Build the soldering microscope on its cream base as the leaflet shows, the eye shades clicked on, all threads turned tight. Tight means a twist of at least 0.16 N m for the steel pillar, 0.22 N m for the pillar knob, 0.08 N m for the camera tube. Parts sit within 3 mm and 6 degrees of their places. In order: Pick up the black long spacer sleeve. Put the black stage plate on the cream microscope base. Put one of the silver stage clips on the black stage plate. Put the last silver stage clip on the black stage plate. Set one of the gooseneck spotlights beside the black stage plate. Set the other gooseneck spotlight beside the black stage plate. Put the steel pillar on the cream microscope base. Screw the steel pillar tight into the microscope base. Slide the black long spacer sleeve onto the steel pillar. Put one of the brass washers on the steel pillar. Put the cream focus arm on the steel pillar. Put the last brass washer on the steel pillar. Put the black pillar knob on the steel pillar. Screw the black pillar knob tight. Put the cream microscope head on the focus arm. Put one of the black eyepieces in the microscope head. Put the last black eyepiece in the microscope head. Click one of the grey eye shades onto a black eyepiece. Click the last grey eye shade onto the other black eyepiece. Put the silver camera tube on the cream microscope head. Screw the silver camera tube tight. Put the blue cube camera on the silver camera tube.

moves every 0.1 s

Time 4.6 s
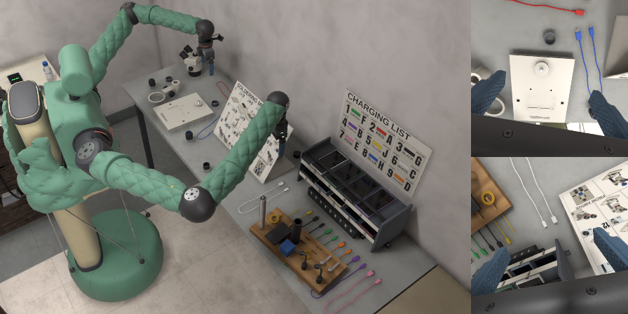C547 R543819567500600500462500592110e472782463 L467826711500600500538500407110e362788780

R498498500 L499499500
R498497500 L499497500
R499493501e505496506 L498494500e505498499
R499489501e505491506 L498490500e505493499
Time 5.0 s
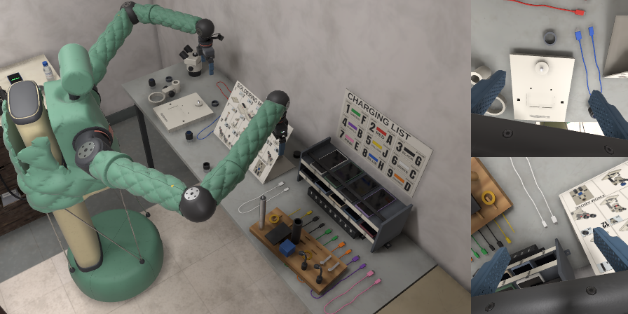C547 R543817567500600500462500592110e472782463 L466824711500600500538500407110e362787780

R498484500e505486506 L499485501e505488499
R498481500e504482506 L499481501e505484499
R498477501e505480506 L498477500e505481498
R498473501e505479507 L498474500e505480498
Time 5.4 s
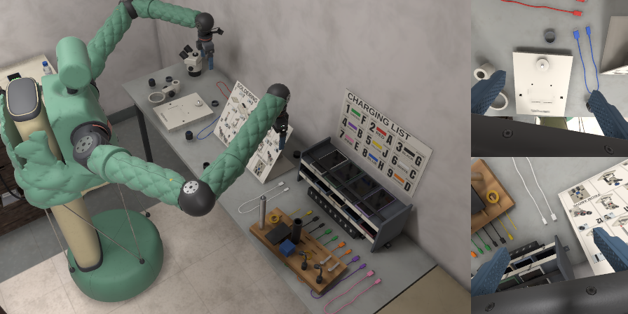C547 R543809567500600500462500592110e472774463 L466816711500600500538500407110e362780780

R499474500e505480507 L499475500e506481498
R499476500e505480506 L499478500e506482498
R499477500e505480506 L499477501e505481499
R498477501e505479506 L498477501e505481499
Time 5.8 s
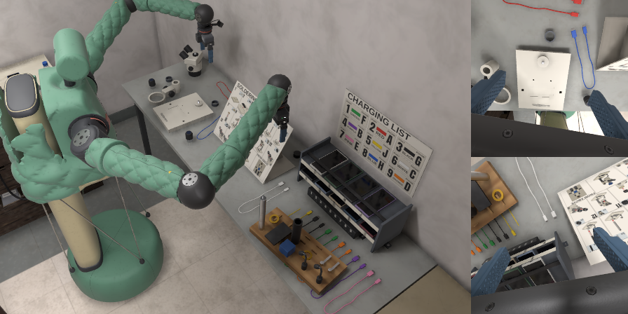C547 R543799567500600500462500593110e472765463 L467806711500600500538500408110e362770780

R498477501e505478506 L498477500e505480499
R498476500e505478506 L498478500e505480498
R499478500e505480506 L498479500e506482498
R499477501e505480507 L499477501e506482498
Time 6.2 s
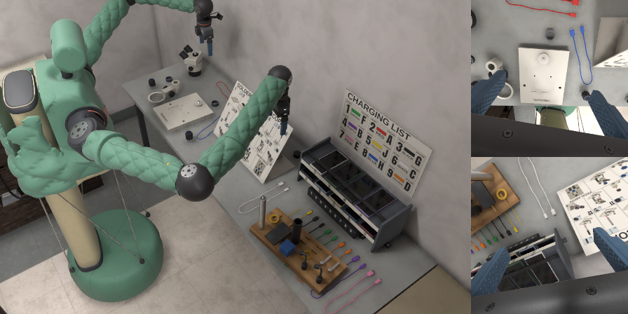C547 R543789567500600500462500593110e472755463 L466797711500600500538500407110e362761780

R498481501e505482507 L499481501e506483498
R498480500e505482506 L499481500e506484499
R498479500e505481506 L498479500e506482499
R498476501e505479507 L498476500e505480499
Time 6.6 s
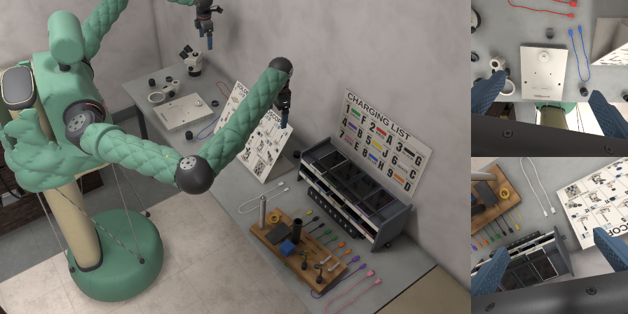C547 R543781567500600500462500592110e472747463 L467788711500600500538500407110e362752780

R498477501e505480507 L498478501e505482498
R499481500e505483507 L498482501e506485499
R499481500e506483507 L499482500e506484499
R499479501e505480507 L499479500e506482498
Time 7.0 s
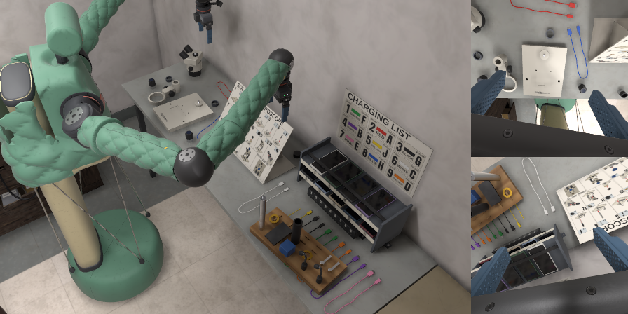C547 R543773567500600500462500593110e472739463 L467780711500600500538500407110e362744780

R498479501e505481507 L499480500e506484498
R498481500e505484506 L498482501e506485499
R498479500e506481506 L498479501e506482499
R498477501e506478507 L498477500e506480498
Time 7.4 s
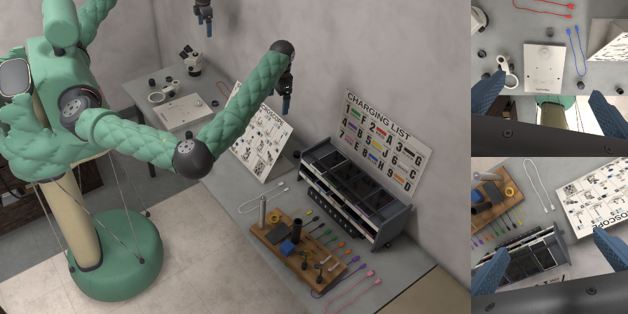C547 R543764567500600500462500592110e472730463 L467772711500600500538500407110e362736780

R498476501e505478507 L498477500e506481498
R498477501e505480507 L498478500e506482498
R498480500e506482507 L498481501e506484498
R498484500e506483506 L499484501e506485499
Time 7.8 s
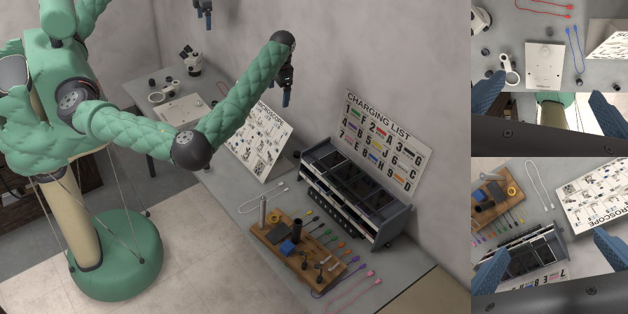C547 R543757567500600500462500592110e472722463 L466764711500600500538500407110e362727780

R499488501e506485506 L499488500e506487499
R499492501e506491507 L498493500e506493498
hold
L499498501
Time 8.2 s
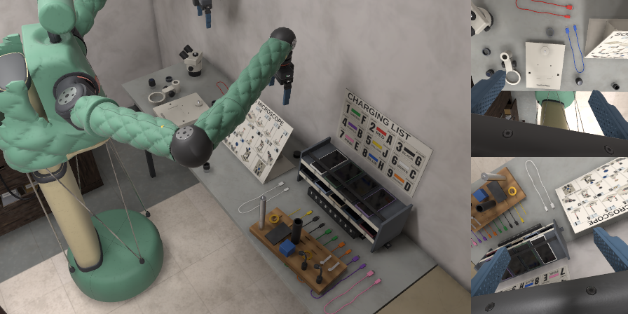C547 R543754567500600500462500593110e472717463 L466761711500600500538500407110e362723781

hold
hold
hold
B501499500
B504493501
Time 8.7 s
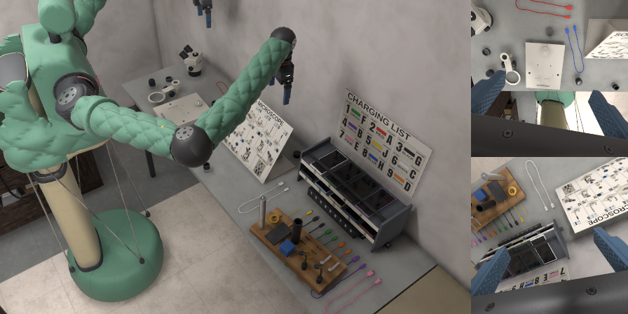C547 R543754567500600500462500593110e472717463 L467761711500600500538500407110e362723781

B509486502
B515478502
B520471503
B523466504
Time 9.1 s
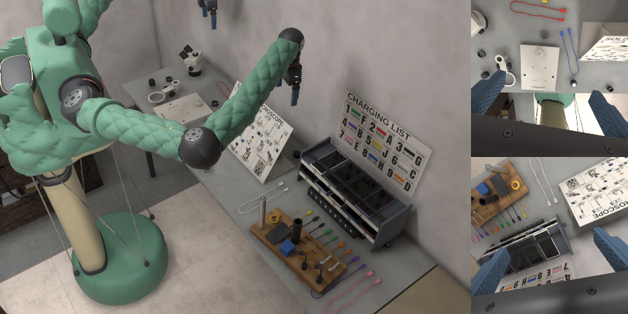C547 R552753563500600500461500592110e483718458 L474761707500600500539500408110e370723774

R500500497 B525462504
B528458504
B530455505
B529456504
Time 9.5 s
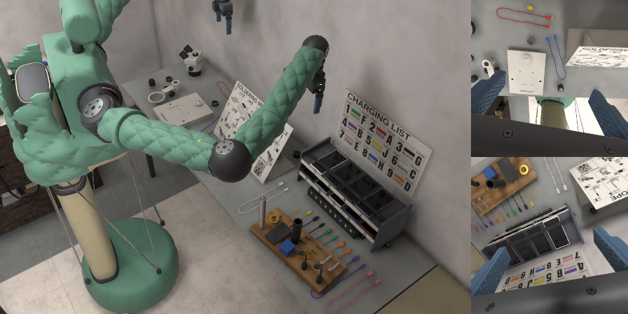C547 R570754554500600500460500592110e502717448 L491761696500600500540500408110e385723763

B529456504
B527460504
B524464504
B521469503
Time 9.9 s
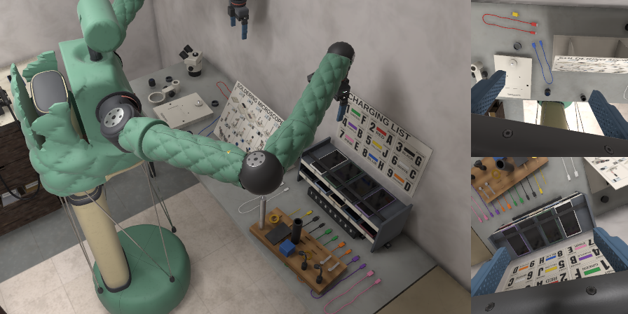C547 R589754545500600500459500591110e521717438 L508761686500600500541500409110e400723752

B515477502
B510484501
B505493501
hold
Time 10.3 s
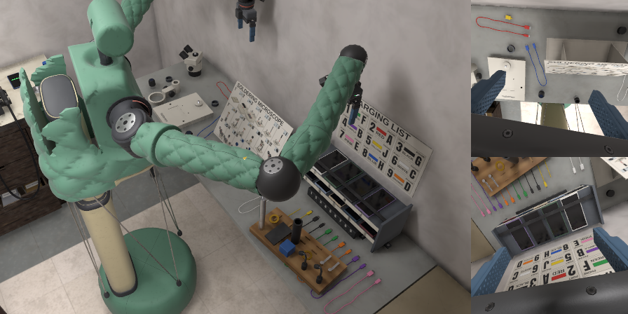C547 R596754541500600500459500591110e529717434 L514761682500600500541500409110e405723748

hold
hold
hold
hold
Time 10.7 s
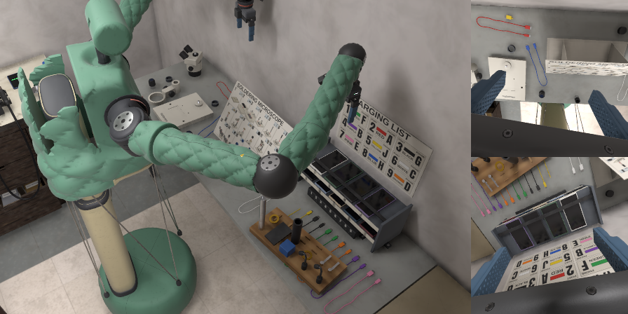C547 R595753542500600500459500591110e529717434 L513761683500600500542500409110e406723748

hold
hold
hold
hold
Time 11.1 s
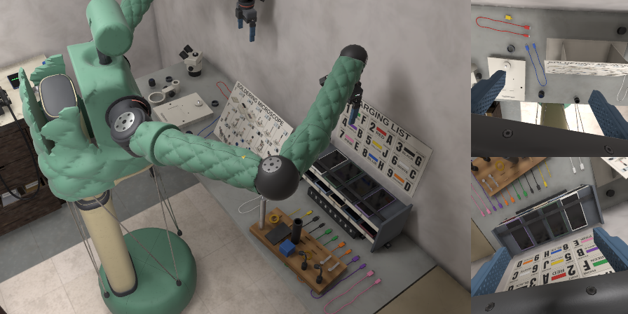C547 R596754541500600500459500591110e529717434 L514761683500600500541500409110e406723748

L492499487499498500460
L488499471498495500460
L483499454496493500460
R499499499 L478499443495492500460e516496494
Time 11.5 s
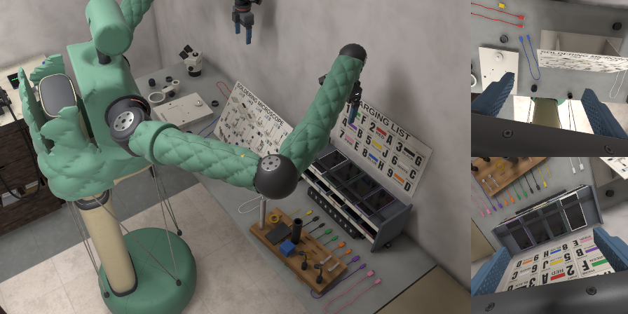C547 R595754542500600500459500591110e529717435 L510761671500600497547497412078e409722747

L475499438495491500478e519493492
L474498437495490500500
L475498438494490500500
L477498437494491500500
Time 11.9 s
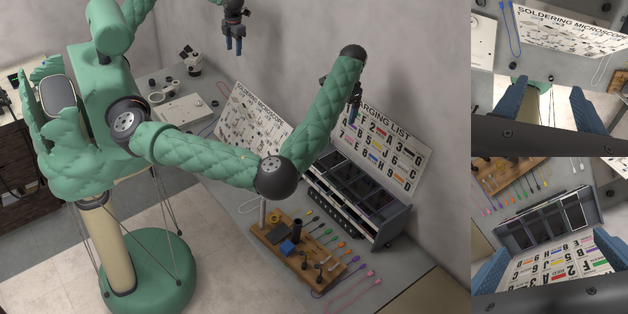C547 R595754541500600500459500591110e529717434 L500761644501600490559491420056e417719744

L480498436494491501500e535490482
L485498434494490501500e540488477
L490498433494490501500e544489473
L495499433494491501500e547491470
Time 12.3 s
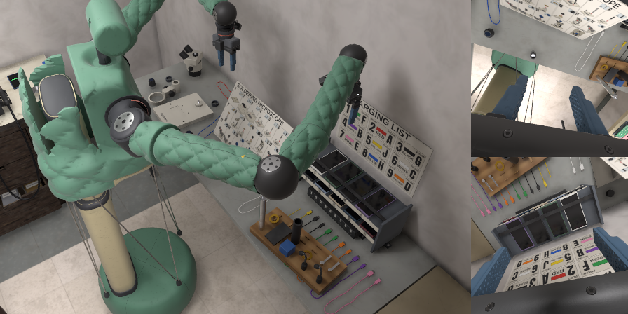C547 R596754541500600500459500591110e529718435 L495761615502599483570486430056e433712734

L500498433494491501500e549491465
L504498433494490501500e550493461
L509498434493490502500e548493458
L512497434493491502500e547495455
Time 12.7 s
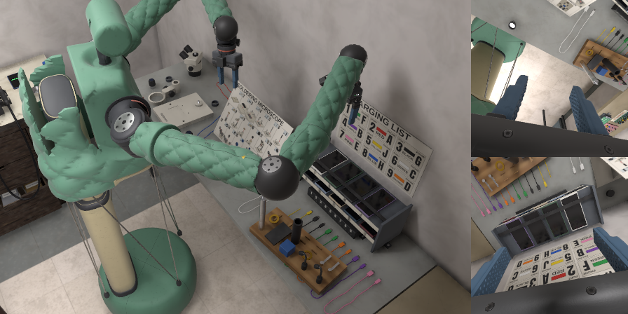C547 R596754541500600500458500591110e529717435 L498761586503597475580483443056e453706718

L514498435494491501500
L515500436494491501500
L517504436494491502500
L520510439494491502500e538508452
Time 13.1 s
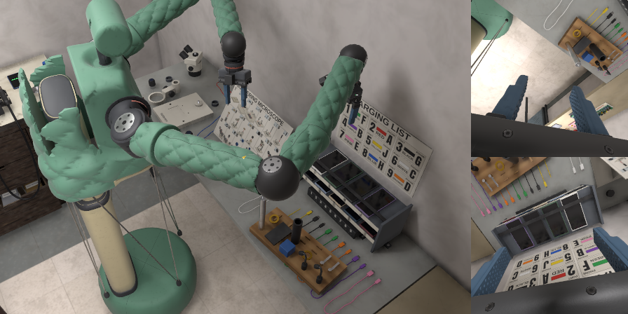C547 R596754541500600500458500591110e529717435 L505762558503595468587482455056e472705698

L523518442494491502500e536513453
L525526447494491502500e533519456
L528533454494490502500
L530539459494490502500
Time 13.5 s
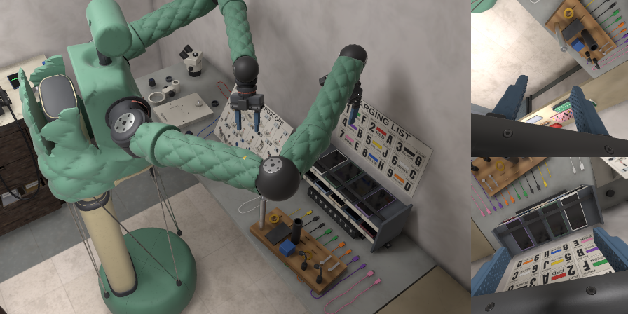C547 R596754541500600500458500591110e529717435 L517773535504592461593483469056e486710679

L531544464493491502500
L531548469493491503500e522543472
L531549472494491503500
L531548472494491503500
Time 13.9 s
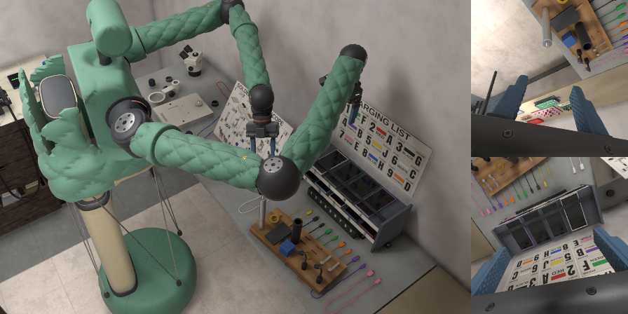C547 R596754541500600500458500591110e529717435 L531794521505588454598486483056e495725667

L531549471494491503500
L532549471494492503500e514549468
L531548472494492503500e511548469
L531549473495491503500e509551467
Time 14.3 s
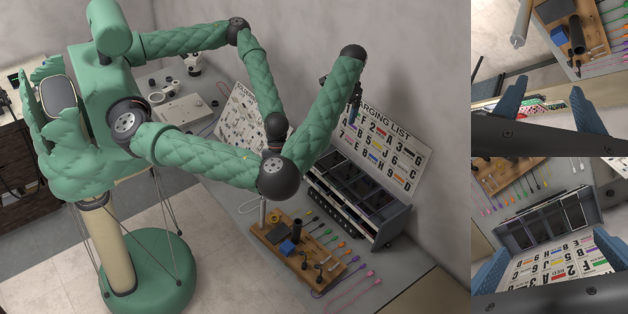C547 R596754541500600500459500591110e529717435 L545815508506584447600491496056e501743655

L531549472495491504500e506553466
L530546474494492504500e504553465
L527539477495493503500e501545468
L521535482496494502500e500542470
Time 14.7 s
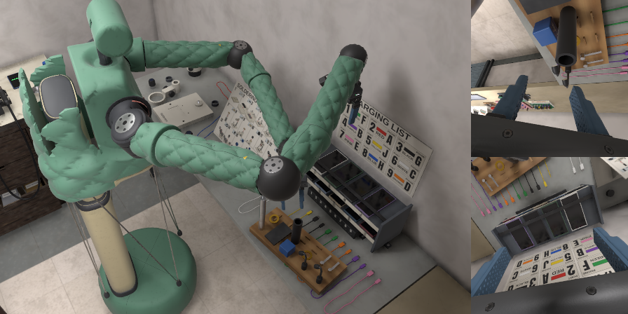C547 R596754541500600500458500591110e529717435 L558835497506581441600498508056e503762642

L515523487497496501500
L509514493498497500500
L504507497499498500500
hold
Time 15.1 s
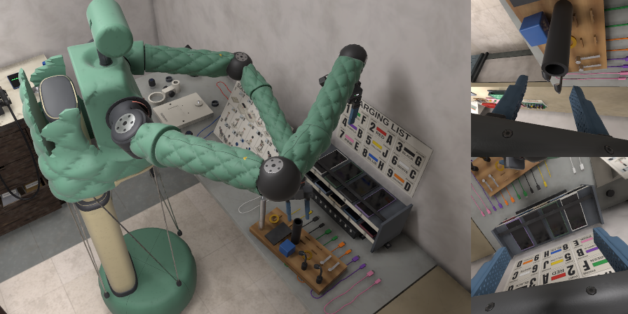C547 R595754541500600500458500591110e529717435 L563843492508579439599500513056e503770636

hold
hold
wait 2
L498497501
L497496501
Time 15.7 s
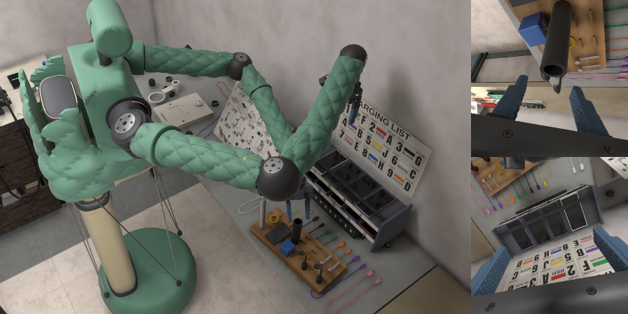C547 R596754541500600500459500591110e529717435 L563843492508579439599500513056e503770636

hold
hold
hold
L500507500
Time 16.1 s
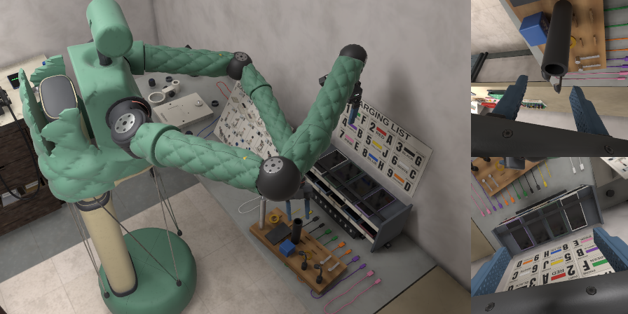C547 R595754541500600500458500591110e529717435 L563843492508579439599500513056e503769637

L500516500
L499521499
L500521500e497520488
L499518500
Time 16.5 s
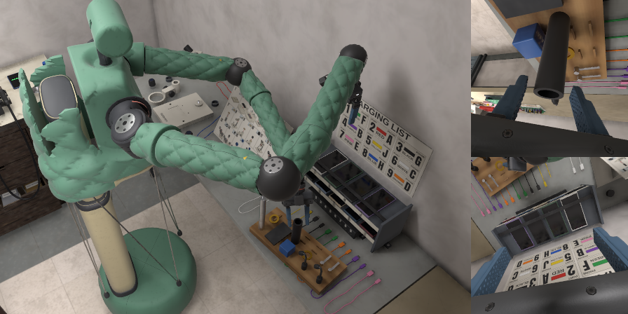C547 R596754541500600500458500591110e529717435 L564852492508579439599500513056e502775635

L498512500
hold
hold
L498498501500500500460
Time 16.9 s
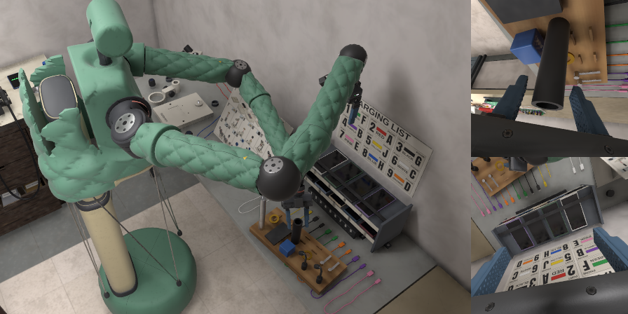C547 R595754541500600500458500591110e529717435 L564855492508579439599500513056e502777634

L498499501500500500460
L499498500500500500460
L499498500500500500462
hold
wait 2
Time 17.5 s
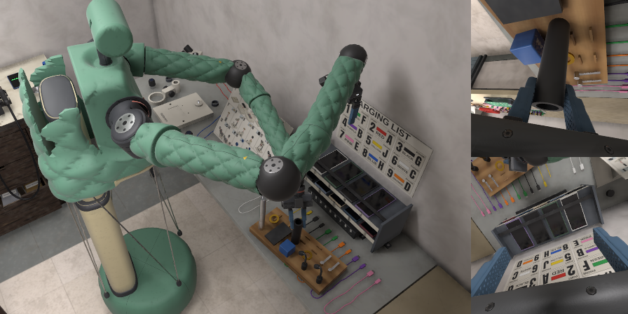C547 R596754541500600500458500591110e529717435 L564856492508579439599500513035e502778634

hold
hold
L498487501
L498475504
L496466519500498499500e502482517
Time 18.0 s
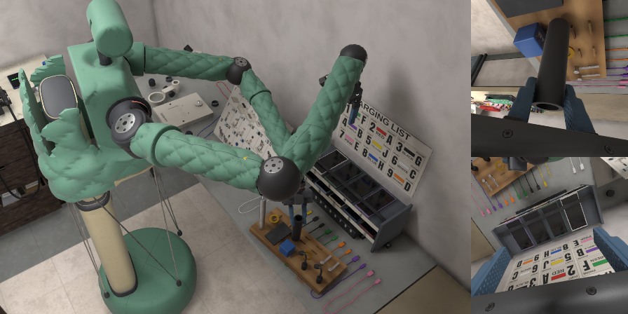C547 R596754541500600500458500591110e529717435 L564851493508579439599500513035e502775635

R496498500500499500468 L494462536500497500500e500474534
R490498495500493500500 L493460549501497500500e496475545
R481498488499486501500 L492461556501496500500e493478548
R471498479499479501500 L491463556500496501500e490480548
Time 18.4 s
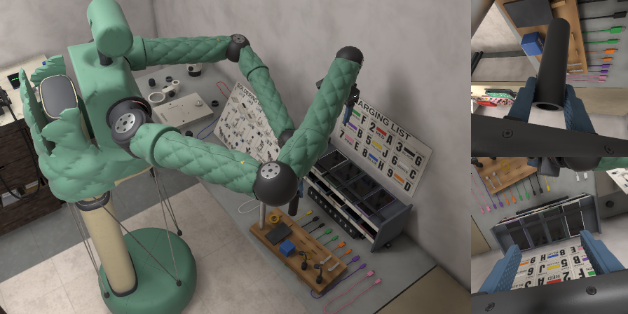C547 R591754538499600499446500584078e527718432 L560833515512579440598500519035e500760655

R464499473500473502500 L492462555500496501500
R461502469500470502500 L492462556501496500500
R461506470499469503500 L491463556501497500500e482481547
R463512473499469503500 L492464556501497501500
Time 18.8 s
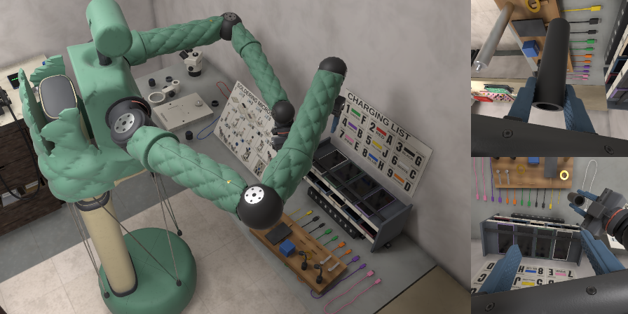C547 R577755525497600498418499557078e518725418 L557819535515580441597500524035e493748678

R465518475499469503500e481517478 L493463557500496501500
R469526478500469503500e480517478 L492464557500496500500
R473531481500470503500 L491464558501496500500
R478536484500470503500 L490466557501496500500e470488542
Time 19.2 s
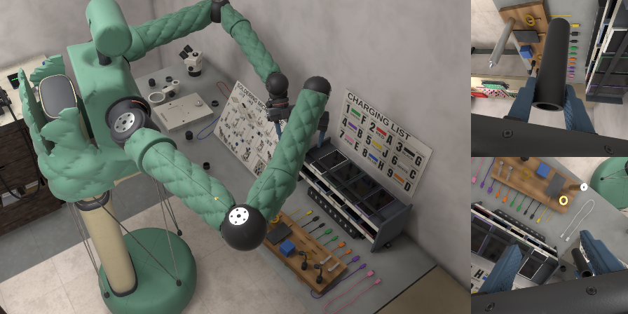C547 R564766515495600496401496514078e508732407 L553804560518580443595500530035e480738699

R482541486500469504500 L490468559500496500500e467489542
R486543490501470504500 L487473560500497501500e464493542
R489545493501469503500 L486476563500496501500e461497542
R491545495501469503500 L483481564500496500500e458500541
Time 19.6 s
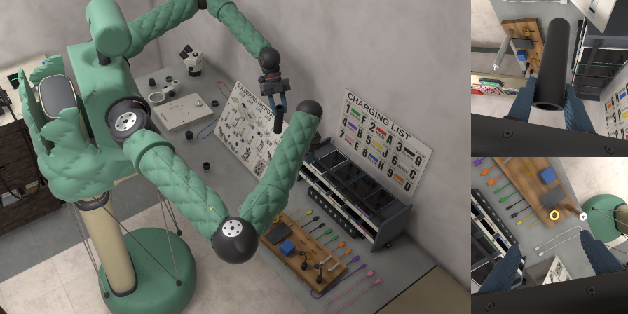C547 R558786510492600494406491468078e503739402 L548793585521580444593500536035e462733718

R492546496502469504500 L481485565500496500500e456502539
R492544496502470504500 L479491563500496500500e455505536
R492545495502470503500 L478494564501496500500e453506534
R493545495502470503500 L477497563501496501500e453510531
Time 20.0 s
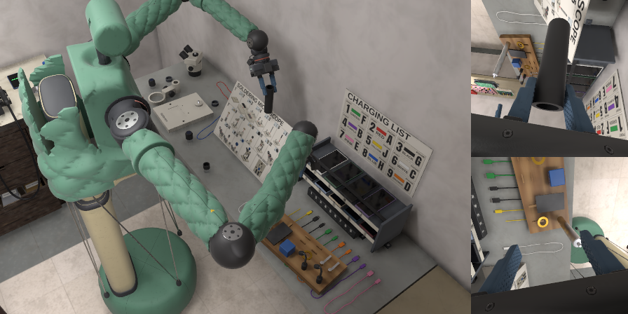C547 R555809508489599492435487425078e501744401 L538788616526580446591499542035e440733735

R493545495502470504500 L477498563500496501500e450509529
R492546495502470504500 L476500564500496500500e447509527
R492545495503470504500 L476500563500496500500e447510524
R493543496503470504500 L477498562500496500500e449509520
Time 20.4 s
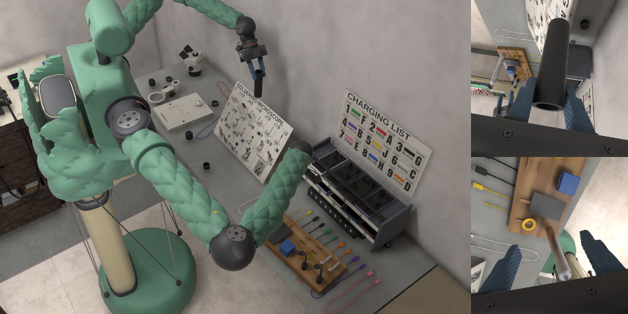C547 R552829506487599490476487404078e502747401 L528788643529580448588500548035e414736747

R493545495503470504500 L477499563500497500500e449510517
R492546495503470505500 L477499563500497500500e450511514
R492545495504470505500 L477499562500496500500e452511511
R493543496504470505500 L476500562500496500500e451508509
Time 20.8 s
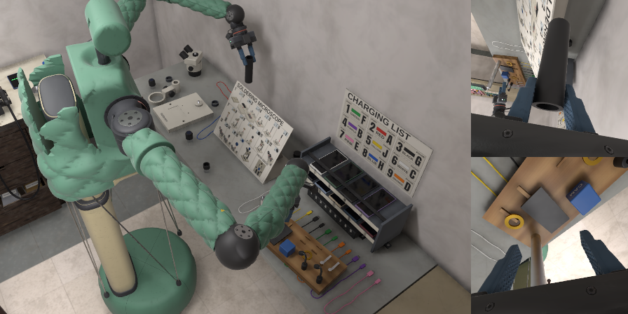C547 R549850503484598488522492403078e505750403 L518788670532580449585500553035e390740754

R493543495504471505500 L475502563500496500500e453507506
R494538496504475504500 L474503562500496500500
R494531497503479503500 L472505561500496500500
R496522498502484502500 L471508560500496500500
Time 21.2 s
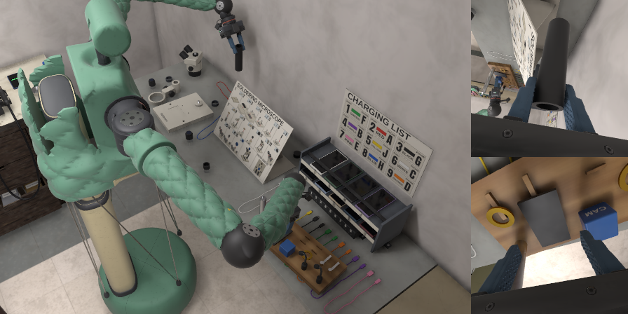C547 R548865502482597487553498415078e508754407 L507790693535580451582500557035e366743755

R497513499501490501500e511501509 L470511558500496500500
R498506499501495501500 L468513557500496500500
L467516555500496500500
R499499499 L467517555500495500500e466505494
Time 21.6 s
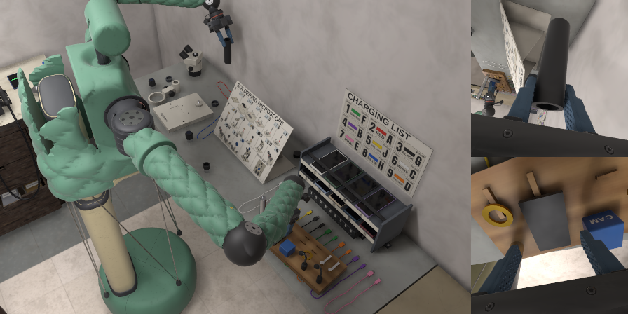C547 R547869502482597486561500421078e510754408 L492797721538580453578500563035e346748753

L467518553500496500500e469503494
L467518552500496500500e473503494
L466520553500496500500
L466519553500496500500
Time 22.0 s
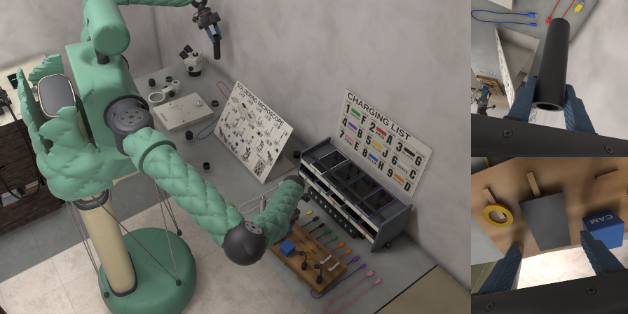C547 R547868502482597486561500421078e510754408 L477806744541579455574500567035e331749750

L465519553500496500500
L467518550500496500500
L469517548500496500500
L473514542500497500500
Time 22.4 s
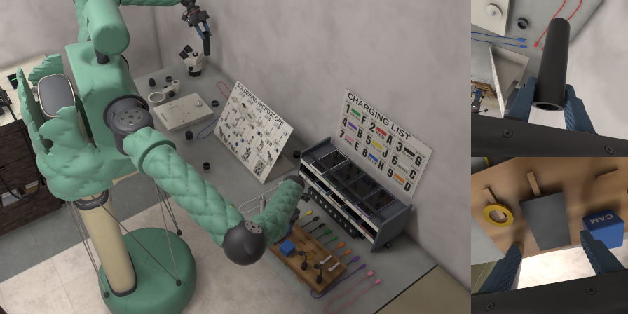C547 R547868502482597486561500421078e510754408 L464814763544579456570500571035e321750746

L477512535500497500500
L483508525
L489504515
L495501506500499500500
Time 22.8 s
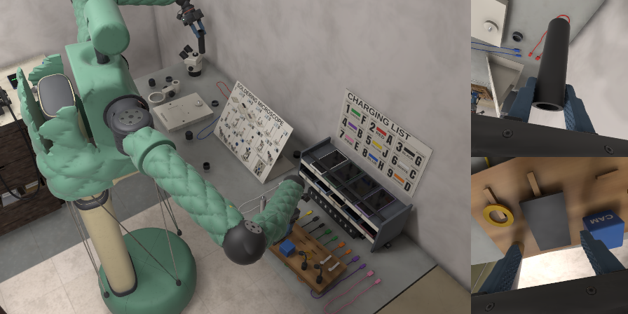C547 R547868502482597486561500421078e510754408 L456819776545579457568500573035e319750745

L498499501
hold
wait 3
R499499498 L500497497
hold
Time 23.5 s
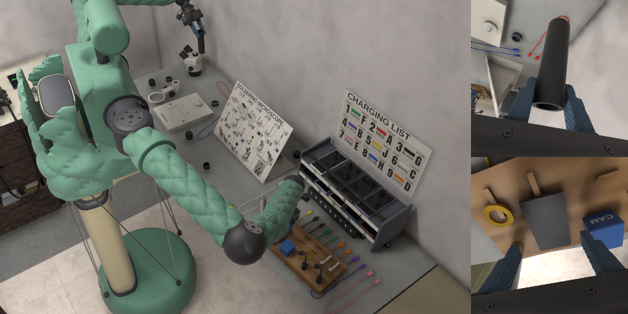C547 R547868502482597486561500421078e510754408 L456819776545578458568501574035e319750745

L500498497
R500499498
hold
hold
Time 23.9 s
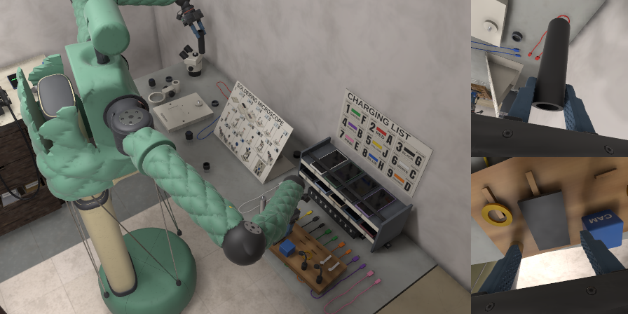C547 R547868501482597486561500421078e510754408 L456819775545578458568501574035e319750745

R503499501503500497500
R507499503506500494500
R508499503506500493500
R506498503505500494500
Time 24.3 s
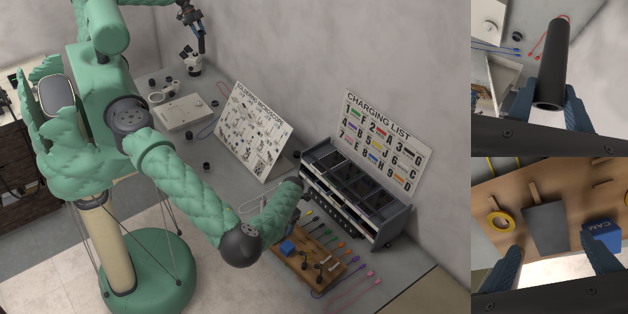C547 R549868502487599492561501421078e507754406 L456819775545578458568501573035e319750745

R503498501503499497500
R501499500
hold
hold
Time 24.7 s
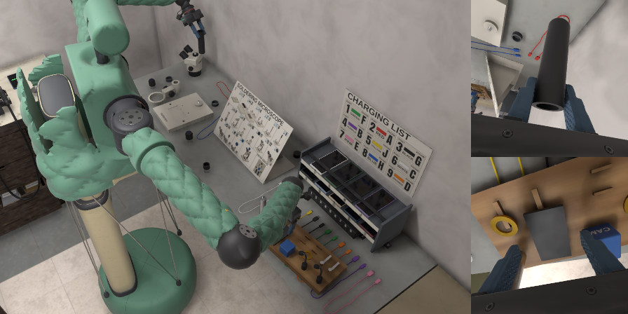C547 R550868503491599495561502421078e507754405 L456819775545578458568501574035e319750745

R499506499501501500500
R499512499
R500516499
R500515499501500500500
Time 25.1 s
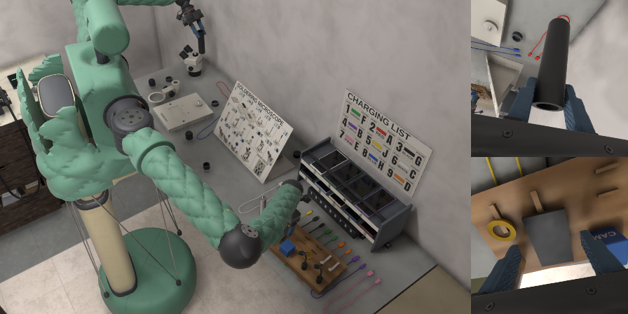C547 R550873503491599496561502421078e508755406 L456819775545578458568501574035e319750745

R500513499
R500509499
R500504499
hold
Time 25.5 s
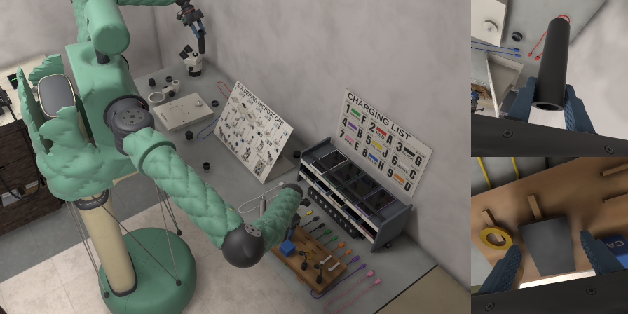C547 R551877504491599496561503421078e509756408 L456819775545579458568501573035e319750745

hold
R499499498500500500460
R499499499500500500460
R500500499500500500460
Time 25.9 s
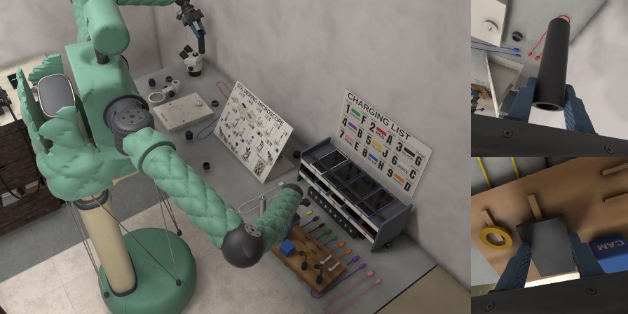C547 R550877504491599496561503421040e509756408 L456819775545578458568501574035e319750745

R500500499500500500460
R499499499500500500467
R499500499
hold
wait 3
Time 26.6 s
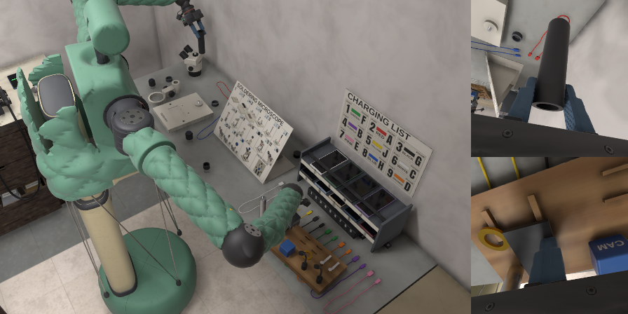C547 R550877504491599496561503421000e509756408 L456819775545578458568501574035e319750745

R498490498498499501500
R496482498495498503540
R491481501491497506540
R485485504487497509540
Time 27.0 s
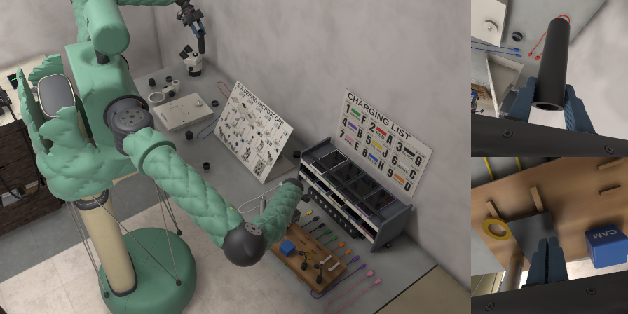C547 R549871504486598488563499422012e511755409 L456819775545579458568501574035e319750745

R486491504488497508540e525497522
R490495503492498506540e520498519 L500498499
R495497501496499503500
hold
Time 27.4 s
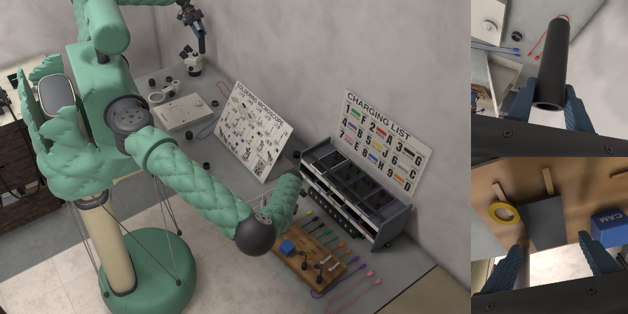C547 R544869505479595475565495425074e517755415 L456819776545578457568501573035e319750745

hold
hold
R499506499502500501500
R499513499504500502500
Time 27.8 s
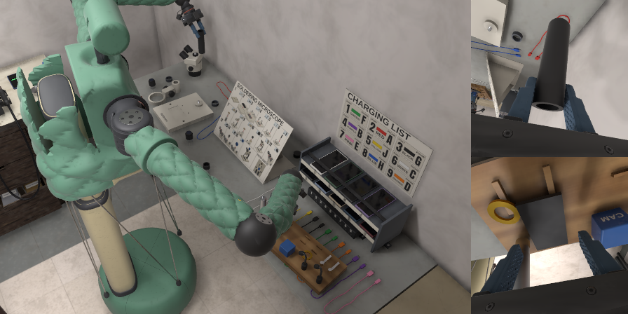C547 R544870505478595476566496425074e518755415 L456819775545578458568501574035e319750745

R499516499504500502500
R500516499504501502500
R500514499
R499509499
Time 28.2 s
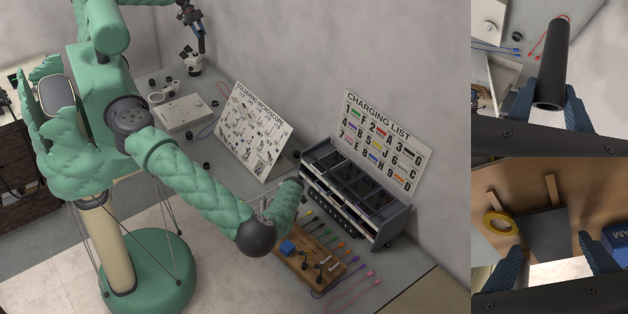C547 R544877505475595481565502424074e518757416 L456819775545579458568501574035e319750745

R499504499
hold
R500500499500500500460
R500500499500500500460
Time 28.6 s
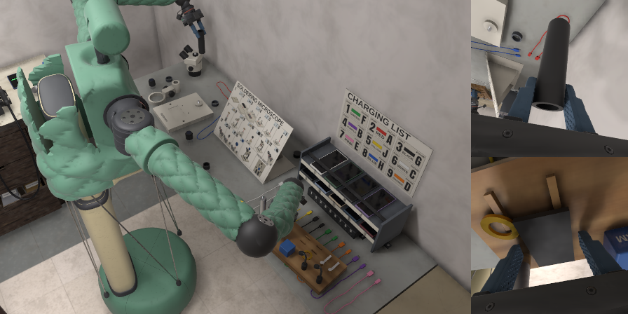C547 R544878505475595481565502424074e518758416 L456819775545578458568501573035e319750745

R499499498500500500460
R499499498500500500460
R500499499500500500490
R500499499500500500490
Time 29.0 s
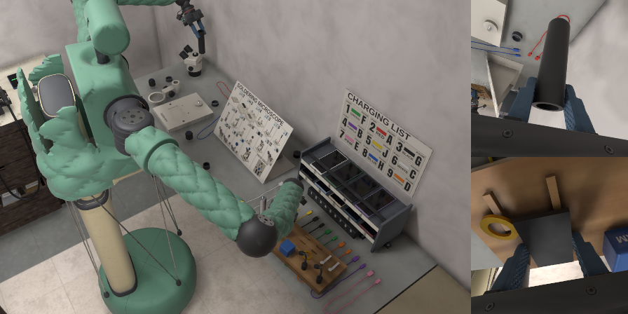C547 R544878505475595481565502424057e518758417 L456819775545579458568501573035e319750745

R499499499500500500490
hold
hold
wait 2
R500492499
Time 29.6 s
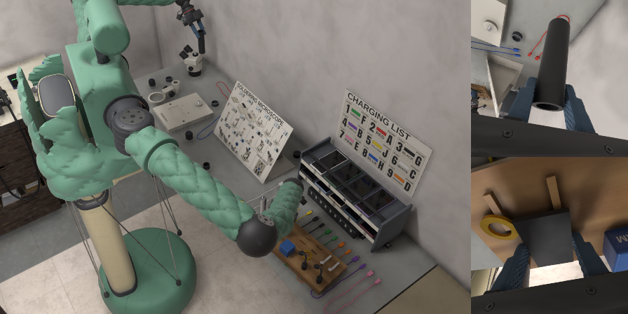C547 R544878505475595480565502424057e518758417 L456819775545578458568501574035e319750745

R501484499
R505474502501503499500e500492500
R511467507501505499500e502489501
R520456513500507499500e506488505
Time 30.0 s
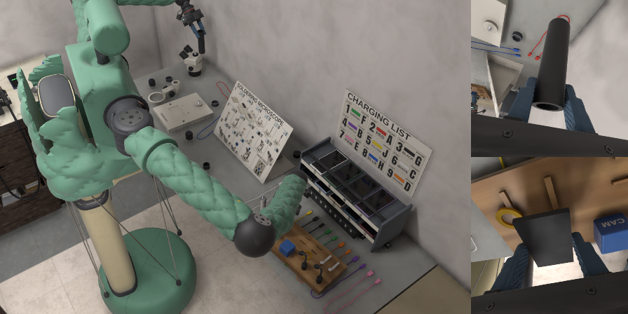C547 R547866508475595483561502421057e517754414 L456819775545578458568501574035e318750745

R527449517500509498500e509488509
R531445519501509498500e510485509
R531445519501509499500
R529445520500509499500
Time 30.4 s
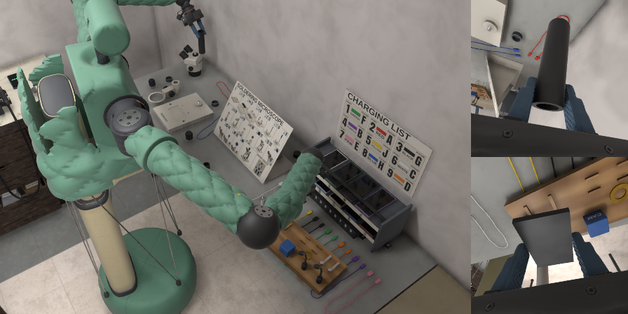C547 R561843517475596487549501413057e519748417 L456819775545578458568501574035e319750745

R528445522500509499500
R523447528501510499500e518483520
R516449536501510499500e522481526
R503458545500509498500e524483530
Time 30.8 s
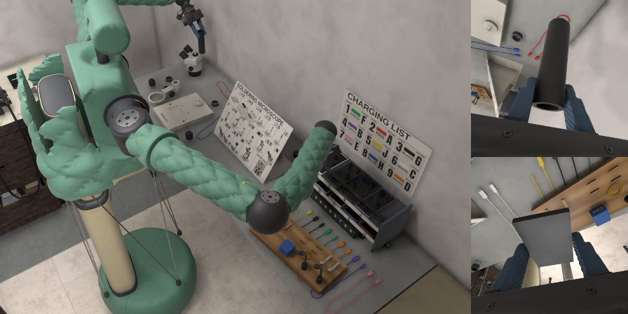C547 R569821531475597491536501407057e525741424 L456819775545579458568501573035e318750745

R491467553500509499500e526488534
R479478557501510499500e526490537
R471488557502510499500e524493535
R467496554501509499500e524497537
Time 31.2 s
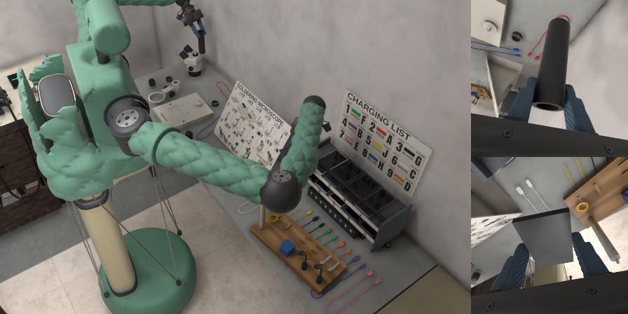C547 R559813556476597495522501402057e534736437 L456819776545578457568501573035e318750745

R465498555501510500500e525496542
R464500555502510500500e524498544
R463500556502510500500e523497545
R465499554501509500500e522497548
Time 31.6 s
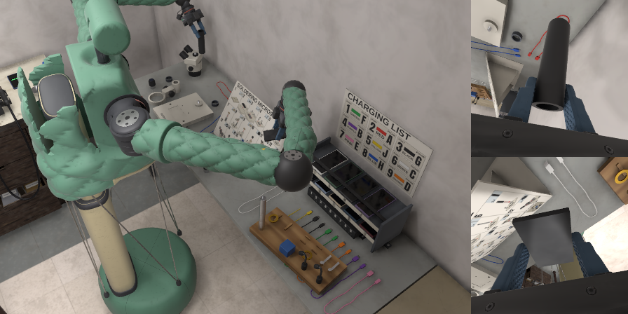C547 R543813580476597500508502400057e543734454 L456819775545579458568501574035e318750745

R465499554501509500500e521498550
R464499555501510500500e520498553
R464499555502510500500e518499556
R464499556502509500500e516499560
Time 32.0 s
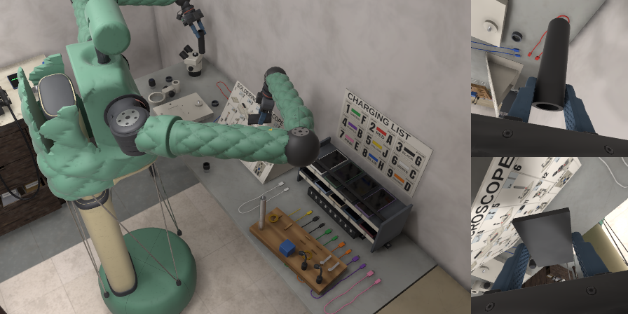C547 R527813605477597504493503400057e551732476 L456819775545578458568501574035e318750745

R465498555502509500500e513500562
R465498555501510501500e511501563
R465499555501510501500e508500564
R464498556502510500500e505500566
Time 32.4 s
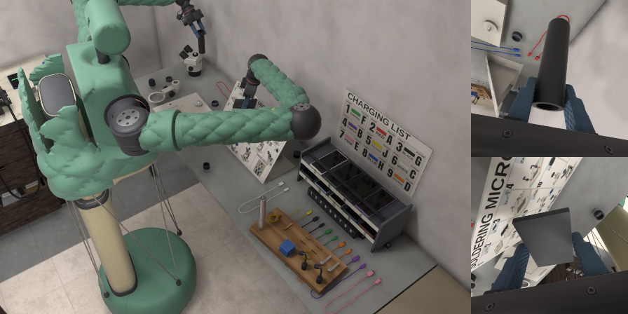C547 R512813629477597508479503402057e554731501 L456819776545579458568501574035e318750745

R465498554502509500500e502502563
R465498554502509501500e499503564
R465499554501510501500e496503564
R465498555501510501500e492504567
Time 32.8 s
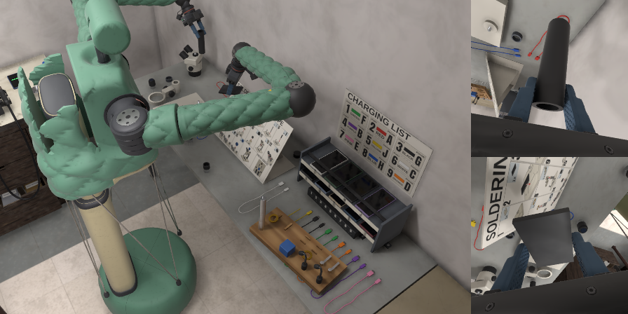C547 R496813654477597513465504407057e553730528 L456819775545578458568501573035e318750745

R465498554502509501500e489504564
R465499554502509501500e486503563
R465498554502510501500e483505563
R465498555502510501500e480507563
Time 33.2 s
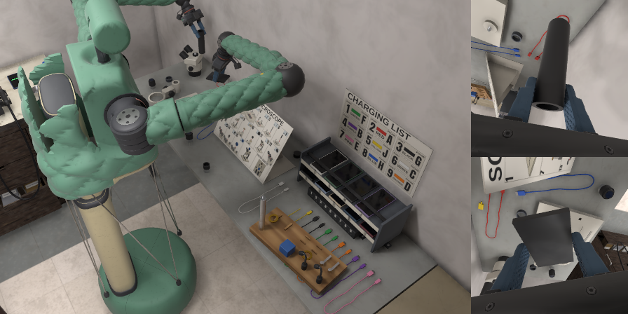C547 R480813678478596517451505413057e547729554 L456819775545578458568501573035e318750745

R464500555502510501500e477509562
R463505552502509501500e474509560
R461511547502509502500e473511556
R458521538502510502500
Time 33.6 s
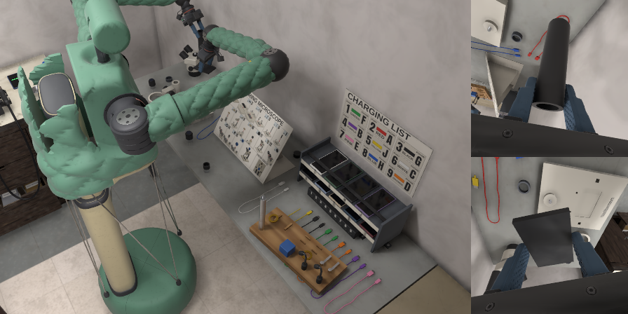C547 R463817700478595522439504421057e536731578 L456819776545578458568501573035e318750745

R458532525502510501500
R458544510501509502500
R463549497501509502500e485528525
R466554487502510502500e488528519
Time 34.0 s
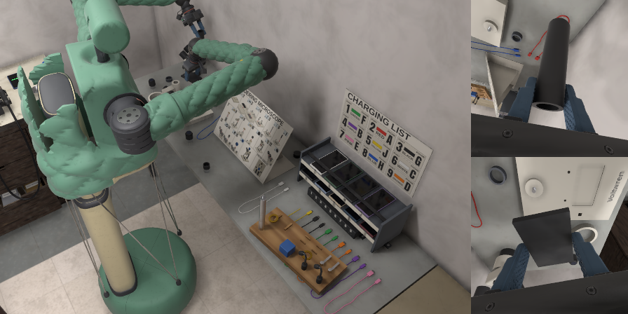C547 R445837703479594526428503430057e528740592 L456819775545578458568501573035e318750745

R469554482502509502500e489530516 Le509503503
R470553480501509502500
R469553480501509502500
R470552480501509502500
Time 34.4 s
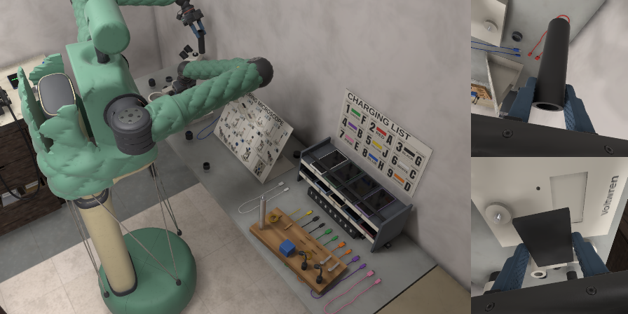C547 R432861695480593531419502441057e524752597 L456819775545578458568501574035e318750745

R473548482501508502500
R481536487501506502500e493548500
R489523492501504501500e497546493
R495513495e497532495
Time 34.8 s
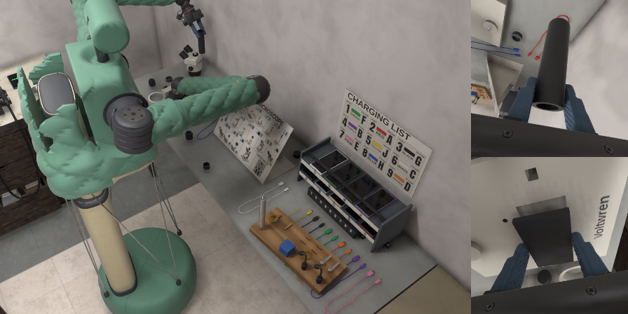C547 R425875691480592533415500448057e522772596 L456819775545578458568501574035e318750745

R499507497500501500500e497514500
R500504499
R499503499
hold
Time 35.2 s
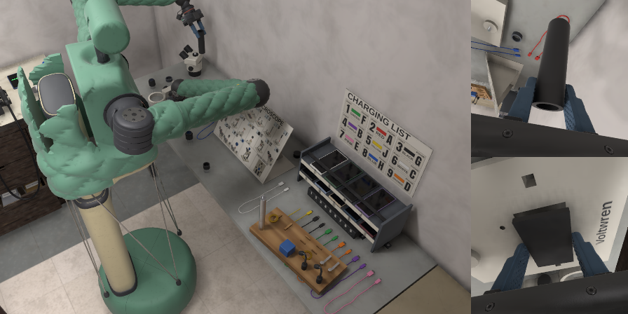C547 R425877691480592533415500448057e522776595 L456819775545578458568501574035e318750745

hold
hold
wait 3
R500498498
hold
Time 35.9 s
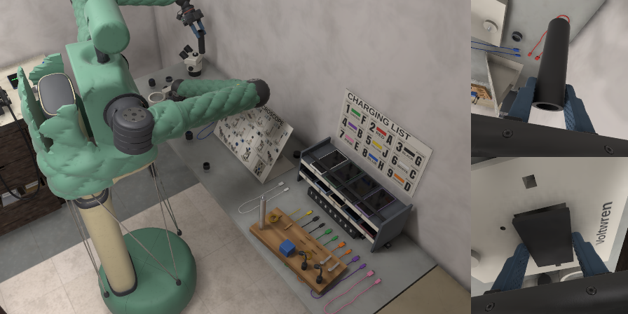C547 R425877691480592533415500448057e522776595 L456819775545578458568501573035e318750745

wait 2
R500499500501499500500
R499501501501499501500
R499503500501499501500
R499503499
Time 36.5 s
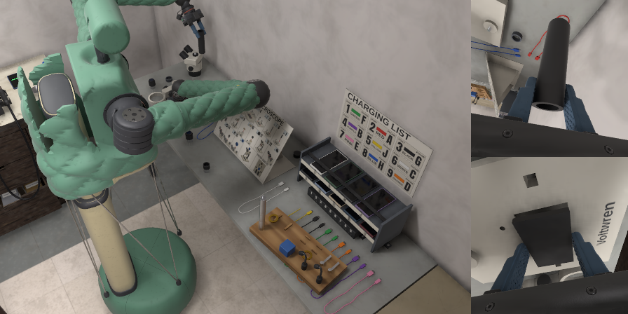C547 R425878691479592534415500447057e522777595 L456819775545578458568501574035e318750745

R499503499
R499504498
R499502498
R500502498
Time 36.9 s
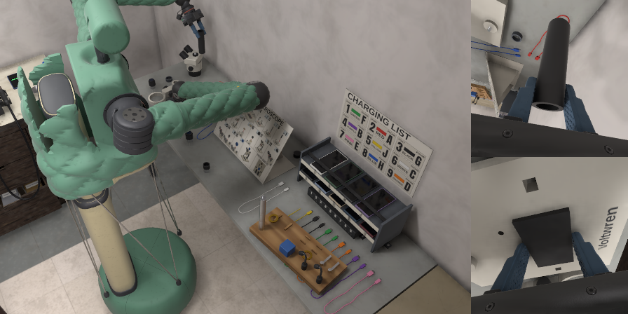C547 R425880691478591534415500447057e522778594 L456819775545578458568501574035e318750745

hold
hold
R500498499
hold
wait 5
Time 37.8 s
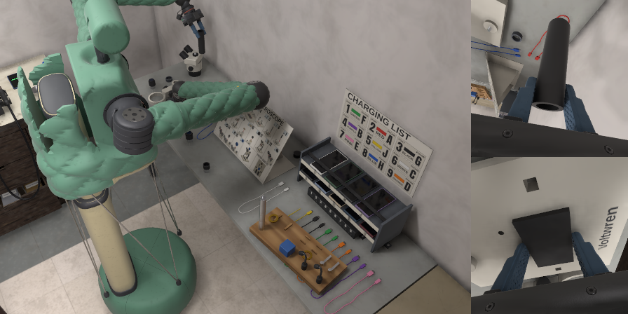C547 R425880691478592534416500446057e522778594 L456819775545578458568501574035e318750745

hold
R499498498500500500510
R499498498500500500509
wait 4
R500499499
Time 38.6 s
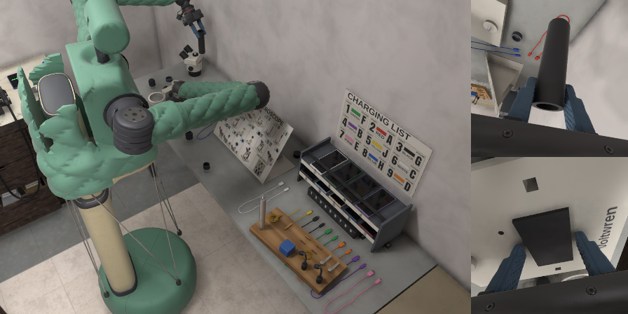C547 R425880691478592534416500446066e522778594 L456819775545578458568501573035e318750745

hold
R501493496
R503484492501500500500
R510473484500502500500
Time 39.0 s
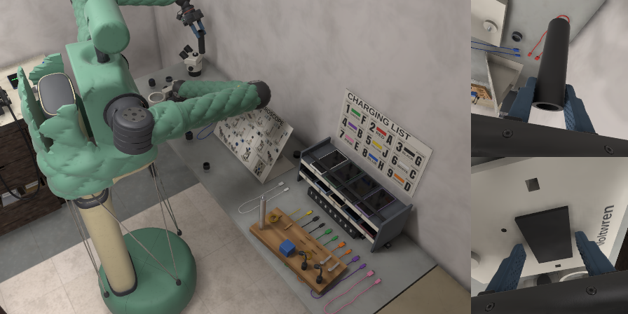C547 R426877690478591534415500447066e524776593 L456819776545578458568501573035e318750745

R517464473499504501500e519476481
R525465461497505501500e526473470
R532474451496507501464e529478460
R536482446496508502500e529485452
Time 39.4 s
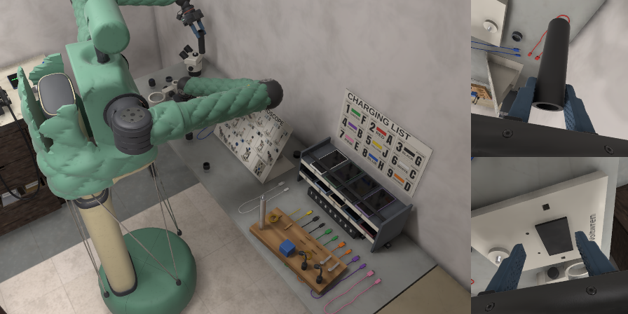C547 R436864675480592533412497454066e536766579 L456819775545578458568501573035e318750745

R538483444496509502500e529483447
R537484443495509502500e525482447
R537483444495509501500e522480446
R537484445495509501500e519481444
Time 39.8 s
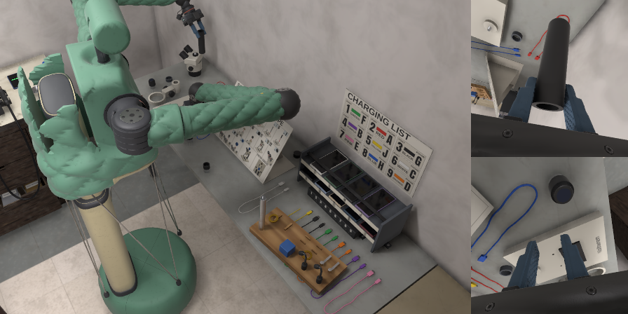C547 R451857654481593530407493465030e548758554 L456819775545579458568501574035e318750745

R537484445495509501500e517479441
R536485445495509501500e514480439
R537486445496509501500e510480437
R538489444496509501500e506480434 Le509499504
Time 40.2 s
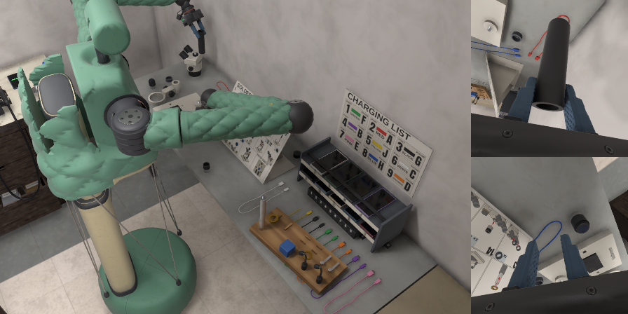C547 R470850628484595527403489480030e555749526 L456819775545578458568501574035e318750745

R539490443495509501500e502480434
R537494443495509501500e498486433
R538495443496509501500e494485430
R539496443496509501500e489487432
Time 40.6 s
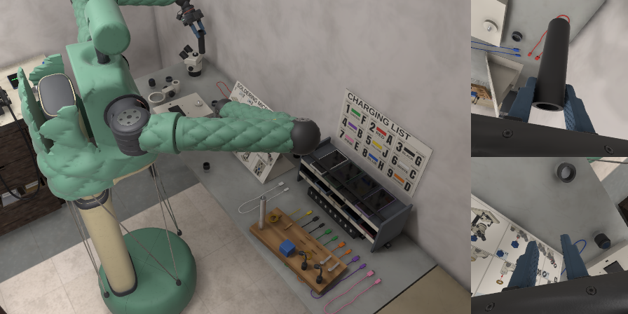C547 R487847605486596523401487494030e555742494 L456819775545578458568501574035e318750745

R539498443496509500500e485489434
R539500442496509500500e481492435
R539500442496509500500e478492434
R540499443496510500500e475492439
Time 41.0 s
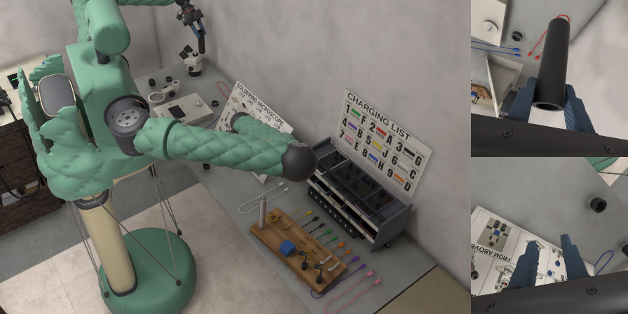C547 R505847581488597520401486508030e547737462 L456819775545578458568501574035e318750745

R539500443495510500500
R539500442495509500500
R539500443496509500500e467502446
R539501443496510500500e466506450
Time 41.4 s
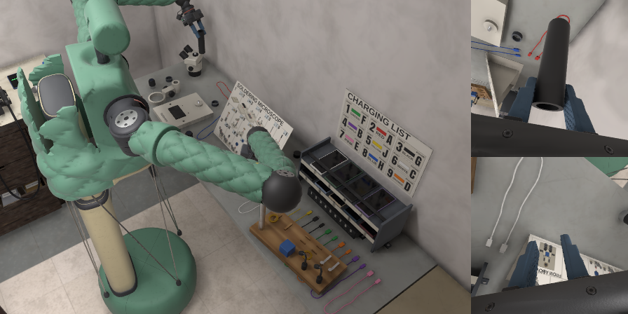C547 R522847557490598516404487523030e533737435 L456819775545578458568501574035e318750745

R540501443496510500500e461525448
R539503444497509499500e460534453
R539507441496509499500e463526460
R538507444496509499500e472511474
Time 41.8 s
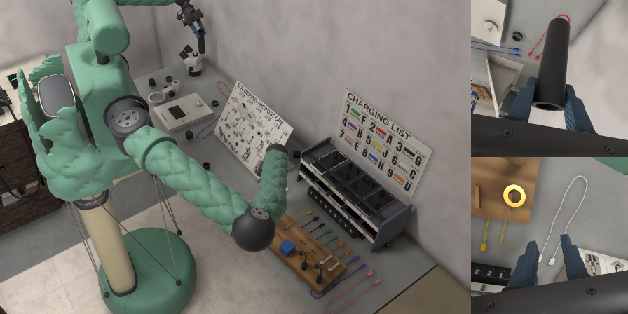C547 R540848533493599512408489537030e514748412 L456818775545578458568501574035e318750745

R539509444497510499500e476505479
R539512444497510499500
R538514444497510499500
R537515445497509499500
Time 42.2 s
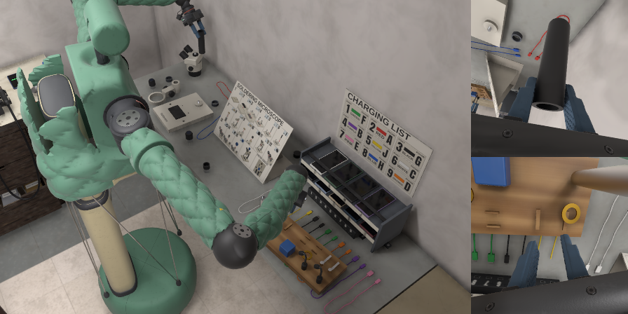C547 R557854510495599509414491551030e503750402 L456819775545578458568501573035e319750745

R538516444496509499500
R537517446496509499500
R538517445497510498500e500500499
R537517446497510498500e503499502
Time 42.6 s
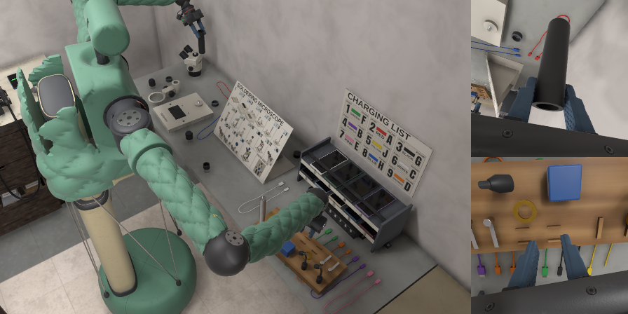C547 R574861486497600505422495563030e499751399 L456819775545579458568501573035e319750745

R536516448497509498500e505502504
R532515452497508498500e506502504
R527513459498507499500e509501506
R521509469499506499500e510500507
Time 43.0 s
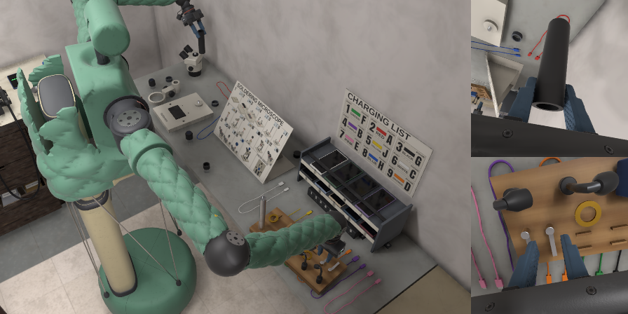C547 R587867468499600502430498571030e499752399 L456819775545579458568501573035e319750745

R514506479499504499500
R508502488499502499500
hold
hold
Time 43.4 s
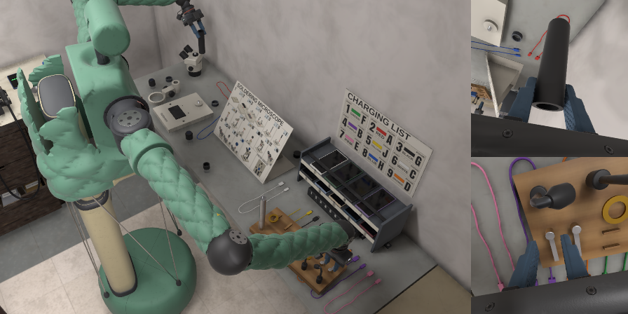C547 R593870460499600501433499575030e500752400 L456819775545579458568501573035e319750745

hold
hold
hold
R499500501
hold
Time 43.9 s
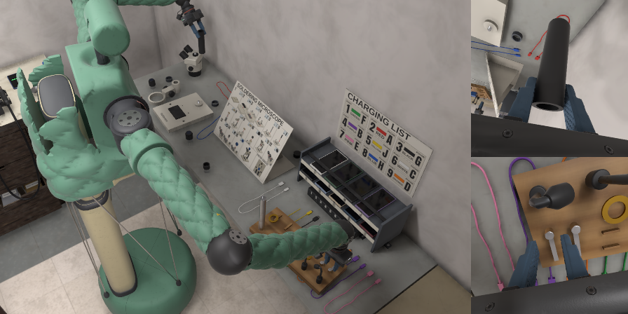C547 R593870460500600501433499575030e500752400 L456819775545579458568501573035e319750745

R498499500
hold
hold
R500505499
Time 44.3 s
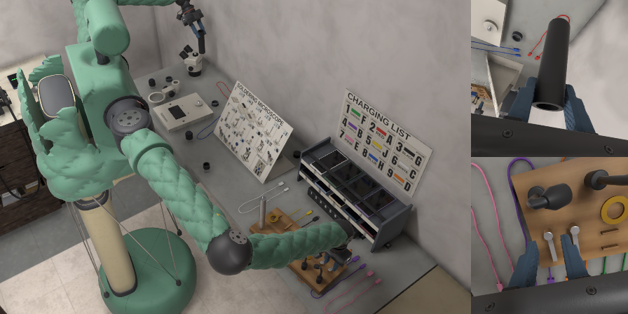C547 R593870460500600501433499575030e500752400 L456819775545579458568501574035e319750745

R501512498
R501516499e510507508
R500517500499499499500
R499515499
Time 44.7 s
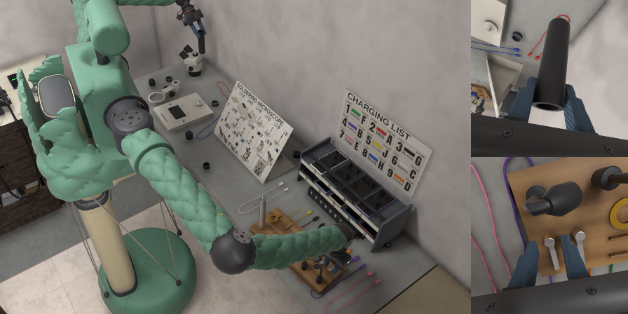C547 R593877460500600500433500574030e503754402 L456819775545579458568501574035e319750745

R499509499500500500500
R498504499
hold
hold
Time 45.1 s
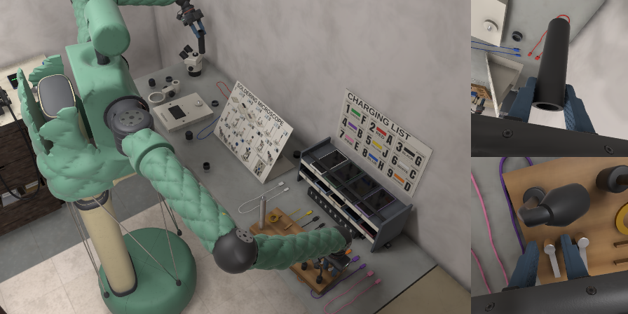C547 R593880460500600500433500574030e504755403 L456819775545579458568501573035e319750745

R500499499500500500470
hold
hold
hold
hold
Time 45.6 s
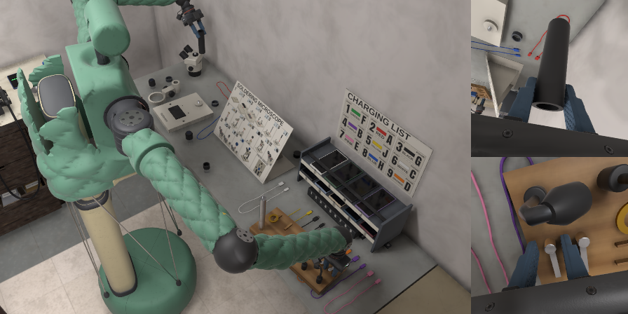C547 R593880460500600500433500574030e504755403 L456819775545579458568501573035e319750745

hold
hold
hold
hold
hold
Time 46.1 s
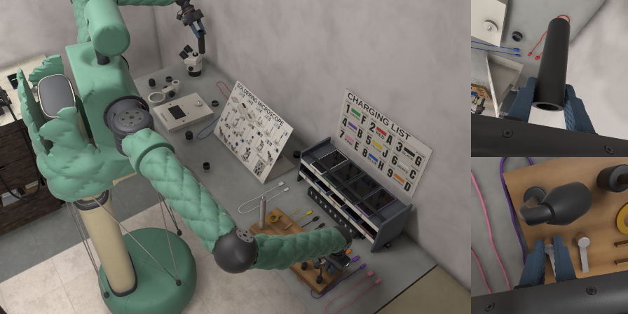C547 R593880460500600500433500574013e504755403 L456819775545579458568501574035e319750745

R499492500
R499484500
R499475499500498500500
R497471502500495500500
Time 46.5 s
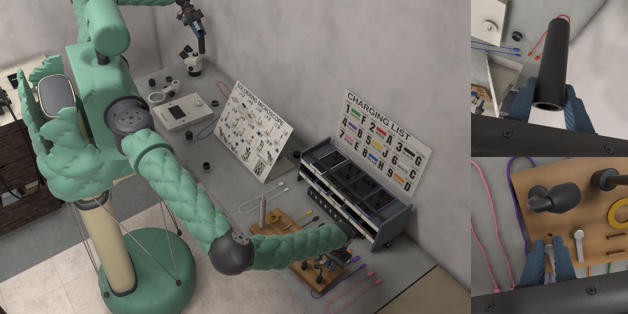C547 R593873460500600500431500573013e501754401 L456819775545579458568501573035e318750745

R487471518500489500500
R476477536500484500500
R468486549500481500500
R466494554500480500500e512499508
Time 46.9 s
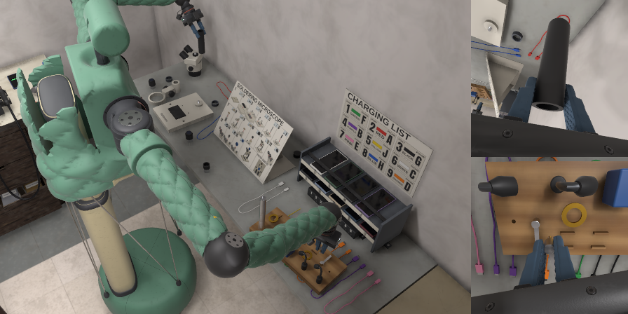C547 R582865476501600500416501554013e498753399 L456819775545579458568501574035e319750745

R464499557501479500500e517499512
R463499556501480501500e520498514
R464499554500481501500e523500517
R463499557500480500500e527501521
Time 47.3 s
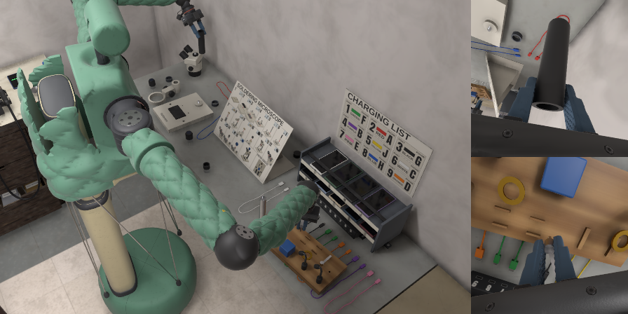C547 R566865501500600499403501526013e505753404 L456819775545579458568501574035e319750745

R463499555501480500500e528501523
R464499554501480500500e531500527
R464499555500480500500
R464499555500480501500
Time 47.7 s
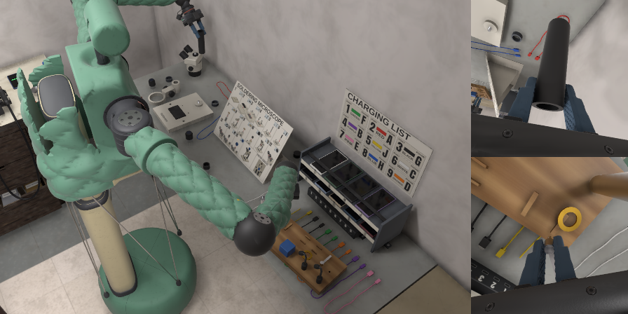C547 R550864525501600499400501496013e517753414 L456819775545578458568501574035e319751745

R464499556501480501500e538504542
R464499556501480500500e539502546
R464499554500481500500e539502550
R463499554500480500500e538505554
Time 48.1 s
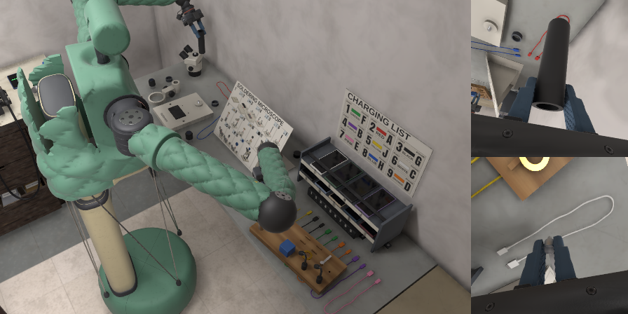C547 R534864550500600499406500467013e532754433 L456819775545579458568501573035e318750745

R465499554501480500500e536505559
R464499556501480500500
R463498556500480500500
R464499555500480501500e529506571
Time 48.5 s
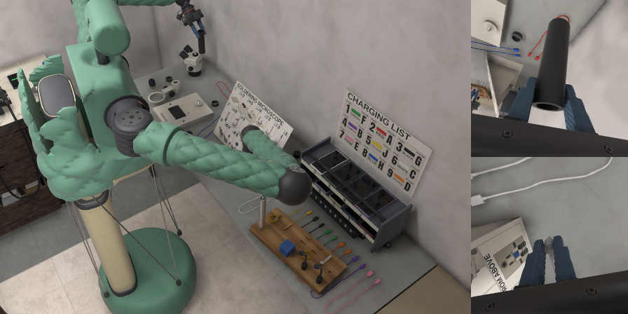C547 R518864574501600500420500440013e546757459 L456819776545579458568501574035e318751745

R464499555501480501500e524507574
R464499555501480500500e520508574
R464499554501480500500e515508577
R464498554500481500500e511507578
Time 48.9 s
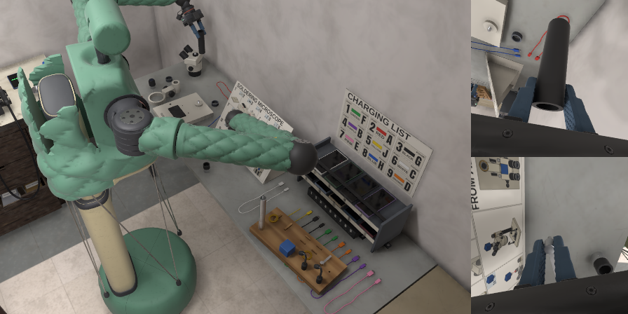C547 R502865598500600500442500419013e554759492 L456819776545578458568501574035e318750745

R464498554500481500500e506505579
R463500555501480500500
R463500556501480500500
R465501554501481500500
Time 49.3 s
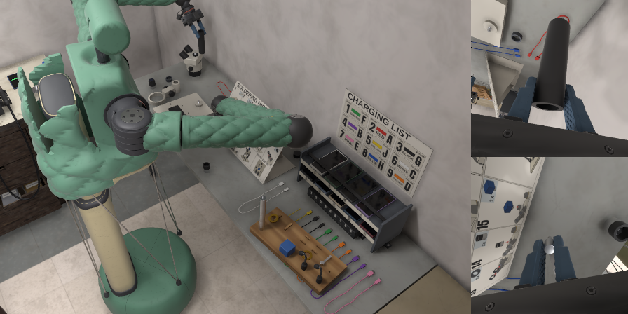C547 R485865623500600500469500405013e555762524 L456819776545578458568501573035e318750745

R465501555501480500500e488507573
R465501553500480500500e484504572
R464501554500480500500e480506570
R464502555501480500500e476508567
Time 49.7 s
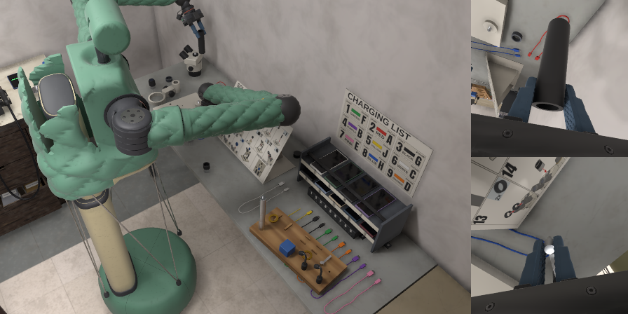C547 R469866647500600499499499400013e547764555 L456819775545578458568501573035e318750745

R464503555501481500500e473508564
R464503554501481500500e470509561
R465502554501480500500e467510558
R465502554501480500500e464511556
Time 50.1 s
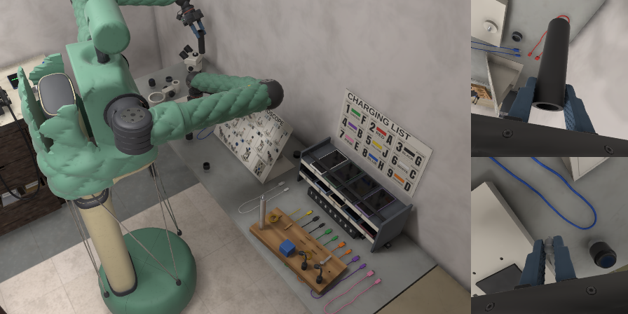C547 R453868671500600499529499404013e534766581 L456819775545578458568501573035e318750745

R466502552501481500500e462510553
R468503549501482500500
R478504535501487500500
R486506521501492500500
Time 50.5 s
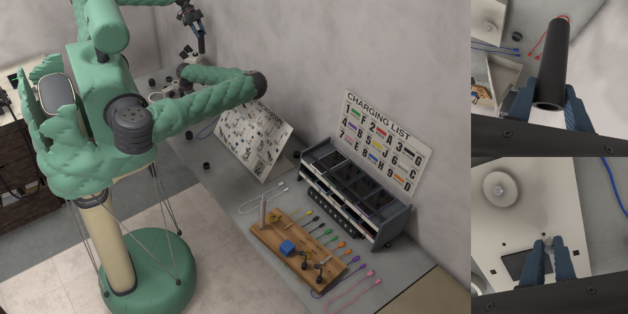C547 R441871690500600499550499413013e520770600 L456819776545578458568501573035e318750745

R494506508501496500500
R498505502
R500504499
R500503498
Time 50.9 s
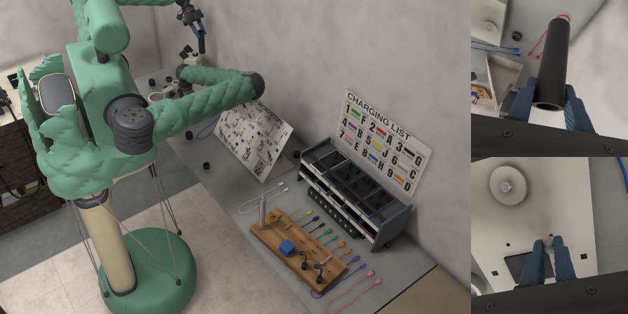C547 R440873691500600500552500415013e517772602 L456819775545579458568501573035e318750745

hold
hold
hold
hold
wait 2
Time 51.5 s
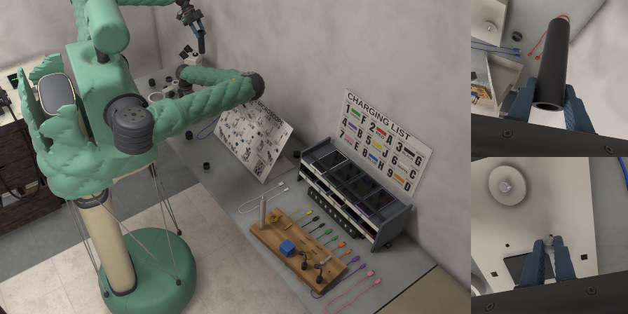C547 R440874691500600500552500415013e517772602 L456819775545578458568501574035e318750745

hold
R500498498
hold
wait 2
R499500498500499500500
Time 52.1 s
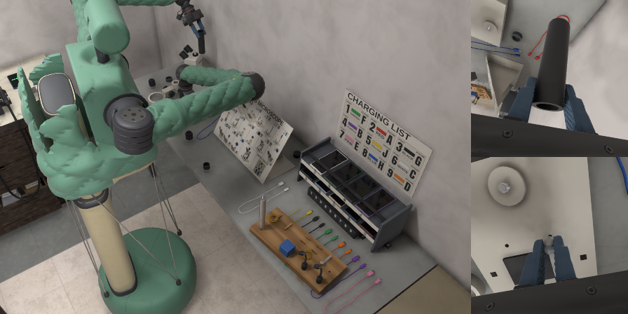C547 R440874691500600500552500415013e517772601 L456819775545578458568501574035e318750745

R498501497
R497502497500499500500
R498503498
R499504499
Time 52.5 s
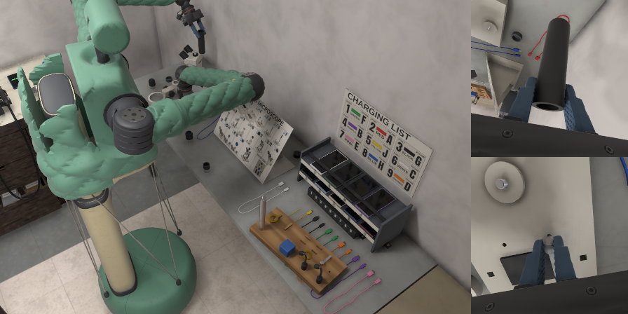C547 R440875691500600500553500415013e517773602 L456819775545578458568501574035e318750745

R500504499
R500504499
R500504499
R499503499
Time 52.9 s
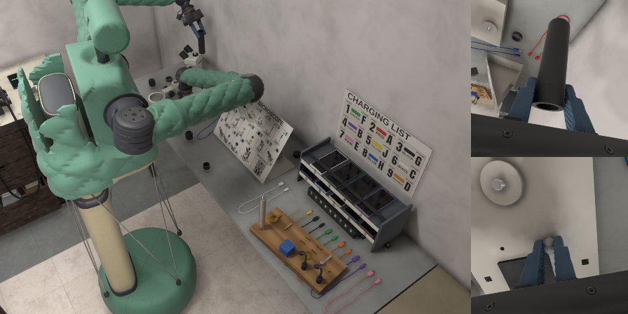C547 R440878691500600500553500415013e517775602 L456819775545578458568501574035e318750745

R499503498
R499503498
R500504499e495511502
R500503499e495514501
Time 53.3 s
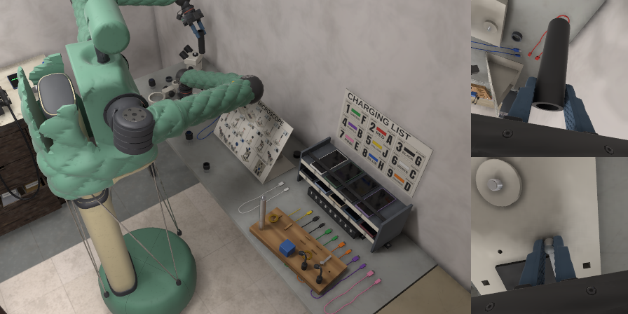C547 R440880691500600500553500415013e516777601 L456819775545578458568501573035e318750745

Re496510501
R499498499
hold
hold
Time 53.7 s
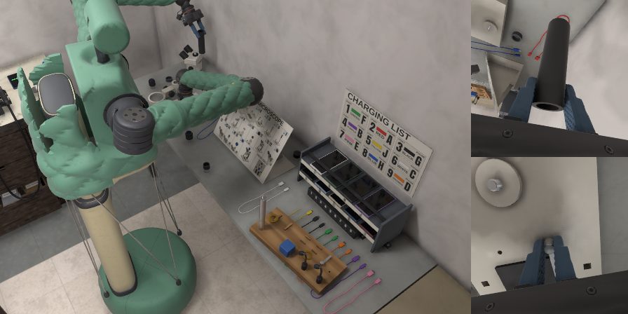C547 R440880691500600500553500415013e516778601 L456819775545578458568501574035e318750745

hold
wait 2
R500498498501500500510
hold
hold
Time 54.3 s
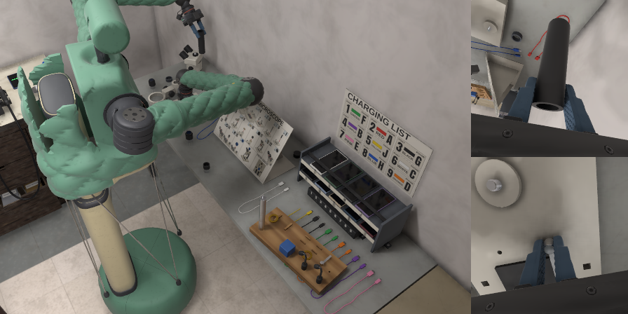C547 R440880691500600500553500415013e517778601 L456819775545578458568501574035e318750745

R499499499
hold
hold
R500488498e497495505
R502477495e502487502
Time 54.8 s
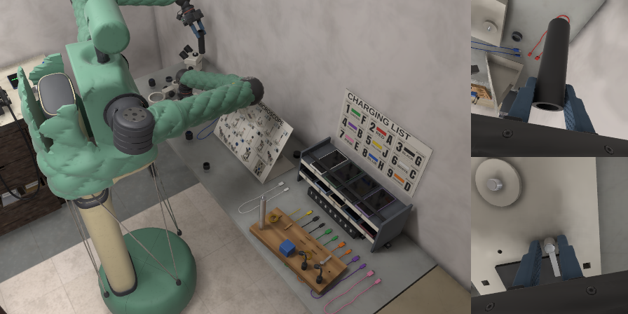C547 R440878691500600500553500415023e517777601 L456819775545578458568501573035e318750745

R511476479
R523481461500501500508
R531486450500502500500
R534489445499502500500e532489457
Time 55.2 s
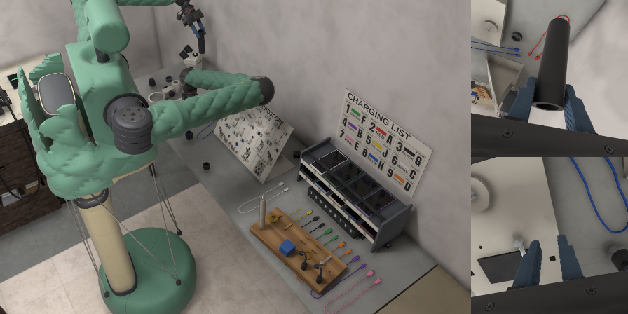C547 R449870677500600501552501415026e529769589 L456819775545578458568501573035e318750745

R534491444e530486456
R533492444499501500500e529487452
R533492444500502500500e527488449
R533492445500502500500e524487448
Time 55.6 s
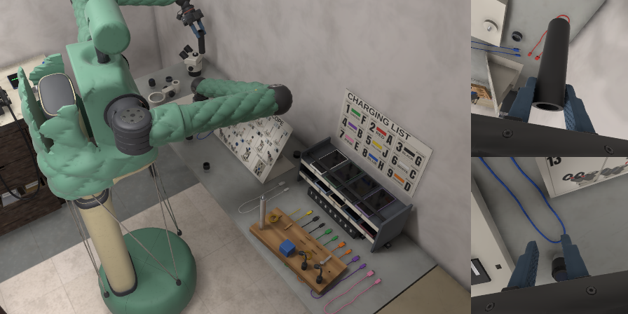C547 R464867653500600501550501413031e543763567 L456819775545578458568501574035e318750745

R535492443499502500500
R535493443
R535494443500501500500
R534495444500502500500
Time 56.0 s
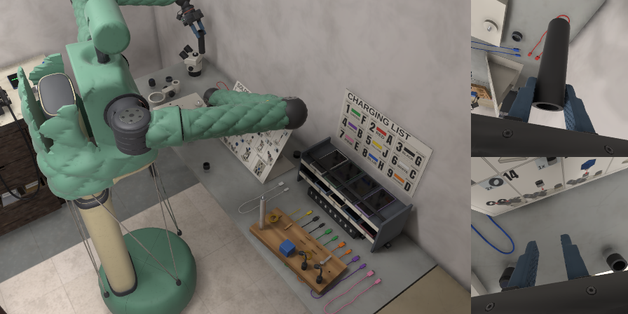C547 R480864629500600501548501412031e552756539 L456819775545578458568501574035e318750745

R533496444e509486441
R534496444499501500500
R534497445499502500500
R534498444
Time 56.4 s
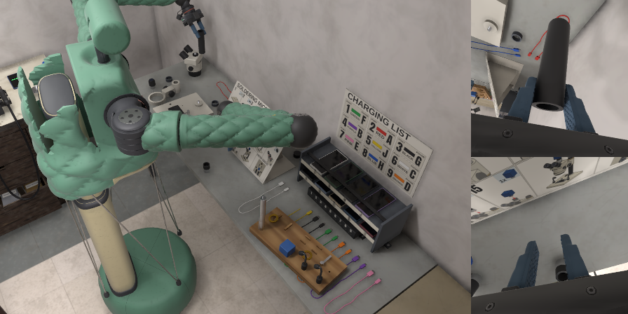C547 R496863605500600500546501411031e556751510 L456819775545578458568501574035e318750745

R534498444500501499500e495487437
R534499443500502499500
R534499444
R534499443499502500500
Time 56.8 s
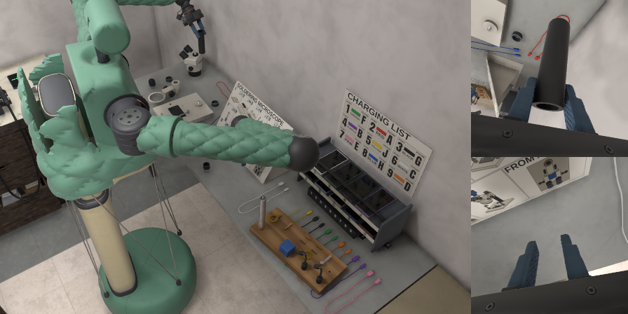C547 R512863582500600501544500410031e552746479 L456819775545578458568501574035e318750745

R534499444e481490441
R534499444500501500500e477492443
R534499444500502500500e474494444
R535500443e472495446
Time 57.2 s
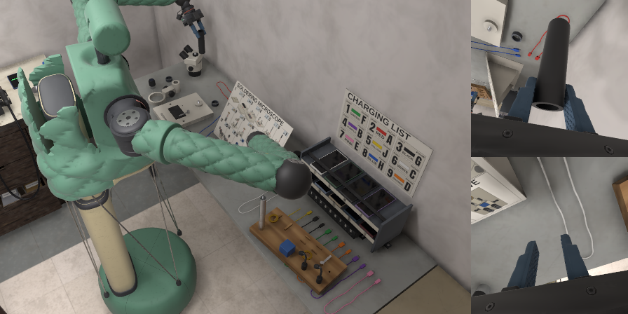C547 R527863558500600501541501409031e542742450 L456819775545578458568501574035e318751745

R535500444e471498451
R535500445499502499500e470503454
R535501443e464517450
R534501444500502500500e459529448
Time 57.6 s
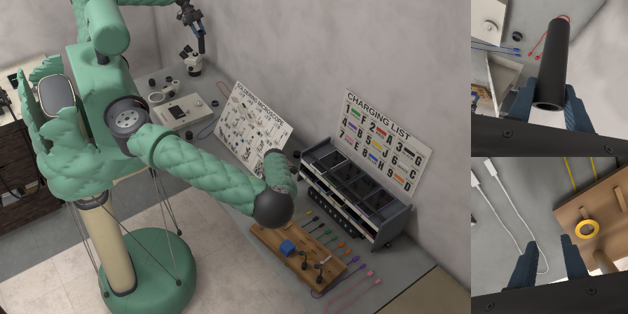C547 R543863534500600500540500408031e527744426 L456819775545578458568501574035e318750745

R534502442e460525456 Le507502503
R533503444500501500500
R534502445500502499500
R535503444
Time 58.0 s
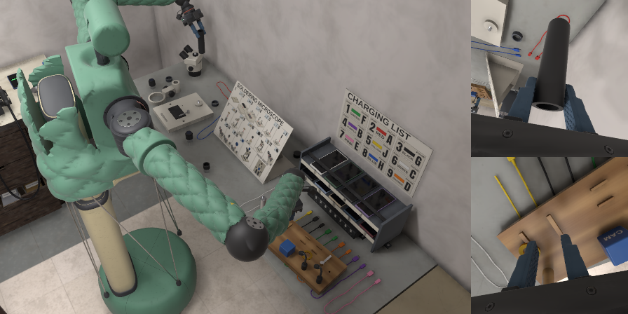C547 R559864510500600501537501407031e510751408 L456819775545578458568501574035e318751745

R535503444500502500500
R535504444e488498490
R533504445499501499500
R533503446499502499500
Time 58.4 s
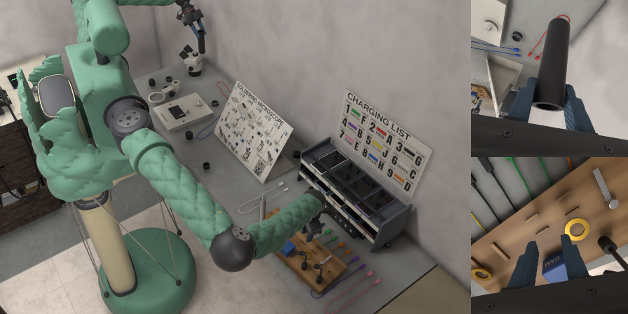C547 R573866489500600501535501407031e502751401 L456819775545578458568501574035e319750745

R528503452
R523501462
R516501473500501500500
R510500483
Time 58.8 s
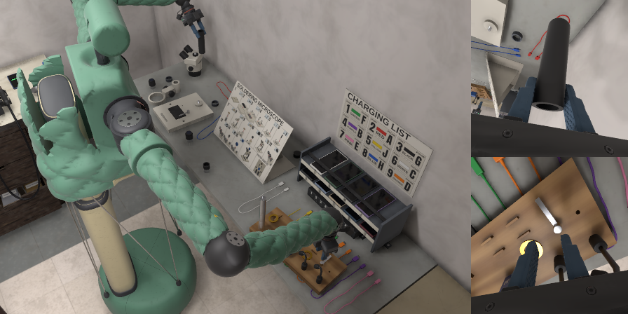C547 R585867471500600500534500406031e499752399 L456819775545579458568501573035e319750745

R505499491
R501499497
hold
hold
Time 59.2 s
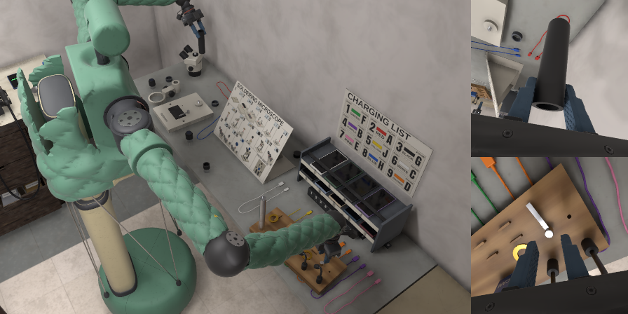C547 R587868468500600500533500406031e499752399 L456819775545579458568501573035e319750745

hold
hold
R499499500
R499499501
hold
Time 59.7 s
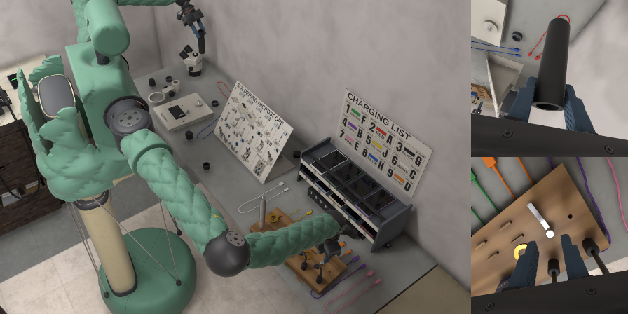C547 R587868468500600500533500406031e499752399 L456819775545579458568501574035e319750745

hold
R499499499
hold
R499503499
R498511499
R498517498500499499500
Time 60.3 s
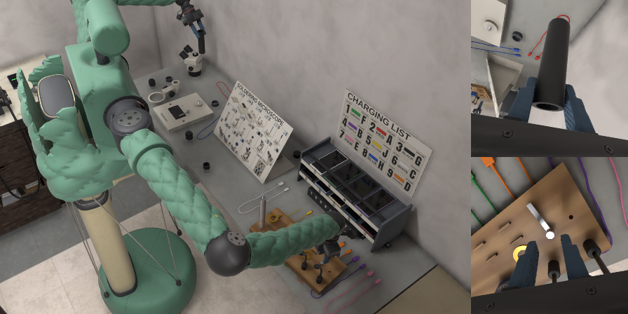C547 R586870468500600500533500406031e500753400 L456819775545579458568501574035e319750745

R498520498
R498519499
R499514499
R499508499
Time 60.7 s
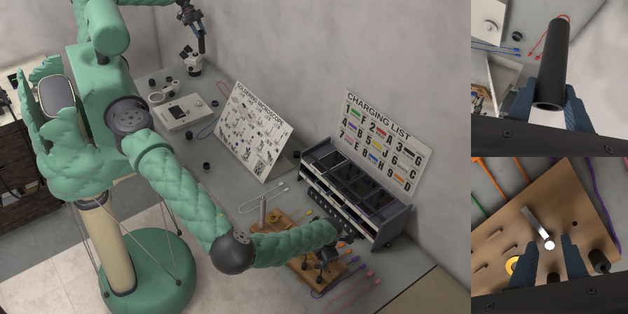C547 R586878468500600500534500406031e502754402 L456819775545579458568501573035e319750745

hold
R499499500
R499499499500500500469
hold
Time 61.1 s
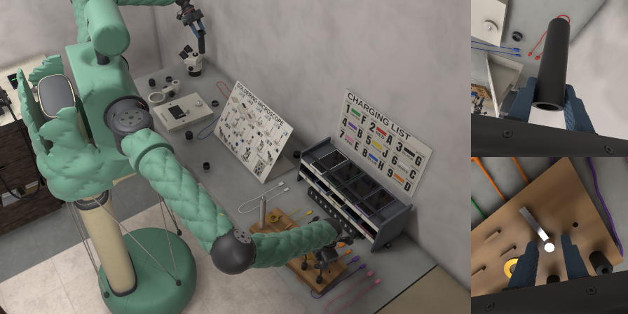C547 R586879468500600500534500406031e503755402 L456819775545579458568501574035e319750745

hold
R500499500
hold
hold
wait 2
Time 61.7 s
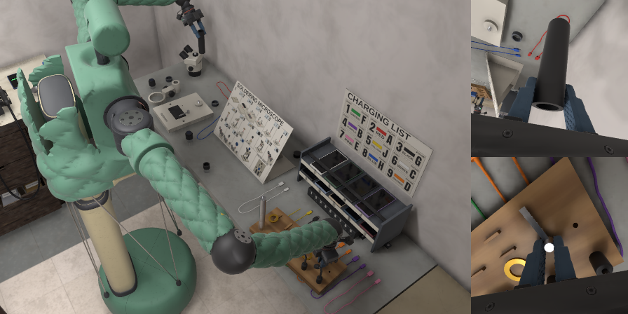C547 R586879468500600500534500406013e503755402 L456819775545579458568501573035e319750745

R499492499
R499484500
R498476501500502500500
R495472506500505500500
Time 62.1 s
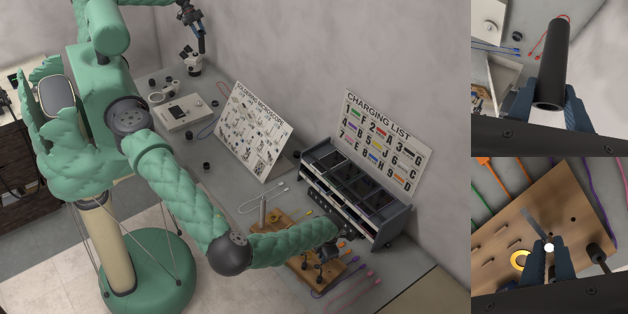C547 R586872468501600500532500405013e500754400 L456819775545579458568501574035e319750745

R484473523500511500500
R474476541500517500500
R468478550500520500500
R466479553501522501500
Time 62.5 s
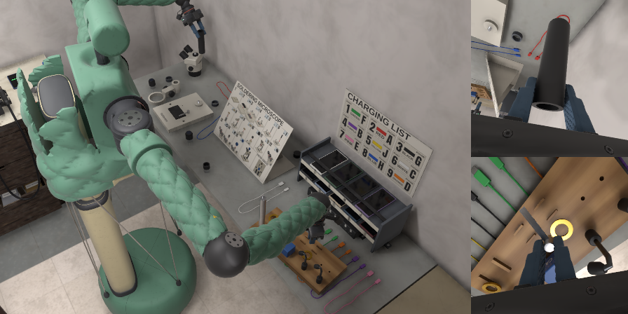C547 R574862486501600500506500400013e498753399 L456819775545579458568501574035e319750745

R466479554501522501500e516495510
R466479553500521501500
R466478552500521500500
R465479553501522500500
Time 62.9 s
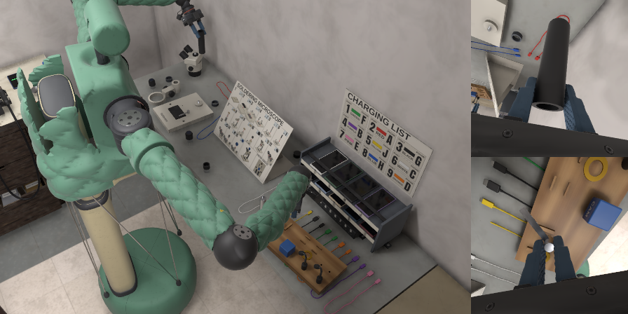C547 R559853509501600500474500403013e504751403 L456819775545578458568501573035e319750745

R466480552501522501500e528496522
R465481553500522501500e534493528
R466483552500521500500
R465485554501521500500
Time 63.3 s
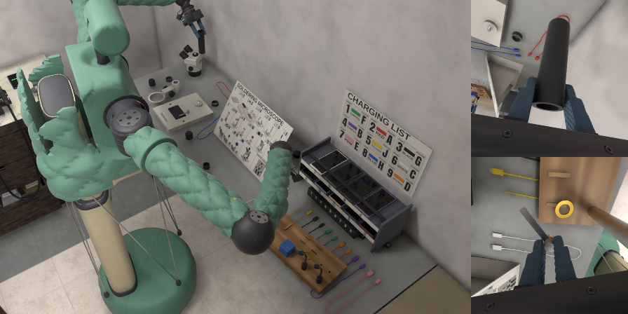C547 R544845533501600500444500417013e516750413 L456819775545579458568501573035e319750745

R465488555501522501500
R465491553500521501500e541500546
R464492555500521500500e543499555
R464494556501522500500e542500560
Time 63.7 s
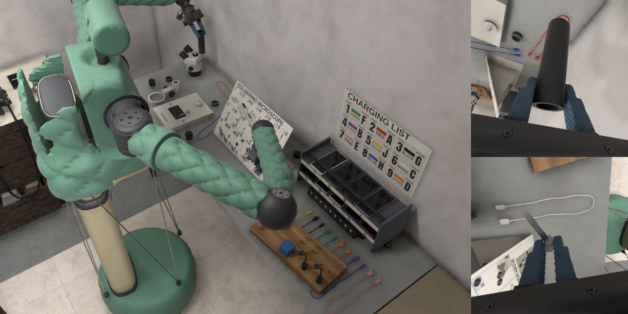C547 R528841556501600499421500439013e532750433 L456819775545579458568501574035e318750745

R464497555501522500500
R464498554501522501500
R464498554501521501500
R464499554501521500500e529510573
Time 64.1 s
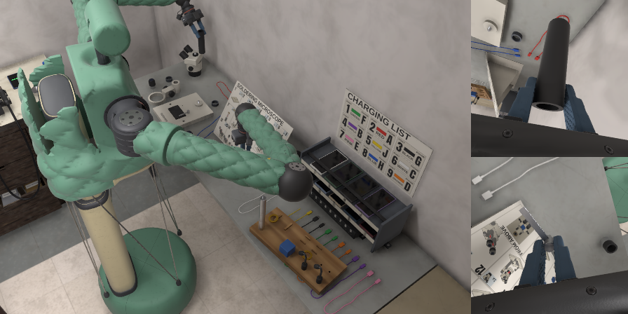C547 R512841581500600500406500467013e546753460 L456819775545579458568501574035e318751745

R464500554500522500500
R465499554500522500500
R464499554501521500500
R465498554501521500500e509516575
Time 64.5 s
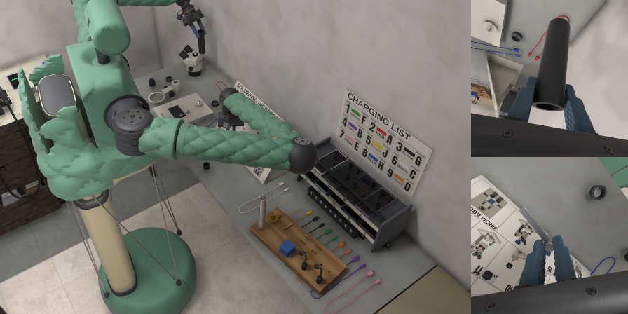C547 R496841605501600500400501500013e555759493 L456819776545578458568501573035e318751745

R465500553501521500500e504515576
R465501553501521500500e500516573
R465504553501521500500e495520572
R464506554501521500500e490523572
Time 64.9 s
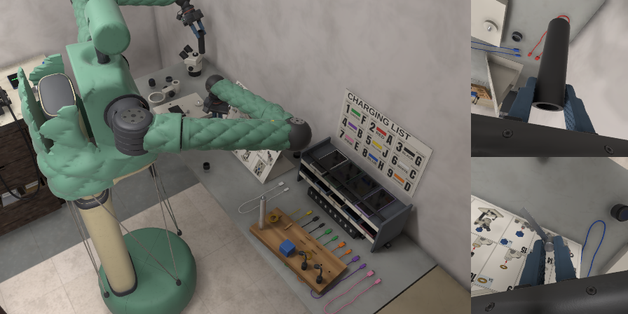C547 R480843629501600500405501531013e554766524 L456819775545579458568501574035e318750745

R464509554501522500500e485524571
R465511554501522500500e481525568
R466513553501521500500e478526563
R466516552501521500500e474527561
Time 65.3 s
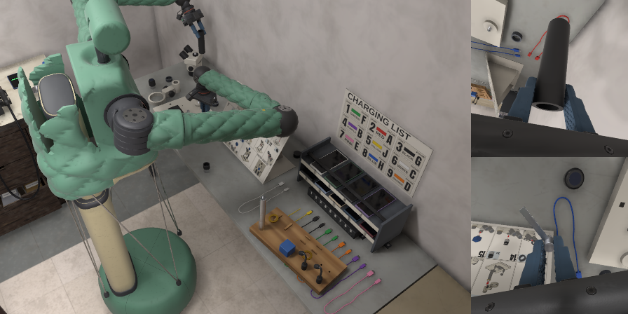C547 R465849653500600500420500560013e546776553 L456819776545578458568501573035e318750745

R466518552501522500500e470528559
R467518551501521500500e467528555
R466519552501521500500e464527554
R467520552501521500500e461525552
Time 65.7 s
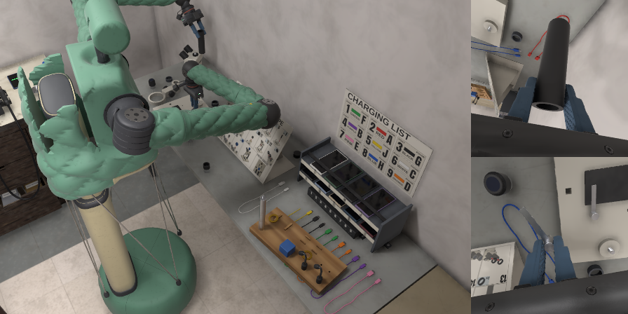C547 R449857676500600499443501582013e532787576 L456819775545579458568501573035e318750745

R467520552501522500500e458525550
R468518550501521499500e456523546
R468518549501520499500e454522544
R470518546501519500500e454519540
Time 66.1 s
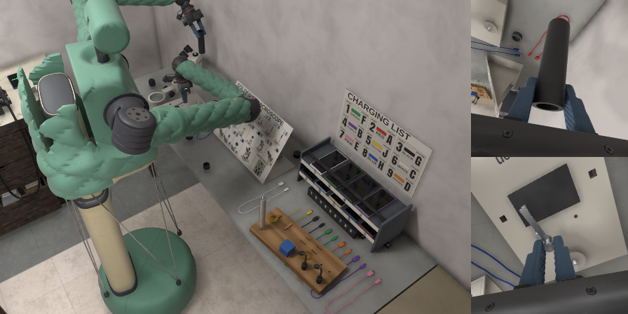C547 R435866698500600499471501596013e514796596 L456819775545578458568501573035e318750745

R479516533501515500500
R489513519502510499500
R497509507
R500506500501501500500
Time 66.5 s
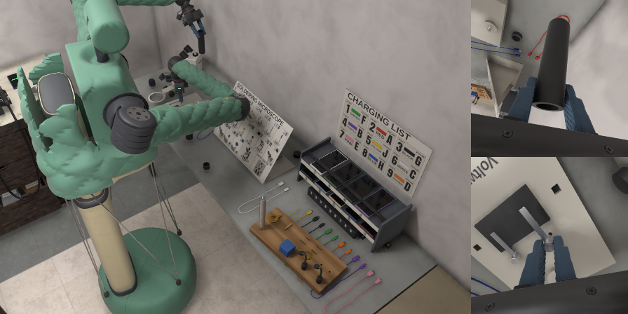C547 R430872705501600500483500599013e504801603 L456819775545578458568501573035e318750745

R501504499
R500503499
R499501499
hold
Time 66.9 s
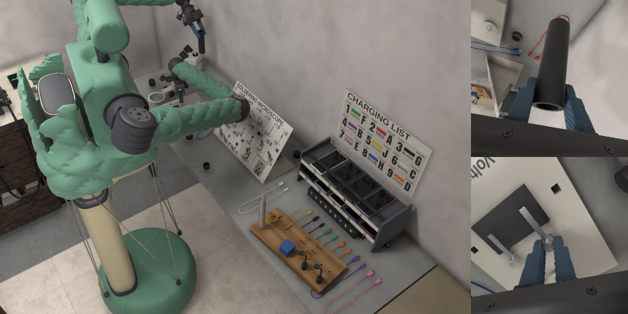C547 R430873705500600500484500599013e503802603 L456819775545578458568501574035e318750745

hold
hold
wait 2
R500498498
hold
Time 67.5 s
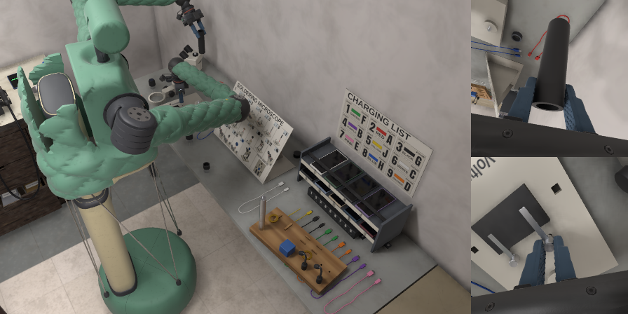C547 R430873705500600500484500599013e503802603 L456819775545578458568501573035e318750745

R500498498
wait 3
R500499499
R501501499500501500500
R501502499
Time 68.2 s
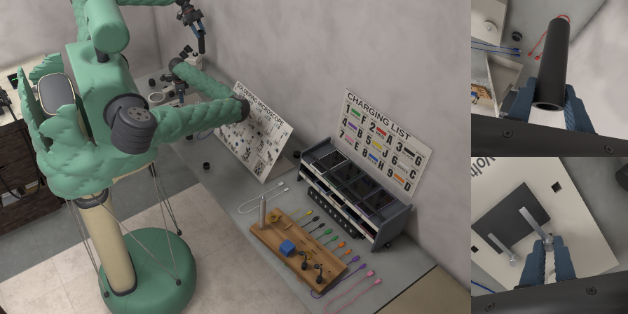C547 R431874705500600500484500599013e503802602 L456819775545578458568501573035e318750745

R501503499500501500500
R500503499
R500504499
R499504499
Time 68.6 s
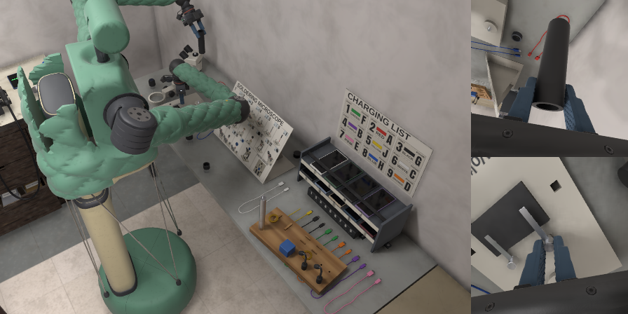C547 R431876706500600500485500599013e503803602 L456819775545578458568501574035e318750745

R500504498
R500503498
R500503498
R500504498
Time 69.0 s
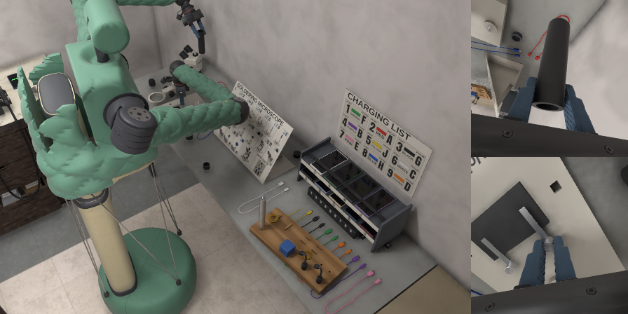C547 R431878705500600500485500599013e503805602 L456819775545578458568501574035e318750745

R500504499
R500502499
hold
hold
R500499498500500500510
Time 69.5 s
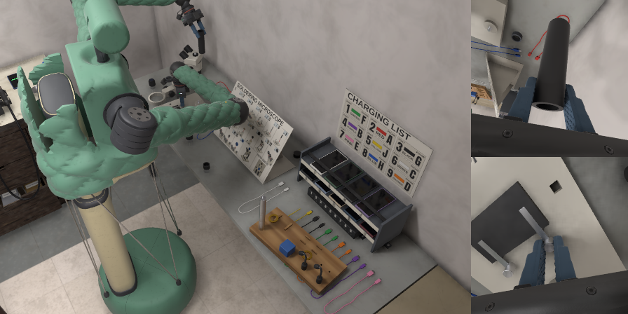C547 R431879706500600500485500599013e502805602 L456819775545578458568501574035e318750745

hold
hold
R499498499
hold
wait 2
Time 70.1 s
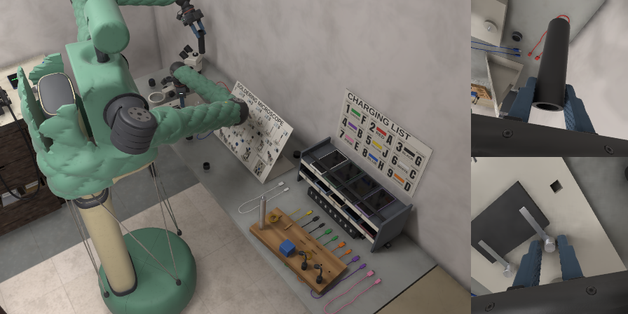C547 R431879705500600500485500599023e502805602 L456819775545578458568501573035e318750745

R500487499e498493507
R502476496500498500500
R515473481500494500500
R530477465500490500519e532486476
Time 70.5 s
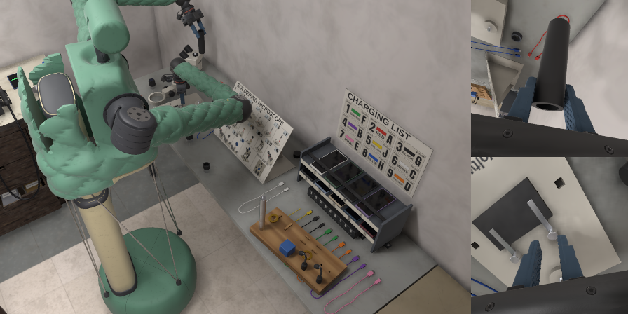C547 R433872703500600500481500598023e507801600 L456819776545578458568501573035e318750745

R540479455500487500500e540484465
R542482452500487500500e538486461
R544483449499487500500e538485456
R542484451499486500500e535483456
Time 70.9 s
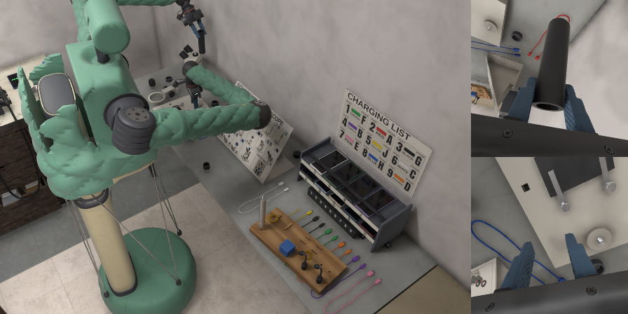C547 R452864683500600501462500593042e526793582 L456819775545579458568501573035e318750745

R543484451499486500500e534482453
R544484450499486500500e532481450
R544483449499486500500e529481448
R543484450500487500500e525481448
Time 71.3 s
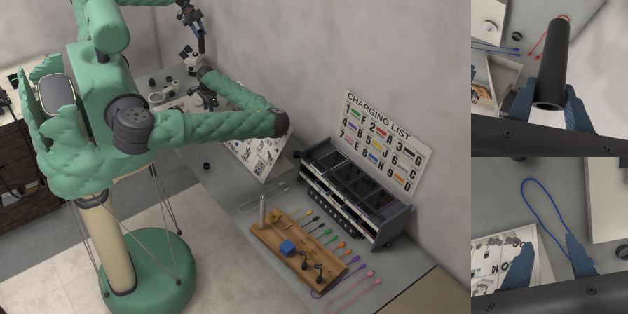C547 R471857663500600500444500583042e542785559 L456819775545578458568501574035e318750745

R543485448500487500500e523480444
R541487448499487500500e519481444
R541489446499486500500e515482443
R539491445499486500500e512483441
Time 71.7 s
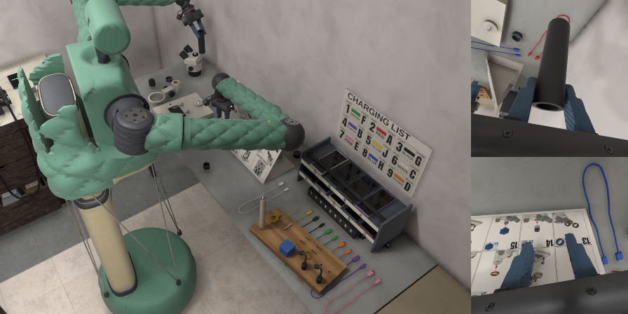C547 R490852641500600501428500570042e551776532 L456819775545579458568501574035e318750745

R538492443499487500500e509484437
R535494444499487500500e504487440
R535496442500486500500e501484436
R532498442500487500500
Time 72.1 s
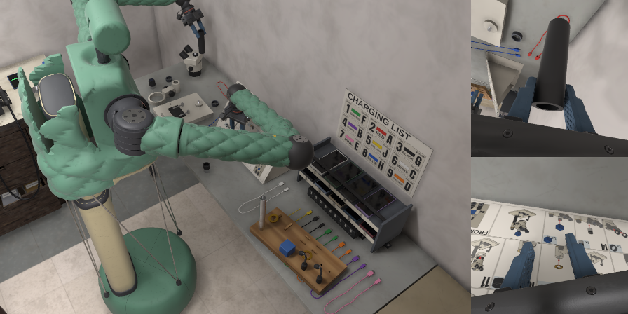C547 R507850617500600501415500553042e554768502 L456819775545578458568501574035e318750745

R533499441499487500500
R533499440499486500500e490486437
R532499441500487500500
R532499441500487500500
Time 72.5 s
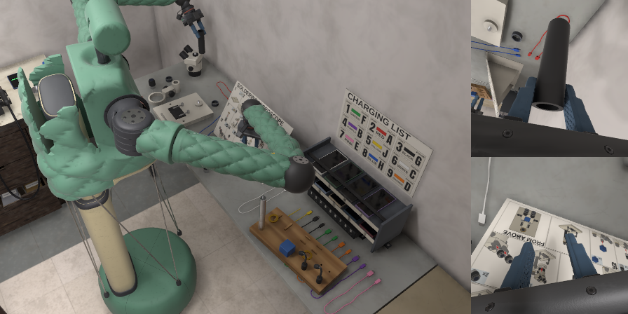C547 R522850591500600500406500535042e550762472 L456819775545578458568501574035e318750745

R532498441500487500500e479489442
R531498442499487500500e478489448
R533499440499486499500e475488448
R532500441500486499500e473490452
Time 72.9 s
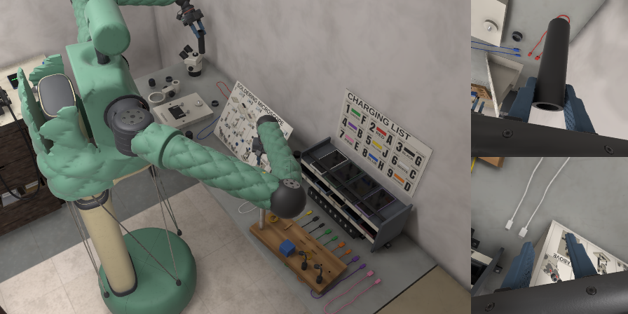C547 R537849566500600500401500515042e539757445 L456819775545578458568501574035e318750745

R530499441500487500500
R530499439499487500500
R528499440500487500500
R527499439500486500500e468495463
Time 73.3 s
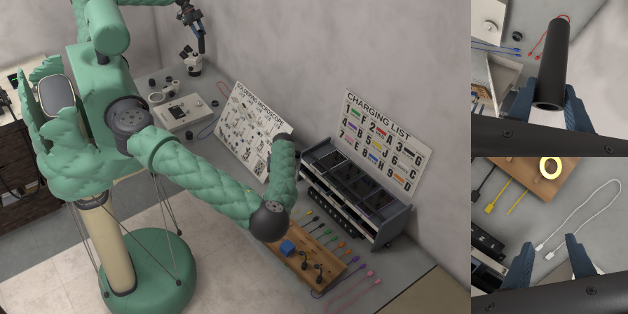C547 R550849541500600500400500495042e525755423 L456819775545578458568501574035e318751745

R526499436500486500500e466495464
R523499437500487499500e466496467
R521500436499487499500e467496470
R519499437499486500500
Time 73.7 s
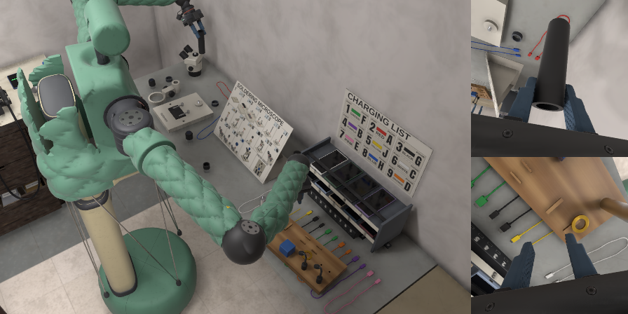C547 R561850514500600500403500474042e508752406 L456819775545578458568501573035e318750745

R519498436500486500500
R519499434500487500500
R520499434500487499500
R519500434500486500500
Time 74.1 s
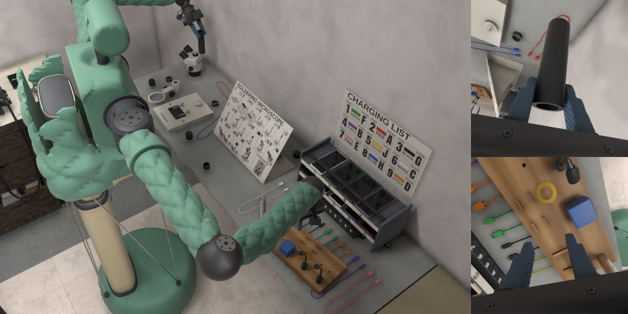C547 R570849486500600500411500455042e493752395 L456819775545578458568501574035e319750745

R519499435499486500500
R518499439499487499500
R515499446500489499500
R513499455500491500500
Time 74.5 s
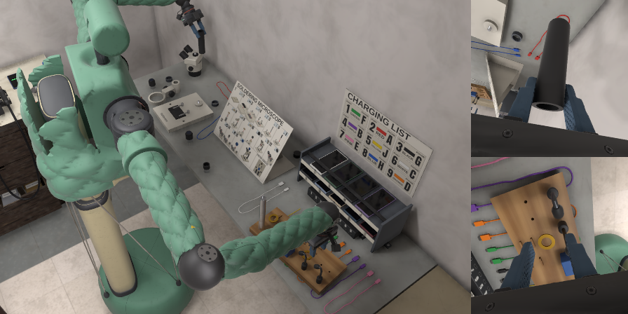C547 R579849460500600500421500439042e482752389 L456819775545579458568501573035e319750745

R509499469499493500500
R505499480499496499500
R502499489500498499500
hold
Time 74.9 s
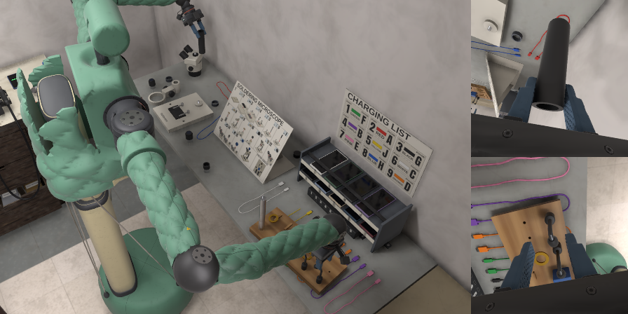C547 R582850450500600500425500433042e480752388 L456819775545579458568501573035e319750745

hold
hold
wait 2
R499499500
R499499501
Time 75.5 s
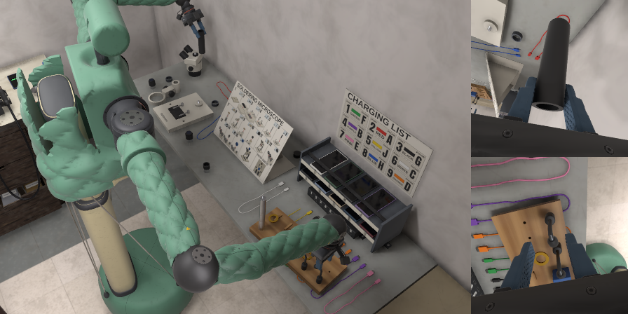C547 R582850450500600500425500433042e480752388 L456819775545579458568501573035e319750745

hold
hold
hold
R499512499500499500500
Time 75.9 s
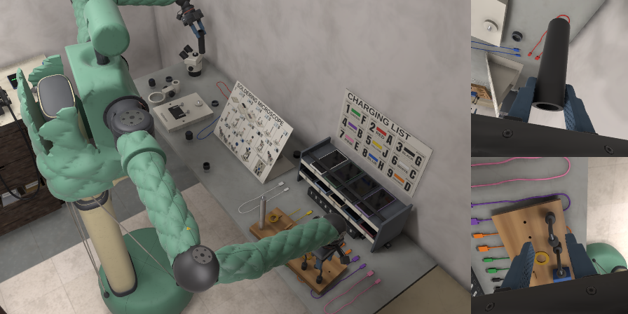C547 R582850451500600500426500433042e480752388 L456819775545579458568501573035e319750745

R500527498
R500540498
R499546498
R498543499
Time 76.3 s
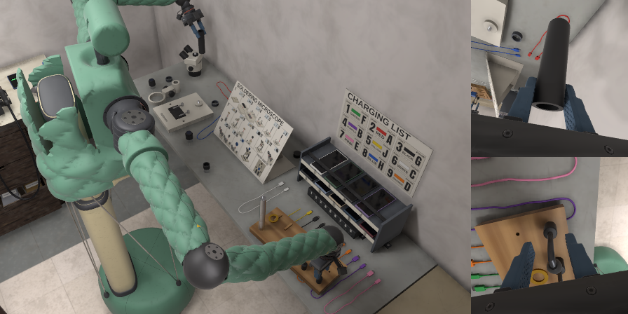C547 R582866450500600500426500433042e486754391 L456819775545579458568501574035e319750745

R499532499500500500500
R499523500e517503509
R499515500e513502507
R499506500e508500504
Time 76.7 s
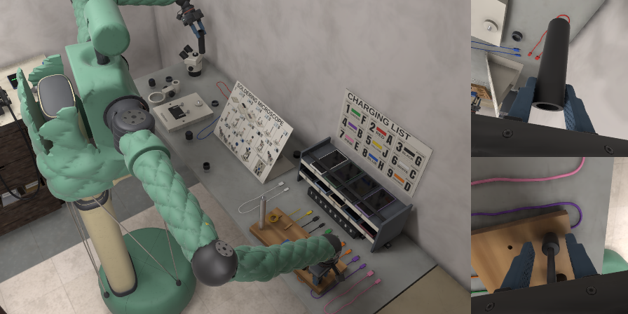C547 R582877450500600500426500433042e491755394 L456819775545579458568501573035e319750745

hold
hold
R499499499500500500460
R500499499500500500460
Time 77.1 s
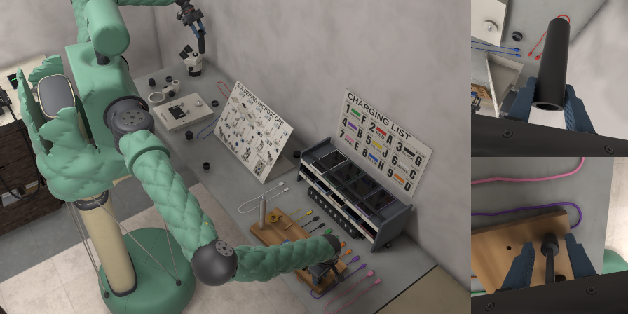C547 R582878450500600500426500433029e491755394 L456819775545579458568501574035e319750745

R500499500500500500460
hold
hold
hold
R499491500
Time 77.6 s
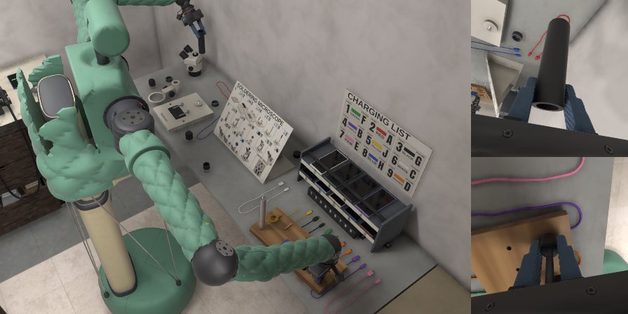C547 R582878450500600500426499433021e491755394 L456819775545579458568501574035e319750745

R500483500
R501476501
R505472505
R517474521
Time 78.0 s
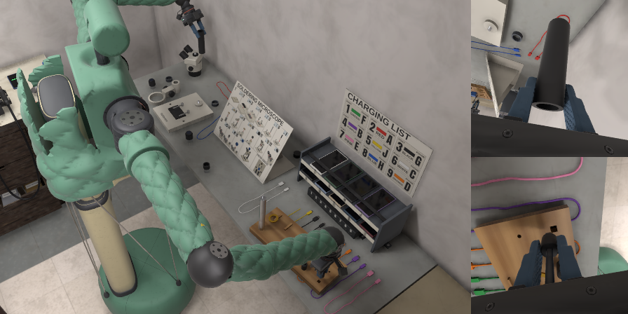C547 R584867452500600500426500433021e488754392 L456818775545579458568501574035e319750745

R527480540500501500500
R516487554
R497492561500501500500e529499519
R480495560e522497515
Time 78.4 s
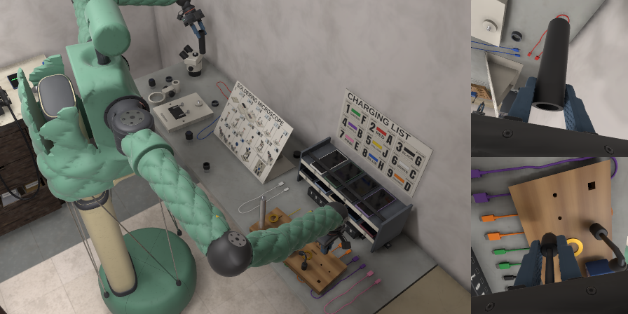C547 R588863477500600500425500434021e500754400 L457819775545579457568501573035e319750746

R469495560501501500500
R464497556500502500500
R463498557
R464501555501501501500
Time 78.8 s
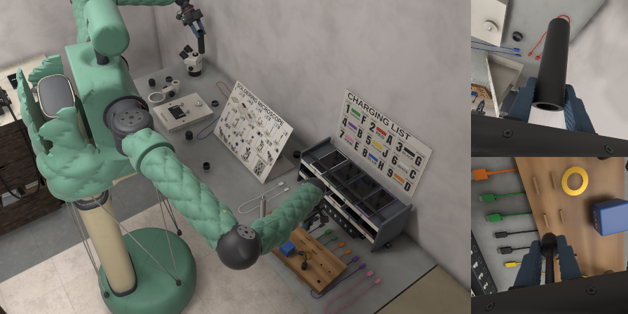C547 R572862502500600499424500435021e507754405 L456819775545578458568501574035e318750745

R464501556501501501500e527502523
R464500557500501500500e530500526
R464498556500501500500e531503529
R463499555501502500500e531507532
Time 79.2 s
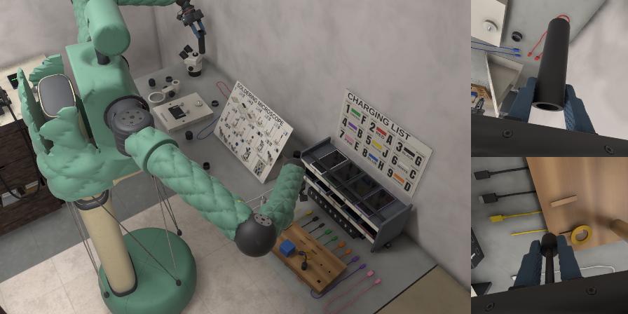C547 R556862526500600499423500437021e517755415 L456819775545579458568501573035e319750745

R463498555e533507537
R463499555e535506541
R464500554500501501500e535510545
R465499555500502501500e535510549
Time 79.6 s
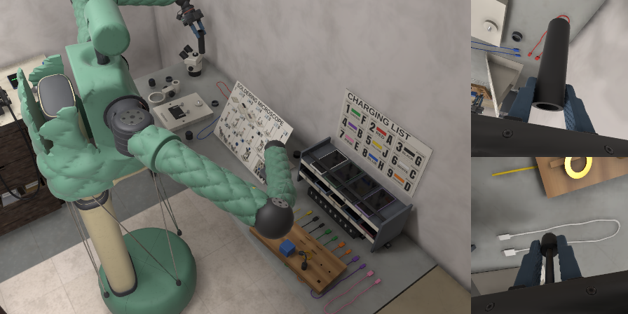C547 R540862550500600499421500438021e531758431 L456819775545578458568501574035e318751745

R464499557e535510554
R463499556501501500500e533510559
R464499554
R464498555501501500500
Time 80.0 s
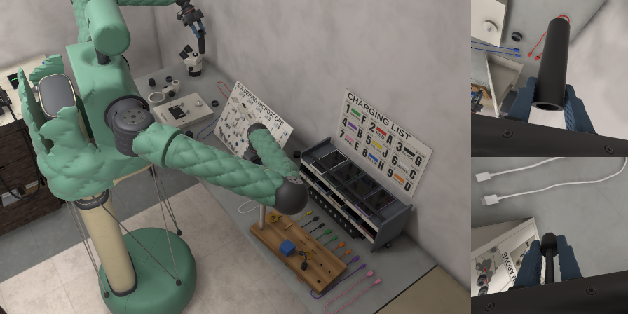C547 R524862575500600500420500440021e544763455 L456819776545578458568501574035e318751745

R464498555
R464499554500501500500e521514568
R463499555500502500500e518513572
R462499554e513515571
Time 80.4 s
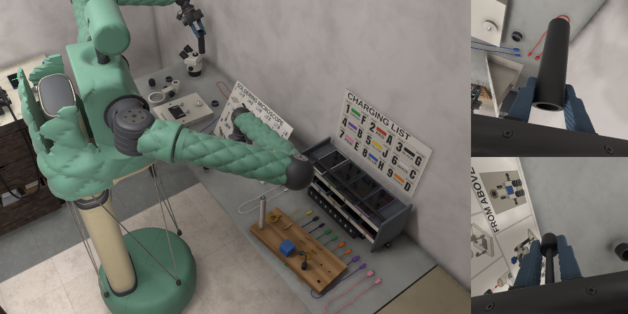C547 R510862596500600500419500441021e552769484 L456819775545579458568501574035e318750745

R461500553501501500500e508516571
R459500552501501500500
R458500551501501500500
R457501549500501500500
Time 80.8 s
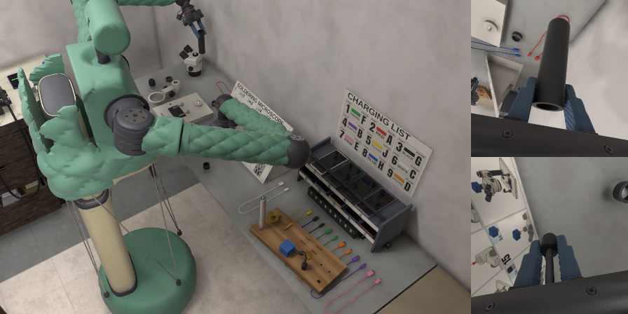C547 R489863622500600500418500443021e553776514 L456819775545578458568501573035e318750745

R454502548500501500500e490519572
R454502546501502500500e487515568
R451503546
R452503545501501500500
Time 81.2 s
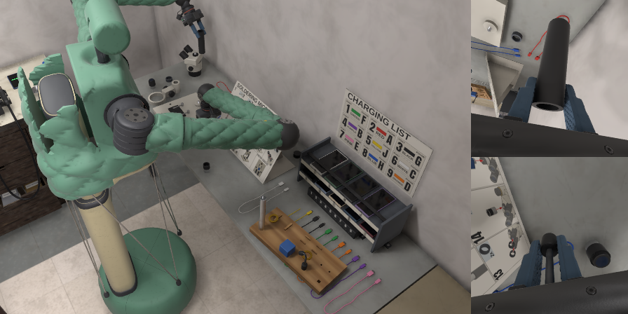C547 R468865643500600500417500445021e547783543 L456819775545578458568501573035e318750745

R452503545
R452502544500501500500
R451502544e468514562
R452503543501501500500e466512558
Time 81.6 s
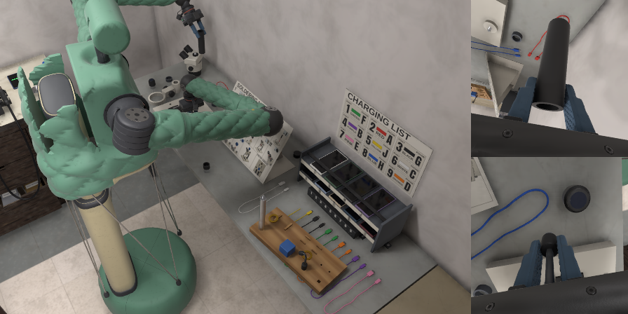C547 R447867662500600499416500446021e535790570 L456819775545578458568501573035e318750745

R457503540501502500500e466512551
R468504529e472512537
R481506516e482509522
R492506506
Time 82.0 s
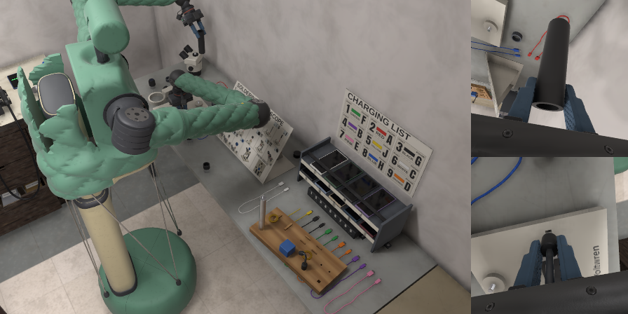C547 R435870674500600499415500447021e523794585 L456819775545578458568501573035e318750745

R497504501
R500503499
R500503499
R499502499
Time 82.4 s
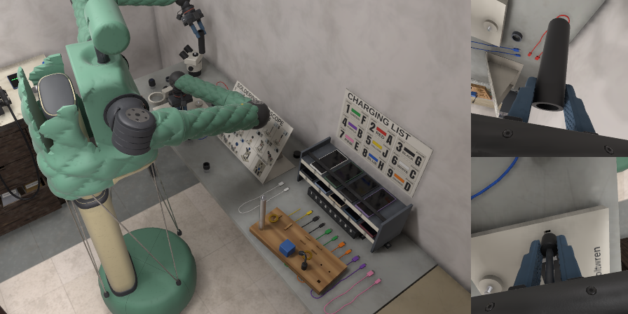C547 R434872674500600500415500447021e522796586 L456819775545579458568501574035e318750745

hold
hold
R500498499
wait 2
R500498498
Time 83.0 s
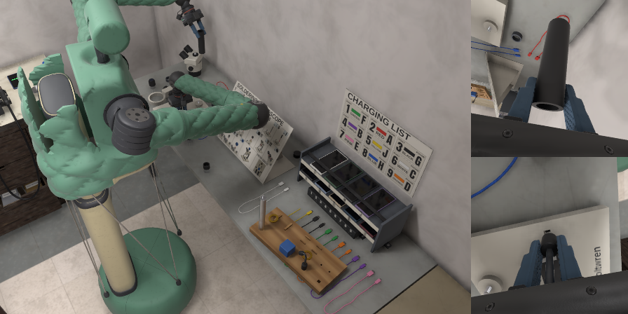C547 R434872674500600500415500447021e522796586 L456819775545579458568501574035e318751745

R500498497
hold
hold
hold
R500499500
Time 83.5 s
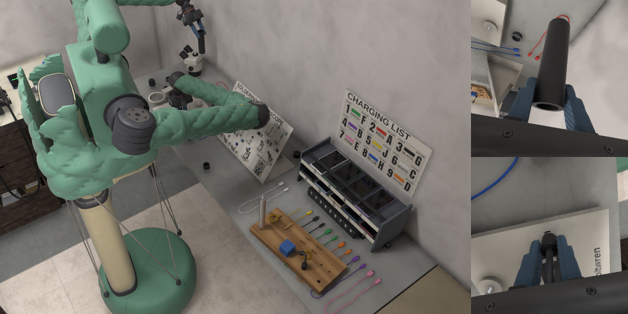C547 R435872674500600500415500447021e523796586 L456819775545578458568501573035e318751745

R501501501
R501502501
R500503500501500499500
R500504499
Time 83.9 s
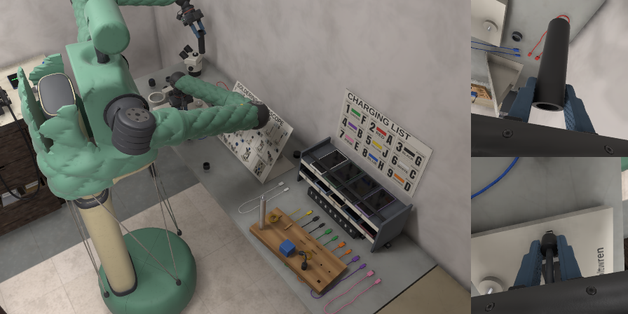C547 R435873675500600500415500447021e522796586 L456819775545578458568501574035e318751745

R499504498
R499503498
R500504499
R500504499
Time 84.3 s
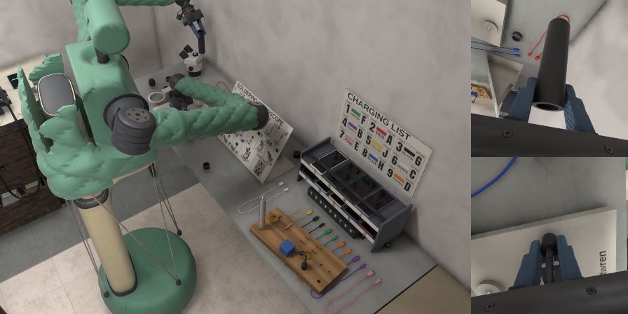C547 R435875674501600500415501447021e522797586 L456819775545578458568501574035e318751745

R500504499
R500504499
R499503499
R499502499
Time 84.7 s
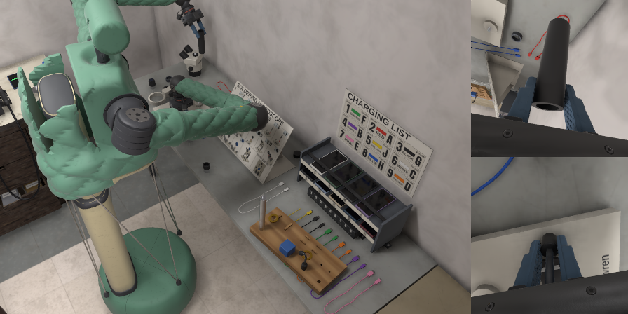C547 R435878674501600500415501447021e521799585 L456819775545578458568501574035e318751745

R500500499
hold
hold
R500498499
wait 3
R499499499500500500510
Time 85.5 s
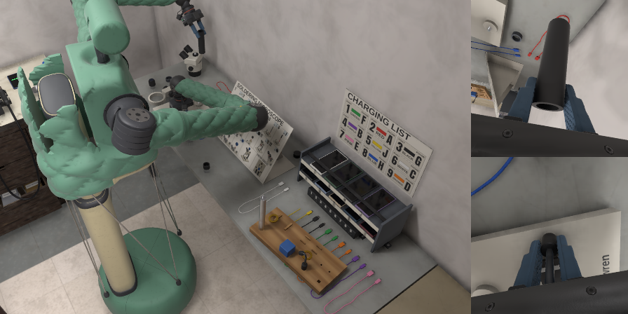C547 R435878675501600500415501447021e521799585 L456819775545578458568501573035e318751745

hold
hold
hold
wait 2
R500488498
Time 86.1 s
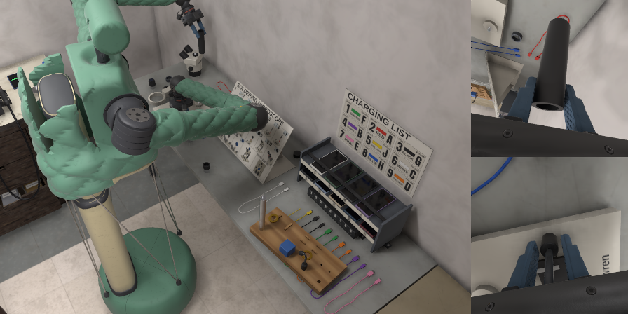C547 R435878675501600500415501447031e521799585 L456819775545578458568501574035e318751745

R500475498
R500459499
R501447496500502500500
R513450486500508500500e514478492
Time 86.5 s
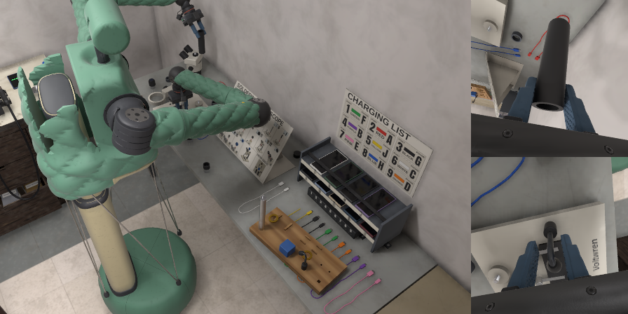C547 R436862674501600501414501448031e524792586 L456819775545578458568501573035e318750745

R526463473499515499500e522483476
R538476461499519499500e526490462
R545486455499521499512e527496452
R549489452498522499500e527496446
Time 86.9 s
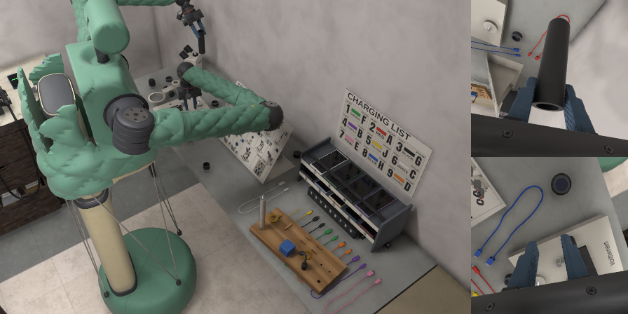C547 R451850660502600499404502472031e537786569 L456819775545578458568501573035e318750745

R547489452498522498500
R545490454499522498500
R547490453499523498500
R547490451499523498500
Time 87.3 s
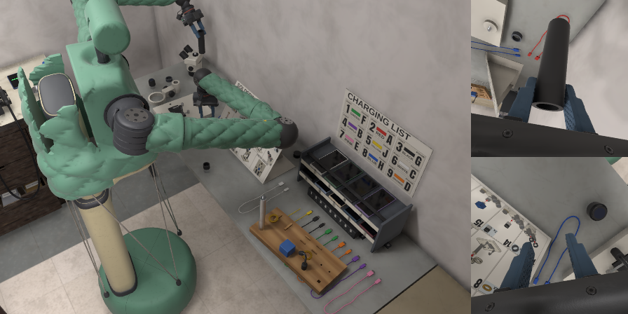C547 R469847643503600498400503501043e547784542 L456819775545578458568501574035e318750745

R544491451499522498500e513491440
R543493450499522498500e509491440
R542494448499522497500e505492439
R539495447499521497500e502493437
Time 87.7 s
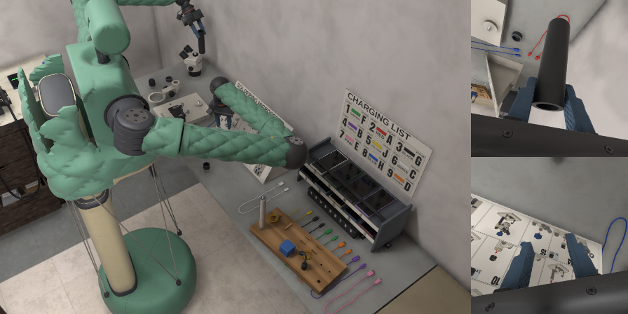C547 R492843619506600495408507539043e552780513 L456819775545578458568501574035e318750745

R537496446499521498500e498493437
R537497444500522497500
R536497443500522497500
R534499443500522497500
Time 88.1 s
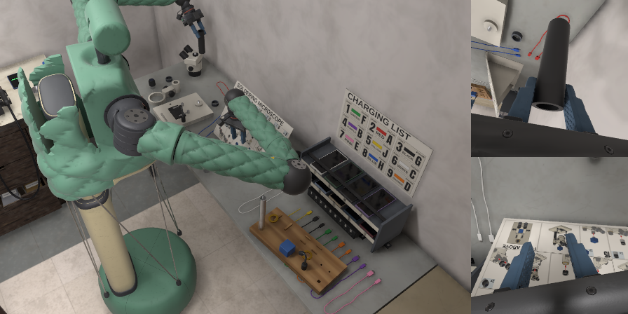C547 R509842596507599493426510566043e550777482 L456819775545578458568501574035e318751745

R534499443500522497500e483491438
R534499442500522497500e480487440
R534499442500522497500
R533500442500521496500
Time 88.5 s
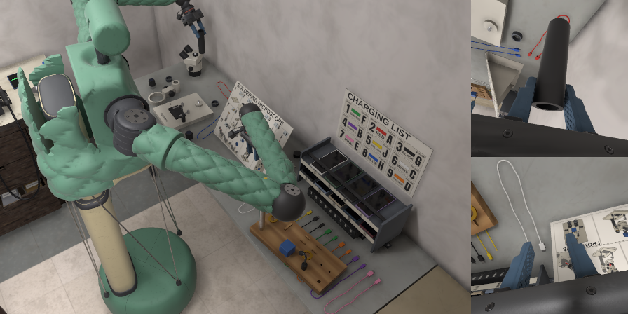C547 R523842574509599491449512585043e541772452 L456819775545578458568501574035e318750745

R533500441500521496500
R532499441501522496500e469488449
R531500441501522496500e468488453
R529501439500522496500e467487456
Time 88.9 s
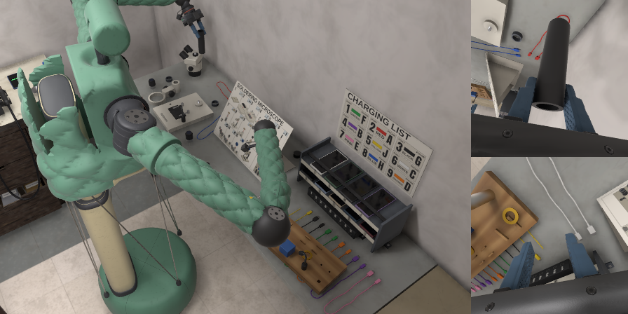C547 R539843546511599489483513598043e527767428 L456819775545578458568501574035e318751745

R527502438501522496500
R525503437501522496500
R523504436501522496500
R520504437501521495500
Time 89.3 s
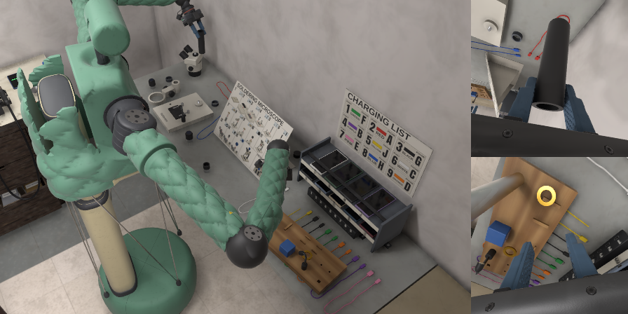C547 R551844520512598486517511598043e510762408 L456819775545578458568501574035e318750745

R520505436501521495500
R518505437501521495500
R518506436501521495500
R518506436502521495500
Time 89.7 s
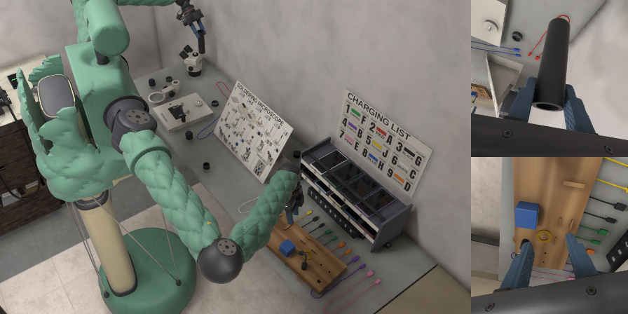C547 R560847492514598484548507587043e493756395 L456819775545578458568501573035e319750745

R517505438502521495500
R514504446502518496500
R512503456501515496500
R508502469501510497500
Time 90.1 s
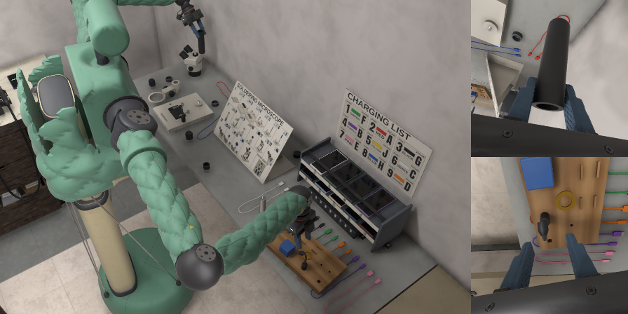C547 R567849469516597483571501571043e481751389 L456819775545578458568501574035e319751745

R505501480500506498500
R503500490500503499500
hold
R499499499
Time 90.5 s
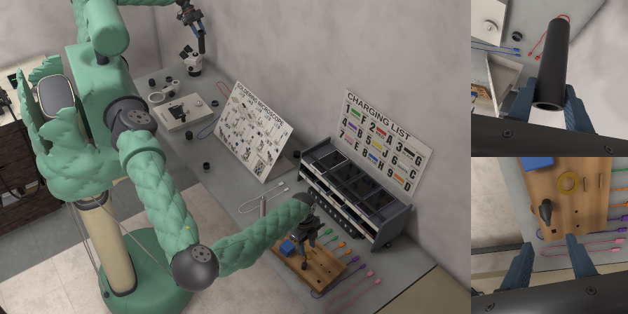C547 R569850464516597482575500566043e479750388 L456819775545579458568501573035e319751745

hold
hold
hold
R499500499
R499500500
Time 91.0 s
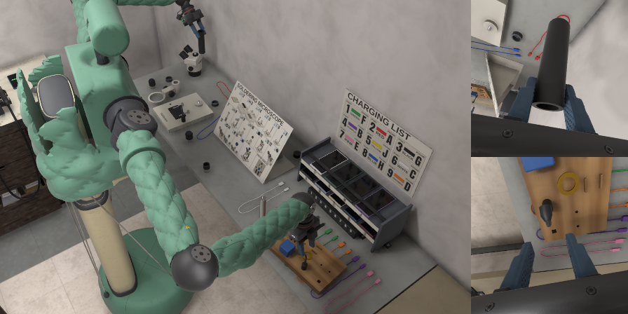C547 R569850464516597482575500567043e479750388 L456819775545579458568501573035e319751745

hold
hold
hold
R500512499
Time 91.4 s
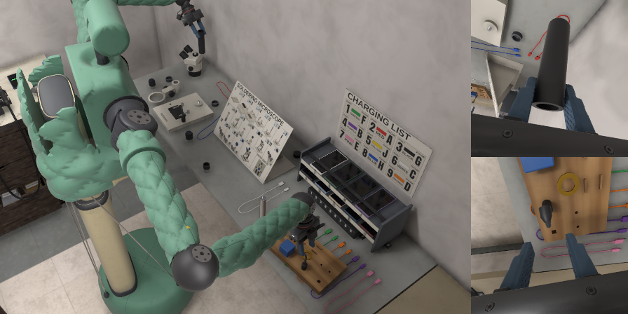C547 R569850464516597482575500567043e479750388 L456819775545579458568501573035e319751745

R500527499
R500540499
R500545499
R500541499
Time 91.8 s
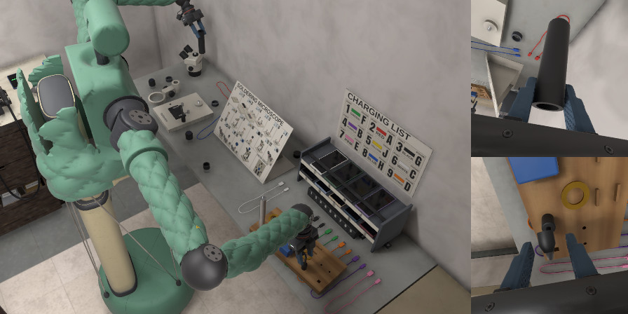C547 R569868464516597482575500567043e485754390 L456819775545579458568501573035e319751745

R499533499
R499522499
R499514499
R499507500
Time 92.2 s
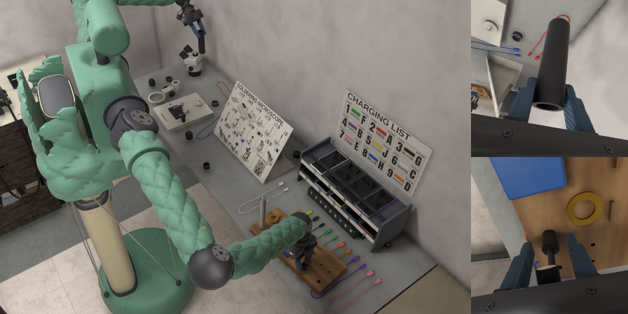C547 R569877464516597482575500567043e488758393 L456819775545579458568501574035e319750745

hold
hold
R499499499500500500460
R499499499500500500460
R499499499500500500460
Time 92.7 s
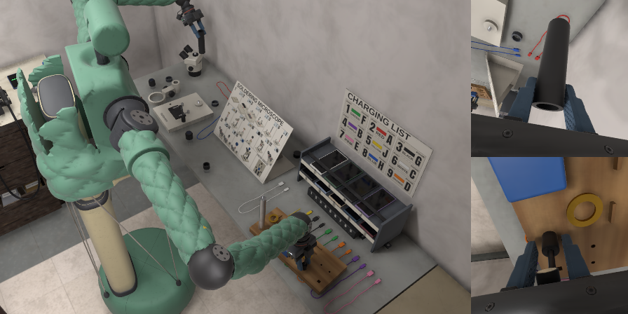C547 R569877464516597482575500567032e489758393 L456819775545579458568501574035e319751745

R499499499500500500468
hold
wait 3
R499493499
R500485499
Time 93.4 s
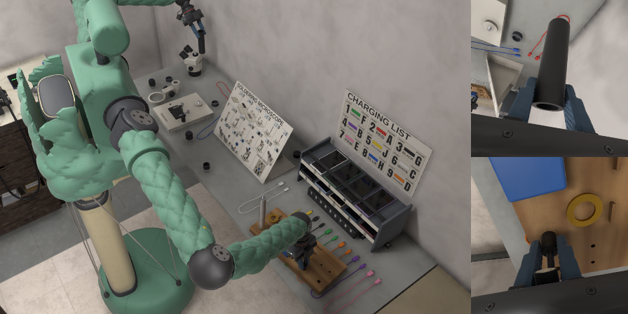C547 R569877464516597482575500567021e488758393 L456819775545579458568501574035e319751745

R501476500500499501500
R504470503500497501500
R516467516500491502500
R526467531500486504500
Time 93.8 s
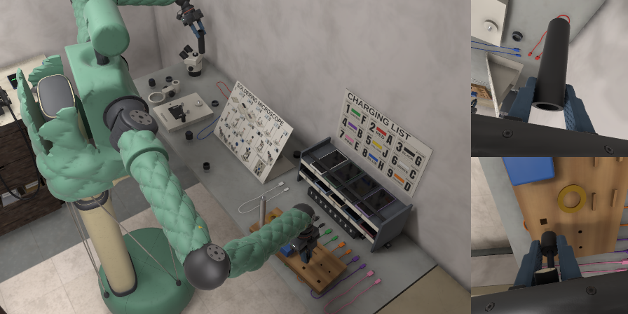C547 R572865467516597483570501571021e487756392 L456818775545578458568501574035e319751745

R519472547500484505500
R505478556500483504500
R489485561500483504500
R476492558500483504500e527512520
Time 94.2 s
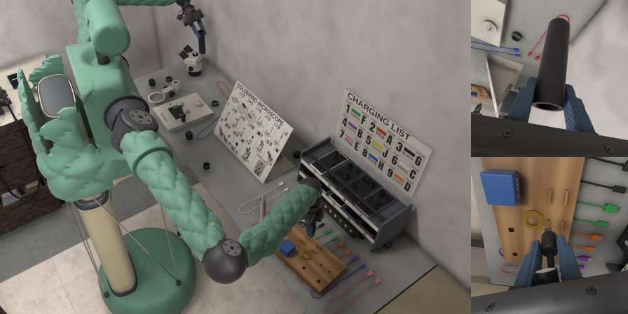C547 R575855490513598486550506586021e498761399 L457819775545579458568501573035e319751745

R469496558500483503500e527512521
R466498556501483504500e527512522
R465499556501483504500
R467500554501483504500
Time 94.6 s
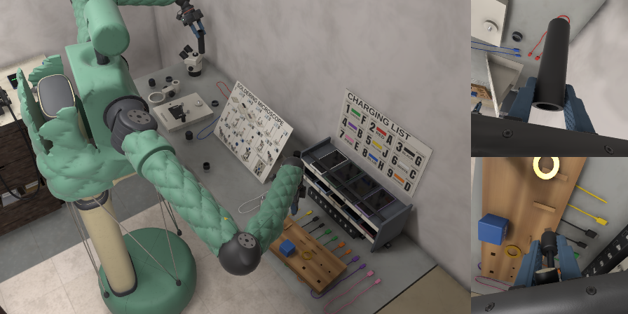C547 R560854515511599489526508596021e509766408 L456819775545578458568501574035e319751745

R466500556501483504500
R466500555501483503500
R464499557501482503500e533518538
R465499555501483503500e533516541
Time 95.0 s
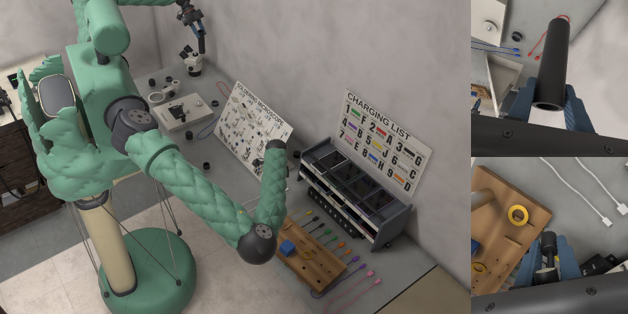C547 R547855537509599492502507600021e521774422 L456819775545579458568501574035e319751745

R465498556502483503500e532518544
R466499555502483503500e531519549
R465499556502482503500e530521553
R465499556502482503500e528521556
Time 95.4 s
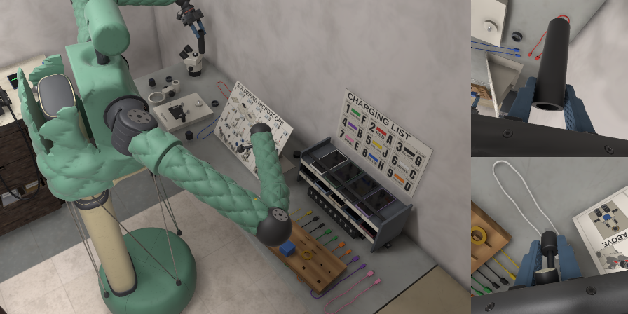C547 R529854565505600497472505596021e533781442 L456819775545578458568501574035e318750745

R466499554502483502500e526518557
R465499556502483502500e525517562
R466498555502483502500e522515563
R465499555502483502500e518517565
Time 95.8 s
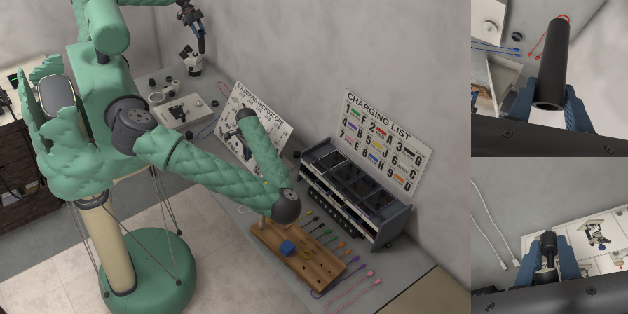C547 R516855586503600499451502587021e543788467 L456819775545579458568501574035e318750745

R466499554503483501500e514515565
R465498556503482501500e512513568
R466498556503483501500e509511569
R465498556503483501500e505510569
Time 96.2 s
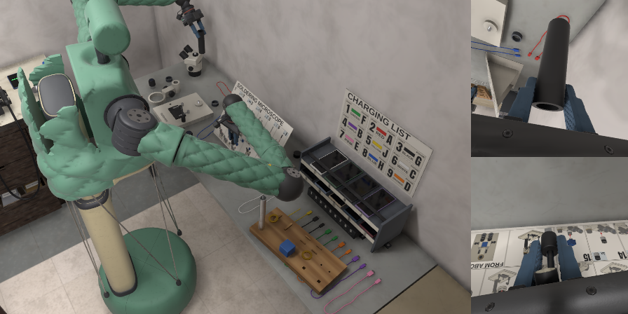C547 R501855611501600503430498571021e548794496 L456819775545579458568501574035e318750745

R465498555503483501500e501509568
R465498555503482501500e498507568
R466499554503483501500e494507567
R466498555504483500500e491505566
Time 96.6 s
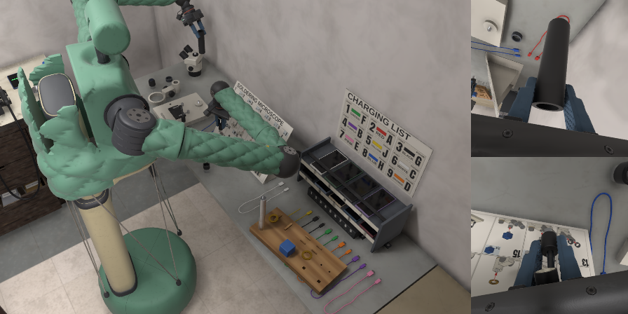C547 R483855638497600506412495548021e546797525 L456819776545578458568501573035e318750745

R465498555504483500500e488504565
R466498555504483500500e485503563
R466498555504483500500e482502562
R466498554504483500500e479500561
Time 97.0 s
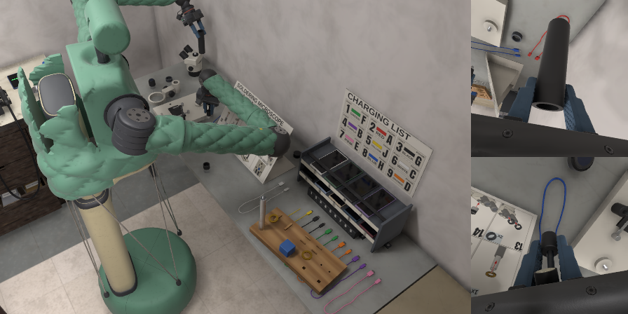C547 R468855663495599510403493523021e540798552 L456819775545578458568501573035e318750745

R466498554504483500500
R465497555504483499500
R465497556504483499500
R466498555505483499500e468496556
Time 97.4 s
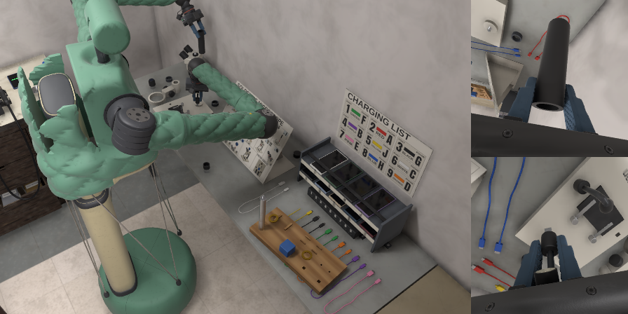C547 R454854684493599513400493500021e528797576 L456819775545578458568501573035e318750745

R464499554505483499500e466496554
R462501552505483499500e462498552
R457506546505483499500e460502547
R454512534505483498500
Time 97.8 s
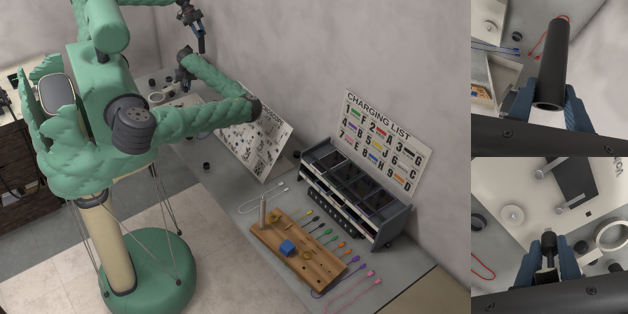C547 R435856710490598517405495471021e513795597 L456819776545578458568501573035e318750745

R453520511505484498500
R455526491505485499500
R470523484504489499500
R484517488502493499500
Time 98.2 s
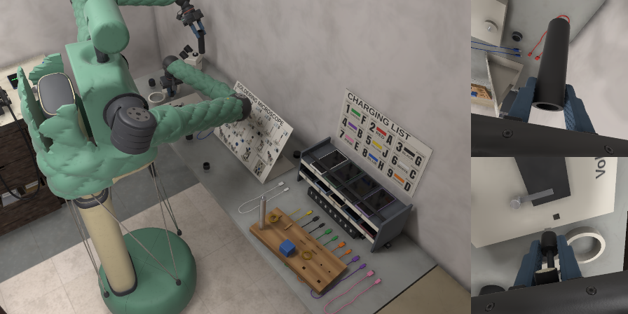C547 R416867710488597521413500451021e505801602 L456819775545578458568501573035e318750745

R494511494501496500500
R497507498
R499504499
R499502499
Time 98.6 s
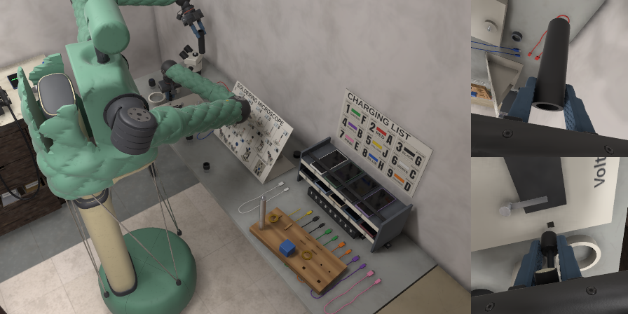C547 R415871709487597521415500447021e504803602 L456819775545578458568501574035e318750745

R500501498
R500499498e496498505
hold
hold
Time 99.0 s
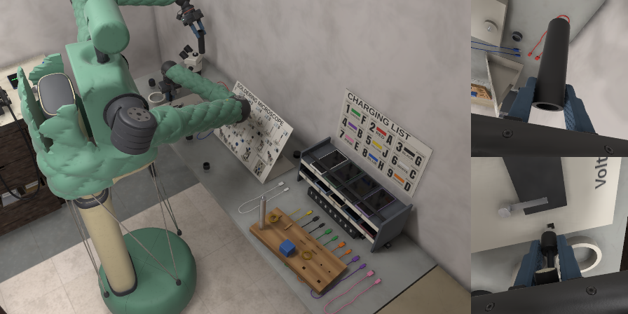C547 R415871709487597521415500448021e504802602 L456819775545578458568501574035e318750745

hold
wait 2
R500497498
hold
hold
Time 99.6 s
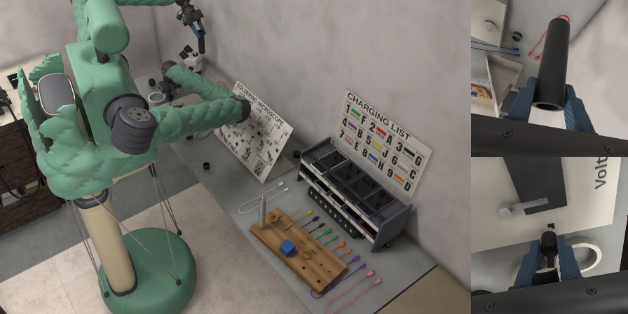C547 R415871709487597521415500448021e504802602 L456819775545578458568501573035e318750745

hold
R498499498
R497501498
R497502497
R498503498
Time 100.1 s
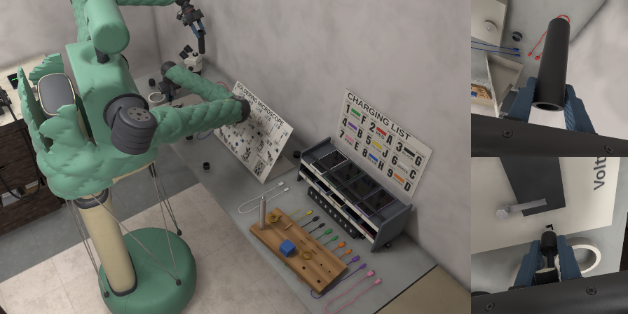C547 R414872709487597521415500448021e504803602 L456819775545578458568501574035e318750745

R498503498
R499504499
R499504499
R499504499
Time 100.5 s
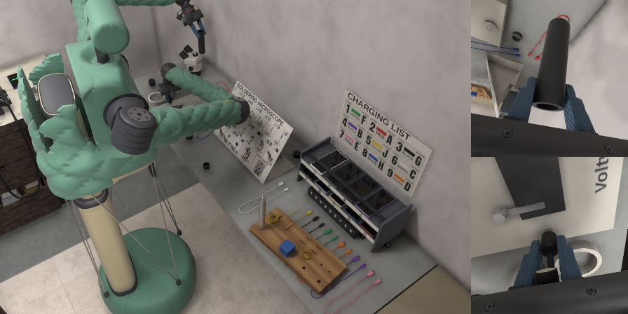C547 R414874709487597521415500448021e503804602 L456819775545578458568501574035e318750745

R500503499
R500503499
R500504499
R499504498
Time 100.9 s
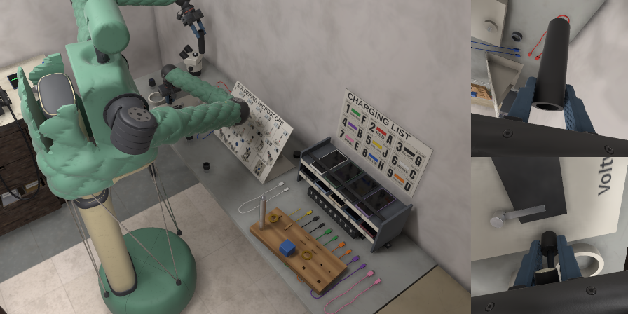C547 R414877709487597521415500448021e503805602 L456819775545578458568501574035e318750745

R499502498
hold
hold
R500500499500500499510
hold
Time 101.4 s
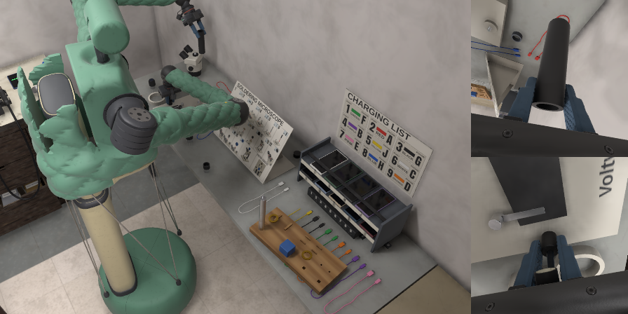C547 R414877709488597521415501448026e502806602 L456819775545578458568501574035e318750745

hold
hold
hold
hold
R501488496 L507497504
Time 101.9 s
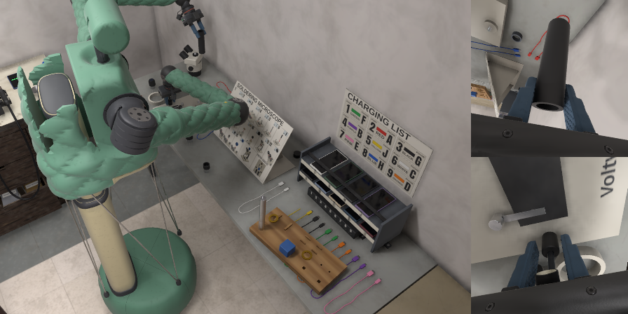C547 R414877708488597521415501448031e502806602 L456819776545578458568501574035e318750745

R502475493 L517497510
R506460488500498500500 L528498517
R510449483499497500500e518474497 L534498522
R513444476499495499500 L532497520
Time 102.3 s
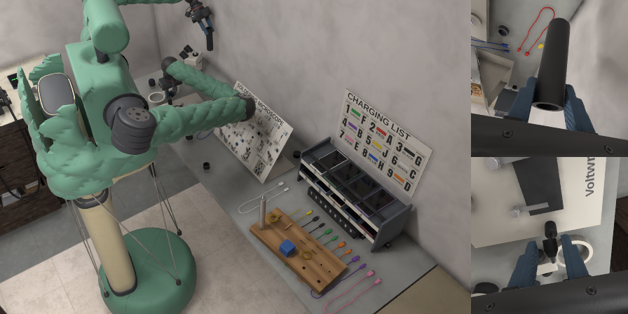C547 R418859703488597520417501445031e509798600 L469819784545578457568501573035e330751750

R515443470500494498511 L526496516
R498498498500500500500 L498497498500500500500
hold
hold
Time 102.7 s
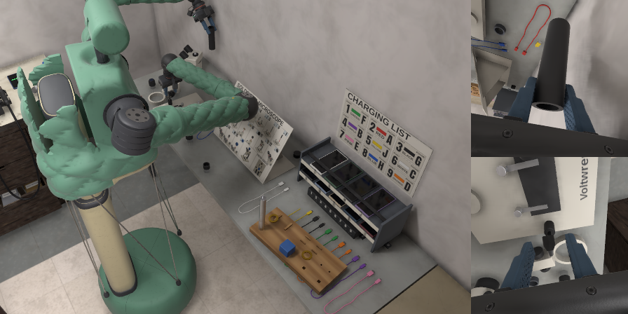C547 R418856701488597520417501444042e511795599 L470819785545578457568501573035e334752750

R501498500
hold
hold
R505494493500499499500 L495496494
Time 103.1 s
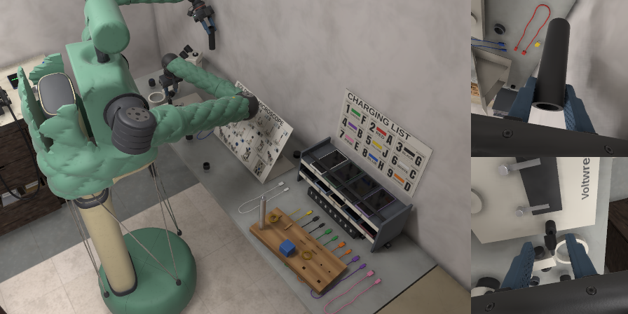C547 R419856701488597520417501444042e512795598 L470819785545578457568501573035e334752750

R514488485500497499500 L488497490
R525480474500494498500e523485481 L478491487
R534474463500492498500e532477472 L471481485
R540468458500491497500e535475466 L468467490
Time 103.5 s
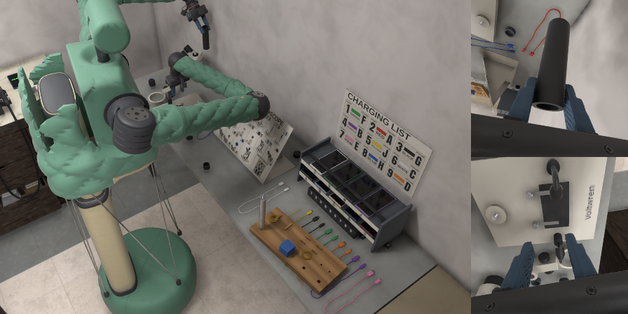C547 R431847689489598519423504436042e523788590 L460814780545579457568501573035e324750747

R542468457499491497500e533476463 L469455497
R541469458498491498500e530476462 L468452503
R542469459498490498500 L463456505
R542470458499490497500 L457463507
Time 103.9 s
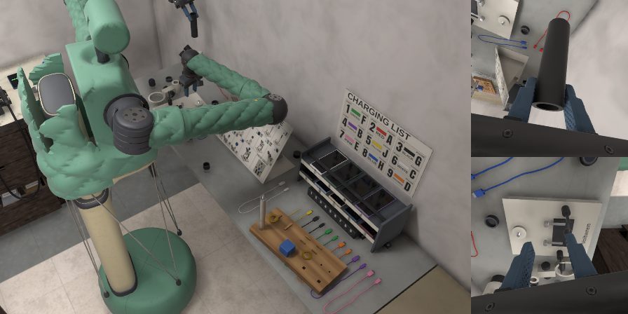C547 R450834672490598517433506426042e538777571 L445795781545579457568501573035e311748742

R540473456499491497500 L454471507
R540475453499491498500 L456480506
R539478451498491498500 L462488504e483502492
R539482448498491498500e518479445 L472494503e489503495
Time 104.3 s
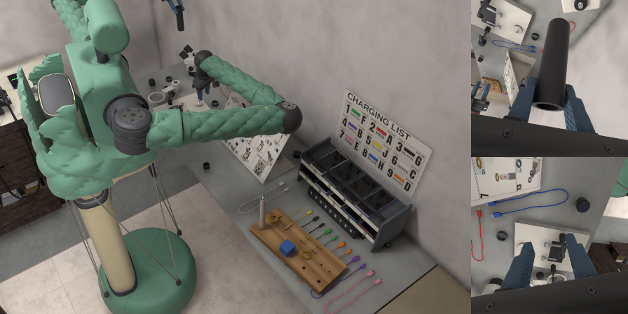C547 R467824652492599514444507417042e549768548 L427788784545578457568501573035e299748735

R539485446499490498500 L480496503
R536490445499490498500 L489497501
R535494443498491497500 L495498499
R534496441498491497500
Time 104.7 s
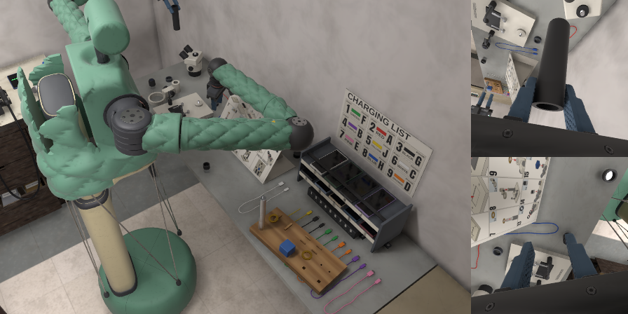C547 R484820629494599512457508410042e555761520 L423788784545578457568501573035e296748733

R532498441498490498500
R532500441498490498500e497491432
R532500441498491498500e492491434
R531499441498491498500e488493433
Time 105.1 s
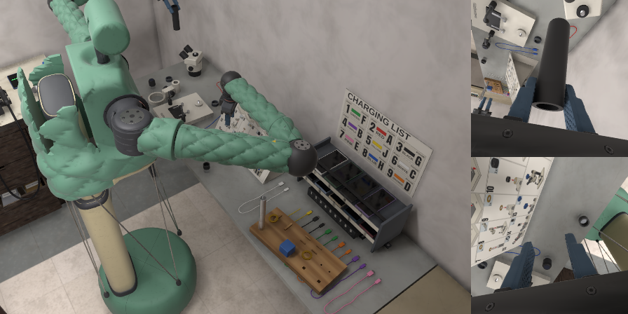C547 R498820604495599509471507405042e554757488 L423788784545578457568501573035e295749733

R529499441499491498500e483494434
R528500440499491498500e479493432
R526500438498490498500e475493432
R524499438498491499500e470496437
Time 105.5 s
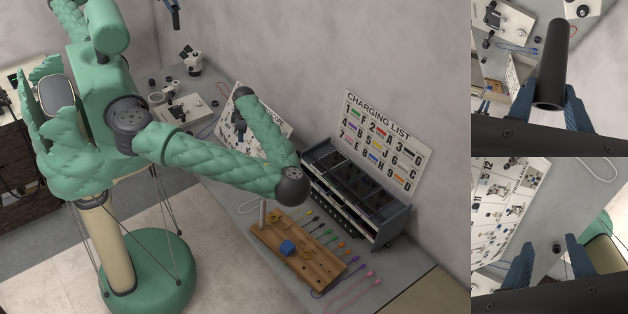C547 R511821578496600507485506401042e545754456 L423788784545578457568501573035e296748733

R522499438498491499500e467495439 Le506500505
R520500437498491498500e463494441
R517500437498491498500e458498440
R515498437498491498500e454498443 Le506500505
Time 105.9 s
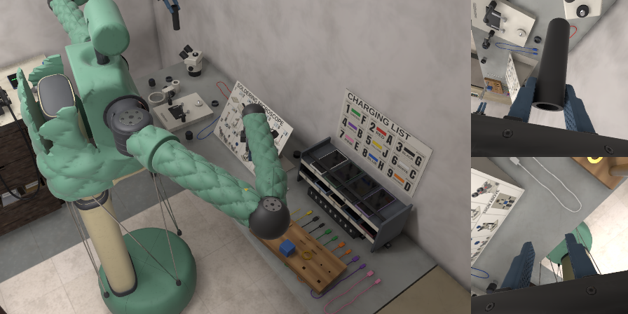C547 R520820551498600504499504400042e527752426 L423787784545578457568501573035e296748733

R515499434498490498500e450496447
R513501436498491499500e449499452
R513499437498491499500
R512500444499492499500
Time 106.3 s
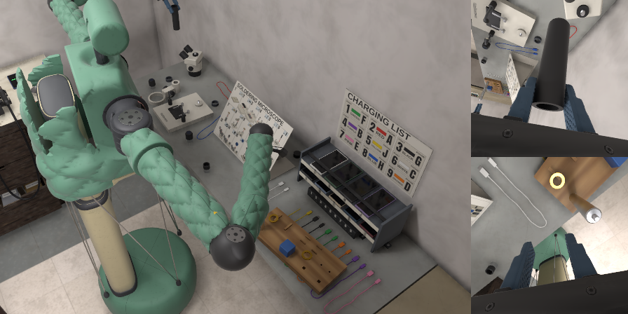C547 R527821524499600502513502401042e503751402 L423788784545578457568501573035e296749733

R510500452499493499500
R508499463498495499500
R505499475499496499500
R503499486
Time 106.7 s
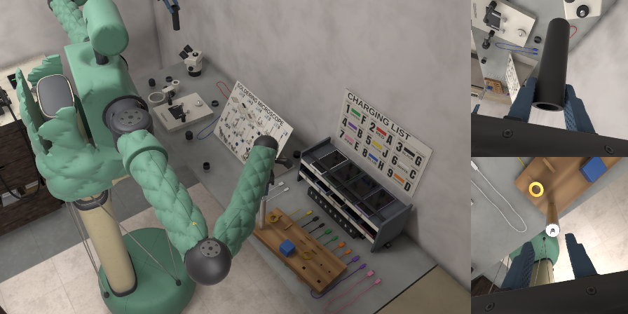C547 R530821510500600501520501402042e488750392 L423788784545578457568501573035e296749734

R501500494
hold
hold
hold
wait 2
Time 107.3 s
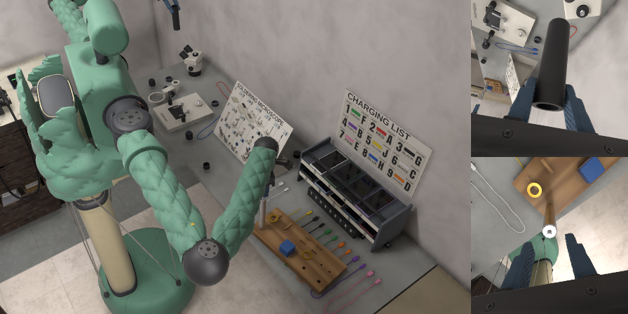C547 R530821509500600501520501402042e486750391 L423788784545578457568501573035e296749734

L498498499
hold
hold
R499501499 L499497498
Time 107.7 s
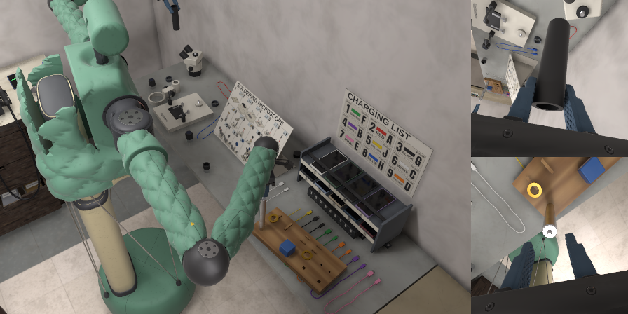C547 R530821510500600501520501402042e487750391 L423788785545578457568501573035e296749734

R499509499
R499518499499500500500
R499528499
R500532500
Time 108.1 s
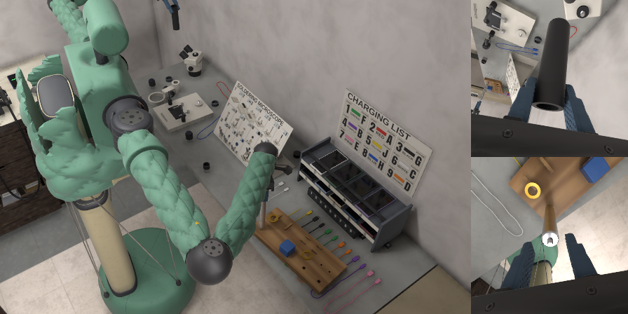C547 R530831510500600500520500402042e489751393 L423788784545578457568501573035e296749734

R500530499
R499522498
R499516498
R499511499
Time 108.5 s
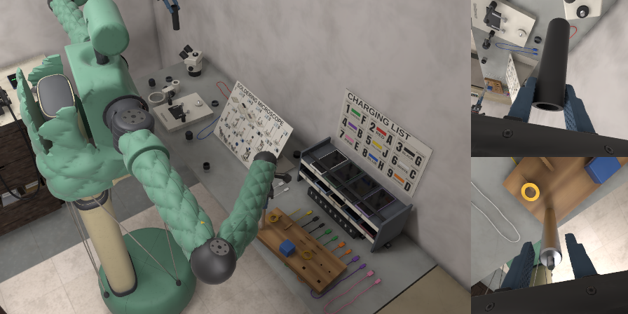C547 R530840510500600500520500402042e491753394 L423788784545578457568501573035e296749733

R499505499
hold
hold
R500500499501500500460
R500500499501500500460
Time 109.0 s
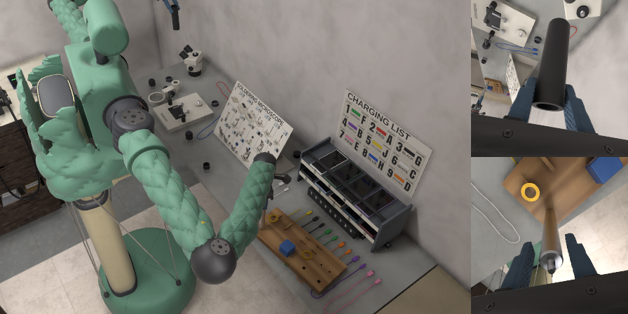C547 R530841510500600500520500402042e491753394 L423788784545578457568501573035e296749734

R499499498500500500460
R499499498500500500469
hold
hold
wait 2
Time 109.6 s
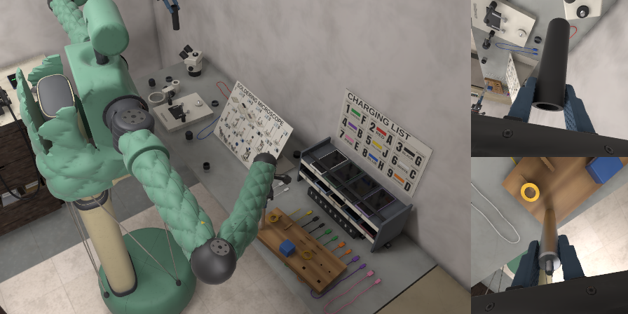C547 R530841510500600500520500402024e491753394 L423788784545578457568501573035e296749733

hold
hold
R500492499
R499485499
R498477502500499500500
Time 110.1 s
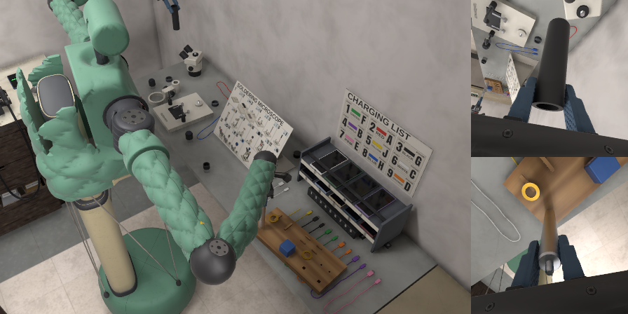C547 R530839510500600500520500402024e490753394 L423788784545578457568501573035e296749733

R496472508500496500500
R489478527500492500500e527498515
R483488546500489500500
R480492557500487500500
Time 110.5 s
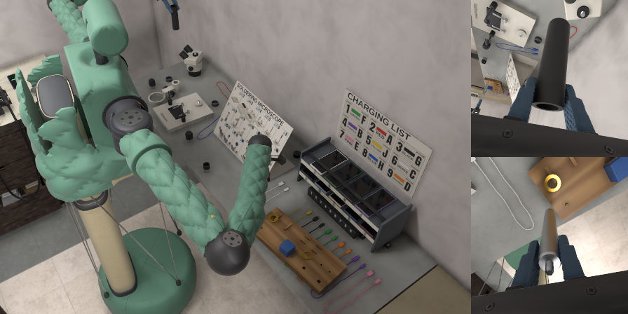C547 R526830521500600500530500405024e500752400 L422788784545578457568501573035e296749733

R478493560501485500500
R478493558501486500500e558501554
R476493559501486500500 Le502499501
R476492559500486500500
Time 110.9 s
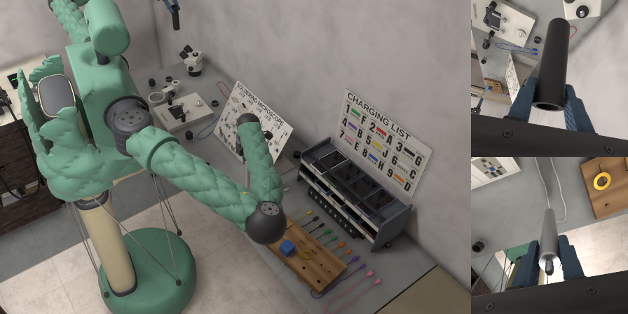C547 R514828551500600500552500415024e525753423 L423788785545578457568501573035e296749733

R477493558500485500500
R477495559501485500500 L499499498
R478495559501486500500
R477496559500486500500
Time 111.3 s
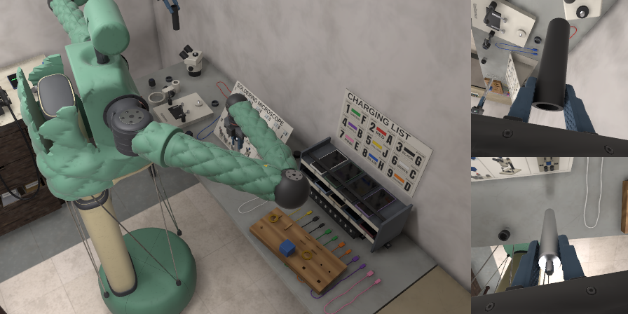C547 R504827577500600500570500428024e544755455 L423788785545578457568501573035e296749733

R477496558500486500500e530504581
R477496558501486500500e524501580
R477497559501486500500e519501580
R477497558501486500500e513502578
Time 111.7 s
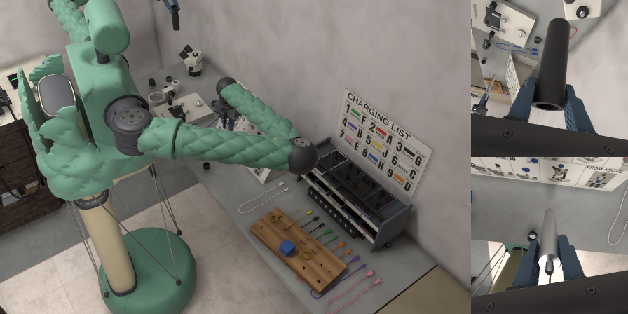C547 R494826603500600500583500445024e554756489 L423788785545578457568501573035e295749733

R477496559501486500500
R477497559500486500500
R478498559500486500500
R478498558501486500500
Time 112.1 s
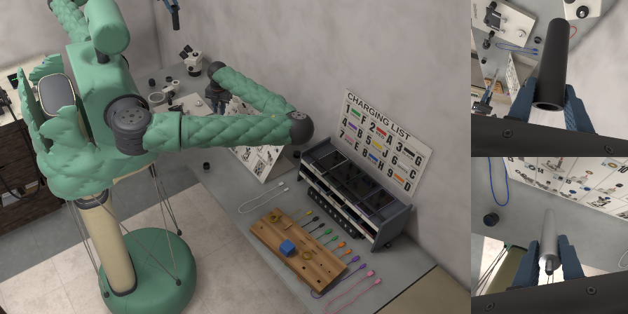C547 R483826630500600499593500464024e555757522 L423788785545578457568501573035e295749733

R478498558501486500500e490502570
R478498558501486500500e486502569
R478498558501486500500e482502568
R478499557501486500500e479503565
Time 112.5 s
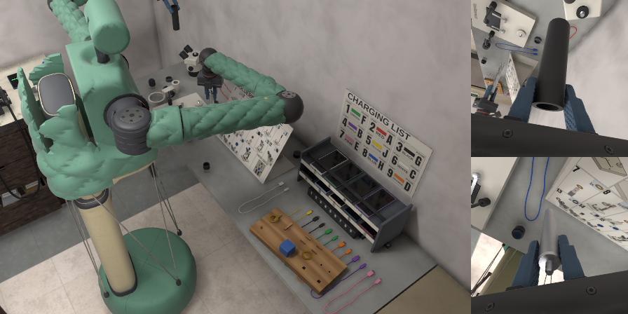C547 R473827656500600500599500485024e549758551 L423788785545578457568501573035e295749733

R478499559501486500500e476503564
R478500558501486500500e474506560
R479500558501486500500e470505560
R479499558500486500500e467504559
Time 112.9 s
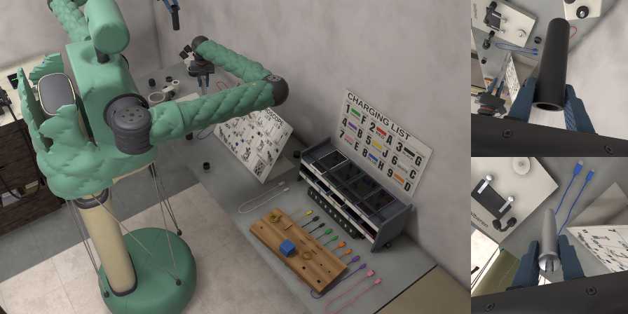C547 R463828682500600500600500506024e538759576 L423788785545578457568501573035e295749733

R479499559501486500500e465505556
R480500556501486500500e463505553
R482499550501488500500e464504547
R487502536501491500500
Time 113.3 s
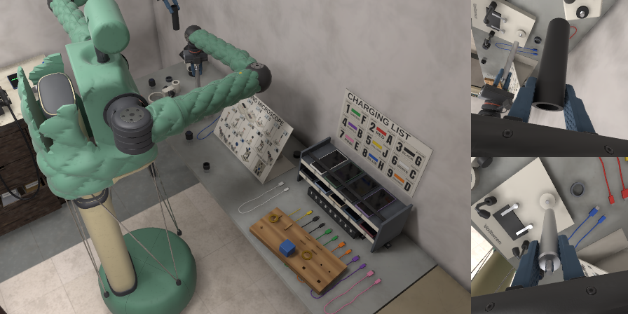C547 R453829705499600500597501525024e523759597 L423788785545578457568501573035e295749733

R494504519501494500500
R500504506
R502503500
R501502498
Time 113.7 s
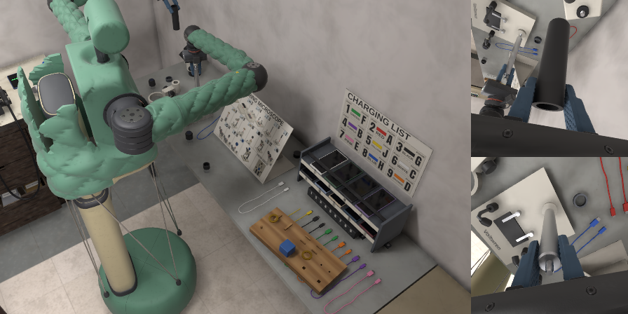C547 R452832709499600500596501529024e520761601 L423788784545578457568501573035e295749733

R500502499
hold
hold
R499497498
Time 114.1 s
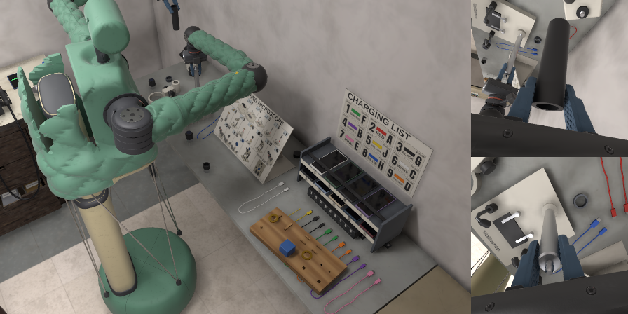C547 R452833709499600500596501529024e519762601 L423788785545578457568501573035e295749733

hold
hold
hold
hold
R499496498
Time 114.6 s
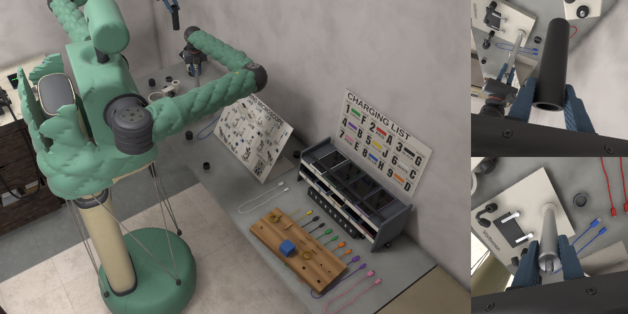C547 R452833709499600500596501529024e520762601 L423788784545578457568501573035e295749733

hold
hold
hold
R499498498
R499500498
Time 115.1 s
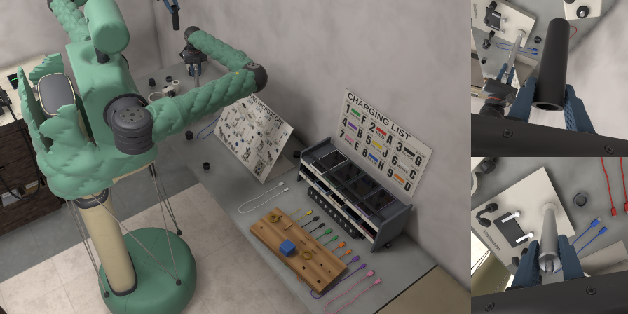C547 R452833708499600500596501529024e520762601 L423788784545578457568501573035e295749733

R498502498
R499502499
R499502499
R499502498
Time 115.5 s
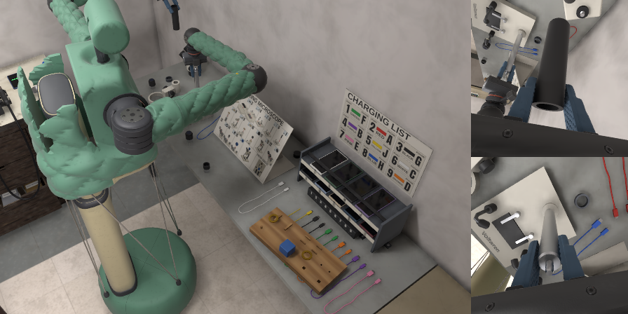C547 R452835709499600500596501529024e519763601 L423788785545578457568501573035e295749733

R499502498
R500503498
R500497499
hold
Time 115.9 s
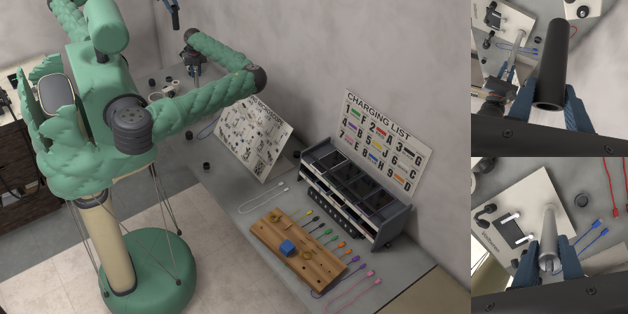C547 R452835708499600500596501529024e519764601 L423788784545578457568501573035e295749733

hold
R499497498
hold
hold
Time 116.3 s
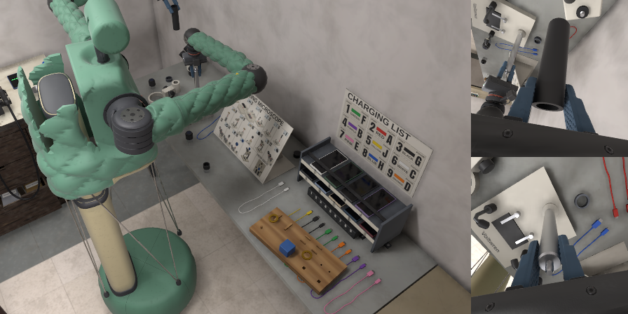C547 R452835709499600500596500529024e519764601 L423788785545578457568501573035e295749733

hold
R500498499500500499500
R501498500
hold
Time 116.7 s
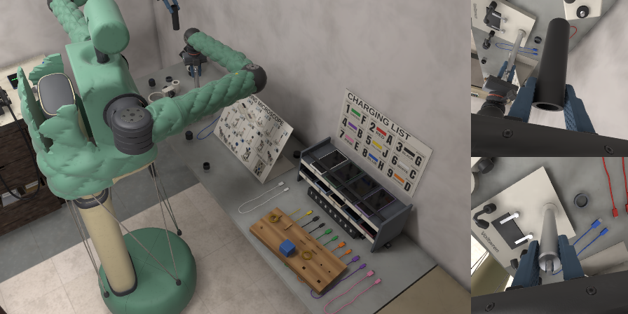C547 R452835709500600500596500529024e519764601 L423788785545578457568501573035e295749733

R500498499
R498497499
R498497498
hold
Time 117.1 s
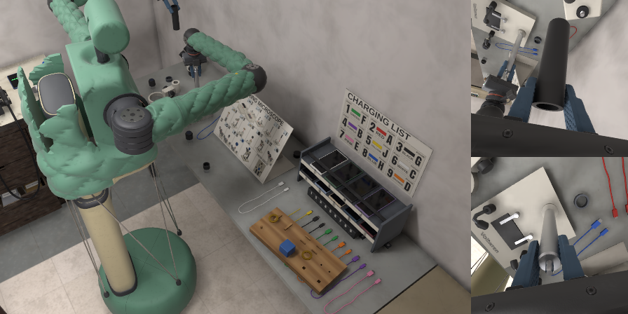C547 R452836709500600500596500529024e519764602 L423788785545578457568501573035e295749733

R499497497
R500497497
hold
R501497499
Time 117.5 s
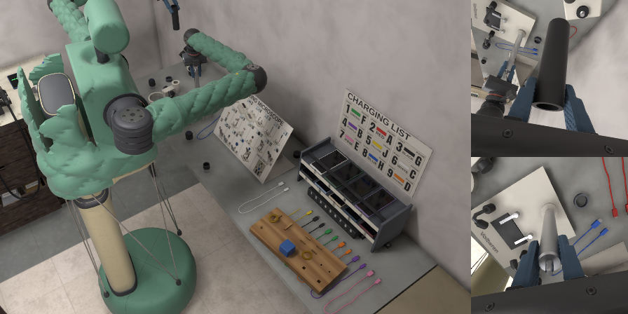C547 R452836708500600500596500529024e519764601 L423788785545578457568501573035e295749733

hold
R500497499
hold
R499499499
R499501499
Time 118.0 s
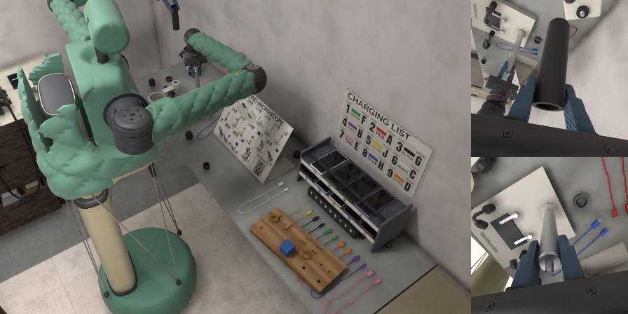C547 R452836709500600500596500529024e519764601 L423788785545578457568501573035e295749733

R499502498
R499501498
hold
hold
R499497498
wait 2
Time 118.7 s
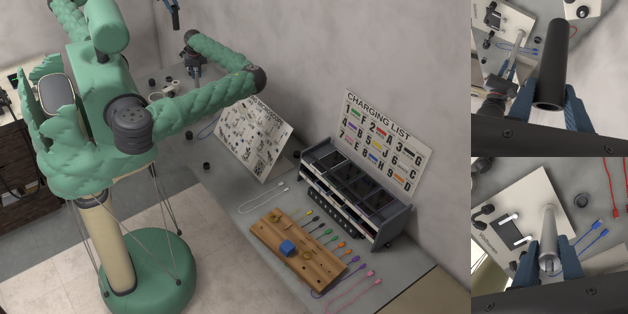C547 R452837709500600500596500529024e519764601 L423788785545578457568501573035e295749733

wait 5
R499497498500500500504
hold
R499497498500501500500
R499497498500518500500
R500498498500539500500
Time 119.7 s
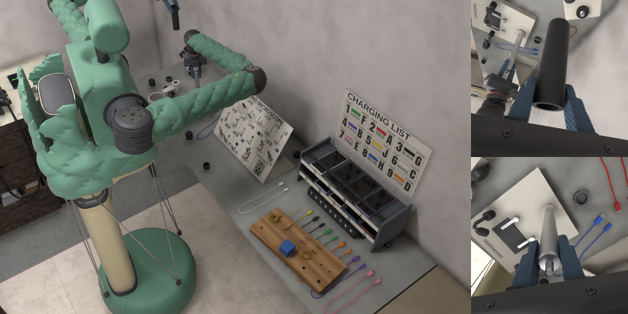C547 R452837709500600500599500511025e519765601 L423788785545578457568501573035e295749733

R500499498500551500500
R500499498500555500500e494509505
R500499498500554500500
R499499498500554500500
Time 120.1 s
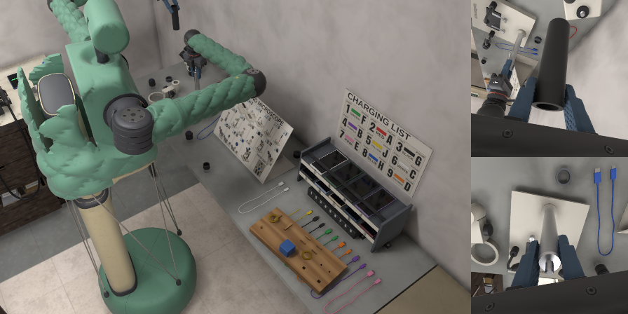C547 R452837709500600500576500435025e519768601 L423788784545578457568501573035e295749733

R499499498500554500500
R499499498500554500500e493512505
R499499498500555500500
R499499498500556500500
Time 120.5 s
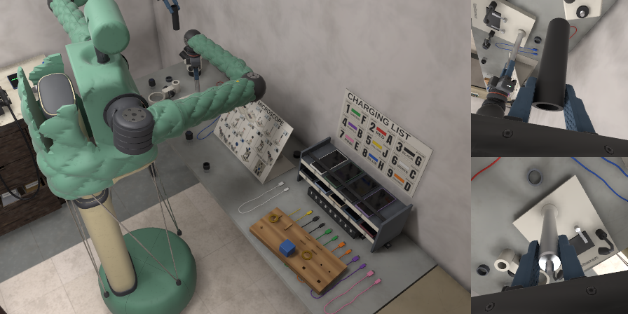C547 R452837709500600500504500400025e518773600 L423788784545578457568501573035e295749733

R499499498500556500500e493513504
R499499498500555500500
R499499498501554500500
R499499498501556500500e493515503
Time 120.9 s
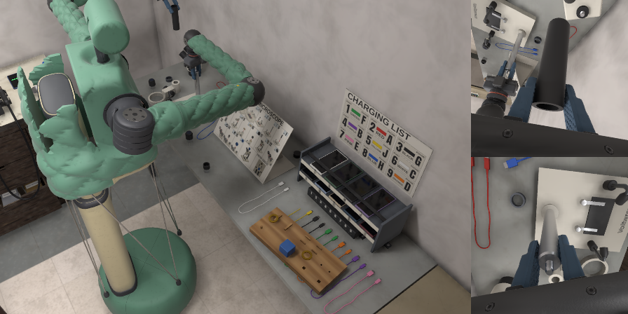C547 R452837708501600500436500423025e518778599 L423788785545578457568501573035e295749733

R499499498501554500500
R499499498501554500500
R499499498501555500500
R499499499501555500500e491517503
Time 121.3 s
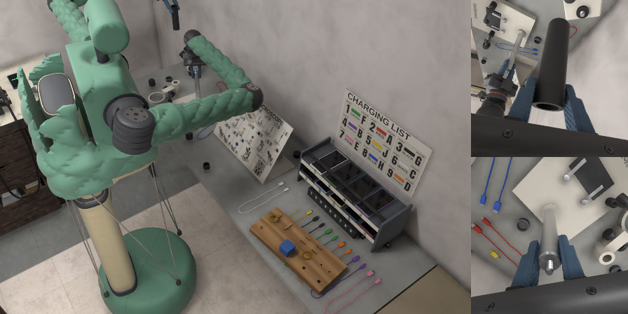C547 R452837708500600500400500504025e516785599 L423788785545578457568501573035e295749733

R499499498500555500500
R499499499500555500500
R499499499500554500500e489518503
R499499499501555500500
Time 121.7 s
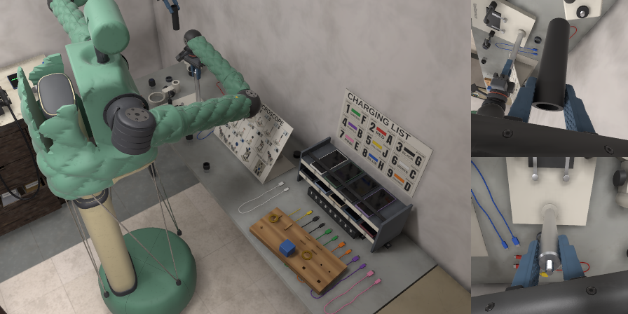C547 R452837708500600500435500576024e514792598 L423788784545578457568501573035e295749733

R499499499501558500500
R499499499500558500500e486522503
R499499499500557500500
R499499499501557500500e484523502
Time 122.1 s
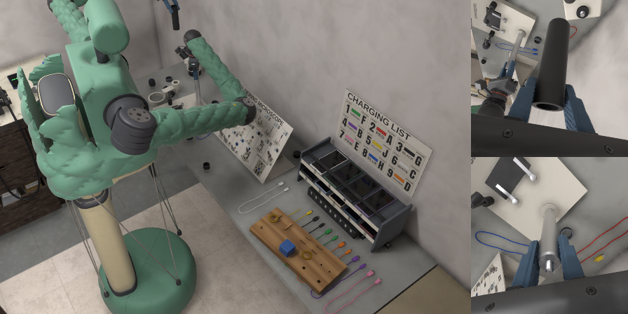C547 R452837709501600500517500599024e510801597 L423788785545578457568501573035e295749733

R499500499501557500510
R499500499501540500508
R499500498501516500500
hold
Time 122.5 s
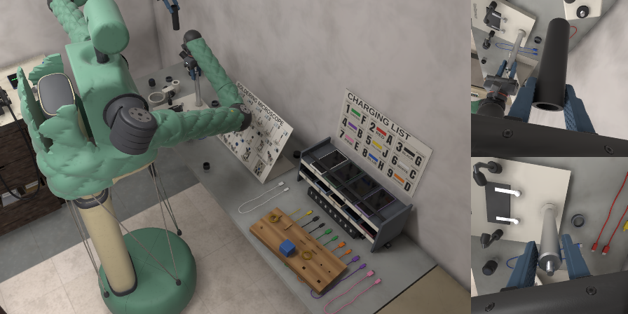C547 R452838708501600500560499580032e505809596 L423788784545578457568501573035e295749733

hold
R499499499500483500500e502488506
R499498499500460500500
R500497499500447500500
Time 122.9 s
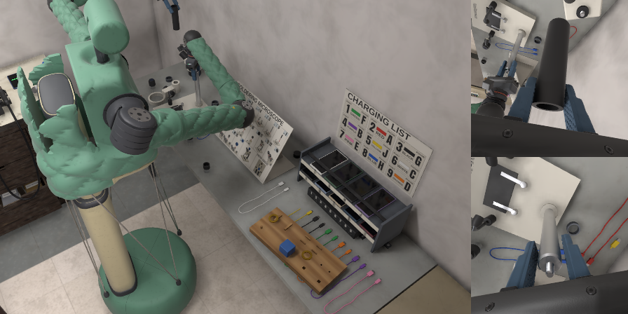C547 R452838709501600500525499597032e508805597 L423788785545578457568501573035e295749733

R500498498500444500500e508476507
R500498499500444500500
R499498499499445500500
R499498498499444500500e503478508
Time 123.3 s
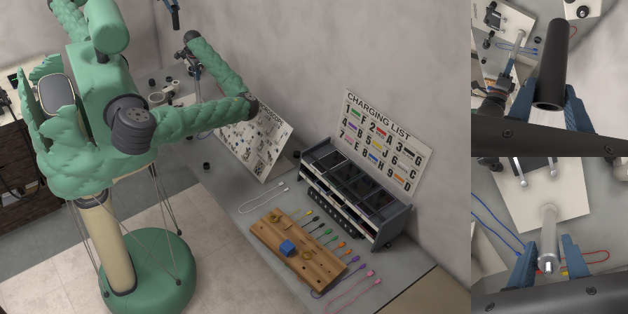C547 R452838709501600500454500589032e512795598 L423788784545578457568501573035e295749733

R499498498500443501500
R500498499500444501500
R500498499500444500500e501482507
R500498498500443500500
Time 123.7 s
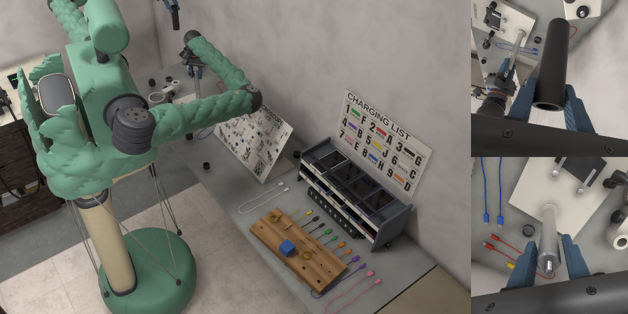C547 R452838709500600500401500512032e516787598 L423788784545578457568501573035e295749733

R499498498500444500500
R499498499500444500500e498485508
R500498499500444500500
R500498498500445500500
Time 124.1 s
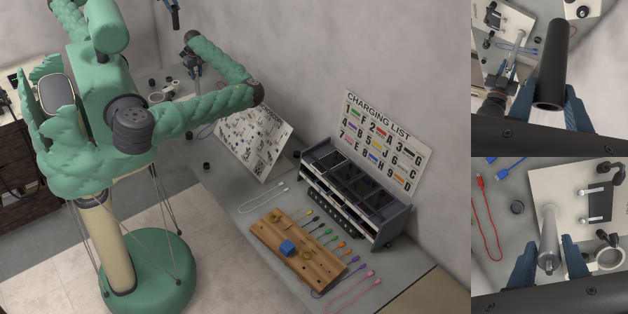C547 R452838709500600500426500433032e517780599 L423788785545578457568501573035e295749733

R499499498500446500500e497488507
R499498499500447500500
R499498499500447500500
R500498498500447499500
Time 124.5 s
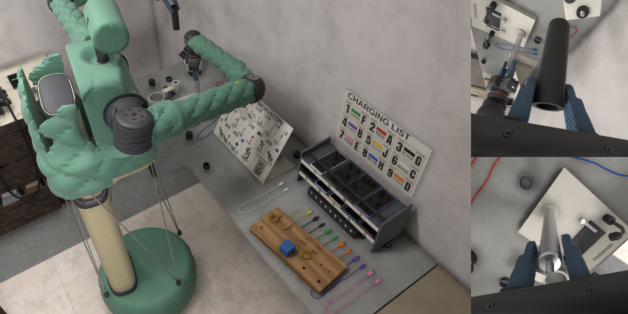C547 R452838709500600500497500400032e518774600 L423788784545578457568501573035e295749733

R499498498500447500500e496490507
R499498499500447500500
R500498499500446500500
R499498498500447500500
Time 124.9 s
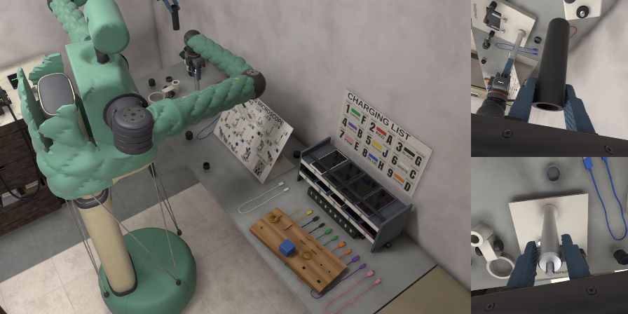C547 R452838709501600500562499421032e518770601 L423788784545578457568501573035e295749733

R499498498500445500500e495494507
R499498499500453500500
R500498499500473500500
hold
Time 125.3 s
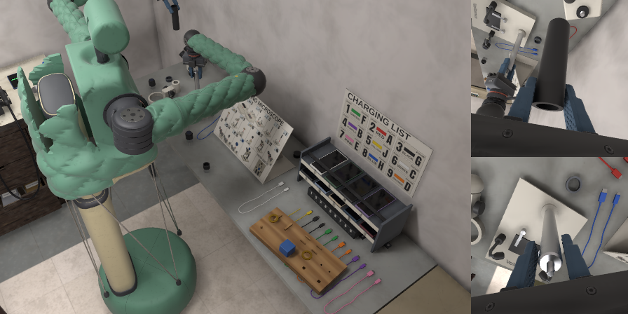C547 R452838709501600500597499474032e519767601 L423788784545578457568501573035e295749733

hold
R499499498
R499499498500500500487
hold
hold
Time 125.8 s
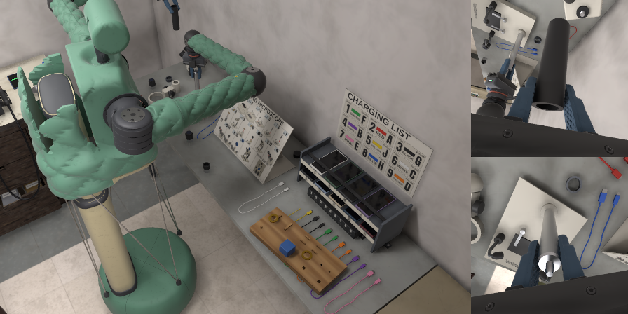C547 R452838709500600500597500475024e519767601 L423788784545578457568501573035e295749733

hold
R499498498501504500500
R499498498501523500494
R499498498500542500500e494508505
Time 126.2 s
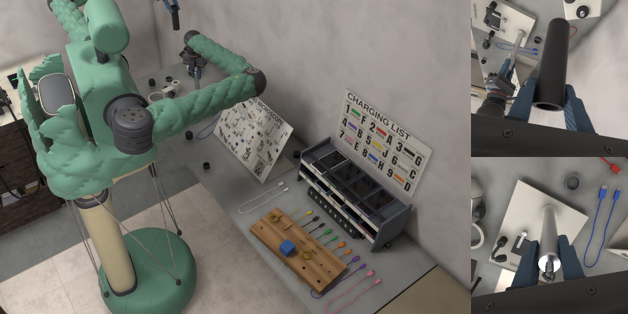C547 R452838709500600500592500461024e519768601 L423788785545578457568501573035e295749733

R499498498500552500500
R499498498500554500500e494511504
R499498498500553500500
R499498498500554500500e493511505
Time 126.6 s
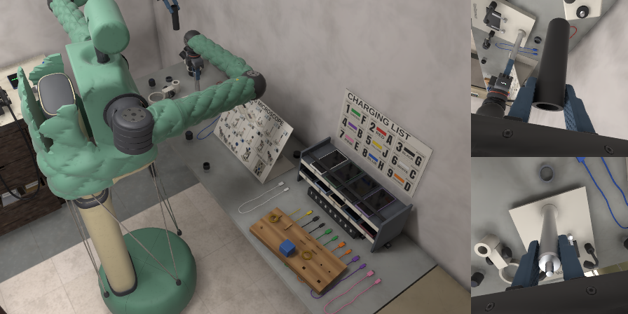C547 R452838709501600500538500407024e519771600 L423788785545578457568501573035e295749733

R499498498500554500500
R499498498500554500500
R499498498501554500500e493514504
R499498498501554500500
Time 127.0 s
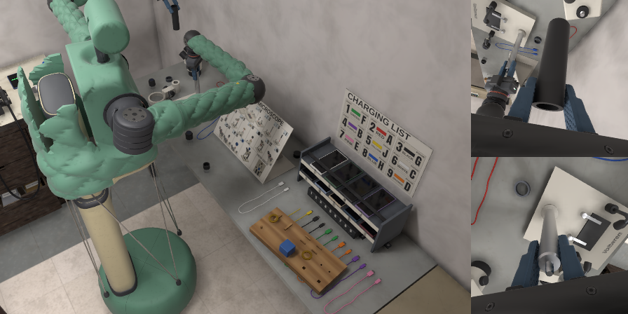C547 R452838709501600500458500409024e518776600 L423788785545578457568501573035e295749733

R499498498501554500500
R499498498501555500500e493514503
R499498498501556500500
R499498498501556500500
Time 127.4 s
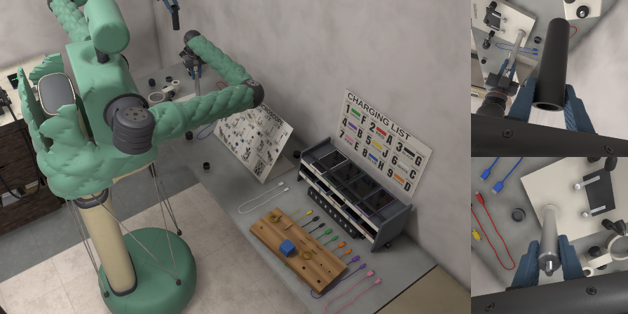C547 R452838709501600500405501470024e517782599 L423788785545578457568501573035e295749733

R499498498501556500500e491517503
R499498498501557500500
R499498498500556500500
R499498498500556500500e489519504
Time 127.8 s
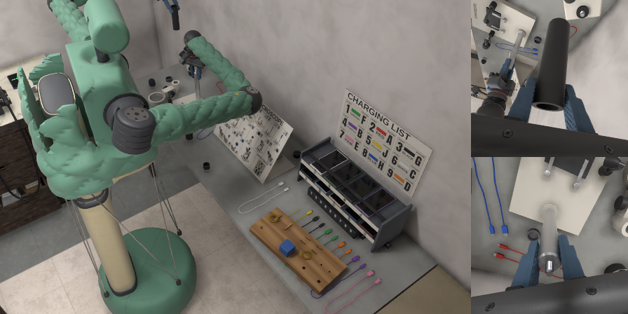C547 R452838709500600500414500551024e515789598 L423788785545578457568501573035e295749733

R499498498500556500500
R499498498500556500500
R499498498500557500500e486521503
R499498498500557500500
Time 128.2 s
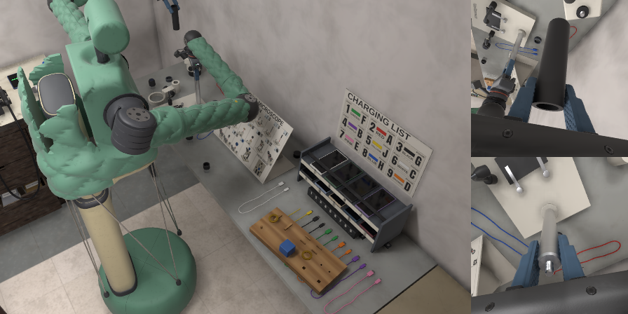C547 R452838709500600500482500598024e512798597 L423788785545578457568501573035e295749733

R499499498500556500500
R499499498500556500500e483523504
R499499498500544500510
R499499498501521500508
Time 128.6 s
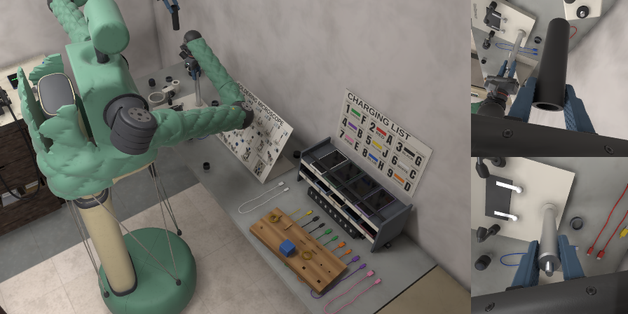C547 R452838709501600500556500583024e507807597 L423788784545578457568501573035e295749733

hold
R500498499
R500498499500488500500
R499498499500465500500
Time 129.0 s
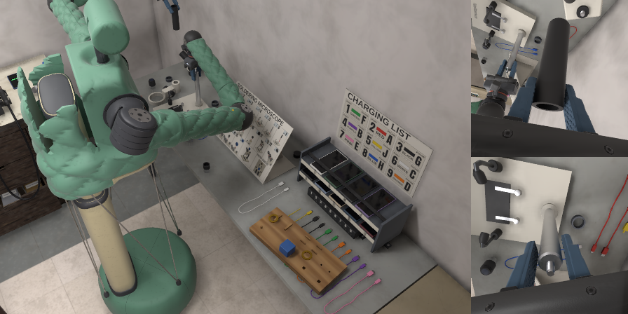C547 R452838708501600500554499584032e507807596 L423788784545578457568501573035e295749733

R499498499499449500500e508475507
R499498499499444500500
R500498499500444500500
R500498498500444501500e505479506
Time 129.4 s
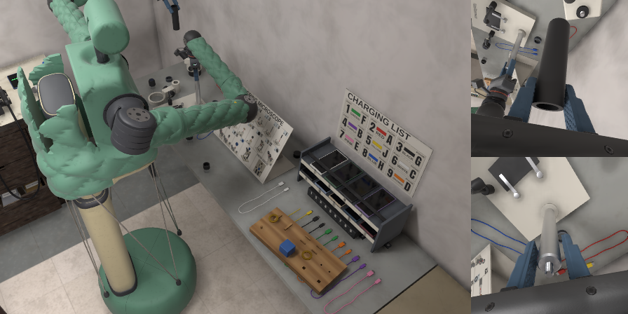C547 R452838709501600500477500597032e512798597 L423788785545578457568501573035e295749733

R500498498500443501500
R500498499500444500500
R499499498500444500500e501480509
R499498498500443500500
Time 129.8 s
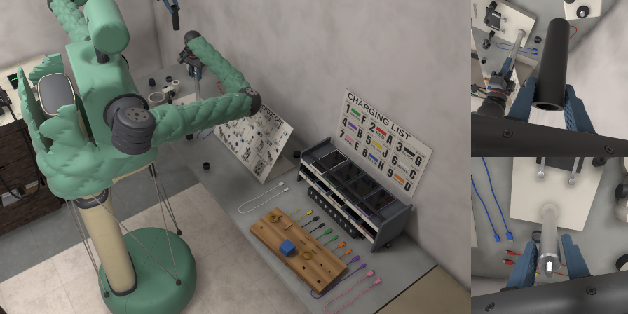C547 R452838708500600500412500547032e515788598 L423788784545578457568501573035e295749733

R500498499500444500500
R500498499500444500500
R499498498500443500500e499484507
R499498498500444500500
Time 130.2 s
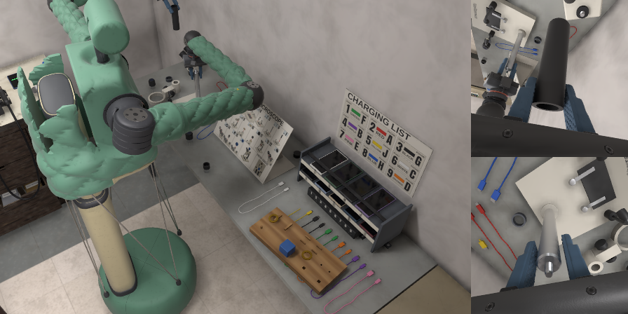C547 R452838708500600500407500465032e517781599 L423788785545578457568501573035e295749733

R500498499500445500500
R500498499500445500500
R499497498500446500500e496487509
R499498498500446500500
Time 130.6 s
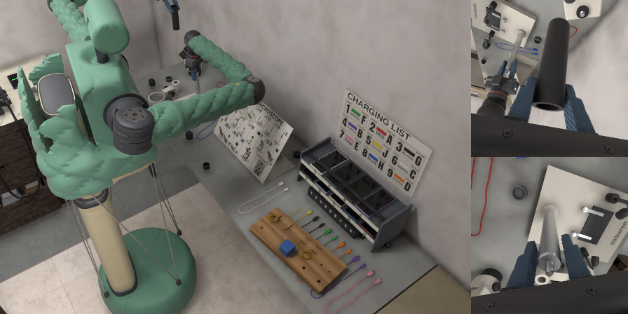C547 R452838708500600500463500407032e518775600 L423788784545578457568501573035e295749733

R500498499500446499500
R499499499500447500500
R499499498500446500500e495492508
R500498498500446500500
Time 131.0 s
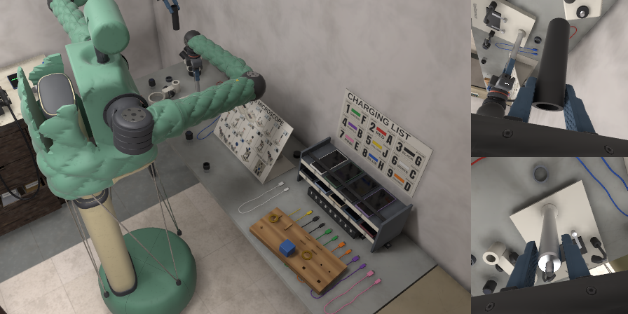C547 R452838708500600500542500409032e519771601 L423788785545578457568501573035e295749733

R499497498500447500500
R499498499500447500500
R499498499500450500500e494494508
R499498499500468500500
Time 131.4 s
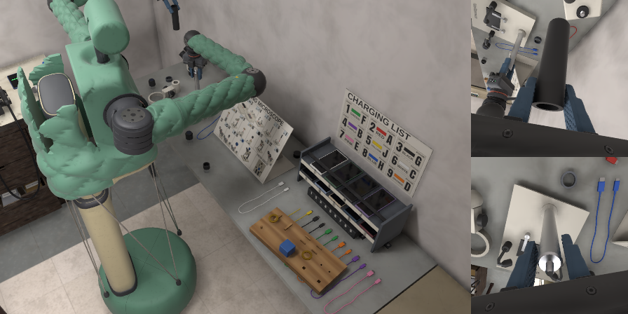C547 R452838709500600500594499465032e519767601 L423788784545578457568501573035e295749733

hold
R499499498
R500499498
hold
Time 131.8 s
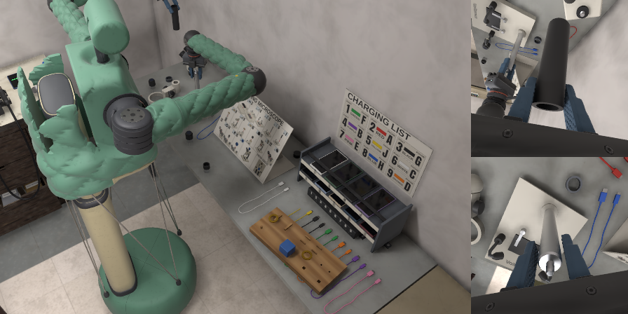C547 R452838709500600500597499474032e519766601 L423788785545578457568501573035e295749733

hold
R499498498500500500487
hold
hold
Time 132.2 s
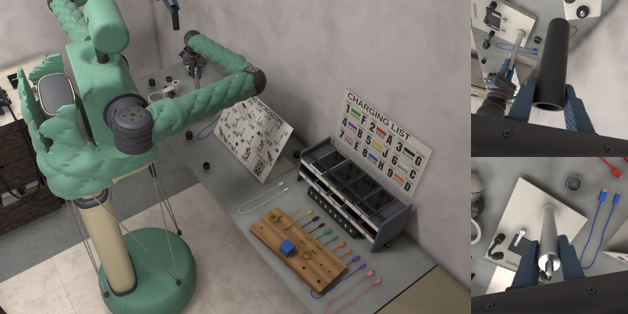C547 R452838708500600500597500474024e519766601 L423788784545578457568501573035e295749733

hold
R499499499501512500500
R499499499501533500494
R499499499500548500500e493509506
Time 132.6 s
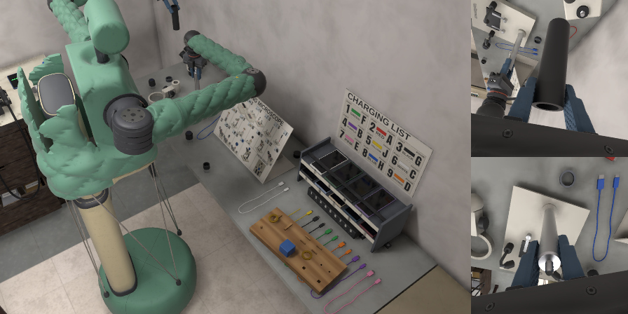C547 R452838708500600500584500445025e519768601 L423788784545578457568501573035e295749733

R500499499500553500500
R500499499500555500500
R500499499500553500500
R500499498500554500500e494511504
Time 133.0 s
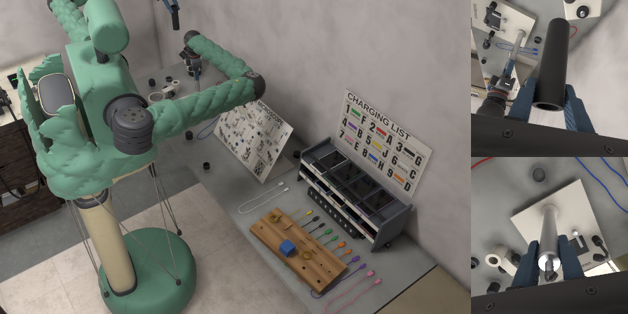C547 R452838709500600500518500402025e518772600 L423788785545578457568501573035e295749733

R500499498500554500500
R500499498500554500500
R500499498501553500500
R499499498501553500500e493513504
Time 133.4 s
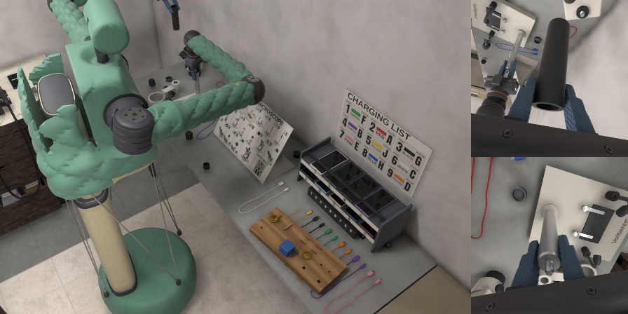C547 R452838709501600500441500419025e518776600 L423788785545578457568501573035e295749733

R499499498501556500500
R499499498501555500500
R500499498500556500500e492516503
R499499498500557500500
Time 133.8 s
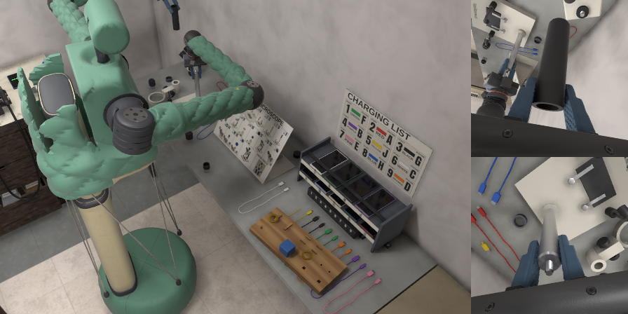C547 R452838709500600500401500490024e517782599 L423788785545578457568501573035e295749733

R499499498500557500500
R499499498501556500500e490518503
R499499498501556500500
R499499498500556500500
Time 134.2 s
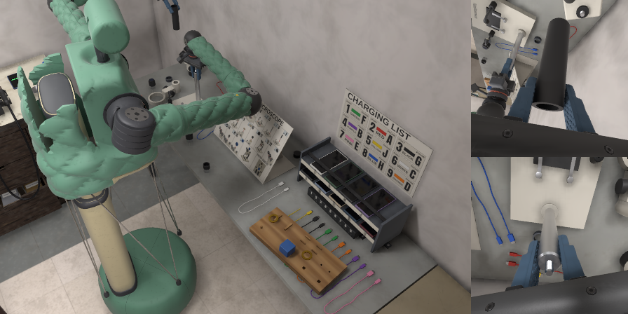C547 R452838709501600500427500568024e515789598 L423788784545578457568501573035e295749733

R499499498500555500500e488519504
R499499498500557500500
R499499498500556500500
R499499498500557500500e485522503
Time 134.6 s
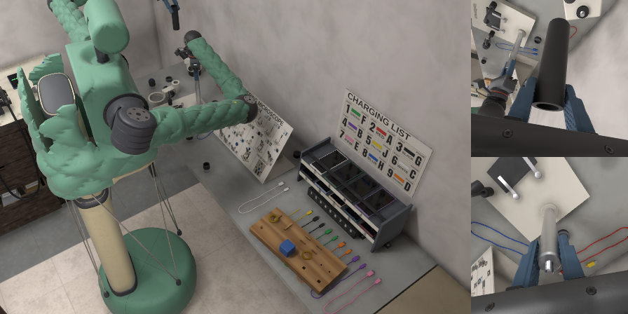C547 R452838709501600500504500600024e511799597 L423788785545578457568501573035e295749733

R499499498501557500500
R499499498501551500510
R499499499500532500508e488513504
R499499499500511500500
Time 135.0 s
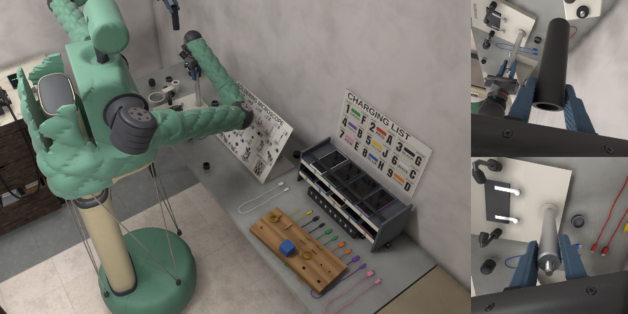C547 R452838709501600499559500580033e507807596 L423788784545578457568501573035e295749733

hold
R499498498501496500500
R499498498501476500500
R499498499500455500500e506479507
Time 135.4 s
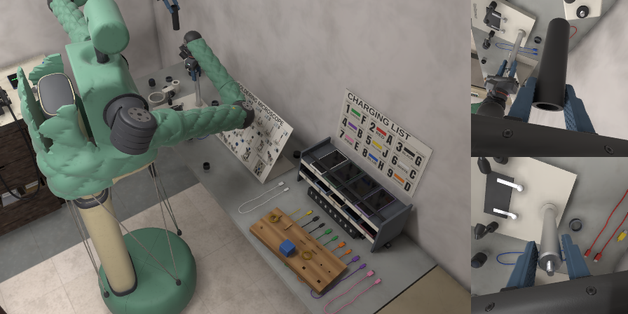C547 R452839708501600500538499593032e508805596 L423788784545578457568501573035e295749733

R499498499500446500500
R500498499500445500500
R500498498499444500500e505477508
R499498498499443500500
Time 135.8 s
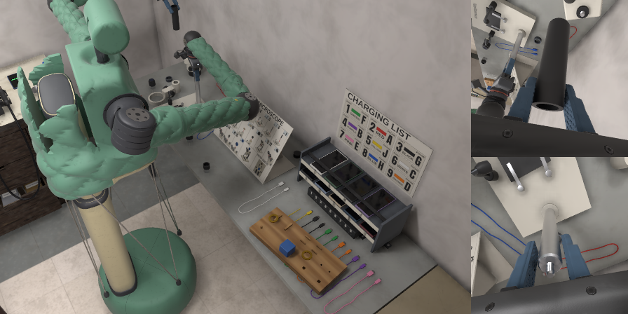C547 R452839708501600500456501590032e513795597 L423788784545578457568501573035e295749733

R499498499500443501500
R500498499500444501500e502481507
R500498499500445500500
R500498498500445500500
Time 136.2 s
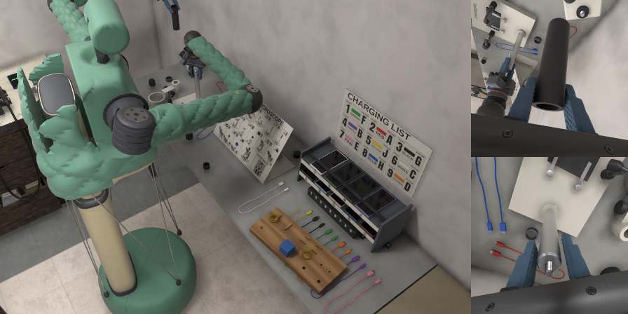C547 R452839709500600500404500527032e516787598 L423788784545578457568501573035e295749733

R499498498500444500500
R499498498500443500500e498484508
R499498499500444500500
R500498499500444500500
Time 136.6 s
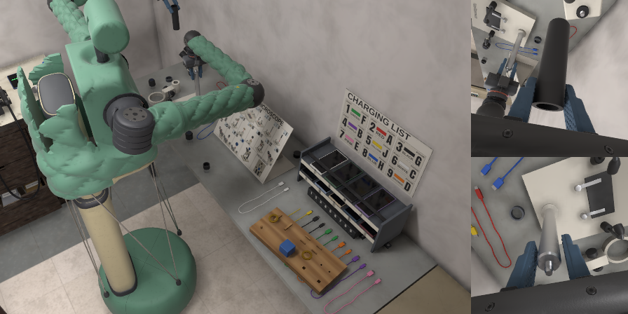C547 R452839709500600500416500445032e517780599 L423788784545578457568501573035e295749733

R500499498500444500500e497488508
R500498499500445500500
R499498499500447500500
R499498498500447500500
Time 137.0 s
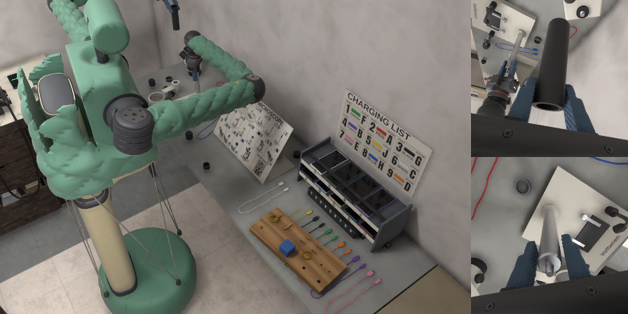C547 R452839709500600500482500402032e518775600 L423788785545578457568501573035e295749733

R499498498500446500500e496490507
R499498498500446500500
R500498499500446500500
R499498499500446500500e495493507
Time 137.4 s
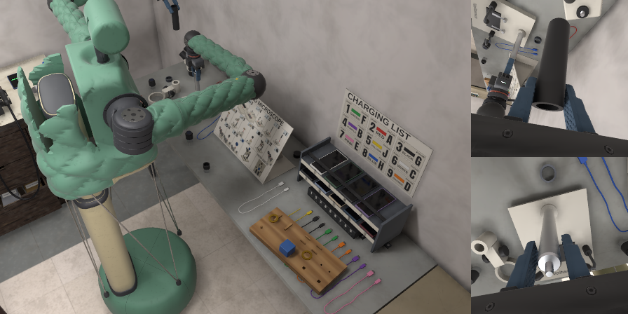C547 R452839709500600500560500420032e519770601 L423788784545578457568501573035e295749733

R499498499500446500500
R499498498501447500500
R500499498500458500500
R500498498500480500500
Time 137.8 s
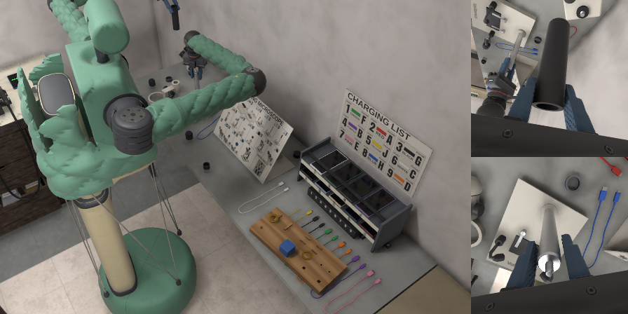C547 R452839708500600500597499475032e519767601 L423788784545578457568501573035e295749733

hold
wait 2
R499499499
R499499499500500500487
hold
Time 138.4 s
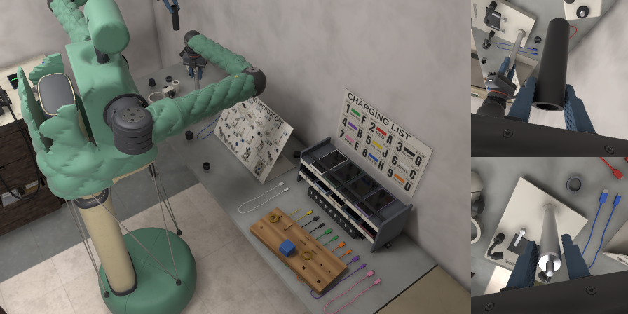C547 R452839709500600500597500476032e519767601 L423788784545578457568501573035e295749733

hold
hold
R499498499500504500500
R499498499500523500494e494503506
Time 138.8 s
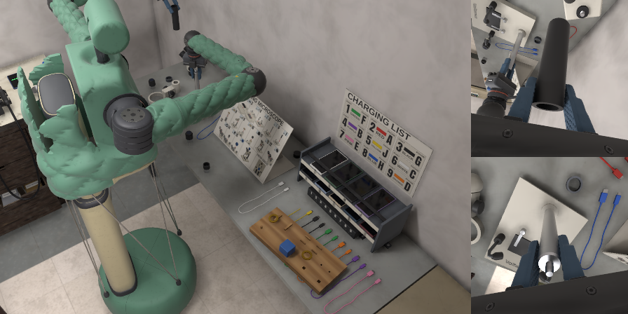C547 R452839709500600500596500474024e519767601 L423788784545578457568501573035e295749733

R499498499501543500500
R499498499501552500500
R499498499500553500500e494511504
R499498499500553500500
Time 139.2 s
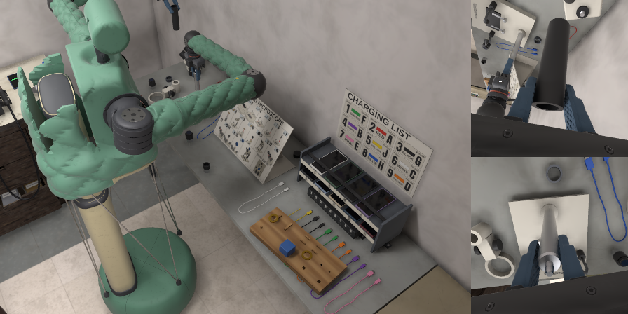C547 R452839709500600500555500416024e519770601 L423788785545578457568501573035e295749733

R499498499500553500500
R499498499500554500500e493511505
R499498499501554500500
R499498499501554500500
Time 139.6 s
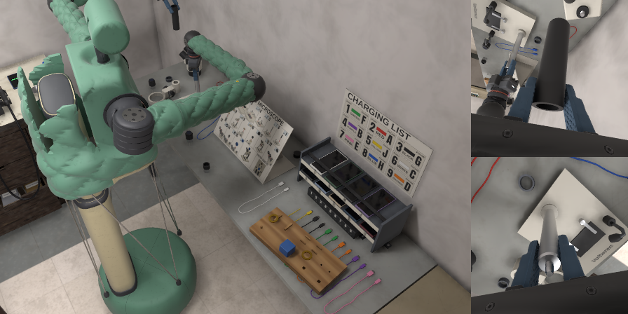C547 R452839709501600500478500402024e518774600 L423788784545578457568501573035e295749733

R499498499500554500500
R499498499501553500500e493513504
R499498499501553500500
R499498499501554500500
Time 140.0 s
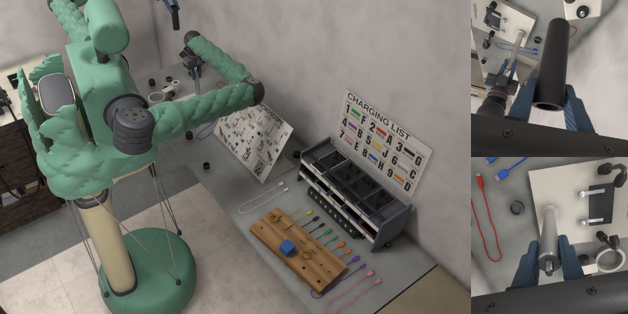C547 R452839709501600500414500449024e517779600 L423788784545578457568501573035e295749733

R499498499501556500500e492516503
R499498499501556500500
R499498499501555500500
R499498499501556500500e490517504
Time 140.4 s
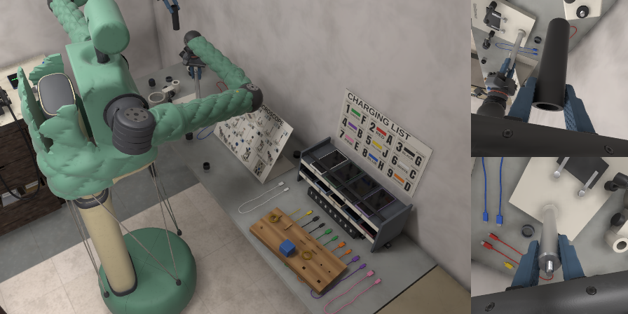C547 R452839709500600500405500530024e516786599 L423788784545578457568501573035e295749733

R499498499501556500500
R499498499501557500500
R499498499500557500500e488520503
R499498499500556500500
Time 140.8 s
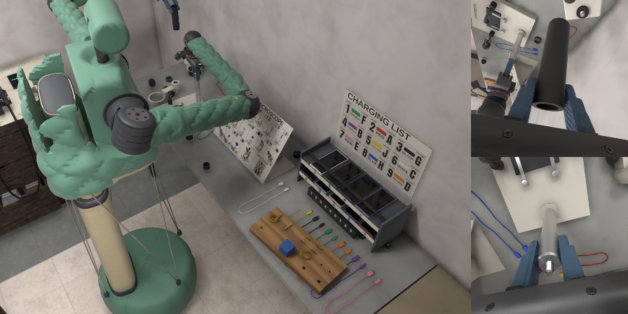C547 R452839709501600500460500592024e513794598 L423788784545578457568501573035e295749733

R499498499501556500500
R499498499501556500500e485522503
R498498499501556500500
R498498499501546501510e486518504
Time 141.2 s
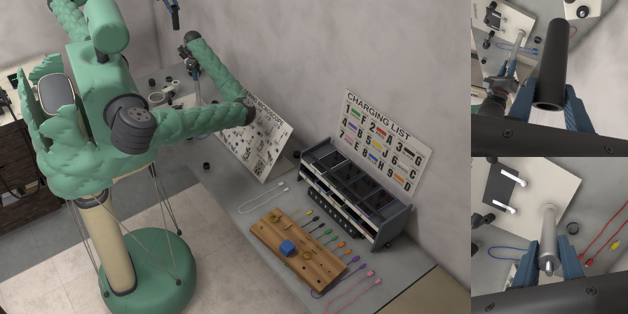C547 R452839709501600500542500591024e509804597 L423788785545578457568501573035e295749733

R499498499501523501508
R499498499501506500500
R499499498
R499499498500489500500
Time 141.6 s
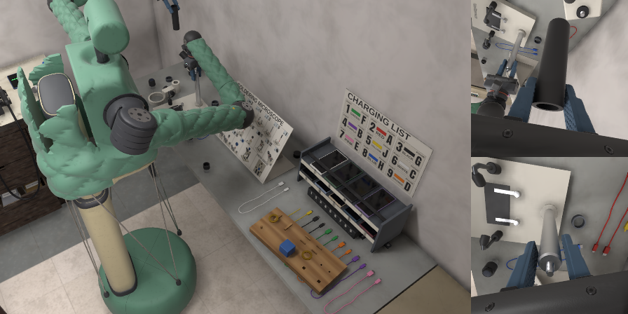C547 R452839709501600500560499580032e508806597 L423788784545578457568501573035e295749733

R500499499500467500500
R500498499500450500500
R500498498500445500500e507475507
R499498498500444500500
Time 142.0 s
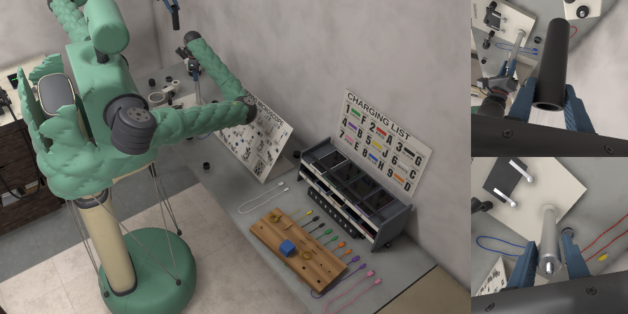C547 R452839709501600500501500600032e511799597 L423788785545578457568501573035e295749733

R500497499500443500500
R499498499499444500500
R499498498499444500500e502480508
R499498499500444500500
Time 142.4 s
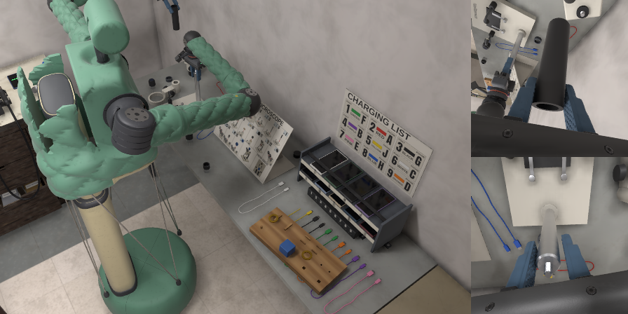C547 R452839709501600500432501574032e515789598 L423788784545578457568501573035e295749733

R500498499500444500500
R500498498500445501500e499484508
R500498498500444500500
R500498498500444500500
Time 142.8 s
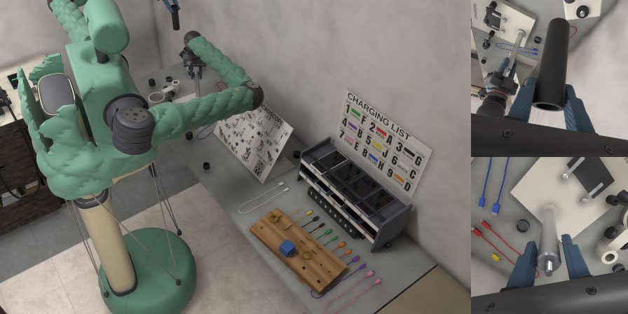C547 R452839709500600500400500498032e517782599 L423788785545578457568501573035e295749733

R499498499500444500500
R499499499500445500500e497486508
R499498499500445500500
R500498498500445500500
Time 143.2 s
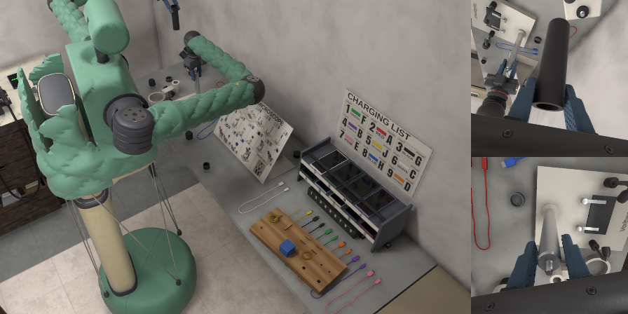C547 R452839709500600500443500418032e518776600 L423788785545578457568501573035e295749733

R500498498500447500500
R499498498500446500500e496490507
R499498498500447500500
R500498499500447499500
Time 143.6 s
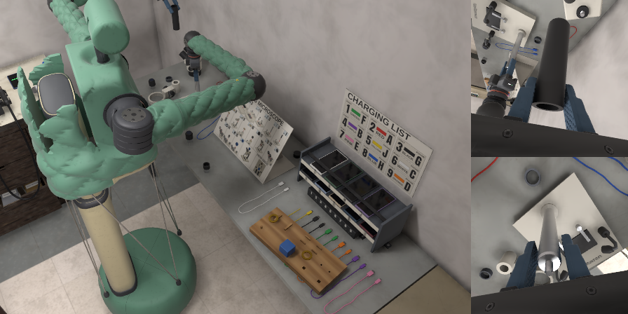C547 R452839708500600500519500402032e518771601 L423788784545578457568501573035e295749733

R499498499500446500500
R499498499500447500500e495494507
R499499498500447500500
R499498498500448500500
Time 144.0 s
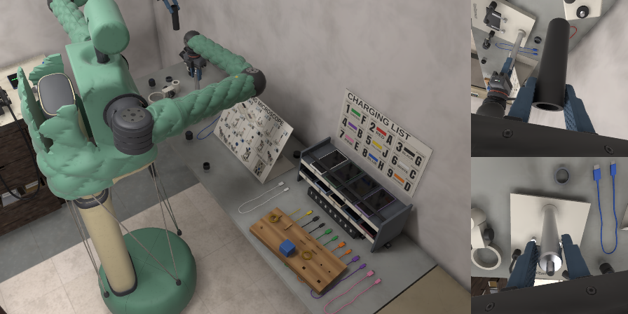C547 R452839709501600500584499446032e518767601 L423788785545578457568501573035e295749733

R499498498500467500500
R500498499500488500500
hold
hold
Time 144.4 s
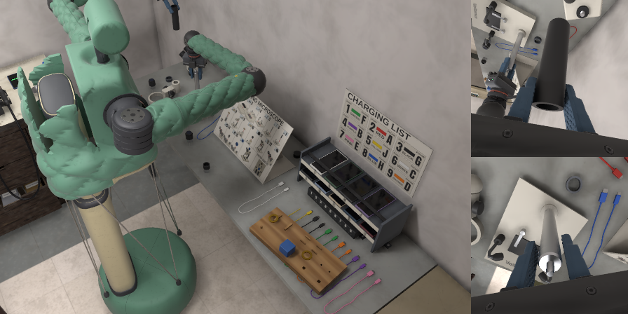C547 R452839709501600500597499474032e518767602 L423788784545578457568501573035e295749733

R499499498501501500468
hold
R499498498500500500500
R499498499e493499508
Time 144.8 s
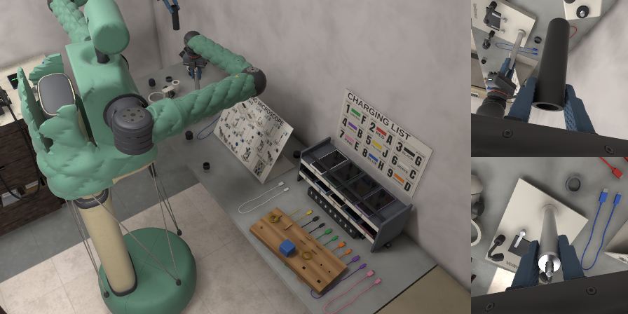C547 R452839709500600500597500474024e519767601 L423788784545578457568501573035e295749733

R499498499500503500500
R499498499500520500500
R499498499500541500500
R499498499500551500500e493510506
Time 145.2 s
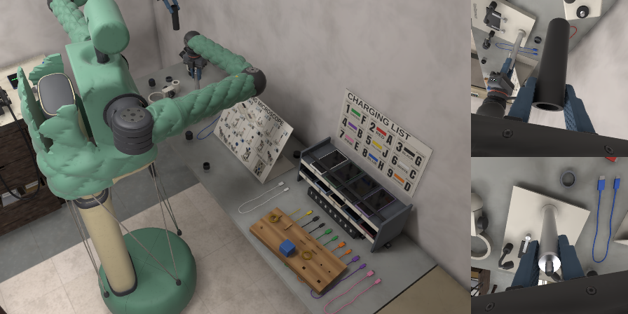C547 R452839709501600500584500445024e519768601 L423788785545578457568501573035e295749733

R499498499500553500500
R499498499500555500500
R499498499500553500500e494510504
R499498499501554500500
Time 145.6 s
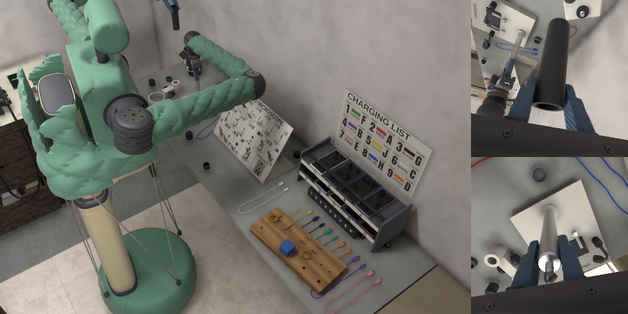C547 R452839709501600500520500402024e518771601 L423788784545578457568501573035e295749733

R499498499501554500500
R499498499501555500500
R499498499501554500500e493513504
R499498499501554500500
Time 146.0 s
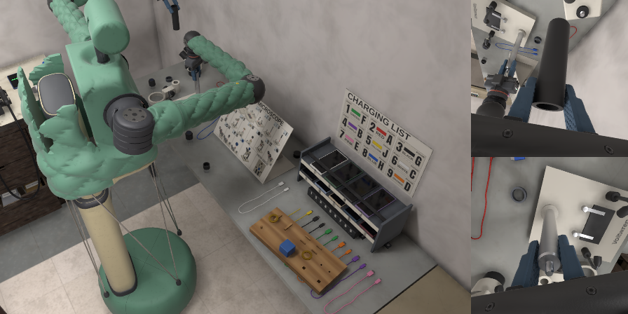C547 R452839709501600500442500419024e518776600 L423788785545578457568501573035e295749733

R499498499501555500500
R499498499501556500500e493514503
R499498499501557500500
R499498499501556500500
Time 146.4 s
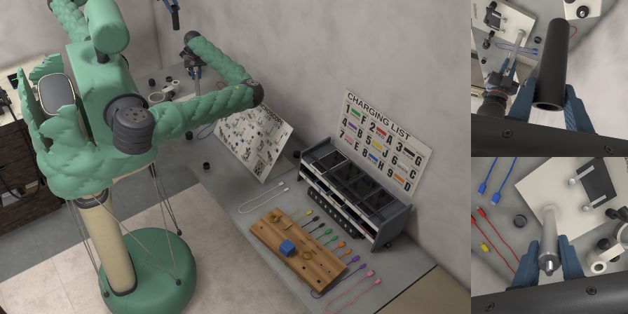C547 R452839709501600499401500489024e517781599 L423788785545578457568501573035e295749733

R499498499501556500500
R499498499501552500500e492516502
R499498498501541500500
R499498499501533500500
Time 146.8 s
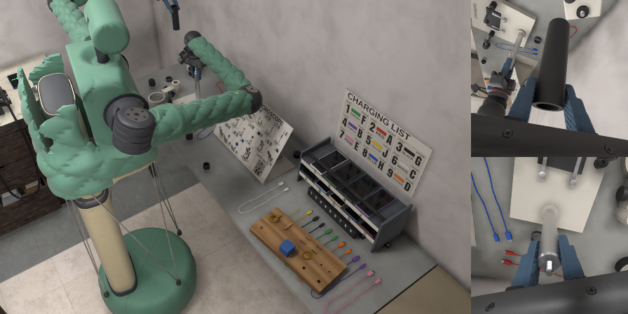C547 R452839709500600499419500559024e515788598 L423788784545578457568501573035e295749733

R499498499501530499500
R499498499501524499500
R499498499501512500500
hold
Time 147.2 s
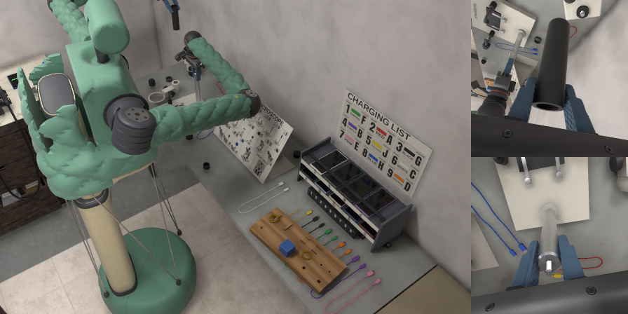C547 R452839709500600500442500582024e514792598 L423788784545578457568501573035e295749733

R499498499500501500500
hold
hold
R499498499500513500500
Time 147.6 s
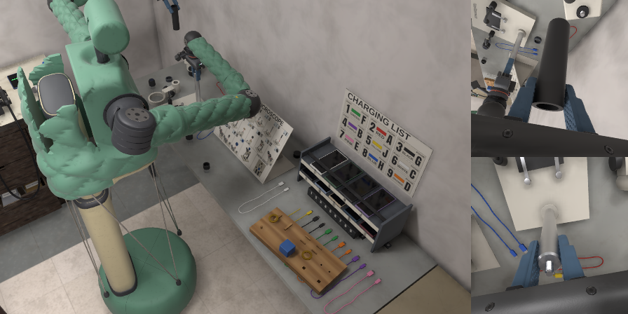C547 R452839709500600500444500583024e514792598 L423788784545578457568501573035e295749733

R499498498500524500500e493506505
R499498498500517500500
hold
hold
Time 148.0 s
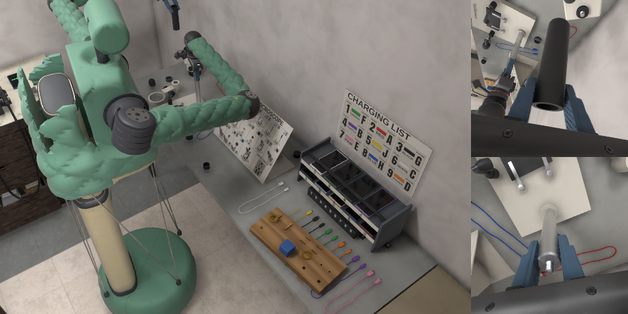C547 R452839709500600500463500593024e514793598 L423788785545578457568501573035e295749733

R498498499500501500510
R499498499500501500509
hold
hold
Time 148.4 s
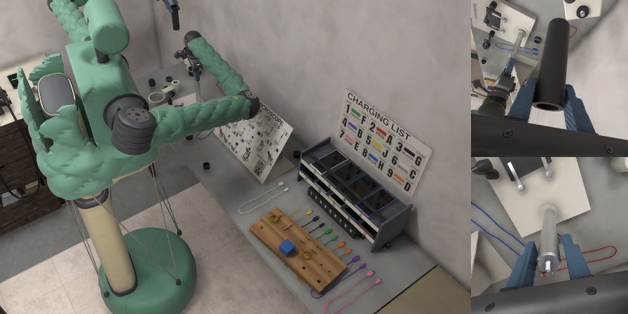C547 R452839709500600500464500593034e513793598 L423788784545578457568501573035e295749733

R499499498
hold
hold
hold
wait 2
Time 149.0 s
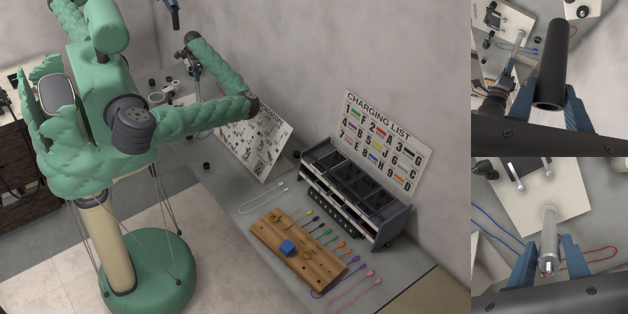C547 R452839709500600500464500593033e513794598 L423788784545578457568501573035e295749733

R500488499 L503496487500502500500
R500475498 L508493474501504500500
R501460494 L513490459501507500500
R504452487e511467502 L517489447501510501500
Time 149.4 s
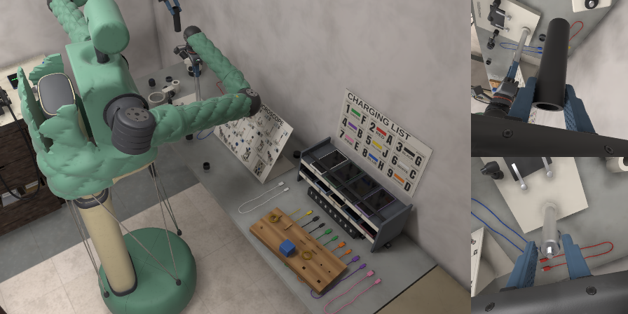C547 R452830708500600500464500593033e515790598 L427786775542579455572500569035e295749733

R513463469e525464486 L520490441501511501500
R522480450e532482467 L521491440500511500500
R526490441e532497457 L521493441499511500500
R527491439 L520496440500511500500
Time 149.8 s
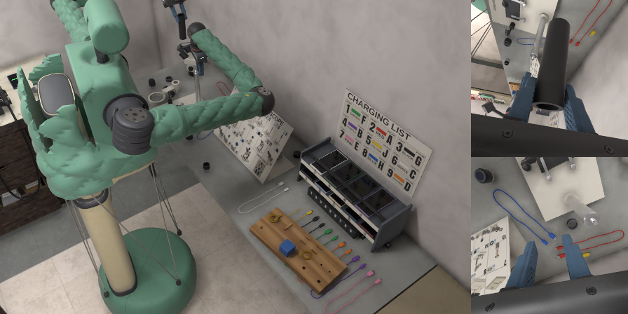C547 R461819690501600500464500593033e529780584 L436783750533580450583501556035e299749735

R526492440 L519501442500510500500
R525493439e529489449 L518506442499511500500
R525495441e529478447 L518511445499511499500
R526495440e526483443 L518516445499510499500
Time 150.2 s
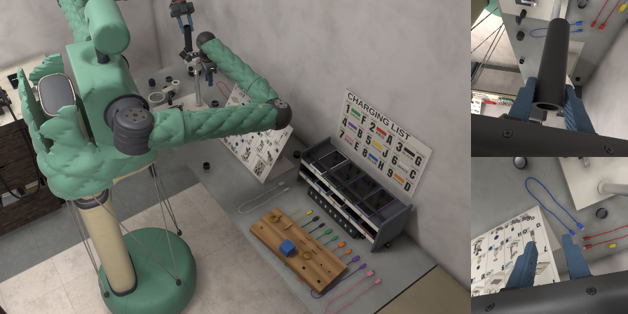C547 R473816665501600501464500593033e543775561 L445786725525580445591500542035e306748739

R526497438e521494440 L516519449499509500500
R527498438 L514518456499509500500
R527499439 L509515472500506499500
R526500438 L503512486500503499500
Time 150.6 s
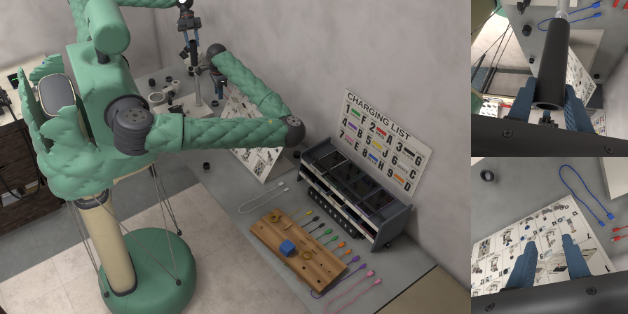C547 R486815639500600500464500593033e552774532 L452795708519579442595500531035e315749744

R524500440500500500500 L499507495
R525500441 L498504498500501500500
R526502440e498496431 L499503499
R526503440e494495430 L500502499
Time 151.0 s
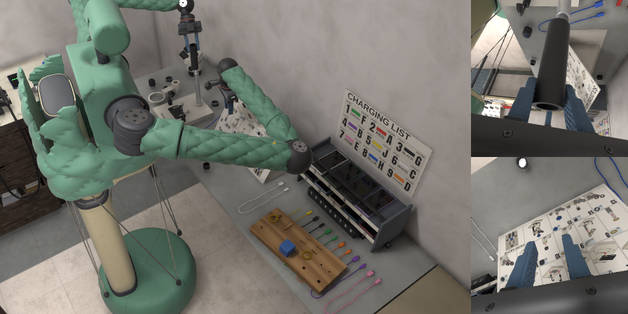C547 R497816614500600501464499593033e554773501 L452798706518579441596500529035e316749744

R527504439e489497428
R526505441e485497430
R526505440e481494428
R524505443
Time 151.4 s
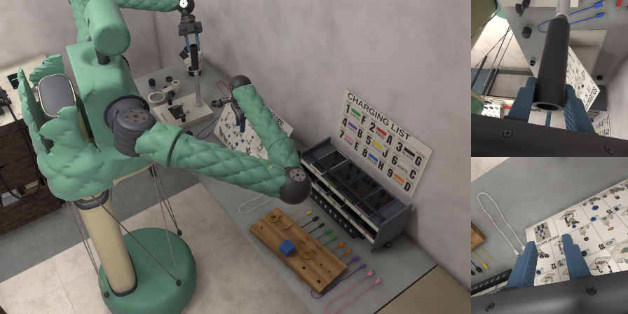C547 R510818588500600501464499593033e547770467 L452798706518579441596500529035e316749744

R520504452
R517504460
R513503471
R508501482
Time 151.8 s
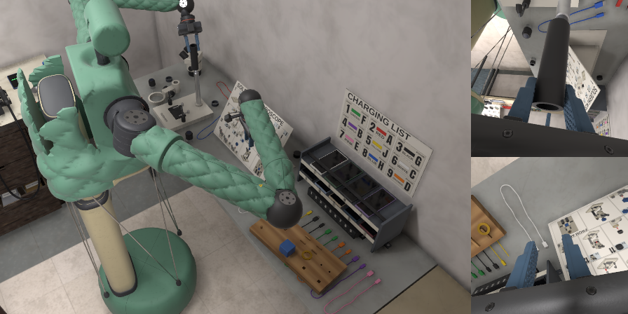C547 R518820571500600501464499593033e539769446 L452798707518579441596500529035e316749744

R504500491 L500499499
hold
hold
R499499498
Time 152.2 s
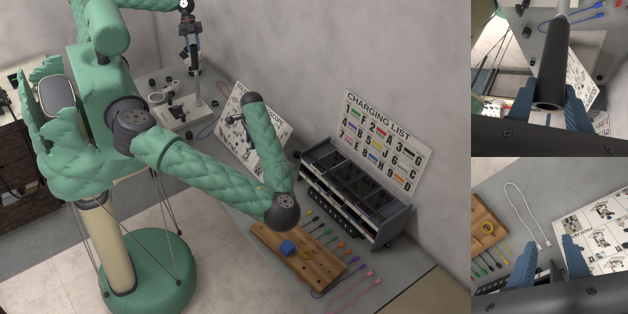C547 R519820569500600500464500593033e537768444 L452799707518579441596500529035e316749744

hold
hold
hold
L500499499
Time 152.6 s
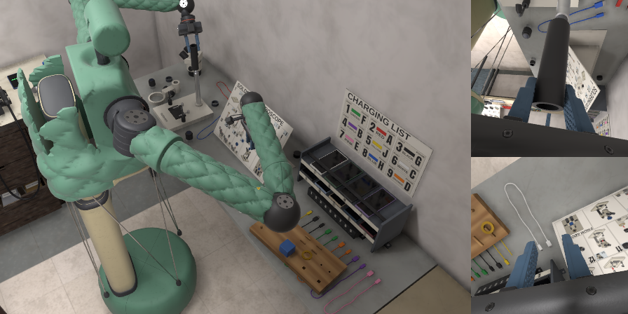C547 R519820569500600500464500593033e537768444 L452798707518579441596500529035e316749744

hold
hold
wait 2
L500500498
L501502497
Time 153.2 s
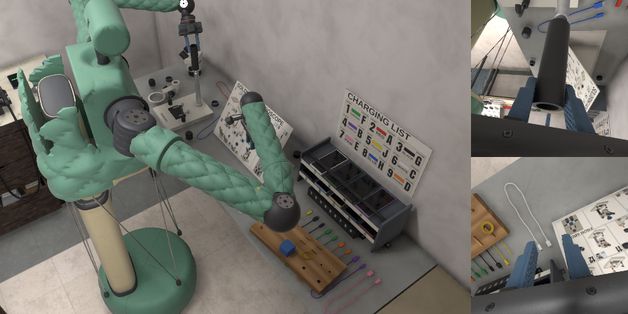C547 R519820569500600500464500593033e537768444 L453799707518579441596500529035e316749744

L501503498
L500504498
L499504499
L499504499
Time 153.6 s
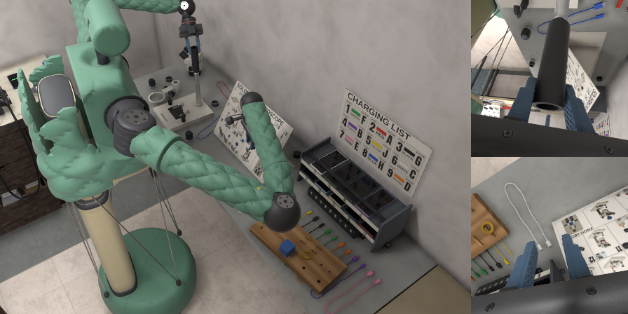C547 R519820569500600500464500593033e537768444 L453801706518579441596500529035e317749745

L499504499
L499504498
L499504498
L499504498
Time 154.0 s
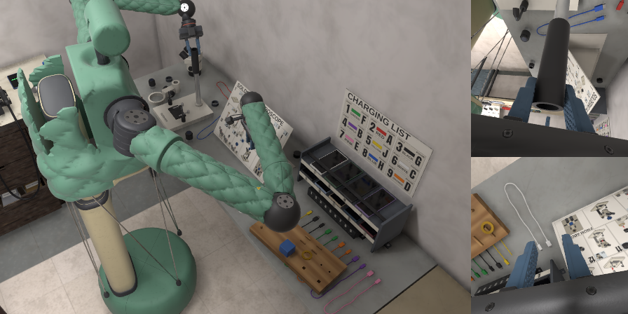C547 R519820569500600500464500593033e537768444 L453804706518579441596500529035e317750745

L499504499
L499503499
L500501499
hold
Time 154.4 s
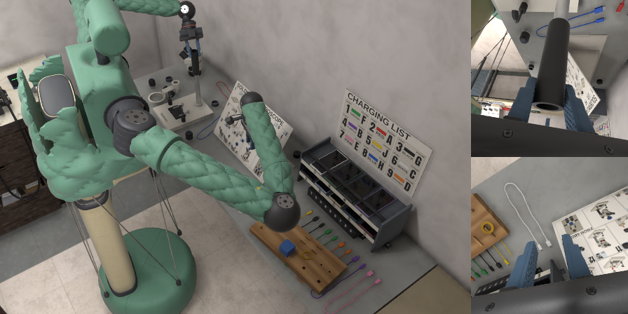C547 R519820569500600500464500593033e537768444 L453806707518579441596500529035e317750745

L499498498
hold
L499500498
L499513499
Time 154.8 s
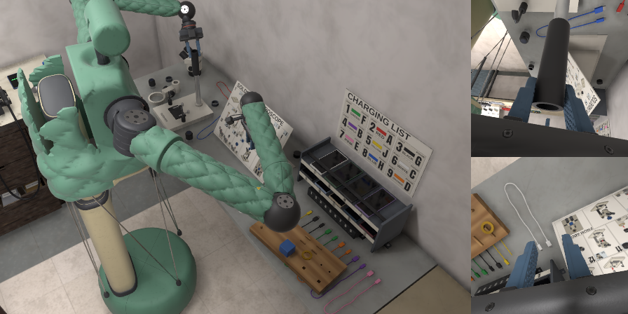C547 R519820569500600500464500593033e537768444 L453806706518579441596500529035e317750745

L500526499
L500532499
L499533499500500500500
L499533498
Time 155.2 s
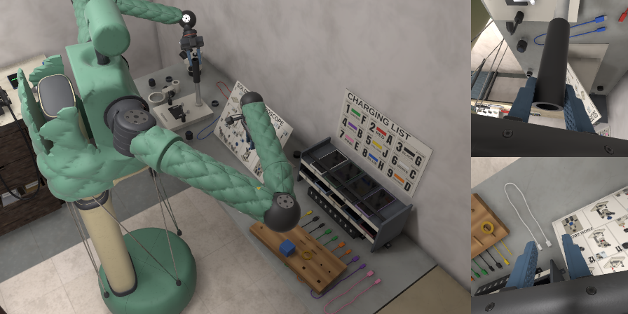C547 R519820569500600500464500593033e537768444 L453820707517579441596500529035e319751746

L499533498
L499532498
L499532498
L499532499
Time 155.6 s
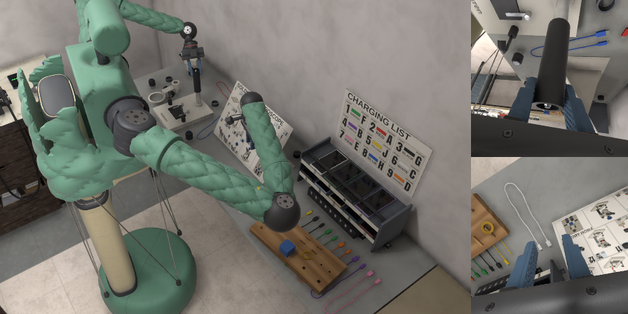C547 R519820569500600500464500593033e537768444 L453833706518579441596500529035e323753747

L499533499
L499530498
L499526498e517505506
L499518498
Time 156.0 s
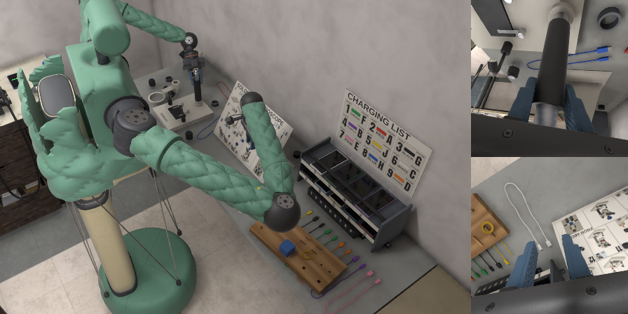C547 R519820569500600500464500593033e537768444 L453849706518579441596500529035e327755748

L500510498
L499507498
L499504498
hold
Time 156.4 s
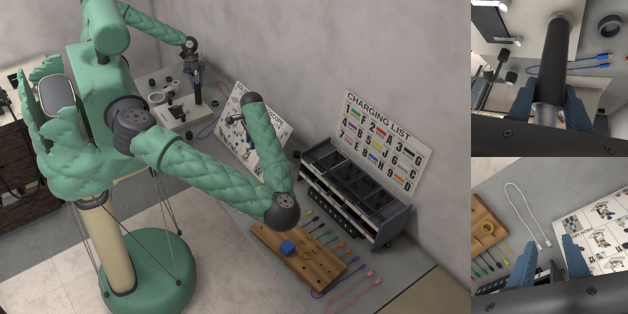C547 R519820569500600500464500593033e537768444 L453853706518579441596500529035e328756749

hold
hold
L500499498500500500510
hold
hold
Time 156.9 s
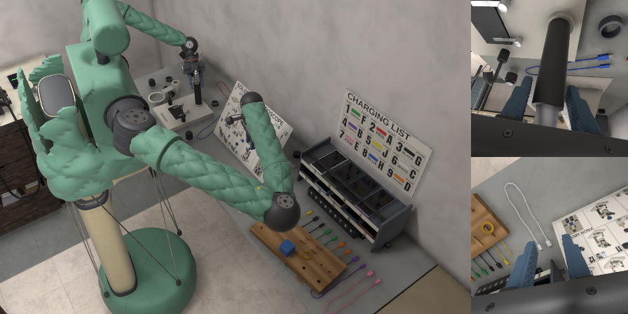C547 R519820569500600500464500593033e537768444 L453853706518579441596500529045e329756749

L500498499
hold
hold
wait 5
R507497486500499500523 L498490505
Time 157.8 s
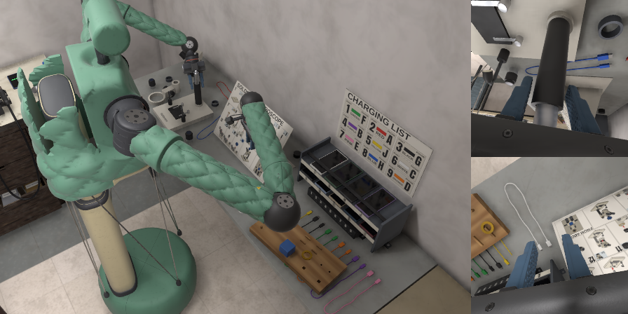C547 R519820569500600500464500593033e537768444 L453853706518579441596500529045e329756749

R515494472 L496480513
R522492456500497500500 L492467522503500501500
R527491446500496500500e466484451 L489458529506500502500
R531492441500496500500e462483452 L486454534509500503500
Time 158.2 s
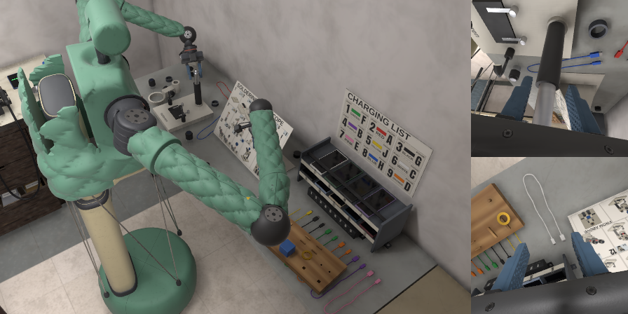C547 R529818553500600500460500592056e526763426 L450841716517581444596500529045e321752746

R533493440500496500500e460484455 L485452540512500503500
R532494442500496500500 L483455543513500504500
R532496444500496500500 L482459546513500504500
R532502444500496500500 L481466551514501504500
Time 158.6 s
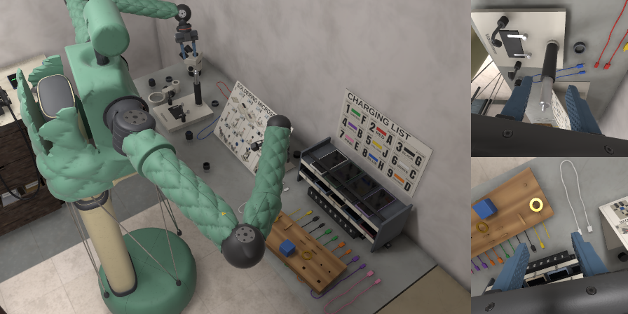C547 R543816528500600501455499589056e508757406 L442822734512591460596500529045e311749742

R531509443500497499500 L479474555514501504500e491500497
R529520446499497499500 L477487558513500504500e494502498
R527530450499496500500 L475497560514500504500e495501499
R524540456500496500500 L475504561514500504500e498499500
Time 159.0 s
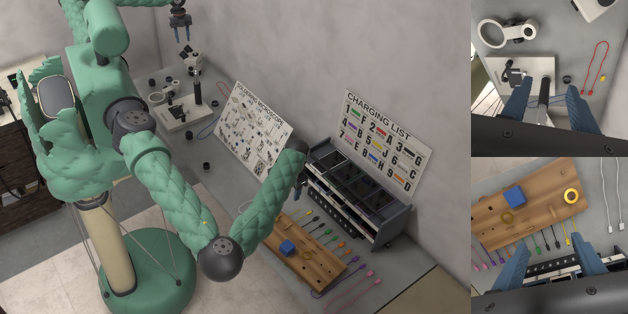C547 R556822507500600500450500587056e494754396 L433815756508597477596500529045e306749739

R521548461500496499500 L477508558513500504500
R519553465500496499500 L479509551512500504500
R516555469500496500500 L483508542510500503500
R514555472500496499500 L488506528507500502500
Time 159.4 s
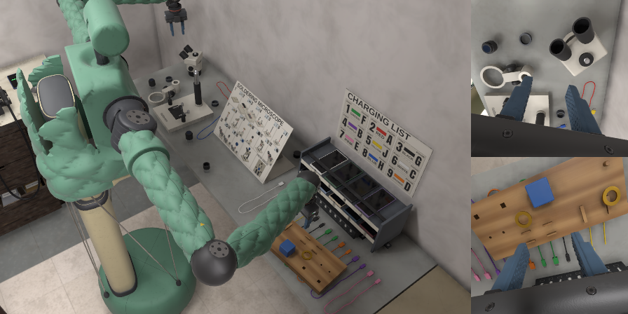C547 R566846490499600501444499583056e491755394 L423819781501600495596500529045e305748739

R514555473500496499500 L491503518505500501500
R512547477500497499500 L495500509504500501500
R509537481500498499500
R507526486500498499500
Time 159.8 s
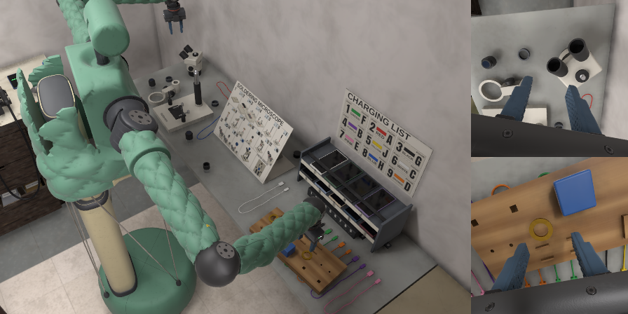C547 R571866481500600501441499581056e493759396 L421820786500600500596500529045e305747739

R504517491
R502508496
hold
hold
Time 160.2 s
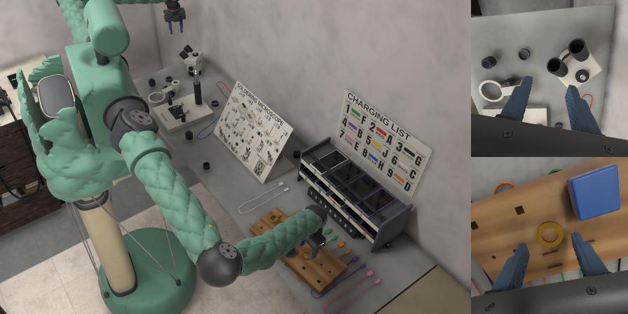C547 R573872477500600501440500580056e494760396 L421820786500600500596500529045e304747738

hold
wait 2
R499500500
hold
hold
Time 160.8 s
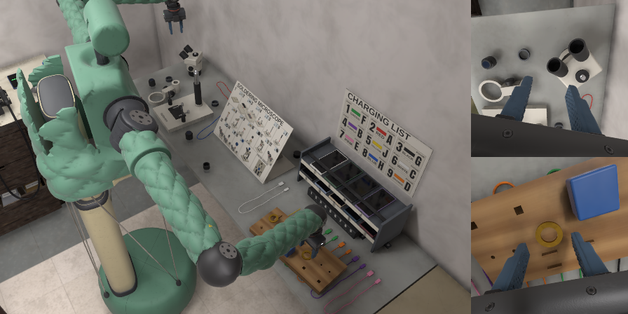C547 R573872478500600501440500580056e494760396 L421820786500600500596500529045e305747739

hold
R500505500
R500511499e510504507
R500515499 Le504503503
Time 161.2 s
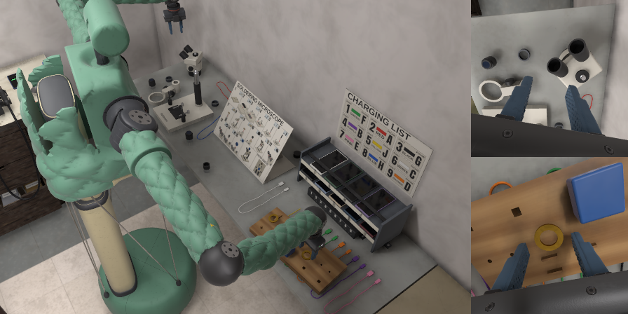C547 R573876478500600501440500580056e495761397 L421820786500600500596500529045e304747739

R501514499500500500500
R499513499
R500509499
L499499499
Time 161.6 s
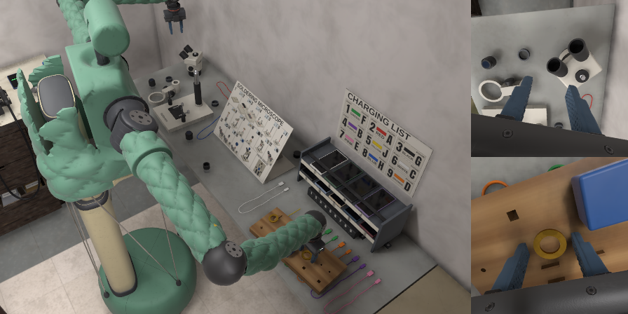C547 R574881478500600500440500580056e497763399 L421820786500600500596500529045e304748738

R499500500
R499500500
R499500500500500500460
R499500499500500500460
R499500499500500500460
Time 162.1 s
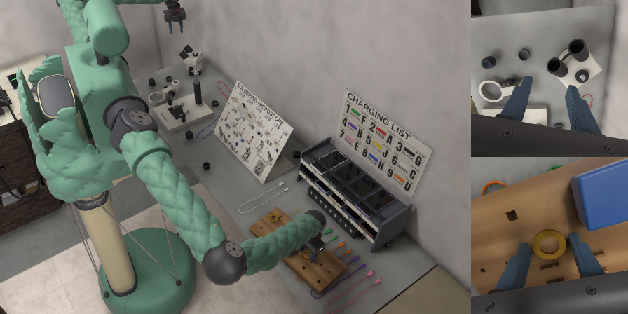C547 R573881478500600500440500580041e497763399 L421820786500600500596500529045e305748739

R499500499500500500460
hold
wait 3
R500493499
R499485501
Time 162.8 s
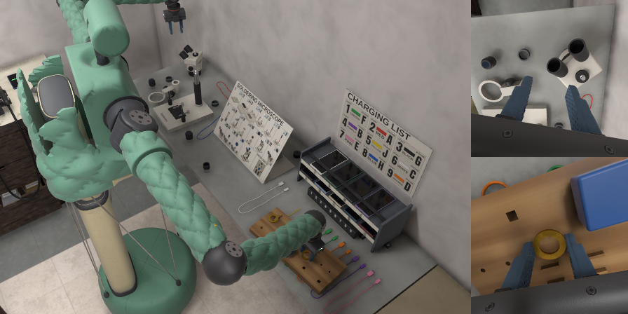C547 R574880478500600500440500580041e497763399 L421820786500600500596500529045e305748739

R495477508500498500500
R490473517500497500500
R484467530500496500500
R480462540500494500500
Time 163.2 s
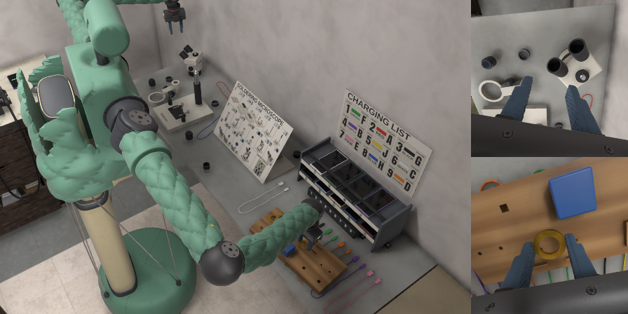C547 R570869485500600500437500577041e496761397 L421820786500600500596500529045e304748738

R477460546500493501500
R476460546500494501500
R476460547501494500500e516499511
R477460546501494500500
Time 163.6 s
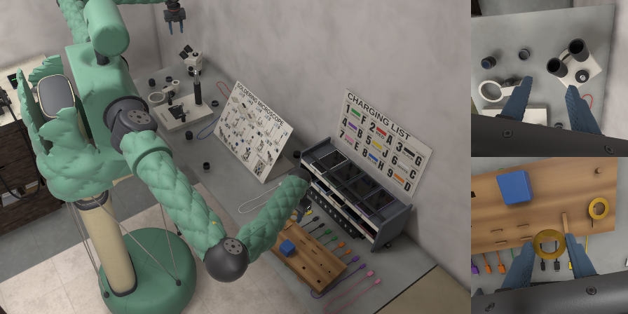C547 R559852506500600500429500571041e499760400 L421820786500600500596500529045e305748739

R477460545500494501500
R475461546500493501500
R476461547500493500500
R476463547500494500500e532502527
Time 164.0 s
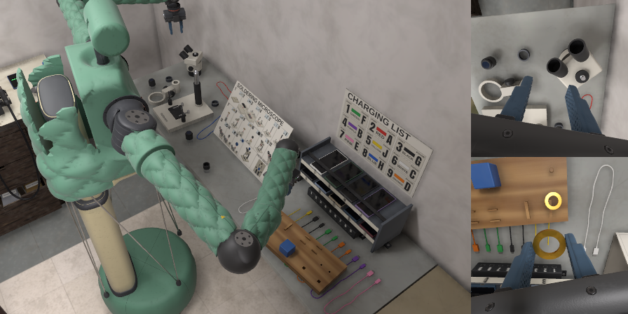C547 R549835526500600500423500564041e508761407 L421820786500600500596500529045e305748739

R475465549500494501500e536502532
R475470549501494501500e536504535
R473475551501493500500e539504543
R472479553500493500500
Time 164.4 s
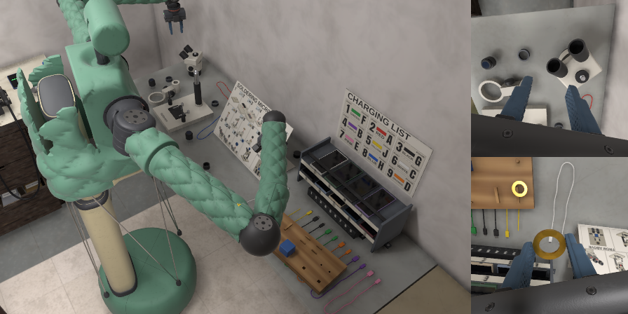C547 R537822548500600500417500556041e523762422 L421820786500600500596500529045e304748739

R472484555500494500500
R471488557501494501500
R471493556501494501500e537510563
R469497557500493500500e536509569
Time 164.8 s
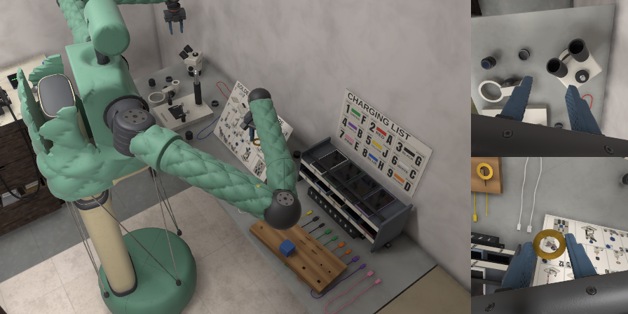C547 R526817569500600500413500549041e540765447 L421820786500600500596500529045e304748738

R470499555500494500500e531509571
R470499557501494500500e528507573
R471498556501494500500e522509574
R470498557501493500500e518508576
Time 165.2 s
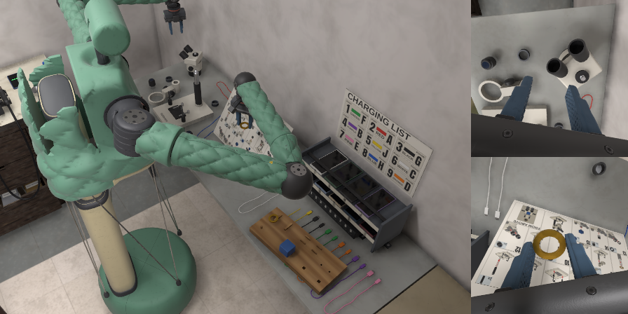C547 R511817597500600500408500540041e551768478 L421820786500600500596500529045e304748738

R470499557501493500500
R471499557501494500500
R471499555500494500500
R470499556500493500500
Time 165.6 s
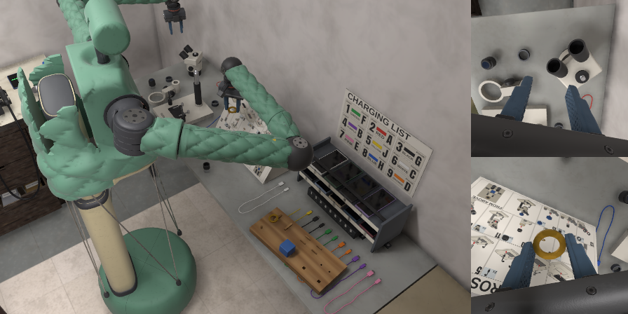C547 R498817623500600499405500530041e554771510 L421820786500600500596500529045e304748738

R471499556501494500500e496502572
R471499556501494500500e492500571
R471499556501494500500
R471500555501494500500
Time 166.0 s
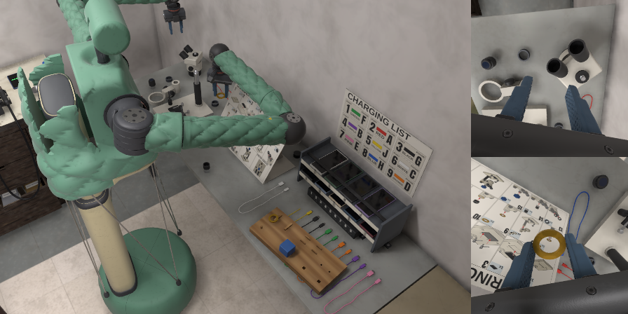C547 R485817648500600499402500521041e550771541 L421820786500600500596500529045e304748738

R471500555501494500500
R471500557501494500500
R471501558501493499500e474499565
R471501557501493499500e471497563
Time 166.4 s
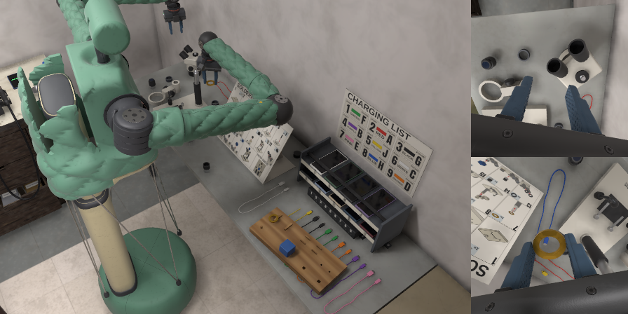C547 R473818670499600499401500513041e541771568 L421820786500600500596500529045e304748738

R472500556502494500500e469498558
R472500556502494500500
R473500553501494500500
R476501548501495500500
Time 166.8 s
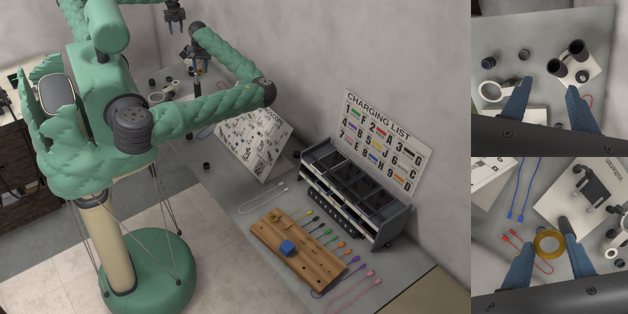C547 R458819698500600499400500502041e527770591 L421820786500600500596500529045e304747738

R482503535501496500500
R491505519501497500500
R497505507
R500504500
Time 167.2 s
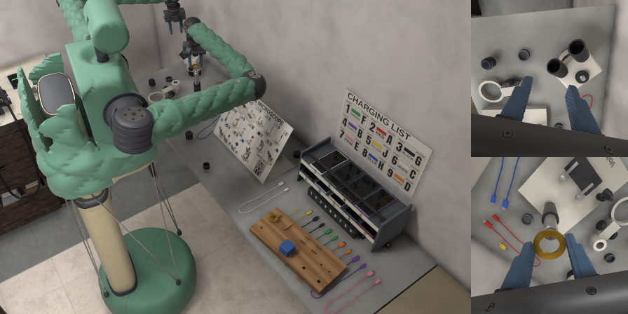C547 R453822709500600500400500498041e519771600 L421820786500600500596500529045e304748738

R500504498
R500503499
R499501499
hold
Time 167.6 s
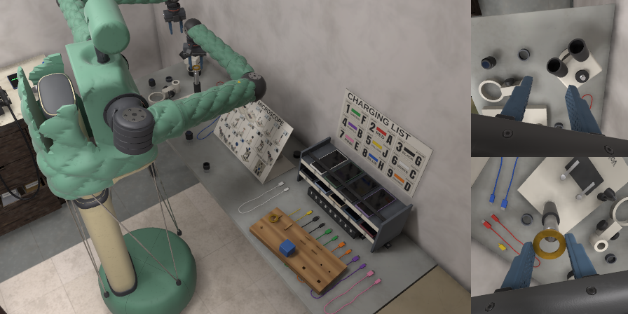C547 R453823709500600500400500498041e519772600 L421820786500600500596500529045e304748738

hold
hold
R500498498
hold
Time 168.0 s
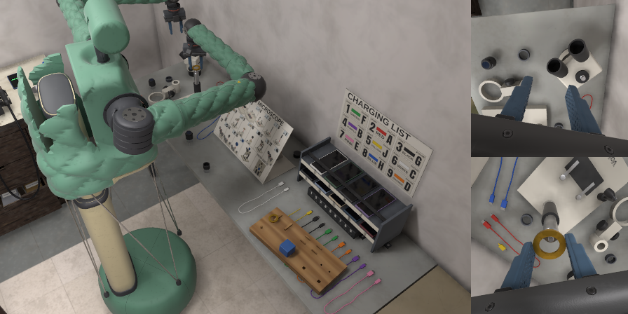C547 R453824709500600500400500498041e519772600 L421820786500600500596500529045e304748738

R500498498
R500498497
hold
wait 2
R498499499
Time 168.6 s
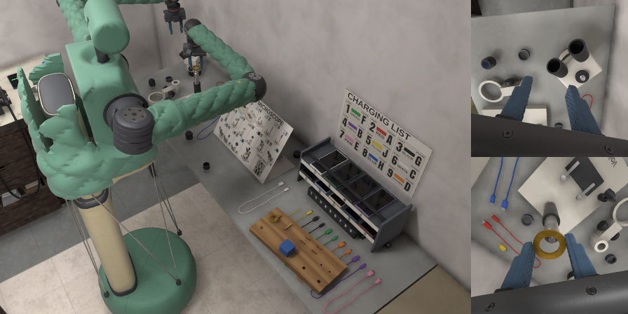C547 R453823708500600500400500498041e519772600 L421820786500600500596500529045e304748738

R497501499
R497502499
R498503499e495500506
R499503498
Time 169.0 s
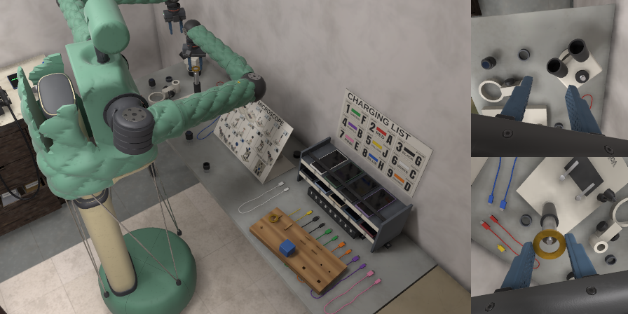C547 R452825709500600500400500498041e519772600 L421820786500600500596500529045e304748738

R499503498
R499503499
R500504499
R500504498
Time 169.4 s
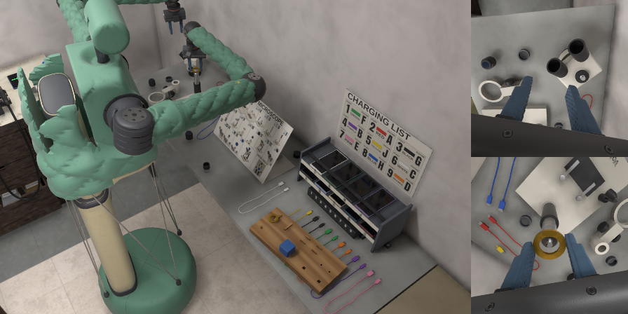C547 R452827709500600500400500498041e519773600 L421820786500600500596500529045e304748738

R499504498
R499504498
R499504499
R500503499
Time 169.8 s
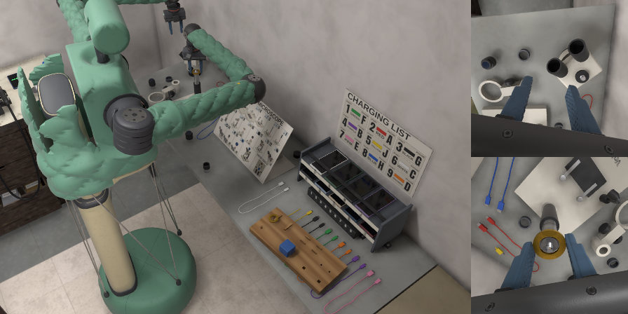C547 R452830709500600500400500498041e518775600 L421820786500600500596500529045e304748738

R500503498
R500502498
hold
hold
hold
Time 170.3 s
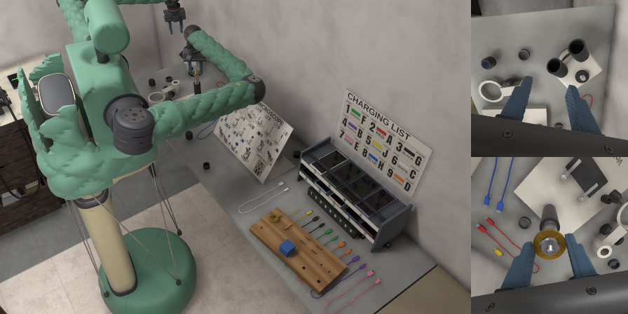C547 R452831708500600500400500498041e518776600 L421820786500600500596500529045e304748738

R499509499501499499500
R499520499
R499524499
R500523498
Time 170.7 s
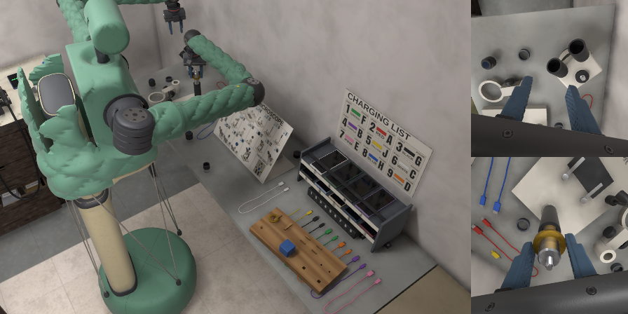C547 R452839709500600500400500497041e517779599 L421820786500600500596500529045e304748738

R500517498
R499512498
R499507498
R499504499
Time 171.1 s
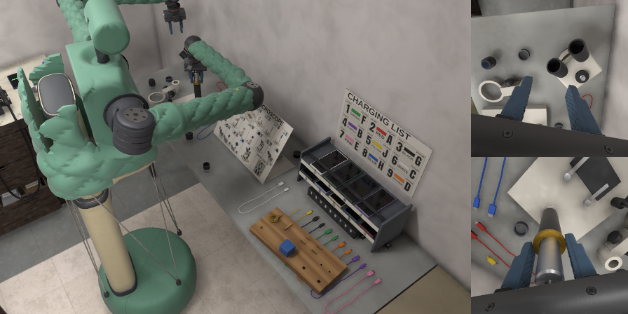C547 R452845708500600501400500497041e517783599 L421820786500600500596500529045e304748738

R500501499
hold
hold
hold
R499498498500500500510
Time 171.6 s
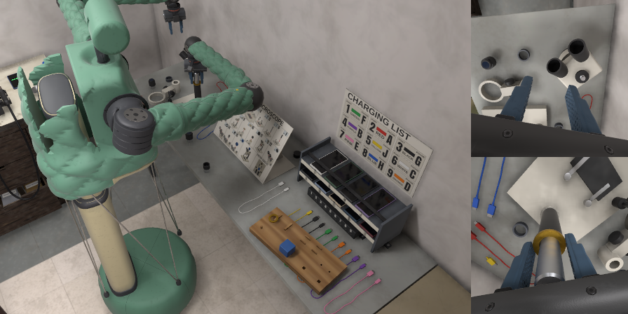C547 R452846709500600501400500497041e517783599 L421820786500600500596500529045e304748738

R499498498500500500509
hold
hold
R500499499
hold
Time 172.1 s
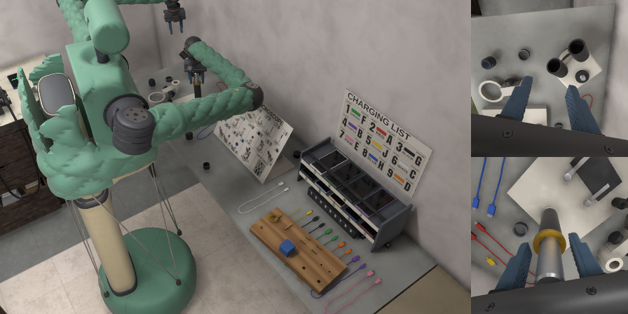C547 R452846709500600500400500497050e517783599 L421820786500600500596500529045e304748738

hold
hold
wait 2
R499487499e496493507 L496498485500506500540
R499473499e498486507 L491499470500513500540
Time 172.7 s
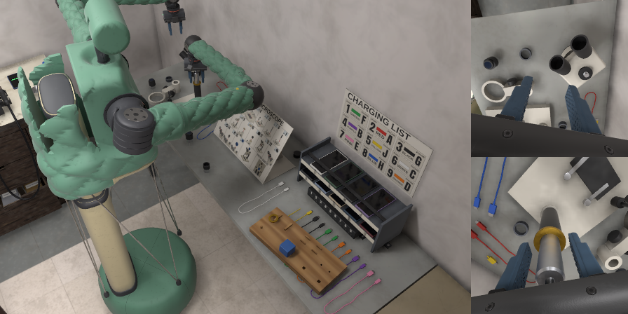C547 R452843709500600500400500497050e517782599 L420820782499600500597500523045e303748738

R499455498e500479507 L486503454500520500540
R500445494e502475506 L484508444500525500538
R507448481 L484517441499528500500e485500491
R515461466 L485527445499528500500e488501493
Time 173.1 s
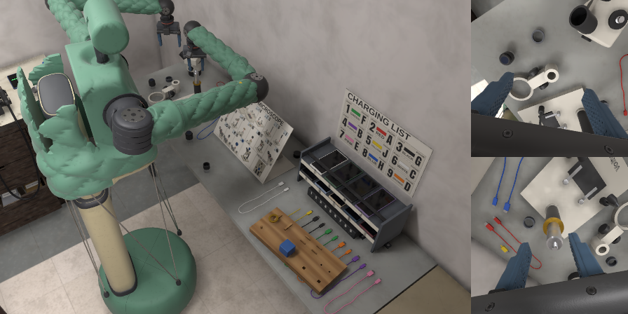C547 R454822703501600501400501497050e521771597 L414827759500600500599500485091e294746732

R522477452 L488538453500528500500
R527487443 L490546460499528500500
R528493437 L491552468499527500500
R527494437 L493552475500526500500
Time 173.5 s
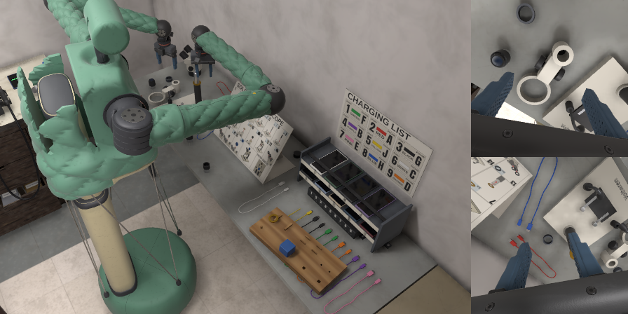C547 R465817682500600501400501497050e536770577 L410845745500600500587500451091e293745731

R526495438e526500447 L494545481500522500500e516505511
R527496437e524498444 L494538485500518499500
R527496436e522498440 L496527490500514499500
R526497437 L498516493500509500500
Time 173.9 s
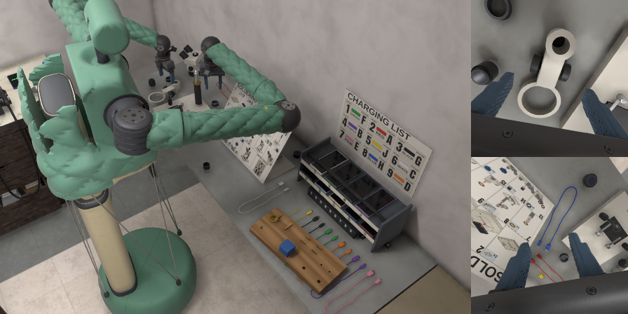C547 R479815653501600501400501497050e548769551 L408863738500600500568500427091e297746734

R527499436 L499507495
R528500437 L499501498
R528501437 L499499499500500500500
R527502437
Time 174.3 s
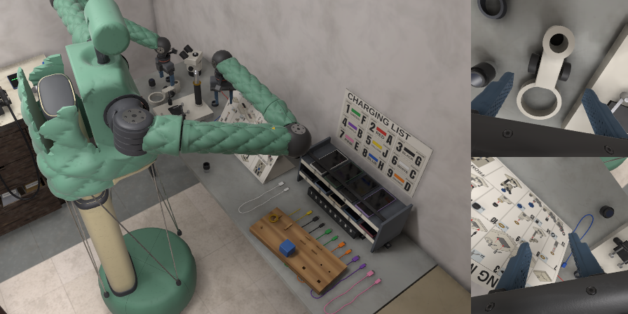C547 R492815626500600501400500497050e554769521 L408865737500600500567500426091e298747735

R527502436
R527502438e495496430
R527503438e491494427
R527504438e486496426
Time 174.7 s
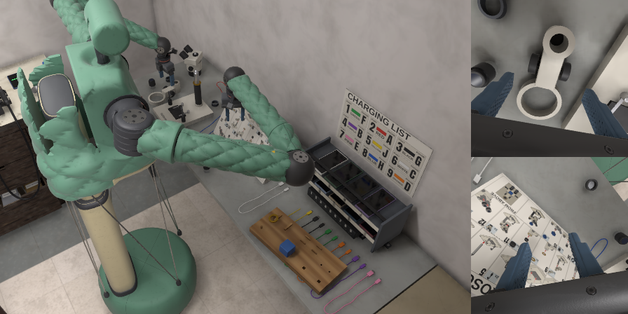C547 R504816600500600501400500497050e553767487 L408865737500600500567500426091e298747735

R527505438e481496426
R526505440
R523505447
R518505457
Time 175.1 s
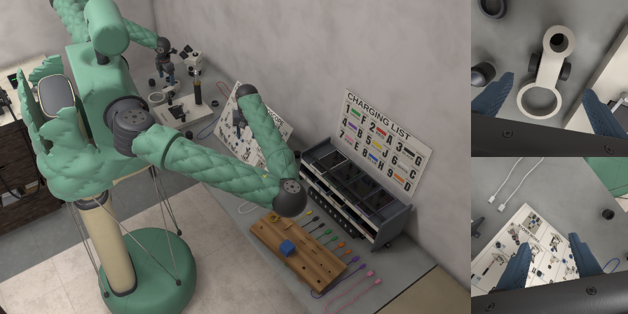C547 R516819576500600501400500497050e543766455 L408864737500600500567500426091e298747735

R514503469 L500499500
R509501480
R504500490
R501499496
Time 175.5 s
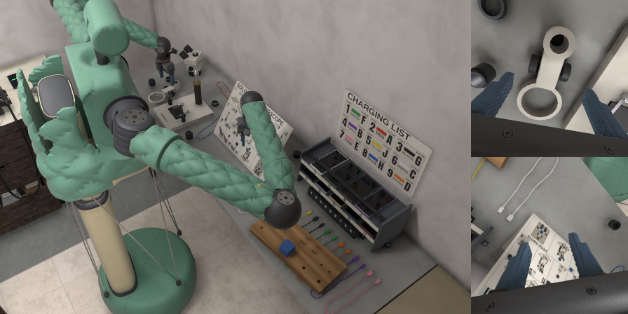C547 R519820569500600501400500497050e538765444 L408865738500600500567500426091e299747735

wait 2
R499499498
hold
R499500499
hold
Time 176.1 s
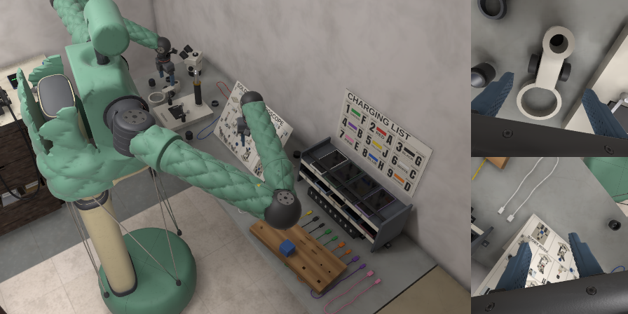C547 R519820569500600500400500497050e538765444 L408865738500600500567500426091e299747735

hold
R499499499
hold
hold
L499507499500502500500
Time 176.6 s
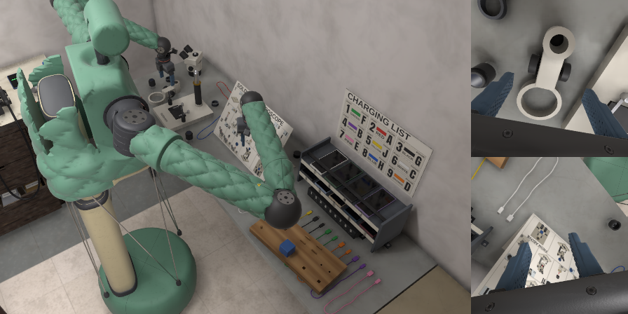C547 R519820569500600500400500497050e538765444 L408865738500600500567500426091e298747735

L499518499500503500500
L500528499500503500500
L499533499
L499530499
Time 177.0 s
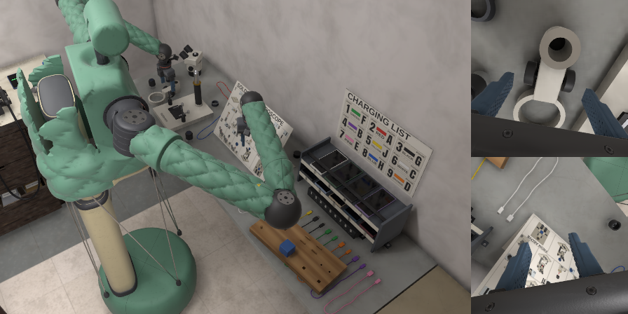C547 R519820569500600500400500497050e538765444 L408876738500600499564500423091e305749739

L499523499
L499515498
L499510498
hold
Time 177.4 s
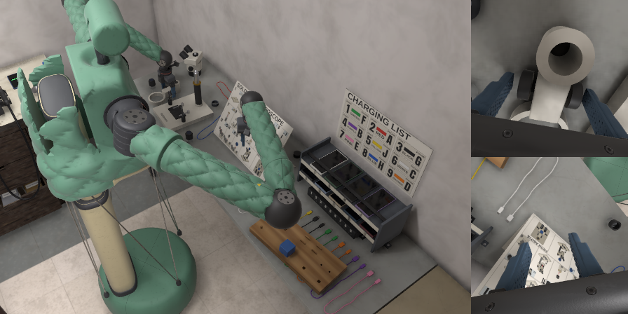C547 R519820569500600500400500497050e538765444 L408885738500600499564500423091e309751741

L500500499
L500498499500500500460
L500498499500500500460
L499498499500500500460
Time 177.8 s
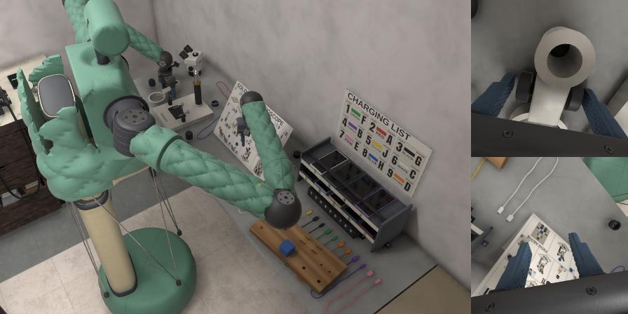C547 R519820569500600500400500497050e538765444 L408885738500600499564500423076e310751741

L499499499501500500460
L499498499501500500460
L500498499500500499490
L500498499500500500490
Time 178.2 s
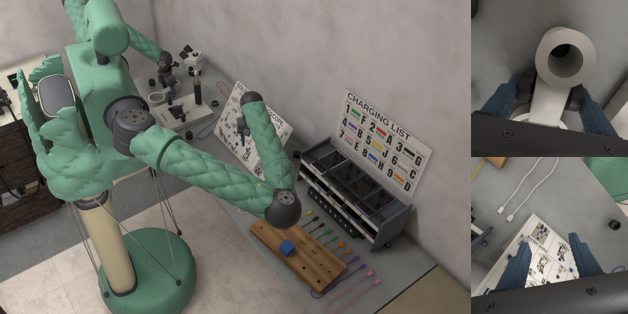C547 R519820569500600500400500497050e538765444 L408885738500600499564499423072e310751741

L500499499501500500490
hold
hold
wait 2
L499492499
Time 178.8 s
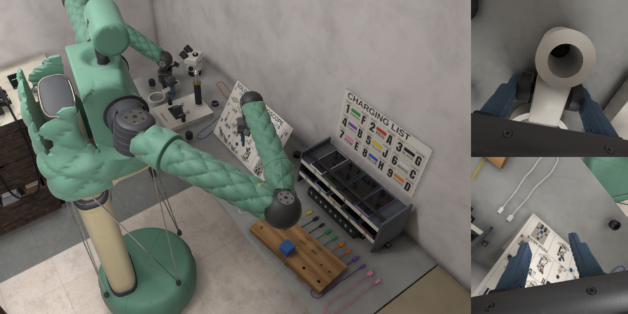C547 R519820569500600500400500497050e538765444 L408885738500600500564500423072e310751741

L500483499
L502472497500501500500
L503461494500502500500e487496494
L505451492500502500500e484496492
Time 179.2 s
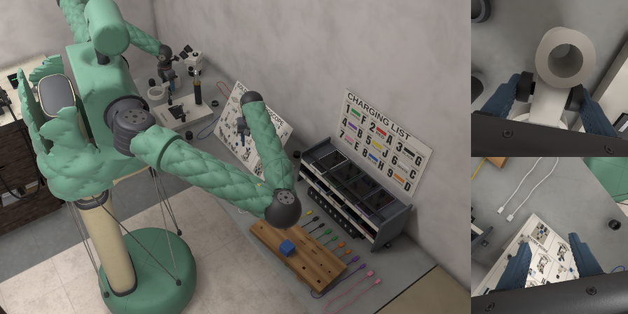C547 R519820569500600500400500497050e538765444 L409872736500600500563500422072e305749739

L507447489e485497492
L508447489500502500500
L508447490
L509448490500502500500
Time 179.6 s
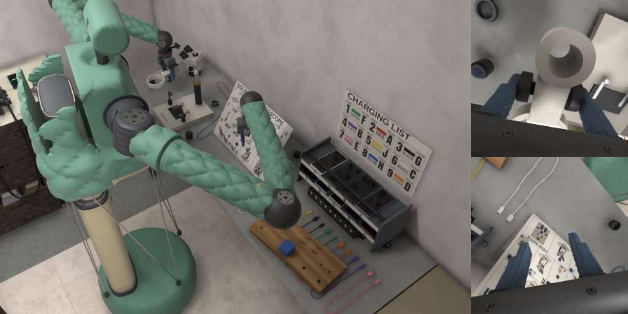C547 R519820569500600500400500497050e538765444 L413850732500600500561500421072e297746734

L510447489500502500500
L512449485500502500500e501503501
L514450482500502500500e505506503
L519453478500502500500
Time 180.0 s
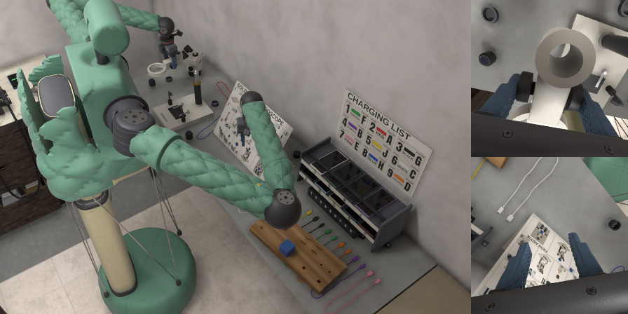C547 R519820569500600500400500497050e538765444 L419829726500600500558500419072e295746733

L523460473500502500500
L528470469500502500500
L531480464
L533489462500502500500
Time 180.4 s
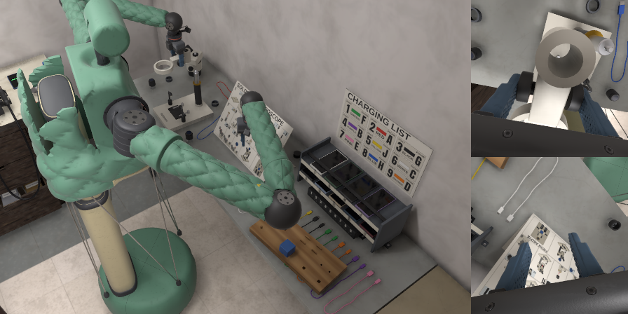C547 R519820569500600500400500497050e538765444 L430819715500600500557500418072e307748740

L531495463
L522499472
L513501482500501499500
L506501490
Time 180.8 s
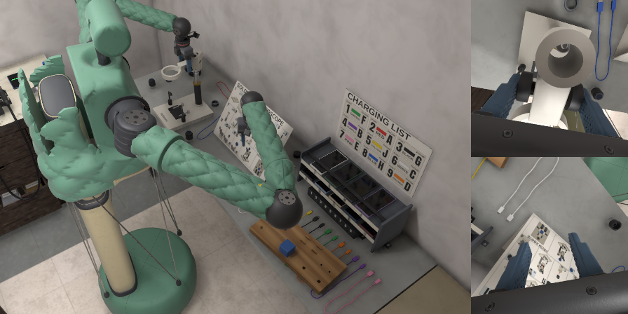C547 R519820569500600500400500497050e538765444 L441820703500600500555500416072e322751747

L503501494
L501501496
L500501497
L500500498
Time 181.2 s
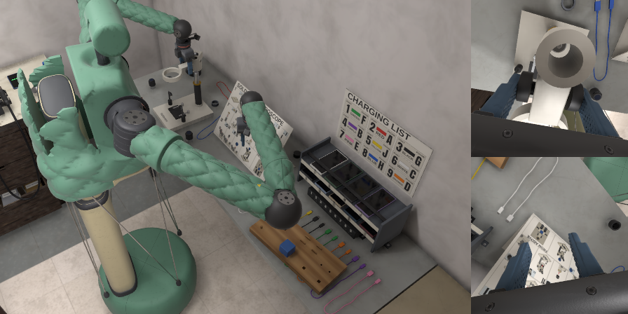C547 R519820569500600500400500497050e538765444 L442821702500600500555500416072e325752748

L500498499
hold
hold
hold
L499499498
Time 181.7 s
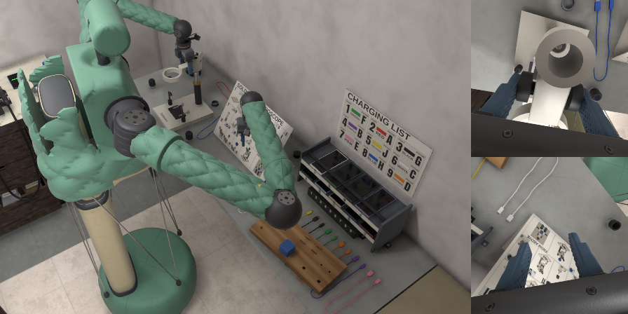C547 R519820569500600500400500497050e538765444 L442821702500600500555500416072e325752748

L499502498499500501500
L500503498
L500502499
L499502499
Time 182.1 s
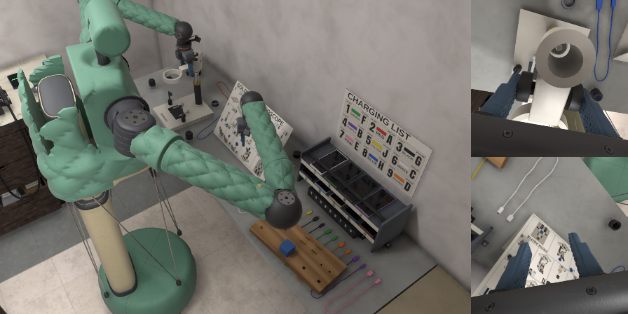C547 R519820569500600500400500497050e538765444 L442824702499600499555500416072e325752748

L499502498
L499502498
L499502498
L500503498
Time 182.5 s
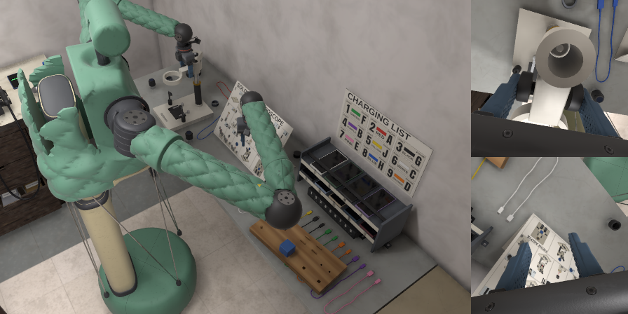C547 R519820569500600500400500497050e538765444 L442826702499600499555500416072e326752748

L500503499
L499502499
L499502499
hold
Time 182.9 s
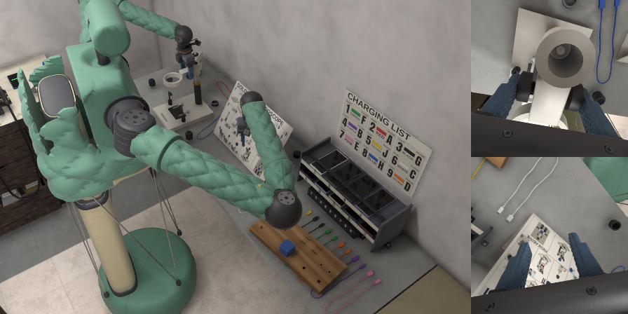C547 R519820569500600500400500497050e538765444 L442829702499600499555500416072e326753748

hold
hold
L499504498e508500503
L499511498e509500503
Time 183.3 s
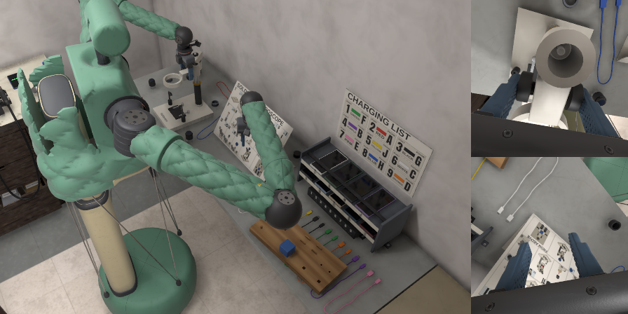C547 R519820569500600500400500497050e538765444 L442831702499600499555500416072e326753748

L500514499
L500514499
L499513499
L499512499
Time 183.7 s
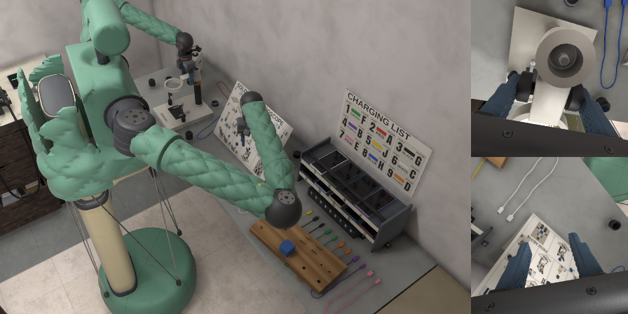C547 R519820569500600500400500497050e538765444 L442838702500600499555500416072e328753749

L499509498
L499506498
L500503499
L500502499
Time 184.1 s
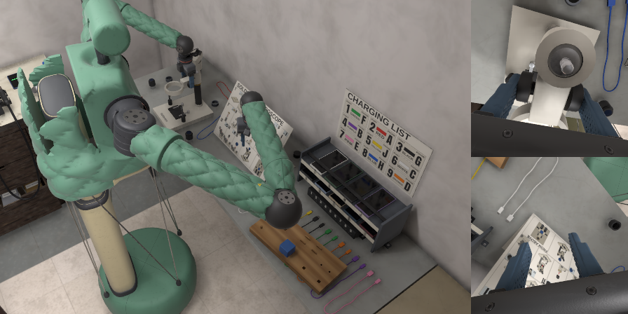C547 R519820569500600500400500497050e538765444 L442842702499600499555500416072e329754749

hold
hold
hold
L499499499500500500510
L499499499500500500507
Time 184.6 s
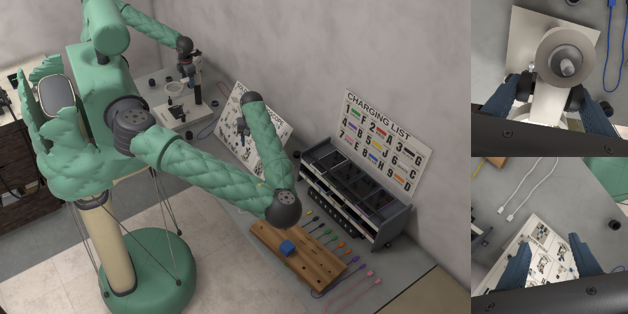C547 R519820569500600500400500497050e538765444 L442843702500600499555499416072e329755749

hold
hold
hold
hold
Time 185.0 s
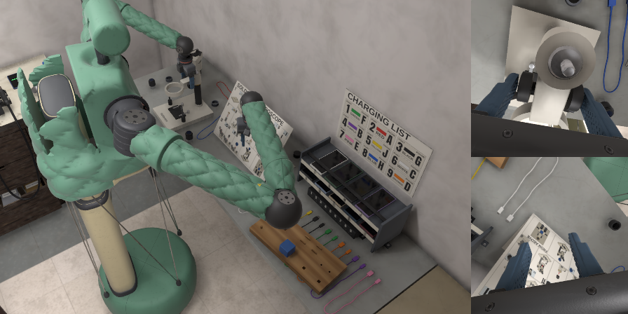C547 R519820569500600500400500497050e538765444 L442843702500600499555500416079e329754749

hold
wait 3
R504499488500494499506 L499487498
R509499477500488498500 L499474499
R514500464499481497500 L497458502
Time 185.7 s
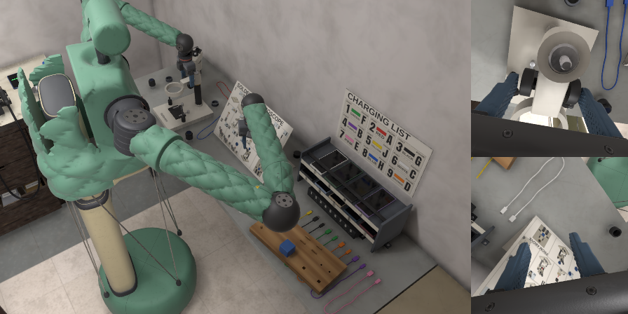C547 R521820566501600500400501491052e535764439 L442839702499600499555499416079e328754749

R518503455499475496500e472490458 L493449508
R520508452499472495500e468489458 L483457526
R520513452498471495500 L474469545
R518520458497472495500 L469479554e455494481
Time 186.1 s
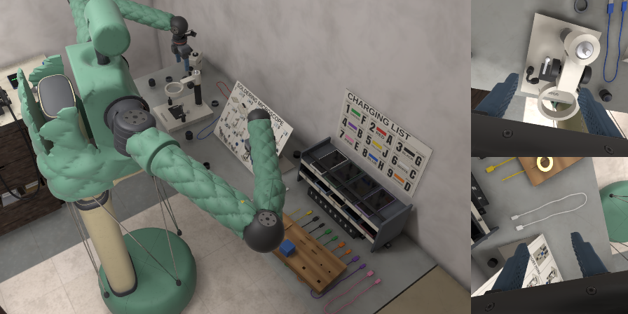C547 R529823548507600501411507455056e521760420 L436821710500600499555499416079e313749743

R518528462497472495500 L468484557501500500500e458497480
R516535467497473496500 L468489557e463498481
R514541471496472496500 L467492557e470498482
R511544476495472495500 L468497556
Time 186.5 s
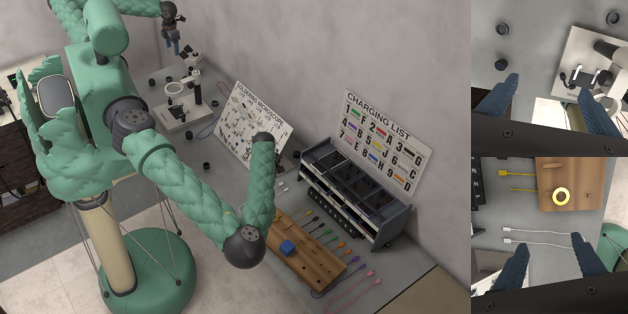C547 R538839531514599500443508418056e510760409 L420815738500600499555499416079e294747732

R508546480495473495500 L468502555
R507546483496474495500 L467505555
R506544486496475495500 L468505553e488499491
R504538488495478496500 L473506546e491501494
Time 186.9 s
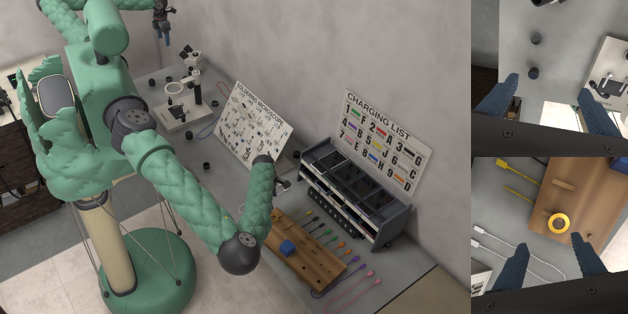C547 R541857524520598500475506403056e507764406 L407817759500600499555499416079e286745726

R504531490496482497500 L478506538e495501497
R503521493497487498500 L485503526
R502515494498492498500 L489502517
R500506496499496499500 L494500507
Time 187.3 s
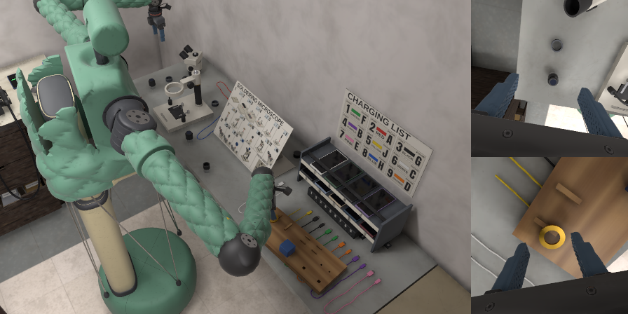C547 R543870521524597500500500400056e507767407 L399820774500600499555499416079e284745724

hold
hold
hold
R500505500
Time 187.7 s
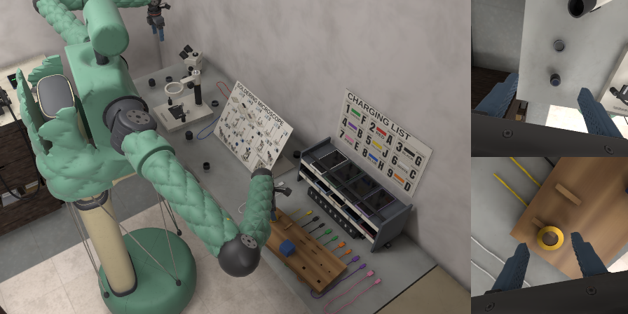C547 R543871520525597500502500400056e507767407 L398820775500600500555500416079e284745724

R500512500500501501500
R500516499
R500516499499500501500
R499513499
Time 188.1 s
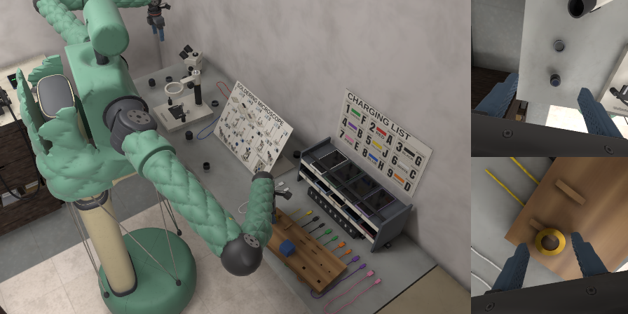C547 R543877521523597499501499400056e509769409 L398820775500600500555500416079e284745724

R499509499
R500504499
hold
hold
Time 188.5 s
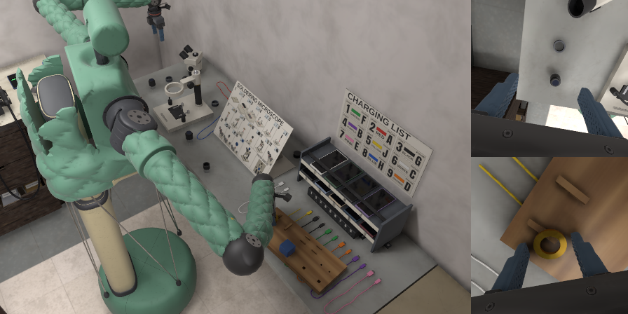C547 R543880521523597499501498400056e510771410 L398820775500600500555500416079e284745724

R500499499500500500460
R500499499500500500460
R499499499500500500460
R499499499500500500490
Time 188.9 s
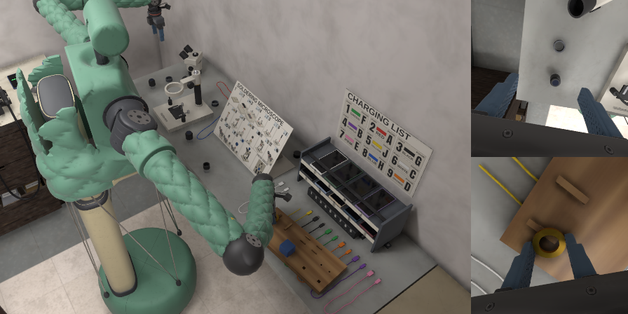C547 R543880521523597498501498400041e510771410 L398820775500600500555500416079e284745724

R499499499501500500490
R500499499501500500490
Re504498503
hold
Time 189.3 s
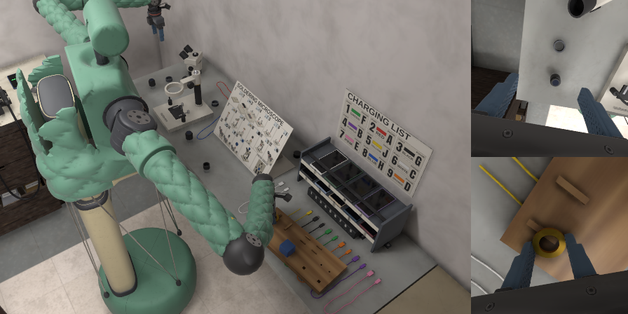C547 R543880521523597499501499400040e510770410 L398820775500600500555500416079e284745724

hold
hold
hold
R499492499
R498484500
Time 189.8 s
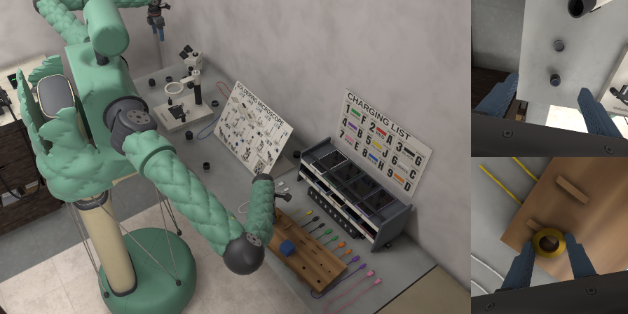C547 R543880521523597499501499400040e510769410 L398820775500600500555500416079e284746724

R496476507500501500500
R491471516500502501500
R486464529500502502500
R482457539501502502500
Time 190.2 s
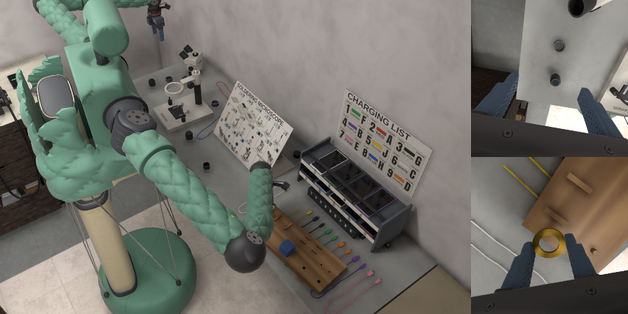C547 R539866528522598499499499400040e512768412 L397820775500600500555500416079e284746724

R479455544501503502500
R479455543501503502500e531497532
R479454544501503502500
R479455543501503502500
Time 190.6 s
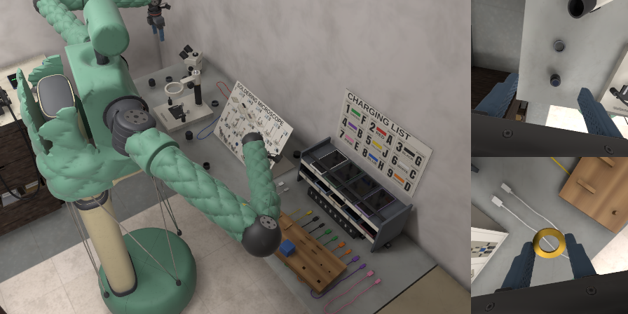C547 R530846547520598499495500400040e524767424 L398820775500600500555500416079e284745724

R478456544501503502500
R478457546501503502500
R477460549500503503500
R477465550500503502500e537493563
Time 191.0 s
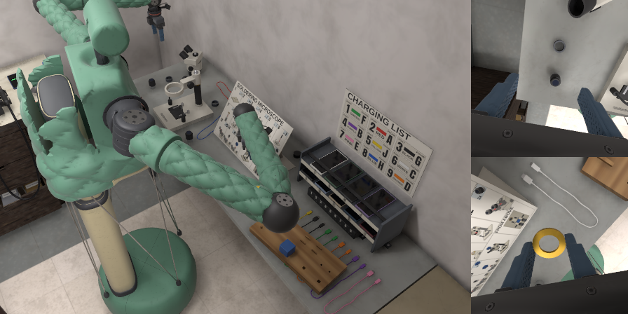C547 R520828568516599499490501400040e539766446 L398820775500600500555500416079e283745724

R475471552501503502500
R473476555501503502500
R473484556501503502500
R472489558501503502500
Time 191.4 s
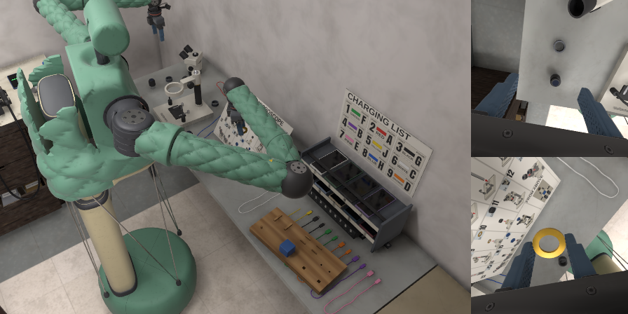C547 R510819589514599499486501401040e551765477 L398820775500600500555500416079e283745724

R473494557501503502500e514505579
R472497558501503502500e510505577
R471498560501503502500
R471499559501503502500
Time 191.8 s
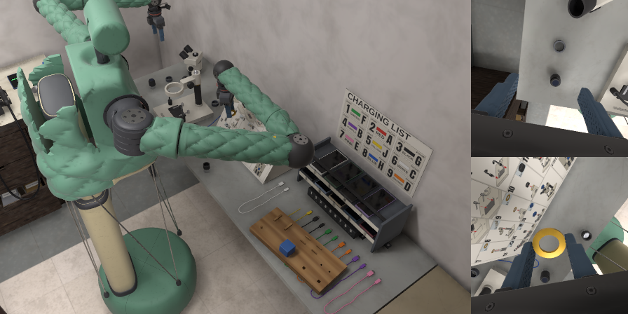C547 R496817618510599499481501402040e555767510 L398820775500600500555500416079e283745724

R472499560501503502500
R472499559502503502500
R472499558502503502500
R473499558501503502500
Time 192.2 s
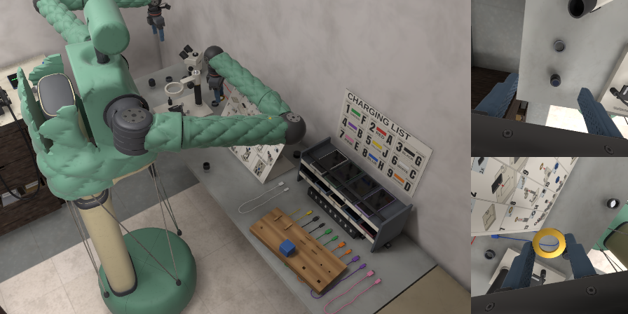C547 R484817644507600499476501403040e551771540 L398820775500600500555500416079e283745724

R472500559501503502500
R472501559502503501500
R472501559502503501500e475503561
R472501560501503502500e471501562 L500498498
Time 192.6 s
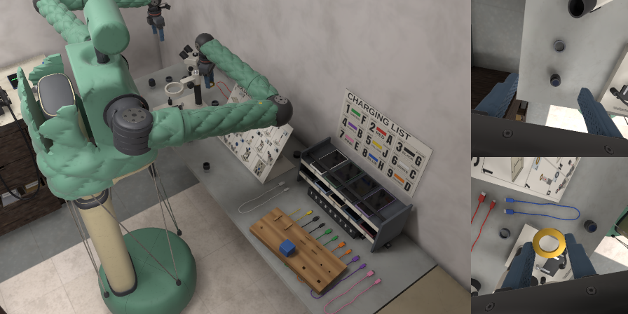C547 R471818670505600499471501404040e541773568 L398820775500600500555500416079e283745724

R473501559501503502500
R474502557501503502500
R473502557501503502500
R475502553502503501500
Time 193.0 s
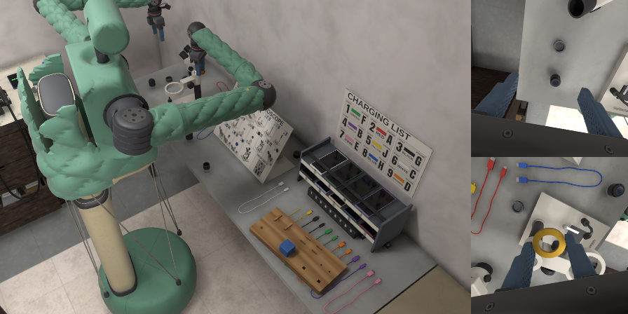C547 R458819697501600498467499406040e526773591 L398820775500600500555500416079e283745724

R483504537502502500500
R491506520501501500500
R497506508501501501500
R500504501
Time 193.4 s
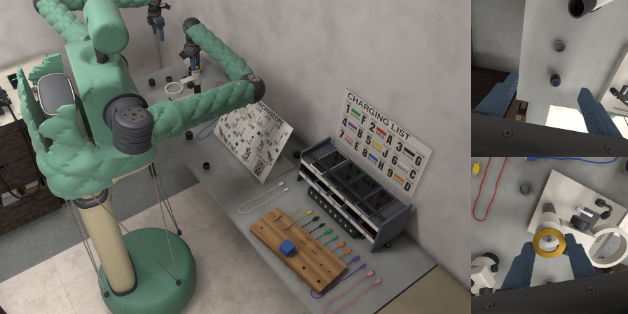C547 R452822708500600500465500406040e518775600 L398820775500600500555500416079e283745724

R501503499
R500503499
hold
hold
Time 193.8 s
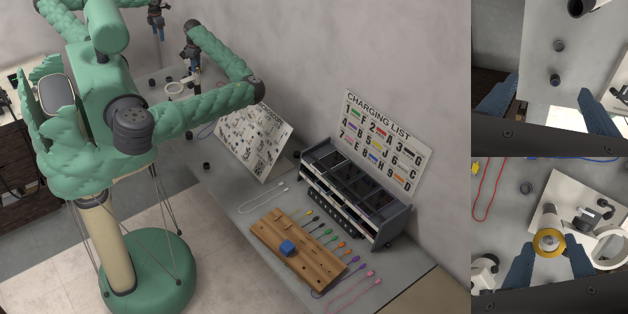C547 R453824708500600500465500406040e518776600 L398820775500600500555500416079e283745724

hold
hold
hold
hold
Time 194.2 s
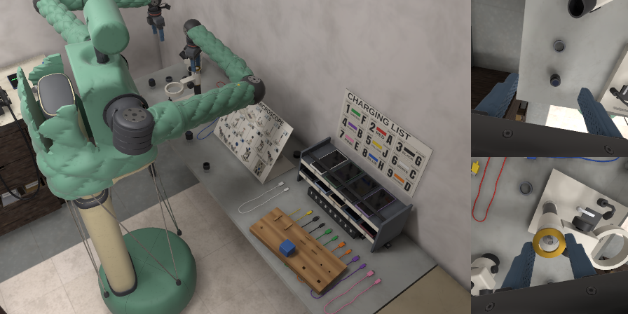C547 R453824708500600500465500406040e518776600 L398820775500600500555500416079e283745724

hold
R500498498
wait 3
R498499499
R497500500
R497501500
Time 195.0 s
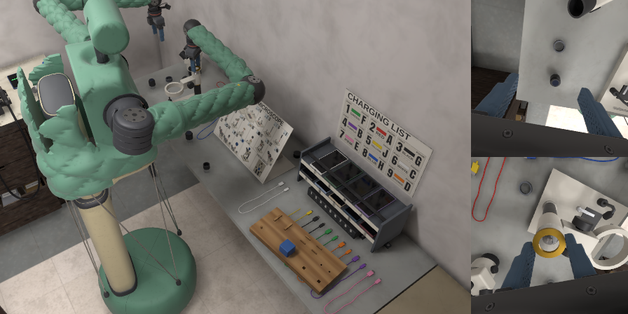C547 R452824709500600500465500406040e518776600 L398820775500600500555500416079e283745724

R497503499
R498503498
R499503498
R500503499
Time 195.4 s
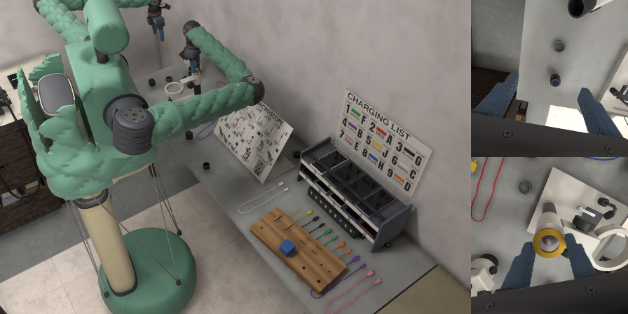C547 R452826709500600500465500406040e518777600 L398820775500600500555500416079e283745724

R499504499
R499504499
R499503498
R500503498
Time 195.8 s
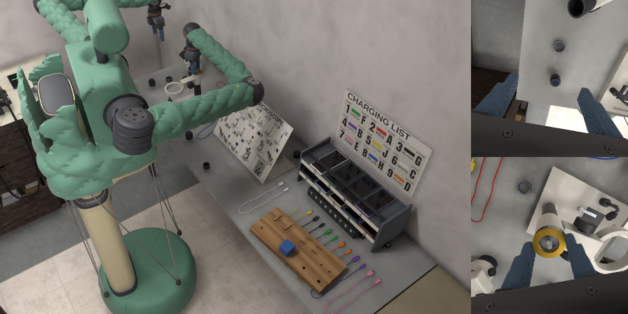C547 R452828709500600500465500406040e517778600 L398820775500600500555500416079e283745724

R500503498
R500502499e495499506
hold
hold
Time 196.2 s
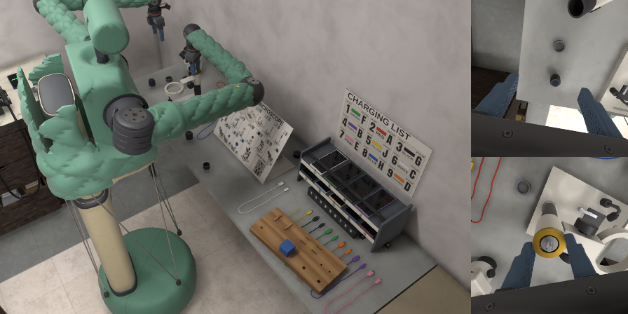C547 R452830709500600500465500406040e517778600 L398820775500600500555500416079e283745724

R500499498500500500510
hold
hold
hold
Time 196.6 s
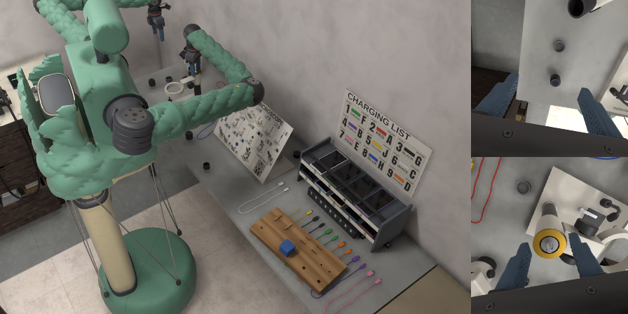C547 R452830709500600500465500406050e517778600 L398820775500600500555500416079e283745724

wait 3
R499498499
R498498499
hold
hold
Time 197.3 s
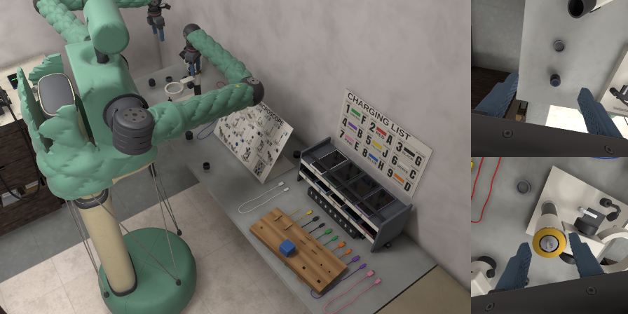C547 R452830709500600500465500406050e517778600 L398820775500600500555500416079e283745724

hold
R500488499 L510496488500503500481
R501478496 L522494477500507500500
R507475481 L535492465500510500500e523506518
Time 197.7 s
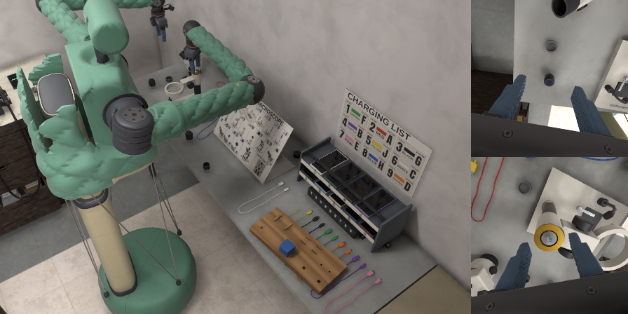C547 R452824708500600500465500406050e518776600 L404819769500600500549500413060e285745726

R515478464 L544490457500512500500
R523482451 L548488453500514500500
R525488443 L548489452500514500500
R525491440 L548490452500514499500
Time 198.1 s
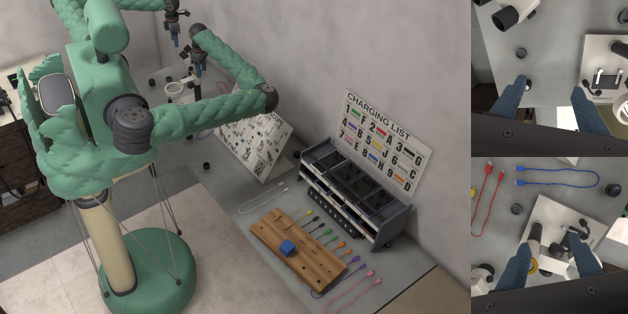C547 R462818687500600500465500406050e531775584 L426815750500600500530500405060e298747735

R525492440 L547490453500514499500
R525493441e526498450 L546491454500514500500
R525495441 L546492454500514500500
R526495441 L547493453499514500500
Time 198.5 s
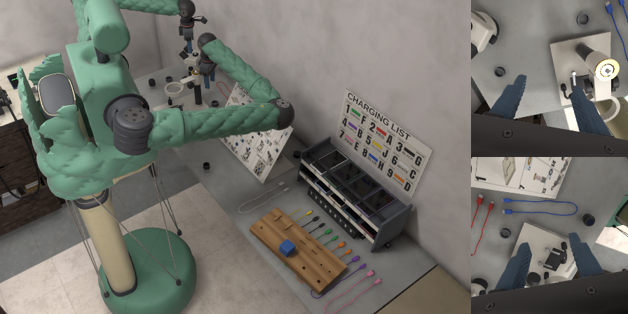C547 R474816662500600501465500406050e543774561 L447812731500600501509501400060e318749745

R526496440 L547494453499513500500
R525497441 L546495454500513500500
R525498440 L547496453500514499500e570504514
R525498441 L546497454500514499500e569502510
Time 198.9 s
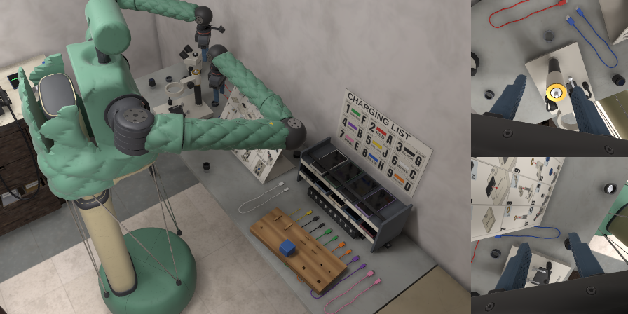C547 R486815637500600500465500406050e551774534 L468811711500600500489500401060e345752753

R526498440 L547497453500514500500e574504507
R525499442 L546498454500513500500e574506502
R525499442 L547499453500514499500e575503498
R526501441e496495429 L547499452500514499500
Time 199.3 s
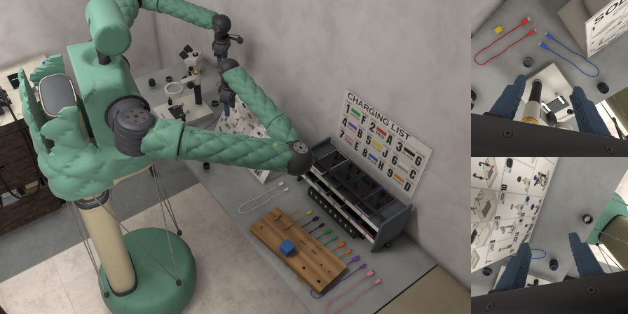C547 R498815612500600500465500406050e554773504 L489811692500600500468500405060e377752755

R525501441 L546498454500513500500
R525501441500500499500 L547498453500514500500
R525503441 L547500453500514500500
R525503442 L547499454500514499500
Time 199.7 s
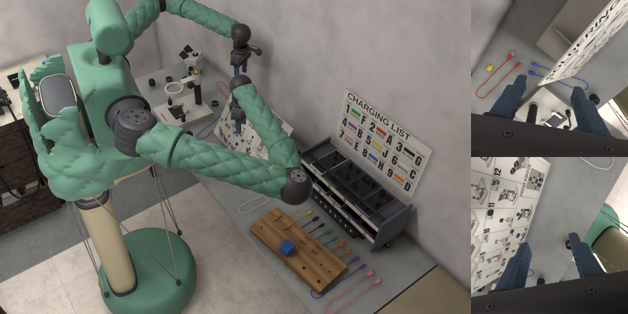C547 R510816587500600501465501406050e549770471 L511811672499600501449500414060e408753750

R525503443 L546500454500513499500
R525504443e470491434 L546501453500513499500e566504470
R523504446e469490441 L545502454500514500500e561502467
R519503453e471492451 L546502455500514500500e560504463
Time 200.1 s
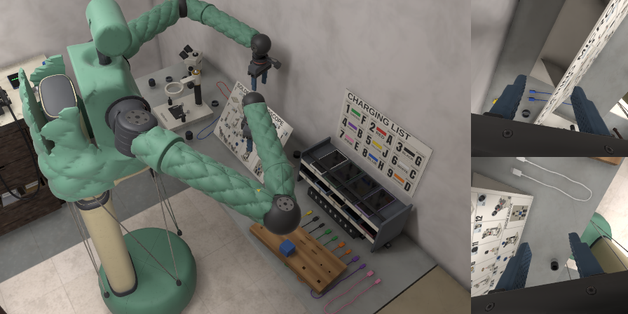C547 R522819563500600501465501406050e536766441 L532812653499600501432500426060e435754739

R516502462 L547502455499514499500e558506461
R511502474 L547503455499514499500e556504458
R506501485 L545504457500513499500
R502499493 L545504458500513499500
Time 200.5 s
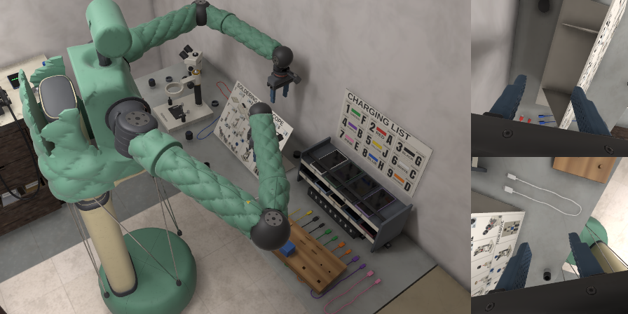C547 R527820553500600501465501406050e527764427 L553814633499600500419500442060e459756722

L544502459500513499500
L537502464500511499500e539502456
L530501470500509499500
L521499479500507499500
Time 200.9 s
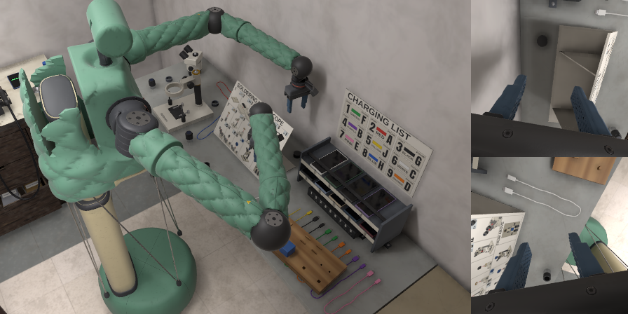C547 R527820552500600500465501406050e527764427 L570815618499600501410500456060e475756705

L513500488500504499500
L506499495
hold
R499499501
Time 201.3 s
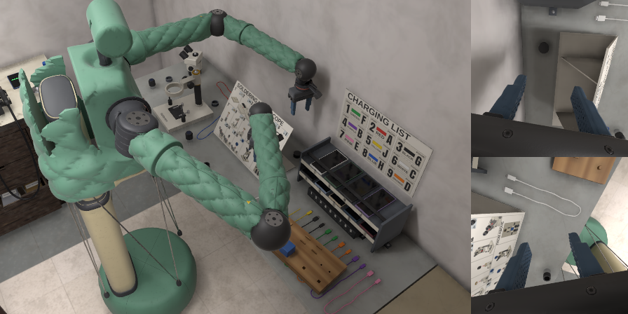C547 R527820553500600500465500406050e527764427 L573815615500600501409500458060e479756701

hold
hold
hold
R498499502 L498499501
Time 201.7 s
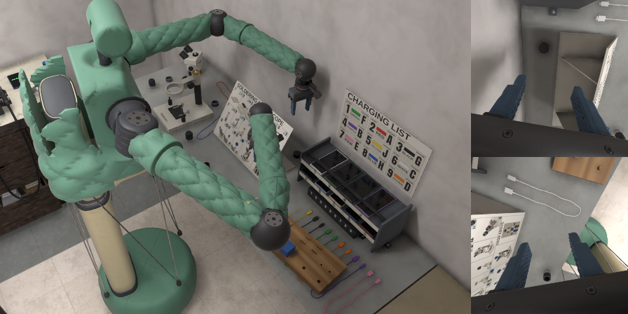C547 R527820552500600500465501406050e527764427 L573816615500600501409500458060e479756701

L497499502
hold
L498498502
hold
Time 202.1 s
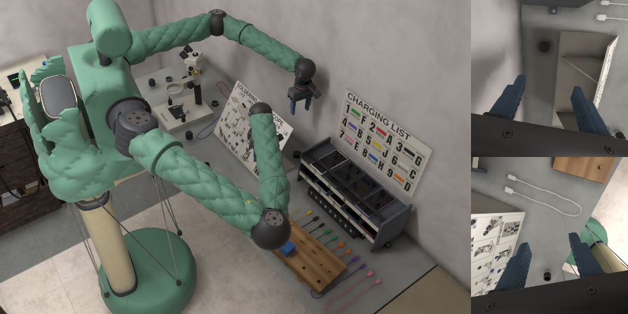C547 R527820553500600500465500406050e527764427 L572816616500600501409500458060e478756701

hold
Le505495493
Le506479493
Re502503503 L499498500e506468493
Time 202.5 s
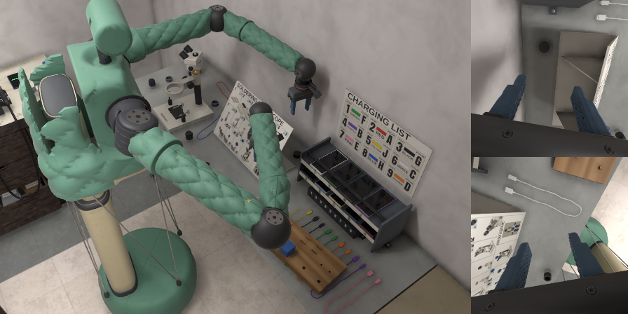C547 R527820553501600500465501406050e527763427 L572816616500600501409500458060e479751701

R498499501 Le505468492
L499496500e506467489
Le506466487
Le505468486
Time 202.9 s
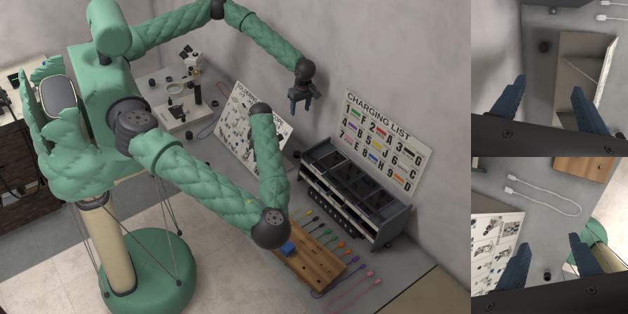C547 R527820553500600500465500406050e527764427 L572816616500600501409500458060e479735699

Le505470485
Le506471482
Le506470480
Le506473479
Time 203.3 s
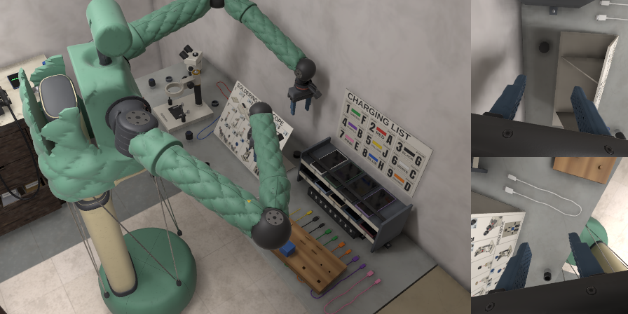C547 R527820553500600500465500406050e527763427 L572816616500600501409500458060e480719693

Le506476478
Le506475476
Le506484480
hold
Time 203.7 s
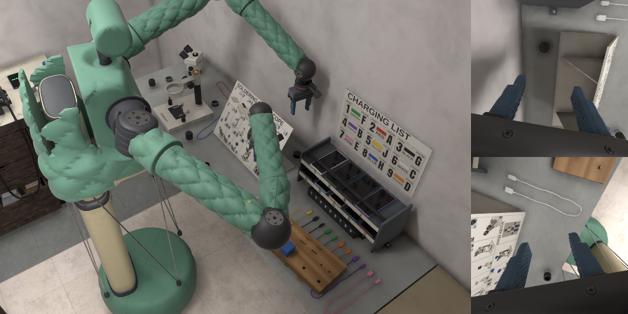C547 R527820553500600500465501406050e527763428 L572816616500600501409500458060e480706686

hold
hold
hold
hold
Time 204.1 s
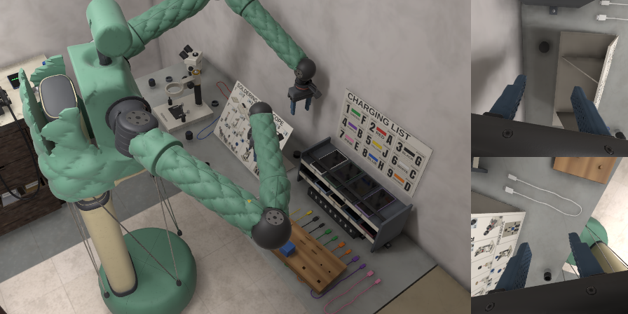C547 R527820553500600500465500406050e527764428 L572816616500600500409500458060e480705686

L499508500
L499519501e510519494
L500528502e512524493
L501533503e513528493
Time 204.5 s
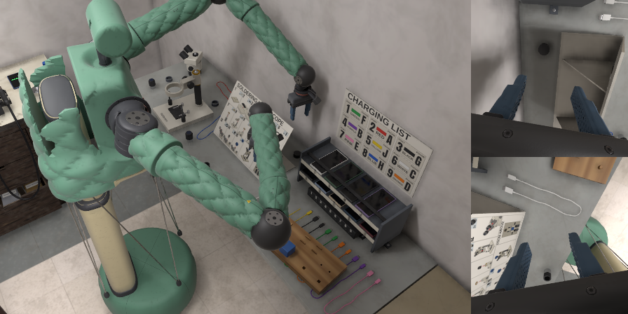C547 R527820553500600500465501406050e527764427 L573825616500600500409500458060e482710685

L501534503e513529493
L500534502e512530494
L500534502e512531493
L500535502e511534494
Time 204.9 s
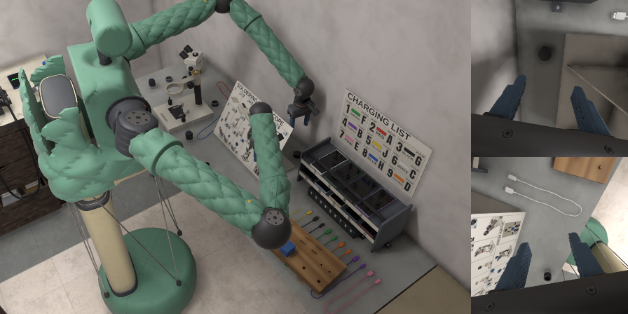C547 R527820553500600500465500406050e527763428 L574841617500600501409500458060e486719684

L500534502e509544500
L500535502e507547502
L500536503e507540497
L501533502499501499500e509533491
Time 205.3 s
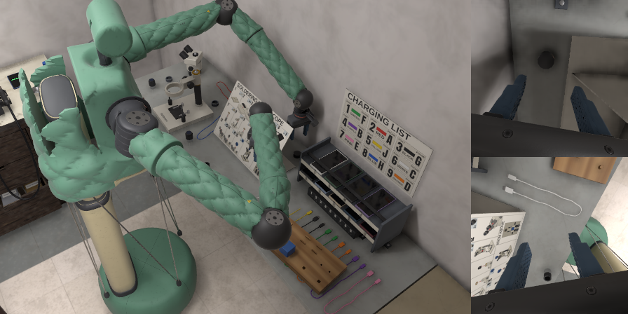C547 R527820553500600500465500406050e527764428 L575857618500600500409500458060e488733685

L500534501e509534490
L500533501500500500500
L500529501e505539494
L500521502e501539499
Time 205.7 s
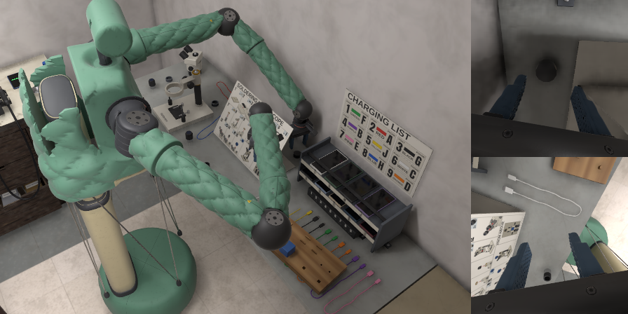C547 R527820553500600500465501406050e527763427 L575871618499600500409499458060e490745683

L499511502e500528500
Le501515497
hold
L499497500
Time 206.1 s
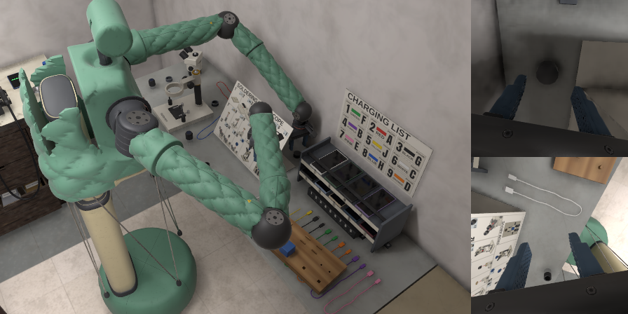C547 R527820553500600500465500406050e527764428 L575873618500600500409500458060e489750684

L499500500
L500505501
L501512501
L500516502
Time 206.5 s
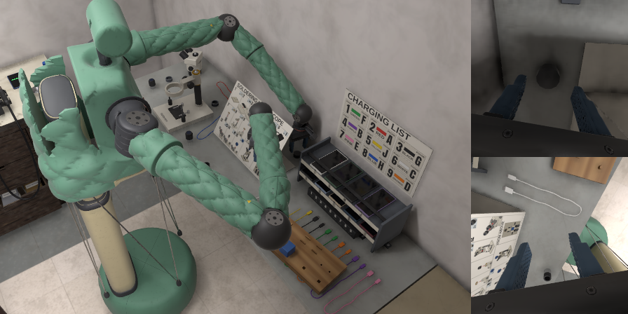C547 R527820553500600500465500406050e527764428 L576877618500600500409500458060e490752684

L500517502
L500517501e504520489
L499515500e505516487
L499512500e503516490
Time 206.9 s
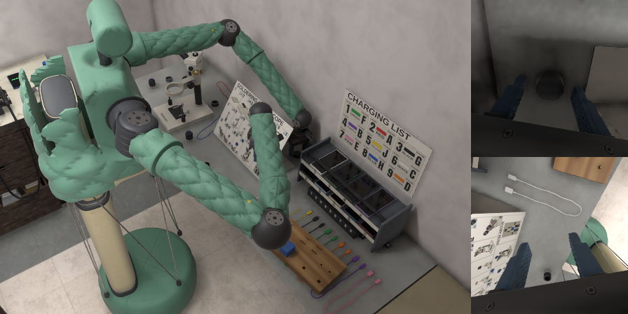C547 R527820553500600500465501406050e527764428 L576884619500600500409500458060e491757681

L499508500500500499500
L498505500
hold
hold
L498498500500500500460
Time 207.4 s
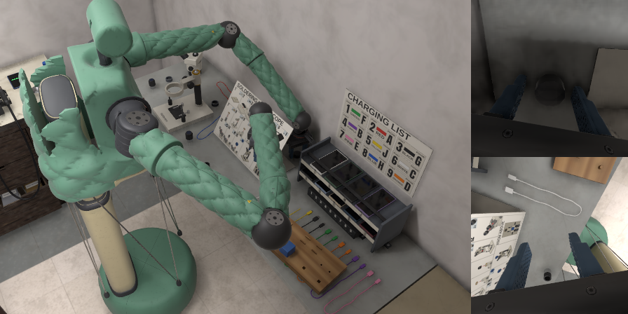C547 R527820553500600500465500406050e527764428 L576887619500600500409500458060e491759681

L498498500500500500460
L499498500500500500460
L499498501500500500463
hold
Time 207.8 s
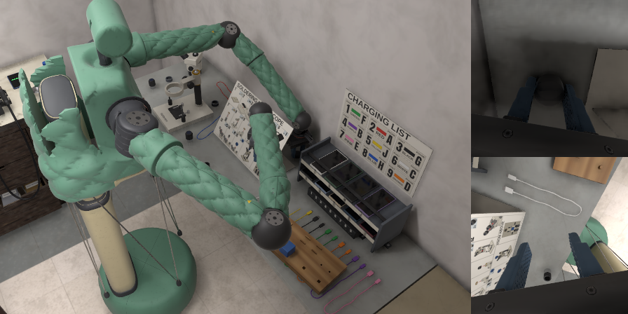C547 R527820553500600500465501406050e527764428 L576887619500600500409500458035e491759681

hold
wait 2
L498491500
L498483499
L498475499
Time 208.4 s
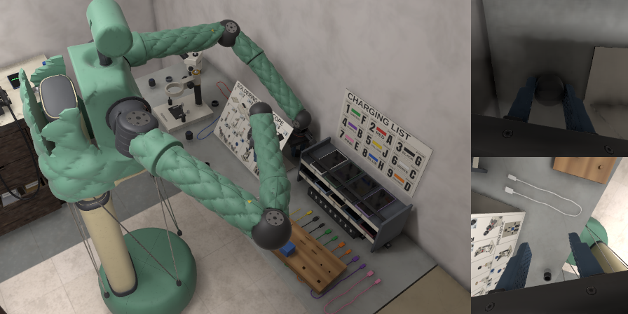C547 R527820553500600500465500406050e527764428 L576883619500600500409500458035e490757682

L497471500e501487499
L498464501
L498460500
L497458500
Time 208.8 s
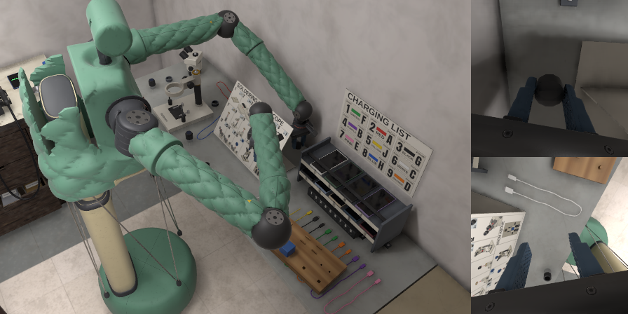C547 R527820553500600500465501406050e527763427 L576869618500600500409500458035e489747685

L498458500e498482502
L498457500e499481500
L498456500e498482501
L498457500e498482500
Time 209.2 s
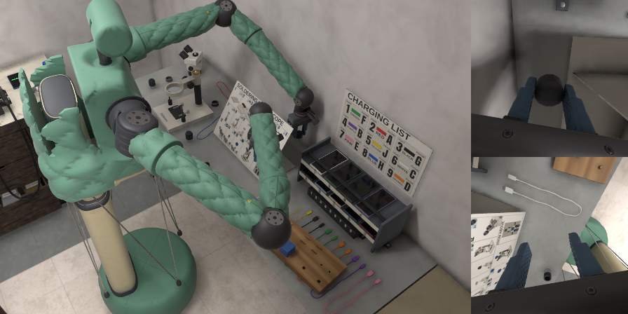C547 R527820553500600500465501406050e527763427 L575851618500600500409500458035e486736688

L498456500e498482499
L498456500e498484499
L498457501e498485499
L497458499e497484499
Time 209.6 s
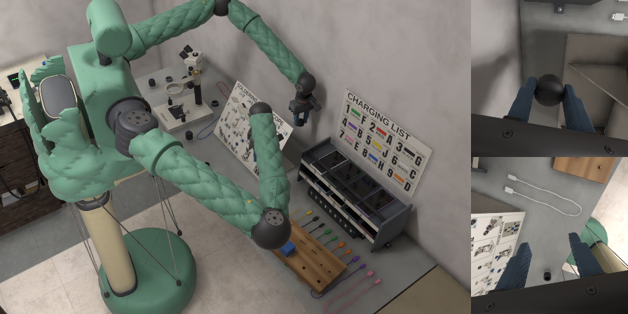C547 R527820553500600500465501406050e527764427 L575832618500600500409500458035e483724690

L495457498e497485499
L491459495e497486499
L487460493e496484499
L483463491e496483498
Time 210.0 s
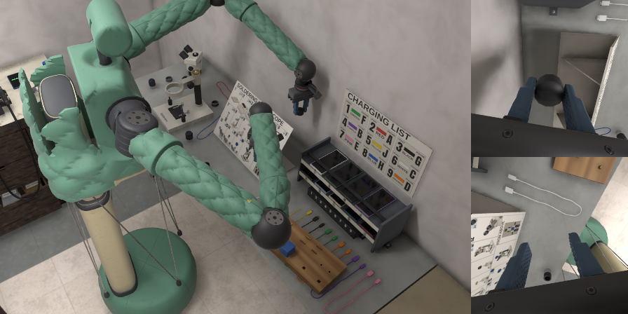C547 R527820553500600500465500406050e527764427 L572815616500600500409500458035e480714692

L481468490
L485475491
L490484494
L494491498
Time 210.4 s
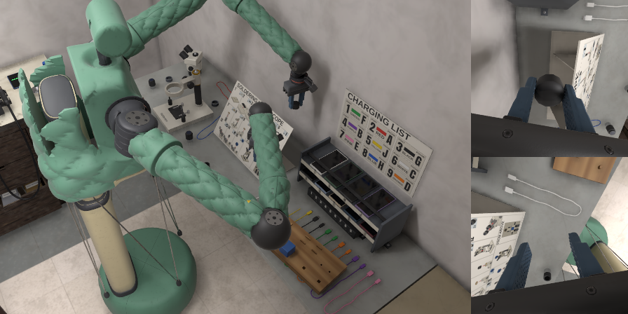C547 R527820553500600500465501406050e527764427 L566804612500600500409500458035e477707693

hold
hold
hold
L498498500
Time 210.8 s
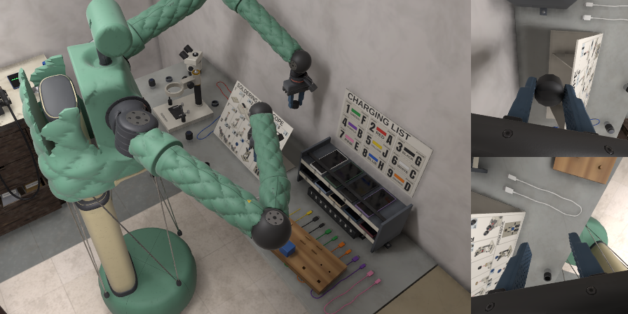C547 R527820553500600500465500406050e527764428 L566804612500600500409500458035e476707693

B494503506
B483508517
B471513527
B460517538
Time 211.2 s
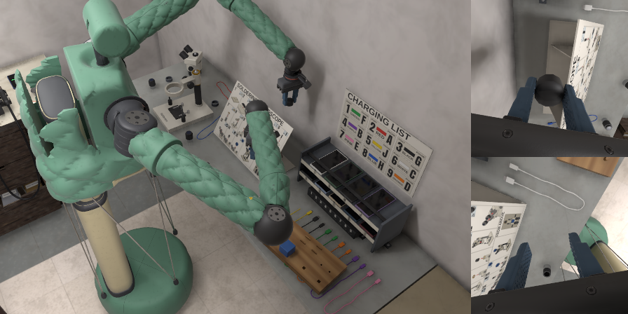C547 R521821559500600501469501405050e526764435 L558805620499600500411499454035e462706698

B451520547
B445522552
B442524555
B443524555
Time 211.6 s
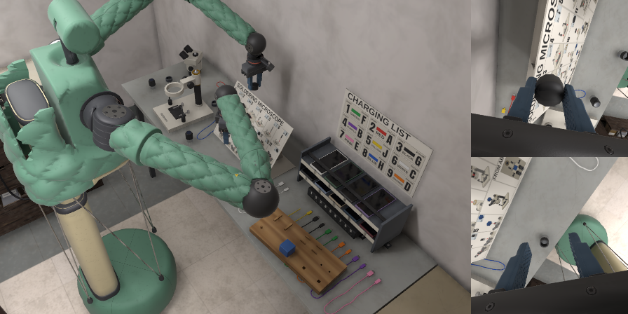C547 R491819580501600500484500401050e518763457 L518803645501600500419500441035e415706708

B446524551
B454522544
B463519536
B473514526
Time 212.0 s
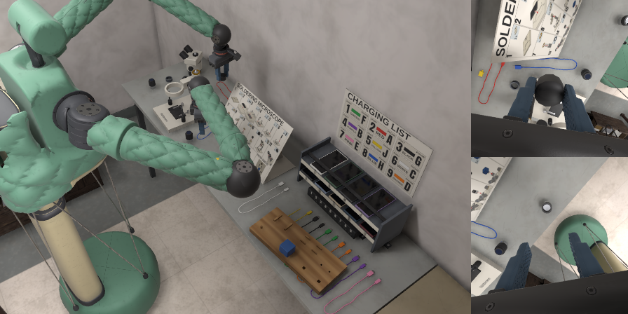C547 R467820593500600500497501400050e508764475 L485804661500600500428500431035e375708709

B485508514
hold
hold
hold
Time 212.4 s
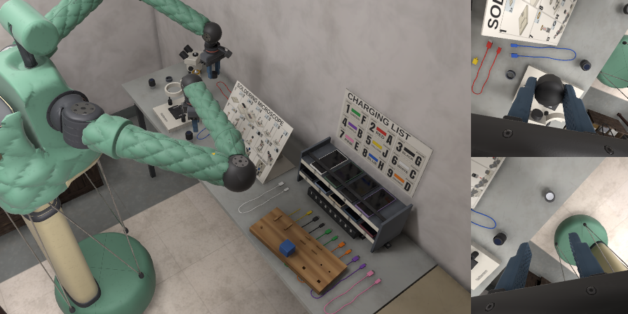C547 R462820597500600500500500400050e505764478 L478804665500600500429500429035e366708709

hold
hold
hold
hold
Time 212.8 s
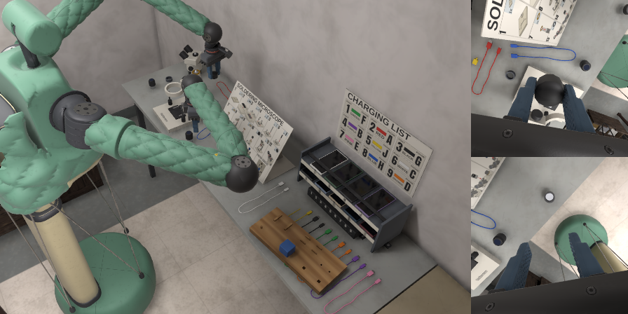C547 R461820596500600501500501400050e506764479 L478804664500600500429500429035e365707710

hold
hold
hold
L492495510
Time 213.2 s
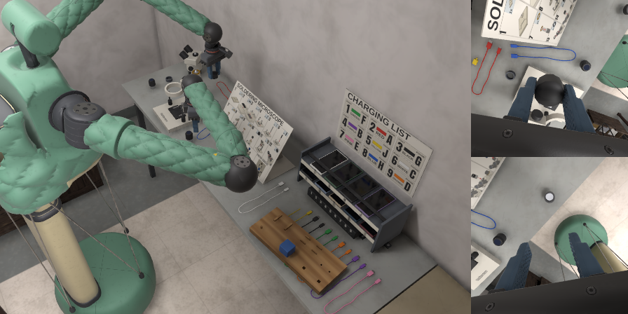C547 R462820596500600500499500400050e505764478 L478804665500600500429500429035e366707709

L484490523500499500500
L476486539e476501517
L472487548500498500500e471500518
L470493553500498500500e469505520
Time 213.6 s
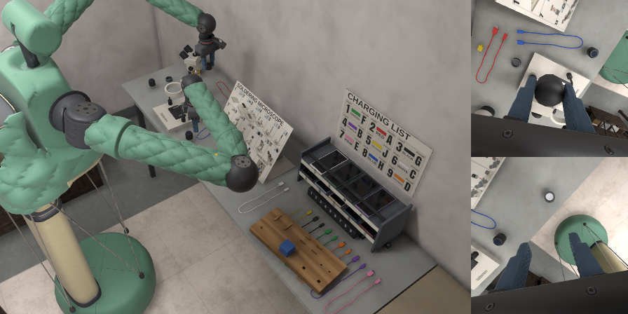C547 R462820596500600501500501400050e506764479 L469800679500600500431500428035e353705717

L470503553500498500500e471511520
L473518549500498500500e476517518
L477531542500498500500e484523515
L481537534501498500500e491526512
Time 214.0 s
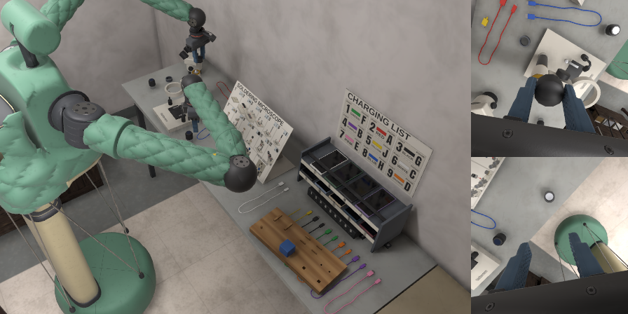C547 R462820596500600500499500400050e505764478 L458807700500600499433500426035e340710725

L483537528501498500500e495526510
L488528517e500521506
L494517508500499500500e505515502
L497510502
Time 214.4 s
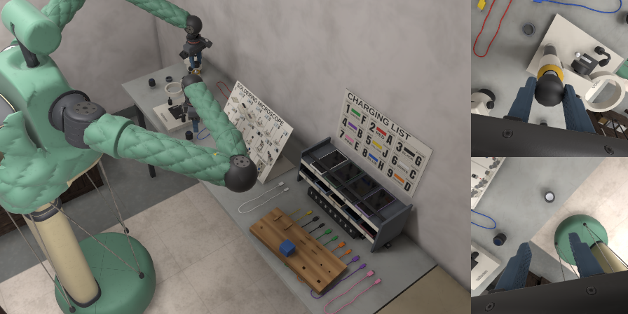C547 R462820596500600500499500400050e505763478 L453820708500600500434500425035e336716728

L498505500
L498503500
L498503500
hold
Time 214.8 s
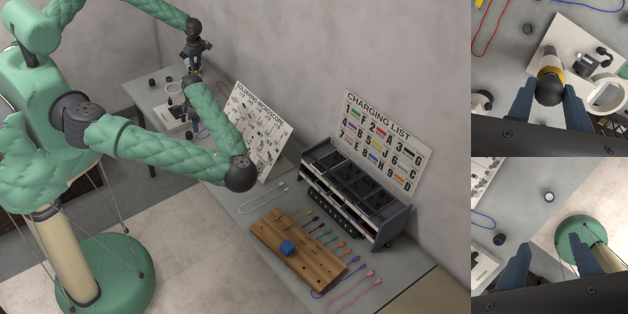C547 R462820596500600501499501400050e505764478 L453823709500600500435500424035e337718728

hold
hold
hold
L498500499
L497502499
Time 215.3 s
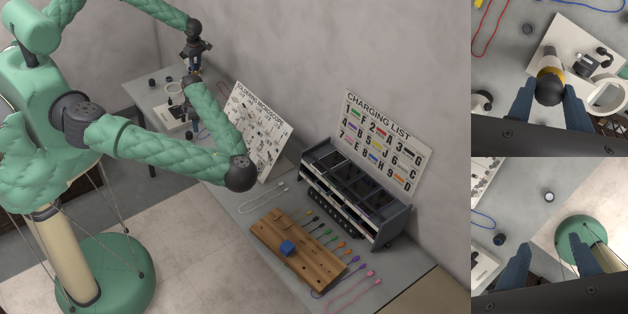C547 R462820596500600501499501400050e505763478 L453823709500600500435500424035e337718728

L497503499
L498503500
L499503500
L499503500
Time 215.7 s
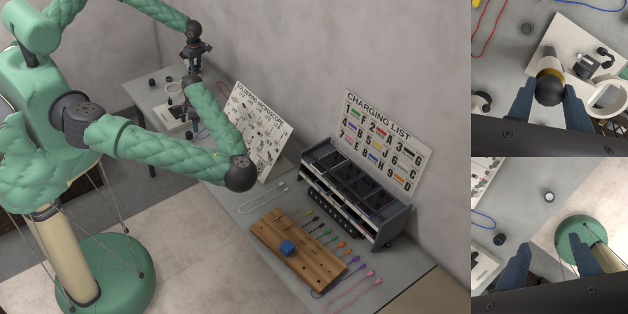C547 R462820596500600500499500400050e505764478 L452826708500600500435500424035e337719729

L498503500
L498503500
hold
L498498500
hold
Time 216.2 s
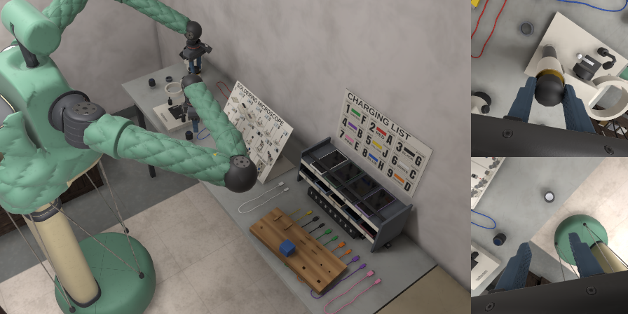C547 R462820596500600501499501400050e505764478 L452827708500600500435500424035e337720729

hold
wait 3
L498499500500500500504
hold
L498499500500504500500
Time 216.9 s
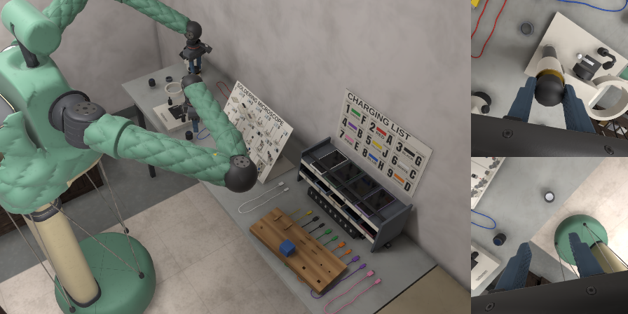C547 R462820596500600501499501400050e505763478 L452827708500600500435500424035e337720729

L498500500500522500500
L498500500500542500500e505514501
L498500500500551500500
L498500500500554500500e504513501
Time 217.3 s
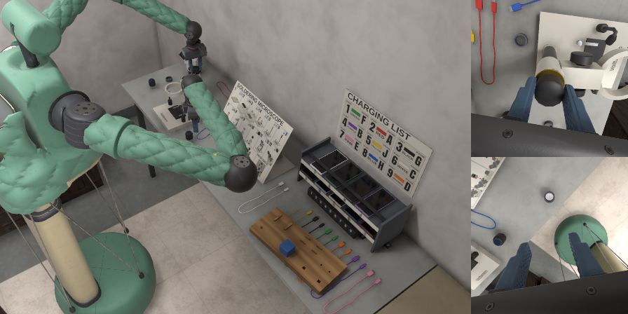C547 R462820596500600501499501400050e505764478 L452827708500600500406500467035e336723730

L498500500500554500500
L498500500500553500500e504514501
L498500500500553500500
L498500500500553500500e504514501
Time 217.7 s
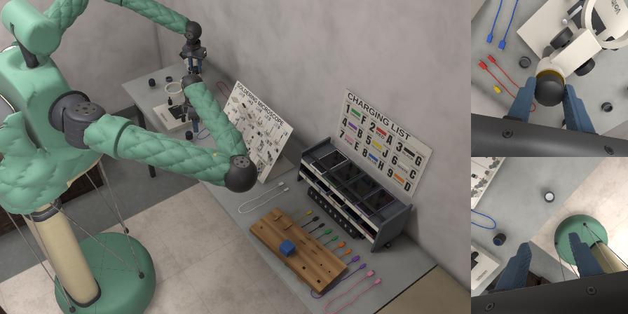C547 R462820596500600500499500400050e505764478 L452827708500600500411500545035e335727731

L498500501500554500500e505511500
L498500501500553500500
L498500501500554500500e505512500
L498500501500550500510
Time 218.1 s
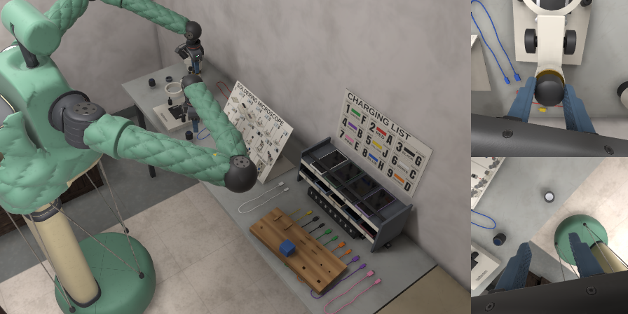C547 R462820596500600501499501400050e505764478 L452827708500600500462500593035e334730732

L498500500500531500507
L498500500500511500500
hold
L499498500500496500500
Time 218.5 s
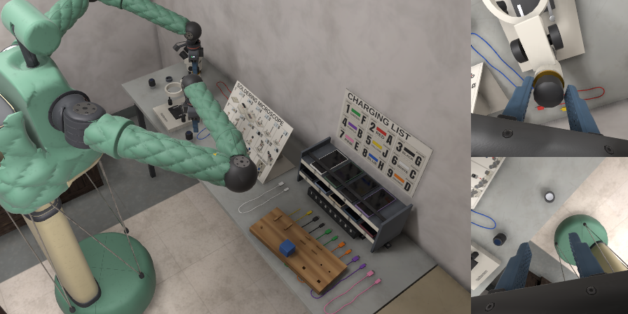C547 R462820596500600500499500400050e505764478 L452827709500600500499500600042e333731732

L498498500500477500500e508499497
L498498500500457500500
L499498500500448499500e508499497
L499499500500446499500
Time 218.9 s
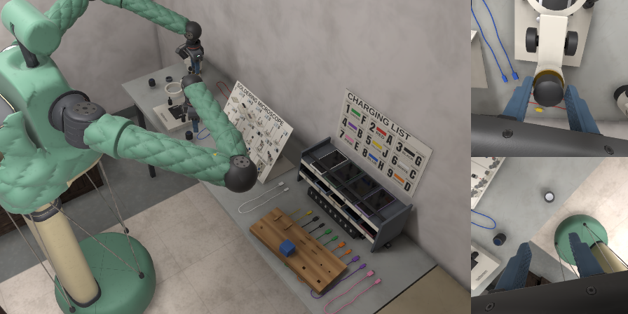C547 R462820596500600501499501400050e505763478 L452827709500600500448500586042e334729732

L498498500500445500500e509496496
L497499500500446500500
L499498500500446500500e509497496
L499499500500446500500
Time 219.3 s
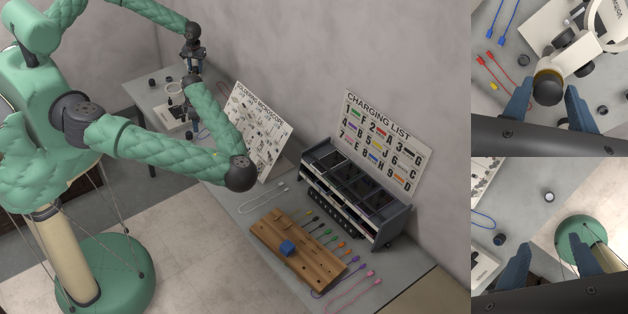C547 R462820596500600500499500400050e505764478 L452827709500600500402500520042e335726731

L499498500500445500500e511496495
L498498500500446500500
L498498500500446500500e511496495
L498499499500445500500
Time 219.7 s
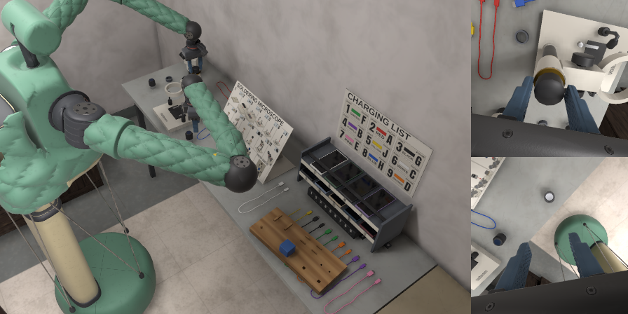C547 R462820596500600500499500400050e505764478 L452827709500600500418500442042e336722730

L499498499500444500500e510495495
L498499500500445500500e511494494
L499498500500447499500
L498499500500446500500e510496495
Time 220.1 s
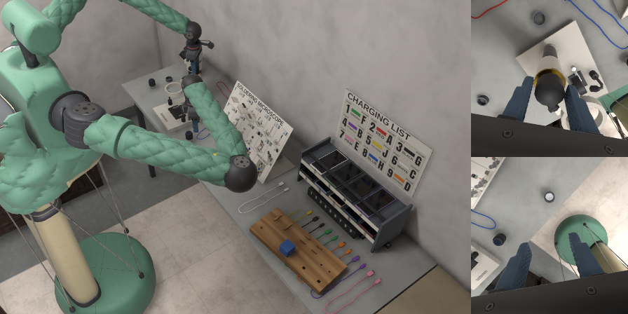C547 R462820596500600500499500400050e505764478 L452827709500600500488500401042e338718728

L498498500500446500500e513493493
L499498500500445500500e512493493
L498499500500445500500e512494493
L498498500500446499500
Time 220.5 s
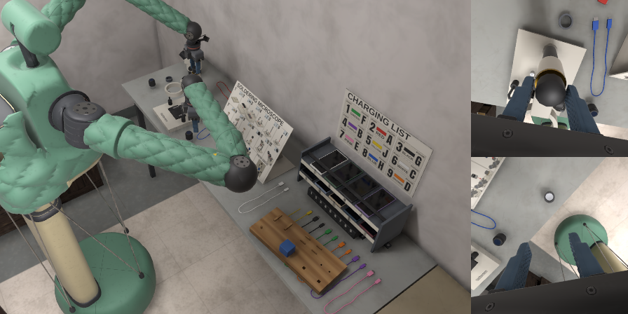C547 R462820596500600500499500400050e505763478 L452827709500600500564500423042e340712725

L499498500500445499500e512492492
L498499500500445500500
L498498500500445500500e515491490
L498498500500446500500e515490489
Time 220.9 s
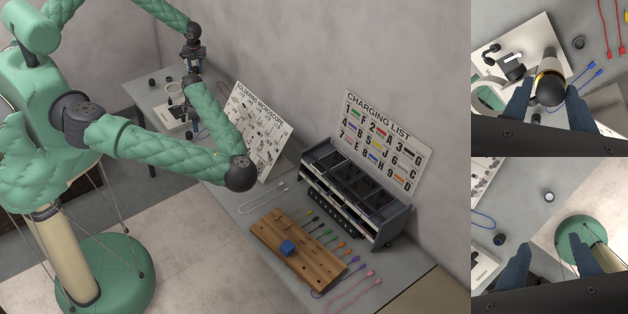C547 R462820596500600500499500400050e505763478 L452827709500600500600500496042e343705722

L499498500500446499500e516490488
L499498500500450499500
L498498500500469500500
L498499500500489500500
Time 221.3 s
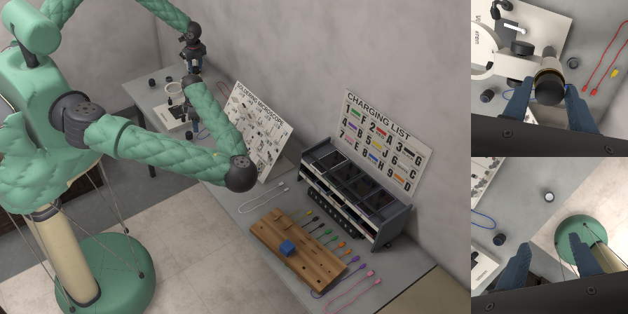C547 R462820596500600501499501400050e505764478 L452827709500600500580500559042e347699718

hold
L498499500
hold
hold
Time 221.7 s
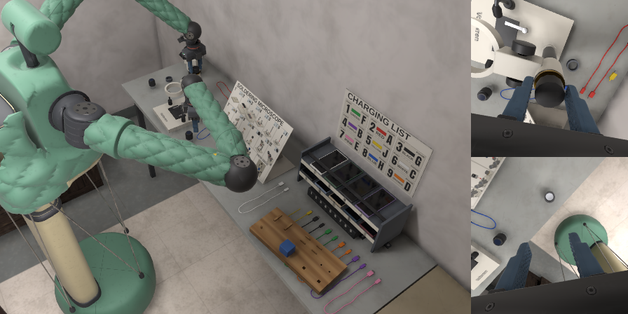C547 R462820596500600500499500400050e505764478 L452827709500600500579500561042e347699718

L499498499500501500488e504514504
hold
hold
hold
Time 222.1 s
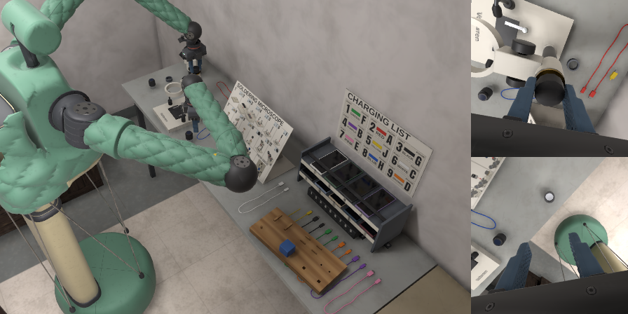C547 R462820596500600500499500400050e505764478 L452827708500600500580500560035e346701719

L498499500500503500500e504514504
L498499499500522500494e491539519
L498499499500543500500e481563530
L498499500499553500500
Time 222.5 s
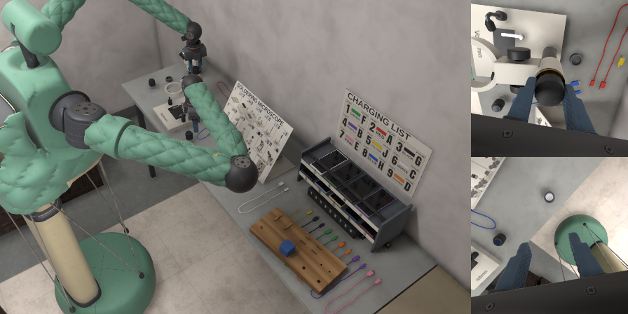C547 R462820596500600501499501400050e505764478 L452827708500600501595500532035e340713726

L498499500499554500500
L499499499500554500500
L499499499500555500500e503519503
L498499500500555500500
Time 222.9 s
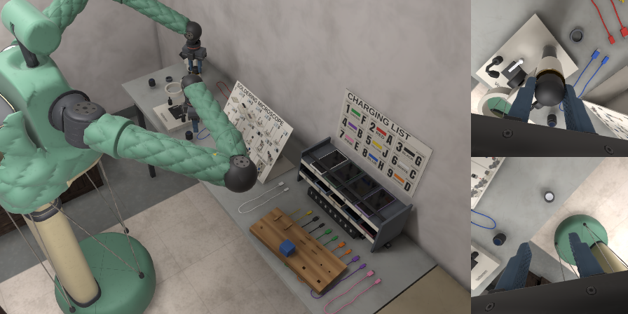C547 R462820596500600501499501400050e505763478 L452827708500600500588500453035e336722729

L498499500500555500500e503516502
L498499500500554500500e504513501
L498499500500554500500
L498499500500553500500e506512500
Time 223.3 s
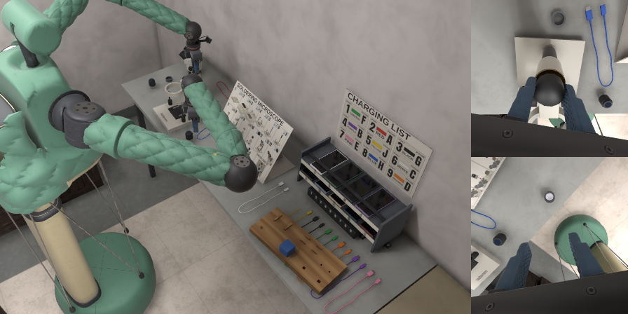C547 R462820596500600501499501400050e505763478 L452827709500600500527500404035e335726731

L498499500500554500500
L498499500500554500500e506513500
L498499500500555500500
L498499500500554500500e505512500
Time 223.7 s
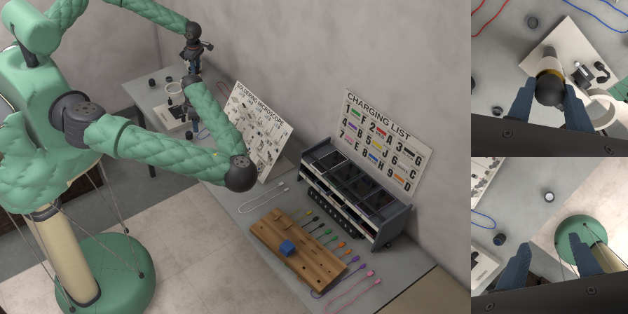C547 R462820596500600501499501400050e505764478 L452827709500600500449500414035e334729732

L498499500500555500500
L498499499500554500500e507510499
L498499499500554500500
L498499499500553500500e507510499
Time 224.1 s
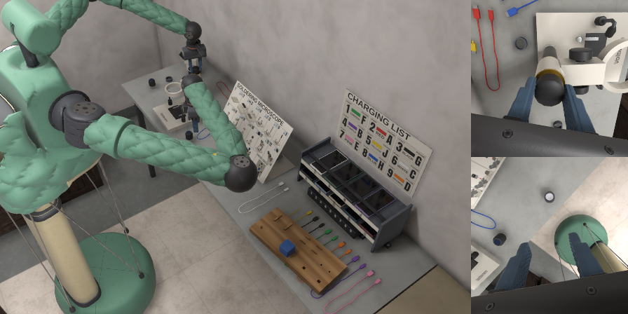C547 R462820596500600501499501400050e505763478 L452827709500600500402500479035e333732732

L498499500500554500500
L498499499501555500500e506510499
L498499500500554500500
L498499500500554500500e506510499
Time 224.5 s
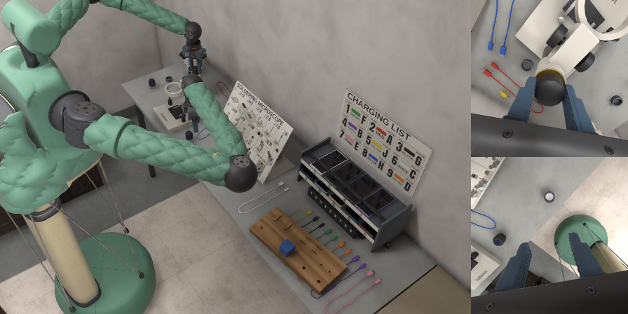C547 R462820596500600500499500400050e505764478 L452827709500600500417500556035e332734733

L498499499500554500500
L498499499500554500500e508507498
L498499500500551500510
L498499500500531500507
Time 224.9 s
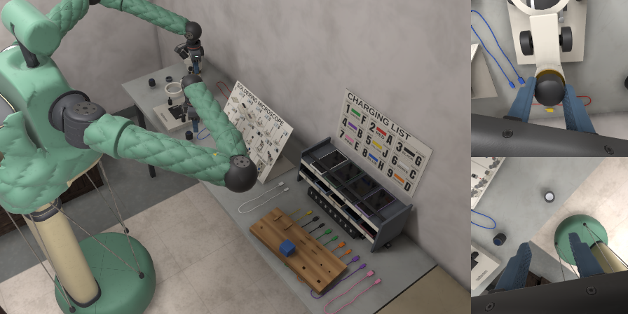C547 R462820596500600500499500400050e505764478 L452827709500600500482500598035e332736733

hold
hold
L499499500500496500500
L499499500500477500500e509501497
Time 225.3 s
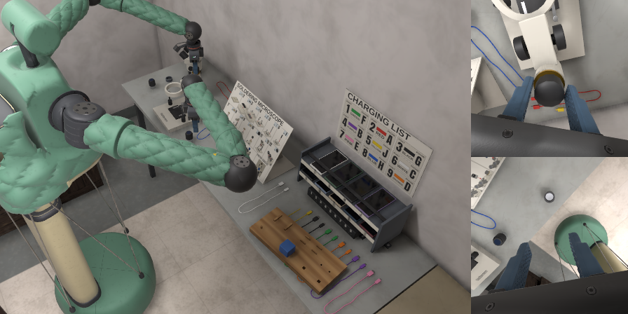C547 R462820596500600501499501400050e505764478 L452827709500600500490500599042e332737733

L498499500500456500500
L498498500500447500500e508498497
L498498499500446500500
L499497499500445500500e508499497
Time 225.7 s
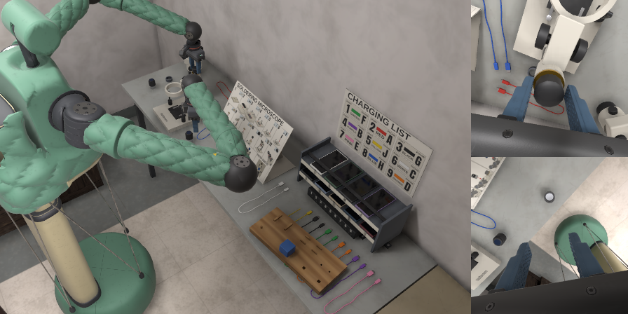C547 R462820596500600500499500400050e505763478 L452827708500600500427500568042e333734733

L499499500500445500500
L499498500501446500500e508499497
L498499500500446500500
L498498500500445500500e508499497
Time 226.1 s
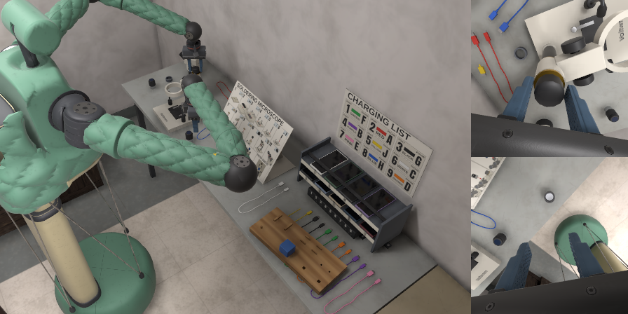C547 R462820596500600500499500400050e505763478 L452827708500600500400500501042e333733732

L498499500500446500500e510497496
L499498500500445500500
L498498500500445500500e508499497
L498498500500446500500
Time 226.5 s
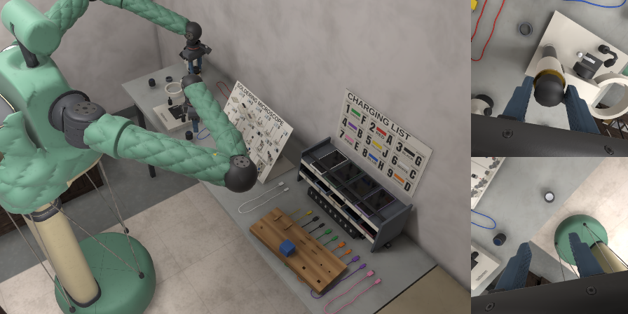C547 R462820596500600500499500400050e505763478 L452828708500600500439500420042e334730732

L499498500500446499500e509497496
L498500500500444500500
L498498500500445500500e510498496
L499498500500445500500
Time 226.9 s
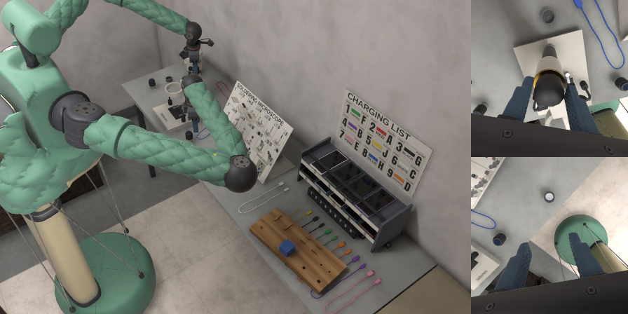C547 R462820596500600500499500400050e505764478 L452827708500600500517500401042e335726731

L499498500500445500500e509497496
L498499500500445500500e511496495
L498498500500447499500
L498499500500446499500e508496496
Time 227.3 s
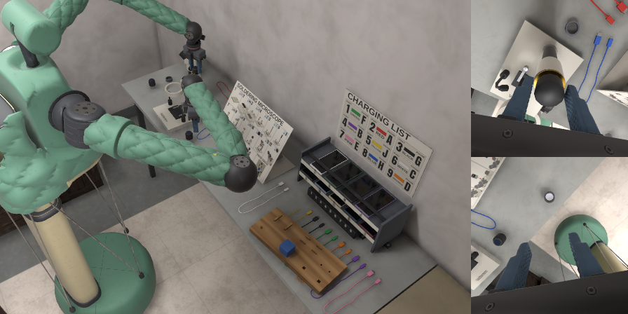C547 R462820596500600501499501400050e505763478 L452827709500600500584500445042e336723730

L498499500500445500500
L499498499500445500500e512495494
L499498500500444500500
L499498500500445499500e511494494
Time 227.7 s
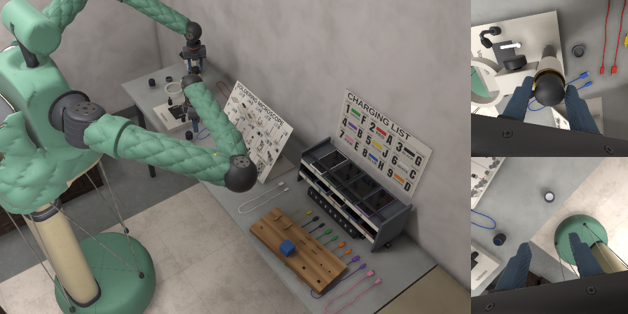C547 R462820596500600500499500400050e505764478 L452827708500600500599500515042e338718728

L498499500500450500500
L498498500500468500500
hold
hold
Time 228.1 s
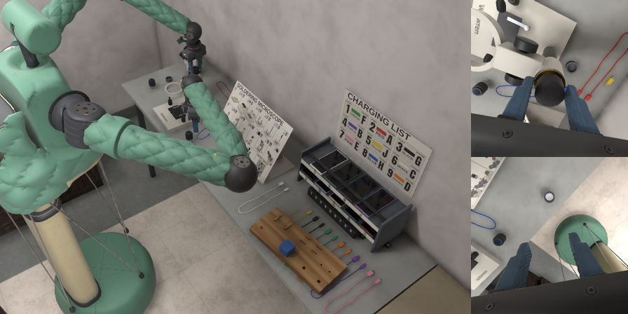C547 R462820596500600501499501400050e505764478 L452827708500600500574500568042e339716727

hold
L498498500500500500488
hold
hold
hold
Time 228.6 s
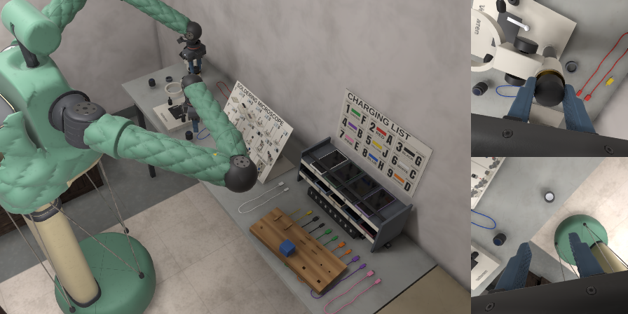C547 R462820596500600500499501400050e505764478 L452827709500600500574500568035e339716727

hold
hold
L499499499500513499494e507507499
L499499499500535499500
L498499499500550500500e503517503
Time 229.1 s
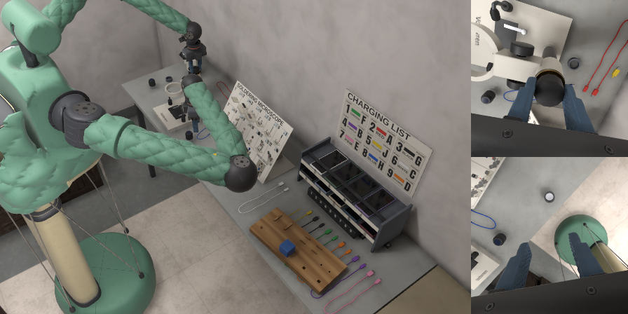C547 R462820596500600501500501400050e505764478 L452827709500600500588500548035e338717727

L498499500500555500500
L498499499500556500500e503517503
L498499499500555500500
L498499499500555500500e504516502
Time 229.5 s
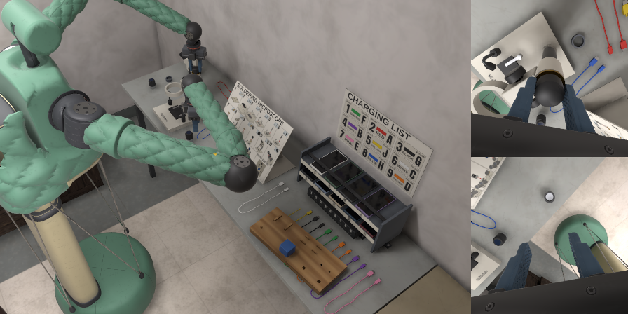C547 R462820596500600501499501400050e505763478 L452827709500600501595500468035e337721729

L498499499499556500500
L498499499500555500500e505515501
L498499499500556500500
L498499499500556500500e504514501
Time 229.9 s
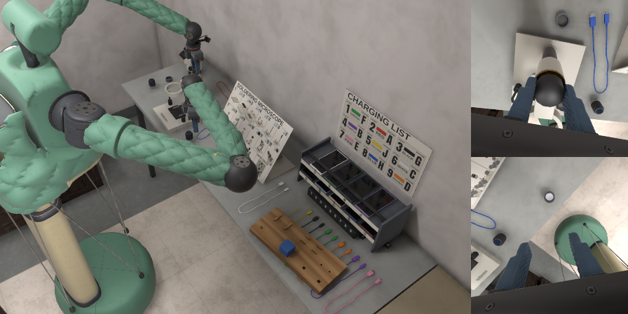C547 R462820596500600501499501400050e505764478 L452827709500600500539500408035e335726731

L498499500500555500500e506512500
L498499500500556500500
L498499500500556500500e506513500
L498499500500555500500
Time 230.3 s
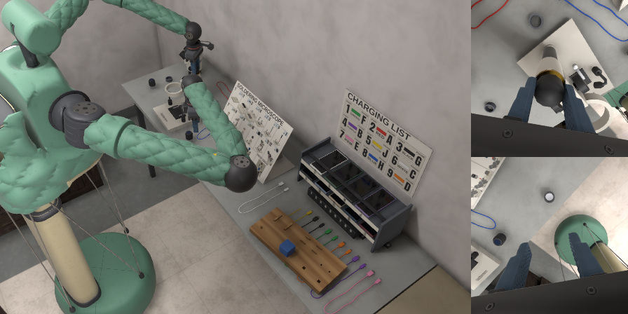C547 R462820596500600501499501400050e505764478 L452827708500600500467500406035e334729731

L498499500500555500500e505512500
L498499500500556500500
L498499500500555500500e506509499
L498499500500556500500
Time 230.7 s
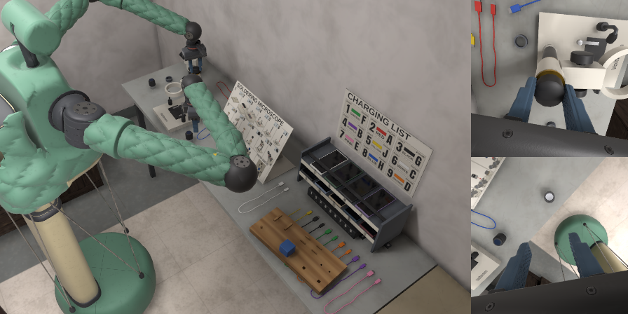C547 R462820596500600500499500400050e505763478 L452827708500600500405500470035e333732732

L498499500501556500500e507511499
L498499500501556500500
L498499500500555500500e506510499
L498499500500555500500
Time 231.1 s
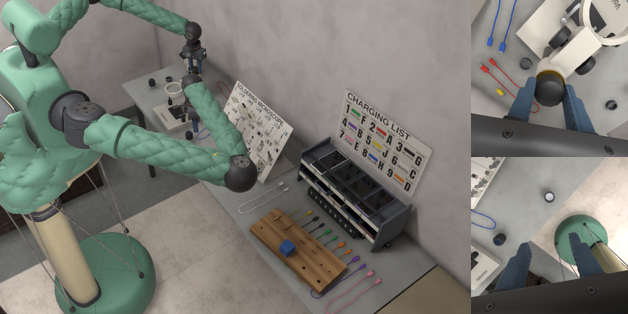C547 R462820596500600501499501400050e505764478 L452828708500600500409500541035e332734733

L498499500500557500500e508507498
L498499500500555500500
L499499500501554500500e506510499
L499499500500543500510
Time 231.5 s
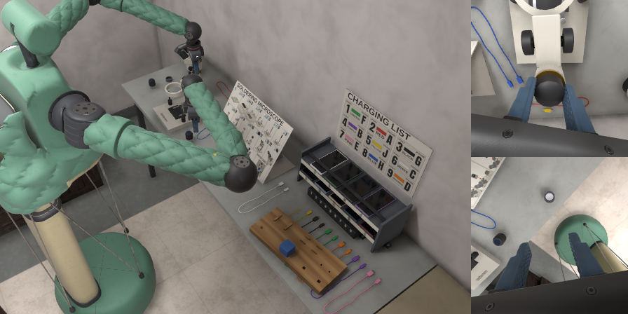C547 R462820596500600500499500400050e505764478 L452828708500600500480500598035e332736733

L498499500500522500508
hold
hold
L499499500500487500500e509502497
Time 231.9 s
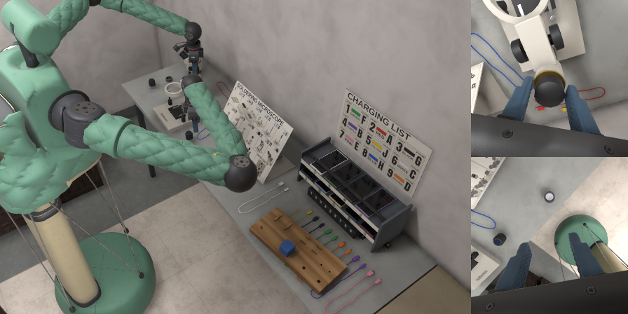C547 R462820596500600501499501400050e505763478 L452828708500600500499500600043e332737733

L499498500500465500500
L498498500500451500500e508498497
L498499500500446500500
L498498500500446500500e509500497
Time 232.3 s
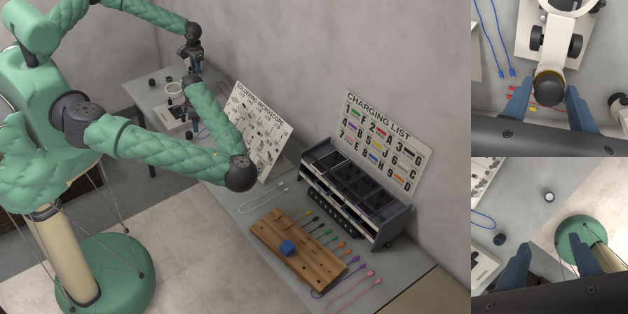C547 R462820596500600501499501400050e505763478 L452828709500600500439500579043e332735733

L498499500500445500500
L499498500500445500500e508499497
L499499499500446500500
L499498500501447500500e508500497
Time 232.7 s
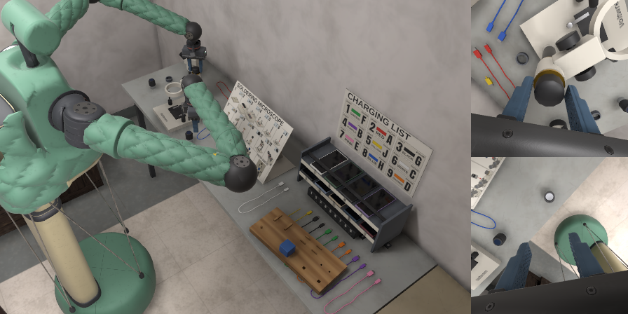C547 R462820596500600500499500400050e505763478 L452828709500600500400500510043e333733732

L498499500500445500500e508499497
L498498500500445500500
L498498500500446500500e508499497
L498499500500446500500e509496496
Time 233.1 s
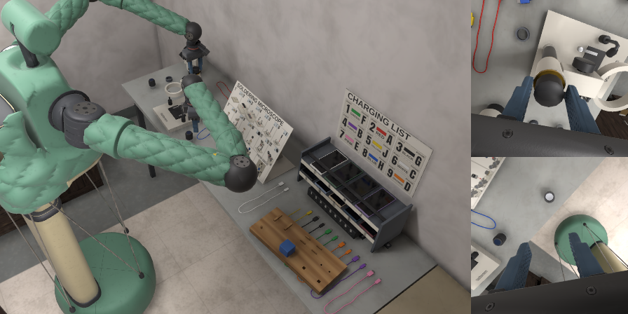C547 R462820596500600500499500400050e505763478 L452828708500600500426500433043e334731732

L499498500500446500500
L499498500500445500500e508500497
L498499500500446500500e510498496
L498499500500446500500
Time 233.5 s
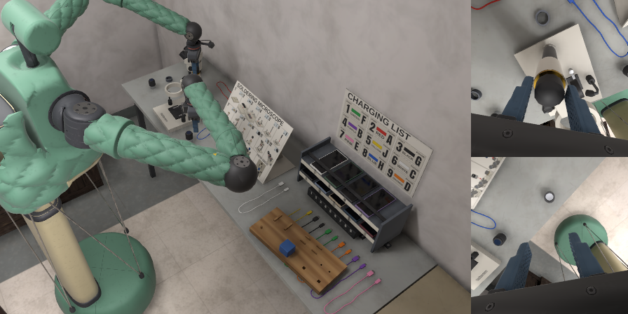C547 R462820596500600500499501400050e505763478 L452828709500600500499500400043e335727731

L498498500500446499500e510498496
L498498500500445499500
L499498499500445500500e509497496
L498499499500445500500e511497495
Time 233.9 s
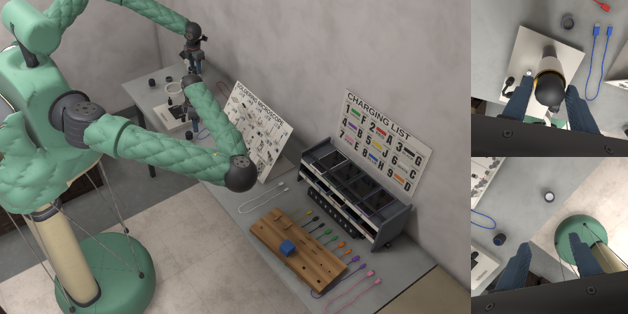C547 R462820596500600500499500400050e505763478 L452828708500600500572500431043e336724730

L499498500500446500500e510496495
L499498500500445500500e510496495
L498499501500445500500
L498499500500445499500e510496495
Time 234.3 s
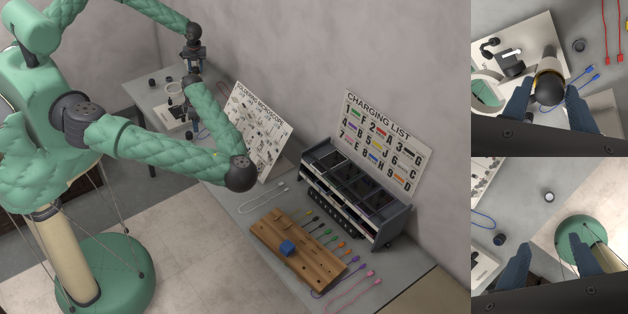C547 R462820596500600501499501400050e505764478 L452828708499600500600500507043e337720729

L498498500500446499500
L498498500500458500500e510496495
L498499500500480500500
L499498500
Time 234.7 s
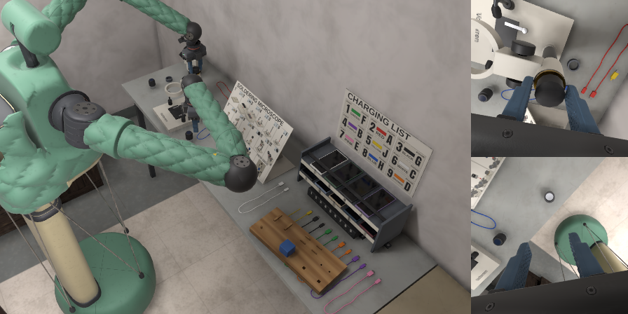C547 R462820596500600501499501400050e505763478 L452828708500600500579500561043e339716727

hold
hold
L498499500500501500487
hold
hold
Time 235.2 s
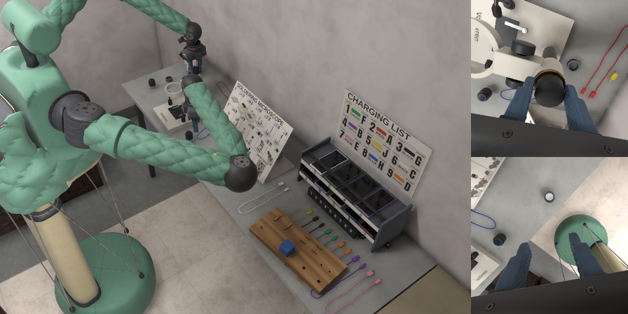C547 R462820596500600500499500400050e505764478 L452828709500600500579500561035e339716727

hold
L498498499500512499500
L498498499500534500494e503514502
L498498500500550500500e505516502
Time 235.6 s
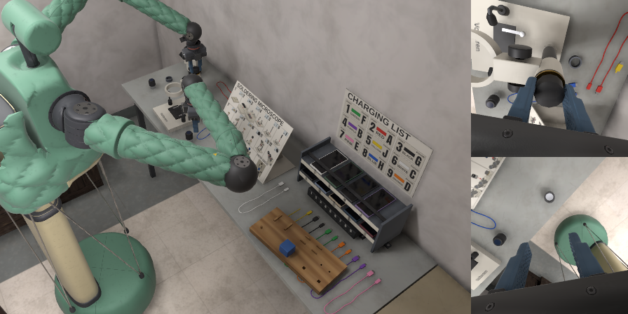C547 R462820596500600500499500400050e505764478 L452828709500600500591500541035e338718728

L498498499500554500500
L498498499500555500500e503517503
L498498499500555500500
L498498499500554500500e505514501
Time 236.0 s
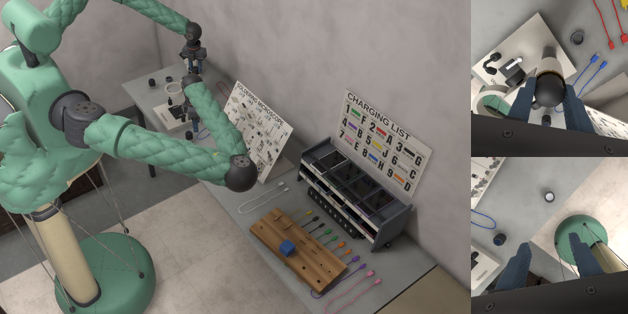C547 R462820596500600500499501400050e505763478 L452828709500600500592500461035e336723730

L498498499500555500500
L498498499500555500500e505515501
L498498500500554500500
L498498500500554500500e506513500
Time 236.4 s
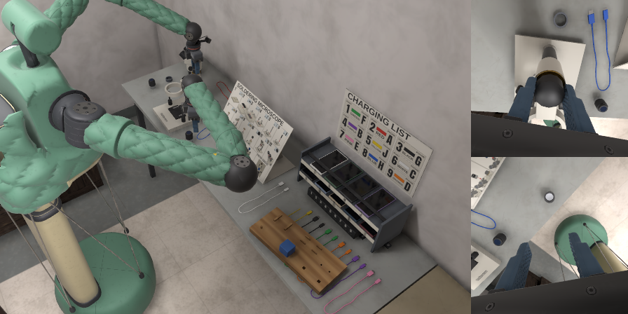C547 R462820596500600501499501400050e505763478 L452828709500600500534500406035e335727731

L498498500500554500500
L498498499500554500500e505512500
L498498500500554500500
L498498500500555500500e505512500
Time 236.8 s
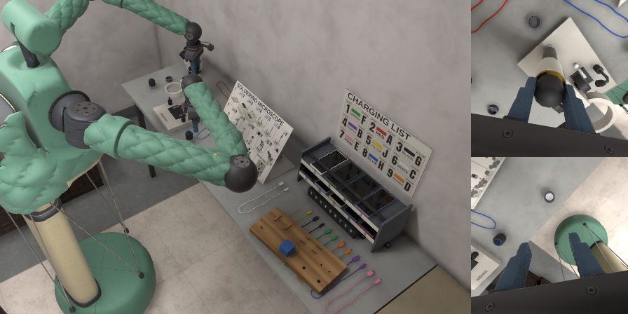C547 R462820596500600500499500400050e505764478 L452828708500600500453500411035e334730732

L498498500500554500500
L498498500500555500500e507510499
L498498500500554500500
L498498500500555500500e506509499
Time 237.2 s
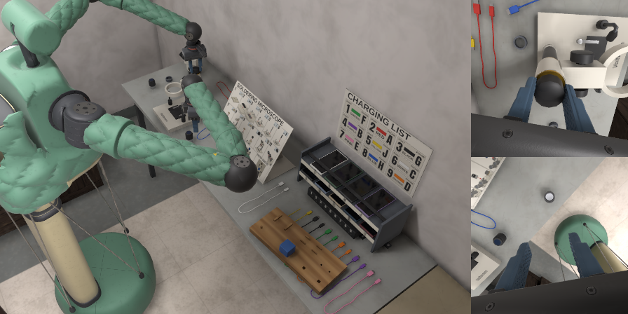C547 R462820596500600501499501400050e505763478 L452828708500600500404500473035e333733732

L498498500500555500500
L498498500501555500500e506510499
L498498500500554500500e508507498
L498498500500554500500
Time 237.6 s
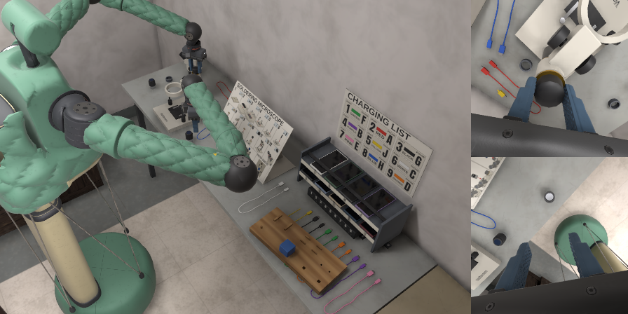C547 R462820596500600500499500400050e505763478 L452828708500600500415500553035e333734733

L498498500500554500500e505508499
L498498500500555500500
L498498500500555500500e505508499
L498498500500542500510
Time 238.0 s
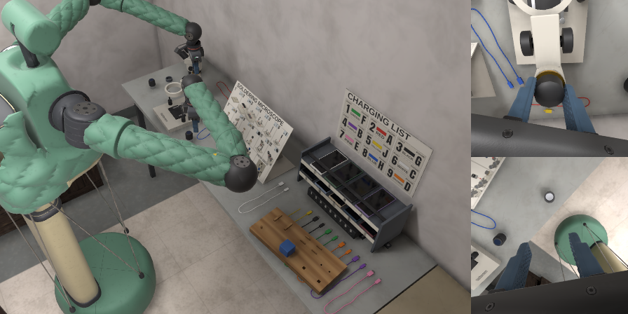C547 R462820596500600500499500400050e505763478 L452828709500600500481500598035e332736733

L499498500500520500508
hold
hold
L498499500500488500500
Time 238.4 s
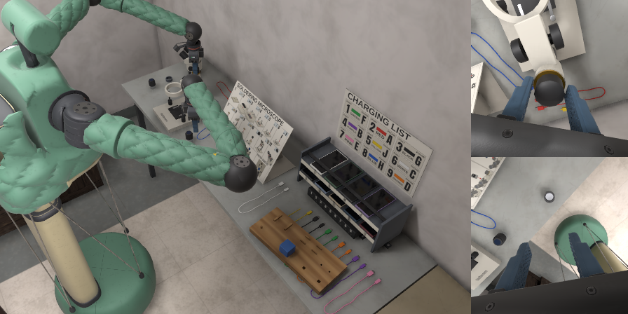C547 R462820596500600501500501400050e505763478 L452828709500600500499500600043e332737733

L498499500500466500500e506502498
L498499500500450500500
L499499500500446500500e508499497
L498499500500446500500
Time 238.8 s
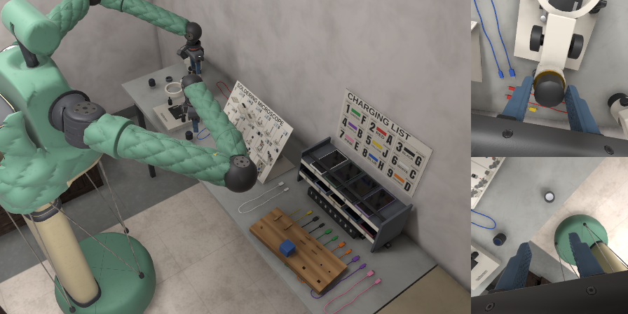C547 R462820596500600500499500400050e505763478 L452828709500600500439500579043e333736733

L498498499500446500500e508499497
L498498499500446500500
L499498500501447500500e508499497
L499499500500446500500e508499497
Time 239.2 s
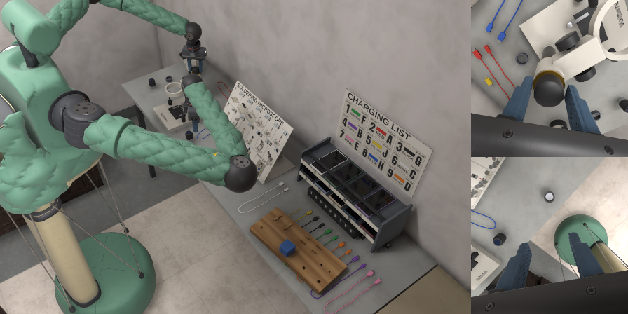C547 R462820596500600500499500400050e505763478 L452828708500600500400500510043e333734732

L499498500500446500500
L498498500500444500500e508499497
L498498500500446500500
L498499500500446500500e510498496
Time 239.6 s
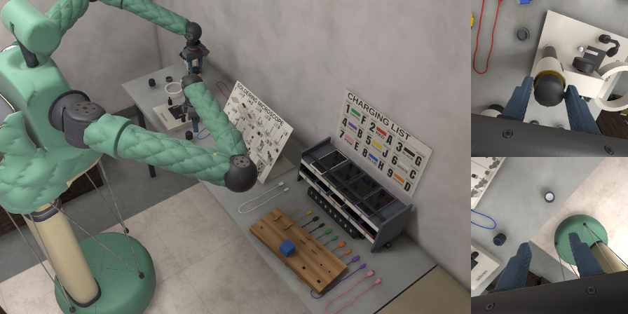C547 R462820596500600501499501400050e505763478 L452828708500600500425500433043e334731732

L498499500500446500500
L499497500500446499500e508499497
L498499500500445500500e508499497
L498499500500445500500e510498496
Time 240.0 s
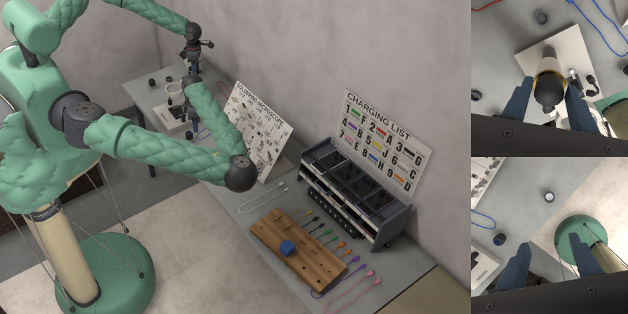C547 R462820596500600501499501400050e505763478 L452828708500600500498500400043e335728731

L499499500500445500500
L499498500500445500500e509497496
L498498500500446500500
L498498500500445499500e510494495
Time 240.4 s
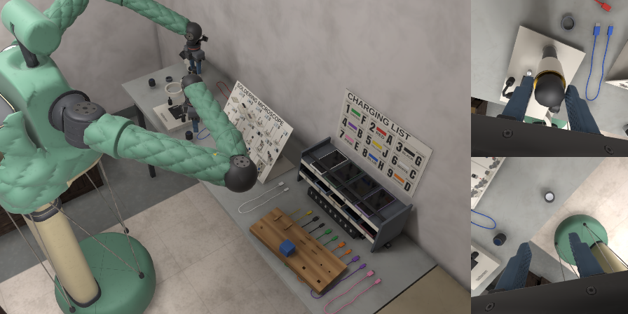C547 R462820596500600500499500400050e505763478 L452828709500600500565500424043e336725730

L498499500500446499500
L499498500500446500500e511497495
L498499500500446500500
L498498500500446500500e510496495
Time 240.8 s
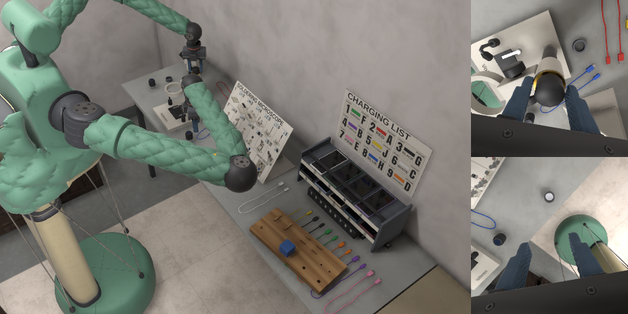C547 R462820596500600500499500400050e505764478 L452828708500600500600500495043e337721729

L498498500500445499500
L499498500500457499500e510496495
L498499499500480500500
hold
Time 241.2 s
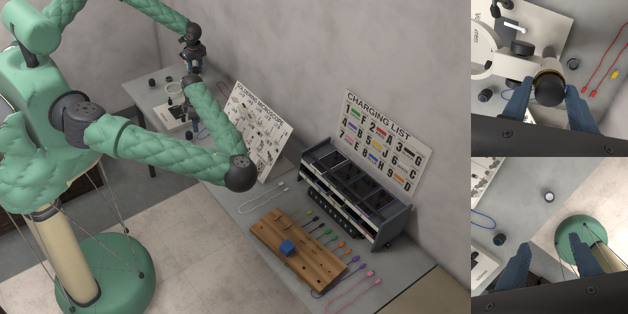C547 R462820596500600501499501400050e505763478 L452828708500600500580500560043e339717727

hold
hold
L499498501500500500487
hold
hold
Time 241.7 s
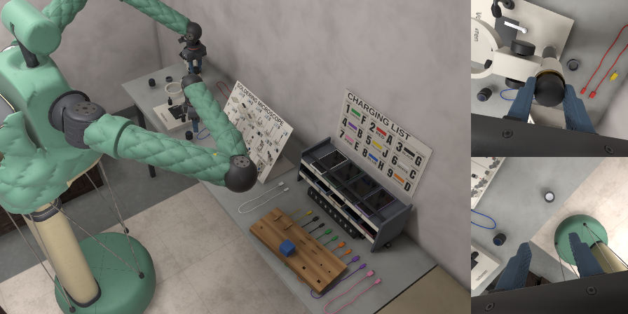C547 R462820596500600500499500400050e505764478 L452828709500600500580500561035e339717727

hold
L498499499500513500500
L498499499500535500494
L498499500500549500500e503517503
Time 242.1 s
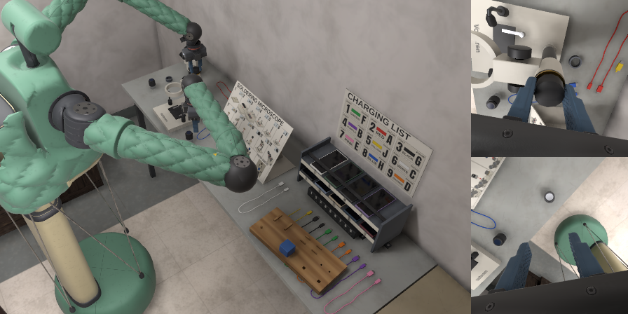C547 R462820596500600501499501400050e505764478 L452828709500600501592500540035e338719728

L498499499499554500500e504515502
L498499499500554500500
L498499499500555500500e503516502
L498499499500554500500
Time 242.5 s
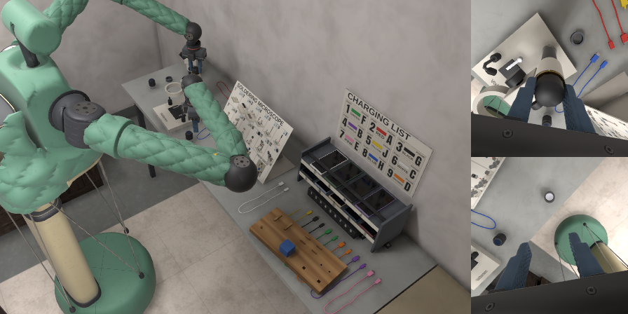C547 R462820596500600500499500400050e505763478 L452828709500600500592500460035e336723730

L498499499500554500500e505515501
L498499500500554500500
L498499499500555501500e504514501
L498499500500555501500
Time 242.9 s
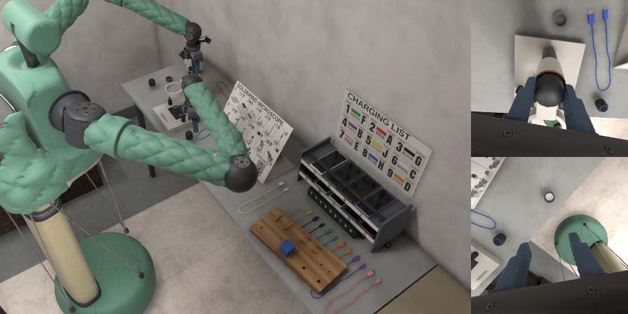C547 R462820596500600501499501400050e505763478 L452828708500600500533500406035e335727731

L498499500500555500500e506513500
L498499500500554500500
L498499500500555500500e505512500
L498499500500554500500
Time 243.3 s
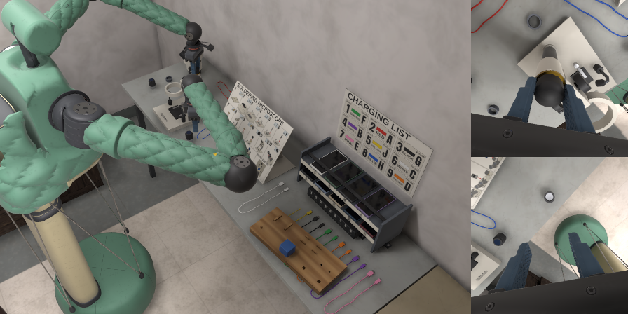C547 R462820596500600501499501400050e505763478 L452828708500600500453500412035e334730732

L498499500500554500500e506509499
L498499500500554500500
L498499500500554500500e506510499
L498499500500554500500
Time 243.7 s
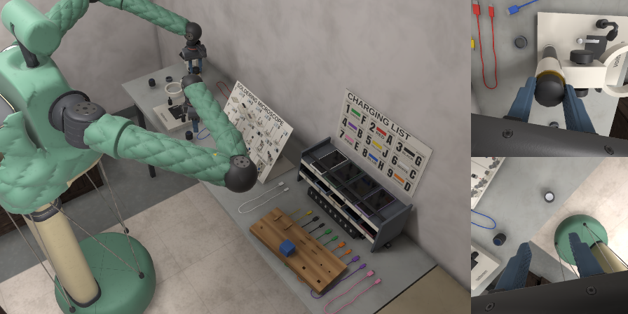C547 R462820596500600500499500400050e505764478 L452828708500600500403500474035e333732732

L498499500500554500500e506509499
L498499500500555500500
L498499500500555500500e506510499
L498499500500554500500
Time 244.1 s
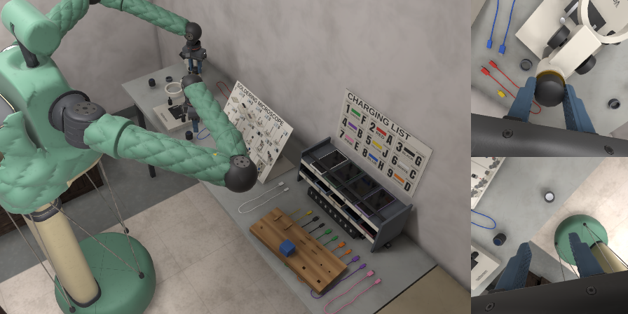C547 R462820596500600500499500400050e505764478 L452828708500600500415500553035e333735733

L498499500500554500500e506510499
L498499500500554500500e508507498
L498499500500556500500
L498499500500543500510e505509499
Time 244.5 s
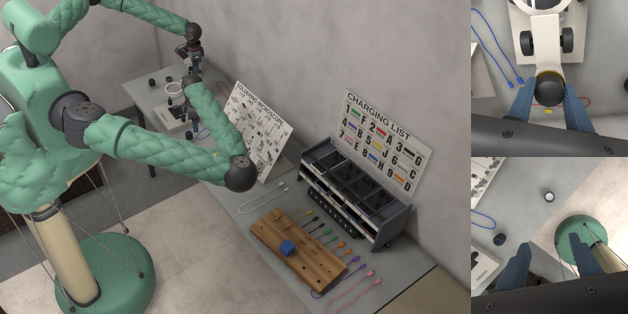C547 R462820596500600500499500400050e505764478 L452828708500600500472500596035e332737733

L498499500500520500507
hold
hold
L499498500500488500500
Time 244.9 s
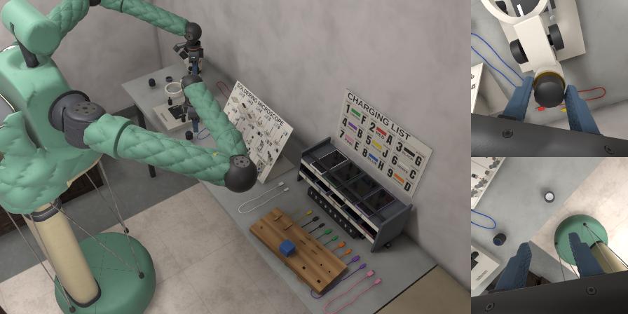C547 R462820596500600501499501400050e505763478 L452828708500600500500500600042e332737733

L499498500500466500500e509501497
L499499500500450500500
L498499500500446500500e508499497
L498499499500446500500
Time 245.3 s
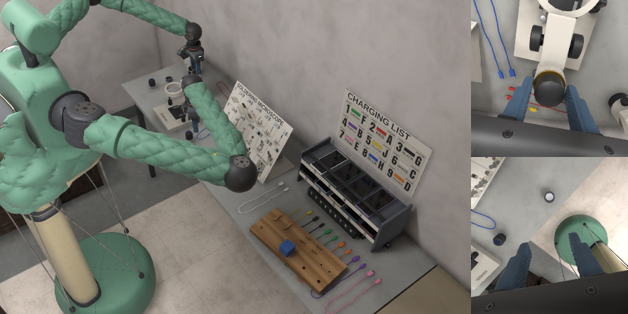C547 R462820596500600500499500400050e505764478 L452829709500600500439500579042e333736733

L499498499500446500500e508499497
L498498500500447500500
L499498500501447500500e508500497
L498499500500445500500
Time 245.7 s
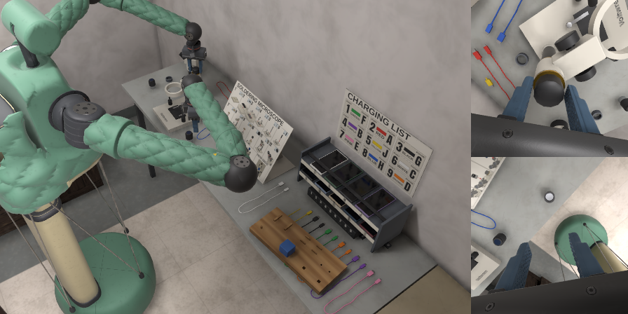C547 R462820596500600500499500400050e505764478 L452828708500600500401500511042e333734732

L499498500500445500500e508499497
L498499500500445500500
L499498500500446500500e508499497
L498499500500445500500
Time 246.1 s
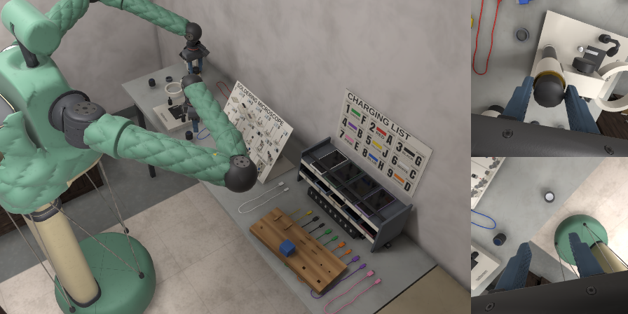C547 R462820596500600501499501400050e505763478 L452828708500600500418500442042e334732732

L498498500500446500500e510497496
L498499500500446500500
L499498500500445499500e509496496
L498499500500445500500
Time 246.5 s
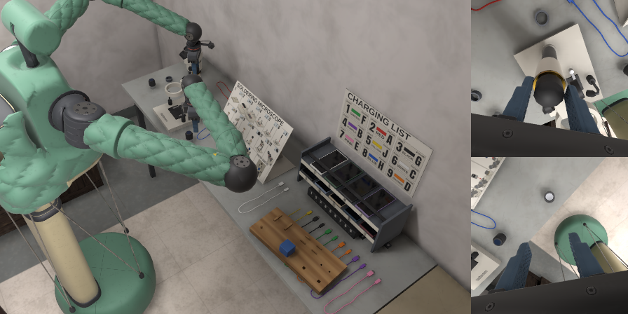C547 R462820596500600500499500400050e505764478 L452829708500600500498500400042e335728731

L498498500500446500500e510498496
L498498500500447500500
L499498500500446500500e509498496
L499499500500445500500
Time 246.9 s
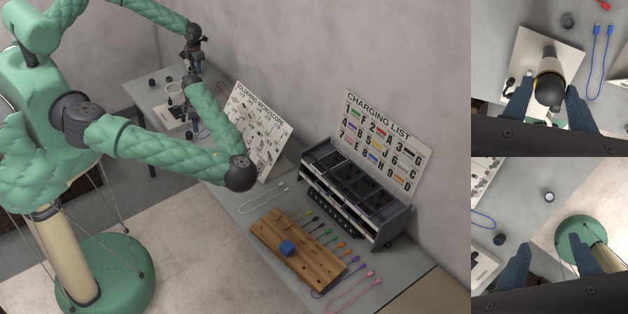C547 R462820596500600501499501400050e505764478 L452828708500600500564500423042e336725730

L499498500500446499500e509497496
L498498500500446499500
L498498500500446500500e510495495
L497499500500446500500
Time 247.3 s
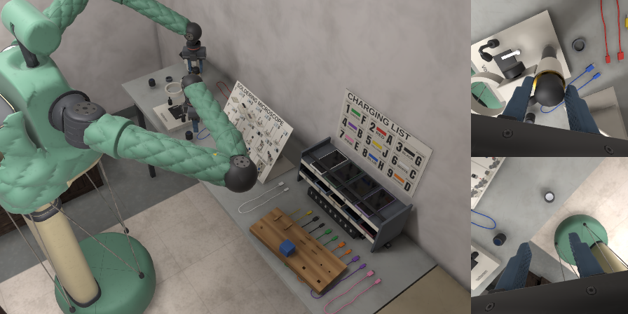C547 R462820596500600500499500400050e505764478 L452828708500600500600500504042e337721729

L499498500500445500500e512495494
L499499500500458500500
L498499500500480500500
L498499499
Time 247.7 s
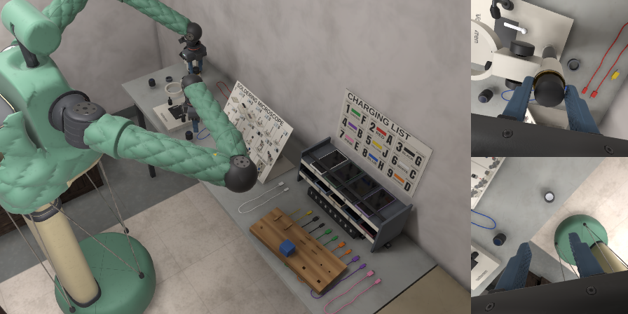C547 R462820596500600501499501400050e505764478 L452828709500600500580500559042e338718728

hold
hold
L498498500500500499460
L498498500500500499460
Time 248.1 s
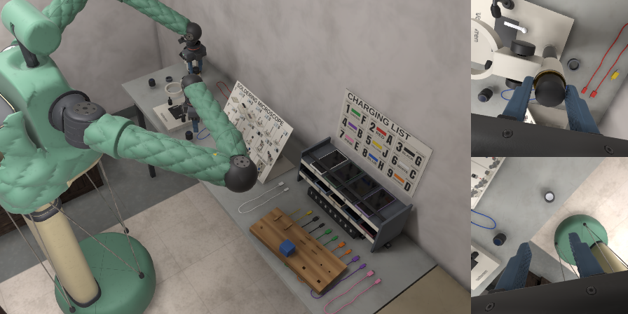C547 R462820596500600500499500400050e505764478 L452828708500600500580500560042e338718728

L499499500500500500460
L499499500
hold
hold
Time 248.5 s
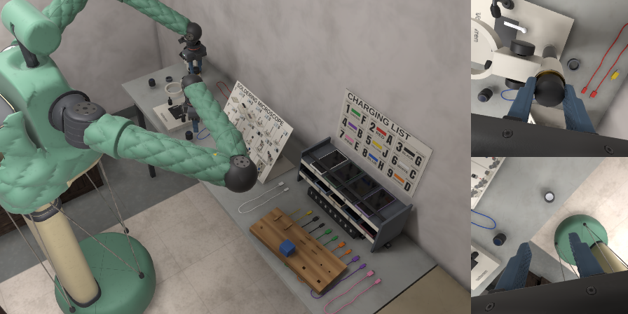C547 R462820596500600500499500400050e505764478 L452828708500600500580500560035e338718728

L498498500500500500490
L498498500500500500490
L498498500500512500490
L498498500500534500500e505512501
L498499500500549500500
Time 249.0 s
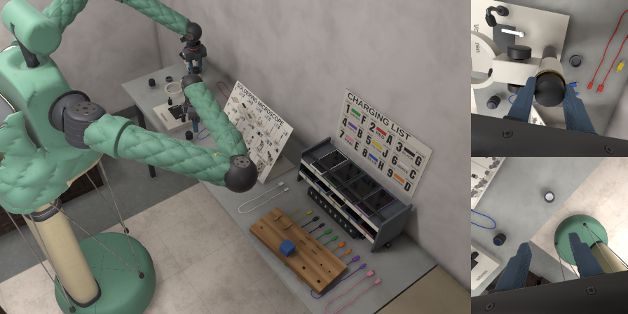C547 R462820596500600500499500400050e505763478 L452828708500600500592500539035e338720728

L498499500500554500500e503515502
L498499500500554500500
L498499500500555500500e503516502
L498499500500555500500e504513501
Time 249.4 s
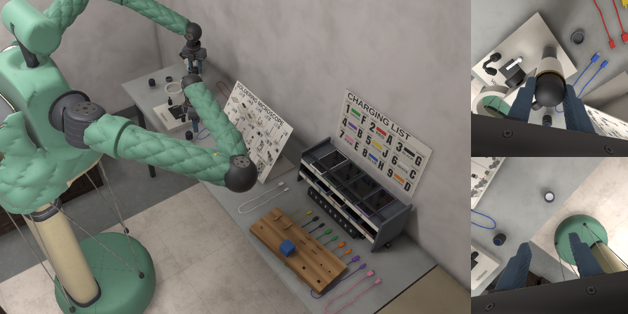C547 R462820596500600500499500400050e505764478 L452828708500600500592500460035e336724730

L498499500500555500500
L498499500500555500500e504514501
L498499500500555500500
L498499500500554500500e506513500
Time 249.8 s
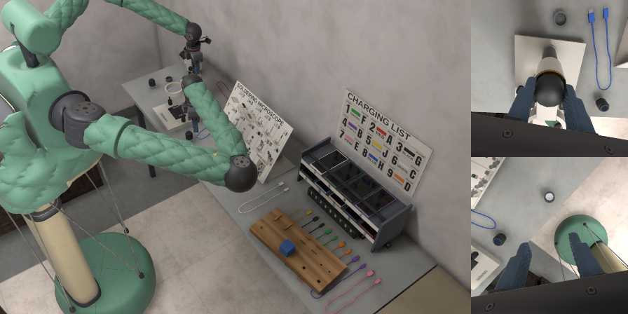C547 R462820596500600501499501400050e505763478 L452829708500600500533500405035e335728731

L498499500500555500500
L499499500500554500500e505512500
L498499500500554500500
L498499499500555500500e507511499
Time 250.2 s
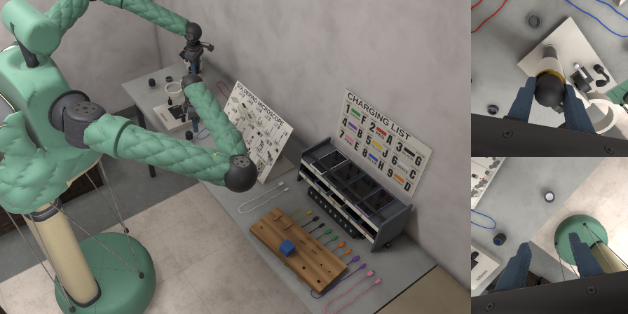C547 R462820596500600501499501400050e505763478 L452829709500600500453500412035e334731732

L498499500500555500500
L498499500500549500500e506509499
L498499500500539500500
L498499499500532500500
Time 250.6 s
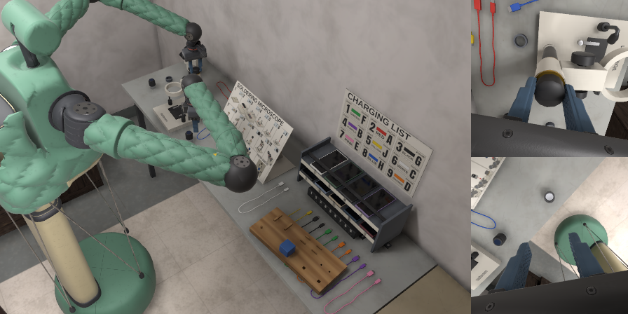C547 R462820596500600501499501400050e505764478 L452829709500600500406500465035e333733732

L498499499500530500500e506509499
L498499499500523500500
hold
hold
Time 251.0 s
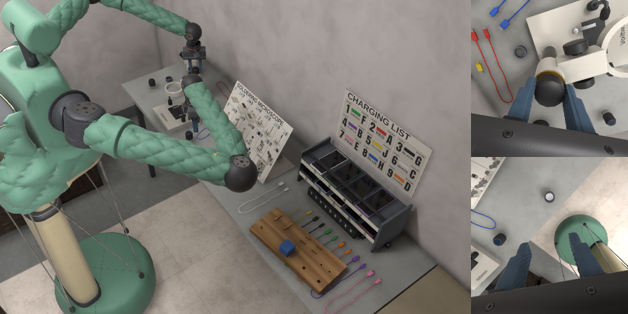C547 R462820596500600500499500400050e505763478 L452829709500600500400500496035e333734733

L498498500500500500500
hold
hold
L498498499500511500500
L498498499500521500500e507505498
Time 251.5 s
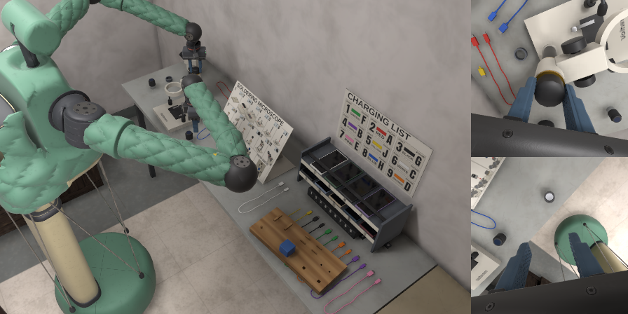C547 R462820596500600500499500400050e505763478 L452829709500600500400500503035e333734733

L498498499500525500500
L498498499500525500500
L498498500500525500500e508506498
L498498500500525500500
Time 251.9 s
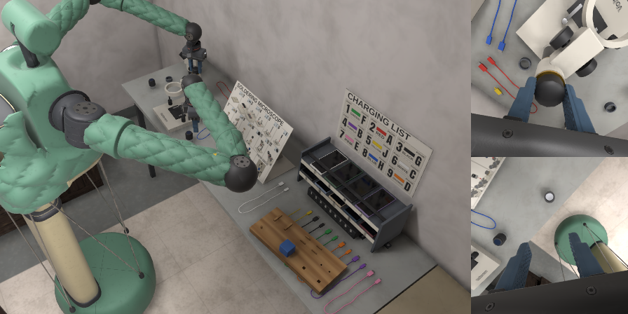C547 R462820596500600501499501400050e505763478 L452829709500600500410500543035e333735733

L498498499500526500500
L498498499500523500500
L498498499500514500500
L498498499500506500500e509502497
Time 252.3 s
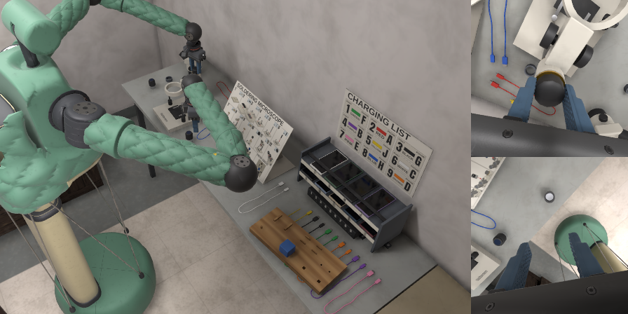C547 R462820596500600500499500400050e505763478 L452829709500600500424500565035e332736733

hold
hold
L498498500500509500500
L498498500500517500500
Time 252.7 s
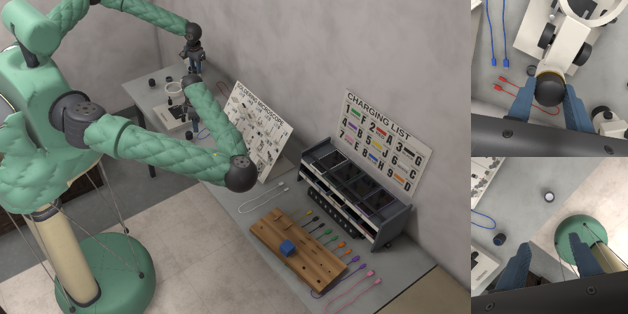C547 R462820596500600501499501400050e505764478 L452829709500600500431500572035e333736733

L498498499500520500500
L498498499500519500500
L498498500500513500500
Le507503498
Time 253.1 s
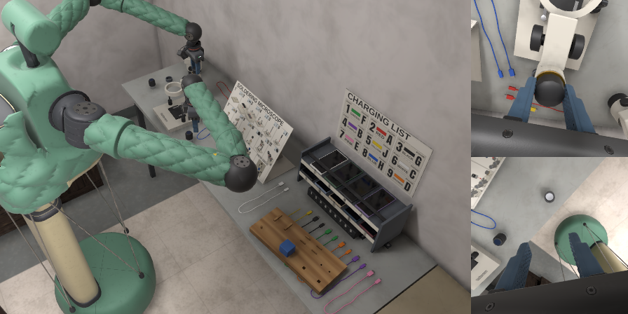C547 R462820596500600500499500400050e505764478 L452829709500600500447500585035e332737733

hold
hold
L498498499500509500500
L498498499500516500500
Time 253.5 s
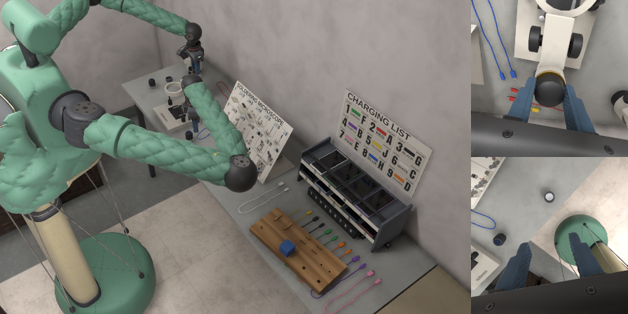C547 R462820596500600500499500400050e505763478 L452829708500600500454500589035e332737733

L498498500500513500500
hold
hold
L499498500500501500510
L499498500500501500509
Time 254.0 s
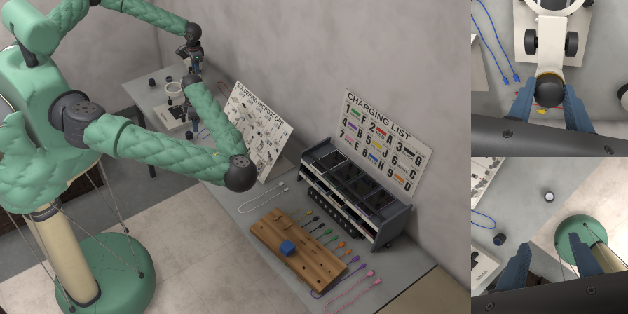C547 R462820596500600501499501400050e505763478 L452829708500600500461500592035e332737733

hold
hold
hold
hold
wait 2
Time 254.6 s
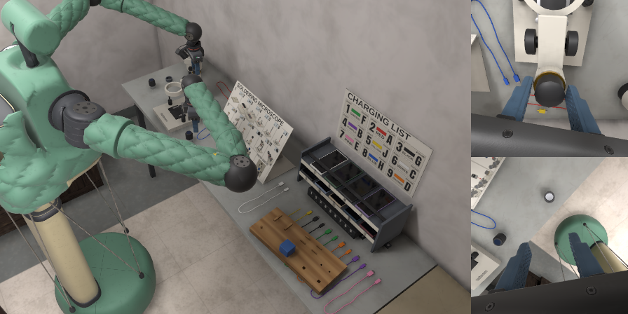C547 R462820596500600500499500400050e505763478 L452828708500600500461500592044e332737733

L498489500e505498498
L498479502500498499500e503492498
L497475510500489499500e500491499
L495479520500479500500e498495500
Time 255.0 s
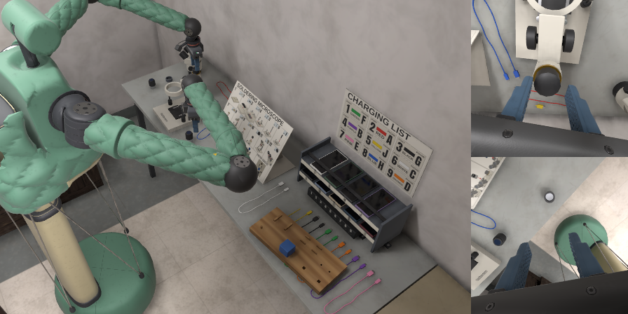C547 R462820596500600500500500400050e505764478 L452822710500600500455500589044e330733733

L495485530500473500500e497499501
L494493535500471500540e498502501
L493497537500471500540e498503501
L493497538500470500540e498505501
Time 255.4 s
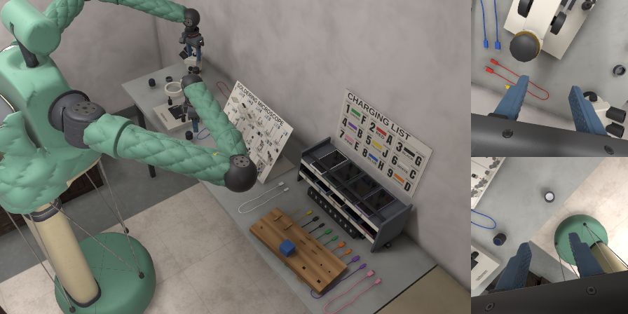C547 R462820596500600500499500400050e505763478 L450818724500600500422500563065e326731734

L493496538500470500540e501503500
L494496537500471500526
L494496536500471500500
L493498537501471500500
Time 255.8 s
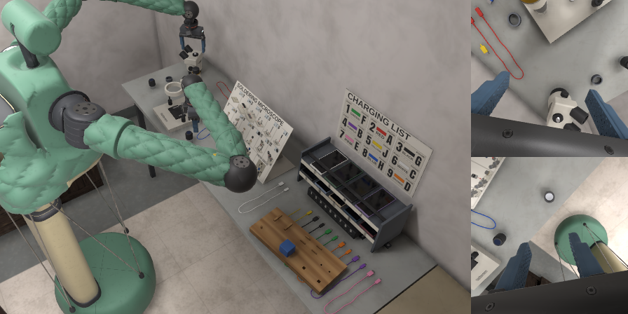C547 R462820596500600501499501400050e505764478 L447817741500600499403500522110e323731735

L493500537501471500500e506505499
L493502537500471500500e508507499
L494505536500471500500e509508498
L494509534500472500500e511511498
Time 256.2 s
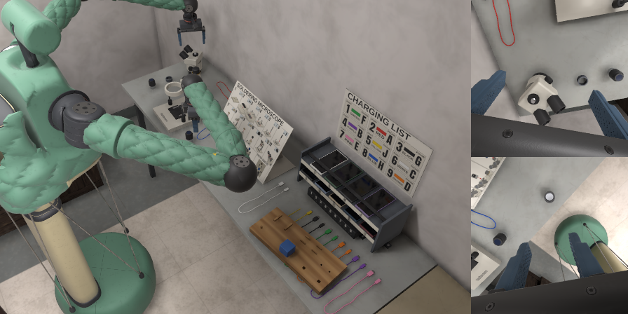C547 R462820596500600501499501400050e505764478 L445818755500600500401500484110e322732735

L494512534501471499500e512515499
L493514534501471500500e513516498
L493518533500471500500e516518497
L494518532500471500500e517518496
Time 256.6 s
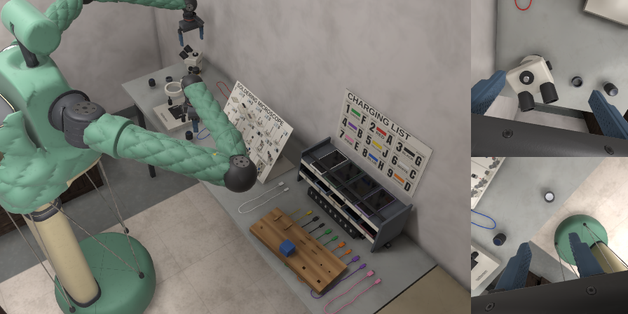C547 R462820596500600500499500400050e505764477 L442826772500600500421500439110e324737735

L495519529501471500500e520520496
L495520527501473500500e520520495
L495518523501476499500e520520496
L496514519500480499500e519517495
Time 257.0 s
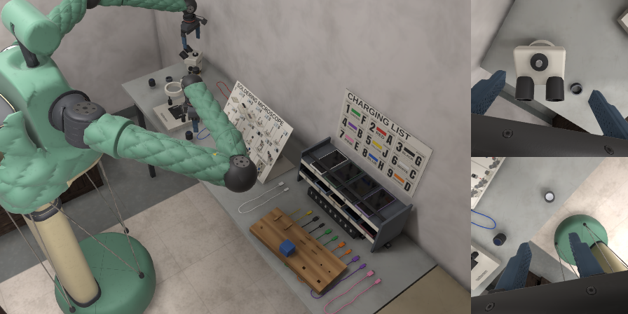C547 R462820596500600500499500400050e505764477 L440834784500600500452500412110e327742735

L496510514500486500500e519517495
L497506509501491500500e516514495
hold
hold
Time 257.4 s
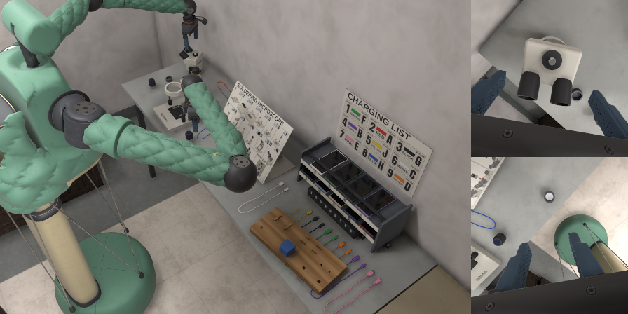C547 R462820596500600500500500400050e505764477 L440839788500600500466500406110e329745735

L499497500500500500500
hold
hold
L498510499500499500500
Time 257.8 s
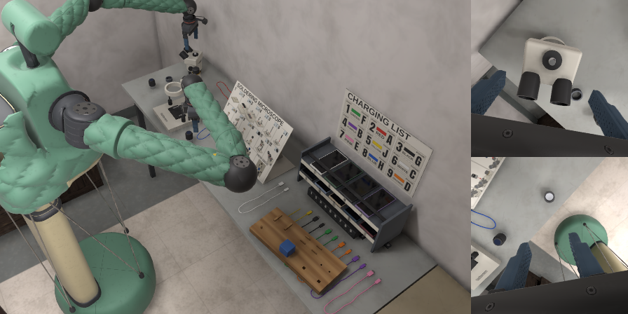C547 R462820596500600500499500400050e505764477 L440838788500600500466500406110e329745734

L497522499
L497535500
L498539501e519530492
L498537499e521529492
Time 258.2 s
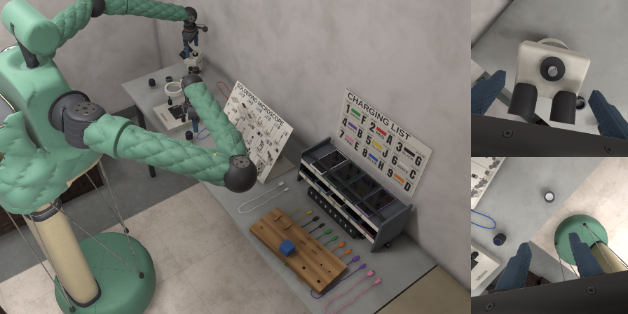C547 R462820596500600500499500400050e505764477 L439853788500600500467500406110e332753734

L498526500e517524492
L498519499e517519492
L498512499e516518493
L499505499e515516494
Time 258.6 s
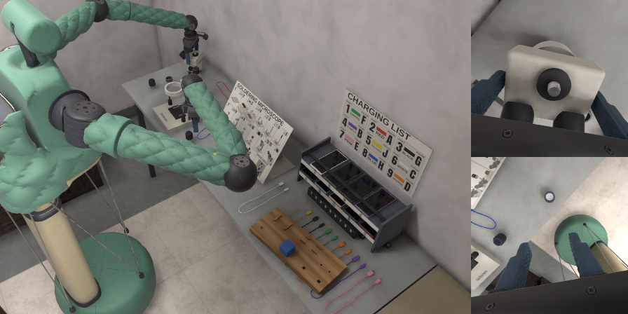C547 R462820596500600501500501400050e505763477 L439862788500600500467500406110e334758733

Le513511494
hold
L499498500500500499460
L498499500500500500460
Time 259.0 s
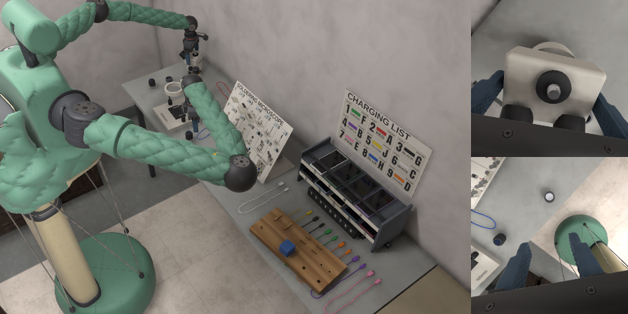C547 R462820596500600501499501400050e505763477 L439863788500600500467500406110e334758733

L498498500500500500460
L499498499500500500460
L499498500500500500490
L499498500500500499490
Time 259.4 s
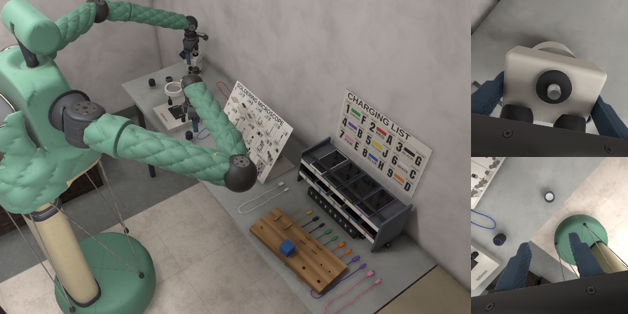C547 R462820596500600500499500400050e505763477 L439863788500600500467500406100e334758733

L499498499500500500490
hold
hold
L498498500
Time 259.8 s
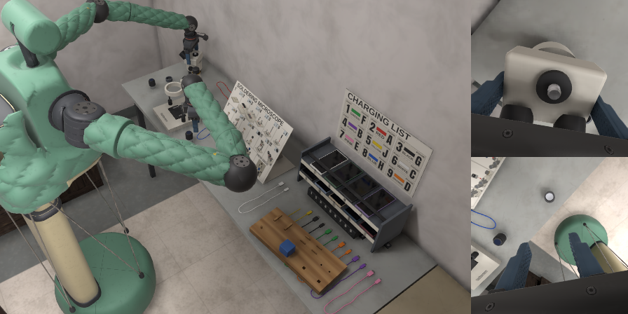C547 R462820596500600500499500400050e505763477 L439863788500600500467500406100e334758733

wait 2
L499491499500499500500
L498483498500498500500
L498469494500496499500
L496458487500494499500e496480502
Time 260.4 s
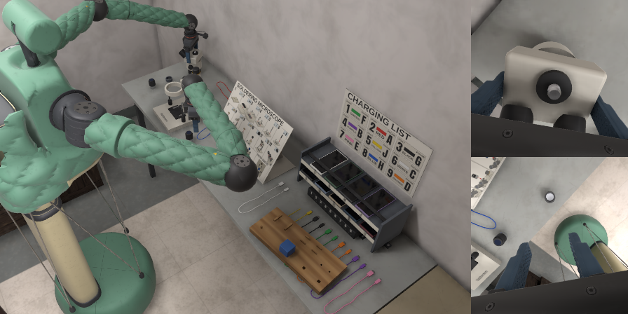C547 R462820597500600500500500400050e505763477 L439858787500600500470500404100e332755734

L495448480500491500500e493473503
L494444475500490500500e492471502
L495446474500490500500
L495449474500489500500
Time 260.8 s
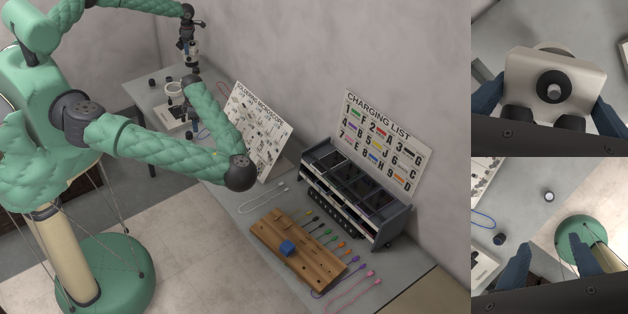C547 R461820596500600501499501400050e505763477 L437840778500600500482500402100e323740736

L495449474500490500500e493476499
L495450473500490499500e496476499
L494451469500489499500e494478499
L493453465500489500500e494479498
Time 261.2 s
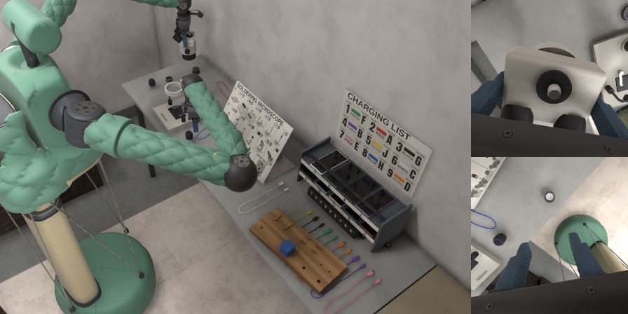C547 R462820596500600500499500400050e505763477 L436819765500600500500500400100e315728736

L491458459500490500500e496479497
L491464455500490499500e496481497
L491474453500489499500e499485497
L491481449500489500500e501488497
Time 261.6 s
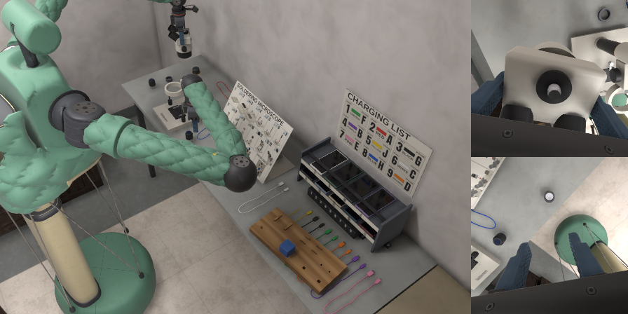C547 R462820596500600500499500400050e505763477 L432805746501600501516501401100e309718735

L490490447499490500500e503493498
L490495447499490500500e505494498
L490498447500489500500e508494497
L490499447500489500500e510495497
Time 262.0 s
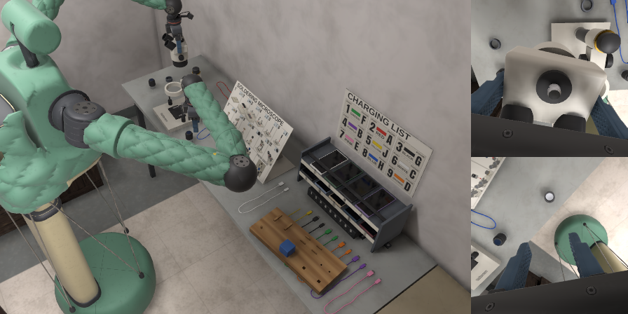C547 R462820596500600500499500400050e505763477 L429804723500600500532500405100e307713734

L489500447500490500500e511496497
L489502446500490500500e514496497
L490504449500490500500e517496496
L491505452499491499500e518498496
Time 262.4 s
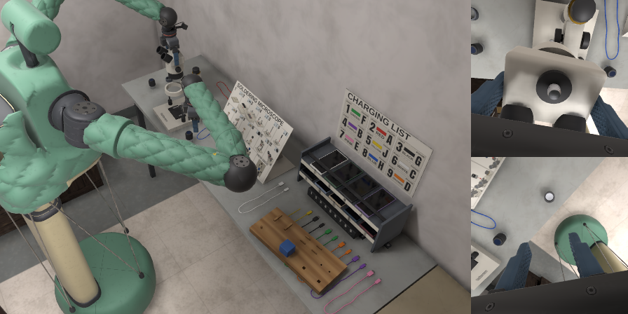C547 R462820596500600501499501400050e505763477 L426807703500600501545501410100e310710733

L492506464499493499500e516502497
L494505479500495500500e514504498
L497504492e511506499
L498502498e508506500
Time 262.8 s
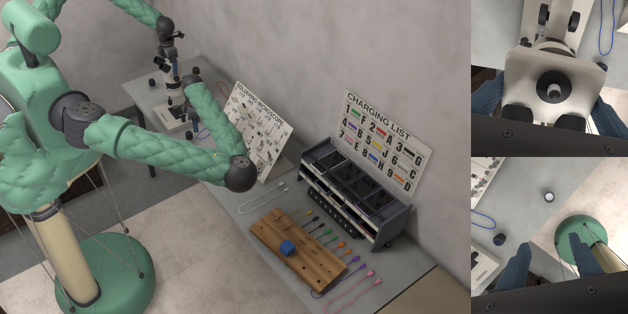C547 R462820596500600500499500400050e505764478 L424811690500600500553500415100e314710732

L498501500e507505500
L498499499e507504500
L498497499e506504500
Le505504500
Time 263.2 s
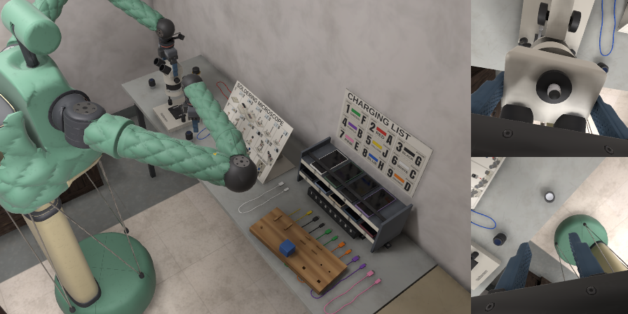C547 R462820596500600500499500400050e505763478 L424813690500600500553500415100e314710732

L498496500
hold
hold
L498495500
L498496500
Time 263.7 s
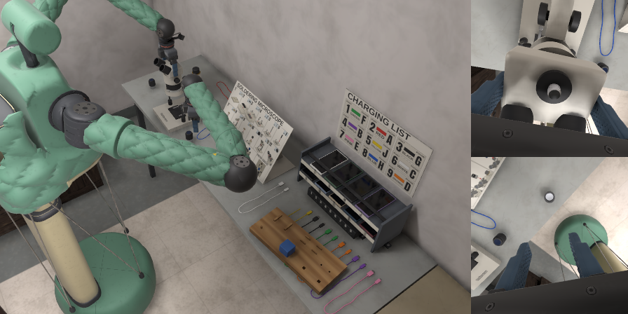C547 R462820596500600500499500400050e505764478 L424813690500600500553500415100e314711732

L498498500
L498500500
L498501500
L498501500
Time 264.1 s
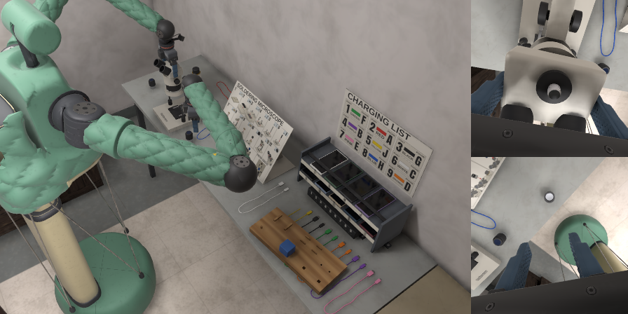C547 R462820596500600500499500400050e505764478 L424815690500600500553500415100e314712733

L499501500e507505500
L499500500e508504499
L498500500e508504499
L498500500e507506500
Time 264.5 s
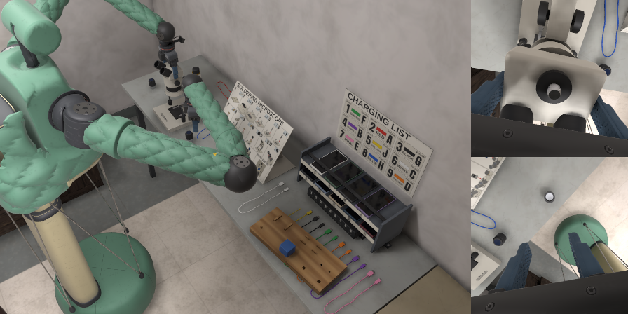C547 R462820596500600500499500400050e505764478 L424818690500600500553500415100e315713733

L498500499e507506500
L498501499e506505500
L499501500e507505500
L499500500e507506500
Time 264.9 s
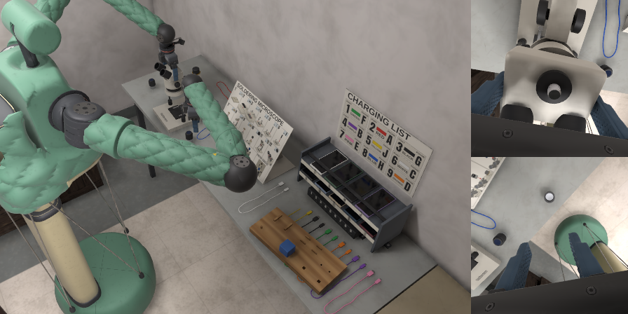C547 R462820596500600500499500400050e505763478 L424820690500600500553500415100e316714733

L498500500e506506500
L498501500e506506500
L498501500e506505500
L498501500e506505500
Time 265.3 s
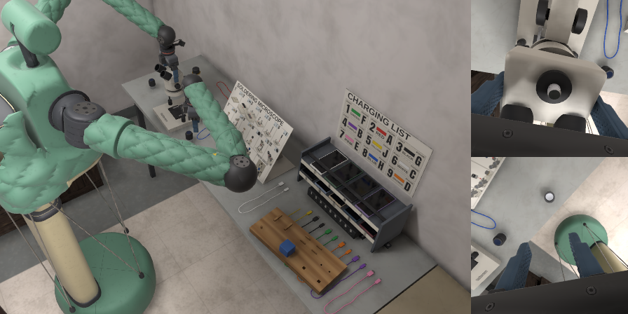C547 R462820596500600500499500400050e505763478 L424822690500600500553500415100e316715733

L498501500e506505500
L499500500e507507500
L499500499e509506499
L498499499e507504499
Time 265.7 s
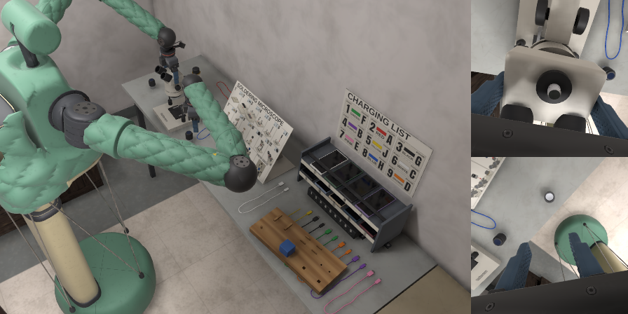C547 R462820596500600500499500400050e505763478 L424825690500600500553500415100e317716733

L498497500e506503499
Le504504500
hold
hold
L498496501
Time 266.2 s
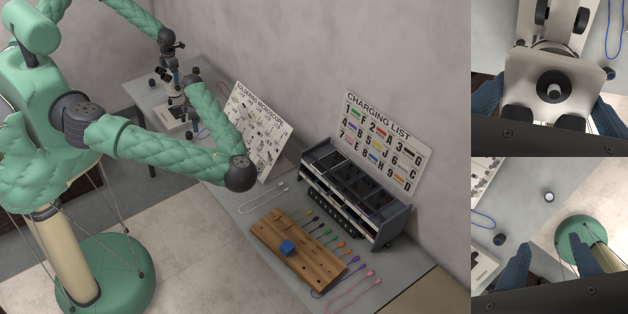C547 R462820596500600500499500400050e505764478 L424825690500600500553500415100e317716733

L498496502
L497496502
L497496502
L497496503
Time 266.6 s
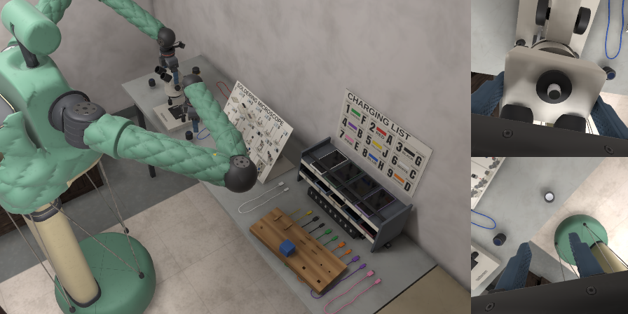C547 R462820596500600501499501400050e505764478 L424825690500600500553499415100e316717734

L497497503
L496497504
L496497504
L496497505
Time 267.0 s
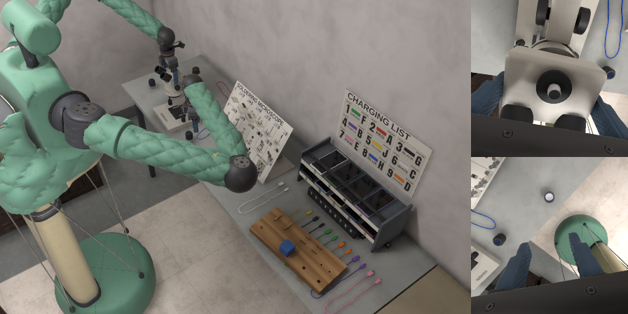C547 R462820596500600501499501400050e505764478 L424825691501600499552498415100e315717734

L496497505
L496497505
hold
L498497502
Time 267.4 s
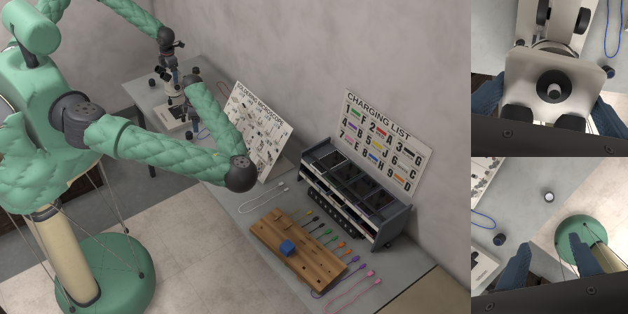C547 R462820596500600501499501400050e505764478 L423825691501600498552498415100e314717734

L499497500
L499497500
hold
hold
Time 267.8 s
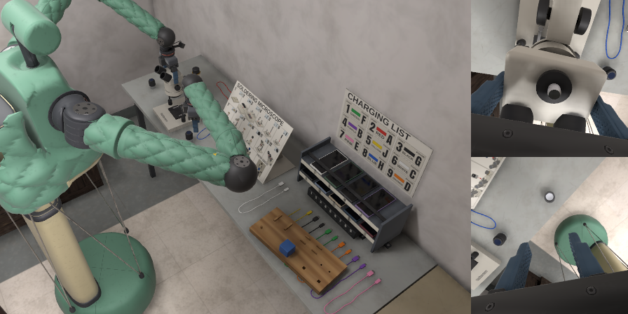C547 R462820596500600500500500400050e505764478 L424825691500600500553499415100e316717734

hold
L497497502
L497497503
L497497504
L496497504
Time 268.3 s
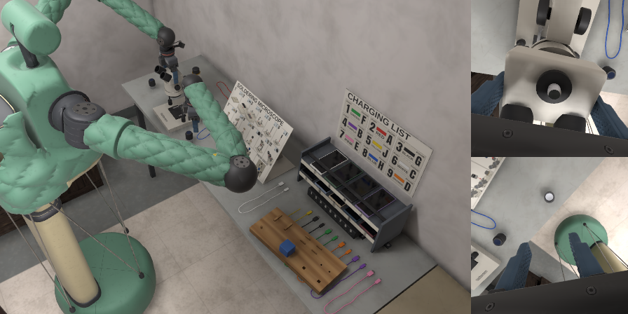C547 R462820596500600501499501400050e505764478 L423825691501600499553499415100e315717734

L496497504
hold
hold
L498497502
L498497501e512499497
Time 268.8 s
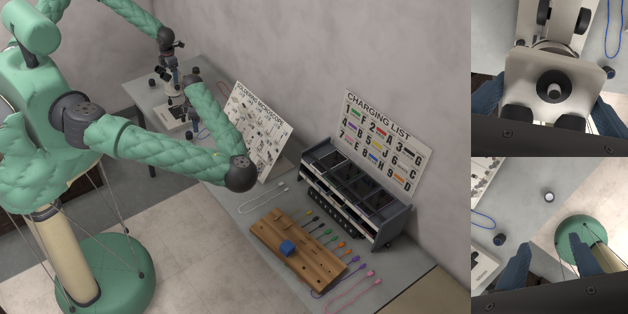C547 R462820596500600500499500400050e505764478 L423825691501600499552498415100e315717734

L498497501e511499497
L498497501e509501498
Le507503499
hold
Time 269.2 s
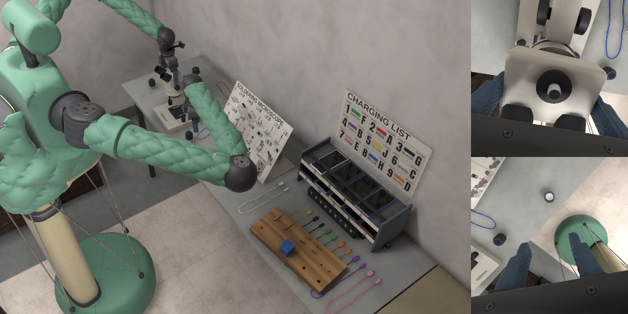C547 R462820596500600500500500400050e505764478 L423825691500600499553499415100e316717734

L498495500500500500500
hold
hold
hold
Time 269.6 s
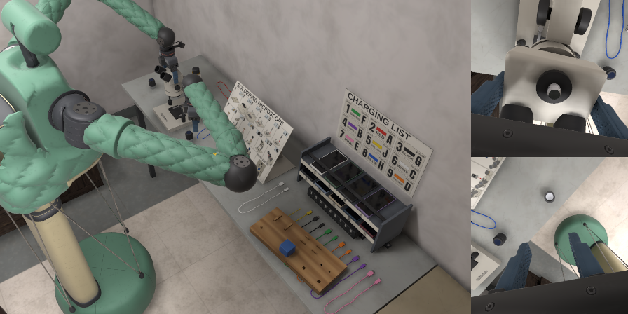C547 R462820596500600500499500400050e505764478 L423825691500600499553499415100e316717734

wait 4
L498495499500500500510
L498498499500500500508
hold
hold
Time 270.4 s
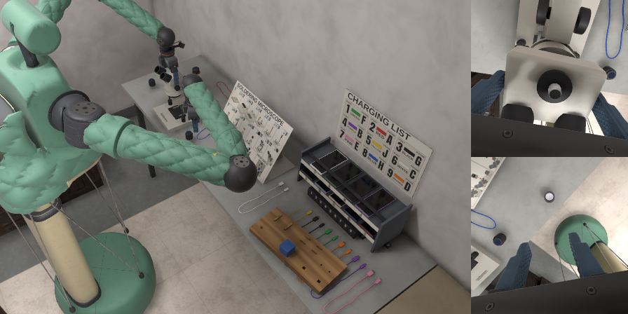C547 R462820596500600501499501400050e505763478 L423824690500600500553499415110e316717734

hold
hold
L499500501
hold
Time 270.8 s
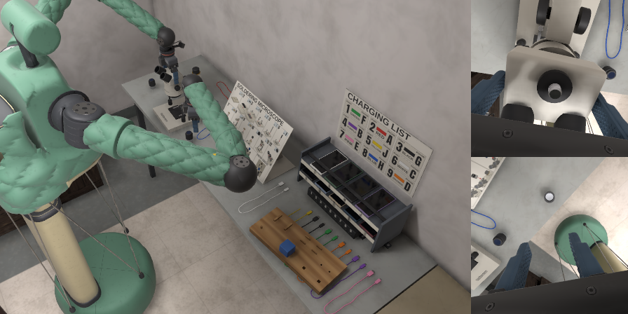C547 R462820596500600500499500400050e505764478 L424825691500600499553499415108e316717734

hold
hold
hold
R494498513500499502506 L498489501501500500500
R490500529499498505500 L498478502
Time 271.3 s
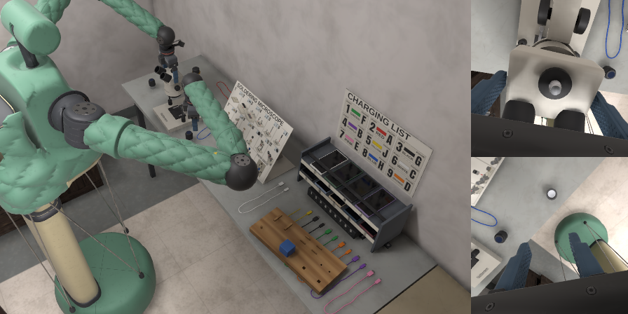C547 R460820600498600500501500400052e506764480 L423822691500600500553500415108e315716734

R485504545499498507500 L498462502e495485497
R481509556499497509500 L496452504e490480496
R480517558499497511500 L485457518e476486500
R481527554500497511500 L472472534e461498505
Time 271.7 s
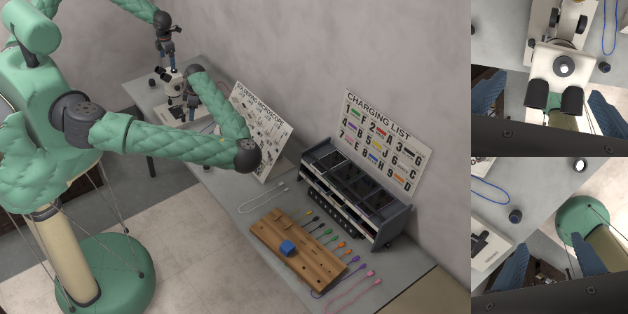C547 R453827623483599497505498400056e510771505 L420805697500600500553500415108e307708733

R483537547500497510500 L464485546e454507507
R485545538500497510500 L462493550e456509505
R488552530501497511500 L462496552e457512504
R491555523501497510500 L463499551e460514503
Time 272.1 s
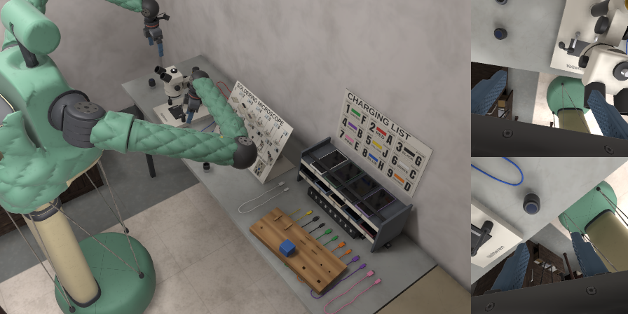C547 R447847639468595495510498400056e508785521 L403802718501600500552499415108e284711734

R494548516501498508500 L465506549e465518503
R495540511501498507500 L465514548e469519502
R497529507501499505500 L466522545e475519501
R498519504500499503500 L470525542e481522502
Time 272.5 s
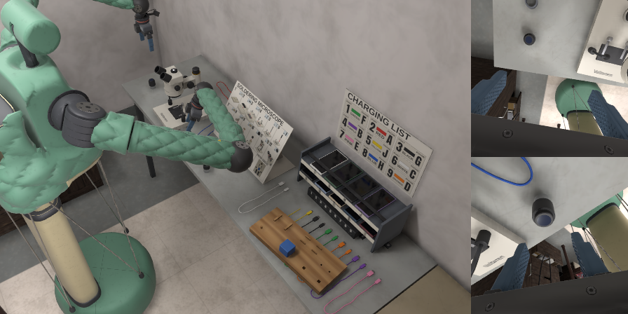C547 R444863644459591495512500401056e504795527 L388810739500600500553499415108e267718734

R500508501500500502500 L475525534e486530504
L481522526e490525503
L486517518e496516502
R500499498 L491510511
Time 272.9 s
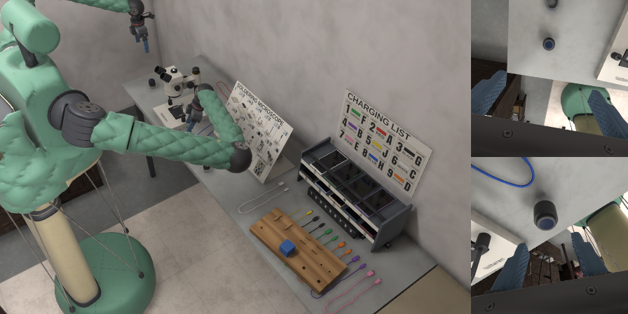C547 R444865645458591494512500401056e504797527 L380819750500600500553500415108e258728734

L496503504
L499500500
hold
hold
hold
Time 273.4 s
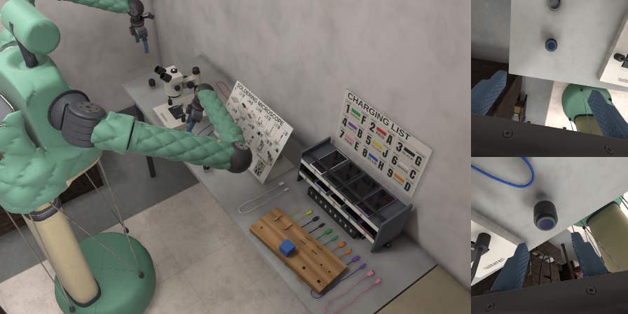C547 R444865645458591494512500401056e503797527 L379820751500600500553500415108e258729734

hold
L500498498
R501499498 L501497497
hold
hold
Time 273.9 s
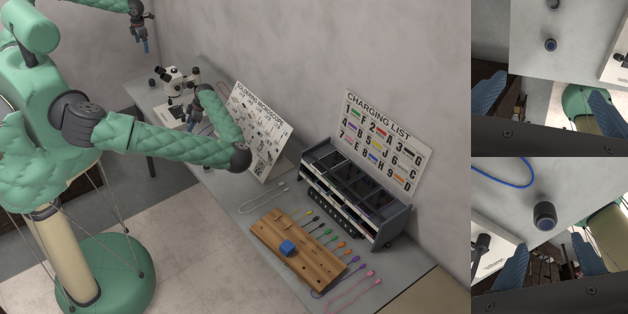C547 R445865645458591495512500401056e504797527 L380820751500600500553500415108e258729734

R500498498
hold
R500505499
R500516500
R500524500
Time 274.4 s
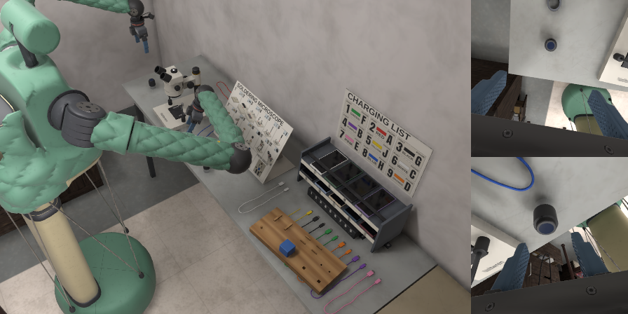C547 R445868645458591494512500401056e503798527 L379820751500600500553500415108e258729734

R500528500
R500525499e495510507
R500519499
R500509499
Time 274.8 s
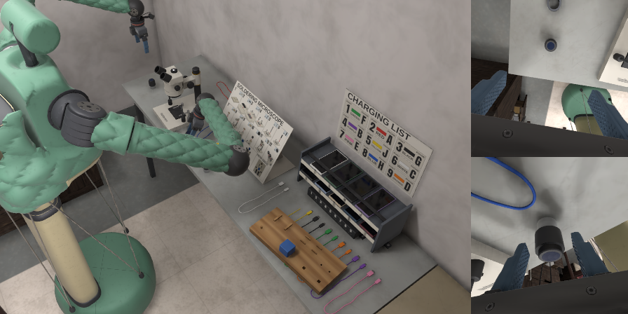C547 R445879645458591494512500401056e501802528 L380820751500600500553500415108e258729734

hold
hold
R500499499501500499460
R500499499501500500460
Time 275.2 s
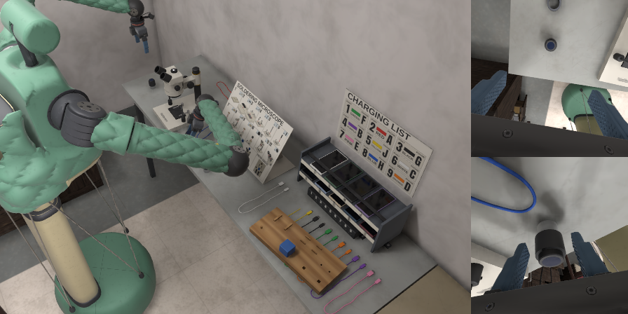C547 R445880645458591495512500401056e501803528 L379820751500600500553500415108e258729734

R500499498500500500460
R500498498500500500460
R500498499500500500463
hold
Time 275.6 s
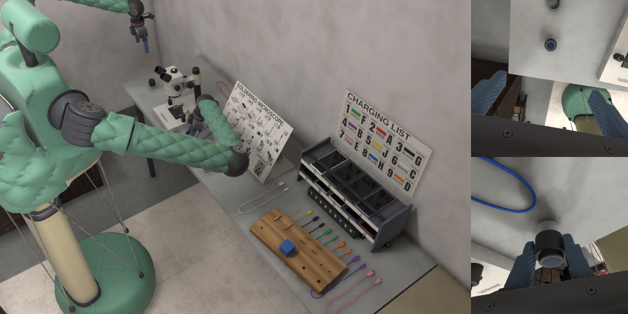C547 R445880645458591495512500401036e501803528 L380820751500600500553500415108e258729734

hold
hold
R500492499
R500483499501500499500
R499472501503501496500
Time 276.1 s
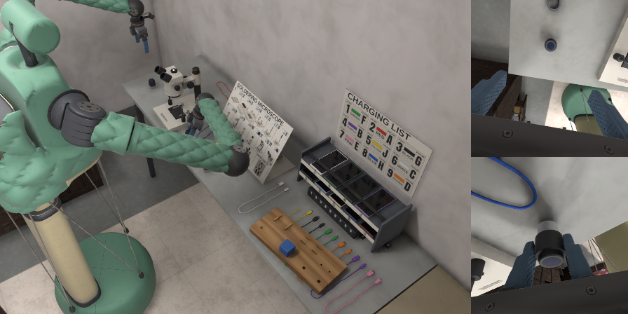C547 R445877645459591495512501401036e501802528 L380820751500600500553500415108e258729734

R497463502504501494500
R494451504506501492500
R492442506507501491500e509474507
R492437507507501490500
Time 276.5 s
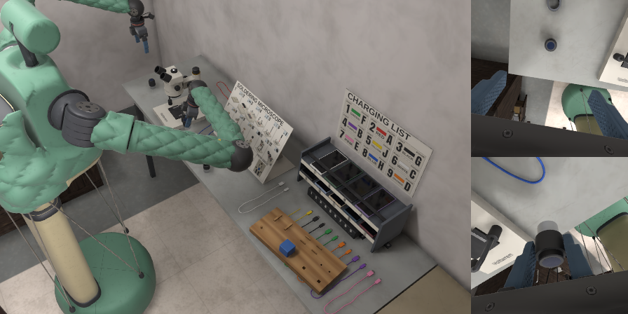C547 R443857647470595504511508401036e505793527 L379820751500600500553500415108e258729734

R493435507507501489500
R492436507507502489500
R492436507507502489500
R491437507507501489500e506469519
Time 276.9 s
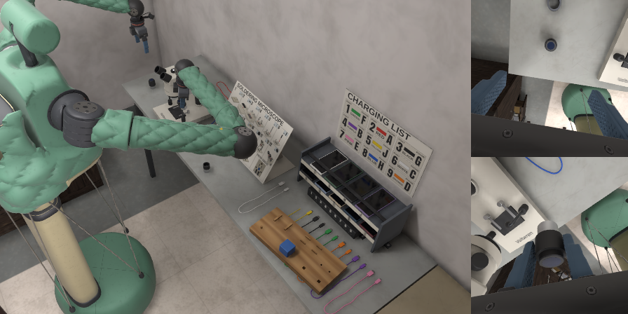C547 R439829651486598515511517402036e508780532 L379820751500600500553500415108e258729734

R489438509508501490500e504467523
R483440511507501490500e502471529
R477445515507501489500e499474538
R465462522507501488500e492481555
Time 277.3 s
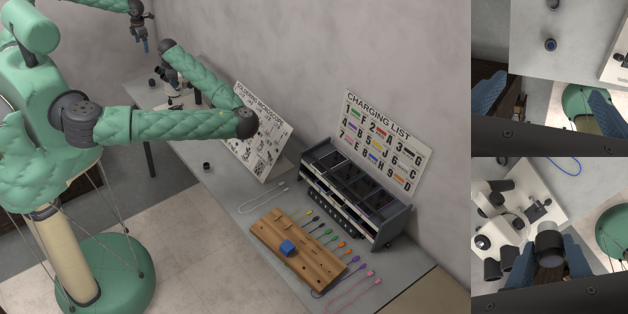C547 R432804656502596527513526404036e509766544 L379820751500600500553500415108e258729734

R456483528507502489500e486490564
R453497530507502490500
R457505527506501491500
R471508518505500493500
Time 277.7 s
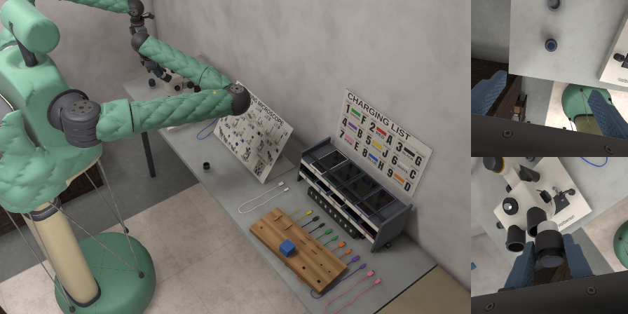C547 R413801669518592536515533407036e501763571 L379820751500600500553500415108e258728734

R487507510503500496500
R498505504502500498500
R502504501
R502502500
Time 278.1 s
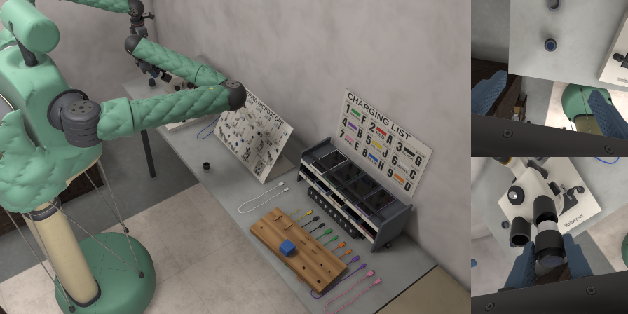C547 R410804672522590539516536408036e499764576 L380820750500600500553500415108e259728734

R502501500
R501500500
L499499499
hold
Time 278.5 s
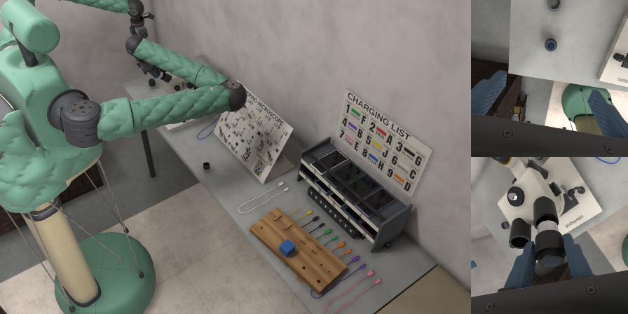C547 R410805673521590539517536408036e499764576 L379820751500600500553500415108e258728734

hold
hold
hold
R500499499
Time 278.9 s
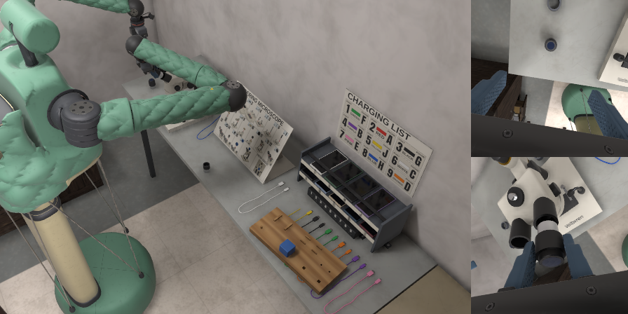C547 R410805673521590539516536408036e499764576 L379820751500600500553500415108e258728734

R501501501
R502502501
R503502501
R503501500
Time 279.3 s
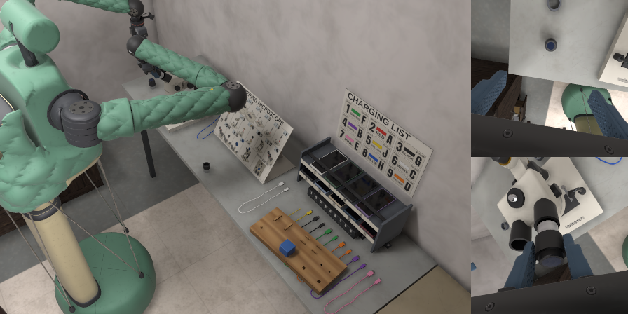C547 R411807674521590539516536408036e499765576 L379820751500600500553500415108e258728734

R503502500
R503502500
R503502500
R503502500
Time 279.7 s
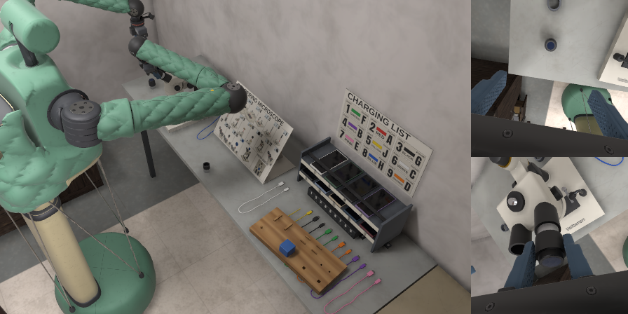C547 R413808675521590539517536408036e499766575 L379820751500600500553500415108e258728734

R503502500
R503502500
R503502500
R503502500
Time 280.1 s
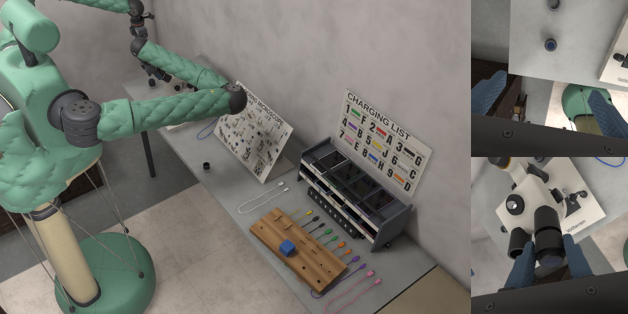C547 R414810675521590539517536408036e499766574 L379820751500600500553500415108e258728734

R503502501
R502502500
R501500499
hold
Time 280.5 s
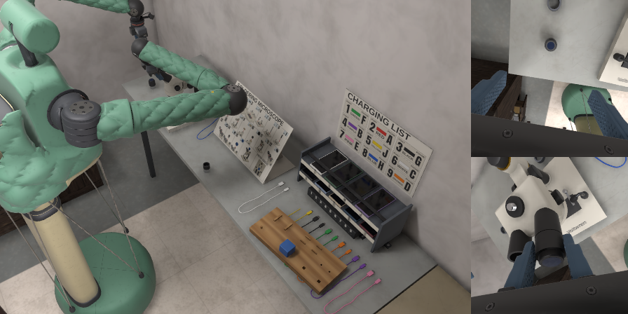C547 R415810676521590539516536408036e499767574 L379820751500600500553500415108e258728734

hold
R500499498
hold
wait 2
R500499499500500500510
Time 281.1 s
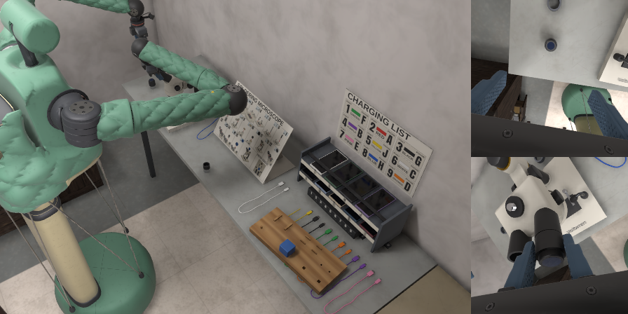C547 R415810676521590539516536408036e499767574 L379820751500600500553500415108e258728734

R500499499500500500509
hold
hold
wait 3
R500498498
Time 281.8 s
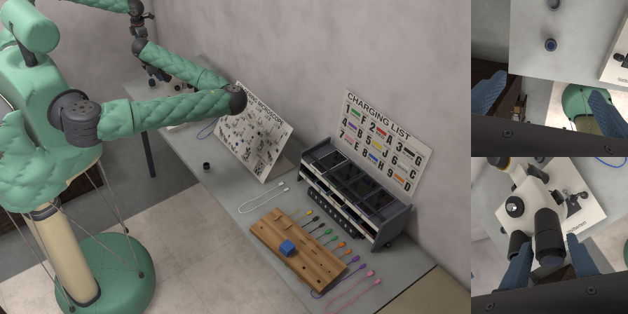C547 R415810676521590539516536408045e499767574 L379820751500600500553500415108e258728734

hold
hold
R498491495 L501512499498497502460
R496482490 L502527500494493505460
R498471483498500501500 L504543501491490509460e540513509
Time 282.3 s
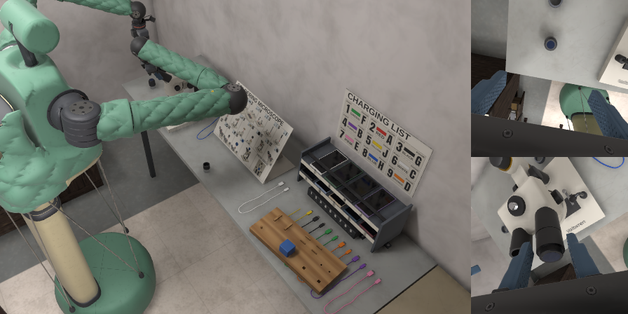C547 R415808675521590539516536408045e500765573 L380824751498600498555499417108e262730735

R504465475496500502500 L505554501489487511500e551519510
R522474467494500503500 L506558501489486512469e554526509
R538487461493500505500 L505556500490487513500e554531507
R547495458492500506500 L505547500492489511500e548530504
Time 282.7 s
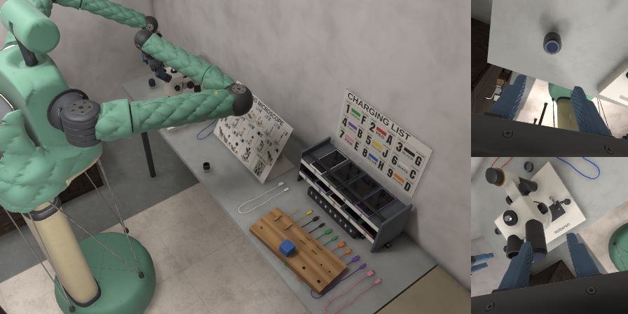C547 R423797662518593531515529405045e506759560 L382851752482596477572497431056e281739739

R548496458492500505500 L504537499493491509500e542529502
R545499460491500504500 L501525500496494506500
R544503461491500505500 L500517500498496504500
R543515462491500505500 L499508500499498502500
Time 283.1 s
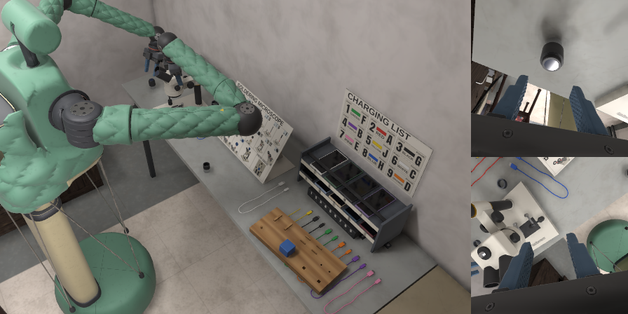C547 R444797645510598519514518402045e511759533 L383864753475591467579500439056e292747740

R541525464492500505500e501509453 Le511513500
R539532466491500505500
R533533470492500504500
R527531476494501503500
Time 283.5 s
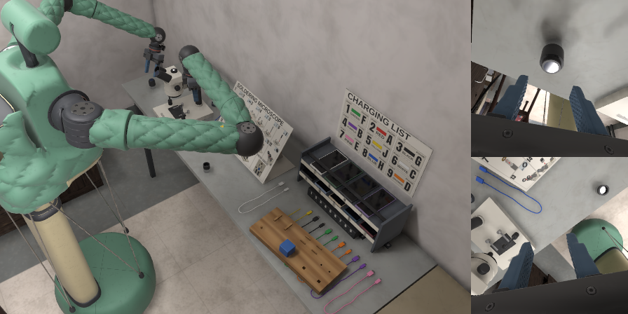C547 R461810632503600507513506401045e512763513 L383865753475591467579500439056e292749740

R522527480495501503500
R514518487496500502500
R508512491497500501500
R504505495
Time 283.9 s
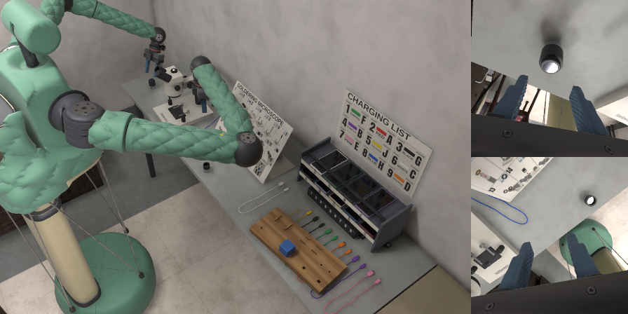C547 R468820626500600500512500401045e511766506 L384865753475591467579500439056e292749740

hold
hold
L499510499
L499521500
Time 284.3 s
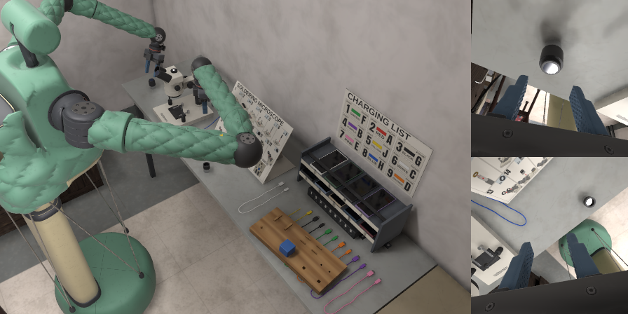C547 R469820625500600500512500401045e511766506 L383866753475591467579500439056e292750740

L499528500500500501500
L499526500
L499521499500500500500
L499514499
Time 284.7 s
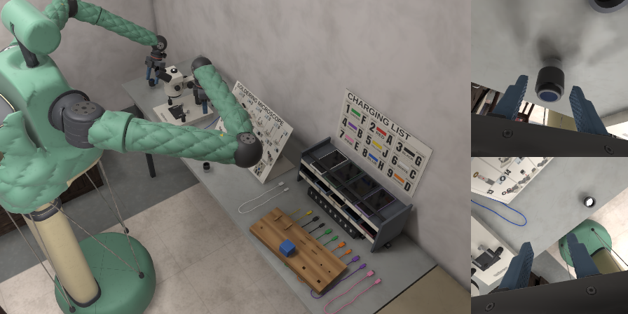C547 R469820626500600500512500401045e511766506 L383878753474591466579500439056e296757740

L499506498
L499501499
hold
L500498499500500500460
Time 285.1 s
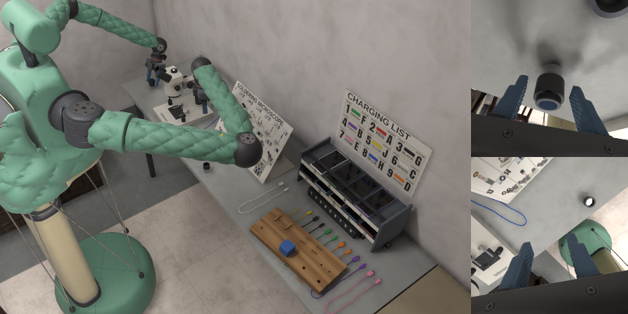C547 R469820625500600500512500401045e511766506 L383880753474591467579500439056e296758740

L500498499500500500460
L500498499500500500460
L499498499500500500464
hold
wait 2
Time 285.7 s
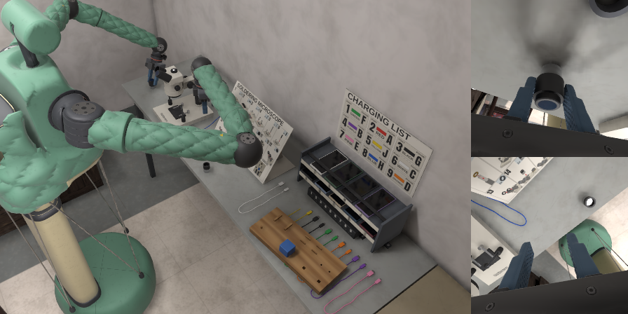C547 R469820625500600500512500401045e511766506 L383880753474591466579500439036e296758740

L500491499
L500482499501500499500e504493500
L501470496503501496500e495485501
L502460491504503494500e487481501
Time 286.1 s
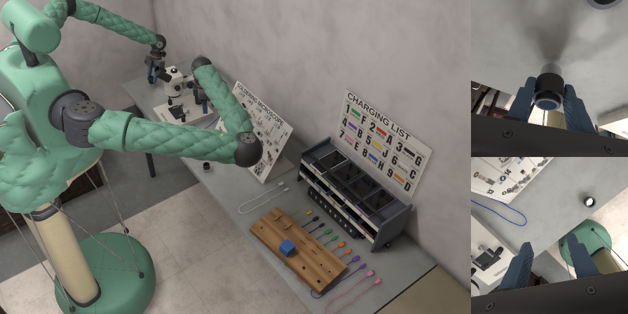C547 R469820626500600500512500401045e511766506 L383874753476592468579499439036e293753740

Re500501506 L503448487505504492500e480477501
L504440484506504491500e476473499
Re501503506 L504437483506504491500e476473499
L505436483506505491500e476475497
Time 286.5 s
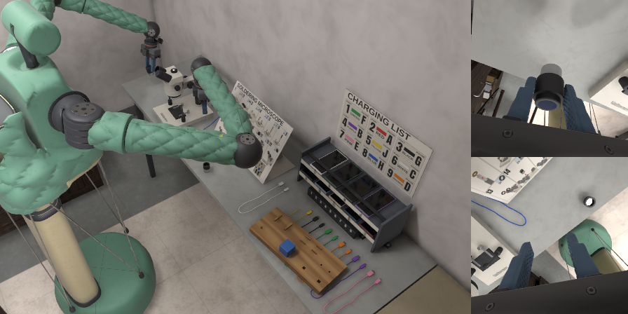C547 R468821625500600500512500401045e511766506 L385853747486596477575496434036e279741739

L506434483506505491500e480477497
L504438482507505491500e482481496
L505436480507505491500e484480495
L505440477507504492500e486481495
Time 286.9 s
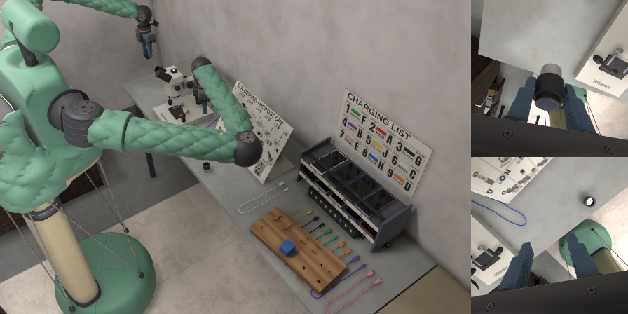C547 R469820625500600500512500401045e511765506 L388822739499599490568493427036e266730736

L507442471507504492500e490481495
L508448462508505492500e496482496
L509464451508505492500e504487498
L511479443508505491500e511490500
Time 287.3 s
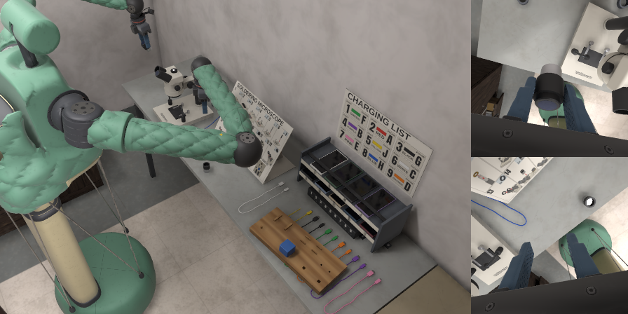C547 R469820625500600500512500401045e511766506 L391801723511599502563494422036e261722734

L512493438508505492500e518493503
L512500437508505492500e529493503
L512504439508505492500e534494504
L510506445507504493500e536496504
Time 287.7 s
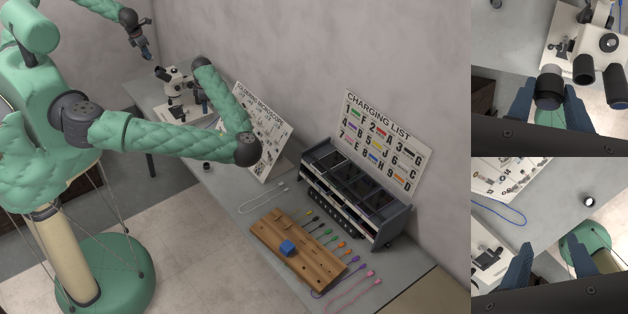C547 R469820625500600500512500401045e511766506 L397801697524596514556498417036e270719735

L509507460505503495500
L507507478503502497500
L505505491502501498500
L503503498
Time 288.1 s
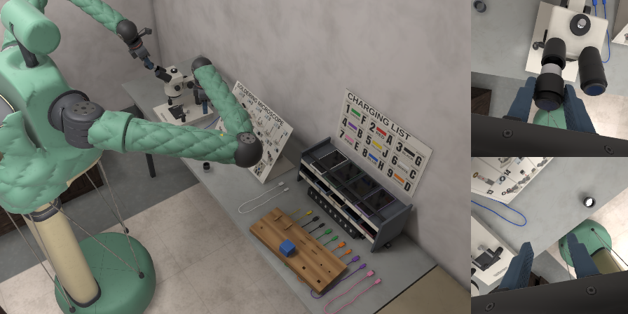C547 R469820625500600500512500401045e511766506 L401804686529594519554500416036e280719736

L501502501
L501502501
hold
hold
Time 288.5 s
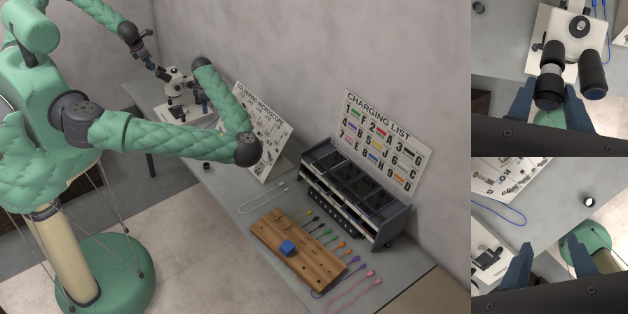C547 R469820625500600500512500401045e511766506 L402806686529594519554500416036e281719736

L499498500
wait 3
L498499499
L498499500
hold
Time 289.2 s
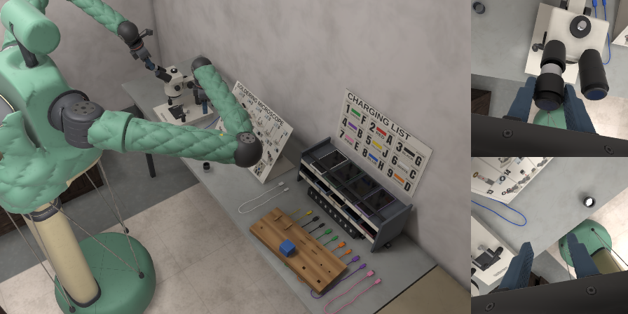C547 R469820625500600500512500401045e511766506 L402806687529594519554500416036e281719736

hold
hold
L500499499
L502500499500501500500
L503501500
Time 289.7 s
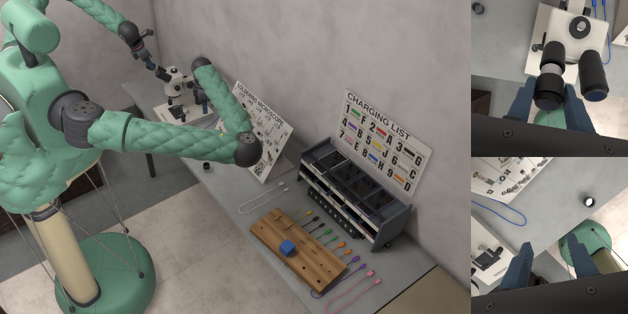C547 R469820625500600500512500401045e511766506 L403806687529594518553500415036e281720736

L502502500
L502502501
L502502501
L502502501
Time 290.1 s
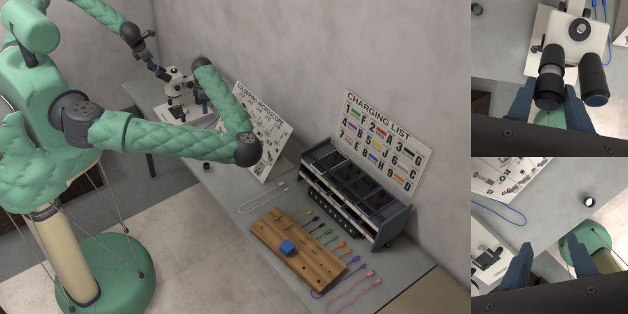C547 R469820625500600500512500401045e511766506 L404808687529594518553500415036e282720737

L502502501
L502502501
L502502501
L502502501e508500500
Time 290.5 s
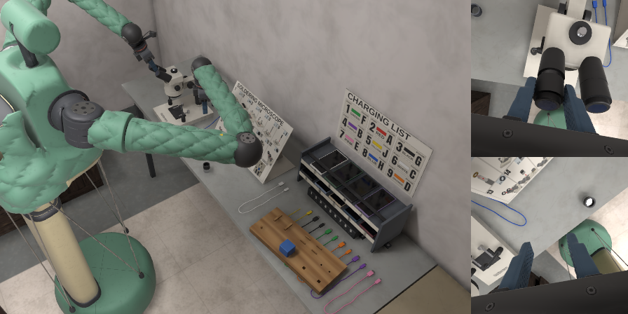C547 R469820625500600500512500401045e511766506 L405809688529594518553500415036e283721737

L502502501
L502502501
L502502501
hold
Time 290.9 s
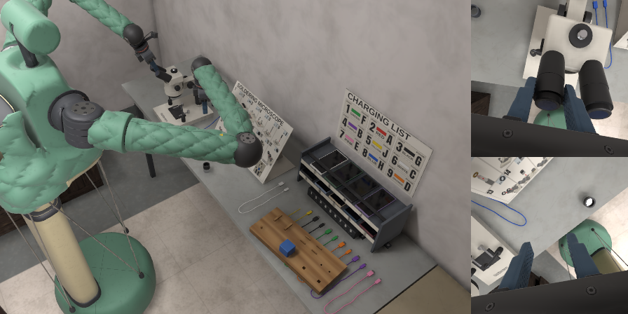C547 R469820625500600500512500401045e511766506 L407811689529594518553500415036e285721737

hold
L500500500500500500510
L500500500500500500509
hold
hold
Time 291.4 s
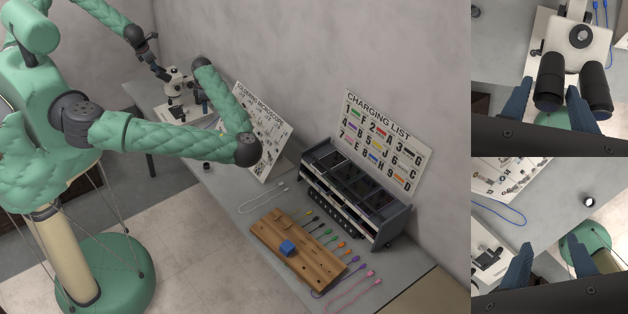C547 R469820625500600500512500401045e511766506 L407811689529594518553500415045e285721737

hold
hold
hold
hold
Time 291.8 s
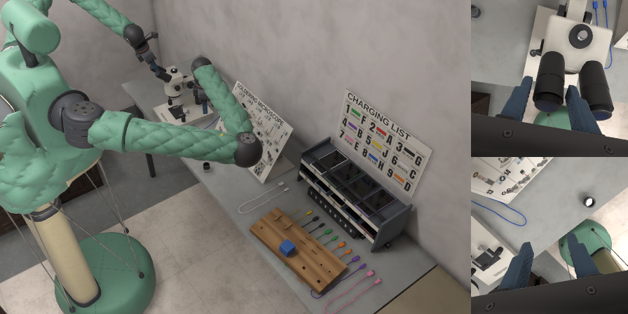C547 R469820625500600500512500401045e511766506 L407811689529594518553500415045e285721737

L496489497
L493479497
L490468502499500501500
L489464512497499503500e482487496
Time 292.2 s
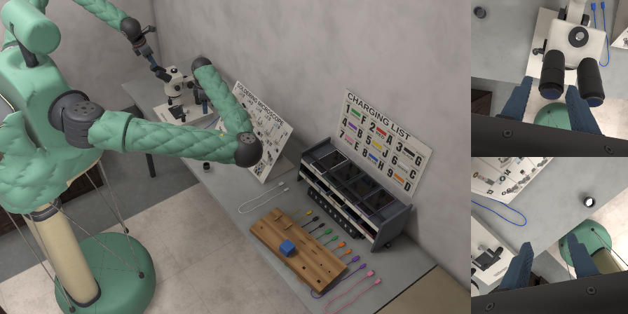C547 R469820625500600500512500401045e511766506 L404801690528594517553500415045e281718736

L494474532494497504500e481494497
L501489551493496506514e487503500
L503496560492496507500e494507501
L504497561492496507500e500507502
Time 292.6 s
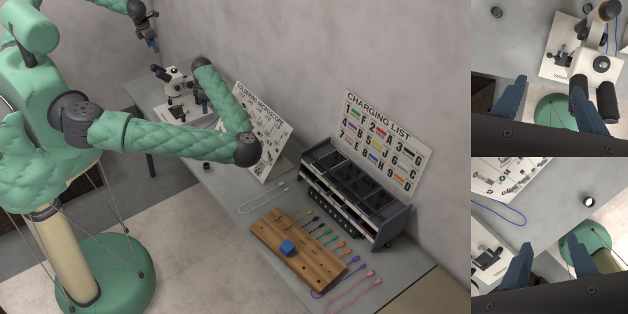C547 R469820625500600500512500401045e511766506 L404796712519598508558495419059e273717735

L503498562493495507500e506506502
L503500558494496507500e512507503
L503509555494496507500e520509504
L502520552493496508500e526512505
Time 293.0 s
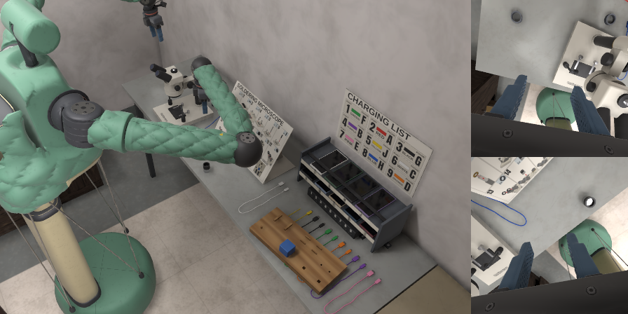C547 R469820625500600500512500401045e511765506 L405799738508600497564493423059e274720736

L502534544494496508500e531517506
L502545536494496507500e534521506
L501552528494495507500e535523505
L500555522495495508500
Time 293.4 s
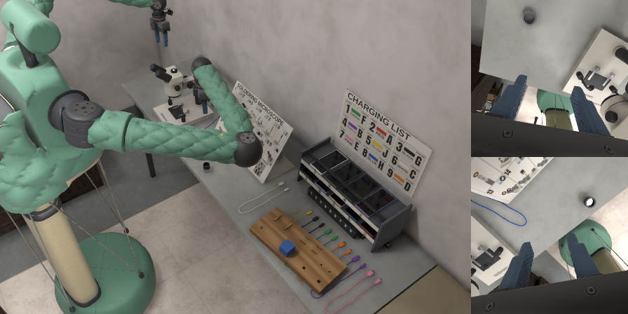C547 R469820626500600500512500401045e511766506 L405820754497599486570492429059e285728738

L499557518495496508500
L499557516495496508500e540532502
L499557517495496508500e543532500
L500556517495496508500e545536498
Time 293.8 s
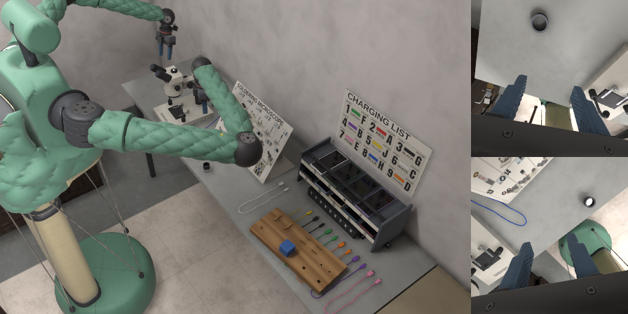C547 R469820625500600500512500401045e511765506 L405846762486596477574495433059e298740739

R499499499 L499556516495496508500e548541496
L499554515495497508500e548543493
L500546513496497507500e544542491
L500537510497497505500e540537491
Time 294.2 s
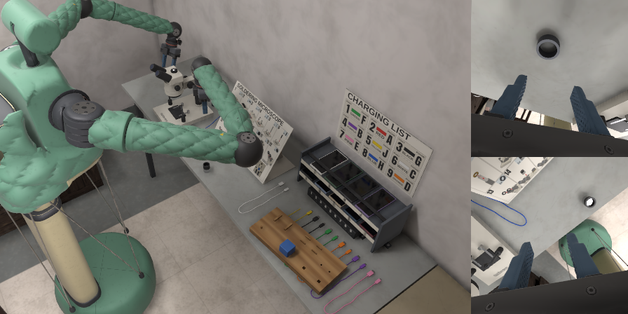C547 R469820626500600500512500401045e511766506 L405868769477592468578498438059e314755738

L499525507499498504500
L499515504500499502500
L499506501500500501500
hold
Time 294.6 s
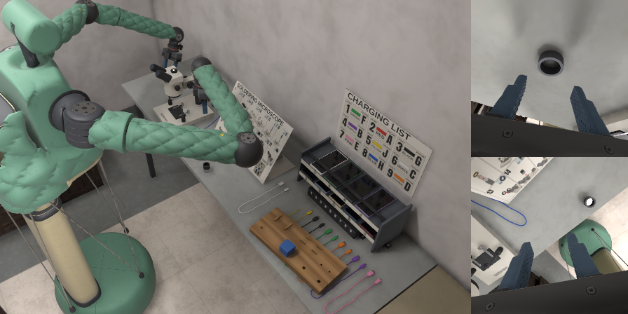C547 R469820625500600500512500401045e511766506 L405875770474591466579500439059e320762736

hold
hold
L499499500
hold
L499502500
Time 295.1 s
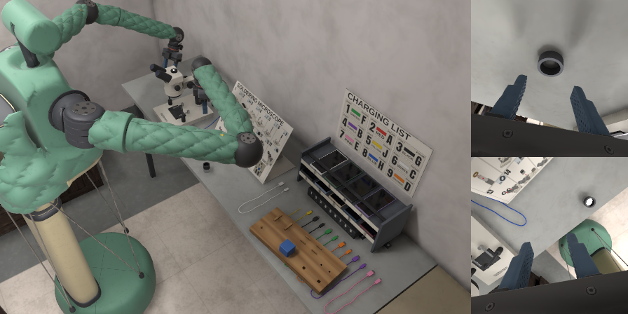C547 R469820625500600500512500401045e511766506 L405875771474591467579500439059e320762736

L498509500
L498516500
L498520500
L499519499
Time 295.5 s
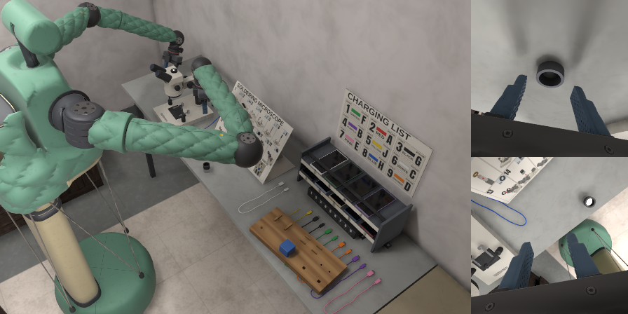C547 R469820625500600500512500401045e511766506 L405881771474591467579500439059e322767735

L498514499
L498508499e516513493
hold
hold
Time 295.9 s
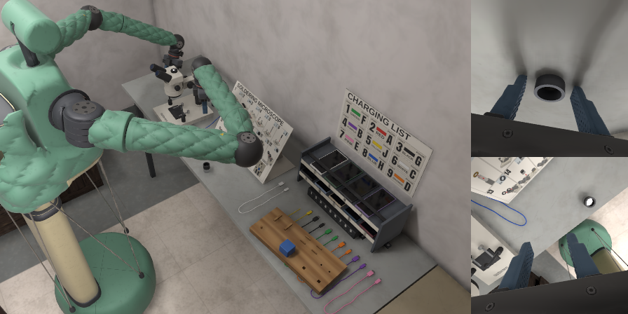C547 R469820625500600500512500401045e511765506 L404886771474591467579500439059e323769735

hold
L500498499500500500460
L500499499500500500460
L499499499500500500460
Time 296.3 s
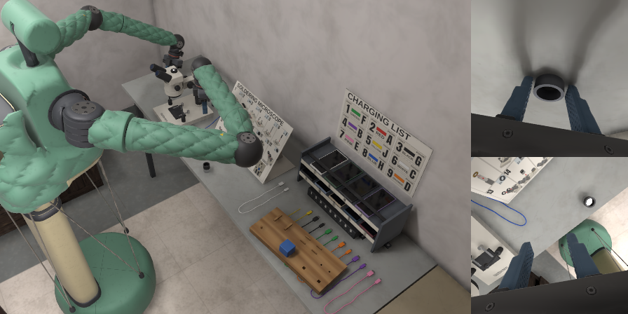C547 R469820625500600500512500401045e511765506 L405886771474591467579500439044e324769734

L499498499500500500463
hold
hold
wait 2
L499491499
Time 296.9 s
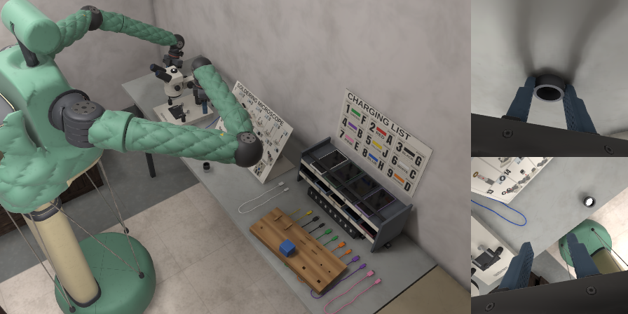C547 R469820625500600500512500401045e511765506 L405886771474591466579500439037e324769734

L499482499501501499500
L499471496502501497500
L498462491503502495500e487478506
L498450487504503493500e478467507
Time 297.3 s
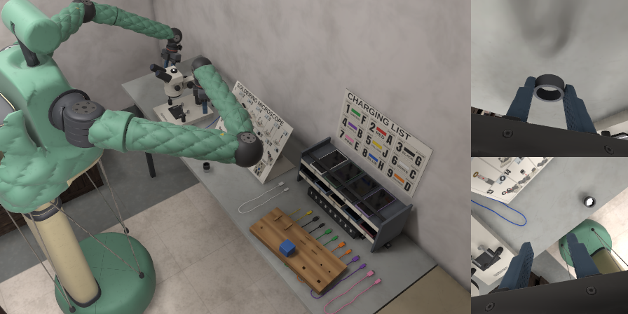C547 R469820625500600500512500401045e511765506 L405872768478593471577498436037e316761737

L498440483504503492500e473466507
Re500502507 L498438482505503493500e473468505
L498436481505504493500e475469503
L499438481505504492500e476471501
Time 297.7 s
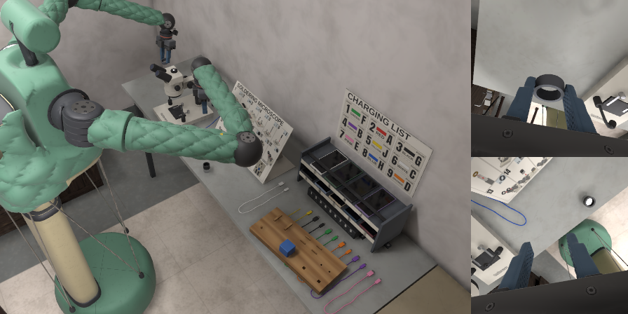C547 R469820625500600500512500401045e511765506 L404846761488597480573495432037e300743740

L499438481505504492500e476471499
L498439481505504493500e478475498
L499435480505504493500e478475497
L498439475505504493500e482479497
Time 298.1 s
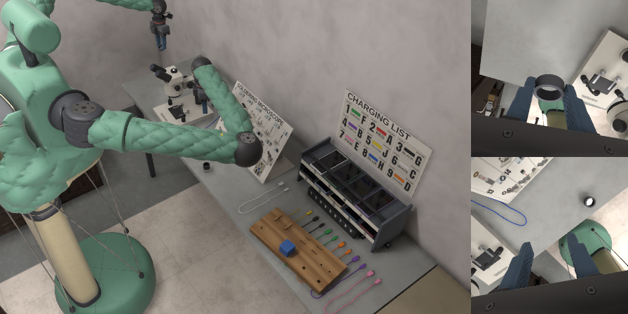C547 R469820625500600500512500401045e511766506 L404819752499599489568493427037e285730738

L497444470506504493500e481480496
L496449461506504493500e483483496
L495456452506504493500e485486496
L494468446506504493500e488488496
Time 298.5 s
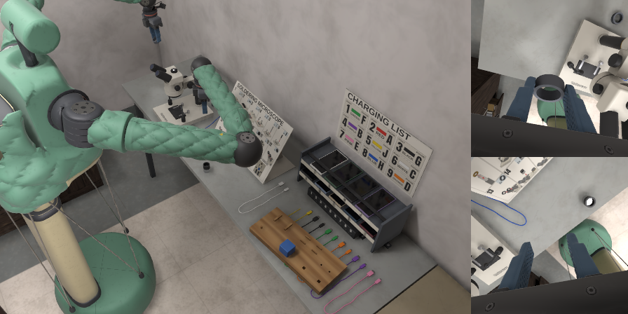C547 R469820625500600500512500401045e511765506 L402799735509600499563493423037e273721736

L494478442506504493500e493491497
L493488438506504494500e499493498
L493494436506504494500e504493499
L493498436507504493500
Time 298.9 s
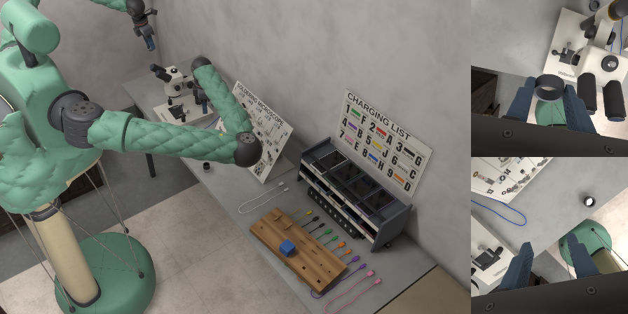C547 R469820625500600500512500401045e511766506 L400795708519598509558496419037e269717734

L493501438507504493500
L493505441506503494500
L494510448506503495500e526496502
L498514470504503496500
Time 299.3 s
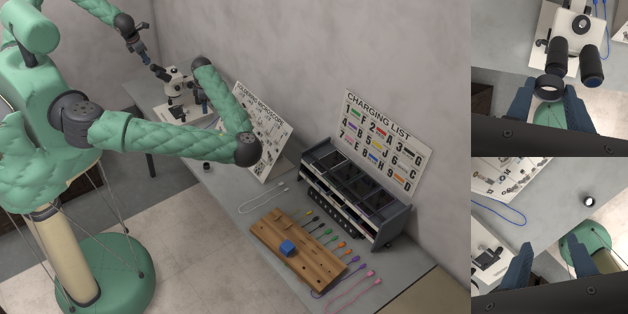C547 R469820625500600500512500401045e511766506 L398798685528595517553500415037e275715735

L503515492502502497500
L504512502501501499500
L502506503
L501503501
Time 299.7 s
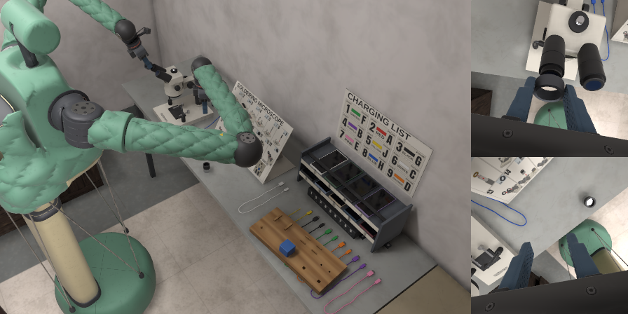C547 R469820626500600500512500401045e511766506 L400803685529594518552500415037e279717736

L501501500
L501500500
hold
hold
hold
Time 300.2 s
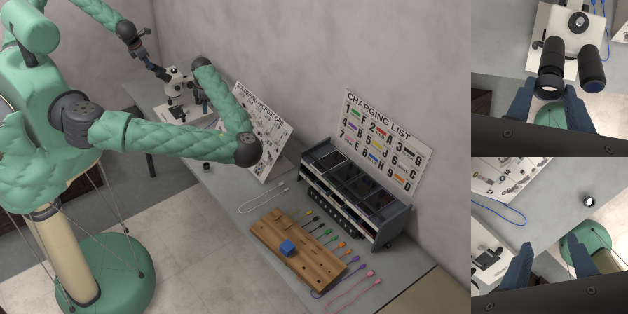C547 R469820625500600500512500401045e511766506 L401804685529594518552500415037e279718736

L500499500
L501499501500499499500
L502500501
L502501501
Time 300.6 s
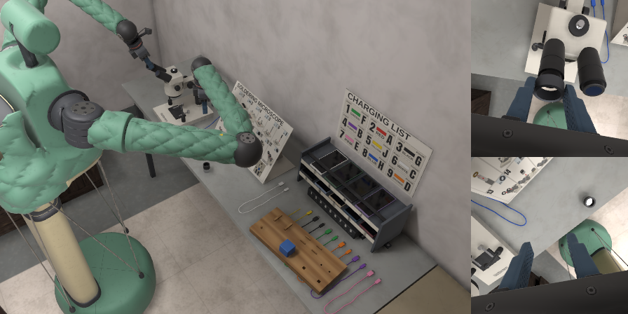C547 R469820625500600500512500401045e511766506 L402804686530594518553500415037e280718736

L502502501
L502502501
L502502501
L502503501
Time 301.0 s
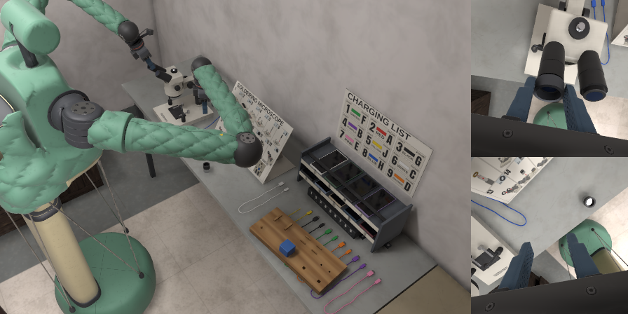C547 R469820625500600500512500401045e511766506 L403806687530594518553500415037e281719736

L502503501
L502502501
L504504502
L505505502
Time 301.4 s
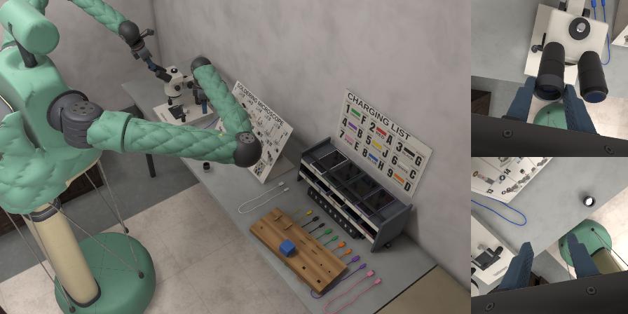C547 R468820625500600500512500401045e511766506 L403806687529594518553500415037e282719736

L505506502
hold
hold
hold
L502503501e505499500
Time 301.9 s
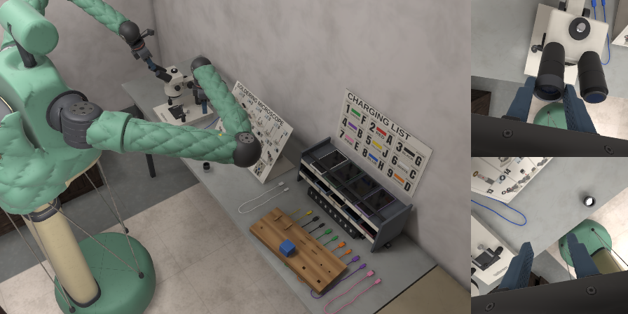C547 R468820625500600500512500401045e511766507 L403806687529594518553500415037e282719736

L500500500500500499510e503498499
L499500499e504501499
Le504503500
hold
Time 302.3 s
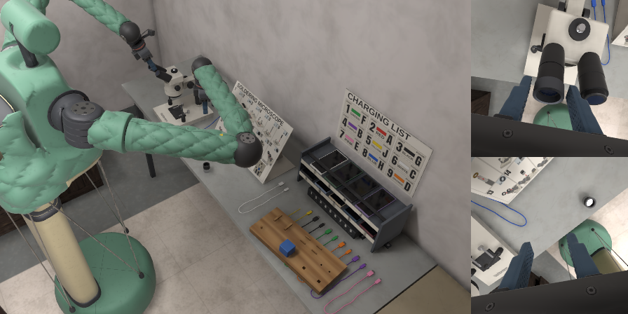C547 R469821626500600500512500401045e511766506 L404807687529594518553500415047e282718736

hold
hold
hold
hold
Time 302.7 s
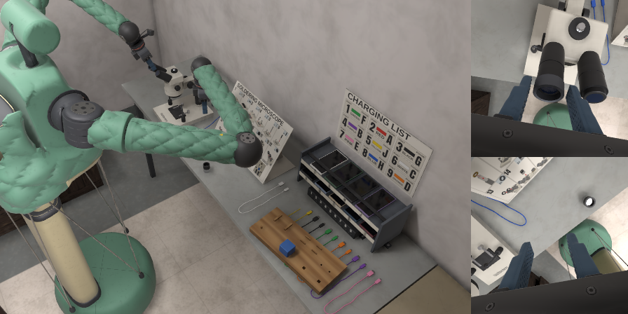C547 R469820625500600500512500401045e511765506 L403806687530594518553500415047e282718736

hold
hold
hold
R500496512499498501514 L496488497
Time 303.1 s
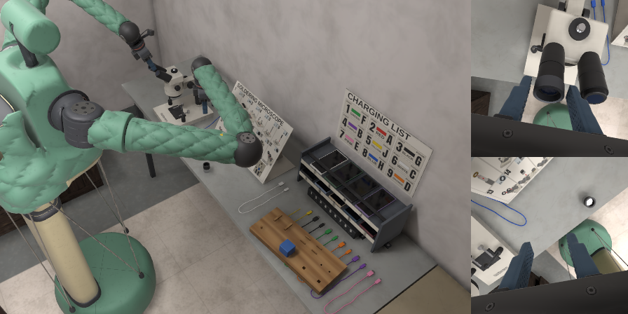C547 R469820625500600500512500401045e511766506 L404807687530594518553500415047e282718736

R501494526498496502500 L491477496
R501492543498495503500 L483468502499500502500
R502491554497494505500 L475465512498500504500
R503491559497492505500 L468474529497500505500e456500494
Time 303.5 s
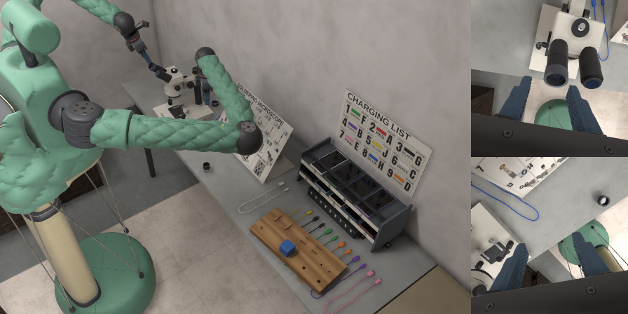C547 R470818642495600496519497402059e511766524 L397794688527595517553500415047e272715734

R503492562497492505500 L462487545496500507500e449509493
R503493561497493505500 L459496552496500508500e451517493
R503496561498493505500 L460500552496499508500e457519493
R504505557499493505500 L464514547496499508500e469519495
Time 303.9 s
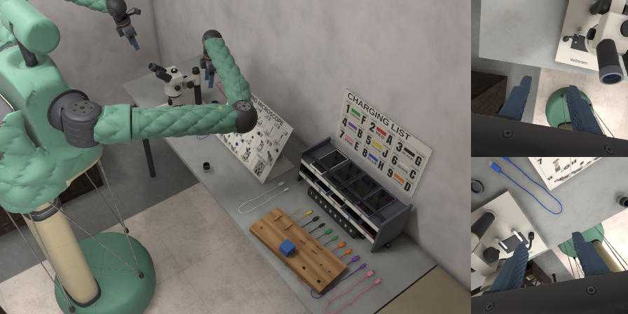C547 R471815669487599490531494405059e507766551 L380792709517598511553500415047e248721730

R505516554498492506500 L467527543496500508500e478521497
R505529549498492506500 L471538537496500508500e488518499
R504539542499493505500 L476542530496500507500
R503548535499493505500e475523546 L480540524497500506500
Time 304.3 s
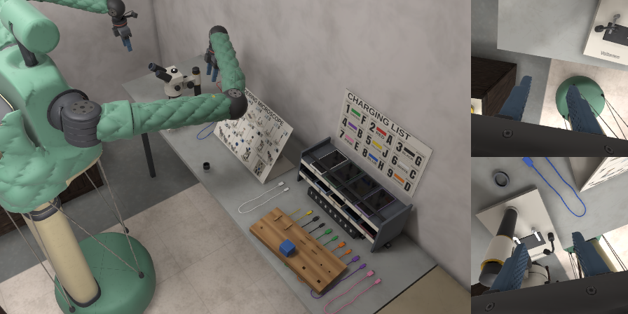C547 R472827692480597484542494409059e498772574 L367807726506600503553499415047e239729728

R502551529499493505500 L484534518498500505500
R502552525499493505500 L489523512499500504500
R501555523499493506500 L493514506499500503500
R501554522500494506500e464527543 L497506502
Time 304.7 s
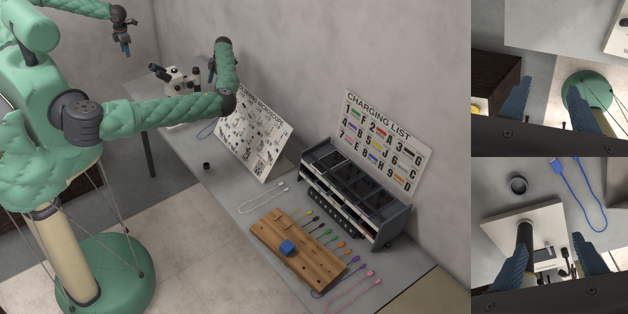C547 R473850705473594478552496415059e487783590 L361819733500600500553500415047e238733728

R501553520500494505500e461523545
R502544517500494504500
R501535513500495503500
R500526509500497502500
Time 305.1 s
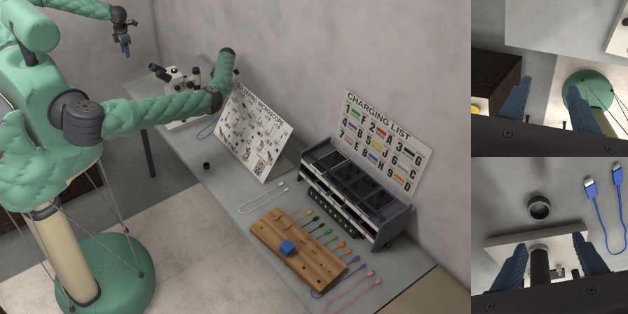C547 R473870714467591475560499420059e473791604 L361820733500600500553500415047e238733728

R500516504500498501500
R501507500
R500502498501500500500
hold
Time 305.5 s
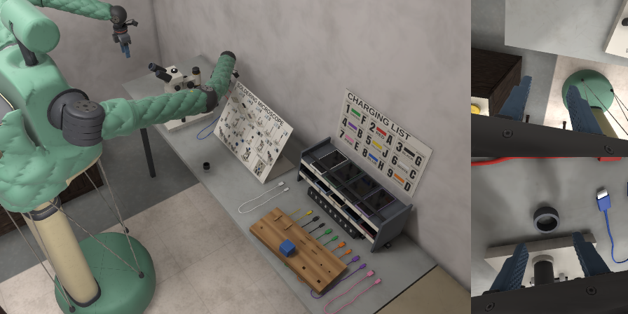C547 R473875716467591474561500421059e469793607 L361820733500600500553500415047e238733728

hold
hold
hold
hold
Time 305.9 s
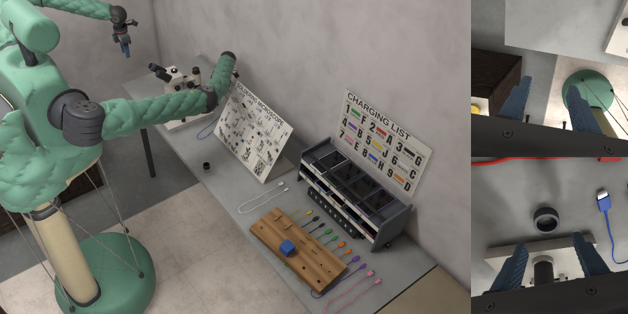C547 R473875716467591474561500421059e469793607 L361820733500600500553500415047e238733728

R500498498 L500498498
hold
hold
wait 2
R500506499
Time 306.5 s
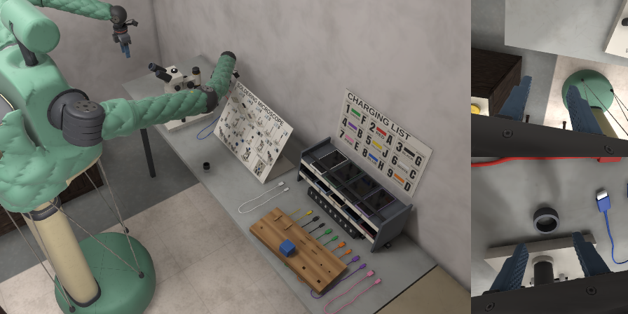C547 R473875716467591475561500421059e469793607 L361820733500600500553500415047e238733728

R500514499
R499518498
R499518498500500500500
R499515498
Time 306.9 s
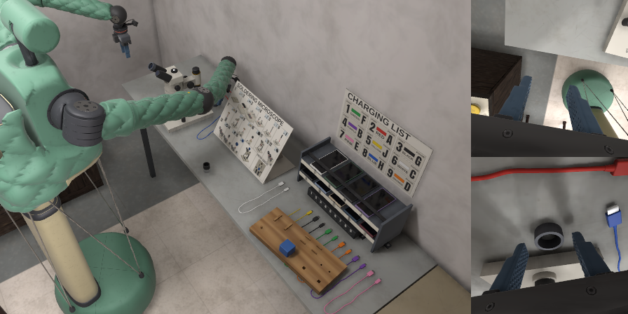C547 R473884716466591474561500421059e465797610 L361820733500600500553500415047e238733728

R500510498
R500504498
hold
hold
R499498497500500500460
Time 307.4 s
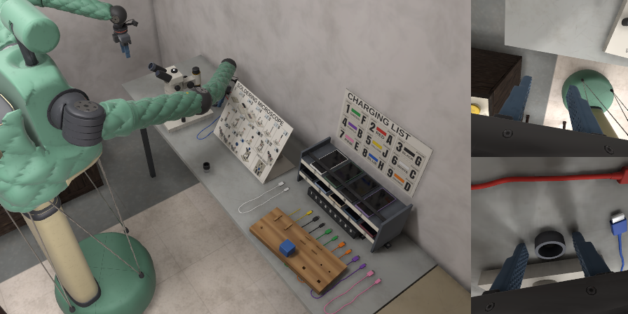C547 R473886716466591474561500421059e463798611 L361820733500600500553500415047e239733728

R499498497500500500460
R499498498500500500460
R499498498500500500460
R499498498500500500490
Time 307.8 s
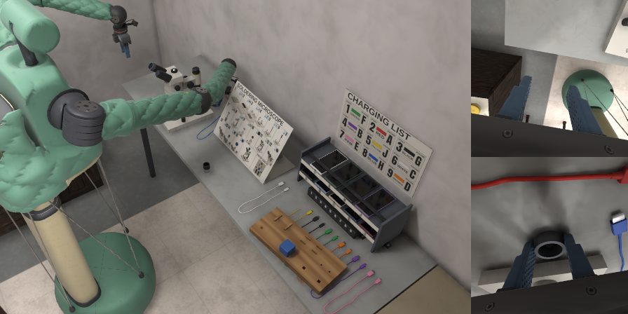C547 R473886716466590474561500421038e462798611 L361820733500600500553500415047e239733728

R499498497500500500490
R499498497500500500490
hold
hold
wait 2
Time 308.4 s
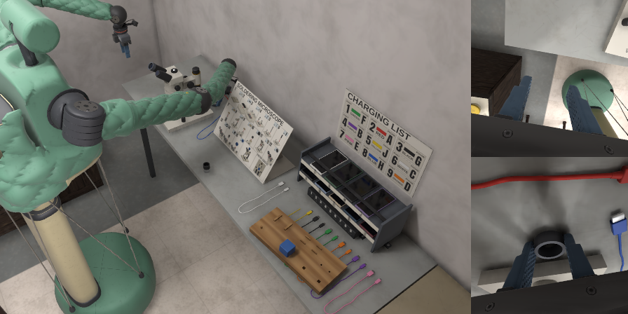C547 R473886716466590474561500421038e462798611 L361820733500600500553500415047e239733728

R499491498501500499500
R500482498
R501470498502502498500e507486501
R500461499503504496500
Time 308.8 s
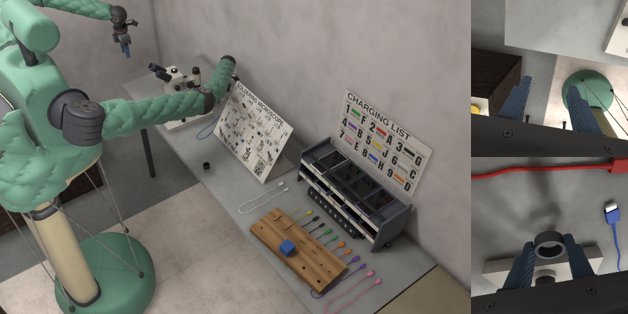C547 R473880716468591475560500420038e468795608 L361820733500600500553500415047e239733728

R501447500504505495500
R501438500505505494500 L500498498
R501434500505505494500e518469492
R501434501505505494500
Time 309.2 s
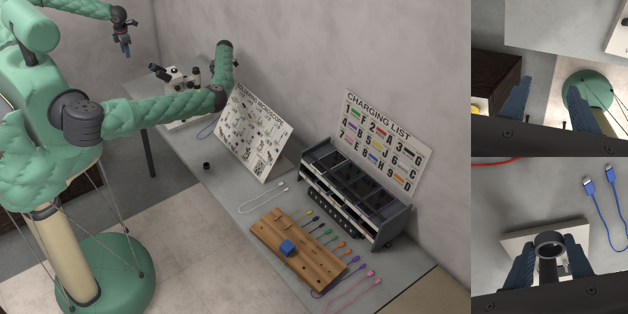C547 R474855716475596484554500416038e481783598 L362820733500600500553500415047e238733728

R501433501505506494500
R501435500505506494500
R501435500506505495500e508471498
R501434500506506495500e507467498
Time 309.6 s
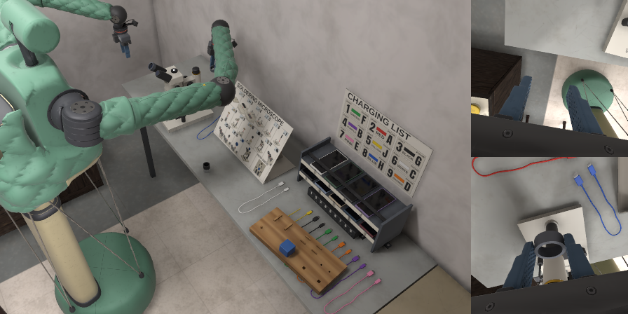C547 R474827717483598495547503412038e488770592 L361820733500600500553500415047e238733728

R497434497506506494500e506469499
R492436493506506494500e506472496
R482442487506505495500e507476491
R473448481506505495500e507480490
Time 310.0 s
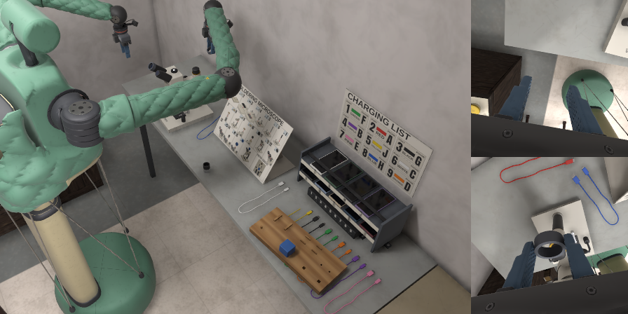C547 R470800715492600505539508408038e494756586 L362820733500600500553500415047e238733728

R463462474506506495500e508486486
R455474468506506495500
R450486465506506495500
R447494464506505496500
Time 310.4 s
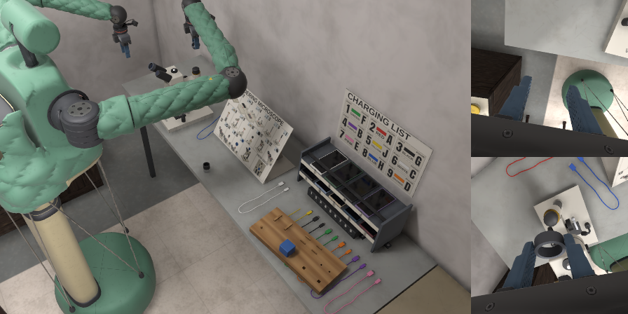C547 R452788702501599516532515406038e499750577 L361820733500600500553500415047e238734728

R447499463506505496500e504502491
R448500464506506496500 Le508495503
R448500464506506496500
R447500463507505496500
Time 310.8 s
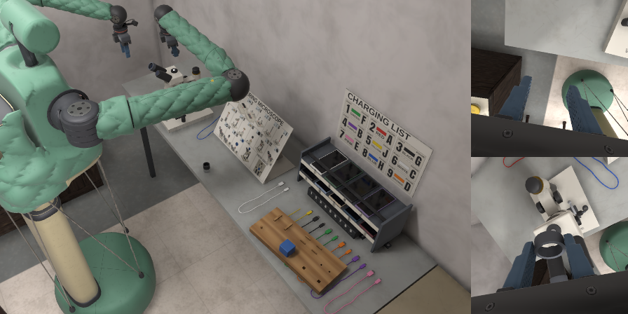C547 R430788687510596525524522406038e501749573 L362820733500600500553500415047e239732728

R448503464507505496500
R449508465507505496500
R460521473506505496500
R473531481506505497500
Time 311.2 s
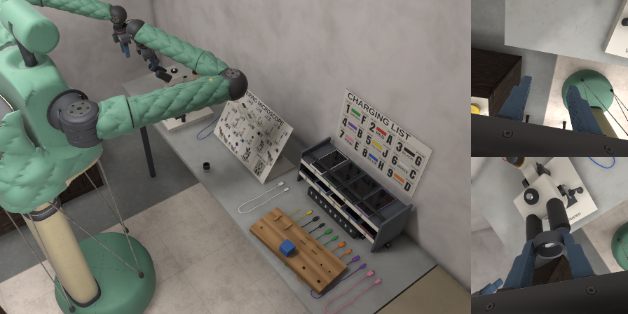C547 R410792672518592535519531407038e499752577 L361820733500600500553500415047e239732728

R489529491504503498500
R501520498503502498500
R505512500
R504506500
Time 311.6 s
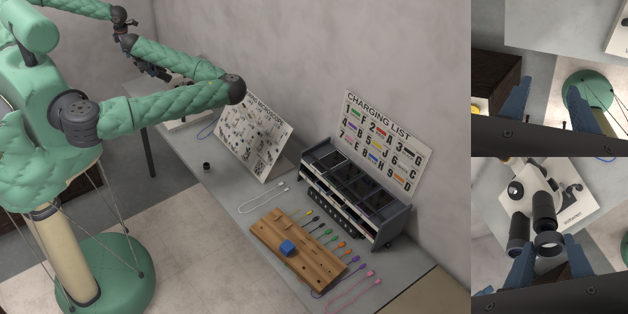C547 R408803671522590538516535408038e499758577 L362820733500600500553500415047e239732728

R503501501
R501501501
hold
hold
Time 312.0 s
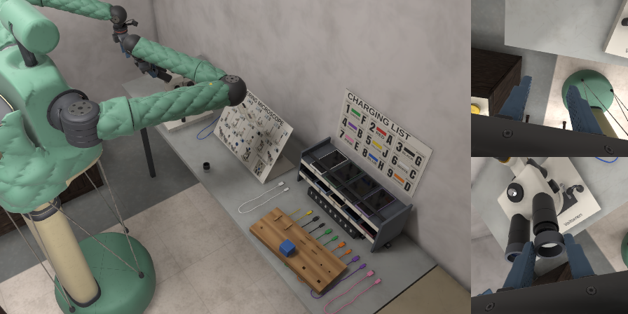C547 R409804672522590538516535408038e499759577 L361820733500600500553500415047e239732728

R501498498
hold
hold
hold
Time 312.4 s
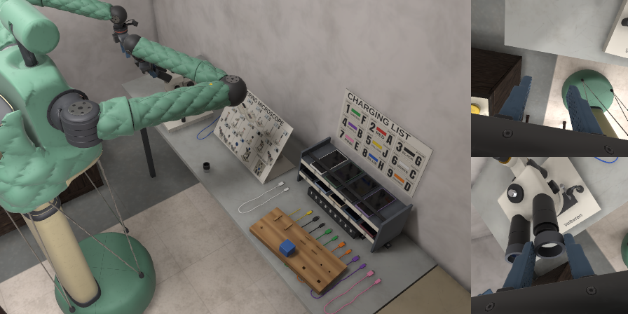C547 R409804672522590538516536408038e499759577 L362820733500600500553500415047e239732728

R500499499
R501500501
R502501502
R503501501
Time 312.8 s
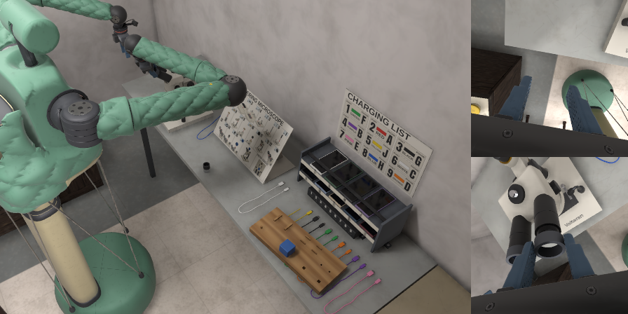C547 R410804673522590538516535408038e499759577 L361820733500600500553500415047e239732728

R504502500
R504502500
R503502500
R502503500
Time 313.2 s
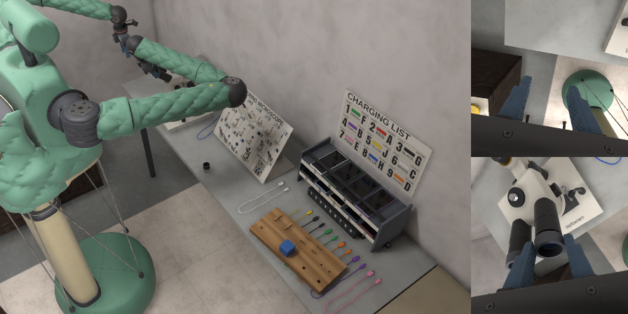C547 R411806674522590538516536408038e499760576 L362820733500600500553500415047e239732728

R503503501
R503503501
R504504501
R506506502
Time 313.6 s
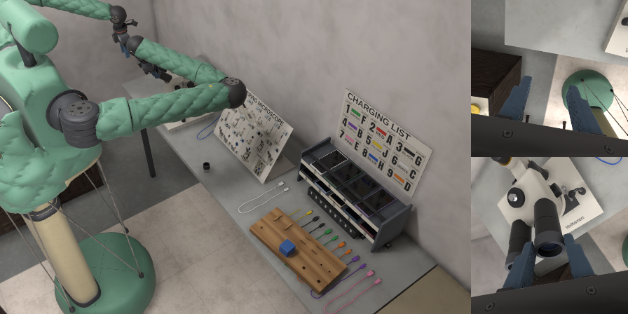C547 R411806674521590539517536408038e499760576 L361820733500600500553500415047e239732728

hold
R505506502
R505505502
hold
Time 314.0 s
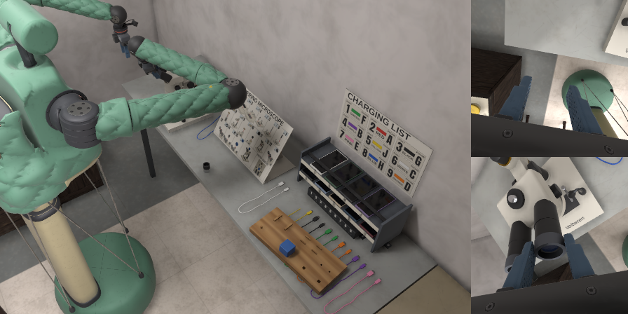C547 R412807674521590538516535408038e499761575 L361820733500600500553500415047e240732729

hold
R502502500
R500500499500501499510
R500499499500500500509
hold
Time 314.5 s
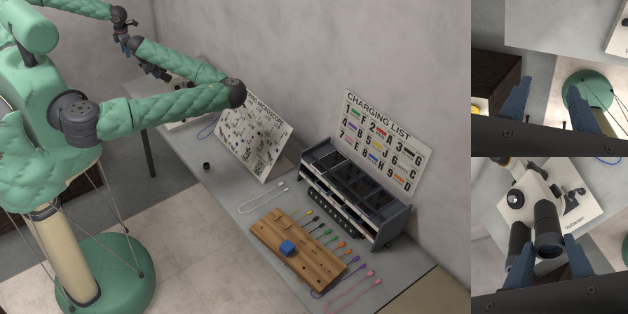C547 R412807674521590538516535408047e499761575 L362820733500600500553500415047e240732728

hold
hold
hold
hold
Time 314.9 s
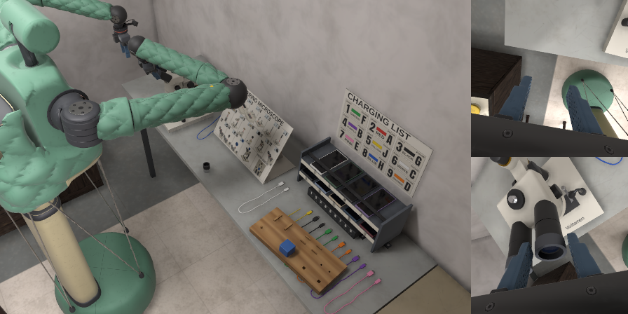C547 R412807674521590538516535408047e499760575 L361820733500600500553500415047e239733728

hold
hold
hold
hold
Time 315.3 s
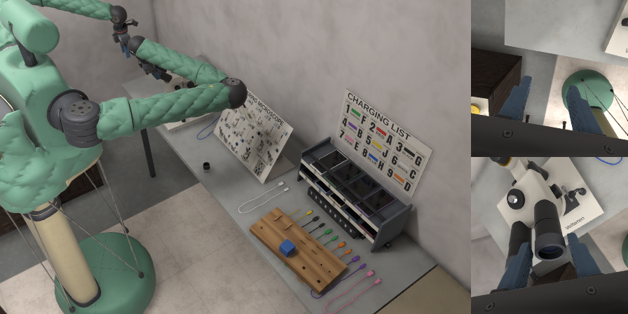C547 R412807674521590538516535408047e499761575 L362820733500600500553500415047e239732728

hold
hold
hold
R497490494
R496479489
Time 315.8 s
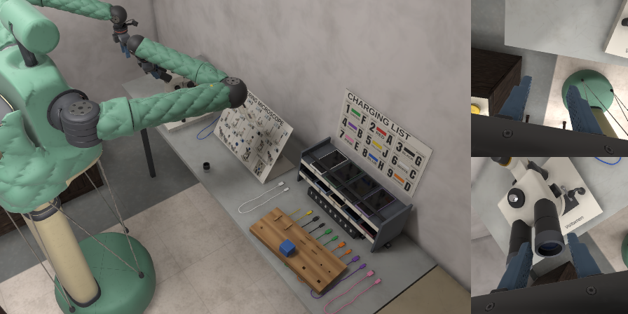C547 R411804673521590538516535408047e499760575 L362820733500600500553500415047e239732728

R499469480499499499500
R505466469497497499500
R519475458495494500500e515482461
R533488451494491500505
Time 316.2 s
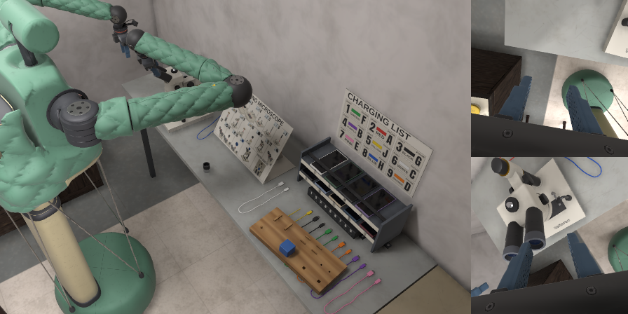C547 R417793659520592535523530408047e504751566 L361820733500600500553500415047e239732728

R541495447493490500500
R541497447493491500500
R540497448493491500500
R539499449493490500500
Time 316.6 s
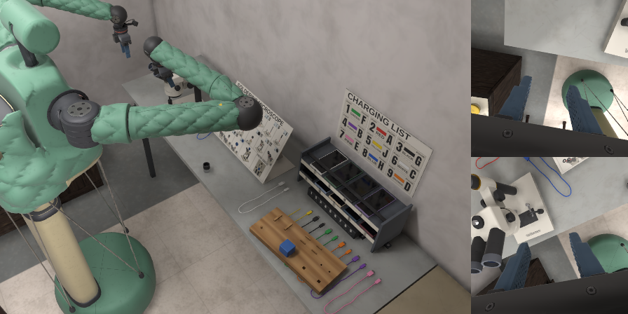C547 R435792637515595528536521409052e512750534 L362820733500600500553500415047e239732728

R539506450493490500500e502499426
R537515451493491500500e498503429
R532528457493491500500
R529541461493490501500
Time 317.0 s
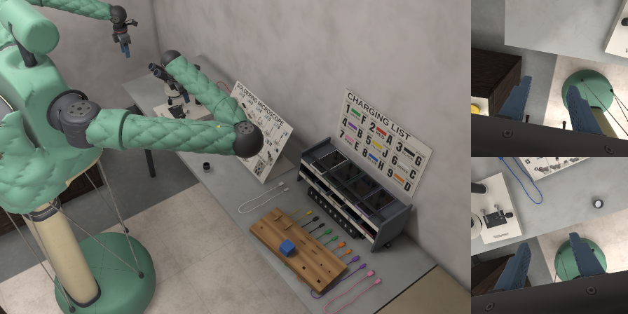C547 R450802618511597520550512414052e511751503 L361820733500600500553500415047e239732728

R524551468493490501500
R520555473494490501500
R516557478494490501500
R514559479494491501500e495518484
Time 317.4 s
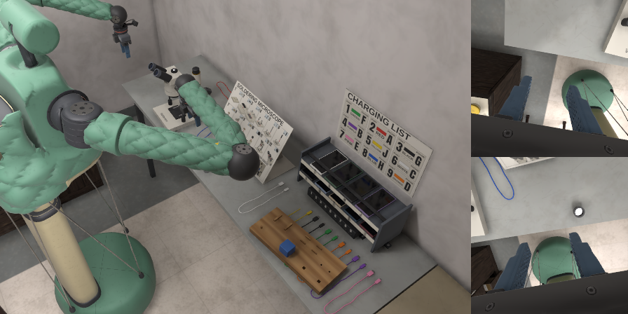C547 R459826607507599512562505422052e508761487 L362820733500600500553500415047e239732728

R512559480495491502500
R513558480495490502500
R513558480495490502500
R513554482495491502500
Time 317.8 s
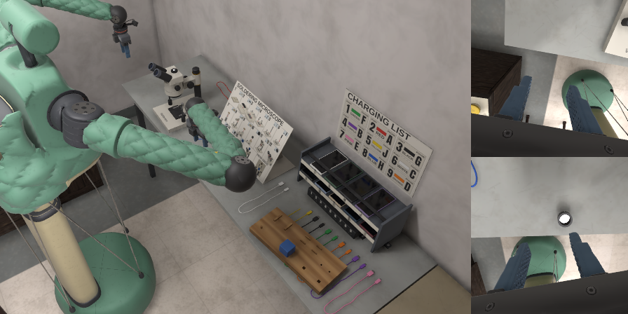C547 R464849600503600506571502430052e506768481 L362820733500600500553500415047e239733728

R511547484496492501500e498513500
R508539486497493501500e499509503
R506526490498495501500
R504517494499497501500
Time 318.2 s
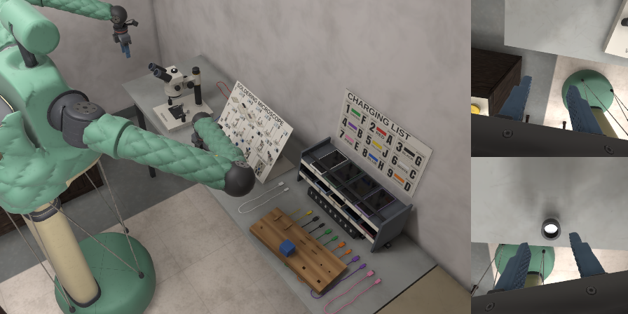C547 R469868595500600501579500438052e505772480 L362820733500600500553500415047e239733728

R501507496
hold
R499499499
hold
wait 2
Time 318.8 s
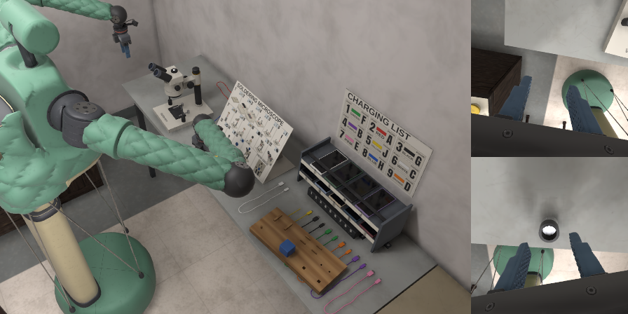C547 R469869594500600501579500439052e505773480 L362820733500600500553500415047e239733728

R500510500
R500521501
R500526500499500500500
R501525500
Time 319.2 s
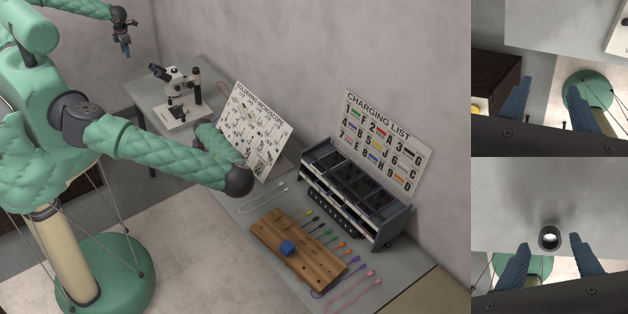C547 R469877595500600500579500439052e505776482 L362820733500600500553500415047e239733728

R500521499
R500514499
R499506499
hold
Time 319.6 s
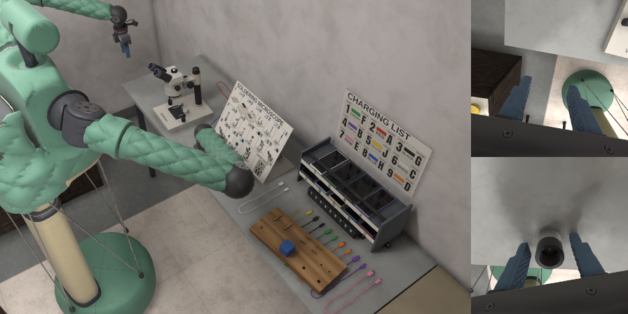C547 R469884595500600499579500439052e504780484 L362820733500600500553500415047e239733728

hold
R500499499501500500460
R500499499500500500460
R499499499500500500460
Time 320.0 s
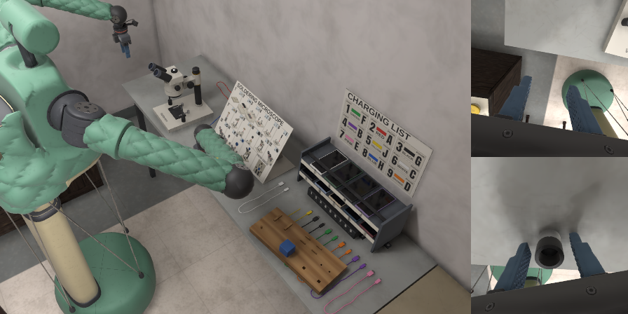C547 R469884595500600500579500439052e504780484 L362820733500600500553500415047e239733728

hold
hold
R500499499500500500460
R500499499500500500490
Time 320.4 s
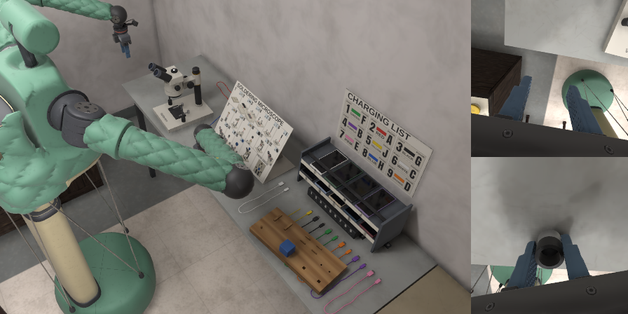C547 R469884595500600500579500439031e504780484 L362820733500600500553500415047e239733728

R500499499500500500490
R500499499500500500490
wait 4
R499491499
R499482500500499500500
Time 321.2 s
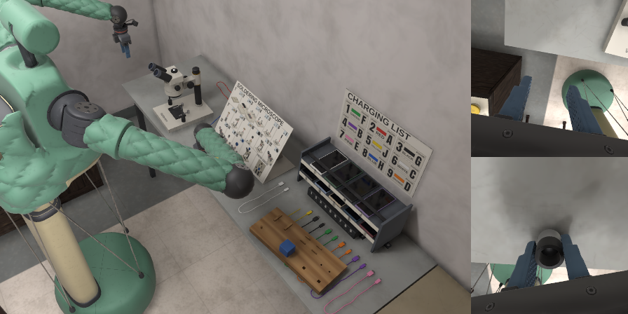C547 R469882595500600500579500439031e504779484 L362820733500600500553500415047e239733728

R497472504500497500500
R496462510500495500500e506486509
R494450516500494500500e508481515
R491441521500492500500
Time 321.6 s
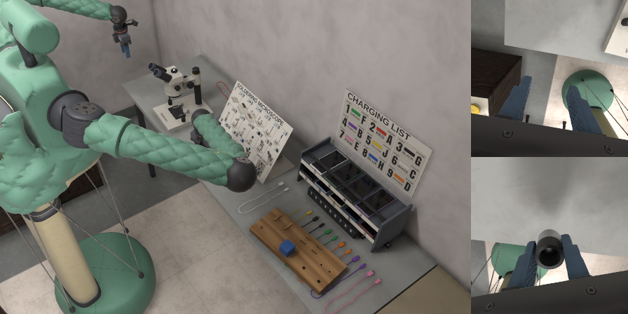C547 R467867599500600500583500444031e506773485 L362820733500600500553500415047e239733728

R490440522500492500500
R490439523500492500500
R490439522500492500500
R490437523500491500500e509475528
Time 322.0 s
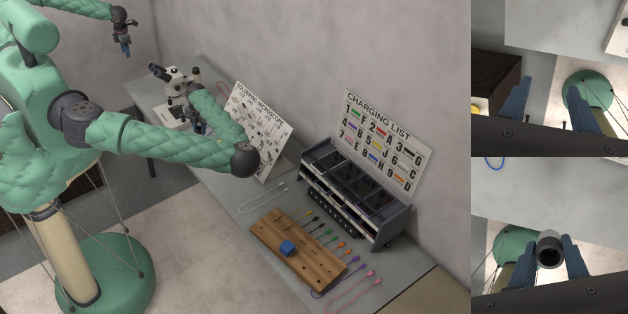C547 R463841609500600500589500455031e509765493 L362820733500600500553500415047e239732728

R490439524500491500500
R489440526500492500500
R487443530500492500500
R485448536500491500500
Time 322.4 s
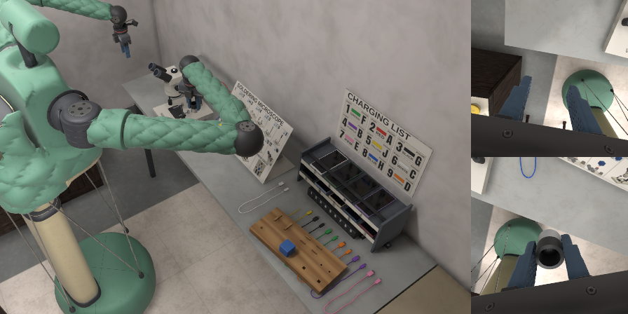C547 R457812623501600500595499468031e512754507 L362820733500600500553500415047e239733728

R482457544500491500500e504481558
R480467550500492500500e500484566
R478481554500492500500e497493568
R476492557500492500500e493499570
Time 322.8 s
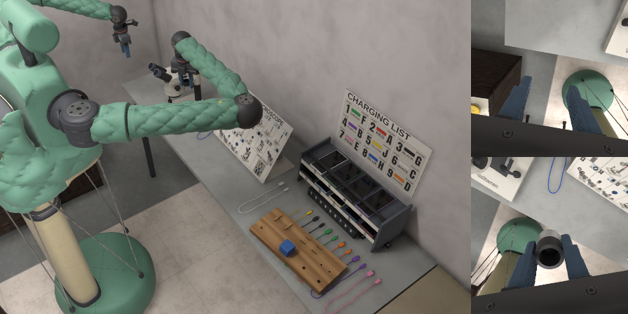C547 R447801646500600499598499480031e512747533 L362820733500600500553500415047e239732728

R476498559501492500500e489502571
R476501560501492500500e484503568 Le507503503
R477501559501492500500e482502566
R476504559501491500500e479506565
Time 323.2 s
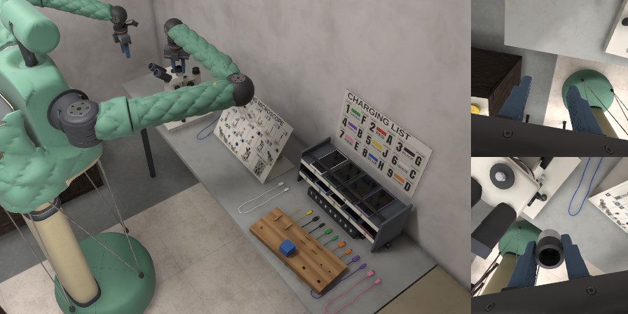C547 R438802669500600499600500491031e505747562 L362820733500600500553500415047e239733728

R477503557501492500500e477506560
R479504551501493499500e477507554
R485507536501494499500e481508540
R492507520e488508523
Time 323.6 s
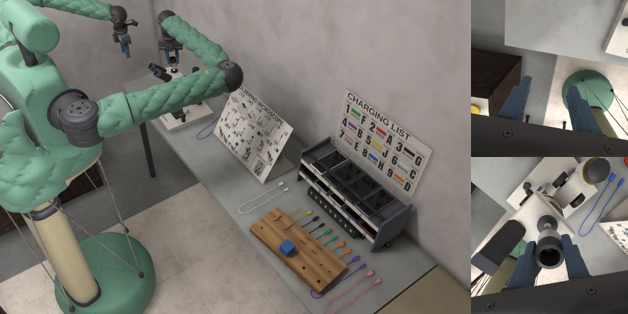C547 R428804692501600499600499503031e495748584 L361820733500600500553500415047e239733728

R498507507501499500500e494509511
R500506500e497507506
R501504498501500500500 Le506498502
R500503499
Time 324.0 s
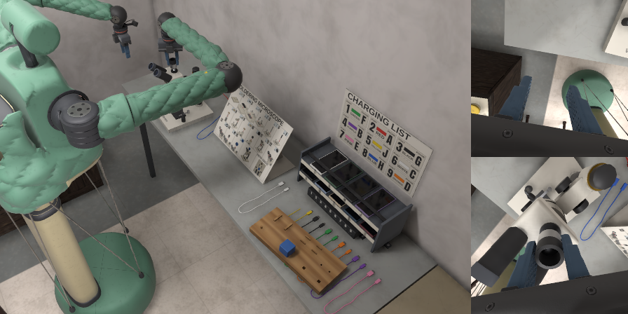C547 R428807693501600500600499503031e494750586 L362820733500600500553500415047e239733728

hold
hold
hold
hold
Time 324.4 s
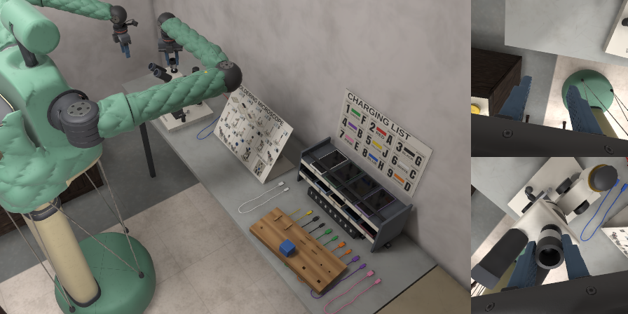C547 R427808694501600500600499503031e494750586 L361820733500600500553500415047e239733728

hold
hold
R501499498
R501499497
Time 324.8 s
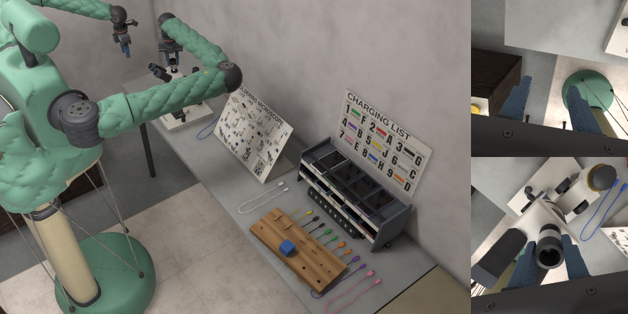C547 R428808693501600500600499503031e494750586 L362820733500600500553500415047e239733728

hold
R500498498
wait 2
R500499499
R500501499500499501500
R499504498
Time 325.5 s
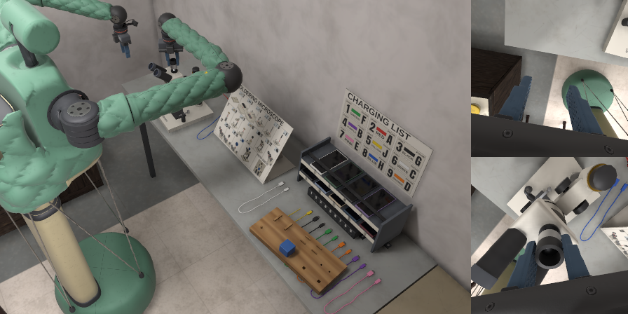C547 R428808693500600500600500504031e495750586 L361820733500600500553500415047e239733728

R500504498
R500504498
R500503498
R499502498
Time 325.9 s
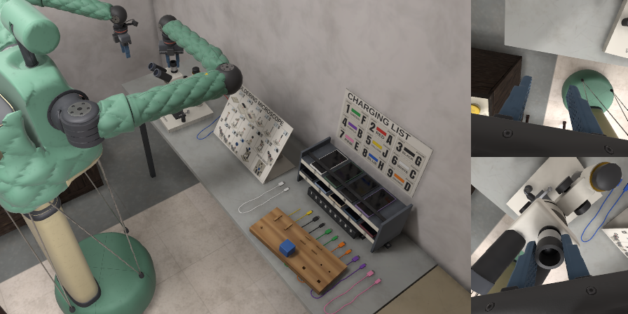C547 R428811693500600500600500504031e495752585 L362820733500600500553500415047e239733728

R500501499
hold
R500499499
hold
hold
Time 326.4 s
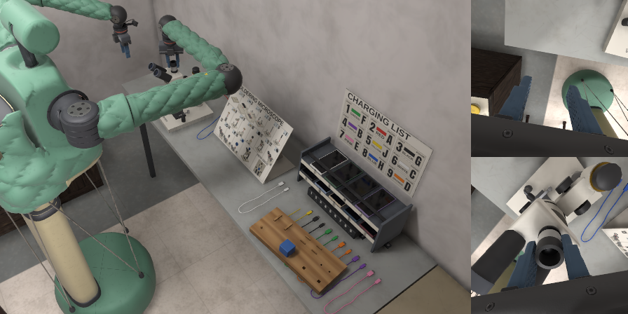C547 R428811693500600500600500504031e495752586 L361820733500600500553500415047e239733728

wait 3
R500499499500500500504
R500500498500504500500
R500500498501523500500
R500500498500543500500
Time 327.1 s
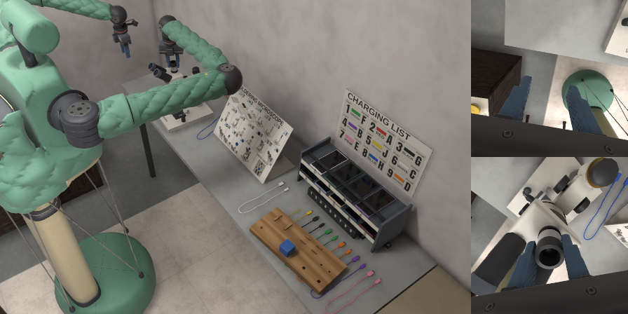C547 R428811693500600500599500489031e495752585 L361820733500600500553500415047e239733728

R500500498500552500500e497505505
R500500498500556500500
R500500498500555500500e497505505
R499500498500555500500
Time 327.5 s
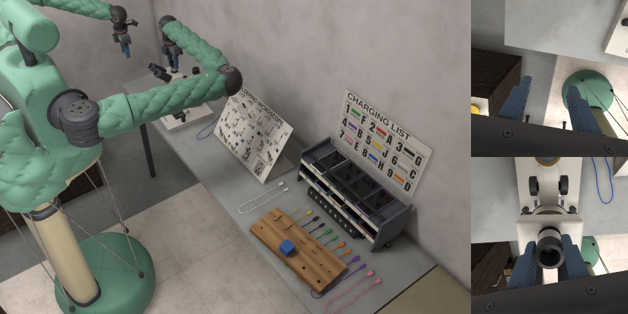C547 R428811693500600500562500421032e495753585 L362820733500600500553500415047e239732728

R499500498500556500500e497506505
R499500498500555500500
R499500498500555500500e497506505
R499500498500555500500
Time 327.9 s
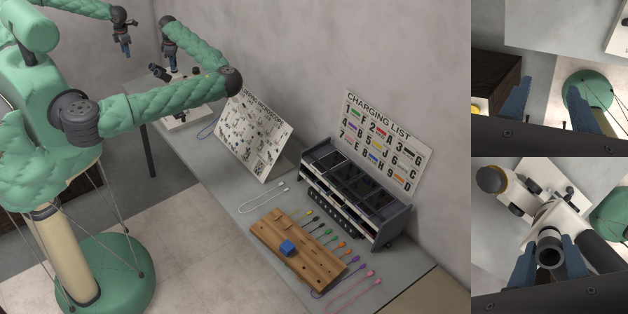C547 R428811693500600500483500401032e495754585 L362820733500600500553500415047e239732728

R499500498500555500500e498504504
R499500498500554500500
R499500499500555500500
R499500499500556500500e497505505
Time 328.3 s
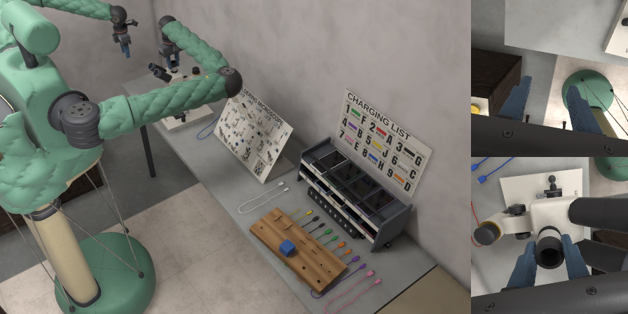C547 R428811693501600500416501446032e495756585 L362820733500600500553500415047e239733728

R499500499500556500500
R499500499500553500500
R499500499501539500500
R499500499501525500500
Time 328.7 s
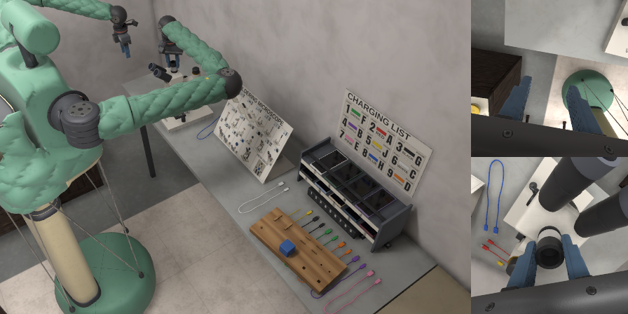C547 R428811693501600500401501517032e494757585 L362820733500600500553500415047e239733728

R499499499500519500500e497502505
R499499499500518500500
R499500499500518500500
R499500499500519500500
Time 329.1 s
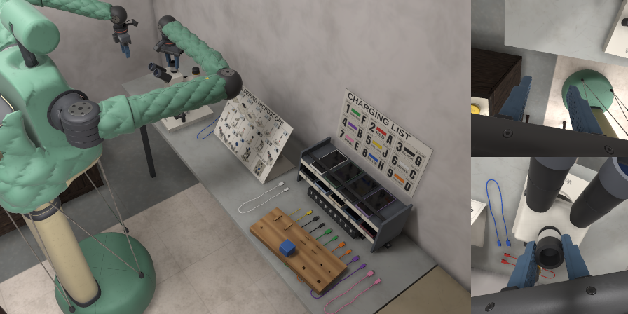C547 R428811693501600500410501544032e494757585 L362820733500600500553500415047e239733728

R499500499500531500500e497504505
R499500499500546500500
R499500499501553500500
R500500499501554500500e497508504
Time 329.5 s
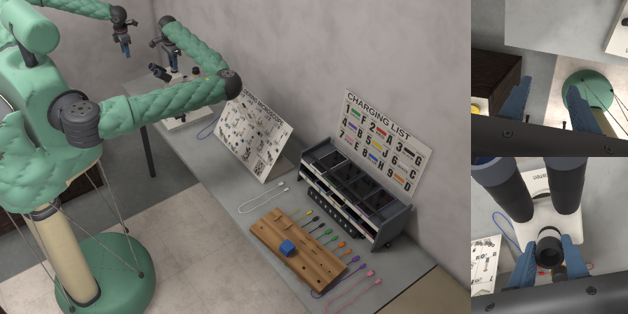C547 R428811693501600500452500588032e494759585 L362820733500600500553500415047e239733728

R500499499500555501500
R500500499500553500500e498506503
R500500499501540500500
R500499499500527500500
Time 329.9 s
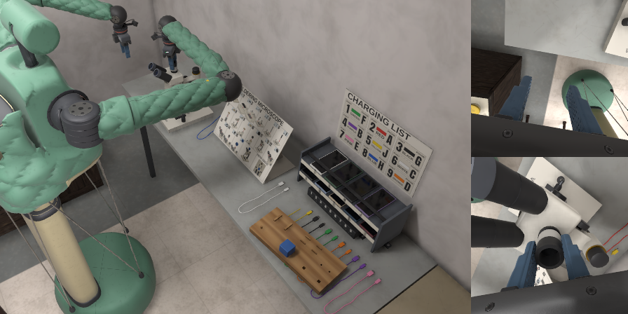C547 R428811693500600500519500598032e494760585 L361820733500600500553500415047e239733728

R500499499500520500500
R500499499500518500500
R500499499500517500500
R500500499500517500510e497503505
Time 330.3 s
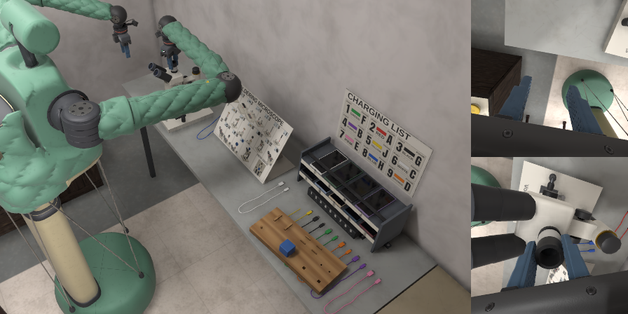C547 R428811693500600500551500586032e494762585 L362820733500600500553500415047e239733728

R500500499500512500508
hold
hold
R499497497500498500500
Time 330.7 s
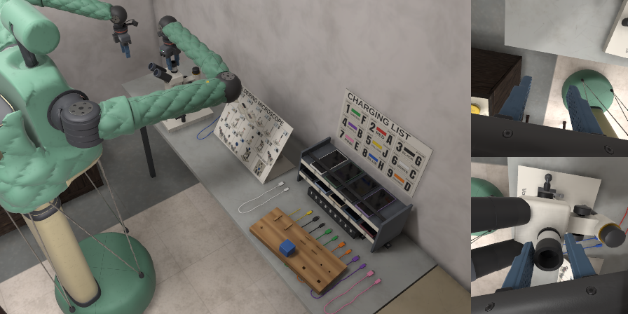C547 R428812694500600500560500580040e494762586 L362820733500600500553500415047e239733728

R499497497500482500500
R500498498501460500500
R500499499501449500500e498497504
R500499498500447500500
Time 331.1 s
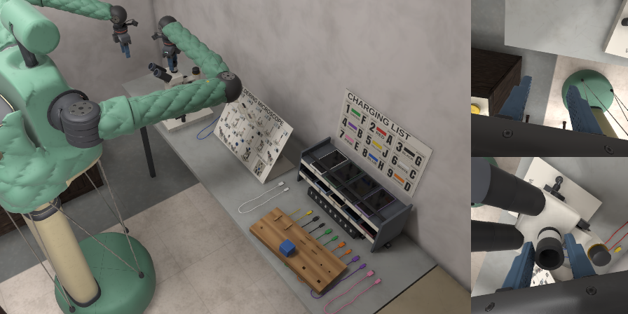C547 R428811693500600500514499599040e494760585 L362820733500600500553500415047e239732728

R500498498500447500500
R500499499500447500500e497497506
R500498499500445500500
R500498498500446499500
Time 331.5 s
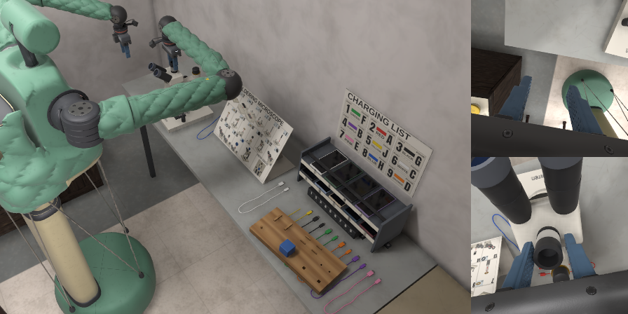C547 R428811693500600500438500578040e494758585 L362820733500600500553500415047e239732728

R500498498500447500500e498499504
R500498498500447500500
R500498498500446500500
R500499498500445500500e497500505
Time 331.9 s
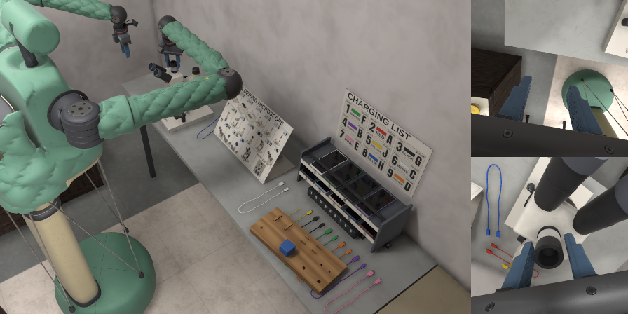C547 R428811693500600500400500509040e495757585 L362820733500600500553500415047e239733728

R500499499500446500500
R500499499500446500500e497497506
R499500498500445500500
R499498498500446499500
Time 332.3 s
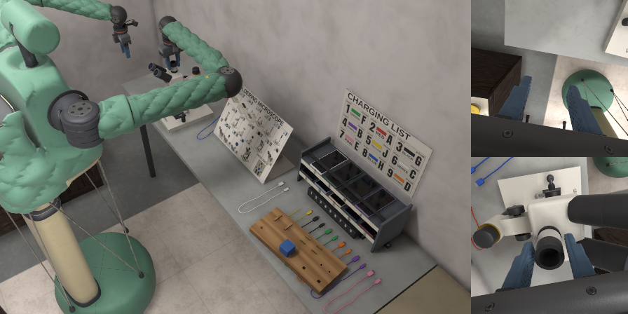C547 R428812693500600500426500433040e495755585 L361820733500600500553500415047e239733728

R500497498500447499500e497500505
R500498499500448500500
R500498499500459500500e498499504
R500499498500472500500
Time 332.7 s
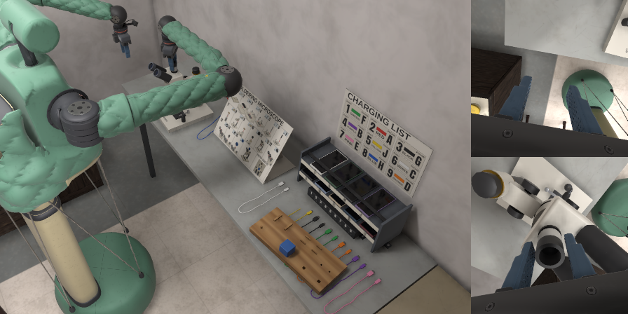C547 R428812693501600500490500401040e494754586 L362820733500600500553500415047e239732728

R500498498500480500500
R500498498500483500500
R500499498500483500500
R500499498500481500500
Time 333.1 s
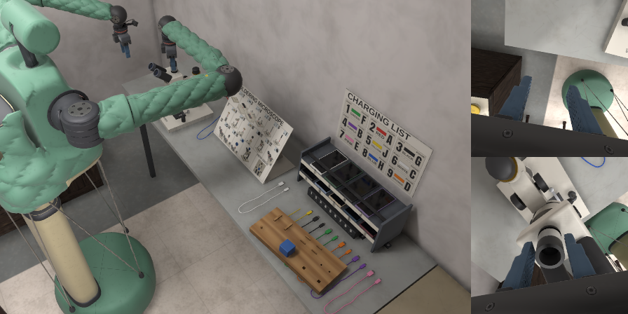C547 R428811693501600500518500402040e494754586 L362820733500600500553500415047e239733728

R500499499500470500500e498499504
R500498499500457500500
R499498498500449500500
R499498498500447500500e497501505
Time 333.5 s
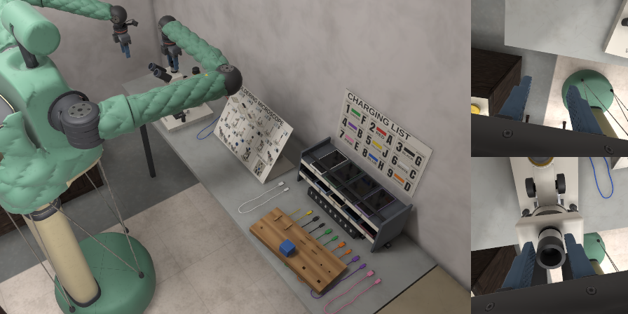C547 R428811693501600500570499429040e494753586 L362820733500600500553500415047e239733728

R500499498500463500500
hold
hold
hold
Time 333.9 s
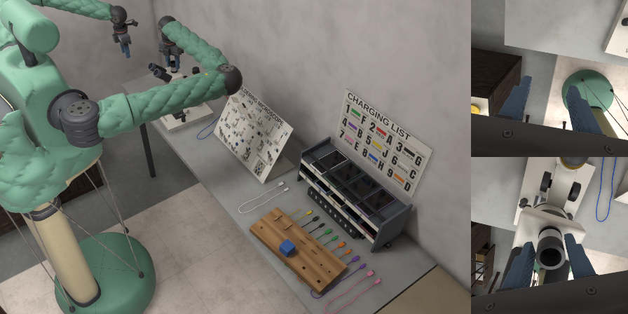C547 R428811693501600500589499455040e494753586 L362820733500600500553500415047e239732728

hold
hold
R500498498
R500498497500499500487
hold
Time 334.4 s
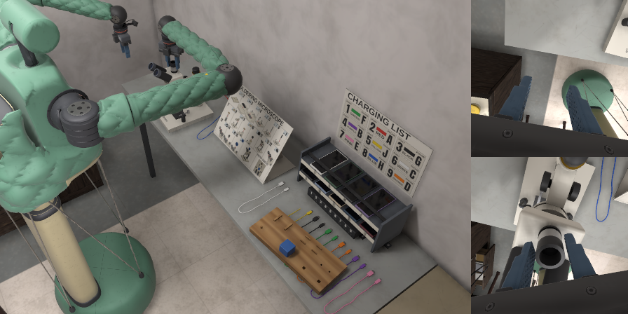C547 R428811693501600500590499455032e495753585 L362820733500600500553500415047e239732728

hold
R500499499
R500499499500504500500
R500499499501523500494
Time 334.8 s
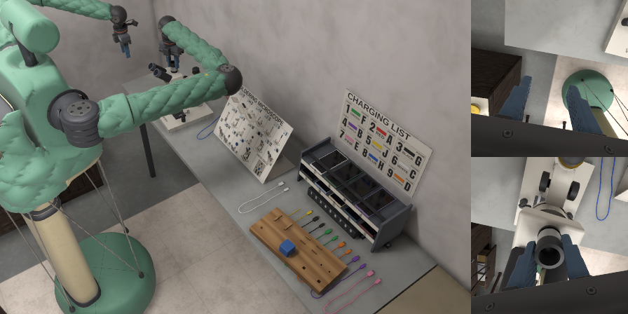C547 R428811693500600500586500449031e495753585 L362820733500600500553500415047e239732728

R500499499501543500500e497504505
R500499499500551500500
R500499499500554500500
R500499498501554500500e497505505
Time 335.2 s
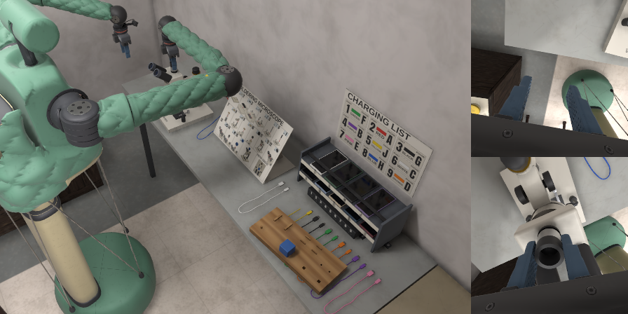C547 R428811693500600500526500403031e495754585 L362820733500600500553500415047e239732728

R500499498501551500500
R500499498500539500500
R500499498500526500500
R500499498500519500500e498502504
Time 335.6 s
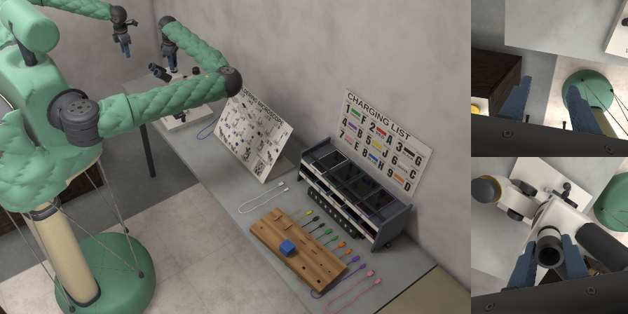C547 R428811693500600500474500403031e495755585 L361820733500600500553500415047e239732728

R500499498500517500500
R500499498500518500500
R500499498500520500500
R500499498500533500500
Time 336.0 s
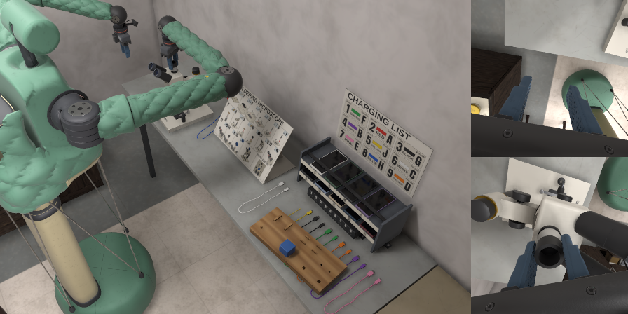C547 R428811693500600500446500416031e495755585 L361820733500600500553500415047e239733728

R500499498500546500500e497504505
R500499498500552500500
R500499498500551500500
R500499498500539500500e497505505
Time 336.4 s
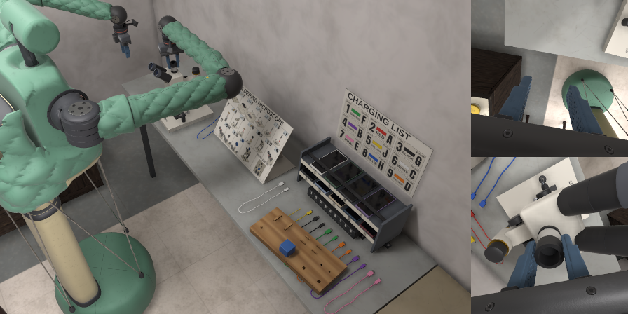C547 R428811693500600500405500468031e495756585 L362820733500600500553500415047e239732728

R500499498500526500500
R500499498500519500500
R500499498500518500500
R500499498500518500500
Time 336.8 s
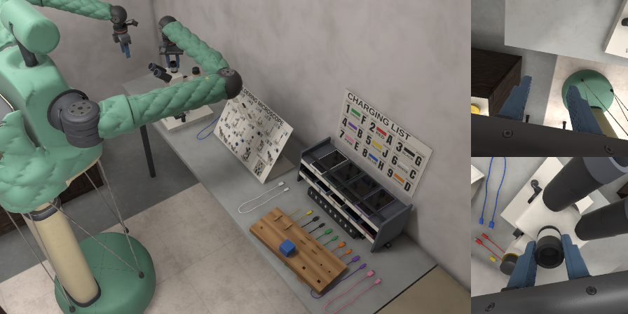C547 R428811693500600500400500505031e495757585 L362820733500600500553500415047e239732728

R500499498500520500500
R499499498500532500500e497503505
R499499498500546500500
R499499498500553500500e497505505
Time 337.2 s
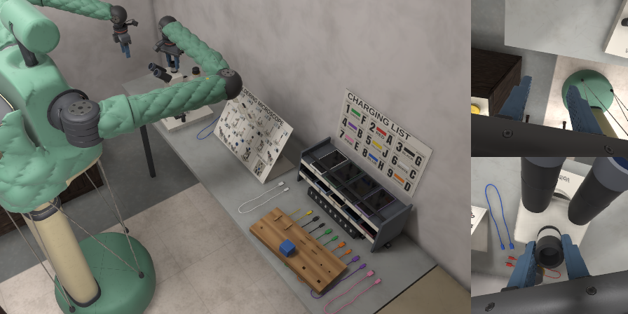C547 R428812693500600500418500557031e494758585 L362820733500600500553500415047e239732728

R499499498500553500500
R499499498500554500500
R499499498500554500500e497505505
R499499498500554500500
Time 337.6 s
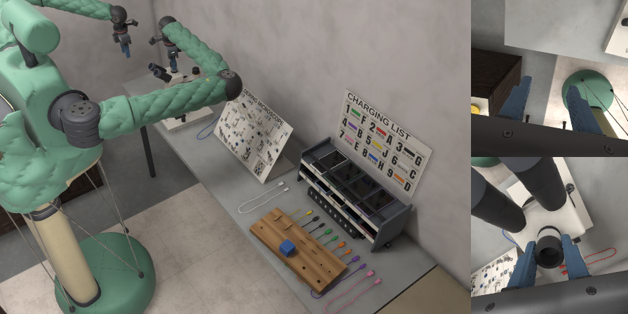C547 R428812693501600500485500599031e494759585 L362820733500600500553500415047e239733728

R499499498500553500500
R499499498500554500500e497508504
R499499498500550500510
R499499499500531500508
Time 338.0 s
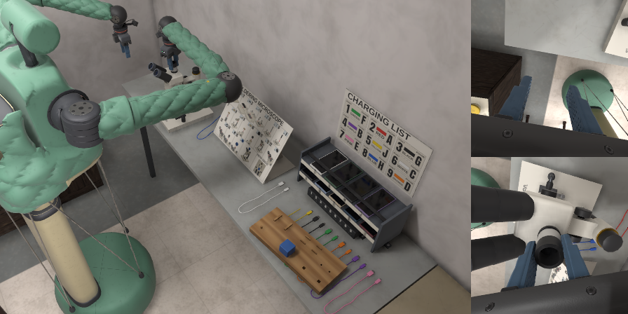C547 R428812693501600500556500583039e494761585 L362820733500600500553500415047e239732728

hold
hold
R500498498500496500500
R500498498500478500500
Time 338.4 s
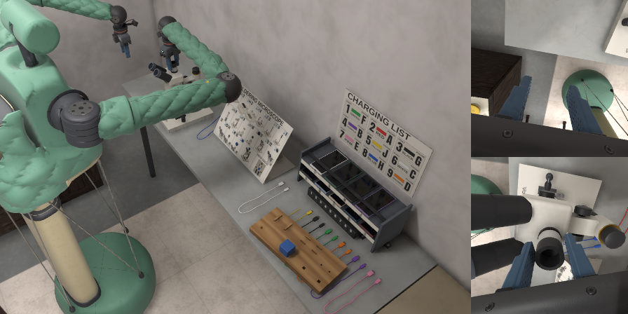C547 R428812693501600500554500584039e494762585 L361820733500600500553500415047e239732728

R500498498500457500500e498498504
R500498498500448500500
R500498498500446500500e498498504
R500499498500446500500
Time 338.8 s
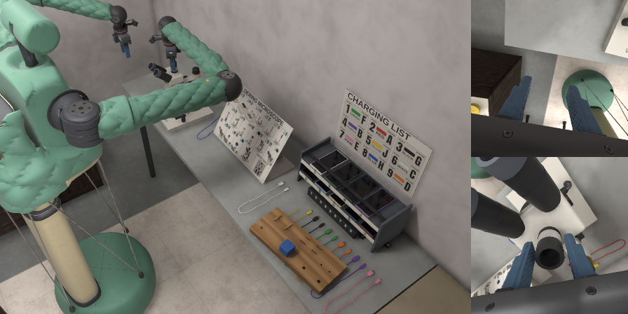C547 R428812693501600500479500598039e494760585 L362820733500600500553500415047e239732728

R500499499500446500500e498498504
R500499499500446500500
R500498498500446500500e498498504
R500498498500446500500
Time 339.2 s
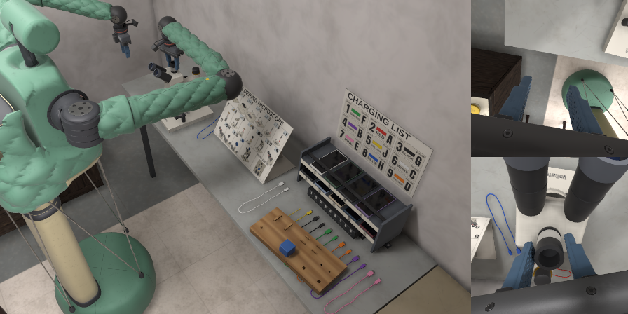C547 R428812693500600500415500552039e495758585 L362820733500600500553500415047e239732728

R500498498500446500500e497496506
R500499498500447500500
R500498499500447500500
R499498499500446500500
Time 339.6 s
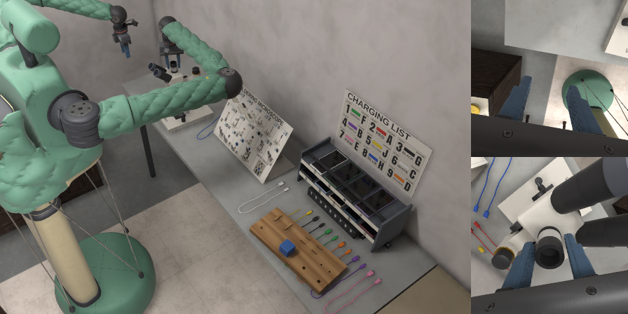C547 R428812693500600500404500473039e495756585 L362820733500600500553500415047e239733728

R499499498500446500500e496498507
R500499498500446500500
R500498498500446500500
R500499498500447499500
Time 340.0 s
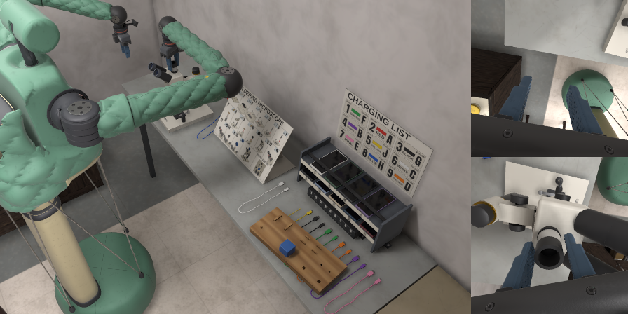C547 R428812693500600500453500412039e495755585 L362820733500600500553500415047e239732728

R500498499500447499500e497498506
R500498499500447500500
R500498498500447500500
R500498498500446500500e498498504
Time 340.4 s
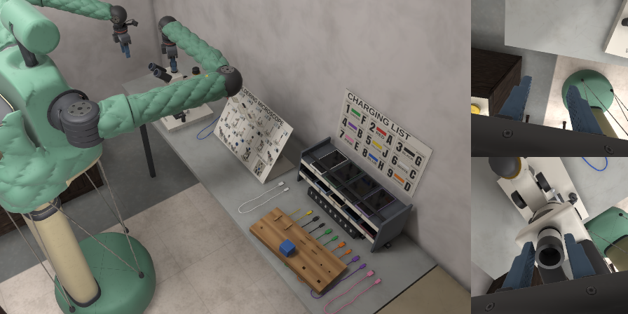C547 R428812693500600500532500405039e495754585 L361820733500600500553500415047e239732728

R500499498500446500500
R500498498500446500500
R500498498500449500500e497503505
R500499498500468500500
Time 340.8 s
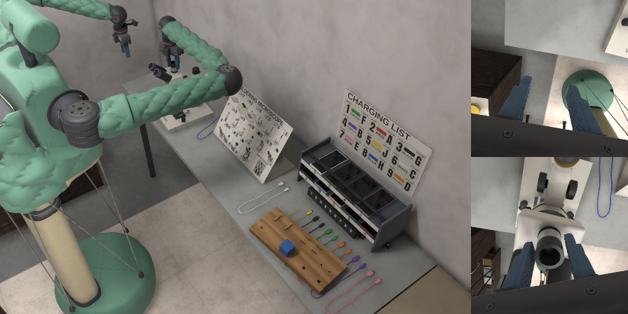C547 R428811693501600500588500453039e495753585 L362820733500600500553500415047e239733728

hold
hold
hold
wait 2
R500498499500500500487
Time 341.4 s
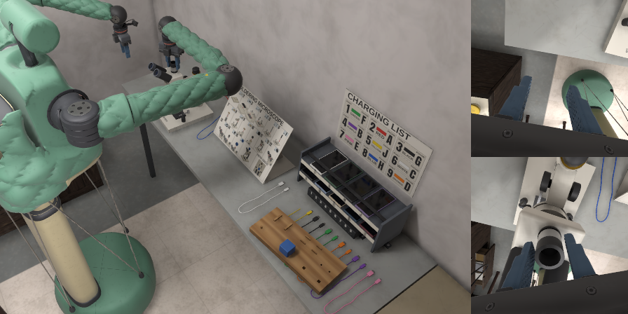C547 R428812693500600500590500456039e495753585 L362820733500600500553500415047e239732728

hold
hold
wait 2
R499499498500500500495
R499499498501512500500
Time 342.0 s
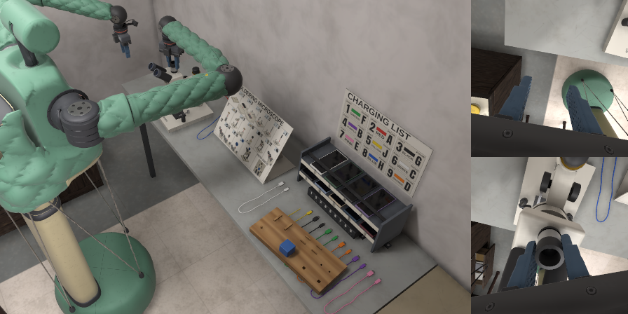C547 R428812693500600500590500456031e495753585 L362820733500600500553500415047e239732728

R499499498501533500500e497503505
R499499498500548500500
R499499498500553500500e497506505
R499499498500555500500
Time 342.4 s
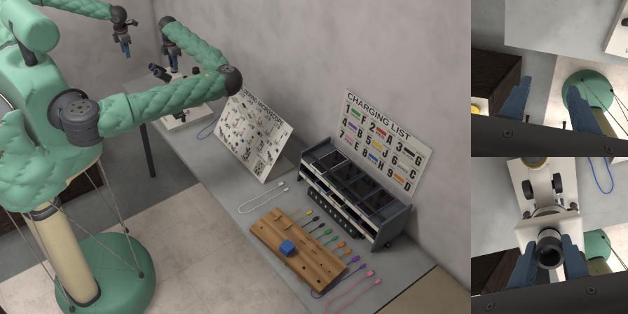C547 R428812693501600500547500412031e495754585 L362820733500600500553500415047e239732728

R499499498500556501500e498504504
R499499498500555501500
R499499498500554500500
R499499498500555500500
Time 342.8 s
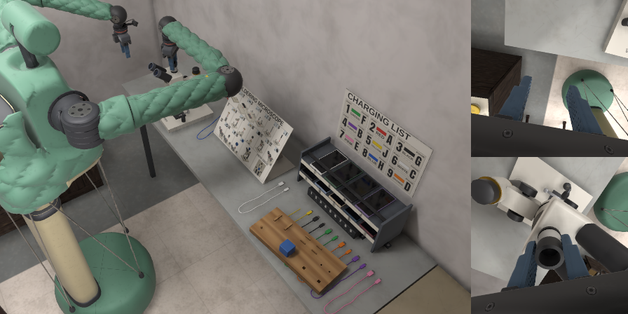C547 R428812693501600500466500406031e495755585 L362820733500600500553500415047e239733728

R499499498500553500500e497504505
R499499499500554500500
R499499499500555500500
R499499499501554500500e498507503
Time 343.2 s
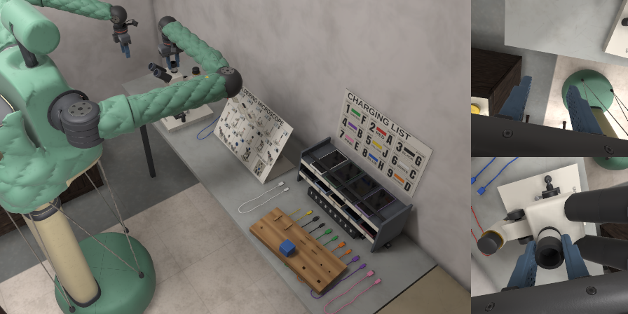C547 R428812693501600500409501459031e494756585 L362820733500600500553500415047e239733728

R500499499501554500500
R500499499501553500500
R500499499501553500500e498506503
R500499499501546500500
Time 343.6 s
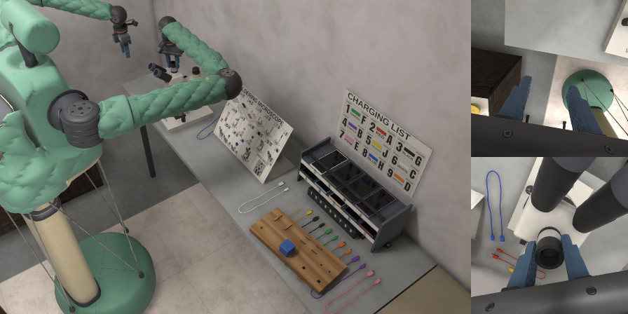C547 R428812693500600500408500538031e494757585 L361820733500600500553500415047e239732728

R500499499500532500500
R500499499500521500500
R500499499500518500500
R500499499501518500500e497502505
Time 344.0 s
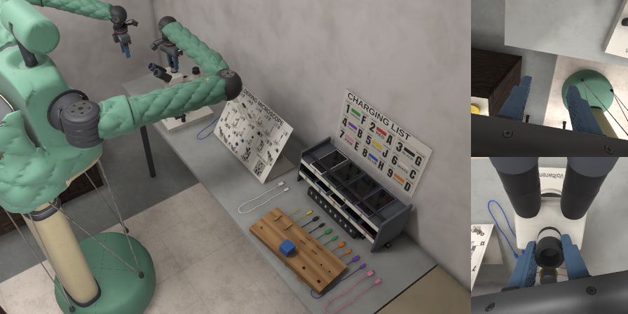C547 R428812693500600500430500571031e494759585 L362820733500600500553500415047e239732728

R500499498501518500500
R500499498500525500500
R500499499500540500500
R500499499500550500500e498506503
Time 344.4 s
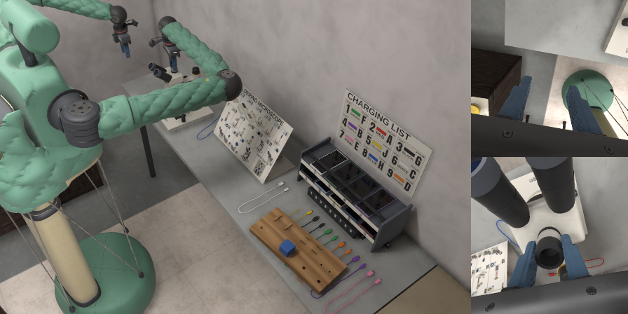C547 R428812693500600500466500594031e494760585 L361820733500600500553500415047e239732728

R500499498501553500500
R500499498500546500500
R500499498500531500500
R500499498500522500500e497502505
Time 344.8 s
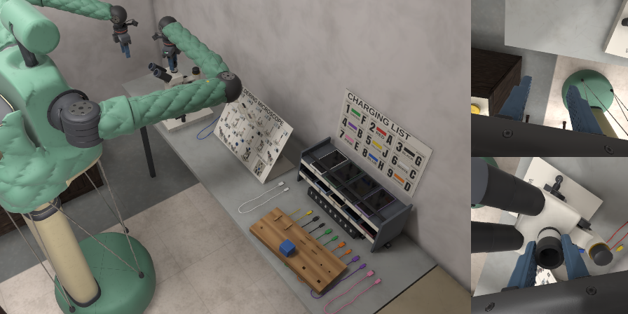C547 R428812693500600500530500596031e494761585 L362820733500600500553500415047e239732728

R500499498500518500500
R500499498500518500500
R500499498500518500500
R500499498500514500510
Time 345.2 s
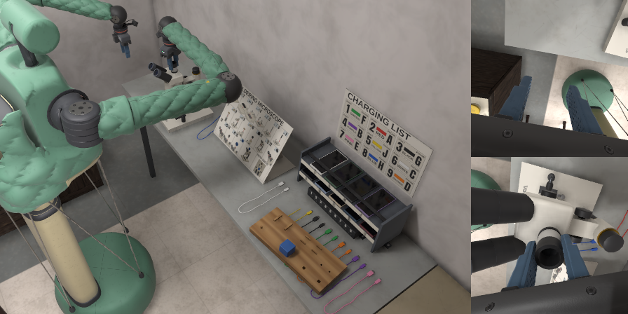C547 R428812693500600500555500584031e494762585 L361820733500600500553500415047e239732728

R500499498500506500508
hold
hold
R500498499500488500500
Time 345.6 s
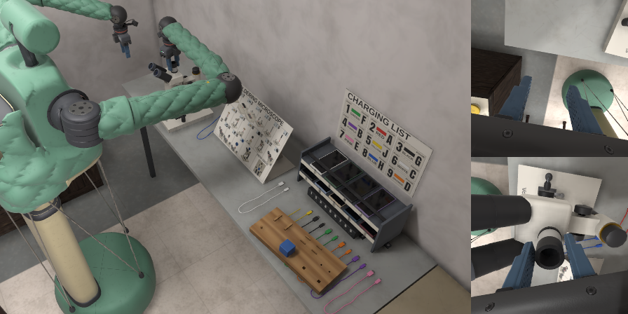C547 R428812693500600500559500580039e494762585 L362820733500600500553500415047e239732728

R499498499500466500500e497498506
R499498498500451500500
R500498498500447500500
R500499498500447500500e498498504
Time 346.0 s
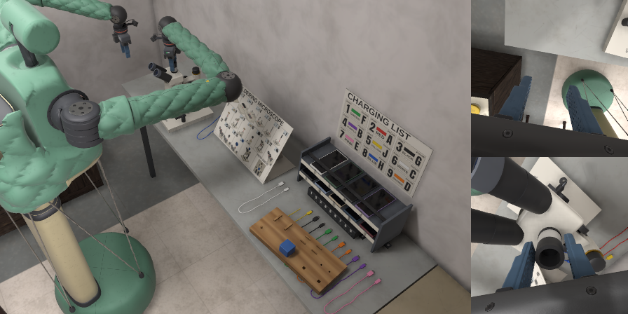C547 R428812693500600500510500600039e494761585 L361820733500600500553500415047e239733728

R500499498500446500500
R500498499500446500500e497496506
R500498499500446500500
R500498499500447500500
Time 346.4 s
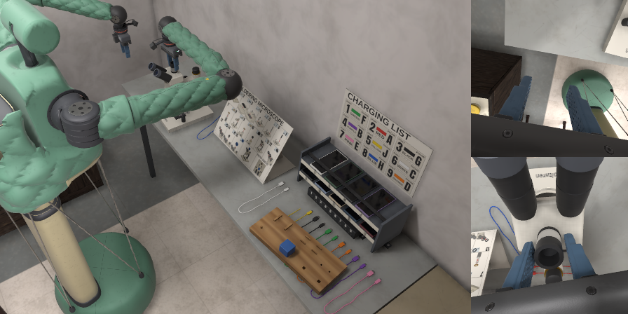C547 R428812693500600500427500569039e494758585 L362820733500600500553500415047e239732728

R500499498500446500500e498499504
R500498498500446500500
R500498498500446500500
R499499498500447500500e497500505
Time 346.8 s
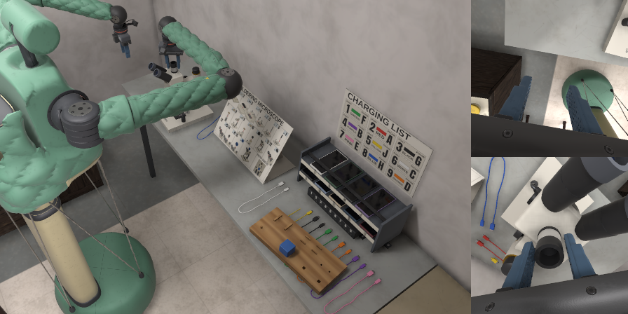C547 R428812693500600500400500504039e495757585 L362820733500600500553500415047e239733728

R500499498500447500500
R500498498500446500500e498498504
R500499498500447500500
R500498499500446500500
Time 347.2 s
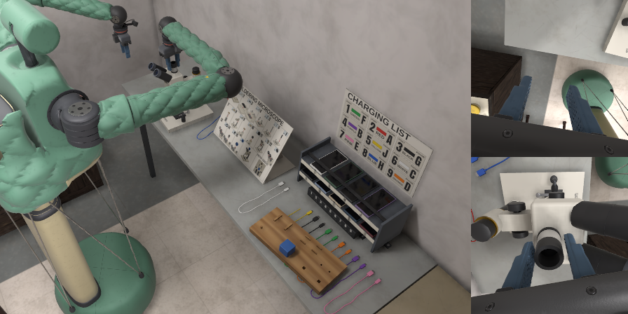C547 R428812693500600500435500424039e495755585 L361820733500600500553500415047e239733728

R500498499500445500500e498498504
R500498499500446500500
R500497498500446500500
R499499498500446500500e497502505
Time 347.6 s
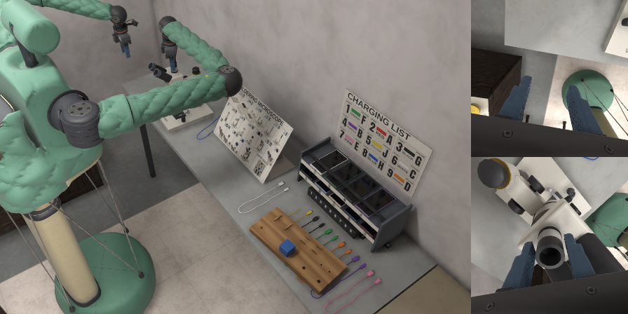C547 R428812693500600500512500401039e495754585 L362820733500600500553500415047e239733728

R500499498501447500500
R500499498501447500500e498498504
R500499498500446500500
R500497499500458500500
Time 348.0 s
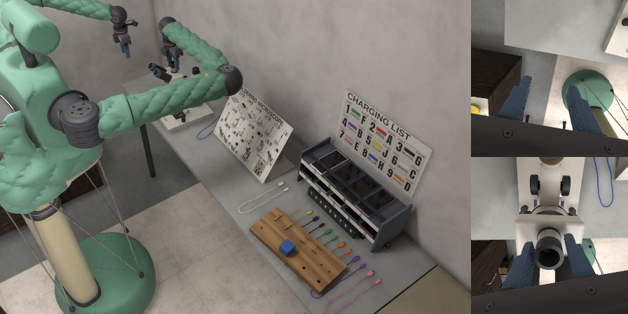C547 R428812693500600500580500440039e495753585 L361820733500600500553500415047e239733728

R499497499500479500500
hold
R500499498
hold
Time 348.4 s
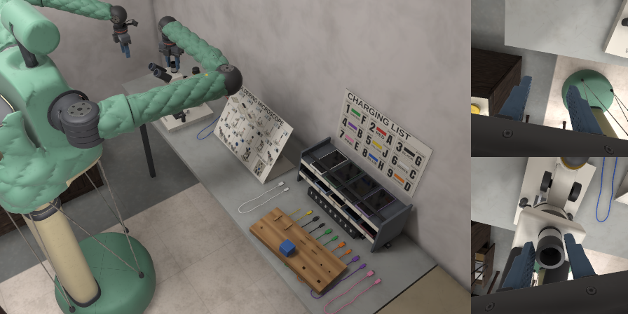C547 R428812693500600500590500456039e495753585 L361820733500600500553500415047e239733728

R500499498500500500461
hold
hold
hold
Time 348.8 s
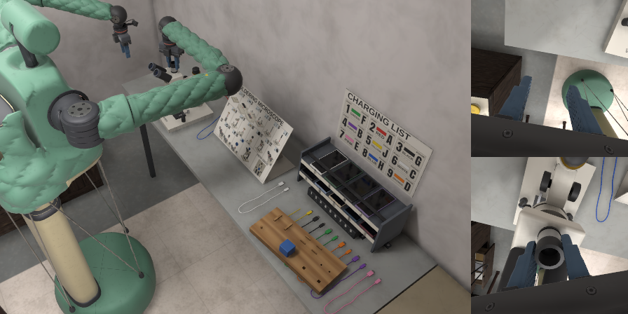C547 R428812693500600500590500456031e495753585 L362820733500600500553500415047e239733728

R500499499501512500500
R500499499501534500500e497504505
R500499499500549500500
R500500498500554500500e497506505
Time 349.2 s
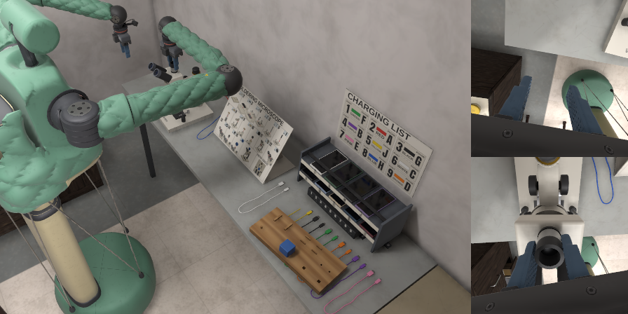C547 R428812693500600500562500422031e495753585 L362820733500600500553500415047e239732728

R500500498501553500500
R500501499500555500500e497506505
R500501499500554500500
R500501498500553500500e497506505
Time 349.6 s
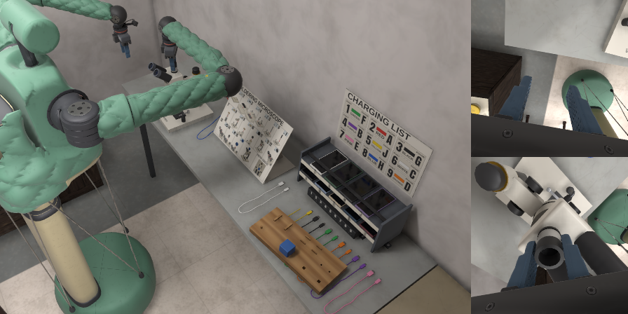C547 R428812693500600500487500401031e495755585 L362820733500600500553500415047e239732728

R500502498500554500500
R500502498500554500500
R500502498500546500500e497506505
R500502498500532500500
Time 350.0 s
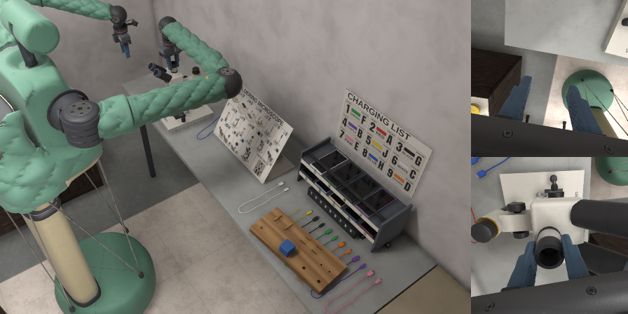C547 R428812693500600500421500438031e495756585 L361820733500600500553500415047e239733728

R500503498500521500500
R500503498500518500500
R500503498500517500500
R500503498500517500500
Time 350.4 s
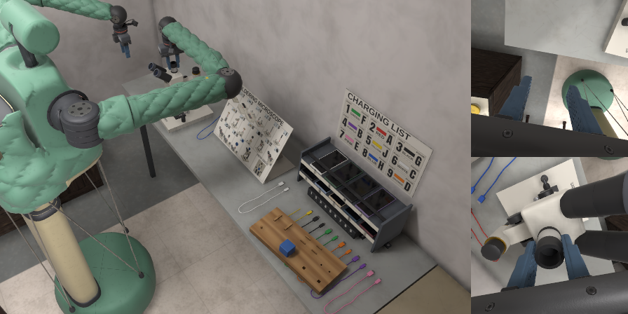C547 R428812693500600500407500464031e495757585 L361820733500600500553500415047e239733728

R500503498500526500500e497504505
R500504498500540500500
R500504498500544500500
R500504498500538500500
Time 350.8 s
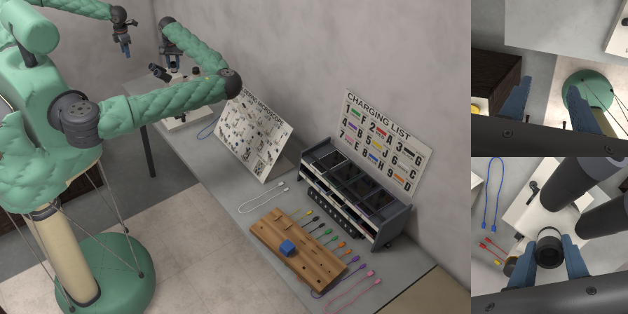C547 R428812693501600500401500516031e494758585 L361820733500600500553500415047e239733728

R500504498500532500500e498506503
R500504498500530500500e498505503
R500504498500523500500e498506503
R500504498500511500500
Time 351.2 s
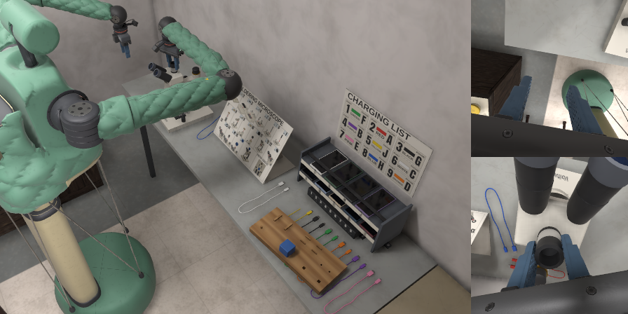C547 R428812693501600500416500554031e494758585 L362820733500600500553500415047e239733728

hold
hold
hold
R500504498500509500500
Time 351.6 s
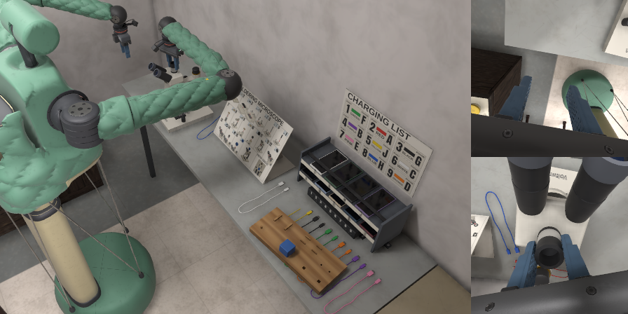C547 R428812693501600500420500560031e494758585 L362820733500600500553500415047e239733728

R500504498500519500500
R500504498500522500500
R500504498500521500500
R499504498500513500500
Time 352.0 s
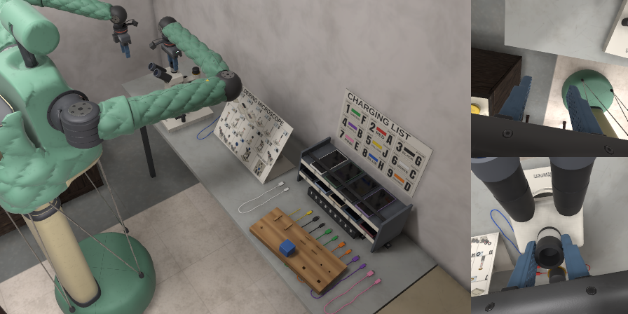C547 R428812693501600500442500581031e494760585 L361820733500600500553500415047e239733728

hold
hold
R500502498
R500500498500500500510
R499500498500500500509
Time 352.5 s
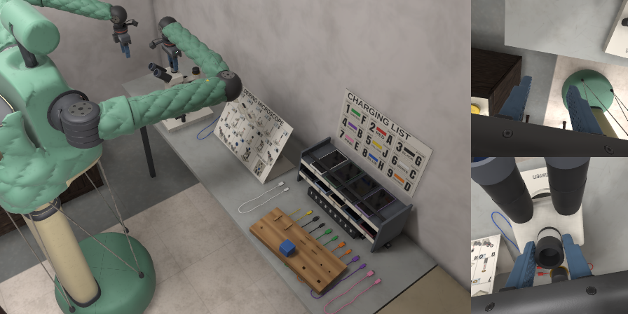C547 R428812693501600500443500582041e494760585 L362820733500600500553500415047e239733728

hold
R500498498
hold
hold
hold
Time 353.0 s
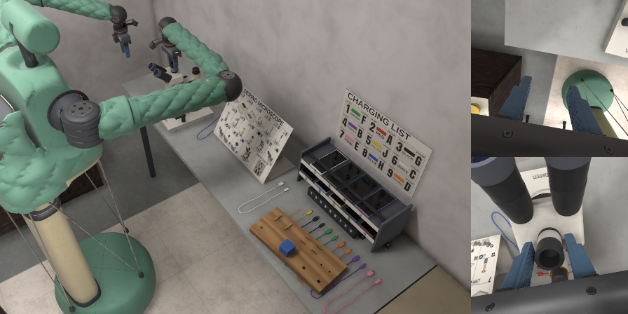C547 R428813693501600500443500582040e494760585 L361820733500600500553500415047e239733728

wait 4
R499499499
hold
hold
hold
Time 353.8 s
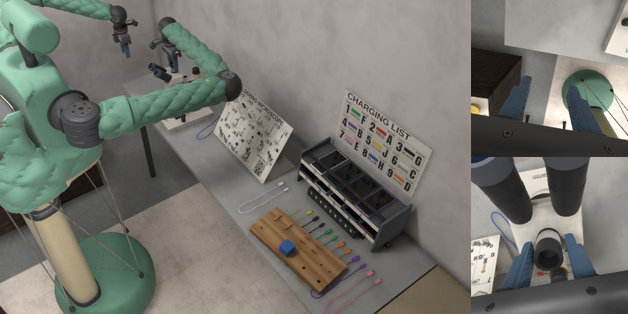C547 R428813693501600500443500582040e494760585 L362820733500600500553500415047e239733728

R500487498e497494506
R501475497e499488503
R505464489e503485496
R511462478e508485486
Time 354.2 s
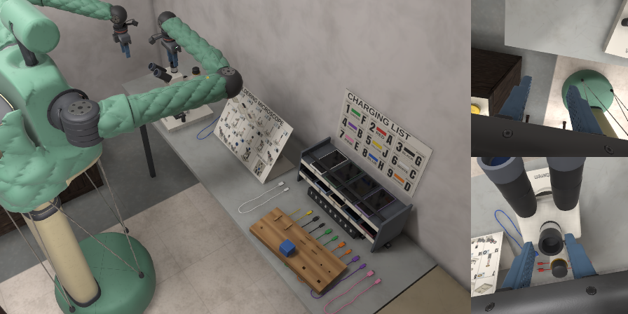C547 R429804692501600500443500582040e495755584 L362820733500600500553500415047e239732728

R521473461e516490468
R530487447500499501526e521496452
R534497439
R534497439500499500500
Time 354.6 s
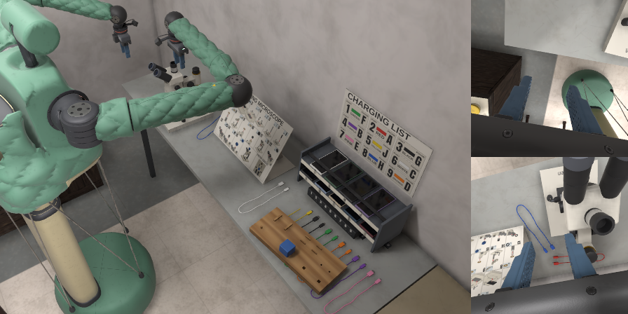C547 R440796672500600501442499582044e505751563 L362820733500600500553500415047e239733728

R533500440499499500500
R533500440499499500500e512503439
R533500440499499500500e509501436
R533499440e506502433
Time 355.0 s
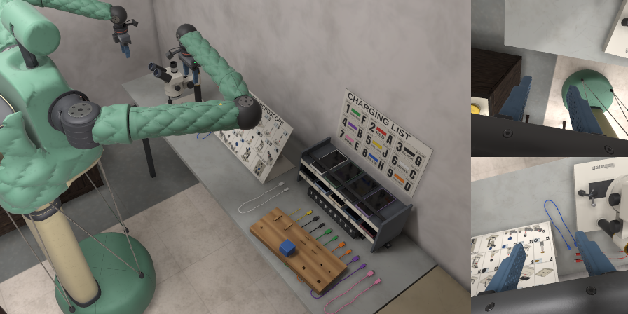C547 R455797647500600501441500581066e512752534 L361820733500600500553500415047e238733728

R534499439e502503433
R534501439499499500500e498504434
R534499439e494501434
R534498440500499500500e490499432
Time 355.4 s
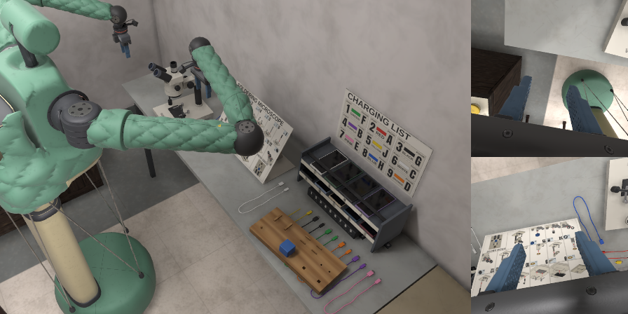C547 R471797621500600500440500580066e511752502 L362820733500600500553500415047e239733728

R533500441e486500436
R533499440500499500500e482500437
R533499441e479500438
R534500440499499500500e477498440
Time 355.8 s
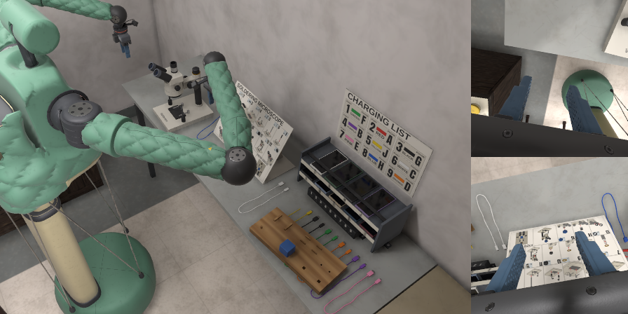C547 R486797596500600501439499579066e504751470 L362820733500600500553500415047e239732728

R532500442
R533499440
R533499441500499500500
R533502440
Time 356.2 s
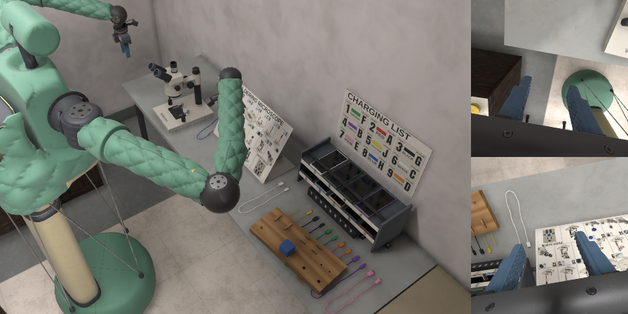C547 R501797571500600501438499578066e490751444 L362820733500600500553500415047e239733728

R532507442
R531513443499499500500
R531519445
R530525446
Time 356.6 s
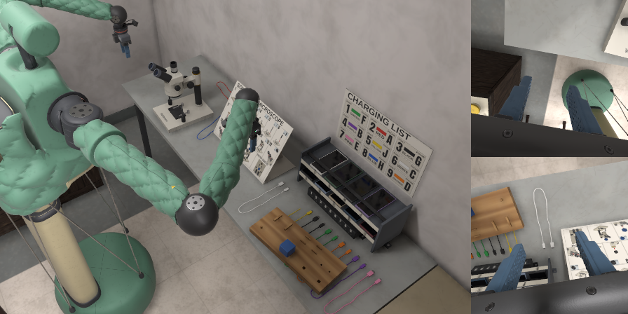C547 R514802549499600500437499577066e476749426 L362820733500600500553500415047e239733728

R528531448500499499500
R527535451
R525539454
R524542455
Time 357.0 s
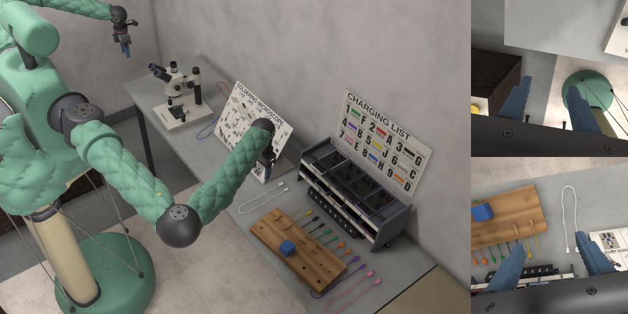C547 R529819525499600500436499577066e466747416 L362820733500600500553500415047e239733728

R523542457500499499500e494501494
R523543457e497504497
R523543457500499499500
R523544456
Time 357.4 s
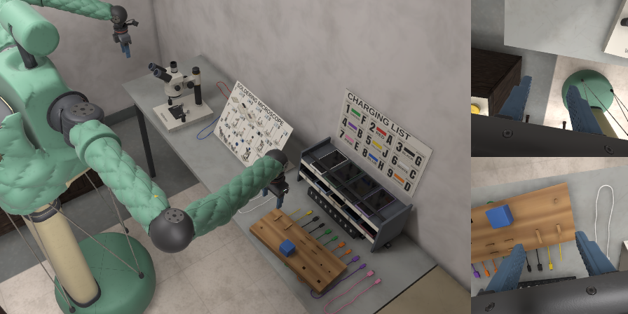C547 R539836509500600501435499576066e462747413 L362820733500600500553500415047e239733728

R523543457500499500500
R522539460
R519535464
R515528471
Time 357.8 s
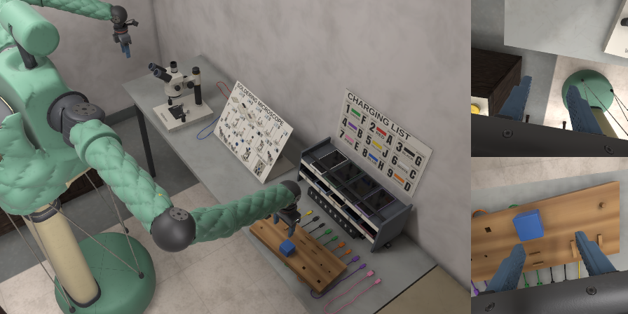C547 R550857489499600501434499575066e464747414 L362820733500600500553500415047e239733728

R511520480499499499500
R506512488
R502505493
hold
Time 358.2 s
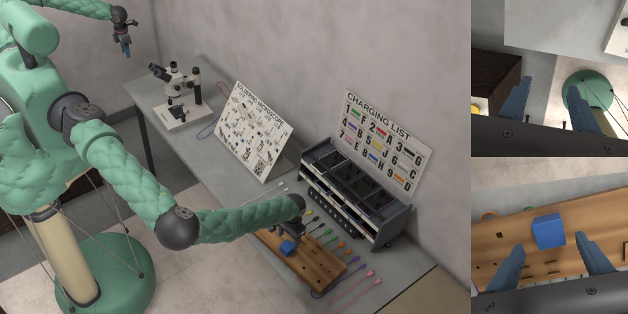C547 R554864482499600500434500575066e465748416 L362820733500600500553500415047e239733728

hold
hold
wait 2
R499498501
R498497502
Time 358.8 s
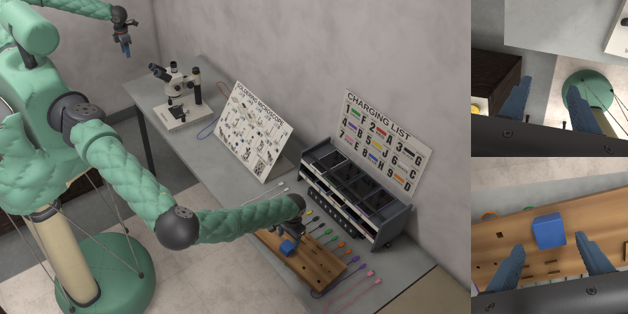C547 R554864483500600500434500575066e465748416 L362820733500600500553500415047e239733728

hold
hold
hold
R499509499
R500520499
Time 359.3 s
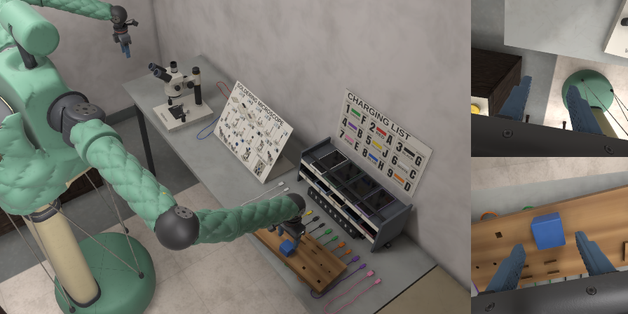C547 R554865483500600500434500575066e466748416 L362820733500600500553500415047e239733728

R500526500
R499526500500499499500
R498520499
R498512499
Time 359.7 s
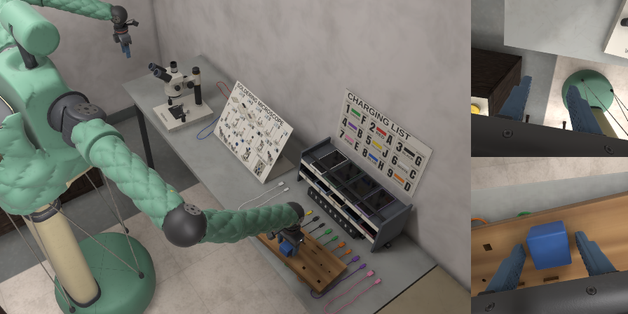C547 R554877482500600500433500574066e470750420 L362820733500600500553500415047e239733728

R498505500
hold
R499498500
R499498501500500500460
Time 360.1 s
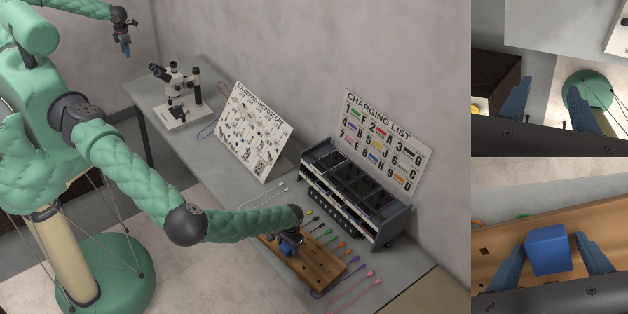C547 R554878482500600500433500574066e471751420 L362820733500600500553500415047e239733728

R499498501500500500460
R499498500500500500460
R499498499500500500460
R499498500500500500490
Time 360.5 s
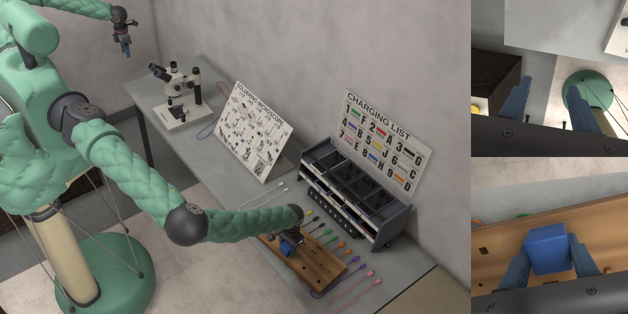C547 R554878483500600500433500574046e471751421 L362820733500600500553500415047e239733728

R499498500500500500490
R498498500500500500490
hold
hold
R499498500
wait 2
R499491500
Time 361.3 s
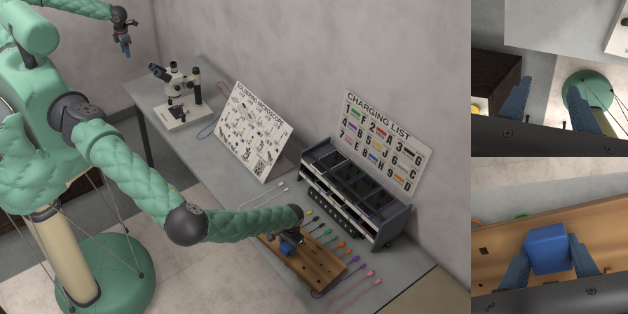C547 R554878483500600500433500574046e471751421 L362820733500600500553500415047e239733728

R499483500
R498475501500499500500
R496468504501496500500e493498493
R489459516500489500500e491498492
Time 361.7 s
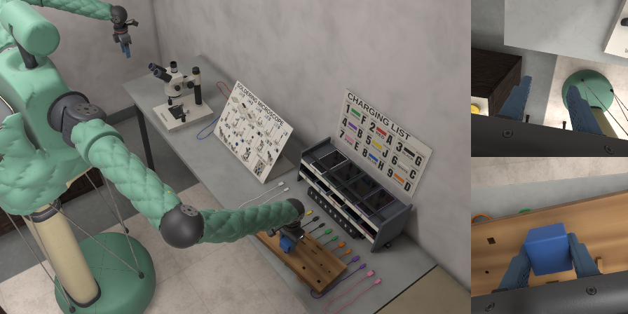C547 R554869483500600500431500572046e467749417 L362820733500600500553500415047e239733728

R482453530500483500500e492498492
R478450537500481500500e495498496
R477449540500480500500e497498498
R477452539500480500500e501500501
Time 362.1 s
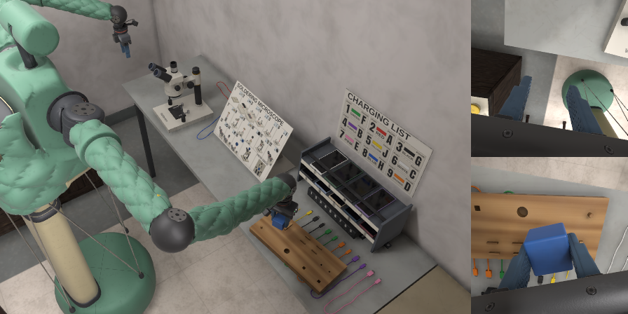C547 R545849498501600500414500551046e462747413 L362820733500600500553500415047e239733728

R476450540500480501500e503502502
R476450539500480501500
R477450539500480500500
R476450540500480500500
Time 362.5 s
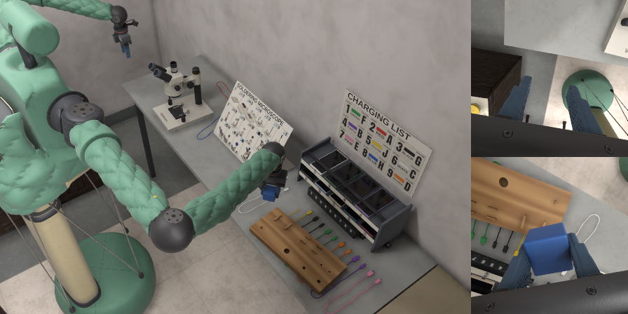C547 R535828514501600500403501523046e462747413 L362820733500600500553500415047e239733728

R476450540500480501500
R476451541500480501500
R476452542501480500500
R474456544501480500500
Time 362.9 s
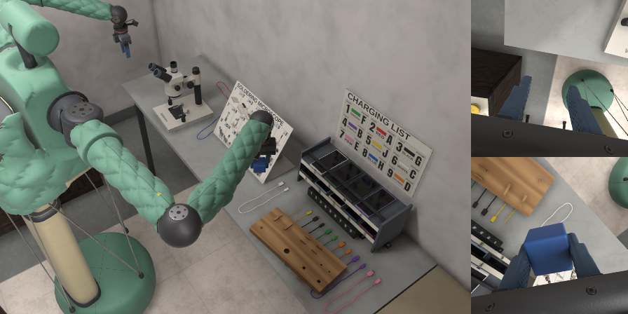C547 R525807531500600500400500493046e468747418 L362820733500600500553500415047e239733728

R472459547500479500500
R470465551500479500500
R469472552500480500500
R467480555500480500500
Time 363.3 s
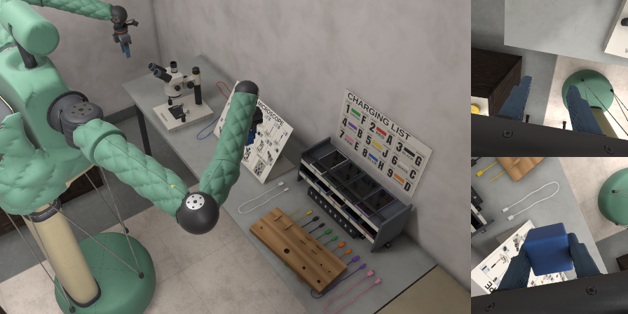C547 R514794550500600500406501466046e480749431 L362820733500600500553500415047e239733728

R467486556500480500500e538502549 Le506499502
R467491556500480501500e538501552
R466495556500481500500e537502556
R466498555500481500500e535502559
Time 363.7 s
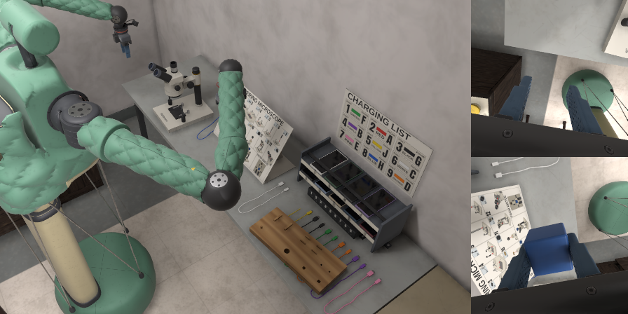C547 R498789577500600500422500437046e495749452 L362820733500600500553500415047e239733728

R466498556501480500500e532502562
R466498557501480500500e530501567
R466498556500480500500
R466498557500480500500
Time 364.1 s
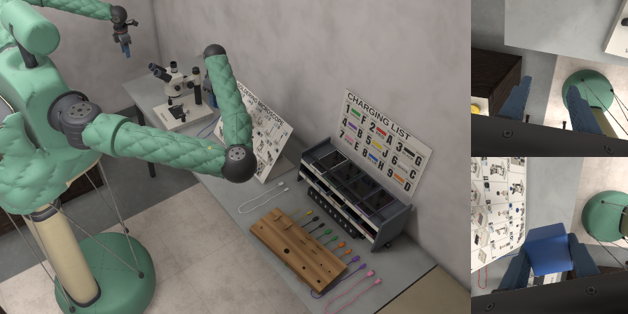C547 R483789602500600500445500417046e507749479 L362820733500600500553500415047e239733728

R466499557501480500500
R467499556501480500500e514502572
R467499555501480500500e510499571
R466499556501480500500
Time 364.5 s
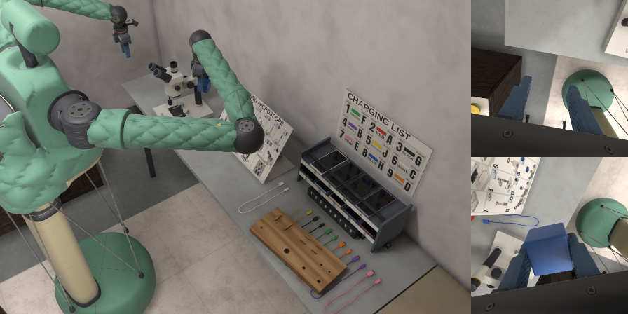C547 R468789627500600500473500404046e512750510 L362820733500600500553500415047e239733728

R467500555500481500500
R467500556500480500500
R468500555501480500500e493501571
R468500555501480500500e489499570
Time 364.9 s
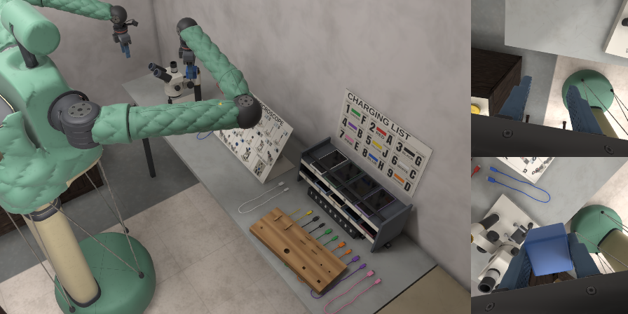C547 R453790652500600500503500400046e511750541 L362820733500600500553500415047e239733728

R468500554501480500500e485502569
R467501555501480500500e482503568
R468501554501481500500e479503564
R470500552501481500500e477503560
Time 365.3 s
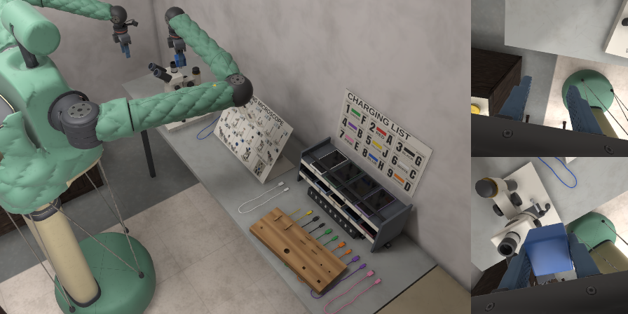C547 R438791677500600499532499405046e503750569 L361820733500600500553500415047e239733728

R473500548501482500500e475502556
R479504535501486500500e481504540
R489506519501492500500
R497505507501496500500
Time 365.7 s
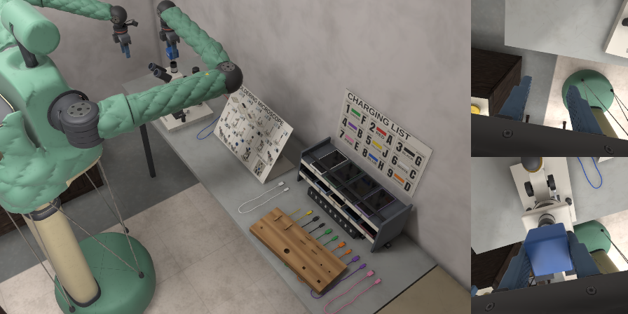C547 R428793693500600500551500414046e495750585 L361820733500600500553500415047e239733728

R500503500
R501504497
R500503498
hold
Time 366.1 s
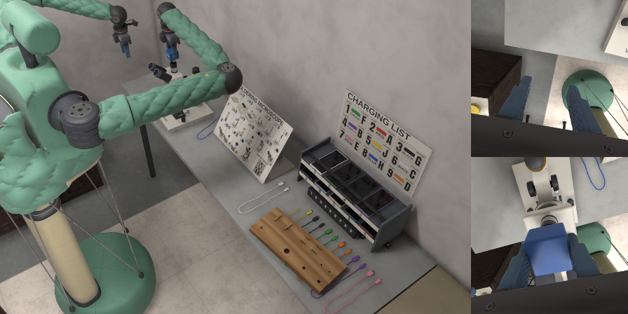C547 R428795693500600500552500415046e494752586 L362820733500600500553500415047e239733728

hold
R500499499
hold
hold
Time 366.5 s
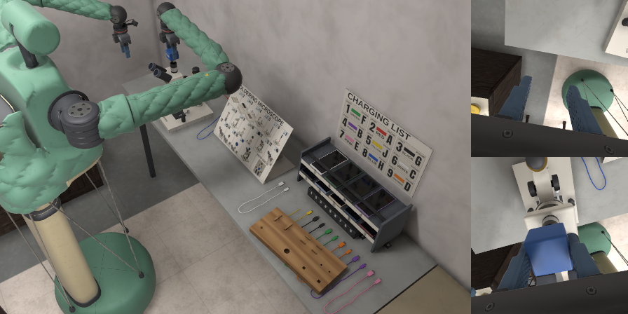C547 R428796694500600500552500415046e494752586 L361820733500600500553500415047e239733728

hold
R500498497
R501498496
R501498496
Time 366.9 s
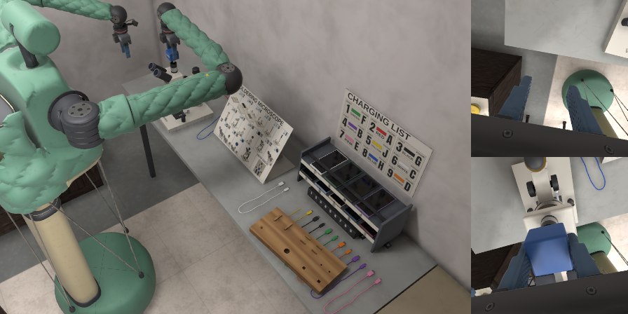C547 R428796693500600500552500415046e495752585 L362820733500600500553500415047e239733728

hold
hold
hold
R499500499
R498502499
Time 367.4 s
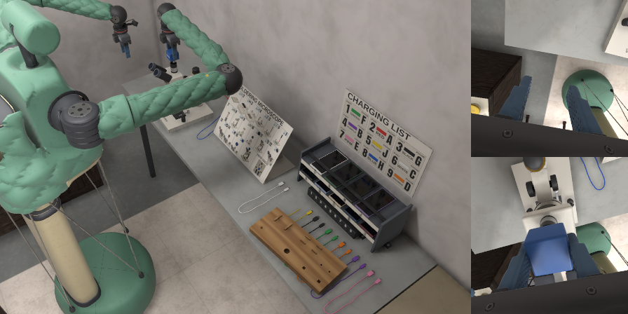C547 R428796693500600500552500415046e495752585 L362820733500600500553500415047e239733728

R498503499
R499503498
R500504498
R500504498
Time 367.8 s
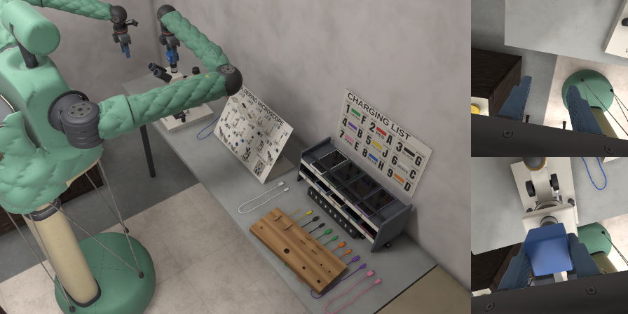C547 R428798693500600500552500415046e495753585 L362820733500600500553500415047e239733728

R500504498
R500504498
R500504498
R500503498
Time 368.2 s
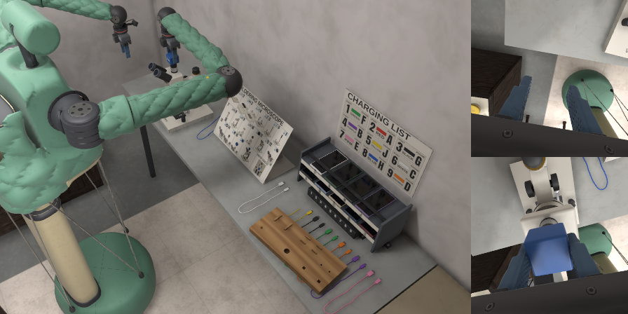C547 R428801693500600500552500415046e495755585 L362820733500600500553500415047e239733728

R500503499
R500503498
R500502498
hold
hold
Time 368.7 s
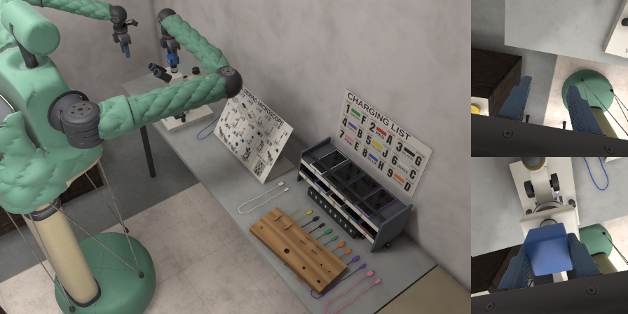C547 R428802693500600500552500415046e495756585 L361820733500600500553500415047e239733728

R500498498
hold
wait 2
R500499498500500500510
R500499498500500500508
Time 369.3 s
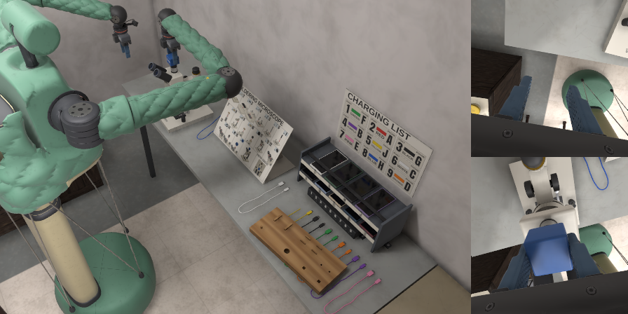C547 R428802693500600500552500415047e495756585 L362820733500600500553500415047e239733728

hold
hold
hold
hold
hold
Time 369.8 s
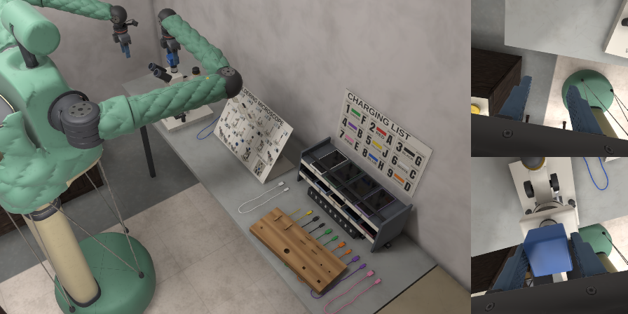C547 R428803693500600500552500415054e495756585 L362820733500600500553500415047e239733728

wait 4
R499498499
hold
hold
hold
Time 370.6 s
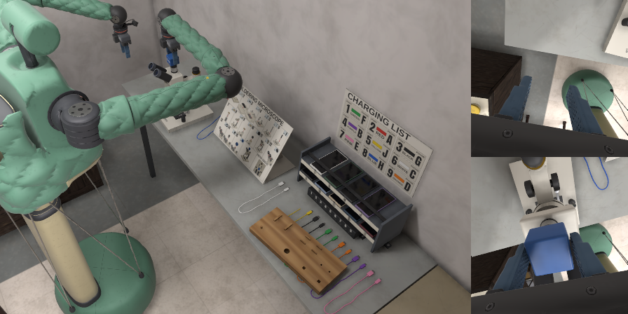C547 R428802693500600500552500415054e494756585 L362820733500600500553500415047e239733728

R500488498
R501478496
R508470485
R517471471
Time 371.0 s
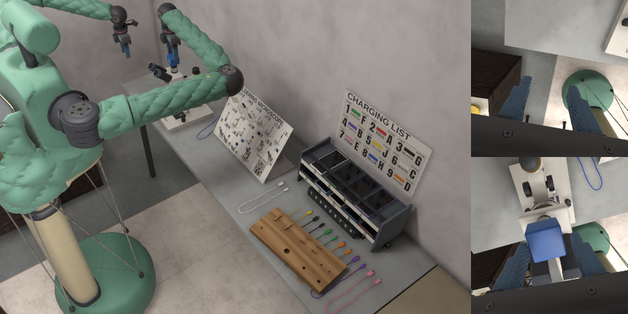C547 R430793690500600500552500415054e496752583 L361820733500600500553500415047e239733728

R526480456e518494462
R534489445500500500540e522497449
R536494441500500500540e520502444
R535496441500500500540e517504443
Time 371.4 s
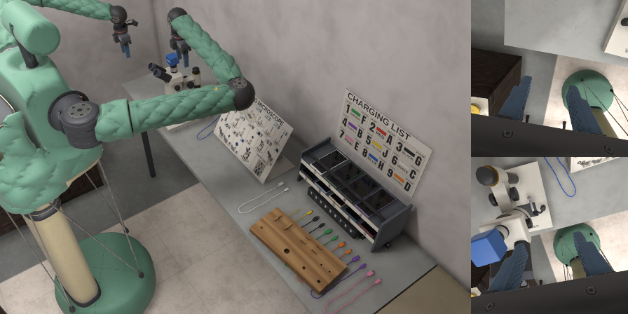C547 R445789667500600501552501415072e506750560 L362820733500600500553500415047e239733728

R534498443499500500540e514503443
R534499443499500500527e511505440
R534501443e508506438
R535505443e505507436
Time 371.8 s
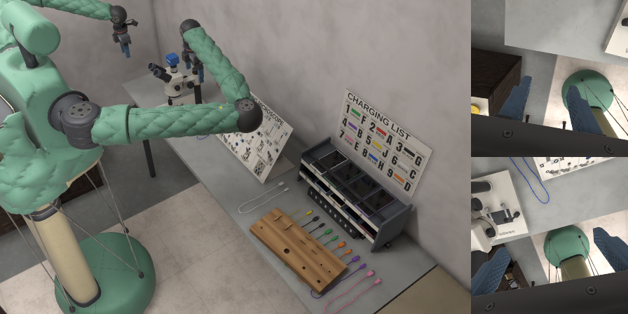C547 R460790643501600501553500415110e512751532 L361820733500600500553500415047e238733728

R535512443e501510437
R533520446e498511438
R531529448e494513442
R528534452e492514446 Le508499503
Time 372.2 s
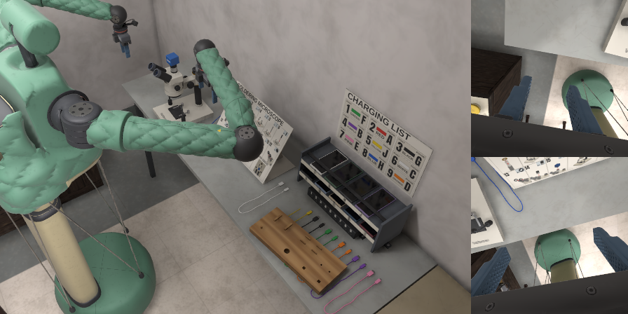C547 R475800620500600501553500415110e511755502 L362820733500600500553500415047e239733728

R527539456e490515452
R525541460e489515457
R520535466e490509465
R516532471
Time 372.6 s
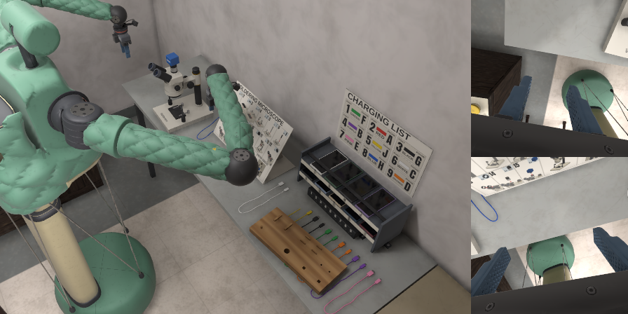C547 R486817604500600500553500415110e507760481 L362820733500600500553500415047e239733728

R512522479
R508513487
R503507493
hold
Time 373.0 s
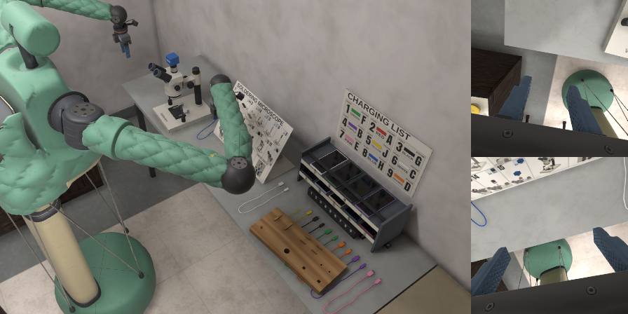C547 R489823600500600500552500415110e504762474 L362820733500600500553500415047e239733728

hold
hold
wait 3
R499499500
hold
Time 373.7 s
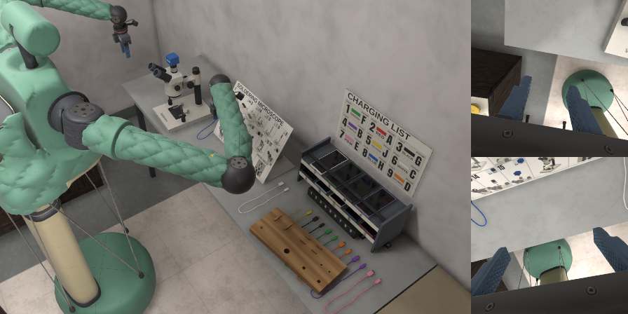C547 R489823600500600500552500415110e505762474 L362820733500600500553500415047e239733728

hold
hold
hold
hold
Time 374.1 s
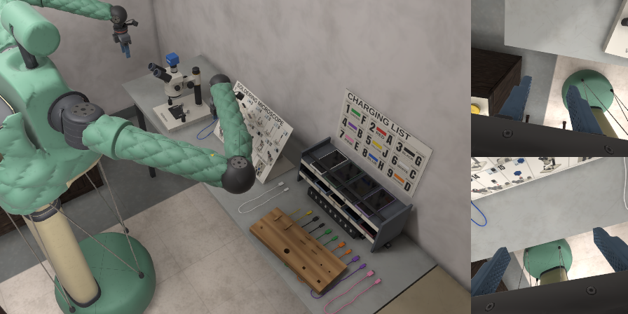C547 R489823600500600500552500415110e505762474 L362820733500600500553500415047e239733728

hold
hold
hold
hold
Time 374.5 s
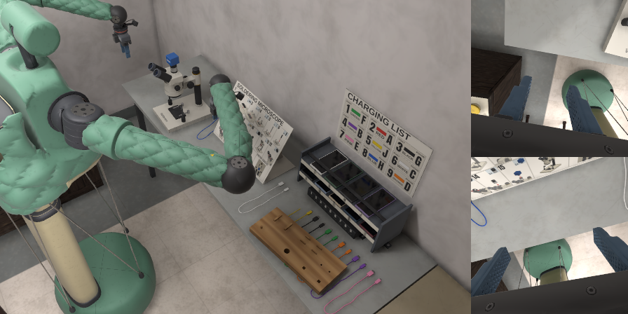C547 R489823600500600500552500415110e505762474 L362820733500600500553500415047e239733728

done
